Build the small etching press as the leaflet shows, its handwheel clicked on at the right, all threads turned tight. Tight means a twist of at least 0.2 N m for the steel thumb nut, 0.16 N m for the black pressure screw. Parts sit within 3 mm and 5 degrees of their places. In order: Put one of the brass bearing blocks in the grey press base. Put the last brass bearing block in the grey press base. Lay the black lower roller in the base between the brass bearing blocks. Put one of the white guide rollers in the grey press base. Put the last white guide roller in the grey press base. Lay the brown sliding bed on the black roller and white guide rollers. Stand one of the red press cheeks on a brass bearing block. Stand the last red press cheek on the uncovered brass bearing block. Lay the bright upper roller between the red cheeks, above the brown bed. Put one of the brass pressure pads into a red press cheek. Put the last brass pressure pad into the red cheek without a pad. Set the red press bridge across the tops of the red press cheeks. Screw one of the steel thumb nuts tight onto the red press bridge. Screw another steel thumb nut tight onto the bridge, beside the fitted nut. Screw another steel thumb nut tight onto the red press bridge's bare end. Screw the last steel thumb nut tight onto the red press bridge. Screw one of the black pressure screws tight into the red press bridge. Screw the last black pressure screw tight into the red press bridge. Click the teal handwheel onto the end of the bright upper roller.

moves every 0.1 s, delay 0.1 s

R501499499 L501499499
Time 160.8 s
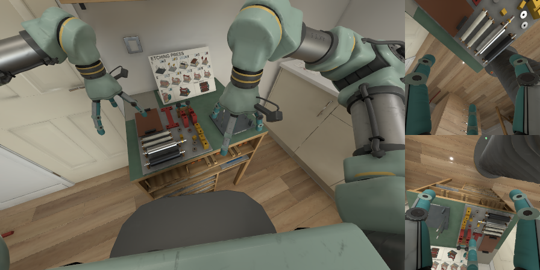C549 R521569316500600500401500489142t500418647i571541647m429541647e589528321 L426576341500600500599500511142t500582647i571459647m429459647e380527289 E493549

R501496499 L501496499
R500489499e500491500 L501489499e502491502
R500480498e500482500 L501480498e502482502
R500474498e500476501 L501474498e501476502
R501476498e500477501 L501476498e501477502
R501485498 L500484498
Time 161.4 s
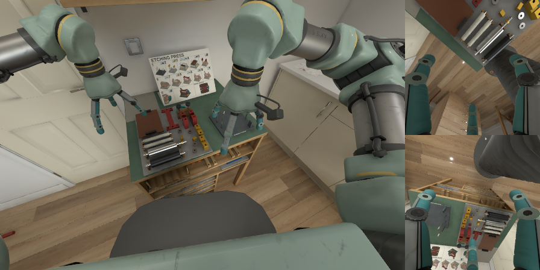C549 R521568316500600500401500489142t500418647i571541647m429541647e589528321 L426575341500600500599500511142t500582647i571459647m429459647e380526289 E493549

hold
hold
hold
hold
L501498499
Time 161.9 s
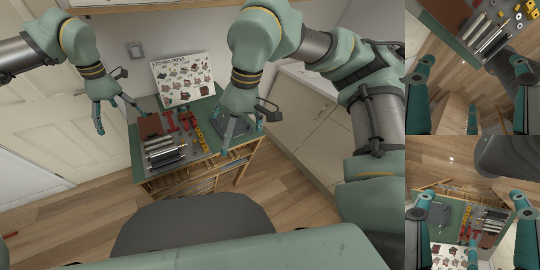C549 R521569316500600500401500489142t500418647i571541647m429541647e589529321 L426577341500600500599500511142t500582647i571459647m429459647e380527289 E493549

hold
B500499501
B500496507
B500491517
B499484528
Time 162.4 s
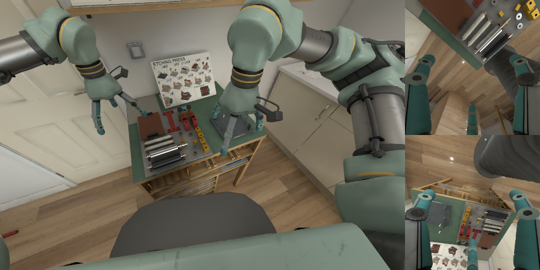C549 R522569316500600500401500489142t500418647i571541647m429541647e589529321 L426576341500600500599500511142t500582647i571459647m429459647e381527289 E493549

B499478538
B500473548
L504497498 B500468557
B500463564
B500459571
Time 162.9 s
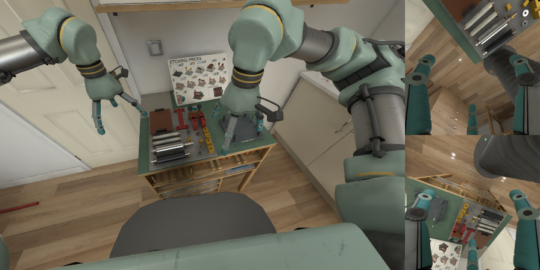C549 R522569316500600500401500489142t500418647i571541647m429541647e590529319 L426576341500600500599500511142t500582647i571459647m429459647e380527292 E493549

B501457577
B501454582
B501452585
B501451587
B502451587
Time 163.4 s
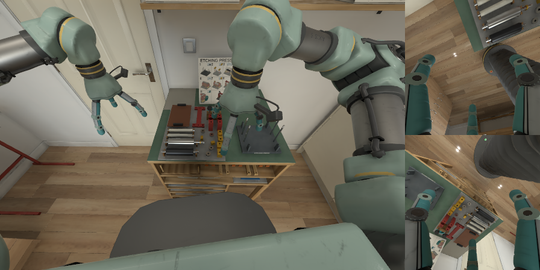C549 R521569316500600500401500489142t500418647i571541647m429541647e589529321 L426576342500600500599500511142t500582647i571459647m429459647e380527289 E493549

B502451586
B501452584
B500455580
B500457575
B501461569
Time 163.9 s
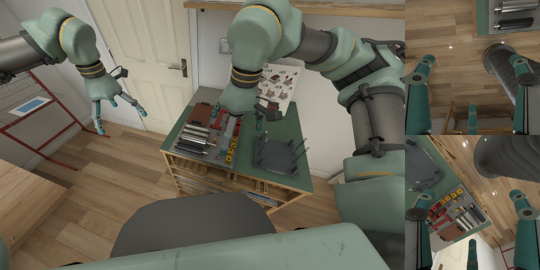C549 R521569316500600500401500489142t500418647i571541647m429541647e588529321 L426576341500600500599500511142t500582647i571459647m429459647e379527289 E493549

B501465562
B500470554
B499474545
B500480536
B500486525
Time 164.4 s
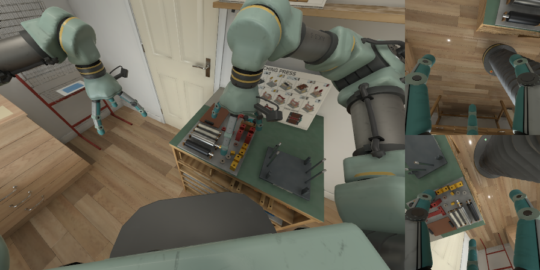C549 R521569316500600500401500489142t500418647i571541647m429541647e588529321 L426576341500600500599500511142t500582647i571459647m429459647e379527289 E493549

B500492514
hold
hold
hold
hold
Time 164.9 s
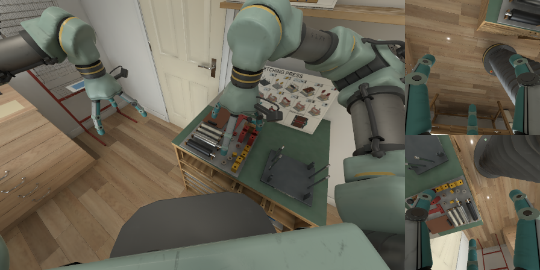C549 R521569316500600500401500489142t500418647i571541647m429541647e589529321 L426576341500600500599500511142t500582647i571459647m429459647e380527289 E493549

hold
hold
E493499
E470496
E439492
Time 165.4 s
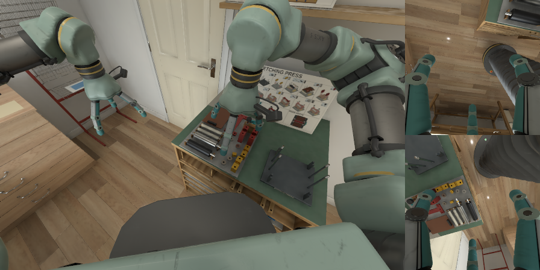C549 R519569317500600500401500487142t500418647i571541647m429541647e586529323 L423576339500600500599500514142t500582647i571459647m429459647e378527286 E492549

E411488
E400487
E412489
E442493
hold
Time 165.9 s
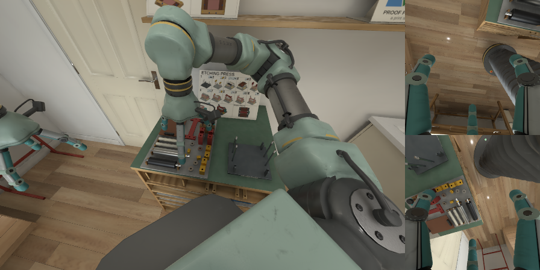C546 R481570317500600500415500447142t500418647i571541647m429541647e539530350 L384577297500600500584500554142t500582647i571459647m429459647e366528230 E467546

hold
hold
hold
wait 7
R502503500500493500500t500504500i497498500m503498500
R503507502500485500500t500512500i490494500m510494500
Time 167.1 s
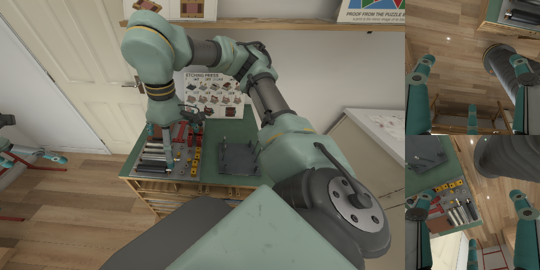C545 R478570316500600500418500442142t500419647i570540647m430540647e535530352 L382578292500600500582500557142t500582647i571459647m429459647e366528224 E465546

R504514505500473500500i490494500m510494500
R505519507499463500500t500509499i491495499m509495499
R506522508499456500500t500506500i491495500m509495500
R507524508499453500500t500505500i490495500m510495500
R507524508499453500500t500506500i490494500m510494500
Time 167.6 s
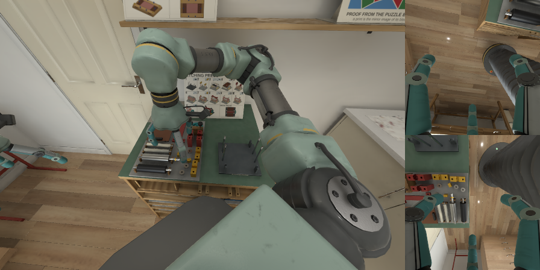C545 R479577318501600499449499414113t500434647i555532647m445532647e538532352 L382578292500600500582500557142t500582647i571459647m429459647e366528224 E465546

R507525508499452500500t500507500i490494500m510494500
R506524508499452500500t500508500i490494500m510494500
R506524509500452501500t500508500i496498500m504498500
R506524509500452501500t500508500i496498500m504498500
R506525509500452501500t500508500i497498500m503498500
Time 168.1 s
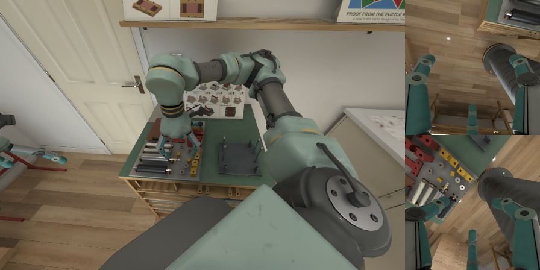C545 R481588322501600498521498402085t500446647i543525647m457525647e544535353 L382578292500600500582500557142t500582647i571459647m429459647e366528224 E465546

R506525508499452500500t500504500i499500500m501500500
R506525508499452500500t500507499i486492497m514492497
R506524508500452500500t500503500i498499500m502499500
R506524508500452500500t500510499i490494498m510494498
R506524508500452500500t500501500i505503501m495503501
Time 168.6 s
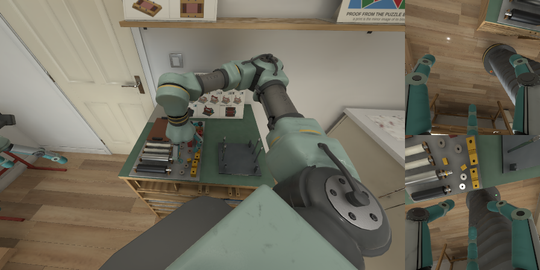C545 R483599326502600499577497437066t500456646i534520646m466520646e547538353 L382578292500600500582500557142t500582647i571459647m429459647e366528224 E465546

R506524508500452499500
R506524508500452499500
R506524508500452500500
R506524508500452500500
R507525508500452500500
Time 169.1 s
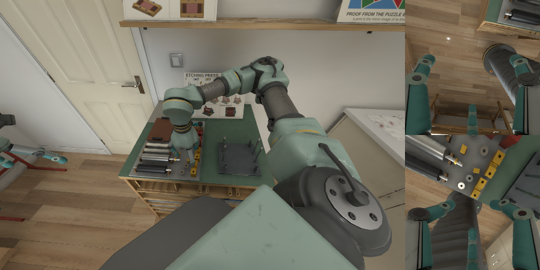C545 R485608329504600500600496492073t500455646i539523647m461523647e548539353 L382578292500600500582500557142t500582647i571459647m429459647e366528224 E465546

R507524509501452499500
R506524509501452500500
R506524508501452500500
R506524508500452500500
R506525508501452499500
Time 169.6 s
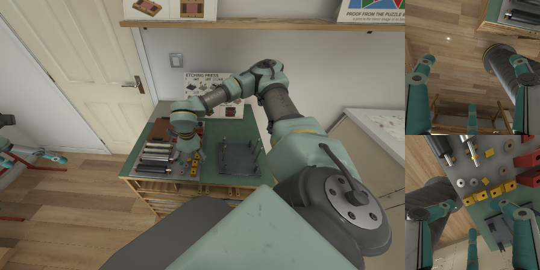C545 R488619333503600503582495557074t500455646i539523647m461523647e550541353 L382578292500600500582500557142t500582647i571459647m429459647e366528224 E465546

R506524508501452499500
R506524508501453499500
R506522507500455499500
R505519506500462500500
R504514505500471500500
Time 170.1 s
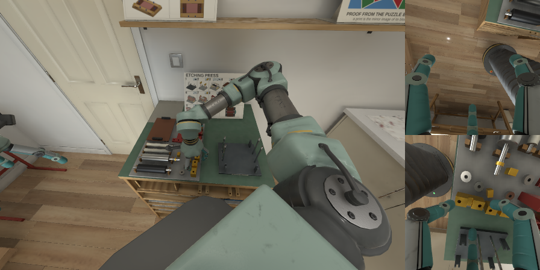C545 R490630337501600506525494597074t500455646i539523647m461523647e551542353 L382578292500600500582500557142t500582647i571459647m429459647e366528224 E465546

R503508502500483500500
R502503501
R501500499500497500500
R501499499
hold
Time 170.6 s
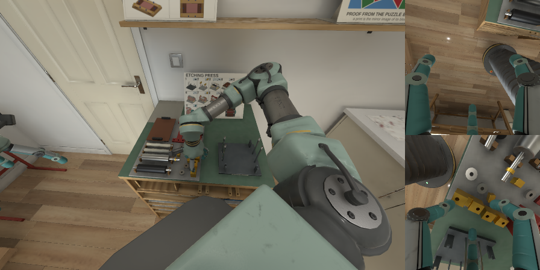C545 R490632338501600506510494599074t500455646i539523647m461523647e551543353 L382578292500600500582500557142t500582647i571459647m429459647e366528224 E465546

hold
Rt500483500i486491500m514491500
hold
hold
Rt500496500
hold
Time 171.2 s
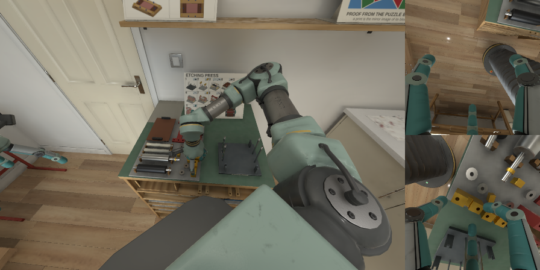C545 R491632338501600506510494599064t500439646i526514647m474514647e551543353 L382578292500600500582500557142t500582647i571459647m429459647e366528224 E465546

Ri499500500m501500500
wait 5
R501498498
hold
hold
hold
R500504499e493501500
R499510499501501500500
R499518498
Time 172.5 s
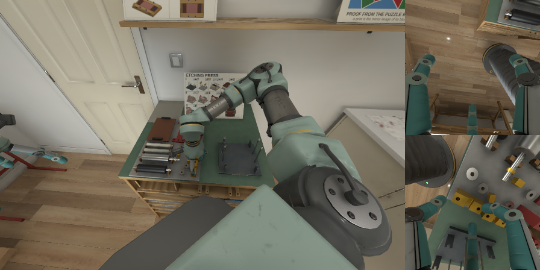C545 R491632338501600506510494599063t500438647i525514647m475514647e550543353 L382577292500600500582500557142t500582647i571459647m429459647e366528224 E465546

R500522499
R501521499
R501516499
R501509499
R500504499
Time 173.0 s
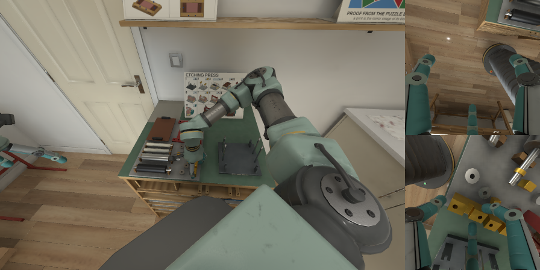C545 R490640338501600506511494599063t500438647i524514647m475514647e548547353 L382577292500600500582500557142t500582647i571459647m429459647e366528224 E465546

hold
hold
hold
R501499499t500508500i491495500m509495500
Ri491495502m509495502
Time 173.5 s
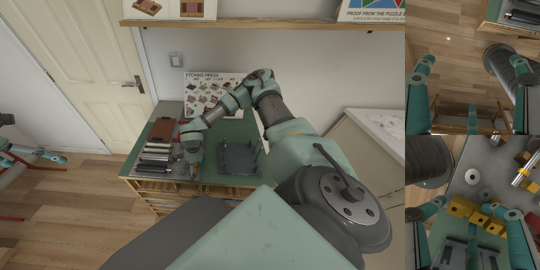C545 R490641338501600506511494599059t500440647i523513647m477513647e548548354 L382577292500600500582500557142t500582647i571459647m429459647e366528224 E465546

Ri490494501m510494501
Ri490494501m511494500
Ri488494499m512494499
Rt500502500i485494497m514494497
Rm515494495
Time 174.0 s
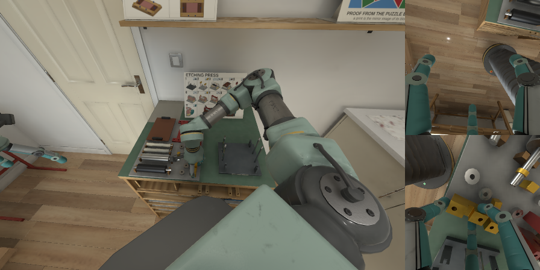C545 R490641338501600507511493599048t500445647i519509651m482509651e548548354 L382577292500600500582500557142t500582647i571459647m429459647e366528224 E465546

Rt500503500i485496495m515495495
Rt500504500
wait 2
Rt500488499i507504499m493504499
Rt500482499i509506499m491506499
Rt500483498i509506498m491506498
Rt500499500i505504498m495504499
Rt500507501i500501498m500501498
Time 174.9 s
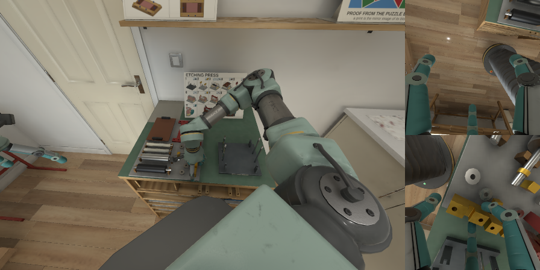C545 R490641338501600506511494599071t500429645i527514650m474514650e548548354 L382577292500600500582500557142t500582647i571459647m429459647e366528224 E465546

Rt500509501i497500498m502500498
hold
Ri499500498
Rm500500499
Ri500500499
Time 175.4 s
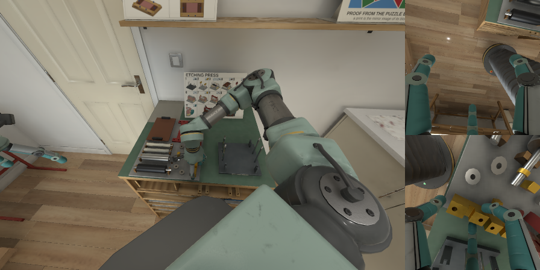C545 R490641338501600506511494599062t500438646i525514647m476514647e548548354 L382577292500600500582500557142t500582647i571459647m429459647e366528224 E465546

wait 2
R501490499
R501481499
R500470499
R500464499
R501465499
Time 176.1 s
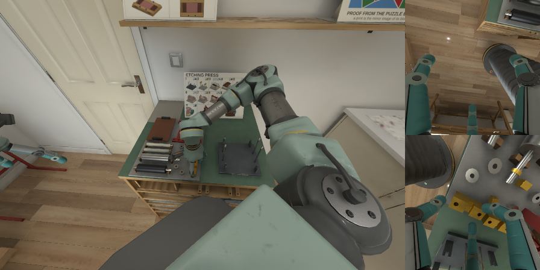C545 R490634338500600506511494599062t500438646i524514647m476514647e550543353 L382577292500600500582500557142t500582647i571459647m429459647e366528224 E465546

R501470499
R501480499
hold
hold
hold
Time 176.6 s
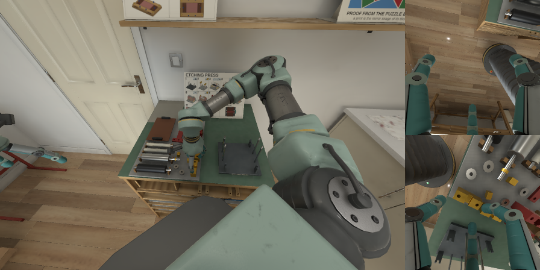C545 R490626338501600506511494599062t500438646i524514647m476514647e551538353 L382577292500600500582500557142t500582647i571459647m429459647e366528224 E465546

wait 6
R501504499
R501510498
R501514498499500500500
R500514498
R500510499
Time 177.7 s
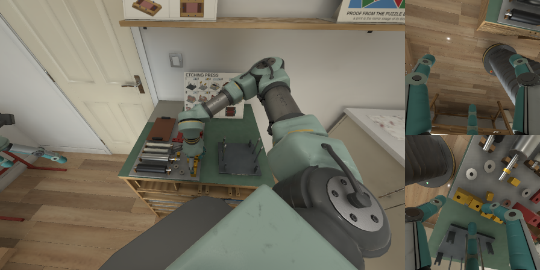C545 R490629338501600506511494599062t500438646i524514647m476514647e551541353 L382577292500600500582500557142t500582647i571459647m429459647e366528224 E465546

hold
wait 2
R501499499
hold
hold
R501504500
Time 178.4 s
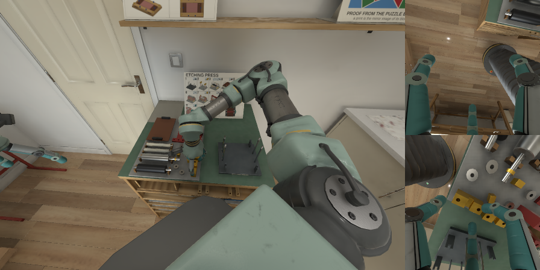C545 R490631338501600505511495599062t500438646i524514647m476514647e550542353 L382577292500600500582500557142t500582647i571459647m429459647e366528224 E465546

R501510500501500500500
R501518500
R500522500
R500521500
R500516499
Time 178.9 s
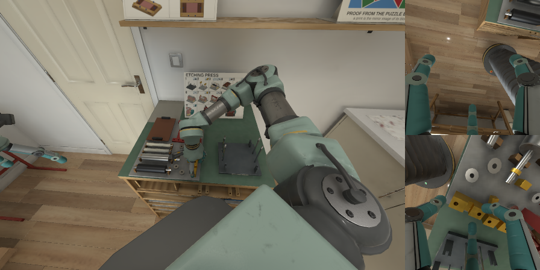C545 R490638338501600506511494599062t500438646i524514647m476514647e549546353 L382577292500600500582500557142t500582647i571459647m429459647e366528224 E465546

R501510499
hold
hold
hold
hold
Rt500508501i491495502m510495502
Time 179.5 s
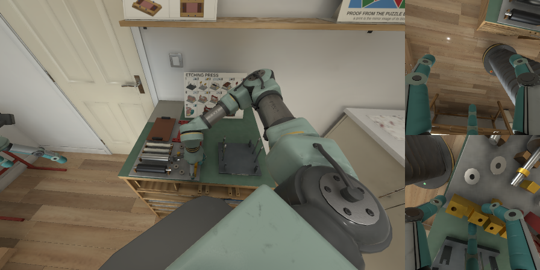C545 R490641338501600506511494599062t500438646i524514647m476514647e548548354 L382577292500600500582500557142t500582647i571459647m429459647e366528224 E465546

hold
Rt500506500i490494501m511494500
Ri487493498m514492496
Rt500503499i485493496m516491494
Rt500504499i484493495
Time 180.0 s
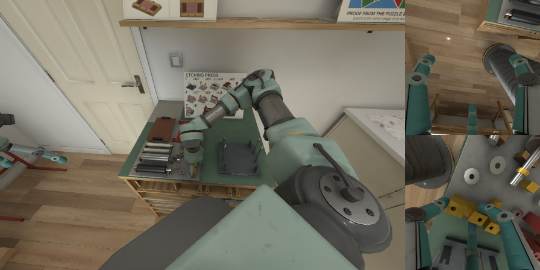C545 R490641338501600507511493599048t500444646i519508651m482508650e548548353 L382577292500600500582500557142t500582647i571459647m429459647e366528224 E465546

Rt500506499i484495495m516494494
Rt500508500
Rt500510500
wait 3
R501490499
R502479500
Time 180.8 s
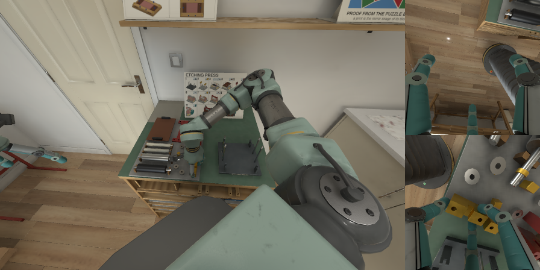C545 R490641338501600506511494599048t500446646i519509651m482510651e548548354 L382577292500600500582500557142t500582647i571459647m429459647e366528224 E465546

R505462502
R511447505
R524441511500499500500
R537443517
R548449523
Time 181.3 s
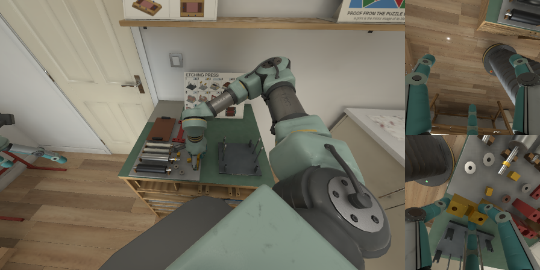C545 R497623341501600507510493599047t500446646i519510652m482509651e560536351 L382577292500600500582500557142t500582647i571459647m429459647e366528224 E465546

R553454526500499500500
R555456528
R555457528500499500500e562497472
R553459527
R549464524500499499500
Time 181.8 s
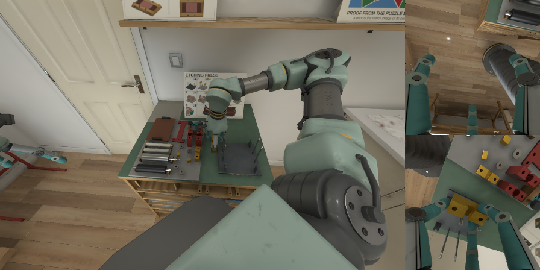C546 R518606352500600506509494599047t500447646i519510652m482509651e587532340 L382577292500600500582500557142t500582647i571459647m429459647e366528224 E465546

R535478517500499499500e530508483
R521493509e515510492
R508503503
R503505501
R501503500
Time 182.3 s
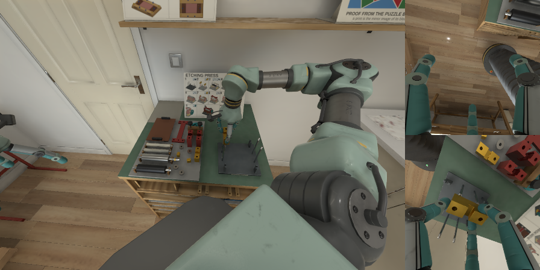C545 R527603357500600506508494600047t500447646i519510652m482509651e595536335 L382578293500600500582500557142t500582647i571459647m429459647e365528224 E465546

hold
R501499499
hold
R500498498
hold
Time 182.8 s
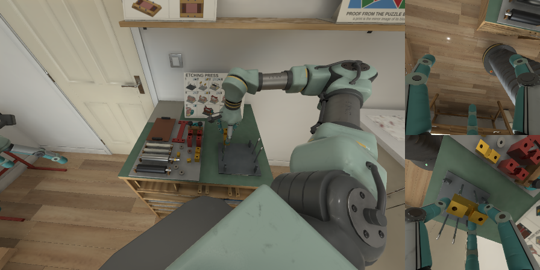C545 R528604357501600506508494599047t500447646i519510652m482509651e595536335 L382578292500600500582500557142t500582647i571459647m429459647e365528224 E465546

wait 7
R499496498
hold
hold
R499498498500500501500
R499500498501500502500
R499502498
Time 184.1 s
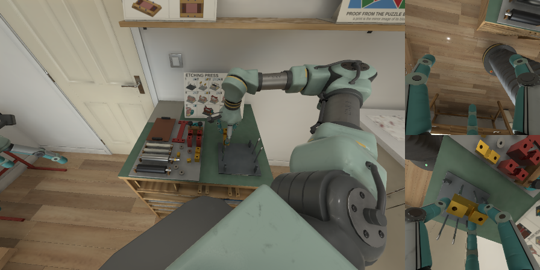C545 R527604357500600506508494599047t500447646i519510652m482509651e595536335 L382578292500600500582500557142t500582647i571459647m429459647e366528224 E465546

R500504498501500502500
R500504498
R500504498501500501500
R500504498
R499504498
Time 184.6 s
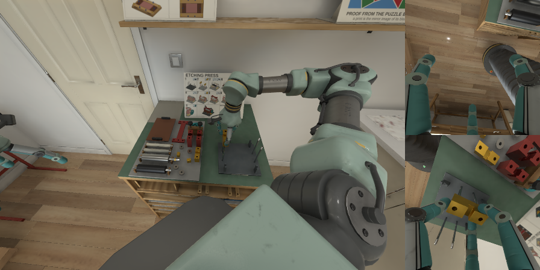C545 R527607357498600508508492599047t500447646i519510652m482509651e596538334 L382578292500600500582500557142t500582647i571459647m429459647e365528224 E465546

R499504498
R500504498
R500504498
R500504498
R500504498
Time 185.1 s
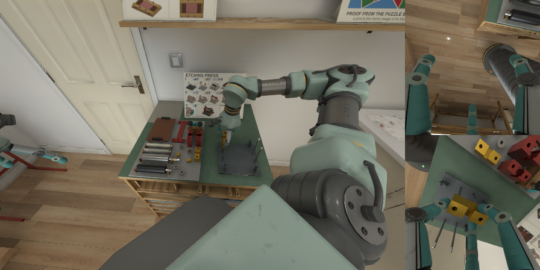C545 R527610357498600508508492599047t500447646i519510652m482509651e596539335 L382578292500600500582500557142t500582647i571459647m429459647e365528224 E465546

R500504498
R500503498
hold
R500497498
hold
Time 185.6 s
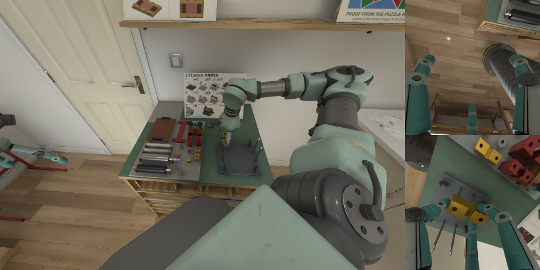C545 R527611358498600508508492599047t500447646i519510652m482509651e596539335 L382578293500600500582500557142t500582647i571459647m429459647e365528225 E465546

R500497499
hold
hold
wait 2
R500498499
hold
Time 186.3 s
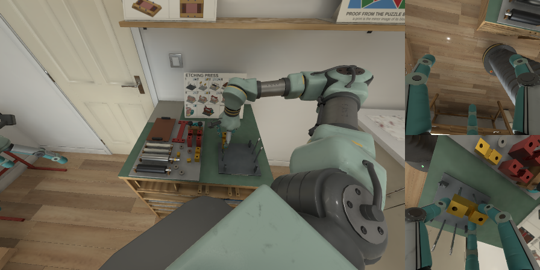C545 R527611357498600508508492599047t500447646i519510652m482509651e596539335 L382578293500600500582500557142t500582647i571459647m429459647e366528224 E465546

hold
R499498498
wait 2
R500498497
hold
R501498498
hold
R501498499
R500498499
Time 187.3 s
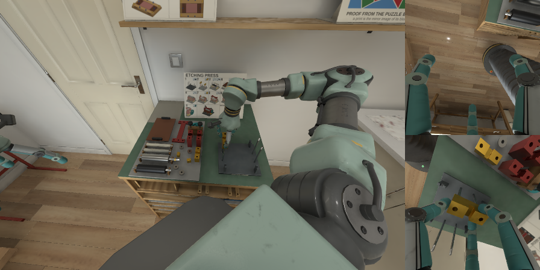C545 R527611357498600508508492599047t500447646i519510652m482510651e596539335 L382578293500600500582500557142t500582647i571459647m429459647e366528224 E465546

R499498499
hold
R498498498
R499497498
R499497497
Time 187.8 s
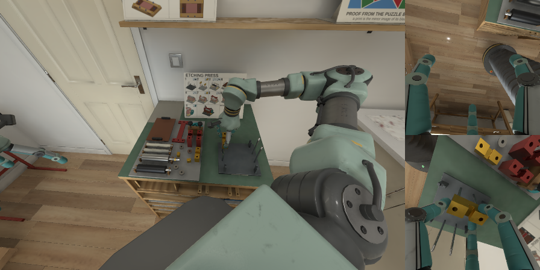C545 R527611357498600508508493599047t500447646i519510652m482510651e595539335 L382578293500600500582500557142t500582647i571459647m429459647e365528224 E465546

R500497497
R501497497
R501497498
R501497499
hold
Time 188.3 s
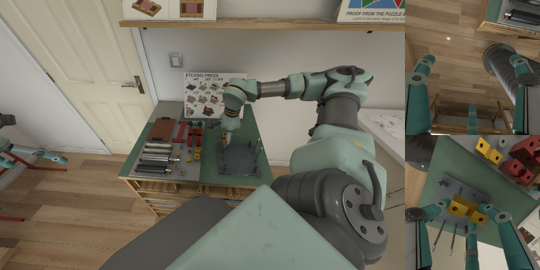C545 R527611357498600508508492599047t500447646i519510652m482509651e596539335 L382578292500600500582500557142t500582647i571459647m429459647e366528224 E465546

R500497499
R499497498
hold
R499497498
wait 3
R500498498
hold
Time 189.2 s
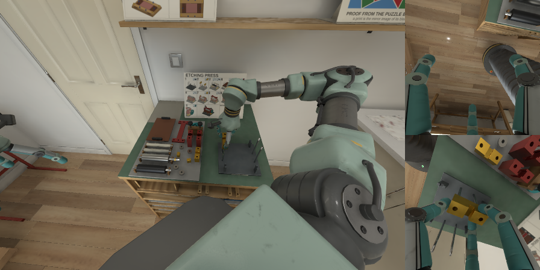C545 R527611357498600508508492599047t500447646i519510652m482509651e596539335 L382578293500600500582500557142t500582647i571459647m429459647e365528224 E465546

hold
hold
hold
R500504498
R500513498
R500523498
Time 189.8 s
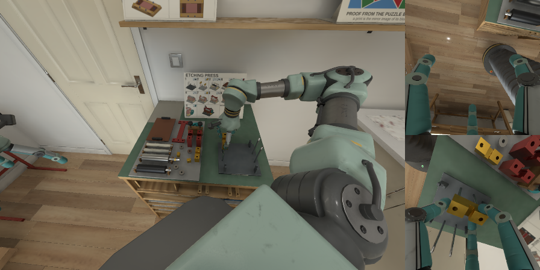C545 R527613357498600508508492599047t500447646i519510652m482509651e595540335 L382578293500600500582500557142t500582647i571459647m429459647e366528224 E465546

R500530498
R500533498
R500534498
R500533498
R500530498
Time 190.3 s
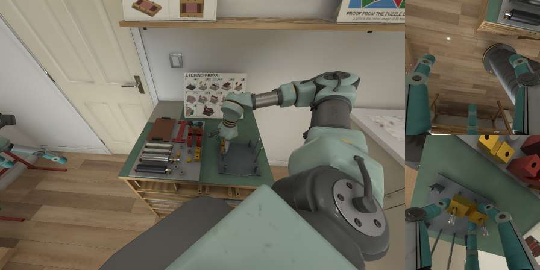C546 R527627357498600508508492599047t500447646i519510652m482509651e593544337 L382578292500600500582500557142t500582647i571459647m429459647e366528224 E465546

R499524498
R500517498
hold
R500502498
hold
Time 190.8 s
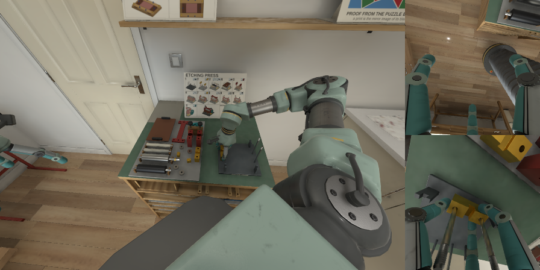C546 R527635357498600508508492599047t500447646i519510652m482509651e591547338 L382578292500600500582500557142t500582647i571459647m429459647e366528224 E465546

hold
hold
Rt500485499i507504499m491506499
Rt500479498i509506498m491506498
Rt500479497i509506498m491506498
R500500498t500498500i506504498
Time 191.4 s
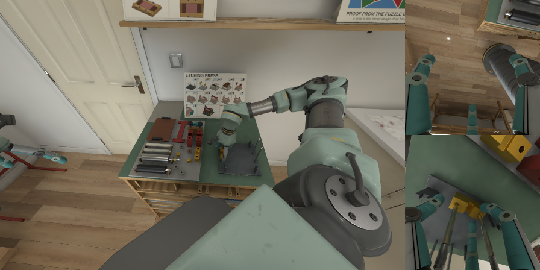C545 R527635357498600508508492599067t500431645i524514650m476514649e591547339 L382578292500600500582500557142t500582647i571459647m429459647e366528224 E465546

Rt500508502i501501498m499501499
Rt500514502i498499498
Rt500507501i498499499
Ri499500499m501500499
R500498499t500499500i500500499
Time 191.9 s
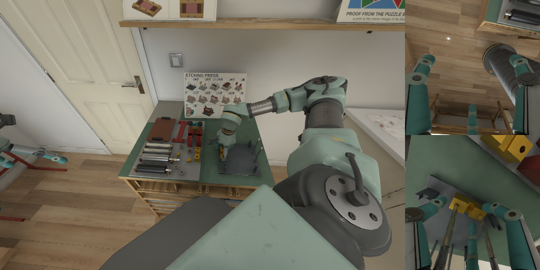C545 R527635357498600508508492599064t500439646i526515647m474515647e591547339 L382578293500600500582500557142t500582647i571459647m429459647e366528224 E465546

Rm500500499
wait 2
R500490499
R500479499
R500462499
R500448499e507481494
R500436499
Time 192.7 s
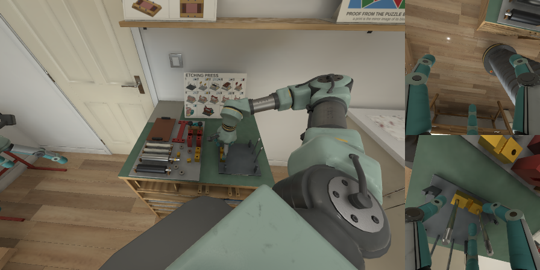C545 R527626357498600508508492599065t500439646i526515647m474515647e594544337 L382578293500600500582500557142t500582647i571459647m429459647e366528224 E465546

R497433498
R485442499
R471459500499500499500
R458491501
R452519502499500498500
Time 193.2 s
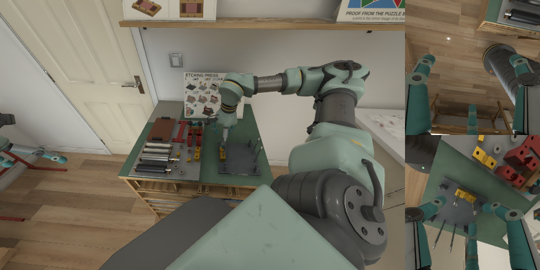C545 R520606358498600508508492599065t500439646i526515647m474515647e589535339 L381577293500600500582500557142t500582647i571459647m429459647e365528225 E465546

R450541501
R451549501499500499500
R454549500
R458545499499500500500
R468535499
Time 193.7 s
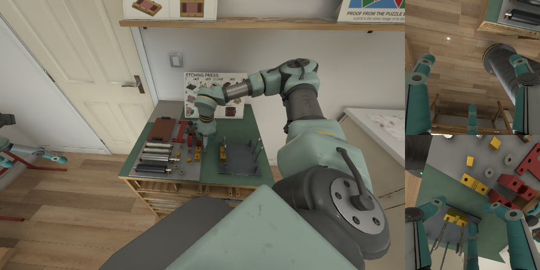C545 R501624359501600506508494599065t500439646i526515647m474515647e567541350 L382577292500600500582500557142t500582647i571459647m429459647e366528224 E465546

R478524499
R487514500
R492507499
R496503499
R498501499
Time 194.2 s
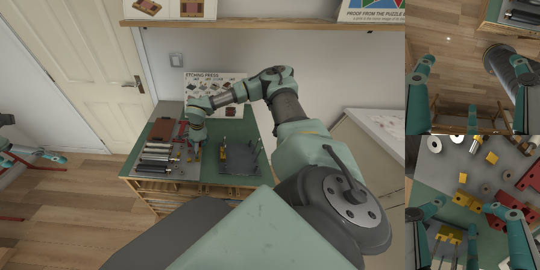C545 R494631359500600506508494600065t500439646i526515647m474515647e559545352 L382577292500600500582500557142t500582647i571459647m429459647e366528224 E465546

hold
hold
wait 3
R502499499
hold
hold
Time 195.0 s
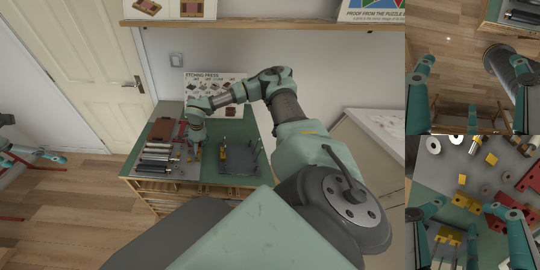C545 R494631359500600506508494600065t500439646i526515647m474515647e559545352 L382577292500600500582500557142t500582647i571459647m429459647e366528224 E465546

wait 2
R501504500500501499500
R501510500
R501518500
R501523499
R501521499
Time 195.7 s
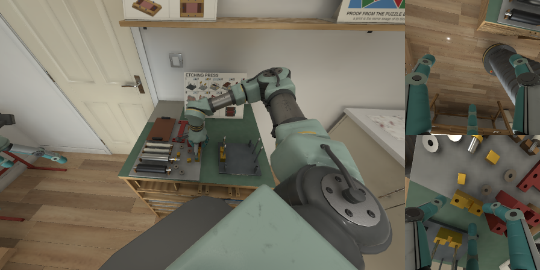C545 R494635359501600505509495599065t500439646i526515647m474515647e558548352 L382577292500600500582500557142t500582647i571459647m429459647e366528224 E465546

R501517499
R501509499
R501505499
hold
hold
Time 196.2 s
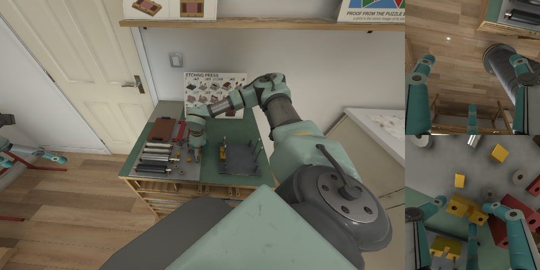C545 R494641359501600505509494599065t500439646i526515647m474515647e557551352 L382577292500600500582500557142t500582647i571459647m429459647e366528224 E465546

hold
Rt500507500i491495500m509495500
Ri491495502m509495502
Ri491495502m509495502
Ri491495501m511493499
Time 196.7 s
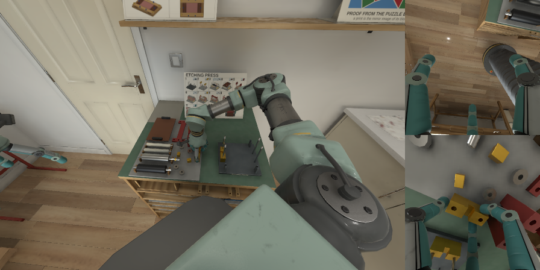C545 R494641360501600506509494599052t500444646i521512649m481511648e557551352 L382577292500600500582500557142t500582647i571459647m429459647e366528224 E465546

Rt500503500i490495500m513492497
Rt500504500i487494498m515492496
Rt500506500i486495497m515493495
hold
Rt500507501
Rt500508501
hold
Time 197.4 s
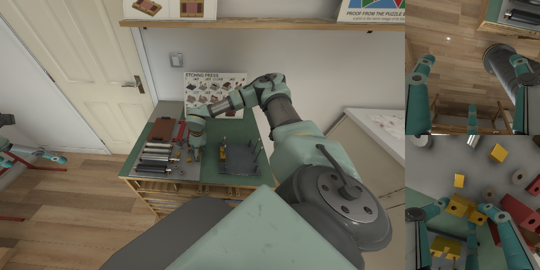C545 R494641360501600506509494599048t500445647i520510652m483508651e557550352 L382577292500600500582500557142t500582647i571459647m429459647e366528224 E465546

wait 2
R501491499
R501480499
R501462499
R500446499
R501432498
R505427498
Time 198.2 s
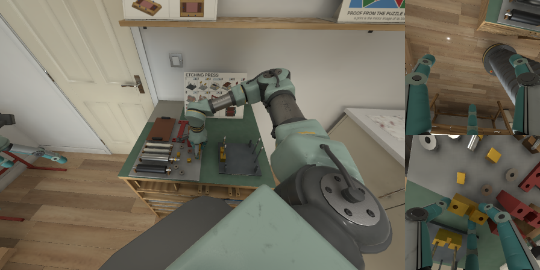C546 R495630359501600506509494599047t500447648i521510653m483508650e560542351 L382577292500600500582500557142t500582647i571459647m429459647e366528224 E465546

R515429497
R528436497e531467487
R545451496e545476482
R558465496
R567479494
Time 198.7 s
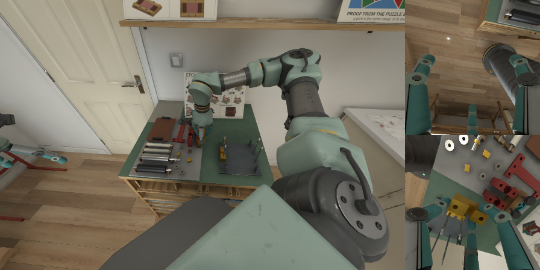C545 R504605359501600506509494599047t500447648i521510653m483508650e576531345 L382578292500600500582500557142t500582647i571459647m429459647e366528224 E465546

R570487494
R572491494
R571492495500499499500
R571493494
R570493494
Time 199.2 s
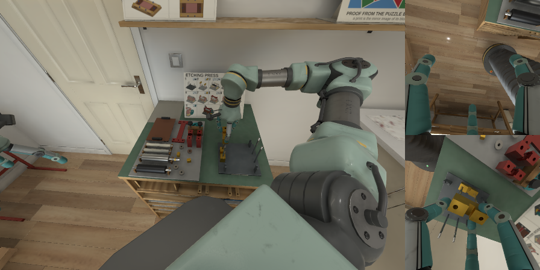C545 R532601357500600506508494599047t500447648i521510653m483508650e601539330 L382577292500600500582500557142t500582647i571459647m429459647e365528224 E465546

R571493493
R571492494
R568494494500499499500
R562497495e527525459
R544502495
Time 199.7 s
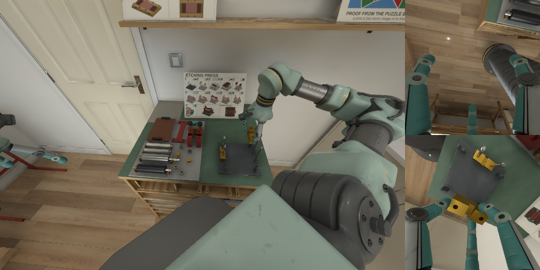C545 R558599355500600506508494600047t500447648i521510653m483508650e616554314 L381577293500600500582500557142t500582647i571459647m429459647e365528224 E465546

R526506497
R510506498
R503505500e501496499
R501503500e500495501
R500501499
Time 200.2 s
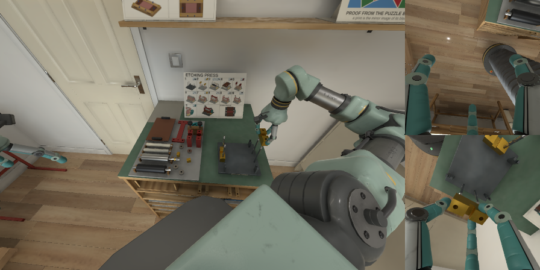C545 R569602354501600506507494600046t500447648i521510653m483508650e621557305 L381577293500600500582500557142t500582647i571459647m429459647e365528224 E465546

R500499498
R500498497
hold
hold
hold
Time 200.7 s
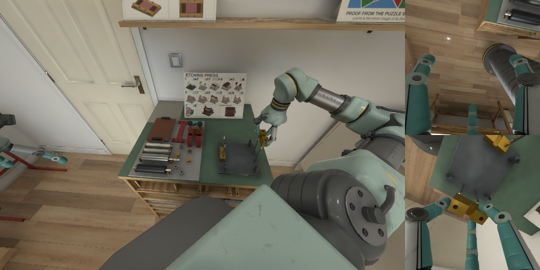C545 R569603354501600506507494600046t500447648i521510653m483508650e621557305 L381577293500600500582500557142t500582647i571459647m429459647e365528224 E465546

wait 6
R499497498
hold
hold
hold
R499497498499500501500
R499499498498500503500
R499501499498501505500
R500503499498501506500
R500503499498501505500
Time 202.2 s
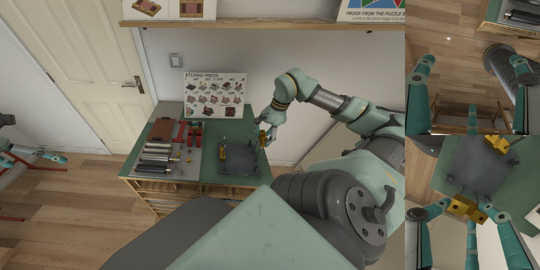C545 R569604354498600504507496600046t500447648i521510653m483508650e621557304 L381577293500600500582500557142t500582647i571459647m429459647e365528224 E465546

R500503498
R500504498
R499504498
R499504498
R499504498
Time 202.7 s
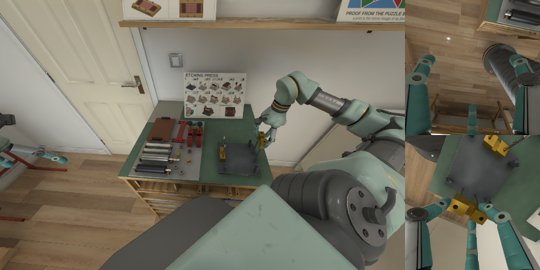C545 R569607354495600502508498600046t500447648i521510653m483508650e622558303 L381577293500600500582500557142t500582647i571459647m429459647e365528224 E465546

R500504498
R500504498
R500504498
R499504498
R499503498
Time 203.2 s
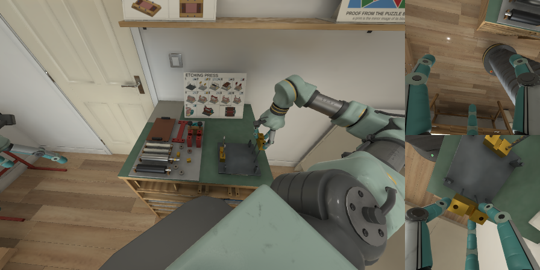C545 R569610354495600502508498600046t500447648i520510653m483508650e622559303 L381577293500600500582500557142t500582647i571459647m429459647e365528224 E465546

R500501498
R500497498
hold
hold
hold
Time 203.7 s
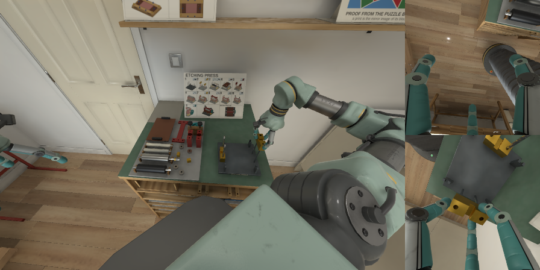C545 R569610354495600502508498600046t500448648i520510653m483508650e622558303 L381577293500600500582500557142t500582647i571459647m429459647e365528225 E465546

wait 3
R500498499
R499498499
hold
hold
R499498498
hold
R500498497
hold
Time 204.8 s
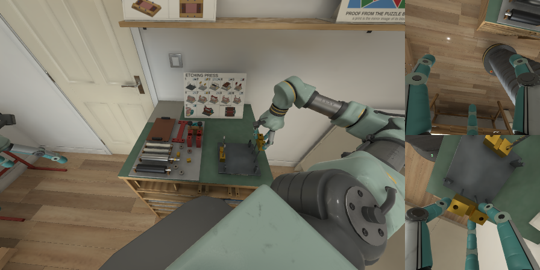C545 R569610354495600503508498600046t500448648i520510653m483508650e622558303 L381577293500600500582500557142t500582647i571459647m429459647e365528224 E465546

R501498498
hold
R500498499
hold
R499498500
R499498499
hold
R499498498
R499498497
R500498497
hold
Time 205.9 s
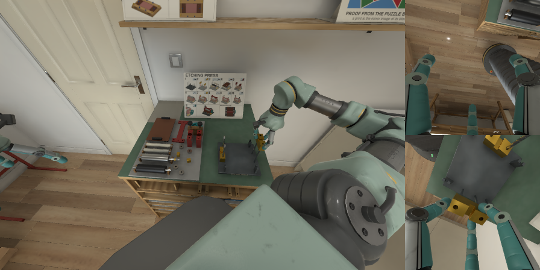C545 R569610354495600503508498600046t500448648i520510653m483508650e622558303 L381577293500600500582500557142t500582647i571459647m429459647e365528225 E465546

R501498498
hold
hold
R499499499
hold
hold
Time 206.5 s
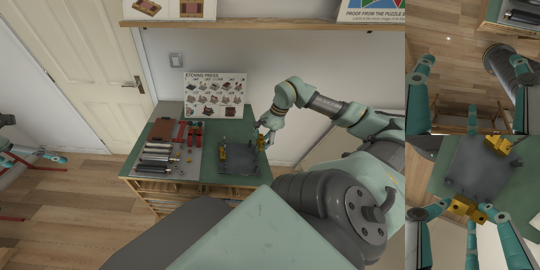C545 R569610354495600502508498600046t500448648i520510653m483508650e622558303 L381577293500600500582500557142t500582647i571459647m429459647e365528225 E465546

hold
R500498498
R500496498
hold
R500497498
R499499498
R499501498
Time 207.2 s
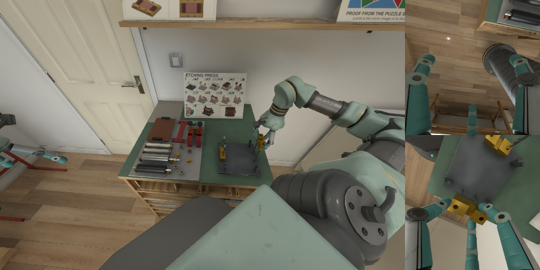C545 R569610354495600502508498600046t500448648i520510653m483508650e622558303 L381577293500600500582500557142t500582647i571459647m429459647e365528224 E465546

hold
R500501498
R500497499
hold
hold
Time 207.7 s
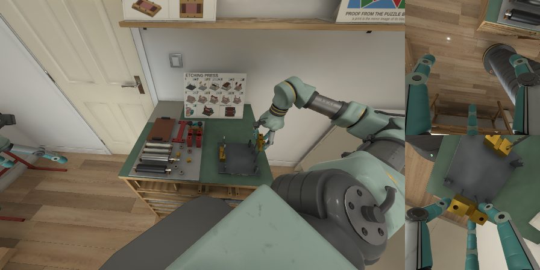C545 R569610354495600502508498600046t500448648i520510653m483508650e622558303 L381577293500600500582500557142t500582647i571459647m429459647e365528225 E465546

hold
hold
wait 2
R499498498500499500500
hold
hold
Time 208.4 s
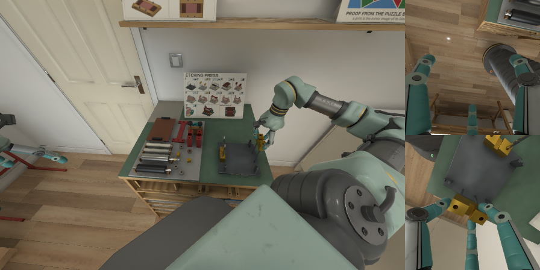C545 R569610354495600502507498600046t500448648i520510653m483508650e622558303 L381577293500600500582500557142t500582647i571459647m429459647e365528225 E465546

R500498498
hold
hold
R500498499
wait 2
R499498499
hold
R499498498
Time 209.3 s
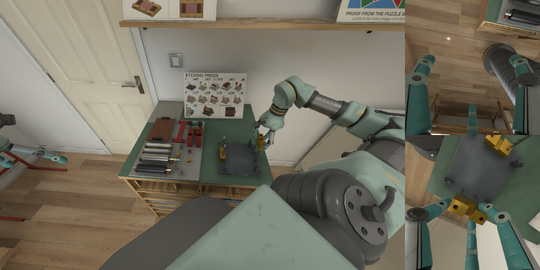C545 R569610354495600502507498600046t500448648i520510653m483507650e622558303 L381577293500600500582500557142t500582647i571459647m429459647e365528225 E465546

R499498497
R500498497
hold
R501498498
hold
R501498499
R500498500
R499498500
hold
R499498499
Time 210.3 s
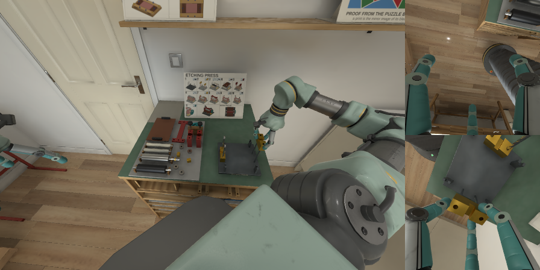C545 R569610355495600502507498600046t500448648i520510653m483507650e622558303 L381577293500600500582500557142t500582647i571459647m429459647e365528225 E465546

R499498498
R499497497
R500497497
hold
hold
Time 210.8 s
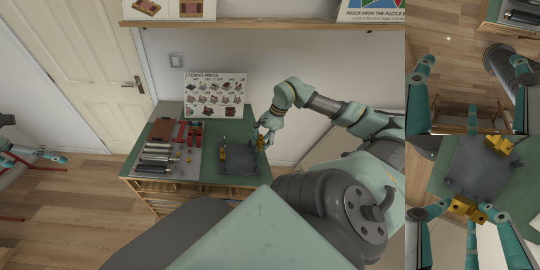C545 R569611354495600502507498600046t500448648i520510653m483508650e622558303 L381577293500600500582500557142t500582647i571459647m429459647e365528224 E465546

hold
hold
R500499498
hold
R499499498
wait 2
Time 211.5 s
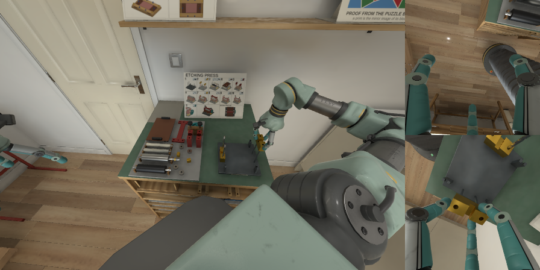C545 R569611354495600502507498600046t500448648i520510653m483508650e622558303 L381577293500600500582500557142t500582647i571459647m429459647e365528224 E465546

hold
R500504498
R500512498
R500522498
R500529498
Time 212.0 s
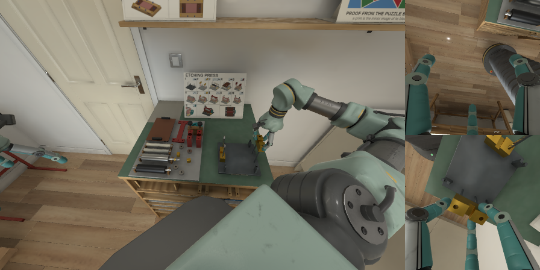C545 R569614354495600502507498600046t500448648i520510653m483508650e622558303 L381577293500600500582500557142t500582647i571459647m429459647e365528224 E465546

R500532498
R500533498e498495505
R499532498e497491508
R499529498e496491509
R500523498e496492509
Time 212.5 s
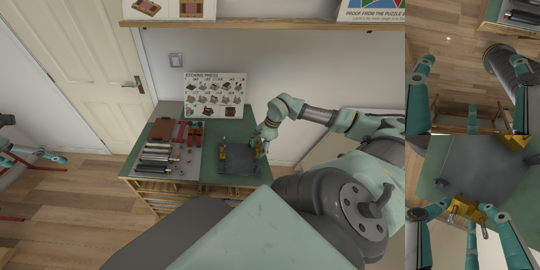C545 R569628354495600502507498600046t500448648i520510653m483508651e621556304 L381577293500600500582500557142t500582647i571459647m429459647e365528224 E465546

R500516498e496494508
R500508498
hold
hold
hold
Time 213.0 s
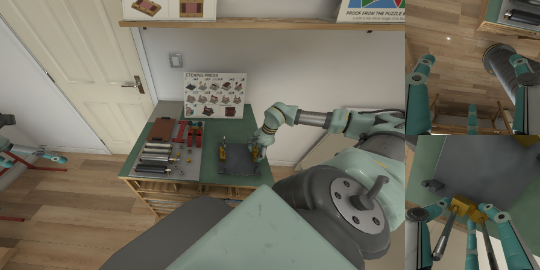C545 R569634354495600502507498600046t500448648i520510653m483508651e621555305 L381577293500600500582500557142t500582647i571459647m429459647e365528224 E465546

Rt500488499i502501500m494504500
Rt500477497i508505498m491506498
Rt500475496i509506499m492507499
R500500498t500495499i509506498m492506498
Rt500508501i502502497m497503498
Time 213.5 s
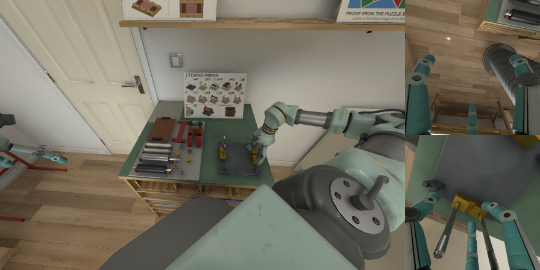C545 R569634354494600502507498600074t500425645i528515651m475514649e621555306 L381577293500600500582500557142t500582647i571459647m429459647e365528225 E465546

Rt500512502i499500497
Rt500508501i497499497
hold
hold
R499489499
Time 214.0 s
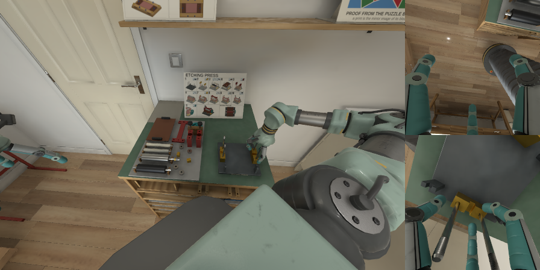C545 R569635354495600502507498600065t500438647i526515647m474515647e621555306 L381577293500600500582500557142t500582647i571459647m429459647e365528225 E465546

R499478499
R500461499m500500499
R500448498
R497437498500502500500e501498498
R491434497500506500500
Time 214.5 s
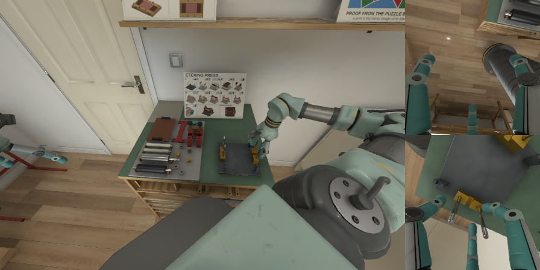C545 R569620354494600502507498600065t500438647i526515647m474515646e622554303 L381577293500600500582500557142t500582647i571459647m429459647e365528225 E465546

R475441494500516499500
R459454491499527499500
R444475488499537499500
R437493487499544500500
R433506485499546500500
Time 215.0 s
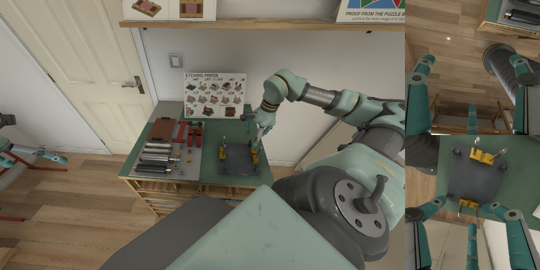C545 R556604352496600504537498593065t500438647i526515647m474515646e618552311 L381578293500600500582500557142t500582647i571459647m429459647e365528225 E465546

R432511484499547500500
R432513484499548500500
R432514484499548500500e439486554
R432515485499548501500e435489550
R432514485499548501500e431497546
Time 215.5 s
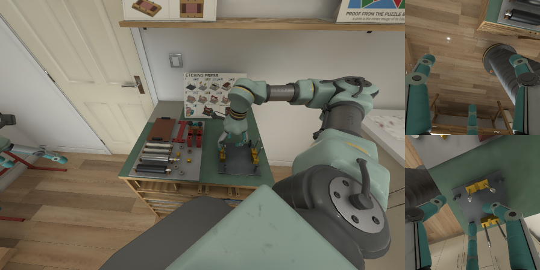C545 R528609347500600504586498551065t500438647i526515647m474515646e601545332 L382578293500600500582500557142t500582647i571459647m429459647e365528225 E465546

R432514485499548501500e427504541
R432514485499548501500e426511536
R432514485500548501500e424514530
R432514485500548501500
R432515485500548501500
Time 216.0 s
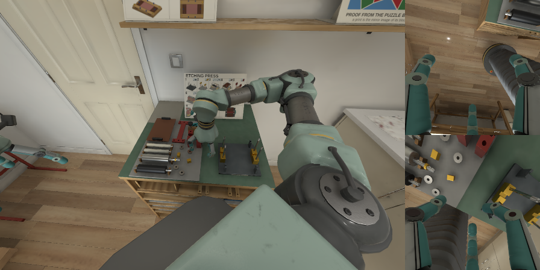C545 R498616341502600502598499480065t500438647i526515647m474515646e566548350 L382578293500600500582500557142t500582647i571459647m429459647e366528224 E465546

R432514485500548501500
R432514485500547501500
R433514485500547502500
R433514485500547502500
R433514486500548502500
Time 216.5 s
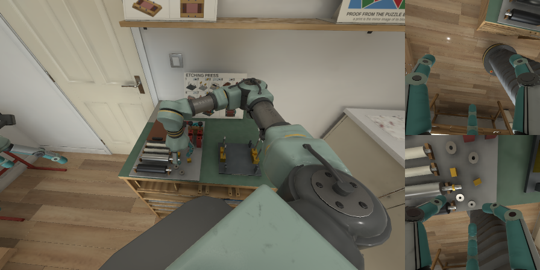C545 R471622336502600501565499424065t500438647i526515647m474515646e538557353 L382578292500600500582500557142t500582647i571459647m429459647e366528224 E465546

R433514486500548501500
R434515486500547501500
R437516486500545501500
R443517487500540501500
R460519491500529501500
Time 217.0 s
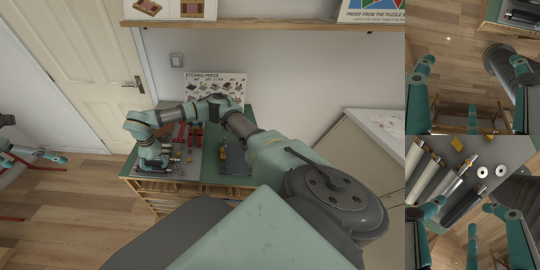C545 R444629331501600499506499400065t500438647i526515647m474515646e512568347 L382578292500600500582500557142t500582647i571459647m429459647e366528224 E465546

R479520494500517501500
R493515498
hold
R501501500501500501500
hold
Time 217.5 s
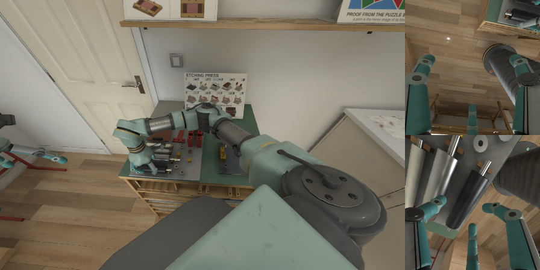C545 R438635330500600499491499400065t500438647i526515647m474515646e507572344 L382578292500600500582500557142t500582647i571459647m429459647e366528224 E465546

hold
hold
hold
R502499500
R504499501
hold
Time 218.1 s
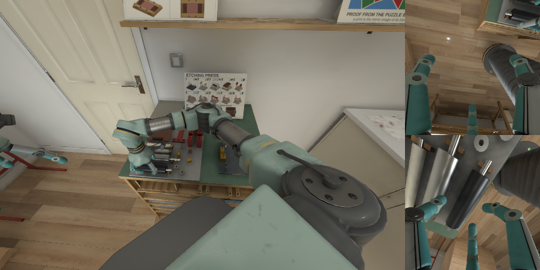C545 R438635330500600500491500400065t500438647i526515647m474515646e507572344 L382578292500600500582500557142t500582647i571459647m429459647e366528224 E465546

hold
hold
hold
Rt500511500i494497499m506496500
hold
hold
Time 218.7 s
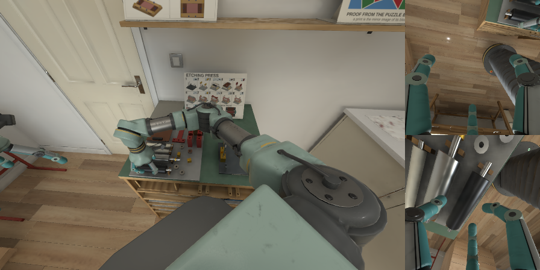C545 R438635330500600500491500400057t500444647i523513647m476513646e508572344 L382578292500600500582500557142t500582647i571459647m429459647e366528224 E465546

Rt500503500m503499500
hold
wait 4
R501504499
R501511499
R501519499
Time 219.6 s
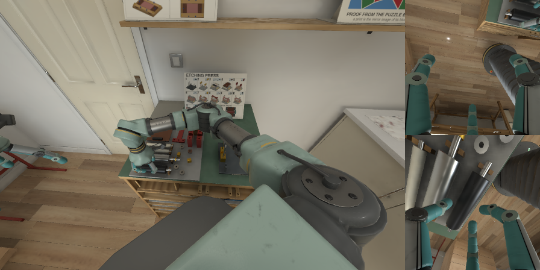C545 R438635330500600500491500400048t500449647i520512646m480512646e508573344 L382578292500600500582500557142t500582647i571459647m429459647e366528224 E465546

R501523499500500501500
R501521500
R501517500
R501510500
hold
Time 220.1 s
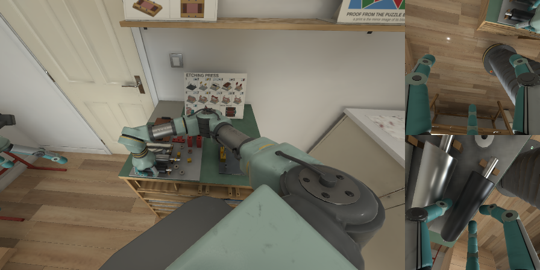C545 R438644330500600500491500400048t500449647i520512646m480512646e508578342 L382578292500600500582500557142t500582647i571459647m429459647e366528224 E465546

hold
hold
hold
Rt500505500i496498500m504498500
hold
Rt500505500i496498500m504497500
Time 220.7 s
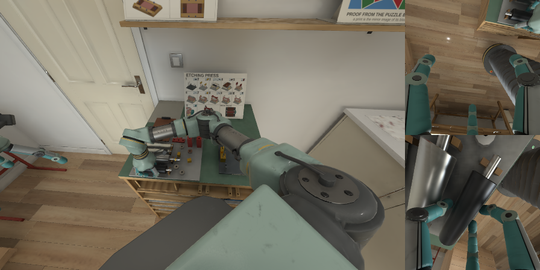C545 R438645330499600500491500400042t500453647i517510646m483510646e508579342 L382578292500600500582500557142t500582647i571459647m429459647e366528224 E465546

Rt500505500i496497500m504497500
Rt500505500i496497500m504497500
Rt500500499i496497500m504498500
Rt500499500i496498500m504498500
Ri496498500m505497500
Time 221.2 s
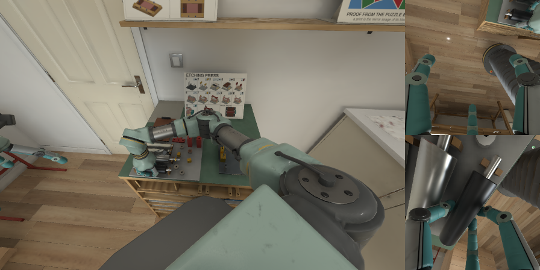C545 R438645330499600500491500400033t500455647i512507647m488507647e508579342 L382578292500600500582500557142t500582647i571459647m429459647e366528224 E465546

Ri495497500m505497500
Ri495497500m505497500
Ri495497500m505497500
Rm503498499
Rt500514497i485491489m515491489
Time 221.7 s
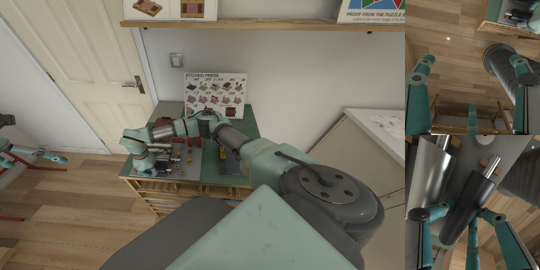C545 R438645330499600500491500400026t500454647i507505648m493505648e508579342 L382578292500600500582500557142t500582647i571459647m429459647e366528224 E465546

Rt500526493i473484476m527483476
Rt500535488i466480464m534479464
Ri467480466
Rt500534488i466480466m534480466
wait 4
R502495499
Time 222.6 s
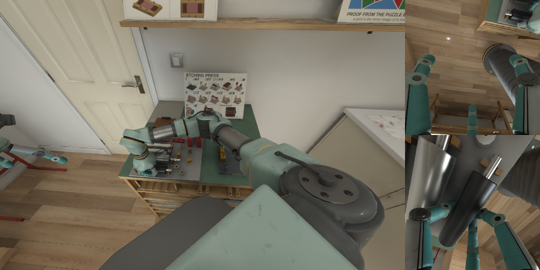C546 R438645330499600499491499400020t500458646i505504646m495504646e508579342 L382578292500600500582500557142t500582647i571459647m429459647e366528224 E465546

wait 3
R502486499
R503475499
R507458501
R515447503502500500500m534479465
R533443506503500500500
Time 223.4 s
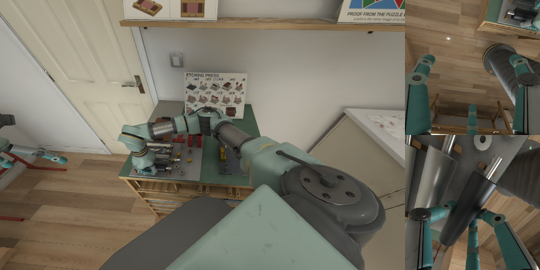C546 R440636330499600499491499400020t500458646i505504646m495504646e510573344 L382578292500600500582500557142t500582647i571459647m429459647e367528223 E465546

R549450508503500500500
R563460510503500500500
R568469511503500500500
R570474512504500499500
R570475512504500499500
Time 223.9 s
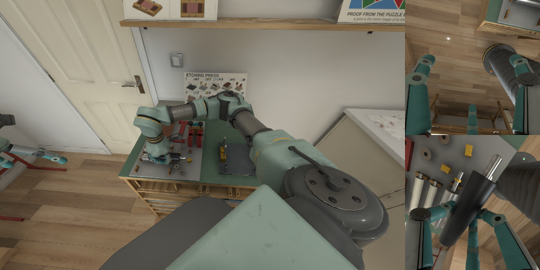C546 R462622334499600503491503400020t500458646i505504646m495504646e531564351 L382578292500600500582500557142t500582647i571459647m429459647e366528223 E465546

R570475512504500499500
R569475511504500499500
R569475511504500500500
R569475511504500500500
R570475511504500499500
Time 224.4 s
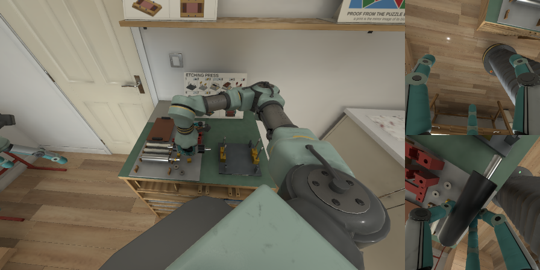C546 R490614339499600508491507401020t500458646i505504646m495504646e559557351 L382578292500600500582500557142t500582647i571459647m429459647e366528224 E465546

R569475510504501499500
R569475510504501499500
R568475510
R568475511504500499500
R568475510504500499500
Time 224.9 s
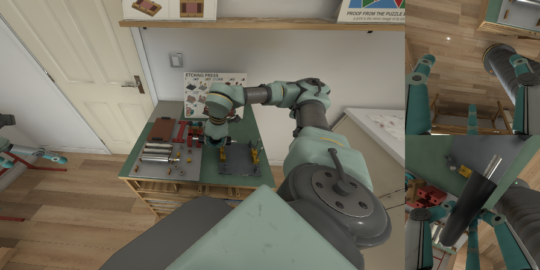C546 R518606344500599511490511401020t500459646i505504646m495504646e589550340 L382578292500600500582500557142t500582647i571459647m429459647e366528224 E465546

R568479510504500499500
R567487509504500499500
R559507508
R548529507504500499500
R530549504
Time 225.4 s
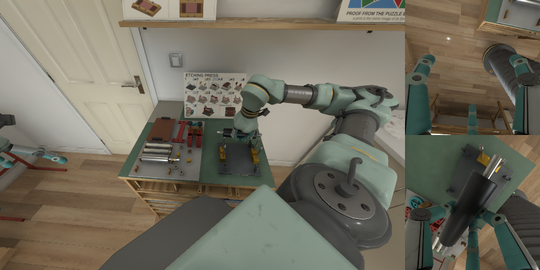C545 R544606349500599515491515402020t500459646i505504646m495504646e611548320 L381577292500600500582500557142t500582647i571459647m429459647e365528224 E465546

R515559501
R504562499
R500559497501500500500
R499545497
R500528496
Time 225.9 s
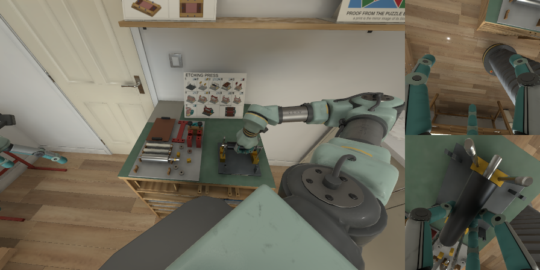C546 R548630350501599516490516402020t500459646i505505646m495505646e612550319 L381578292500600500582500557142t500582647i571459647m429459647e365528224 E465546

R500513497
R500504497
hold
R499497498
hold
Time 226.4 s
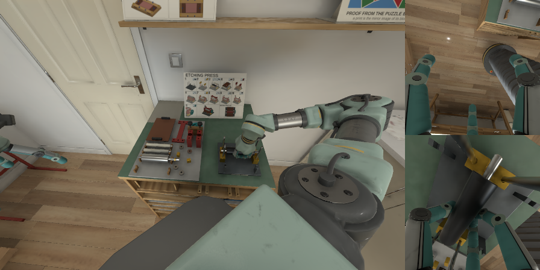C546 R548637349501599516490516402020t500459646i505504646m495505646e610553321 L381577292500600500582500557142t500582647i571459647m429459647e365528224 E465546

hold
hold
R500495498
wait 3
R499494498502500500500
hold
hold
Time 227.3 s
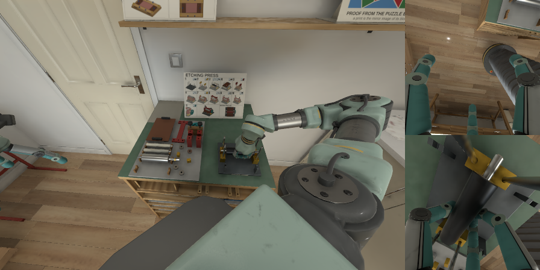C546 R548637349501599516490516402020t500459646i505504646m495505646e610553321 L381578292500600500582500557142t500582647i571459647m429459647e365528224 E465546

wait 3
R499495497
R498496497
R498496496
hold
hold
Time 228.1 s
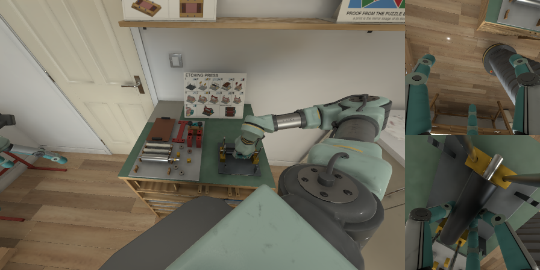C546 R547638349501599517490517402020t500459646i505505646m495505646e610553322 L381578292500600500582500557142t500582647i571459647m429459647e365528224 E465546

hold
hold
R500496498501499500500
R500498497
R500500497501498500500
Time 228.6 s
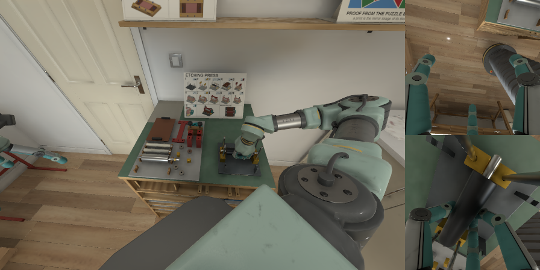C546 R547638349501599517491517402020t500459646i505505646m495505646e610553322 L381578292500600500582500557142t500582647i571459647m429459647e365528224 E465546

R499501497
R499501498
R499501498
R500501498
R500501498
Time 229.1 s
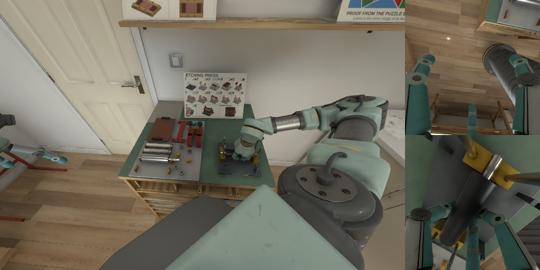C546 R547641349500599517492517402020t500459646i505504646m495505646e609554322 L381578292500600500582500557142t500582647i571459647m429459647e365528224 E465546

R500502497
R500501497
hold
hold
R500494498
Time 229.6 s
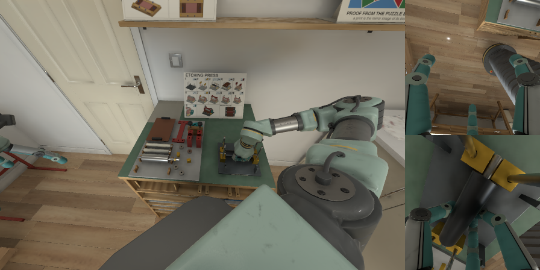C546 R547643349500599517492517402020t500459646i505504646m495504646e609554323 L381578292500600500582500557142t500582647i571459647m429459647e365528224 E465546

hold
hold
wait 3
R499498498500500500500t500491500i493494492m508493492
Rt500474498i509503500m491503500
Rt500470498i509504500
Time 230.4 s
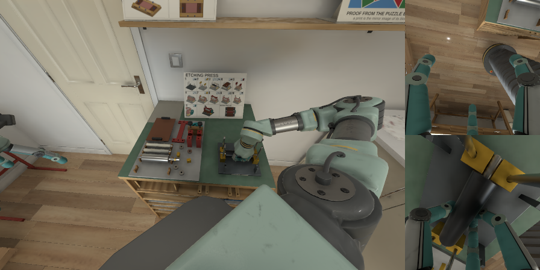C546 R547643349500599516492516402023t500454646i506503645m495503645e609554323 L381578292500600500582500557142t500582647i571459647m429459647e365528224 E465546

R500498499t500481498i510506501m491505500
Rt500505501i510506500m491504499
Rt500514502i511507501m489506501
Rt500513502i508504501m490506502
Ri504502501m494504502
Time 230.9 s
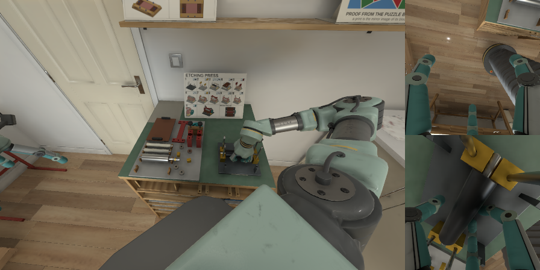C545 R547643349500599517492517402054t500441646i521512646m480511645e609554323 L381578293500600500582500557142t500582647i571459647m429459647e365528224 E465546

hold
Rm500500501
Rm501500500
hold
hold
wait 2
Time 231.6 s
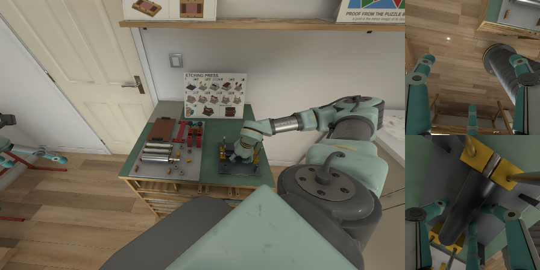C545 R547643349500599517492517402056t500445647i523513647m477514647e609554323 L382578293500600500582500557142t500582647i571459647m429459647e365528225 E465546

R500499499
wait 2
R500489499
R500478499
R500460499
R501446499
R500434499
R499429499
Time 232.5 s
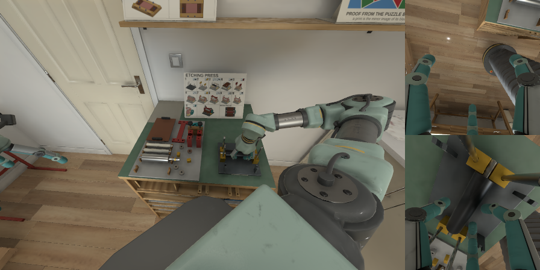C545 R547630349500599517492517402056t500445647i523513647m477514647e612550319 L382578293500600500582500557142t500582647i571459647m429459647e365528224 E465546

R493428500
R484432502
R466449505498500500500
R449470508497500500500
R436494511496500500500e441507556
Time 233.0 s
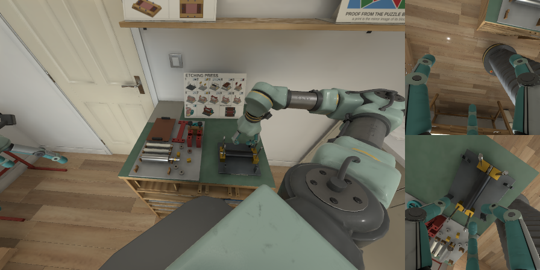C545 R541605351500599516492516402056t500445647i523513647m477514647e607549326 L381577293500600500582500557142t500582647i571459647m429459647e365528225 E465546

R431509512
R431518512497500500500
R431521511497500500500
R432523511497500500500
R432523511497500500500
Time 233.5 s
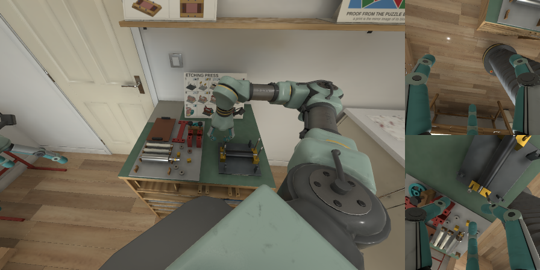C545 R514609356500599511492511401056t500445647i523513647m477514647e582554344 L382578293500600500582500557142t500582647i571459647m429459647e366528224 E465546

R432522511
R432522511497500501500
R432522511
R432522512497500501500
R432523512498500500500
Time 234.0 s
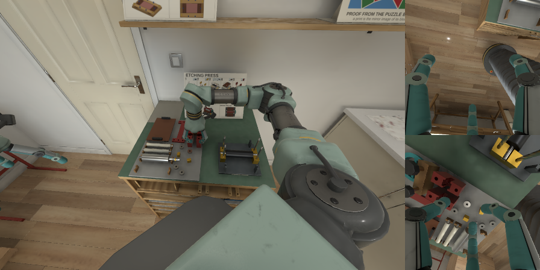C545 R487619361500600506492506401056t500445647i523513647m477514647e554560352 L382578292500600500582500557142t500582647i571459647m429459647e366528224 E465546

R432522512497500500500
R432522512
R433522511498500501500
R435521511498500501500
R440520510498500501500
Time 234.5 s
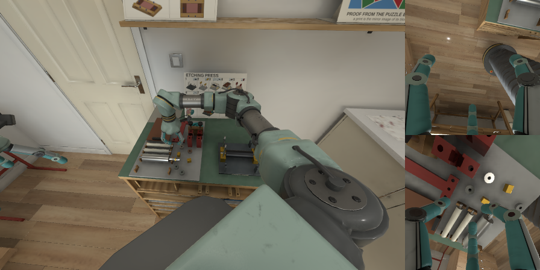C545 R459629367501600502492502400056t500445647i523513647m477514647e525566351 L382578292500600500582500557142t500582647i571459647m429459647e366528224 E465546

R451515509498500501500
R465511506
R481505503
R492502501
hold
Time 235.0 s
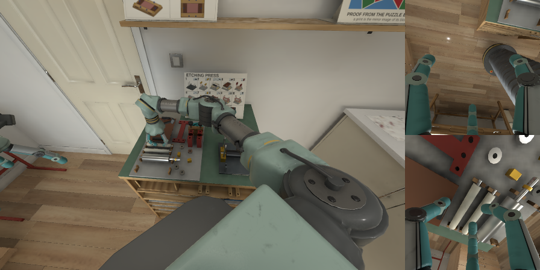C545 R442635370500600499492499400056t500445647i523513647m477514647e508568345 L382578292500600500582500557142t500582647i571459647m429459647e367528224 E465546

hold
hold
hold
hold
hold
R503498500
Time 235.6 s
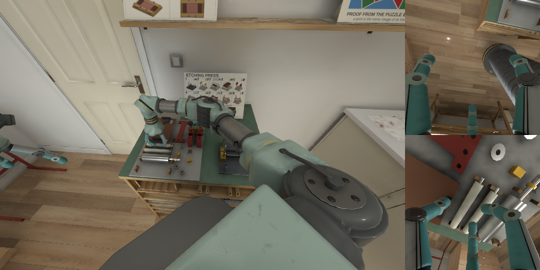C545 R442635370500600500492500400056t500445647i523513647m477514647e508568345 L382578292500600500582500557142t500582647i571459647m429459647e366528224 E465546

hold
hold
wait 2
Rt500521500i490494500m509494500
hold
hold
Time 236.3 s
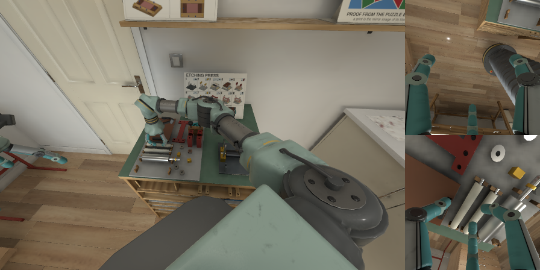C545 R442635370500600500492500400042t500457647i519511647m481511647e508568345 L382578292500600500582500557142t500582647i571459647m429459647e366528224 E465546

hold
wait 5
R502500499
R502502499500501500500
R502505499
R502506499
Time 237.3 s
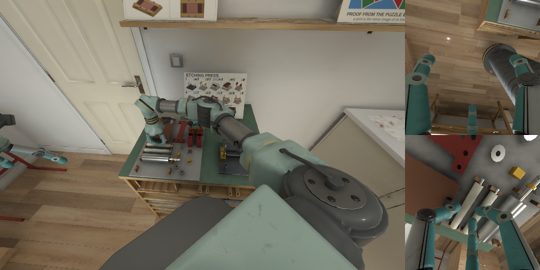C545 R442635370500600500492500400027t500466647i513508647m486508647e508568345 L382578292500600500582500557142t500582647i571459647m429459647e366528224 E465546

R501506499
R501506498
R501506498
R502507499
R502506499
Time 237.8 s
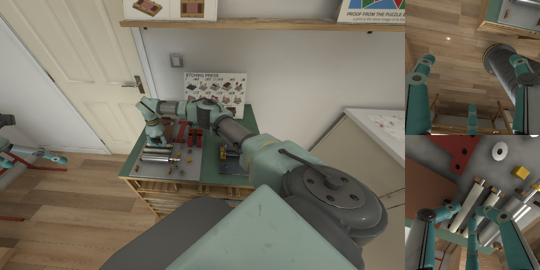C545 R442638370500600500491500400027t500466647i513508647m486508647e508570344 L382578292500600500582500557142t500582647i571459647m429459647e366528224 E465546

R502506499
R501506499
R501506499
R501506499
R502506499
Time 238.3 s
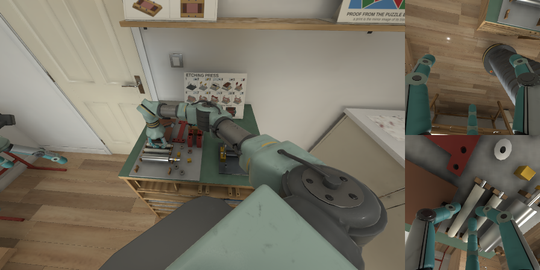C545 R442641370500600500491500400027t500466647i513508647m486508647e507572344 L382578292500600500582500557142t500582647i571459647m429459647e366528224 E465546

R502506499
R502506499
R502504499
R501502499
hold
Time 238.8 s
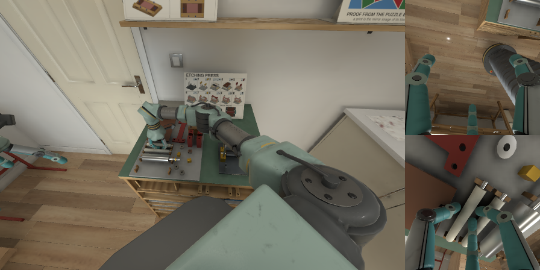C545 R442644370500600500491500400027t500466647i513507647m486507647e507573343 L382578292500600500582500557142t500582647i571459647m429459647e366528224 E465546

Rm501501500
hold
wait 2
Rt500506500i496498500m504497500
hold
Rt500506500i495498500m505497500
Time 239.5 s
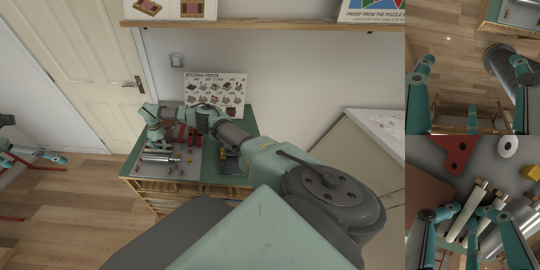C545 R442644370500600500491500400022t500470647i512507647m489507647e507573343 L382578292500600500582500557142t500582647i571459647m429459647e366528224 E465546

Rt500506500i495498500m505497500
Rt500501500i495497500m505497500
Rt500500499i497498499m505497499
Rt500506498i496497497m505497497
R502499499t500511496i492495494m508495494
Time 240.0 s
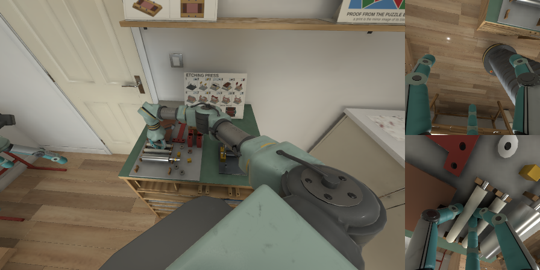C545 R442644370500600500491500400014t500471647i507505647m493504648e507573343 L382578292500600500582500557142t500582647i571459647m429459647e366528224 E465546

Rt500513496i489493493m510493493
R502497499i490493493
R502489498m509493493
R503479499t500511496
R508464499i491494494m510493493
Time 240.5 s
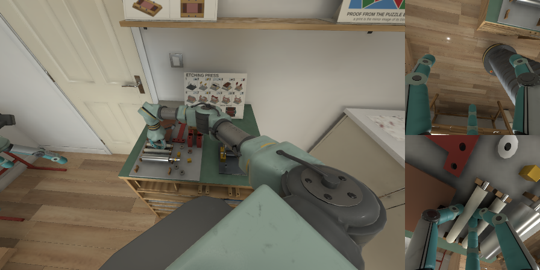C545 R442644370500600500491500400012t500473647i506504646m494504647e507573343 L382578292500600500582500557142t500582647i571459647m429459647e366528224 E465546

R516454500
R533455500
R550463500
R563474500
R569480500
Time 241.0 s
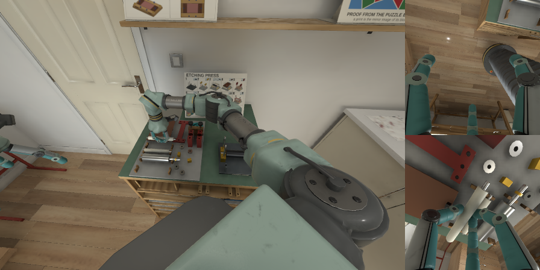C545 R453628371500600500491500400012t500473647i506504646m494504646e524564351 L382578292500600500582500557142t500582647i571459647m429459647e366528224 E465546

R571483500
R571484499
R571484499
R570485499
R570485500
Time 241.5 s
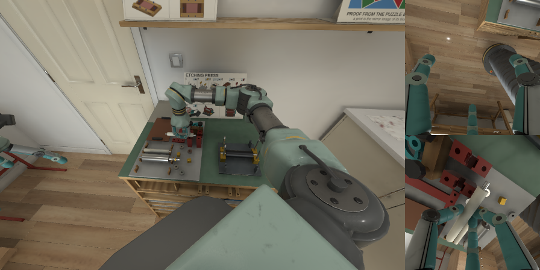C546 R480622370500600500491500400012t500473647i506504646m494504646e552560352 L382578292500600500582500557142t500582647i571459647m429459647e366528224 E465546

R570485500500499500500
R570484500
R570484500
R570484499499499499500
R570485499
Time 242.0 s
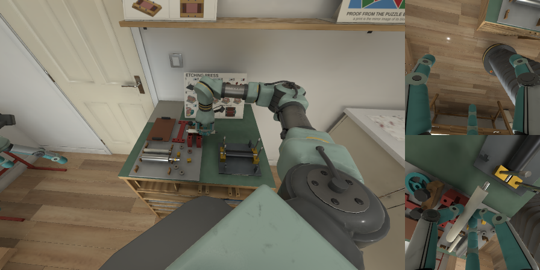C545 R509616371499600500492500400012t500473647i506504646m494504646e578555346 L382578292500600500582500557142t500582647i571459647m429459647e366528224 E465546

R570485499
R570485500
R570487499
R569493499
R562510499
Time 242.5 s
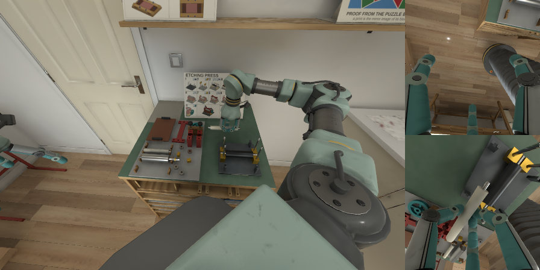C545 R537611371500600499493499400012t500473647i506504646m494504646e599551332 L382578292500600500582500557142t500582647i571459647m429459647e366528224 E465546

R551528499
R533544499
R517551499
R505543498
R500530498
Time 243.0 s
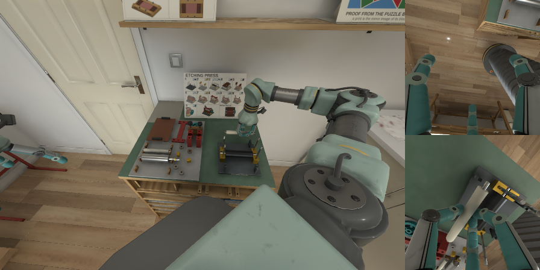C545 R553622371500600499493499400012t500473647i506504646m494504646e606552326 L381577293500600500582500557142t500582647i571459647m429459647e365528225 E465546

R499516498
R500509498
hold
R500502498
hold
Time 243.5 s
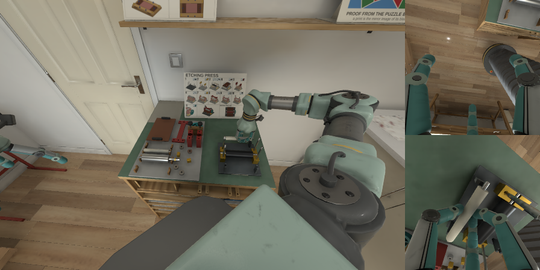C545 R554632371500600499493499400012t500473647i506504646m494504646e605553327 L382578293500600500582500557142t500582647i571459647m429459647e365528224 E465546

hold
R500499499
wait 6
Ri491493494m510494494
hold
R498498498
hold
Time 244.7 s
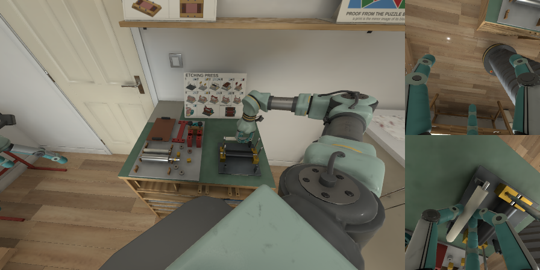C545 R554632371500600499493499400012t500473647i506504646m494505646e605554327 L382578293500600500582500557142t500582647i571459647m429459647e365528224 E465546

hold
hold
hold
R500498498
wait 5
R500501499500499502500
R499503499
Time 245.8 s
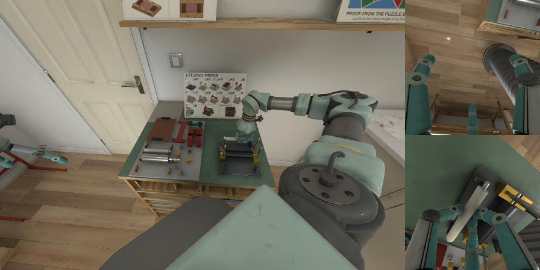C545 R553632371500600499493499400012t500473647i506504646m494505646e605554327 L382578293500600500582500557142t500582647i571459647m429459647e365528224 E465546

R500505500501499503500
R499505500501499503500
R500505499
R500504499
R500505498
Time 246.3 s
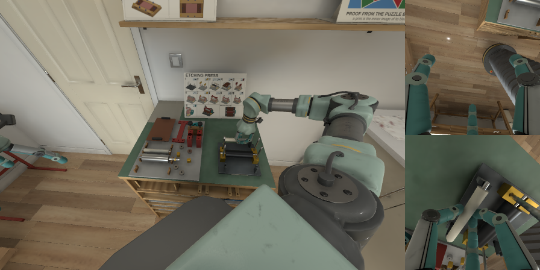C545 R553635371496600500494499400012t500473647i506504646m494505646e606554326 L382578293500600500582500557142t500582647i571459647m429459647e365528224 E465546

R500505499
R499505498
R499504499
hold
R500500498
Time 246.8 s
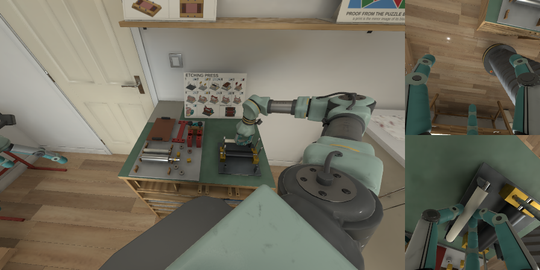C545 R553637371496600500494499400012t500473647i506504646m494505646e605555327 L382578293500600500582500557142t500582647i571459647m429459647e365528224 E465546

R500498498
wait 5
Rt500495500i503501500m497501500
Rt500497499
Rt500497499i503501500m497501500
Rt500496499i502502500m497501500
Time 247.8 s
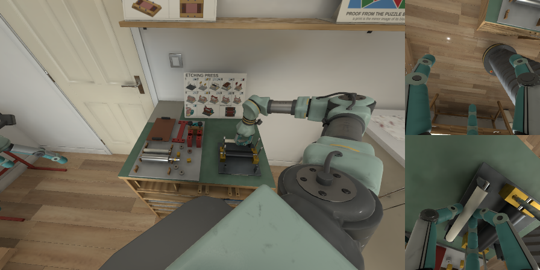C545 R553637371496600500494499400017t500470646i508505646m492505646e605555327 L382578293500600500582500557142t500582647i571459647m429459647e365528224 E465546

Rt500494500i502502500m497501500
Rt500495501i503501500m497501500
Ri503501500m497502500
Ri504501500m497502500
Ri504502501m497502500
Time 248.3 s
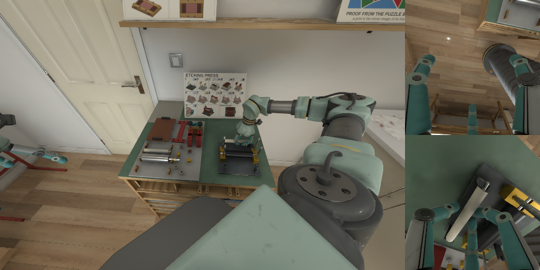C545 R553637371496600500494499400026t500464647i511507646m488507646e605555327 L382578293500600500582500557142t500582647i571459647m429459647e365528224 E465546

Ri503501501
hold
hold
R500490499
R500480499
R500464499
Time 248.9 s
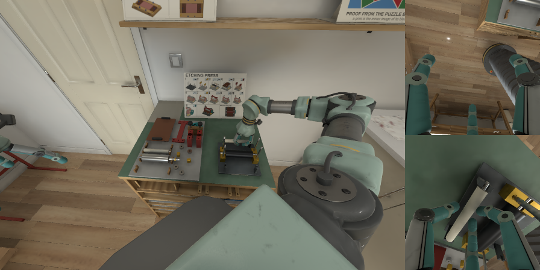C545 R553636371496600500494499400031t500464647i515508646m485509646e606554326 L382578293500600500582500557142t500582647i571459647m429459647e365528224 E465546

R500451499
R500443498
R500442498
R500451498
R499463499
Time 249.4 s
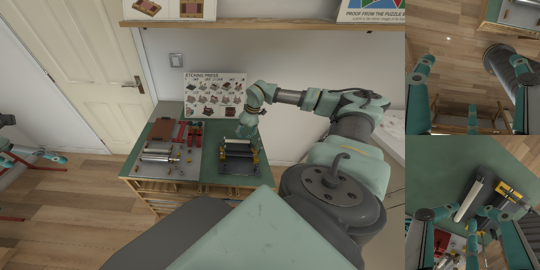C545 R553617371496600500494500400031t500464647i515508646m485509646e608550324 L382578293500600500582500557142t500582647i571459647m429459647e365528224 E465546

R499478499
hold
hold
R500498498
hold
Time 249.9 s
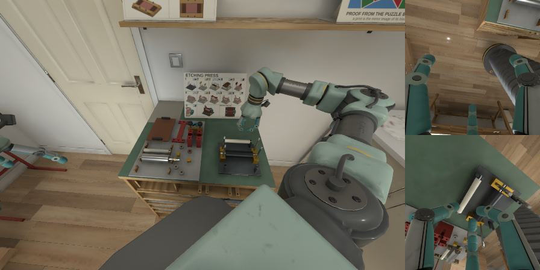C545 R553610371496600500494499400031t500464647i515508646m485509646e608550324 L382578293500600500582500557142t500582647i571459647m429459647e365528224 E465546

hold
B503503500
B510512500
B520525500
B529536500
B535542500
B535542500
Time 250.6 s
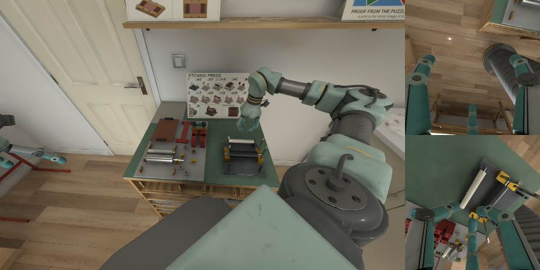C545 R551610371496600500494499400031t500464647i515508646m485509646e604550325 L380577293499600500582501557142t500582647i571459647m429459647e361529224 E465546

B529535500
B519524500
hold
hold
hold
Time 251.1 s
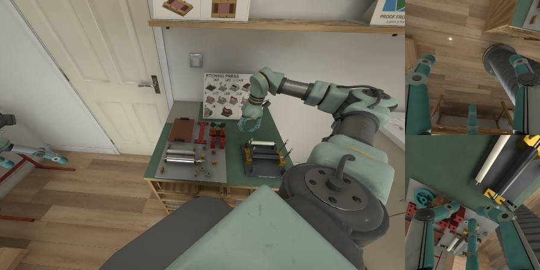C546 R555609370497600500494500400031t500464647i515508646m485509646e613549323 L384578292501600500582499557142t500582647i571459647m429459647e369528224 E465546

hold
hold
hold
hold
hold
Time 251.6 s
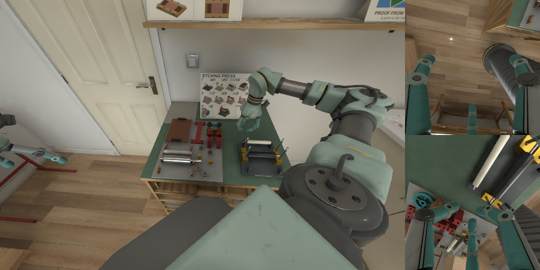C545 R552610371497600499494499400031t500464647i515508646m485509646e608550324 L381578293500600500582500557142t500582647i571459647m429459647e365528224 E465546

hold
hold
hold
hold
hold
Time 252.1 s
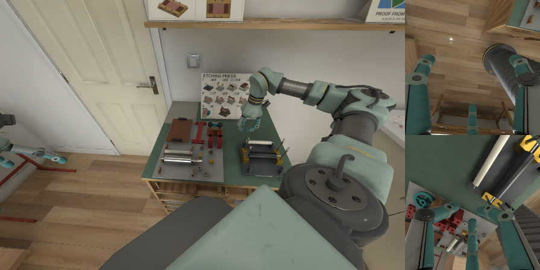C545 R553610371496600500494500400031t500464647i515508646m485509646e608549324 L382577293500600500582500557142t500582647i571459647m429459647e365528224 E465546

R489501497499500500500
R479503495498500500500
R463508493496500500500
R450512492495500500500 L501498498
R438516491494500499500
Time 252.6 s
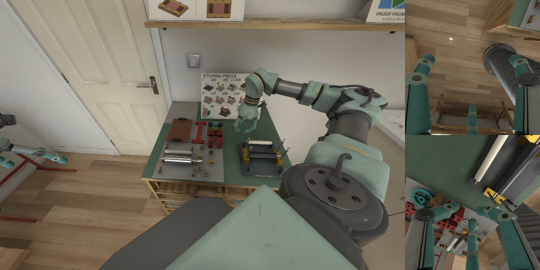C545 R546612370496600497494497400031t500464647i515508646m485509646e602551330 L382578293500600500582500557142t500582647i571459647m429459647e365528225 E465546

R432517490493501499500
R429517489493501499500
R429517488492501500500
R429518488493500500500
R429518488492500500500
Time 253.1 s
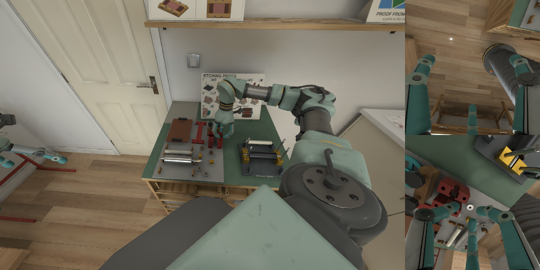C545 R519619366497599487493487401031t500464647i515508646m485509646e581559344 L382578293500600500582500557142t500582647i571459647m429459647e366528224 E465546

R429518489493500500500
R429518489493501500500
R429518489493501500500
R430518489493501500500
R432517489493500500500
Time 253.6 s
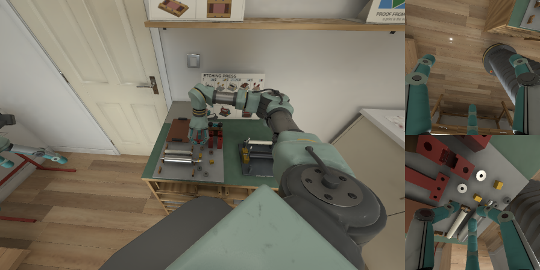C545 R490627362498597476492476403031t500464647i515508646m485509646e554566351 L382577292500600500582500557142t500582647i571459647m429459647e366528224 E465546

R437516490494500500500
R449512491495500500500
R463509493
R479504496498501501500
hold
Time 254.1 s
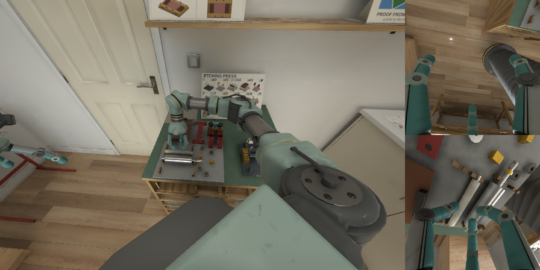C545 R468633359498595468492468406031t500464647i515508646m485509646e534570351 L382578292500600500582500557142t500582647i571459647m429459647e366528224 E465546

R498499499
hold
hold
hold
hold
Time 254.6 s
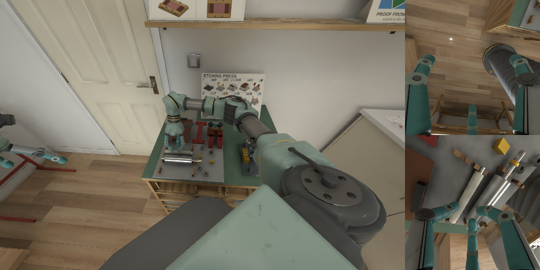C545 R466634359497595468492468406031t500464647i515508646m485509646e533571351 L382577292500600500582500557142t500582647i571459647m429459647e366528224 E465546

hold
R502499499
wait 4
R501499499t500502500i499499500m502499500
hold
Rt500502500
Ri499500500
hold
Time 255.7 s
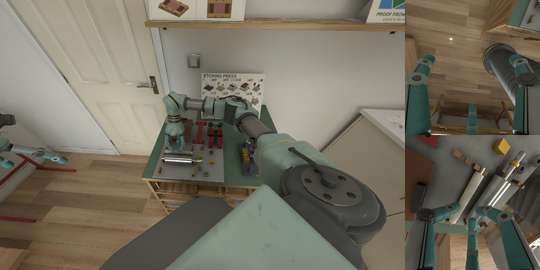C545 R466634359497595468492468406027t500466647i513508646m487508646e533571351 L382577292500600500582500557142t500582647i571459647m429459647e366528224 E465546

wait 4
R502504498
R502510497
R502518497
R502523498
R501521499
R501517499
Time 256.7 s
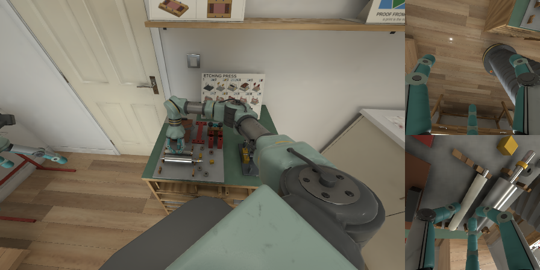C545 R467641359497595467492467406027t500466647i513508646m487508646e533575349 L382577292500600500582500557142t500582647i571459647m429459647e366528224 E465546

hold
R501504498
hold
hold
R501499499
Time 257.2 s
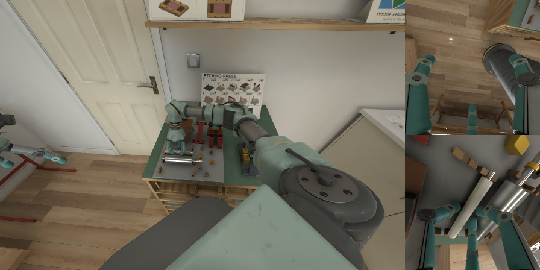C545 R467643359497595468492468406027t500466646i513508646m487508646e532576349 L382577292500600500582500557142t500582647i571459647m429459647e366528224 E465546

hold
Rt500500499
Rt500500499
Rt500505500i496498500m504498500
Rt500504500
Rt500504500i496497500m504498500
Rt500504500i496497500m504498500
Rt500501500i496497500m504498500
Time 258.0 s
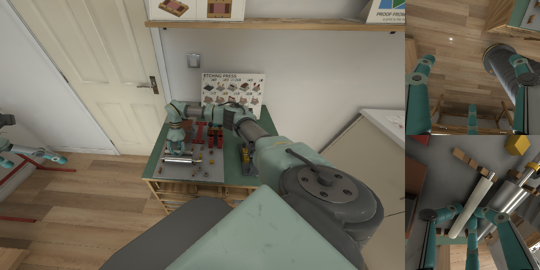C545 R467643359497595468492468406018t500470646i509505647m491506646e532576349 L382577292500600500582500557142t500582647i571459647m429459647e366528224 E465546

Rt500499500i495497500m504497500
Ri500500499m504497500
Rt500505499i496498497m504498497
Rt500508498i491495494m507496494
Rt500510497i488494493m510494493
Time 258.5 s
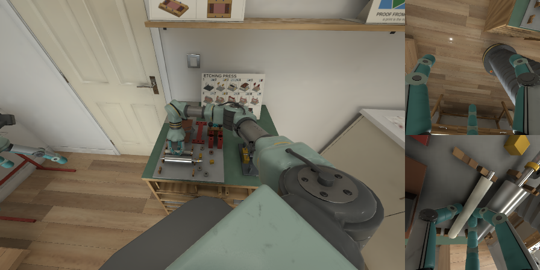C545 R467643359497595468492468406013t500471646i507504646m494504646e532576349 L382577292500600500582500557142t500582647i571459647m429459647e366528224 E465546

Rt500509497
hold
Ri490494494
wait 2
R501489499
R503479499
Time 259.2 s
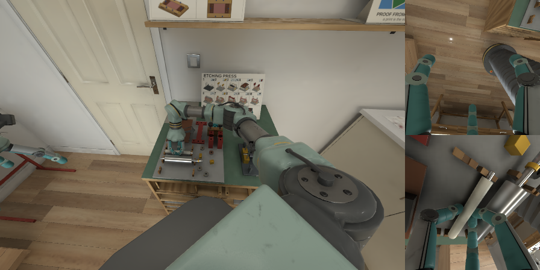C545 R467643359497595468492467406012t500472646i506503646m494503646e532576349 L382577292500600500582500557142t500582647i571459647m429459647e366528224 E465546

R514466496
R528460492499499500500
R546462487498499500500
R559468484497499500500
R567474482496500500500
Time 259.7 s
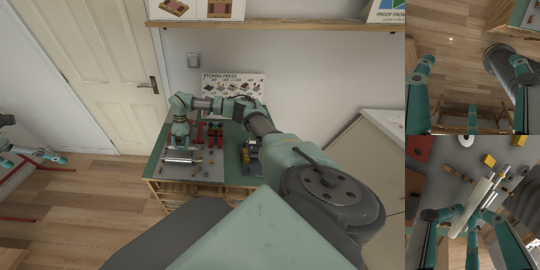C545 R476631356497594467492467406012t500472646i506503646m494503646e542570351 L382578292500600500582500557142t500582647i571459647m429459647e366528224 E465546

R569477482496500500500
R569477481496500500500
R569477481496500500500
R568476480496499500500
R568476481496499500500
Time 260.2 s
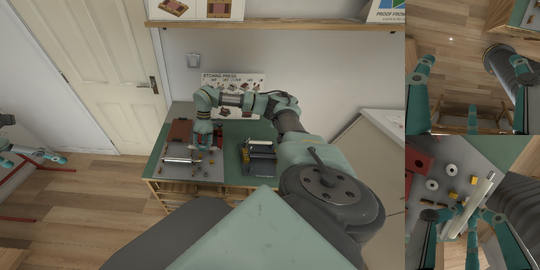C545 R506621348497592462493462408012t500472646i506503646m494503646e574563346 L382577292500600500582500557142t500582647i571459647m429459647e366528224 E465546

R568476481496499500500
R569477481496500500500
R568477481497500500500
R568477481497500500500
R568477481497499500500
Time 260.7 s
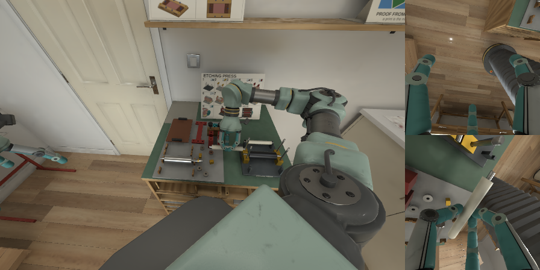C545 R533612341496591458493458410012t500472646i506503646m494503646e598555333 L382577292500600500582500557142t500582647i571459647m429459647e365528224 E465546

R568477481496499500500
R568477480496500499500
R568478480496500499500
R568487480496500499500
R565500481
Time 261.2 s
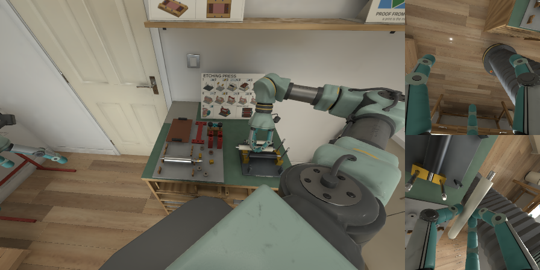C545 R561604333496588454494453412012t500472646i506503646m494503646e616546314 L382577293500600500582500557142t500582647i571459647m429459647e365528224 E465546

R552523485497499500500
R535544490
R518559494
R508561497
R502549498
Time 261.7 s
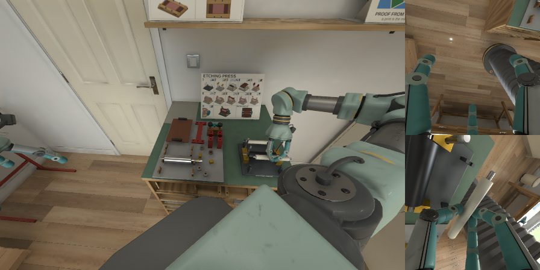C545 R575618329496587451494451413012t500472646i506503646m494503646e620543307 L381577293500600500582500557142t500582647i571459647m429459647e365528225 E465546

R500533498
R500518498
R500509498
R500504498
R500502499
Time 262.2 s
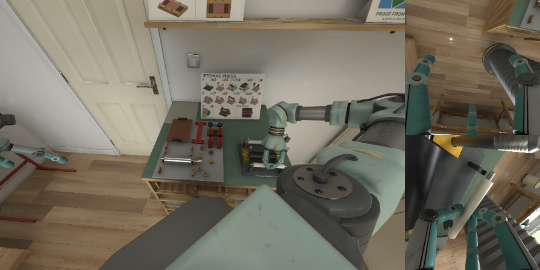C545 R576630329497587451494451413012t500472646i506503646m494503646e619546310 L381577293500600500582500557142t500582647i571459647m429459647e365528224 E465546

hold
hold
R500499499
hold
hold
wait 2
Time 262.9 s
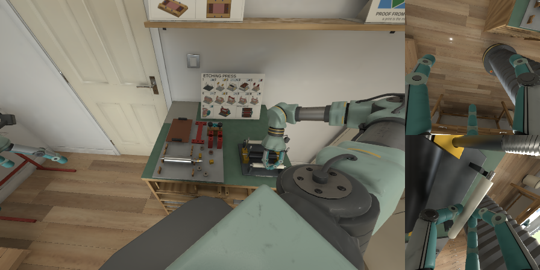C545 R576631329497587451494451413012t500472646i506503646m494503646e618546310 L381577293500600500582500557142t500582647i571459647m429459647e365528224 E465546

hold
hold
hold
R499498498
R498498498
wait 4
R500500498
R500502498
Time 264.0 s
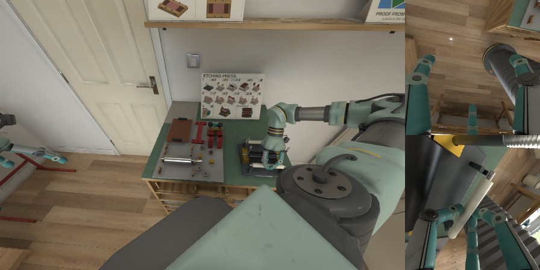C545 R575631329497587451494451413012t500472646i506503646m494503646e618546310 L381577293500600500582500557142t500582647i571459647m429459647e365528225 E465546

R501504498
R501504498500499500500
R501505499
R500505499
R500505499
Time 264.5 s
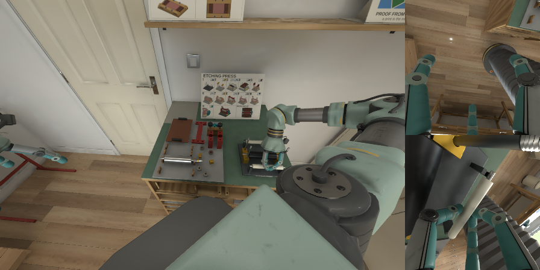C545 R576633329497587451495451413012t500472646i506503646m494503646e618547311 L381577293500600500582500557142t500582647i571459647m429459647e365528225 E465546

R500505499
R500505499
R500505499
R500504498
hold
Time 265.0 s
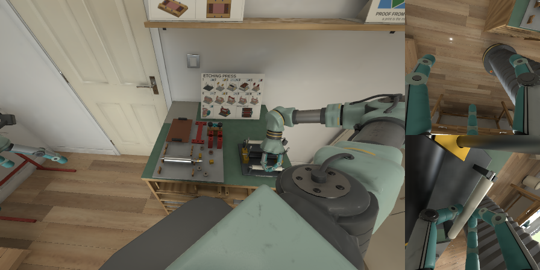C545 R576636329497587451495451413012t500472646i506503646m494503646e617547312 L381577293500600500582500557142t500582647i571459647m429459647e365528225 E465546

hold
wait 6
Rt500496500i502502500m498502500
Rt500495500
Rt500495500i503501500m497501500
Rt500496500i503501500m497501500
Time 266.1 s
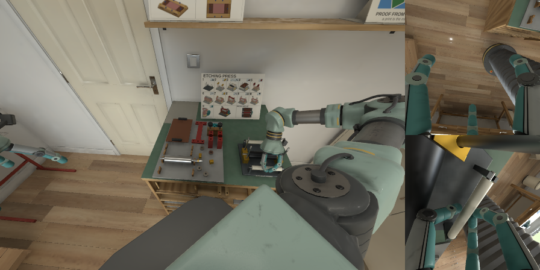C545 R576636329497587451495451413018t500467646i508505646m492505646e617547312 L382577293500600500582500557142t500582647i571459647m429459647e365528225 E465546

Ri503501500m497501500
Rm498502500
Ri503502500m497502500
Ri503502500m497502500
Ri503502501m496502501
Ri503502501
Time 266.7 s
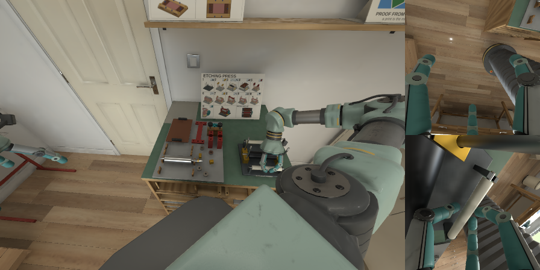C545 R576636329497587451495451413026t500465646i512507646m488507646e617547312 L382577293500600500582500557142t500582647i571459647m429459647e365528225 E465546

hold
Rt500499500
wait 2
R499489499
R499478499e504499494
R500461499e508496489
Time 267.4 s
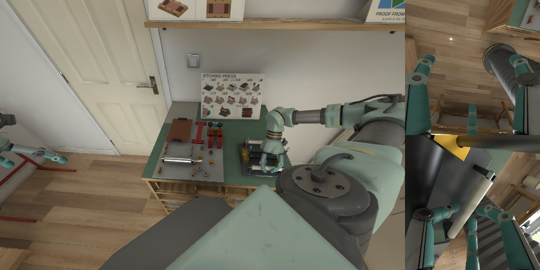C545 R576634329497587451495451413030t500464646i515509647m485508647e618547311 L381577293500600500582500557142t500582647i571459647m429459647e365528224 E465546

R500448498
R499436498500499499500
R497431499500498500500
R491436502500493500500
R483444506501488501500
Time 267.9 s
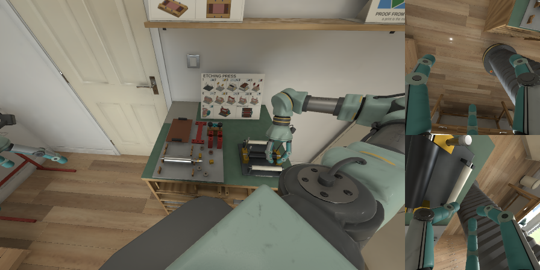C545 R575613329498587452496452413030t500464646i515509647m485508647e621544306 L381577293500600500582500557142t500582647i571459647m429459647e365528225 E465546

R475461510501482501500
R470475512501478501500
R468489513501476502500
R468498512501476502500
R468503512502476502500
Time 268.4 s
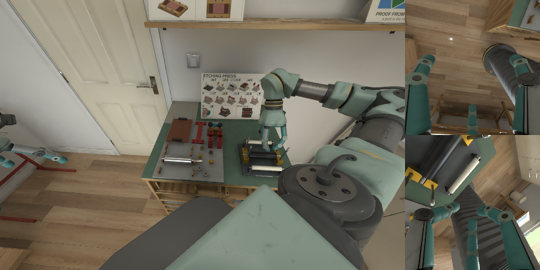C545 R564600335510589455523454414031t500464646i515509647m485508647e614547317 L382578293500600500582500557142t500582647i571459647m429459647e365528225 E465546

R468506512502476502500
R468508512502475502500
R467508513502475502500
R467509513502476502500
R468509513503476502500e465506529
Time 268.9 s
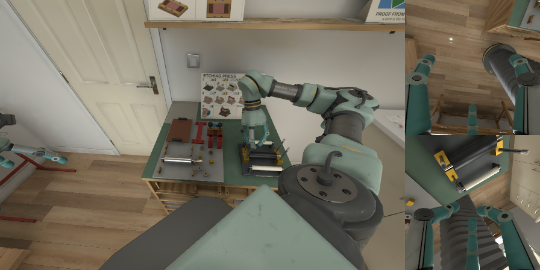C545 R552604341522590462552457427031t500464646i515509647m485508647e602553330 L382577293500600500582500557142t500582647i571459647m429459647e365528224 E465546

R468509512503476502500e465500527
R469508512503475502500e466496525
R468508512502476502500e464498524
R469508512502476502500e464499522
R468508512502476502500e466498520
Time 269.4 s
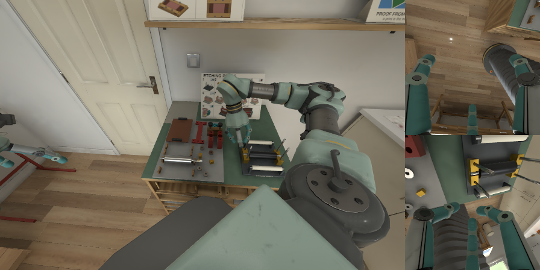C545 R539608347531592474575460447031t500464646i515509647m485508647e589553340 L382577293500600500582500557142t500582647i571459647m429459647e366528224 E465546

R469508513502476502500e464495519
R469509513501476503500e465496517
R469509513501476503500
R469509512501475503500
R469508512501475503500
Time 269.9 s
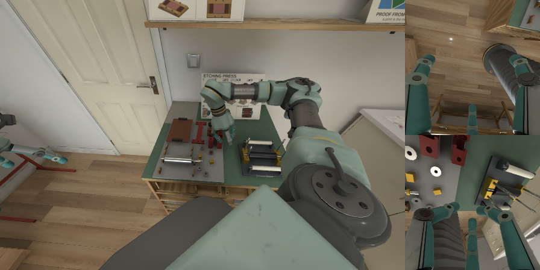C545 R528612352534593485589463472031t500464646i515509647m485508647e578552346 L382578292500600500582500557142t500582647i571459647m429459647e366528224 E465546

R469508512501476502500
R469508513501476503500
R469509513500476503500
R470509513500476503500
R470509513500475502500
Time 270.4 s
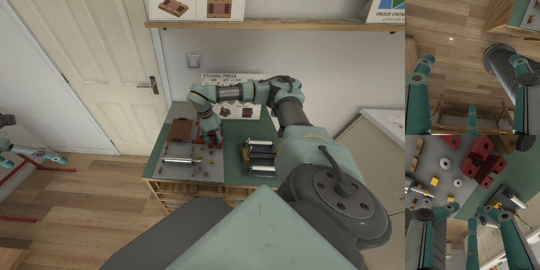C545 R514616359533594499594467507031t500464646i515509647m485508647e564552351 L382578292500600500582500557142t500582647i571459647m429459647e366528224 E465546

R470508513500476502500
R470508513500475503500
R470508513499476503500
R470509513499475503500
R470509513499476503500
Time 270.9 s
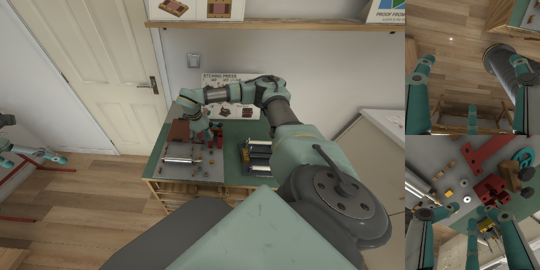C545 R502620365529595509587470539031t500464646i515509647m485508647e554553353 L382578292500600500582500557142t500582647i571459647m429459647e366528224 E465546

R470509513499476503500
R470508513499476503500
R470508513499476502500
R470508513499475502500
R470509513498476502500
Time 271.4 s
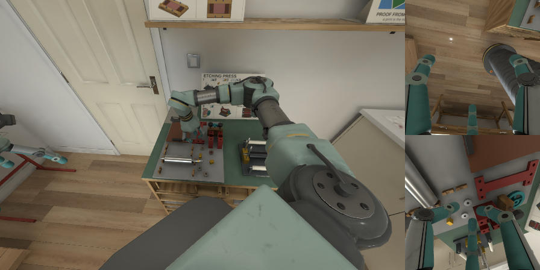C545 R491624371523596515572473564031t500464646i515509647m485508647e547553353 L382578292500600500582500557142t500582647i571459647m429459647e366528224 E465546

R471509513498476503500
R471509513498476503500
R471508514499475503500
R470508514499475503500e479512498
R470508514499475503500e477510498
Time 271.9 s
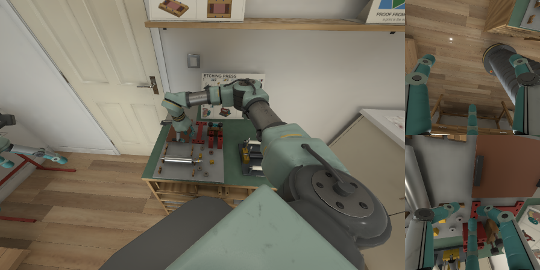C545 R477628378513597519543477587031t500464646i515509647m485508647e538556353 L382578292500600500582500557142t500582647i571459647m429459647e366528224 E465546

R470508514498476502500e476510497
R471508514498476502500e477509496
R474507513499478502500
R478506510499481502500
R486504506500488502500
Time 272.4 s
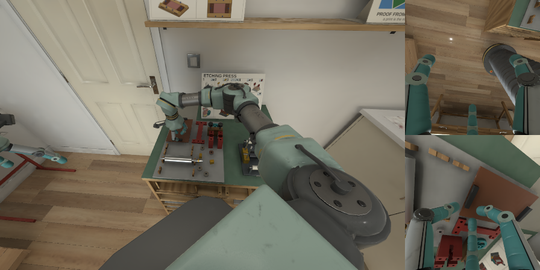C545 R465632384504598519514481597031t500464646i515509647m485508647e530559352 L382578292500600500582500557142t500582647i571459647m429459647e366528224 E465546

hold
R498499500500498501500
hold
R501498499
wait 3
R502499500
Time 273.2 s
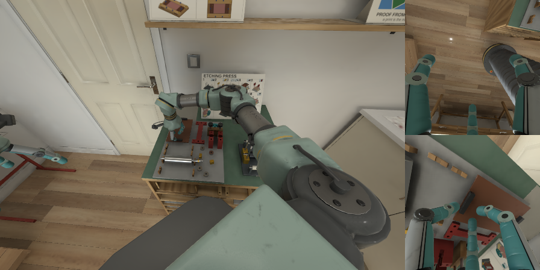C545 R463633384502598519509481598031t500464646i515509647m485508647e528560352 L382578292500600500582500557142t500582647i571459647m429459647e366528224 E465546

R503499500
hold
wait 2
Rt500505501i497498500m503498500
hold
Rt500505500
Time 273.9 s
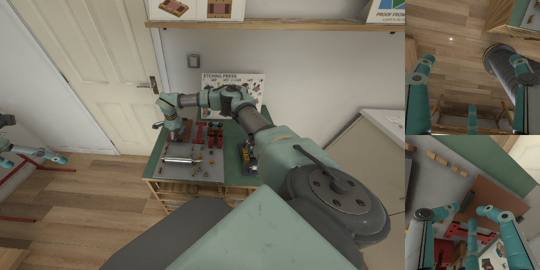C545 R463633385502598519509481598027t500467647i514508647m487508647e529560352 L382578292500600500582500557142t500582647i571459647m429459647e366528224 E465546

hold
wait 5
R501504499
R500510499
R500518499
R500522499
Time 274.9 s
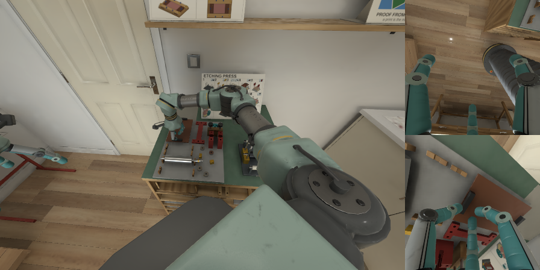C545 R463635385502598519509481598022t500470647i512507647m488506647e528562352 L382578292500600500582500557142t500582647i571459647m429459647e366528224 E465546

R501521499
R501517499
R501510499
hold
hold
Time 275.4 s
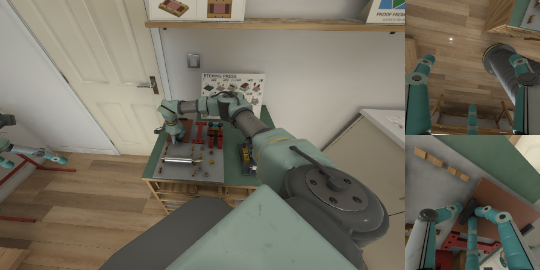C545 R463642385502598519509481598022t500470647i512507647m488506647e527566351 L382578292500600500582500557142t500582647i571459647m429459647e366528224 E465546

Rm500501500
hold
Rm500502500
hold
Rm499501500
Rt500505500i496498500m504497500
hold
Rt500505500i496497500m504497500
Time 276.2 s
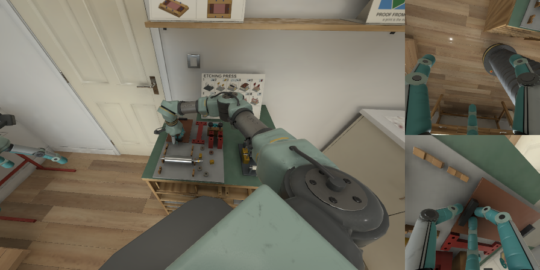C545 R463642385502598519509481598018t500473647i510506647m490507647e527566351 L382578292500600500582500557142t500582647i571459647m429459647e366528224 E465546

Rt500505500i496497500m504497500
Rt500505500i496497500m504497500
Rt500506498i493496496m507495496
Ri493496495
Rt500507497i491495495m508495495
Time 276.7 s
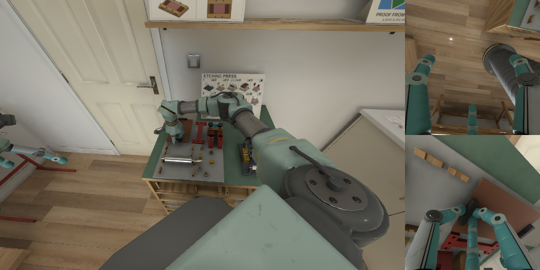C545 R463642385502598519509481598008t500478646i506503646m494503646e527566351 L382578292500600500582500557142t500582647i571459647m429459647e366528224 E465546

Rm509495495
Rt500508498i490495495m510495495
Rt500509497i489494494m511494494
Rt500510496i488494493m512493493
Rt500510496i487493492m513493492
Rt500511495i486492491m514492491
Rt500512495i485492490m515492490
Ri484491489m516491489
Rt500513494i483491488m517491488
R502495499t500514494i482490488m518490488
R502486499t500515493i481490487m519490487
R501470500t500516493i480489486m520489486
R500452500t500517492i479489485m520489485
R501438499i478488484m521488484
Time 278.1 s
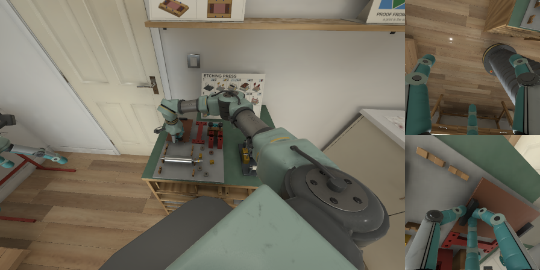C546 R463638385502598519509481598006t500480646i506503647m495503647e528561352 L382578292500600500582500557142t500582647i571459647m429459647e366528224 E465546

R503430498501502500500t500517492i477487482m522487482
R509430497501506500500i477486481m523486481
R517438497501512499500t500517492i476486481m524486481
R524451497501518499500t500518491i475486480m525486480
R529464497501522499500i474486479m525485479
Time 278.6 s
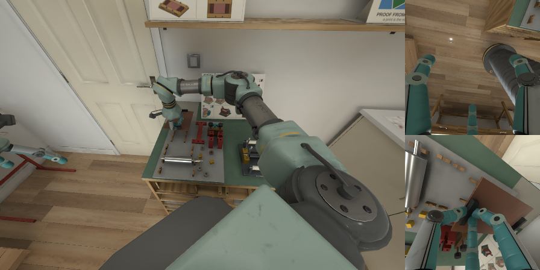C545 R465614385503598519514481597004t500482645i505503647m495503646e532548353 L382578292500600500582500557142t500582647i571459647m429459647e366528224 E465546

R531475496501524499500t500519490i473485478m526485478e516491501
R532483496501524499500t500520489i473485476m527485476e516496501
R532488496501525499500t500521489i472484476m528484476e515498501
R532492497501525499500t500521488i471484474m529484474
R532493497502525499500t500522487i471484473
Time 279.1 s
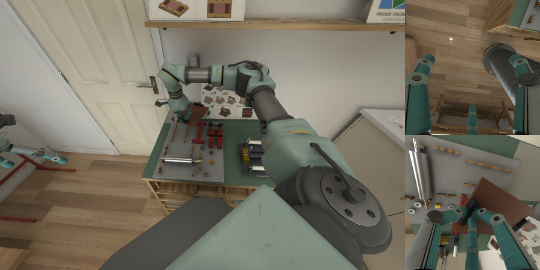C546 R479604383510598517547480586004t500482645i505502646m495503646e542542353 L382578292500600500582500557142t500582647i571459647m429459647e366528224 E465546

R532494496502525499500t500523487i470483472m530483472
R532495496501525498500i469483471m531483471
R532495496501525498500t500524486i468482470m531482470
R532495496501524498500t500525485i468482469m532482469
R532495496501524499500t500526485i467481468m533481468
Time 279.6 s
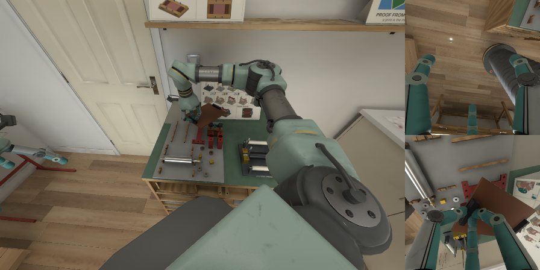C546 R492603382517598513573479564003t500482645i505502646m495502646e550542353 L382578292500600500582500557142t500582647i571459647m429459647e366528224 E465546

R532495496501524499500t500526484i466481467m533481467
R532495496501525498500t500527483i466481465m534481465
R532495496501525498500i465481464
R531495496501525498500t500528482i465480463m535480463
R532494497501525498500t500529482i464480462m536480462
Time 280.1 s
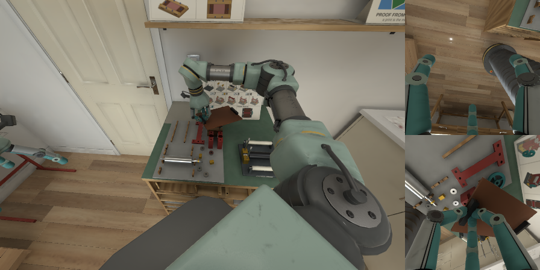C546 R505602381522597507591477536003t500482645i505502646m495502646e559542351 L382578292500600500582500557142t500582647i571459647m429459647e366528224 E465546

R531494497501525498500t500530481i464480461m536480461
R532494497500525498500t500530480i463479459m537479459
R532495496500524498500t500531480
R532495496500524498500
R532495496500525498500
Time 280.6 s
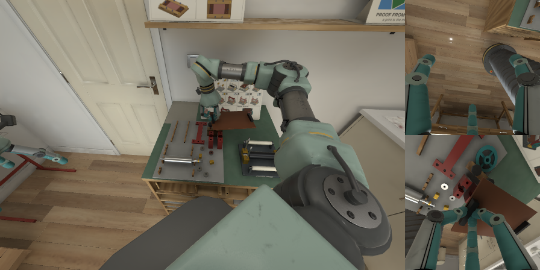C546 R517600380524597499597476502003t500482645i505502646m495502646e568542349 L382578292500600500582500557142t500582647i571459647m429459647e366528224 E465546

R532495496500525498500
R532495496500525498500
R532495496500524498500
R532495496500524498500
R532494496500524498500
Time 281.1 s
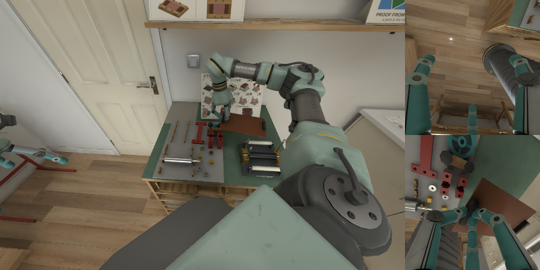C546 R530599378524597491592474469003t500482645i505502646m495503646e578542346 L382578292500600500582500557142t500582647i571459647m429459647e366528224 E465546

R532494496499525498500
R532494496499525498500
R532495496499525499500
R532495496499525499500
R532495496499525499500
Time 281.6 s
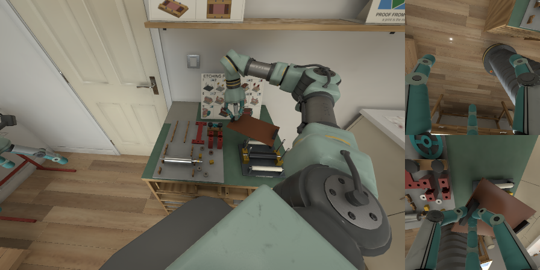C546 R543598377520596482575473440003t500482645i505503646m495503646e587543341 L382578292500600500582500557142t500582647i571459647m429459647e365528224 E465546

R532495496499524498500
R531495496499524498500
R532495496499524498500
R532495496499525499500
R532495496499525499500
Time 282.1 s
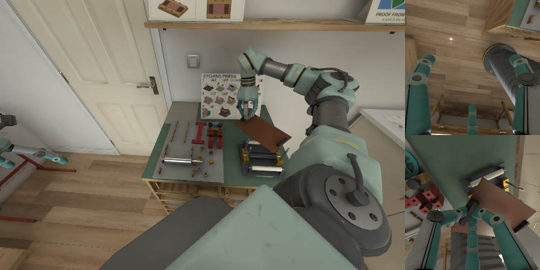C545 R556597376514596476550472418003t500482645i505503646m495503646e595544336 L382578292500600500582500557142t500582647i571459647m429459647e365528224 E465546

R532496496499525499500
R532498495499524498500
R532501495498524498500
R532506495498524499500
R531513496498524499500
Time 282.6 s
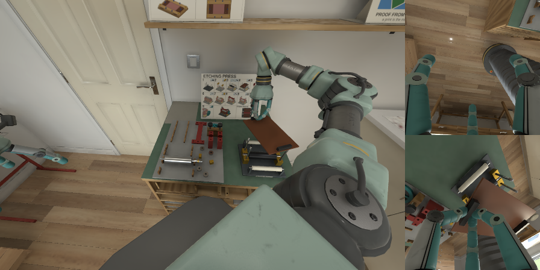C545 R569597375506596471519470406003t500482645i505503646m495503646e602546330 L382578292500600500582500557142t500582647i571459647m429459647e365528224 E465546

R528526496499522499500
R522541497499517499500
R515554497500512500500t500530480i463478458
R508560498
R503554498500503500500
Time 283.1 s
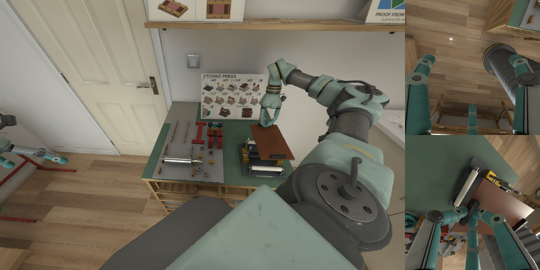C545 R578611374499595469494469405003t500483644i505504646m495504646e606550326 L381578292500600500582500557142t500582647i571459647m429459647e365529224 E465546

R500540498
R499524498m537477458
R499512498
R500505498
R500502498
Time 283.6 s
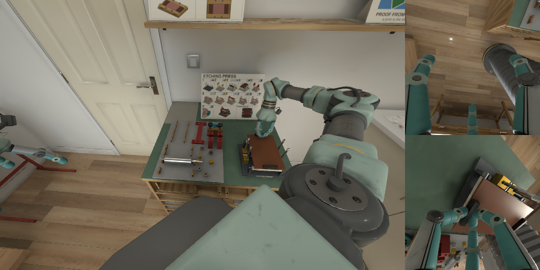C546 R579626374498595470492470405003t500483644i505504646m495504646e605552327 L381578292500600500582500557142t500582647i571459647m429459647e365529224 E465546

hold
hold
R500499498
hold
hold
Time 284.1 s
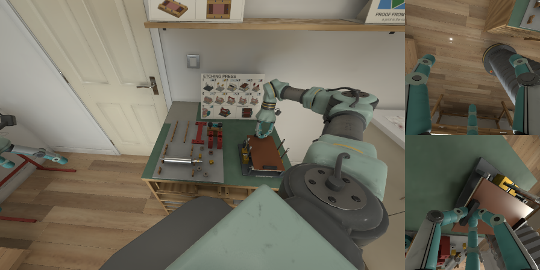C545 R579627374498595470493470405003t500483644i505504646m495504646e605552327 L381578292500600500582500557142t500582647i571459647m429459647e365529224 E465546

hold
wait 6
R498497497
hold
hold
hold
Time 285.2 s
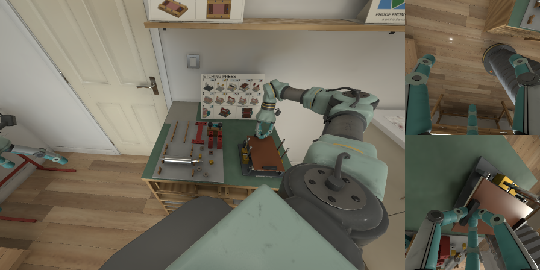C545 R579627374498595470493470405003t500483644i505504646m495504646e605552327 L382578292500600500582500557142t500582647i571459647m429459647e365529224 E465546

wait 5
R500502499499500501500
R500505500498500502500
R501508500
R500507500498500502500
R500506499
R500505498
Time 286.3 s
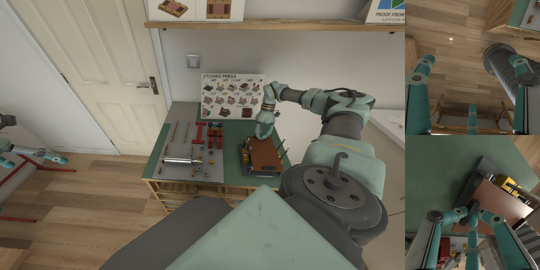C545 R579630374496595468493468405003t500483644i505504646m495504646e604554328 L381578292500600500582500557142t500582647i571459647m429459647e365529224 E465546

hold
hold
hold
hold
R499499499500500500500t500496499i491493491m509493491
Rt500483499i509504500m491504500
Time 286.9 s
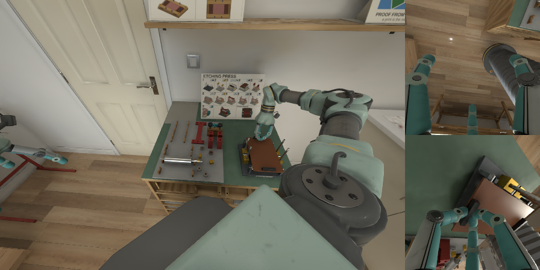C545 R579631374496595468493468406004t500482644i505504646m495504646e603554328 L382578292500600500582500557142t500582647i571459647m429459647e365529224 E465546

Rt500483498
R500499498t500483499
Rt500499502
Rt500506503
Rt500509503
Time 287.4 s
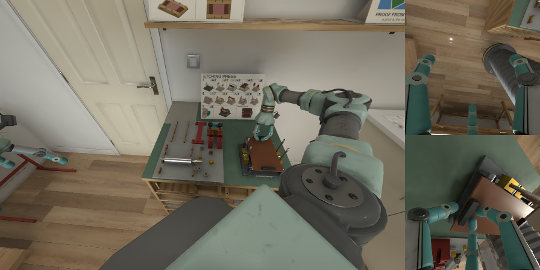C545 R579632374496595468493468406029t500463643i513507646m487507646e603554329 L382578293500600500582500557142t500582647i571459647m429459647e365529224 E465546

hold
hold
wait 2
R500498497
R499497496
R499497495
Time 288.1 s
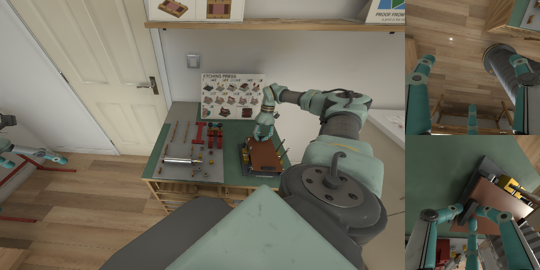C545 R579631374496595468493468406024t500471646i513508646m486508646e603554329 L382578292500600500582500557142t500582647i571459647m429459647e365529224 E465546

R499497495t500501500
hold
R500498498
R500498499
hold
hold
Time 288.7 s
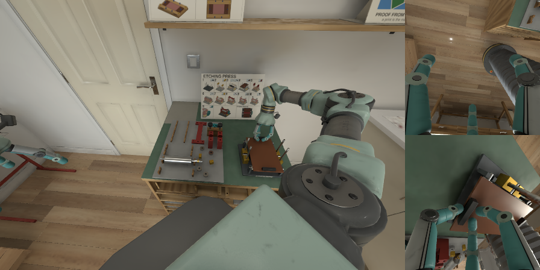C545 R579631373496595468493468406023t500472646i513508646m486508646e604554328 L382578293500600500582500557142t500582647i571459647m429459647e365529224 E465546

R500489499t500498500i513508500m487508500
R499477499t500489500i520512500m480512500
R498459499t500481500i525514500m475514500
R493447498501500500500t500476500i525514500m475514500
R477445496504500499500t500482500i518510500m482510500
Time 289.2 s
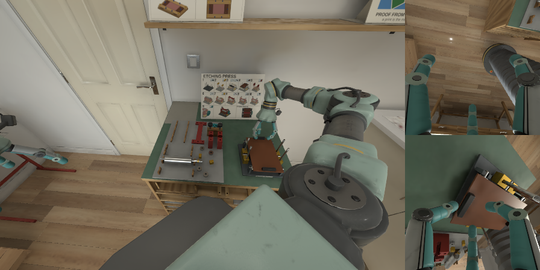C545 R578621373496595468493468405074t500453647i539522647m461522647e606551326 L382578292500600500582500557142t500582647i571459647m429459647e365529224 E465546

R458454495506500499500
R440470494508500499500
R430485494509500499500
R426495494510500499500
R425499493510501499500
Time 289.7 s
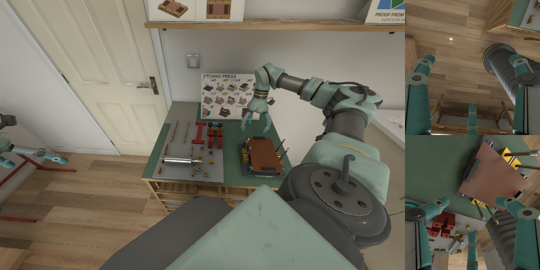C545 R559610373498597478493477403096t500444647i549528647m451528647e604550328 L381578293500600500582500557142t500582647i571459647m429459647e365529224 E465546

R425501492510501499500
R425501492510501499500
R425502492510500499500
R426503493510500500500
R433512494509500500500e453508526
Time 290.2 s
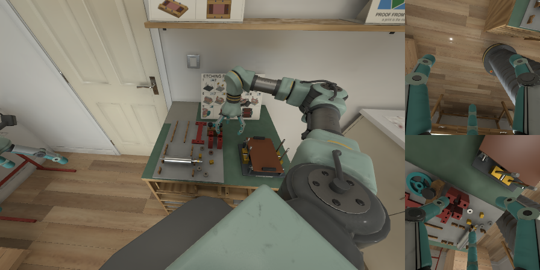C545 R526611371500600493492493401096t500444647i549528647m451528647e588553340 L382578293500600500582500557142t500582647i571459647m429459647e365528224 E465546

R444521494508500500500e457513521
R464527495e471514513
R482526497
R496518498
hold
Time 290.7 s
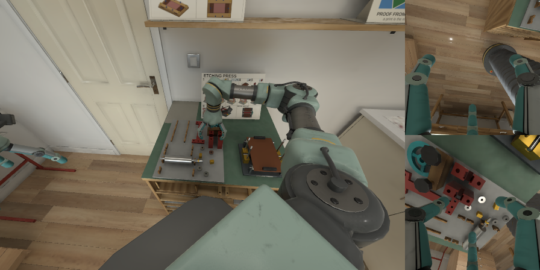C545 R512619370500600500492500400096t500444647i549528647m451528647e578557345 L382577292500600500582500557142t500582647i571459647m429459647e366528224 E465546

hold
hold
R500499499
hold
hold
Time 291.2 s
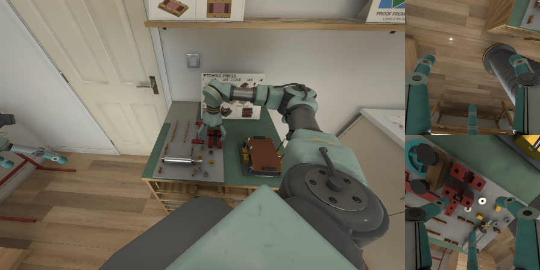C545 R512620370500600500492500400096t500444647i549528647m451528647e578557345 L382577292500600500582500557142t500582647i571459647m429459647e366528224 E465546

hold
R501499499
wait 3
Rt500489500i492496500m508495500
Rt500491501i483490501m517490501
Rt500489500
Rt500490500i485492501m515492501
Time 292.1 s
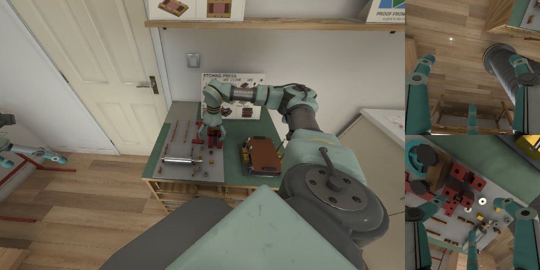C545 R512621370500600500492500400086t500434647i538522648m462522648e578557345 L382577292500600500582500557142t500582647i571459647m429459647e366528224 E465546

Rt500490499i485492499m515492499
Rt500490499i486492499m514492499
Rt500490498
Rt500491498
Rt500491497
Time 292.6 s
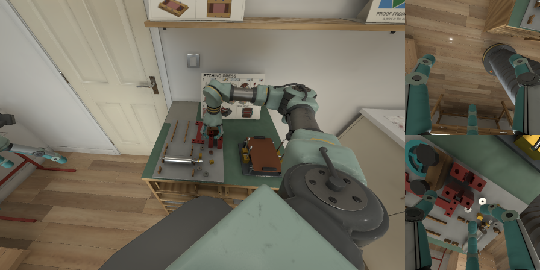C545 R512621370500600500492500400068t500418646i519511647m481511647e578557345 L382577292500600500582500557142t500582647i571459647m429459647e366528224 E465546

Rt500491497
Rt500491497
hold
Rt500499499
Rt500502500
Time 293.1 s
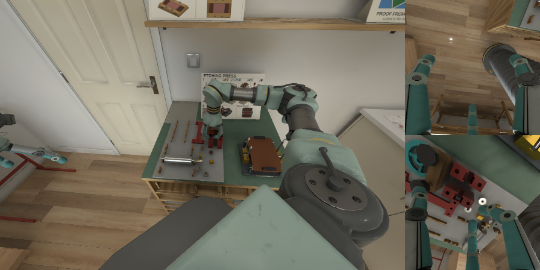C545 R512621370500600500492500400075t500405641i518511647m482511647e578557345 L382577292500600500582500557142t500582647i571459647m429459647e366528224 E465546

R500502498t500500499
R499509498t500497499
R499518498501501500500
R499527498t500499500
R500529499t500502501
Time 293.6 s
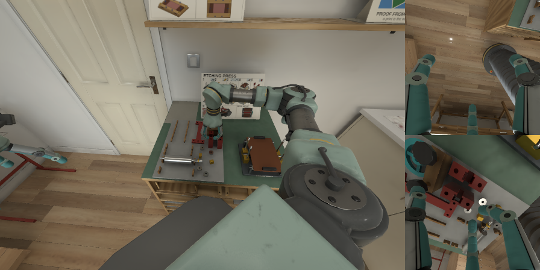C545 R512624370500600500491500400076t500403640i518511647m482510647e578559345 L382577292500600500582500557142t500582647i571459647m429459647e366528224 E465546

R500525499t500502501
R501522498t500501501
R501518500t500503502
R502515502
hold
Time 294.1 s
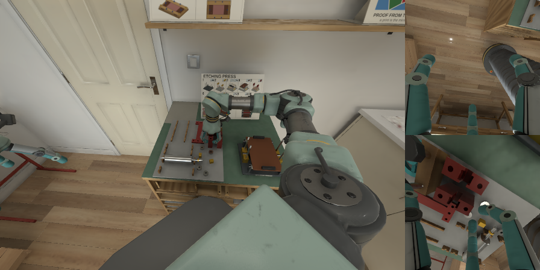C545 R511630371500600507490507401085t500391631i518511647m482510647e578562347 L381577293500600500582500557142t500582647i571459647m429459647e366528227 E465546

hold
hold
hold
R503503504t500505504
R503495504
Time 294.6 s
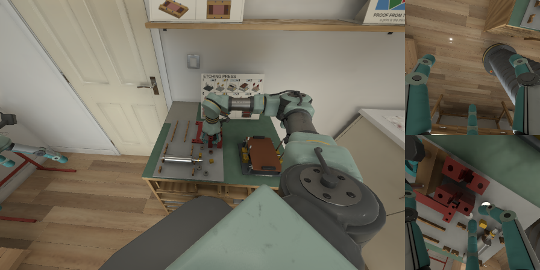C545 R511630371500600509490509401084t500392631i518511647m482510647e578563347 L381577294500600500582500557142t500582647i571459647m429459647e366528227 E465546

R503485505
R502477505
R502474504
R502474502
R502481499
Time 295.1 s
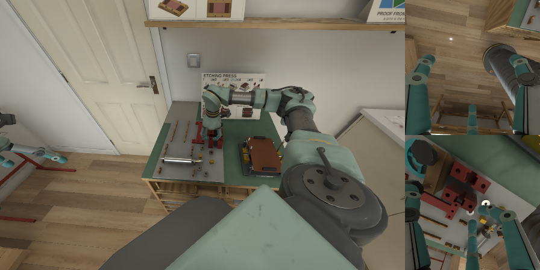C546 R511623371500600502491502400081t500397635i518511647m482510647e578558345 L382577292500600500582500557142t500582647i571459647m429459647e366528224 E465546

hold
hold
hold
hold
R500495503t500520510i516509500m484509500
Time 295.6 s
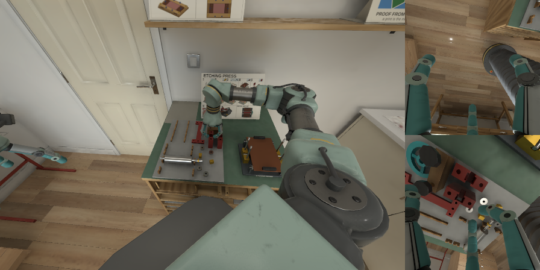C545 R512621371500600501491501400081t500397635i518511647m482510647e578557346 L382577292500600500582500557142t500582647i571459647m429459647e366528224 E465546

R500492507499499500500t500533512i522513500m478513500
R501491513t500529508
R501494516t500524502
R501501513t500521500
R501507507t500520500
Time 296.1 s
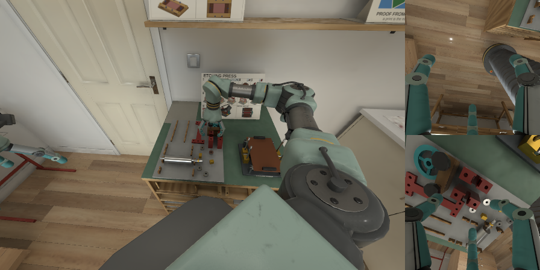C545 R512619376500600499492499400086t500439647i540523647m460523647e576556346 L382577292500600500582500557142t500582647i571459647m429459647e366528224 E465546

Rt500506500i497498499m503498499
Rt500509500i487492497m514492497
R500500499t500501500i500499500m500500499
Rt500504500i505503501m495503501
hold
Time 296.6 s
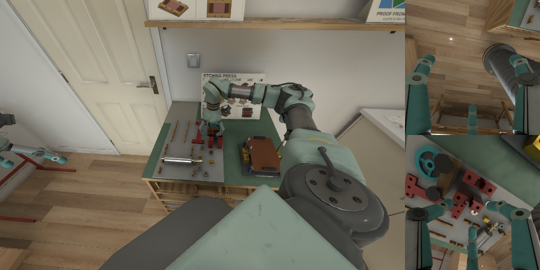C545 R512621377500600500492500400073t500451647i537521646m463521646e576557346 L382577292500600500582500557142t500582647i571459647m429459647e366528224 E465546

hold
Rt500485500i490494500m510494500
Ri490494500m510494500
Rt500487500i490494500m510494500
Rt500493500i492495500m509495500
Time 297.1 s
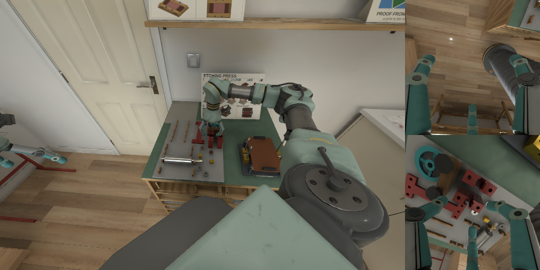C545 R512621377500600500492500400073t500439647i532518647m468518647e576557346 L382577292500600500582500557142t500582647i571459647m429459647e366528224 E465546

hold
hold
hold
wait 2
R500505498
R501513497
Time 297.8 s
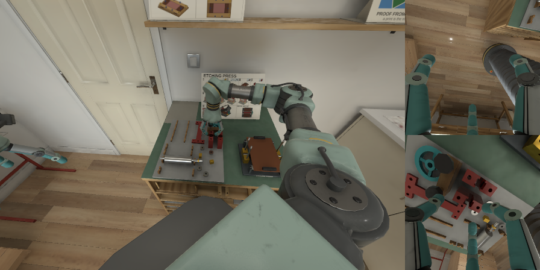C545 R512621377500600500492500400066t500434647i525514647m476514647e576557346 L382577292500600500582500557142t500582647i571459647m429459647e366528224 E465546

R501523497
R501529497
R501533497
R502535498t500499502
R502533500t500500503
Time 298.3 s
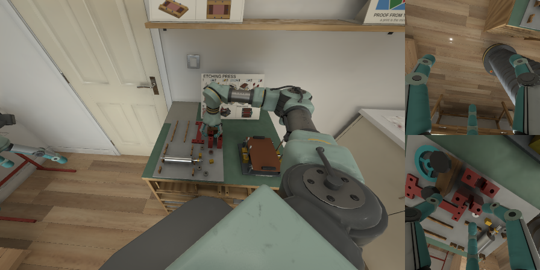C545 R511625379499600506491506401068t500431645i525514647m476514647e576560348 L382577293500600500582500557142t500582647i571459647m429459647e366528227 E465546

R503531502t500505505
Rt500510506
Rt500519507
hold
hold
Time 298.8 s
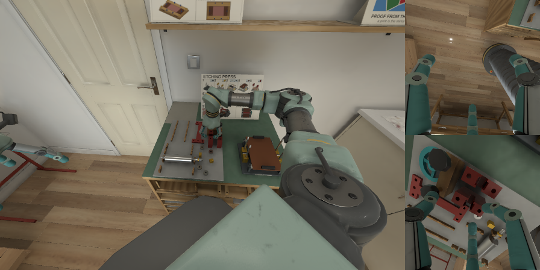C545 R511626380499599514490514402071t500426648i525514647m476514647e577561349 L382577294500600500582500557142t500582647i571459647m429459647e366528229 E465546

hold
hold
R504522501
R504514502
R504504503
R504495504t500514504
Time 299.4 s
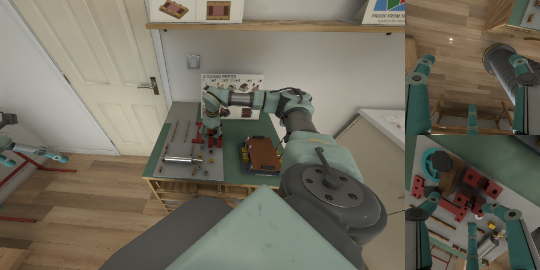C545 R511625380499599513490513401069t500429649i525514647m476514647e577560349 L382577294500600500582500557142t500582647i571459647m429459647e366528228 E465546

R503490503
R502488500
R502490497
hold
R501495497
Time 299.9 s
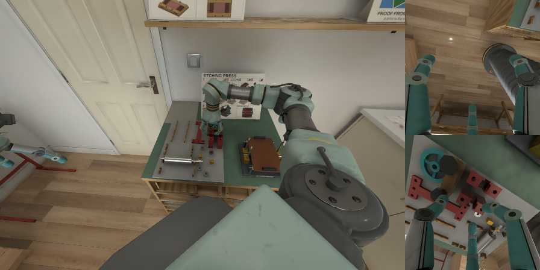C546 R512622378500600502491502400061t500441652i525514647m476514647e576558346 L382577293500600500582500557142t500582647i571459647m429459647e366528224 E465546

hold
hold
hold
hold
hold
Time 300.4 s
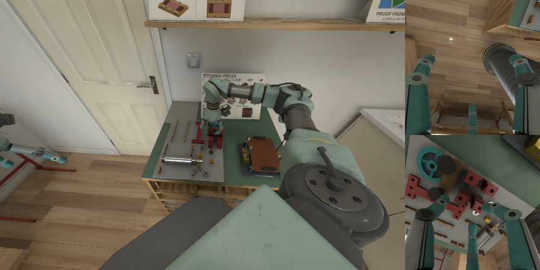C545 R512621378500600500492500400060t500442653i525514647m476514647e575557347 L382577292500600500582500557142t500582647i571459647m429459647e366528224 E465546

R501491499500497500500
R501485499500492500500
R501485500501480501500
R500490500501467501500
R500496501501458500500
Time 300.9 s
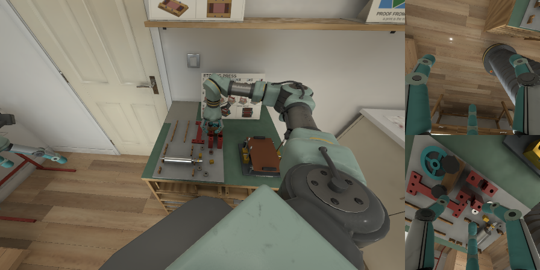C545 R512617378500600500504500400060t500442653i525514647m476514647e576555347 L382577292500600500582500557142t500582647i571459647m429459647e366528224 E465546

R500499502500453500500
R500501502500452500500
R500501502500452500500
R501502501500452500500
R501502501500452500500
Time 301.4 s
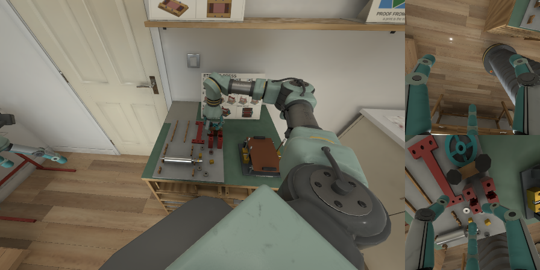C545 R512618380499600500564500423060t500442653i525514647m476514647e575553347 L382577292500600500582500557142t500582647i571459647m429459647e366528224 E465546

R501503501501451500500
R500503502501451500500
R500502502501451500500
R500502502500452500500
R501502501500452500500
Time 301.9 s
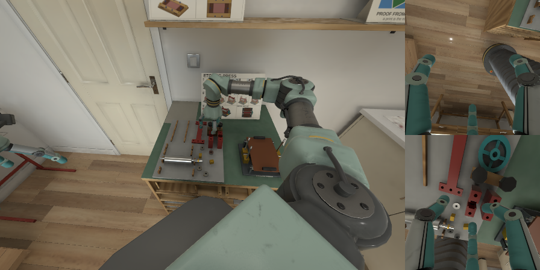C545 R512619381500600500598500481060t500442653i525514647m476514647e574551347 L382577292500600500582500557142t500582647i571459647m429459647e366528224 E465546

R501503501500452500500
R501502501500451501500
R501503502500451500500
R500502502500452500500
R500503502500452500500
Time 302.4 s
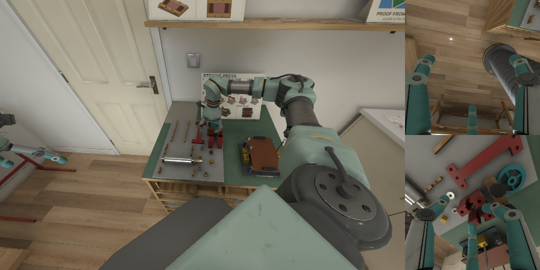C545 R512621382500600499588501547060t500442653i525514647m476514647e573550348 L382577292500600500582500557142t500582647i571459647m429459647e366528224 E465546

R500502502501452501500
R500503501501451501500
R501502501500452500500
R501502501500454500500
R500501501500462500500
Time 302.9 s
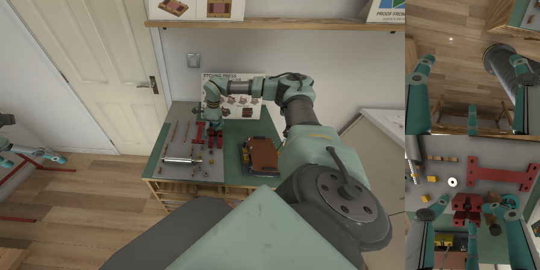C545 R513623383500600500540501592060t500442653i525514647m476514647e573549348 L382577292500600500582500557142t500582647i571459647m429459647e366528224 E465546

R500501500500471500500
R500500500501483500500
hold
R500499499500497500500
hold
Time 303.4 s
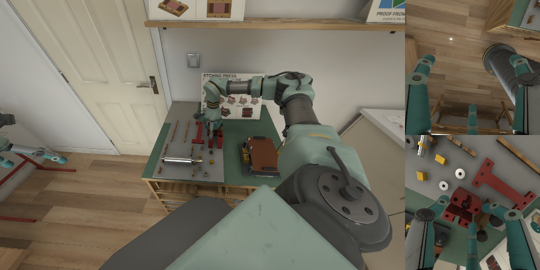C545 R513623384500600500508500600060t500442653i525514647m476514647e572548348 L382577292500600500582500557142t500582647i571459647m429459647e366528224 E465546

hold
hold
Rt500502496
Rt500494495
Rt500492495
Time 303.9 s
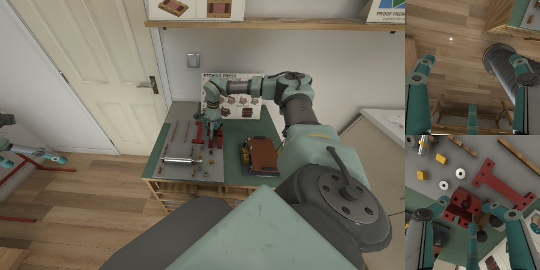C545 R512623384500600499508501600060t500442649i525514647m476514647e572548348 L382577292500600500582500557142t500582647i571459647m429459647e366528224 E465546

hold
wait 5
R501499498
R501502498
R501504497501500500500
R501506497
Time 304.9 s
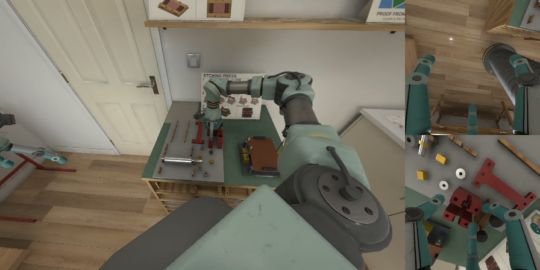C545 R513624384500600499508501600065t500435647i525514647m476514647e572548348 L382577292500600500582500557142t500582647i571459647m429459647e366528224 E465546

R501506497501501500500
R501506497
R500506498
R500506498
R500506498
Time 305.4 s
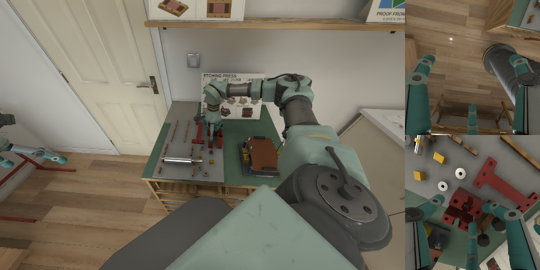C545 R513627383500600500509500600065t500435647i525514647m476514647e572550348 L382577292500600500582500557142t500582647i571459647m429459647e366528224 E465546

R500506498
R500506499
R500506499
R500506499
R500506498
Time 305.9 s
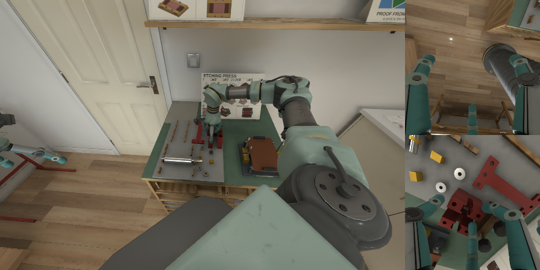C545 R513630383500600500509500600065t500435647i525514647m476514647e572551348 L382577292500600500582500557142t500582647i571459647m429459647e366528224 E465546

R501506498
R501506498
R500504499
Rm498500500
Rm496500500
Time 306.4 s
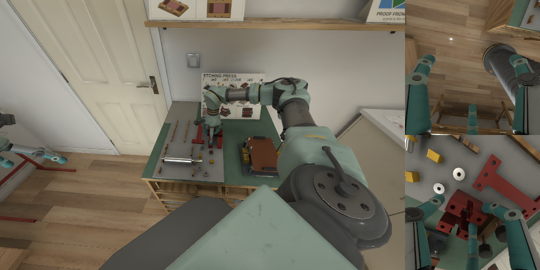C545 R513633383500600500508500600064t500435647i525514647m477514647e572553348 L382577292500600500582500557142t500582647i571459647m429459647e366528224 E465546

Rm495501500
R502500499500500500500m494501500
Rm494501501
Rm495501501
R501500498m498501502
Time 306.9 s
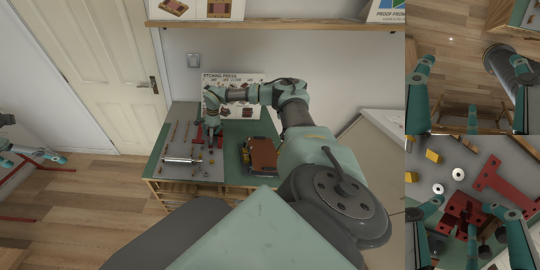C545 R513633383500600501508499600067t500435647i525514647m473514646e571553349 L382577292500600500582500557142t500582647i571459647m429459647e366528224 E465546

Rm500501502
Rt500509500i489494501m499502501
Ri490495502m511494501
Ri489494500m509494502
Ri486492497
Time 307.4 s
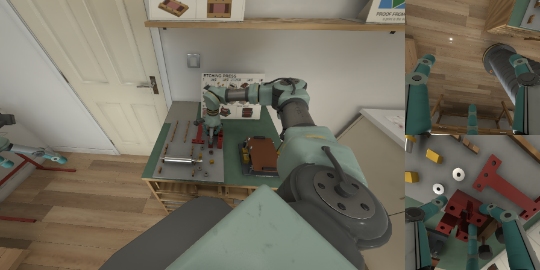C545 R513633383500600500508499600054t500443647i518510649m478513649e571553349 L382577292500600500582500557142t500582647i571459647m429459647e366528224 E465546

Rt500502500i485492496m505497501
Rt500504500m507497500
Rt500505500i488495496m510497499
Rt500506499i489496496
Rt500506499m511497497
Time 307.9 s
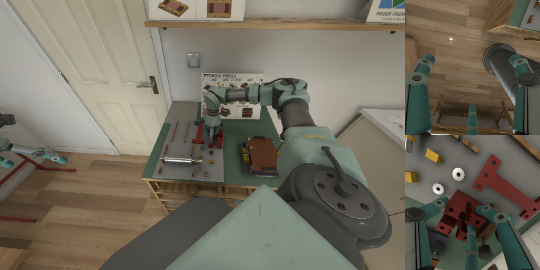C545 R513633383500600501508499600049t500443647i515507650m477510652e572553348 L382577292500600500582500557142t500582647i571459647m429459647e366528224 E465546

Rt500506500
hold
hold
R501490499
R501478499
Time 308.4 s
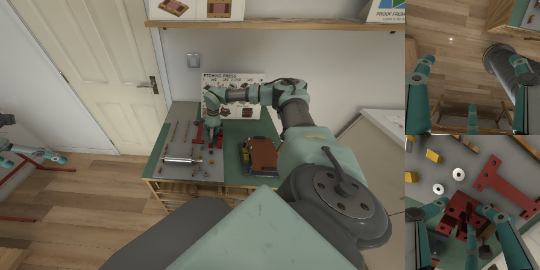C545 R513633383500600501508499600049t500444646i515508650m477511652e572553348 L382577292500600500582500557142t500582647i571459647m429459647e366528224 E465546

R501460499
R502444497
R511435491e514468494
R523434484
R538443476
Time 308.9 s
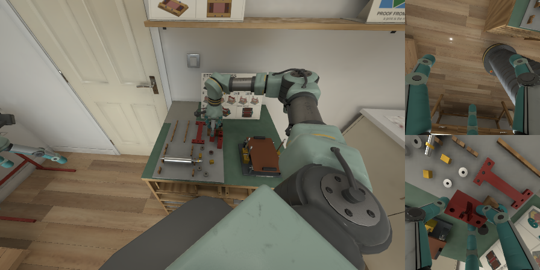C546 R516613381500600501508499600049t500444646i515508651m477511652e577543346 L382577292500600500582500557142t500582647i571459647m429459647e366528224 E465546

R548454470
R555465465
R558470463
R560473462500499500500
R559474462
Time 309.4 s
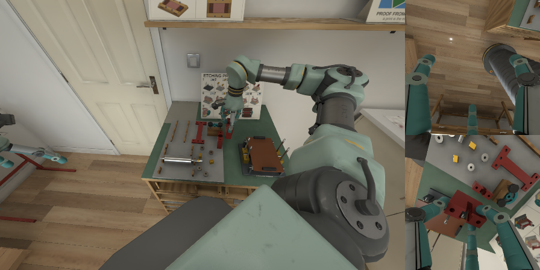C545 R537598368499600501508499600049t500445646i515508651m477511652e599541332 L382577292500600500582500557142t500582647i571459647m429459647e365528224 E465546

R558476463
R553479466
R538490475
R522500485
R508506493
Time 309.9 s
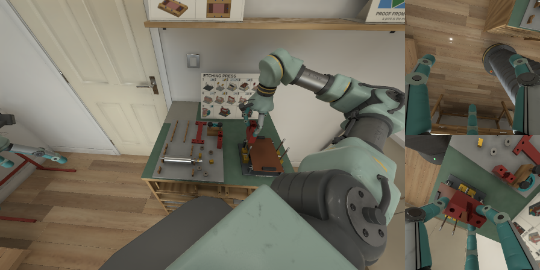C545 R555593357499600501507499600049t500445646i515508651m477511652e613548318 L381577293500600500582500557142t500582647i571459647m429459647e365528225 E465546

R503506497499500499500
R501504498
hold
hold
R500499498
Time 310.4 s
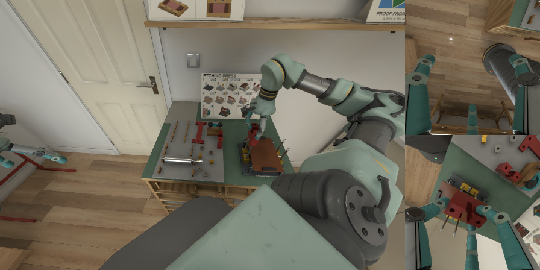C545 R557595356499600500507500600049t500445646i515508651m477511652e614549316 L382577293500600500582500557142t500582647i571459647m429459647e365528224 E465546

hold
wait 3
R500497498
hold
hold
hold
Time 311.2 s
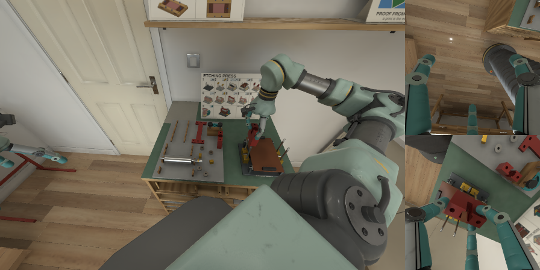C545 R556595356499600500507500600049t500445646i515508651m477511652e614549317 L382577293500600500582500557142t500582647i571459647m429459647e365528224 E465546

hold
R499497498
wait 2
R499498498
R498500497501499499500
R497502497501499498500
R497503497501499497500
R497503497
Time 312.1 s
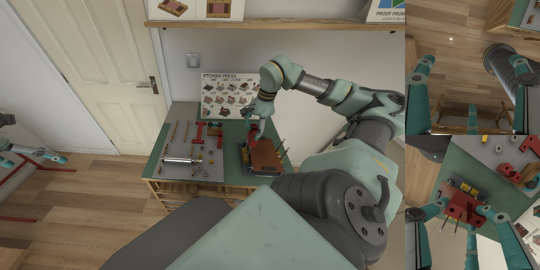C545 R556596356501600501506499600049t500445646i515508651m477511652e614549317 L382577293500600500582500557142t500582647i571459647m429459647e365528224 E465546

R498504498
R499504498500499499500
R500505498
R500504498
R500504498
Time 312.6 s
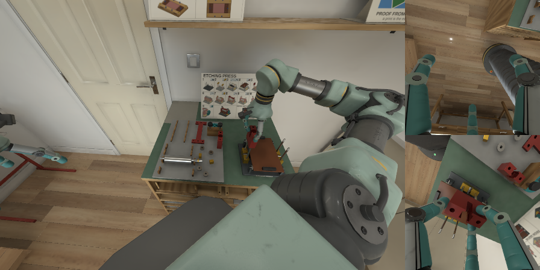C545 R555599356503600501505498600049t500445646i515508651m477511652e613549318 L382577293500600500582500557142t500582647i571459647m429459647e365528224 E465546

R500504498
R500504498
R500504498
R500504498
R499505498
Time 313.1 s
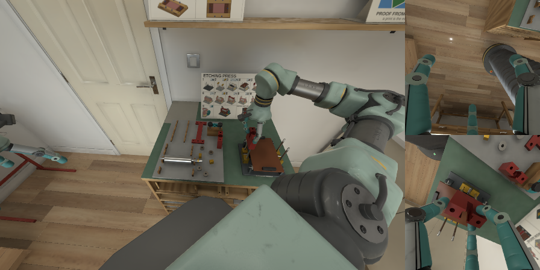C545 R555601356503600501506498600049t500445646i515508651m477511652e614549317 L382577293500600500582500557142t500582647i571459647m429459647e365528224 E465546

R499505498
hold
R500501498
R500497498
hold
hold
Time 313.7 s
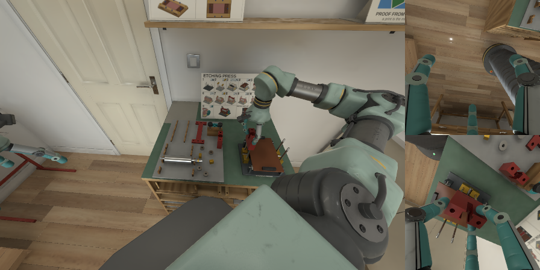C545 R555603356503600501505498600049t500445646i515508650m477511652e614549318 L382577293500600500582500557142t500582647i571459647m429459647e365528225 E465546

hold
hold
hold
R500499499
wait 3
R500499498
hold
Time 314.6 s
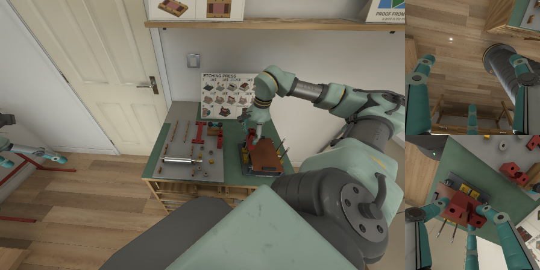C545 R555603356503600501506499600049t500445646i515508650m477511652e614549318 L382577293500600500582500557142t500582647i571459647m429459647e365528225 E465546

hold
hold
R501499498
hold
hold
R500499499
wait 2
R499499499
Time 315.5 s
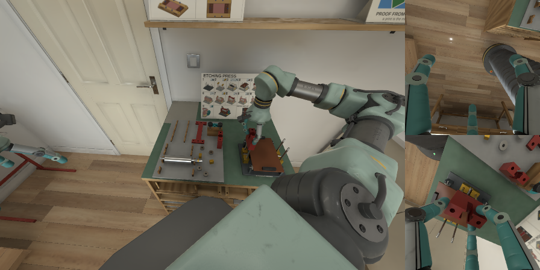C545 R555603356503600501506499600048t500445646i515508650m477511652e614549318 L382577293500600500582500557142t500582647i571459647m429459647e365528225 E465546

hold
R499499498
R500499497
hold
R501499497
R502499498
R502499499
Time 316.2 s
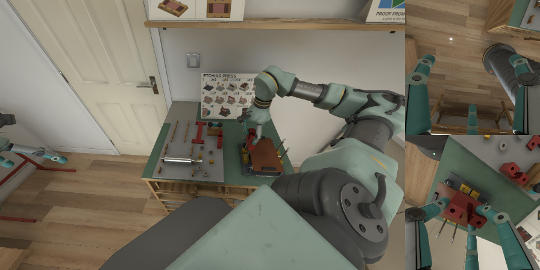C545 R555603355503600501505498600048t500445646i515508650m477511652e614549317 L382577293500600500582500557142t500582647i571459647m429459647e365528224 E465546

R501499499
R499500499
hold
hold
hold
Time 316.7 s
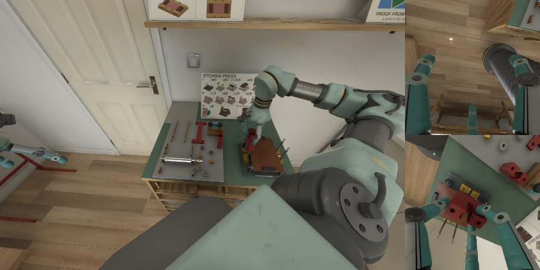C545 R555603356503600501506499600048t500445646i515508650m477511652e614549318 L382577293500600500582500557142t500582647i571459647m429459647e365528225 E465546

hold
R500498498
R500497499
R500499499
R500501499
hold
R500501498
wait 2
R501509499
R501517499
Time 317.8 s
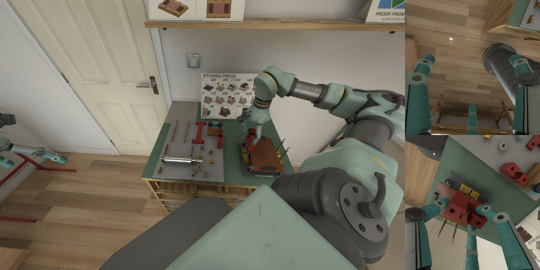C545 R555603356503600501506498600048t500445646i515508650m477511652e614549318 L382577293500600500582500557142t500582647i571459647m429459647e365528225 E465546

R501528498
R501534499
R501537499t500498500
R501536500t500495500
R501530499t500494500
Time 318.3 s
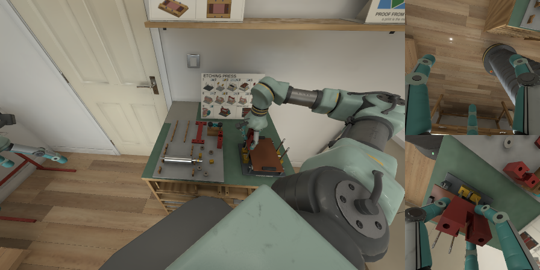C545 R555614356503600501506499600047t500445646i514505650m477509652e614550318 L382577293500600500582500557142t500582647i571459647m429459647e366528225 E465546

R501522499t500497500i489499496
R500512498t500501500
Rt500505500
hold
hold
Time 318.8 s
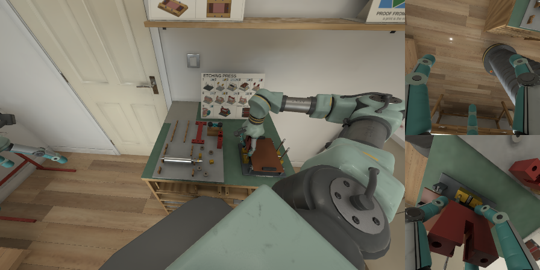C545 R555622355503600501506499600047t500444646i513505650m478509652e613550318 L382577293500600500582500557142t500582647i571459647m429459647e365528224 E465546

hold
R500498499
Rt500484499i509506499m496503499
Rt500480498m494504498
Rt500478496i509506499m493506498
Rt500495499i512507500m497503499
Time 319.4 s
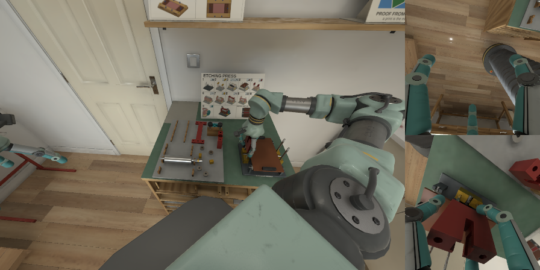C545 R555622355503600501506499600061t500432646i518509649m475512651e613550318 L382577293500600500582500557142t500582647i571459647m429459647e365528224 E465546

R500499499t500507502i506504500m501501499
Rt500511503i502502499m502500498
hold
Rm500501498
Rt500502500i500501499
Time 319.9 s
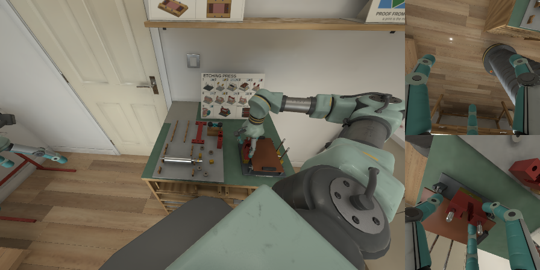C545 R555622356503600501506499600068t500434647i526514648m474515648e613550318 L382577293500600500582500557142t500582647i571459647m429459647e365528224 E465546

Rt500501500
Rm500500499
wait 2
R499492498
R500485498
R500473499
R500464499
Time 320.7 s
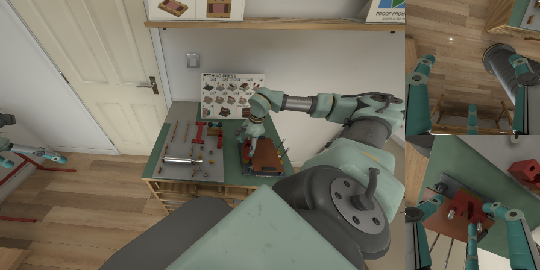C545 R555619356503600501505499600067t500435647i526515647m474515647e614550318 L382577293500600500582500557142t500582647i571459647m429459647e365528224 E465546

R500458499
R500458498
R500464498
R500473498
R500483498
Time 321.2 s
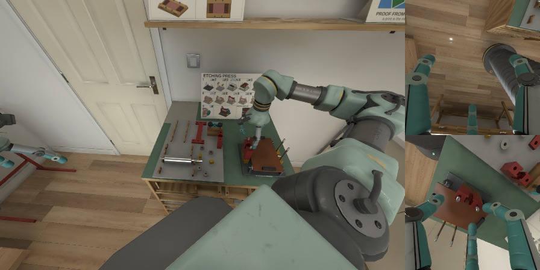C545 R556604356503600501506498600067t500435647i526515647m474515647e614549317 L382577293500600500582500557142t500582647i571459647m429459647e365528225 E465546

hold
hold
hold
hold
B498497500
B491489500
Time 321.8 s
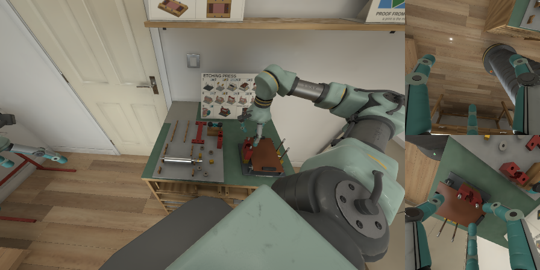C545 R556602356503600501506499600067t500435647i526515647m474515647e614549317 L382577293500600500582500557142t500582647i571459647m429459647e366528225 E465546

B480477500
B470466501
B464457501
B461454500
B462455500
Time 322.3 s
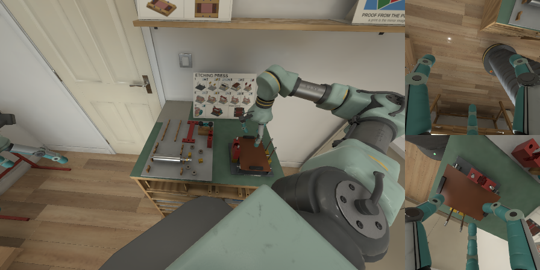C545 R557602355503600502506498600067t500435647i526515647m474515647e615549317 L383577292500600500582500557142t500582647i571459647m429459647e366528225 E465546

R497499502500500500500 B466460500
R492498501 B474469501
B484481500
hold
hold
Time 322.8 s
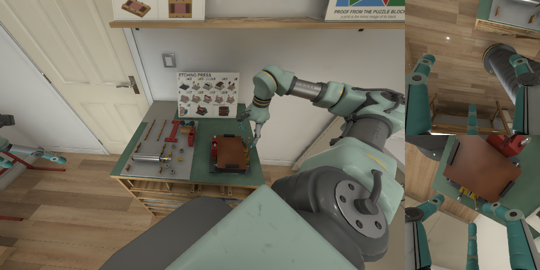C545 R553602356502600501506499600067t500435647i526515647m474515647e610548319 L380577293500600500582500557142t500582647i571459647m429459647e363528224 E465546

hold
hold
hold
hold
hold
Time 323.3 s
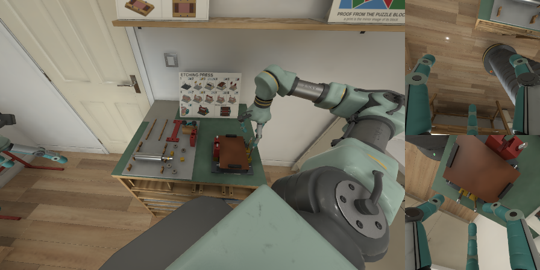C545 R556602355503600501506498600067t500435647i526515647m474515647e614549317 L382577293500600500582500557142t500582647i571459647m429459647e366528224 E465546

hold
hold
hold
hold
hold
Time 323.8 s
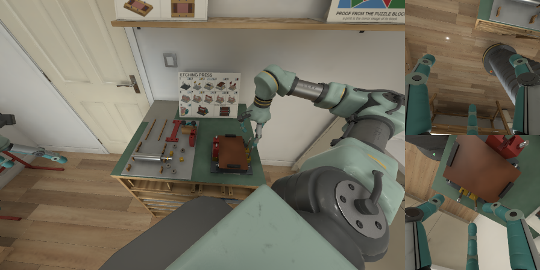C545 R555602356503600501506499600067t500435647i526515647m474515647e614549318 L382578293500600500582500557142t500582647i571459647m429459647e366528224 E465546

hold
R493500502
R483502506
R469505512
R458508516
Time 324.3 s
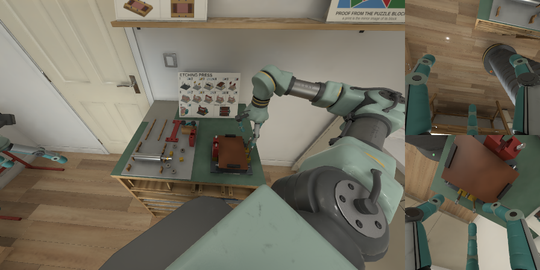C545 R551603358503600501506498600067t500435647i526515647m474515647e610548322 L381577293500600500582500557142t500582647i571459647m429459647e365528225 E465546

R448510520500501501500
R443512522
R441512523 L500499498
R440512524500501501500
R440512524
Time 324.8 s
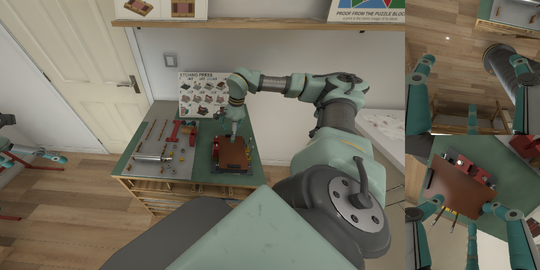C545 R532608366502600501507499600067t500435647i526515647m474515647e597544334 L382577293500600500582500557142t500582647i571459647m429459647e366528224 E465546

R439512524500501501500
R439512523
R439512524500501502500
R440512524
R441513524
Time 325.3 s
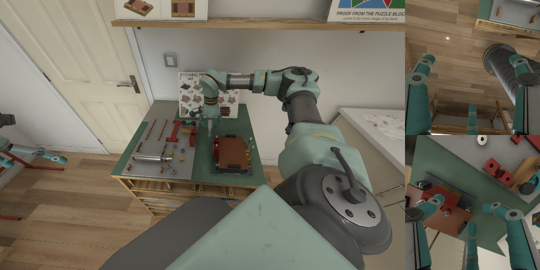C545 R507613377501600500508500600067t500435647i526515647m474515647e574545348 L382577292500600500582500557142t500582647i571459647m429459647e366528224 E465546

R444514522
R451516519
R466515513
R482514506
R494511501
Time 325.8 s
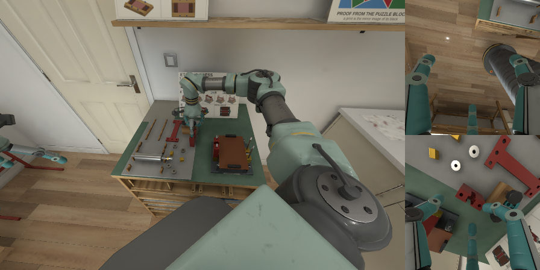C546 R488620385501600500508500600067t500435647i526515647m474515647e551548353 L382577292500600500582500557142t500582647i571459647m429459647e366528224 E465546

R500508499
R501505499
hold
hold
hold
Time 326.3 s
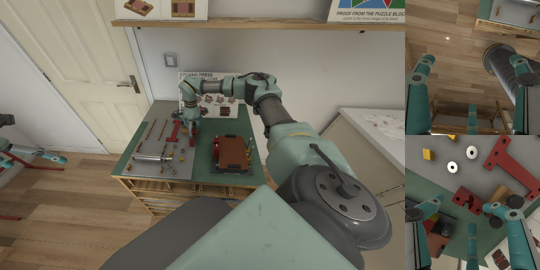C545 R487623386500600500508500600067t500435647i526515647m474515647e548551353 L382577292500600500582500557142t500582647i571459647m429459647e366528224 E465546

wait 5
R501499499
hold
hold
R502504500500503501500
R503510500500505501500
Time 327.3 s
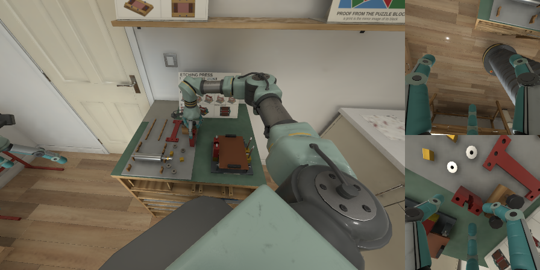C545 R487623386500600500509500600067t500435647i526515647m474515647e549551353 L382577292500600500582500557142t500582647i571459647m429459647e366528224 E465546

R503519500500506501500
R502523500
R501522500500502500500
R500517499
R500510499
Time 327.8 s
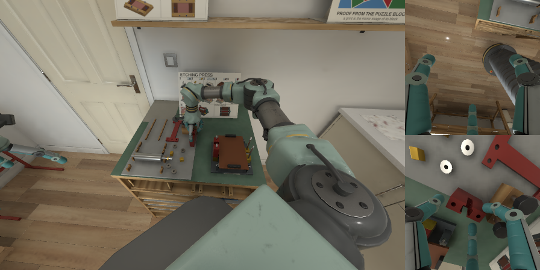C545 R487631386500600500514500599067t500435647i526515647m474515647e549555353 L382577292500600500582500557142t500582647i571459647m429459647e366528224 E465546

hold
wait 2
R499499498
R497499497
hold
hold
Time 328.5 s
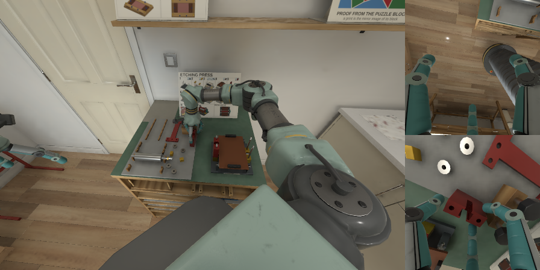C545 R487633386500600500514500599067t500435647i526515647m474515647e548557353 L382577292500600500582500557142t500582647i571459647m429459647e366528224 E465546

R500498498
hold
hold
hold
Rt500509500i491495502m509495502
hold
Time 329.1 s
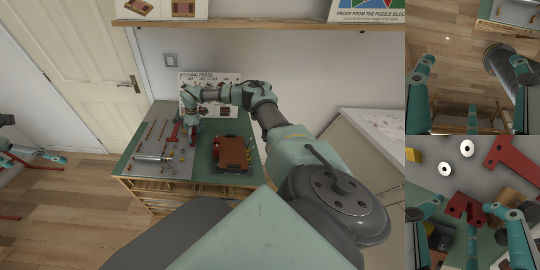C545 R486633386500600500514500599064t500437647i525514648m476514647e548557353 L382577292500600500582500557142t500582647i571459647m429459647e366528224 E465546

Rt500507500i490494501m510494501
Ri488493498m512493499
Rt500502500i486492496m513493498
Rt500503500i484492495m515493497
Rt500505500m516495496
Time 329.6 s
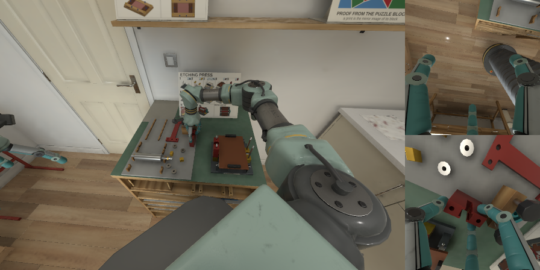C545 R486633386500600500514500599050t500442647i518508650m481509651e548557353 L382577292500600500582500557142t500582647i571459647m429459647e366528224 E465546

Rt500507500
Rt500509499i485494494
Rt500510499
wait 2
R500490499
R500479499
R500460499
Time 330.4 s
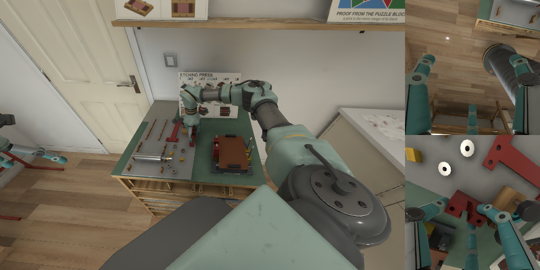C545 R486632386500600500514500599048t500445646i517509651m480510652e548556353 L382577292500600500582500557142t500582647i571459647m429459647e366528224 E465546

R501444498
R503431497
R507426496
R518429492
R530437487
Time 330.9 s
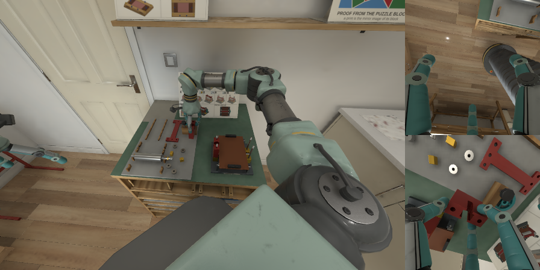C546 R487610385499600500514500599048t500445646i517509651m480510652e552541353 L382577292500600500582500557142t500582647i571459647m429459647e366528224 E465546

R547454481500499499500
R558469476
R566482473500498500500
R568488472499498500500
R569492472499498500500
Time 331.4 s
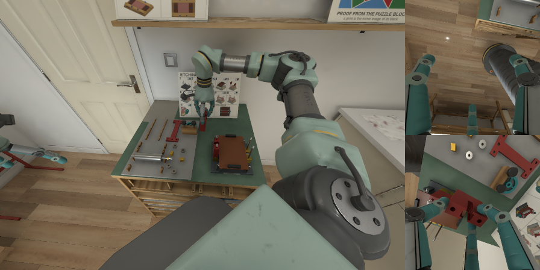C546 R507594377500600501513499599048t500445646i517509651m480510652e575535346 L382577292500600500582500557142t500582647i571459647m429459647e366528224 E465546

R568493472499498500500
R568493472500498499500
R567492471500498499500
R568492471500498499500
R567493471499498500500
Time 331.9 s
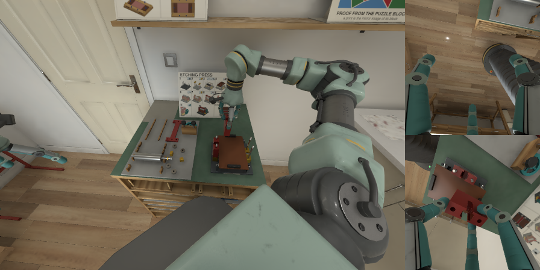C545 R532592368500600501510499599048t500445646i517509651m480510652e595538335 L382577292500600500582500557142t500582647i571459647m429459647e366528224 E465546

R566495472499498500500
R560497475
R543502482
R524507489500499499500
R508508495
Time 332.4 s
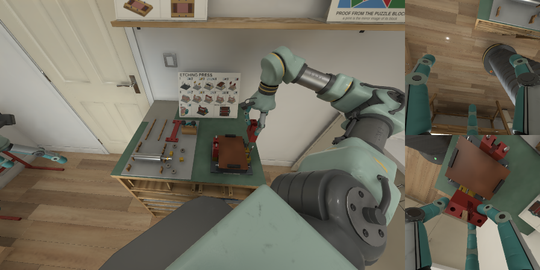C545 R558592357499600500508500600048t500445646i517509651m480510652e615550316 L381577293500600500582500557142t500582647i571459647m429459647e365528224 E465546

R502507498
R500503499
R501502498
hold
hold
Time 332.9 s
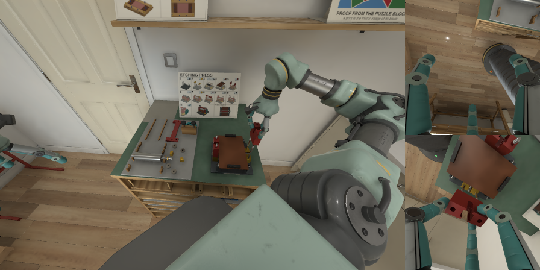C545 R560595356500600501507500600048t500445646i517509651m481510652e616550315 L382577293500600500582500557142t500582647i571459647m429459647e366528224 E465546

hold
hold
hold
hold
hold
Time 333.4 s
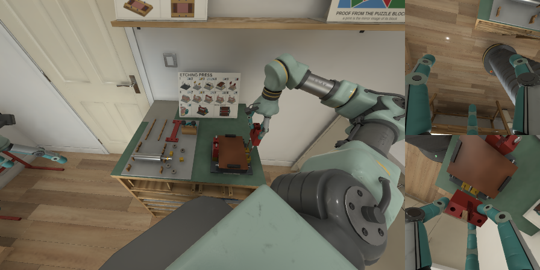C545 R560595356500600501507500600048t500445646i517509651m481510652e616550315 L381577293500600500582500557142t500582647i571459647m429459647e365528224 E465546

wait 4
R499497498
hold
hold
R498499498
R498501498501500499500
R497502498
R497503498502500499500
R497503498
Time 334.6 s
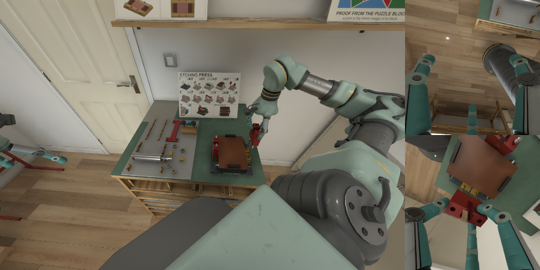C545 R559596356501600501507499600048t500445646i517509651m481510652e615550315 L381577293500600500582500557142t500582647i571459647m429459647e365528224 E465546

R497504498
R499504498501500500500
R499504498
R500504498
R500505498
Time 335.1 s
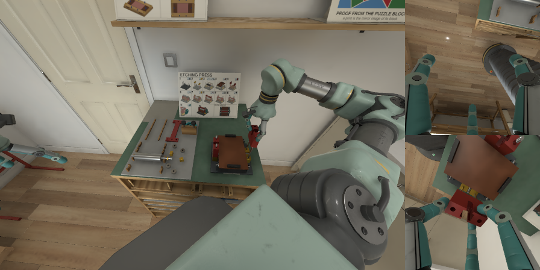C545 R558599356501600503507497600048t500445646i517509651m481510652e615550315 L381577293500600500582500557142t500582647i571459647m429459647e365528224 E465546

R500506498
R500497499
R501496499
hold
hold
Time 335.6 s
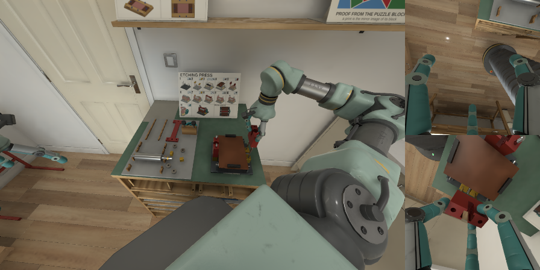C545 R558599356501600503507497600047t500446646i518508651m481510652e616550315 L381577293500600500582500557142t500582647i571459647m429459647e366528225 E465546

hold
hold
R500497498
R500499500
R499500500
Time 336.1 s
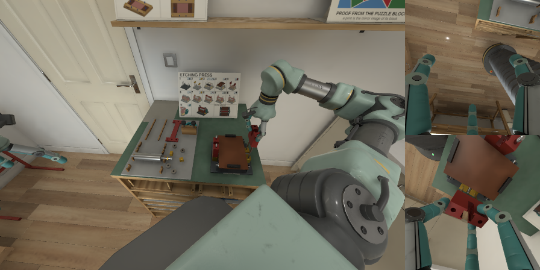C545 R558599356501600503507497600047t500446646i518508651m481510652e616550315 L381577293500600500582500557142t500582647i571459647m429459647e365528224 E465546

hold
R498499498
R499499497
R499499496
R500499496
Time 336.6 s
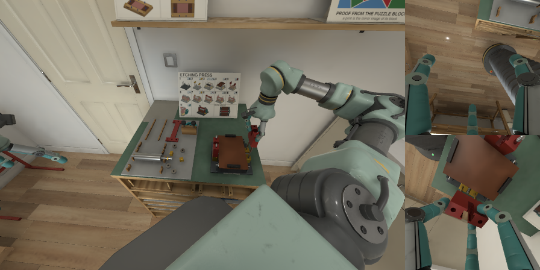C545 R558599356501600503507497600047t500446646i518508651m481510652e615550315 L381577293500600500582500557142t500582647i571459647m429459647e365528224 E465546

R501498497
R502497498
hold
R501497499
R500497500
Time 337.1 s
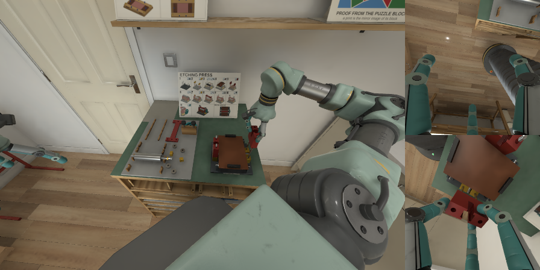C545 R559600356501600503507497600047t500446646i518508651m481510652e616551314 L381577293500600500582500557142t500582647i571459647m429459647e365528224 E465546

hold
hold
R498497498
hold
hold
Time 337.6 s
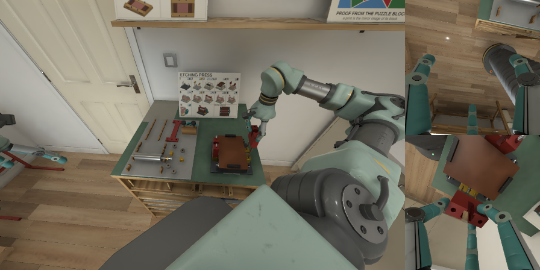C545 R559600356501600503507497600047t500446646i518508651m481510652e616550315 L381577293500600500582500557142t500582647i571459647m429459647e365528224 E465546

hold
R500498498
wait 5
R500498498
R500500498
R500502498
R500503498
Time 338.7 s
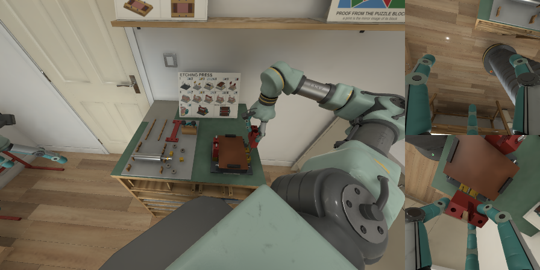C545 R558600356501600503507497600047t500446646i518508651m481510652e616550315 L381577293500600500582500557142t500582647i571459647m429459647e365528224 E465546

R500503498
R499503498
R499504498
R499504498
R500503499
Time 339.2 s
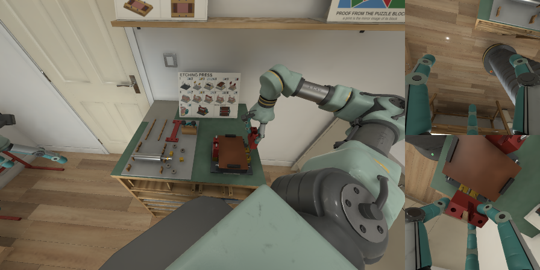C545 R558603356501600503507497600047t500446646i518508651m481510652e616551314 L381577293500600500582500557142t500582647i571459647m429459647e365528224 E465546

hold
hold
hold
hold
R499505498
R499514498
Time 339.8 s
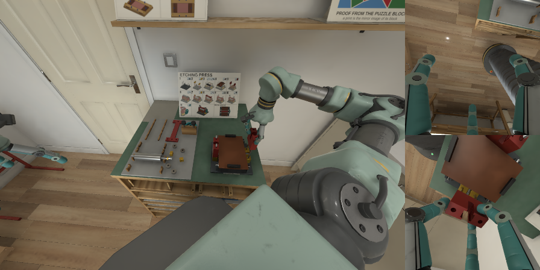C545 R558604356501600503507497600047t500446646i518508651m481510652e616551314 L381577293500600500582500557142t500582647i571459647m429459647e365528224 E465546

R500524498
R500530498
R500533498
R499532498
R499526498
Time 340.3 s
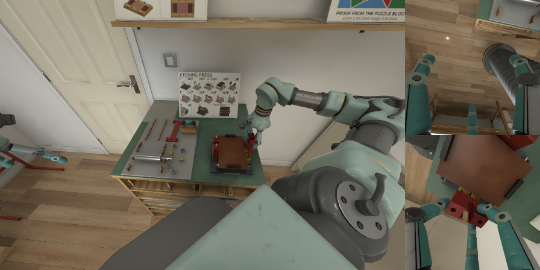C545 R558615356501600503507497600047t500446646i517508651m480510652e616551315 L381577293500600500582500557142t500582647i571459647m429459647e365528224 E465546

R499519498
hold
hold
hold
hold
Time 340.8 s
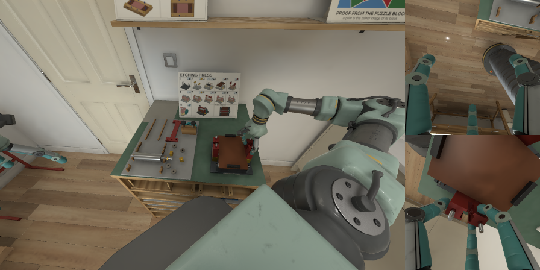C545 R558622356501600503507497600047t500446646i517508651m480510653e615551315 L381577293500600500582500557142t500582647i571459647m429459647e365528224 E465546

Rt500489500i505503500m495503500
Rt500483499i509506498m491506498
Rt500481498i509506498m491507498
R500499498t500493500i509506499m494505498
Rt500503501i503503499m499501498
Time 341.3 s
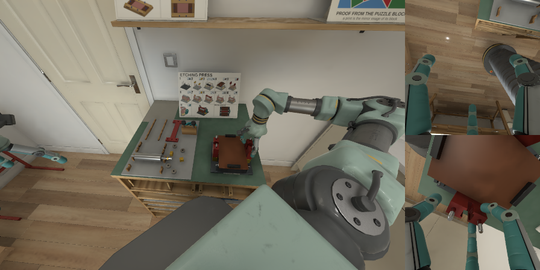C545 R558622356501600503507497600073t500428645i526514649m472516651e616551315 L381577293500600500582500557142t500582647i571459647m429459647e365528224 E465546

Rt500506502i500501499m502499498
Rt500505501i499500498m502499497
hold
hold
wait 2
R500489499
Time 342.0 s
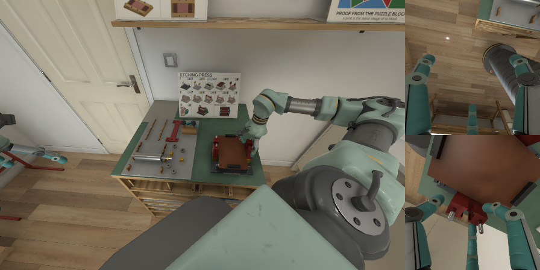C545 R558622356501600503507497600068t500434646i526515647m474515647e616551315 L381577293500600500582500557142t500582647i571459647m429459647e365528225 E465546

R500477499
R499459499
R495446499
R479445498
R461454498
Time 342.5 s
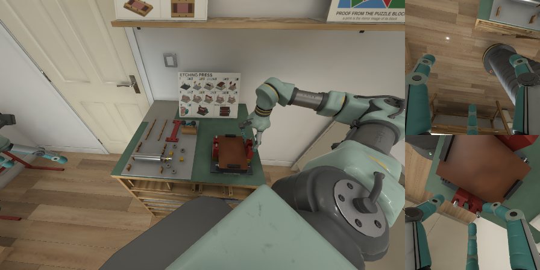C545 R558610356501600503507497600068t500435646i526515647m474515647e616551314 L381577293500600500582500557142t500582647i571459647m429459647e365528225 E465546

R443475498
R433494499e452476549
R428508499499501500500e445477550
R427514498
R427517497
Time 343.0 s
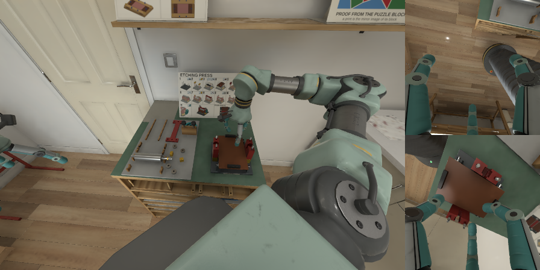C545 R531604357501600502507498600068t500435646i526515647m474515647e598542334 L382578293500600500582500557142t500582647i571459647m429459647e366528224 E465546

R427517497
R427517498
R427517498
R427517498499500501500
R427517498
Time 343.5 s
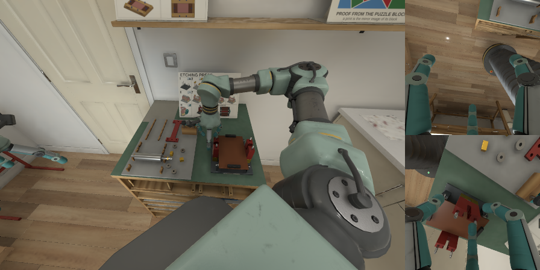C545 R502611357501600502508498600068t500435646i526515647m474515647e570541349 L382578292500600500582500557142t500582647i571459647m429459647e366528224 E465546

R428517498
R428517498
R428517498
R428517498500501501500
R428517498
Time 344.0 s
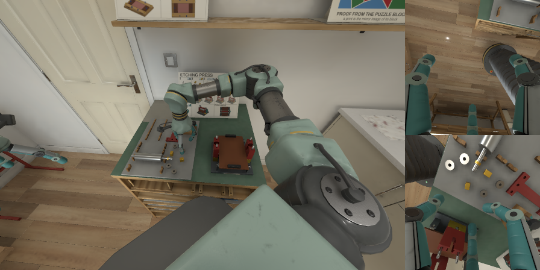C545 R472619357501600501508499600068t500435646i526515647m474515647e541545354 L382578292500600500582500557142t500582647i571459647m429459647e366528224 E465546

R428517498
R428517499
R429517499500500501500
R432518499
R439519498
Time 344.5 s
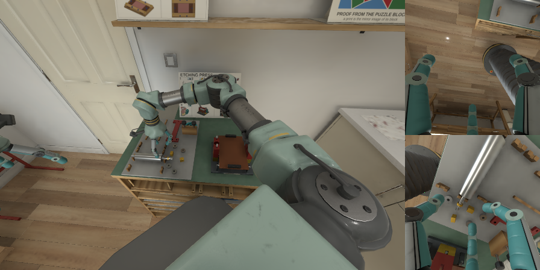C545 R443626357501600500509500600068t500435646i526515647m474515647e511552349 L382578292500600500582500557142t500582647i571459647m429459647e366528224 E465546

R456521498
R476521499
R492515500
R500508500
hold
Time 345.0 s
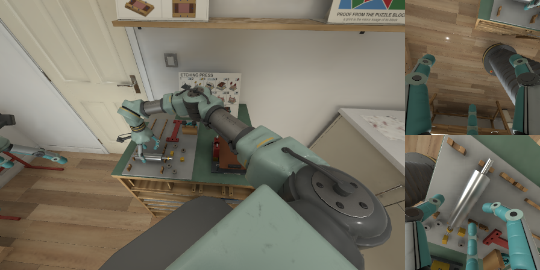C545 R431634357501600500509500600068t500435646i526515647m474515647e499557343 L382578292500600500582500557142t500582647i571459647m429459647e366528224 E465546

R502500500500500501500
hold
hold
Rt500513500i494496500m506497500
R502498499
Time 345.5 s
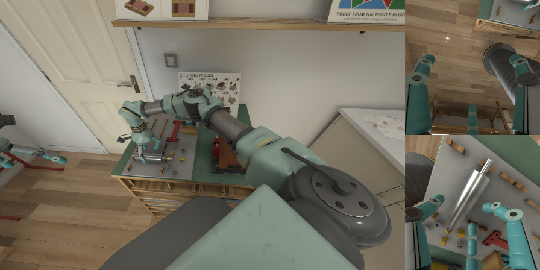C545 R431634357500600500509500600067t500435647i526515647m474515647e499558343 L382578292500600500582500557142t500582647i571459647m429459647e366528224 E465546

hold
hold
Ri499500500
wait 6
R503499500
hold
hold
R503499500
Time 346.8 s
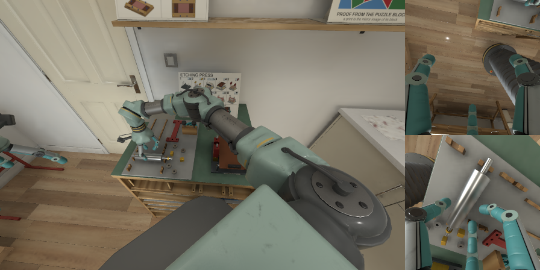C545 R431634357500600500509500600050t500447647i520512647m480512647e499558343 L382578292500600500582500557142t500582647i571459647m429459647e366528224 E465546

hold
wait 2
R502504499
R501511498
R501519498
R501524498
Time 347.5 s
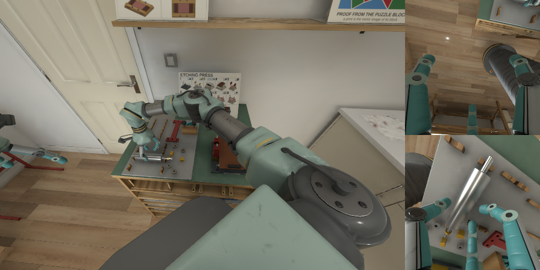C545 R432637357500600500509500600050t500447647i520512647m480512647e499560342 L382578292500600500582500557142t500582647i571459647m429459647e366528224 E465546

R501522499
R501518499
R502510499
hold
hold
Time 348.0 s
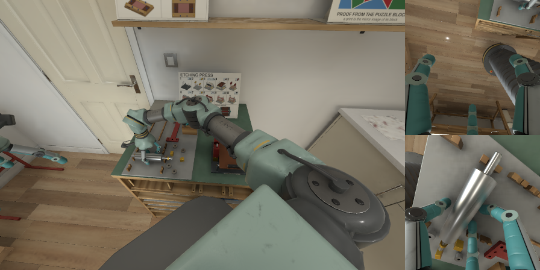C545 R431644357500600500509500600050t500447647i520512647m480512647e498564341 L382578292500600500582500557142t500582647i571459647m429459647e366528224 E465546

hold
hold
Rt500505500i495497500m505497500
hold
Rt500505500i495497500m505497500
Rt500505500i495497500m505497500
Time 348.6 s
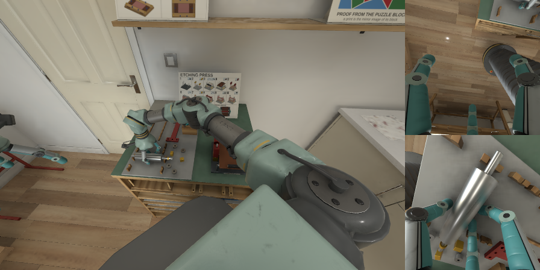C545 R432645357500600500509500600040t500452647i516509647m484509647e498564341 L382578292500600500582500557142t500582647i571459647m429459647e366528224 E465546

Rt500505500i495497500m505497500
Rt500505500i495497500m506497500
Rt500499500i495497499m506497499
Rt500499500i495497499m506497499
Ri495497499m506496499
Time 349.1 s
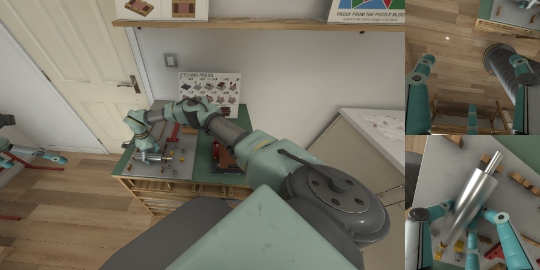C545 R432645357500600500509500600028t500454647i509506647m492506647e498564341 L382578292500600500582500557142t500582647i571459647m429459647e366528224 E465546

Ri495497500
Ri495497500
Rt500513498i486492491m514491490
Rt500525494i474484477m527484477
Rt500535488i466480463m535479463
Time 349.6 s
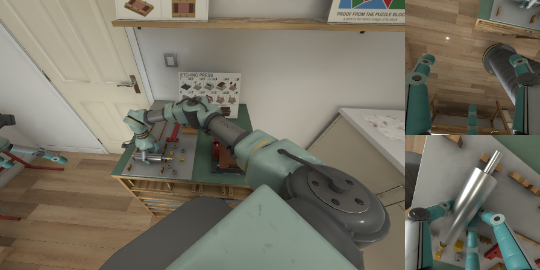C545 R432645357500600500509500600022t500456647i506504647m494504647e498564341 L382578292500600500582500557142t500582647i571459647m429459647e366528224 E465546

Ri467481465
R501497499t500534488i466480466m535479465
hold
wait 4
R502487499
R502475499
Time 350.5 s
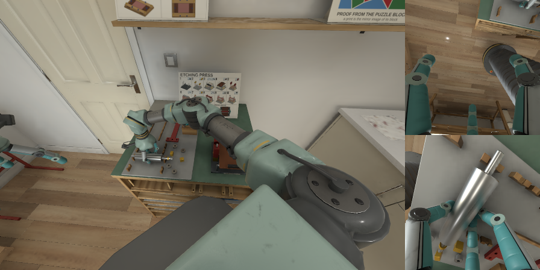C545 R432645357500600500509500600020t500458646i505503646m495503646e498565341 L382578292500600500582500557142t500582647i571459647m429459647e366528224 E465546

R505456500i466480465
R510440500m535479464
R527433499
R546439500
R562453501
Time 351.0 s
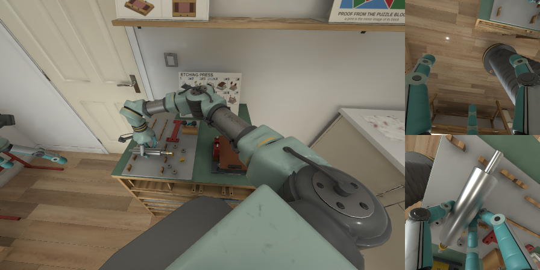C546 R436629357500600501509499600020t500458646i505503646m495504646e508551346 L382578292500600500582500557142t500582647i571459647m429459647e367528223 E465546

R571466502
R574474502
R575477502e570491512
R575477502e572491507
R575478501e571491502
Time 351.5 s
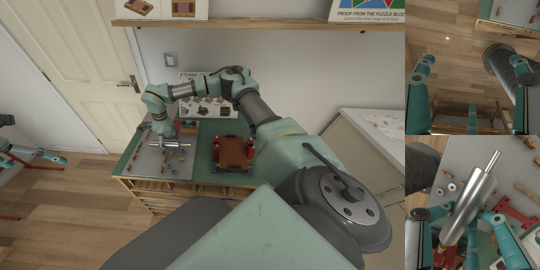C546 R463617358500600501509499600020t500458646i505504646m495504646e536544353 L382578292500600500582500557142t500582647i571459647m429459647e366528223 E465546

R574478501499499500500e570488497
R574478500e567491493
R574478500e569491488
R574477501e566493484
R574478501e566492479
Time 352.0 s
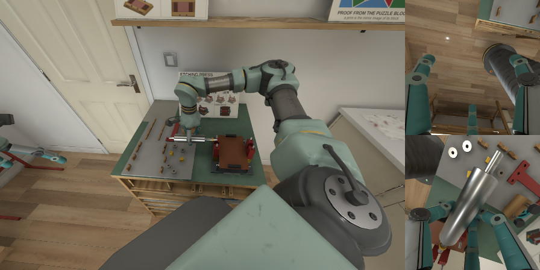C546 R493610358499600501508499600020t500458646i505504646m495504646e566540349 L382577292500600500582500557142t500582647i571459647m429459647e366528223 E465546

R574478501499500499500e564495475
R573478501e563498471
R572479501e560503468
R572487500e557507465
R568498500e551512465
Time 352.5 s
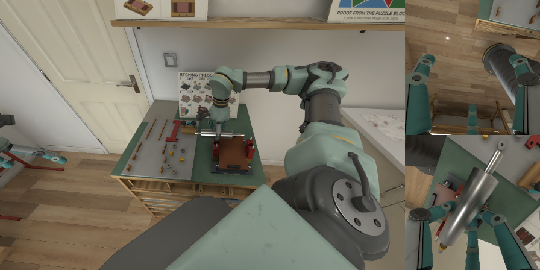C546 R520604359500600501508499600020t500458646i505504646m495504646e588540340 L382577292500600500582500557142t500582647i571459647m429459647e366528223 E465546

R552519500e535514474
R533536499
R515538499
R504529499
R500515498
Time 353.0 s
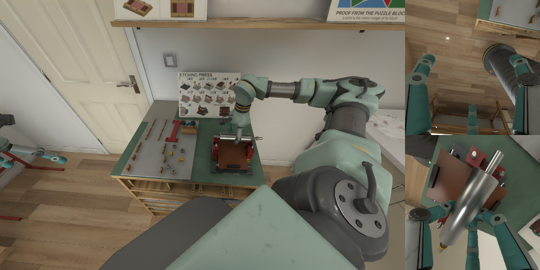C546 R539615360500600501508499600020t500458646i505504646m495504646e602546329 L381577292500600500582500557142t500582647i571459647m429459647e365528224 E465546

R499506497
R500500497
R501497497
R501496498
R500496498
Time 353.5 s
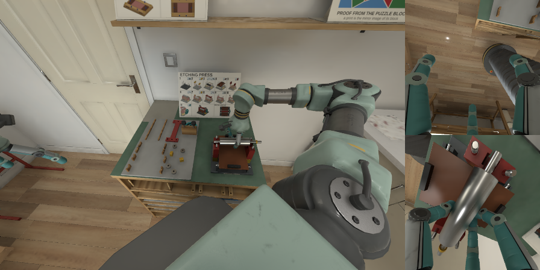C546 R540619360500600501508499600020t500458646i505504646m495504646e603547329 L382577292500600500582500557142t500582647i571459647m429459647e365528224 E465546

hold
hold
hold
hold
hold
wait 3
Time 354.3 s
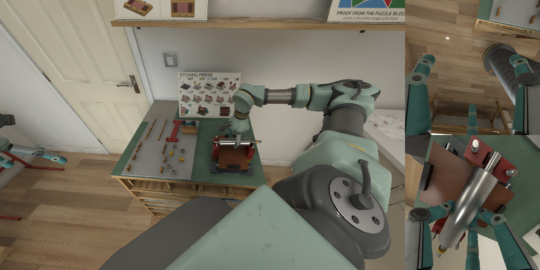C546 R540620360501600501508499600020t500458646i505504646m496503646e602547329 L382577292500600500582500557142t500582647i571459647m429459647e365528224 E465546

hold
R498494497
hold
R498494497499499501500
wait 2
R500494498499500500500
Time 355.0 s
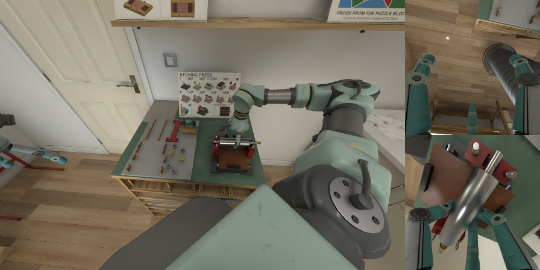C546 R539620360500600500507500600020t500458646i505504646m495504646e602547329 L382577292500600500582500557142t500582647i571459647m429459647e365528224 E465546

hold
hold
R499496497
R499498497
R499500496499501500500
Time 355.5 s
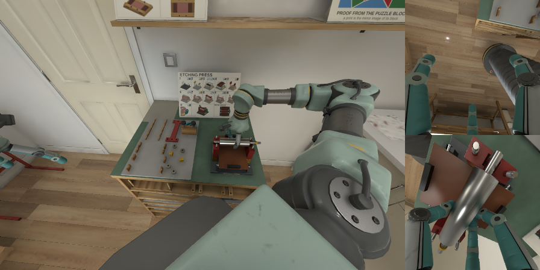C546 R539620360500600500507500600020t500458646i505504646m496504646e602547330 L381577292500600500582500557142t500582647i571459647m429459647e365528224 E465546

R499501497
R499501497
R499501498
R500501498
R500501498
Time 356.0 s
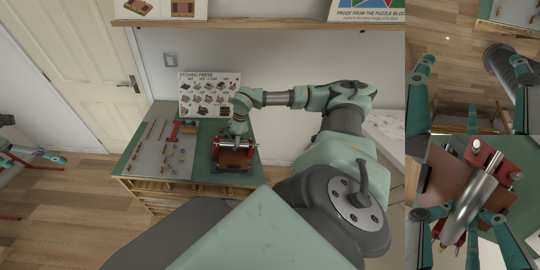C546 R539623359500600500508500600020t500458646i505504646m495504646e602547330 L381577292500600500582500557142t500582647i571459647m429459647e365528223 E465546

R500501498
R500501498
R500500497
R500500497
R499501498
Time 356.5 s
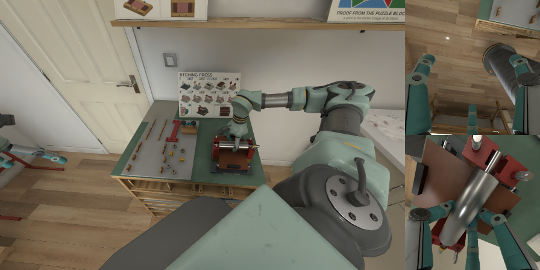C546 R539626359500600500508500600020t500458646i505504646m496504646e601548330 L382577292500600500582500557142t500582647i571459647m429459647e365528223 E465546

R499501498
R499501498
R500500498
R500501498
R500501498
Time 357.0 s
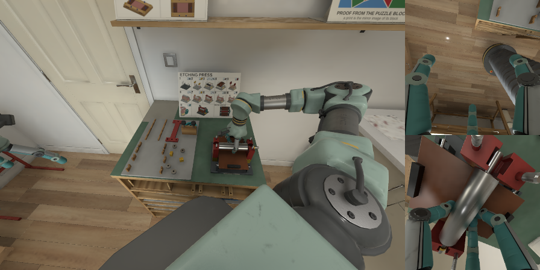C546 R539629359500600500508500600020t500458646i505504646m495504646e601549331 L382577292500600500582500557142t500582647i571459647m429459647e365528223 E465546

R500501498
R499500498
hold
hold
R500494498
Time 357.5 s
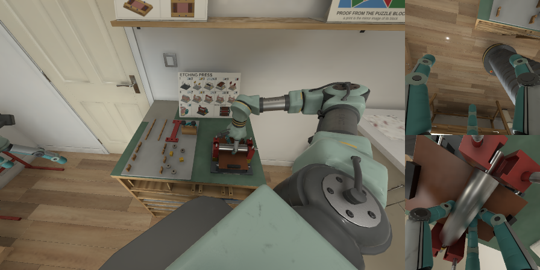C546 R539630360500600500508500600020t500458646i505504646m495504646e600549331 L381577292500600500582500557142t500582647i571459647m429459647e365528224 E465546

hold
hold
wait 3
R499498498500500500500t500487500i496497495m506496494
Rt500473498i508504500m491504500
Rt500470497i508505500
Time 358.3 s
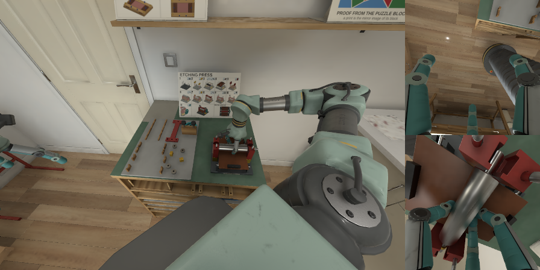C546 R539630360500600500508500600024t500453646i506503646m495503646e600549331 L382577292500600500582500557142t500582647i571459647m429459647e365528224 E465546

Rt500486499i509505500m491504500
Rt500507501i509504499m491504499
Rt500515502i511506501m491504499
Rt500512501m490505499
Rm493504501
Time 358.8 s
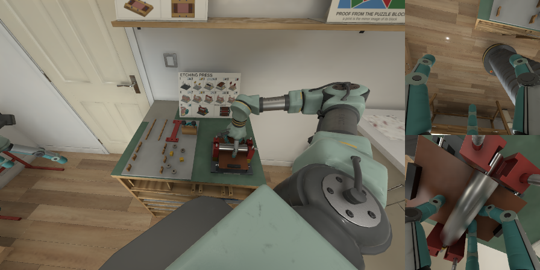C545 R539630360500600500508500600051t500440646i518510645m483510645e600549332 L382577293500600500582500557142t500582647i571459647m429459647e366528224 E465546

Rm497502502
hold
hold
hold
R500489498
R500479498
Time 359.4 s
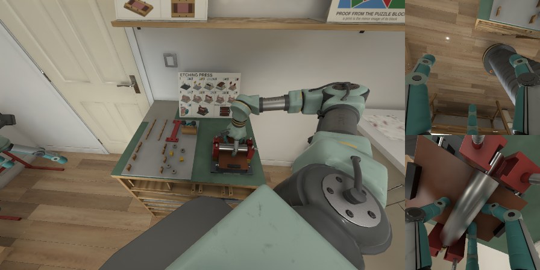C545 R539630360500600499508500600056t500446646i523514647m477513647e600549332 L382577293500600500582500557142t500582647i571459647m429459647e366528224 E465546

R500461499
R499447498
R494437498500503500500
R485436498500508500500
R467452498500519500500
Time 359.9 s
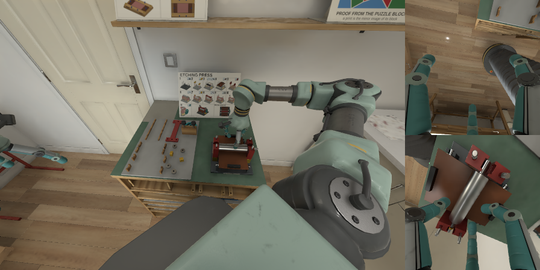C545 R538610360500600500511500599056t500446646i523514647m477513647e602545330 L382577293500600500582500557142t500582647i571459647m429459647e365528224 E465546

R450474498500528499500
R437498498500535499500
R433514498500538499500e441497537
R432522497500538500500e438504534
R433525497500538501500e436510530
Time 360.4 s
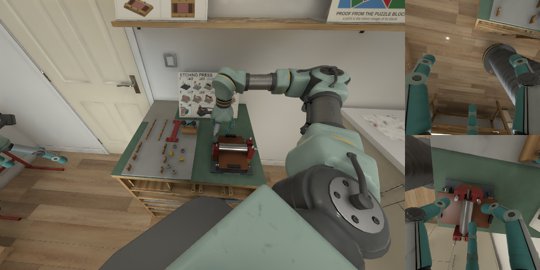C545 R515608360501600500553500585056t500446646i523514647m477513647e583542343 L382578293500600500582500557142t500582647i571459647m429459647e366528224 E465546

R434526497501538501500e435514526
R434526497501539501500
R434527497501539501500
R433526497500539501500
R434527497500538501500
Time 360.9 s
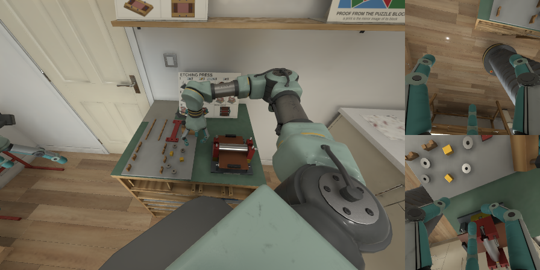C545 R488619359501600500589500545056t500446646i523514647m477513647e557549352 L382577292500600500582500557142t500582647i571459647m429459647e366528224 E465546

R434526498500538501500
R438527497501536501500
R444527498501532500500
R461526498501523500500
R479524498
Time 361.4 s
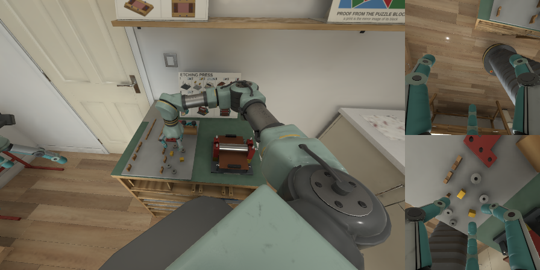C545 R464630359501600499600499499056t500446646i523514647m477513647e533559353 L382577292500600500582500557142t500582647i571459647m429459647e366528224 E465546

R493516499501505501500
hold
hold
hold
R501499499
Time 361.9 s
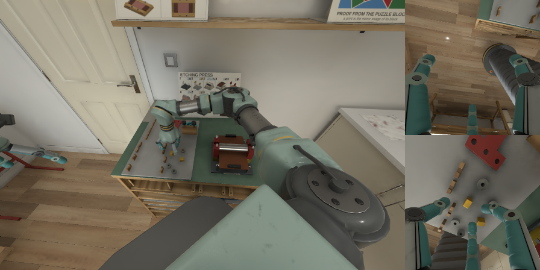C545 R461635359500600500600500495056t500446646i523514647m477513647e531562352 L382577292500600500582500557142t500582647i571459647m429459647e366528224 E465546

hold
hold
hold
R502499500
hold
R502499500
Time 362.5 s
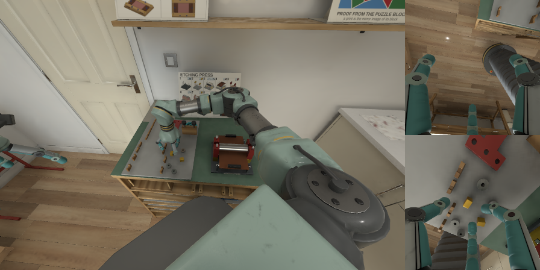C545 R462635359500600500600500495056t500446646i523514647m477513647e531562352 L382577292500600500582500557142t500582647i571459647m429459647e366528224 E465546

hold
hold
Rt500522500i492495501m509495501
hold
Rt500517500i490494500m510495500
Ri492495499m508496499
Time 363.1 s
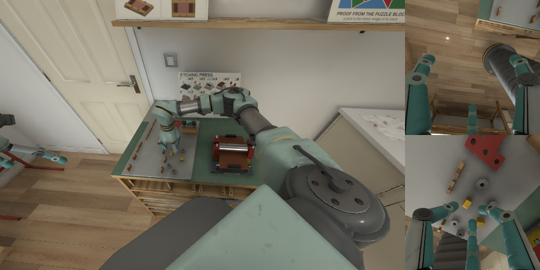C545 R462635359500600500600500495033t500465646i517510648m483509648e531562352 L382577292500600500582500557142t500582647i571459647m429459647e366528224 E465546

hold
hold
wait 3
R500504499500502500500
R500509498500504500500
R500517498499504500500
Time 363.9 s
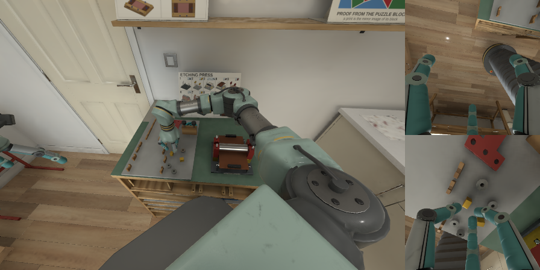C545 R462636359500600500600500494021t500468647i511506647m490506647e531563352 L382577292500600500582500557142t500582647i571459647m429459647e366528224 E465546

R500520498500503500500
R500519499
R500515499
R501508499
hold
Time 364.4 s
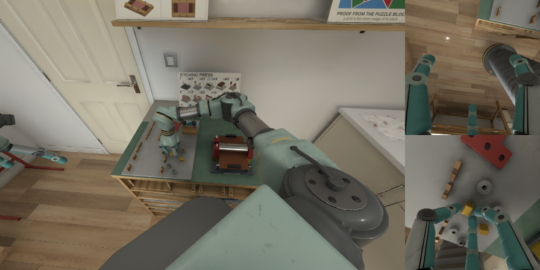C545 R461643359500600500600500490021t500468647i511506647m490506647e530567351 L382577292500600500582500557142t500582647i571459647m429459647e366528224 E465546

R501500499
hold
hold
Rt500505500i495497500m505497500
hold
Rt500505500i495497500m505497500
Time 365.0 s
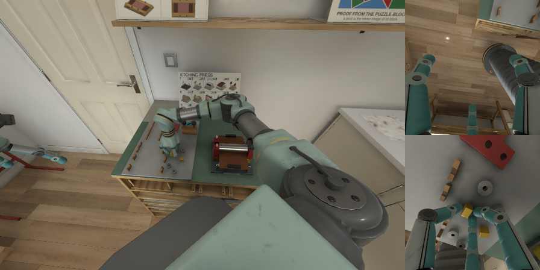C545 R461644359500600500600500490016t500471647i509505647m492505647e530567351 L382577292500600500582500557142t500582647i571459647m429459647e366528224 E465546

Rt500505500i496498499m504498499
Rt500505500
Rt500502499i495498497m505498497
Rt500505497i490495494m510494494
Rt500510495i485492490m515492490
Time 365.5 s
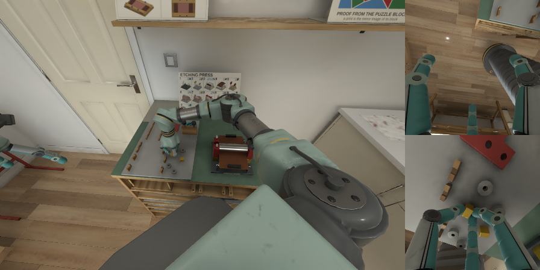C545 R461644359500600500600500490010t500475646i506503647m494503647e530567351 L382577292500600500582500557142t500582647i571459647m429459647e366528224 E465546

R502494499i484492490m516492490
R504485499499500501500m515492490
R514475499499500502500t500509497
R531467499498500503500
R548463498496500504500
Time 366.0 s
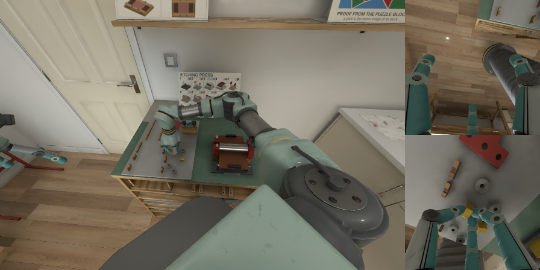C545 R465638359499600499600501491008t500475646i506502647m494502647e535564352 L382578292500600500582500557142t500582647i571459647m429459647e366528224 E465546

R559461498495499506500
R565461497495499506500
R566461498495499507500
R566461498495499506500
R565461497494499506500
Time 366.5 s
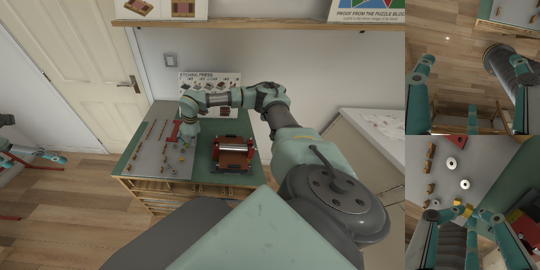C545 R489623358490599493599510491008t500475646i506502647m494502647e564556350 L382577292500600500582500557142t500582647i571459647m429459647e366528224 E465546

R565461497494499506500
R566462497494499506500
R563469497495499506500
R559482497496499506500
R545496497497499504500
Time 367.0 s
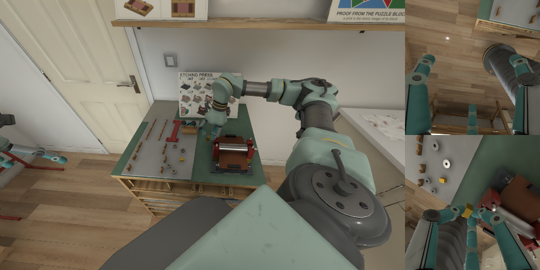C545 R514609357481597486598518492008t500476646i506502647m494502647e591550339 L382577292500600500582500557142t500582647i571459647m429459647e366528224 E465546

R528507498
R511511499
R502510499499500500500
R499507499
hold
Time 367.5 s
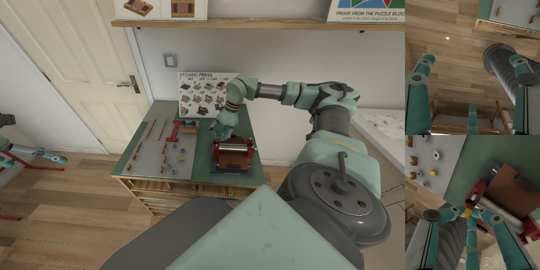C545 R521613357479596484598520492008t500476646i506502647m494502647e597551335 L381577293500600500582500557142t500582647i571459647m429459647e365528224 E465546

R500501498
R501500498
hold
hold
hold
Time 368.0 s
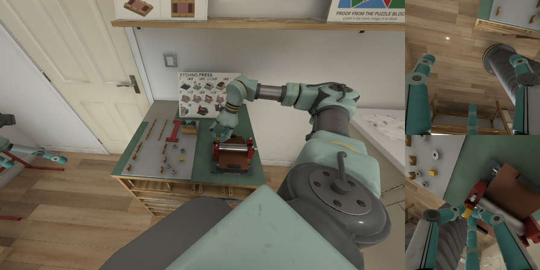C545 R521614357479596483598520492008t500476646i506502647m494502647e597551335 L382577293500600500582500557142t500582647i571459647m429459647e366528224 E465546

hold
hold
hold
hold
hold
hold
hold
R499498498
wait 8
R499502499500501500500
R498504499500502500500
R498506499
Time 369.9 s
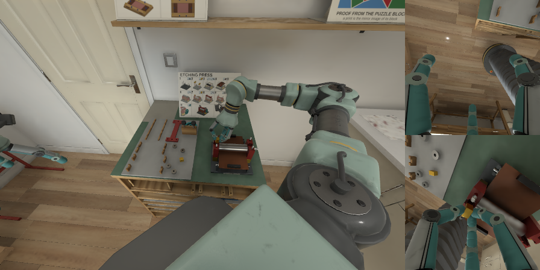C545 R521614357479596484598520491008t500476646i506502647m494502647e597552335 L382577293500600500582500557142t500582647i571459647m429459647e366528224 E465546

R498505499
R499503499
R500502499
R501501500
R502500501
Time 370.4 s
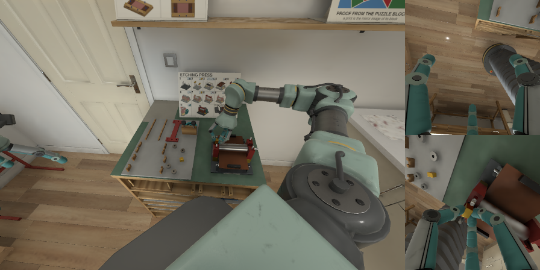C545 R521617357479596484598520490008t500476646i506502647m494502647e596552335 L382577293500600500582500557142t500582647i571459647m429459647e366528224 E465546

R503500502
R503499502
R502500501501500499500
R500500499503500497500
R498501497506500493500
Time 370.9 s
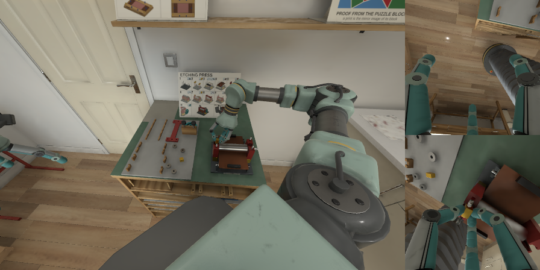C545 R521617358479596484598520490008t500475646i505502647m494502647e596552335 L382577293500600500582500557142t500582647i571459647m429459647e366528224 E465546

R496501495509500489500
R496501495510500486500
R495500495511500486500
R496500496509500489500
R497499496507500492500
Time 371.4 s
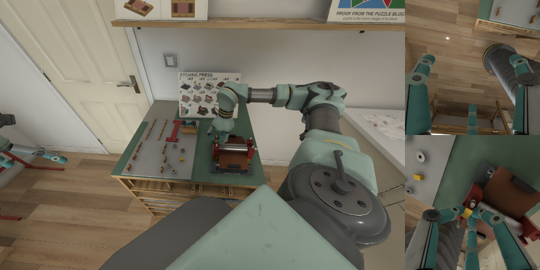C545 R520618357496600497600504492008t500475646i505502647m494502647e590552339 L382577293500600500582500557142t500582647i571459647m429459647e366528224 E465546

hold
hold
R500499498
hold
hold
hold
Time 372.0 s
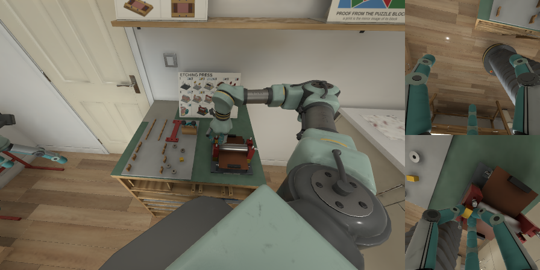C545 R520618357500600500600500492008t500475646i505502647m494502647e588552340 L382577292500600500582500557142t500582647i571459647m429459647e366528224 E465546

Rt500494500i502503500m498503500
Rt500495499
Rt500495499i503503500m497503500
Rt500496500i503502500m497502500
Ri503502500m497502500
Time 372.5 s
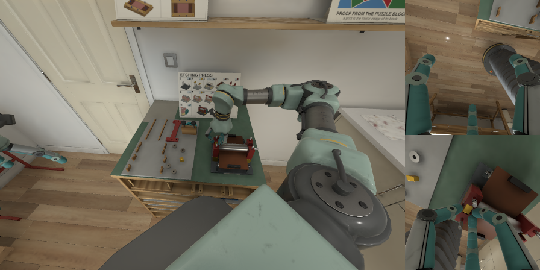C545 R520618357500600500600500492017t500469645i509505647m491505647e589552340 L382577292500600500582500557142t500582647i571459647m429459647e366528224 E465546

Rt500499501i503502500m497502500
Ri503502500m497502500
Ri503502500m497502500
Ri503502500m497502500
Ri503502500m497502500
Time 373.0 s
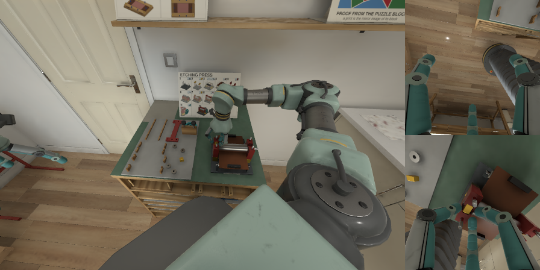C545 R520618357500600500600500492025t500468646i513508646m487508647e589552340 L382577292500600500582500557142t500582647i571459647m429459647e366528224 E465546

Ri502501500m498501500
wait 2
R500491499
R500481498
R497466498500502500500
R492459497500506500500
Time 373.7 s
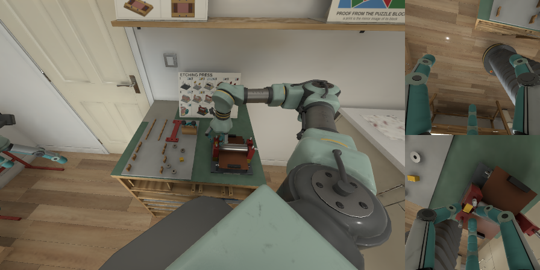C545 R520615356500600500600500492028t500468646i515509647m485509647e589550340 L382577292500600500582500557142t500582647i571459647m429459647e366528224 E465546

R477471494500518500500
R462492490500529499500
R451515488500538499500
R447529487500541500500
R446536487500541500500
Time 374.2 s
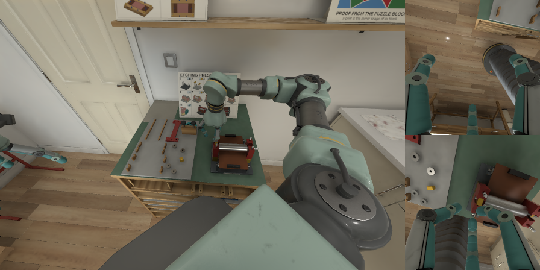C545 R508610354501600500592499461028t500468646i515509647m485509647e576552347 L382577293500600500582500557142t500582647i571459647m429459647e366528224 E465546

R447538487500541501500
R447538487500541500500
R448538487501541501500
R450536487501539500500
R455533488501536501500
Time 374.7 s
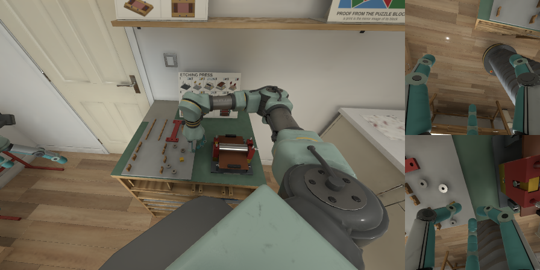C545 R486625350500600500556500417028t500468646i515509647m485509647e555565351 L382577292500600500582500557142t500582647i571459647m429459647e366528224 E465546

R464526490500529500500
R474519492500522501500
R485510495
hold
hold
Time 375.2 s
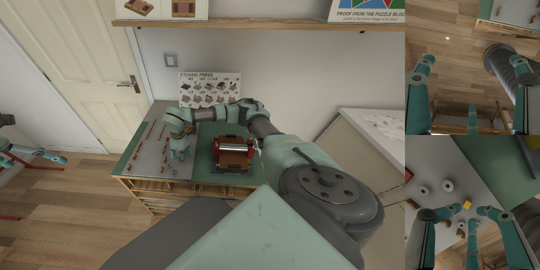C545 R474635347500600499525499403028t500468646i515509647m485509647e545573350 L382577292500600500582500557142t500582647i571459647m429459647e366528224 E465546

hold
R501499500500500500500
hold
hold
Ri497498500m503498500
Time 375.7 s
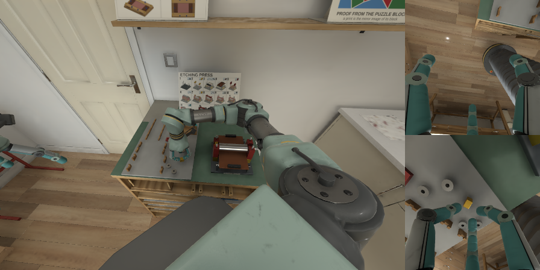C545 R474635347500600500524500403028t500468646i515509647m485509647e544574350 L382577292500600500582500557142t500582647i571459647m429459647e366528224 E465546

hold
Ri497498500m503498500
Ri497498500m503498500
Ri498499500m502499500
hold
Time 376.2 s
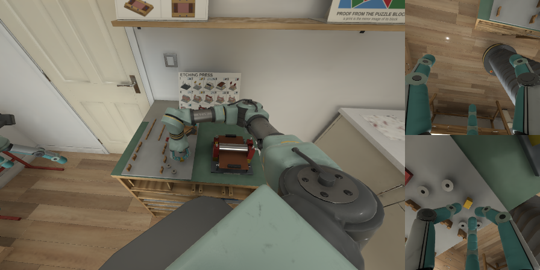C545 R474635347500600500524500403022t500468646i511506647m489506647e544573350 L382577292500600500582500557142t500582647i571459647m429459647e366528224 E465546

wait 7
R502504499
R502509499501501500500
R502516499
R501520499
R501519499
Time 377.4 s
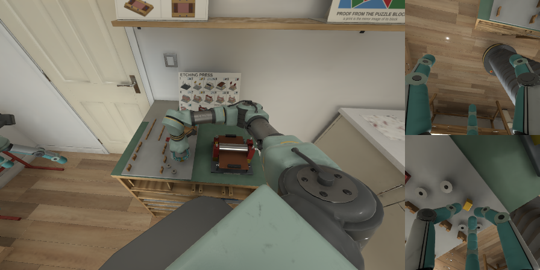C545 R474637347500600500523500403021t500468646i510506647m490506647e544575350 L382577292500600500582500557142t500582647i571459647m429459647e366528224 E465546

R500515499
hold
R501504499
hold
hold
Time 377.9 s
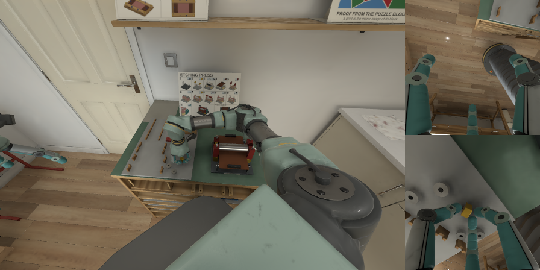C545 R474644347500600500523500403021t500468646i510506647m490506647e544578349 L382577292500600500582500557142t500582647i571459647m429459647e366528224 E465546

R501499499
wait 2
Rt500504500i496498500m504498500
hold
Rt500504500i495497500m505497500
Rt500504501i496497500m505497500
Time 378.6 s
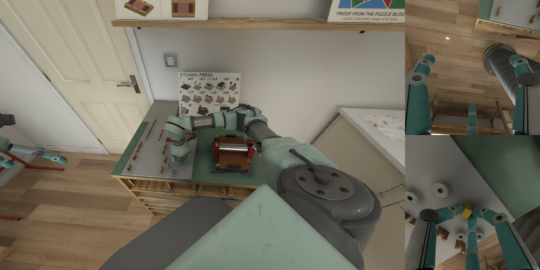C545 R474644347500600500523500403014t500472646i507504647m493504647e544579349 L382577292500600500582500557142t500582647i571459647m429459647e366528224 E465546

Rt500504500
Rt500505500
Rt500504499i493497496m507497496
Rt500507497i488494492m512494492
R501494499t500511495i483491489m516491489
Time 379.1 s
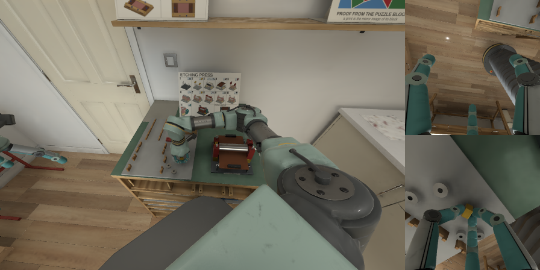C545 R474644347500600500523500403009t500475647i506502647m494502647e544578349 L382577292500600500582500557142t500582647i571459647m429459647e366528224 E465546

R501485499
R501471499t500511496m516492490
R500455499
R504443499500502501500
R509435500499506500500
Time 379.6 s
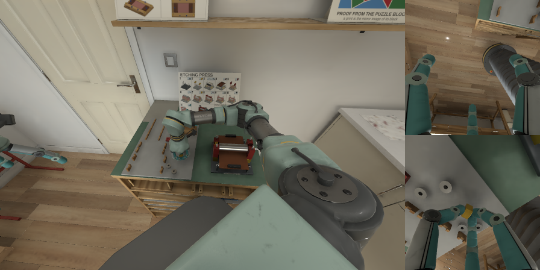C545 R474632347500600501523501403008t500476646i506502647m495502647e545572351 L382577292500600500582500557142t500582647i571459647m429459647e366528224 E465546

R522437502497513500500
R537445503496523500500
R552457505494532500500
R562470505493539500500
R568478506492542499500
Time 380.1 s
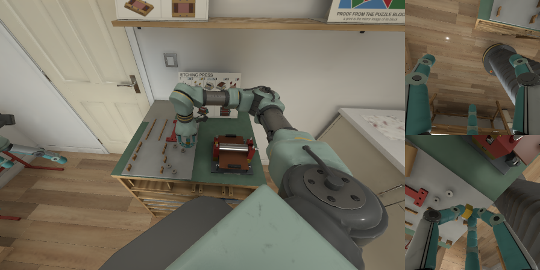C545 R488611348498600495491495401008t500476646i506502647m495502647e560562351 L382577292500600500582500557142t500582647i571459647m429459647e366528224 E465546

R570484506492543499500
R570485506492544499500
R570485506492544499500
R570485506492544499500
R570485506493544499500
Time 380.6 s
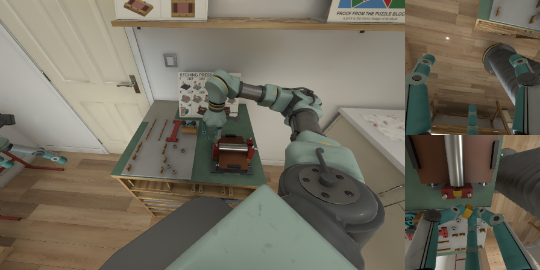C545 R516605350493599486435485426008t500476646i506502647m495502647e588559340 L382577292500600500582500557142t500582647i571459647m429459647e366528224 E465546

R570485506493544499500
R570485506493545499500
R570487506492545499500
R570491505492544499500
R562503504493539499500
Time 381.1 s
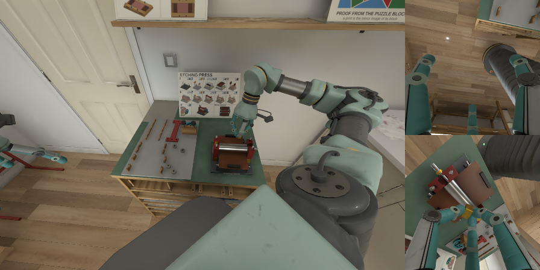C545 R542601353485597483405481474008t500476646i506502647m495502647e607551325 L382577293500600500582500557142t500582647i571459647m429459647e365528224 E465546

R548521503495530499500
R530531501497519500500
R515529500
R505520499
R500512499
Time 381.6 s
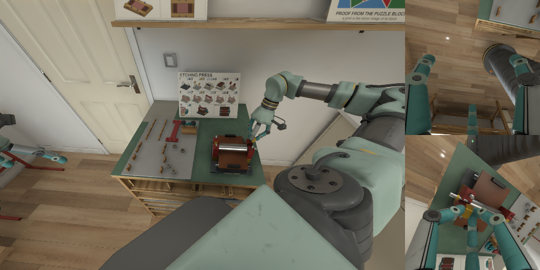C545 R557610354479596483402480509008t500476646i506502647m495502647e617543313 L381577293500600500582500557142t500582647i571459647m429459647e365528225 E465546

R500506498
R500503498
hold
R500500498
hold
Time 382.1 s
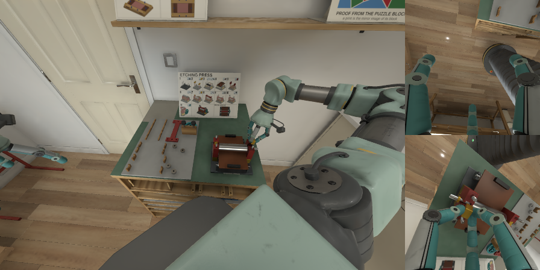C545 R557612354479596483402480509008t500476646i506502647m495502647e617543313 L381577293500600500582500557142t500582647i571459647m429459647e365528224 E465546

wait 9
R499499498
hold
hold
R499498498
hold
hold
R499501498501501500500
R498503497501502500500
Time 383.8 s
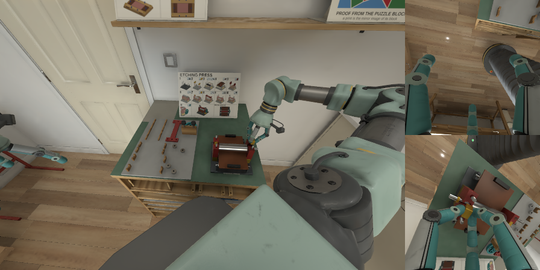C545 R557613354479596483402481509008t500476646i506502647m495502647e617543313 L381577293500600500582500557142t500582647i571459647m429459647e365528224 E465546

R498505497
R499504497
R499503498
R500502499
R501501500
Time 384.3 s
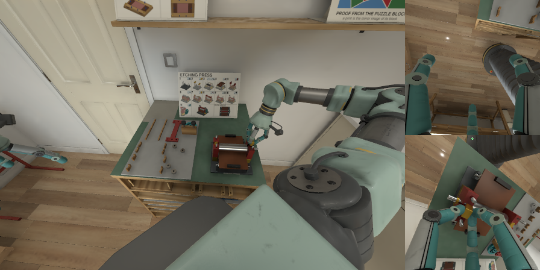C545 R556615354479596484402480510008t500476646i506502647m495502647e617543313 L381577293500600500582500557142t500582647i571459647m429459647e365528224 E465546

R502500501
R502500502
R502500502
R501500501501500499500
R500500499503500497500
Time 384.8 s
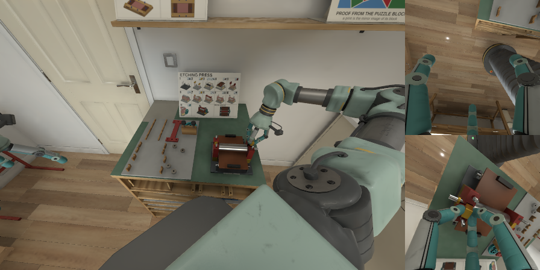C545 R557616355479596484402480510008t500476646i506502647m495502647e617543313 L381577293500600500582500557142t500582647i571459647m429459647e365528224 E465546

R498502496506500493500
R496503495509500489500
R495504494510500486500
R495503494511500486500
R496502495509500489500
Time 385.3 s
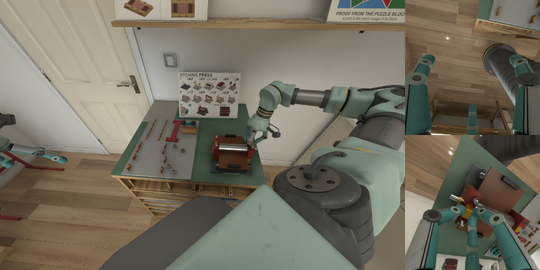C545 R556617354491599493401492509008t500476646i506502647m495502647e616544315 L381577293500600500582500557142t500582647i571459647m429459647e365528225 E465546

R497500496507500493500
R498499497504500496500
hold
hold
hold
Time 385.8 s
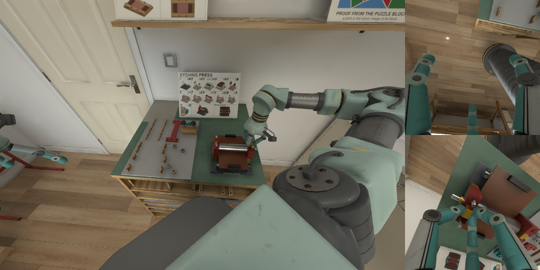C545 R556618354500600501400500508008t500476646i506502647m495502647e615545316 L382577293500600500582500557142t500582647i571459647m429459647e365528225 E465546

hold
Rt500495499i503503500m497502500
Rt500496498
Rt500496498m497502500
Rt500494500i503502500m497502500
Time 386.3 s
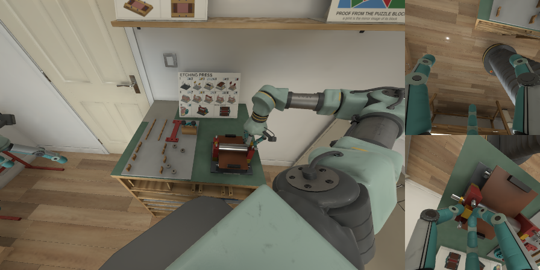C545 R556618354500600501400500509014t500472645i508504647m492504647e615545316 L381577293500600500582500557142t500582647i571459647m429459647e365528224 E465546

Rt500495502i503502500m497502500
Rt500498502i503502500m497502500
Rt500500501i503502500m497502500
Ri503502500m497502500
Ri503502500m497502500
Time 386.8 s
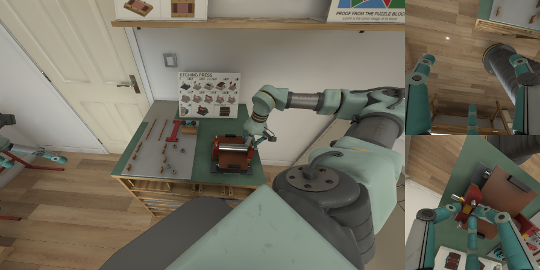C545 R556618354500600501400500509023t500468646i512507647m488506647e615545316 L381577293500600500582500557142t500582647i571459647m429459647e365528224 E465546

Rm497502500
hold
hold
hold
R500492498
R500485498
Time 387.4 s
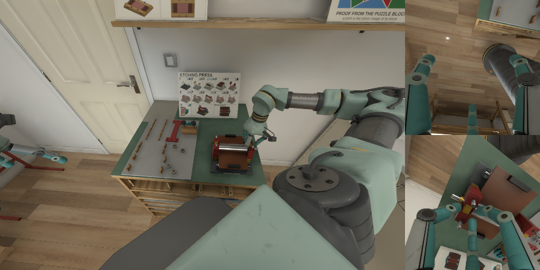C545 R556618353500600501400500509028t500468646i514508647m485508647e615545316 L381577293500600500582500557142t500582647i571459647m429459647e365528224 E465546

R500474498
R500468498
R500469498
R500475498
R500484498
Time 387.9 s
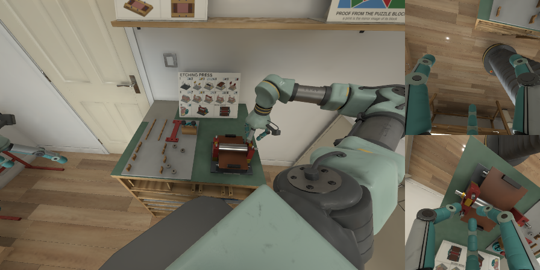C545 R556607353500600501400500509028t500468646i514509647m485508647e615544315 L382577293500600500582500557142t500582647i571459647m429459647e365528225 E465546

hold
hold
hold
hold
B503502500
B512507500
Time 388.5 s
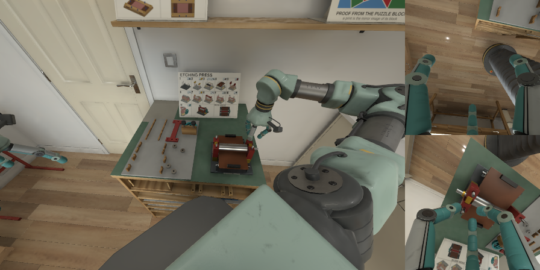C545 R556605353500600501400500509028t500468646i514509647m485508647e615543315 L381577293500600500582500557142t500582647i571459647m429459647e365528225 E465546

B525513500
B537519500
B544523500
B547525500
B544524500
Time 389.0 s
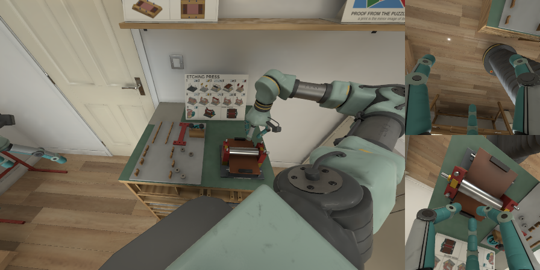C545 R555605354500600501400500508028t500468646i514509647m485508647e615544316 L381578293500600500582500557142t500582647i571459647m429459647e365528224 E465546

B536519500
B523512499
B510505500
hold
hold
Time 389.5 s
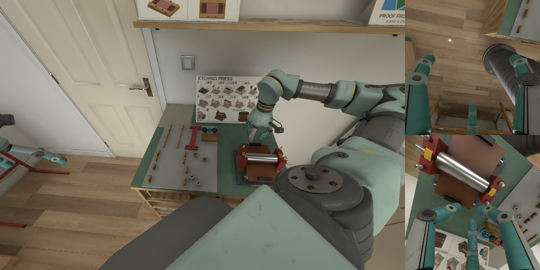C546 R557605352500600501400500509028t500468646i514509647m485508647e618542313 L383577292500600500582500557142t500582647i571459647m429459647e367528223 E465546

hold
hold
hold
hold
R500498498
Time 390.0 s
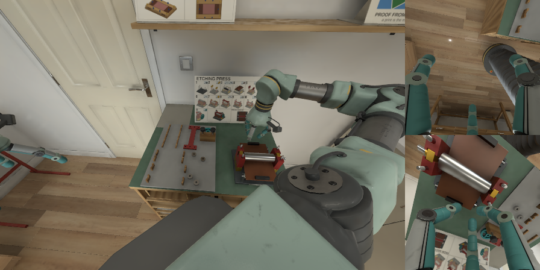C546 R556605353500600500400500508028t500468646i514509647m485508647e616544315 L381578293500600500582500557142t500582647i571459647m429459647e366528224 E465546

hold
hold
hold
hold
hold
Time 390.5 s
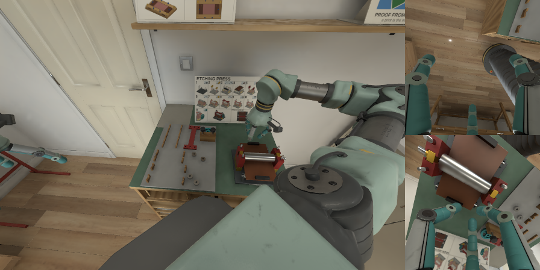C545 R556605354500600501400500509028t500468646i514509647m485508647e615544315 L381577293500600500582500557142t500582647i571459647m429459647e365528225 E465546

R491500503
R482501507
R467503515
R454505522500501500500
R443507528
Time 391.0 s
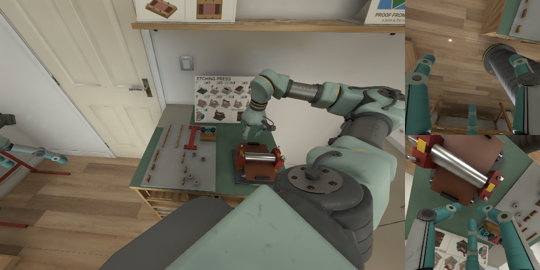C545 R547606358500600500400500509028t500468646i514509647m485508647e609550323 L381577293500600500582500557142t500582647i571459647m429459647e365528225 E465546

R437508531
R435508531
R435508531
R435507531501501500500
R435507531
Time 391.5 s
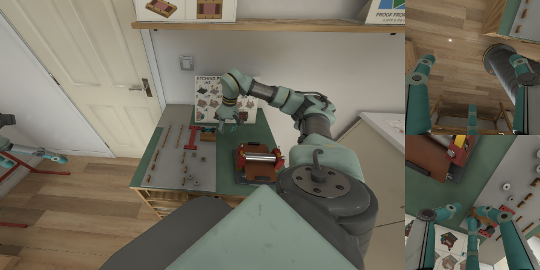C546 R522610371500600500400500509028t500468646i514509647m485508647e585563341 L382577292500600500582500557142t500582647i571459647m429459647e366528224 E465546

R435507531
R435508531500501500500e429502524
R435509532e428496520
R436511532
R439518530e427498510
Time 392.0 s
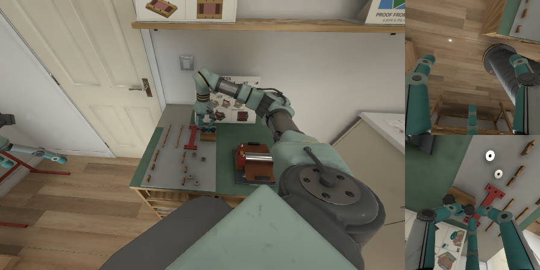C546 R496614385500600499401500511028t500468646i514509647m485508647e557564351 L382577292500600500582500557142t500582647i571459647m429459647e366528224 E465546

R446528527e431505504
R461542519
R477550511
R491548504
R499538500
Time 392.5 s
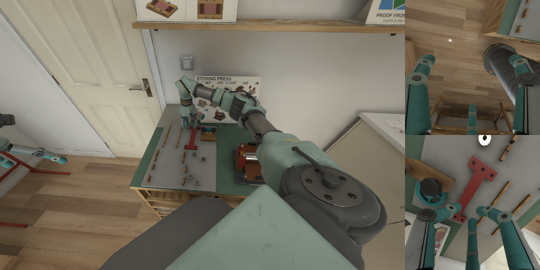C545 R481628393501600499401501511028t500468646i514509647m485508647e539568352 L382578292500600500582500557142t500582647i571459647m429459647e366528224 E465546

R501522499
hold
hold
hold
R501499499
hold
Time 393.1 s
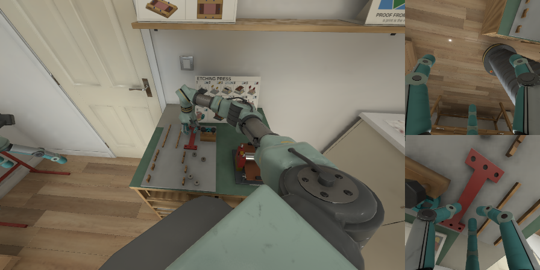C545 R480636393500600500401500511028t500468646i514509647m485508647e537573350 L382577292500600500582500557142t500582647i571459647m429459647e366528224 E465546

hold
hold
R502498499
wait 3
Rt500492500i497498500m504498500
hold
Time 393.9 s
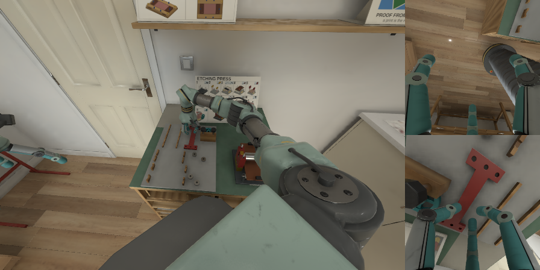C545 R481636393500600500401500511028t500468646i514509647m485508647e537573350 L382577292500600500582500557142t500582647i571459647m429459647e366528224 E465546

Rt500491501i496498500
Rt500491500m502499499
hold
hold
hold
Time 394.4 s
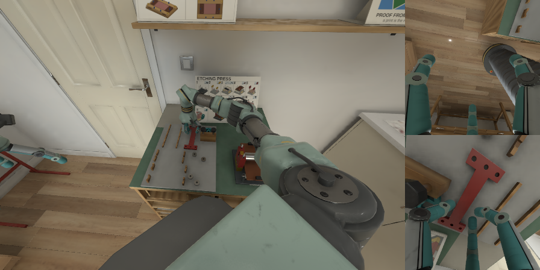C545 R481636393500600500401500511031t500454647i510506647m489506646e537573350 L382577292500600500582500557142t500582647i571459647m429459647e366528224 E465546

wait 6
R500504497500501500500
R500510497
R500519497501501500500
R501523498
R501522498
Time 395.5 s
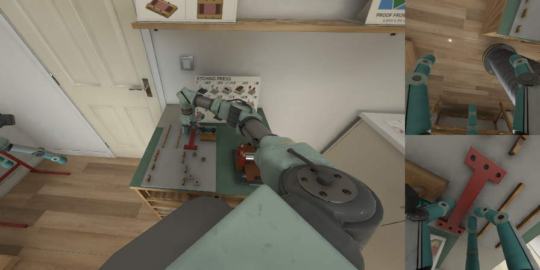C545 R481641393500600500401500512031t500453647i510506647m489506646e537576349 L382577292500600500582500557142t500582647i571459647m429459647e366528224 E465546

R501516498
R501510498
hold
hold
hold
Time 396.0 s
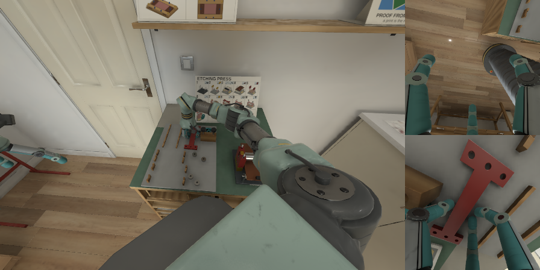C545 R480646393501600501401501512031t500453647i510506647m489506646e536579348 L382577292500600500582500557142t500582647i571459647m429459647e366528224 E465546

Rt500504500i496497500m503498500 L502498499
Rt500505500i495497500m504498500
Rt500505500i495497500m504498500
Rt500499500i496497500m504498500
Rt500501500i499499499
Rt500509498i489494492m510494493
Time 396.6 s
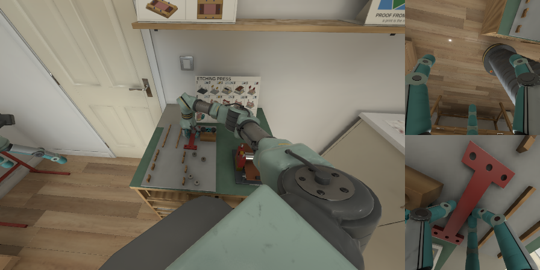C545 R480646393500600501401500512023t500457647i506503648m492504647e536579349 L382577292500600500582500557142t500582647i571459647m429459647e366528224 E465546

Rt500519495i480488484m520489485
Rt500523493i473486478m525486479
R502495499i474486479
R502486499t500522494
R502471499
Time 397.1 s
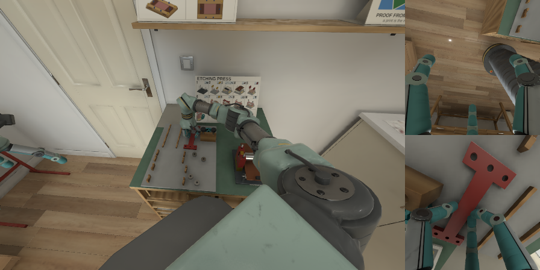C545 R481646393501600501401501512017t500461646i504501645m494502645e536579348 L382577292500600500582500557142t500582647i571459647m429459647e366528224 E465546

R501453499
R501439498
R502431497500499500500
R509430493500496500500
R519434486500490500500
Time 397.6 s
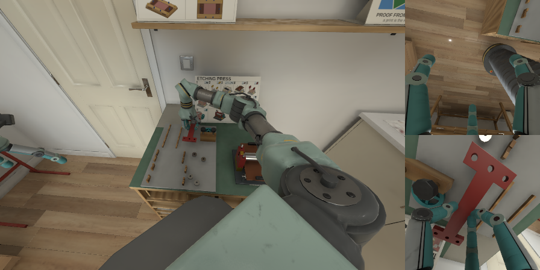C546 R481623392500600501401500511017t500462646i504502646m494502645e540566352 L382577292500600500582500557142t500582647i571459647m429459647e366528224 E465546

R533447478499483500500
R546462469499476500500
R555478464499472500500
R559489461500469500500
R561496460500468499500
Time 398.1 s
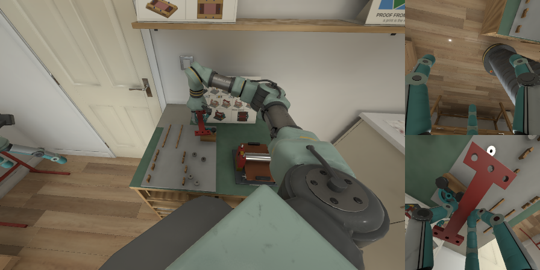C546 R498609381499600501402499480017t500462646i504502646m494502645e563558351 L382577292500600500582500557142t500582647i571459647m429459647e366528224 E465546

R561499459500467499500
R560499459499467499500
R560498459499468499500
R560498459499468500500
R560498458500468500500
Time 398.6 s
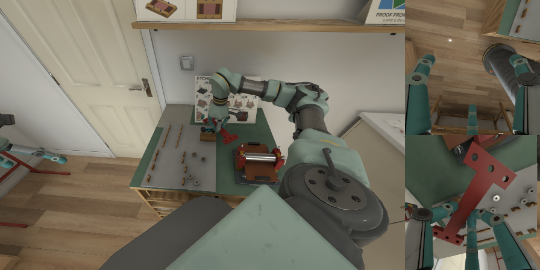C545 R522609365499600501421500439017t500462646i504502646m494502645e589555340 L382577292500600500582500557142t500582647i571459647m429459647e366528224 E465546

R560498459500468500500
R560497459500468499500
R560498459500468499500
R560498459500468499500
R558498460500468500500
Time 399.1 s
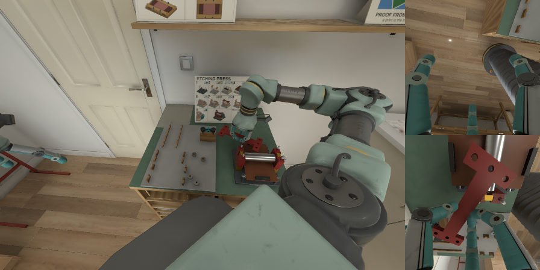C545 R544609351499600501452500412017t500461646i504502646m494502645e607550325 L382577292500600500582500557142t500582647i571459647m429459647e365528224 E465546

R556497462499470500500
R547497467499474500500
R535497475500481499500
R522498484500488499500
R512498491500493499500
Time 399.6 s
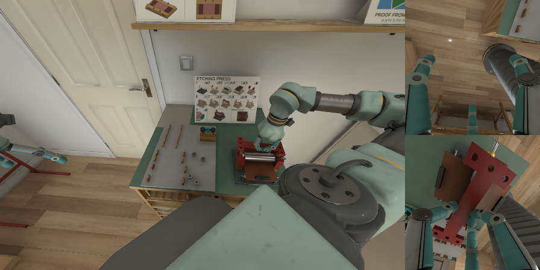C545 R563608338499600500487500401017t500462646i504502646m494502645e623541302 L381577293500600500582500557142t500582647i571459647m429459647e365528225 E465546

hold
R503498497
hold
R501498497
hold
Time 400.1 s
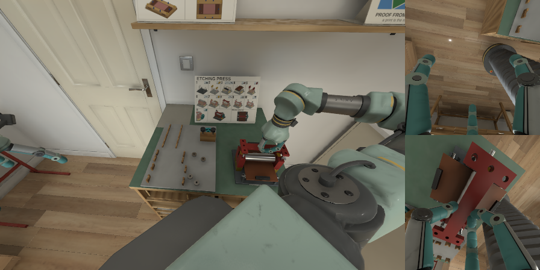C545 R566609336500600500491500400017t500461646i504502646m494502645e625540297 L381577293500600500582500557142t500582647i571459647m429459647e365528225 E465546

R500498498501499500500
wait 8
R499498498
hold
hold
hold
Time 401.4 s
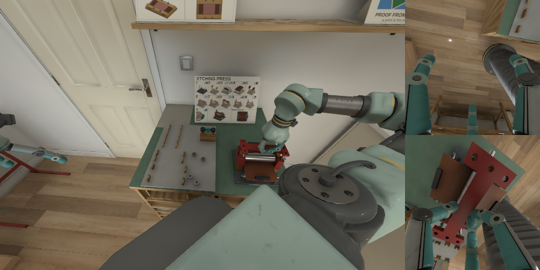C545 R566609336500600500492500400017t500461646i504502646m494502645e625540297 L381577293500600500582500557142t500582647i571459647m429459647e365528225 E465546

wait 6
R500500499
R500502499500499500500
R501504499
R501505498
R501505498500499500500
R500505498
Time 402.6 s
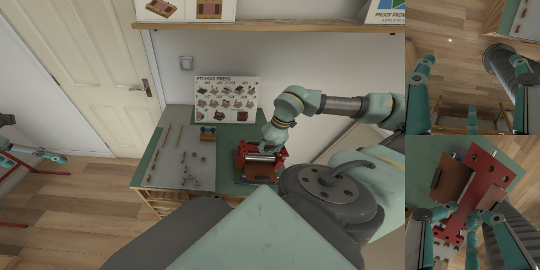C545 R566611336500600500493500400017t500461646i504502646m494502645e625540298 L381577293500600500582500557142t500582647i571459647m429459647e365528225 E465546

R500505498e499505503
R500505499
R500506499
R500506498
R500505498
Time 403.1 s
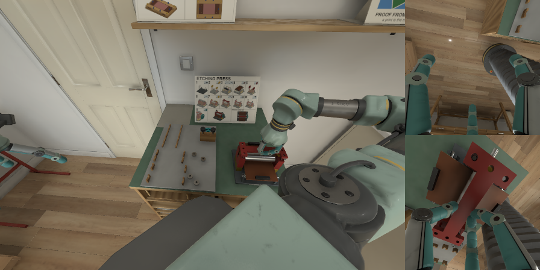C545 R566613336500600500494500400017t500461646i504502646m494502645e624541298 L381577293500600500582500557142t500582647i571459647m429459647e365528225 E465546

R500505498
R499505498
R499505498
hold
R500501499
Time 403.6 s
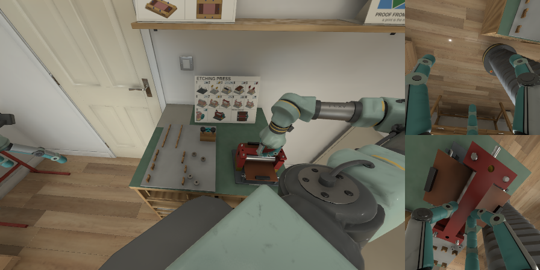C545 R566616336500600500494500400017t500462646i504502646m494502645e624541299 L381577293500600500582500557142t500582647i571459647m429459647e365528225 E465546

Rm525487480
hold
R500498498
hold
R500499498
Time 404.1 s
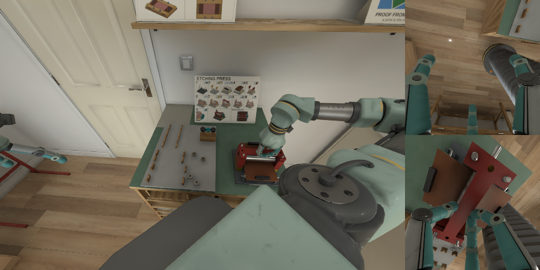C545 R566617336500600500494500400017t500462646i504502646m494502645e624541299 L381577293500600500582500557142t500582647i571459647m429459647e365528225 E465546

R500501498
hold
R499501499
hold
hold
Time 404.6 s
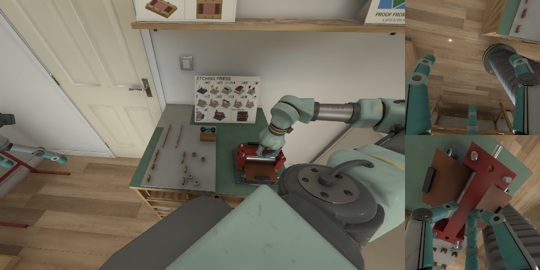C545 R566618336500600500494500400017t500462646i504502646m494502645e624541299 L381577293500600500582500557142t500582647i571459647m429459647e365528225 E465546

R500498498
hold
Rt500503499i487493491m512495492
Rt500483499i505504500m495504500
Rt500482500i505504500
Rt500482499i505504500m494505501
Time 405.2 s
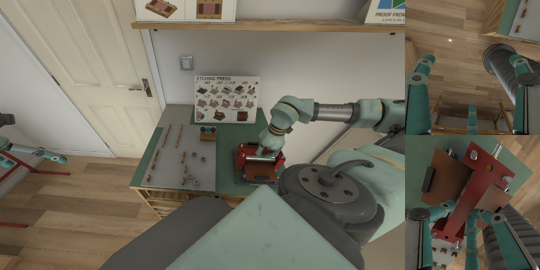C545 R566618336500600500494500400030t500448646i507504645m491504645e624541299 L381577293500600500582500557142t500582647i571459647m429459647e365528225 E465546

Rt500498500i507505501m494505501
R500499499t500506500i506504501
Rt500509501i505503501
hold
hold
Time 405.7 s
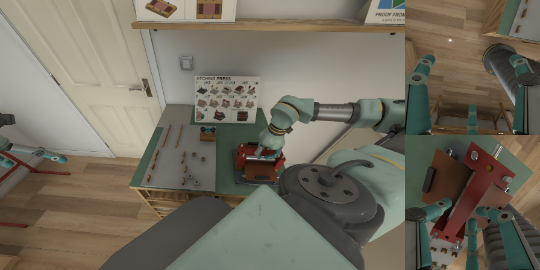C545 R566618336500600500494500400040t500450646i515509646m485509646e624541299 L381577293500600500582500557142t500582647i571459647m429459647e365528225 E465546

hold
R500489498
R499479499500499500500
R494463500500496500500
R486455501500490500500
R470464505500477500500
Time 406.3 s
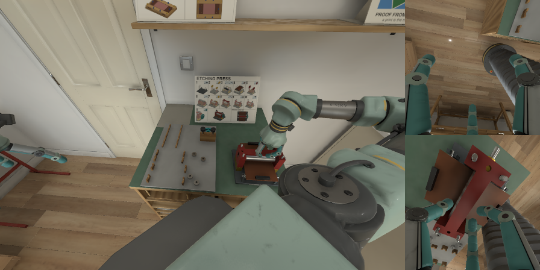C545 R566611336500600500496500400040t500451646i515509647m485509646e624540299 L381577293500600500582500557142t500582647i571459647m429459647e365528225 E465546

R455482508500465500500
R443502511500456500500
R439513512500453500500
R438517511500452500500
R438518511500452500500e448530558
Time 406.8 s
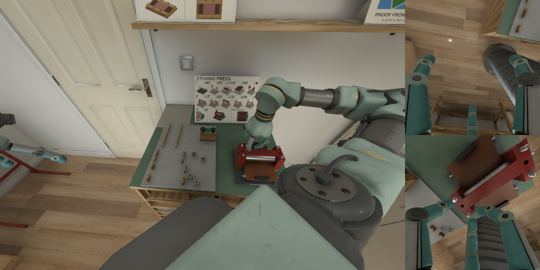C545 R547607341500600500545500411040t500451646i515509647m485509646e612548320 L381577293500600500582500557142t500582647i571459647m429459647e365528225 E465546

R438518510501452500500
R438518511501452500500
R438519511501452500500
R438520511500452500500
R439523511500452500500
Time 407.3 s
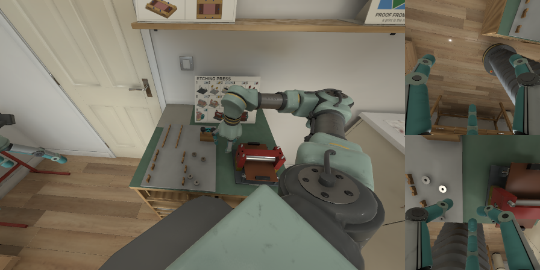C545 R522615346500600500591500459040t500451646i515509647m485509646e589558340 L382577292500600500582500557142t500582647i571459647m429459647e366528224 E465546

R442528511500454500500
R453537509501463501500
R467545505501474501500
R483544502501486501500
R493535500
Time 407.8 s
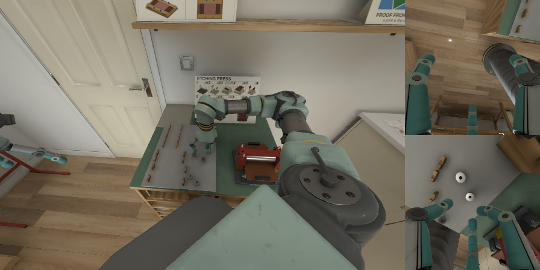C545 R502630350501600500599499512040t500451646i515509647m485509646e572567347 L382577292500600500582500557142t500582647i571459647m429459647e366528224 E465546

R499521499
hold
hold
R501499499500500500500
hold
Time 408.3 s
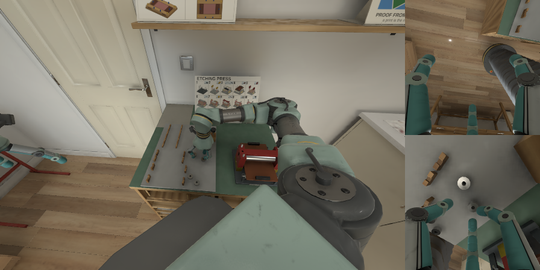C545 R501637350500600500599500515040t500451646i515509647m485509646e571569346 L382577292500600500582500557142t500582647i571459647m429459647e366528224 E465546

hold
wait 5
Rt500514501i507504500m492504501
hold
Rt500514500i507504500
Rt500512499m497502500
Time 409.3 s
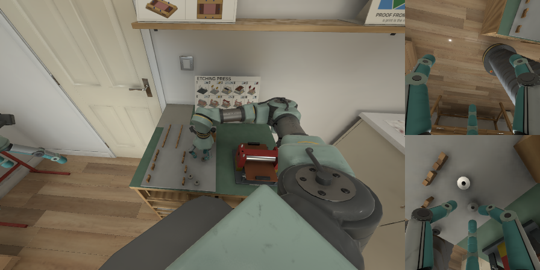C545 R501637350500600500599500515040t500464647i520512646m479512647e571569346 L382577292500600500582500557142t500582647i571459647m429459647e366528224 E465546

hold
hold
hold
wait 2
R501504499
R502509499
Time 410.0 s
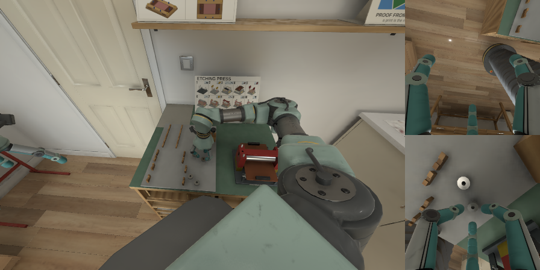C545 R501637350500600500599500515037t500474647i523514647m477513647e571569346 L382577292500600500582500557142t500582647i571459647m429459647e366528224 E465546

R502516499500500501500
R501520499
R500519499
R501515499
R501508500
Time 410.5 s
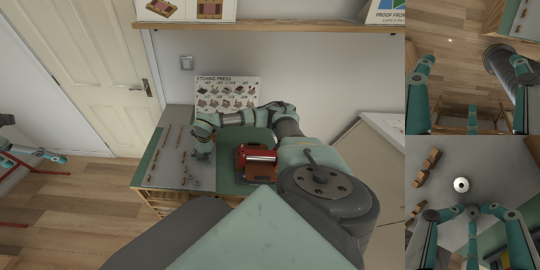C545 R501644350499600500599501515037t500474646i523514647m477513647e571573345 L382577292500600500582500557142t500582647i571459647m429459647e366528224 E465546

hold
R500500499
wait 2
Rt500505500i496497500m505497500
hold
Rt500505500i496497500m505497500
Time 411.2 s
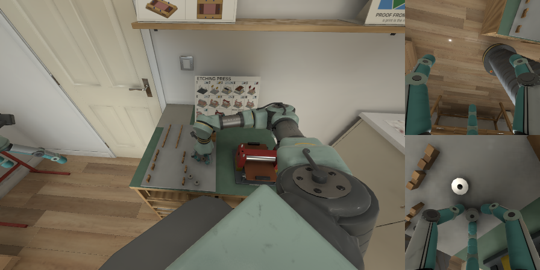C545 R501646350499600500599501515032t500476647i522512647m479512647e571574345 L382577292500600500582500557142t500582647i571459647m429459647e366528224 E465546

Rt500505500i496498500m505497500
Rt500505500i496498500m505497500
Rt500505500i495498500m505497500
Rt500499500i498499500m501499499
Rt500504498i495497497m507496496
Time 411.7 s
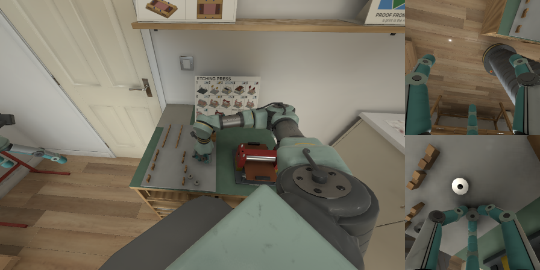C545 R501646350499600500599501515022t500482647i517510647m484510648e571574345 L382577292500600500582500557142t500582647i571459647m429459647e366528224 E465546

Rt500509495i490494494m512493493
Rt500512494i486492492m515491492
hold
hold
R500490499
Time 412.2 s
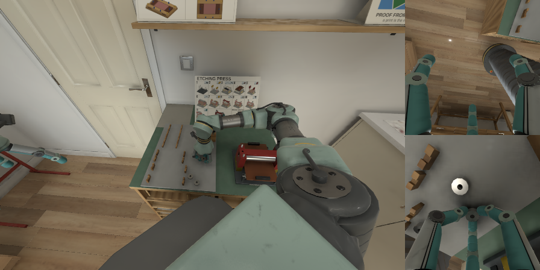C545 R501646350499600500599501515019t500482646i516509646m485509646e571574345 L382577292500600500582500557142t500582647i571459647m429459647e366528224 E465546

R500480499
R500462499
R502449499
R506438499500498500500
R514436498500495500500
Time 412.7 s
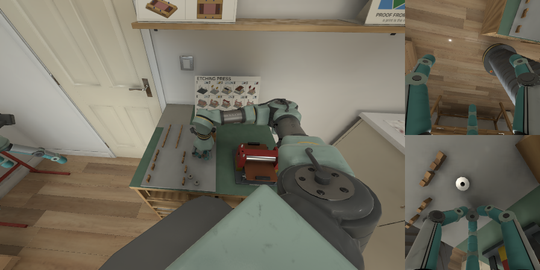C545 R502634350499600500599501515019t500482646i516509646m485509646e573566346 L382577292500600500582500557142t500582647i571459647m429459647e366528224 E465546

R529441497500490499500
R544451497500486499500
R557463496500482499500
R564474496499479500500
R568481495499478500500i488493494m513490493
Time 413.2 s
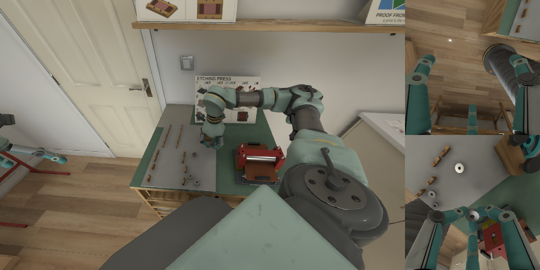C545 R514615350500600500596500528019t500482646i516509646m485509646e584556343 L382577292500600500582500557142t500582647i571459647m429459647e366528224 E465546

R569485496499478500500
R569486496500478500500
R569486496500477499500
R569485495500477499500
R569485495500477499500
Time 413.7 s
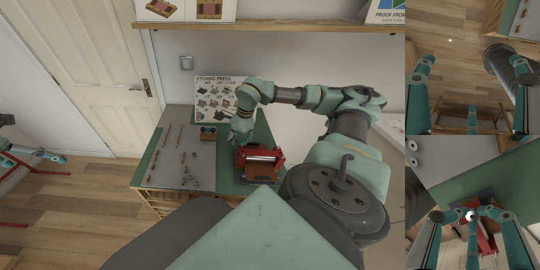C545 R544608348499600500581501559019t500482646i516509646m485509647e612548320 L382577292500600500582500557142t500582647i571459647m429459647e365528224 E465546

R569485495500477500500
R569485496500477500500
R569486496500477500500e527489448
R567488496500477499500e522490452
R560499496500479499500e517494459
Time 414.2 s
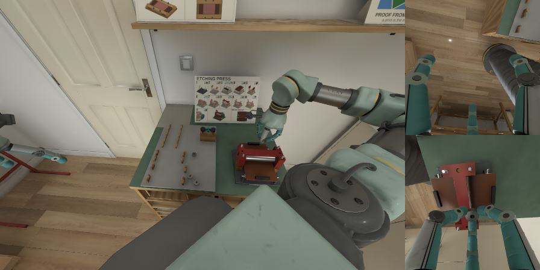C545 R572603347499600499558501582019t500482646i516509646m485509647e625543297 L381577293500600500582500557142t500582647i571459647m429459647e365528225 E465546

R550510496500483499500
R532517497500489499500
R516517498
R505512498
R500508499
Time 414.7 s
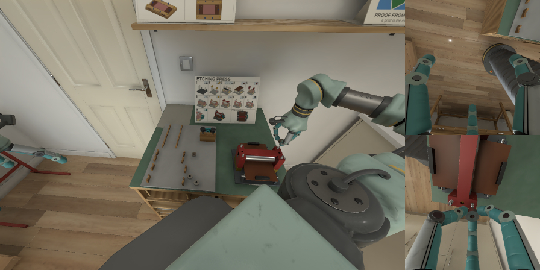C545 R587607346500600499542501591019t500482646i516509646m485509647e628543289 L381577293500600500582500557142t500582647i571459647m429459647e365528225 E465546

R500504499
R500502498
R500501498
hold
hold
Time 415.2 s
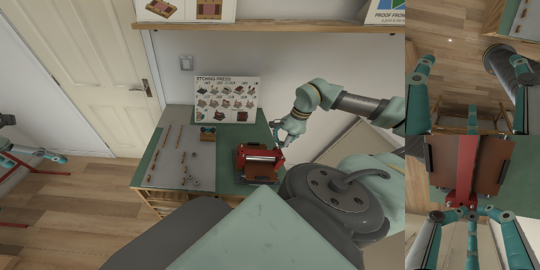C545 R588610346500600499542501591019t500482646i516509646m485509647e628543289 L381578293500600500582500557142t500582647i571459647m429459647e365528225 E465546

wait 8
R499498498
hold
Ri488492493m513489492
hold
hold
R500500498
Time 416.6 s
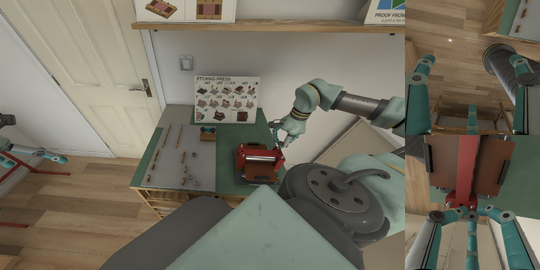C545 R587610346500600499542501591019t500482646i515509646m485508647e628543289 L381577293500600500582500557142t500582647i571459647m429459647e365528225 E465546

R500502498i489492494m514491492
R501504498
R501505498
R501505498
R500505498
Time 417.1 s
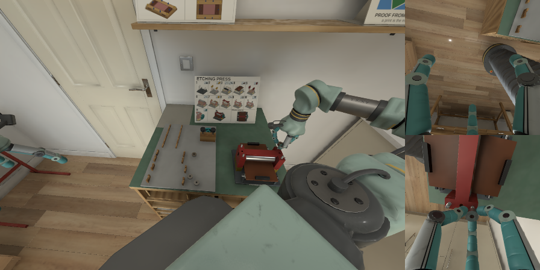C545 R588611346500600499542501591019t500482646i516508646m485508647e628543289 L381577293500600500582500557142t500582647i571459647m429459647e365528225 E465546

R500505499
R499505499
R500506498
R500506498
R500505498
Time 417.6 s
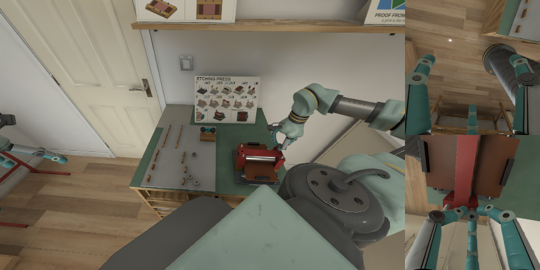C545 R588614346500600499542501591019t500482646i516508646m485508646e628543289 L381578293500600500582500557142t500582647i571459647m429459647e365528225 E465546

R500505498
R500504498
R500497498i488493494m512489492
R500497498
hold
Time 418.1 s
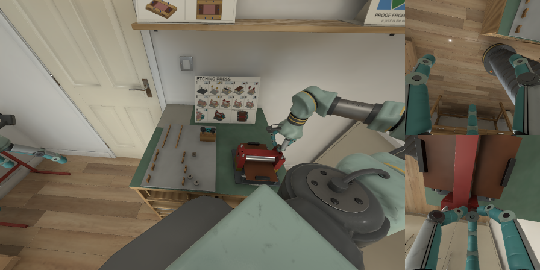C545 R588615346500600500542500591019t500482646i516509646m485509646e628543290 L381578293500600500582500557142t500582647i571459647m429459647e365528225 E465546

hold
hold
hold
R500498497501523500500
R500498498500545500500e501509500
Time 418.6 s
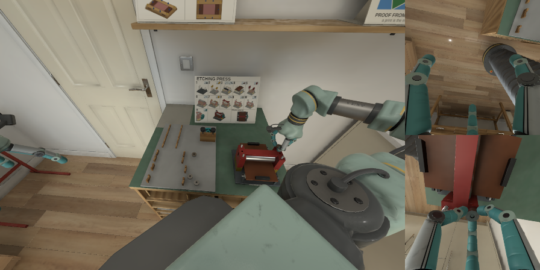C545 R588615346500600499545500589019t500482646i516508646m485508646e628543289 L381577293500600500582500557142t500582647i571459647m429459647e365528224 E465546

R500498498500564500500
R500498498500571500500
R500498498500573500500e501511501
R500498498500573500500
R500498498500573500500e499515500
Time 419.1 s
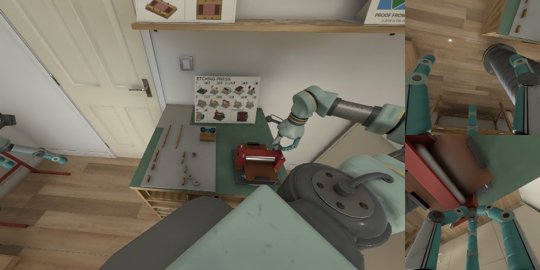C545 R588615346500600499599501516019t500482646i516508646m485508646e628548288 L381578293500600500582500557142t500582647i571459647m429459647e365528224 E465546

R500498498500573499500
R499498498500573499500e500515500
R500498498500573499500
R500498499500573500500e499515501
R500498499500573500500
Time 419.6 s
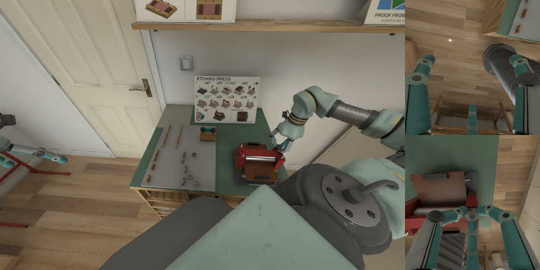C545 R588615346500600499573500431019t500482646i516508646m485508646e628552288 L381578293500600500582500557142t500582647i571459647m429459647e365528225 E465546

R500498499500573500500e498516502
R500498499500573499500
R500498499500573499500e497517503
R500498499500573499500
R500498499500573500500e497520501
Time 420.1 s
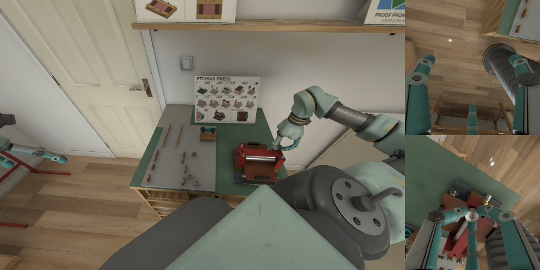C545 R588615346500600500470500405019t500482646i516508646m485508646e628560288 L381577293500600500582500557142t500582647i571459647m429459647e365528225 E465546

R500498499500573500500
R500498499500573500500e496519503
R501498499500573499500
R501497499500573499500
R501497499500573500500e497508503
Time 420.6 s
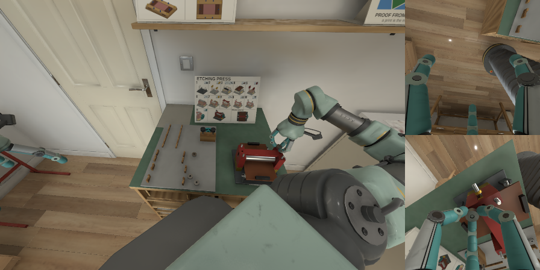C545 R588615346500600500406500467019t500482646i516509646m485508646e627566288 L381577293500600500582500557142t500582647i571459647m429459647e365528225 E465546

R501497498500573500500e498502503
R501498498500573500500
R501498498500573500500e499498503
R501498498500570500500
R501497498500551500500
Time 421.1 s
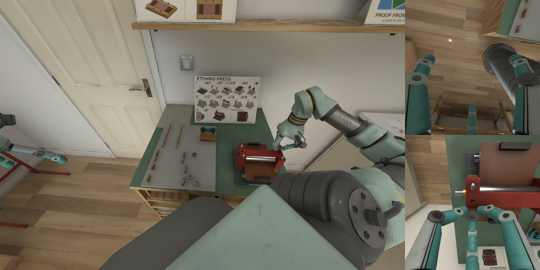C545 R588615346500600500429500570019t500482646i516509646m485509646e626568287 L382578293500600500582500557142t500582647i571459647m429459647e365528224 E465546

hold
hold
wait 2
R500497498500500500500
hold
hold
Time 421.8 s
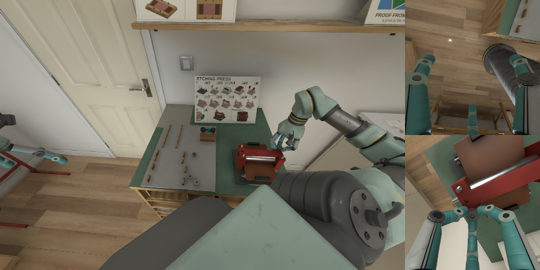C545 R588615346500600500449500586020t500482646i516509646m485509646e626569288 L382578293500600500582500557142t500582647i571459647m429459647e365528224 E465546

hold
R500497498500499500500t500506498i494496497m506494497
R500497498500497500500t500499500i499500500m501500500
R499496498500493500500t500499500i501501500m499501500
R499496498500486500500t500497500i502501500m498501500
R499497498500468500500t500497499i503501499m497501499
R499498499500450500500t500497500e502486503
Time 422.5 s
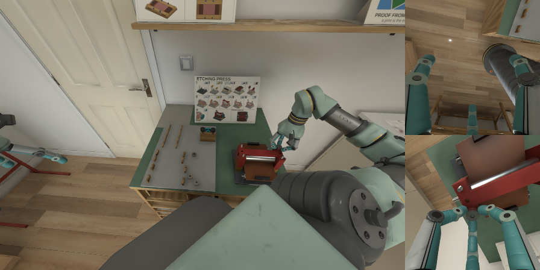C545 R588615346500600500444500583024t500480646i518510647m483510647e626568288 L381577293500600500582500557142t500582647i571459647m429459647e365528225 E465546

R499498499500436500500t500499500m498501500
R499498499501431500500t500499500m498501500
R500498499501429500500t500499500i501501500e502483502
R500499498500429500500
R500498498500428500500i500501501
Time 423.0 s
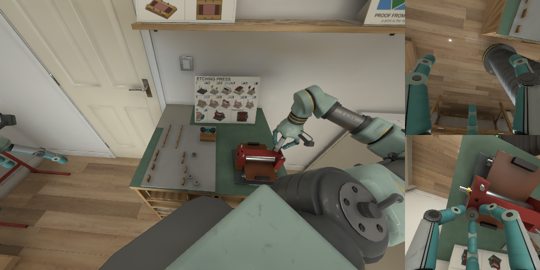C545 R587615346500600500400500506030t500477646i521511646m480512646e628561288 L381578293500600500582500557142t500582647i571459647m429459647e365528225 E465546

R500499498500428500500e501483503
R500498499500428501500
R500498499500429501500e500488503
R500498499500429500500
R499498498501428500500
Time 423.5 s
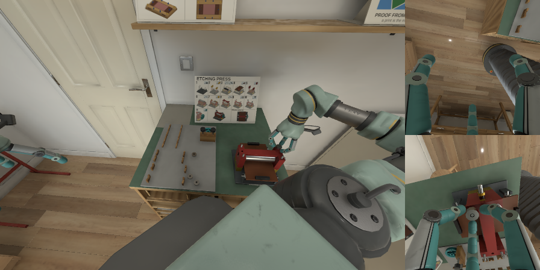C545 R587615346500600499441499419031t500477646i521512647m480512646e628554288 L381577293500600500582500557142t500582647i571459647m429459647e365528225 E465546

R500499498501428500500e500487502
R500499498500428501500
R500498499500429500500
R500498499500429500500e499489504
R500498499501428500500
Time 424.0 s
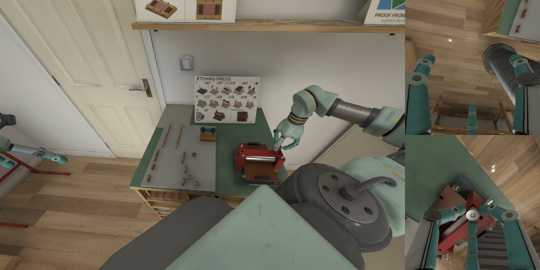C545 R587615346500600499537499407031t500477646i520512647m480512646e628548289 L381578293500600500582500557142t500582647i571459647m429459647e365528225 E465546

R500498498500428501500
R500498498500428501500e498490504
R500498498500429500500
R499499498501429500500
R499499498501428500500e499490502
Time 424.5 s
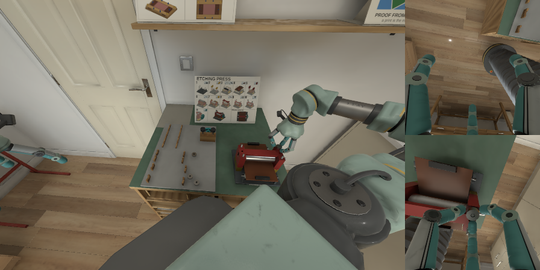C545 R587614346500600499598500481031t500477646i520512647m480512646e628543289 L381577293500600500582500557142t500582647i571459647m429459647e365528225 E465546

R500499498500428501500
R500498499500428500500e498492504
R500498499500428500500
R500498499500432500500
R500499499500451500500e498495504
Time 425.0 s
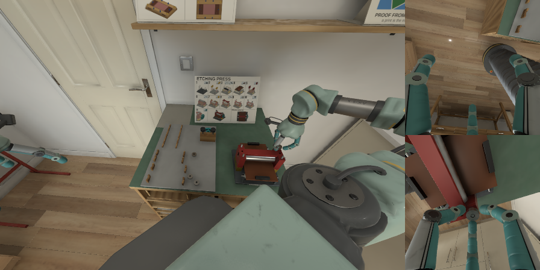C545 R587615346500600500568500573031t500477646i520512647m480512646e627539290 L381577293500600500582500557142t500582647i571459647m429459647e365528225 E465546

R500499499500473500500
hold
R500498498
hold
R500498498500500500500
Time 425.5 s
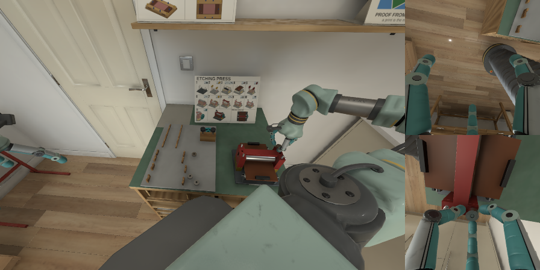C545 R587614346500600500541500591031t500477646i520512647m480512646e627538290 L381577293500600500582500557142t500582647i571459647m429459647e365528225 E465546

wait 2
Rt500504501i495497500m504498501
R499498499500502500500
R500498499500506500500t500504500i495497500m504497500
R500498499500514500500t500506500i495497500
R500499498500531500500i497498500m501499499
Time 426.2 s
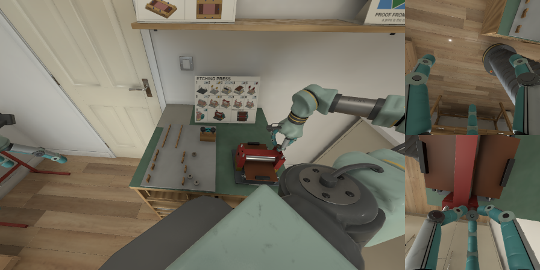C545 R587614346500600499546501589022t500481647i516509647m482510647e627538290 L381577293500600500582500557142t500582647i571459647m429459647e365528225 E465546

R499499498500549500500t500504498i495497497m507496497e500508502
R500499498500563500500t500507496i490495494m511493495
R500499499500569500500i489494493m512493494e502512499
R500498499500571500500t500507496i488494494m511492494
R499498499500571499500t500508496i487494494m512492494e500512502
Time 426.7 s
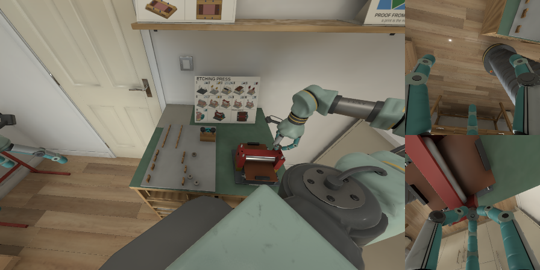C545 R587615346499600499596501529020t500482647i516508646m484510647e628542289 L381578293500600500582500557142t500582647i571459647m429459647e365528225 E465546

R499498498500571499500t500510495i486494493m513492493
R499498498500571499500i485493492m514492493e500514502
R499498498500571499500
R499498498500571500500
R500498498500571500500e500511501
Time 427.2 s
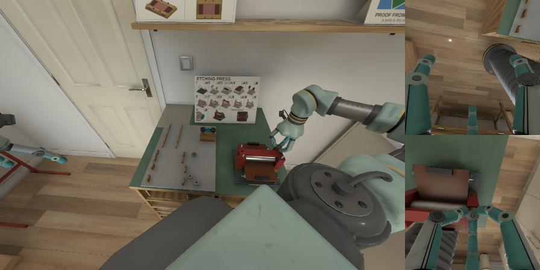C545 R587615346500600499576499436019t500483646i516508647m484510646e628547289 L381578293500600500582500557142t500582647i571459647m429459647e365528224 E465546

R500498498500571500500
R500498498500572499500e499514500
R499497498500572499500
R499498499500572499500e499514502
R499498499500571500500
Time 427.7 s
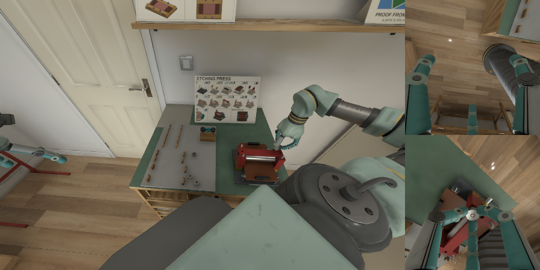C545 R587615346500600499497499400019t500482646i516508647m485509646e628551288 L381577293500600500582500557142t500582647i571459647m429459647e365528224 E465546

R499498498500571500500i484494492m512492493e499514501
R499497498500571500500
R499497498500571499500e498517502
R499498498500571499500
R499498498500571499500
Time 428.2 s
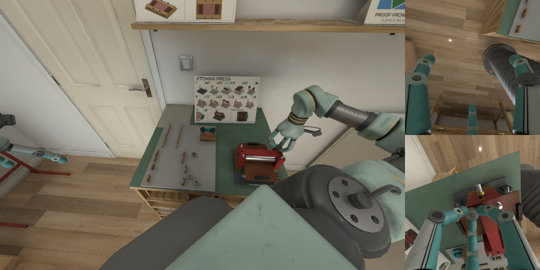C545 R587615346500600500410500457019t500482646i516508646m484509646e628558288 L381577293500600500582500557142t500582647i571459647m429459647e365528224 E465546

R499497498500571500500e497517502
R499497498500571500500
R499497499500571500500
R499497499500571500500e496517503
R499497498500568500500
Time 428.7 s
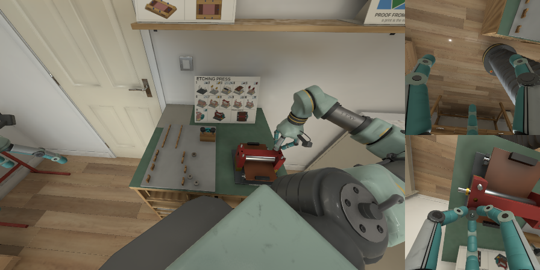C545 R587615346500600499410500543020t500482646i515508646m484508646e627563288 L381578293500600500582500557142t500582647i571459647m429459647e365528224 E465546

R499497498500549500500
R499497498500528500500t500511495m514494493
hold
hold
hold
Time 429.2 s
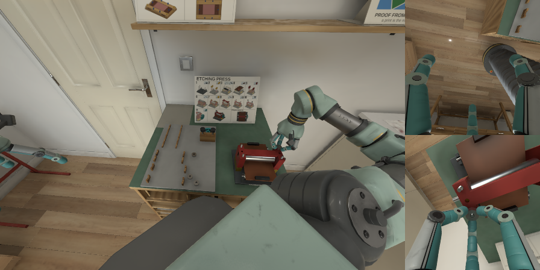C545 R587615346500600499445500584020t500482646i515508646m484509646e626568288 L381578293500600500582500557142t500582647i571459647m429459647e365528224 E465546

hold
R499498498500498500500t500505498i492497497m507496497
R500498498500497500500t500501500i499500500m501500500
R500498498500493500500t500499500i501501500m499501500
R500499498500486500500t500497500i502501500m498501500
R500499498500468500500t500496499i503502499m497502499e501492502
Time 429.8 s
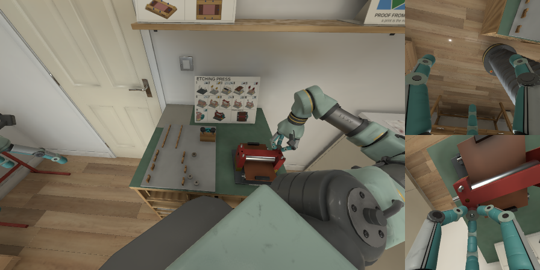C545 R587615346500600499442500582023t500480647i516509647m482510647e626567288 L381578293500600500582500557142t500582647i571459647m429459647e365528225 E465546

R500499499500450500500
R501499499501436500500t500499500e502487501
R500499499500431500500t500499500i502501500m499501500
R500498498500429501500
R500498498500429500500t500499500i502501500e502483502
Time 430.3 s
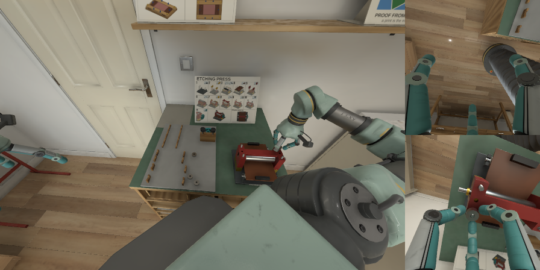C545 R588615346500600499401500512030t500477646i520511646m479512646e627561288 L381578293500600500582500557142t500582647i571459647m429459647e365528225 E465546

R500498498500429501500
R500498499501429500500
R499498499500428500500e501485503
R500498499501428500500
R499499499500428500500
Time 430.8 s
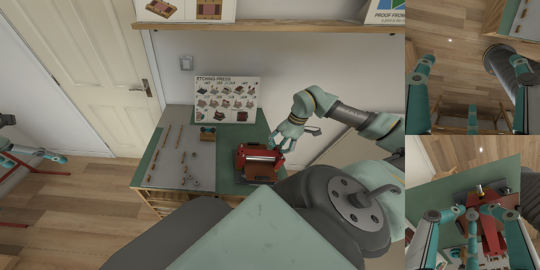C545 R588615346500600500437500423032t500476646i521512646m479512646e628555288 L381577293500600500582500557142t500582647i571459647m429459647e365528225 E465546

R500499498500429501500e500487502
R500498498500429500500
R500498498500429501500
R500498498500428500500e499488503
R499499499500428501500
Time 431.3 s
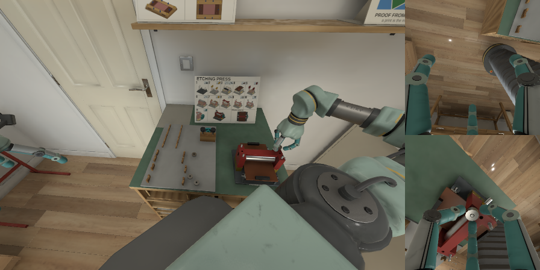C545 R588615346500600499531499405032t500476646i521512646m479512646e628549289 L381577293500600500582500557142t500582647i571459647m429459647e365528225 E465546

R500499499501429500500
R500498499501429501500e499489502
R500498498500429500500
R500498498500428500500e499492503
R500498499500428500500
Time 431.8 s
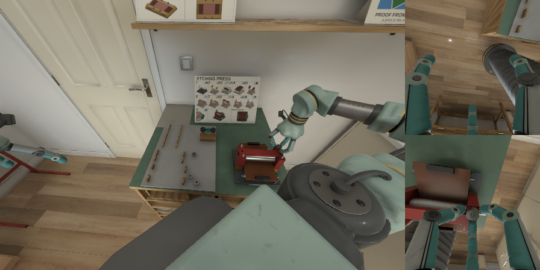C545 R588615346500600500597500475032t500476646i521512646m479512646e628544289 L381577293500600500582500557142t500582647i571459647m429459647e365528225 E465546

R500499498500428501500
R500499498500429501500e497490505
R500499498500429500500
R500498499500429500500e498492504
R500498499501432500500
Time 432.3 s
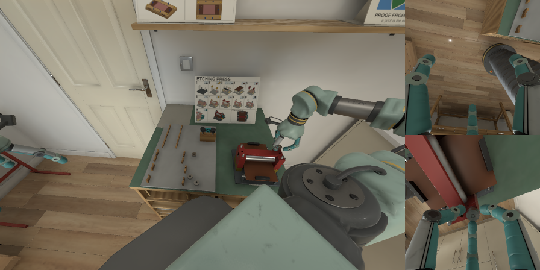C545 R588615346500600499573500568032t500476646i521512646m479512646e627540290 L381578293500600500582500557142t500582647i571459647m429459647e365528225 E465546

R500498499500450501500
hold
R500498498500490500500
hold
hold
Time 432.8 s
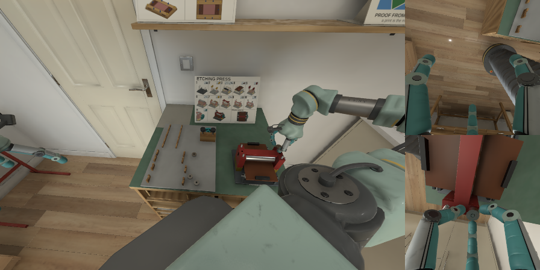C545 R588615346500600499538501593032t500476646i521512646m479512646e627538290 L381577293500600500582500557142t500582647i571459647m429459647e365528225 E465546

hold
R499499499t500504500i497498500m504498500
R499499499500502500500
R499499499500506500500i497498500
R500498499500514500500t500504500i496498500m504498500
R500498499500531500500m504498500e501506500
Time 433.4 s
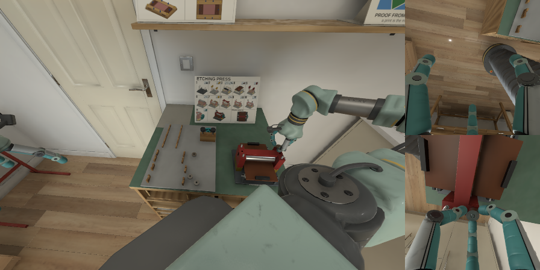C545 R587615346500600499541501591024t500480646i518510646m483510646e627538290 L381578293500600500582500557142t500582647i571459647m429459647e365528225 E465546

R500498498500549500500t500499500i496498500m499500500
R500499498500563500500t500502499i497499498m503497498e501513500
R500499498500569499500t500506498i491497496m508494496
R500499498500571499500t500510496i487494493m514491493
R500498498500572499500t500510496i486493493e502512499
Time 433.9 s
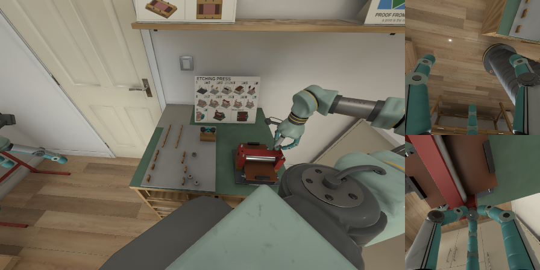C545 R588615346500600499591501541021t500482646i517509646m484510646e628541289 L381577293500600500582500557142t500582647i571459647m429459647e365528225 E465546

R500498498500572500500
R500498498500572500500
R500498498500572500500e500511501
R499498498500572499500
R499498498500572499500e501514501
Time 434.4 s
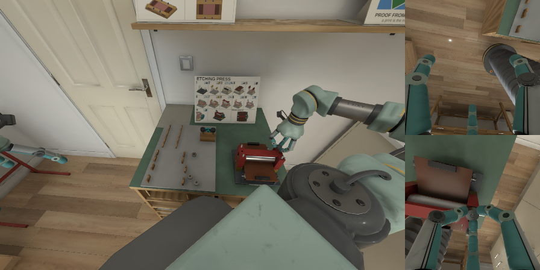C545 R588615346499600499583500445020t500482646i517508646m486510646e628546289 L381577293500600500582500557142t500582647i571459647m429459647e365528224 E465546

R500498498500571499500
R500498498500571500500e499514500
R500498498500571500500
R500498498500572500500e498515502
R500498499500572499500
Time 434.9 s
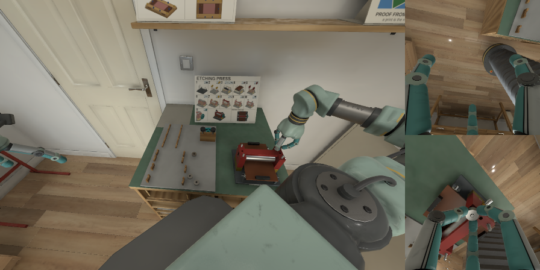C545 R588615346499600500499500400020t500482646i516508646m486510646e628551288 L381577293500600500582500557142t500582647i571459647m429459647e365528224 E465546

R499498499500572499500
R500498498500572499500e498514503
R500498498500571500500t500510495i487495494m511490493
R500498498500571500500e498519501
R500498498500571500500
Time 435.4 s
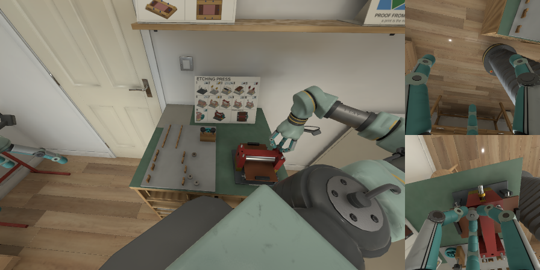C545 R588615346500600500415500447019t500482646i516508646m485510646e628557288 L381577293500600500582500557142t500582647i571459647m429459647e365528225 E465546

R500498498500572500500
R500498499500572500500e496516504
R500498499500572500500
R499498499500572500500i488493494m513491493
R500498498500568500500e495517504
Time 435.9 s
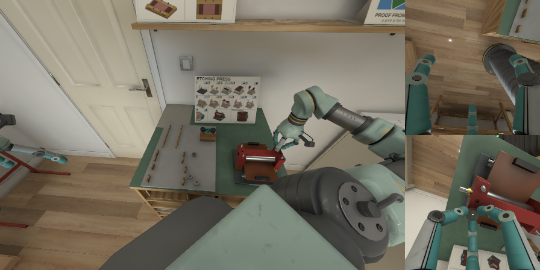C545 R588615346500600500410500543020t500483646i516509646m485510646e627564288 L381578293500600500582500557142t500582647i571459647m429459647e365528225 E465546

R500498498500549500500
R500498498500527500500
R500497498500510500500
hold
hold
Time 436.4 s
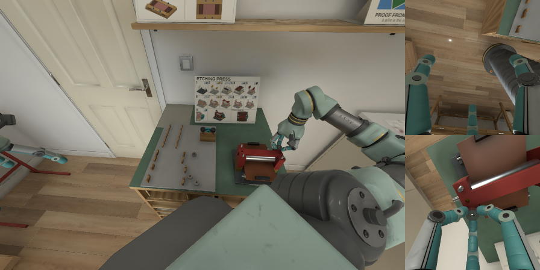C545 R588615346500600500444500583020t500483646i516508646m485510646e626568288 L381577293500600500582500557142t500582647i571459647m429459647e365528224 E465546

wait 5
Rt500505498i494497497m506495497
R500497498500498500500t500499500i499500500m501500500
R499498498500494500500t500498500i501501500m499501500
R499498498500486500500t500497500i502501500m498501500
R499499498500469500500t500497500i503501500m497501500
R500499498500451500500e502487502
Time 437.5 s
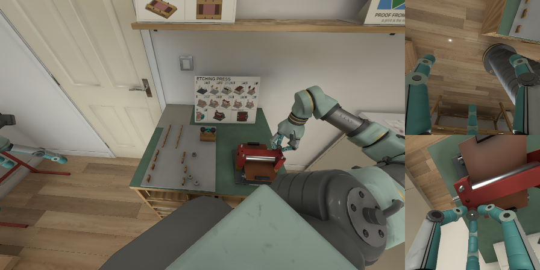C545 R587615346500600500437500578025t500480646i518510647m483512647e627566288 L381577293500600500582500557142t500582647i571459647m429459647e365528225 E465546

R500499499500437500500i502501500
R500498499500431500500t500499500m498500499e502483503
R500498499500429500500t500498501i501501500
R500498498500429500500i500501500m499500500e501484503
R500498498500428501500t500499500i500501500
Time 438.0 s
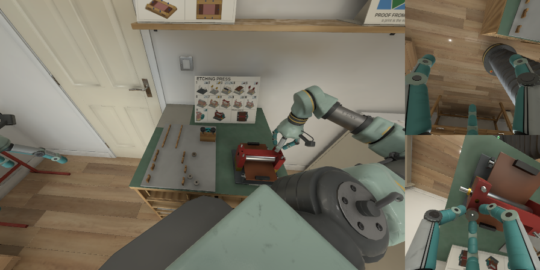C545 R588615346500600499400500502030t500477647i521511647m480512646e628559288 L381577293500600500582500557142t500582647i571459647m429459647e365528225 E465546

R500498499501428501500e500486503
R500498499500428501500
R499499499501429500500e500487503
R499498499501429500500
R499499498501429500500
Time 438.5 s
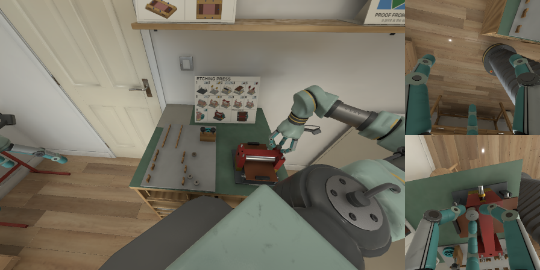C545 R588615346500600499445499417031t500476646i521512647m480512647e628553288 L381577293500600500582500557142t500582647i571459647m429459647e365528225 E465546

R500498498500429500500e499487504
R500499498500429500500
R500498498500429500500
R500498499500428501500e499489503
R500498498500428500500
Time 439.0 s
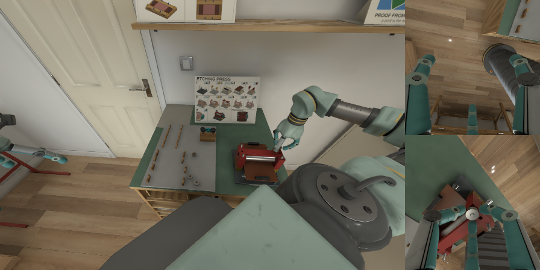C545 R588615346500600500540499408031t500476646i521512647m480512647e628547289 L381578293500600500582500557142t500582647i571459647m429459647e365528225 E465546

R500498499500428501500
R500499498500429500500e499490503
R500499498500429501500
R500498499501429501500
R500498498500429500500e498490504
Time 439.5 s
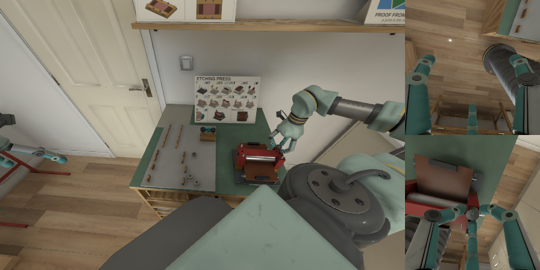C545 R587615346500600499599500484031t500476646i521512647m480512647e628543289 L381577293500600500582500557142t500582647i571459647m429459647e365528225 E465546

R500498499501429500500
R499499498500428500500
R500499499500428501500e498491504
R500499499500432500500
R500498499500451500500
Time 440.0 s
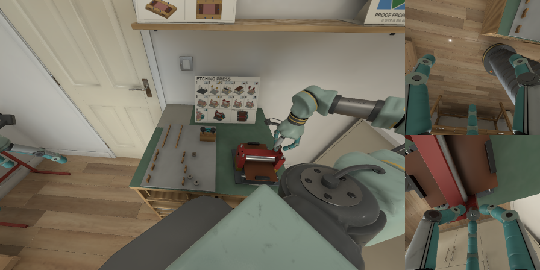C545 R588615346500600499566501575031t500476646i521512647m480512647e627539290 L381577293500600500582500557142t500582647i571459647m429459647e365528225 E465546

hold
R500498498500490500500
hold
hold
hold
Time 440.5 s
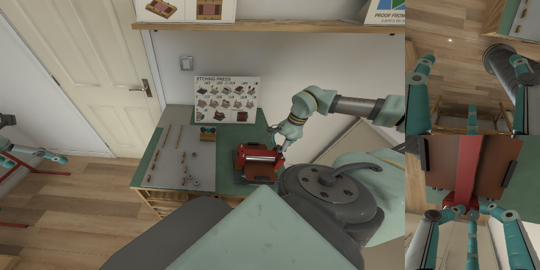C545 R588615346500600499538501592031t500476646i521512647m480512647e627538290 L381578293500600500582500557142t500582647i571459647m429459647e365528225 E465546

Rt500504500i495498500m504497500
R500499499500502500500
R500499499500506500500t500504500i495497500m504497500
R500500499500513500500t500504500i495497500m505497500
R500499498500531500500t500504501i500500499m501500500e501508500
R500499498500549500500t500502499i495498498m504498498
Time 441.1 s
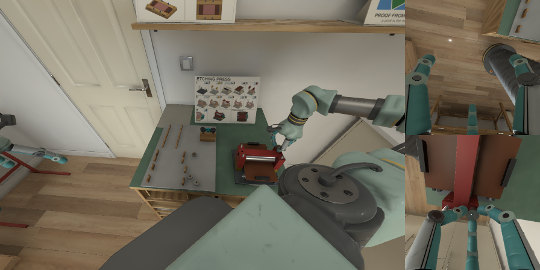C545 R588615346500600499546501589022t500481647i517509648m484509647e627538290 L381578293500600500582500557142t500582647i571459647m429459647e365528225 E465546

R500499498500562500500t500506497i490495495m509494495
R500499499500567500500t500509494i484492492m513491492e501511500
R500499499500569499500t500510495i484493492m513492493
R500498499500570499500e500513502
R500498498500570499500
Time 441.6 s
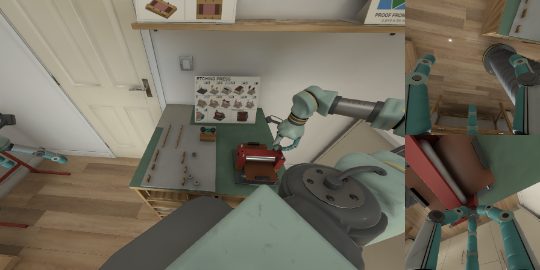C545 R588615346499600499594501533019t500482646i516508646m485508646e628541289 L381577293500600500582500557142t500582647i571459647m429459647e365528225 E465546

R500498498500570500500
R500498498500570500500e501513500
R500498498500570500500
R500498498500570499500
R500498498500570499500e500512501 Le500501502
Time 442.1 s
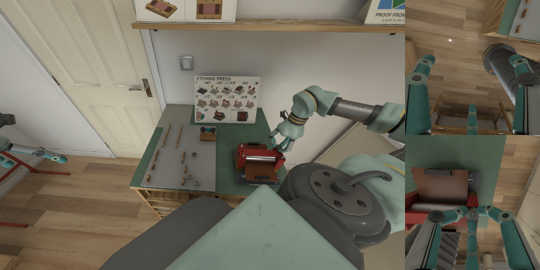C545 R588615346499600499580500440019t500482646i516508646m485508646e628546288 L381577293500600500582500557142t500582647i571459647m429459647e365528224 E465546

R500498498500570499500
R500498498500570500500
R500498498500569500500e499514501
R500498498500569500500
R500498498500569499500m513495494
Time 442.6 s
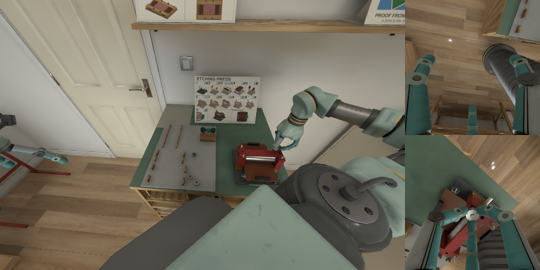C545 R588616346500600500486500401019t500482646i516508646m484508646e628552288 L381578293500600500582500557142t500582647i571459647m429459647e365529224 E465546

R500498498500570499500e499512502
R500498498500570500500
R500498498500570500500e498516502
R500498498500570500500
R500498498500570500500e497516503
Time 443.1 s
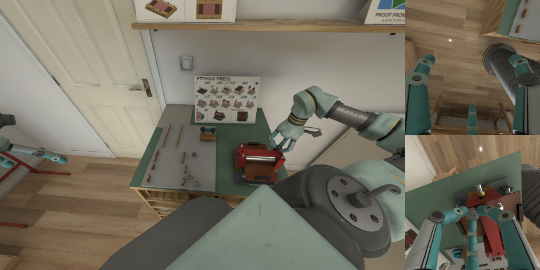C545 R588615346500600500410500456019t500482646i516508646m484508646e628557287 L381577293500600500582500557142t500582647i571459647m429459647e365528224 E465546

R499498498500570500500
R499498498500568500500e497517502
R499498498500559500500
R499498498500549500500
R499498498500540500500i485496493m513492493
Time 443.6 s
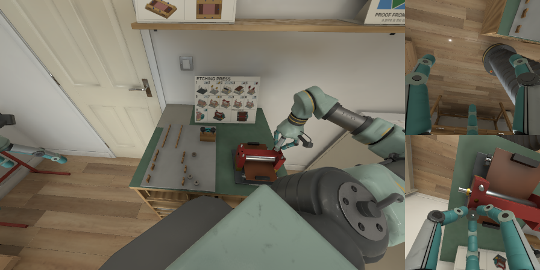C545 R588615346500600500411500546019t500482646i516507646m485510646e627564287 L381577293500600500582500557142t500582647i571459647m429459647e365528225 E465546

R500498498500536500500e497510503
R500498498500531500500i484498493m512490493
R500498499500525500500
R500498499500516500500
Ri483499493m511489493
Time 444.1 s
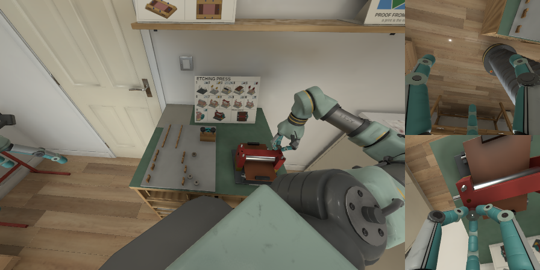C545 R588615346500600500440500580019t500483646i516506646m485511646e627567288 L381577293500600500582500557142t500582647i571459647m429459647e365528225 E465546

hold
hold
hold
Ri483500493m511488493
hold
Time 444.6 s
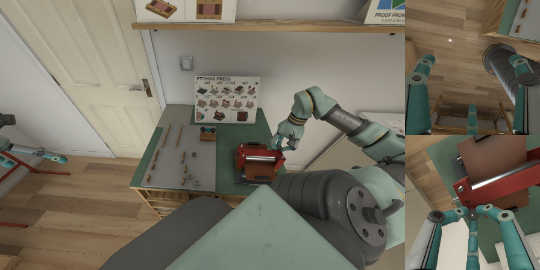C545 R588615346500600500444500583019t500483646i516506646m485510646e627567288 L381577293500600500582500557142t500582647i571459647m429459647e365528225 E465546

Ri482501493
hold
hold
R500499499500500500500t500507497i487498495m510491495
R500499499500498500500t500503499i495500498m504496498
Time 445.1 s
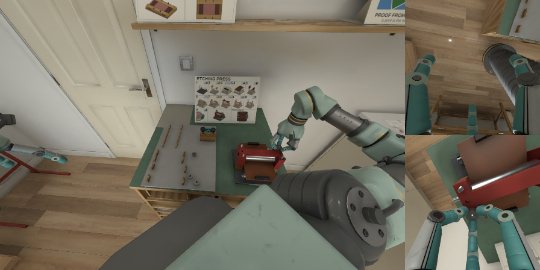C545 R588615346500600500444500583019t500483646i516507646m485510647e627567288 L381577293500600500582500557142t500582647i571459647m429459647e365528225 E465546

R500499499500494500500t500499500i501500500m499500500
R500499499500488500500t500498500i502501500m498501500
R500499499500476500500t500497500i502502500m497501500
R500498499500463500500t500497500i503503500m497502500
R500498498500454500500t500497500i502502500e502488501
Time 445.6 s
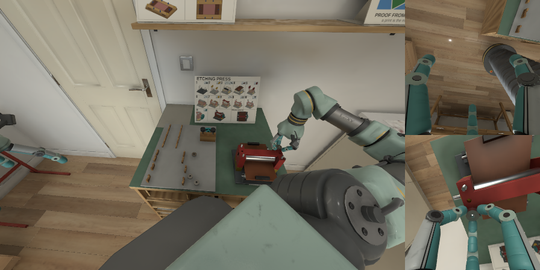C545 R588615346500600500431500572025t500479646i518508647m482511647e627566288 L381577293500600500582500557142t500582647i571459647m429459647e365528225 E465546

R500498498500450500500t500499500i502502500m498501500
R499498498501449500500t500499500i501502500
R499498498500451500500t500499500e501488503
R499499498500464500500
hold
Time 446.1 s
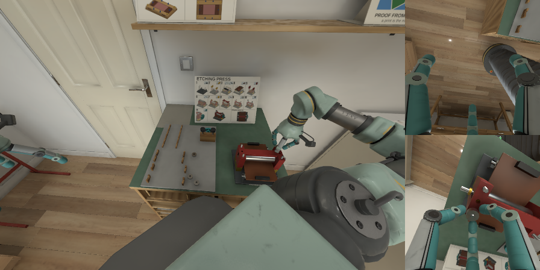C545 R588615346500600500400500507031t500477646i521511647m480512647e628560288 L381578293500600500582500557142t500582647i571459647m429459647e365529225 E465546

hold
R500498499
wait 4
R500499499
hold
hold
hold
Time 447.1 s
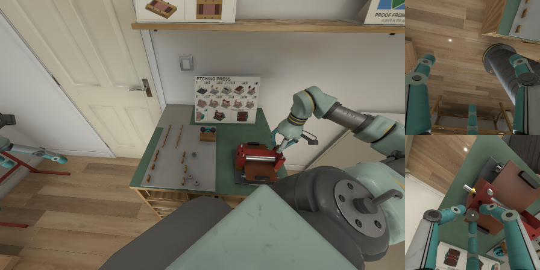C545 R588616346500600499400500501031t500477646i521511647m480512647e628559288 L381577293500600500582500557142t500582647i571459647m429459647e365528225 E465546

Rt500503501i496498500m504497500
R500499498500501500500t500504501i495498500m505497500
Rt500505500i495498500m505497500
R500499499500502500500t500506500i495497500m504497500
Rt500512494i486491492m515491491
R500498499501502500500t500522488i474485482m527484481
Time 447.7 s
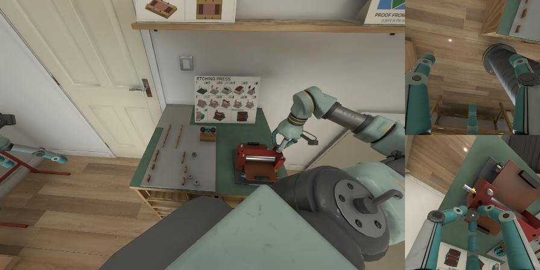C545 R588616346500600499400500502022t500481647i516510647m484510648e628559288 L381577293500600500582500557142t500582647i571459647m429459647e365528225 E465546

Rt500518490i477487485m523486484
R500498498501502500500t500516492i480489487m520488487
R499498498500505500500t500515492
R499498498500509500500i480490488
R500497499500513500500i481491488
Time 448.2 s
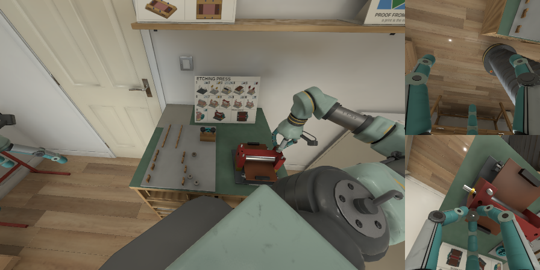C545 R588616346500600500400500505019t500483646i515508646m485509646e628560288 L381577293500600500582500557142t500582647i571459647m429459647e365528225 E465546

R500497499500515500500
R500497499500515500500t500516492i479491488
R500498498500516500500i477491487m520486487
R499497498500516500500t500519490i473490483m523483483e498506503
R499497498500516500500t500521488i470489480m525481480
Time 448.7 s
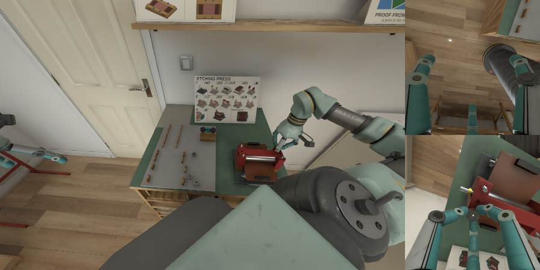C545 R588616346500600499403500524018t500483646i517506646m487511646e628561288 L381577293500600500582500557142t500582647i571459647m429459647e365528225 E465546

R499497499500516500500t500523486i467489477m527478477
R500497499500516500500i468490478
R500497499501516500500i467491478
R500497499501516500500t500523486i466491477m527476476
R499497499500516500500i465491476m527475475
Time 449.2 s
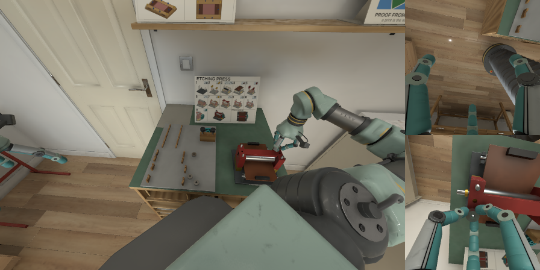C545 R588616346500600499411500545017t500484645i516505645m487512646e627563288 L381577293500600500582500557142t500582647i571459647m429459647e365528225 E465546

R499497499500516500500
R500497499500517500500
R500497499500516500500t500524486i464492476
R500497499500516500500
R500497499500516500500i464493475m527474474e498506503
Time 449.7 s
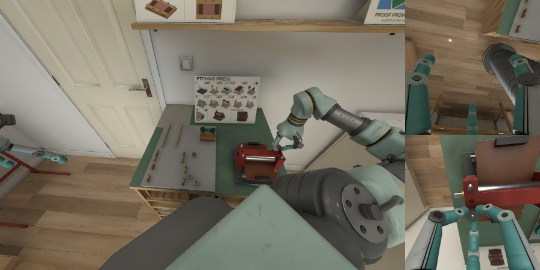C545 R588616346500600499424500565017t500484645i516505645m487512646e627564288 L381577293500600500582500557142t500582647i571459647m429459647e365528225 E465546

R500497499500513500500
R500497499500510500500
R500497499500508500500t501523486i463494476m526473475
R500497499501507500500t501523486m527472474
R500497499501506500500
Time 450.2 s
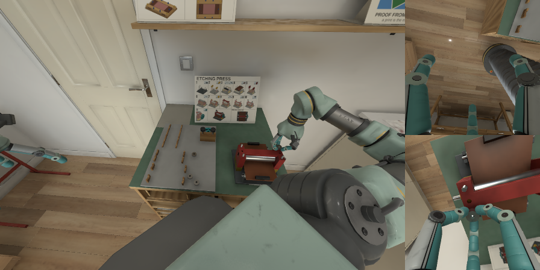C545 R588616346500600499435500576017t500484645i516505645m487511646e627566288 L381577293500600500582500557142t500582647i571459647m429459647e365528225 E465546

R500497499500506500500t501523486i463495475m526472474
R500497499500506500500
R500497499500506500500
R500497499500506500500t501523486i462496475m526471474
R500497499500506500500
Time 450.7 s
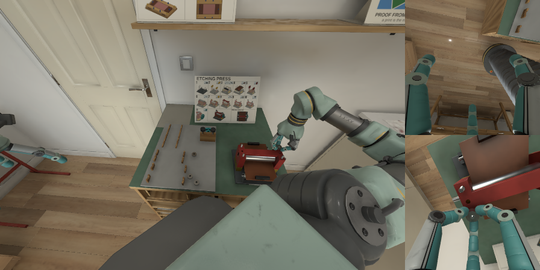C545 R588616346500600500441500581017t500484645i516505645m487511646e627566288 L381577293500600500582500557142t500582647i571459647m429459647e365528225 E465546

R500497499500506500500
R500497499500506500500
R500497499500506500500t501523486i462497475m526471473
R500497499500506500500
R500497499501506500500
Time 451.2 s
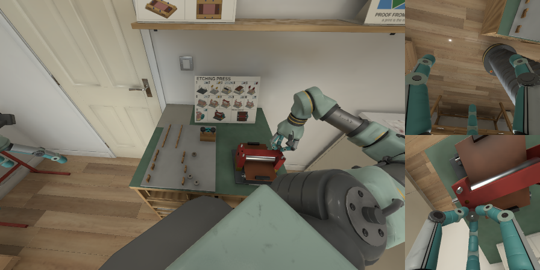C545 R587616346500600499447500585017t500484645i515506645m486511646e626567288 L381577293500600500582500557142t500582647i571459647m429459647e365528225 E465546

R500497499501506500500
R501497499501506500500t501523486i462498475m526470473
R501497500500507500500
R501497500500507500500
R501497500500507500500t501523486m526470472
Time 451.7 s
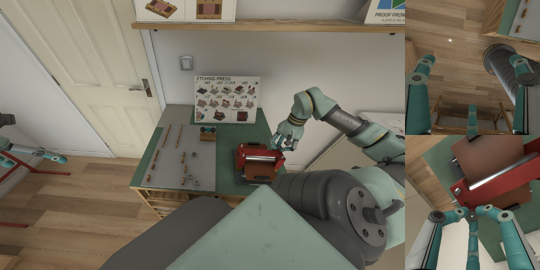C545 R587616346500600500453500588017t500484645i515506645m486511646e627567288 L381577293500600500582500557142t500582647i571459647m429459647e365528225 E465546

R501497499500506500500t501523486i461499475
R500498499500499500500t501523486m526469472
Rt501523487
Rt501523487
Rt501523486i462499475
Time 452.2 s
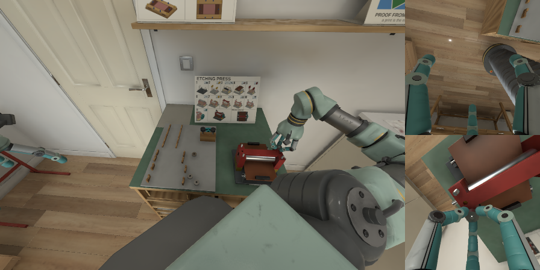C545 R587616346500600500455500589017t500484645i514507645m485510646e627567288 L381577293500600500582500557142t500582647i571459647m429459647e365528225 E465546

Rt501523486
R500499499500500500500t501523487
Rt501523487
Rt501523487i463498476
hold
Rt501519490i469497481m526476478
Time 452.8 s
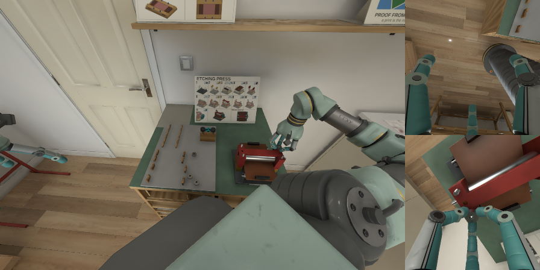C545 R587616346500600500453500588017t500484645i513508645m483509646e626567288 L381577293500600500582500557142t500582647i571459647m429459647e365528225 E465546

R501498499500502500500t500507497i487499495m511490494
Rt500499500i500501500m500500501
R501498499t500498500i501502500m498500500
Rt500498499i502503499m497501499
Rt500497499i502503499m496501499
Rt500495500i505504500m496502500
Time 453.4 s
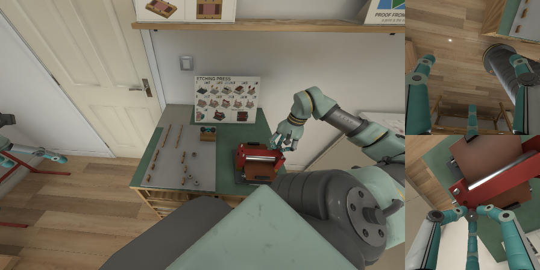C545 R587616346500600500455500589023t500481646i516509646m482511647e627567288 L381577293500600500582500557142t500582647i571459647m429459647e365528225 E465546

Rt500495501
R500498498i504502501
hold
R500497498
hold
R500497498
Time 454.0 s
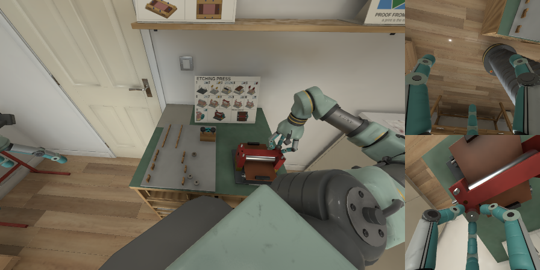C545 R587615346500600500455500589034t500475646i522512646m478512647e627567288 L381577293500600500582500557142t500582647i571459647m429459647e365528225 E465546

R500497499
R500496499
hold
hold
hold
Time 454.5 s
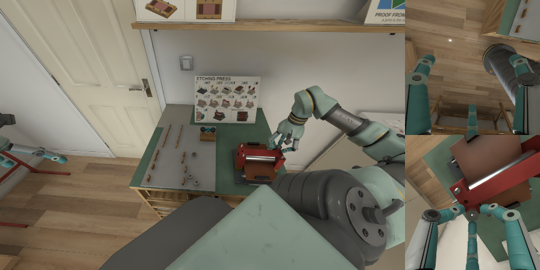C545 R588615346500600499455500589034t500475646i522512646m478512647e627566288 L381577293500600500582500557142t500582647i571459647m429459647e365528225 E465546

hold
Re501493502
Re502486502
Re503479502
Re504475501
Re503474502
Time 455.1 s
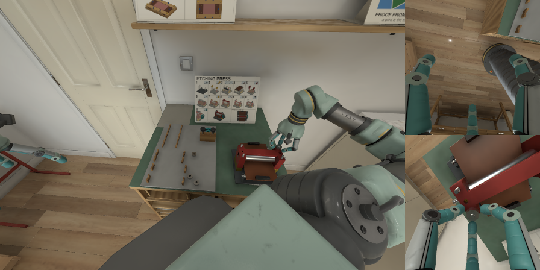C545 R588615346500600499455500589034t500475646i522512646m478512647e627563288 L381577293500600500582500557142t500582647i571459647m429459647e365528225 E465546

Re502474503
Re501473504
Re501475503
Re500475504 Le500501502
Re500475503
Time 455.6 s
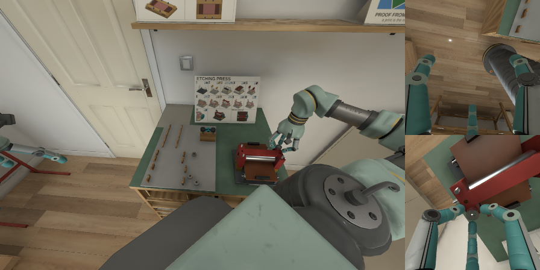C545 R588615346500600499455500589034t500475646i522512646m478512647e628551288 L381577293500600500582500557142t500582647i571459647m429459647e365528225 E465546

Re498475505
Re497475506
Re497474505
Re496475506
Re496475505
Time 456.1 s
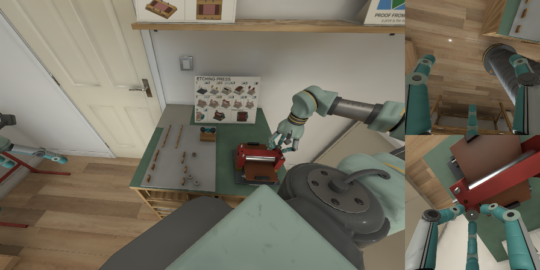C545 R588615346500600499455500589034t500475646i522512646m478512647e628540290 L381577293500600500582500557142t500582647i571459647m429459647e365529225 E465546

Re495476506
hold
hold
hold
hold
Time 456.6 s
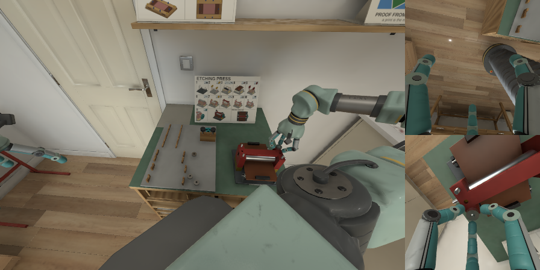C545 R588615346500600499455500589034t500475646i522512646m478512647e626534291 L381577293500600500582500557142t500582647i571459647m429459647e365528225 E465546

R500489498
R499478498
R495463499500495500500
R488455500500488500500
R477462501500475500500
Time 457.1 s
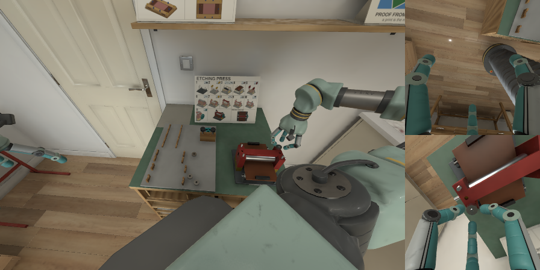C545 R587608346500600500453500588034t500475646i522512646m478512647e626532290 L381577293500600500582500557142t500582647i571459647m429459647e365528225 E465546

R467477502500463500500
R460495503500455500500
R457505505500452500500
R457510504500452500500
R457511504500452500500
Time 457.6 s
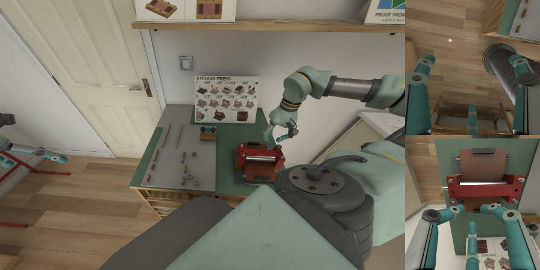C545 R573602348500600499415500552034t500475646i522512646m478512647e624532297 L381577293500600500582500557142t500582647i571459647m429459647e365528225 E465546

R457511504501451500500
R457511504501451500500
R457511504500451500500
R457512503500452500500
R456512504500452500500
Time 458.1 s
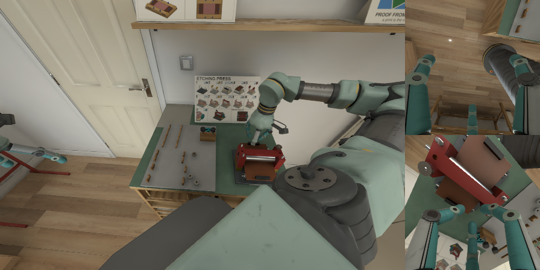C545 R556607350501600500401501486034t500475646i522512646m478512647e617540313 L381577293500600500582500557142t500582647i571459647m429459647e365528225 E465546

R456512504500452500500
R456511504500451500500e467535536
R457511504500451500500e465532533
R457511504501451500500e464526531
R457512504500451500500
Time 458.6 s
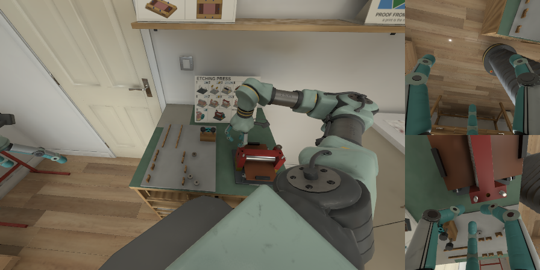C545 R537613353501600500437500422034t500475646i522512646m478512647e603557329 L382577293500600500582500557142t500582647i571459647m429459647e365528224 E465546

R457512504500452500500
R457511504500451500500
R457511504500452501500
R457511504500451501500
R457512504500451501500
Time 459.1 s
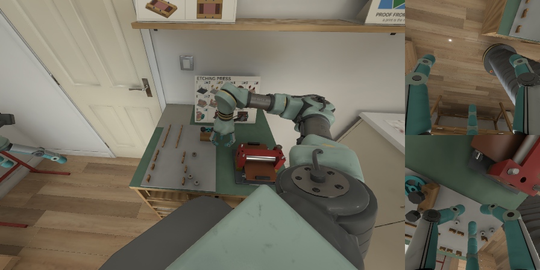C545 R519618355501600499501499400034t500475646i522512646m478512647e588564339 L382577292500600500582500557142t500582647i571459647m429459647e366528224 E465546

R457512504501451500500
R457512504501451500500
R457511504501452500500
R457512504500452501500
R458514504500452501500
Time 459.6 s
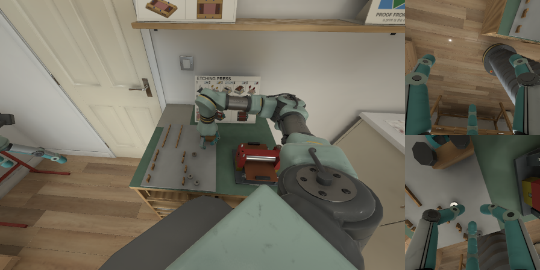C545 R502623358501600500564500423034t500475646i522512646m478512647e571566347 L382577292500600500582500557142t500582647i571459647m429459647e366528224 E465546

R461522503500455500500
R467529503500461500500
R478529501500474500500
R489524500
R497516499
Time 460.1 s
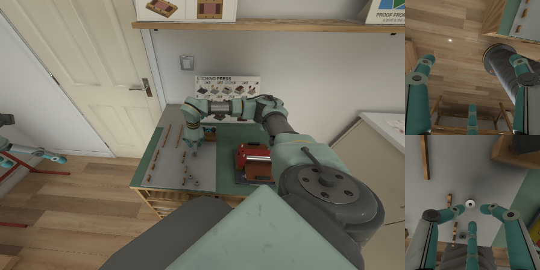C545 R490633359501600500592499461034t500475646i522512646m478512647e560569349 L382577292500600500582500557142t500582647i571459647m429459647e366528224 E465546

R501511499
hold
hold
R500500499
hold
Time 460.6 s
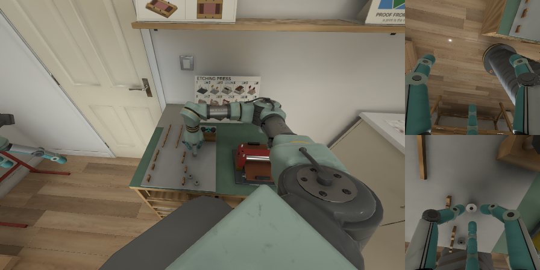C545 R489637359500600500593499463034t500475646i522512646m478512647e559571349 L382577292500600500582500557142t500582647i571459647m429459647e366528224 E465546

hold
hold
hold
R501499500
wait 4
R501503497501499501500
R500508496
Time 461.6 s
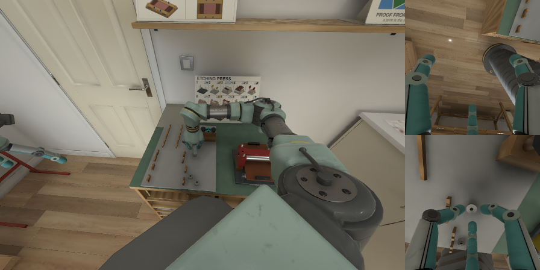C545 R489637359500600500593500463034t500475646i522512646m478512647e559572349 L382577292500600500582500557142t500582647i571459647m429459647e366528224 E465546

R500515496
R500519497
R500519498
R500515498
hold
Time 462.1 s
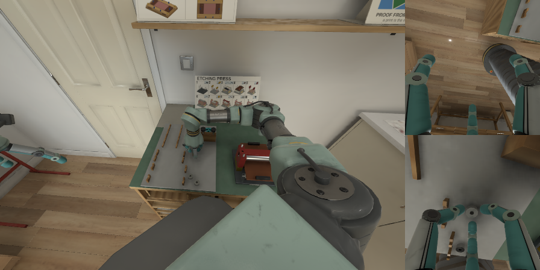C545 R489643359500600501593500463034t500475646i522512646m478512647e559575348 L382577292500600500582500557142t500582647i571459647m429459647e366528224 E465546

R501504498
hold
hold
hold
Rt500503500i497499500m504498500
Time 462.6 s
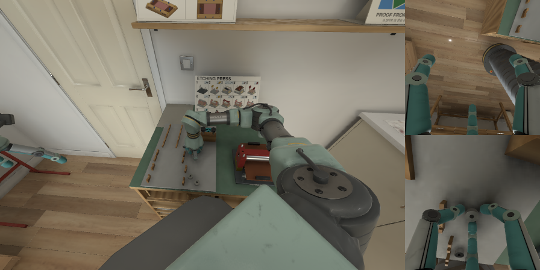C545 R489646358500600501593501463034t500475646i522512646m478512647e559576348 L382577292500600500582500557142t500582647i571459647m429459647e366528224 E465546

Rt500504500i496498500
Rt500504500m504498500
Rt500504500i496498500m504497500
Rt500504500i497498500m504497500
Rt500504500i497498500m505497500
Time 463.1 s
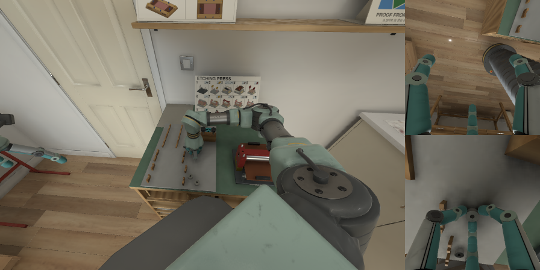C545 R489646358500600501593501463024t500480646i517510646m483510647e559576348 L382577292500600500582500557142t500582647i571459647m429459647e366528224 E465546

Rt500499500i496498500m500500499
R500499500t500504498i496497498m506497497
Rt500508496i491495495m511494494
Rt500510496i489494494m513493494
Rt500508497i492496496m510494495
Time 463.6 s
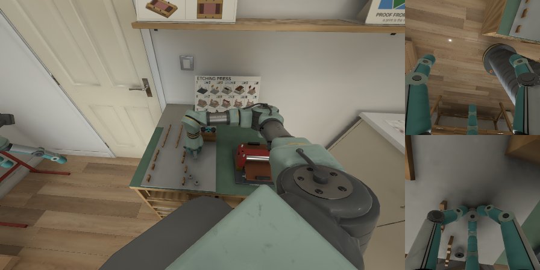C545 R489646358500600501593501463020t500481646i516509646m484509646e559576348 L382577292500600500582500557142t500582647i571459647m429459647e366528224 E465546

Rt500507497
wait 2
R501490499
R501479499
R501463499
R501449498500499500500
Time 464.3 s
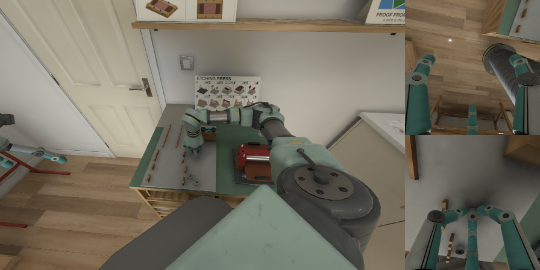C545 R489641358500600501593501463020t500482646i516509646m484509646e559574348 L382577292500600500582500557142t500582647i571459647m429459647e366528224 E465546

R506440497500497500500
R514436495500493500500
R529443491499487500500
R543453488499481500500i490495495
R556468484500475500500t500508497m511493495
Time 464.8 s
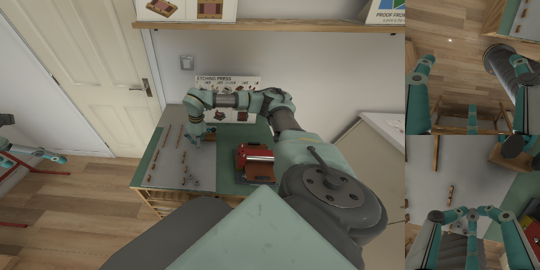C545 R497618356499600500597501475020t500482646i516509646m484509646e568560349 L382577292500600500582500557142t500582647i571459647m429459647e366528224 E465546

R563479483500472500500t500509496i488494494m512492494
R567487481500470499500t500510496
R568490482500469499500m513492493
R568491481500469499500
R567491481500469499500i488493494
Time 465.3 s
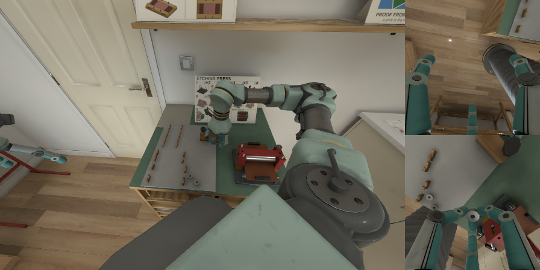C545 R523612349499600501599501516020t500482646i515509646m484508646e593553338 L382577292500600500582500557142t500582647i571459647m429459647e365528224 E465546

R567491481499469499500
R567491481499469499500
R567491481499469500500
R567491481500469500500
R567491481500469500500
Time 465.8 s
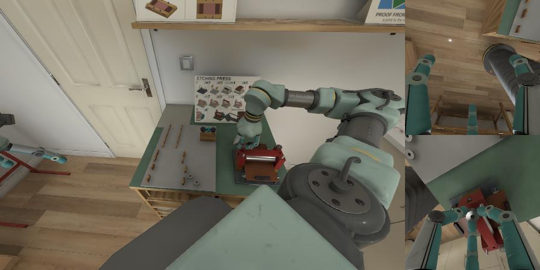C545 R550609342499600500583501556020t500482646i515509646m484508646e615547315 L382577293500600500582500557142t500582647i571459647m429459647e365528224 E465546

R567491481500469499500
R567491481500469499500
R566491482500469499500
R563493482500470500500e519482438
R557496484500472500500e514485445
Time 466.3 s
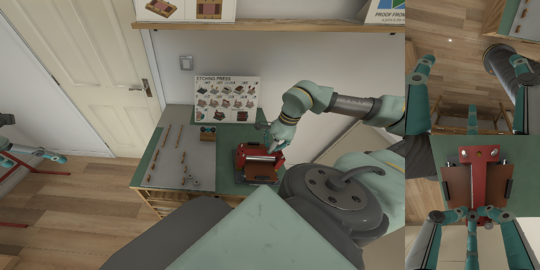C545 R577606335500600500552500585020t500482646i515509646m484508646e628540287 L381577293500600500582500557142t500582647i571459647m429459647e365529225 E465546

R540502488500480500500
R522508492
R508509497
R502507499
R501504499
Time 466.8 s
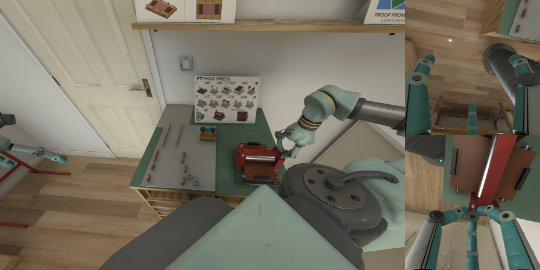C545 R587609332499600500536501593020t500482646i515509646m484508646e630538278 L381577293500600500582500557142t500582647i571459647m429459647e365529225 E465546

R500502498
hold
hold
hold
R500499499501499500500
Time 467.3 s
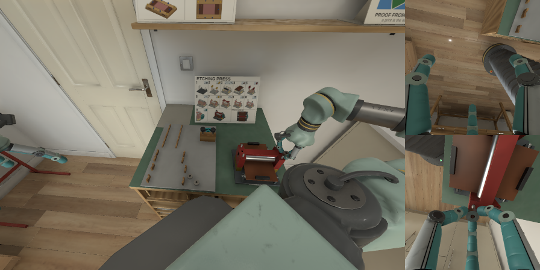C545 R587610332500600500536501593020t500482646i515509646m484508646e630538278 L381577293500600500582500557142t500582647i571459647m429459647e365529225 E465546

hold
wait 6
R499498498
hold
hold
Rt500510495i488492493m514493493
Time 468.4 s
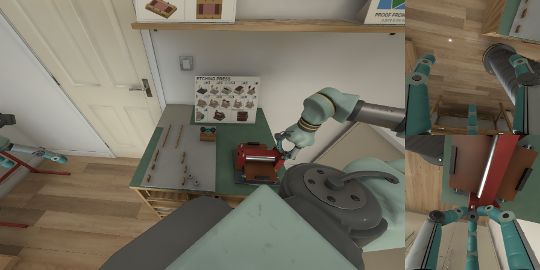C545 R587610332500600500536500593020t500482646i515509646m484508646e630538277 L381577293500600500582500557142t500582647i571459647m429459647e365529225 E465546

hold
hold
R499500499t500506498i492495496m509495496
R499502499
R499504499t500507497i491496496
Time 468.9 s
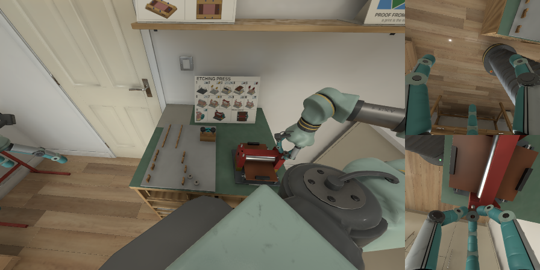C545 R587610332500600500535500593020t500481646i516508646m485509647e630539277 L381577293500600500582500557142t500582647i571459647m429459647e365529225 E465546

R499504499
R500505499
R500505499
R500505499
R500505499
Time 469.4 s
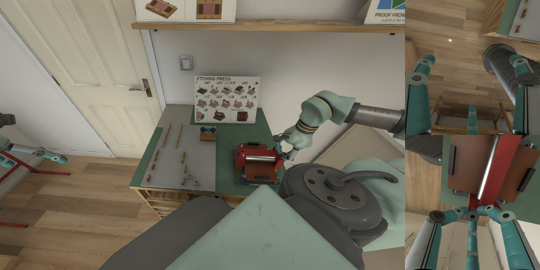C545 R587612332500600500536500593020t500482646i516509646m484509647e630539278 L381577293500600500582500557142t500582647i571459647m429459647e365529225 E465546

R500505498
R500505498m509494495
R500505498
R500505499
R500504499
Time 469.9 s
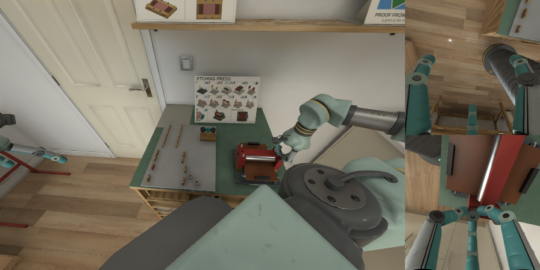C545 R587615332499600500535500593020t500482646i516509646m485509646e630540279 L381577293500600500582500557142t500582647i571459647m429459647e365529225 E465546

R500498498
Rt500508497i490495495m510493495
hold
hold
hold
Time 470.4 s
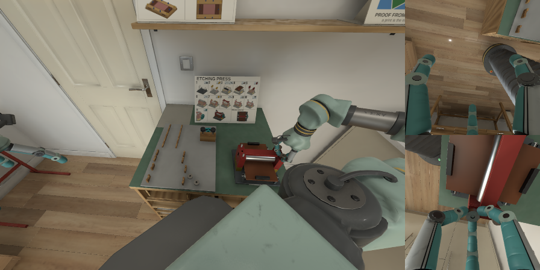C545 R587615332500600500535500594020t500482646i515509646m484509646e630539279 L381577293500600500582500557142t500582647i571459647m429459647e365529225 E465546

hold
R500499499500523500500t500507497i491495496m509494496
R500499499500546500500e501511501
R500499499500565500500
R501499499500570500500e501519500
R501499498500572500500
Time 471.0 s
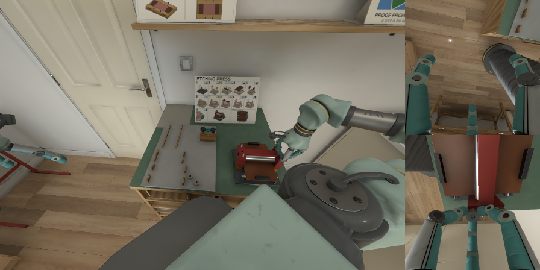C545 R587615332500600500575500567020t500482646i516509646m485509646e631543278 L381578293500600500582500557142t500582647i571459647m429459647e365529225 E465546

R501499498500572500500t500508496i488495494m511492494e501520499
R500499498500573500500t500510496i487495494m512492494
R500499498500573500500t500511495i486495493e499520501
R500498498500573500500
R500499498500572500500e499521501
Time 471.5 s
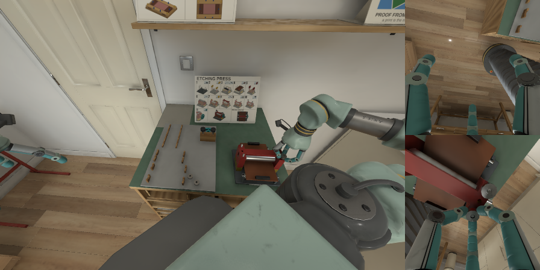C545 R587615332500600500596500472020t500482646i516508646m485509646e631550277 L381577293500600500582500557142t500582647i571459647m429459647e365528225 E465546

R500499498500572500500
R500499498500572500500e499523500
R500498498500573500500
R500498498500573500500e497524502
R500498498500573500500
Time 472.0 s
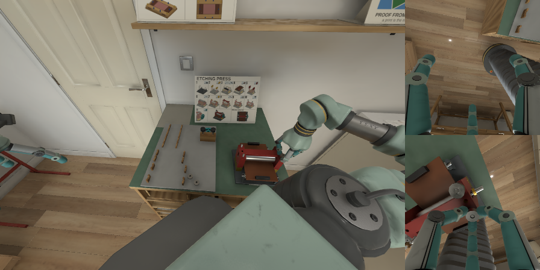C545 R587615332500600500527500404019t500482646i516508646m485509647e630559276 L381577293500600500582500557142t500582647i571459647m429459647e365529225 E465546

R500498498500572500500e496523503
R500498498500572500500m512491493
R500498498500572501500e495524502
R500498498500572501500e496517502
R500498498500572500500e497509504
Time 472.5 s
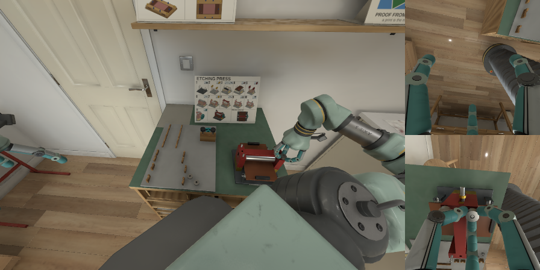C545 R587615332500600500433500426019t500482646i515509646m484508647e629568276 L381577293500600500582500557142t500582647i571459647m429459647e365529225 E465546

R500498498499572500500e499502504
R500498498499573500500e499501504
R500498498500573500500e500499502
R500498498500573500500e500500501
R500498498500572500500e500499502
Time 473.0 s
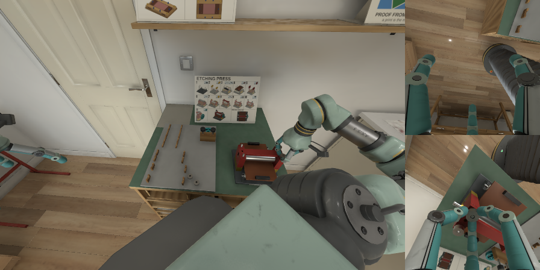C545 R587615332500600500402500518019t500482646i515509646m484508647e629569277 L381577293500600500582500557142t500582647i571459647m429459647e365528225 E465546

R500498499500569500500
R500498499500550500500
R500498499500528500500
hold
hold
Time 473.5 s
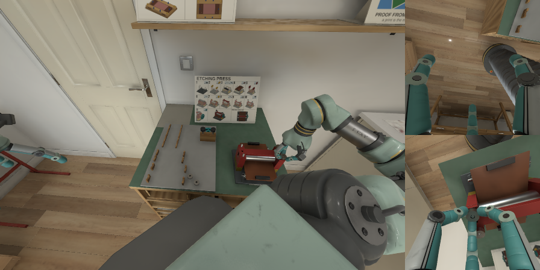C545 R587615332500600500439500579019t500482646i515509646m484508647e628571277 L381577293500600500582500557142t500582647i571459647m429459647e365528225 E465546

Rm514492493
hold
Rt500505498i494497497m507496497
R500497498t500501500i499500500m500499500
R500497498500497500500t500498500i501501500m499500500
R500497498500492500500t500497500i502501500m497501500
R500497498500478500500t500496499i503501499m497501499
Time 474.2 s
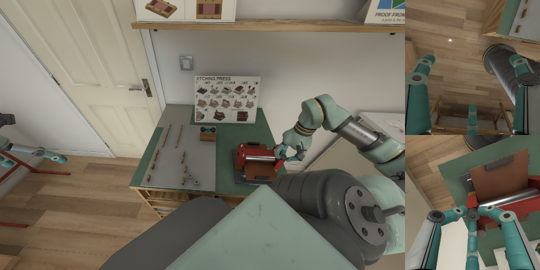C545 R587615332500600500438500578024t500480646i517511646m482510647e628570277 L381577293500600500582500557142t500582647i571459647m429459647e365528225 E465546

R500498498500459500500t500498500
R500498498500443500500t500499500i501501500m497502500e504480501
R500499498500433500500t500499500i501501500
R499498499501430500500i501501501m499501500
R499498498501430500500t500499501e503478501
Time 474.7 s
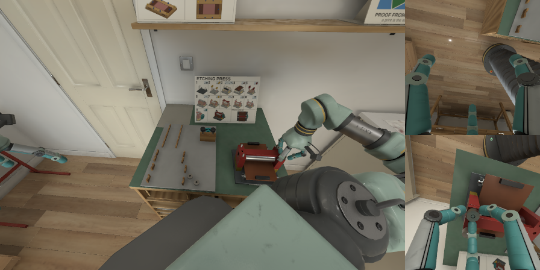C545 R587615332500600500401500517030t500477646i519512646m479512647e630562277 L381577293500600500582500557142t500582647i571459647m429459647e365529225 E465546

R499498498500430500500t500499501i501500501
R500499498500430500500e502480502
R500499499500429500500
R500499499500429500500e501482503
R500498499501429500500
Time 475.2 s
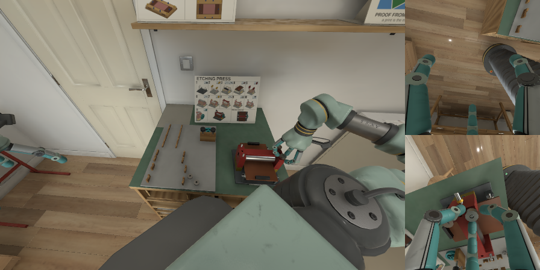C545 R587615332500600500432500427031t500476647i520512647m479512646e631553277 L381577293500600500582500557142t500582647i571459647m429459647e365529225 E465546

R500498499501429500500
R500498498501429500500e499481502
R500499498500429500500
R499498498500430500500e499484504
R500498499500430500500
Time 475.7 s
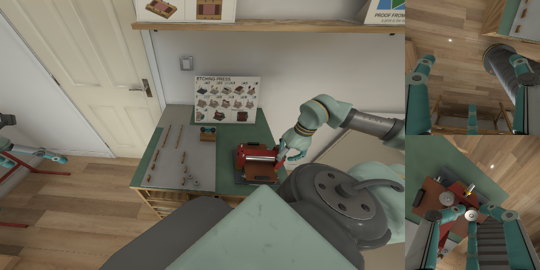C545 R587615332500600500515500401031t500476647i520512647m479512646e631548277 L381578293500600500582500557142t500582647i571459647m429459647e365529225 E465546

R500498499500430500500e499485504
R500498499501429500500
R500498499501429500500
R500499498501429500500e497484505
R500499498500429500500
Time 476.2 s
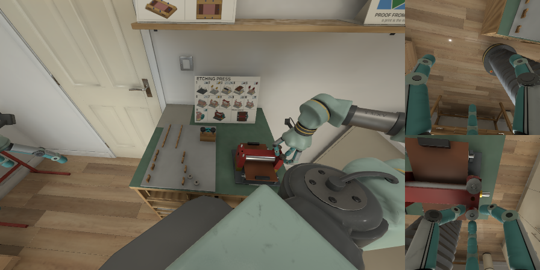C545 R587615332500600500591500458031t500476647i520512647m479512646e630540278 L381577293500600500582500557142t500582647i571459647m429459647e365529225 E465546

R500499498500429500500e498487504
R500499498500429500500
R500498499500430500500e498487504
R500498499500430500500
R500498499500430500500
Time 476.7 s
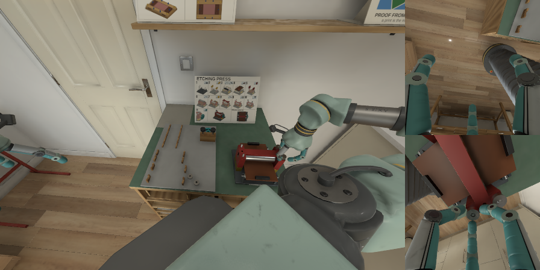C545 R587615332500600500585500553031t500476647i520512647m479512646e629534280 L381577293500600500582500557142t500582647i571459647m429459647e365529225 E465546

R500499499501441500500e497488504
R499499498501462500500
hold
hold
R500498499500499500500
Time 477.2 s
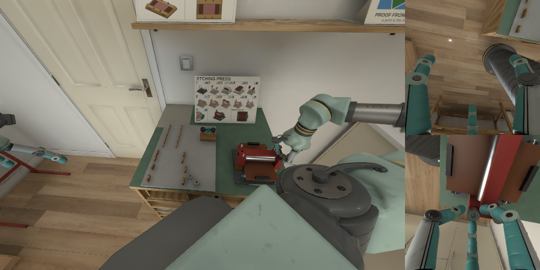C545 R587615332500600501538500593031t500476647i520512647m479512646e628529281 L381577293500600500582500557142t500582647i571459647m429459647e365529225 E465546

hold
hold
Rt500505500i496498500m504498500
R500499498500502500500t500506500i496497500
R500499498500506500500t500506500i495497500m504498500
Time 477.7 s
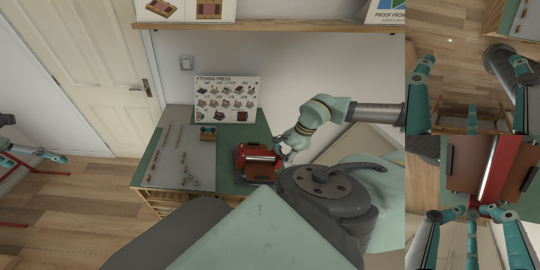C545 R587614332500600500538500593025t500480647i518511647m482510647e628529281 L381577293500600500582500557142t500582647i571459647m429459647e365529225 E465546

R500499498500513500500t500506500i499500500m504498500
R500499498500531500500t500501499m504498500e502508500
R500499498500549500500t500503498i496498498m502499499
R500499499500562500500t500506497i489494495m506495496e504516498
R500499499500567500500t500510496i486492493m510493494
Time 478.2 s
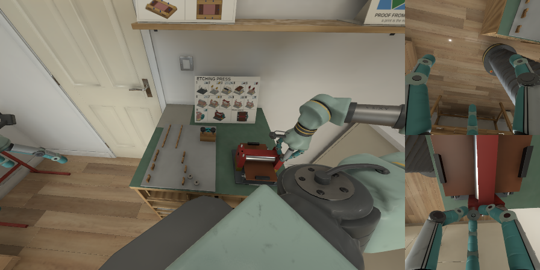C545 R587615332500600500575500566021t500483647i518510647m485509646e629532280 L381577293500600500582500557142t500582647i571459647m429459647e365529225 E465546

R500498499500569500500i485492493m510493494
R500498499500570500500i487494494m508495496e503516498
R501498499500570500500i488494495
R501498499500570500500t500510496i487493494m510495496
R501498499500570500500t500511495i485492493m511495494e502518499
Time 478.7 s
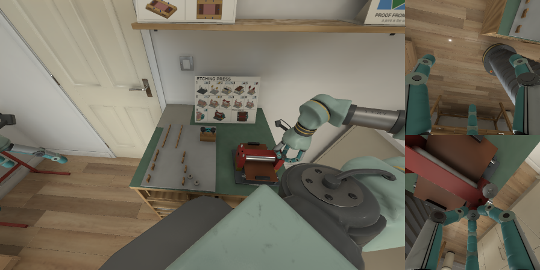C545 R587615332500600500597500476019t500483647i517509647m485508646e630538279 L381577293500600500582500557142t500582647i571459647m429459647e365529225 E465546

R501498498500570500500t500512495m512495494
R501498498500570500500
R501498498500570500500e502517498
R502498498500570500500
R502498498500570500500e501518500
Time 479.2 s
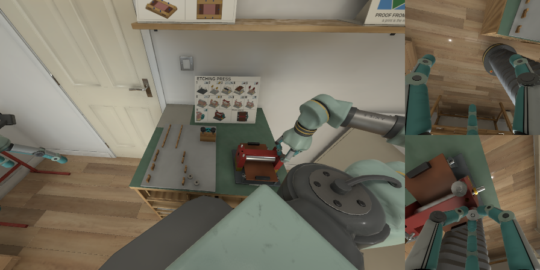C545 R587615332499600501534501406019t500483647i517509647m485508646e631546277 L382578293500600500582500557142t500582647i571459647m429459647e365529225 E465546

R502498497499570500500
R501498497499570500500e499519502
R501498497499570500500
R501498497499570500500e500521500
R501498496499570500500
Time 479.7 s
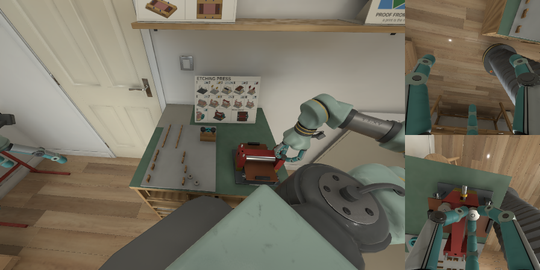C545 R587615332500600501441500419019t500483647i516510647m484508646e631553276 L382577293500600500582500557142t500582647i571459647m429459647e365528224 E465546

R501498496499570500500e499521500
R500498496499569500500t500512494i487490492m514495493e497521503
R500498496500569500500e496522503
R500498496500570500500e497522501
R500498496500570500500e496522502
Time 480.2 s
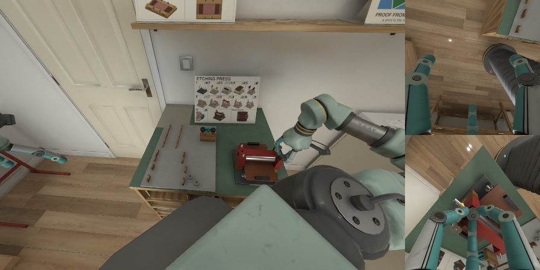C545 R587615332500600501400500503019t500484646i516510647m484509646e630562276 L381577293500600500582500557142t500582647i571459647m429459647e365529224 E465546

R499498496499570501500e496522502
R499498497499566501500e495521504
R499498497499548500500
R499498497500527500500
hold
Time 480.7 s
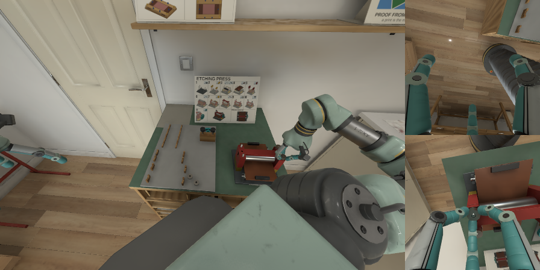C545 R587615332500600500432500574019t500484646i517510647m485509646e628569277 L381577293500600500582500557142t500582647i571459647m429459647e365529225 E465546

hold
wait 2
Rt500505498i493495497m507497497
R498498498500497500500t500501500i499500500m501500500
R498498498500493500500t500499500i501501500m499501500
R498499498500486500500t500498500i502501500m498501500
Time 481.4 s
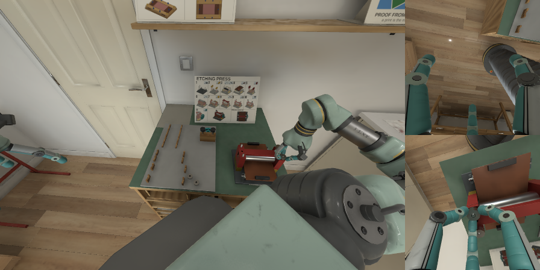C545 R587615332500600501433499574022t500483647i518510647m483509647e628569277 L381577293500600500582500557142t500582647i571459647m429459647e365529225 E465546

R499499498500468500500t500497499i503502499m497502499
R499499498500450500500t500494500i504502500m496503500e503483502
R500498499500437500500t500495500i502501500m496503500
R500498499500432500500m499501500e503479503
R500498499500431500500
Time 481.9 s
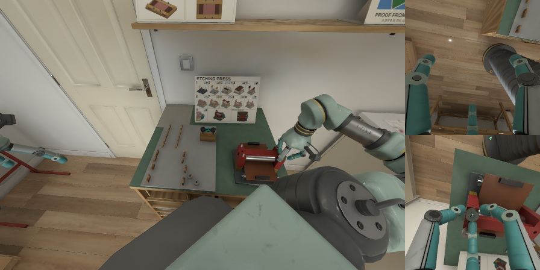C545 R587615332500600500404500528032t500476647i521512647m479513646e630564277 L381577293500600500582500557142t500582647i571459647m429459647e365529225 E465546

R500499498501430500500e501480503
R500499498501430500500
R499499498501430500500e501480503
R500498498500430500500
R499498499500430500500e501481504
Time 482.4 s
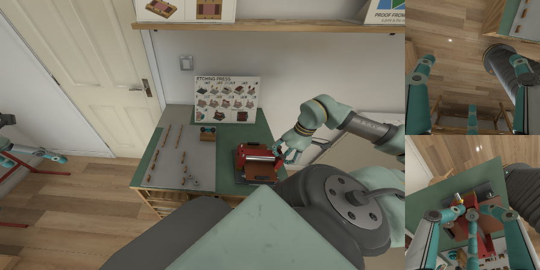C545 R587615332500600500423500436032t500476647i521512647m479512646e631555277 L381577293500600500582500557142t500582647i571459647m429459647e365529225 E465546

R500498499500430500500
R500498499501430500500e500484504
R500499498501430500500
R500499498501430500500
R500499498501430500500e499482503
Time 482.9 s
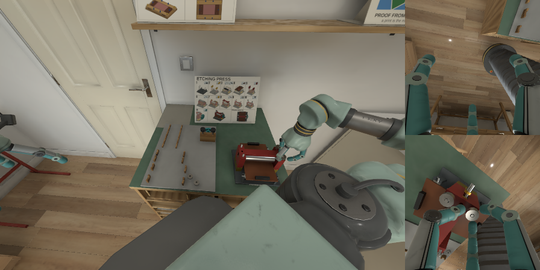C545 R587615332500600500520500402032t500476647i521512647m479512646e631546278 L381578293500600500582500557142t500582647i571459647m429459647e365529225 E465546

R500498499500430500500
R500498499500430500500e498487505
R500498499500430500500
R500499499501430500500
R500498498501430500500e498485503
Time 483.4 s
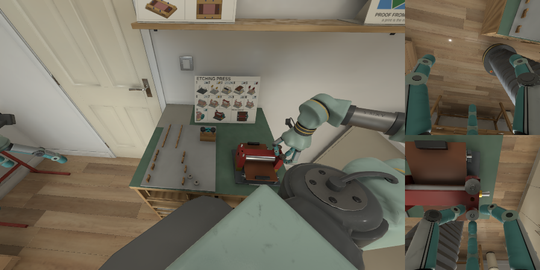C545 R587615332500600500588500453032t500476647i521512647m479512646e630540279 L381577293500600500582500557142t500582647i571459647m429459647e365528225 E465546

R500498498501430500500
R500498498500430500500e498487504
R500499499500430500500
R499499499500430500500
R499499498500430500500e497487505
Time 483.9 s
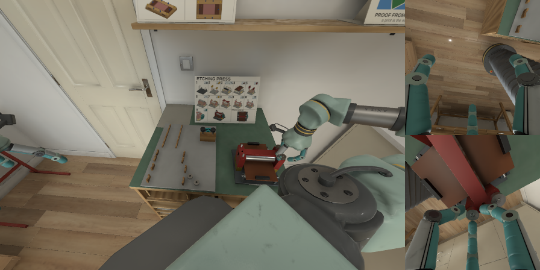C545 R587615332500600500583500556032t500476647i521512647m479512646e629533280 L381577293500600500582500557142t500582647i571459647m429459647e365529225 E465546

R500498498500434500500
R500498498500452500500
R500498499500473500500
hold
hold
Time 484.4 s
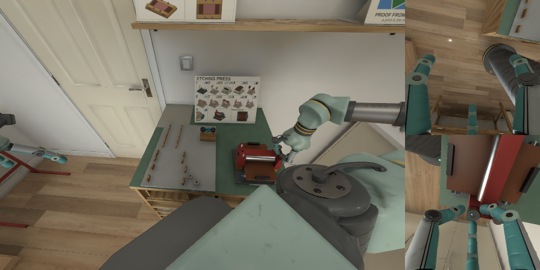C545 R587615332500600500535500594032t500476647i521512647m479512646e628529281 L381577293500600500582500557142t500582647i571459647m429459647e365529225 E465546

hold
hold
Rt500505500i495497500m503498501
R500499498501502500500
R500499498501506500500t500505500i495497500m504497500
R500499498500513500500t500505500i495497500m505497500
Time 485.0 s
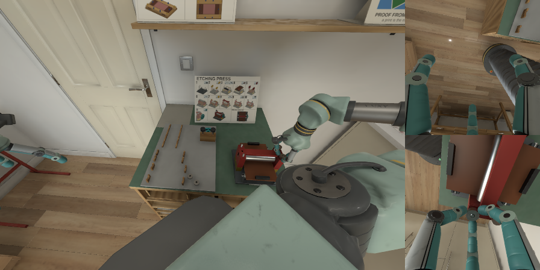C545 R587615332500600500536500593024t500481647i517510647m482510647e628529281 L381577293500600500582500557142t500582647i571459647m429459647e365529225 E465546

R500498498500531500500t500501500i499499500m505497500e501508501
R500499499500549500500t500502499i497498498m502499499
R500499499500563500500t500506497i491496495m506495496e503514499
R500499499500568500500t500509496i486494493m509493494
R500498498500570500500m510492494e503516498
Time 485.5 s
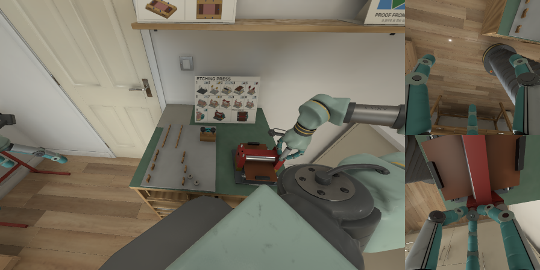C545 R587615332500600500579500561020t500482647i517508647m484510647e629532280 L381577293500600500582500557142t500582647i571459647m429459647e365529225 E465546

R501498498500570500500t500509496i486495494m511492494
R500498498500570500500t500510495i484494493m512491493e503518498
R500498498500570500500t500511495m513491493
R500498497500570500500e502518499
R500498497500570500500i484495492
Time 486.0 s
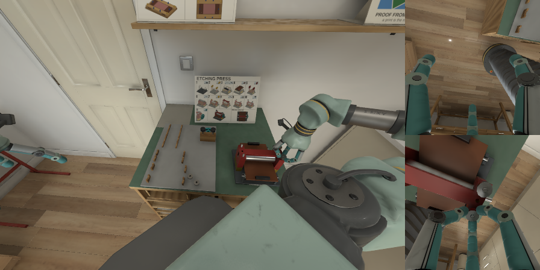C545 R587615332500600500595500469019t500483646i516508647m484509646e630538279 L381577293500600500582500557142t500582647i571459647m429459647e365529225 E465546

R500498497500570500500e502518498
R500498497500571500500
R500498497500571500500
R499498497500570500500e501518501
R499498498500570500500
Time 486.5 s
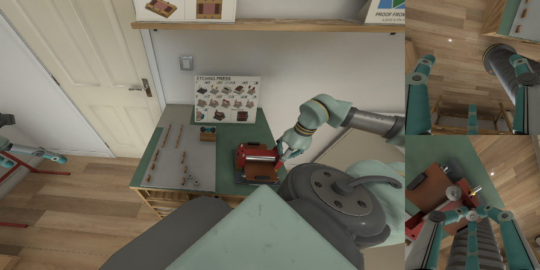C545 R587615332500600501517501401019t500483646i515508646m484509647e631546277 L381577293500600500582500557142t500582647i571459647m429459647e365528224 E465546

R499498498500570501500e499520501
R499498498500570501500
R499498498500570501500e499522500
R499498498499570500500
R499498498499570500500e499522501
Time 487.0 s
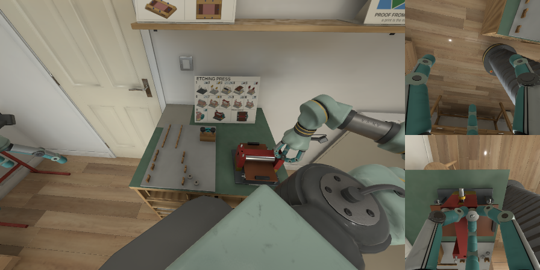C545 R587615332500600501428500431019t500483646i515508646m484509647e631554276 L381577293500600500582500557142t500582647i571459647m429459647e365529225 E465546

R499498498499570500500i485496493m514491492
R499497499500570500500e498522501
R499497499500570500500
R499497499500570500500e496523503
R500498499500570500500
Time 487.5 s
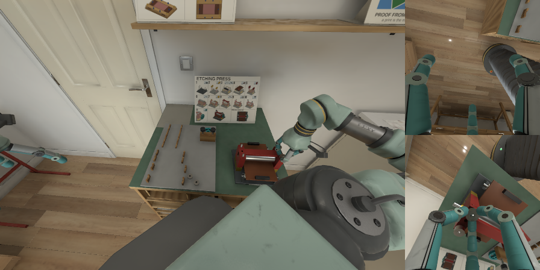C545 R587615332500600500401500512019t500483646i515509646m483508647e630561277 L381577293500600500582500557142t500582647i571459647m429459647e365529225 E465546

R500498499500567500500
R500498499500549500500
hold
R500497499500510500500
Rt500507497i490497496m511494495
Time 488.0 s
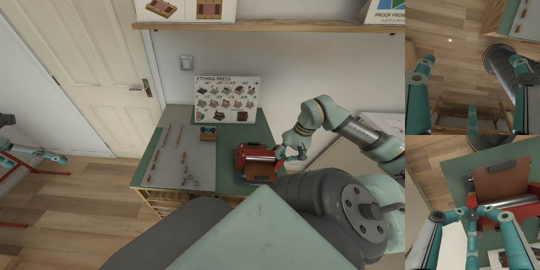C545 R587615332500600500434500575019t500483646i515509647m483509647e629568277 L381577293500600500582500557142t500582647i571459647m429459647e365529225 E465546

Rt500508497i488496495m512494494
Rt500507497i489497495m511494494
R500498499t500504498i494498497m506497497
R500498499500499500500t500500499i499500500m500499500
R500499499500496500500t500499500i501501500m499500500e499502503
R500499499500492500500t500498500i502501500m498501500
R500499499501478500500t500497500i503502500m497502500
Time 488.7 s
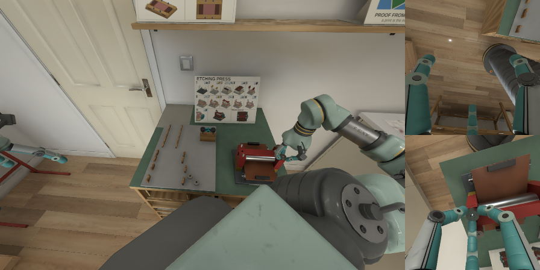C545 R587615332500600500432500574023t500481647i517510647m482510647e629568277 L381577293500600500582500557142t500582647i571459647m429459647e365529225 E465546

R500499498501460500500t500495500i504503500m496502500
R500499498501443500500m498502500e502482502
R500499498500434500500i502501500
R500498498500431500500
R500498498500430500500e503477502
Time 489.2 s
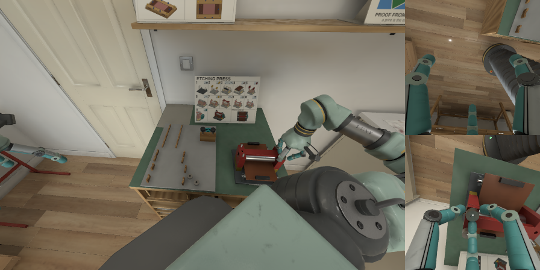C545 R587615332500600500402500519032t500476647i521512647m479512647e630561277 L381577293500600500582500557142t500582647i571459647m429459647e365529225 E465546

R500498498500430500500
R499498499501430500500e501482503
R500499499501430500500
R499499499501429500500e500483504
R500499498500429500500
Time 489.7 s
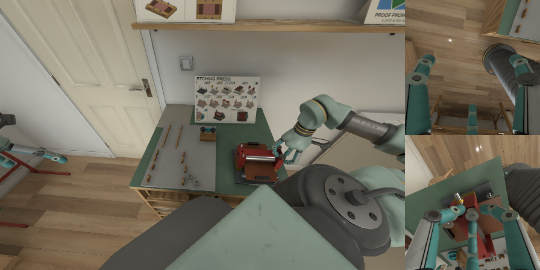C545 R587615332500600500430500429032t500476647i521512647m479512647e631553277 L381577293500600500582500557142t500582647i571459647m429459647e365529225 E465546

R500498498500429500500
R500498498500430500500e500481503
R500498499501430500500
R500499499501430500500e498485505
R500498499501430500500
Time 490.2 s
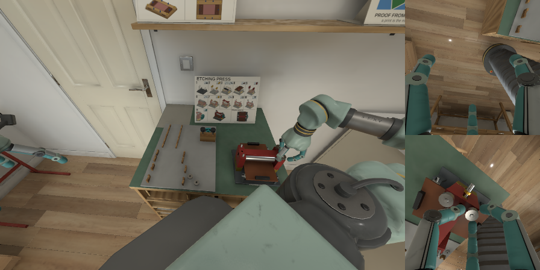C545 R587615332500600500511500401032t500476647i521512647m479512647e631546278 L381577293500600500582500557142t500582647i571459647m429459647e365529225 E465546

R500498498501430500500e498484504
R500498498500430500500
R500499498500429500500e498486505
R500499499500429500500
R500499499501429500500
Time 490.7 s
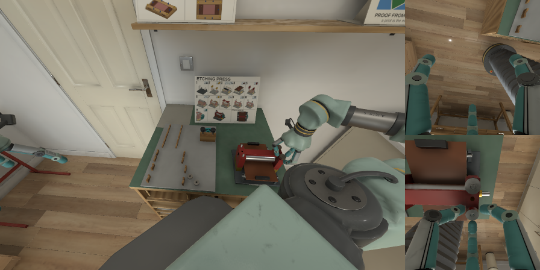C545 R587615332500600500593500463032t500476647i521512647m479512647e630539279 L381578293500600500582500557142t500582647i571459647m429459647e365529225 E465546

R500498499501430500500e497486504
R500498498501430500500
R499498498500430500500e497488505
R500498498500430500500
R500498499500430500500e496487507
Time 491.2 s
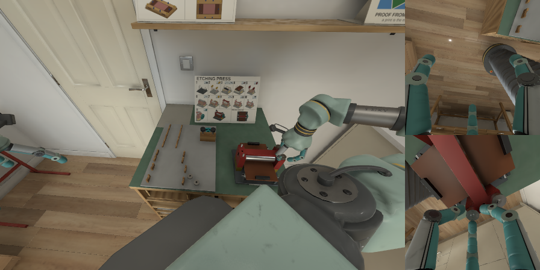C545 R587615332500600500582500557032t500476647i521512647m479512647e629532280 L381577293500600500582500557142t500582647i571459647m429459647e365528225 E465546

R500499499500441500500
R500499499500462500500
hold
hold
hold
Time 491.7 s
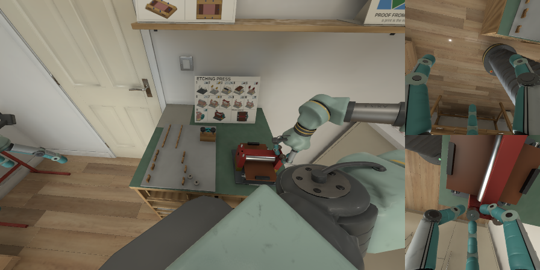C545 R587615332500600500533500594032t500476647i521512647m479512647e628529281 L381577293500600500582500557142t500582647i571459647m429459647e365529225 E465546

hold
Rt500504500i495497500m505497500
R499499498500502500500t500505500
R499499498500506500500t500505500i494496499m505497499
R499498498500514500500t500505500i494496499m506497499
R500498498500532500500t500505500i499499499m501499499e502509499
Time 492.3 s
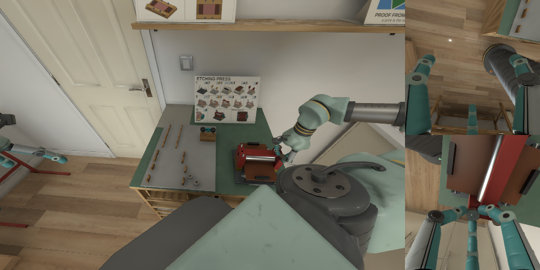C545 R587615332500600500536500593023t500481647i517510647m483510647e628529282 L381577293500600500582500557142t500582647i571459647m429459647e365529225 E465546

R500498498500551500500t500502499i496498498m503498498
R500499498500565500500t500505497i490495495m508494495
R500499499500571500500t500509495i484492492m513492493e504516497
R500498499500573500500t500511495i482492491m514492493
R500498499500573500500t500510495i482493491e503518498
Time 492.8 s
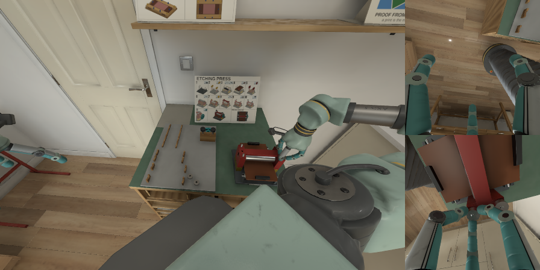C545 R587615332499600500590501544019t500483646i517508647m485509646e629534280 L381577293500600500582500557142t500582647i571459647m429459647e365528225 E465546

R500498499500573499500
R500498499500573500500e502518499
R501498498500574500500
R501498498500574500500e502519498
R501498498500574500500
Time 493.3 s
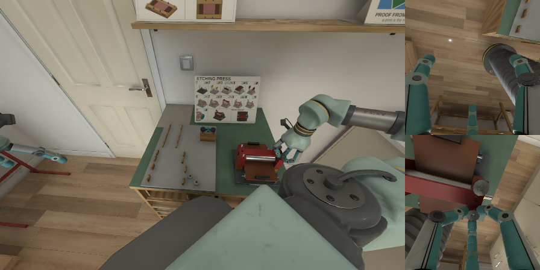C545 R587615332499600500589501455019t500483646i516508647m485508646e630539279 L381577293500600500582500557142t500582647i571459647m429459647e365529225 E465546

R500498498500573500500e501519500
R500498498500573500500
R500498498500574500500i484494492m514495494e501519501
R500498498499574500500
R500498498499574500500e499521502
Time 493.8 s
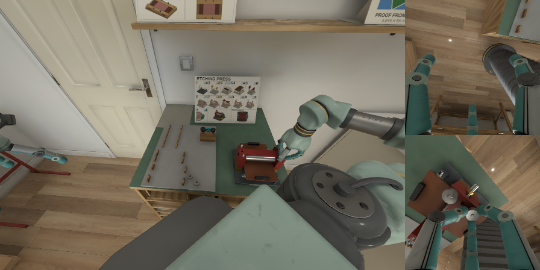C545 R587615332500600501497501400019t500482646i516508647m484508646e631548277 L381577293500600500582500557142t500582647i571459647m429459647e365529225 E465546

R500498497499573500500
R500498497500573500500e499521500
R500498497500573500500
R500498497500574500500e498522501
R500497497500574500500
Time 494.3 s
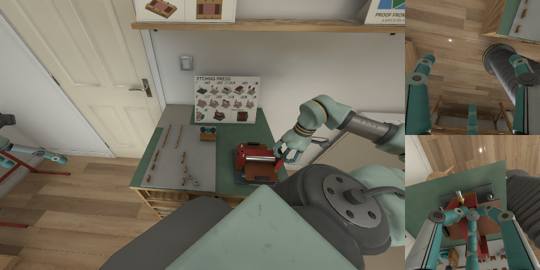C545 R587615332500600500413500451019t500483646i516508647m484508646e631556276 L381577293500600500582500557142t500582647i571459647m429459647e365529224 E465546

R499497497500574500500e496524503
R499498497500573500500
R499498498499571500500i484493492m515495493
R499498498500561501500e495519504
R499497498500547500500
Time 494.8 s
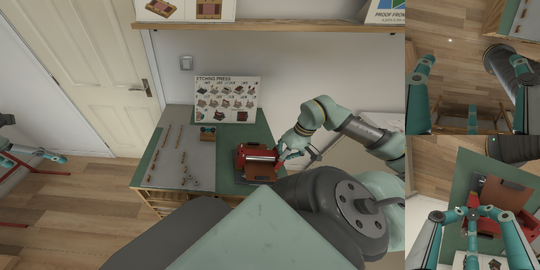C545 R587615332500600500412500548019t500483646i516509647m484509647e629565276 L381577293500600500582500557142t500582647i571459647m429459647e365529225 E465546

R499497498500529500500
hold
hold
hold
Ri482495492m514493493
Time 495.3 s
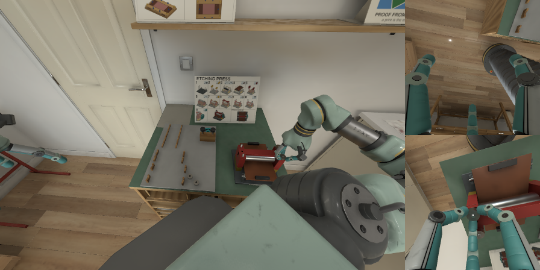C545 R587615332500600500434500575019t500483646i517508647m485510647e629568277 L381577293500600500582500557142t500582647i571459647m429459647e365529225 E465546

hold
R499498498500500500500t500515492i475491485m520489487
Rt500520489i470487480m526485482
R499497498500501500500i469487479
Rt500521488i468486478m528485481
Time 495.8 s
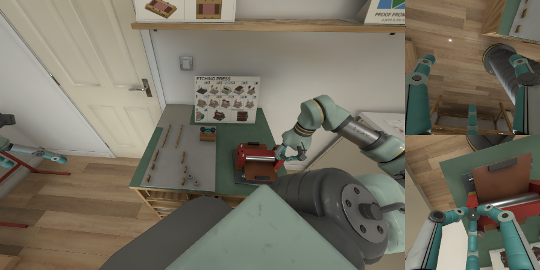C545 R587615332500600500434500575018t500484646i516508647m485509646e628568277 L381577293500600500582500557142t500582647i571459647m429459647e365529225 E465546

R499497498500504500500i467486477
R498497498500508500500
R498497498500512500500i468486478
R498497498500515500500
R499497498501515500500e498508501
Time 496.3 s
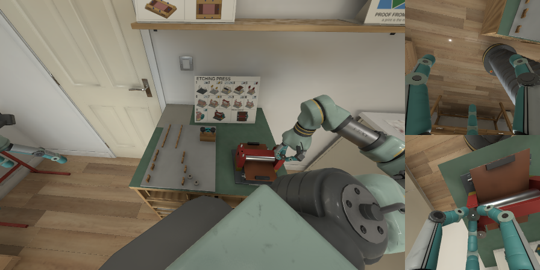C545 R587615332500600500440500580018t500484645i516508647m485509646e628568277 L381577293500600500582500557142t500582647i571459647m429459647e365529225 E465546

R499497498501516500500
R498497498500515500500
R498497499500516500500
R498497499500514500500i467488478m526484481
R499497499500511500500
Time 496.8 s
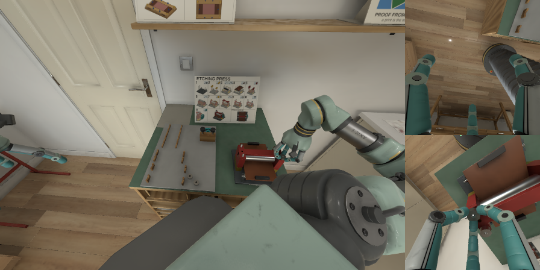C545 R587616332500600500459500591018t500484645i517507647m486511646e628571277 L381577293500600500582500557142t500582647i571459647m429459647e365529225 E465546

Rt501521488i466489477m525482481
R499497499500503500500
Rt501520488i466491477m525480481
hold
hold
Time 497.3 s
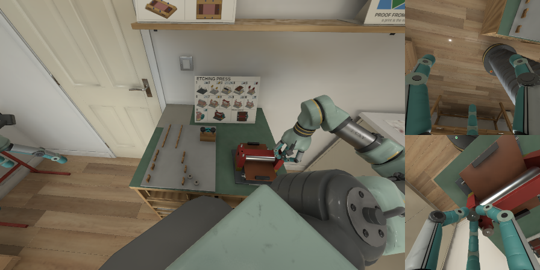C545 R587616332500600500469500595018t500484645i516506646m486511646e628572277 L381577293500600500582500557142t500582647i571459647m429459647e365529225 E465546

Rt501516492i474490484m521484486
R500497499501499500500t500506498i490498496m508494496
Rt500499500i500501500m499500500
R500498499500498500500t500498500i501502500m498501500
Rt500497499i502502499m498501499
R499499499500498500500t500497499i502502499m497502499
R499499498500498500500i502502500
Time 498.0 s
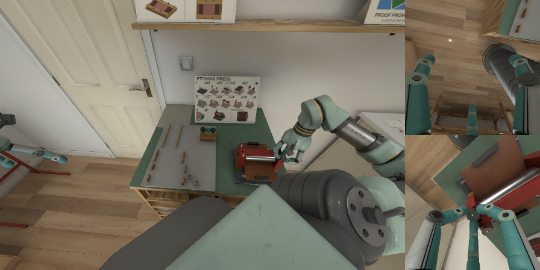C545 R587615332500600500467500594024t500480646i519507646m483513646e628572277 L381577293500600500582500557142t500582647i571459647m429459647e365529225 E465546

R499499498500496500500t500499500i502502500
R500499498500493500500t500498501i502502501m498499501
R500498498500487500500i501502500
R500498499500470500500t500498501i500502500e502492502
R500498499500451500500i500502500m499499500
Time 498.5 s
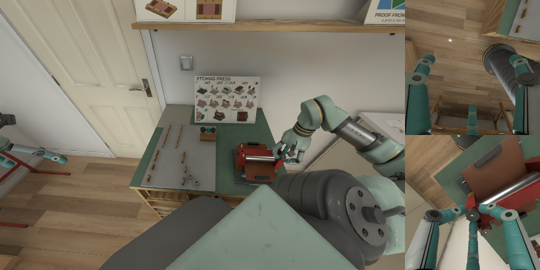C545 R587615332500600500458500591030t500477646i521510646m480513647e628570277 L381577293500600500582500557142t500582647i571459647m429459647e365529225 E465546

R500499498500437500500
R500499498500431500500e505478500
R500499498501430500500
R500498499501429500500
R500498499500429500500e504478501
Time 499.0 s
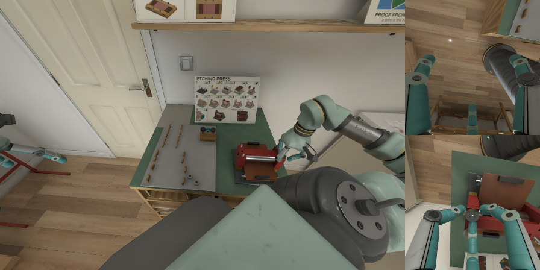C545 R587615332500600500403500526031t500477646i521512646m479512647e630562276 L381577293500600500582500557142t500582647i571459647m429459647e365529225 E465546

R500498499500429500500
R499499499500429500500e502480503
R499498499500433500500
R499498498500451500500
R500498498
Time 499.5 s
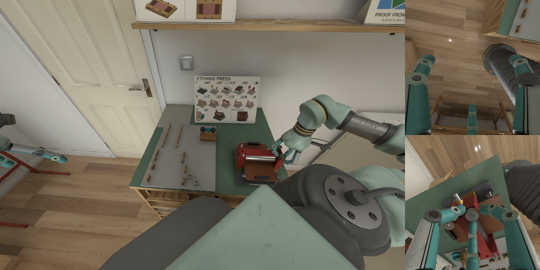C545 R587615332500600500425500434031t500477646i521512646m479512647e631553277 L381577293500600500582500557142t500582647i571459647m429459647e365529225 E465546

R500499498501490500500
hold
hold
R500498499500500500500
hold
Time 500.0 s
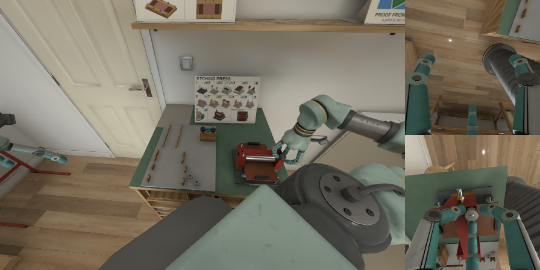C545 R587615332500600500436500423031t500477646i521512646m479512647e631552277 L381577293500600500582500557142t500582647i571459647m429459647e365529225 E465546

hold
Rt500505500i496498500m504497500
R500499498500502500500
R500499498500506500500t500505500i496498500m504497500
R500499498500512500500t500499500i496498500m505498500e499507502
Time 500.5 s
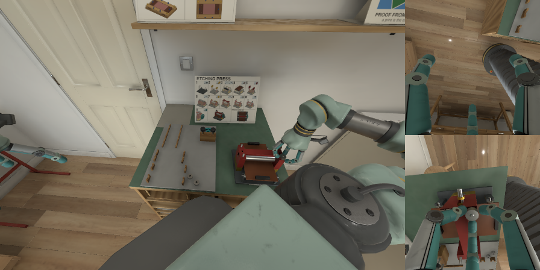C545 R587615332500600500435500424024t500480647i518510647m482510647e631552277 L381577293500600500582500557142t500582647i571459647m429459647e365529225 E465546

R500499498500520500500t500499500i496498500m505498500
R500498498500528500500i496497500m500500499
R500499499500533500500t500504499i497498499m503497498
R500499499500535500500t500508497i493496496m509493495
R500499499500535500500t500511495i489495493m513490493e498512503
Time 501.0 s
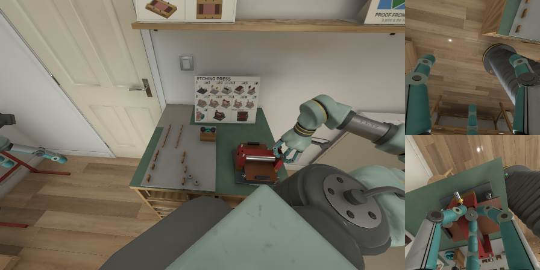C545 R587615332500600500417500445022t500479647i515508647m484511647e631555277 L381577293500600500582500557142t500582647i571459647m429459647e365529225 E465546

R500498499500535500500t500509496i490497495m510492495
R500498498500535500500i490499496m509491495
R500498499500536500500t500507497i489500496m508489495
R500498499500536500500t500508497i487500495m509487494e498512502
R500498499500535500500i485501494m509485493
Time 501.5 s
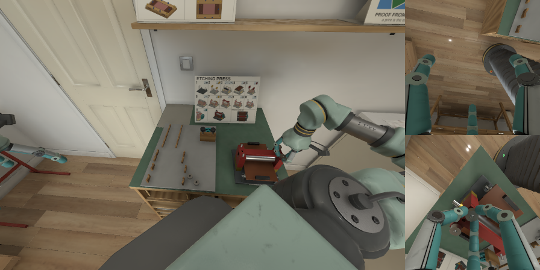C545 R587615332500600500400500496019t500482646i516504646m487513646e630560277 L381577293500600500582500557142t500582647i571459647m429459647e365529225 E465546

R500499499500498500500t500510496i483502493m510483492
Rm509482492
Rt500509496i483503493m508482492
R500498499m509482492
hold
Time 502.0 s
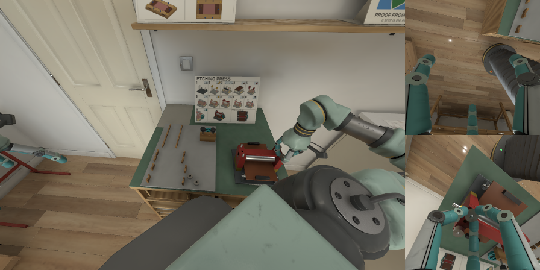C545 R587615332500600500400500500019t500482646i515505646m485511647e630559277 L381577293500600500582500557142t500582647i571459647m429459647e365529225 E465546

Rt500510495i482502493m513481490
Rt500518490i473496485m522476482
R500498499500501500500t500525485i466492477m529473473
hold
R500498500500502500500m530472473
R500498500501506500500i466493477m529472473
R500498500501511500500
R500498500501514500500
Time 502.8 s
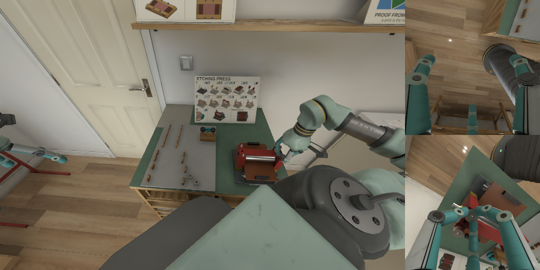C545 R587616332500600499400500501017t500483645i513505645m485511646e630560277 L381577293500600500582500557142t500582647i571459647m429459647e365529225 E465546

R500498500500516500500
R500498500500514500500i466495477m529471473
R500498500500511500500
R500498500500508500500i466496477m528470472
R500498500500507500500
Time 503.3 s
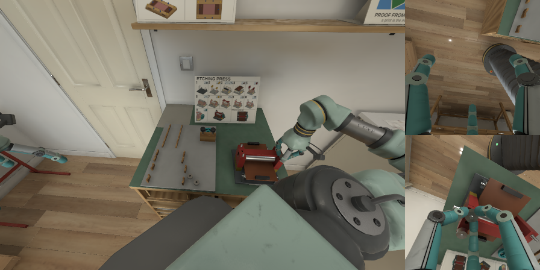C545 R586616332499600500402499518017t500483645i514505645m485512646e630561277 L381577293500600500582500557142t500582647i571459647m429459647e365529225 E465546

R500498500500507500500
R500498500500507500500
R500498500500507500500i465497477m528469471
R500498500500507500500e499504503
R500498500500507500500
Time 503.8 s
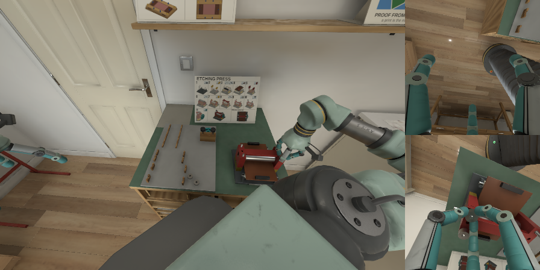C545 R586616332499600500403499526017t500483645i514505645m485511646e630561277 L381577293500600500582500557142t500582647i571459647m429459647e365529225 E465546

R500499499500499500500
Ri464499478m528468471
hold
hold
hold
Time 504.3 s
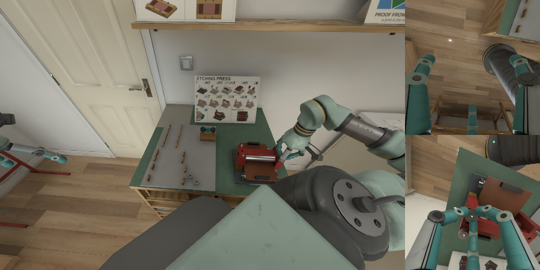C545 R586615332499600500403499526017t500483645i513505645m485511646e630562277 L381577293500600500582500557142t500582647i571459647m429459647e365528225 E465546

Rt500518491i473495484m526477479
R500498499t500505498i492499497m507492496
Rt500499500i500501500m499500500
Rt500498500i501502500m498500500
Rt500497500i502503500m497501500
Rt500496500i503504500m496501500
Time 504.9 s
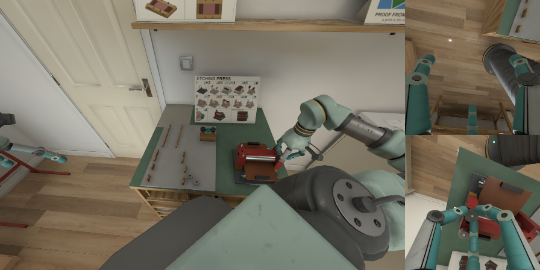C545 R586615332499600500404499526022t500481646i516506646m483513647e630562277 L381577293500600500582500557142t500582647i571459647m429459647e365528225 E465546

Rt500495500i506506500m495501500
Rm496500500
Ri503503501
Rt500499501i501502501
hold
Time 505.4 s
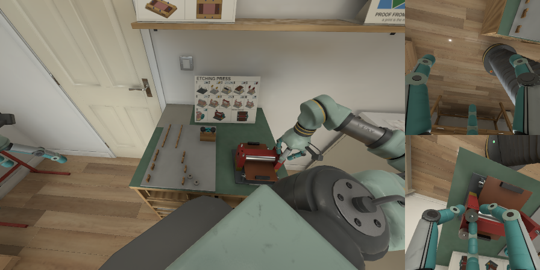C545 R586615332499600499404499527035t500475647i522513647m478513647e630562277 L381577293500600500582500557142t500582647i571459647m429459647e365528225 E465546

R500498498
R500497498
hold
R500497499
R500497499
R500497499
hold
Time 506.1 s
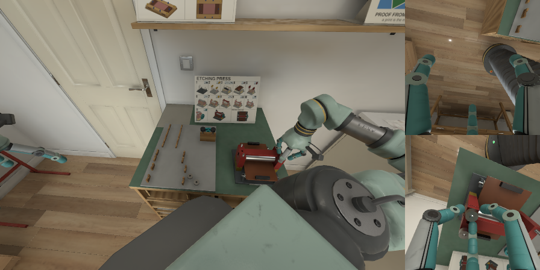C545 R587615332499600499404499527035t500475647i522513647m478513647e630561277 L381577293500600500582500557142t500582647i571459647m429459647e365528225 E465546

hold
R500497498
R500489498
R498480499500499500500
R492469501500492500500
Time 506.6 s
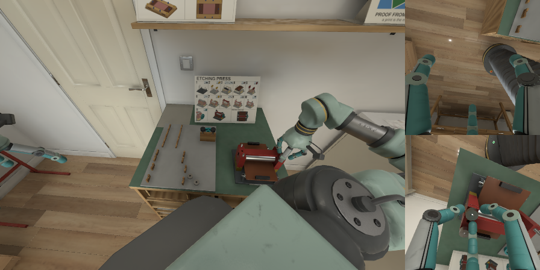C545 R586612332499600500404499527035t500475647i522513647m478513647e630560277 L381577293500600500582500557142t500582647i571459647m429459647e365528225 E465546

R483464502500482500500
R472472505500470500500
R463484507500461500500
R458496508500456500500
R456501509500453500500e484492547
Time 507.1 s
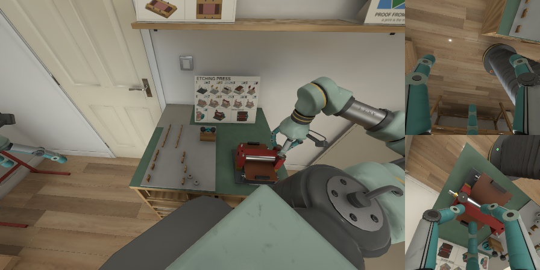C545 R576603335500600499401500487035t500475647i522513647m478513647e628553289 L381577293500600500582500557142t500582647i571459647m429459647e365528225 E465546

R456503509501453500500
R456503508501453500500
R457503507501453500500
R457503505500453500500
R456503503500453501500
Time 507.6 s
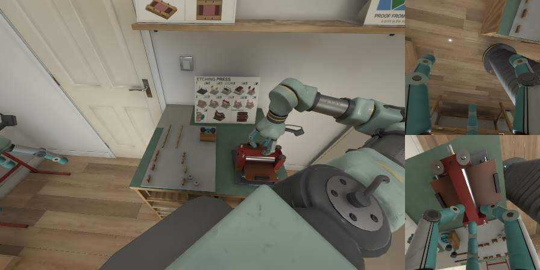C545 R558606338501600500430500429035t500475647i522513647m478513647e621551307 L381578293500600500582500557142t500582647i571459647m429459647e365529225 E465546

R456503501500453501500
R456503499500453501500
R457503497500453500500
R457503494500453500500
R457503492500453501500
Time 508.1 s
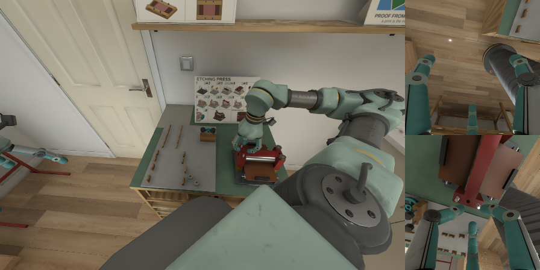C545 R542608339501600499482500402035t500475647i522513647m478513647e612548320 L382578293500600500582500557142t500582647i571459647m429459647e365529225 E465546

R457503489500453501500
R457503487500453501500
R457503484501453500500
R457503482501453500500e452495533
R457503480500453501500e450494531
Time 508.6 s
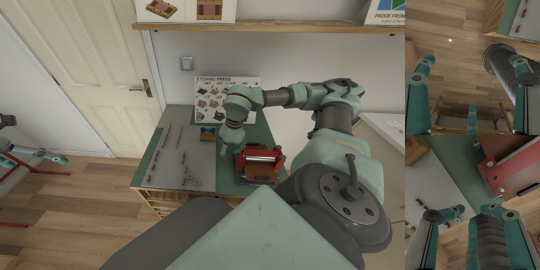C545 R523610334501600500553500415035t500475647i522513647m478513647e593547338 L382578293500600500582500557142t500582647i571459647m429459647e365529224 E465546

R457503478500453501500e448493528
R457503477500453501500
R458505476500453500500
R458507476500453500500
R458512476500453500500
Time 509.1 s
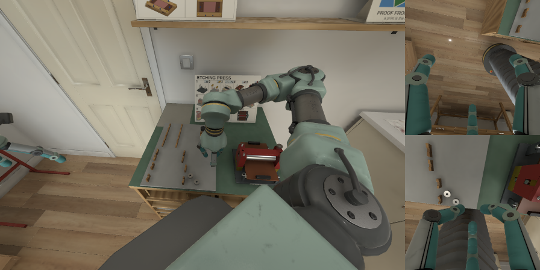C545 R506609326500600500594500466035t500475647i522513647m478513647e571542349 L382576292500600500582500557142t500582647i571459647m429459647e366527224 E465546

R461527478500457500500
R467540480500463501500
R478552487499475501500
R489555492
R497546497500495501500
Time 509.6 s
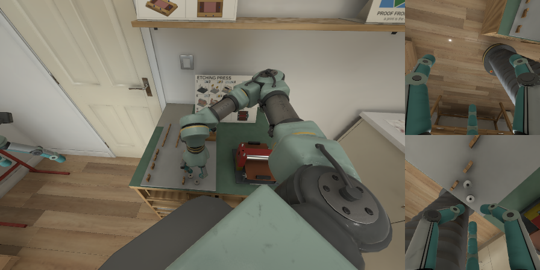C545 R493626319500600500599500513035t500475647i522513647m478513647e553551353 L382576292500600500582500557142t500582647i571459647m429459647e366528224 E465546

R501532498
R501518499
R501511499
R500505499500500500500
R500503499
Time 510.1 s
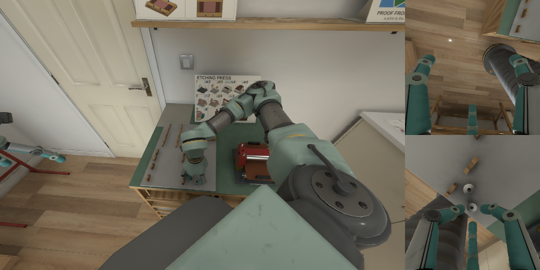C545 R493635319500600500599500514035t500475647i522513647m478513647e551557353 L382576292500600500582500557142t500582647i571459647m429459647e366528224 E465546

hold
hold
hold
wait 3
R502499500
hold
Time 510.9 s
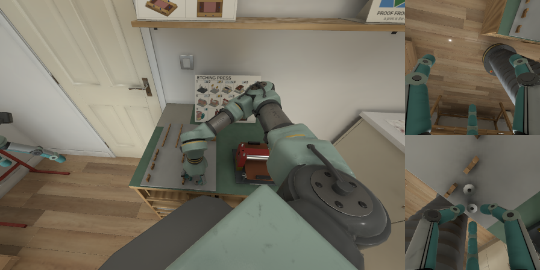C545 R493636319500600500599500514035t500475647i522513647m478513647e551557353 L382576292500600500582500557142t500582647i571459647m429459647e366528224 E465546

hold
hold
hold
R501503497
R502509496
R502516496500499500500
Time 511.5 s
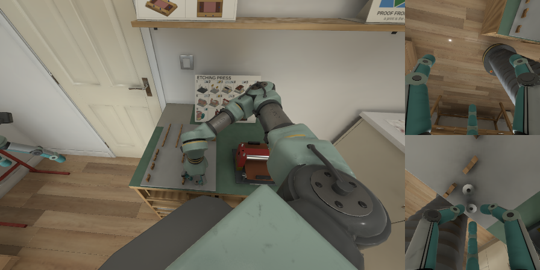C545 R493636319500600500599500514035t500475647i522513647m478513647e552557353 L382576292500600500582500557142t500582647i571459647m429459647e366528224 E465546

R501520497
R501519498
R501515498
R501509499
hold
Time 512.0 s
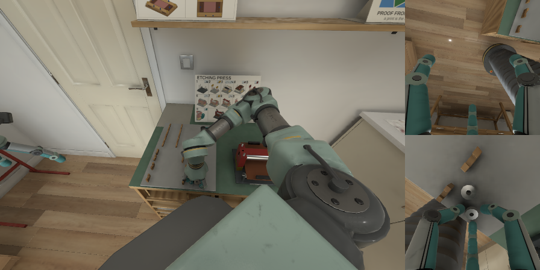C545 R494644318500600500599500515035t500475647i522513647m478513647e551562352 L382576292500600500582500557142t500582647i571459647m429459647e366528224 E465546

hold
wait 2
Rt500506500i495497500m504497500
hold
Rt500506500i495497500m505497500
Rt500506500i495497500m505497500
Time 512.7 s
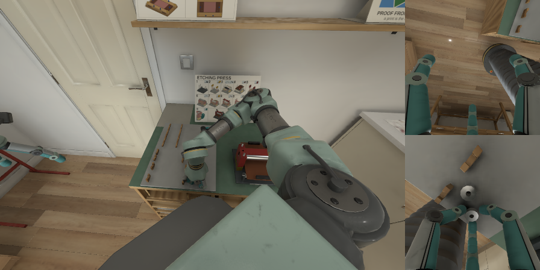C545 R494644318500600500599500515026t500480647i518511647m481511647e551563352 L382576292500600500582500557142t500582647i571459647m429459647e366528224 E465546

Rt500506500i495497500m505497500
Rt500502499i498499499m502499499
Rt500506497i493496496m507496496
Rt500510495i488493493m512493493
Rt500512494i486491492m515491492
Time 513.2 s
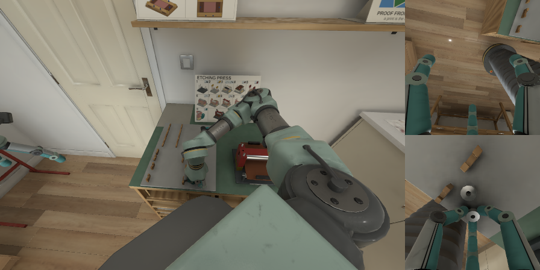C545 R494644318500600500599500515020t500483647i515509647m484510647e551563352 L382576292500600500582500557142t500582647i571459647m429459647e366528224 E465546

Ri486492492
Rm514492493
Rt500510495
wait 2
R501491499
R504483501500497500500
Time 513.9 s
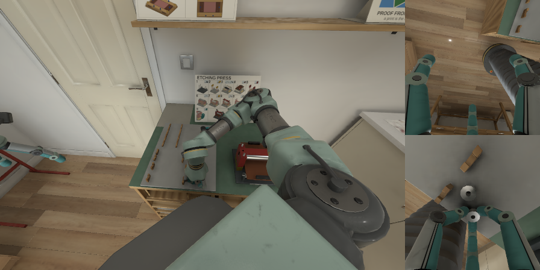C545 R494644318500600500599500515019t500483646i515509646m484509646e551563352 L382576292500600500582500557142t500582647i571459647m429459647e366528224 E465546

R514473507500487500500
R526468514500476500500
R538466520500466500500
R545465524500460500500
R548466526500457500500
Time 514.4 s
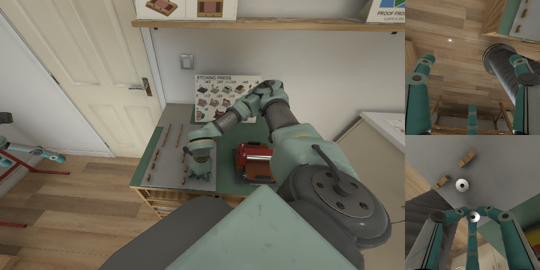C545 R502634323500600500591500540019t500483646i515509646m484509646e565551351 L382576292500600500582500557142t500582647i571459647m429459647e366528224 E465546

R548466527500456500500
R548466526500455500500
R547466526500455500500
R548466526500455499500
R548466527500455499500
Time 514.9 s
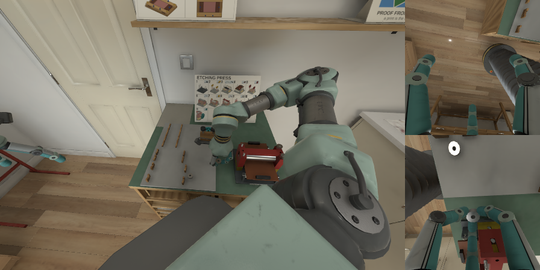C545 R519622333499600500557500582019t500483646i515509646m484509646e586542341 L382576292500600500582500557142t500582647i571459647m429459647e366528224 E465546

R548466527501455499500
R547466526501455499500
R546469525500457499500
R542474523500460499500
R530486516500471499500
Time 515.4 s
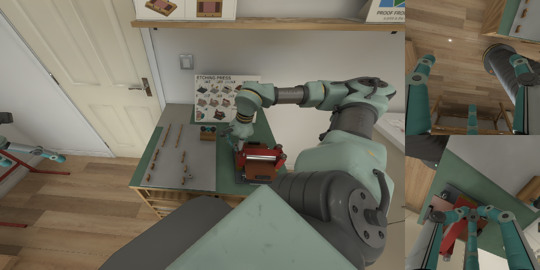C545 R540607345499600500492500600019t500483646i515509646m484509646e609546323 L382576293500600500582500557142t500582647i571459647m429459647e366528225 E465546

R517498509
R506504503
R502506501501498499500
hold
R501502499
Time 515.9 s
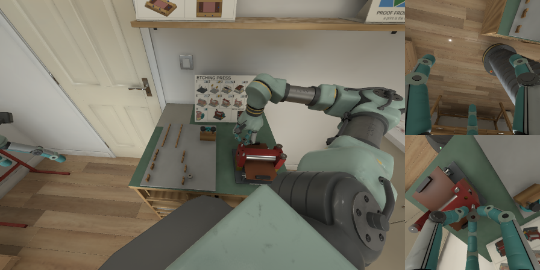C545 R546607349500600500473500596019t500483646i515509646m484509646e611548321 L382576293500600500582500557142t500582647i571459647m429459647e366528225 E465546

hold
hold
hold
hold
R499499499
hold
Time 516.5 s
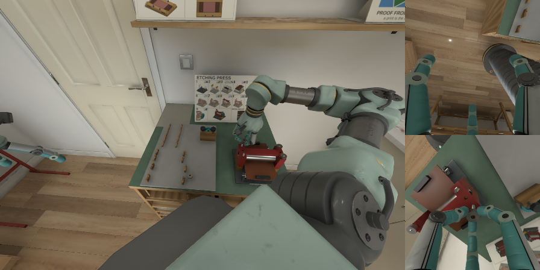C545 R546608349500600500472500596019t500483646i515509646m484509646e611548321 L382576293500600500582500557142t500582647i571459647m429459647e366528225 E465546

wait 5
R500498498
hold
Rm515493493
hold
hold
R500499498
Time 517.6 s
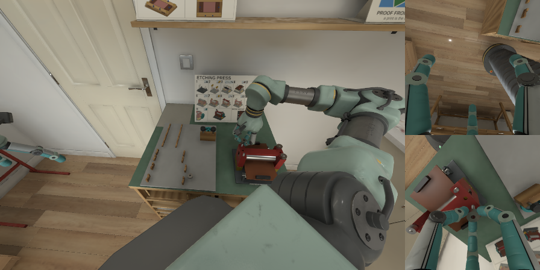C545 R546608349500600500472500596019t500483646i515509646m484510646e611548321 L382576293500600500582500557142t500582647i571459647m429459647e366528225 E465546

R499501498
R499503497
R499505498
R500505498
R500505498
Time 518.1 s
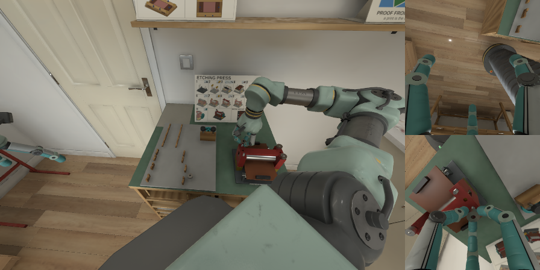C545 R546609348500600500472500596019t500483646i515509646m484510646e611548321 L382576293500600500582500557142t500582647i571459647m429459647e366528225 E465546

R500505498
R500505498
R500505499
R500505499
R500505499
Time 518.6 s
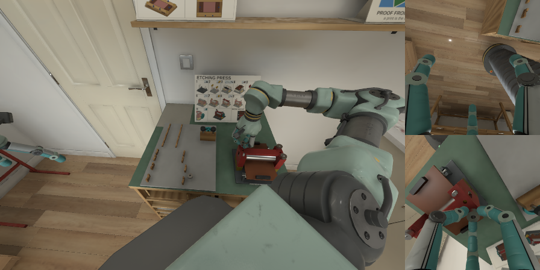C545 R546612348500600500473500596019t500483646i515509646m484510646e611548321 L382576293500600500582500557142t500582647i571459647m429459647e366528225 E465546

R500505498
R500504498
R500502498
R500498499
hold
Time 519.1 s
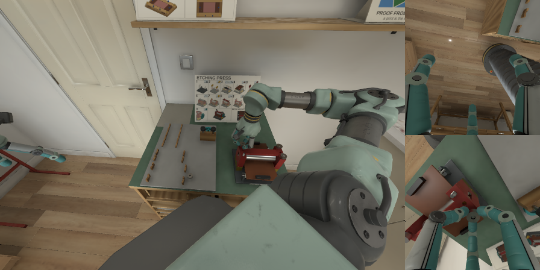C545 R546614349500600501472499596019t500484646i515509646m484510647e611549321 L382576293500600500582500557142t500582647i571459647m429459647e366528225 E465546

hold
hold
hold
hold
R500498498500521500500
R500498498500543500500i486493493m514492493
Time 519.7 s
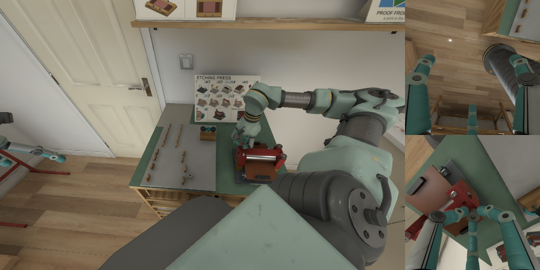C545 R546613349500600500476500597019t500483646i515509646m484510646e611549321 L382576293500600500582500557142t500582647i571459647m429459647e366528225 E465546

R500498498500562500500
R500499498500568500500t500507497i489497495m509493495
R501499498500570500500i488496495m509492495
R501499498500571500500t500508497i486495494m511491494
R501498498500571500500t500509496i485494493m512491493
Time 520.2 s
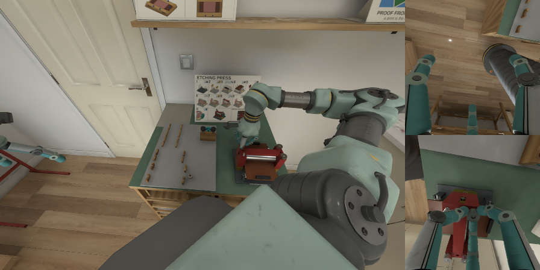C545 R546613348500600500561500579020t500483646i516509647m485510646e611549321 L382576293500600500582500557142t500582647i571459647m429459647e366528224 E465546

R501499498500571500500t500510495i484494492m512491493
R501498498500570500500
R501499498500570500500
R501498497500570500500
R501498497500571500500
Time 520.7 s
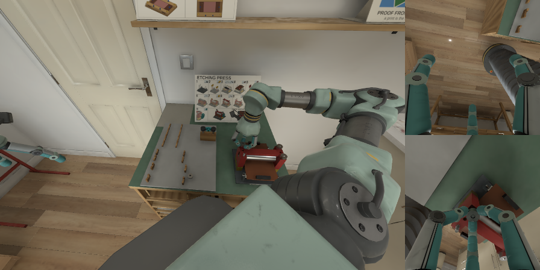C545 R546613349500600500600500493019t500483646i516508646m485509646e611549321 L382576292500600500582500557142t500582647i571459647m429459647e366528224 E465546

R501498497500571500500
R501498497500571500500
R501498497500571500500
R501498496500570500500
R500498496500570500500
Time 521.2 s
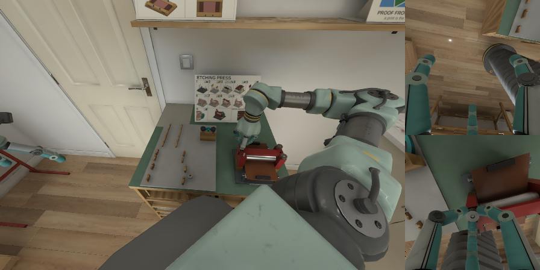C546 R546613349500600500549500413019t500482647i515508646m484508646e611549321 L382576292500600500582500557142t500582647i571459647m429459647e366528224 E465546

R500498496500570500500
R500498497500571500500
R500498497500571500500
R500498497499571500500
R500498497499570500500
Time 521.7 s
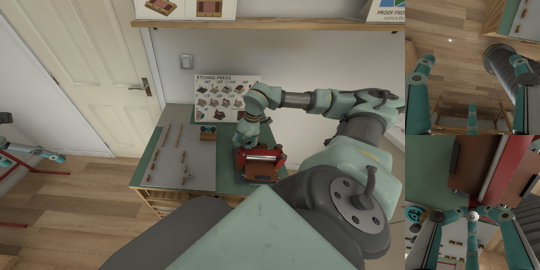C545 R546614349500600501454501411019t500482647i515508646m484508646e611549321 L382576292500600500582500557142t500582647i571459647m429459647e366528224 E465546

R500498497500570500500
R500498497500570500500
R500498497500570500500
R500498497500571501500t500512495i487495493m514493493
R500498497500571500500
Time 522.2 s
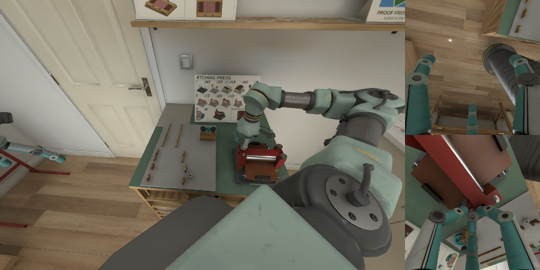C545 R546614348500600500401500489019t500483646i515509646m483509646e611549321 L382576292500600500582500557142t500582647i571459647m429459647e366528224 E465546

R499498497500567500500
R499498498500548500500
R499498498500527500500
hold
hold
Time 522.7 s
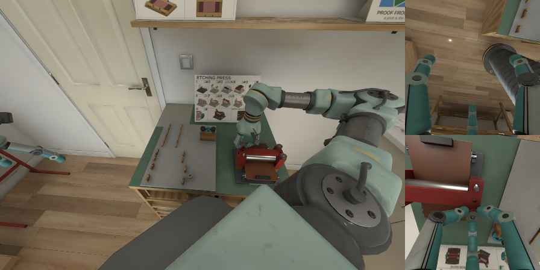C545 R546614348500600500413500549019t500483646i515509646m483509646e611549321 L382576292500600500582500557142t500582647i571459647m429459647e365528224 E465546

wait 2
R500497498t500505498i493497497m507496497
R500497499500498500500t500501500i499500500m501500500
R500497499500494500500t500499500i501501500m499501500
R500497499500487500500t500497500i502501500m498501500
R500497499500469500500t500496499i503502499m497502499
R500497499500451500500
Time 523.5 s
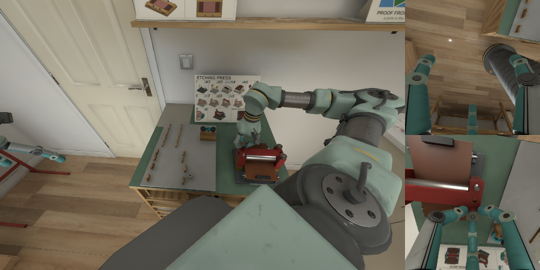C545 R546613349500600500409500542025t500480647i517510647m481511647e611549321 L382576293500600500582500557142t500582647i571459647m429459647e366528225 E465546

R500498499500437500500m498501500
R500499499500432500500t500498500i502501500m499500500
R500499498500430500500i502500501
R499499498500430500500
R499498498500429500500
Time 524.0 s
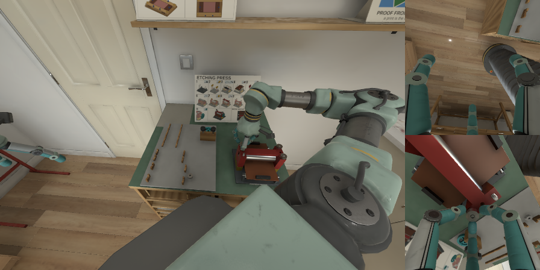C545 R546613349500600500409500458031t500477646i520512646m479512646e611549321 L382576293500600500582500557142t500582647i571459647m429459647e366528225 E465546

R500498499500429500500
R500498499500429500500
R500499499500430500500
R500499498500430500500
R500498498500429500500
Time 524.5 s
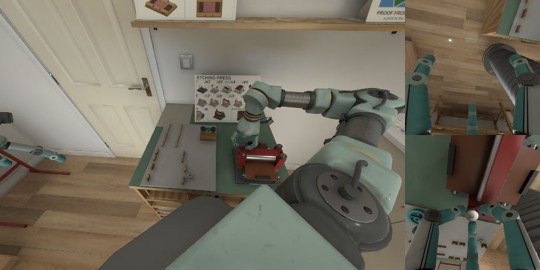C545 R546613349500600500485500401031t500477646i521512647m479512646e611549321 L382576293500600500582500557142t500582647i571459647m429459647e366528225 E465546

R500498498500429500500
R500498499500429501500
R500499499500430501500
R500499499500430501500
R500499498501430500500
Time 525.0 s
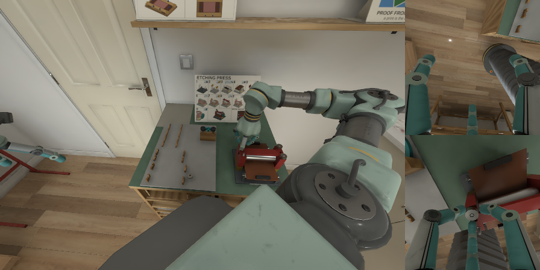C545 R546613349500600500575500433031t500477646i521512647m479512646e611549321 L382576293500600500582500557142t500582647i571459647m429459647e366528225 E465546

R500498498501429500500
R500498498501429500500
R500498499500429500500
R500499499500429500500
R500499499500430500500
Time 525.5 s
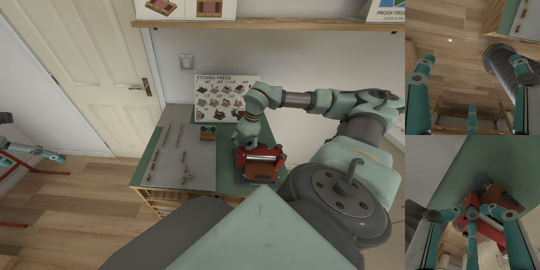C545 R546613349500600500597500526031t500477646i521512647m479512646e611549321 L382576293500600500582500557142t500582647i571459647m429459647e366528225 E465546

R500499499500430500500
R500498498500430500500
R500498498500429500500
R500498498500429500500
R500499499500429500500
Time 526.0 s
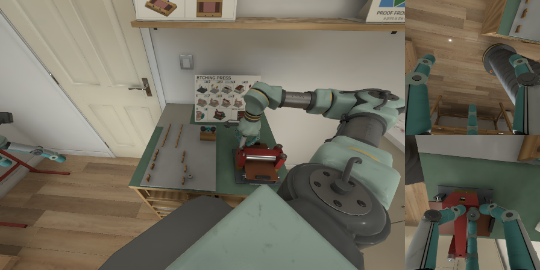C545 R546613348500600500532500595031t500477646i521512647m479512646e611549321 L382576293500600500582500557142t500582647i571459647m429459647e366528225 E465546

R500499499501433500500
R499499499501451500500
hold
hold
R500498498
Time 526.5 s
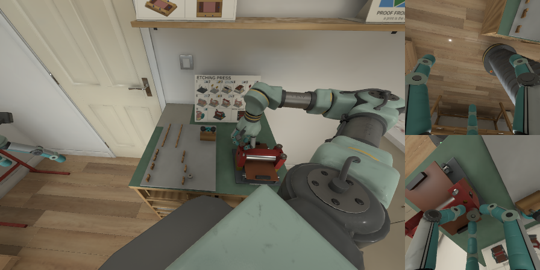C545 R546613349500600500462500593031t500477646i521512647m479512646e611549321 L382576293500600500582500557142t500582647i571459647m429459647e366528225 E465546

hold
hold
Rt500504501i495498500m504498501
R500499499500502500500
R500499499500506500500t500505500i495497500m504498500
R500499499500513500500t500506500i495497500m506497500
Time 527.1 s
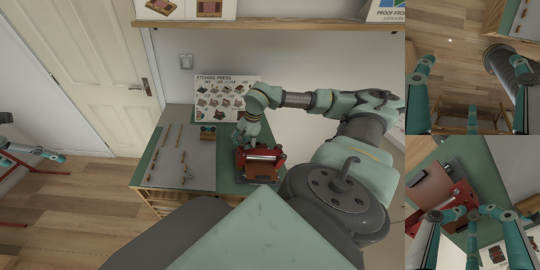C545 R546613348500600500461500592026t500479647i518510647m481511647e611549321 L382576293500600500582500557142t500582647i571459647m429459647e366528225 E465546

R500498499500531500500t500506500i499500500m503498500
R500498498500549500500t500502499i496498498m504498498
R500499499500563500500t500506496i490495494m509494494
R500499499500569500500t500510494i484492491m513492492
R500498499500570500500i483492491m513492492
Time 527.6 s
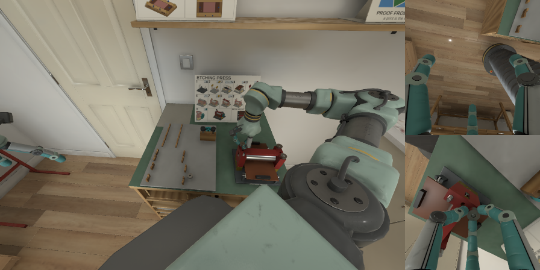C545 R546613349500600500515500599020t500483647i517508647m485509646e611549321 L382576293500600500582500557142t500582647i571459647m429459647e366528225 E465546

R500498499500571500500i484493492m513493493
R500498499500571500500t500510495
R500498499500571500500
R501498499500571500500m512494494
R501498499500571500500
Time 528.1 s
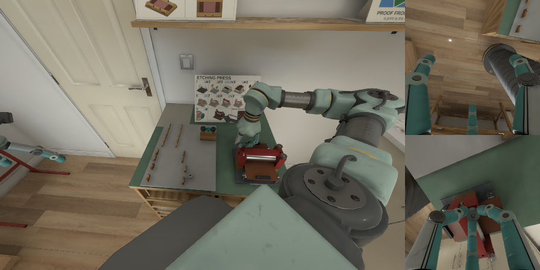C545 R546613349500600500591500541019t500483646i517508646m485508646e611549321 L382576293500600500582500557142t500582647i571459647m429459647e366528225 E465546

R501498498500571500500
R501497498500571500500
R501497498500571500500
R501497498500571500500
R501498498500571499500
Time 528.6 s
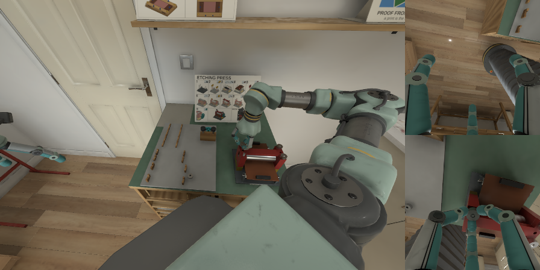C545 R546613349500600500585500447019t500482646i516508646m484508646e611549321 L382576292500600500582500557142t500582647i571459647m429459647e366528224 E465546

R501498497500571499500t500511495m513495494
R501498497500571500500
R501497497500571500500
R501497497500571500500
R501497497500571500500
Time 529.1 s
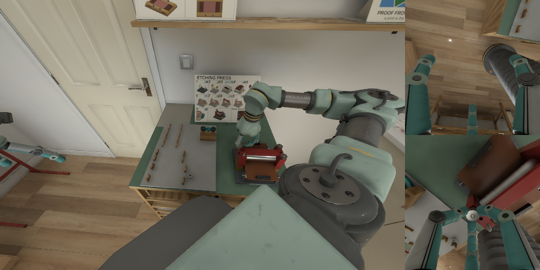C546 R546613349500600500502500400019t500482646i516508646m484508646e611549321 L382576292500600500582500557142t500582647i571459647m429459647e366528224 E465546

R501497497500571500500
R500497497500571500500
R500497497500571500500m514495493
R500497497499571500500
R500497497500571500500
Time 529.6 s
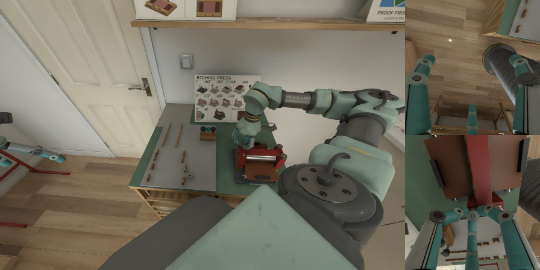C546 R546613349500600501417500444019t500483646i516508646m484508647e611549321 L382576292500600500582500557142t500582647i571459647m429459647e366528224 E465546

R500497497500571500500
R499497497500570500500
R499497497500567500500
R499497497500549500500
hold
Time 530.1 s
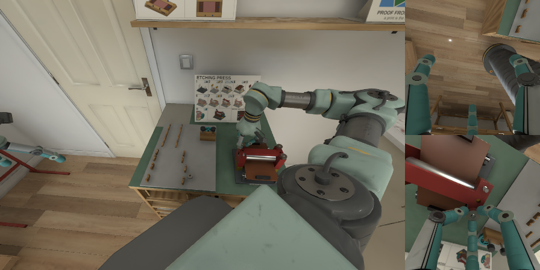C546 R546613348500600500407500537019t500483646i516508646m484509647e611549321 L382576292500600500582500557142t500582647i571459647m429459647e365528224 E465546

R500497498
hold
hold
Rt500508496i489495495m511496495
R500497498500498500500t500503499i496498499m504499499
R500498498500494500500t500499500i501500500m499500500
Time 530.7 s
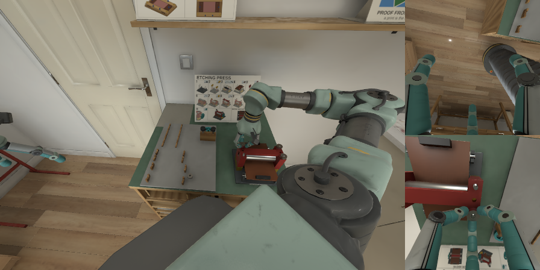C545 R546613348500600500414500550020t500483646i516509647m484509647e611549321 L381576292500600500582500557142t500582647i571459647m429459647e365528224 E465546

R499498499500487500500t500498500i502501500m498501500
R499498499500469500500t500497499i502501499m498501499
R499499499500451500500t500496499i503502499m497502499
R500499499500437500500t500496500
R500499498500432500500
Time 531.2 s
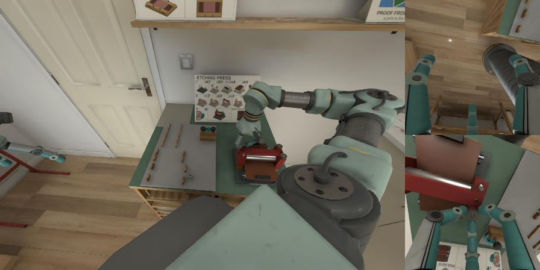C545 R546613349500600500403500525026t500479646i519510646m481510646e611549321 L382576293500600500582500557142t500582647i571459647m429459647e366528225 E465546

R500498498500430500500
R500498498500429500500m500501500
R500499499500429500500
R500499499500429500500
R500499499500430500500
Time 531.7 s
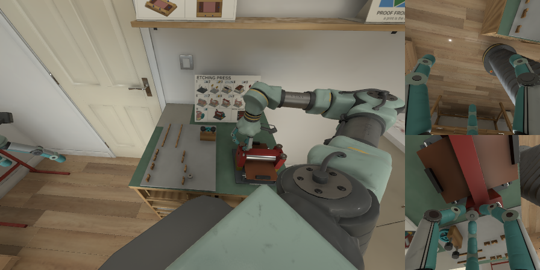C545 R546613349500600500432500427031t500477646i521512646m479512646e611549321 L382576293500600500582500557142t500582647i571459647m429459647e366528225 E465546

R500498498500430500500
R500498498500429500500
R500498498500429500500t500499500
R500499499500429500500
R500499499500430500500
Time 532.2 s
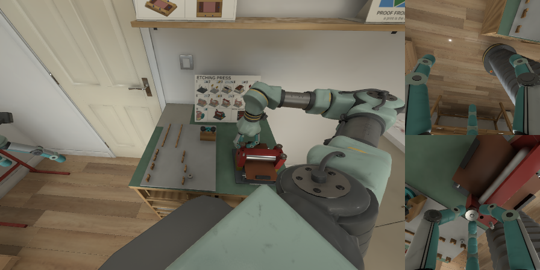C545 R546613349500600500524500403031t500476646i521512646m479512646e611549321 L382576293500600500582500557142t500582647i571459647m429459647e366528225 E465546

R500499499500430500500
R500498498500429500500
R500498498500429500500
R500498498500429501500
R500499499500430501500
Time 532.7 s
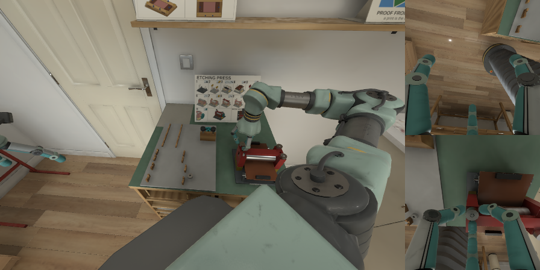C545 R546613349501600500594499466031t500476646i521512646m479512646e611549321 L382576293500600500582500557142t500582647i571459647m429459647e366528225 E465546

R500499499500430500500
R500499499500429500500
R500498498500429500500
R500498498500429500500
R500498498500430500500
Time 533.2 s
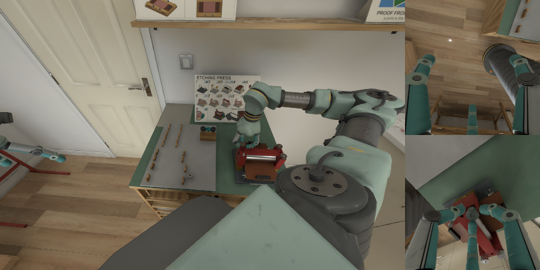C545 R546613349500600500580500560031t500476646i521512646m479512646e611549321 L382576293500600500582500557142t500582647i571459647m429459647e366528225 E465546

R500499499500430500500
R500499499500429500500
R500499499500429500500
R500499499500433500500
R500498498500451500500
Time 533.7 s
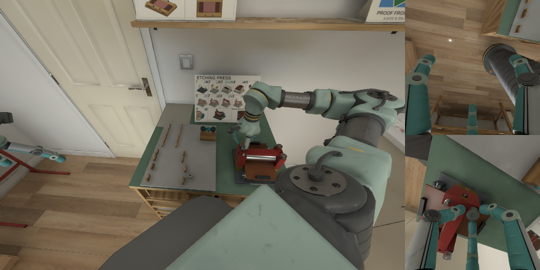C545 R546613349500600500494500600031t500476646i521512646m479512646e611549321 L382576293500600500582500557142t500582647i571459647m429459647e366528225 E465546

hold
hold
hold
R500499499
hold
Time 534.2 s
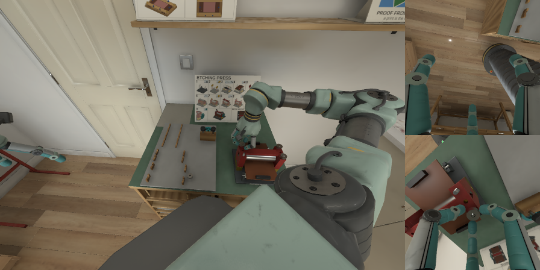C545 R546613349500600500462500592031t500476646i521512646m479512646e611549321 L382576293500600500582500557142t500582647i571459647m429459647e366528225 E465546

Rt500504500i496498500m504498500
hold
R500499498500504500500t500504500m504498500
R500499499500508500500t500504500i496498500m504498500
R500499499500522500500t500504500i500501500m504498500
R500499499500540500500t500502500i501501500m499500500
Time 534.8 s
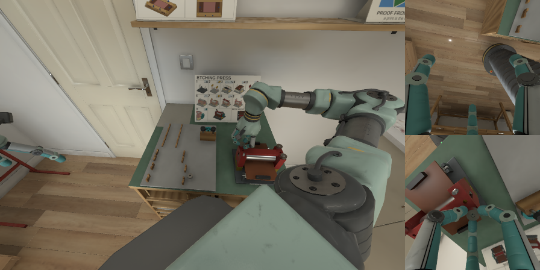C545 R546613349500600500470500595022t500481647i517510647m484510647e611549321 L382576293500600500582500557142t500582647i571459647m429459647e366528225 E465546

R499499498501557500500t500503498i494497497m504497497
R499499499501566500500t500506497i489494495m508494495
R499499499501570500500t500504498i492496497m506497498
R500498499500571500500t500505498i492496497m506497498
R500498499500571500500t500506497i491495496m508497496
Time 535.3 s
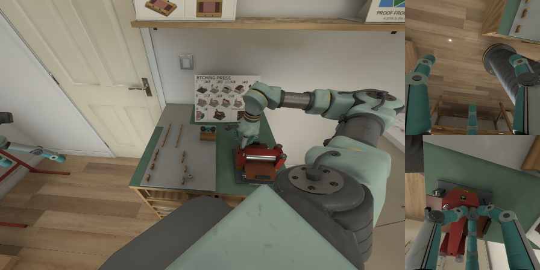C545 R546613349500600500553500585021t500481646i517509646m485508646e611550321 L382576293500600500582500557142t500582647i571459647m429459647e366528225 E465546

R500498499500571500500t500507497i490495496m510496496
R500499499501571500500t500509496i488494494m511495495
R500498499501571500500t500510496i487494494
R500498499501571500500i486493493m512494493
R501498499500571500500
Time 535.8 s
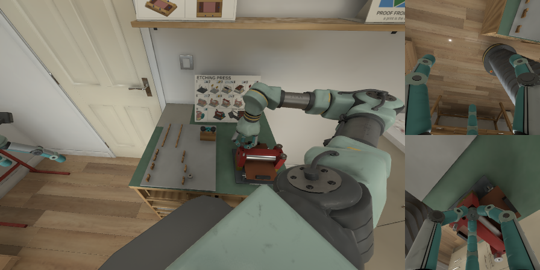C545 R546613349500600500600500502020t500482646i516509646m485508646e611550321 L382576293500600500582500557142t500582647i571459647m429459647e366528225 E465546

R501498499500571500500
R501498499500571500500m512495494
R501498499500571500500
R501498499500571500500
R501498499500571500500
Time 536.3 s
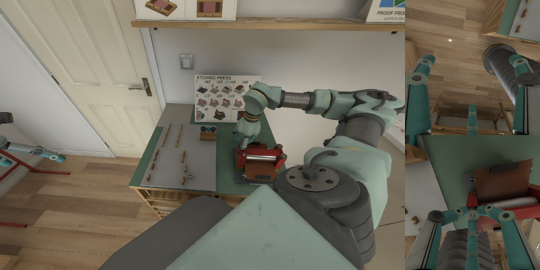C545 R546614349500600500556500417020t500482646i516509646m485508646e611550321 L382576293500600500582500557142t500582647i571459647m429459647e366528224 E465546

R501498498500571500500
R501498498500571500500
R501498498500571500500
R501498498500571500500
R501498498500571500500
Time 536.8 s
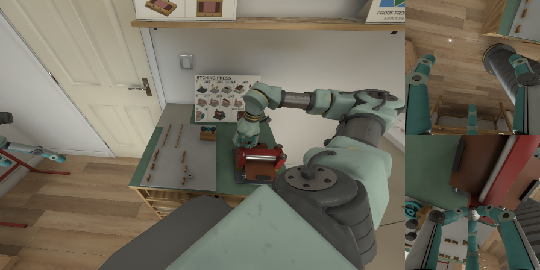C545 R546614349500600500462500408020t500482646i516509646m485509646e611549321 L382576292500600500582500557142t500582647i571459647m429459647e366528224 E465546

R501498498500571500500
R500498498500571500500
R500498498500570500500
R500498498500570500500
R500498498500570500500
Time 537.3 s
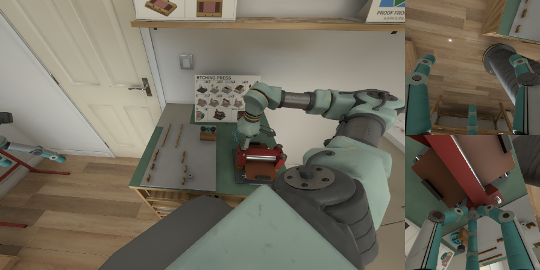C545 R546614349500600500404500471019t500482646i516509646m485509646e611550321 L382576292500600500582500557142t500582647i571459647m429459647e366528224 E465546

R500498498500571500500
R500498498500559500500
R500498498500538500500
R500498498500518500500
hold
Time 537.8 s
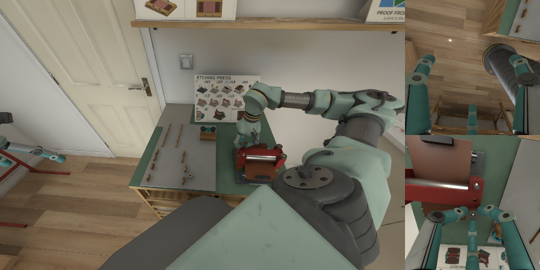C545 R546614349500600500414500550019t500482646i516509646m485509646e611550321 L382576292500600500582500557142t500582647i571459647m429459647e366528224 E465546

hold
hold
R499498498500499500500t500507497i490495495m509496496
R499498498500498500500t500503499i496498499m503499499
R499498498500494500500t500499500i501500500m499500500
R500499498500487500500t500498500i502501500m498501500
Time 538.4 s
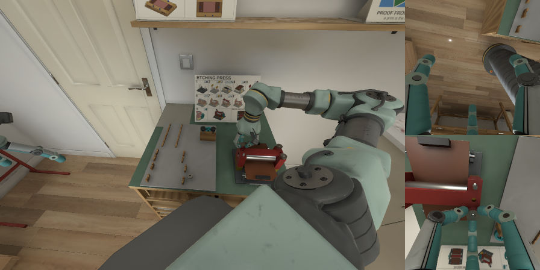C545 R546614349500600500414500551021t500482646i517509647m484509646e611550321 L382576293500600500582500557142t500582647i571459647m429459647e365528224 E465546

R500499498500469500500t500497500i503502500m498502500
R500499498500451500500t500497500m498502500
R500499499500437500500i502501500
R500499499500431500500
R500499499500430500500m499501500
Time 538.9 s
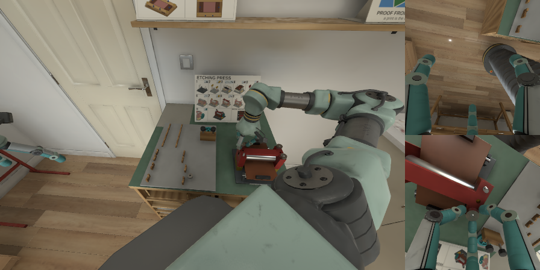C545 R546614349500600500400500498028t500478646i520511647m481511646e611550321 L382576293500600500582500557142t500582647i571459647m429459647e366528225 E465546

R500499498500429500500t500499500m499501500
R500498498500430500500i501501500m499501500
R500498498500429500500
R500498499500429500500m499500500
R500499499500429500500
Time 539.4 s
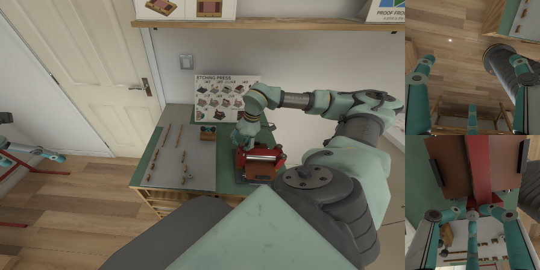C545 R546614349500600500447500415031t500477647i521512647m480512646e611550321 L382576293500600500582500557142t500582647i571459647m429459647e366528225 E465546

R500499499500429500500
R500499498500430500500
R500498498500430500500
R500498498500430500500
R500498498500429500500
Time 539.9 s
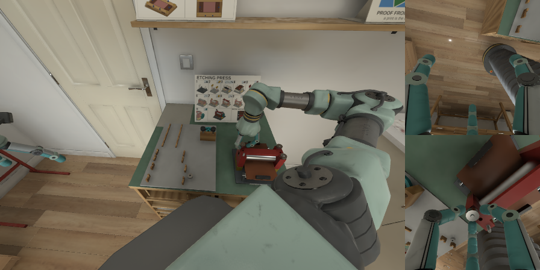C545 R546614349500600500541500409031t500477647i521512647m479512646e611550321 L382576293500600500582500557142t500582647i571459647m429459647e366528225 E465546

R500499499500429501500
R500499499500429501500
R501499499500429500500
R501499498500429500500
R500498498500429500500
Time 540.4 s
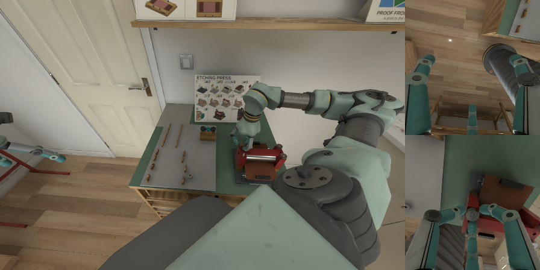C545 R546614349500600500599500485031t500477647i521512647m479512646e611550321 L382576293500600500582500557142t500582647i571459647m429459647e366528225 E465546

R500498498500429500500
R500498499500430500500
R500499499500430500500
R500499499500430500500
R500499498500429500500
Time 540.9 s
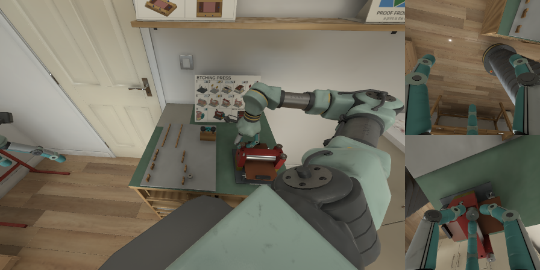C545 R546614349500600500574500567031t500477647i521512647m479512646e611550321 L382576293500600500582500557142t500582647i571459647m429459647e366528225 E465546

R500499498500429500500
R500499498500429500500
R500498499500433500500
R500498499500451500500
hold
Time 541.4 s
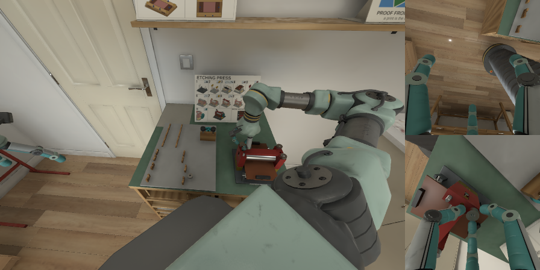C545 R546614349500600500477500597031t500477647i521512647m479512646e611550321 L382576293500600500582500557142t500582647i571459647m429459647e366528225 E465546

R500499498500490500500
hold
hold
hold
Rt500505500i496497500m504498500
R500498499500502500500
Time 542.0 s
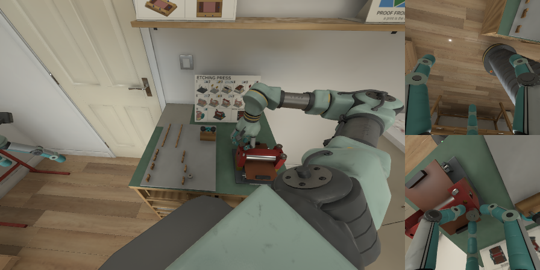C545 R546614349500600500462500592031t500477647i521512647m480512646e611550321 L382576293500600500582500557142t500582647i571459647m429459647e366528225 E465546

R500498499500506500500t500505500i496497500m504498500
R500498499500513500500t500505500i495498500m504498500
R500499499501530500500t500500499i495498500m504498500
R500499499501548500500t500503499i497499499m502498499
R500499499501561500500t500507497i492496496m507495496
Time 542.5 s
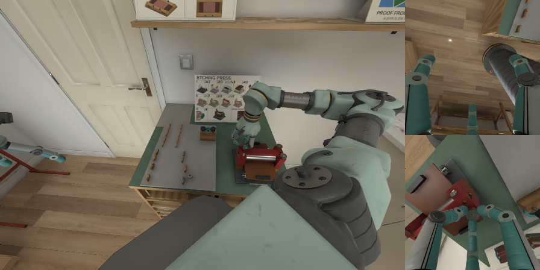C545 R546614349500600500481500598022t500480647i517509648m484510647e611550321 L382576293500600500582500557142t500582647i571459647m429459647e366528225 E465546

R500499499500566500500t500510496i490495494m509494495
R500499499500567500500i489495494m509494495
R500498499500568500500t500510495i488495494m510493494
R501498499501568500500t500511495i487494493m512492493
R501498499501568500500
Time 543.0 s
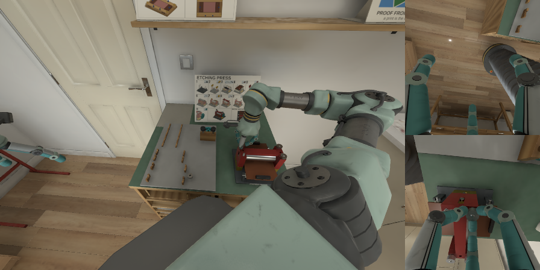C545 R546614349500600500566500575020t500482646i516508646m485509646e611550322 L382576293500600500582500557142t500582647i571459647m429459647e366528225 E465546

R501498498501568500500t500511495
R501498498500568500500
R501498498500568500500
R501498499500568500500
R501498498501568500500
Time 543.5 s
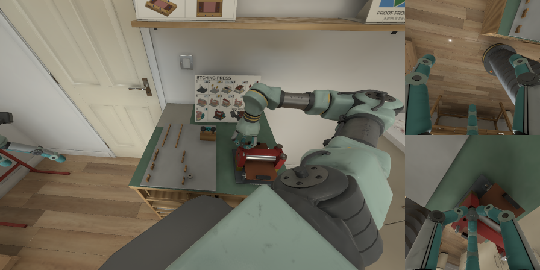C545 R546614349500600500600500490019t500482646i516508646m485509646e611550321 L382576293500600500582500557142t500582647i571459647m429459647e366528224 E465546

R500498498501568500500
R500498498501568500500
R500498498500568500500
R501498498500568500500i486495493m511491493
R500498498500568500500i488496494m510491494
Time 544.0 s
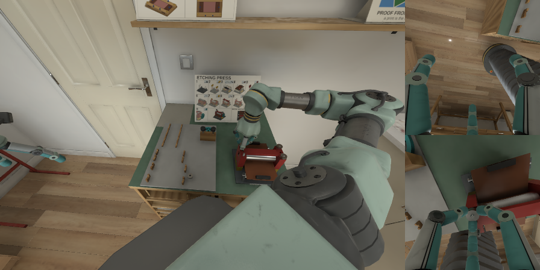C545 R546614349500600500550500413019t500482646i516508646m485509646e611550321 L382576292500600500582500557142t500582647i571459647m429459647e366528224 E465546

R500498498500568500500i486495493m511491493
R500498498500566500500t500508497i491497496m507493496
R500498498500558500500
R500498498500548500500i490499496
R500498499500541500500i488500495m507490495
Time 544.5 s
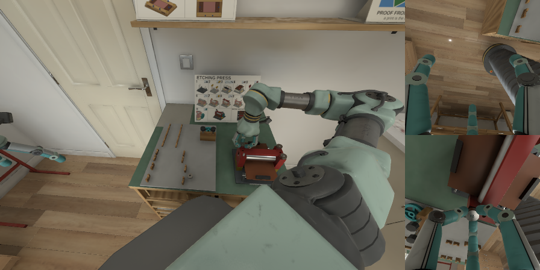C545 R546614349500600500463500407019t500482646i517506646m485511646e611550321 L382576292500600500582500557142t500582647i571459647m429459647e365528224 E465546

R500498499500536500500t500509496i486500494m508488494
R500498499500529500500t500510495i485499493m509486493
R500498498500494500500t500510495i484500493m509485493
hold
Ri483501494m508484493
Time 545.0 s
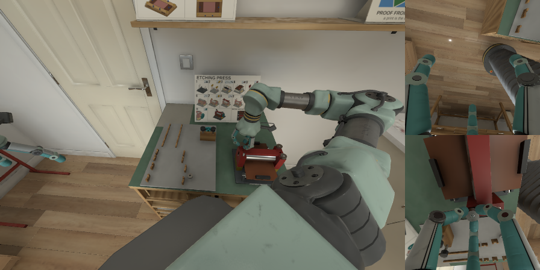C545 R546614349500600500436500423019t500483646i516505646m486511646e611550321 L382576293500600500582500557142t500582647i571459647m429459647e365528225 E465546

Ri484500494
hold
Rt500514493i481498491m515484489
R499498499500501500500t500522488i472492482m525479480
R499498499500502500500t500524486i469490479m528477477
Rt500524486
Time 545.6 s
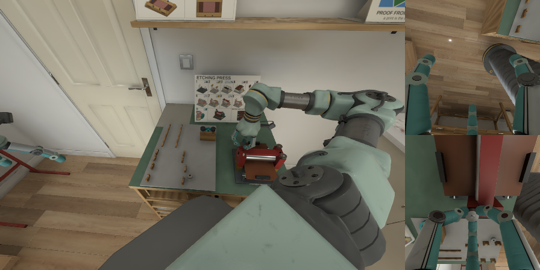C545 R546614349500600499444500417018t500483646i515506646m484510646e611550321 L381576293500600500582500557142t500582647i571459647m429459647e365528225 E465546

R499498499501503500500m528477476
R499498499501507500500
R499498499501512500500i469491479
R499498499500515500500
R499498499500516500500i468492479m527475476
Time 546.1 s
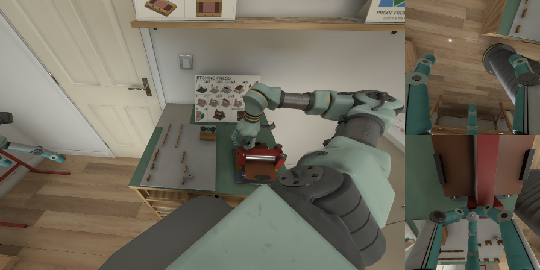C545 R546614349500600500437500422017t500484646i515505645m485510646e611550321 L381576293500600500582500557142t500582647i571459647m429459647e365528225 E465546

R499498499500517500500
R499498499500517500500
R499498499500517500500t500524486i467494479m527474476
R499498499500516500500
R499498499500514500500
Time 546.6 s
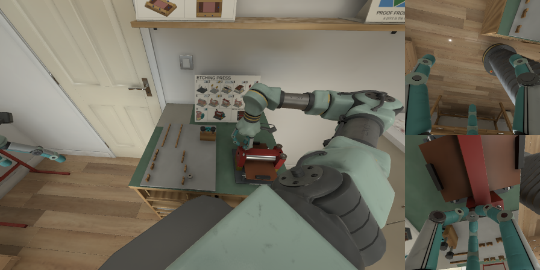C545 R546614349500600499423500436017t500484646i515505645m485511646e611550321 L381576293500600500582500557142t500582647i571459647m429459647e365528225 E465546

R499498499501511500500i467495479m525473476
R499498499501508500500
R499498499501507500500
R499498499500506500500i467496480m525472476
R500499498500500500500
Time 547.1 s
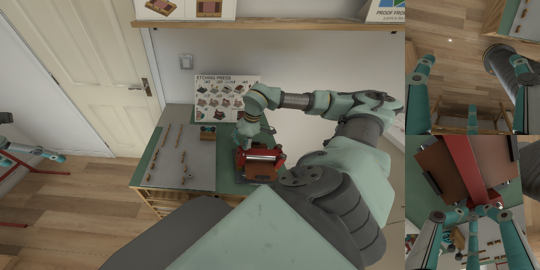C545 R546614349500600500415500448017t500484646i515505645m485511646e611550321 L381576293500600500582500557142t500582647i571459647m429459647e365528225 E465546

Ri466497480
hold
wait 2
Rt500523487i468496481
R500498499t500511494i484496492m514488491
Rt500499500i500500501m500500501
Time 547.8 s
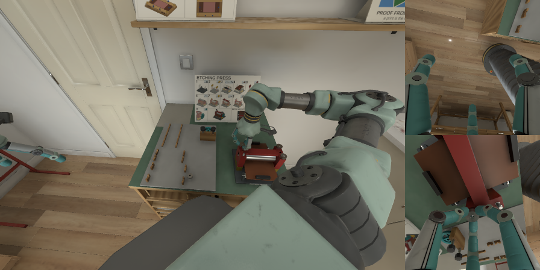C545 R546614349500600500416500446017t500484646i515505645m485510646e611550321 L382576293500600500582500557142t500582647i571459647m429459647e365528225 E465546

Rt500498500i501501500m499500500
R500498498t500498500i501502500m497500500
Rt500497499i502503499m496501499
Rt500495500i504505500m494502500
Rt500495500i504506500m495501500
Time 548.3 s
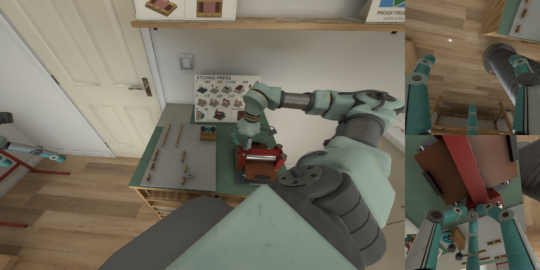C545 R546614349500600500415500447024t500480646i518506646m482512646e611550321 L382576293500600500582500557142t500582647i571459647m429459647e366528225 E465546

Rt500496501m497500501
hold
R500498499
Ri500501501
R500497499
hold
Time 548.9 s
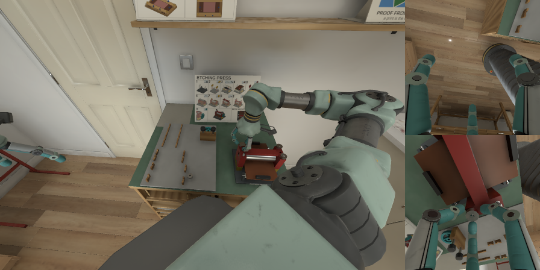C545 R546614349500600500415500447035t500475647i522513647m478513647e611550321 L382576293500600500582500557142t500582647i571459647m429459647e366528225 E465546

R500497498
R500497498
hold
hold
hold
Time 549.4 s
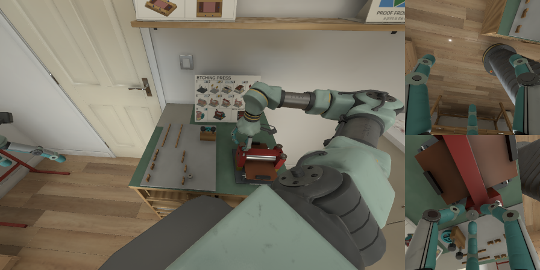C545 R546613349500600500415500447035t500475647i522513647m478513647e611550321 L382576293500600500582500557142t500582647i571459647m429459647e366528225 E465546

R501489498
R499480498500498500500
R492471495500490500500
R483472492500480500500
R472485488500468500500
R465502486500460500500
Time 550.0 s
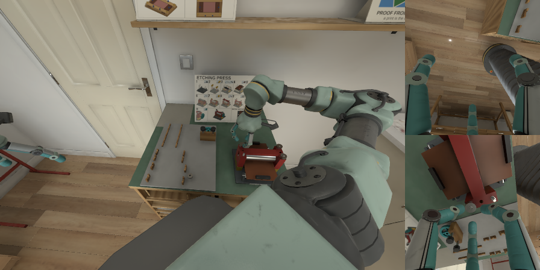C545 R543605348500600500423500437035t500475647i522513647m478513647e608553324 L382576293500600500582500557142t500582647i571459647m429459647e365528225 E465546

R460515484500454500500
R459521483500452500500
R458522483500451500500
R458522483500452500500
R458522483500452500500
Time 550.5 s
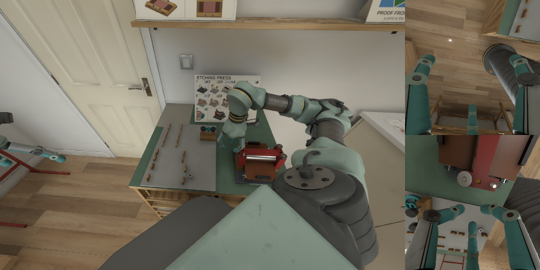C545 R527612342500600500476500403035t500475647i522513647m478513647e594566335 L382576293500600500582500557142t500582647i571459647m429459647e366528224 E465546

R459523483500452500500
R459523483500451500500
R459523483500451501500
R458522483500451501500
R458522483500452501500
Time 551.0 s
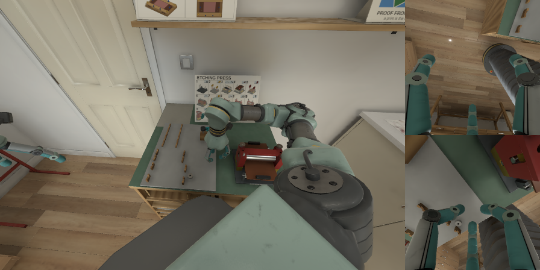C545 R512620336501600500537499407035t500475647i522513647m478513647e581572341 L382576292500600500582500557142t500582647i571459647m429459647e366528224 E465546

R459522483500452501500
R459523484500452500500
R460522484500453500500
R462521485500455500500
R469516487500463501500
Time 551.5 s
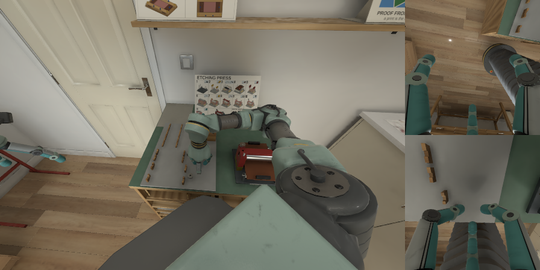C545 R493631330501600500590499456035t500475647i522513647m478513647e559577347 L382576292500600500582500557142t500582647i571459647m429459647e366528224 E465546

R477512490500473501500
R487507494500484501500
R494503496500491501500
R498501498
hold
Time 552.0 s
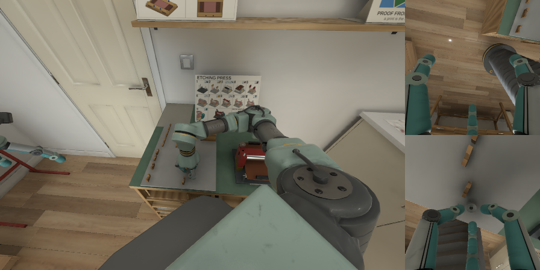C545 R486636327500600500599500487035t500475647i522513647m478513647e552578348 L382576292500600500582500557142t500582647i571459647m429459647e366528224 E465546

R500499499
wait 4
R501499500
hold
hold
R502504498501499500500
R502509497501498500500
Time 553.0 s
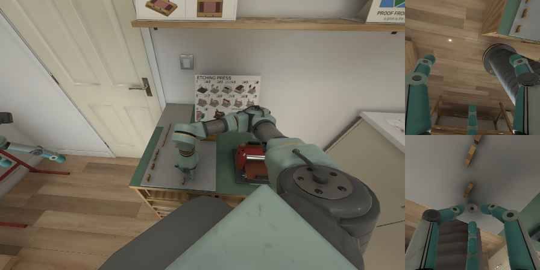C545 R485636327500600500599500488035t500475647i522513647m478513647e552579348 L382576292500600500582500557142t500582647i571459647m429459647e366528224 E465546

R502517496
R501520497
R501519498
R501515499
R501509499
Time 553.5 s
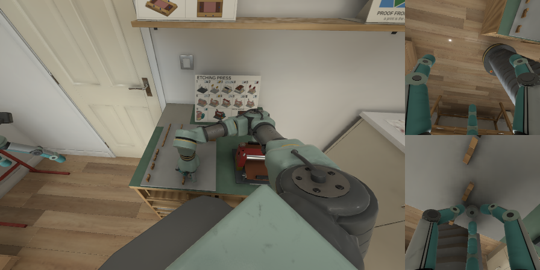C545 R486643326500600500599500489035t500475647i522513647m478513647e553583346 L382576292500600500582500557142t500582647i571459647m429459647e366528224 E465546

hold
hold
hold
Rt500504500i496497500m504497500
Rt500505500i495497500m505497500
Rt500505500i495497500
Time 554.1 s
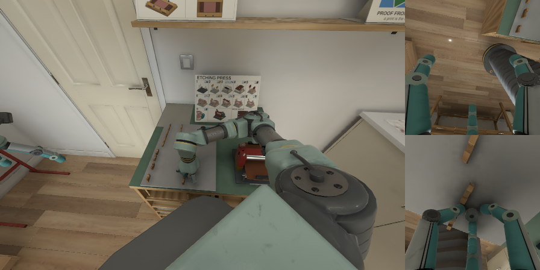C545 R486644326500600500599500489031t500477647i520512647m479512647e553583346 L382576292500600500582500557142t500582647i571459647m429459647e366528224 E465546

Rt500505500i495497500m505497500
Rt500505500i495497500m505497500
Rt500500499i495497500m501499500
Rt500504498i494497497m506497497
Rt500508496i489494494m511494494
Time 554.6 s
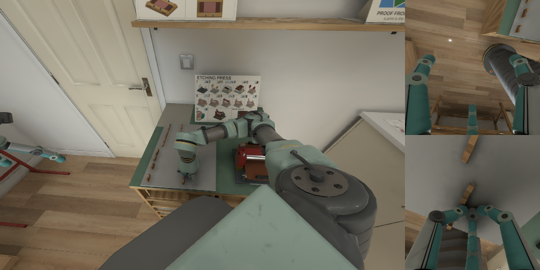C545 R486644326500600501599500489022t500480647i516509648m483510648e553583346 L382576292500600500582500557142t500582647i571459647m429459647e366528224 E465546

Rt500512495i486492491m515492492
hold
hold
R501490499
R502479499500498500500
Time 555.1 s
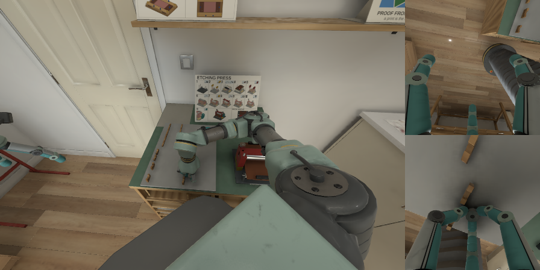C545 R486645326500600500599500489019t500482646i515509646m484509646e553583346 L382576292500600500582500557142t500582647i571459647m429459647e366528224 E465546

R511465501500491500500
R523457503500480500500
R538458506500469500500
R548463507500460500500
R554467508500455499500
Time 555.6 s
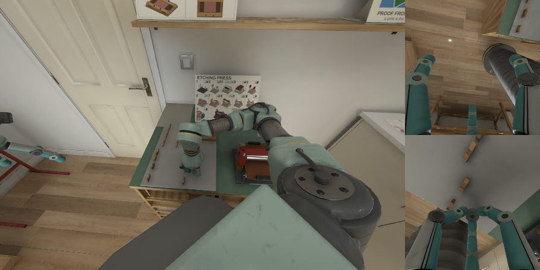C545 R493631327500600501599500512019t500482646i515509646m484509646e563570349 L382576292500600500582500557142t500582647i571459647m429459647e366528224 E465546

R556469508500452499500
R556469508499451499500
R555470508499451500500
R555470508499452499500
R555470508500452499500
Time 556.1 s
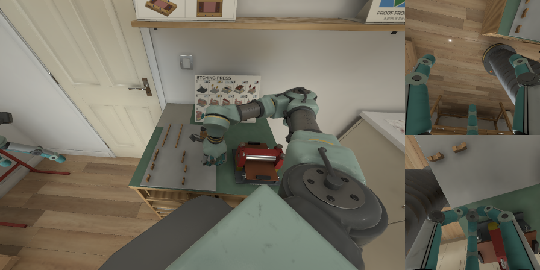C545 R515619331500600500570500571019t500482646i515509646m484509646e587555341 L382576292500600500582500557142t500582647i571459647m429459647e366528224 E465546

R555470508500452499500
R555470508500451500500
R554472507500452500500
R551475507500455499500
R537487504500466499500i487491493m514494493
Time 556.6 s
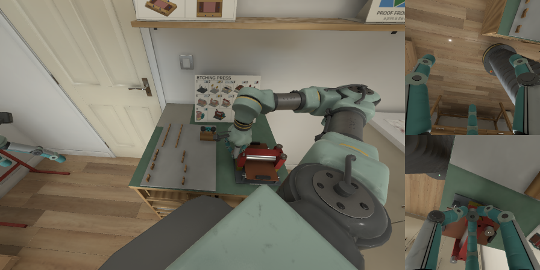C545 R537607334500600500511500599019t500482646i515509646m484509646e609548323 L382576292500600500582500557142t500582647i571459647m429459647e366528224 E465546

R522499502500480499500
R509506500500491499500
R503507500
R501504500500498499500
R500502499
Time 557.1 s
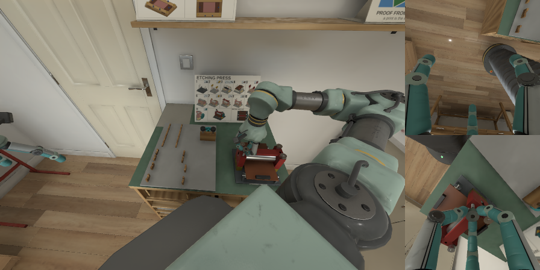C545 R545607336500600500487500599019t500482646i515508647m485509646e613548318 L381576293500600500582500557142t500582647i571459647m429459647e366528225 E465546

hold
hold
hold
R500499499
hold
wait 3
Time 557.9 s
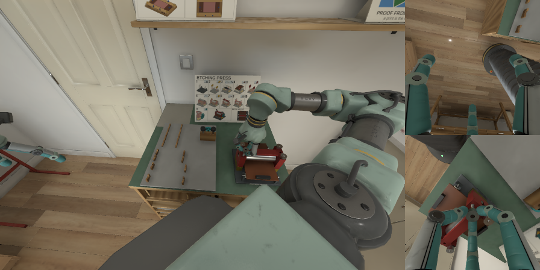C545 R545608336501600500486500599019t500482646i515508647m485509646e613548318 L382576293500600500582500557142t500582647i571459647m429459647e366528225 E465546

hold
hold
hold
R499498498i486492492m513492493
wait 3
R500499498
R500501498
R500503498
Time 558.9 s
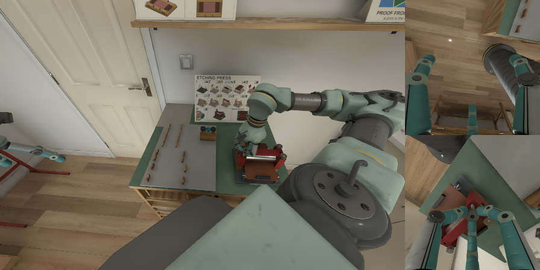C545 R545608336501600500486500599019t500482646i515508646m484509646e613548318 L382576293500600500582500557142t500582647i571459647m429459647e366528225 E465546

R500505498
R500505498
R499506498
R499506498
R500506498
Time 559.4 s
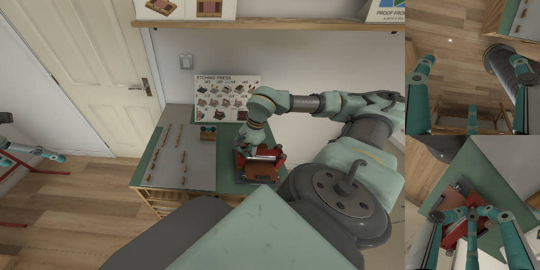C545 R545611335501600500486500599019t500482646i515508646m484509646e613549319 L382576293500600500582500557142t500582647i571459647m429459647e366528225 E465546

R500505499
R500505499
R500505499
R500505498
R500505498
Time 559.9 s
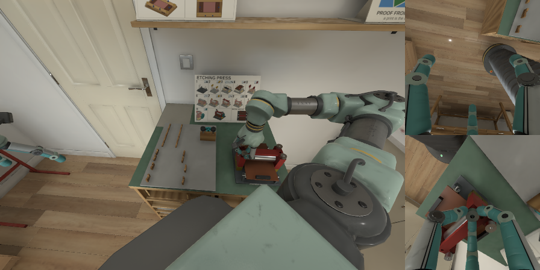C545 R545614335501600500486500599019t500482646i515509646m484509646e613549319 L382576293500600500582500557142t500582647i571459647m429459647e366528225 E465546

Rm513494493
R500498499
hold
R500498499
hold
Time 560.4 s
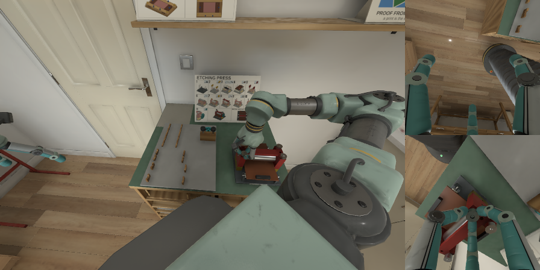C545 R545614335501600500486500599019t500482646i515509646m484509646e613549319 L381576293500600500582500557142t500582647i571459647m429459647e366528225 E465546

hold
hold
R501499498501522501500
R501499498501545501500
R501498498501564501500
R500498499500570500500
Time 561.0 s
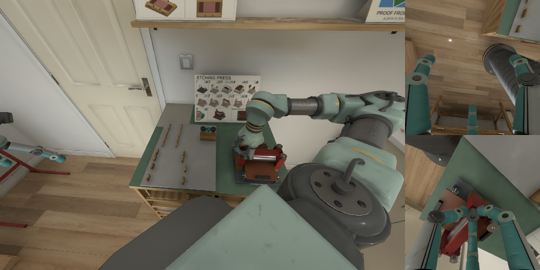C545 R545614335500600501513499599019t500482646i515508646m485510646e613549318 L382576293500600500582500557142t500582647i571459647m429459647e366528225 E465546

R500499499500571500500
R500499499500571500500
R500498499500572500500
R501498499500572500500
R501499499500572500500
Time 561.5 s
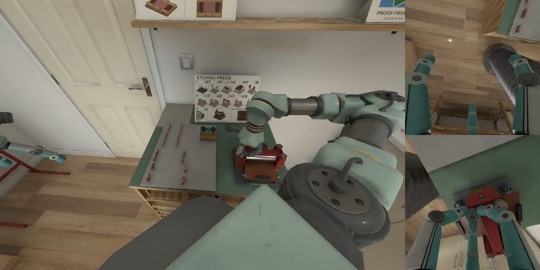C545 R545614335500600500590500543020t500482646i516508646m485510646e613549319 L382576293500600500582500557142t500582647i571459647m429459647e366528225 E465546

R501499499501572500500
R500498498501572500500
R500498498501572500500
R501498499500572500500
R501498499500572500500i485493492m512492494
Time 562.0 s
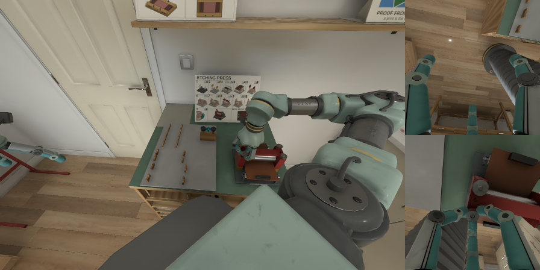C545 R545614335500600500585500447020t500482646i516508646m485509646e613549318 L382576293500600500582500557142t500582647i571459647m429459647e366528225 E465546

R501498499500572500500
R500498498501572500500
R500498498501572500500
R500498498501572500500
R500498498500572500500
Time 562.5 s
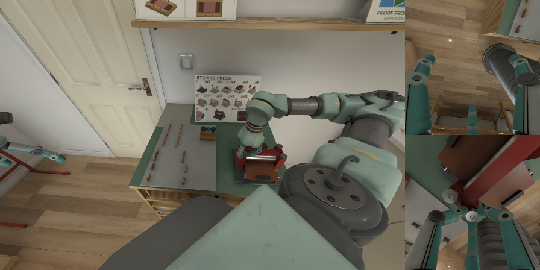C545 R545614335500600501500501400020t500482646i515509646m484509646e613548318 L382576293500600500582500557142t500582647i571459647m429459647e366528224 E465546

R500498498500572500500
R500498498500572500500
R500498498500572500500
R500498498501571500500
R500498499501571500500
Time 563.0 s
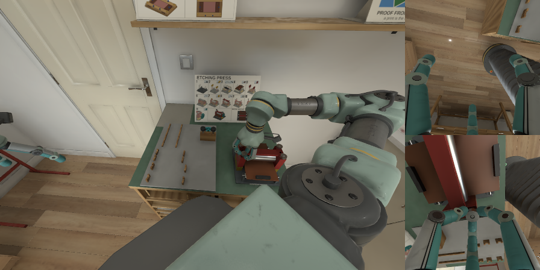C545 R545614335501600500416501446020t500482646i515509646m484509646e613548318 L382576293500600500582500557142t500582647i571459647m429459647e366528224 E465546

R500498499501572500500
R500498499500568501500
R500498499500550501500
hold
hold
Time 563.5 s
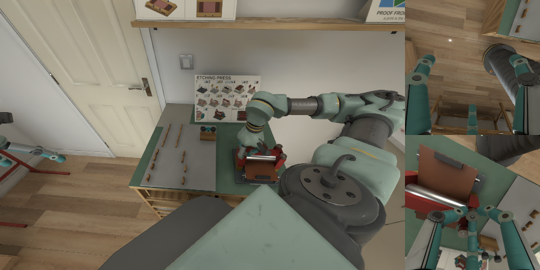C545 R545614335500600500405500531019t500482646i515509646m484509646e613548318 L382576293500600500582500557142t500582647i571459647m429459647e366528225 E465546

R500498498501503500500
hold
hold
hold
hold
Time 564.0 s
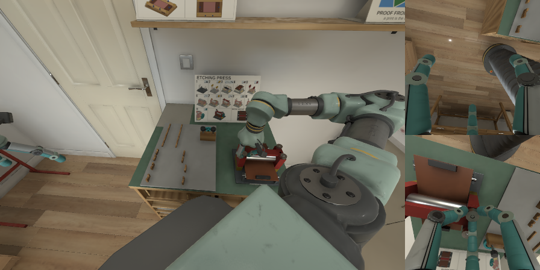C545 R545614335500600501407500536019t500482646i515509646m484509646e613548318 L382576293500600500582500557142t500582647i571459647m429459647e366528225 E465546

R500498499500499500500t500505498i493496497m507496497
R500497499500498500500t500499500i499500500m501500500
R500496499500494500500t500498500i501501500m499501500
R500496499500487500500t500497500i502501500m498501500
R500497499500469500500t500497499i503502499m497502499
R500498499500451499500t500498500
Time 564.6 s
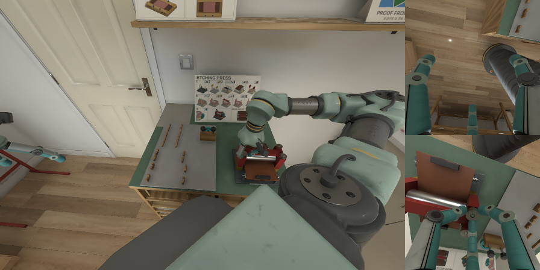C545 R545613336500600501403500523026t500479646i518510647m482511647e613548318 L382576293500600500582500557142t500582647i571459647m429459647e366528225 E465546

R500499499500437499500i503501500m498501500
R500499499500431499500t500499500
R500499499499430500500t500499500
R500499498499429500500m499500500
R500498499500429500500
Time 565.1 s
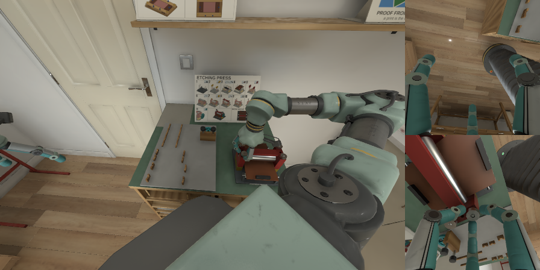C545 R545613336500600500423500437030t500477646i520511646m480512646e613548319 L382576293500600500582500557142t500582647i571459647m429459647e366528225 E465546

R500498498500429500500
R500499498500429500500
R500499498500429500500
R500499499500429500500
R500499499500429500500
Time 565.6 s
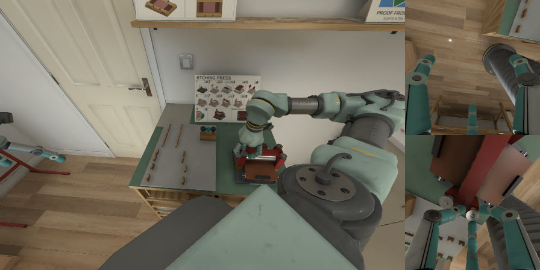C545 R545613335500600500501500400031t500477646i520511646m479512646e613548319 L382576293500600500582500557142t500582647i571459647m429459647e366528225 E465546

R500498499500429500500
R500498499500429500500
R500498498500430500500
R500499498500430500500
R500499498500429500500
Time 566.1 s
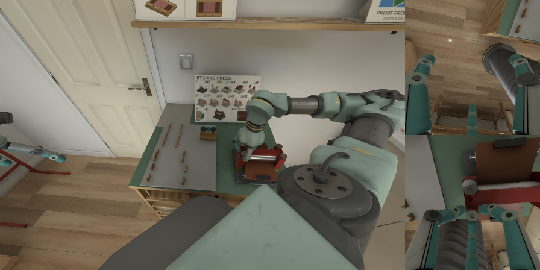C545 R545613336500600500589500454031t500477646i520511646m479512646e613548319 L382576293500600500582500557142t500582647i571459647m429459647e366528225 E465546

R500499499500429500500
R500499499500429500500
R500498499500429500500
R500499499500429500500
R500498498500429500500
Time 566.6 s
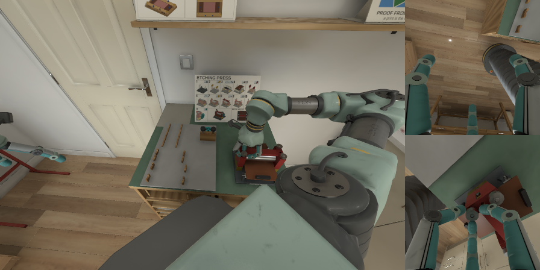C545 R545613336500600500587500550031t500477646i520511646m479512646e613548319 L382576293500600500582500557142t500582647i571459647m429459647e366528225 E465546

R500498499500429500500
R500498499500429500500
R501499499500429500500
R500499499500429500500
R500499498500430500500
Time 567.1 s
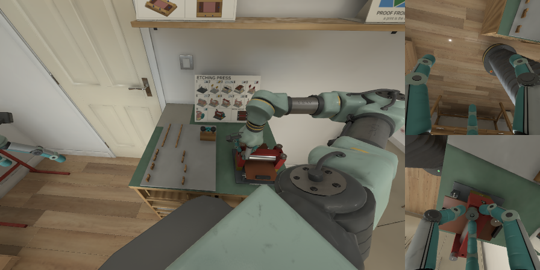C545 R545613336500600500506500600031t500477646i520511646m479512646e613547318 L382576293500600500582500557142t500582647i571459647m429459647e366528225 E465546

R500499498500433499500
R500499498500451499500
hold
R500499499500490500500
hold
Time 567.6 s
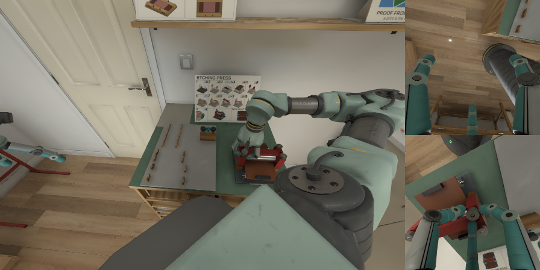C545 R545613336501600500446500584031t500477646i520511646m479512646e613548319 L382576293500600500582500557142t500582647i571459647m429459647e366528225 E465546

hold
hold
R500498498t500504500i496498500m504498500
R500498498500502500500
R500498497500506500500t500504500i496498500m504498500
R500498497500514500500t500504500i496498500m504498500
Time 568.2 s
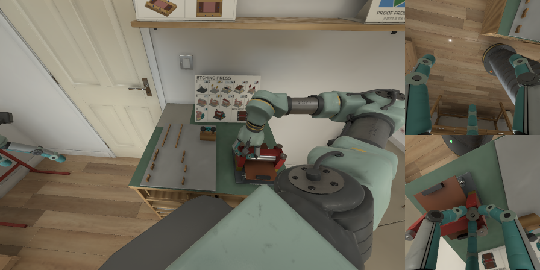C545 R545613335500600500447500585024t500480646i517510647m483510647e613547319 L382576293500600500582500557142t500582647i571459647m429459647e366528225 E465546

R500499498500531500500t500504500i499500500m504498500
R500499498500549500500t500501499i496498498m503498498
R500499499501563500500t500505497i491495495m508495495
R499499499501569500500t500509496i485492493m512492493
R500498498501570500500t500509496i485493492m513492493
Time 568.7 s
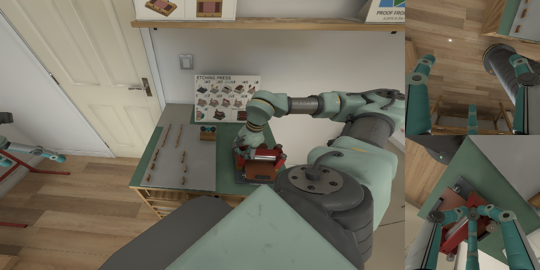C545 R545613335501600500509500600020t500482646i517508646m485509646e613547319 L382576293500600500582500557142t500582647i571459647m429459647e366528225 E465546

R500498498501571501500m512493494
R500498498501571501500t500509496
R500498499501571500500m512494494
R500498499500571500500
R500498499500571500500
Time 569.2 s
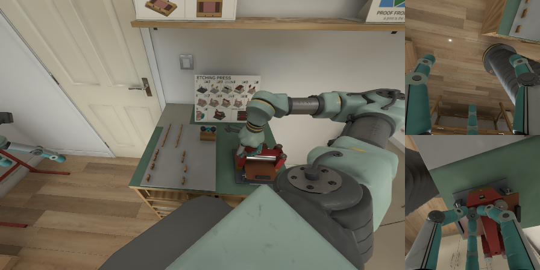C545 R545613335501600500588499547019t500482646i516508646m485508646e613547319 L382576293500600500582500557142t500582647i571459647m429459647e366528225 E465546

R500498499500571500500
R501498499501571500500
R501498498501571500500
R501498498501571500500
R501498498501571500500
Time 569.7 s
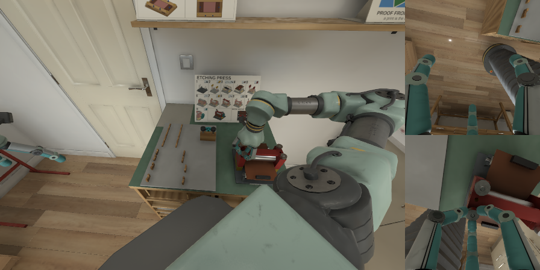C545 R545613335500600500588500452019t500482646i516508646m485508646e613547319 L382576293500600500582500557142t500582647i571459647m429459647e366528225 E465546

R501498498500571500500
R501498498500571500500
R501498498500571500500
R501497498500571500500
R501497498501571500500
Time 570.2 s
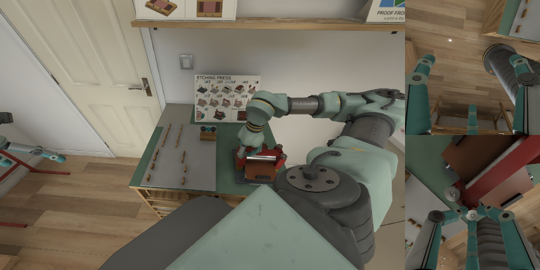C545 R545613335500600500508500400019t500482646i516508646m484508646e613547318 L382576292500600500582500557142t500582647i571459647m429459647e366528224 E465546

R501498498501571500500
R501498498500571500500
R501498497500571500500
R501497497500571500500
R500497497500571500500
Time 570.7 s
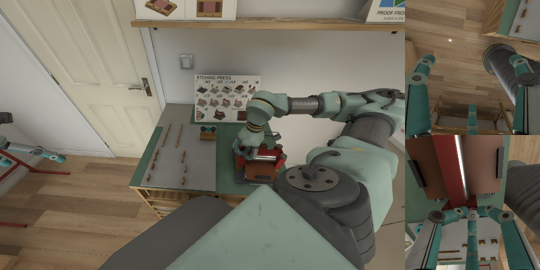C545 R545613335500600500421501439019t500482646i516509646m484508646e613547318 L382576292500600500582500557142t500582647i571459647m429459647e366528224 E465546

R500497497500570500500
R500497497500570500500
R500497497501567500500
R500497498501549500500
R500497498500528500500
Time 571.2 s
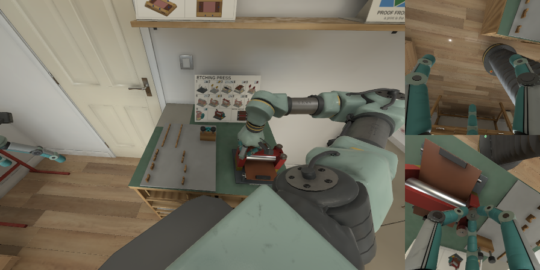C545 R545613335501600500404501527019t500483646i516509646m484508646e613547318 L382576292500600500582500557142t500582647i571459647m429459647e365528224 E465546

hold
Ri487493493m513495493
hold
hold
R500498498501499500500t500505498i493496497m507497497
R500498498501498500500t500499500i499500500m500499500
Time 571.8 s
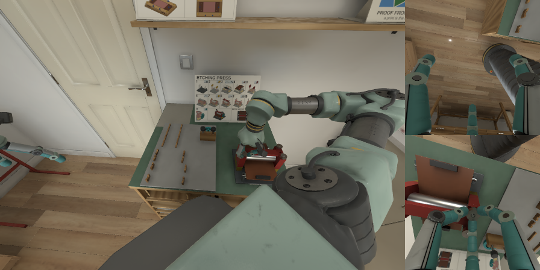C545 R545613335501600500407501536020t500483646i516509646m484509646e613547318 L382576292500600500582500557142t500582647i571459647m429459647e365528224 E465546

R500498498501494500500t500498500i501501500m499501500
R500498498500487500500t500497500i502501500m498501500
R500499498500469500500t500497500i503501500m497502500
R500499498499451500500
R500499498500437500500
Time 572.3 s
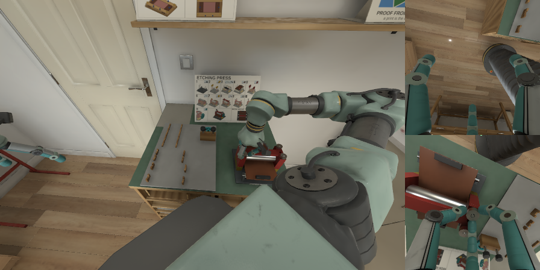C545 R545613335501600500401500516027t500479646i519510647m481510647e613547319 L382576293500600500582500557142t500582647i571459647m429459647e366528225 E465546

R500499499500431500500t500499500i501501500
R500499499500430500500t500499500
R500499499500429500500t500498501m499501500
R500498498500429499500
R500498498500429499500t500499500
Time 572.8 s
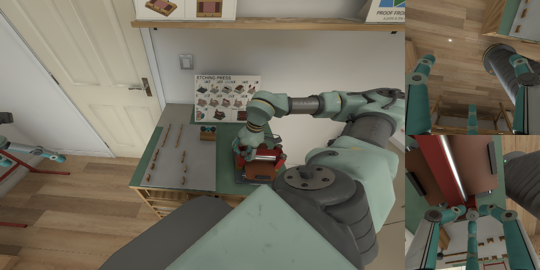C545 R545613335500600500437500422031t500476647i520511647m479512647e613547318 L382576293500600500582500557142t500582647i571459647m429459647e366528225 E465546

R500499498500429499500
R500499499500429500500
R500499499500429500500
R500498499500430500500
R500499498500430500500
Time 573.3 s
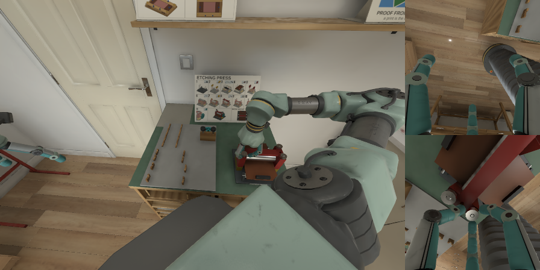C545 R545613335500600500521500402031t500476646i520511647m479512647e613547319 L382576293500600500582500557142t500582647i571459647m429459647e366528225 E465546

R500499498500429500500
R500499498500429500500
R500498499500429500500
R500498499500429499500
R500498499500429499500
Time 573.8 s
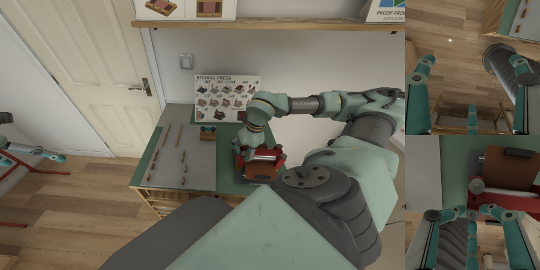C545 R545613335500600500593500464031t500476646i520511647m479512647e613546319 L382576293500600500582500557142t500582647i571459647m429459647e366528225 E465546

R500499499500429500500
R500499498500429500500
R501499498500430500500
R501499498500430500500
R501499499500430499500
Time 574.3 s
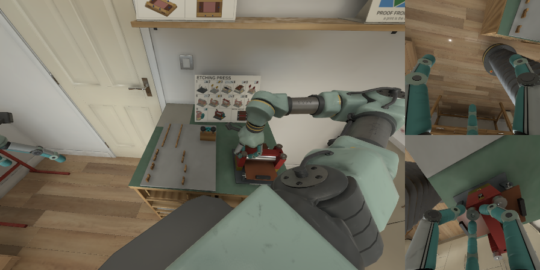C545 R545613335500600500575500566031t500476646i520511647m479512647e613546318 L382576293500600500582500557142t500582647i571459647m429459647e366528225 E465546

R500499499500429499500
R500499499500429499500
R500498499499429500500
R500498498499429500500
R500498498500433500500
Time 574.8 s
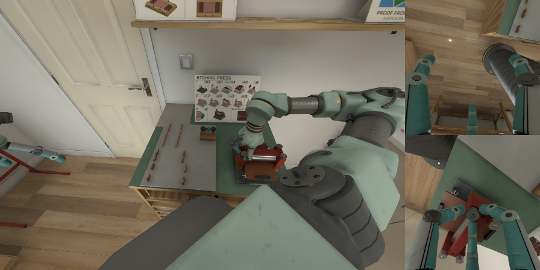C545 R545613335500600500496500600031t500476646i520511647m479512647e613546319 L382576293500600500582500557142t500582647i571459647m429459647e366528225 E465546

R500499498500451500500
hold
R500499499500490500500
hold
hold
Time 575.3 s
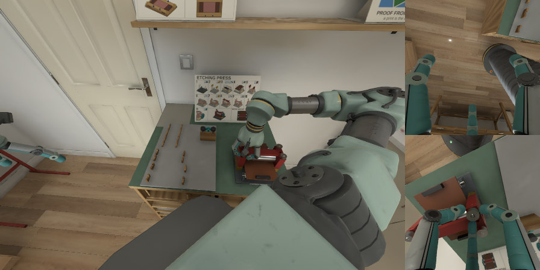C545 R545613335500600500446500584031t500476646i520511647m479512647e613546319 L382576293500600500582500557142t500582647i571459647m429459647e366528225 E465546

hold
Rt500505500i495497500m505498500
R501498498500502500500
R501498498500506500500t500505500i495497500m505497500
R501498499500513500500t500505500i495497500m502498500
R500499499500531500500t500505500i499500499m500499499
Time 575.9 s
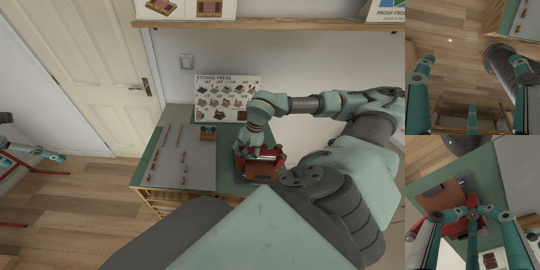C545 R545613335500600500451500587022t500482647i517509648m482511647e613546318 L382576293500600500582500557142t500582647i571459647m429459647e366528225 E465546

R500499499501549500500t500502499i495497497m505497498
R500499499501563500500t500505497i489495494m510494495
R500499499501568500500t500509495i483492492m515492493
R500499499500570500500t500510495i483493492
R500498499500570500500
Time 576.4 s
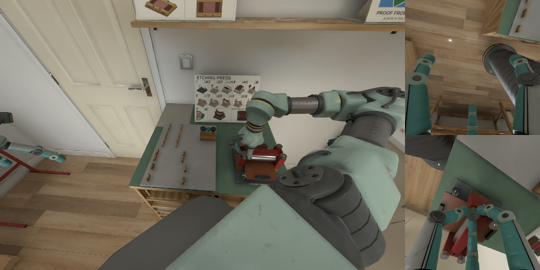C545 R545613335500600500518500598019t500483646i516508647m484509646e613546319 L381576293500600500582500557142t500582647i571459647m429459647e366528225 E465546

R500498499500571500500
R500498499501571500500
R501498499501571500500
R501498499501571500500
R501498498501570501500
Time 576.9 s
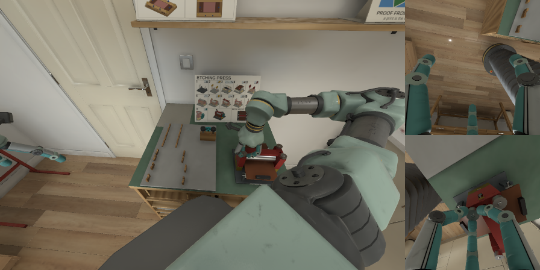C545 R545613335501600500592499539019t500483646i516508647m484509646e613547319 L382576293500600500582500557142t500582647i571459647m429459647e366528225 E465546

R501498498501570500500
R501498498501570500500
R501498498500571500500
R501498498500571501500
R501498498500571501500
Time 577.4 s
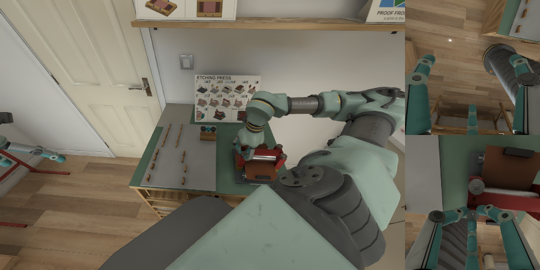C545 R545613335500600500578500437019t500483646i516508647m484508646e613546319 L382576292500600500582500557142t500582647i571459647m429459647e366528224 E465546

R501498498500571500500t500510495m513495494
R501498498500571500500
R501498498500571500500
R501498498501570500500
R501498497500570500500
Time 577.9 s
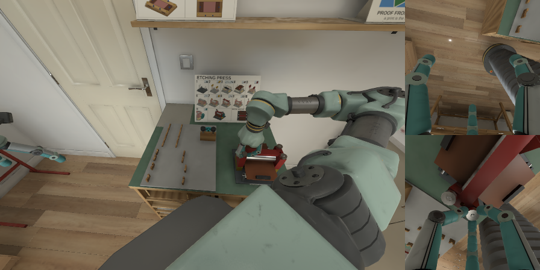C545 R545613335500600500490500401019t500483646i516508647m484509646e613546318 L382576292500600500582500557142t500582647i571459647m429459647e366528224 E465546

R501498497500570500500
R500498497500571500500
R500498497500571500500
R500498497500571500500
R500498497500570500500
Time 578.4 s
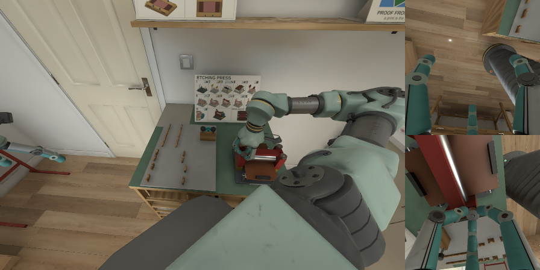C545 R545613335500600500411500454019t500483646i516508647m484509646e613546318 L382576292500600500582500557142t500582647i571459647m429459647e366528224 E465546

R500498498500570500500
R500498498500567500500
R500498498500549500500
hold
R500498498500510500500m514495493
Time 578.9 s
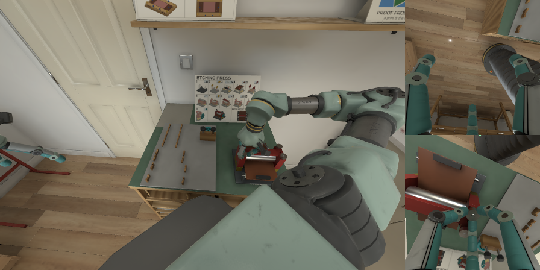C545 R545613335500600500404500529019t500483646i516508647m484509646e613546318 L382576292500600500582500557142t500582647i571459647m429459647e365528224 E465546

hold
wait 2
Rt500505498i492497496m507497497
R500498498501498500500t500499500i499500500m500499500
R500498498501494500500t500498500i501501500m499501500
R500499498500487500500t500497500i502501500m498501500
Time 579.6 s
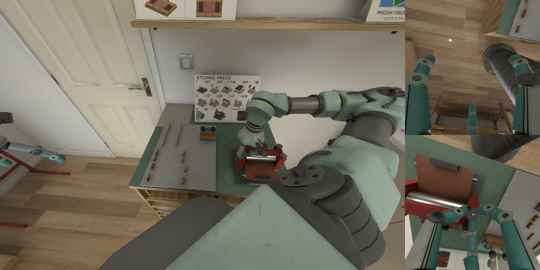C545 R545613335500600500405500533022t500481646i517509647m483509647e613546318 L382576293500600500582500557142t500582647i571459647m429459647e365528224 E465546

R500499498500469500500t500497500i503502500m497502500
R500499499500451500500t500497500i503502500
R500499499500437500500m498502500
R500499499500432499500i502501500
R501499498500430499500t500499500i501501499
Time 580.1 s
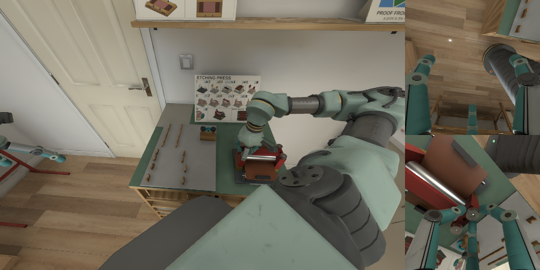C545 R545613335500600500405500469030t500477646i521511647m480512647e613546319 L382576293500600500582500557142t500582647i571459647m429459647e366528225 E465546

R500499498500430500500
R500499498500429500500
R500499499500429500500t500499500
R501499499500429500500
R501499499500430500500
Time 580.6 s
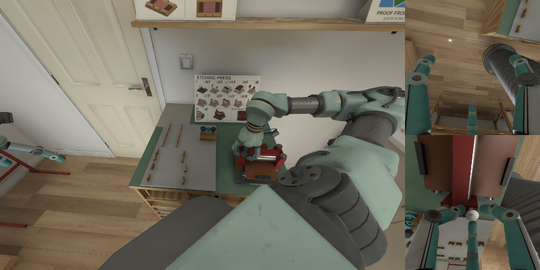C545 R545614335500600500474500403032t500476646i521512646m479512647e613546319 L382576293500600500582500557142t500582647i571459647m429459647e366528225 E465546

R501498499500430500500
R500498499500430500500
R500498498500429499500
R500499498500429499500
R500499498500429500500
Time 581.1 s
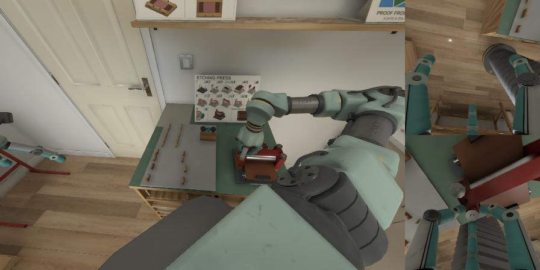C545 R545614335501600500566500425032t500476646i521512646m479512647e613546319 L382576293500600500582500557142t500582647i571459647m429459647e366528225 E465546

R500499499500429500500
R500499498500430500500
R501499498500430500500
R500498498500430500500
R501498499500429500500
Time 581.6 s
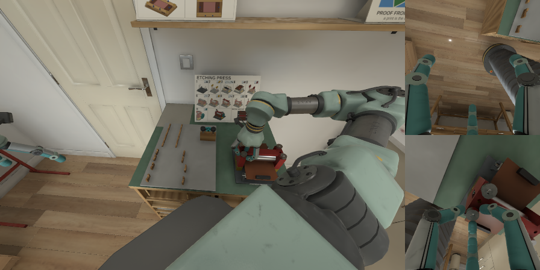C545 R545614335500600500599500513032t500476646i521512646m479512647e613545319 L382576293500600500582500557142t500582647i571459647m429459647e366528225 E465546

R500498499500429500500
R501499499500429500500
R500499499500430500500
R500499499500430500500e499508502 Le500500503
R500499498500429499500
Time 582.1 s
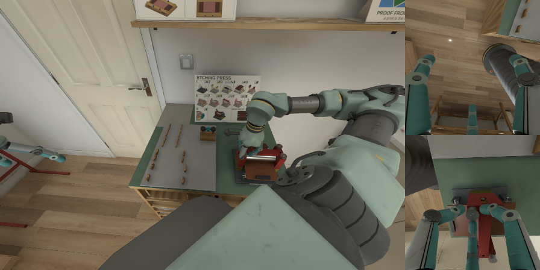C545 R545614335500600500544500590032t500476646i521512646m479512647e613545319 L382576293500600500582500557142t500582647i571459647m429459647e366528225 E465546

R500499498500428499500
R500499498500426499500
R500499498500432500500
R500499499500451500500
R501498499500473500500
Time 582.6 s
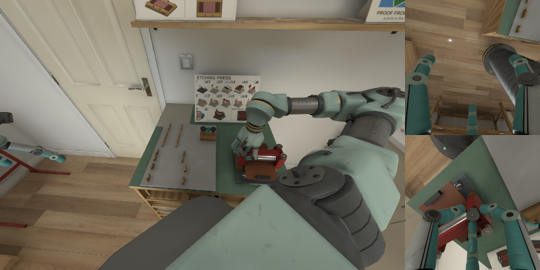C545 R545614335500600501458500591032t500476646i521512646m479512647e613546319 L382576293500600500582500557142t500582647i571459647m429459647e366528225 E465546

hold
hold
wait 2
Rt500504500i496498500m505497499
R500499498500502500500
R500499498500506500500t500504500i496498500m505497500
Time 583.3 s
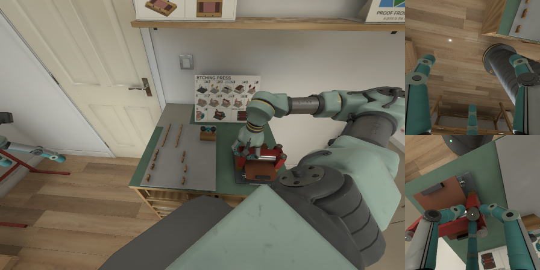C545 R545614335500600500445500584028t500478646i520511646m481511647e613546318 L382576293500600500582500557142t500582647i571459647m429459647e366528225 E465546

R500499498500514500500t500504500i496498500m504498500
R500499498500532500500t500504500i496498500m499500500
R500499498500550500500t500502501i500501500
R500499499500565500500t500503498i494498497m507496497
R500499499501571500500t500506496i490495494m511493495
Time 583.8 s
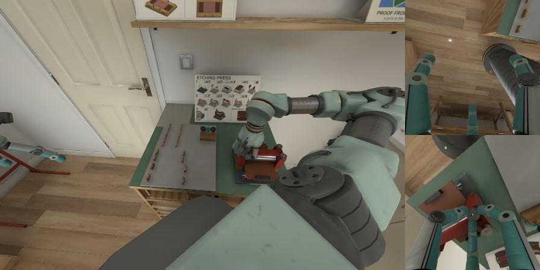C545 R545614335500600500480500598023t500482647i518510647m483510647e613546319 L382576293500600500582500557142t500582647i571459647m429459647e366528225 E465546

R500499500501573500500t500508496i487494494m512493494
R500498499501573500500t500509496i486495494m512493494
R501498499501573501500i485495494m513492494
R501498499501573501500
R501498499501573501500m513492493
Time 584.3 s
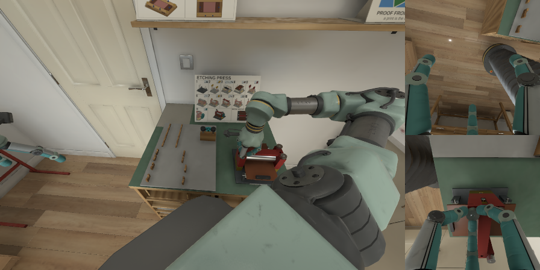C545 R545614335500600500573499569019t500482646i517507646m485508646e613546319 L382576293500600500582500557142t500582647i571459647m429459647e366528225 E465546

R501498498500573500500t500510495i486496493m513493493
R501498498500574500500
R501498498500574500500
R501498498500574500500
R501498498501573500500
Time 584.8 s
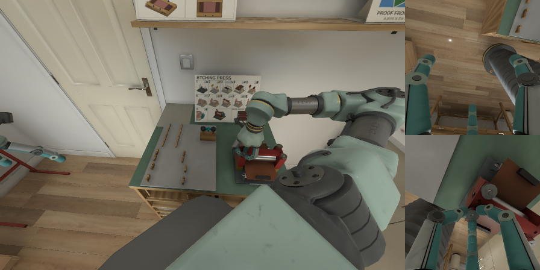C545 R545614335500600500596500473019t500482646i516507646m485508646e613546319 L382576293500600500582500557142t500582647i571459647m429459647e366528224 E465546

R501498498501573500500
R501498498501573500500
R501498498500573500500
R501498498500573500500
R501498498500573500500i486497494
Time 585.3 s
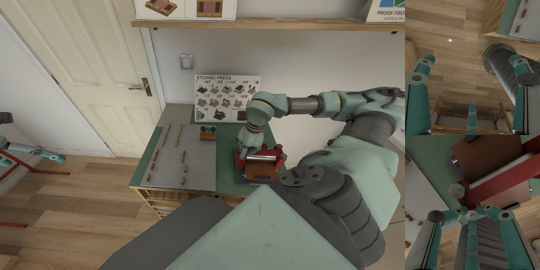C545 R545614335500600500528500404019t500482646i516507646m484508646e613546319 L382576292500600500582500557142t500582647i571459647m429459647e366528224 E465546

R501498498501572500500
R501498498501562500500
R500498498501551500500
R500497498500541500500
R500498498500537500500t500507497i488498495m512493494
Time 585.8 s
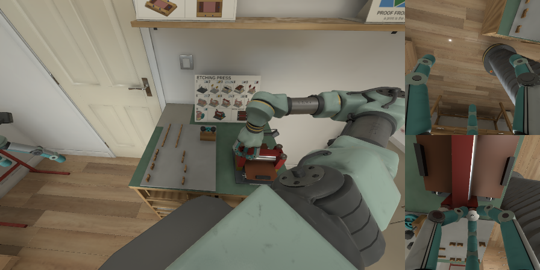C545 R545614335500600500443501418019t500483646i516508646m484509646e613546318 L382576292500600500582500557142t500582647i571459647m429459647e366528224 E465546

R500498498500536500500t500506498i489500496m509493495
R500498498500536500500t500507497i487499495m510491494
R500498498500536500500t500508497i486499494m512490493
R500499498500500500500t500509496i484499493m513488492
Ri483500493
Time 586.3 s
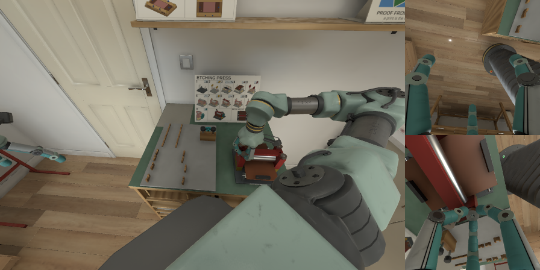C545 R545614335500600500411500455020t500483646i517506646m485511646e613546319 L382576293500600500582500557142t500582647i571459647m429459647e366528224 E465546

Ri483501493m512486492
hold
hold
hold
R500498499500501500500t500516492i476495487m522484485
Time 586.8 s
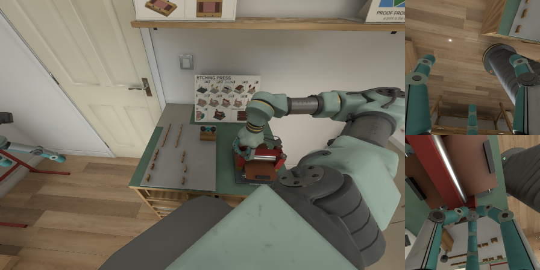C545 R545614335500600500418500443018t500484646i515507646m484509646e613546319 L382576293500600500582500557142t500582647i571459647m429459647e365528225 E465546

Rt500524485i467489477m532478474
R500498499500502500500t500525484i466488475m533478472
R499498499500503500500t500524485i466489476
R499498499500507500500i466489475m533476471
R499498499501511500500t500525484i464488473m534475469
R499498498501514500500
R499498498501516500500t500526484i463489473
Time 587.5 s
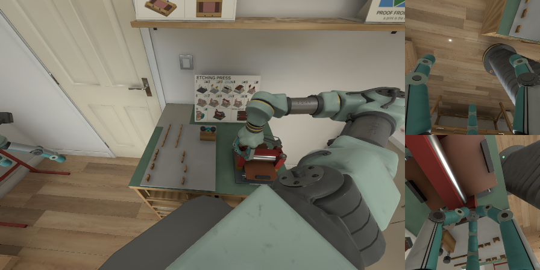C545 R545614335500600500414500449017t500484645i515506645m485510646e613546319 L381576293500600500582500557142t500582647i571459647m429459647e365528225 E465546

R499498499500517500500m534474469
R499498499500517500500i462490473
R499498499500517500500
R499498498500516500500i462492473m532473470
R500498498500514500500
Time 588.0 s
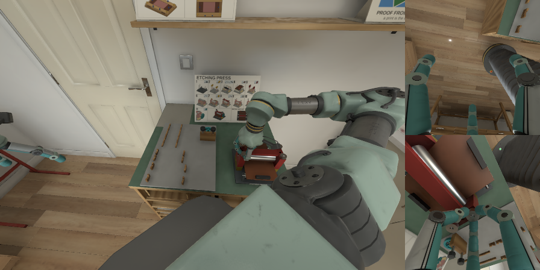C545 R545614335500600500405500469017t500484645i516505645m486511646e613546319 L381576293500600500582500557142t500582647i571459647m429459647e365528225 E465546

R500498498500510500500
R499498499500508500500t501525484i461494473m531471470
R499498499500507500500
R499498499500507500500
R500498499501507500500
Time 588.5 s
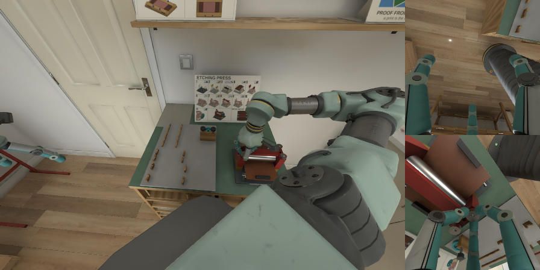C545 R545614335500600500402500481017t500484645i516505645m486511646e613546319 L381576293500600500582500557142t500582647i571459647m429459647e365528225 E465546

R500499498500499500500t501525484i460495473m531470469
hold
hold
hold
Rt501525485i460496473m531470469
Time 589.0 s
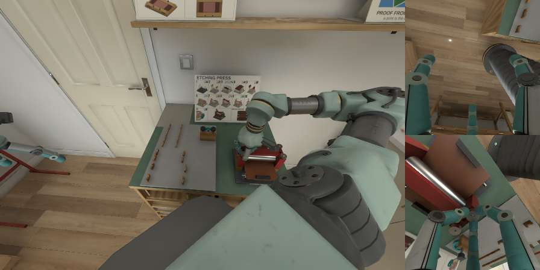C545 R545614335500600500402500480017t500484645i516505645m485511646e613546318 L381576293500600500582500557142t500582647i571459647m429459647e365528225 E465546

Rt501519489i467494479m528477476
R500498499t500507497i489497496m510491495
Rt500499500i501500500m499500500
Rt500498500i501501500m498501500
Rt500497500i502502500m497501500
Rt500497500i502503500m497501500
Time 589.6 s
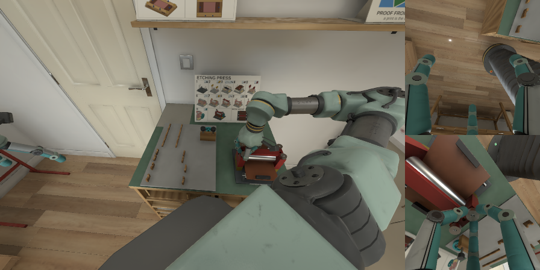C545 R545614335500600500402500481023t500481645i519505646m483513646e613546319 L382576293500600500582500557142t500582647i571459647m429459647e366528225 E465546

Rt500495500i504506500m495501500
Rt500496501i503506500m496500500
Rt500497501
Rt500498501
R500498498m499500500
Rt500499500
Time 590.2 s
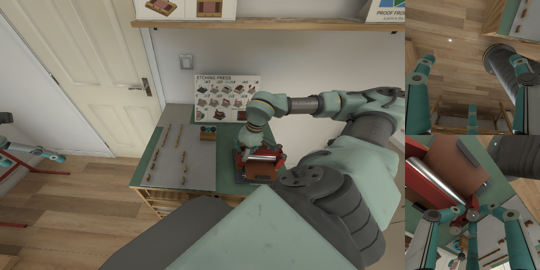C545 R545614335500600500402500481034t500475647i522512646m478513647e613546319 L382576293500600500582500557142t500582647i571459647m429459647e366528225 E465546

R500497498
hold
R500497499
R500497499
R500497499
hold
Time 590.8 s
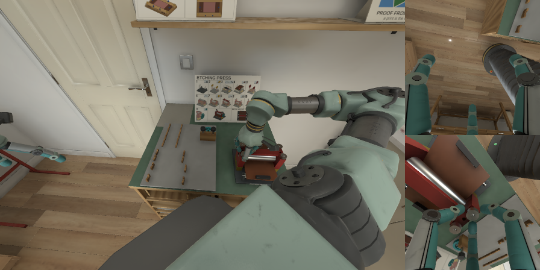C545 R545613335500600500402500481035t500475646i522512646m478513647e613546319 L382576293500600500582500557142t500582647i571459647m429459647e366528225 E465546

hold
hold
R500490498
R499482500500498500500
R494478510500487500500
R488481520500475500500
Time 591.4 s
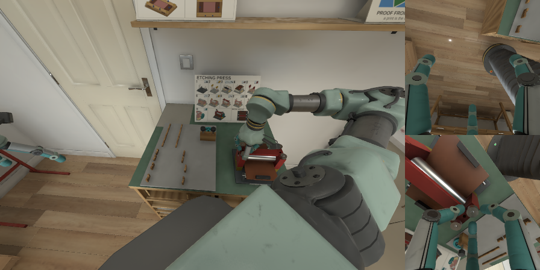C545 R545609336500600500402500478035t500475646i522512646m478513647e613546319 L382576293500600500582500557142t500582647i571459647m429459647e366528225 E465546

R482488530500463500500
R479496536500457500500
R477500538500455500500
R477503538500454500500
R477503537501453500500
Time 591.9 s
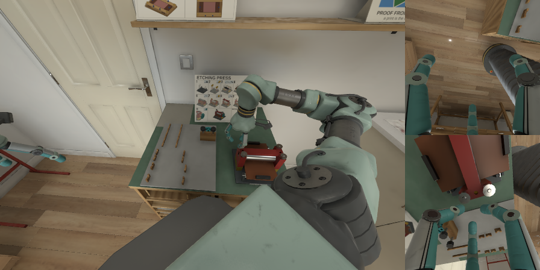C545 R537607350500600499429499429035t500475646i522512646m478513647e603558329 L382576293500600500582500557142t500582647i571459647m429459647e366528224 E465546

R477503538501453500500
R478503538501453500500
R477502538501453500500
R477503538501453500500
R477503538501453500500
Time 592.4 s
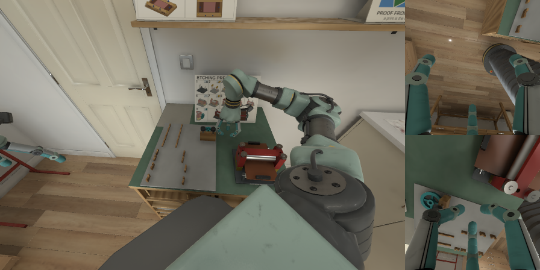C545 R528609366500600499487499401035t500475646i522512646m478513647e591562338 L382576292500600500582500557142t500582647i571459647m429459647e366528224 E465546

R478503538501453500500
R478503538501453500500
R478504538501454500500
R479507535501457500500
R485510525501469500500
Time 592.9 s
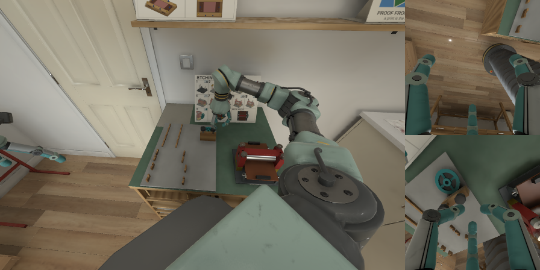C545 R519611382501600499550499413035t500475646i522512646m478513647e578561345 L382576292500600500582500557142t500582647i571459647m429459647e366528224 E465546

R491512513501482501500
R497511504
R500508500
R501504499501499500500
hold
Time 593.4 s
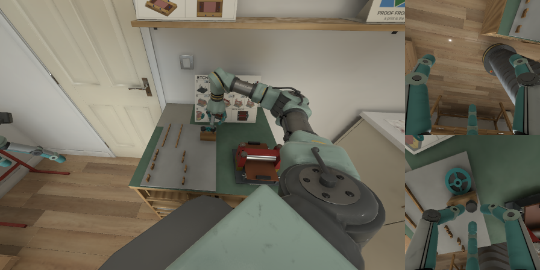C545 R517615386500600500563500422035t500475646i522512646m478513647e575562346 L382576292500600500582500557142t500582647i571459647m429459647e366528224 E465546

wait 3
R500499498
hold
hold
R499503499499499500500
R497509498
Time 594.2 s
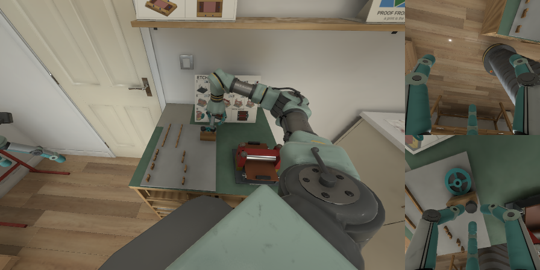C545 R517616386500600500563500423035t500475646i522512646m478513647e575562346 L382576292500600500582500557142t500582647i571459647m429459647e366528224 E465546

R497516498499498501500
R498520498
R499519498
R500515498
R500508498
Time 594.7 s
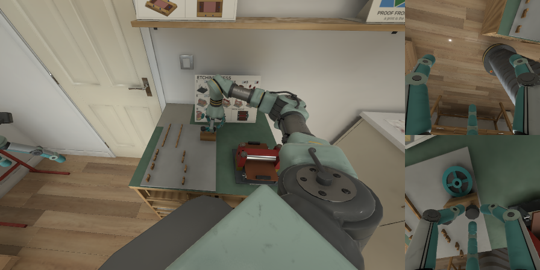C545 R516624386499600499565500424035t500475646i522512646m478513647e574566345 L382576292500600500582500557142t500582647i571459647m429459647e366528224 E465546

R500503499
hold
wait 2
Rt500505500i496498500m504497500
hold
Rt500505500m504497500
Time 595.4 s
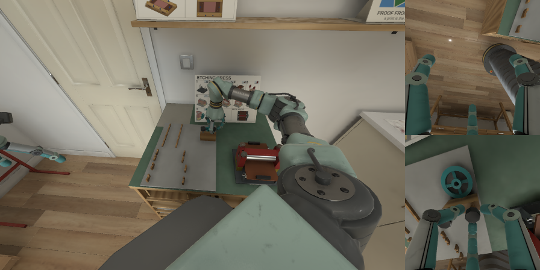C545 R516625386499600499565500424030t500477646i521511646m480512647e574567345 L382576292500600500582500557142t500582647i571459647m429459647e366528224 E465546

Rt500505500i496498500m505497500
Rt500501500i499500500m502499499
Rt500504497i494497497m507496496
Rt500509495i489494494m512493493
Rt500511495i486492493m514492493
Ri487493494
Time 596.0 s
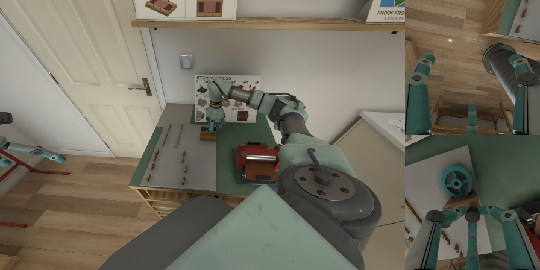C545 R516625386499600499565500424025t500480646i518510646m482510646e574567345 L382576292500600500582500557142t500582647i571459647m429459647e366528224 E465546

hold
Rt500506497i492495496m509495496
hold
hold
R500489498
R502479497500499500500
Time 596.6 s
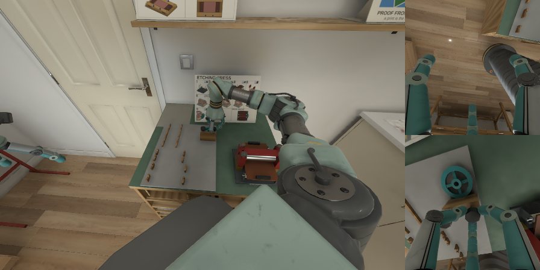C545 R516625386499600499565500424024t500480646i518510646m482510646e574567345 L382576292500600500582500557142t500582647i571459647m429459647e366528224 E465546

R511466491500491500500
R523461484500482500500
R539464474500469500500
R551471466500460500500
R559477461500454500500
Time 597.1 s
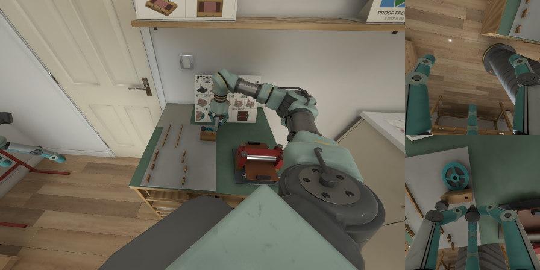C546 R524613381499600500580500439024t500480646i518510646m482510646e586558341 L382576292500600500582500557142t500582647i571459647m429459647e366528224 E465546

R561480459500452500500t500508497i490495495m510493495
R561481459500452500500t500509497i489494495m511493495
R560481459500452500500t500510496i488493494m513492494
R560481459499451500500
R561481459499451500500
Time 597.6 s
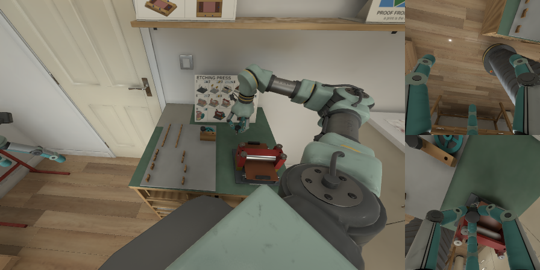C545 R545606367499600500600501495024t500480646i518510646m482510646e605551328 L382576292500600500582500557142t500582647i571459647m429459647e365528224 E465546

R561481459499451500500
R561481459500451500500
R561481458500451500500
R560482459500452500500e529475433
R555493462500456499500e523480437
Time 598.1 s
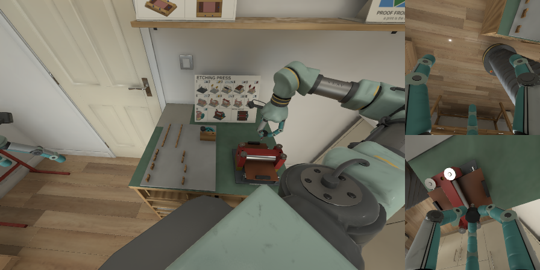C545 R572598349499600500576501565024t500480646i518510646m483510646e625539297 L381576293500600500582500557142t500582647i571459647m429459647e365528225 E465546

R547505468500462499500e516485447
R531514478500474500500e509494466
R516516488499486500500
R505513496
R500509499t500507498i492495497m508494496
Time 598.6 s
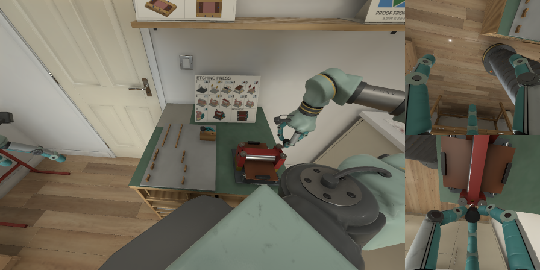C545 R587601339500600499543501590024t500480646i518510646m483510646e629536283 L381576293500600500582500557142t500582647i571459647m429459647e365528225 E465546

R499505499
R499502498t500507497
R500500498m508495496
hold
hold
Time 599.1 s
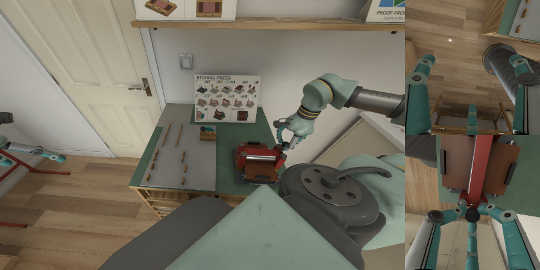C545 R587603339500600499543501590024t500480646i518510646m482510646e629536283 L381576293500600500582500557142t500582647i571459647m429459647e365528225 E465546

R500499499
hold
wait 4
R500499498
R499501499
R499503499
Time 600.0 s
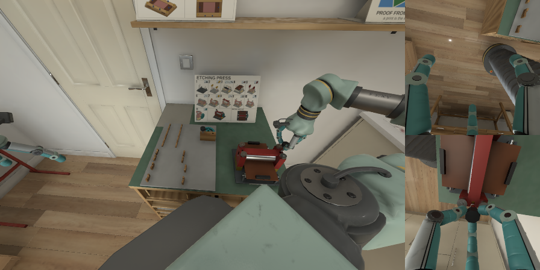C545 R587603339500600499543501590024t500480646i518510646m482510646e629536283 L381576293500600500582500557142t500582647i571459647m429459647e365528225 E465546

R499505499
R500505499
R500505499
R500504499
R500504498
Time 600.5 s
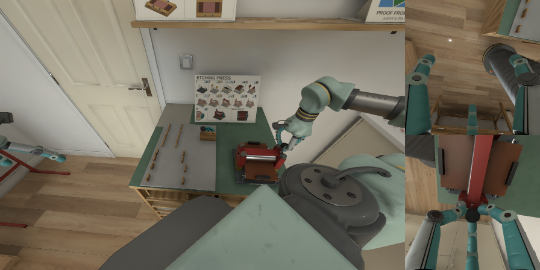C545 R587606339500600499543501590024t500480646i518510646m482510646e629537283 L381576293500600500582500557142t500582647i571459647m429459647e365528225 E465546

R499504498
R499505498
hold
R500498498t500509496i490494495m510493495
Ri489493495m511493495
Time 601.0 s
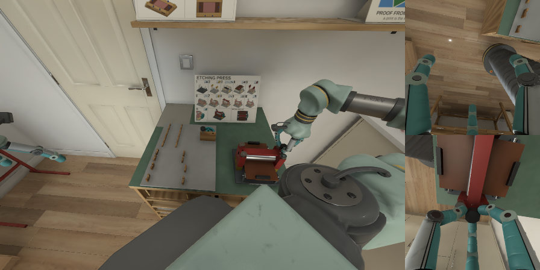C545 R587607339500600499543501590024t500480646i518510646m482510646e629537284 L381576293500600500582500557142t500582647i571459647m429459647e366528225 E465546

R500498499500500500500
hold
hold
hold
R500498498500522500500t500508497i491495496m509494496
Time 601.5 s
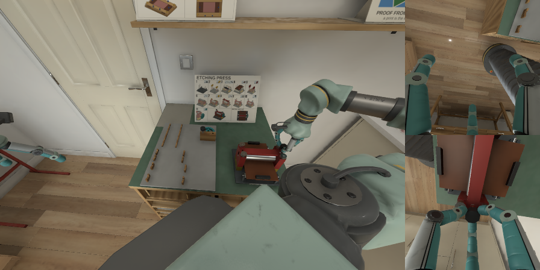C545 R587607339500600499543501590024t500480646i518510646m482510646e629537284 L381576293500600500582500557142t500582647i571459647m429459647e365528225 E465546

R500498498500545499500t500507497i492495496m508494496e502509500
R500499498500564499500
R500499498500570499500
R500498498500572500500e501515501
R500498498500573500500t500509497i489494495m510493496
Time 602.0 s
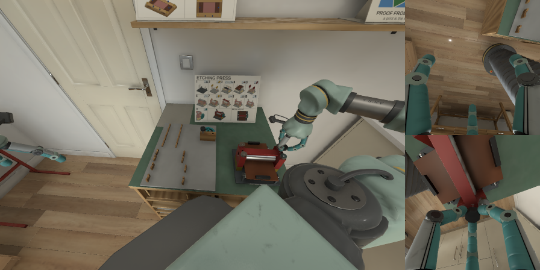C545 R587607339500600499594500535024t500480646i518509646m483510646e629541283 L381576293500600500582500557142t500582647i571459647m429459647e365528225 E465546

R500498499500573499500t500510496i488494494m511492495
R500499499500573499500t500511495i487493493m511492494e501516502
R500499499500572499500
R500498499501572499500i487494494m511492494
R500498498501572499500e500516502 Le501500502
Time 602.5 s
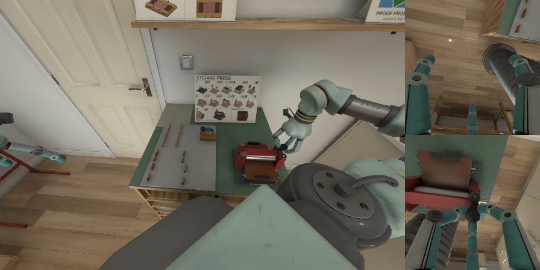C545 R587608339500600499579500439024t500480646i518509646m483510646e630547283 L381576293500600500582500557142t500582647i571459647m429459647e365528225 E465546

R500498498500573499500
R500498498500573499500e499518503
R500498498500573500500
R500498498500573499500e498518504
R500498498500573499500
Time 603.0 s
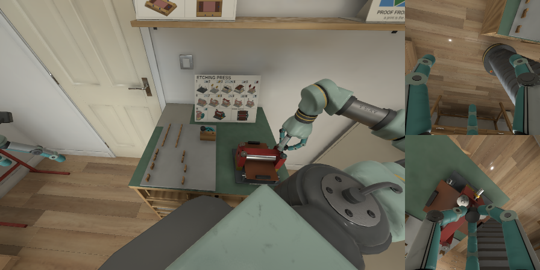C545 R587607339500600499500499400024t500480646i518509646m483510646e630552283 L381576293500600500582500557142t500582647i571459647m429459647e366527225 E465546

R500498498500572499500
R500498498500572499500e497516505
R500498498500572499500
R500498498500573500500e496521504
R500498498500573500500
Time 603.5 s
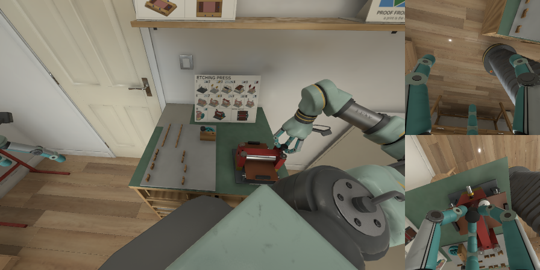C545 R587607339500600499410500456024t500480646i518510646m482510646e629560284 L381576293500600500582500557142t500582647i571459647m429459647e366527225 E465546

R500498498501573500500
R500498498500572499500e499504503
R500498498500572499500e499498504
R500498498500572499500
R500498498500569500500
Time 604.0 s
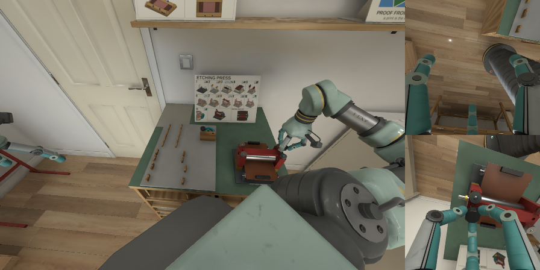C545 R587607339500600499410501544024t500480646i518510646m482510646e628564284 L381576293500600500582500557142t500582647i571459647m429459647e365527225 E465546

R500498498500550500500
R500498498500528500500
hold
R500498498500503500500
hold
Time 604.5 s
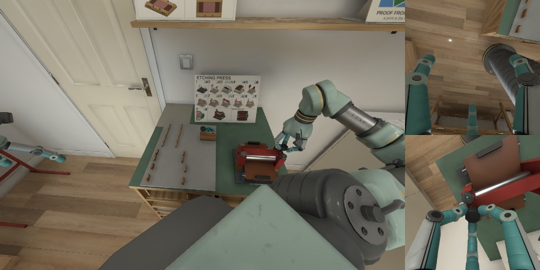C545 R587607339500600499446501584024t500480646i518510646m482510646e628566284 L381576293500600500582500557142t500582647i571459647m429459647e365527225 E465546

hold
R500499499t500505498i494496497m506495497
R499499499500498500500t500499500i499500500m501500500
R499500499500494500500t500498500i501501500m499501500
R499501498500486500500t500498500i502501500m498501500
R500501498500469500500t500497500i503502500m497502500
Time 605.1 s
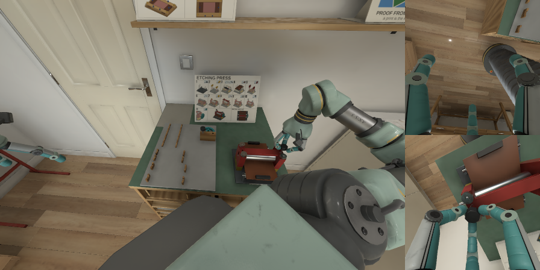C545 R587608339500600499444501583028t500478646i519511646m481511647e628566285 L381576293500600500582500557142t500582647i571459647m429459647e365527225 E465546

R500500498500451500500t500498500
R500499499500437500500i501501500m498501500e503484500
R500498499500431501500t500499500i501501500
R499498499500429501500
R500498498500429501500t500499500m499501500e502483500
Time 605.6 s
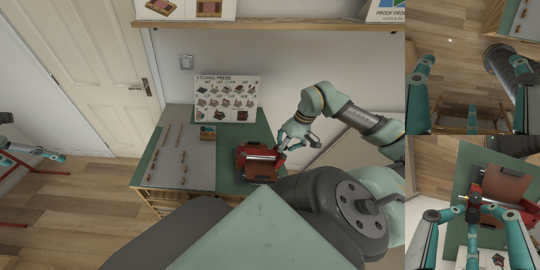C545 R587608339500600499403500524033t500476646i522512646m478512647e629561284 L381576293500600500582500557142t500582647i571459647m429459647e365527225 E465546

R499498498500429500500t500499500
R500498498500429500500
R500498499501429500500e501483501
R500499499500429501500
R500499499500429501500e500487502
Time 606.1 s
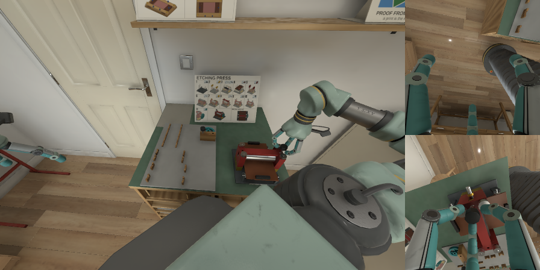C545 R587608339500600499434500425035t500474646i522513646m477513647e630552283 L381576293500600500582500557142t500582647i571459647m429459647e365528225 E465546

R500498498500429501500
R500498498500429500500
R500498498500429500500e499486503
R500499498500429500500
R499499499500429501500
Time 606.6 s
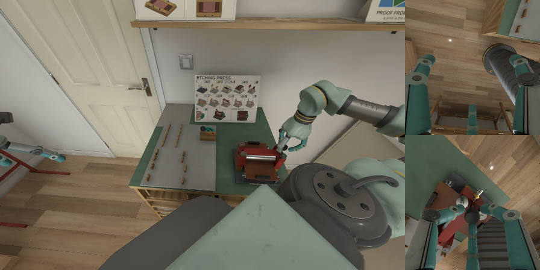C545 R587608339501600499527499404035t500474646i522513646m477513647e630546284 L381576293500600500582500557142t500582647i571459647m429459647e365527225 E465546

R500499499500429501500e499486502
R500498499500429501500
R500498498500429501500e498488503
R500498498500429501500
R500498498500429501500e499489501
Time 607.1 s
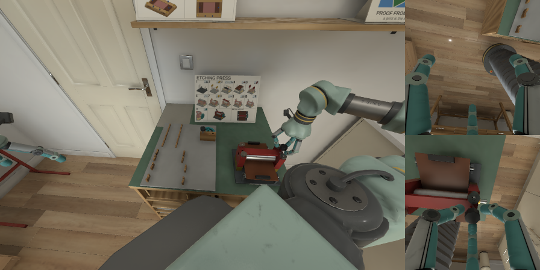C545 R587608339500600499596499470035t500474646i522513646m477513647e629540284 L381576293500600500582500557142t500582647i571459647m429459647e365528225 E465546

R500498498500429501500
R500499499500429500500
R499499499500428500500e498489504
R499499499500428501500
R499498498500432501500
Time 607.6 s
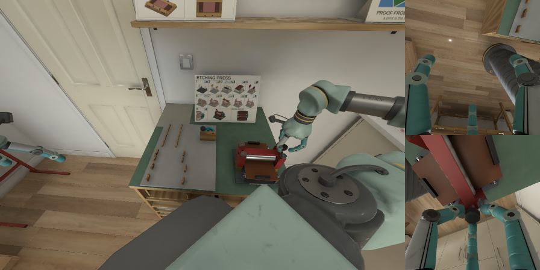C545 R587608339501600499576500564035t500474646i522513646m477513647e628535284 L381576293500600500582500557142t500582647i571459647m429459647e365527225 E465546

R500498498500451501500
hold
hold
hold
hold
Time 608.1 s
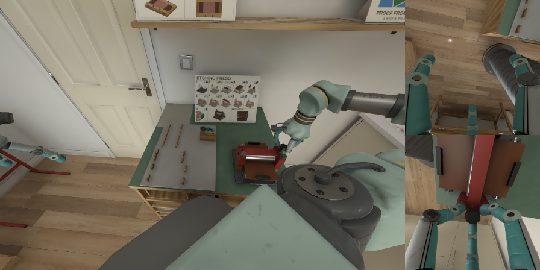C545 R587608339500600499543501590035t500474646i522513646m477513647e628532284 L381576293500600500582500557142t500582647i571459647m429459647e365528225 E465546

hold
Rt500504500i497498500m505497500
R500499499500501500500
R500499499500506500500t500504501i497498501
R500499499500513500500t500504501i496498501m505497500e501506501
R500498498501531500500t500499500i496498500m501500500
R499499498501549499500t500503499i497498499m503498499
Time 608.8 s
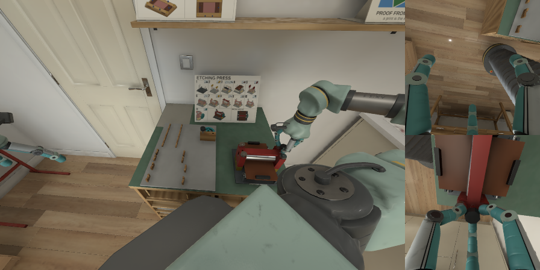C545 R587608339500600499550501587027t500479648i519511648m482511647e628533284 L381576293500600500582500557142t500582647i571459647m429459647e365528225 E465546

R500499498500563499500t500508497i492496496m508495496e502513501
R500499498500568499500t500510496i489495494m510492494
R500498499500570500500
R500498499500571500500t500509496i488495494m511492494e502514500
R500498499500571500500t500510496i486494494m512492494
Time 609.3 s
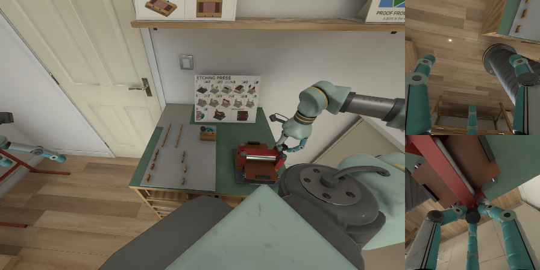C545 R587608339500600499598500518024t500480647i518509647m483510647e629538284 L381576293500600500582500557142t500582647i571459647m429459647e365528225 E465546

R500498499500571499500t500511495i485494493m514491493e501515502
R500498499500570499500
R500498498500571499500e501514501
R500498498501571499500
R500498498500571499500e501515501
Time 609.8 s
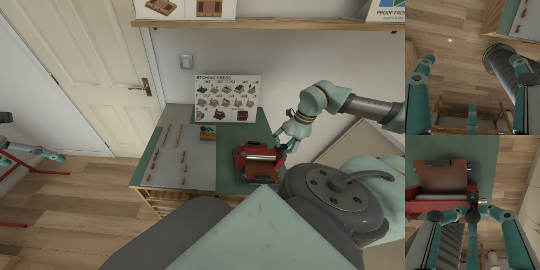C545 R587608339500600499569500428024t500480646i518510646m483510647e630543283 L381576293500600500582500557142t500582647i571459647m429459647e366527225 E465546

R500498498500570499500
R500498498500570499500e500517503 Le500501502
R500497498500571499500
R500498498500571499500
R500498498500571500500e499517502
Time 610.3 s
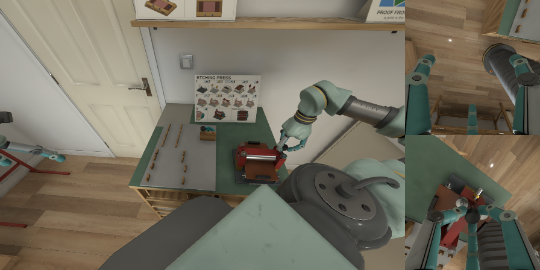C545 R587608339500600499478499403024t500480646i518510646m483510647e630549283 L381576293500600500582500557142t500582647i571459647m429459647e365528225 E465546

R500497498500570500500
R500497498500571500500
R500497498500571499500e498516504
R499498498500571499500
R499498498500570499500
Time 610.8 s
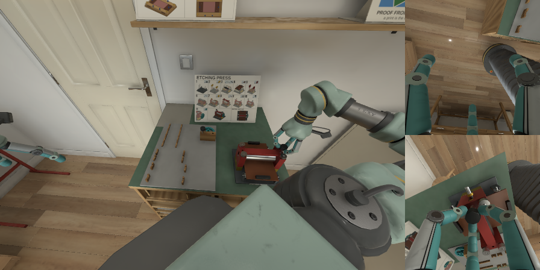C545 R587608339500600499406500465024t500480646i518510646m483510647e629556283 L381576293500600500582500557142t500582647i571459647m429459647e365528225 E465546

R499497498500570500500e497518504
R499497498500570500500
R499497498500571500500
R499497498500567499500e496518505
R499497498500549499500
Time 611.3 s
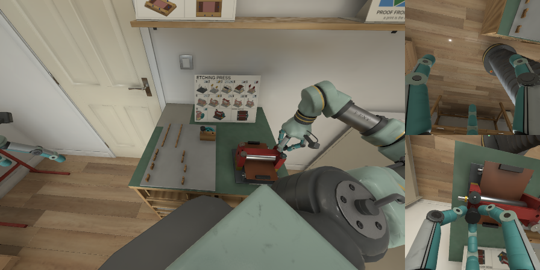C545 R587608339500600499414500551024t500480646i518510646m483510647e628562283 L381576293500600500582500557142t500582647i571459647m429459647e365528225 E465546

R499497499500527500500
hold
hold
hold
R500498499t500508497i489496495m511492495
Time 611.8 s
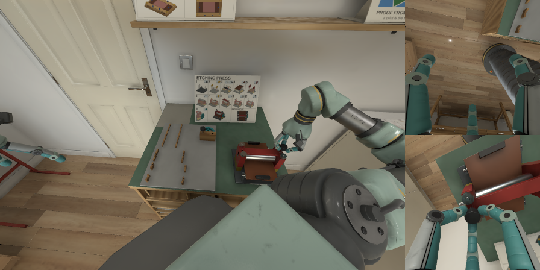C545 R587608339500600499443501582024t500480646i518510646m482510647e627566284 L381576293500600500582500557142t500582647i571459647m429459647e365528225 E465546

R500498499500498500500t500503499i496499498m504497498
R500498499500494500500t500499500i501500500m499501500
R500499499500487500500t500498500i502501500m498501500
R500499499500469500500t500497500i503502500m497502500
R500499498500451500500t500497500i503502500m497502500e503487499
R500499498500437500500
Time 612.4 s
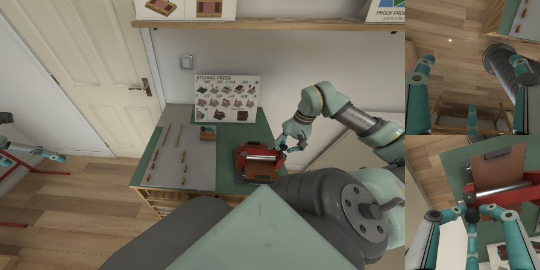C545 R587608339500600499422501563032t500476647i521512647m479512647e628563284 L381576293500600500582500557142t500582647i571459647m429459647e365528225 E465546

R500498498500431500500m498501500
R500498498500430500500t500499500e502482501
R499498499500429501500
R499498499500429501500
R500499499500429501500e501484501
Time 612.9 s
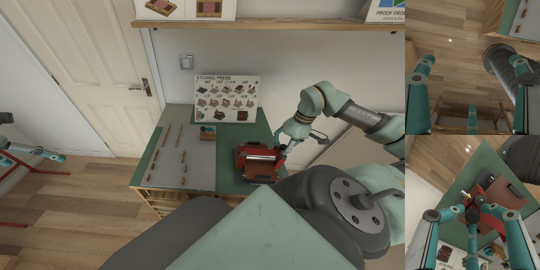C545 R587608340500600499404500471035t500474647i522513647m477513647e629555284 L381576293500600500582500557142t500582647i571459647m429459647e365528225 E465546

R500499498500429500500
R500499498500429500500e501485501
R500498498500429500500
R500498498500430501500e499486502
R500498499500430501500
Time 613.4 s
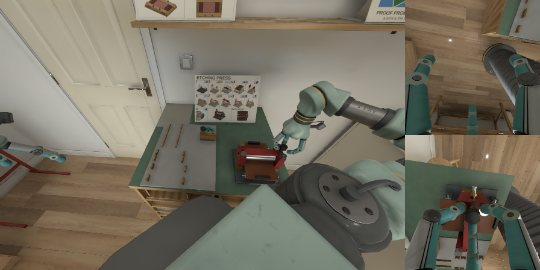C545 R587608339501600499463499407035t500474647i522513647m477513647e630550284 L381576293500600500582500557142t500582647i571459647m429459647e365528225 E465546

R500498499500429501500e500488501
R500498499500429501500
R500498498500429501500
R500499498500429500500e499485502
R500499498501429500500
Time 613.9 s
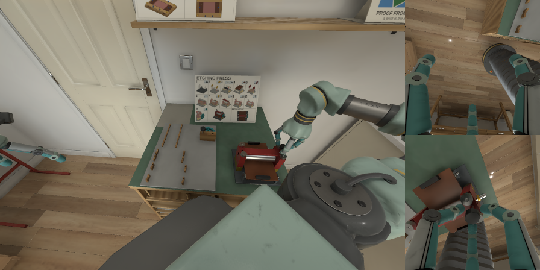C545 R587609339500600499565499424035t500474647i522513647m477513647e629543284 L381576293500600500582500557142t500582647i571459647m429459647e365528225 E465546

R499499498501429501500e499489501
R500498499500429501500
R500498499500429501500e498488503
R500498499500429500500
R499499499500429500500e498491504
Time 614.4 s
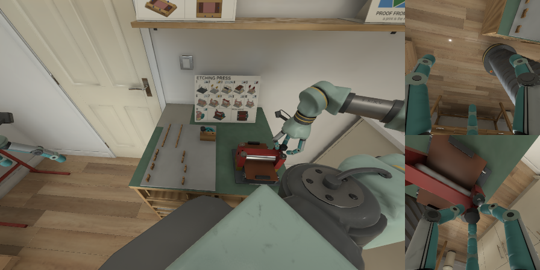C545 R587609339500600499599500513035t500474647i522513647m477513647e629537284 L381576293500600500582500557142t500582647i571459647m429459647e365528225 E465546

R499498498500429500500
R500498498500429501500
R500498498500433501500e497489503
R500499498500452501500
R500499499500473500500
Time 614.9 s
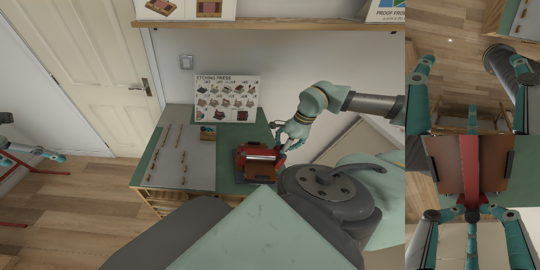C545 R587608339500600499548501588035t500474647i522513647m477513647e628532284 L381576293500600500582500557142t500582647i571459647m429459647e365528225 E465546

hold
hold
hold
hold
Rt500506500i495497500m505497500
R499498498500502500500
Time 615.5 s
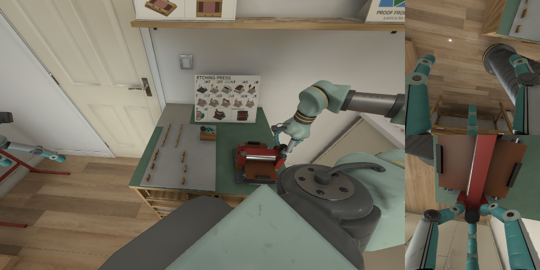C545 R587608339500600499540501592033t500476647i521512647m478512647e628532285 L381576293500600500582500557142t500582647i571459647m429459647e365528225 E465546

R499498498500506500500t500506500i495497500m505497500
R500498499500514500500t500501499m505497499
R500499499501531500500t500504498i496498498m504498498
R500499499501549500500t500508497i491495496m509495496e502512500
R500499498500563499500t500512495i487493493m512492493
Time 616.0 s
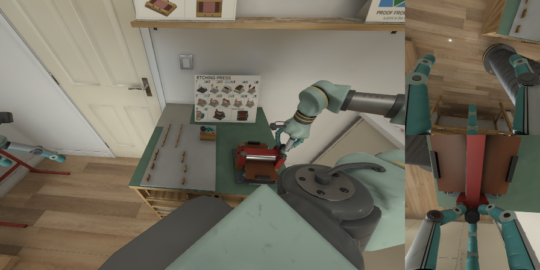C545 R587608340500600499557501582026t500479647i518510647m482511647e628532285 L381576293500600500582500557142t500582647i571459647m429459647e365528225 E465546

R500498498500569500500t500510496i489495495m509493495
R500498499500571499500e502513501
R500498499500571499500t500510496i488494495m510492495
R500498499500571499500t500511496i487493494m511491494
R500498499500571499500t500512495i486492493m513490493e501513502
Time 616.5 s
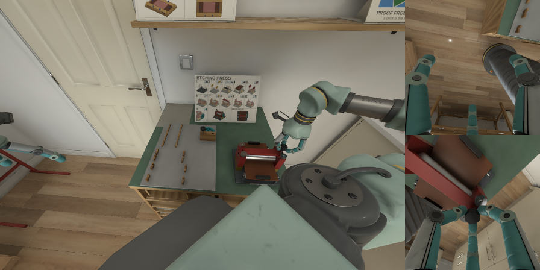C545 R587609339500600499600500500024t500480647i517510647m483511647e629538284 L381576293500600500582500557142t500582647i571459647m429459647e365528225 E465546

R500498499501571499500
R500498498501571499500e501517501
R500498498501571499500
R500498499500571500500
R500498499500571500500e501515501
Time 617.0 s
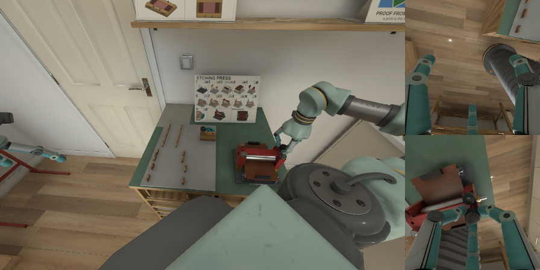C545 R587609339500600499546499411024t500480647i517510647m483511647e630545283 L381576293500600500582500557142t500582647i571459647m429459647e365528225 E465546

R500498499500571500500
R500498499500571499500
R500498499500571499500e499515503
R500498499500571499500
R500498499500571499500m513489493e499517503
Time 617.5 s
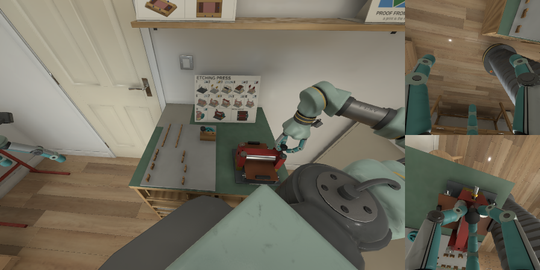C545 R587608339500600499451499413024t500480647i517510647m483511647e630550283 L381576293500600500582500557142t500582647i571459647m429459647e366528225 E465546

R500498499500571500500
R500498499500571500500e498518503
R500498499500571500500
R500498499500571499500e498519503
R500498499500571499500
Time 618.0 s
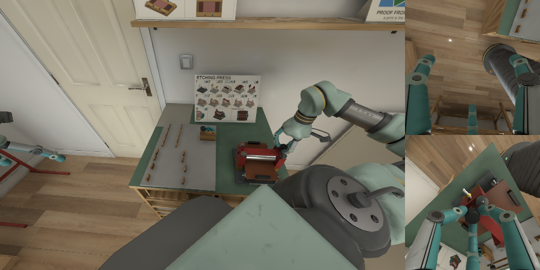C545 R587608339500600499400500494024t500480647i517510647m483511647e629557283 L381576293500600500582500557142t500582647i571459647m429459647e365528225 E465546

R500498499500571499500
R500498499500571499500m512488492e496519505
R500498499500568500500
R500498499500549500500
R500498499500528500500
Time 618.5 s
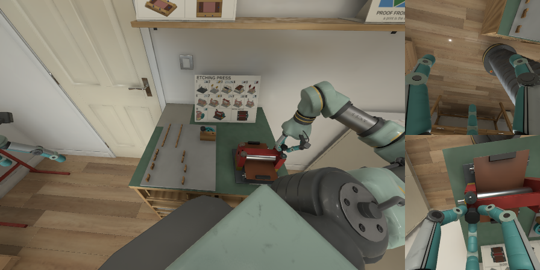C545 R587609339500600499431501573024t500480647i518510647m483510646e628563284 L381576293500600500582500557142t500582647i571459647m429459647e366528225 E465546

Rt500511495i487493493m510489494
Rt500510496i488494494m508490495
Rt500511495i487493493m510490494
Rt500512495i486493493m512489493
Rt500506498i493496497m506494497
R500498498501499500500t500500501i500500501m500500501
R500498498501496500500t500498500i501501500m499501500
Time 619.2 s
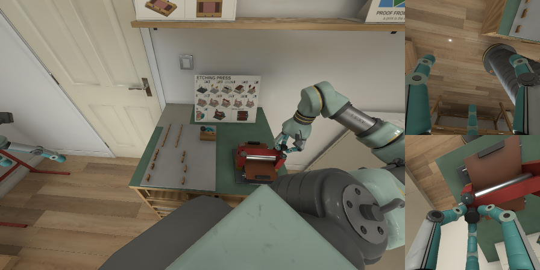C545 R587609340500600499444501583024t500479647i517510647m483510647e628565284 L381576293500600500582500557142t500582647i571459647m429459647e365528225 E465546

R500499498500491500500t500498499i502501499m498501499
R500499498500478500500t500497499i503502499m497501499
R500499498500459500500t500496500i504502500m496502500e502490500
R500498498500443500500t500497500m497502500
R499498498500433500500t500499500
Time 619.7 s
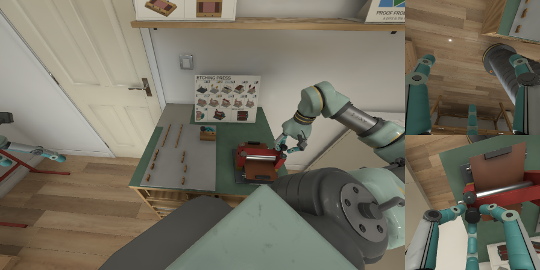C545 R587609339500600499428501569033t500475647i521512647m479512647e628563284 L381576293500600500582500557142t500582647i571459647m429459647e365528225 E465546

R499498498500430500500e503481500
R499498498500429501500
R500499499500429501500e501486501
R500498499500429501500
R500498499500429500500
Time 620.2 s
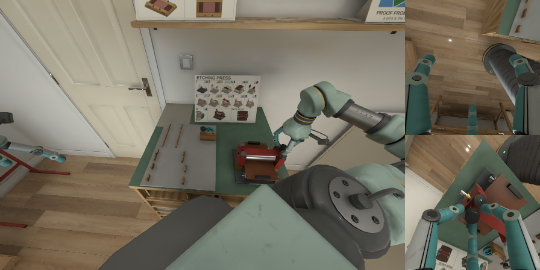C545 R587609339500600499404500471036t500474647i523513647m477513646e629555283 L381576293500600500582500557142t500582647i571459647m429459647e365528225 E465546

R500498498500429500500e500482503
R499499498500429500500
R499499498500429501500e500487502
R500498498500429501500
R500498499500429501500
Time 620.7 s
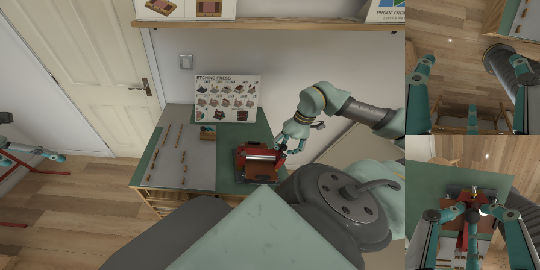C545 R587609339500600499472499404036t500474647i523513647m477513646e630548283 L381576293500600500582500557142t500582647i571459647m429459647e365528225 E465546

R501498499501429500500e499486502
R500499499501429500500
R500498498500429500500
R500499498500429501500e498487503
R500498498500429501500
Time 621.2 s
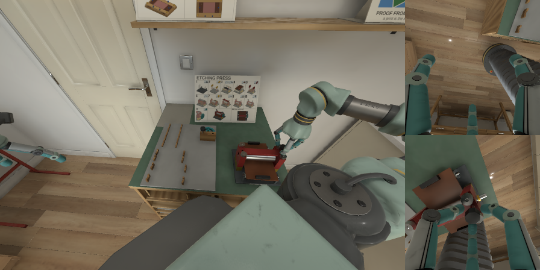C545 R587609339501600499566499425036t500474647i523513647m477513646e629542284 L381576293500600500582500557142t500582647i571459647m429459647e365528225 E465546

R499498499500429501500e499491502
R500498498500429500500
R499499498500429500500
R500499498500429500500e498488503
R500499499500429501500
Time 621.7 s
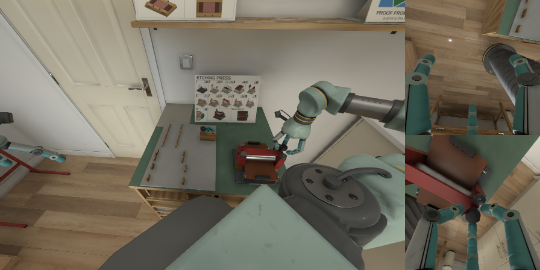C545 R587609339500600499600500504036t500474647i523513647m477513646e629538284 L381576293500600500582500557142t500582647i571459647m429459647e365528225 E465546

R500498499500429501500
R500498499500429501500e497489504
R500498498500441500500
R500499498500462500500
R500499498500482500500
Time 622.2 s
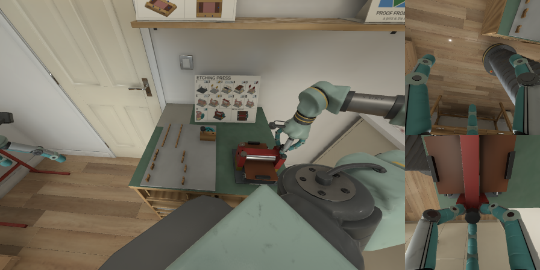C545 R587609339500600499547501588036t500474647i523513647m477513646e628532285 L381576293500600500582500557142t500582647i571459647m429459647e365528225 E465546

hold
R500498499
hold
Rt500505500i496498500m503498500
Rt500506500i495497500m504498500
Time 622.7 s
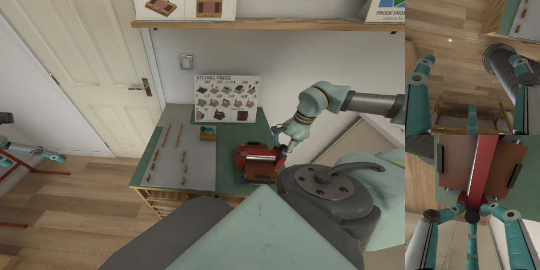C545 R587609339500600499539501592036t500474647i523513647m477513646e628532285 L381576293500600500582500557142t500582647i571459647m429459647e365528225 E465546

R499499498500502500500t500506500i495497500m504498500
R500499498500506500500t500506500i495497500m504498500
R500499498500514500500t500500499i499500499m504497500
R500499499500531500500t500504498i494497497m505497498e501507501
R500499499501549500500t500509496i488494494m509494495
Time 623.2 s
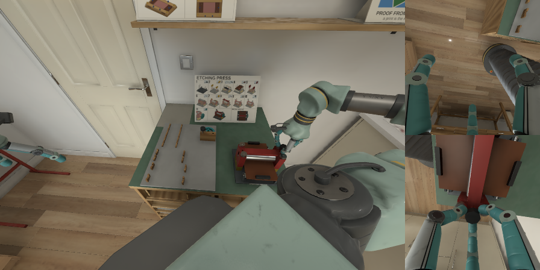C545 R587609339500600499547501589027t500479647i519511647m482511647e628532285 L381576293500600500582500557142t500582647i571459647m429459647e365528225 E465546

R499499499501563499500t500513495i484492492m513492493e502514501
R500498499501569499500t500512495
R500498499500571499500
R500498499500571500500e502512500
R500498499500571500500m512492493
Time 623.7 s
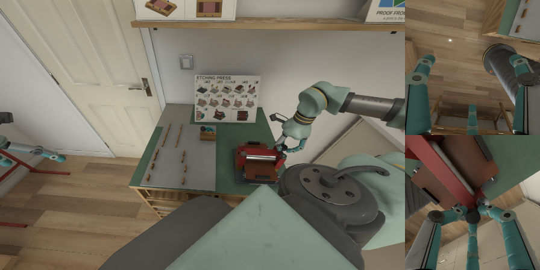C545 R587609339500600499599500512024t500481647i518510646m482511646e629537284 L381576293500600500582500557142t500582647i571459647m429459647e365528225 E465546

R500498498500571500500e501516501
R500498498500571499500
R500498498500571499500e502516500
R500498498500571499500
R500498498500571499500
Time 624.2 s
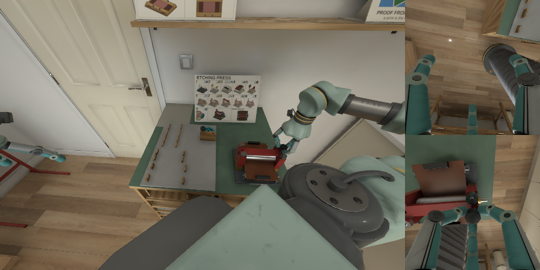C545 R587609339500600499564500423024t500481647i518510646m483511646e629543283 L381576293500600500582500557142t500582647i571459647m429459647e365528225 E465546

R500498498500572499500e501516502
R500498498500572499500
R500498498500572500500
R500498498500571500500e499515502
R500498497500571500500
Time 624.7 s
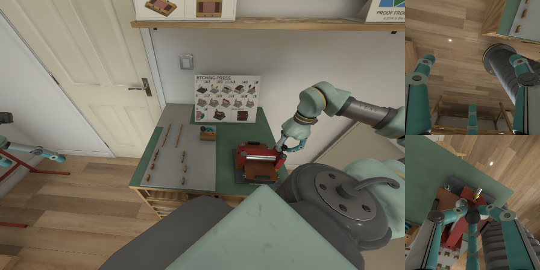C545 R587609339500600499470499405024t500481647i518510646m482510646e630549283 L381576293500600500582500557142t500582647i571459647m429459647e365528225 E465546

R499498498500571499500e499517503
R499498498500571499500
R499497498500571499500e499517503
R499498498500571500500
R499497498500571500500
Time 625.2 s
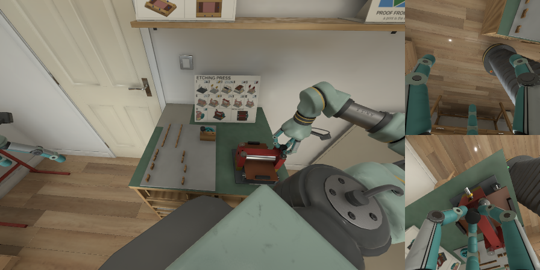C545 R587609339500600500404500473024t500481647i518510646m482510646e629555283 L381576293500600500582500557142t500582647i571459647m429459647e365528225 E465546

R499497498500571500500e497518504
R499497498500571500500
R499497498500571500500
R499498499500567500500e497518503
R499497499500549500500
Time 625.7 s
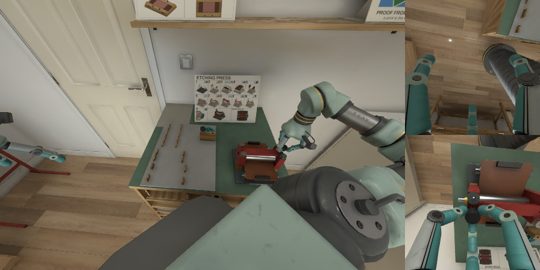C545 R587609339500600499425501566024t500481647i518510646m482510646e628562284 L381576293500600500582500557142t500582647i571459647m429459647e365528225 E465546

hold
hold
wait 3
Rt500506498i493496497m507496497
R499498499501498500500t500499500i499500500m501500500
R499498499501494500500t500499500i501501500m499501500
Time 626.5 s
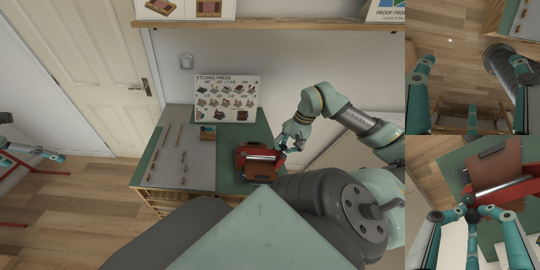C545 R587609339500600499443501582024t500480647i518510647m482510646e628564284 L381576293500600500582500557142t500582647i571459647m429459647e365528225 E465546

R500499499500487500500t500498500i502502500m498501500
R500499499500469500500t500497499i503502499m497502499
R500499499500451500500i503502500m497502500e502488501
R500499499500437500500t500497500m498501500
R500498498500431500500
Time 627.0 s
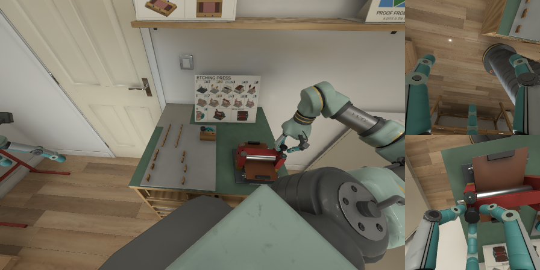C545 R587609340500600499417500556033t500475646i521512646m478512646e629561284 L381576293500600500582500557142t500582647i571459647m429459647e365528225 E465546

R500498498500429500500t500499500e502481501
R500498498500429501500
R499498498500429501500e501485501
R500498499500429501500
R500499499500429500500e500485503
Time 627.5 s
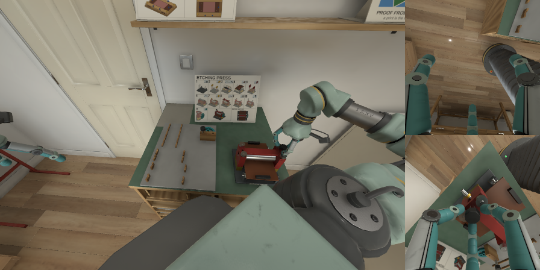C545 R587609339500600499408500461035t500474647i522513647m478512646e629553283 L381576293500600500582500557142t500582647i571459647m429459647e365528225 E465546

R500499499500429500500
R500499498500429500500e500486503
R500498498500429501500
R500498498500429501500
R500498498500429501500e499485502
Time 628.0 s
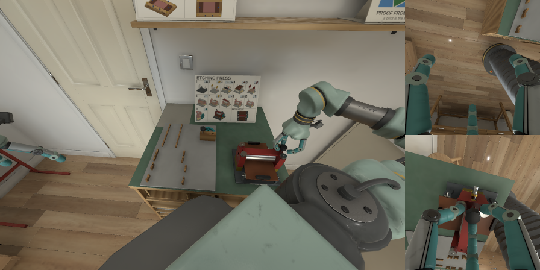C545 R587609339500600499483499402035t500474647i522513647m478512646e630547284 L381576293500600500582500557142t500582647i571459647m429459647e365528225 E465546

R500498498500429501500
R500499498501429501500e499490501
R500498499501429501500
R499499499501429501500
R499498498500429500500e498487504
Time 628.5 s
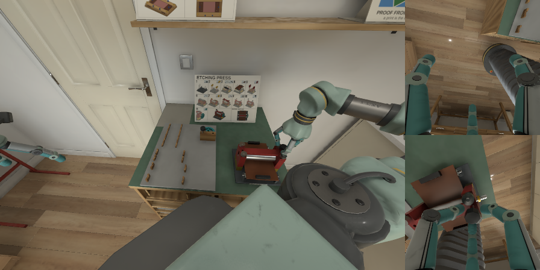C545 R587609339500600499573500432035t500474647i522513647m478512646e629541283 L381576293500600500582500557142t500582647i571459647m429459647e365528225 E465546

R500499498500429500500
R500498498500429500500
R500498499500429500500e498488503
R500498499500429501500
R500499499500429501500
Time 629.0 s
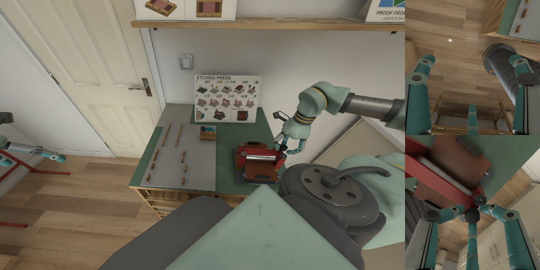C545 R587609339500600499597500524035t500474647i522513647m478512646e629536284 L381576293500600500582500557142t500582647i571459647m429459647e365528225 E465546

R500499499500429501500e497489504
R500499498500432500500
R499498498500451500500
R500498498500472500500
hold
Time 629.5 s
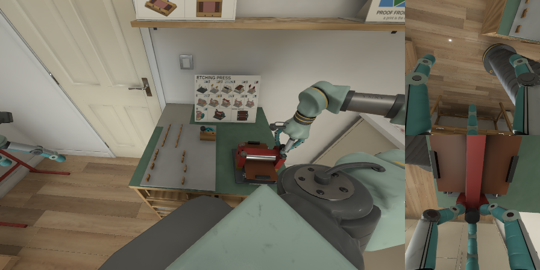C545 R587609339500600499542501591035t500474647i522513647m478512646e628531285 L381576293500600500582500557142t500582647i571459647m429459647e365528225 E465546

hold
hold
hold
R499499499500501500500t500505500i496497500m504498500
R499499499500502500500
R499498499500506500500t500505500i495497500
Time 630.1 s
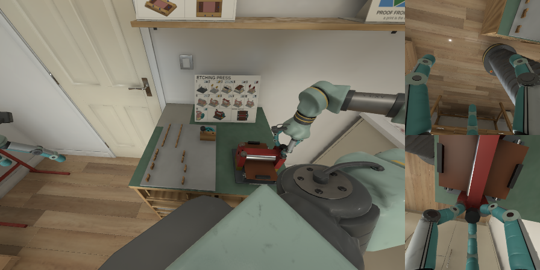C545 R587609339500600499538501592030t500477647i520511647m480512646e628531285 L381576293500600500582500557142t500582647i571459647m429459647e365528225 E465546

R500498499501513500500i495497500m504498500e500506502
R500498499501530500500t500502499i497498498m503499499
R500499498500548500500t500507497i492496495m508495496
R500499498500561500500t500511495i487494493m512492493e501512502
R500499498500567500500t500511495i486494493m512491493
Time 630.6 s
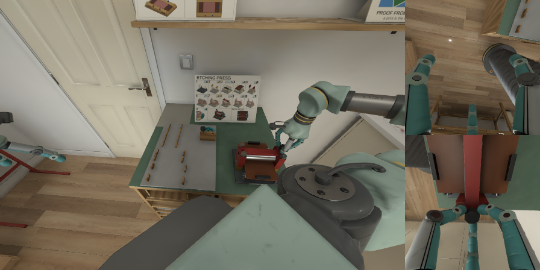C545 R587609339500600499568501573025t500479646i518509646m483511646e628534284 L381576293500600500582500557142t500582647i571459647m429459647e365528225 E465546

R500498498500569499500m511491494e502515501
R499498498500569499500
R499498498500569499500
R499498498500569499500m511490494e501514502
R500498498500569500500
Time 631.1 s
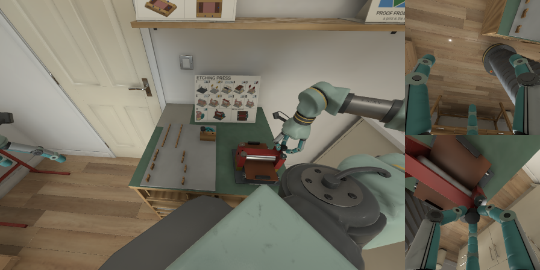C545 R587609339500600499600500496024t500480646i517509646m483511646e629538284 L381576293500600500582500557142t500582647i571459647m429459647e365528225 E465546

R499498498500569500500
R499498498500569499500e502514500
R499498498500569499500
R499498499500568499500
R499498499500568499500e501515502
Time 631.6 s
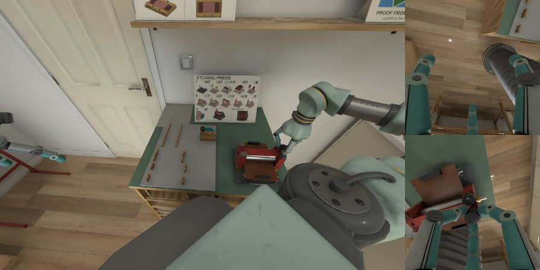C545 R587609339500600499553499415024t500480646i517510646m483511646e629543283 L381576293500600500582500557142t500582647i571459647m429459647e365528225 E465546

R499498499500569499500
R499498499501569499500
R499498499501569499500e499515502
R499498499501569500500m510489494
R499497499500569500500e499518502
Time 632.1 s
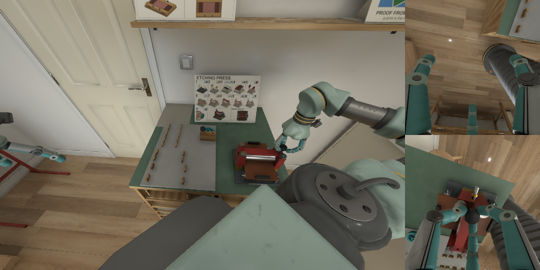C545 R587609339500600499461500408024t500480646i517510646m483511646e629549284 L381576293500600500582500557142t500582647i571459647m429459647e365528225 E465546

R500497499500569500500
R500498499500569500500
R500498499500567499500e498517503
R500498499500558499500
R500497499500548499500
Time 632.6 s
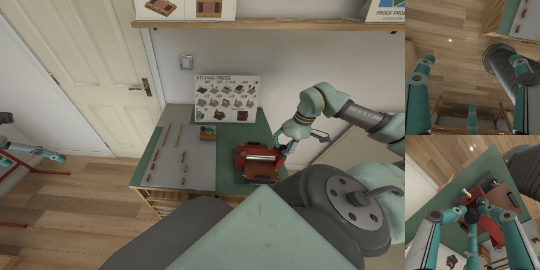C545 R587609339500600499401500488024t500480646i517510646m482510646e629557283 L381576293500600500582500557142t500582647i571459647m429459647e365528225 E465546

R500498499500540500500t500509496i489495495m509490494
R500498499500537500500t500507497i491497496m506491496
R500497499500536500500t500508497i489497496m507490496
R500497498500535500500t500509496i486497494m508491495e498509503
R500498499500529500500t500510496i484497494m511490494
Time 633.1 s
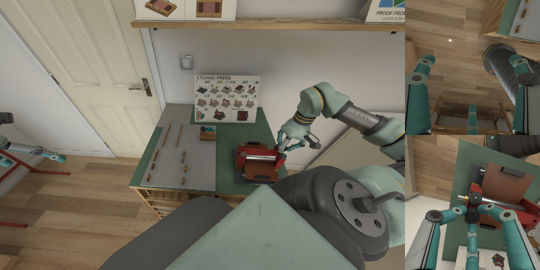C545 R587609339500600499408500539024t500480646i519508646m482509646e629560284 L381576293500600500582500557142t500582647i571459647m429459647e365528225 E465546

R500498499501521500500
R499498499500492500500
Ri483498493
hold
hold
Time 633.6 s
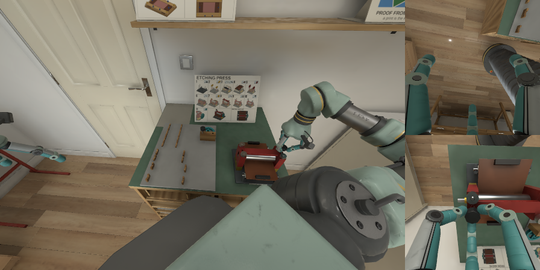C545 R587609339500600499414500550024t500480646i518509646m481508646e629560284 L381576293500600500582500557142t500582647i571459647m429459647e365528225 E465546

Rm513494494
R500499499t500517492i477490487m522489487
R500499499500501500500t500527484i465483474m534483474
Rt500532479i461480466m539480466
R500498499500502500500
R500498499500504500500m539481467
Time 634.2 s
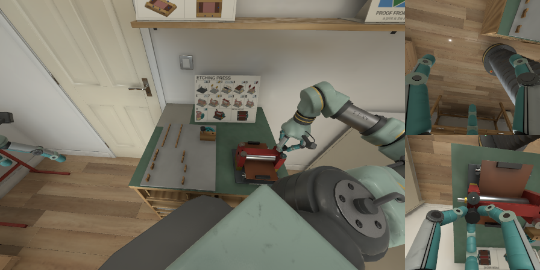C545 R587609339500600499413501550022t500482645i516510646m482507645e629560284 L381576293500600500582500557142t500582647i571459647m429459647e365528225 E465546

R499498499501509500500
R499498499501513500500t500530480i461479466
R499498499501515500500
R499498499500516500500
R499498498500516500500
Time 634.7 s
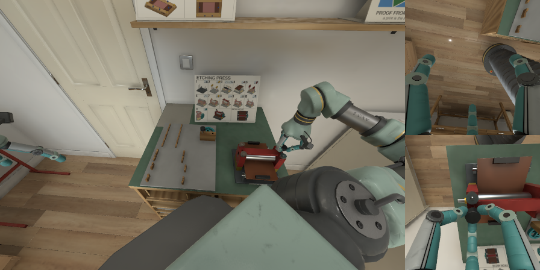C545 R587609339500600499422500562022t500482645i518508646m484510645e628561284 L381576293500600500582500557142t500582647i571459647m429459647e365528225 E465546

R499498498500515499500i459482467m537479468
R499498498500512499500
R499498499500509500500i458484467m536477468
R499498499500507500500
R499498499500506500500t500530481i457486467m535475468
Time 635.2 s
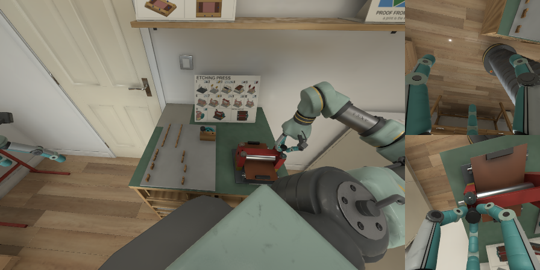C545 R587609339500600499432501574022t500482645i519505646m485512645e628562284 L381576293500600500582500557142t500582647i571459647m429459647e365528225 E465546

R499498498500506500500e498505503
R498498499500506500500i456487466m534474468
R499498499500506500500
R499498499500506500500
R499498499500506500500i456488466
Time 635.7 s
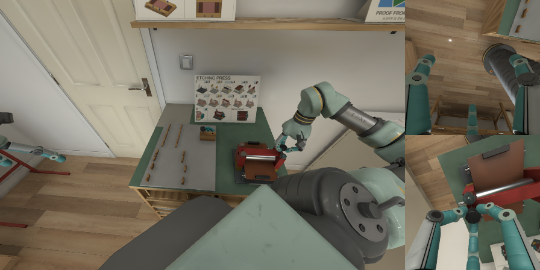C545 R587609339500600499437501578022t500482645i519506646m485512645e628563284 L381576293500600500582500557142t500582647i571459647m429459647e365528225 E465546

R499498499500506500500
R499498499500506500500i455489466m534473467
R499498499501507500500
R499498499501507500500
R499498499501507500500
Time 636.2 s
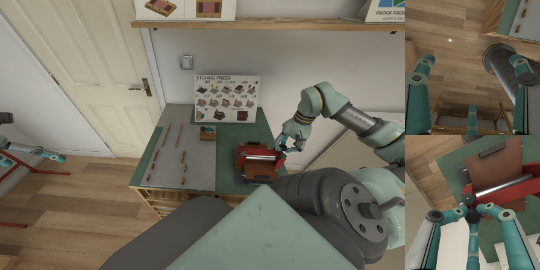C545 R587609339500600499444500583022t500482645i519506646m485512645e628564284 L381576293500600500582500557142t500582647i571459647m429459647e365528225 E465546

R499498499500506500500t501529481i455490465m534472466
R499498499500506500500
R499498499500506500500
R499498499500506500500
R500498499500499500500t501529482i454491465m534472466
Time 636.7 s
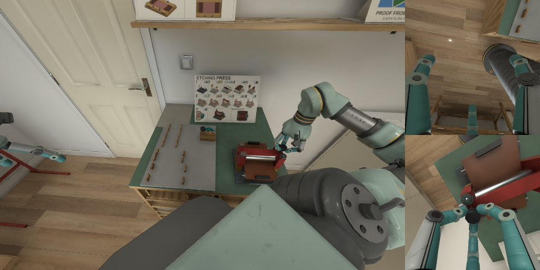C545 R587609339500600499450501587022t500482645i518506646m485511645e628565284 L381576293500600500582500557142t500582647i571459647m429459647e365528225 E465546

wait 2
Rt501529482m533472467
hold
Rt501518491i467491480m523481483
R500498499t500503499i494499498m505496498
Rt500499500i501501500m499500500
Rt500498500i501502500m498501500
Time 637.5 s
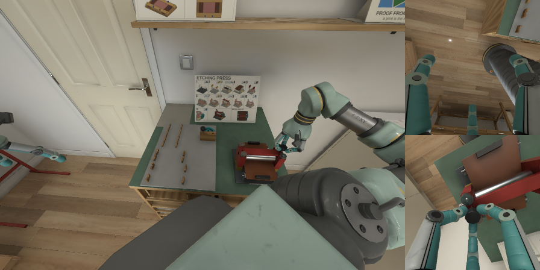C545 R587609339500600499448501585026t500479646i520507646m482512646e628564284 L381576293500600500582500557142t500582647i571459647m429459647e365528225 E465546

Rt500497500i502502500m498501500
Rm498501500
Rt500499499i501501499
Ri501502500
Rt500498500i501503500m498500500
Rt500497501m497500500
Ri501503501m498500501
R500498498t500498501
R500497498m499501501
Rm499500500
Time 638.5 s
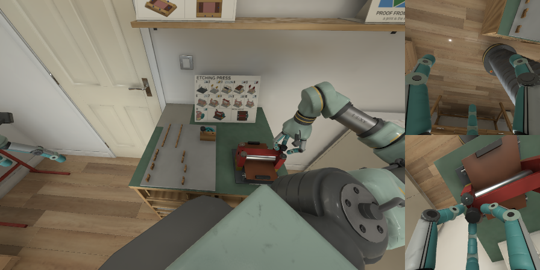C545 R587609339500600499448501586036t500474646i523513647m478513647e628564284 L381576293500600500582500557142t500582647i571459647m429459647e365528225 E465546

R499497499
R499497499
R499496499
hold
hold
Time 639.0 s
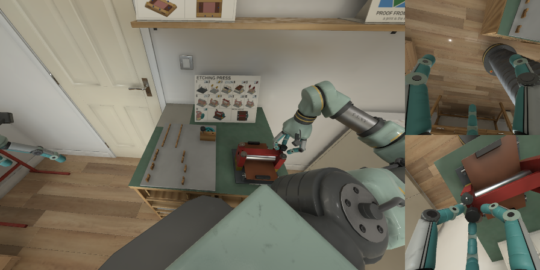C545 R587608339500600499448501586037t500474646i523513647m477513647e628564284 L381576293500600500582500557142t500582647i571459647m429459647e365528225 E465546

hold
hold
Re501494501
Re502486501
Re503479500
R500499498e503475500
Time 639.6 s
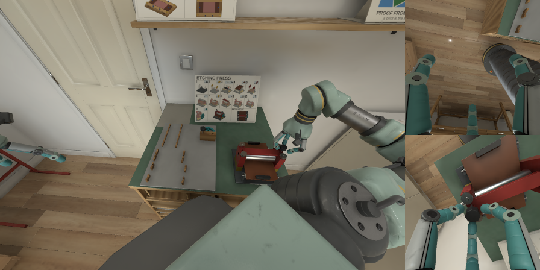C545 R587608339500600499448501586037t500474646i523513647m477513647e628562284 L381576293500600500582500557142t500582647i571459647m429459647e365528225 E465546

Re502473501
Re503473499
Re502473500
Re500472501 Le500500500
Re500471501
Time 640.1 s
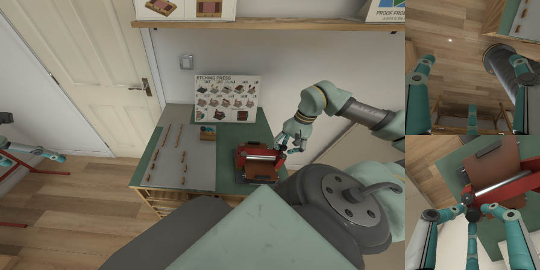C545 R587608339500600499448501586037t500474646i523513647m477513647e630550283 L381576293500600500582500557142t500582647i571459647m429459647e365528225 E465546

Re499471502
Re498472503
Re496471505
Re496470504
Re495468504
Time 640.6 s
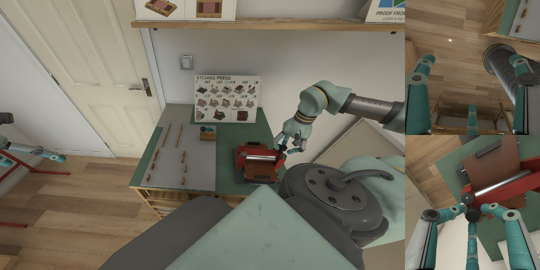C545 R587608339500600499448501586037t500474646i523513647m477513647e629538284 L381576293500600500582500557142t500582647i571459647m429459647e365528225 E465546

Re494470505
Re494476505
hold
hold
hold
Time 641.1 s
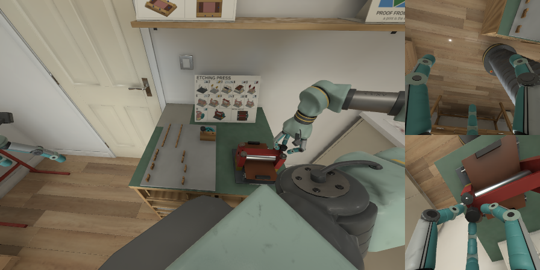C545 R587608339500600499448501586037t500474646i523513647m477513647e627529285 L381576293500600500582500557142t500582647i571459647m429459647e366528225 E465546

hold
R500489499
R498479499500498500500
R491468503500491500500
R482466507500481500500
R471476514500469500500
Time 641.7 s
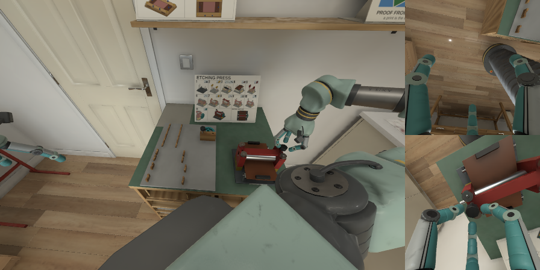C545 R587603340499600499446501584037t500474646i523513647m477513647e627527284 L381576293500600500582500557142t500582647i571459647m429459647e365528225 E465546

R463490519500460500500
R458502523500454500500
R456508524500452500500
R455509524501451500500
R456509523501452500500
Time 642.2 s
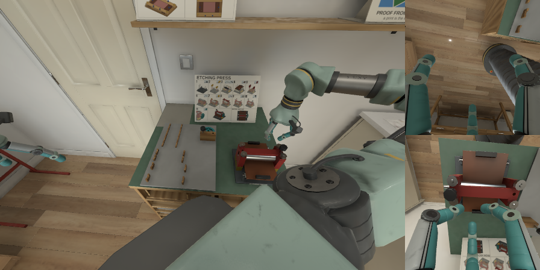C545 R571599349500600499408501539037t500474646i523513647m477513647e621531303 L381576293500600500582500557142t500582647i571459647m429459647e366528225 E465546

R456509522501452500500
R456509522500452500500
R455510522500451500500
R455510523500451500500e464553545
R455510523501451500500e460547541
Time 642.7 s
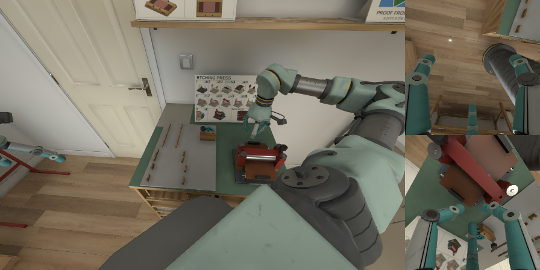C545 R553603359501600499404501472037t500474646i523513647m477513647e610550322 L381576293500600500582500557142t500582647i571459647m429459647e366527225 E465546

R455509523501451500500
R455508522501451500500
R456508522500451500500
R456508523500451500500
R456509523500451500500
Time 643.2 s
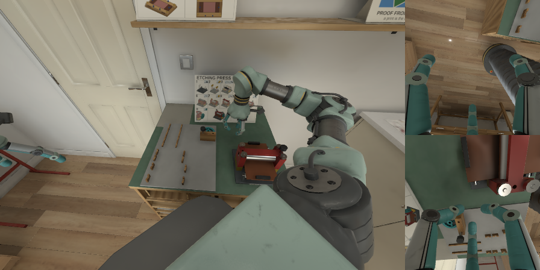C545 R535608369501600500443500418037t500474646i523513647m477513647e594562336 L382576292500600500582500557142t500582647i571459647m429459647e366528224 E465546

R455509523501451500500
R456509523501451501500
R456509523501451501500
R456509523501452501500
R456508523501452500500
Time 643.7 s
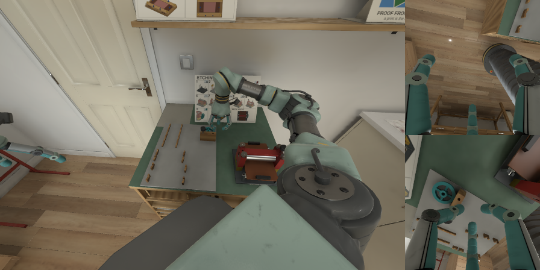C545 R518613379500600500509500400037t500474646i523513647m477513647e577564345 L382576292500600500582500557142t500582647i571459647m429459647e366528224 E465546

R458508521501455500500
R466506517500463500500
R476504512500473500500
R486501507500483500500
R493500503501490501500
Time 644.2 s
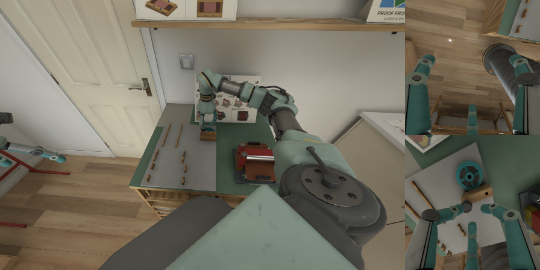C546 R504616386501600500556499417037t500474646i523513647m477513647e564563349 L382576292500600500582500557142t500582647i571459647m429459647e366528224 E465546

hold
R499499499
hold
hold
R498504498500503500500
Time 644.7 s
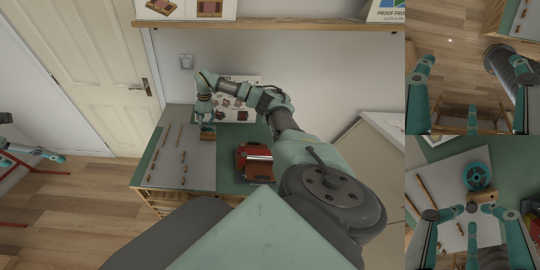C545 R502616388500600500564500423037t500474646i523513647m477513647e562562350 L382576292500600500582500557142t500582647i571459647m429459647e366528224 E465546

R498509498500506500500
R498516498500506500500
R499520498500505500500
R499519498
R500515498
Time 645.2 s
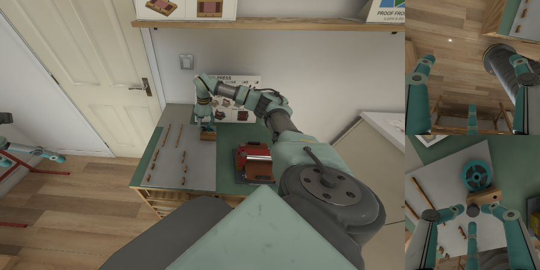C545 R501622387500600500558500419037t500474646i523513647m477513647e561566350 L382576292500600500582500557142t500582647i571459647m429459647e366528224 E465546

R500508499
hold
hold
R500499498
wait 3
Rt500504500i495498500m504498500
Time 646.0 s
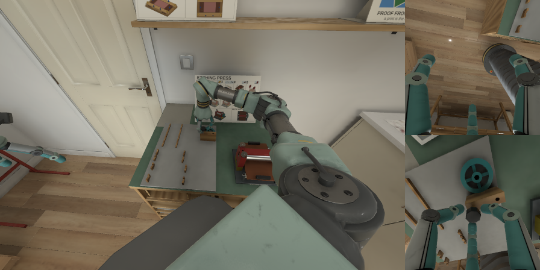C545 R501625387500600500558500419037t500474646i523513647m477513647e561568349 L382576292500600500582500557142t500582647i571459647m429459647e366528224 E465546

Ri495497500
Rt500504500i495497499m505498500
Rt500504500i495497499m505498500
Rt500504500i495497500m505497500
Rt500501500i497498499m503498499
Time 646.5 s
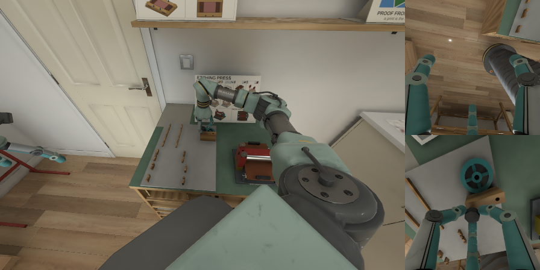C545 R501625387500600500558500419026t500479647i518510647m482511647e561568349 L382576292500600500582500557142t500582647i571459647m429459647e366528224 E465546

Rt500505498i492495496m508495496
Rt500509495i487493492m513492492
R500499499t500511494i486493492m514492492
Rt500511495i487493493m513493493
Rt500510496
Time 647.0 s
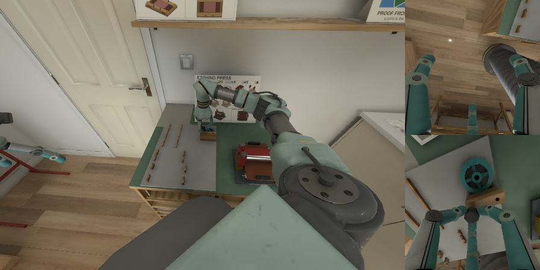C545 R501625387500600500558500419024t500479646i517509646m483510646e561568349 L382576292500600500582500557142t500582647i571459647m429459647e366528224 E465546

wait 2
R500490499
R501480498
R503464496500495500500
R507454492500489500500
R514456485500477500500
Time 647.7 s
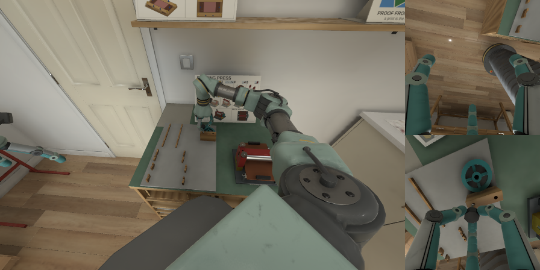C546 R501621387500600500559500419024t500479646i517509646m483510646e562565350 L382576292500600500582500557142t500582647i571459647m429459647e366528224 E465546

R520466478500466500500
R525479474500458500500
R527486472499455500500
R527490472499454500500e530491490
R527492472499454500500e529493489
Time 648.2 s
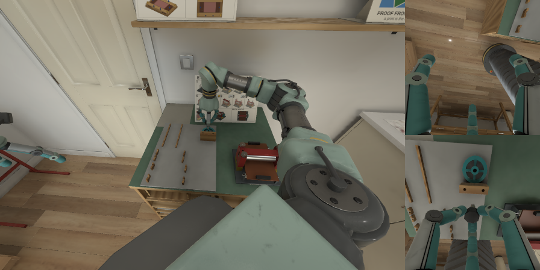C545 R509608380500600500588501453024t500479646i517509646m483510646e572556348 L382576292500600500582500557142t500582647i571459647m429459647e366528224 E465546

R527492472500454500500e529492488
R527492472500454500500e528493487
R527492472500454499500
R527492472499454499500
R527492472499453499500
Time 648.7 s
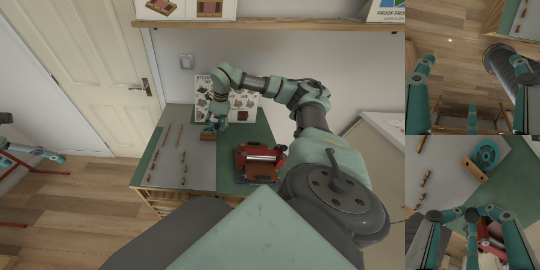C545 R520605368500600500598500522024t500479646i517509646m483510646e587552341 L382576292500600500582500557142t500582647i571459647m429459647e366528224 E465546

R527492472499453500500
R527492472499453500500
R527492471499454500500
R527492472500454500500
R527492471500454500500
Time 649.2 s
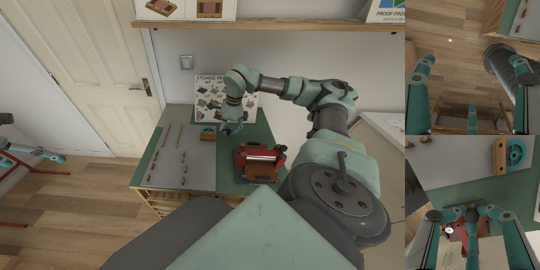C545 R531602357500600500564500577024t500479646i517509646m483510646e599549333 L382576292500600500582500557142t500582647i571459647m429459647e366528224 E465546

R526492472500454500500
R526492472499454500500
R526494472499455500500
R524497474499457500500
R518503481500469500500
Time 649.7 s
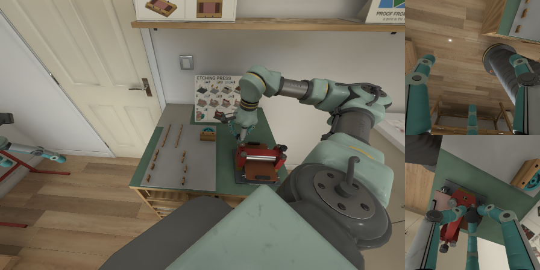C545 R542600346500600500505500600024t500479646i517509646m483510646e609548323 L382576293500600500582500557142t500582647i571459647m429459647e366528224 E465546

R510508488500481499500
R504509494
R501507497i488493494m512492494
R500504499
R500502499500500500500
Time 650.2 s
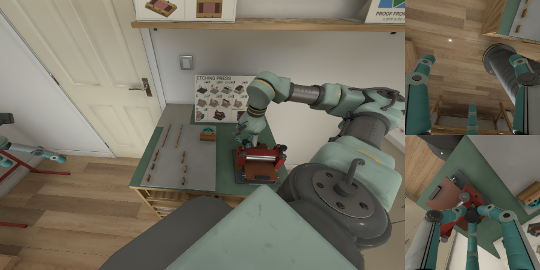C545 R545603342501600500482501598024t500479646i517509646m483510646e612548320 L381576293500600500582500557142t500582647i571459647m429459647e365528225 E465546

hold
R501500498
hold
hold
hold
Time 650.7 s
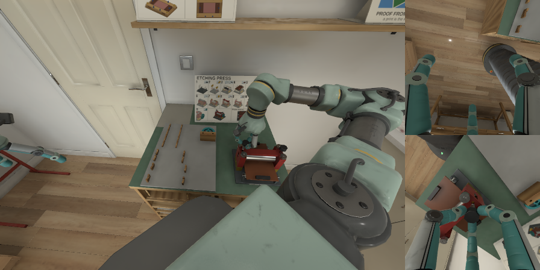C545 R546604342501600499482501598024t500479646i517509646m483510646e612548320 L382576293500600500582500557142t500582647i571459647m429459647e365528225 E465546

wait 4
R499499499
R499501499
R499503499
R499504499
R500505499
R500505499
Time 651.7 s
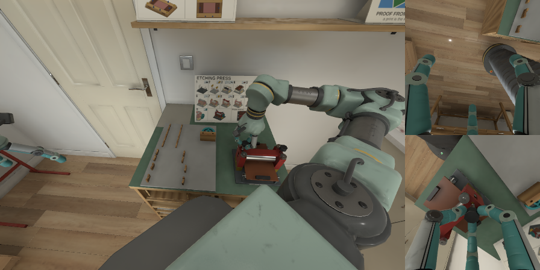C545 R545605342501600499482501598024t500479646i517509646m483510646e612548320 L382576293500600500582500557142t500582647i571459647m429459647e366528225 E465546

R500505499
R500504498
R500504498
R500504498
R500504499
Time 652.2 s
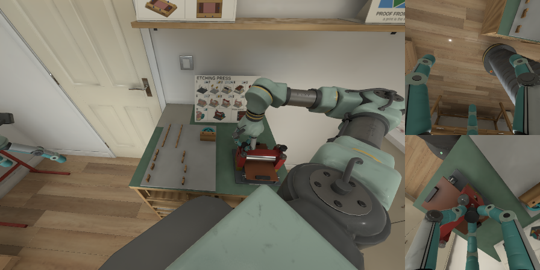C545 R545608342501600500482501598024t500479646i517509646m483510646e612548320 L382576293500600500582500557142t500582647i571459647m429459647e365528225 E465546

hold
R500498499
hold
hold
hold
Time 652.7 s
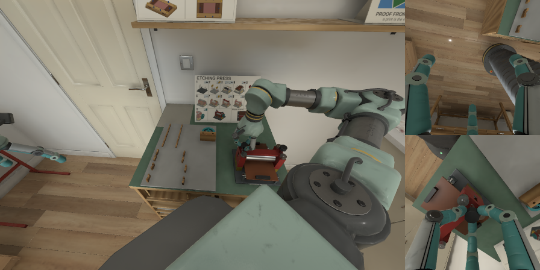C545 R545608343501600499482501598024t500479646i517509646m483510646e612548321 L382576293500600500582500557142t500582647i571459647m429459647e366528225 E465546

hold
hold
R500499498501523500500
R500499498501546500500
R500499498501565500500
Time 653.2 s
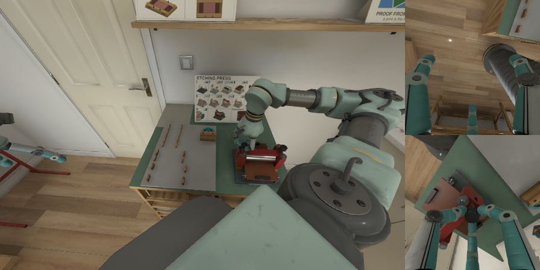C545 R545608342501600500501500600024t500479646i517509646m483510646e612548320 L382576293500600500582500557142t500582647i571459647m429459647e365528225 E465546

R500499498501572500500
R500498498501573500500
R500498498501574500500
R500498498501574500500
R499499499501574500500
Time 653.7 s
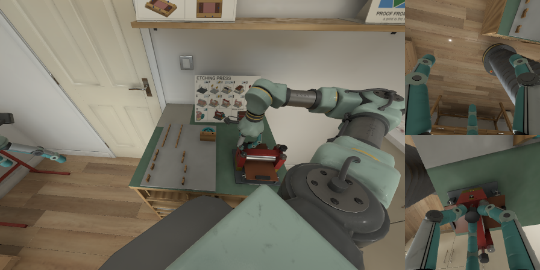C545 R545608342501600499585499552024t500480646i517509646m483510646e612548320 L382576293500600500582500557142t500582647i571459647m429459647e365528224 E465546

R499499499501574500500
R499498499501574500500
R499498499501575500500
R499498499501575500500
R499498499501575500500
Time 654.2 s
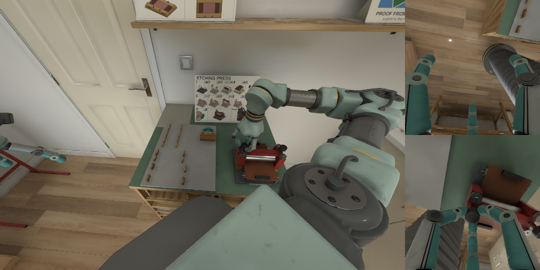C545 R545608342500600499588499453024t500480646i517510646m483511646e612548320 L381576293500600500582500557142t500582647i571459647m429459647e365528225 E465546

R499498499501574500500
R500498499501574499500i487492493m512490493
R500498499501574499500
R499498499501574499500
R499498499501574500500
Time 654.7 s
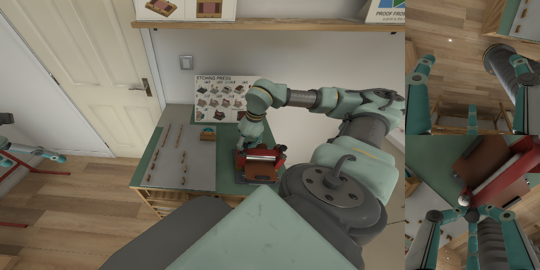C545 R545608342501600500515500401024t500480646i518510647m483511646e612548320 L381576293500600500582500557142t500582647i571459647m429459647e365528225 E465546

R500498499501574500500
R500498499501574500500
R500498499500575500500
R500498499500575500500
R500498499500575500500
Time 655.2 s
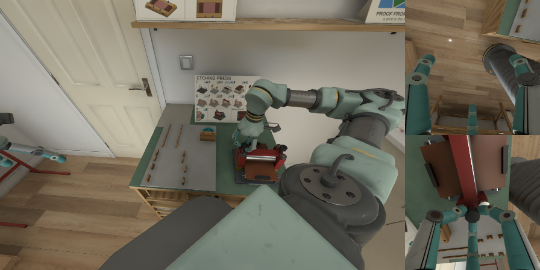C545 R545608342501600500416500445024t500480646i518509647m483510646e612548320 L382576293500600500582500557142t500582647i571459647m429459647e366528225 E465546

R500498499501574500500i486493493m511490494
R500498499501574500500
R500498499501570500500
R500498499500551500500
R500498499500529500500
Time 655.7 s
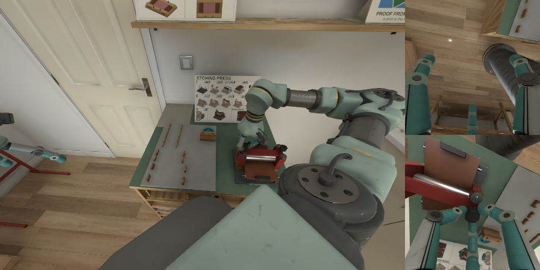C545 R545608342501600500408501539024t500480646i518509647m483510646e612548320 L382576293500600500582500557142t500582647i571459647m429459647e366528225 E465546

hold
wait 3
R500499499t500505498i493497497m505495497
R500500499500498500500t500499500i499500500m501500500
R500500499500494500500t500499500i501501500m499501500
R500501498500487500500t500498500i502501500m498501500
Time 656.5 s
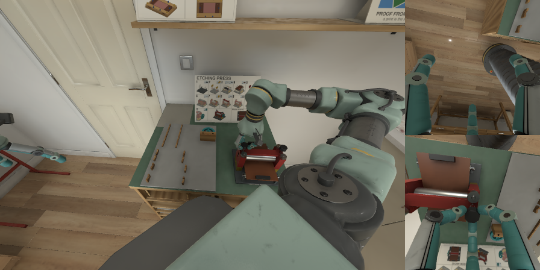C545 R545608342501600500412501547026t500478646i518510647m482511647e612548320 L382576293500600500582500557142t500582647i571459647m429459647e366528225 E465546

R500501498500469500500t500497500i503502500m497502500
R500500498500451500500
R500499499500437500500i503502500m497501500
R500498499499431500500
R500498498499430500500
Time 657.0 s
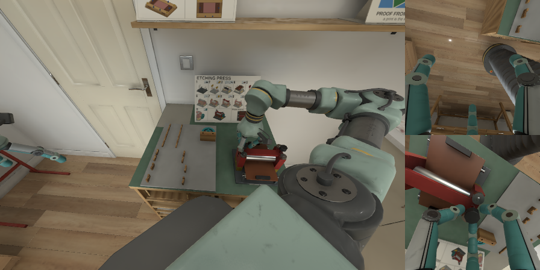C545 R545609342501600500400501494034t500475646i522512647m479513647e612548320 L382576293500600500582500557142t500582647i571459647m429459647e365528224 E465546

R500498498499429500500t500499500
R500499498500429500500
R500499498500429500500
R500499499500430500500
R500499499500430500500
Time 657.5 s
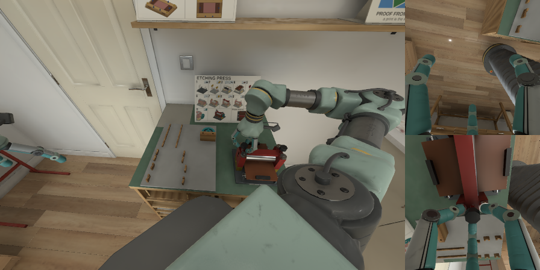C545 R545609342501600500450500413036t500474646i523513647m478513647e612548320 L382576293500600500582500557142t500582647i571459647m429459647e366528225 E465546

R500499499499430500500
R500499498499429500500
R500498498499429500500
R500498498500429501500
R500498499500429501500
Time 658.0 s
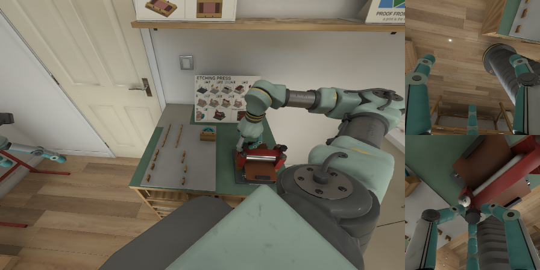C545 R545609342501600499545499411036t500474646i523513647m478513647e612548320 L382576293500600500582500557142t500582647i571459647m429459647e366528225 E465546

R500499499500429501500
R500499499500429500500
R500499499500430500500
R500498498500430500500
R500498498499429500500
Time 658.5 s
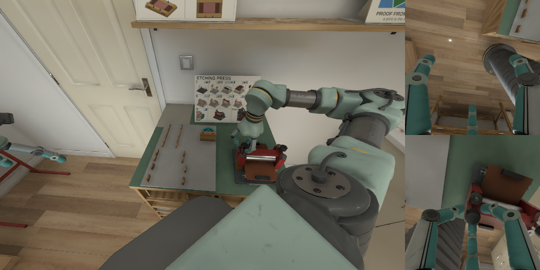C545 R545609342501600500598499479036t500474646i523513647m478513647e612548320 L382576293500600500582500557142t500582647i571459647m429459647e365528225 E465546

R500498498499429500500
R500499499499429500500
R500499499500430500500
R500499499500429500500
R500498498500429500500
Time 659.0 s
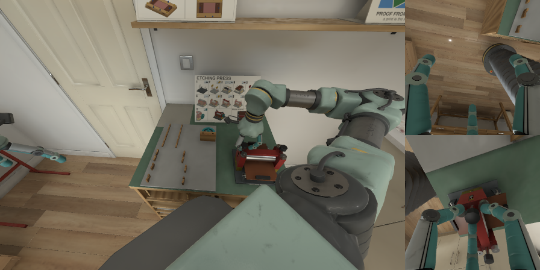C545 R545609342501600500564500577036t500474646i523513647m478513647e612548320 L382576293500600500582500557142t500582647i571459647m429459647e366528225 E465546

R500498498499429500500
R500499498499430500500
R500499499499433500500
R500499499500451500500
hold
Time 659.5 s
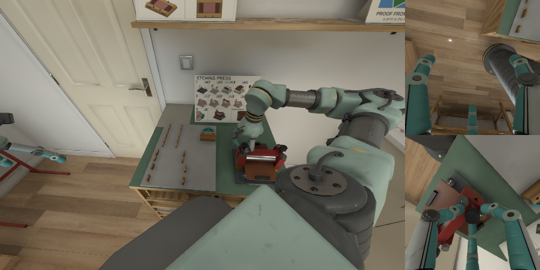C545 R545609342501600499473501596036t500474646i523513647m478513647e612548320 L382576293500600500582500557142t500582647i571459647m429459647e366528225 E465546

hold
hold
hold
hold
Rt500504500i495497500m504498500
R501499498500502500500
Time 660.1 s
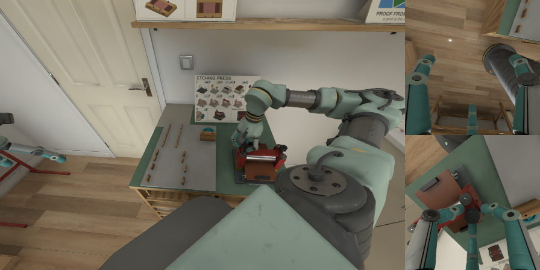C545 R545609342501600500458501591034t500475646i522512647m479512647e612548320 L382576293500600500582500557142t500582647i571459647m429459647e366528225 E465546

R501498498500506500500t500504500i495497499m504498500
R501498498500513500500t500504500i495497499m504498500
R500498498500531500500t500504500i499500500m502499500
R500499498500549500500t500502499i495498498m504497498
R500499498501563500500t500506497i489495495m509494495
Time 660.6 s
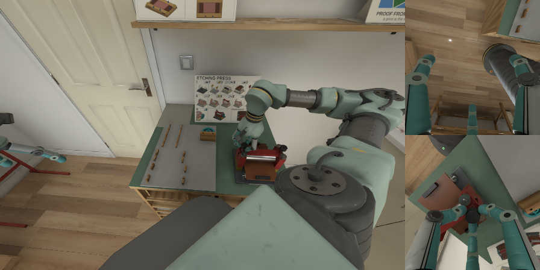C545 R545609342501600499485501599026t500479647i519510647m482511647e612548320 L382576293500600500582500557142t500582647i571459647m429459647e366528225 E465546

R500499498501568500500t500509495i484492492m514491492
R500498498501570500500t500509496
R500498498501570500500i485494493
R500498498501571500500
R500498498501571500500
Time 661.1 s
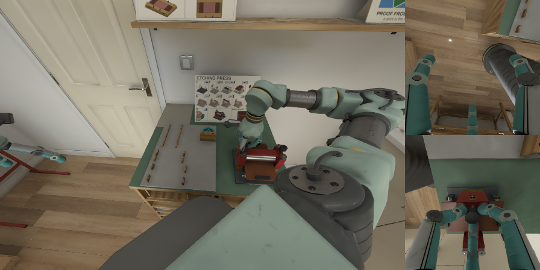C545 R545609342501600500573500569024t500480646i518509646m483511646e612548320 L382576293500600500582500557142t500582647i571459647m429459647e366528224 E465546

R501498498501571500500
R501498498501571500500
R501498498500571500500
R500498498500571500500
R500498498500570500500
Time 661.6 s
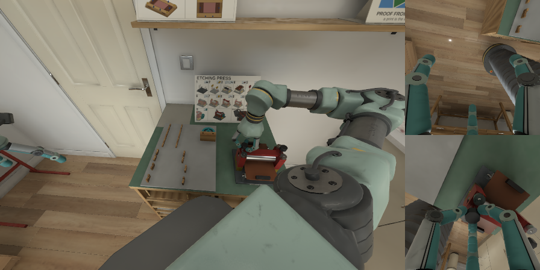C545 R546609342500600500599500486024t500480646i518509646m483510646e612548319 L382576292500600500582500557142t500582647i571459647m429459647e366528224 E465546

R500498498501570499500
R500498498501570499500
R500498498501571499500i484495493m512492493
R500498498501571500500
R500498498501571500500
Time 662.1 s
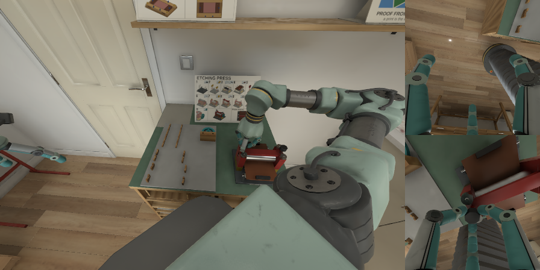C545 R545609342501600500534500406024t500480646i518509646m483510646e612548320 L382576292500600500582500557142t500582647i571459647m429459647e366528224 E465546

R500498498501571500500
R500498498500571500500
R500498498500571500500
R500497498500571500500
R500497498501570500500
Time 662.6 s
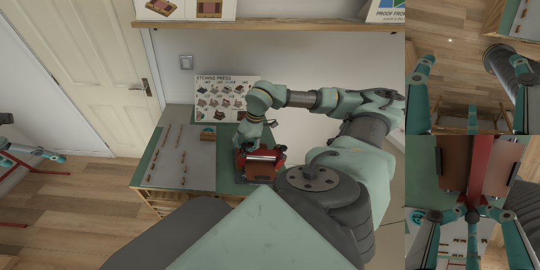C545 R545609342501600499440500420024t500480646i517510646m482510646e612548320 L382576292500600500582500557142t500582647i571459647m429459647e365528224 E465546

R500497498501570500500
R500497499501570500500
R500497499500571500500
R500497499500571500500
R500497499500568500500
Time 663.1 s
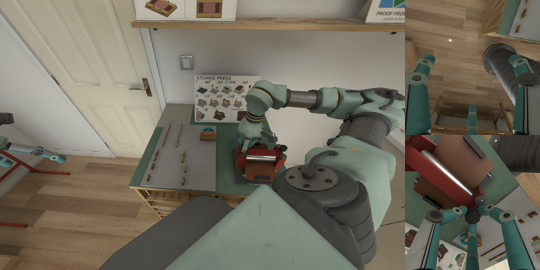C545 R545609342500600499400500505024t500480646i517510646m482510646e612548320 L382576293500600500582500557142t500582647i571459647m429459647e366528224 E465546

R500497499501549500500
Rm514493493
R501497498501510500500
hold
hold
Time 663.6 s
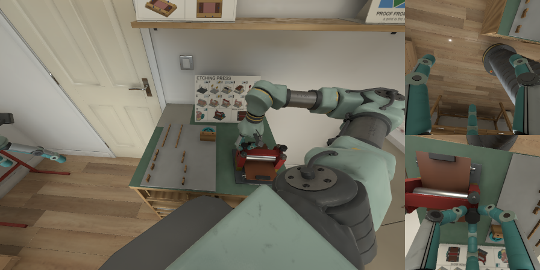C545 R545609342500600500412500547024t500480646i517510647m482511646e612548320 L382576293500600500582500557142t500582647i571459647m429459647e366528224 E465546

hold
R500498499t500504498i492497497m507496497
R500498499500498500500t500499500i499500500m501500500
R500498499500494500500t500498500i501501500m499501500
R500499498500486500500t500498500i502501500m498501500
R500499498500469500500t500497500i502502500m497502500
R500499498500451500500
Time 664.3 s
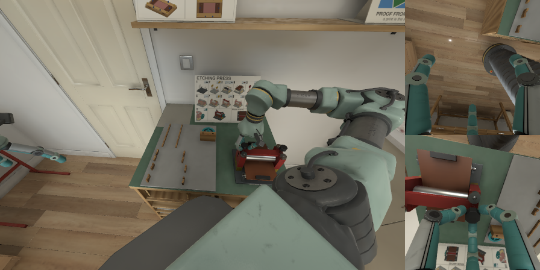C545 R545609342500600500408500539029t500478646i520511647m480512646e612548320 L382576293500600500582500557142t500582647i571459647m429459647e365528225 E465546

R500499498500437500500i503502500
R500499498499431500500t500499500i502501499m499500500
R500499498499430499500
R500499499500430500500m499500500
R500499499500429500500t500499501
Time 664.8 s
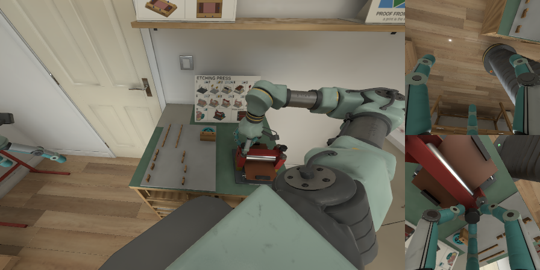C545 R545609342500600499407500464034t500475646i522513646m478513647e612548320 L382576293500600500582500557142t500582647i571459647m429459647e365528225 E465546

R500499499500429500500
R500498498500429500500
R500498498500429500500
R500498498500429500500
R501499499500429500500
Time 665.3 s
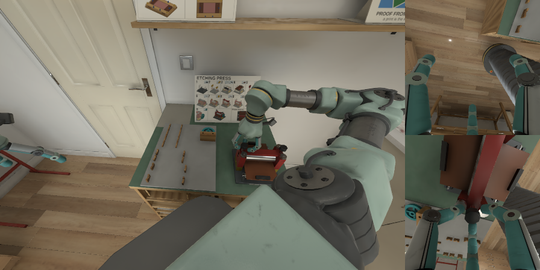C545 R545609342501600500489500401036t500474647i522513646m478513647e612548320 L382576293500600500582500557142t500582647i571459647m429459647e366528225 E465546

R501499499499429500500
R500499499499429500500
R500499498499430500500
R500499498500430500500
R500499498500429501500
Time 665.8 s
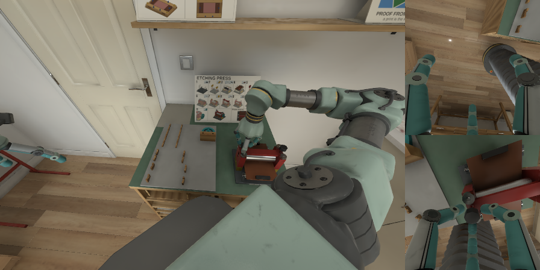C545 R545609342501600499577499436036t500474647i522513646m478513647e612548320 L382576293500600500582500557142t500582647i571459647m429459647e366528225 E465546

R500498499500429501500
R500498499499429500500
R500498499500429500500
R500499498500429500500
R500499498500429500500
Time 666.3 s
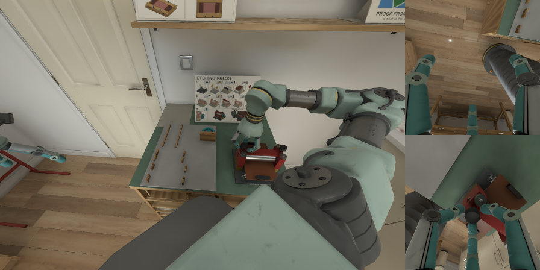C545 R545609342501600500596499530036t500474647i522513646m478513647e612548320 L382576293500600500582500557142t500582647i571459647m429459647e365528225 E465546

R501499498499430500500
R501499498499430500500
R500499499499429500500
R500498499500429500500
R500498499500429500500
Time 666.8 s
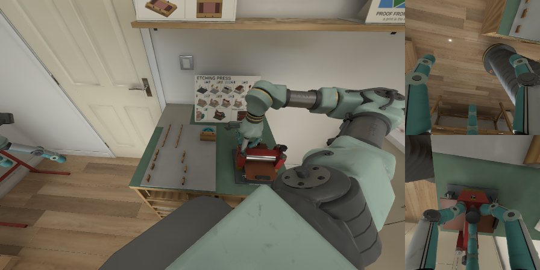C545 R546609342501600499537500593036t500474647i522513646m478513647e612548320 L382576293500600500582500557142t500582647i571459647m429459647e366528225 E465546

R500498498500433500500
R500499498500451500500
hold
R500499499500490500500
hold
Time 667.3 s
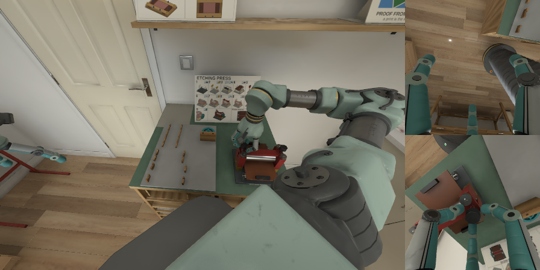C545 R545609342501600500458500591036t500474647i522513646m478513647e612548320 L382576293500600500582500557142t500582647i571459647m429459647e366528225 E465546

hold
hold
R500499498500501500500t500506500i496498500m505497500
R500499498500502500500
R501499498500506500500t500506500m505497500
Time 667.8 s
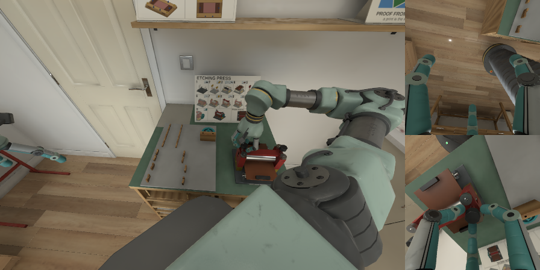C545 R545609342501600500457500590031t500477647i521512646m480512647e612548320 L382576293500600500582500557142t500582647i571459647m429459647e366528225 E465546

R501498498500513500500t500501499i496498500m505497499
R500498499500531500500i496497500m500500499
R500499499500549500500t500506498i495497498m505496498
R500499498501563500500t500510497i491495495m510493495
R501499498501569500500i490496495
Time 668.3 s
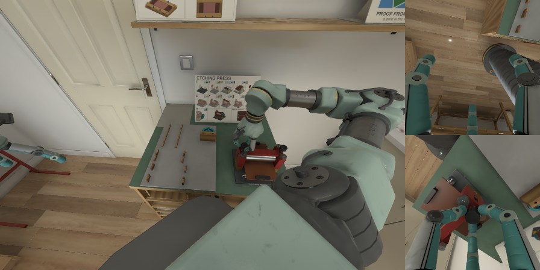C545 R545609342501600499492501600025t500480647i519510647m482511647e612548320 L382576293500600500582500557142t500582647i571459647m429459647e366528225 E465546

R501499499501570500500t500509496i490496495m510492495
R501499499501571500500t500510496i488496494m511491494
R501498499501571500500t500511495i486495493m512490493
R501498499501571500500m513489493
R501498499501571500500
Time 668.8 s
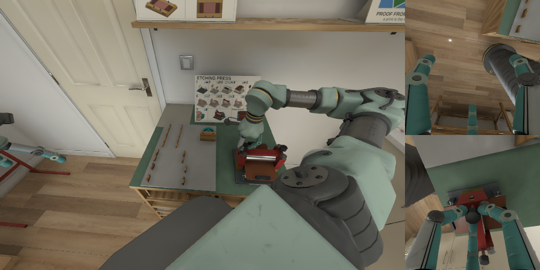C545 R545609342501600500584500554024t500481647i518510646m483511646e612547320 L382576293500600500582500557142t500582647i571459647m429459647e366528225 E465546

R501498499501571500500
R501498498501571500500
R501498498500571500500
R501498498500571500500
R501498498500571499500
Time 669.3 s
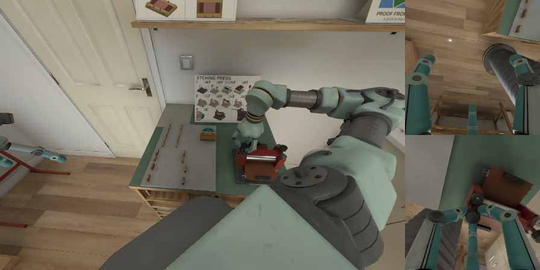C545 R545609342500600500595500468024t500481647i518510646m483511647e612547320 L382576293500600500582500557142t500582647i571459647m429459647e366528224 E465546

R501498498501571499500
R501498498501571499500
R501498498501570500500
R501498498500570500500
R501498498500571500500i486496494
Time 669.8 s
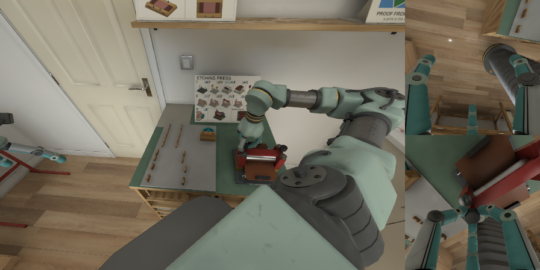C545 R545609342500600500516500401024t500480647i518510646m483510647e612547319 L382576292500600500582500557142t500582647i571459647m429459647e366528224 E465546

R500498498500571500500
R500498498501571499500
R500498498501571499500
R500498498501571499500
R500498498500571500500
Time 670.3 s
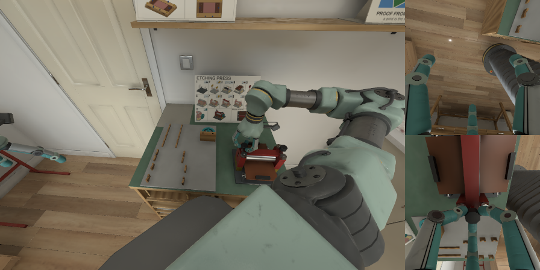C545 R545609342501600500426501433024t500481647i517510646m482510647e612548320 L382576292500600500582500557142t500582647i571459647m429459647e365528224 E465546

R500498498500571500500
R500498498501571500500
R500498498501571500500
R500498498501567500500
R500498498500548500500
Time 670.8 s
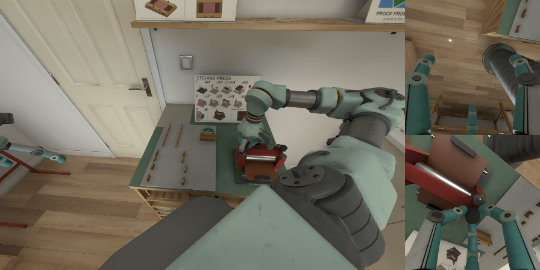C545 R545609342501600500403501524024t500481647i517510646m482510647e612547320 L382576293500600500582500557142t500582647i571459647m429459647e365528224 E465546

R500498498500527500500
Rt500510496i489496495m511490494
Rt500508497i491498496m509491495
hold
hold
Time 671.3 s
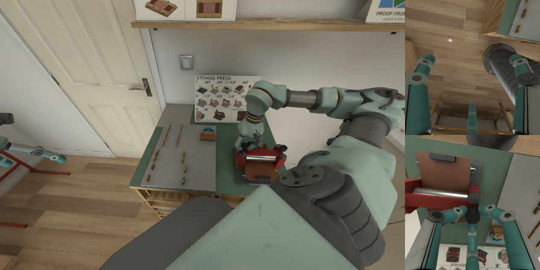C545 R545609342501600500411501546024t500480647i517511646m482510647e612547320 L382576293500600500582500557142t500582647i571459647m429459647e365528224 E465546

Rt500504498i495498498m505496497
R500498499500498500500t500501500i500499500m501500500
R500499499500494500500t500499500i502500500m499501500
R500499499500487500500t500497500i503501500m498501500
R500499499500469500500t500496500i503502500m497502500
R500499499500451500500i503502500m497502500
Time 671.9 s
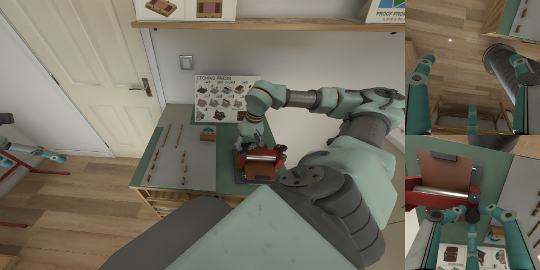C545 R545609342501600500409501541029t500478647i519511646m480511647e612548320 L382576293500600500582500557142t500582647i571459647m429459647e366528225 E465546

R501499498500437500500t500497500i501501500
R501499498500432500500i501500500
R501499498500430500500
R500499498499429500500
R500499498499429500500
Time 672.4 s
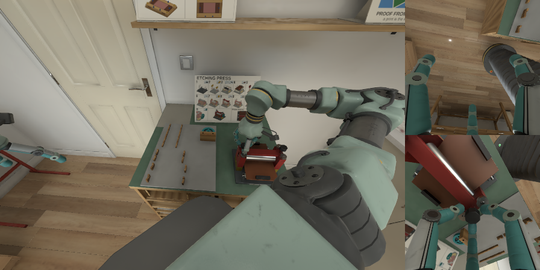C545 R545609342501600500411501455036t500474647i522513646m477513647e612547320 L382576293500600500582500557142t500582647i571459647m429459647e366528225 E465546

R500499499499429500500
R500499499500429500500
R500499499500429500500
R500498498500429500500
R501498498500430500500
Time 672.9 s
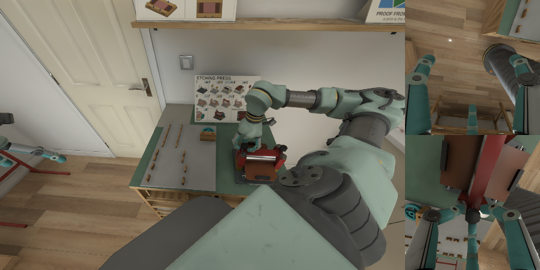C545 R545609342501600500489500401036t500474647i522513646m477513647e612548320 L382576293500600500582500557142t500582647i571459647m429459647e366528225 E465546

R501498498499430500500
R501499498499430500500
R500499498499429500500
R500499499500429501500
R500499499500429501500
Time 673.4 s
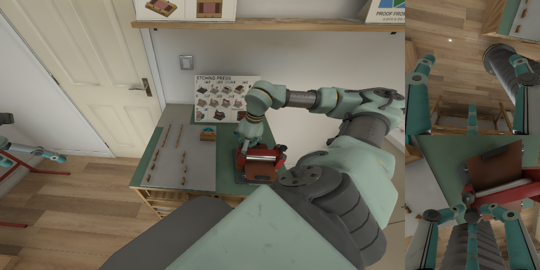C545 R545609342501600499577499436036t500474647i522513646m477513647e612548320 L382576293500600500582500557142t500582647i571459647m429459647e366528225 E465546

R500498499500429501500
R500498498500429500500
R500498498500429500500
R501499498499430500500
R501499498499430500500
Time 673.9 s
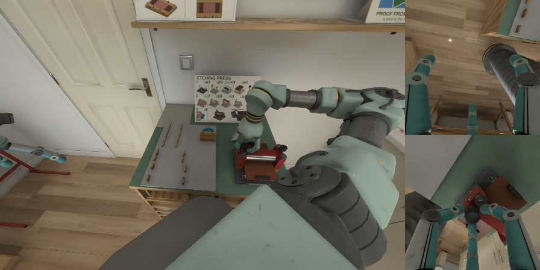C545 R545609342501600500595499530036t500474647i522513646m477513647e612547320 L382576293500600500582500557142t500582647i571459647m429459647e366528225 E465546

R501499499499430500500
R500499499500429500500
R500499499500429500500
R500499498500429500500
R500498498500429500500
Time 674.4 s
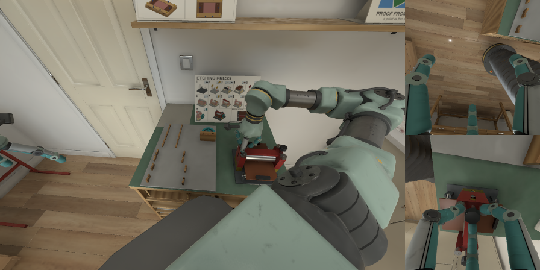C545 R545609342501600500528500596036t500474647i522513646m477513647e612548320 L382576293500600500582500557142t500582647i571459647m429459647e366528225 E465546

R501498498499433500500
R501499498499451500500
R501499498
R500499499500490500500
hold
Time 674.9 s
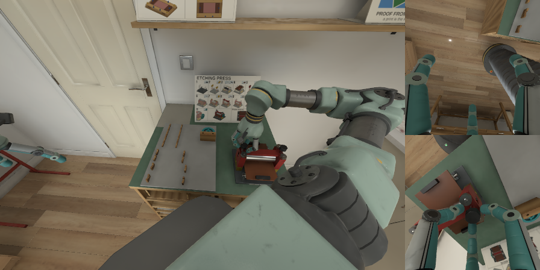C545 R545609342501600499457501591036t500474647i522513646m477513647e612548320 L382576293500600500582500557142t500582647i571459647m429459647e366528225 E465546

hold
hold
Rt500506499i496498500m506497499
R501499498500502500500
R501499498500506500500t500506500
R501499498500514500500t500500501i496498500m504498500
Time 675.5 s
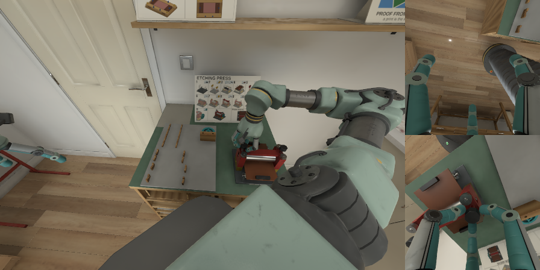C545 R545609342501600499457501590028t500478647i519511646m481511647e612548320 L382576293500600500582500557142t500582647i571459647m429459647e366528225 E465546

R500499498501531500500t500502499i497498499m503498499
R500499498501549500500t500506496i492496496m507495496
R500499498501563500500t500511495i487494493m512492493
R501498498501569500500t500511495i487493493m513491493
R501498498501570500500t500510496i488494494
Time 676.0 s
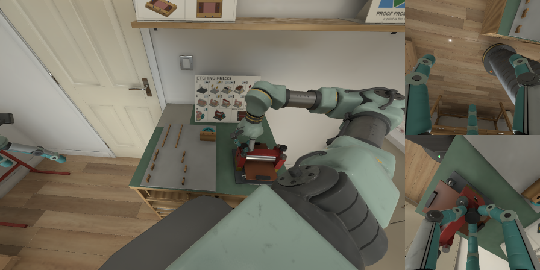C545 R545609342501600500511500599024t500480646i518510646m483511646e612548320 L382576293500600500582500557142t500582647i571459647m429459647e365528224 E465546

R501498498501571500500
R500498498501571500500m511490494
R500498498500571500500
R500498498500571500500
R500498498501571500500
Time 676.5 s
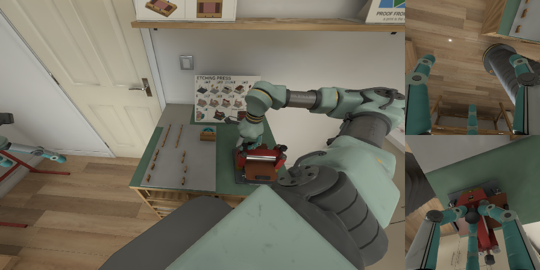C545 R545609342501600499589500545024t500480646i518510646m483511646e612547320 L382576293500600500582500557142t500582647i571459647m429459647e366528224 E465546

R500498498501571500500
R500498498501571500500
R500498498501571500500
R500498498501571500500
R500498498501571499500
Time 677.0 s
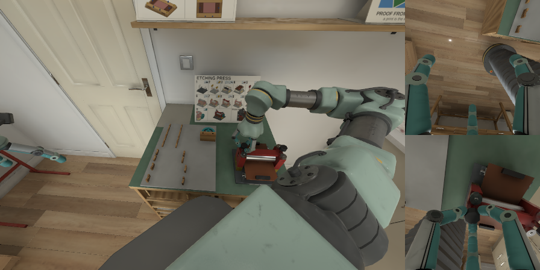C545 R545609342500600500587499450024t500480646i518510646m483511646e612547320 L382576293500600500582500557142t500582647i571459647m429459647e365528224 E465546

R501498499500570500500
R500498499500570500500
R501497499501571500500
R500498498501571499500
R501498498501571499500i488494494m511489493
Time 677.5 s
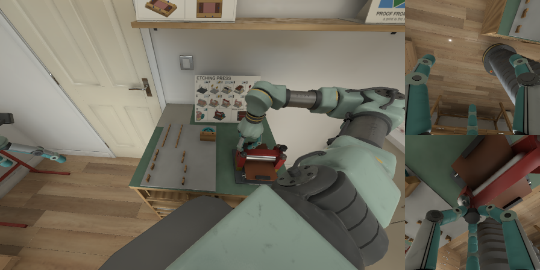C545 R545609342500600499516499401024t500480646i517510646m483511646e612547320 L382576293500600500582500557142t500582647i571459647m429459647e365528225 E465546

R500498498500571500500
R501497498500571500500
R501497499501571500500
R501497499501571499500
R501498499501571499500
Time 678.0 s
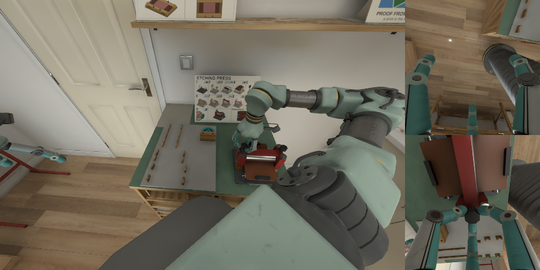C545 R545609342500600500420500440024t500480646i517510646m483510646e612547320 L382576293500600500582500557142t500582647i571459647m429459647e366528224 E465546

R501498498501571500500
R501497498501571500500
R501497498500567500500
R501497498500549500500
hold
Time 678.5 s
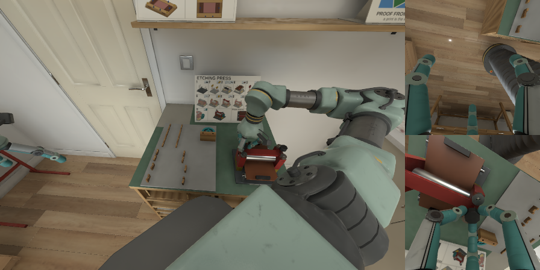C545 R545609342501600500405501532024t500480646i517510646m483510646e612547320 L382576293500600500582500557142t500582647i571459647m429459647e366528224 E465546

R501497498
hold
R501497498500501500500
hold
hold
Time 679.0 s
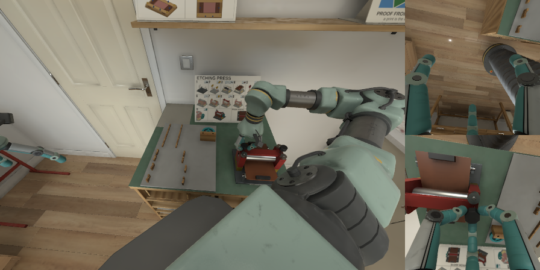C545 R545609342501600500411501546024t500480646i517510646m483510646e612547320 L382576292500600500582500557142t500582647i571459647m429459647e366528224 E465546

hold
R501498498500499500500t500505498i494497498m506494497
R501498498500498500500t500499500i499500500m501500500
R501498498500494500500t500498500i501501500m499501500
R501499498500487500500t500497500i502501500m498501500
R501499498500469500500t500497500i503501500m497501500
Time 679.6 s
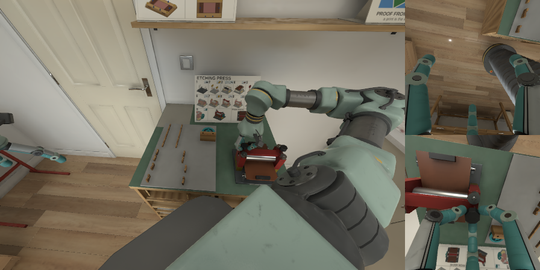C545 R545609342501600499410501544028t500478646i519512646m481511647e612547320 L382576292500600500582500557142t500582647i571459647m429459647e366528224 E465546

R501500498500451500500t500498500
R500499499500437500500i501500500
R500499499500431500500t500499500i501500500m499501500
R500499499500430500500i501501500
R500499498500429500500
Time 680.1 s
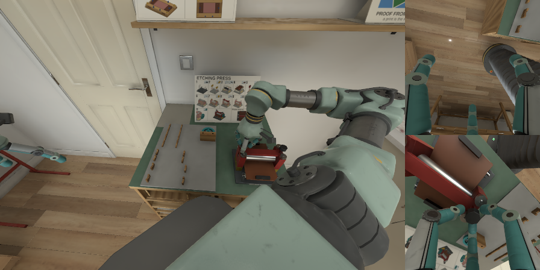C545 R545609342501600500404501473033t500475646i521512646m478513647e612547320 L382576293500600500582500557142t500582647i571459647m429459647e366528225 E465546

R500499498499429500500m499500500
R501498498499429500500i501500500
R501499498499429500500
R501499498500429500500
R500499498500429501500
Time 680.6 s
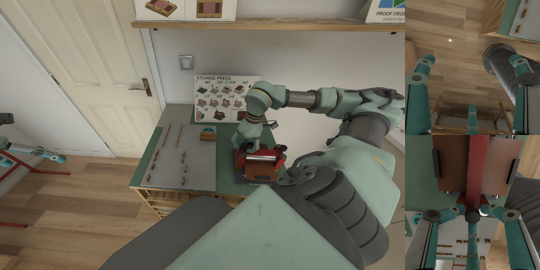C545 R545609342501600499470500405035t500475646i522513646m478513647e612548320 L382576293500600500582500557142t500582647i571459647m429459647e366528225 E465546

R500498498500429501500
R501498498499430500500
R501499499500430500500
R501499499500429500500
R500499499500429500500
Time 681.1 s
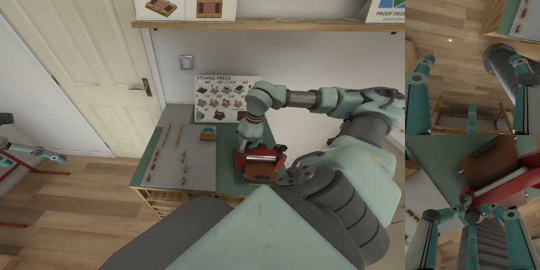C545 R545609342501600499555499416035t500475646i522513646m478513647e612547320 L382576293500600500582500557142t500582647i571459647m429459647e366528225 E465546

R500498498500429500500
R500499498499429500500
R500499498499429500500
R501499499499429500500
R501498499500429501500
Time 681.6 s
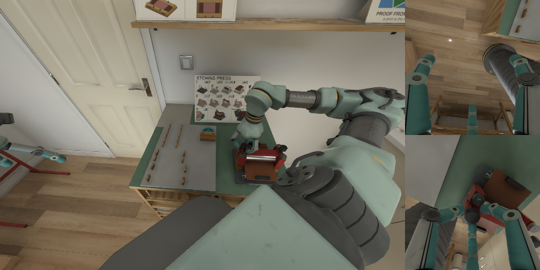C545 R545610342501600500599499511035t500475646i522513646m478513647e612548320 L382576293500600500582500557142t500582647i571459647m429459647e366528225 E465546

R501498498500429501500
R501498498500429500500
R500499498500430500500
R500499498499430500500
R500499498499429500500
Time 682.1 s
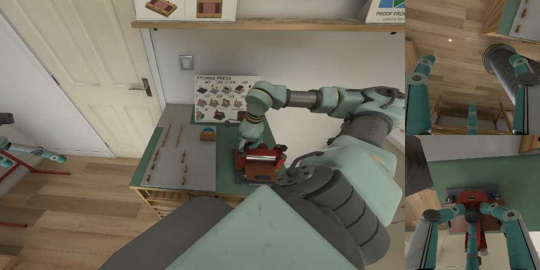C545 R545609342501600500554500584035t500475646i522513646m478513647e612547320 L382576293500600500582500557142t500582647i571459647m429459647e365528225 E465546

R501499498499429500500
R501499499500433500500
R501499499500451500500
hold
hold
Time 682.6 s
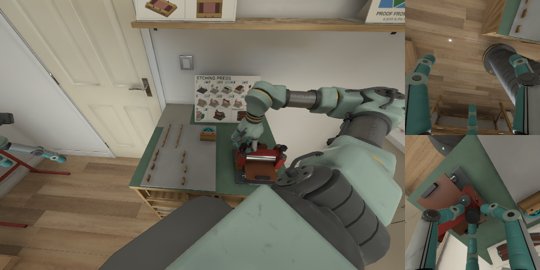C545 R545610342501600500461501592035t500475646i522513646m478513647e612547320 L382576293500600500582500557142t500582647i571459647m429459647e366528225 E465546

hold
hold
hold
Rt500504500i496498500m505497500
R500498498500502500500
R500498498500506500500t500504500i496498500m505497500
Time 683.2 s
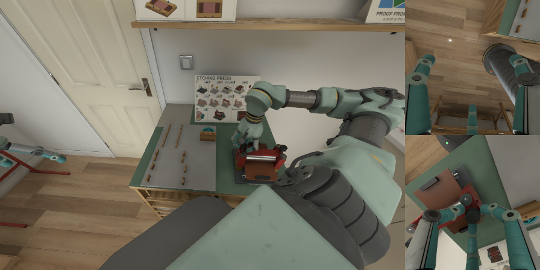C545 R545610342501600500457501590031t500477646i521512647m480511647e612547320 L382576293500600500582500557142t500582647i571459647m429459647e366528225 E465546

R500498498500513500500t500504500i496498500m505497500
R501499498501530500500t500499500i496497500m501500499
R501499498501546500500t500502499i497498499m505497498
R501499498501559500500t500507497i491496496m510493495
R501499498500565500500t500509497i489497495m511492495
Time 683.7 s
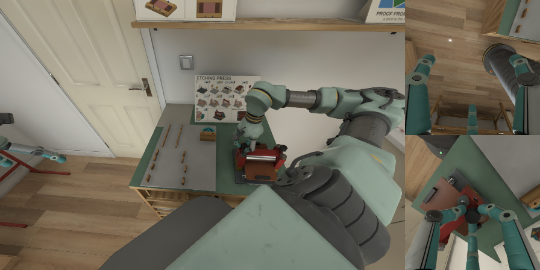C545 R545609342501600500499500600025t500479646i519509647m483511647e612547320 L382576293500600500582500557142t500582647i571459647m429459647e366528225 E465546

R501499498500567500500t500507497
R501499498501567500500t500508497i488496494m511491494
R501498498501567500500t500509496i487495493m512491493
R501498498501566500500t500510496i485495493m514490492
R501498498501566500500
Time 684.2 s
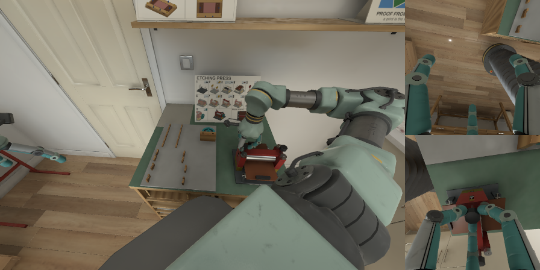C545 R545610342501600500574500568024t500480646i518509646m483510647e612547320 L382576293500600500582500557142t500582647i571459647m429459647e366528224 E465546

R501498498501567500500
R501498498501567500500m513490493
R500498498500567500500
R501498498500567500500
R500498498500567500500t500508497i487497495m511491494
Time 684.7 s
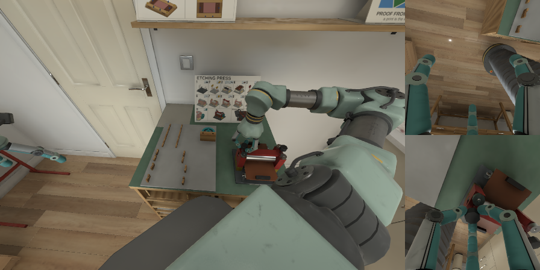C545 R545610342500600499596499472024t500480646i518509646m483510647e612547320 L382576293500600500582500557142t500582647i571459647m429459647e366528224 E465546

R501498498501567499500t500507497i489498495m510491495
R500498498501565499500m509492495
R500498498501557499500t500508497i488497495m511491494
R500498498501548500500t500509496i487496494m513491493
R501498498501540500500t500507497i490497496m510492495
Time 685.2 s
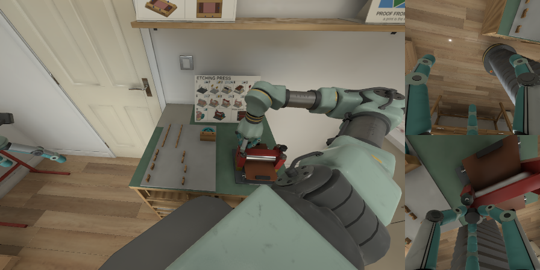C545 R545610342501600500542499409024t500480646i517510646m482510647e612548320 L382576293500600500582500557142t500582647i571459647m429459647e365528224 E465546

R501498498500537500500
R501498498500536500500
R501498499500536500500t500508497i489497495m510490494
R501498499501536500500t500510496i487496494m511489493
R501499498500500500500t500511495i486496493m511487492
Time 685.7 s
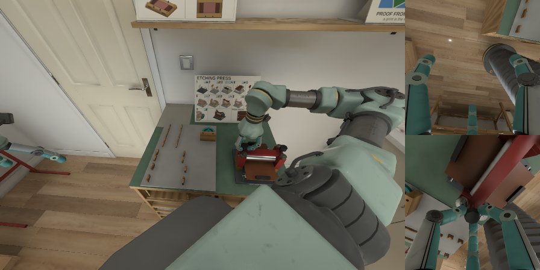C545 R546610342501600499497499400024t500479646i518510646m484512647e612547320 L382576293500600500582500557142t500582647i571459647m429459647e366528225 E465546

Rm511486492
Ri485497494
Rt500510496i487496495
hold
hold
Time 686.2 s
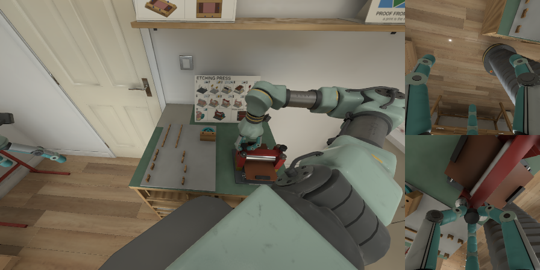C545 R545610342501600499502499400024t500479646i516510646m481509647e612547320 L381576293500600500582500557142t500582647i571459647m429459647e365528225 E465546

Rt500520490i477489486m526483483
R500499498500501500500t500530481i466481472m537477468
Rt500533478i464480468m540475464
R500498498500502500500
R500498498500505500500t500532479
R499498498500509500500
R500498498501513500500i464480469m540475464
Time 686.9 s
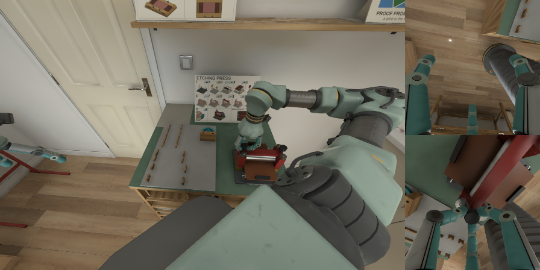C545 R545610342500600499499499400022t500481645i515509645m482510646e612547320 L381576293500600500582500557142t500582647i571459647m429459647e365528224 E465546

R500498498501515500500
R500498498501516500500
R500498498500517500500
R500498498500515500500i461483468m537473465
R501498498500511500500
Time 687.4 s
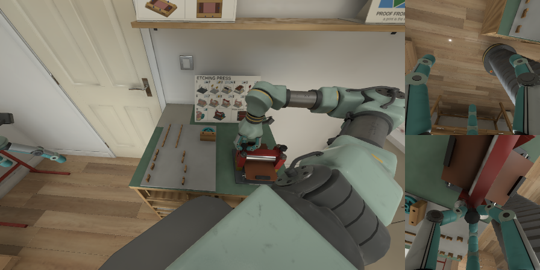C545 R545610342500600500479500402022t500481645i518507645m485511646e612547320 L382576293500600500582500557142t500582647i571459647m429459647e366528224 E465546

R501498498500508500500m535471465
R501498498500506500500
R501498498500506499500
R501498498500506499500i460485468
R501498498500506500500
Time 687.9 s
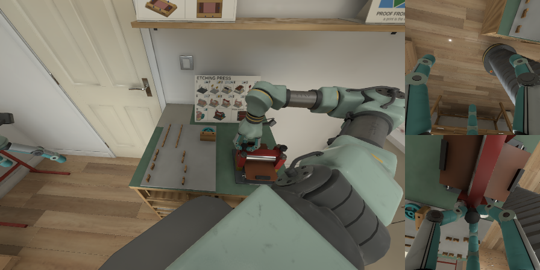C545 R545610342500600499469499405022t500481645i518507645m485511646e612547320 L382576293500600500582500557142t500582647i571459647m429459647e366528224 E465546

R501498498500506500500
R501498498501506500500i460486468m535470464
R501498498500507500500
R501498498500507500500
R501498498500507500500
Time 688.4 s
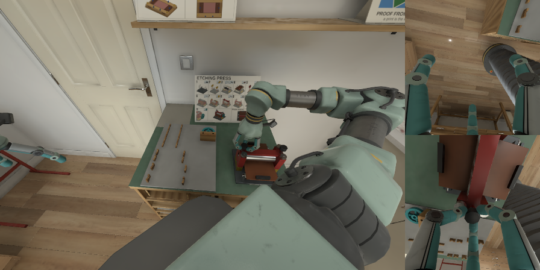C545 R545610342500600499463500407022t500481645i517507645m485511646e612547320 L382576292500600500582500557142t500582647i571459647m429459647e366528224 E465546

R501498498500506500500
R501498498500506500500i459487469m534469464
R501498498500506500500
R501498498501506500500
R501499498500500500500
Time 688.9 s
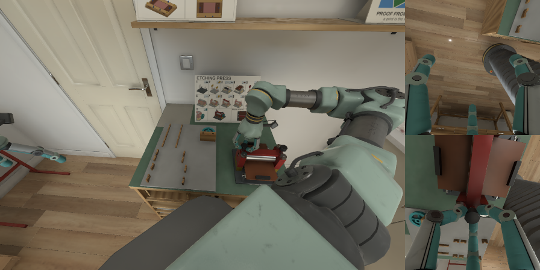C545 R545610342500600499455499411022t500481645i517507645m485511646e612547320 L382576292500600500582500557142t500582647i571459647m429459647e366528224 E465546

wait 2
Ri459488469m534468464
hold
Rt500529482i462486471m534471466
R500498498t500514493i482493491m517484489
Rt500499500i500500501m500500501
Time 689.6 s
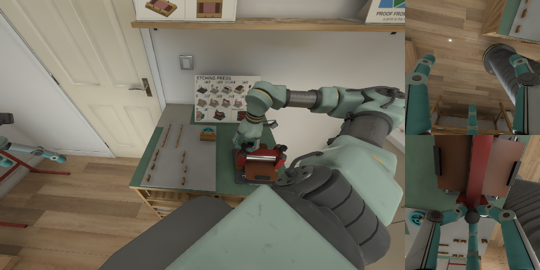C545 R545610342500600499456499410022t500480645i517507645m484511646e612547320 L382576293500600500582500557142t500582647i571459647m429459647e366528224 E465546

Rt500499500i501501500m499501500
Rt500498500i501502500m498501500
Rt500497499i502503499m497501499
hold
Rt500499500
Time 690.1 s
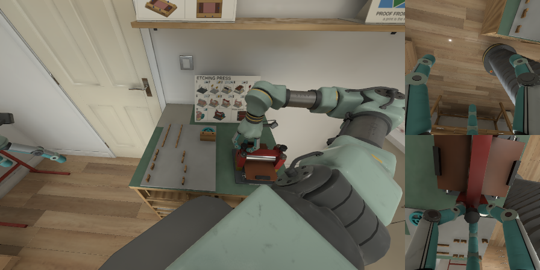C545 R545610342500600499456499410030t500476645i520509646m481513647e612547320 L382576293500600500582500557142t500582647i571459647m429459647e365528225 E465546

Ri502502501m497501500
R501498499t500499501i502502501m497501500
Rm497500500
R501497498i501502500
R501497498
hold
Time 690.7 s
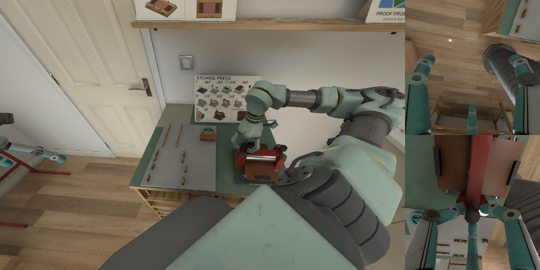C545 R545609342500600499456499410036t500474646i523513646m477513646e612547320 L382576293500600500582500557142t500582647i571459647m429459647e366528225 E465546

R501497498t500499500
R500497499
hold
hold
hold
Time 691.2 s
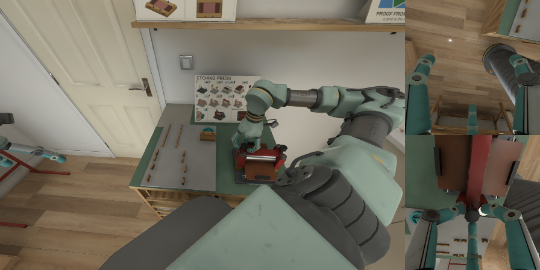C545 R545609342500600499456499410037t500474646i523513646m477513646e612547320 L382576293500600500582500557142t500582647i571459647m429459647e366528225 E465546

R501499498
hold
R501496498t500493500i506504500m494503500
R501488498t500485500i513508500m487508500
R499479501500502500500t500478500i519511500m481511500
R495471509501509500500t500479500i519511500m481511500
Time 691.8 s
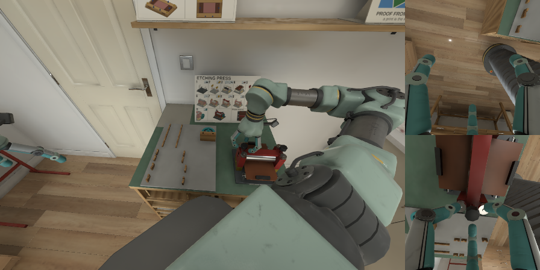C545 R545606342500600499455499411064t500459646i534520646m466520647e612546320 L382576293500600500582500557142t500582647i571459647m429459647e365528225 E465546

R488472520501518500500
R479486532500530500500
R471503542500539500500e456550536
R467516549499544500500e454536535
R466521552500546499500e455522532
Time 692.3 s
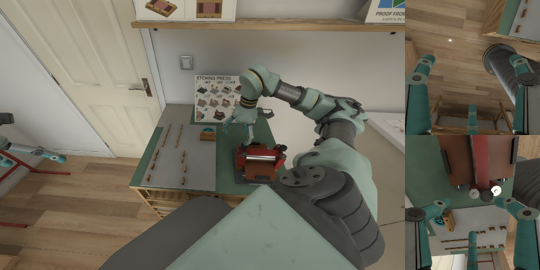C545 R537602356499600499424499435092t500445646i547527646m453527646e600563331 L381576293500600500582500557142t500582647i571459647m429459647e365528225 E465546

R467521552501546499500e457513529
R467521551501546499500e457508527
R467521552502546500500e455506526
R467522553502547500500e454504524
R467522553502547500500e451503523
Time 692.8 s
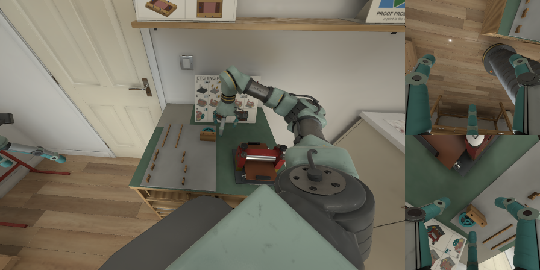C545 R525610375500600499401500488093t500445646i547527646m453527646e587566340 L382576292500600500582500557142t500582647i571459647m429459647e366528224 E465546

R467524553501547500500e447504521
R468528551501545500500e445504519
R471534547501541500500e445508515
R478542535502531500500e454513510
R486545522502521500500e465521503
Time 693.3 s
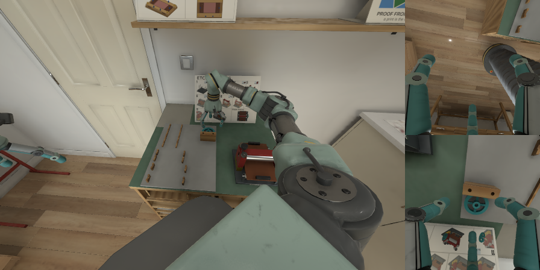C546 R513622396500600499413501548093t500445646i547527646m453527646e566567348 L382576292500600500582500557142t500582647i571459647m429459647e366528224 E465546

R494539510
R499528503
R501517500
R501510498
R500504499
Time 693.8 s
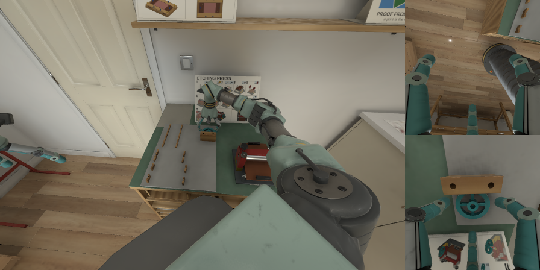C545 R510636401500600500420500560093t500445646i547527646m453527646e558575348 L382577292500600500582500557142t500582647i571459647m429459647e366528224 E465546

hold
R500500499
hold
hold
hold
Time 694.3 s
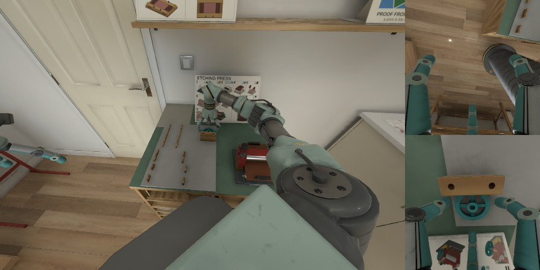C545 R510637401500600500420500560093t500445646i547527646m453527646e558575348 L382577292500600500582500557142t500582647i571459647m429459647e366528224 E465546

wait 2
R500503498
R500508497
R500516497
R500519497
R500518498
R500514498
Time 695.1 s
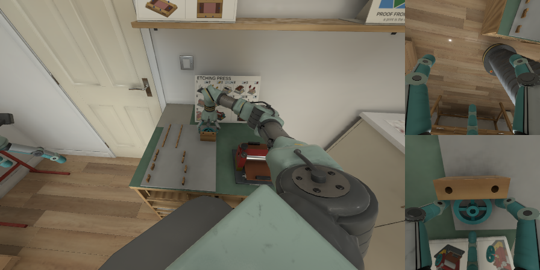C545 R510642400500600500420500560093t500445646i547527646m453527646e557578347 L382577292500600500582500557142t500582647i571459647m429459647e366528224 E465546

R500508499
hold
hold
hold
hold
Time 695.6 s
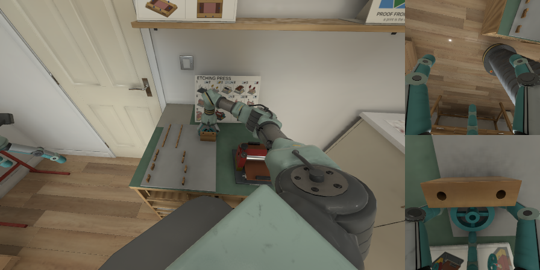C545 R510645400500600500420500560093t500445646i547527646m453527646e557580347 L382577292500600500582500557142t500582647i571459647m429459647e366528224 E465546

Rt500506500i495497500m505497500
hold
Rt500505500
Rt500505500i496497500m504497500
Rt500501500i496497500m504498500
Ri499499500m501500500
Rt500511499i486492498m514492498
Rt500523496i473485493m527484493
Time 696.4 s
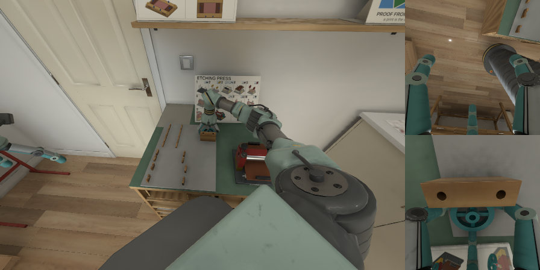C545 R510645400500600500420500560080t500452646i542524646m459524647e557580347 L382577292500600500582500557142t500582647i571459647m429459647e366528224 E465546

Rt500530492i464479487m536479487
hold
Ri465480487
Rm534479487
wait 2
R500490498
R500479498
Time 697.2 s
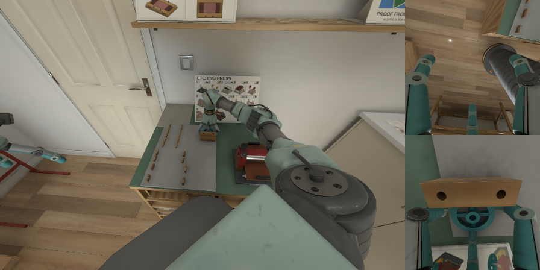C546 R510645400500600500420500560076t500454646i541523646m460524647e557579347 L382577292500600500582500557142t500582647i571459647m429459647e366528224 E465546

R500463498
R501449498
R500438498
R500432498
R500429498
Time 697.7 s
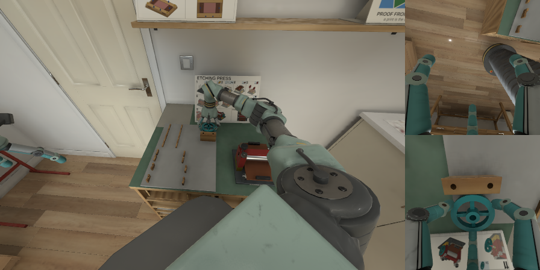C546 R510631400500600501420500560076t500454646i541523646m460524646e559572348 L382577292500600500582500557142t500582647i571459647m429459647e366528224 E465546

R500429498
R500432498
R500437498e494459506
R501449498e493466505
R501462499e494472503
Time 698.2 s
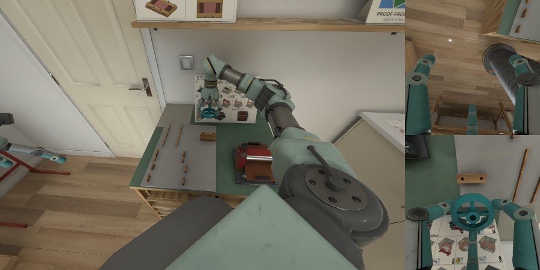C546 R510602400500600500420500559076t500454646i541523646m460524646e561553351 L382577292500600500582500557142t500582647i571459647m429459647e366528224 E465546

R501477499e493485502
hold
hold
hold
R500499498
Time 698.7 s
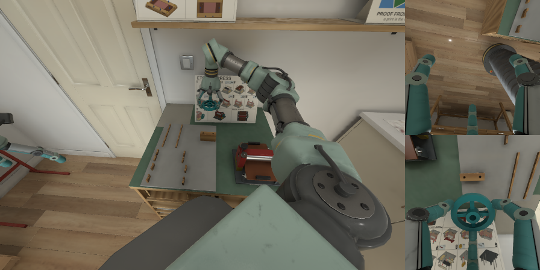C546 R510594400500600500420500560076t500454646i541523646m460524646e560549352 L382576292500600500582500557142t500582647i571459647m429459647e366528224 E465546

Ri464480487m533478487
B497497500
B489487500
B479475500
B472465500
B470463500
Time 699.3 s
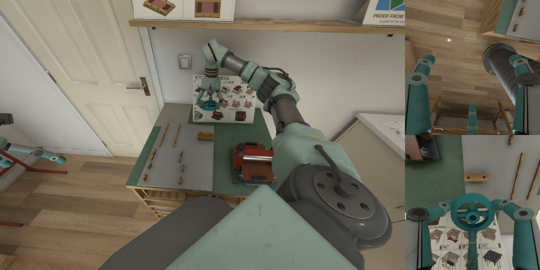C546 R512594400501600500420501560076t500454646i540524646m460523646e562549351 L383577292501600500582499557142t500582647i571459647m429459647e367528224 E465546

R507499499 B473467500
B482479500
hold
hold
hold
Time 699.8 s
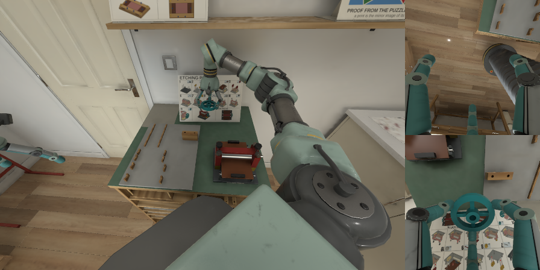C545 R507595400500600500420500560076t500454646i540524646m460523646e555549352 L379576292500600500582500557142t500582647i571459647m429459647e363528224 E465546

hold
hold
R513498498500500501500
hold
hold
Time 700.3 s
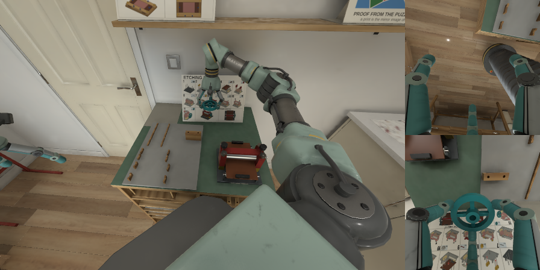C545 R510594400500600500420500560076t500454646i540524646m460523646e560550352 L382576292500600500582500557142t500582647i571459647m429459647e365528224 E465546

hold
hold
hold
hold
hold
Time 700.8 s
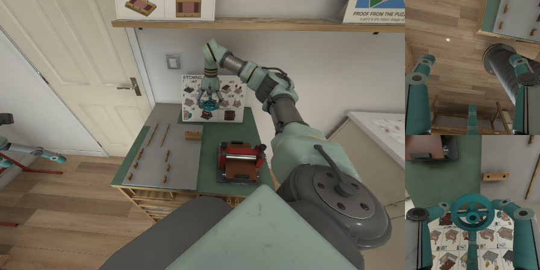C546 R510594400500600500420500559076t500454646i540524646m460523646e561549352 L382577292500600500582500557142t500582647i571459647m429459647e367528224 E465546

R511498493500501503500 L502498498
R519499488499502505500
R534501480497503510500
R546501474496504513500
R558502468496505516500
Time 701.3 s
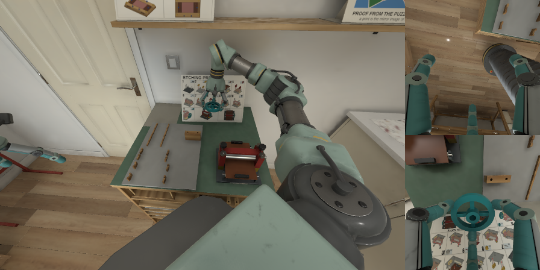C546 R518595395492600498421495562076t500454646i540524646m460523646e573553348 L382577292500600500582500557142t500582647i571459647m429459647e366528224 E465546

R564501464496505518500
R567501462495506519500
R567501462495506519500
R566501462495506518500
R564501463495506518500i466479487m534479487
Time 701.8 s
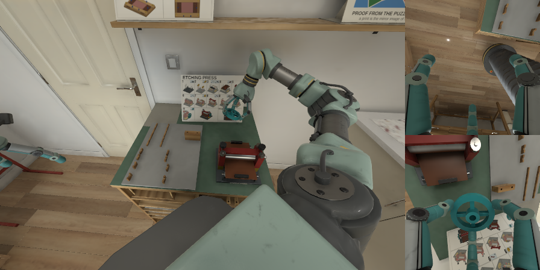C545 R543597381466594494430479568076t500454646i540524646m460523646e604553328 L381576292500600500582500557142t500582647i571459647m429459647e365528224 E465546

R564500463495506519500
R564500463495506519500e540455442
R565500463495506519500e531463446
R565501463495506520500e523474454
R562504463495507520500e518483460
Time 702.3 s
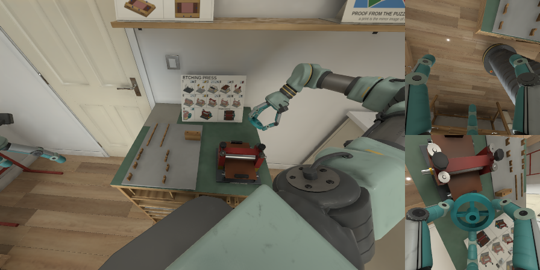C545 R569597366443582492443468575076t500454646i540523646m460523646e621536304 L381576293500600500582500557142t500582647i571459647m429459647e365528224 E465546

R557508464495507521500e514494468
R548513466495507522500
R538517469494507522500
R528522472494507522500
R520525475494507522500
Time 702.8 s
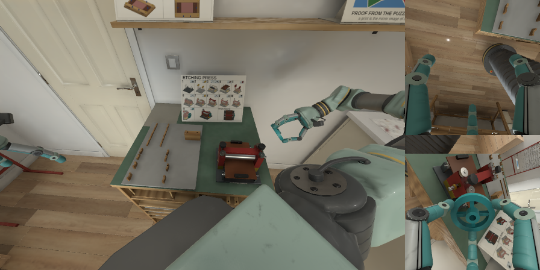C545 R587602353420560493463459583076t500454646i540523646m460523646e625536294 L381576293500600500582500557142t500582647i571459647m429459647e365528225 E465546

R512529477494507523500
R506531479494507523500
R500533480494507522500
R497534482494507522500
R495533483495506521500e474534548
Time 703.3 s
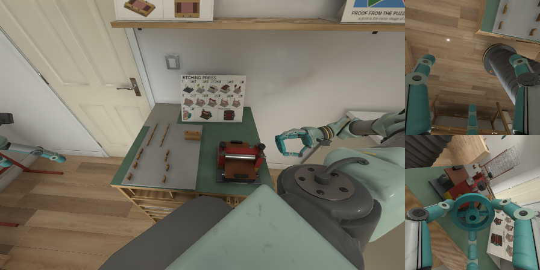C545 R589615345405530498485458589076t500454646i540523646m460523646e623547301 L381576293500600500582500557142t500582647i571459647m429459647e365528225 E465546

R495530485496506519500
R494528486496506517500
R492528488496506517500
R490525489497506515500
R488518492498505510500e484536510
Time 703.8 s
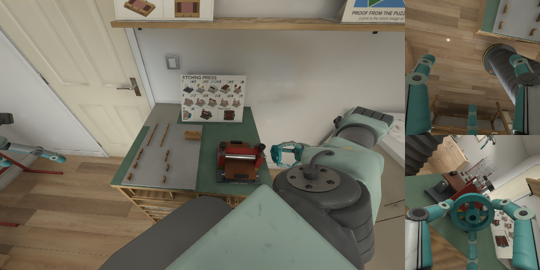C545 R587625341400507504501461592076t500454646i540523646m460523646e612560318 L381576293500600500582500557142t500582647i571459647m429459647e365528224 E465546

R488509495e496514501
R490501498500501502500
R492499498
R495498499
R497499499500500500500
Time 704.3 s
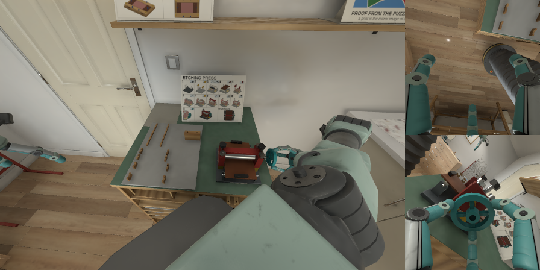C545 R582629340400500507507463593076t500454646i540523646m460523646e609568320 L381576293500600500582500557142t500582647i571459647m429459647e365528225 E465546

Re502501498
hold
hold
hold
R499498499
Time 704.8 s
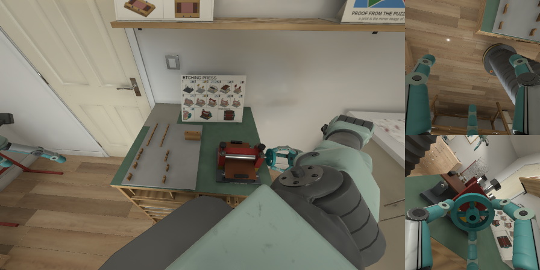C545 R582629340400500507507463593076t500454646i540523646m460523646e609568319 L381576293500600500582500557142t500582647i571459647m429459647e365528224 E465546

hold
hold
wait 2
R499498498
R497498499
R495498499e503498498
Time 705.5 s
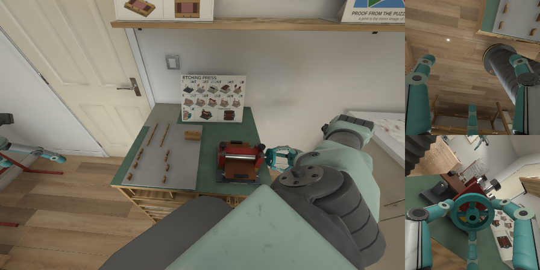C545 R582629340400500507507463593076t500454646i540523646m460523646e609567319 L381577293500600500582500557142t500582647i571459647m429459647e365528224 E465546

R494498499e504498497
R493498499
R493498499
R493498499
R493498499
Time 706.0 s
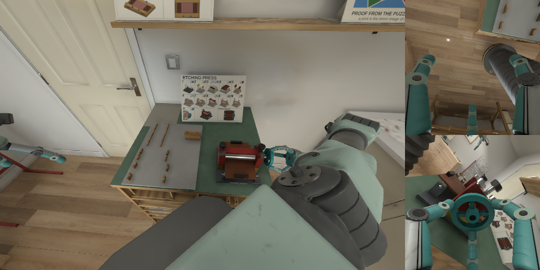C545 R579629340400500507507463593076t500454646i540523646m460523646e611566319 L381576293500600500582500557142t500582647i571459647m429459647e365528225 E465546

R493498499
R493498499
R493499500e502499498
R493498500e503498497
R493499499
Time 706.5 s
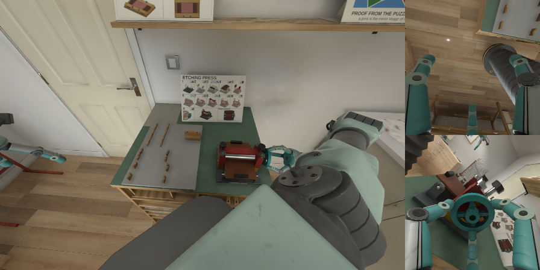C545 R576629340400500507507463593076t500454646i540523646m460523646e611565318 L381577293500600500582500557142t500582647i571459647m429459647e365528225 E465546

R493498499
R493498499
R494498499
R495498499
hold
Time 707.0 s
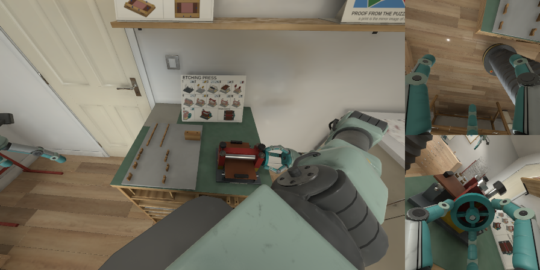C545 R574629340400500508507463593076t500454646i540523646m460523646e612563318 L381577293500600500582500557142t500582647i571459647m429459647e365528225 E465546

R497499499
hold
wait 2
R495498499
R492498499
R489498499
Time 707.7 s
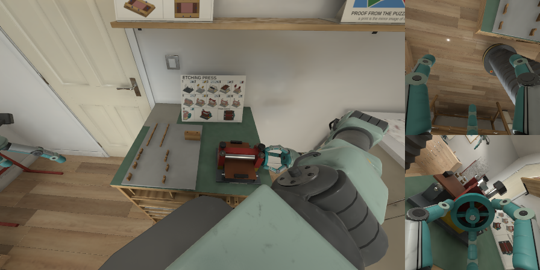C545 R573629340400500508507463593076t500454646i540523646m460523646e612563318 L381576293500600500582500557142t500582647i571459647m429459647e365528225 E465546

R488499500
R485499500
R483499500
Rm534480487
hold
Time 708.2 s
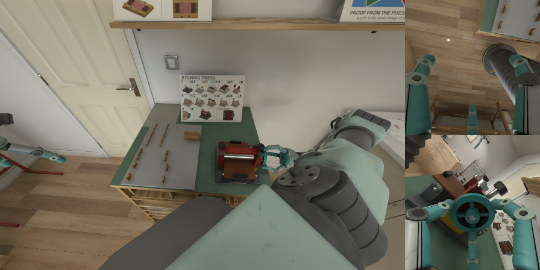C545 R571629341400501508507463593076t500454646i540523646m460523646e611562318 L380576293500600500582500557142t500582647i571459647m429459647e363528225 E465546

R485498500
R486498500
R490498499
R494498499
R498498499
R500498499
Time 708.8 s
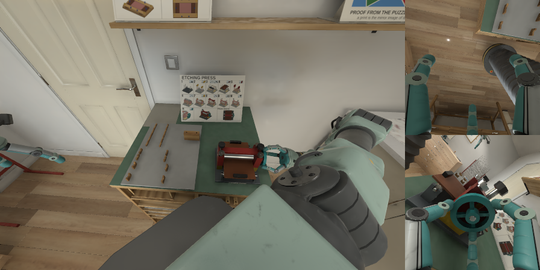C545 R571629341400501508507463593076t500454646i540523646m460523646e611562318 L380576293500600500582500557142t500582647i571459647m429459647e363528224 E465546

R500498499
R500499499
hold
hold
hold
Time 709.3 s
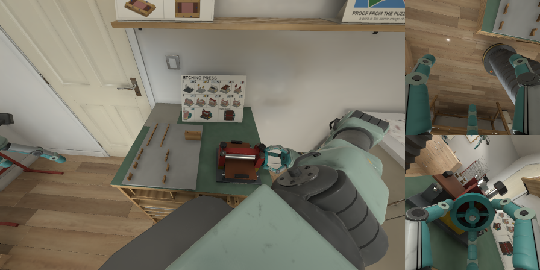C545 R573629340400500508507463593076t500454646i540523646m460523646e612563318 L381577293500600500582500557142t500582647i571459647m429459647e365528225 E465546

hold
R500498499
R502498499
R504498498
R506498498
R508498498
R509498498
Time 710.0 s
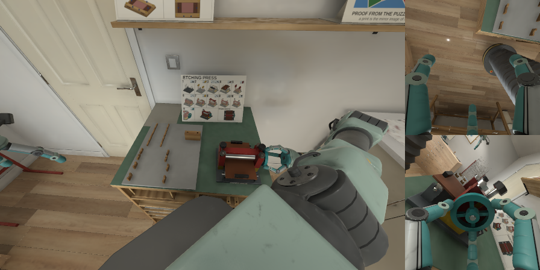C545 R574629340400500507507463593076t500454646i540523646m460523646e612564318 L381577293500600500582500557142t500582647i571459647m429459647e366528224 E465546

R500498498
R500498498
hold
hold
hold
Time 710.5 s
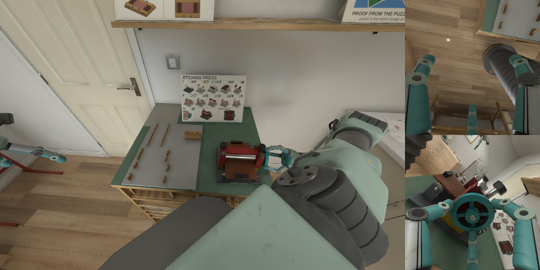C545 R574629340400500507507463593076t500454646i541523646m461523646e612564318 L381576293500600500582500557142t500582647i571459647m429459647e365528224 E465546

hold
Rt500527493i467482488m532481488
Rt500513498i483491497m516490497
Rt500499500i500500501m500500501
Rt500498500i501501500m499501500
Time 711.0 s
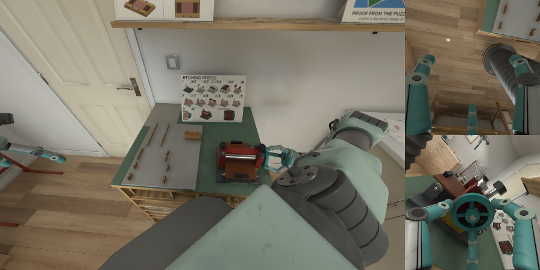C545 R574628340400500508507463593079t500453646i541524646m459524647e612564318 L381577293500600500582500557142t500582647i571459647m429459647e365528224 E465546

Rt500498500i502501500m498501500
R500499499t500497500i503501500m498501500
Rt500492500i507504500m493504500
Rt500493500
Ri504503500
hold
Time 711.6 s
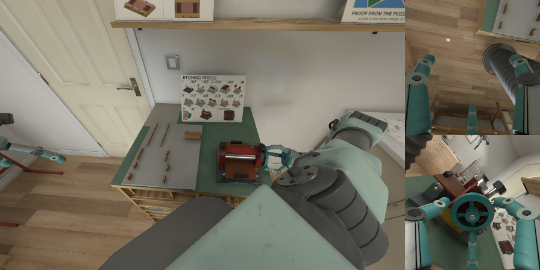C545 R574629340400500507507463593095t500444646i548528647m452528647e612564318 L381577293500600500582500557142t500582647i571459647m429459647e365528225 E465546

hold
hold
Rt500500501
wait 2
R503498498
R507498498
R513499497
R519499497
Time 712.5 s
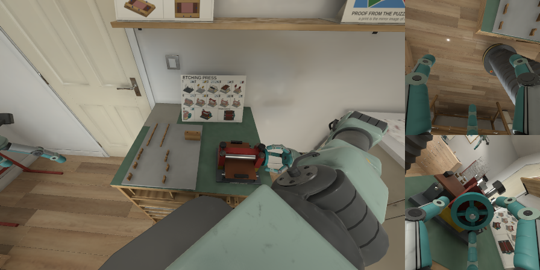C545 R576628340400500507507463593097t500443647i549528647m451528647e612564318 L381577293500600500582500557142t500582647i571459647m429459647e365528225 E465546

R526499497
R533499497
R532499497
R525499497
R516499498
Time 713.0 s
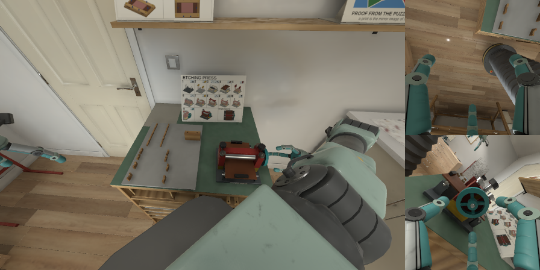C545 R587629339400500507507463593097t500443647i549528647m451528647e611570316 L381576293500600500582500557142t500582647i571459647m429459647e365528225 E465546

R510498498
R507498498
hold
Re502503497
hold
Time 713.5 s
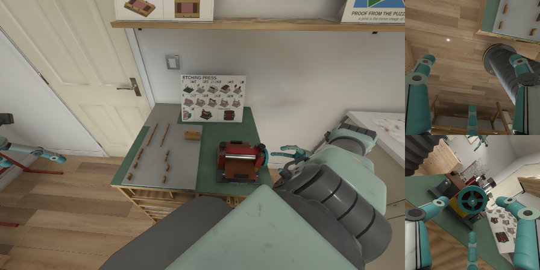C545 R590629339400500507507463593097t500443647i549528647m451528647e611572315 L381577293500600500582500557142t500582647i571459647m429459647e365528225 E465546

hold
hold
hold
hold
hold
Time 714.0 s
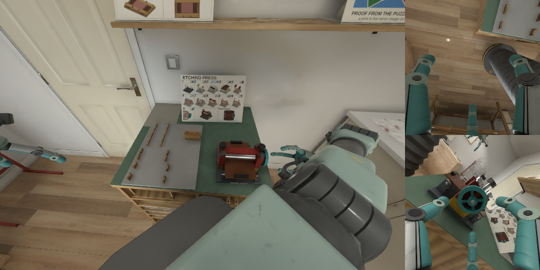C545 R590629339400500507507463593097t500443647i549528647m451528647e612572314 L381576293500600500582500557142t500582647i571459647m429459647e365528225 E465546

hold
hold
hold
hold
hold
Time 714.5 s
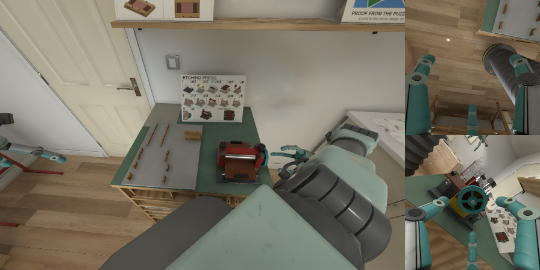C545 R590629339400500507507463593097t500443647i549528647m451528647e612572314 L381576293500600500582500557142t500582647i571459647m429459647e365528225 E465546

done
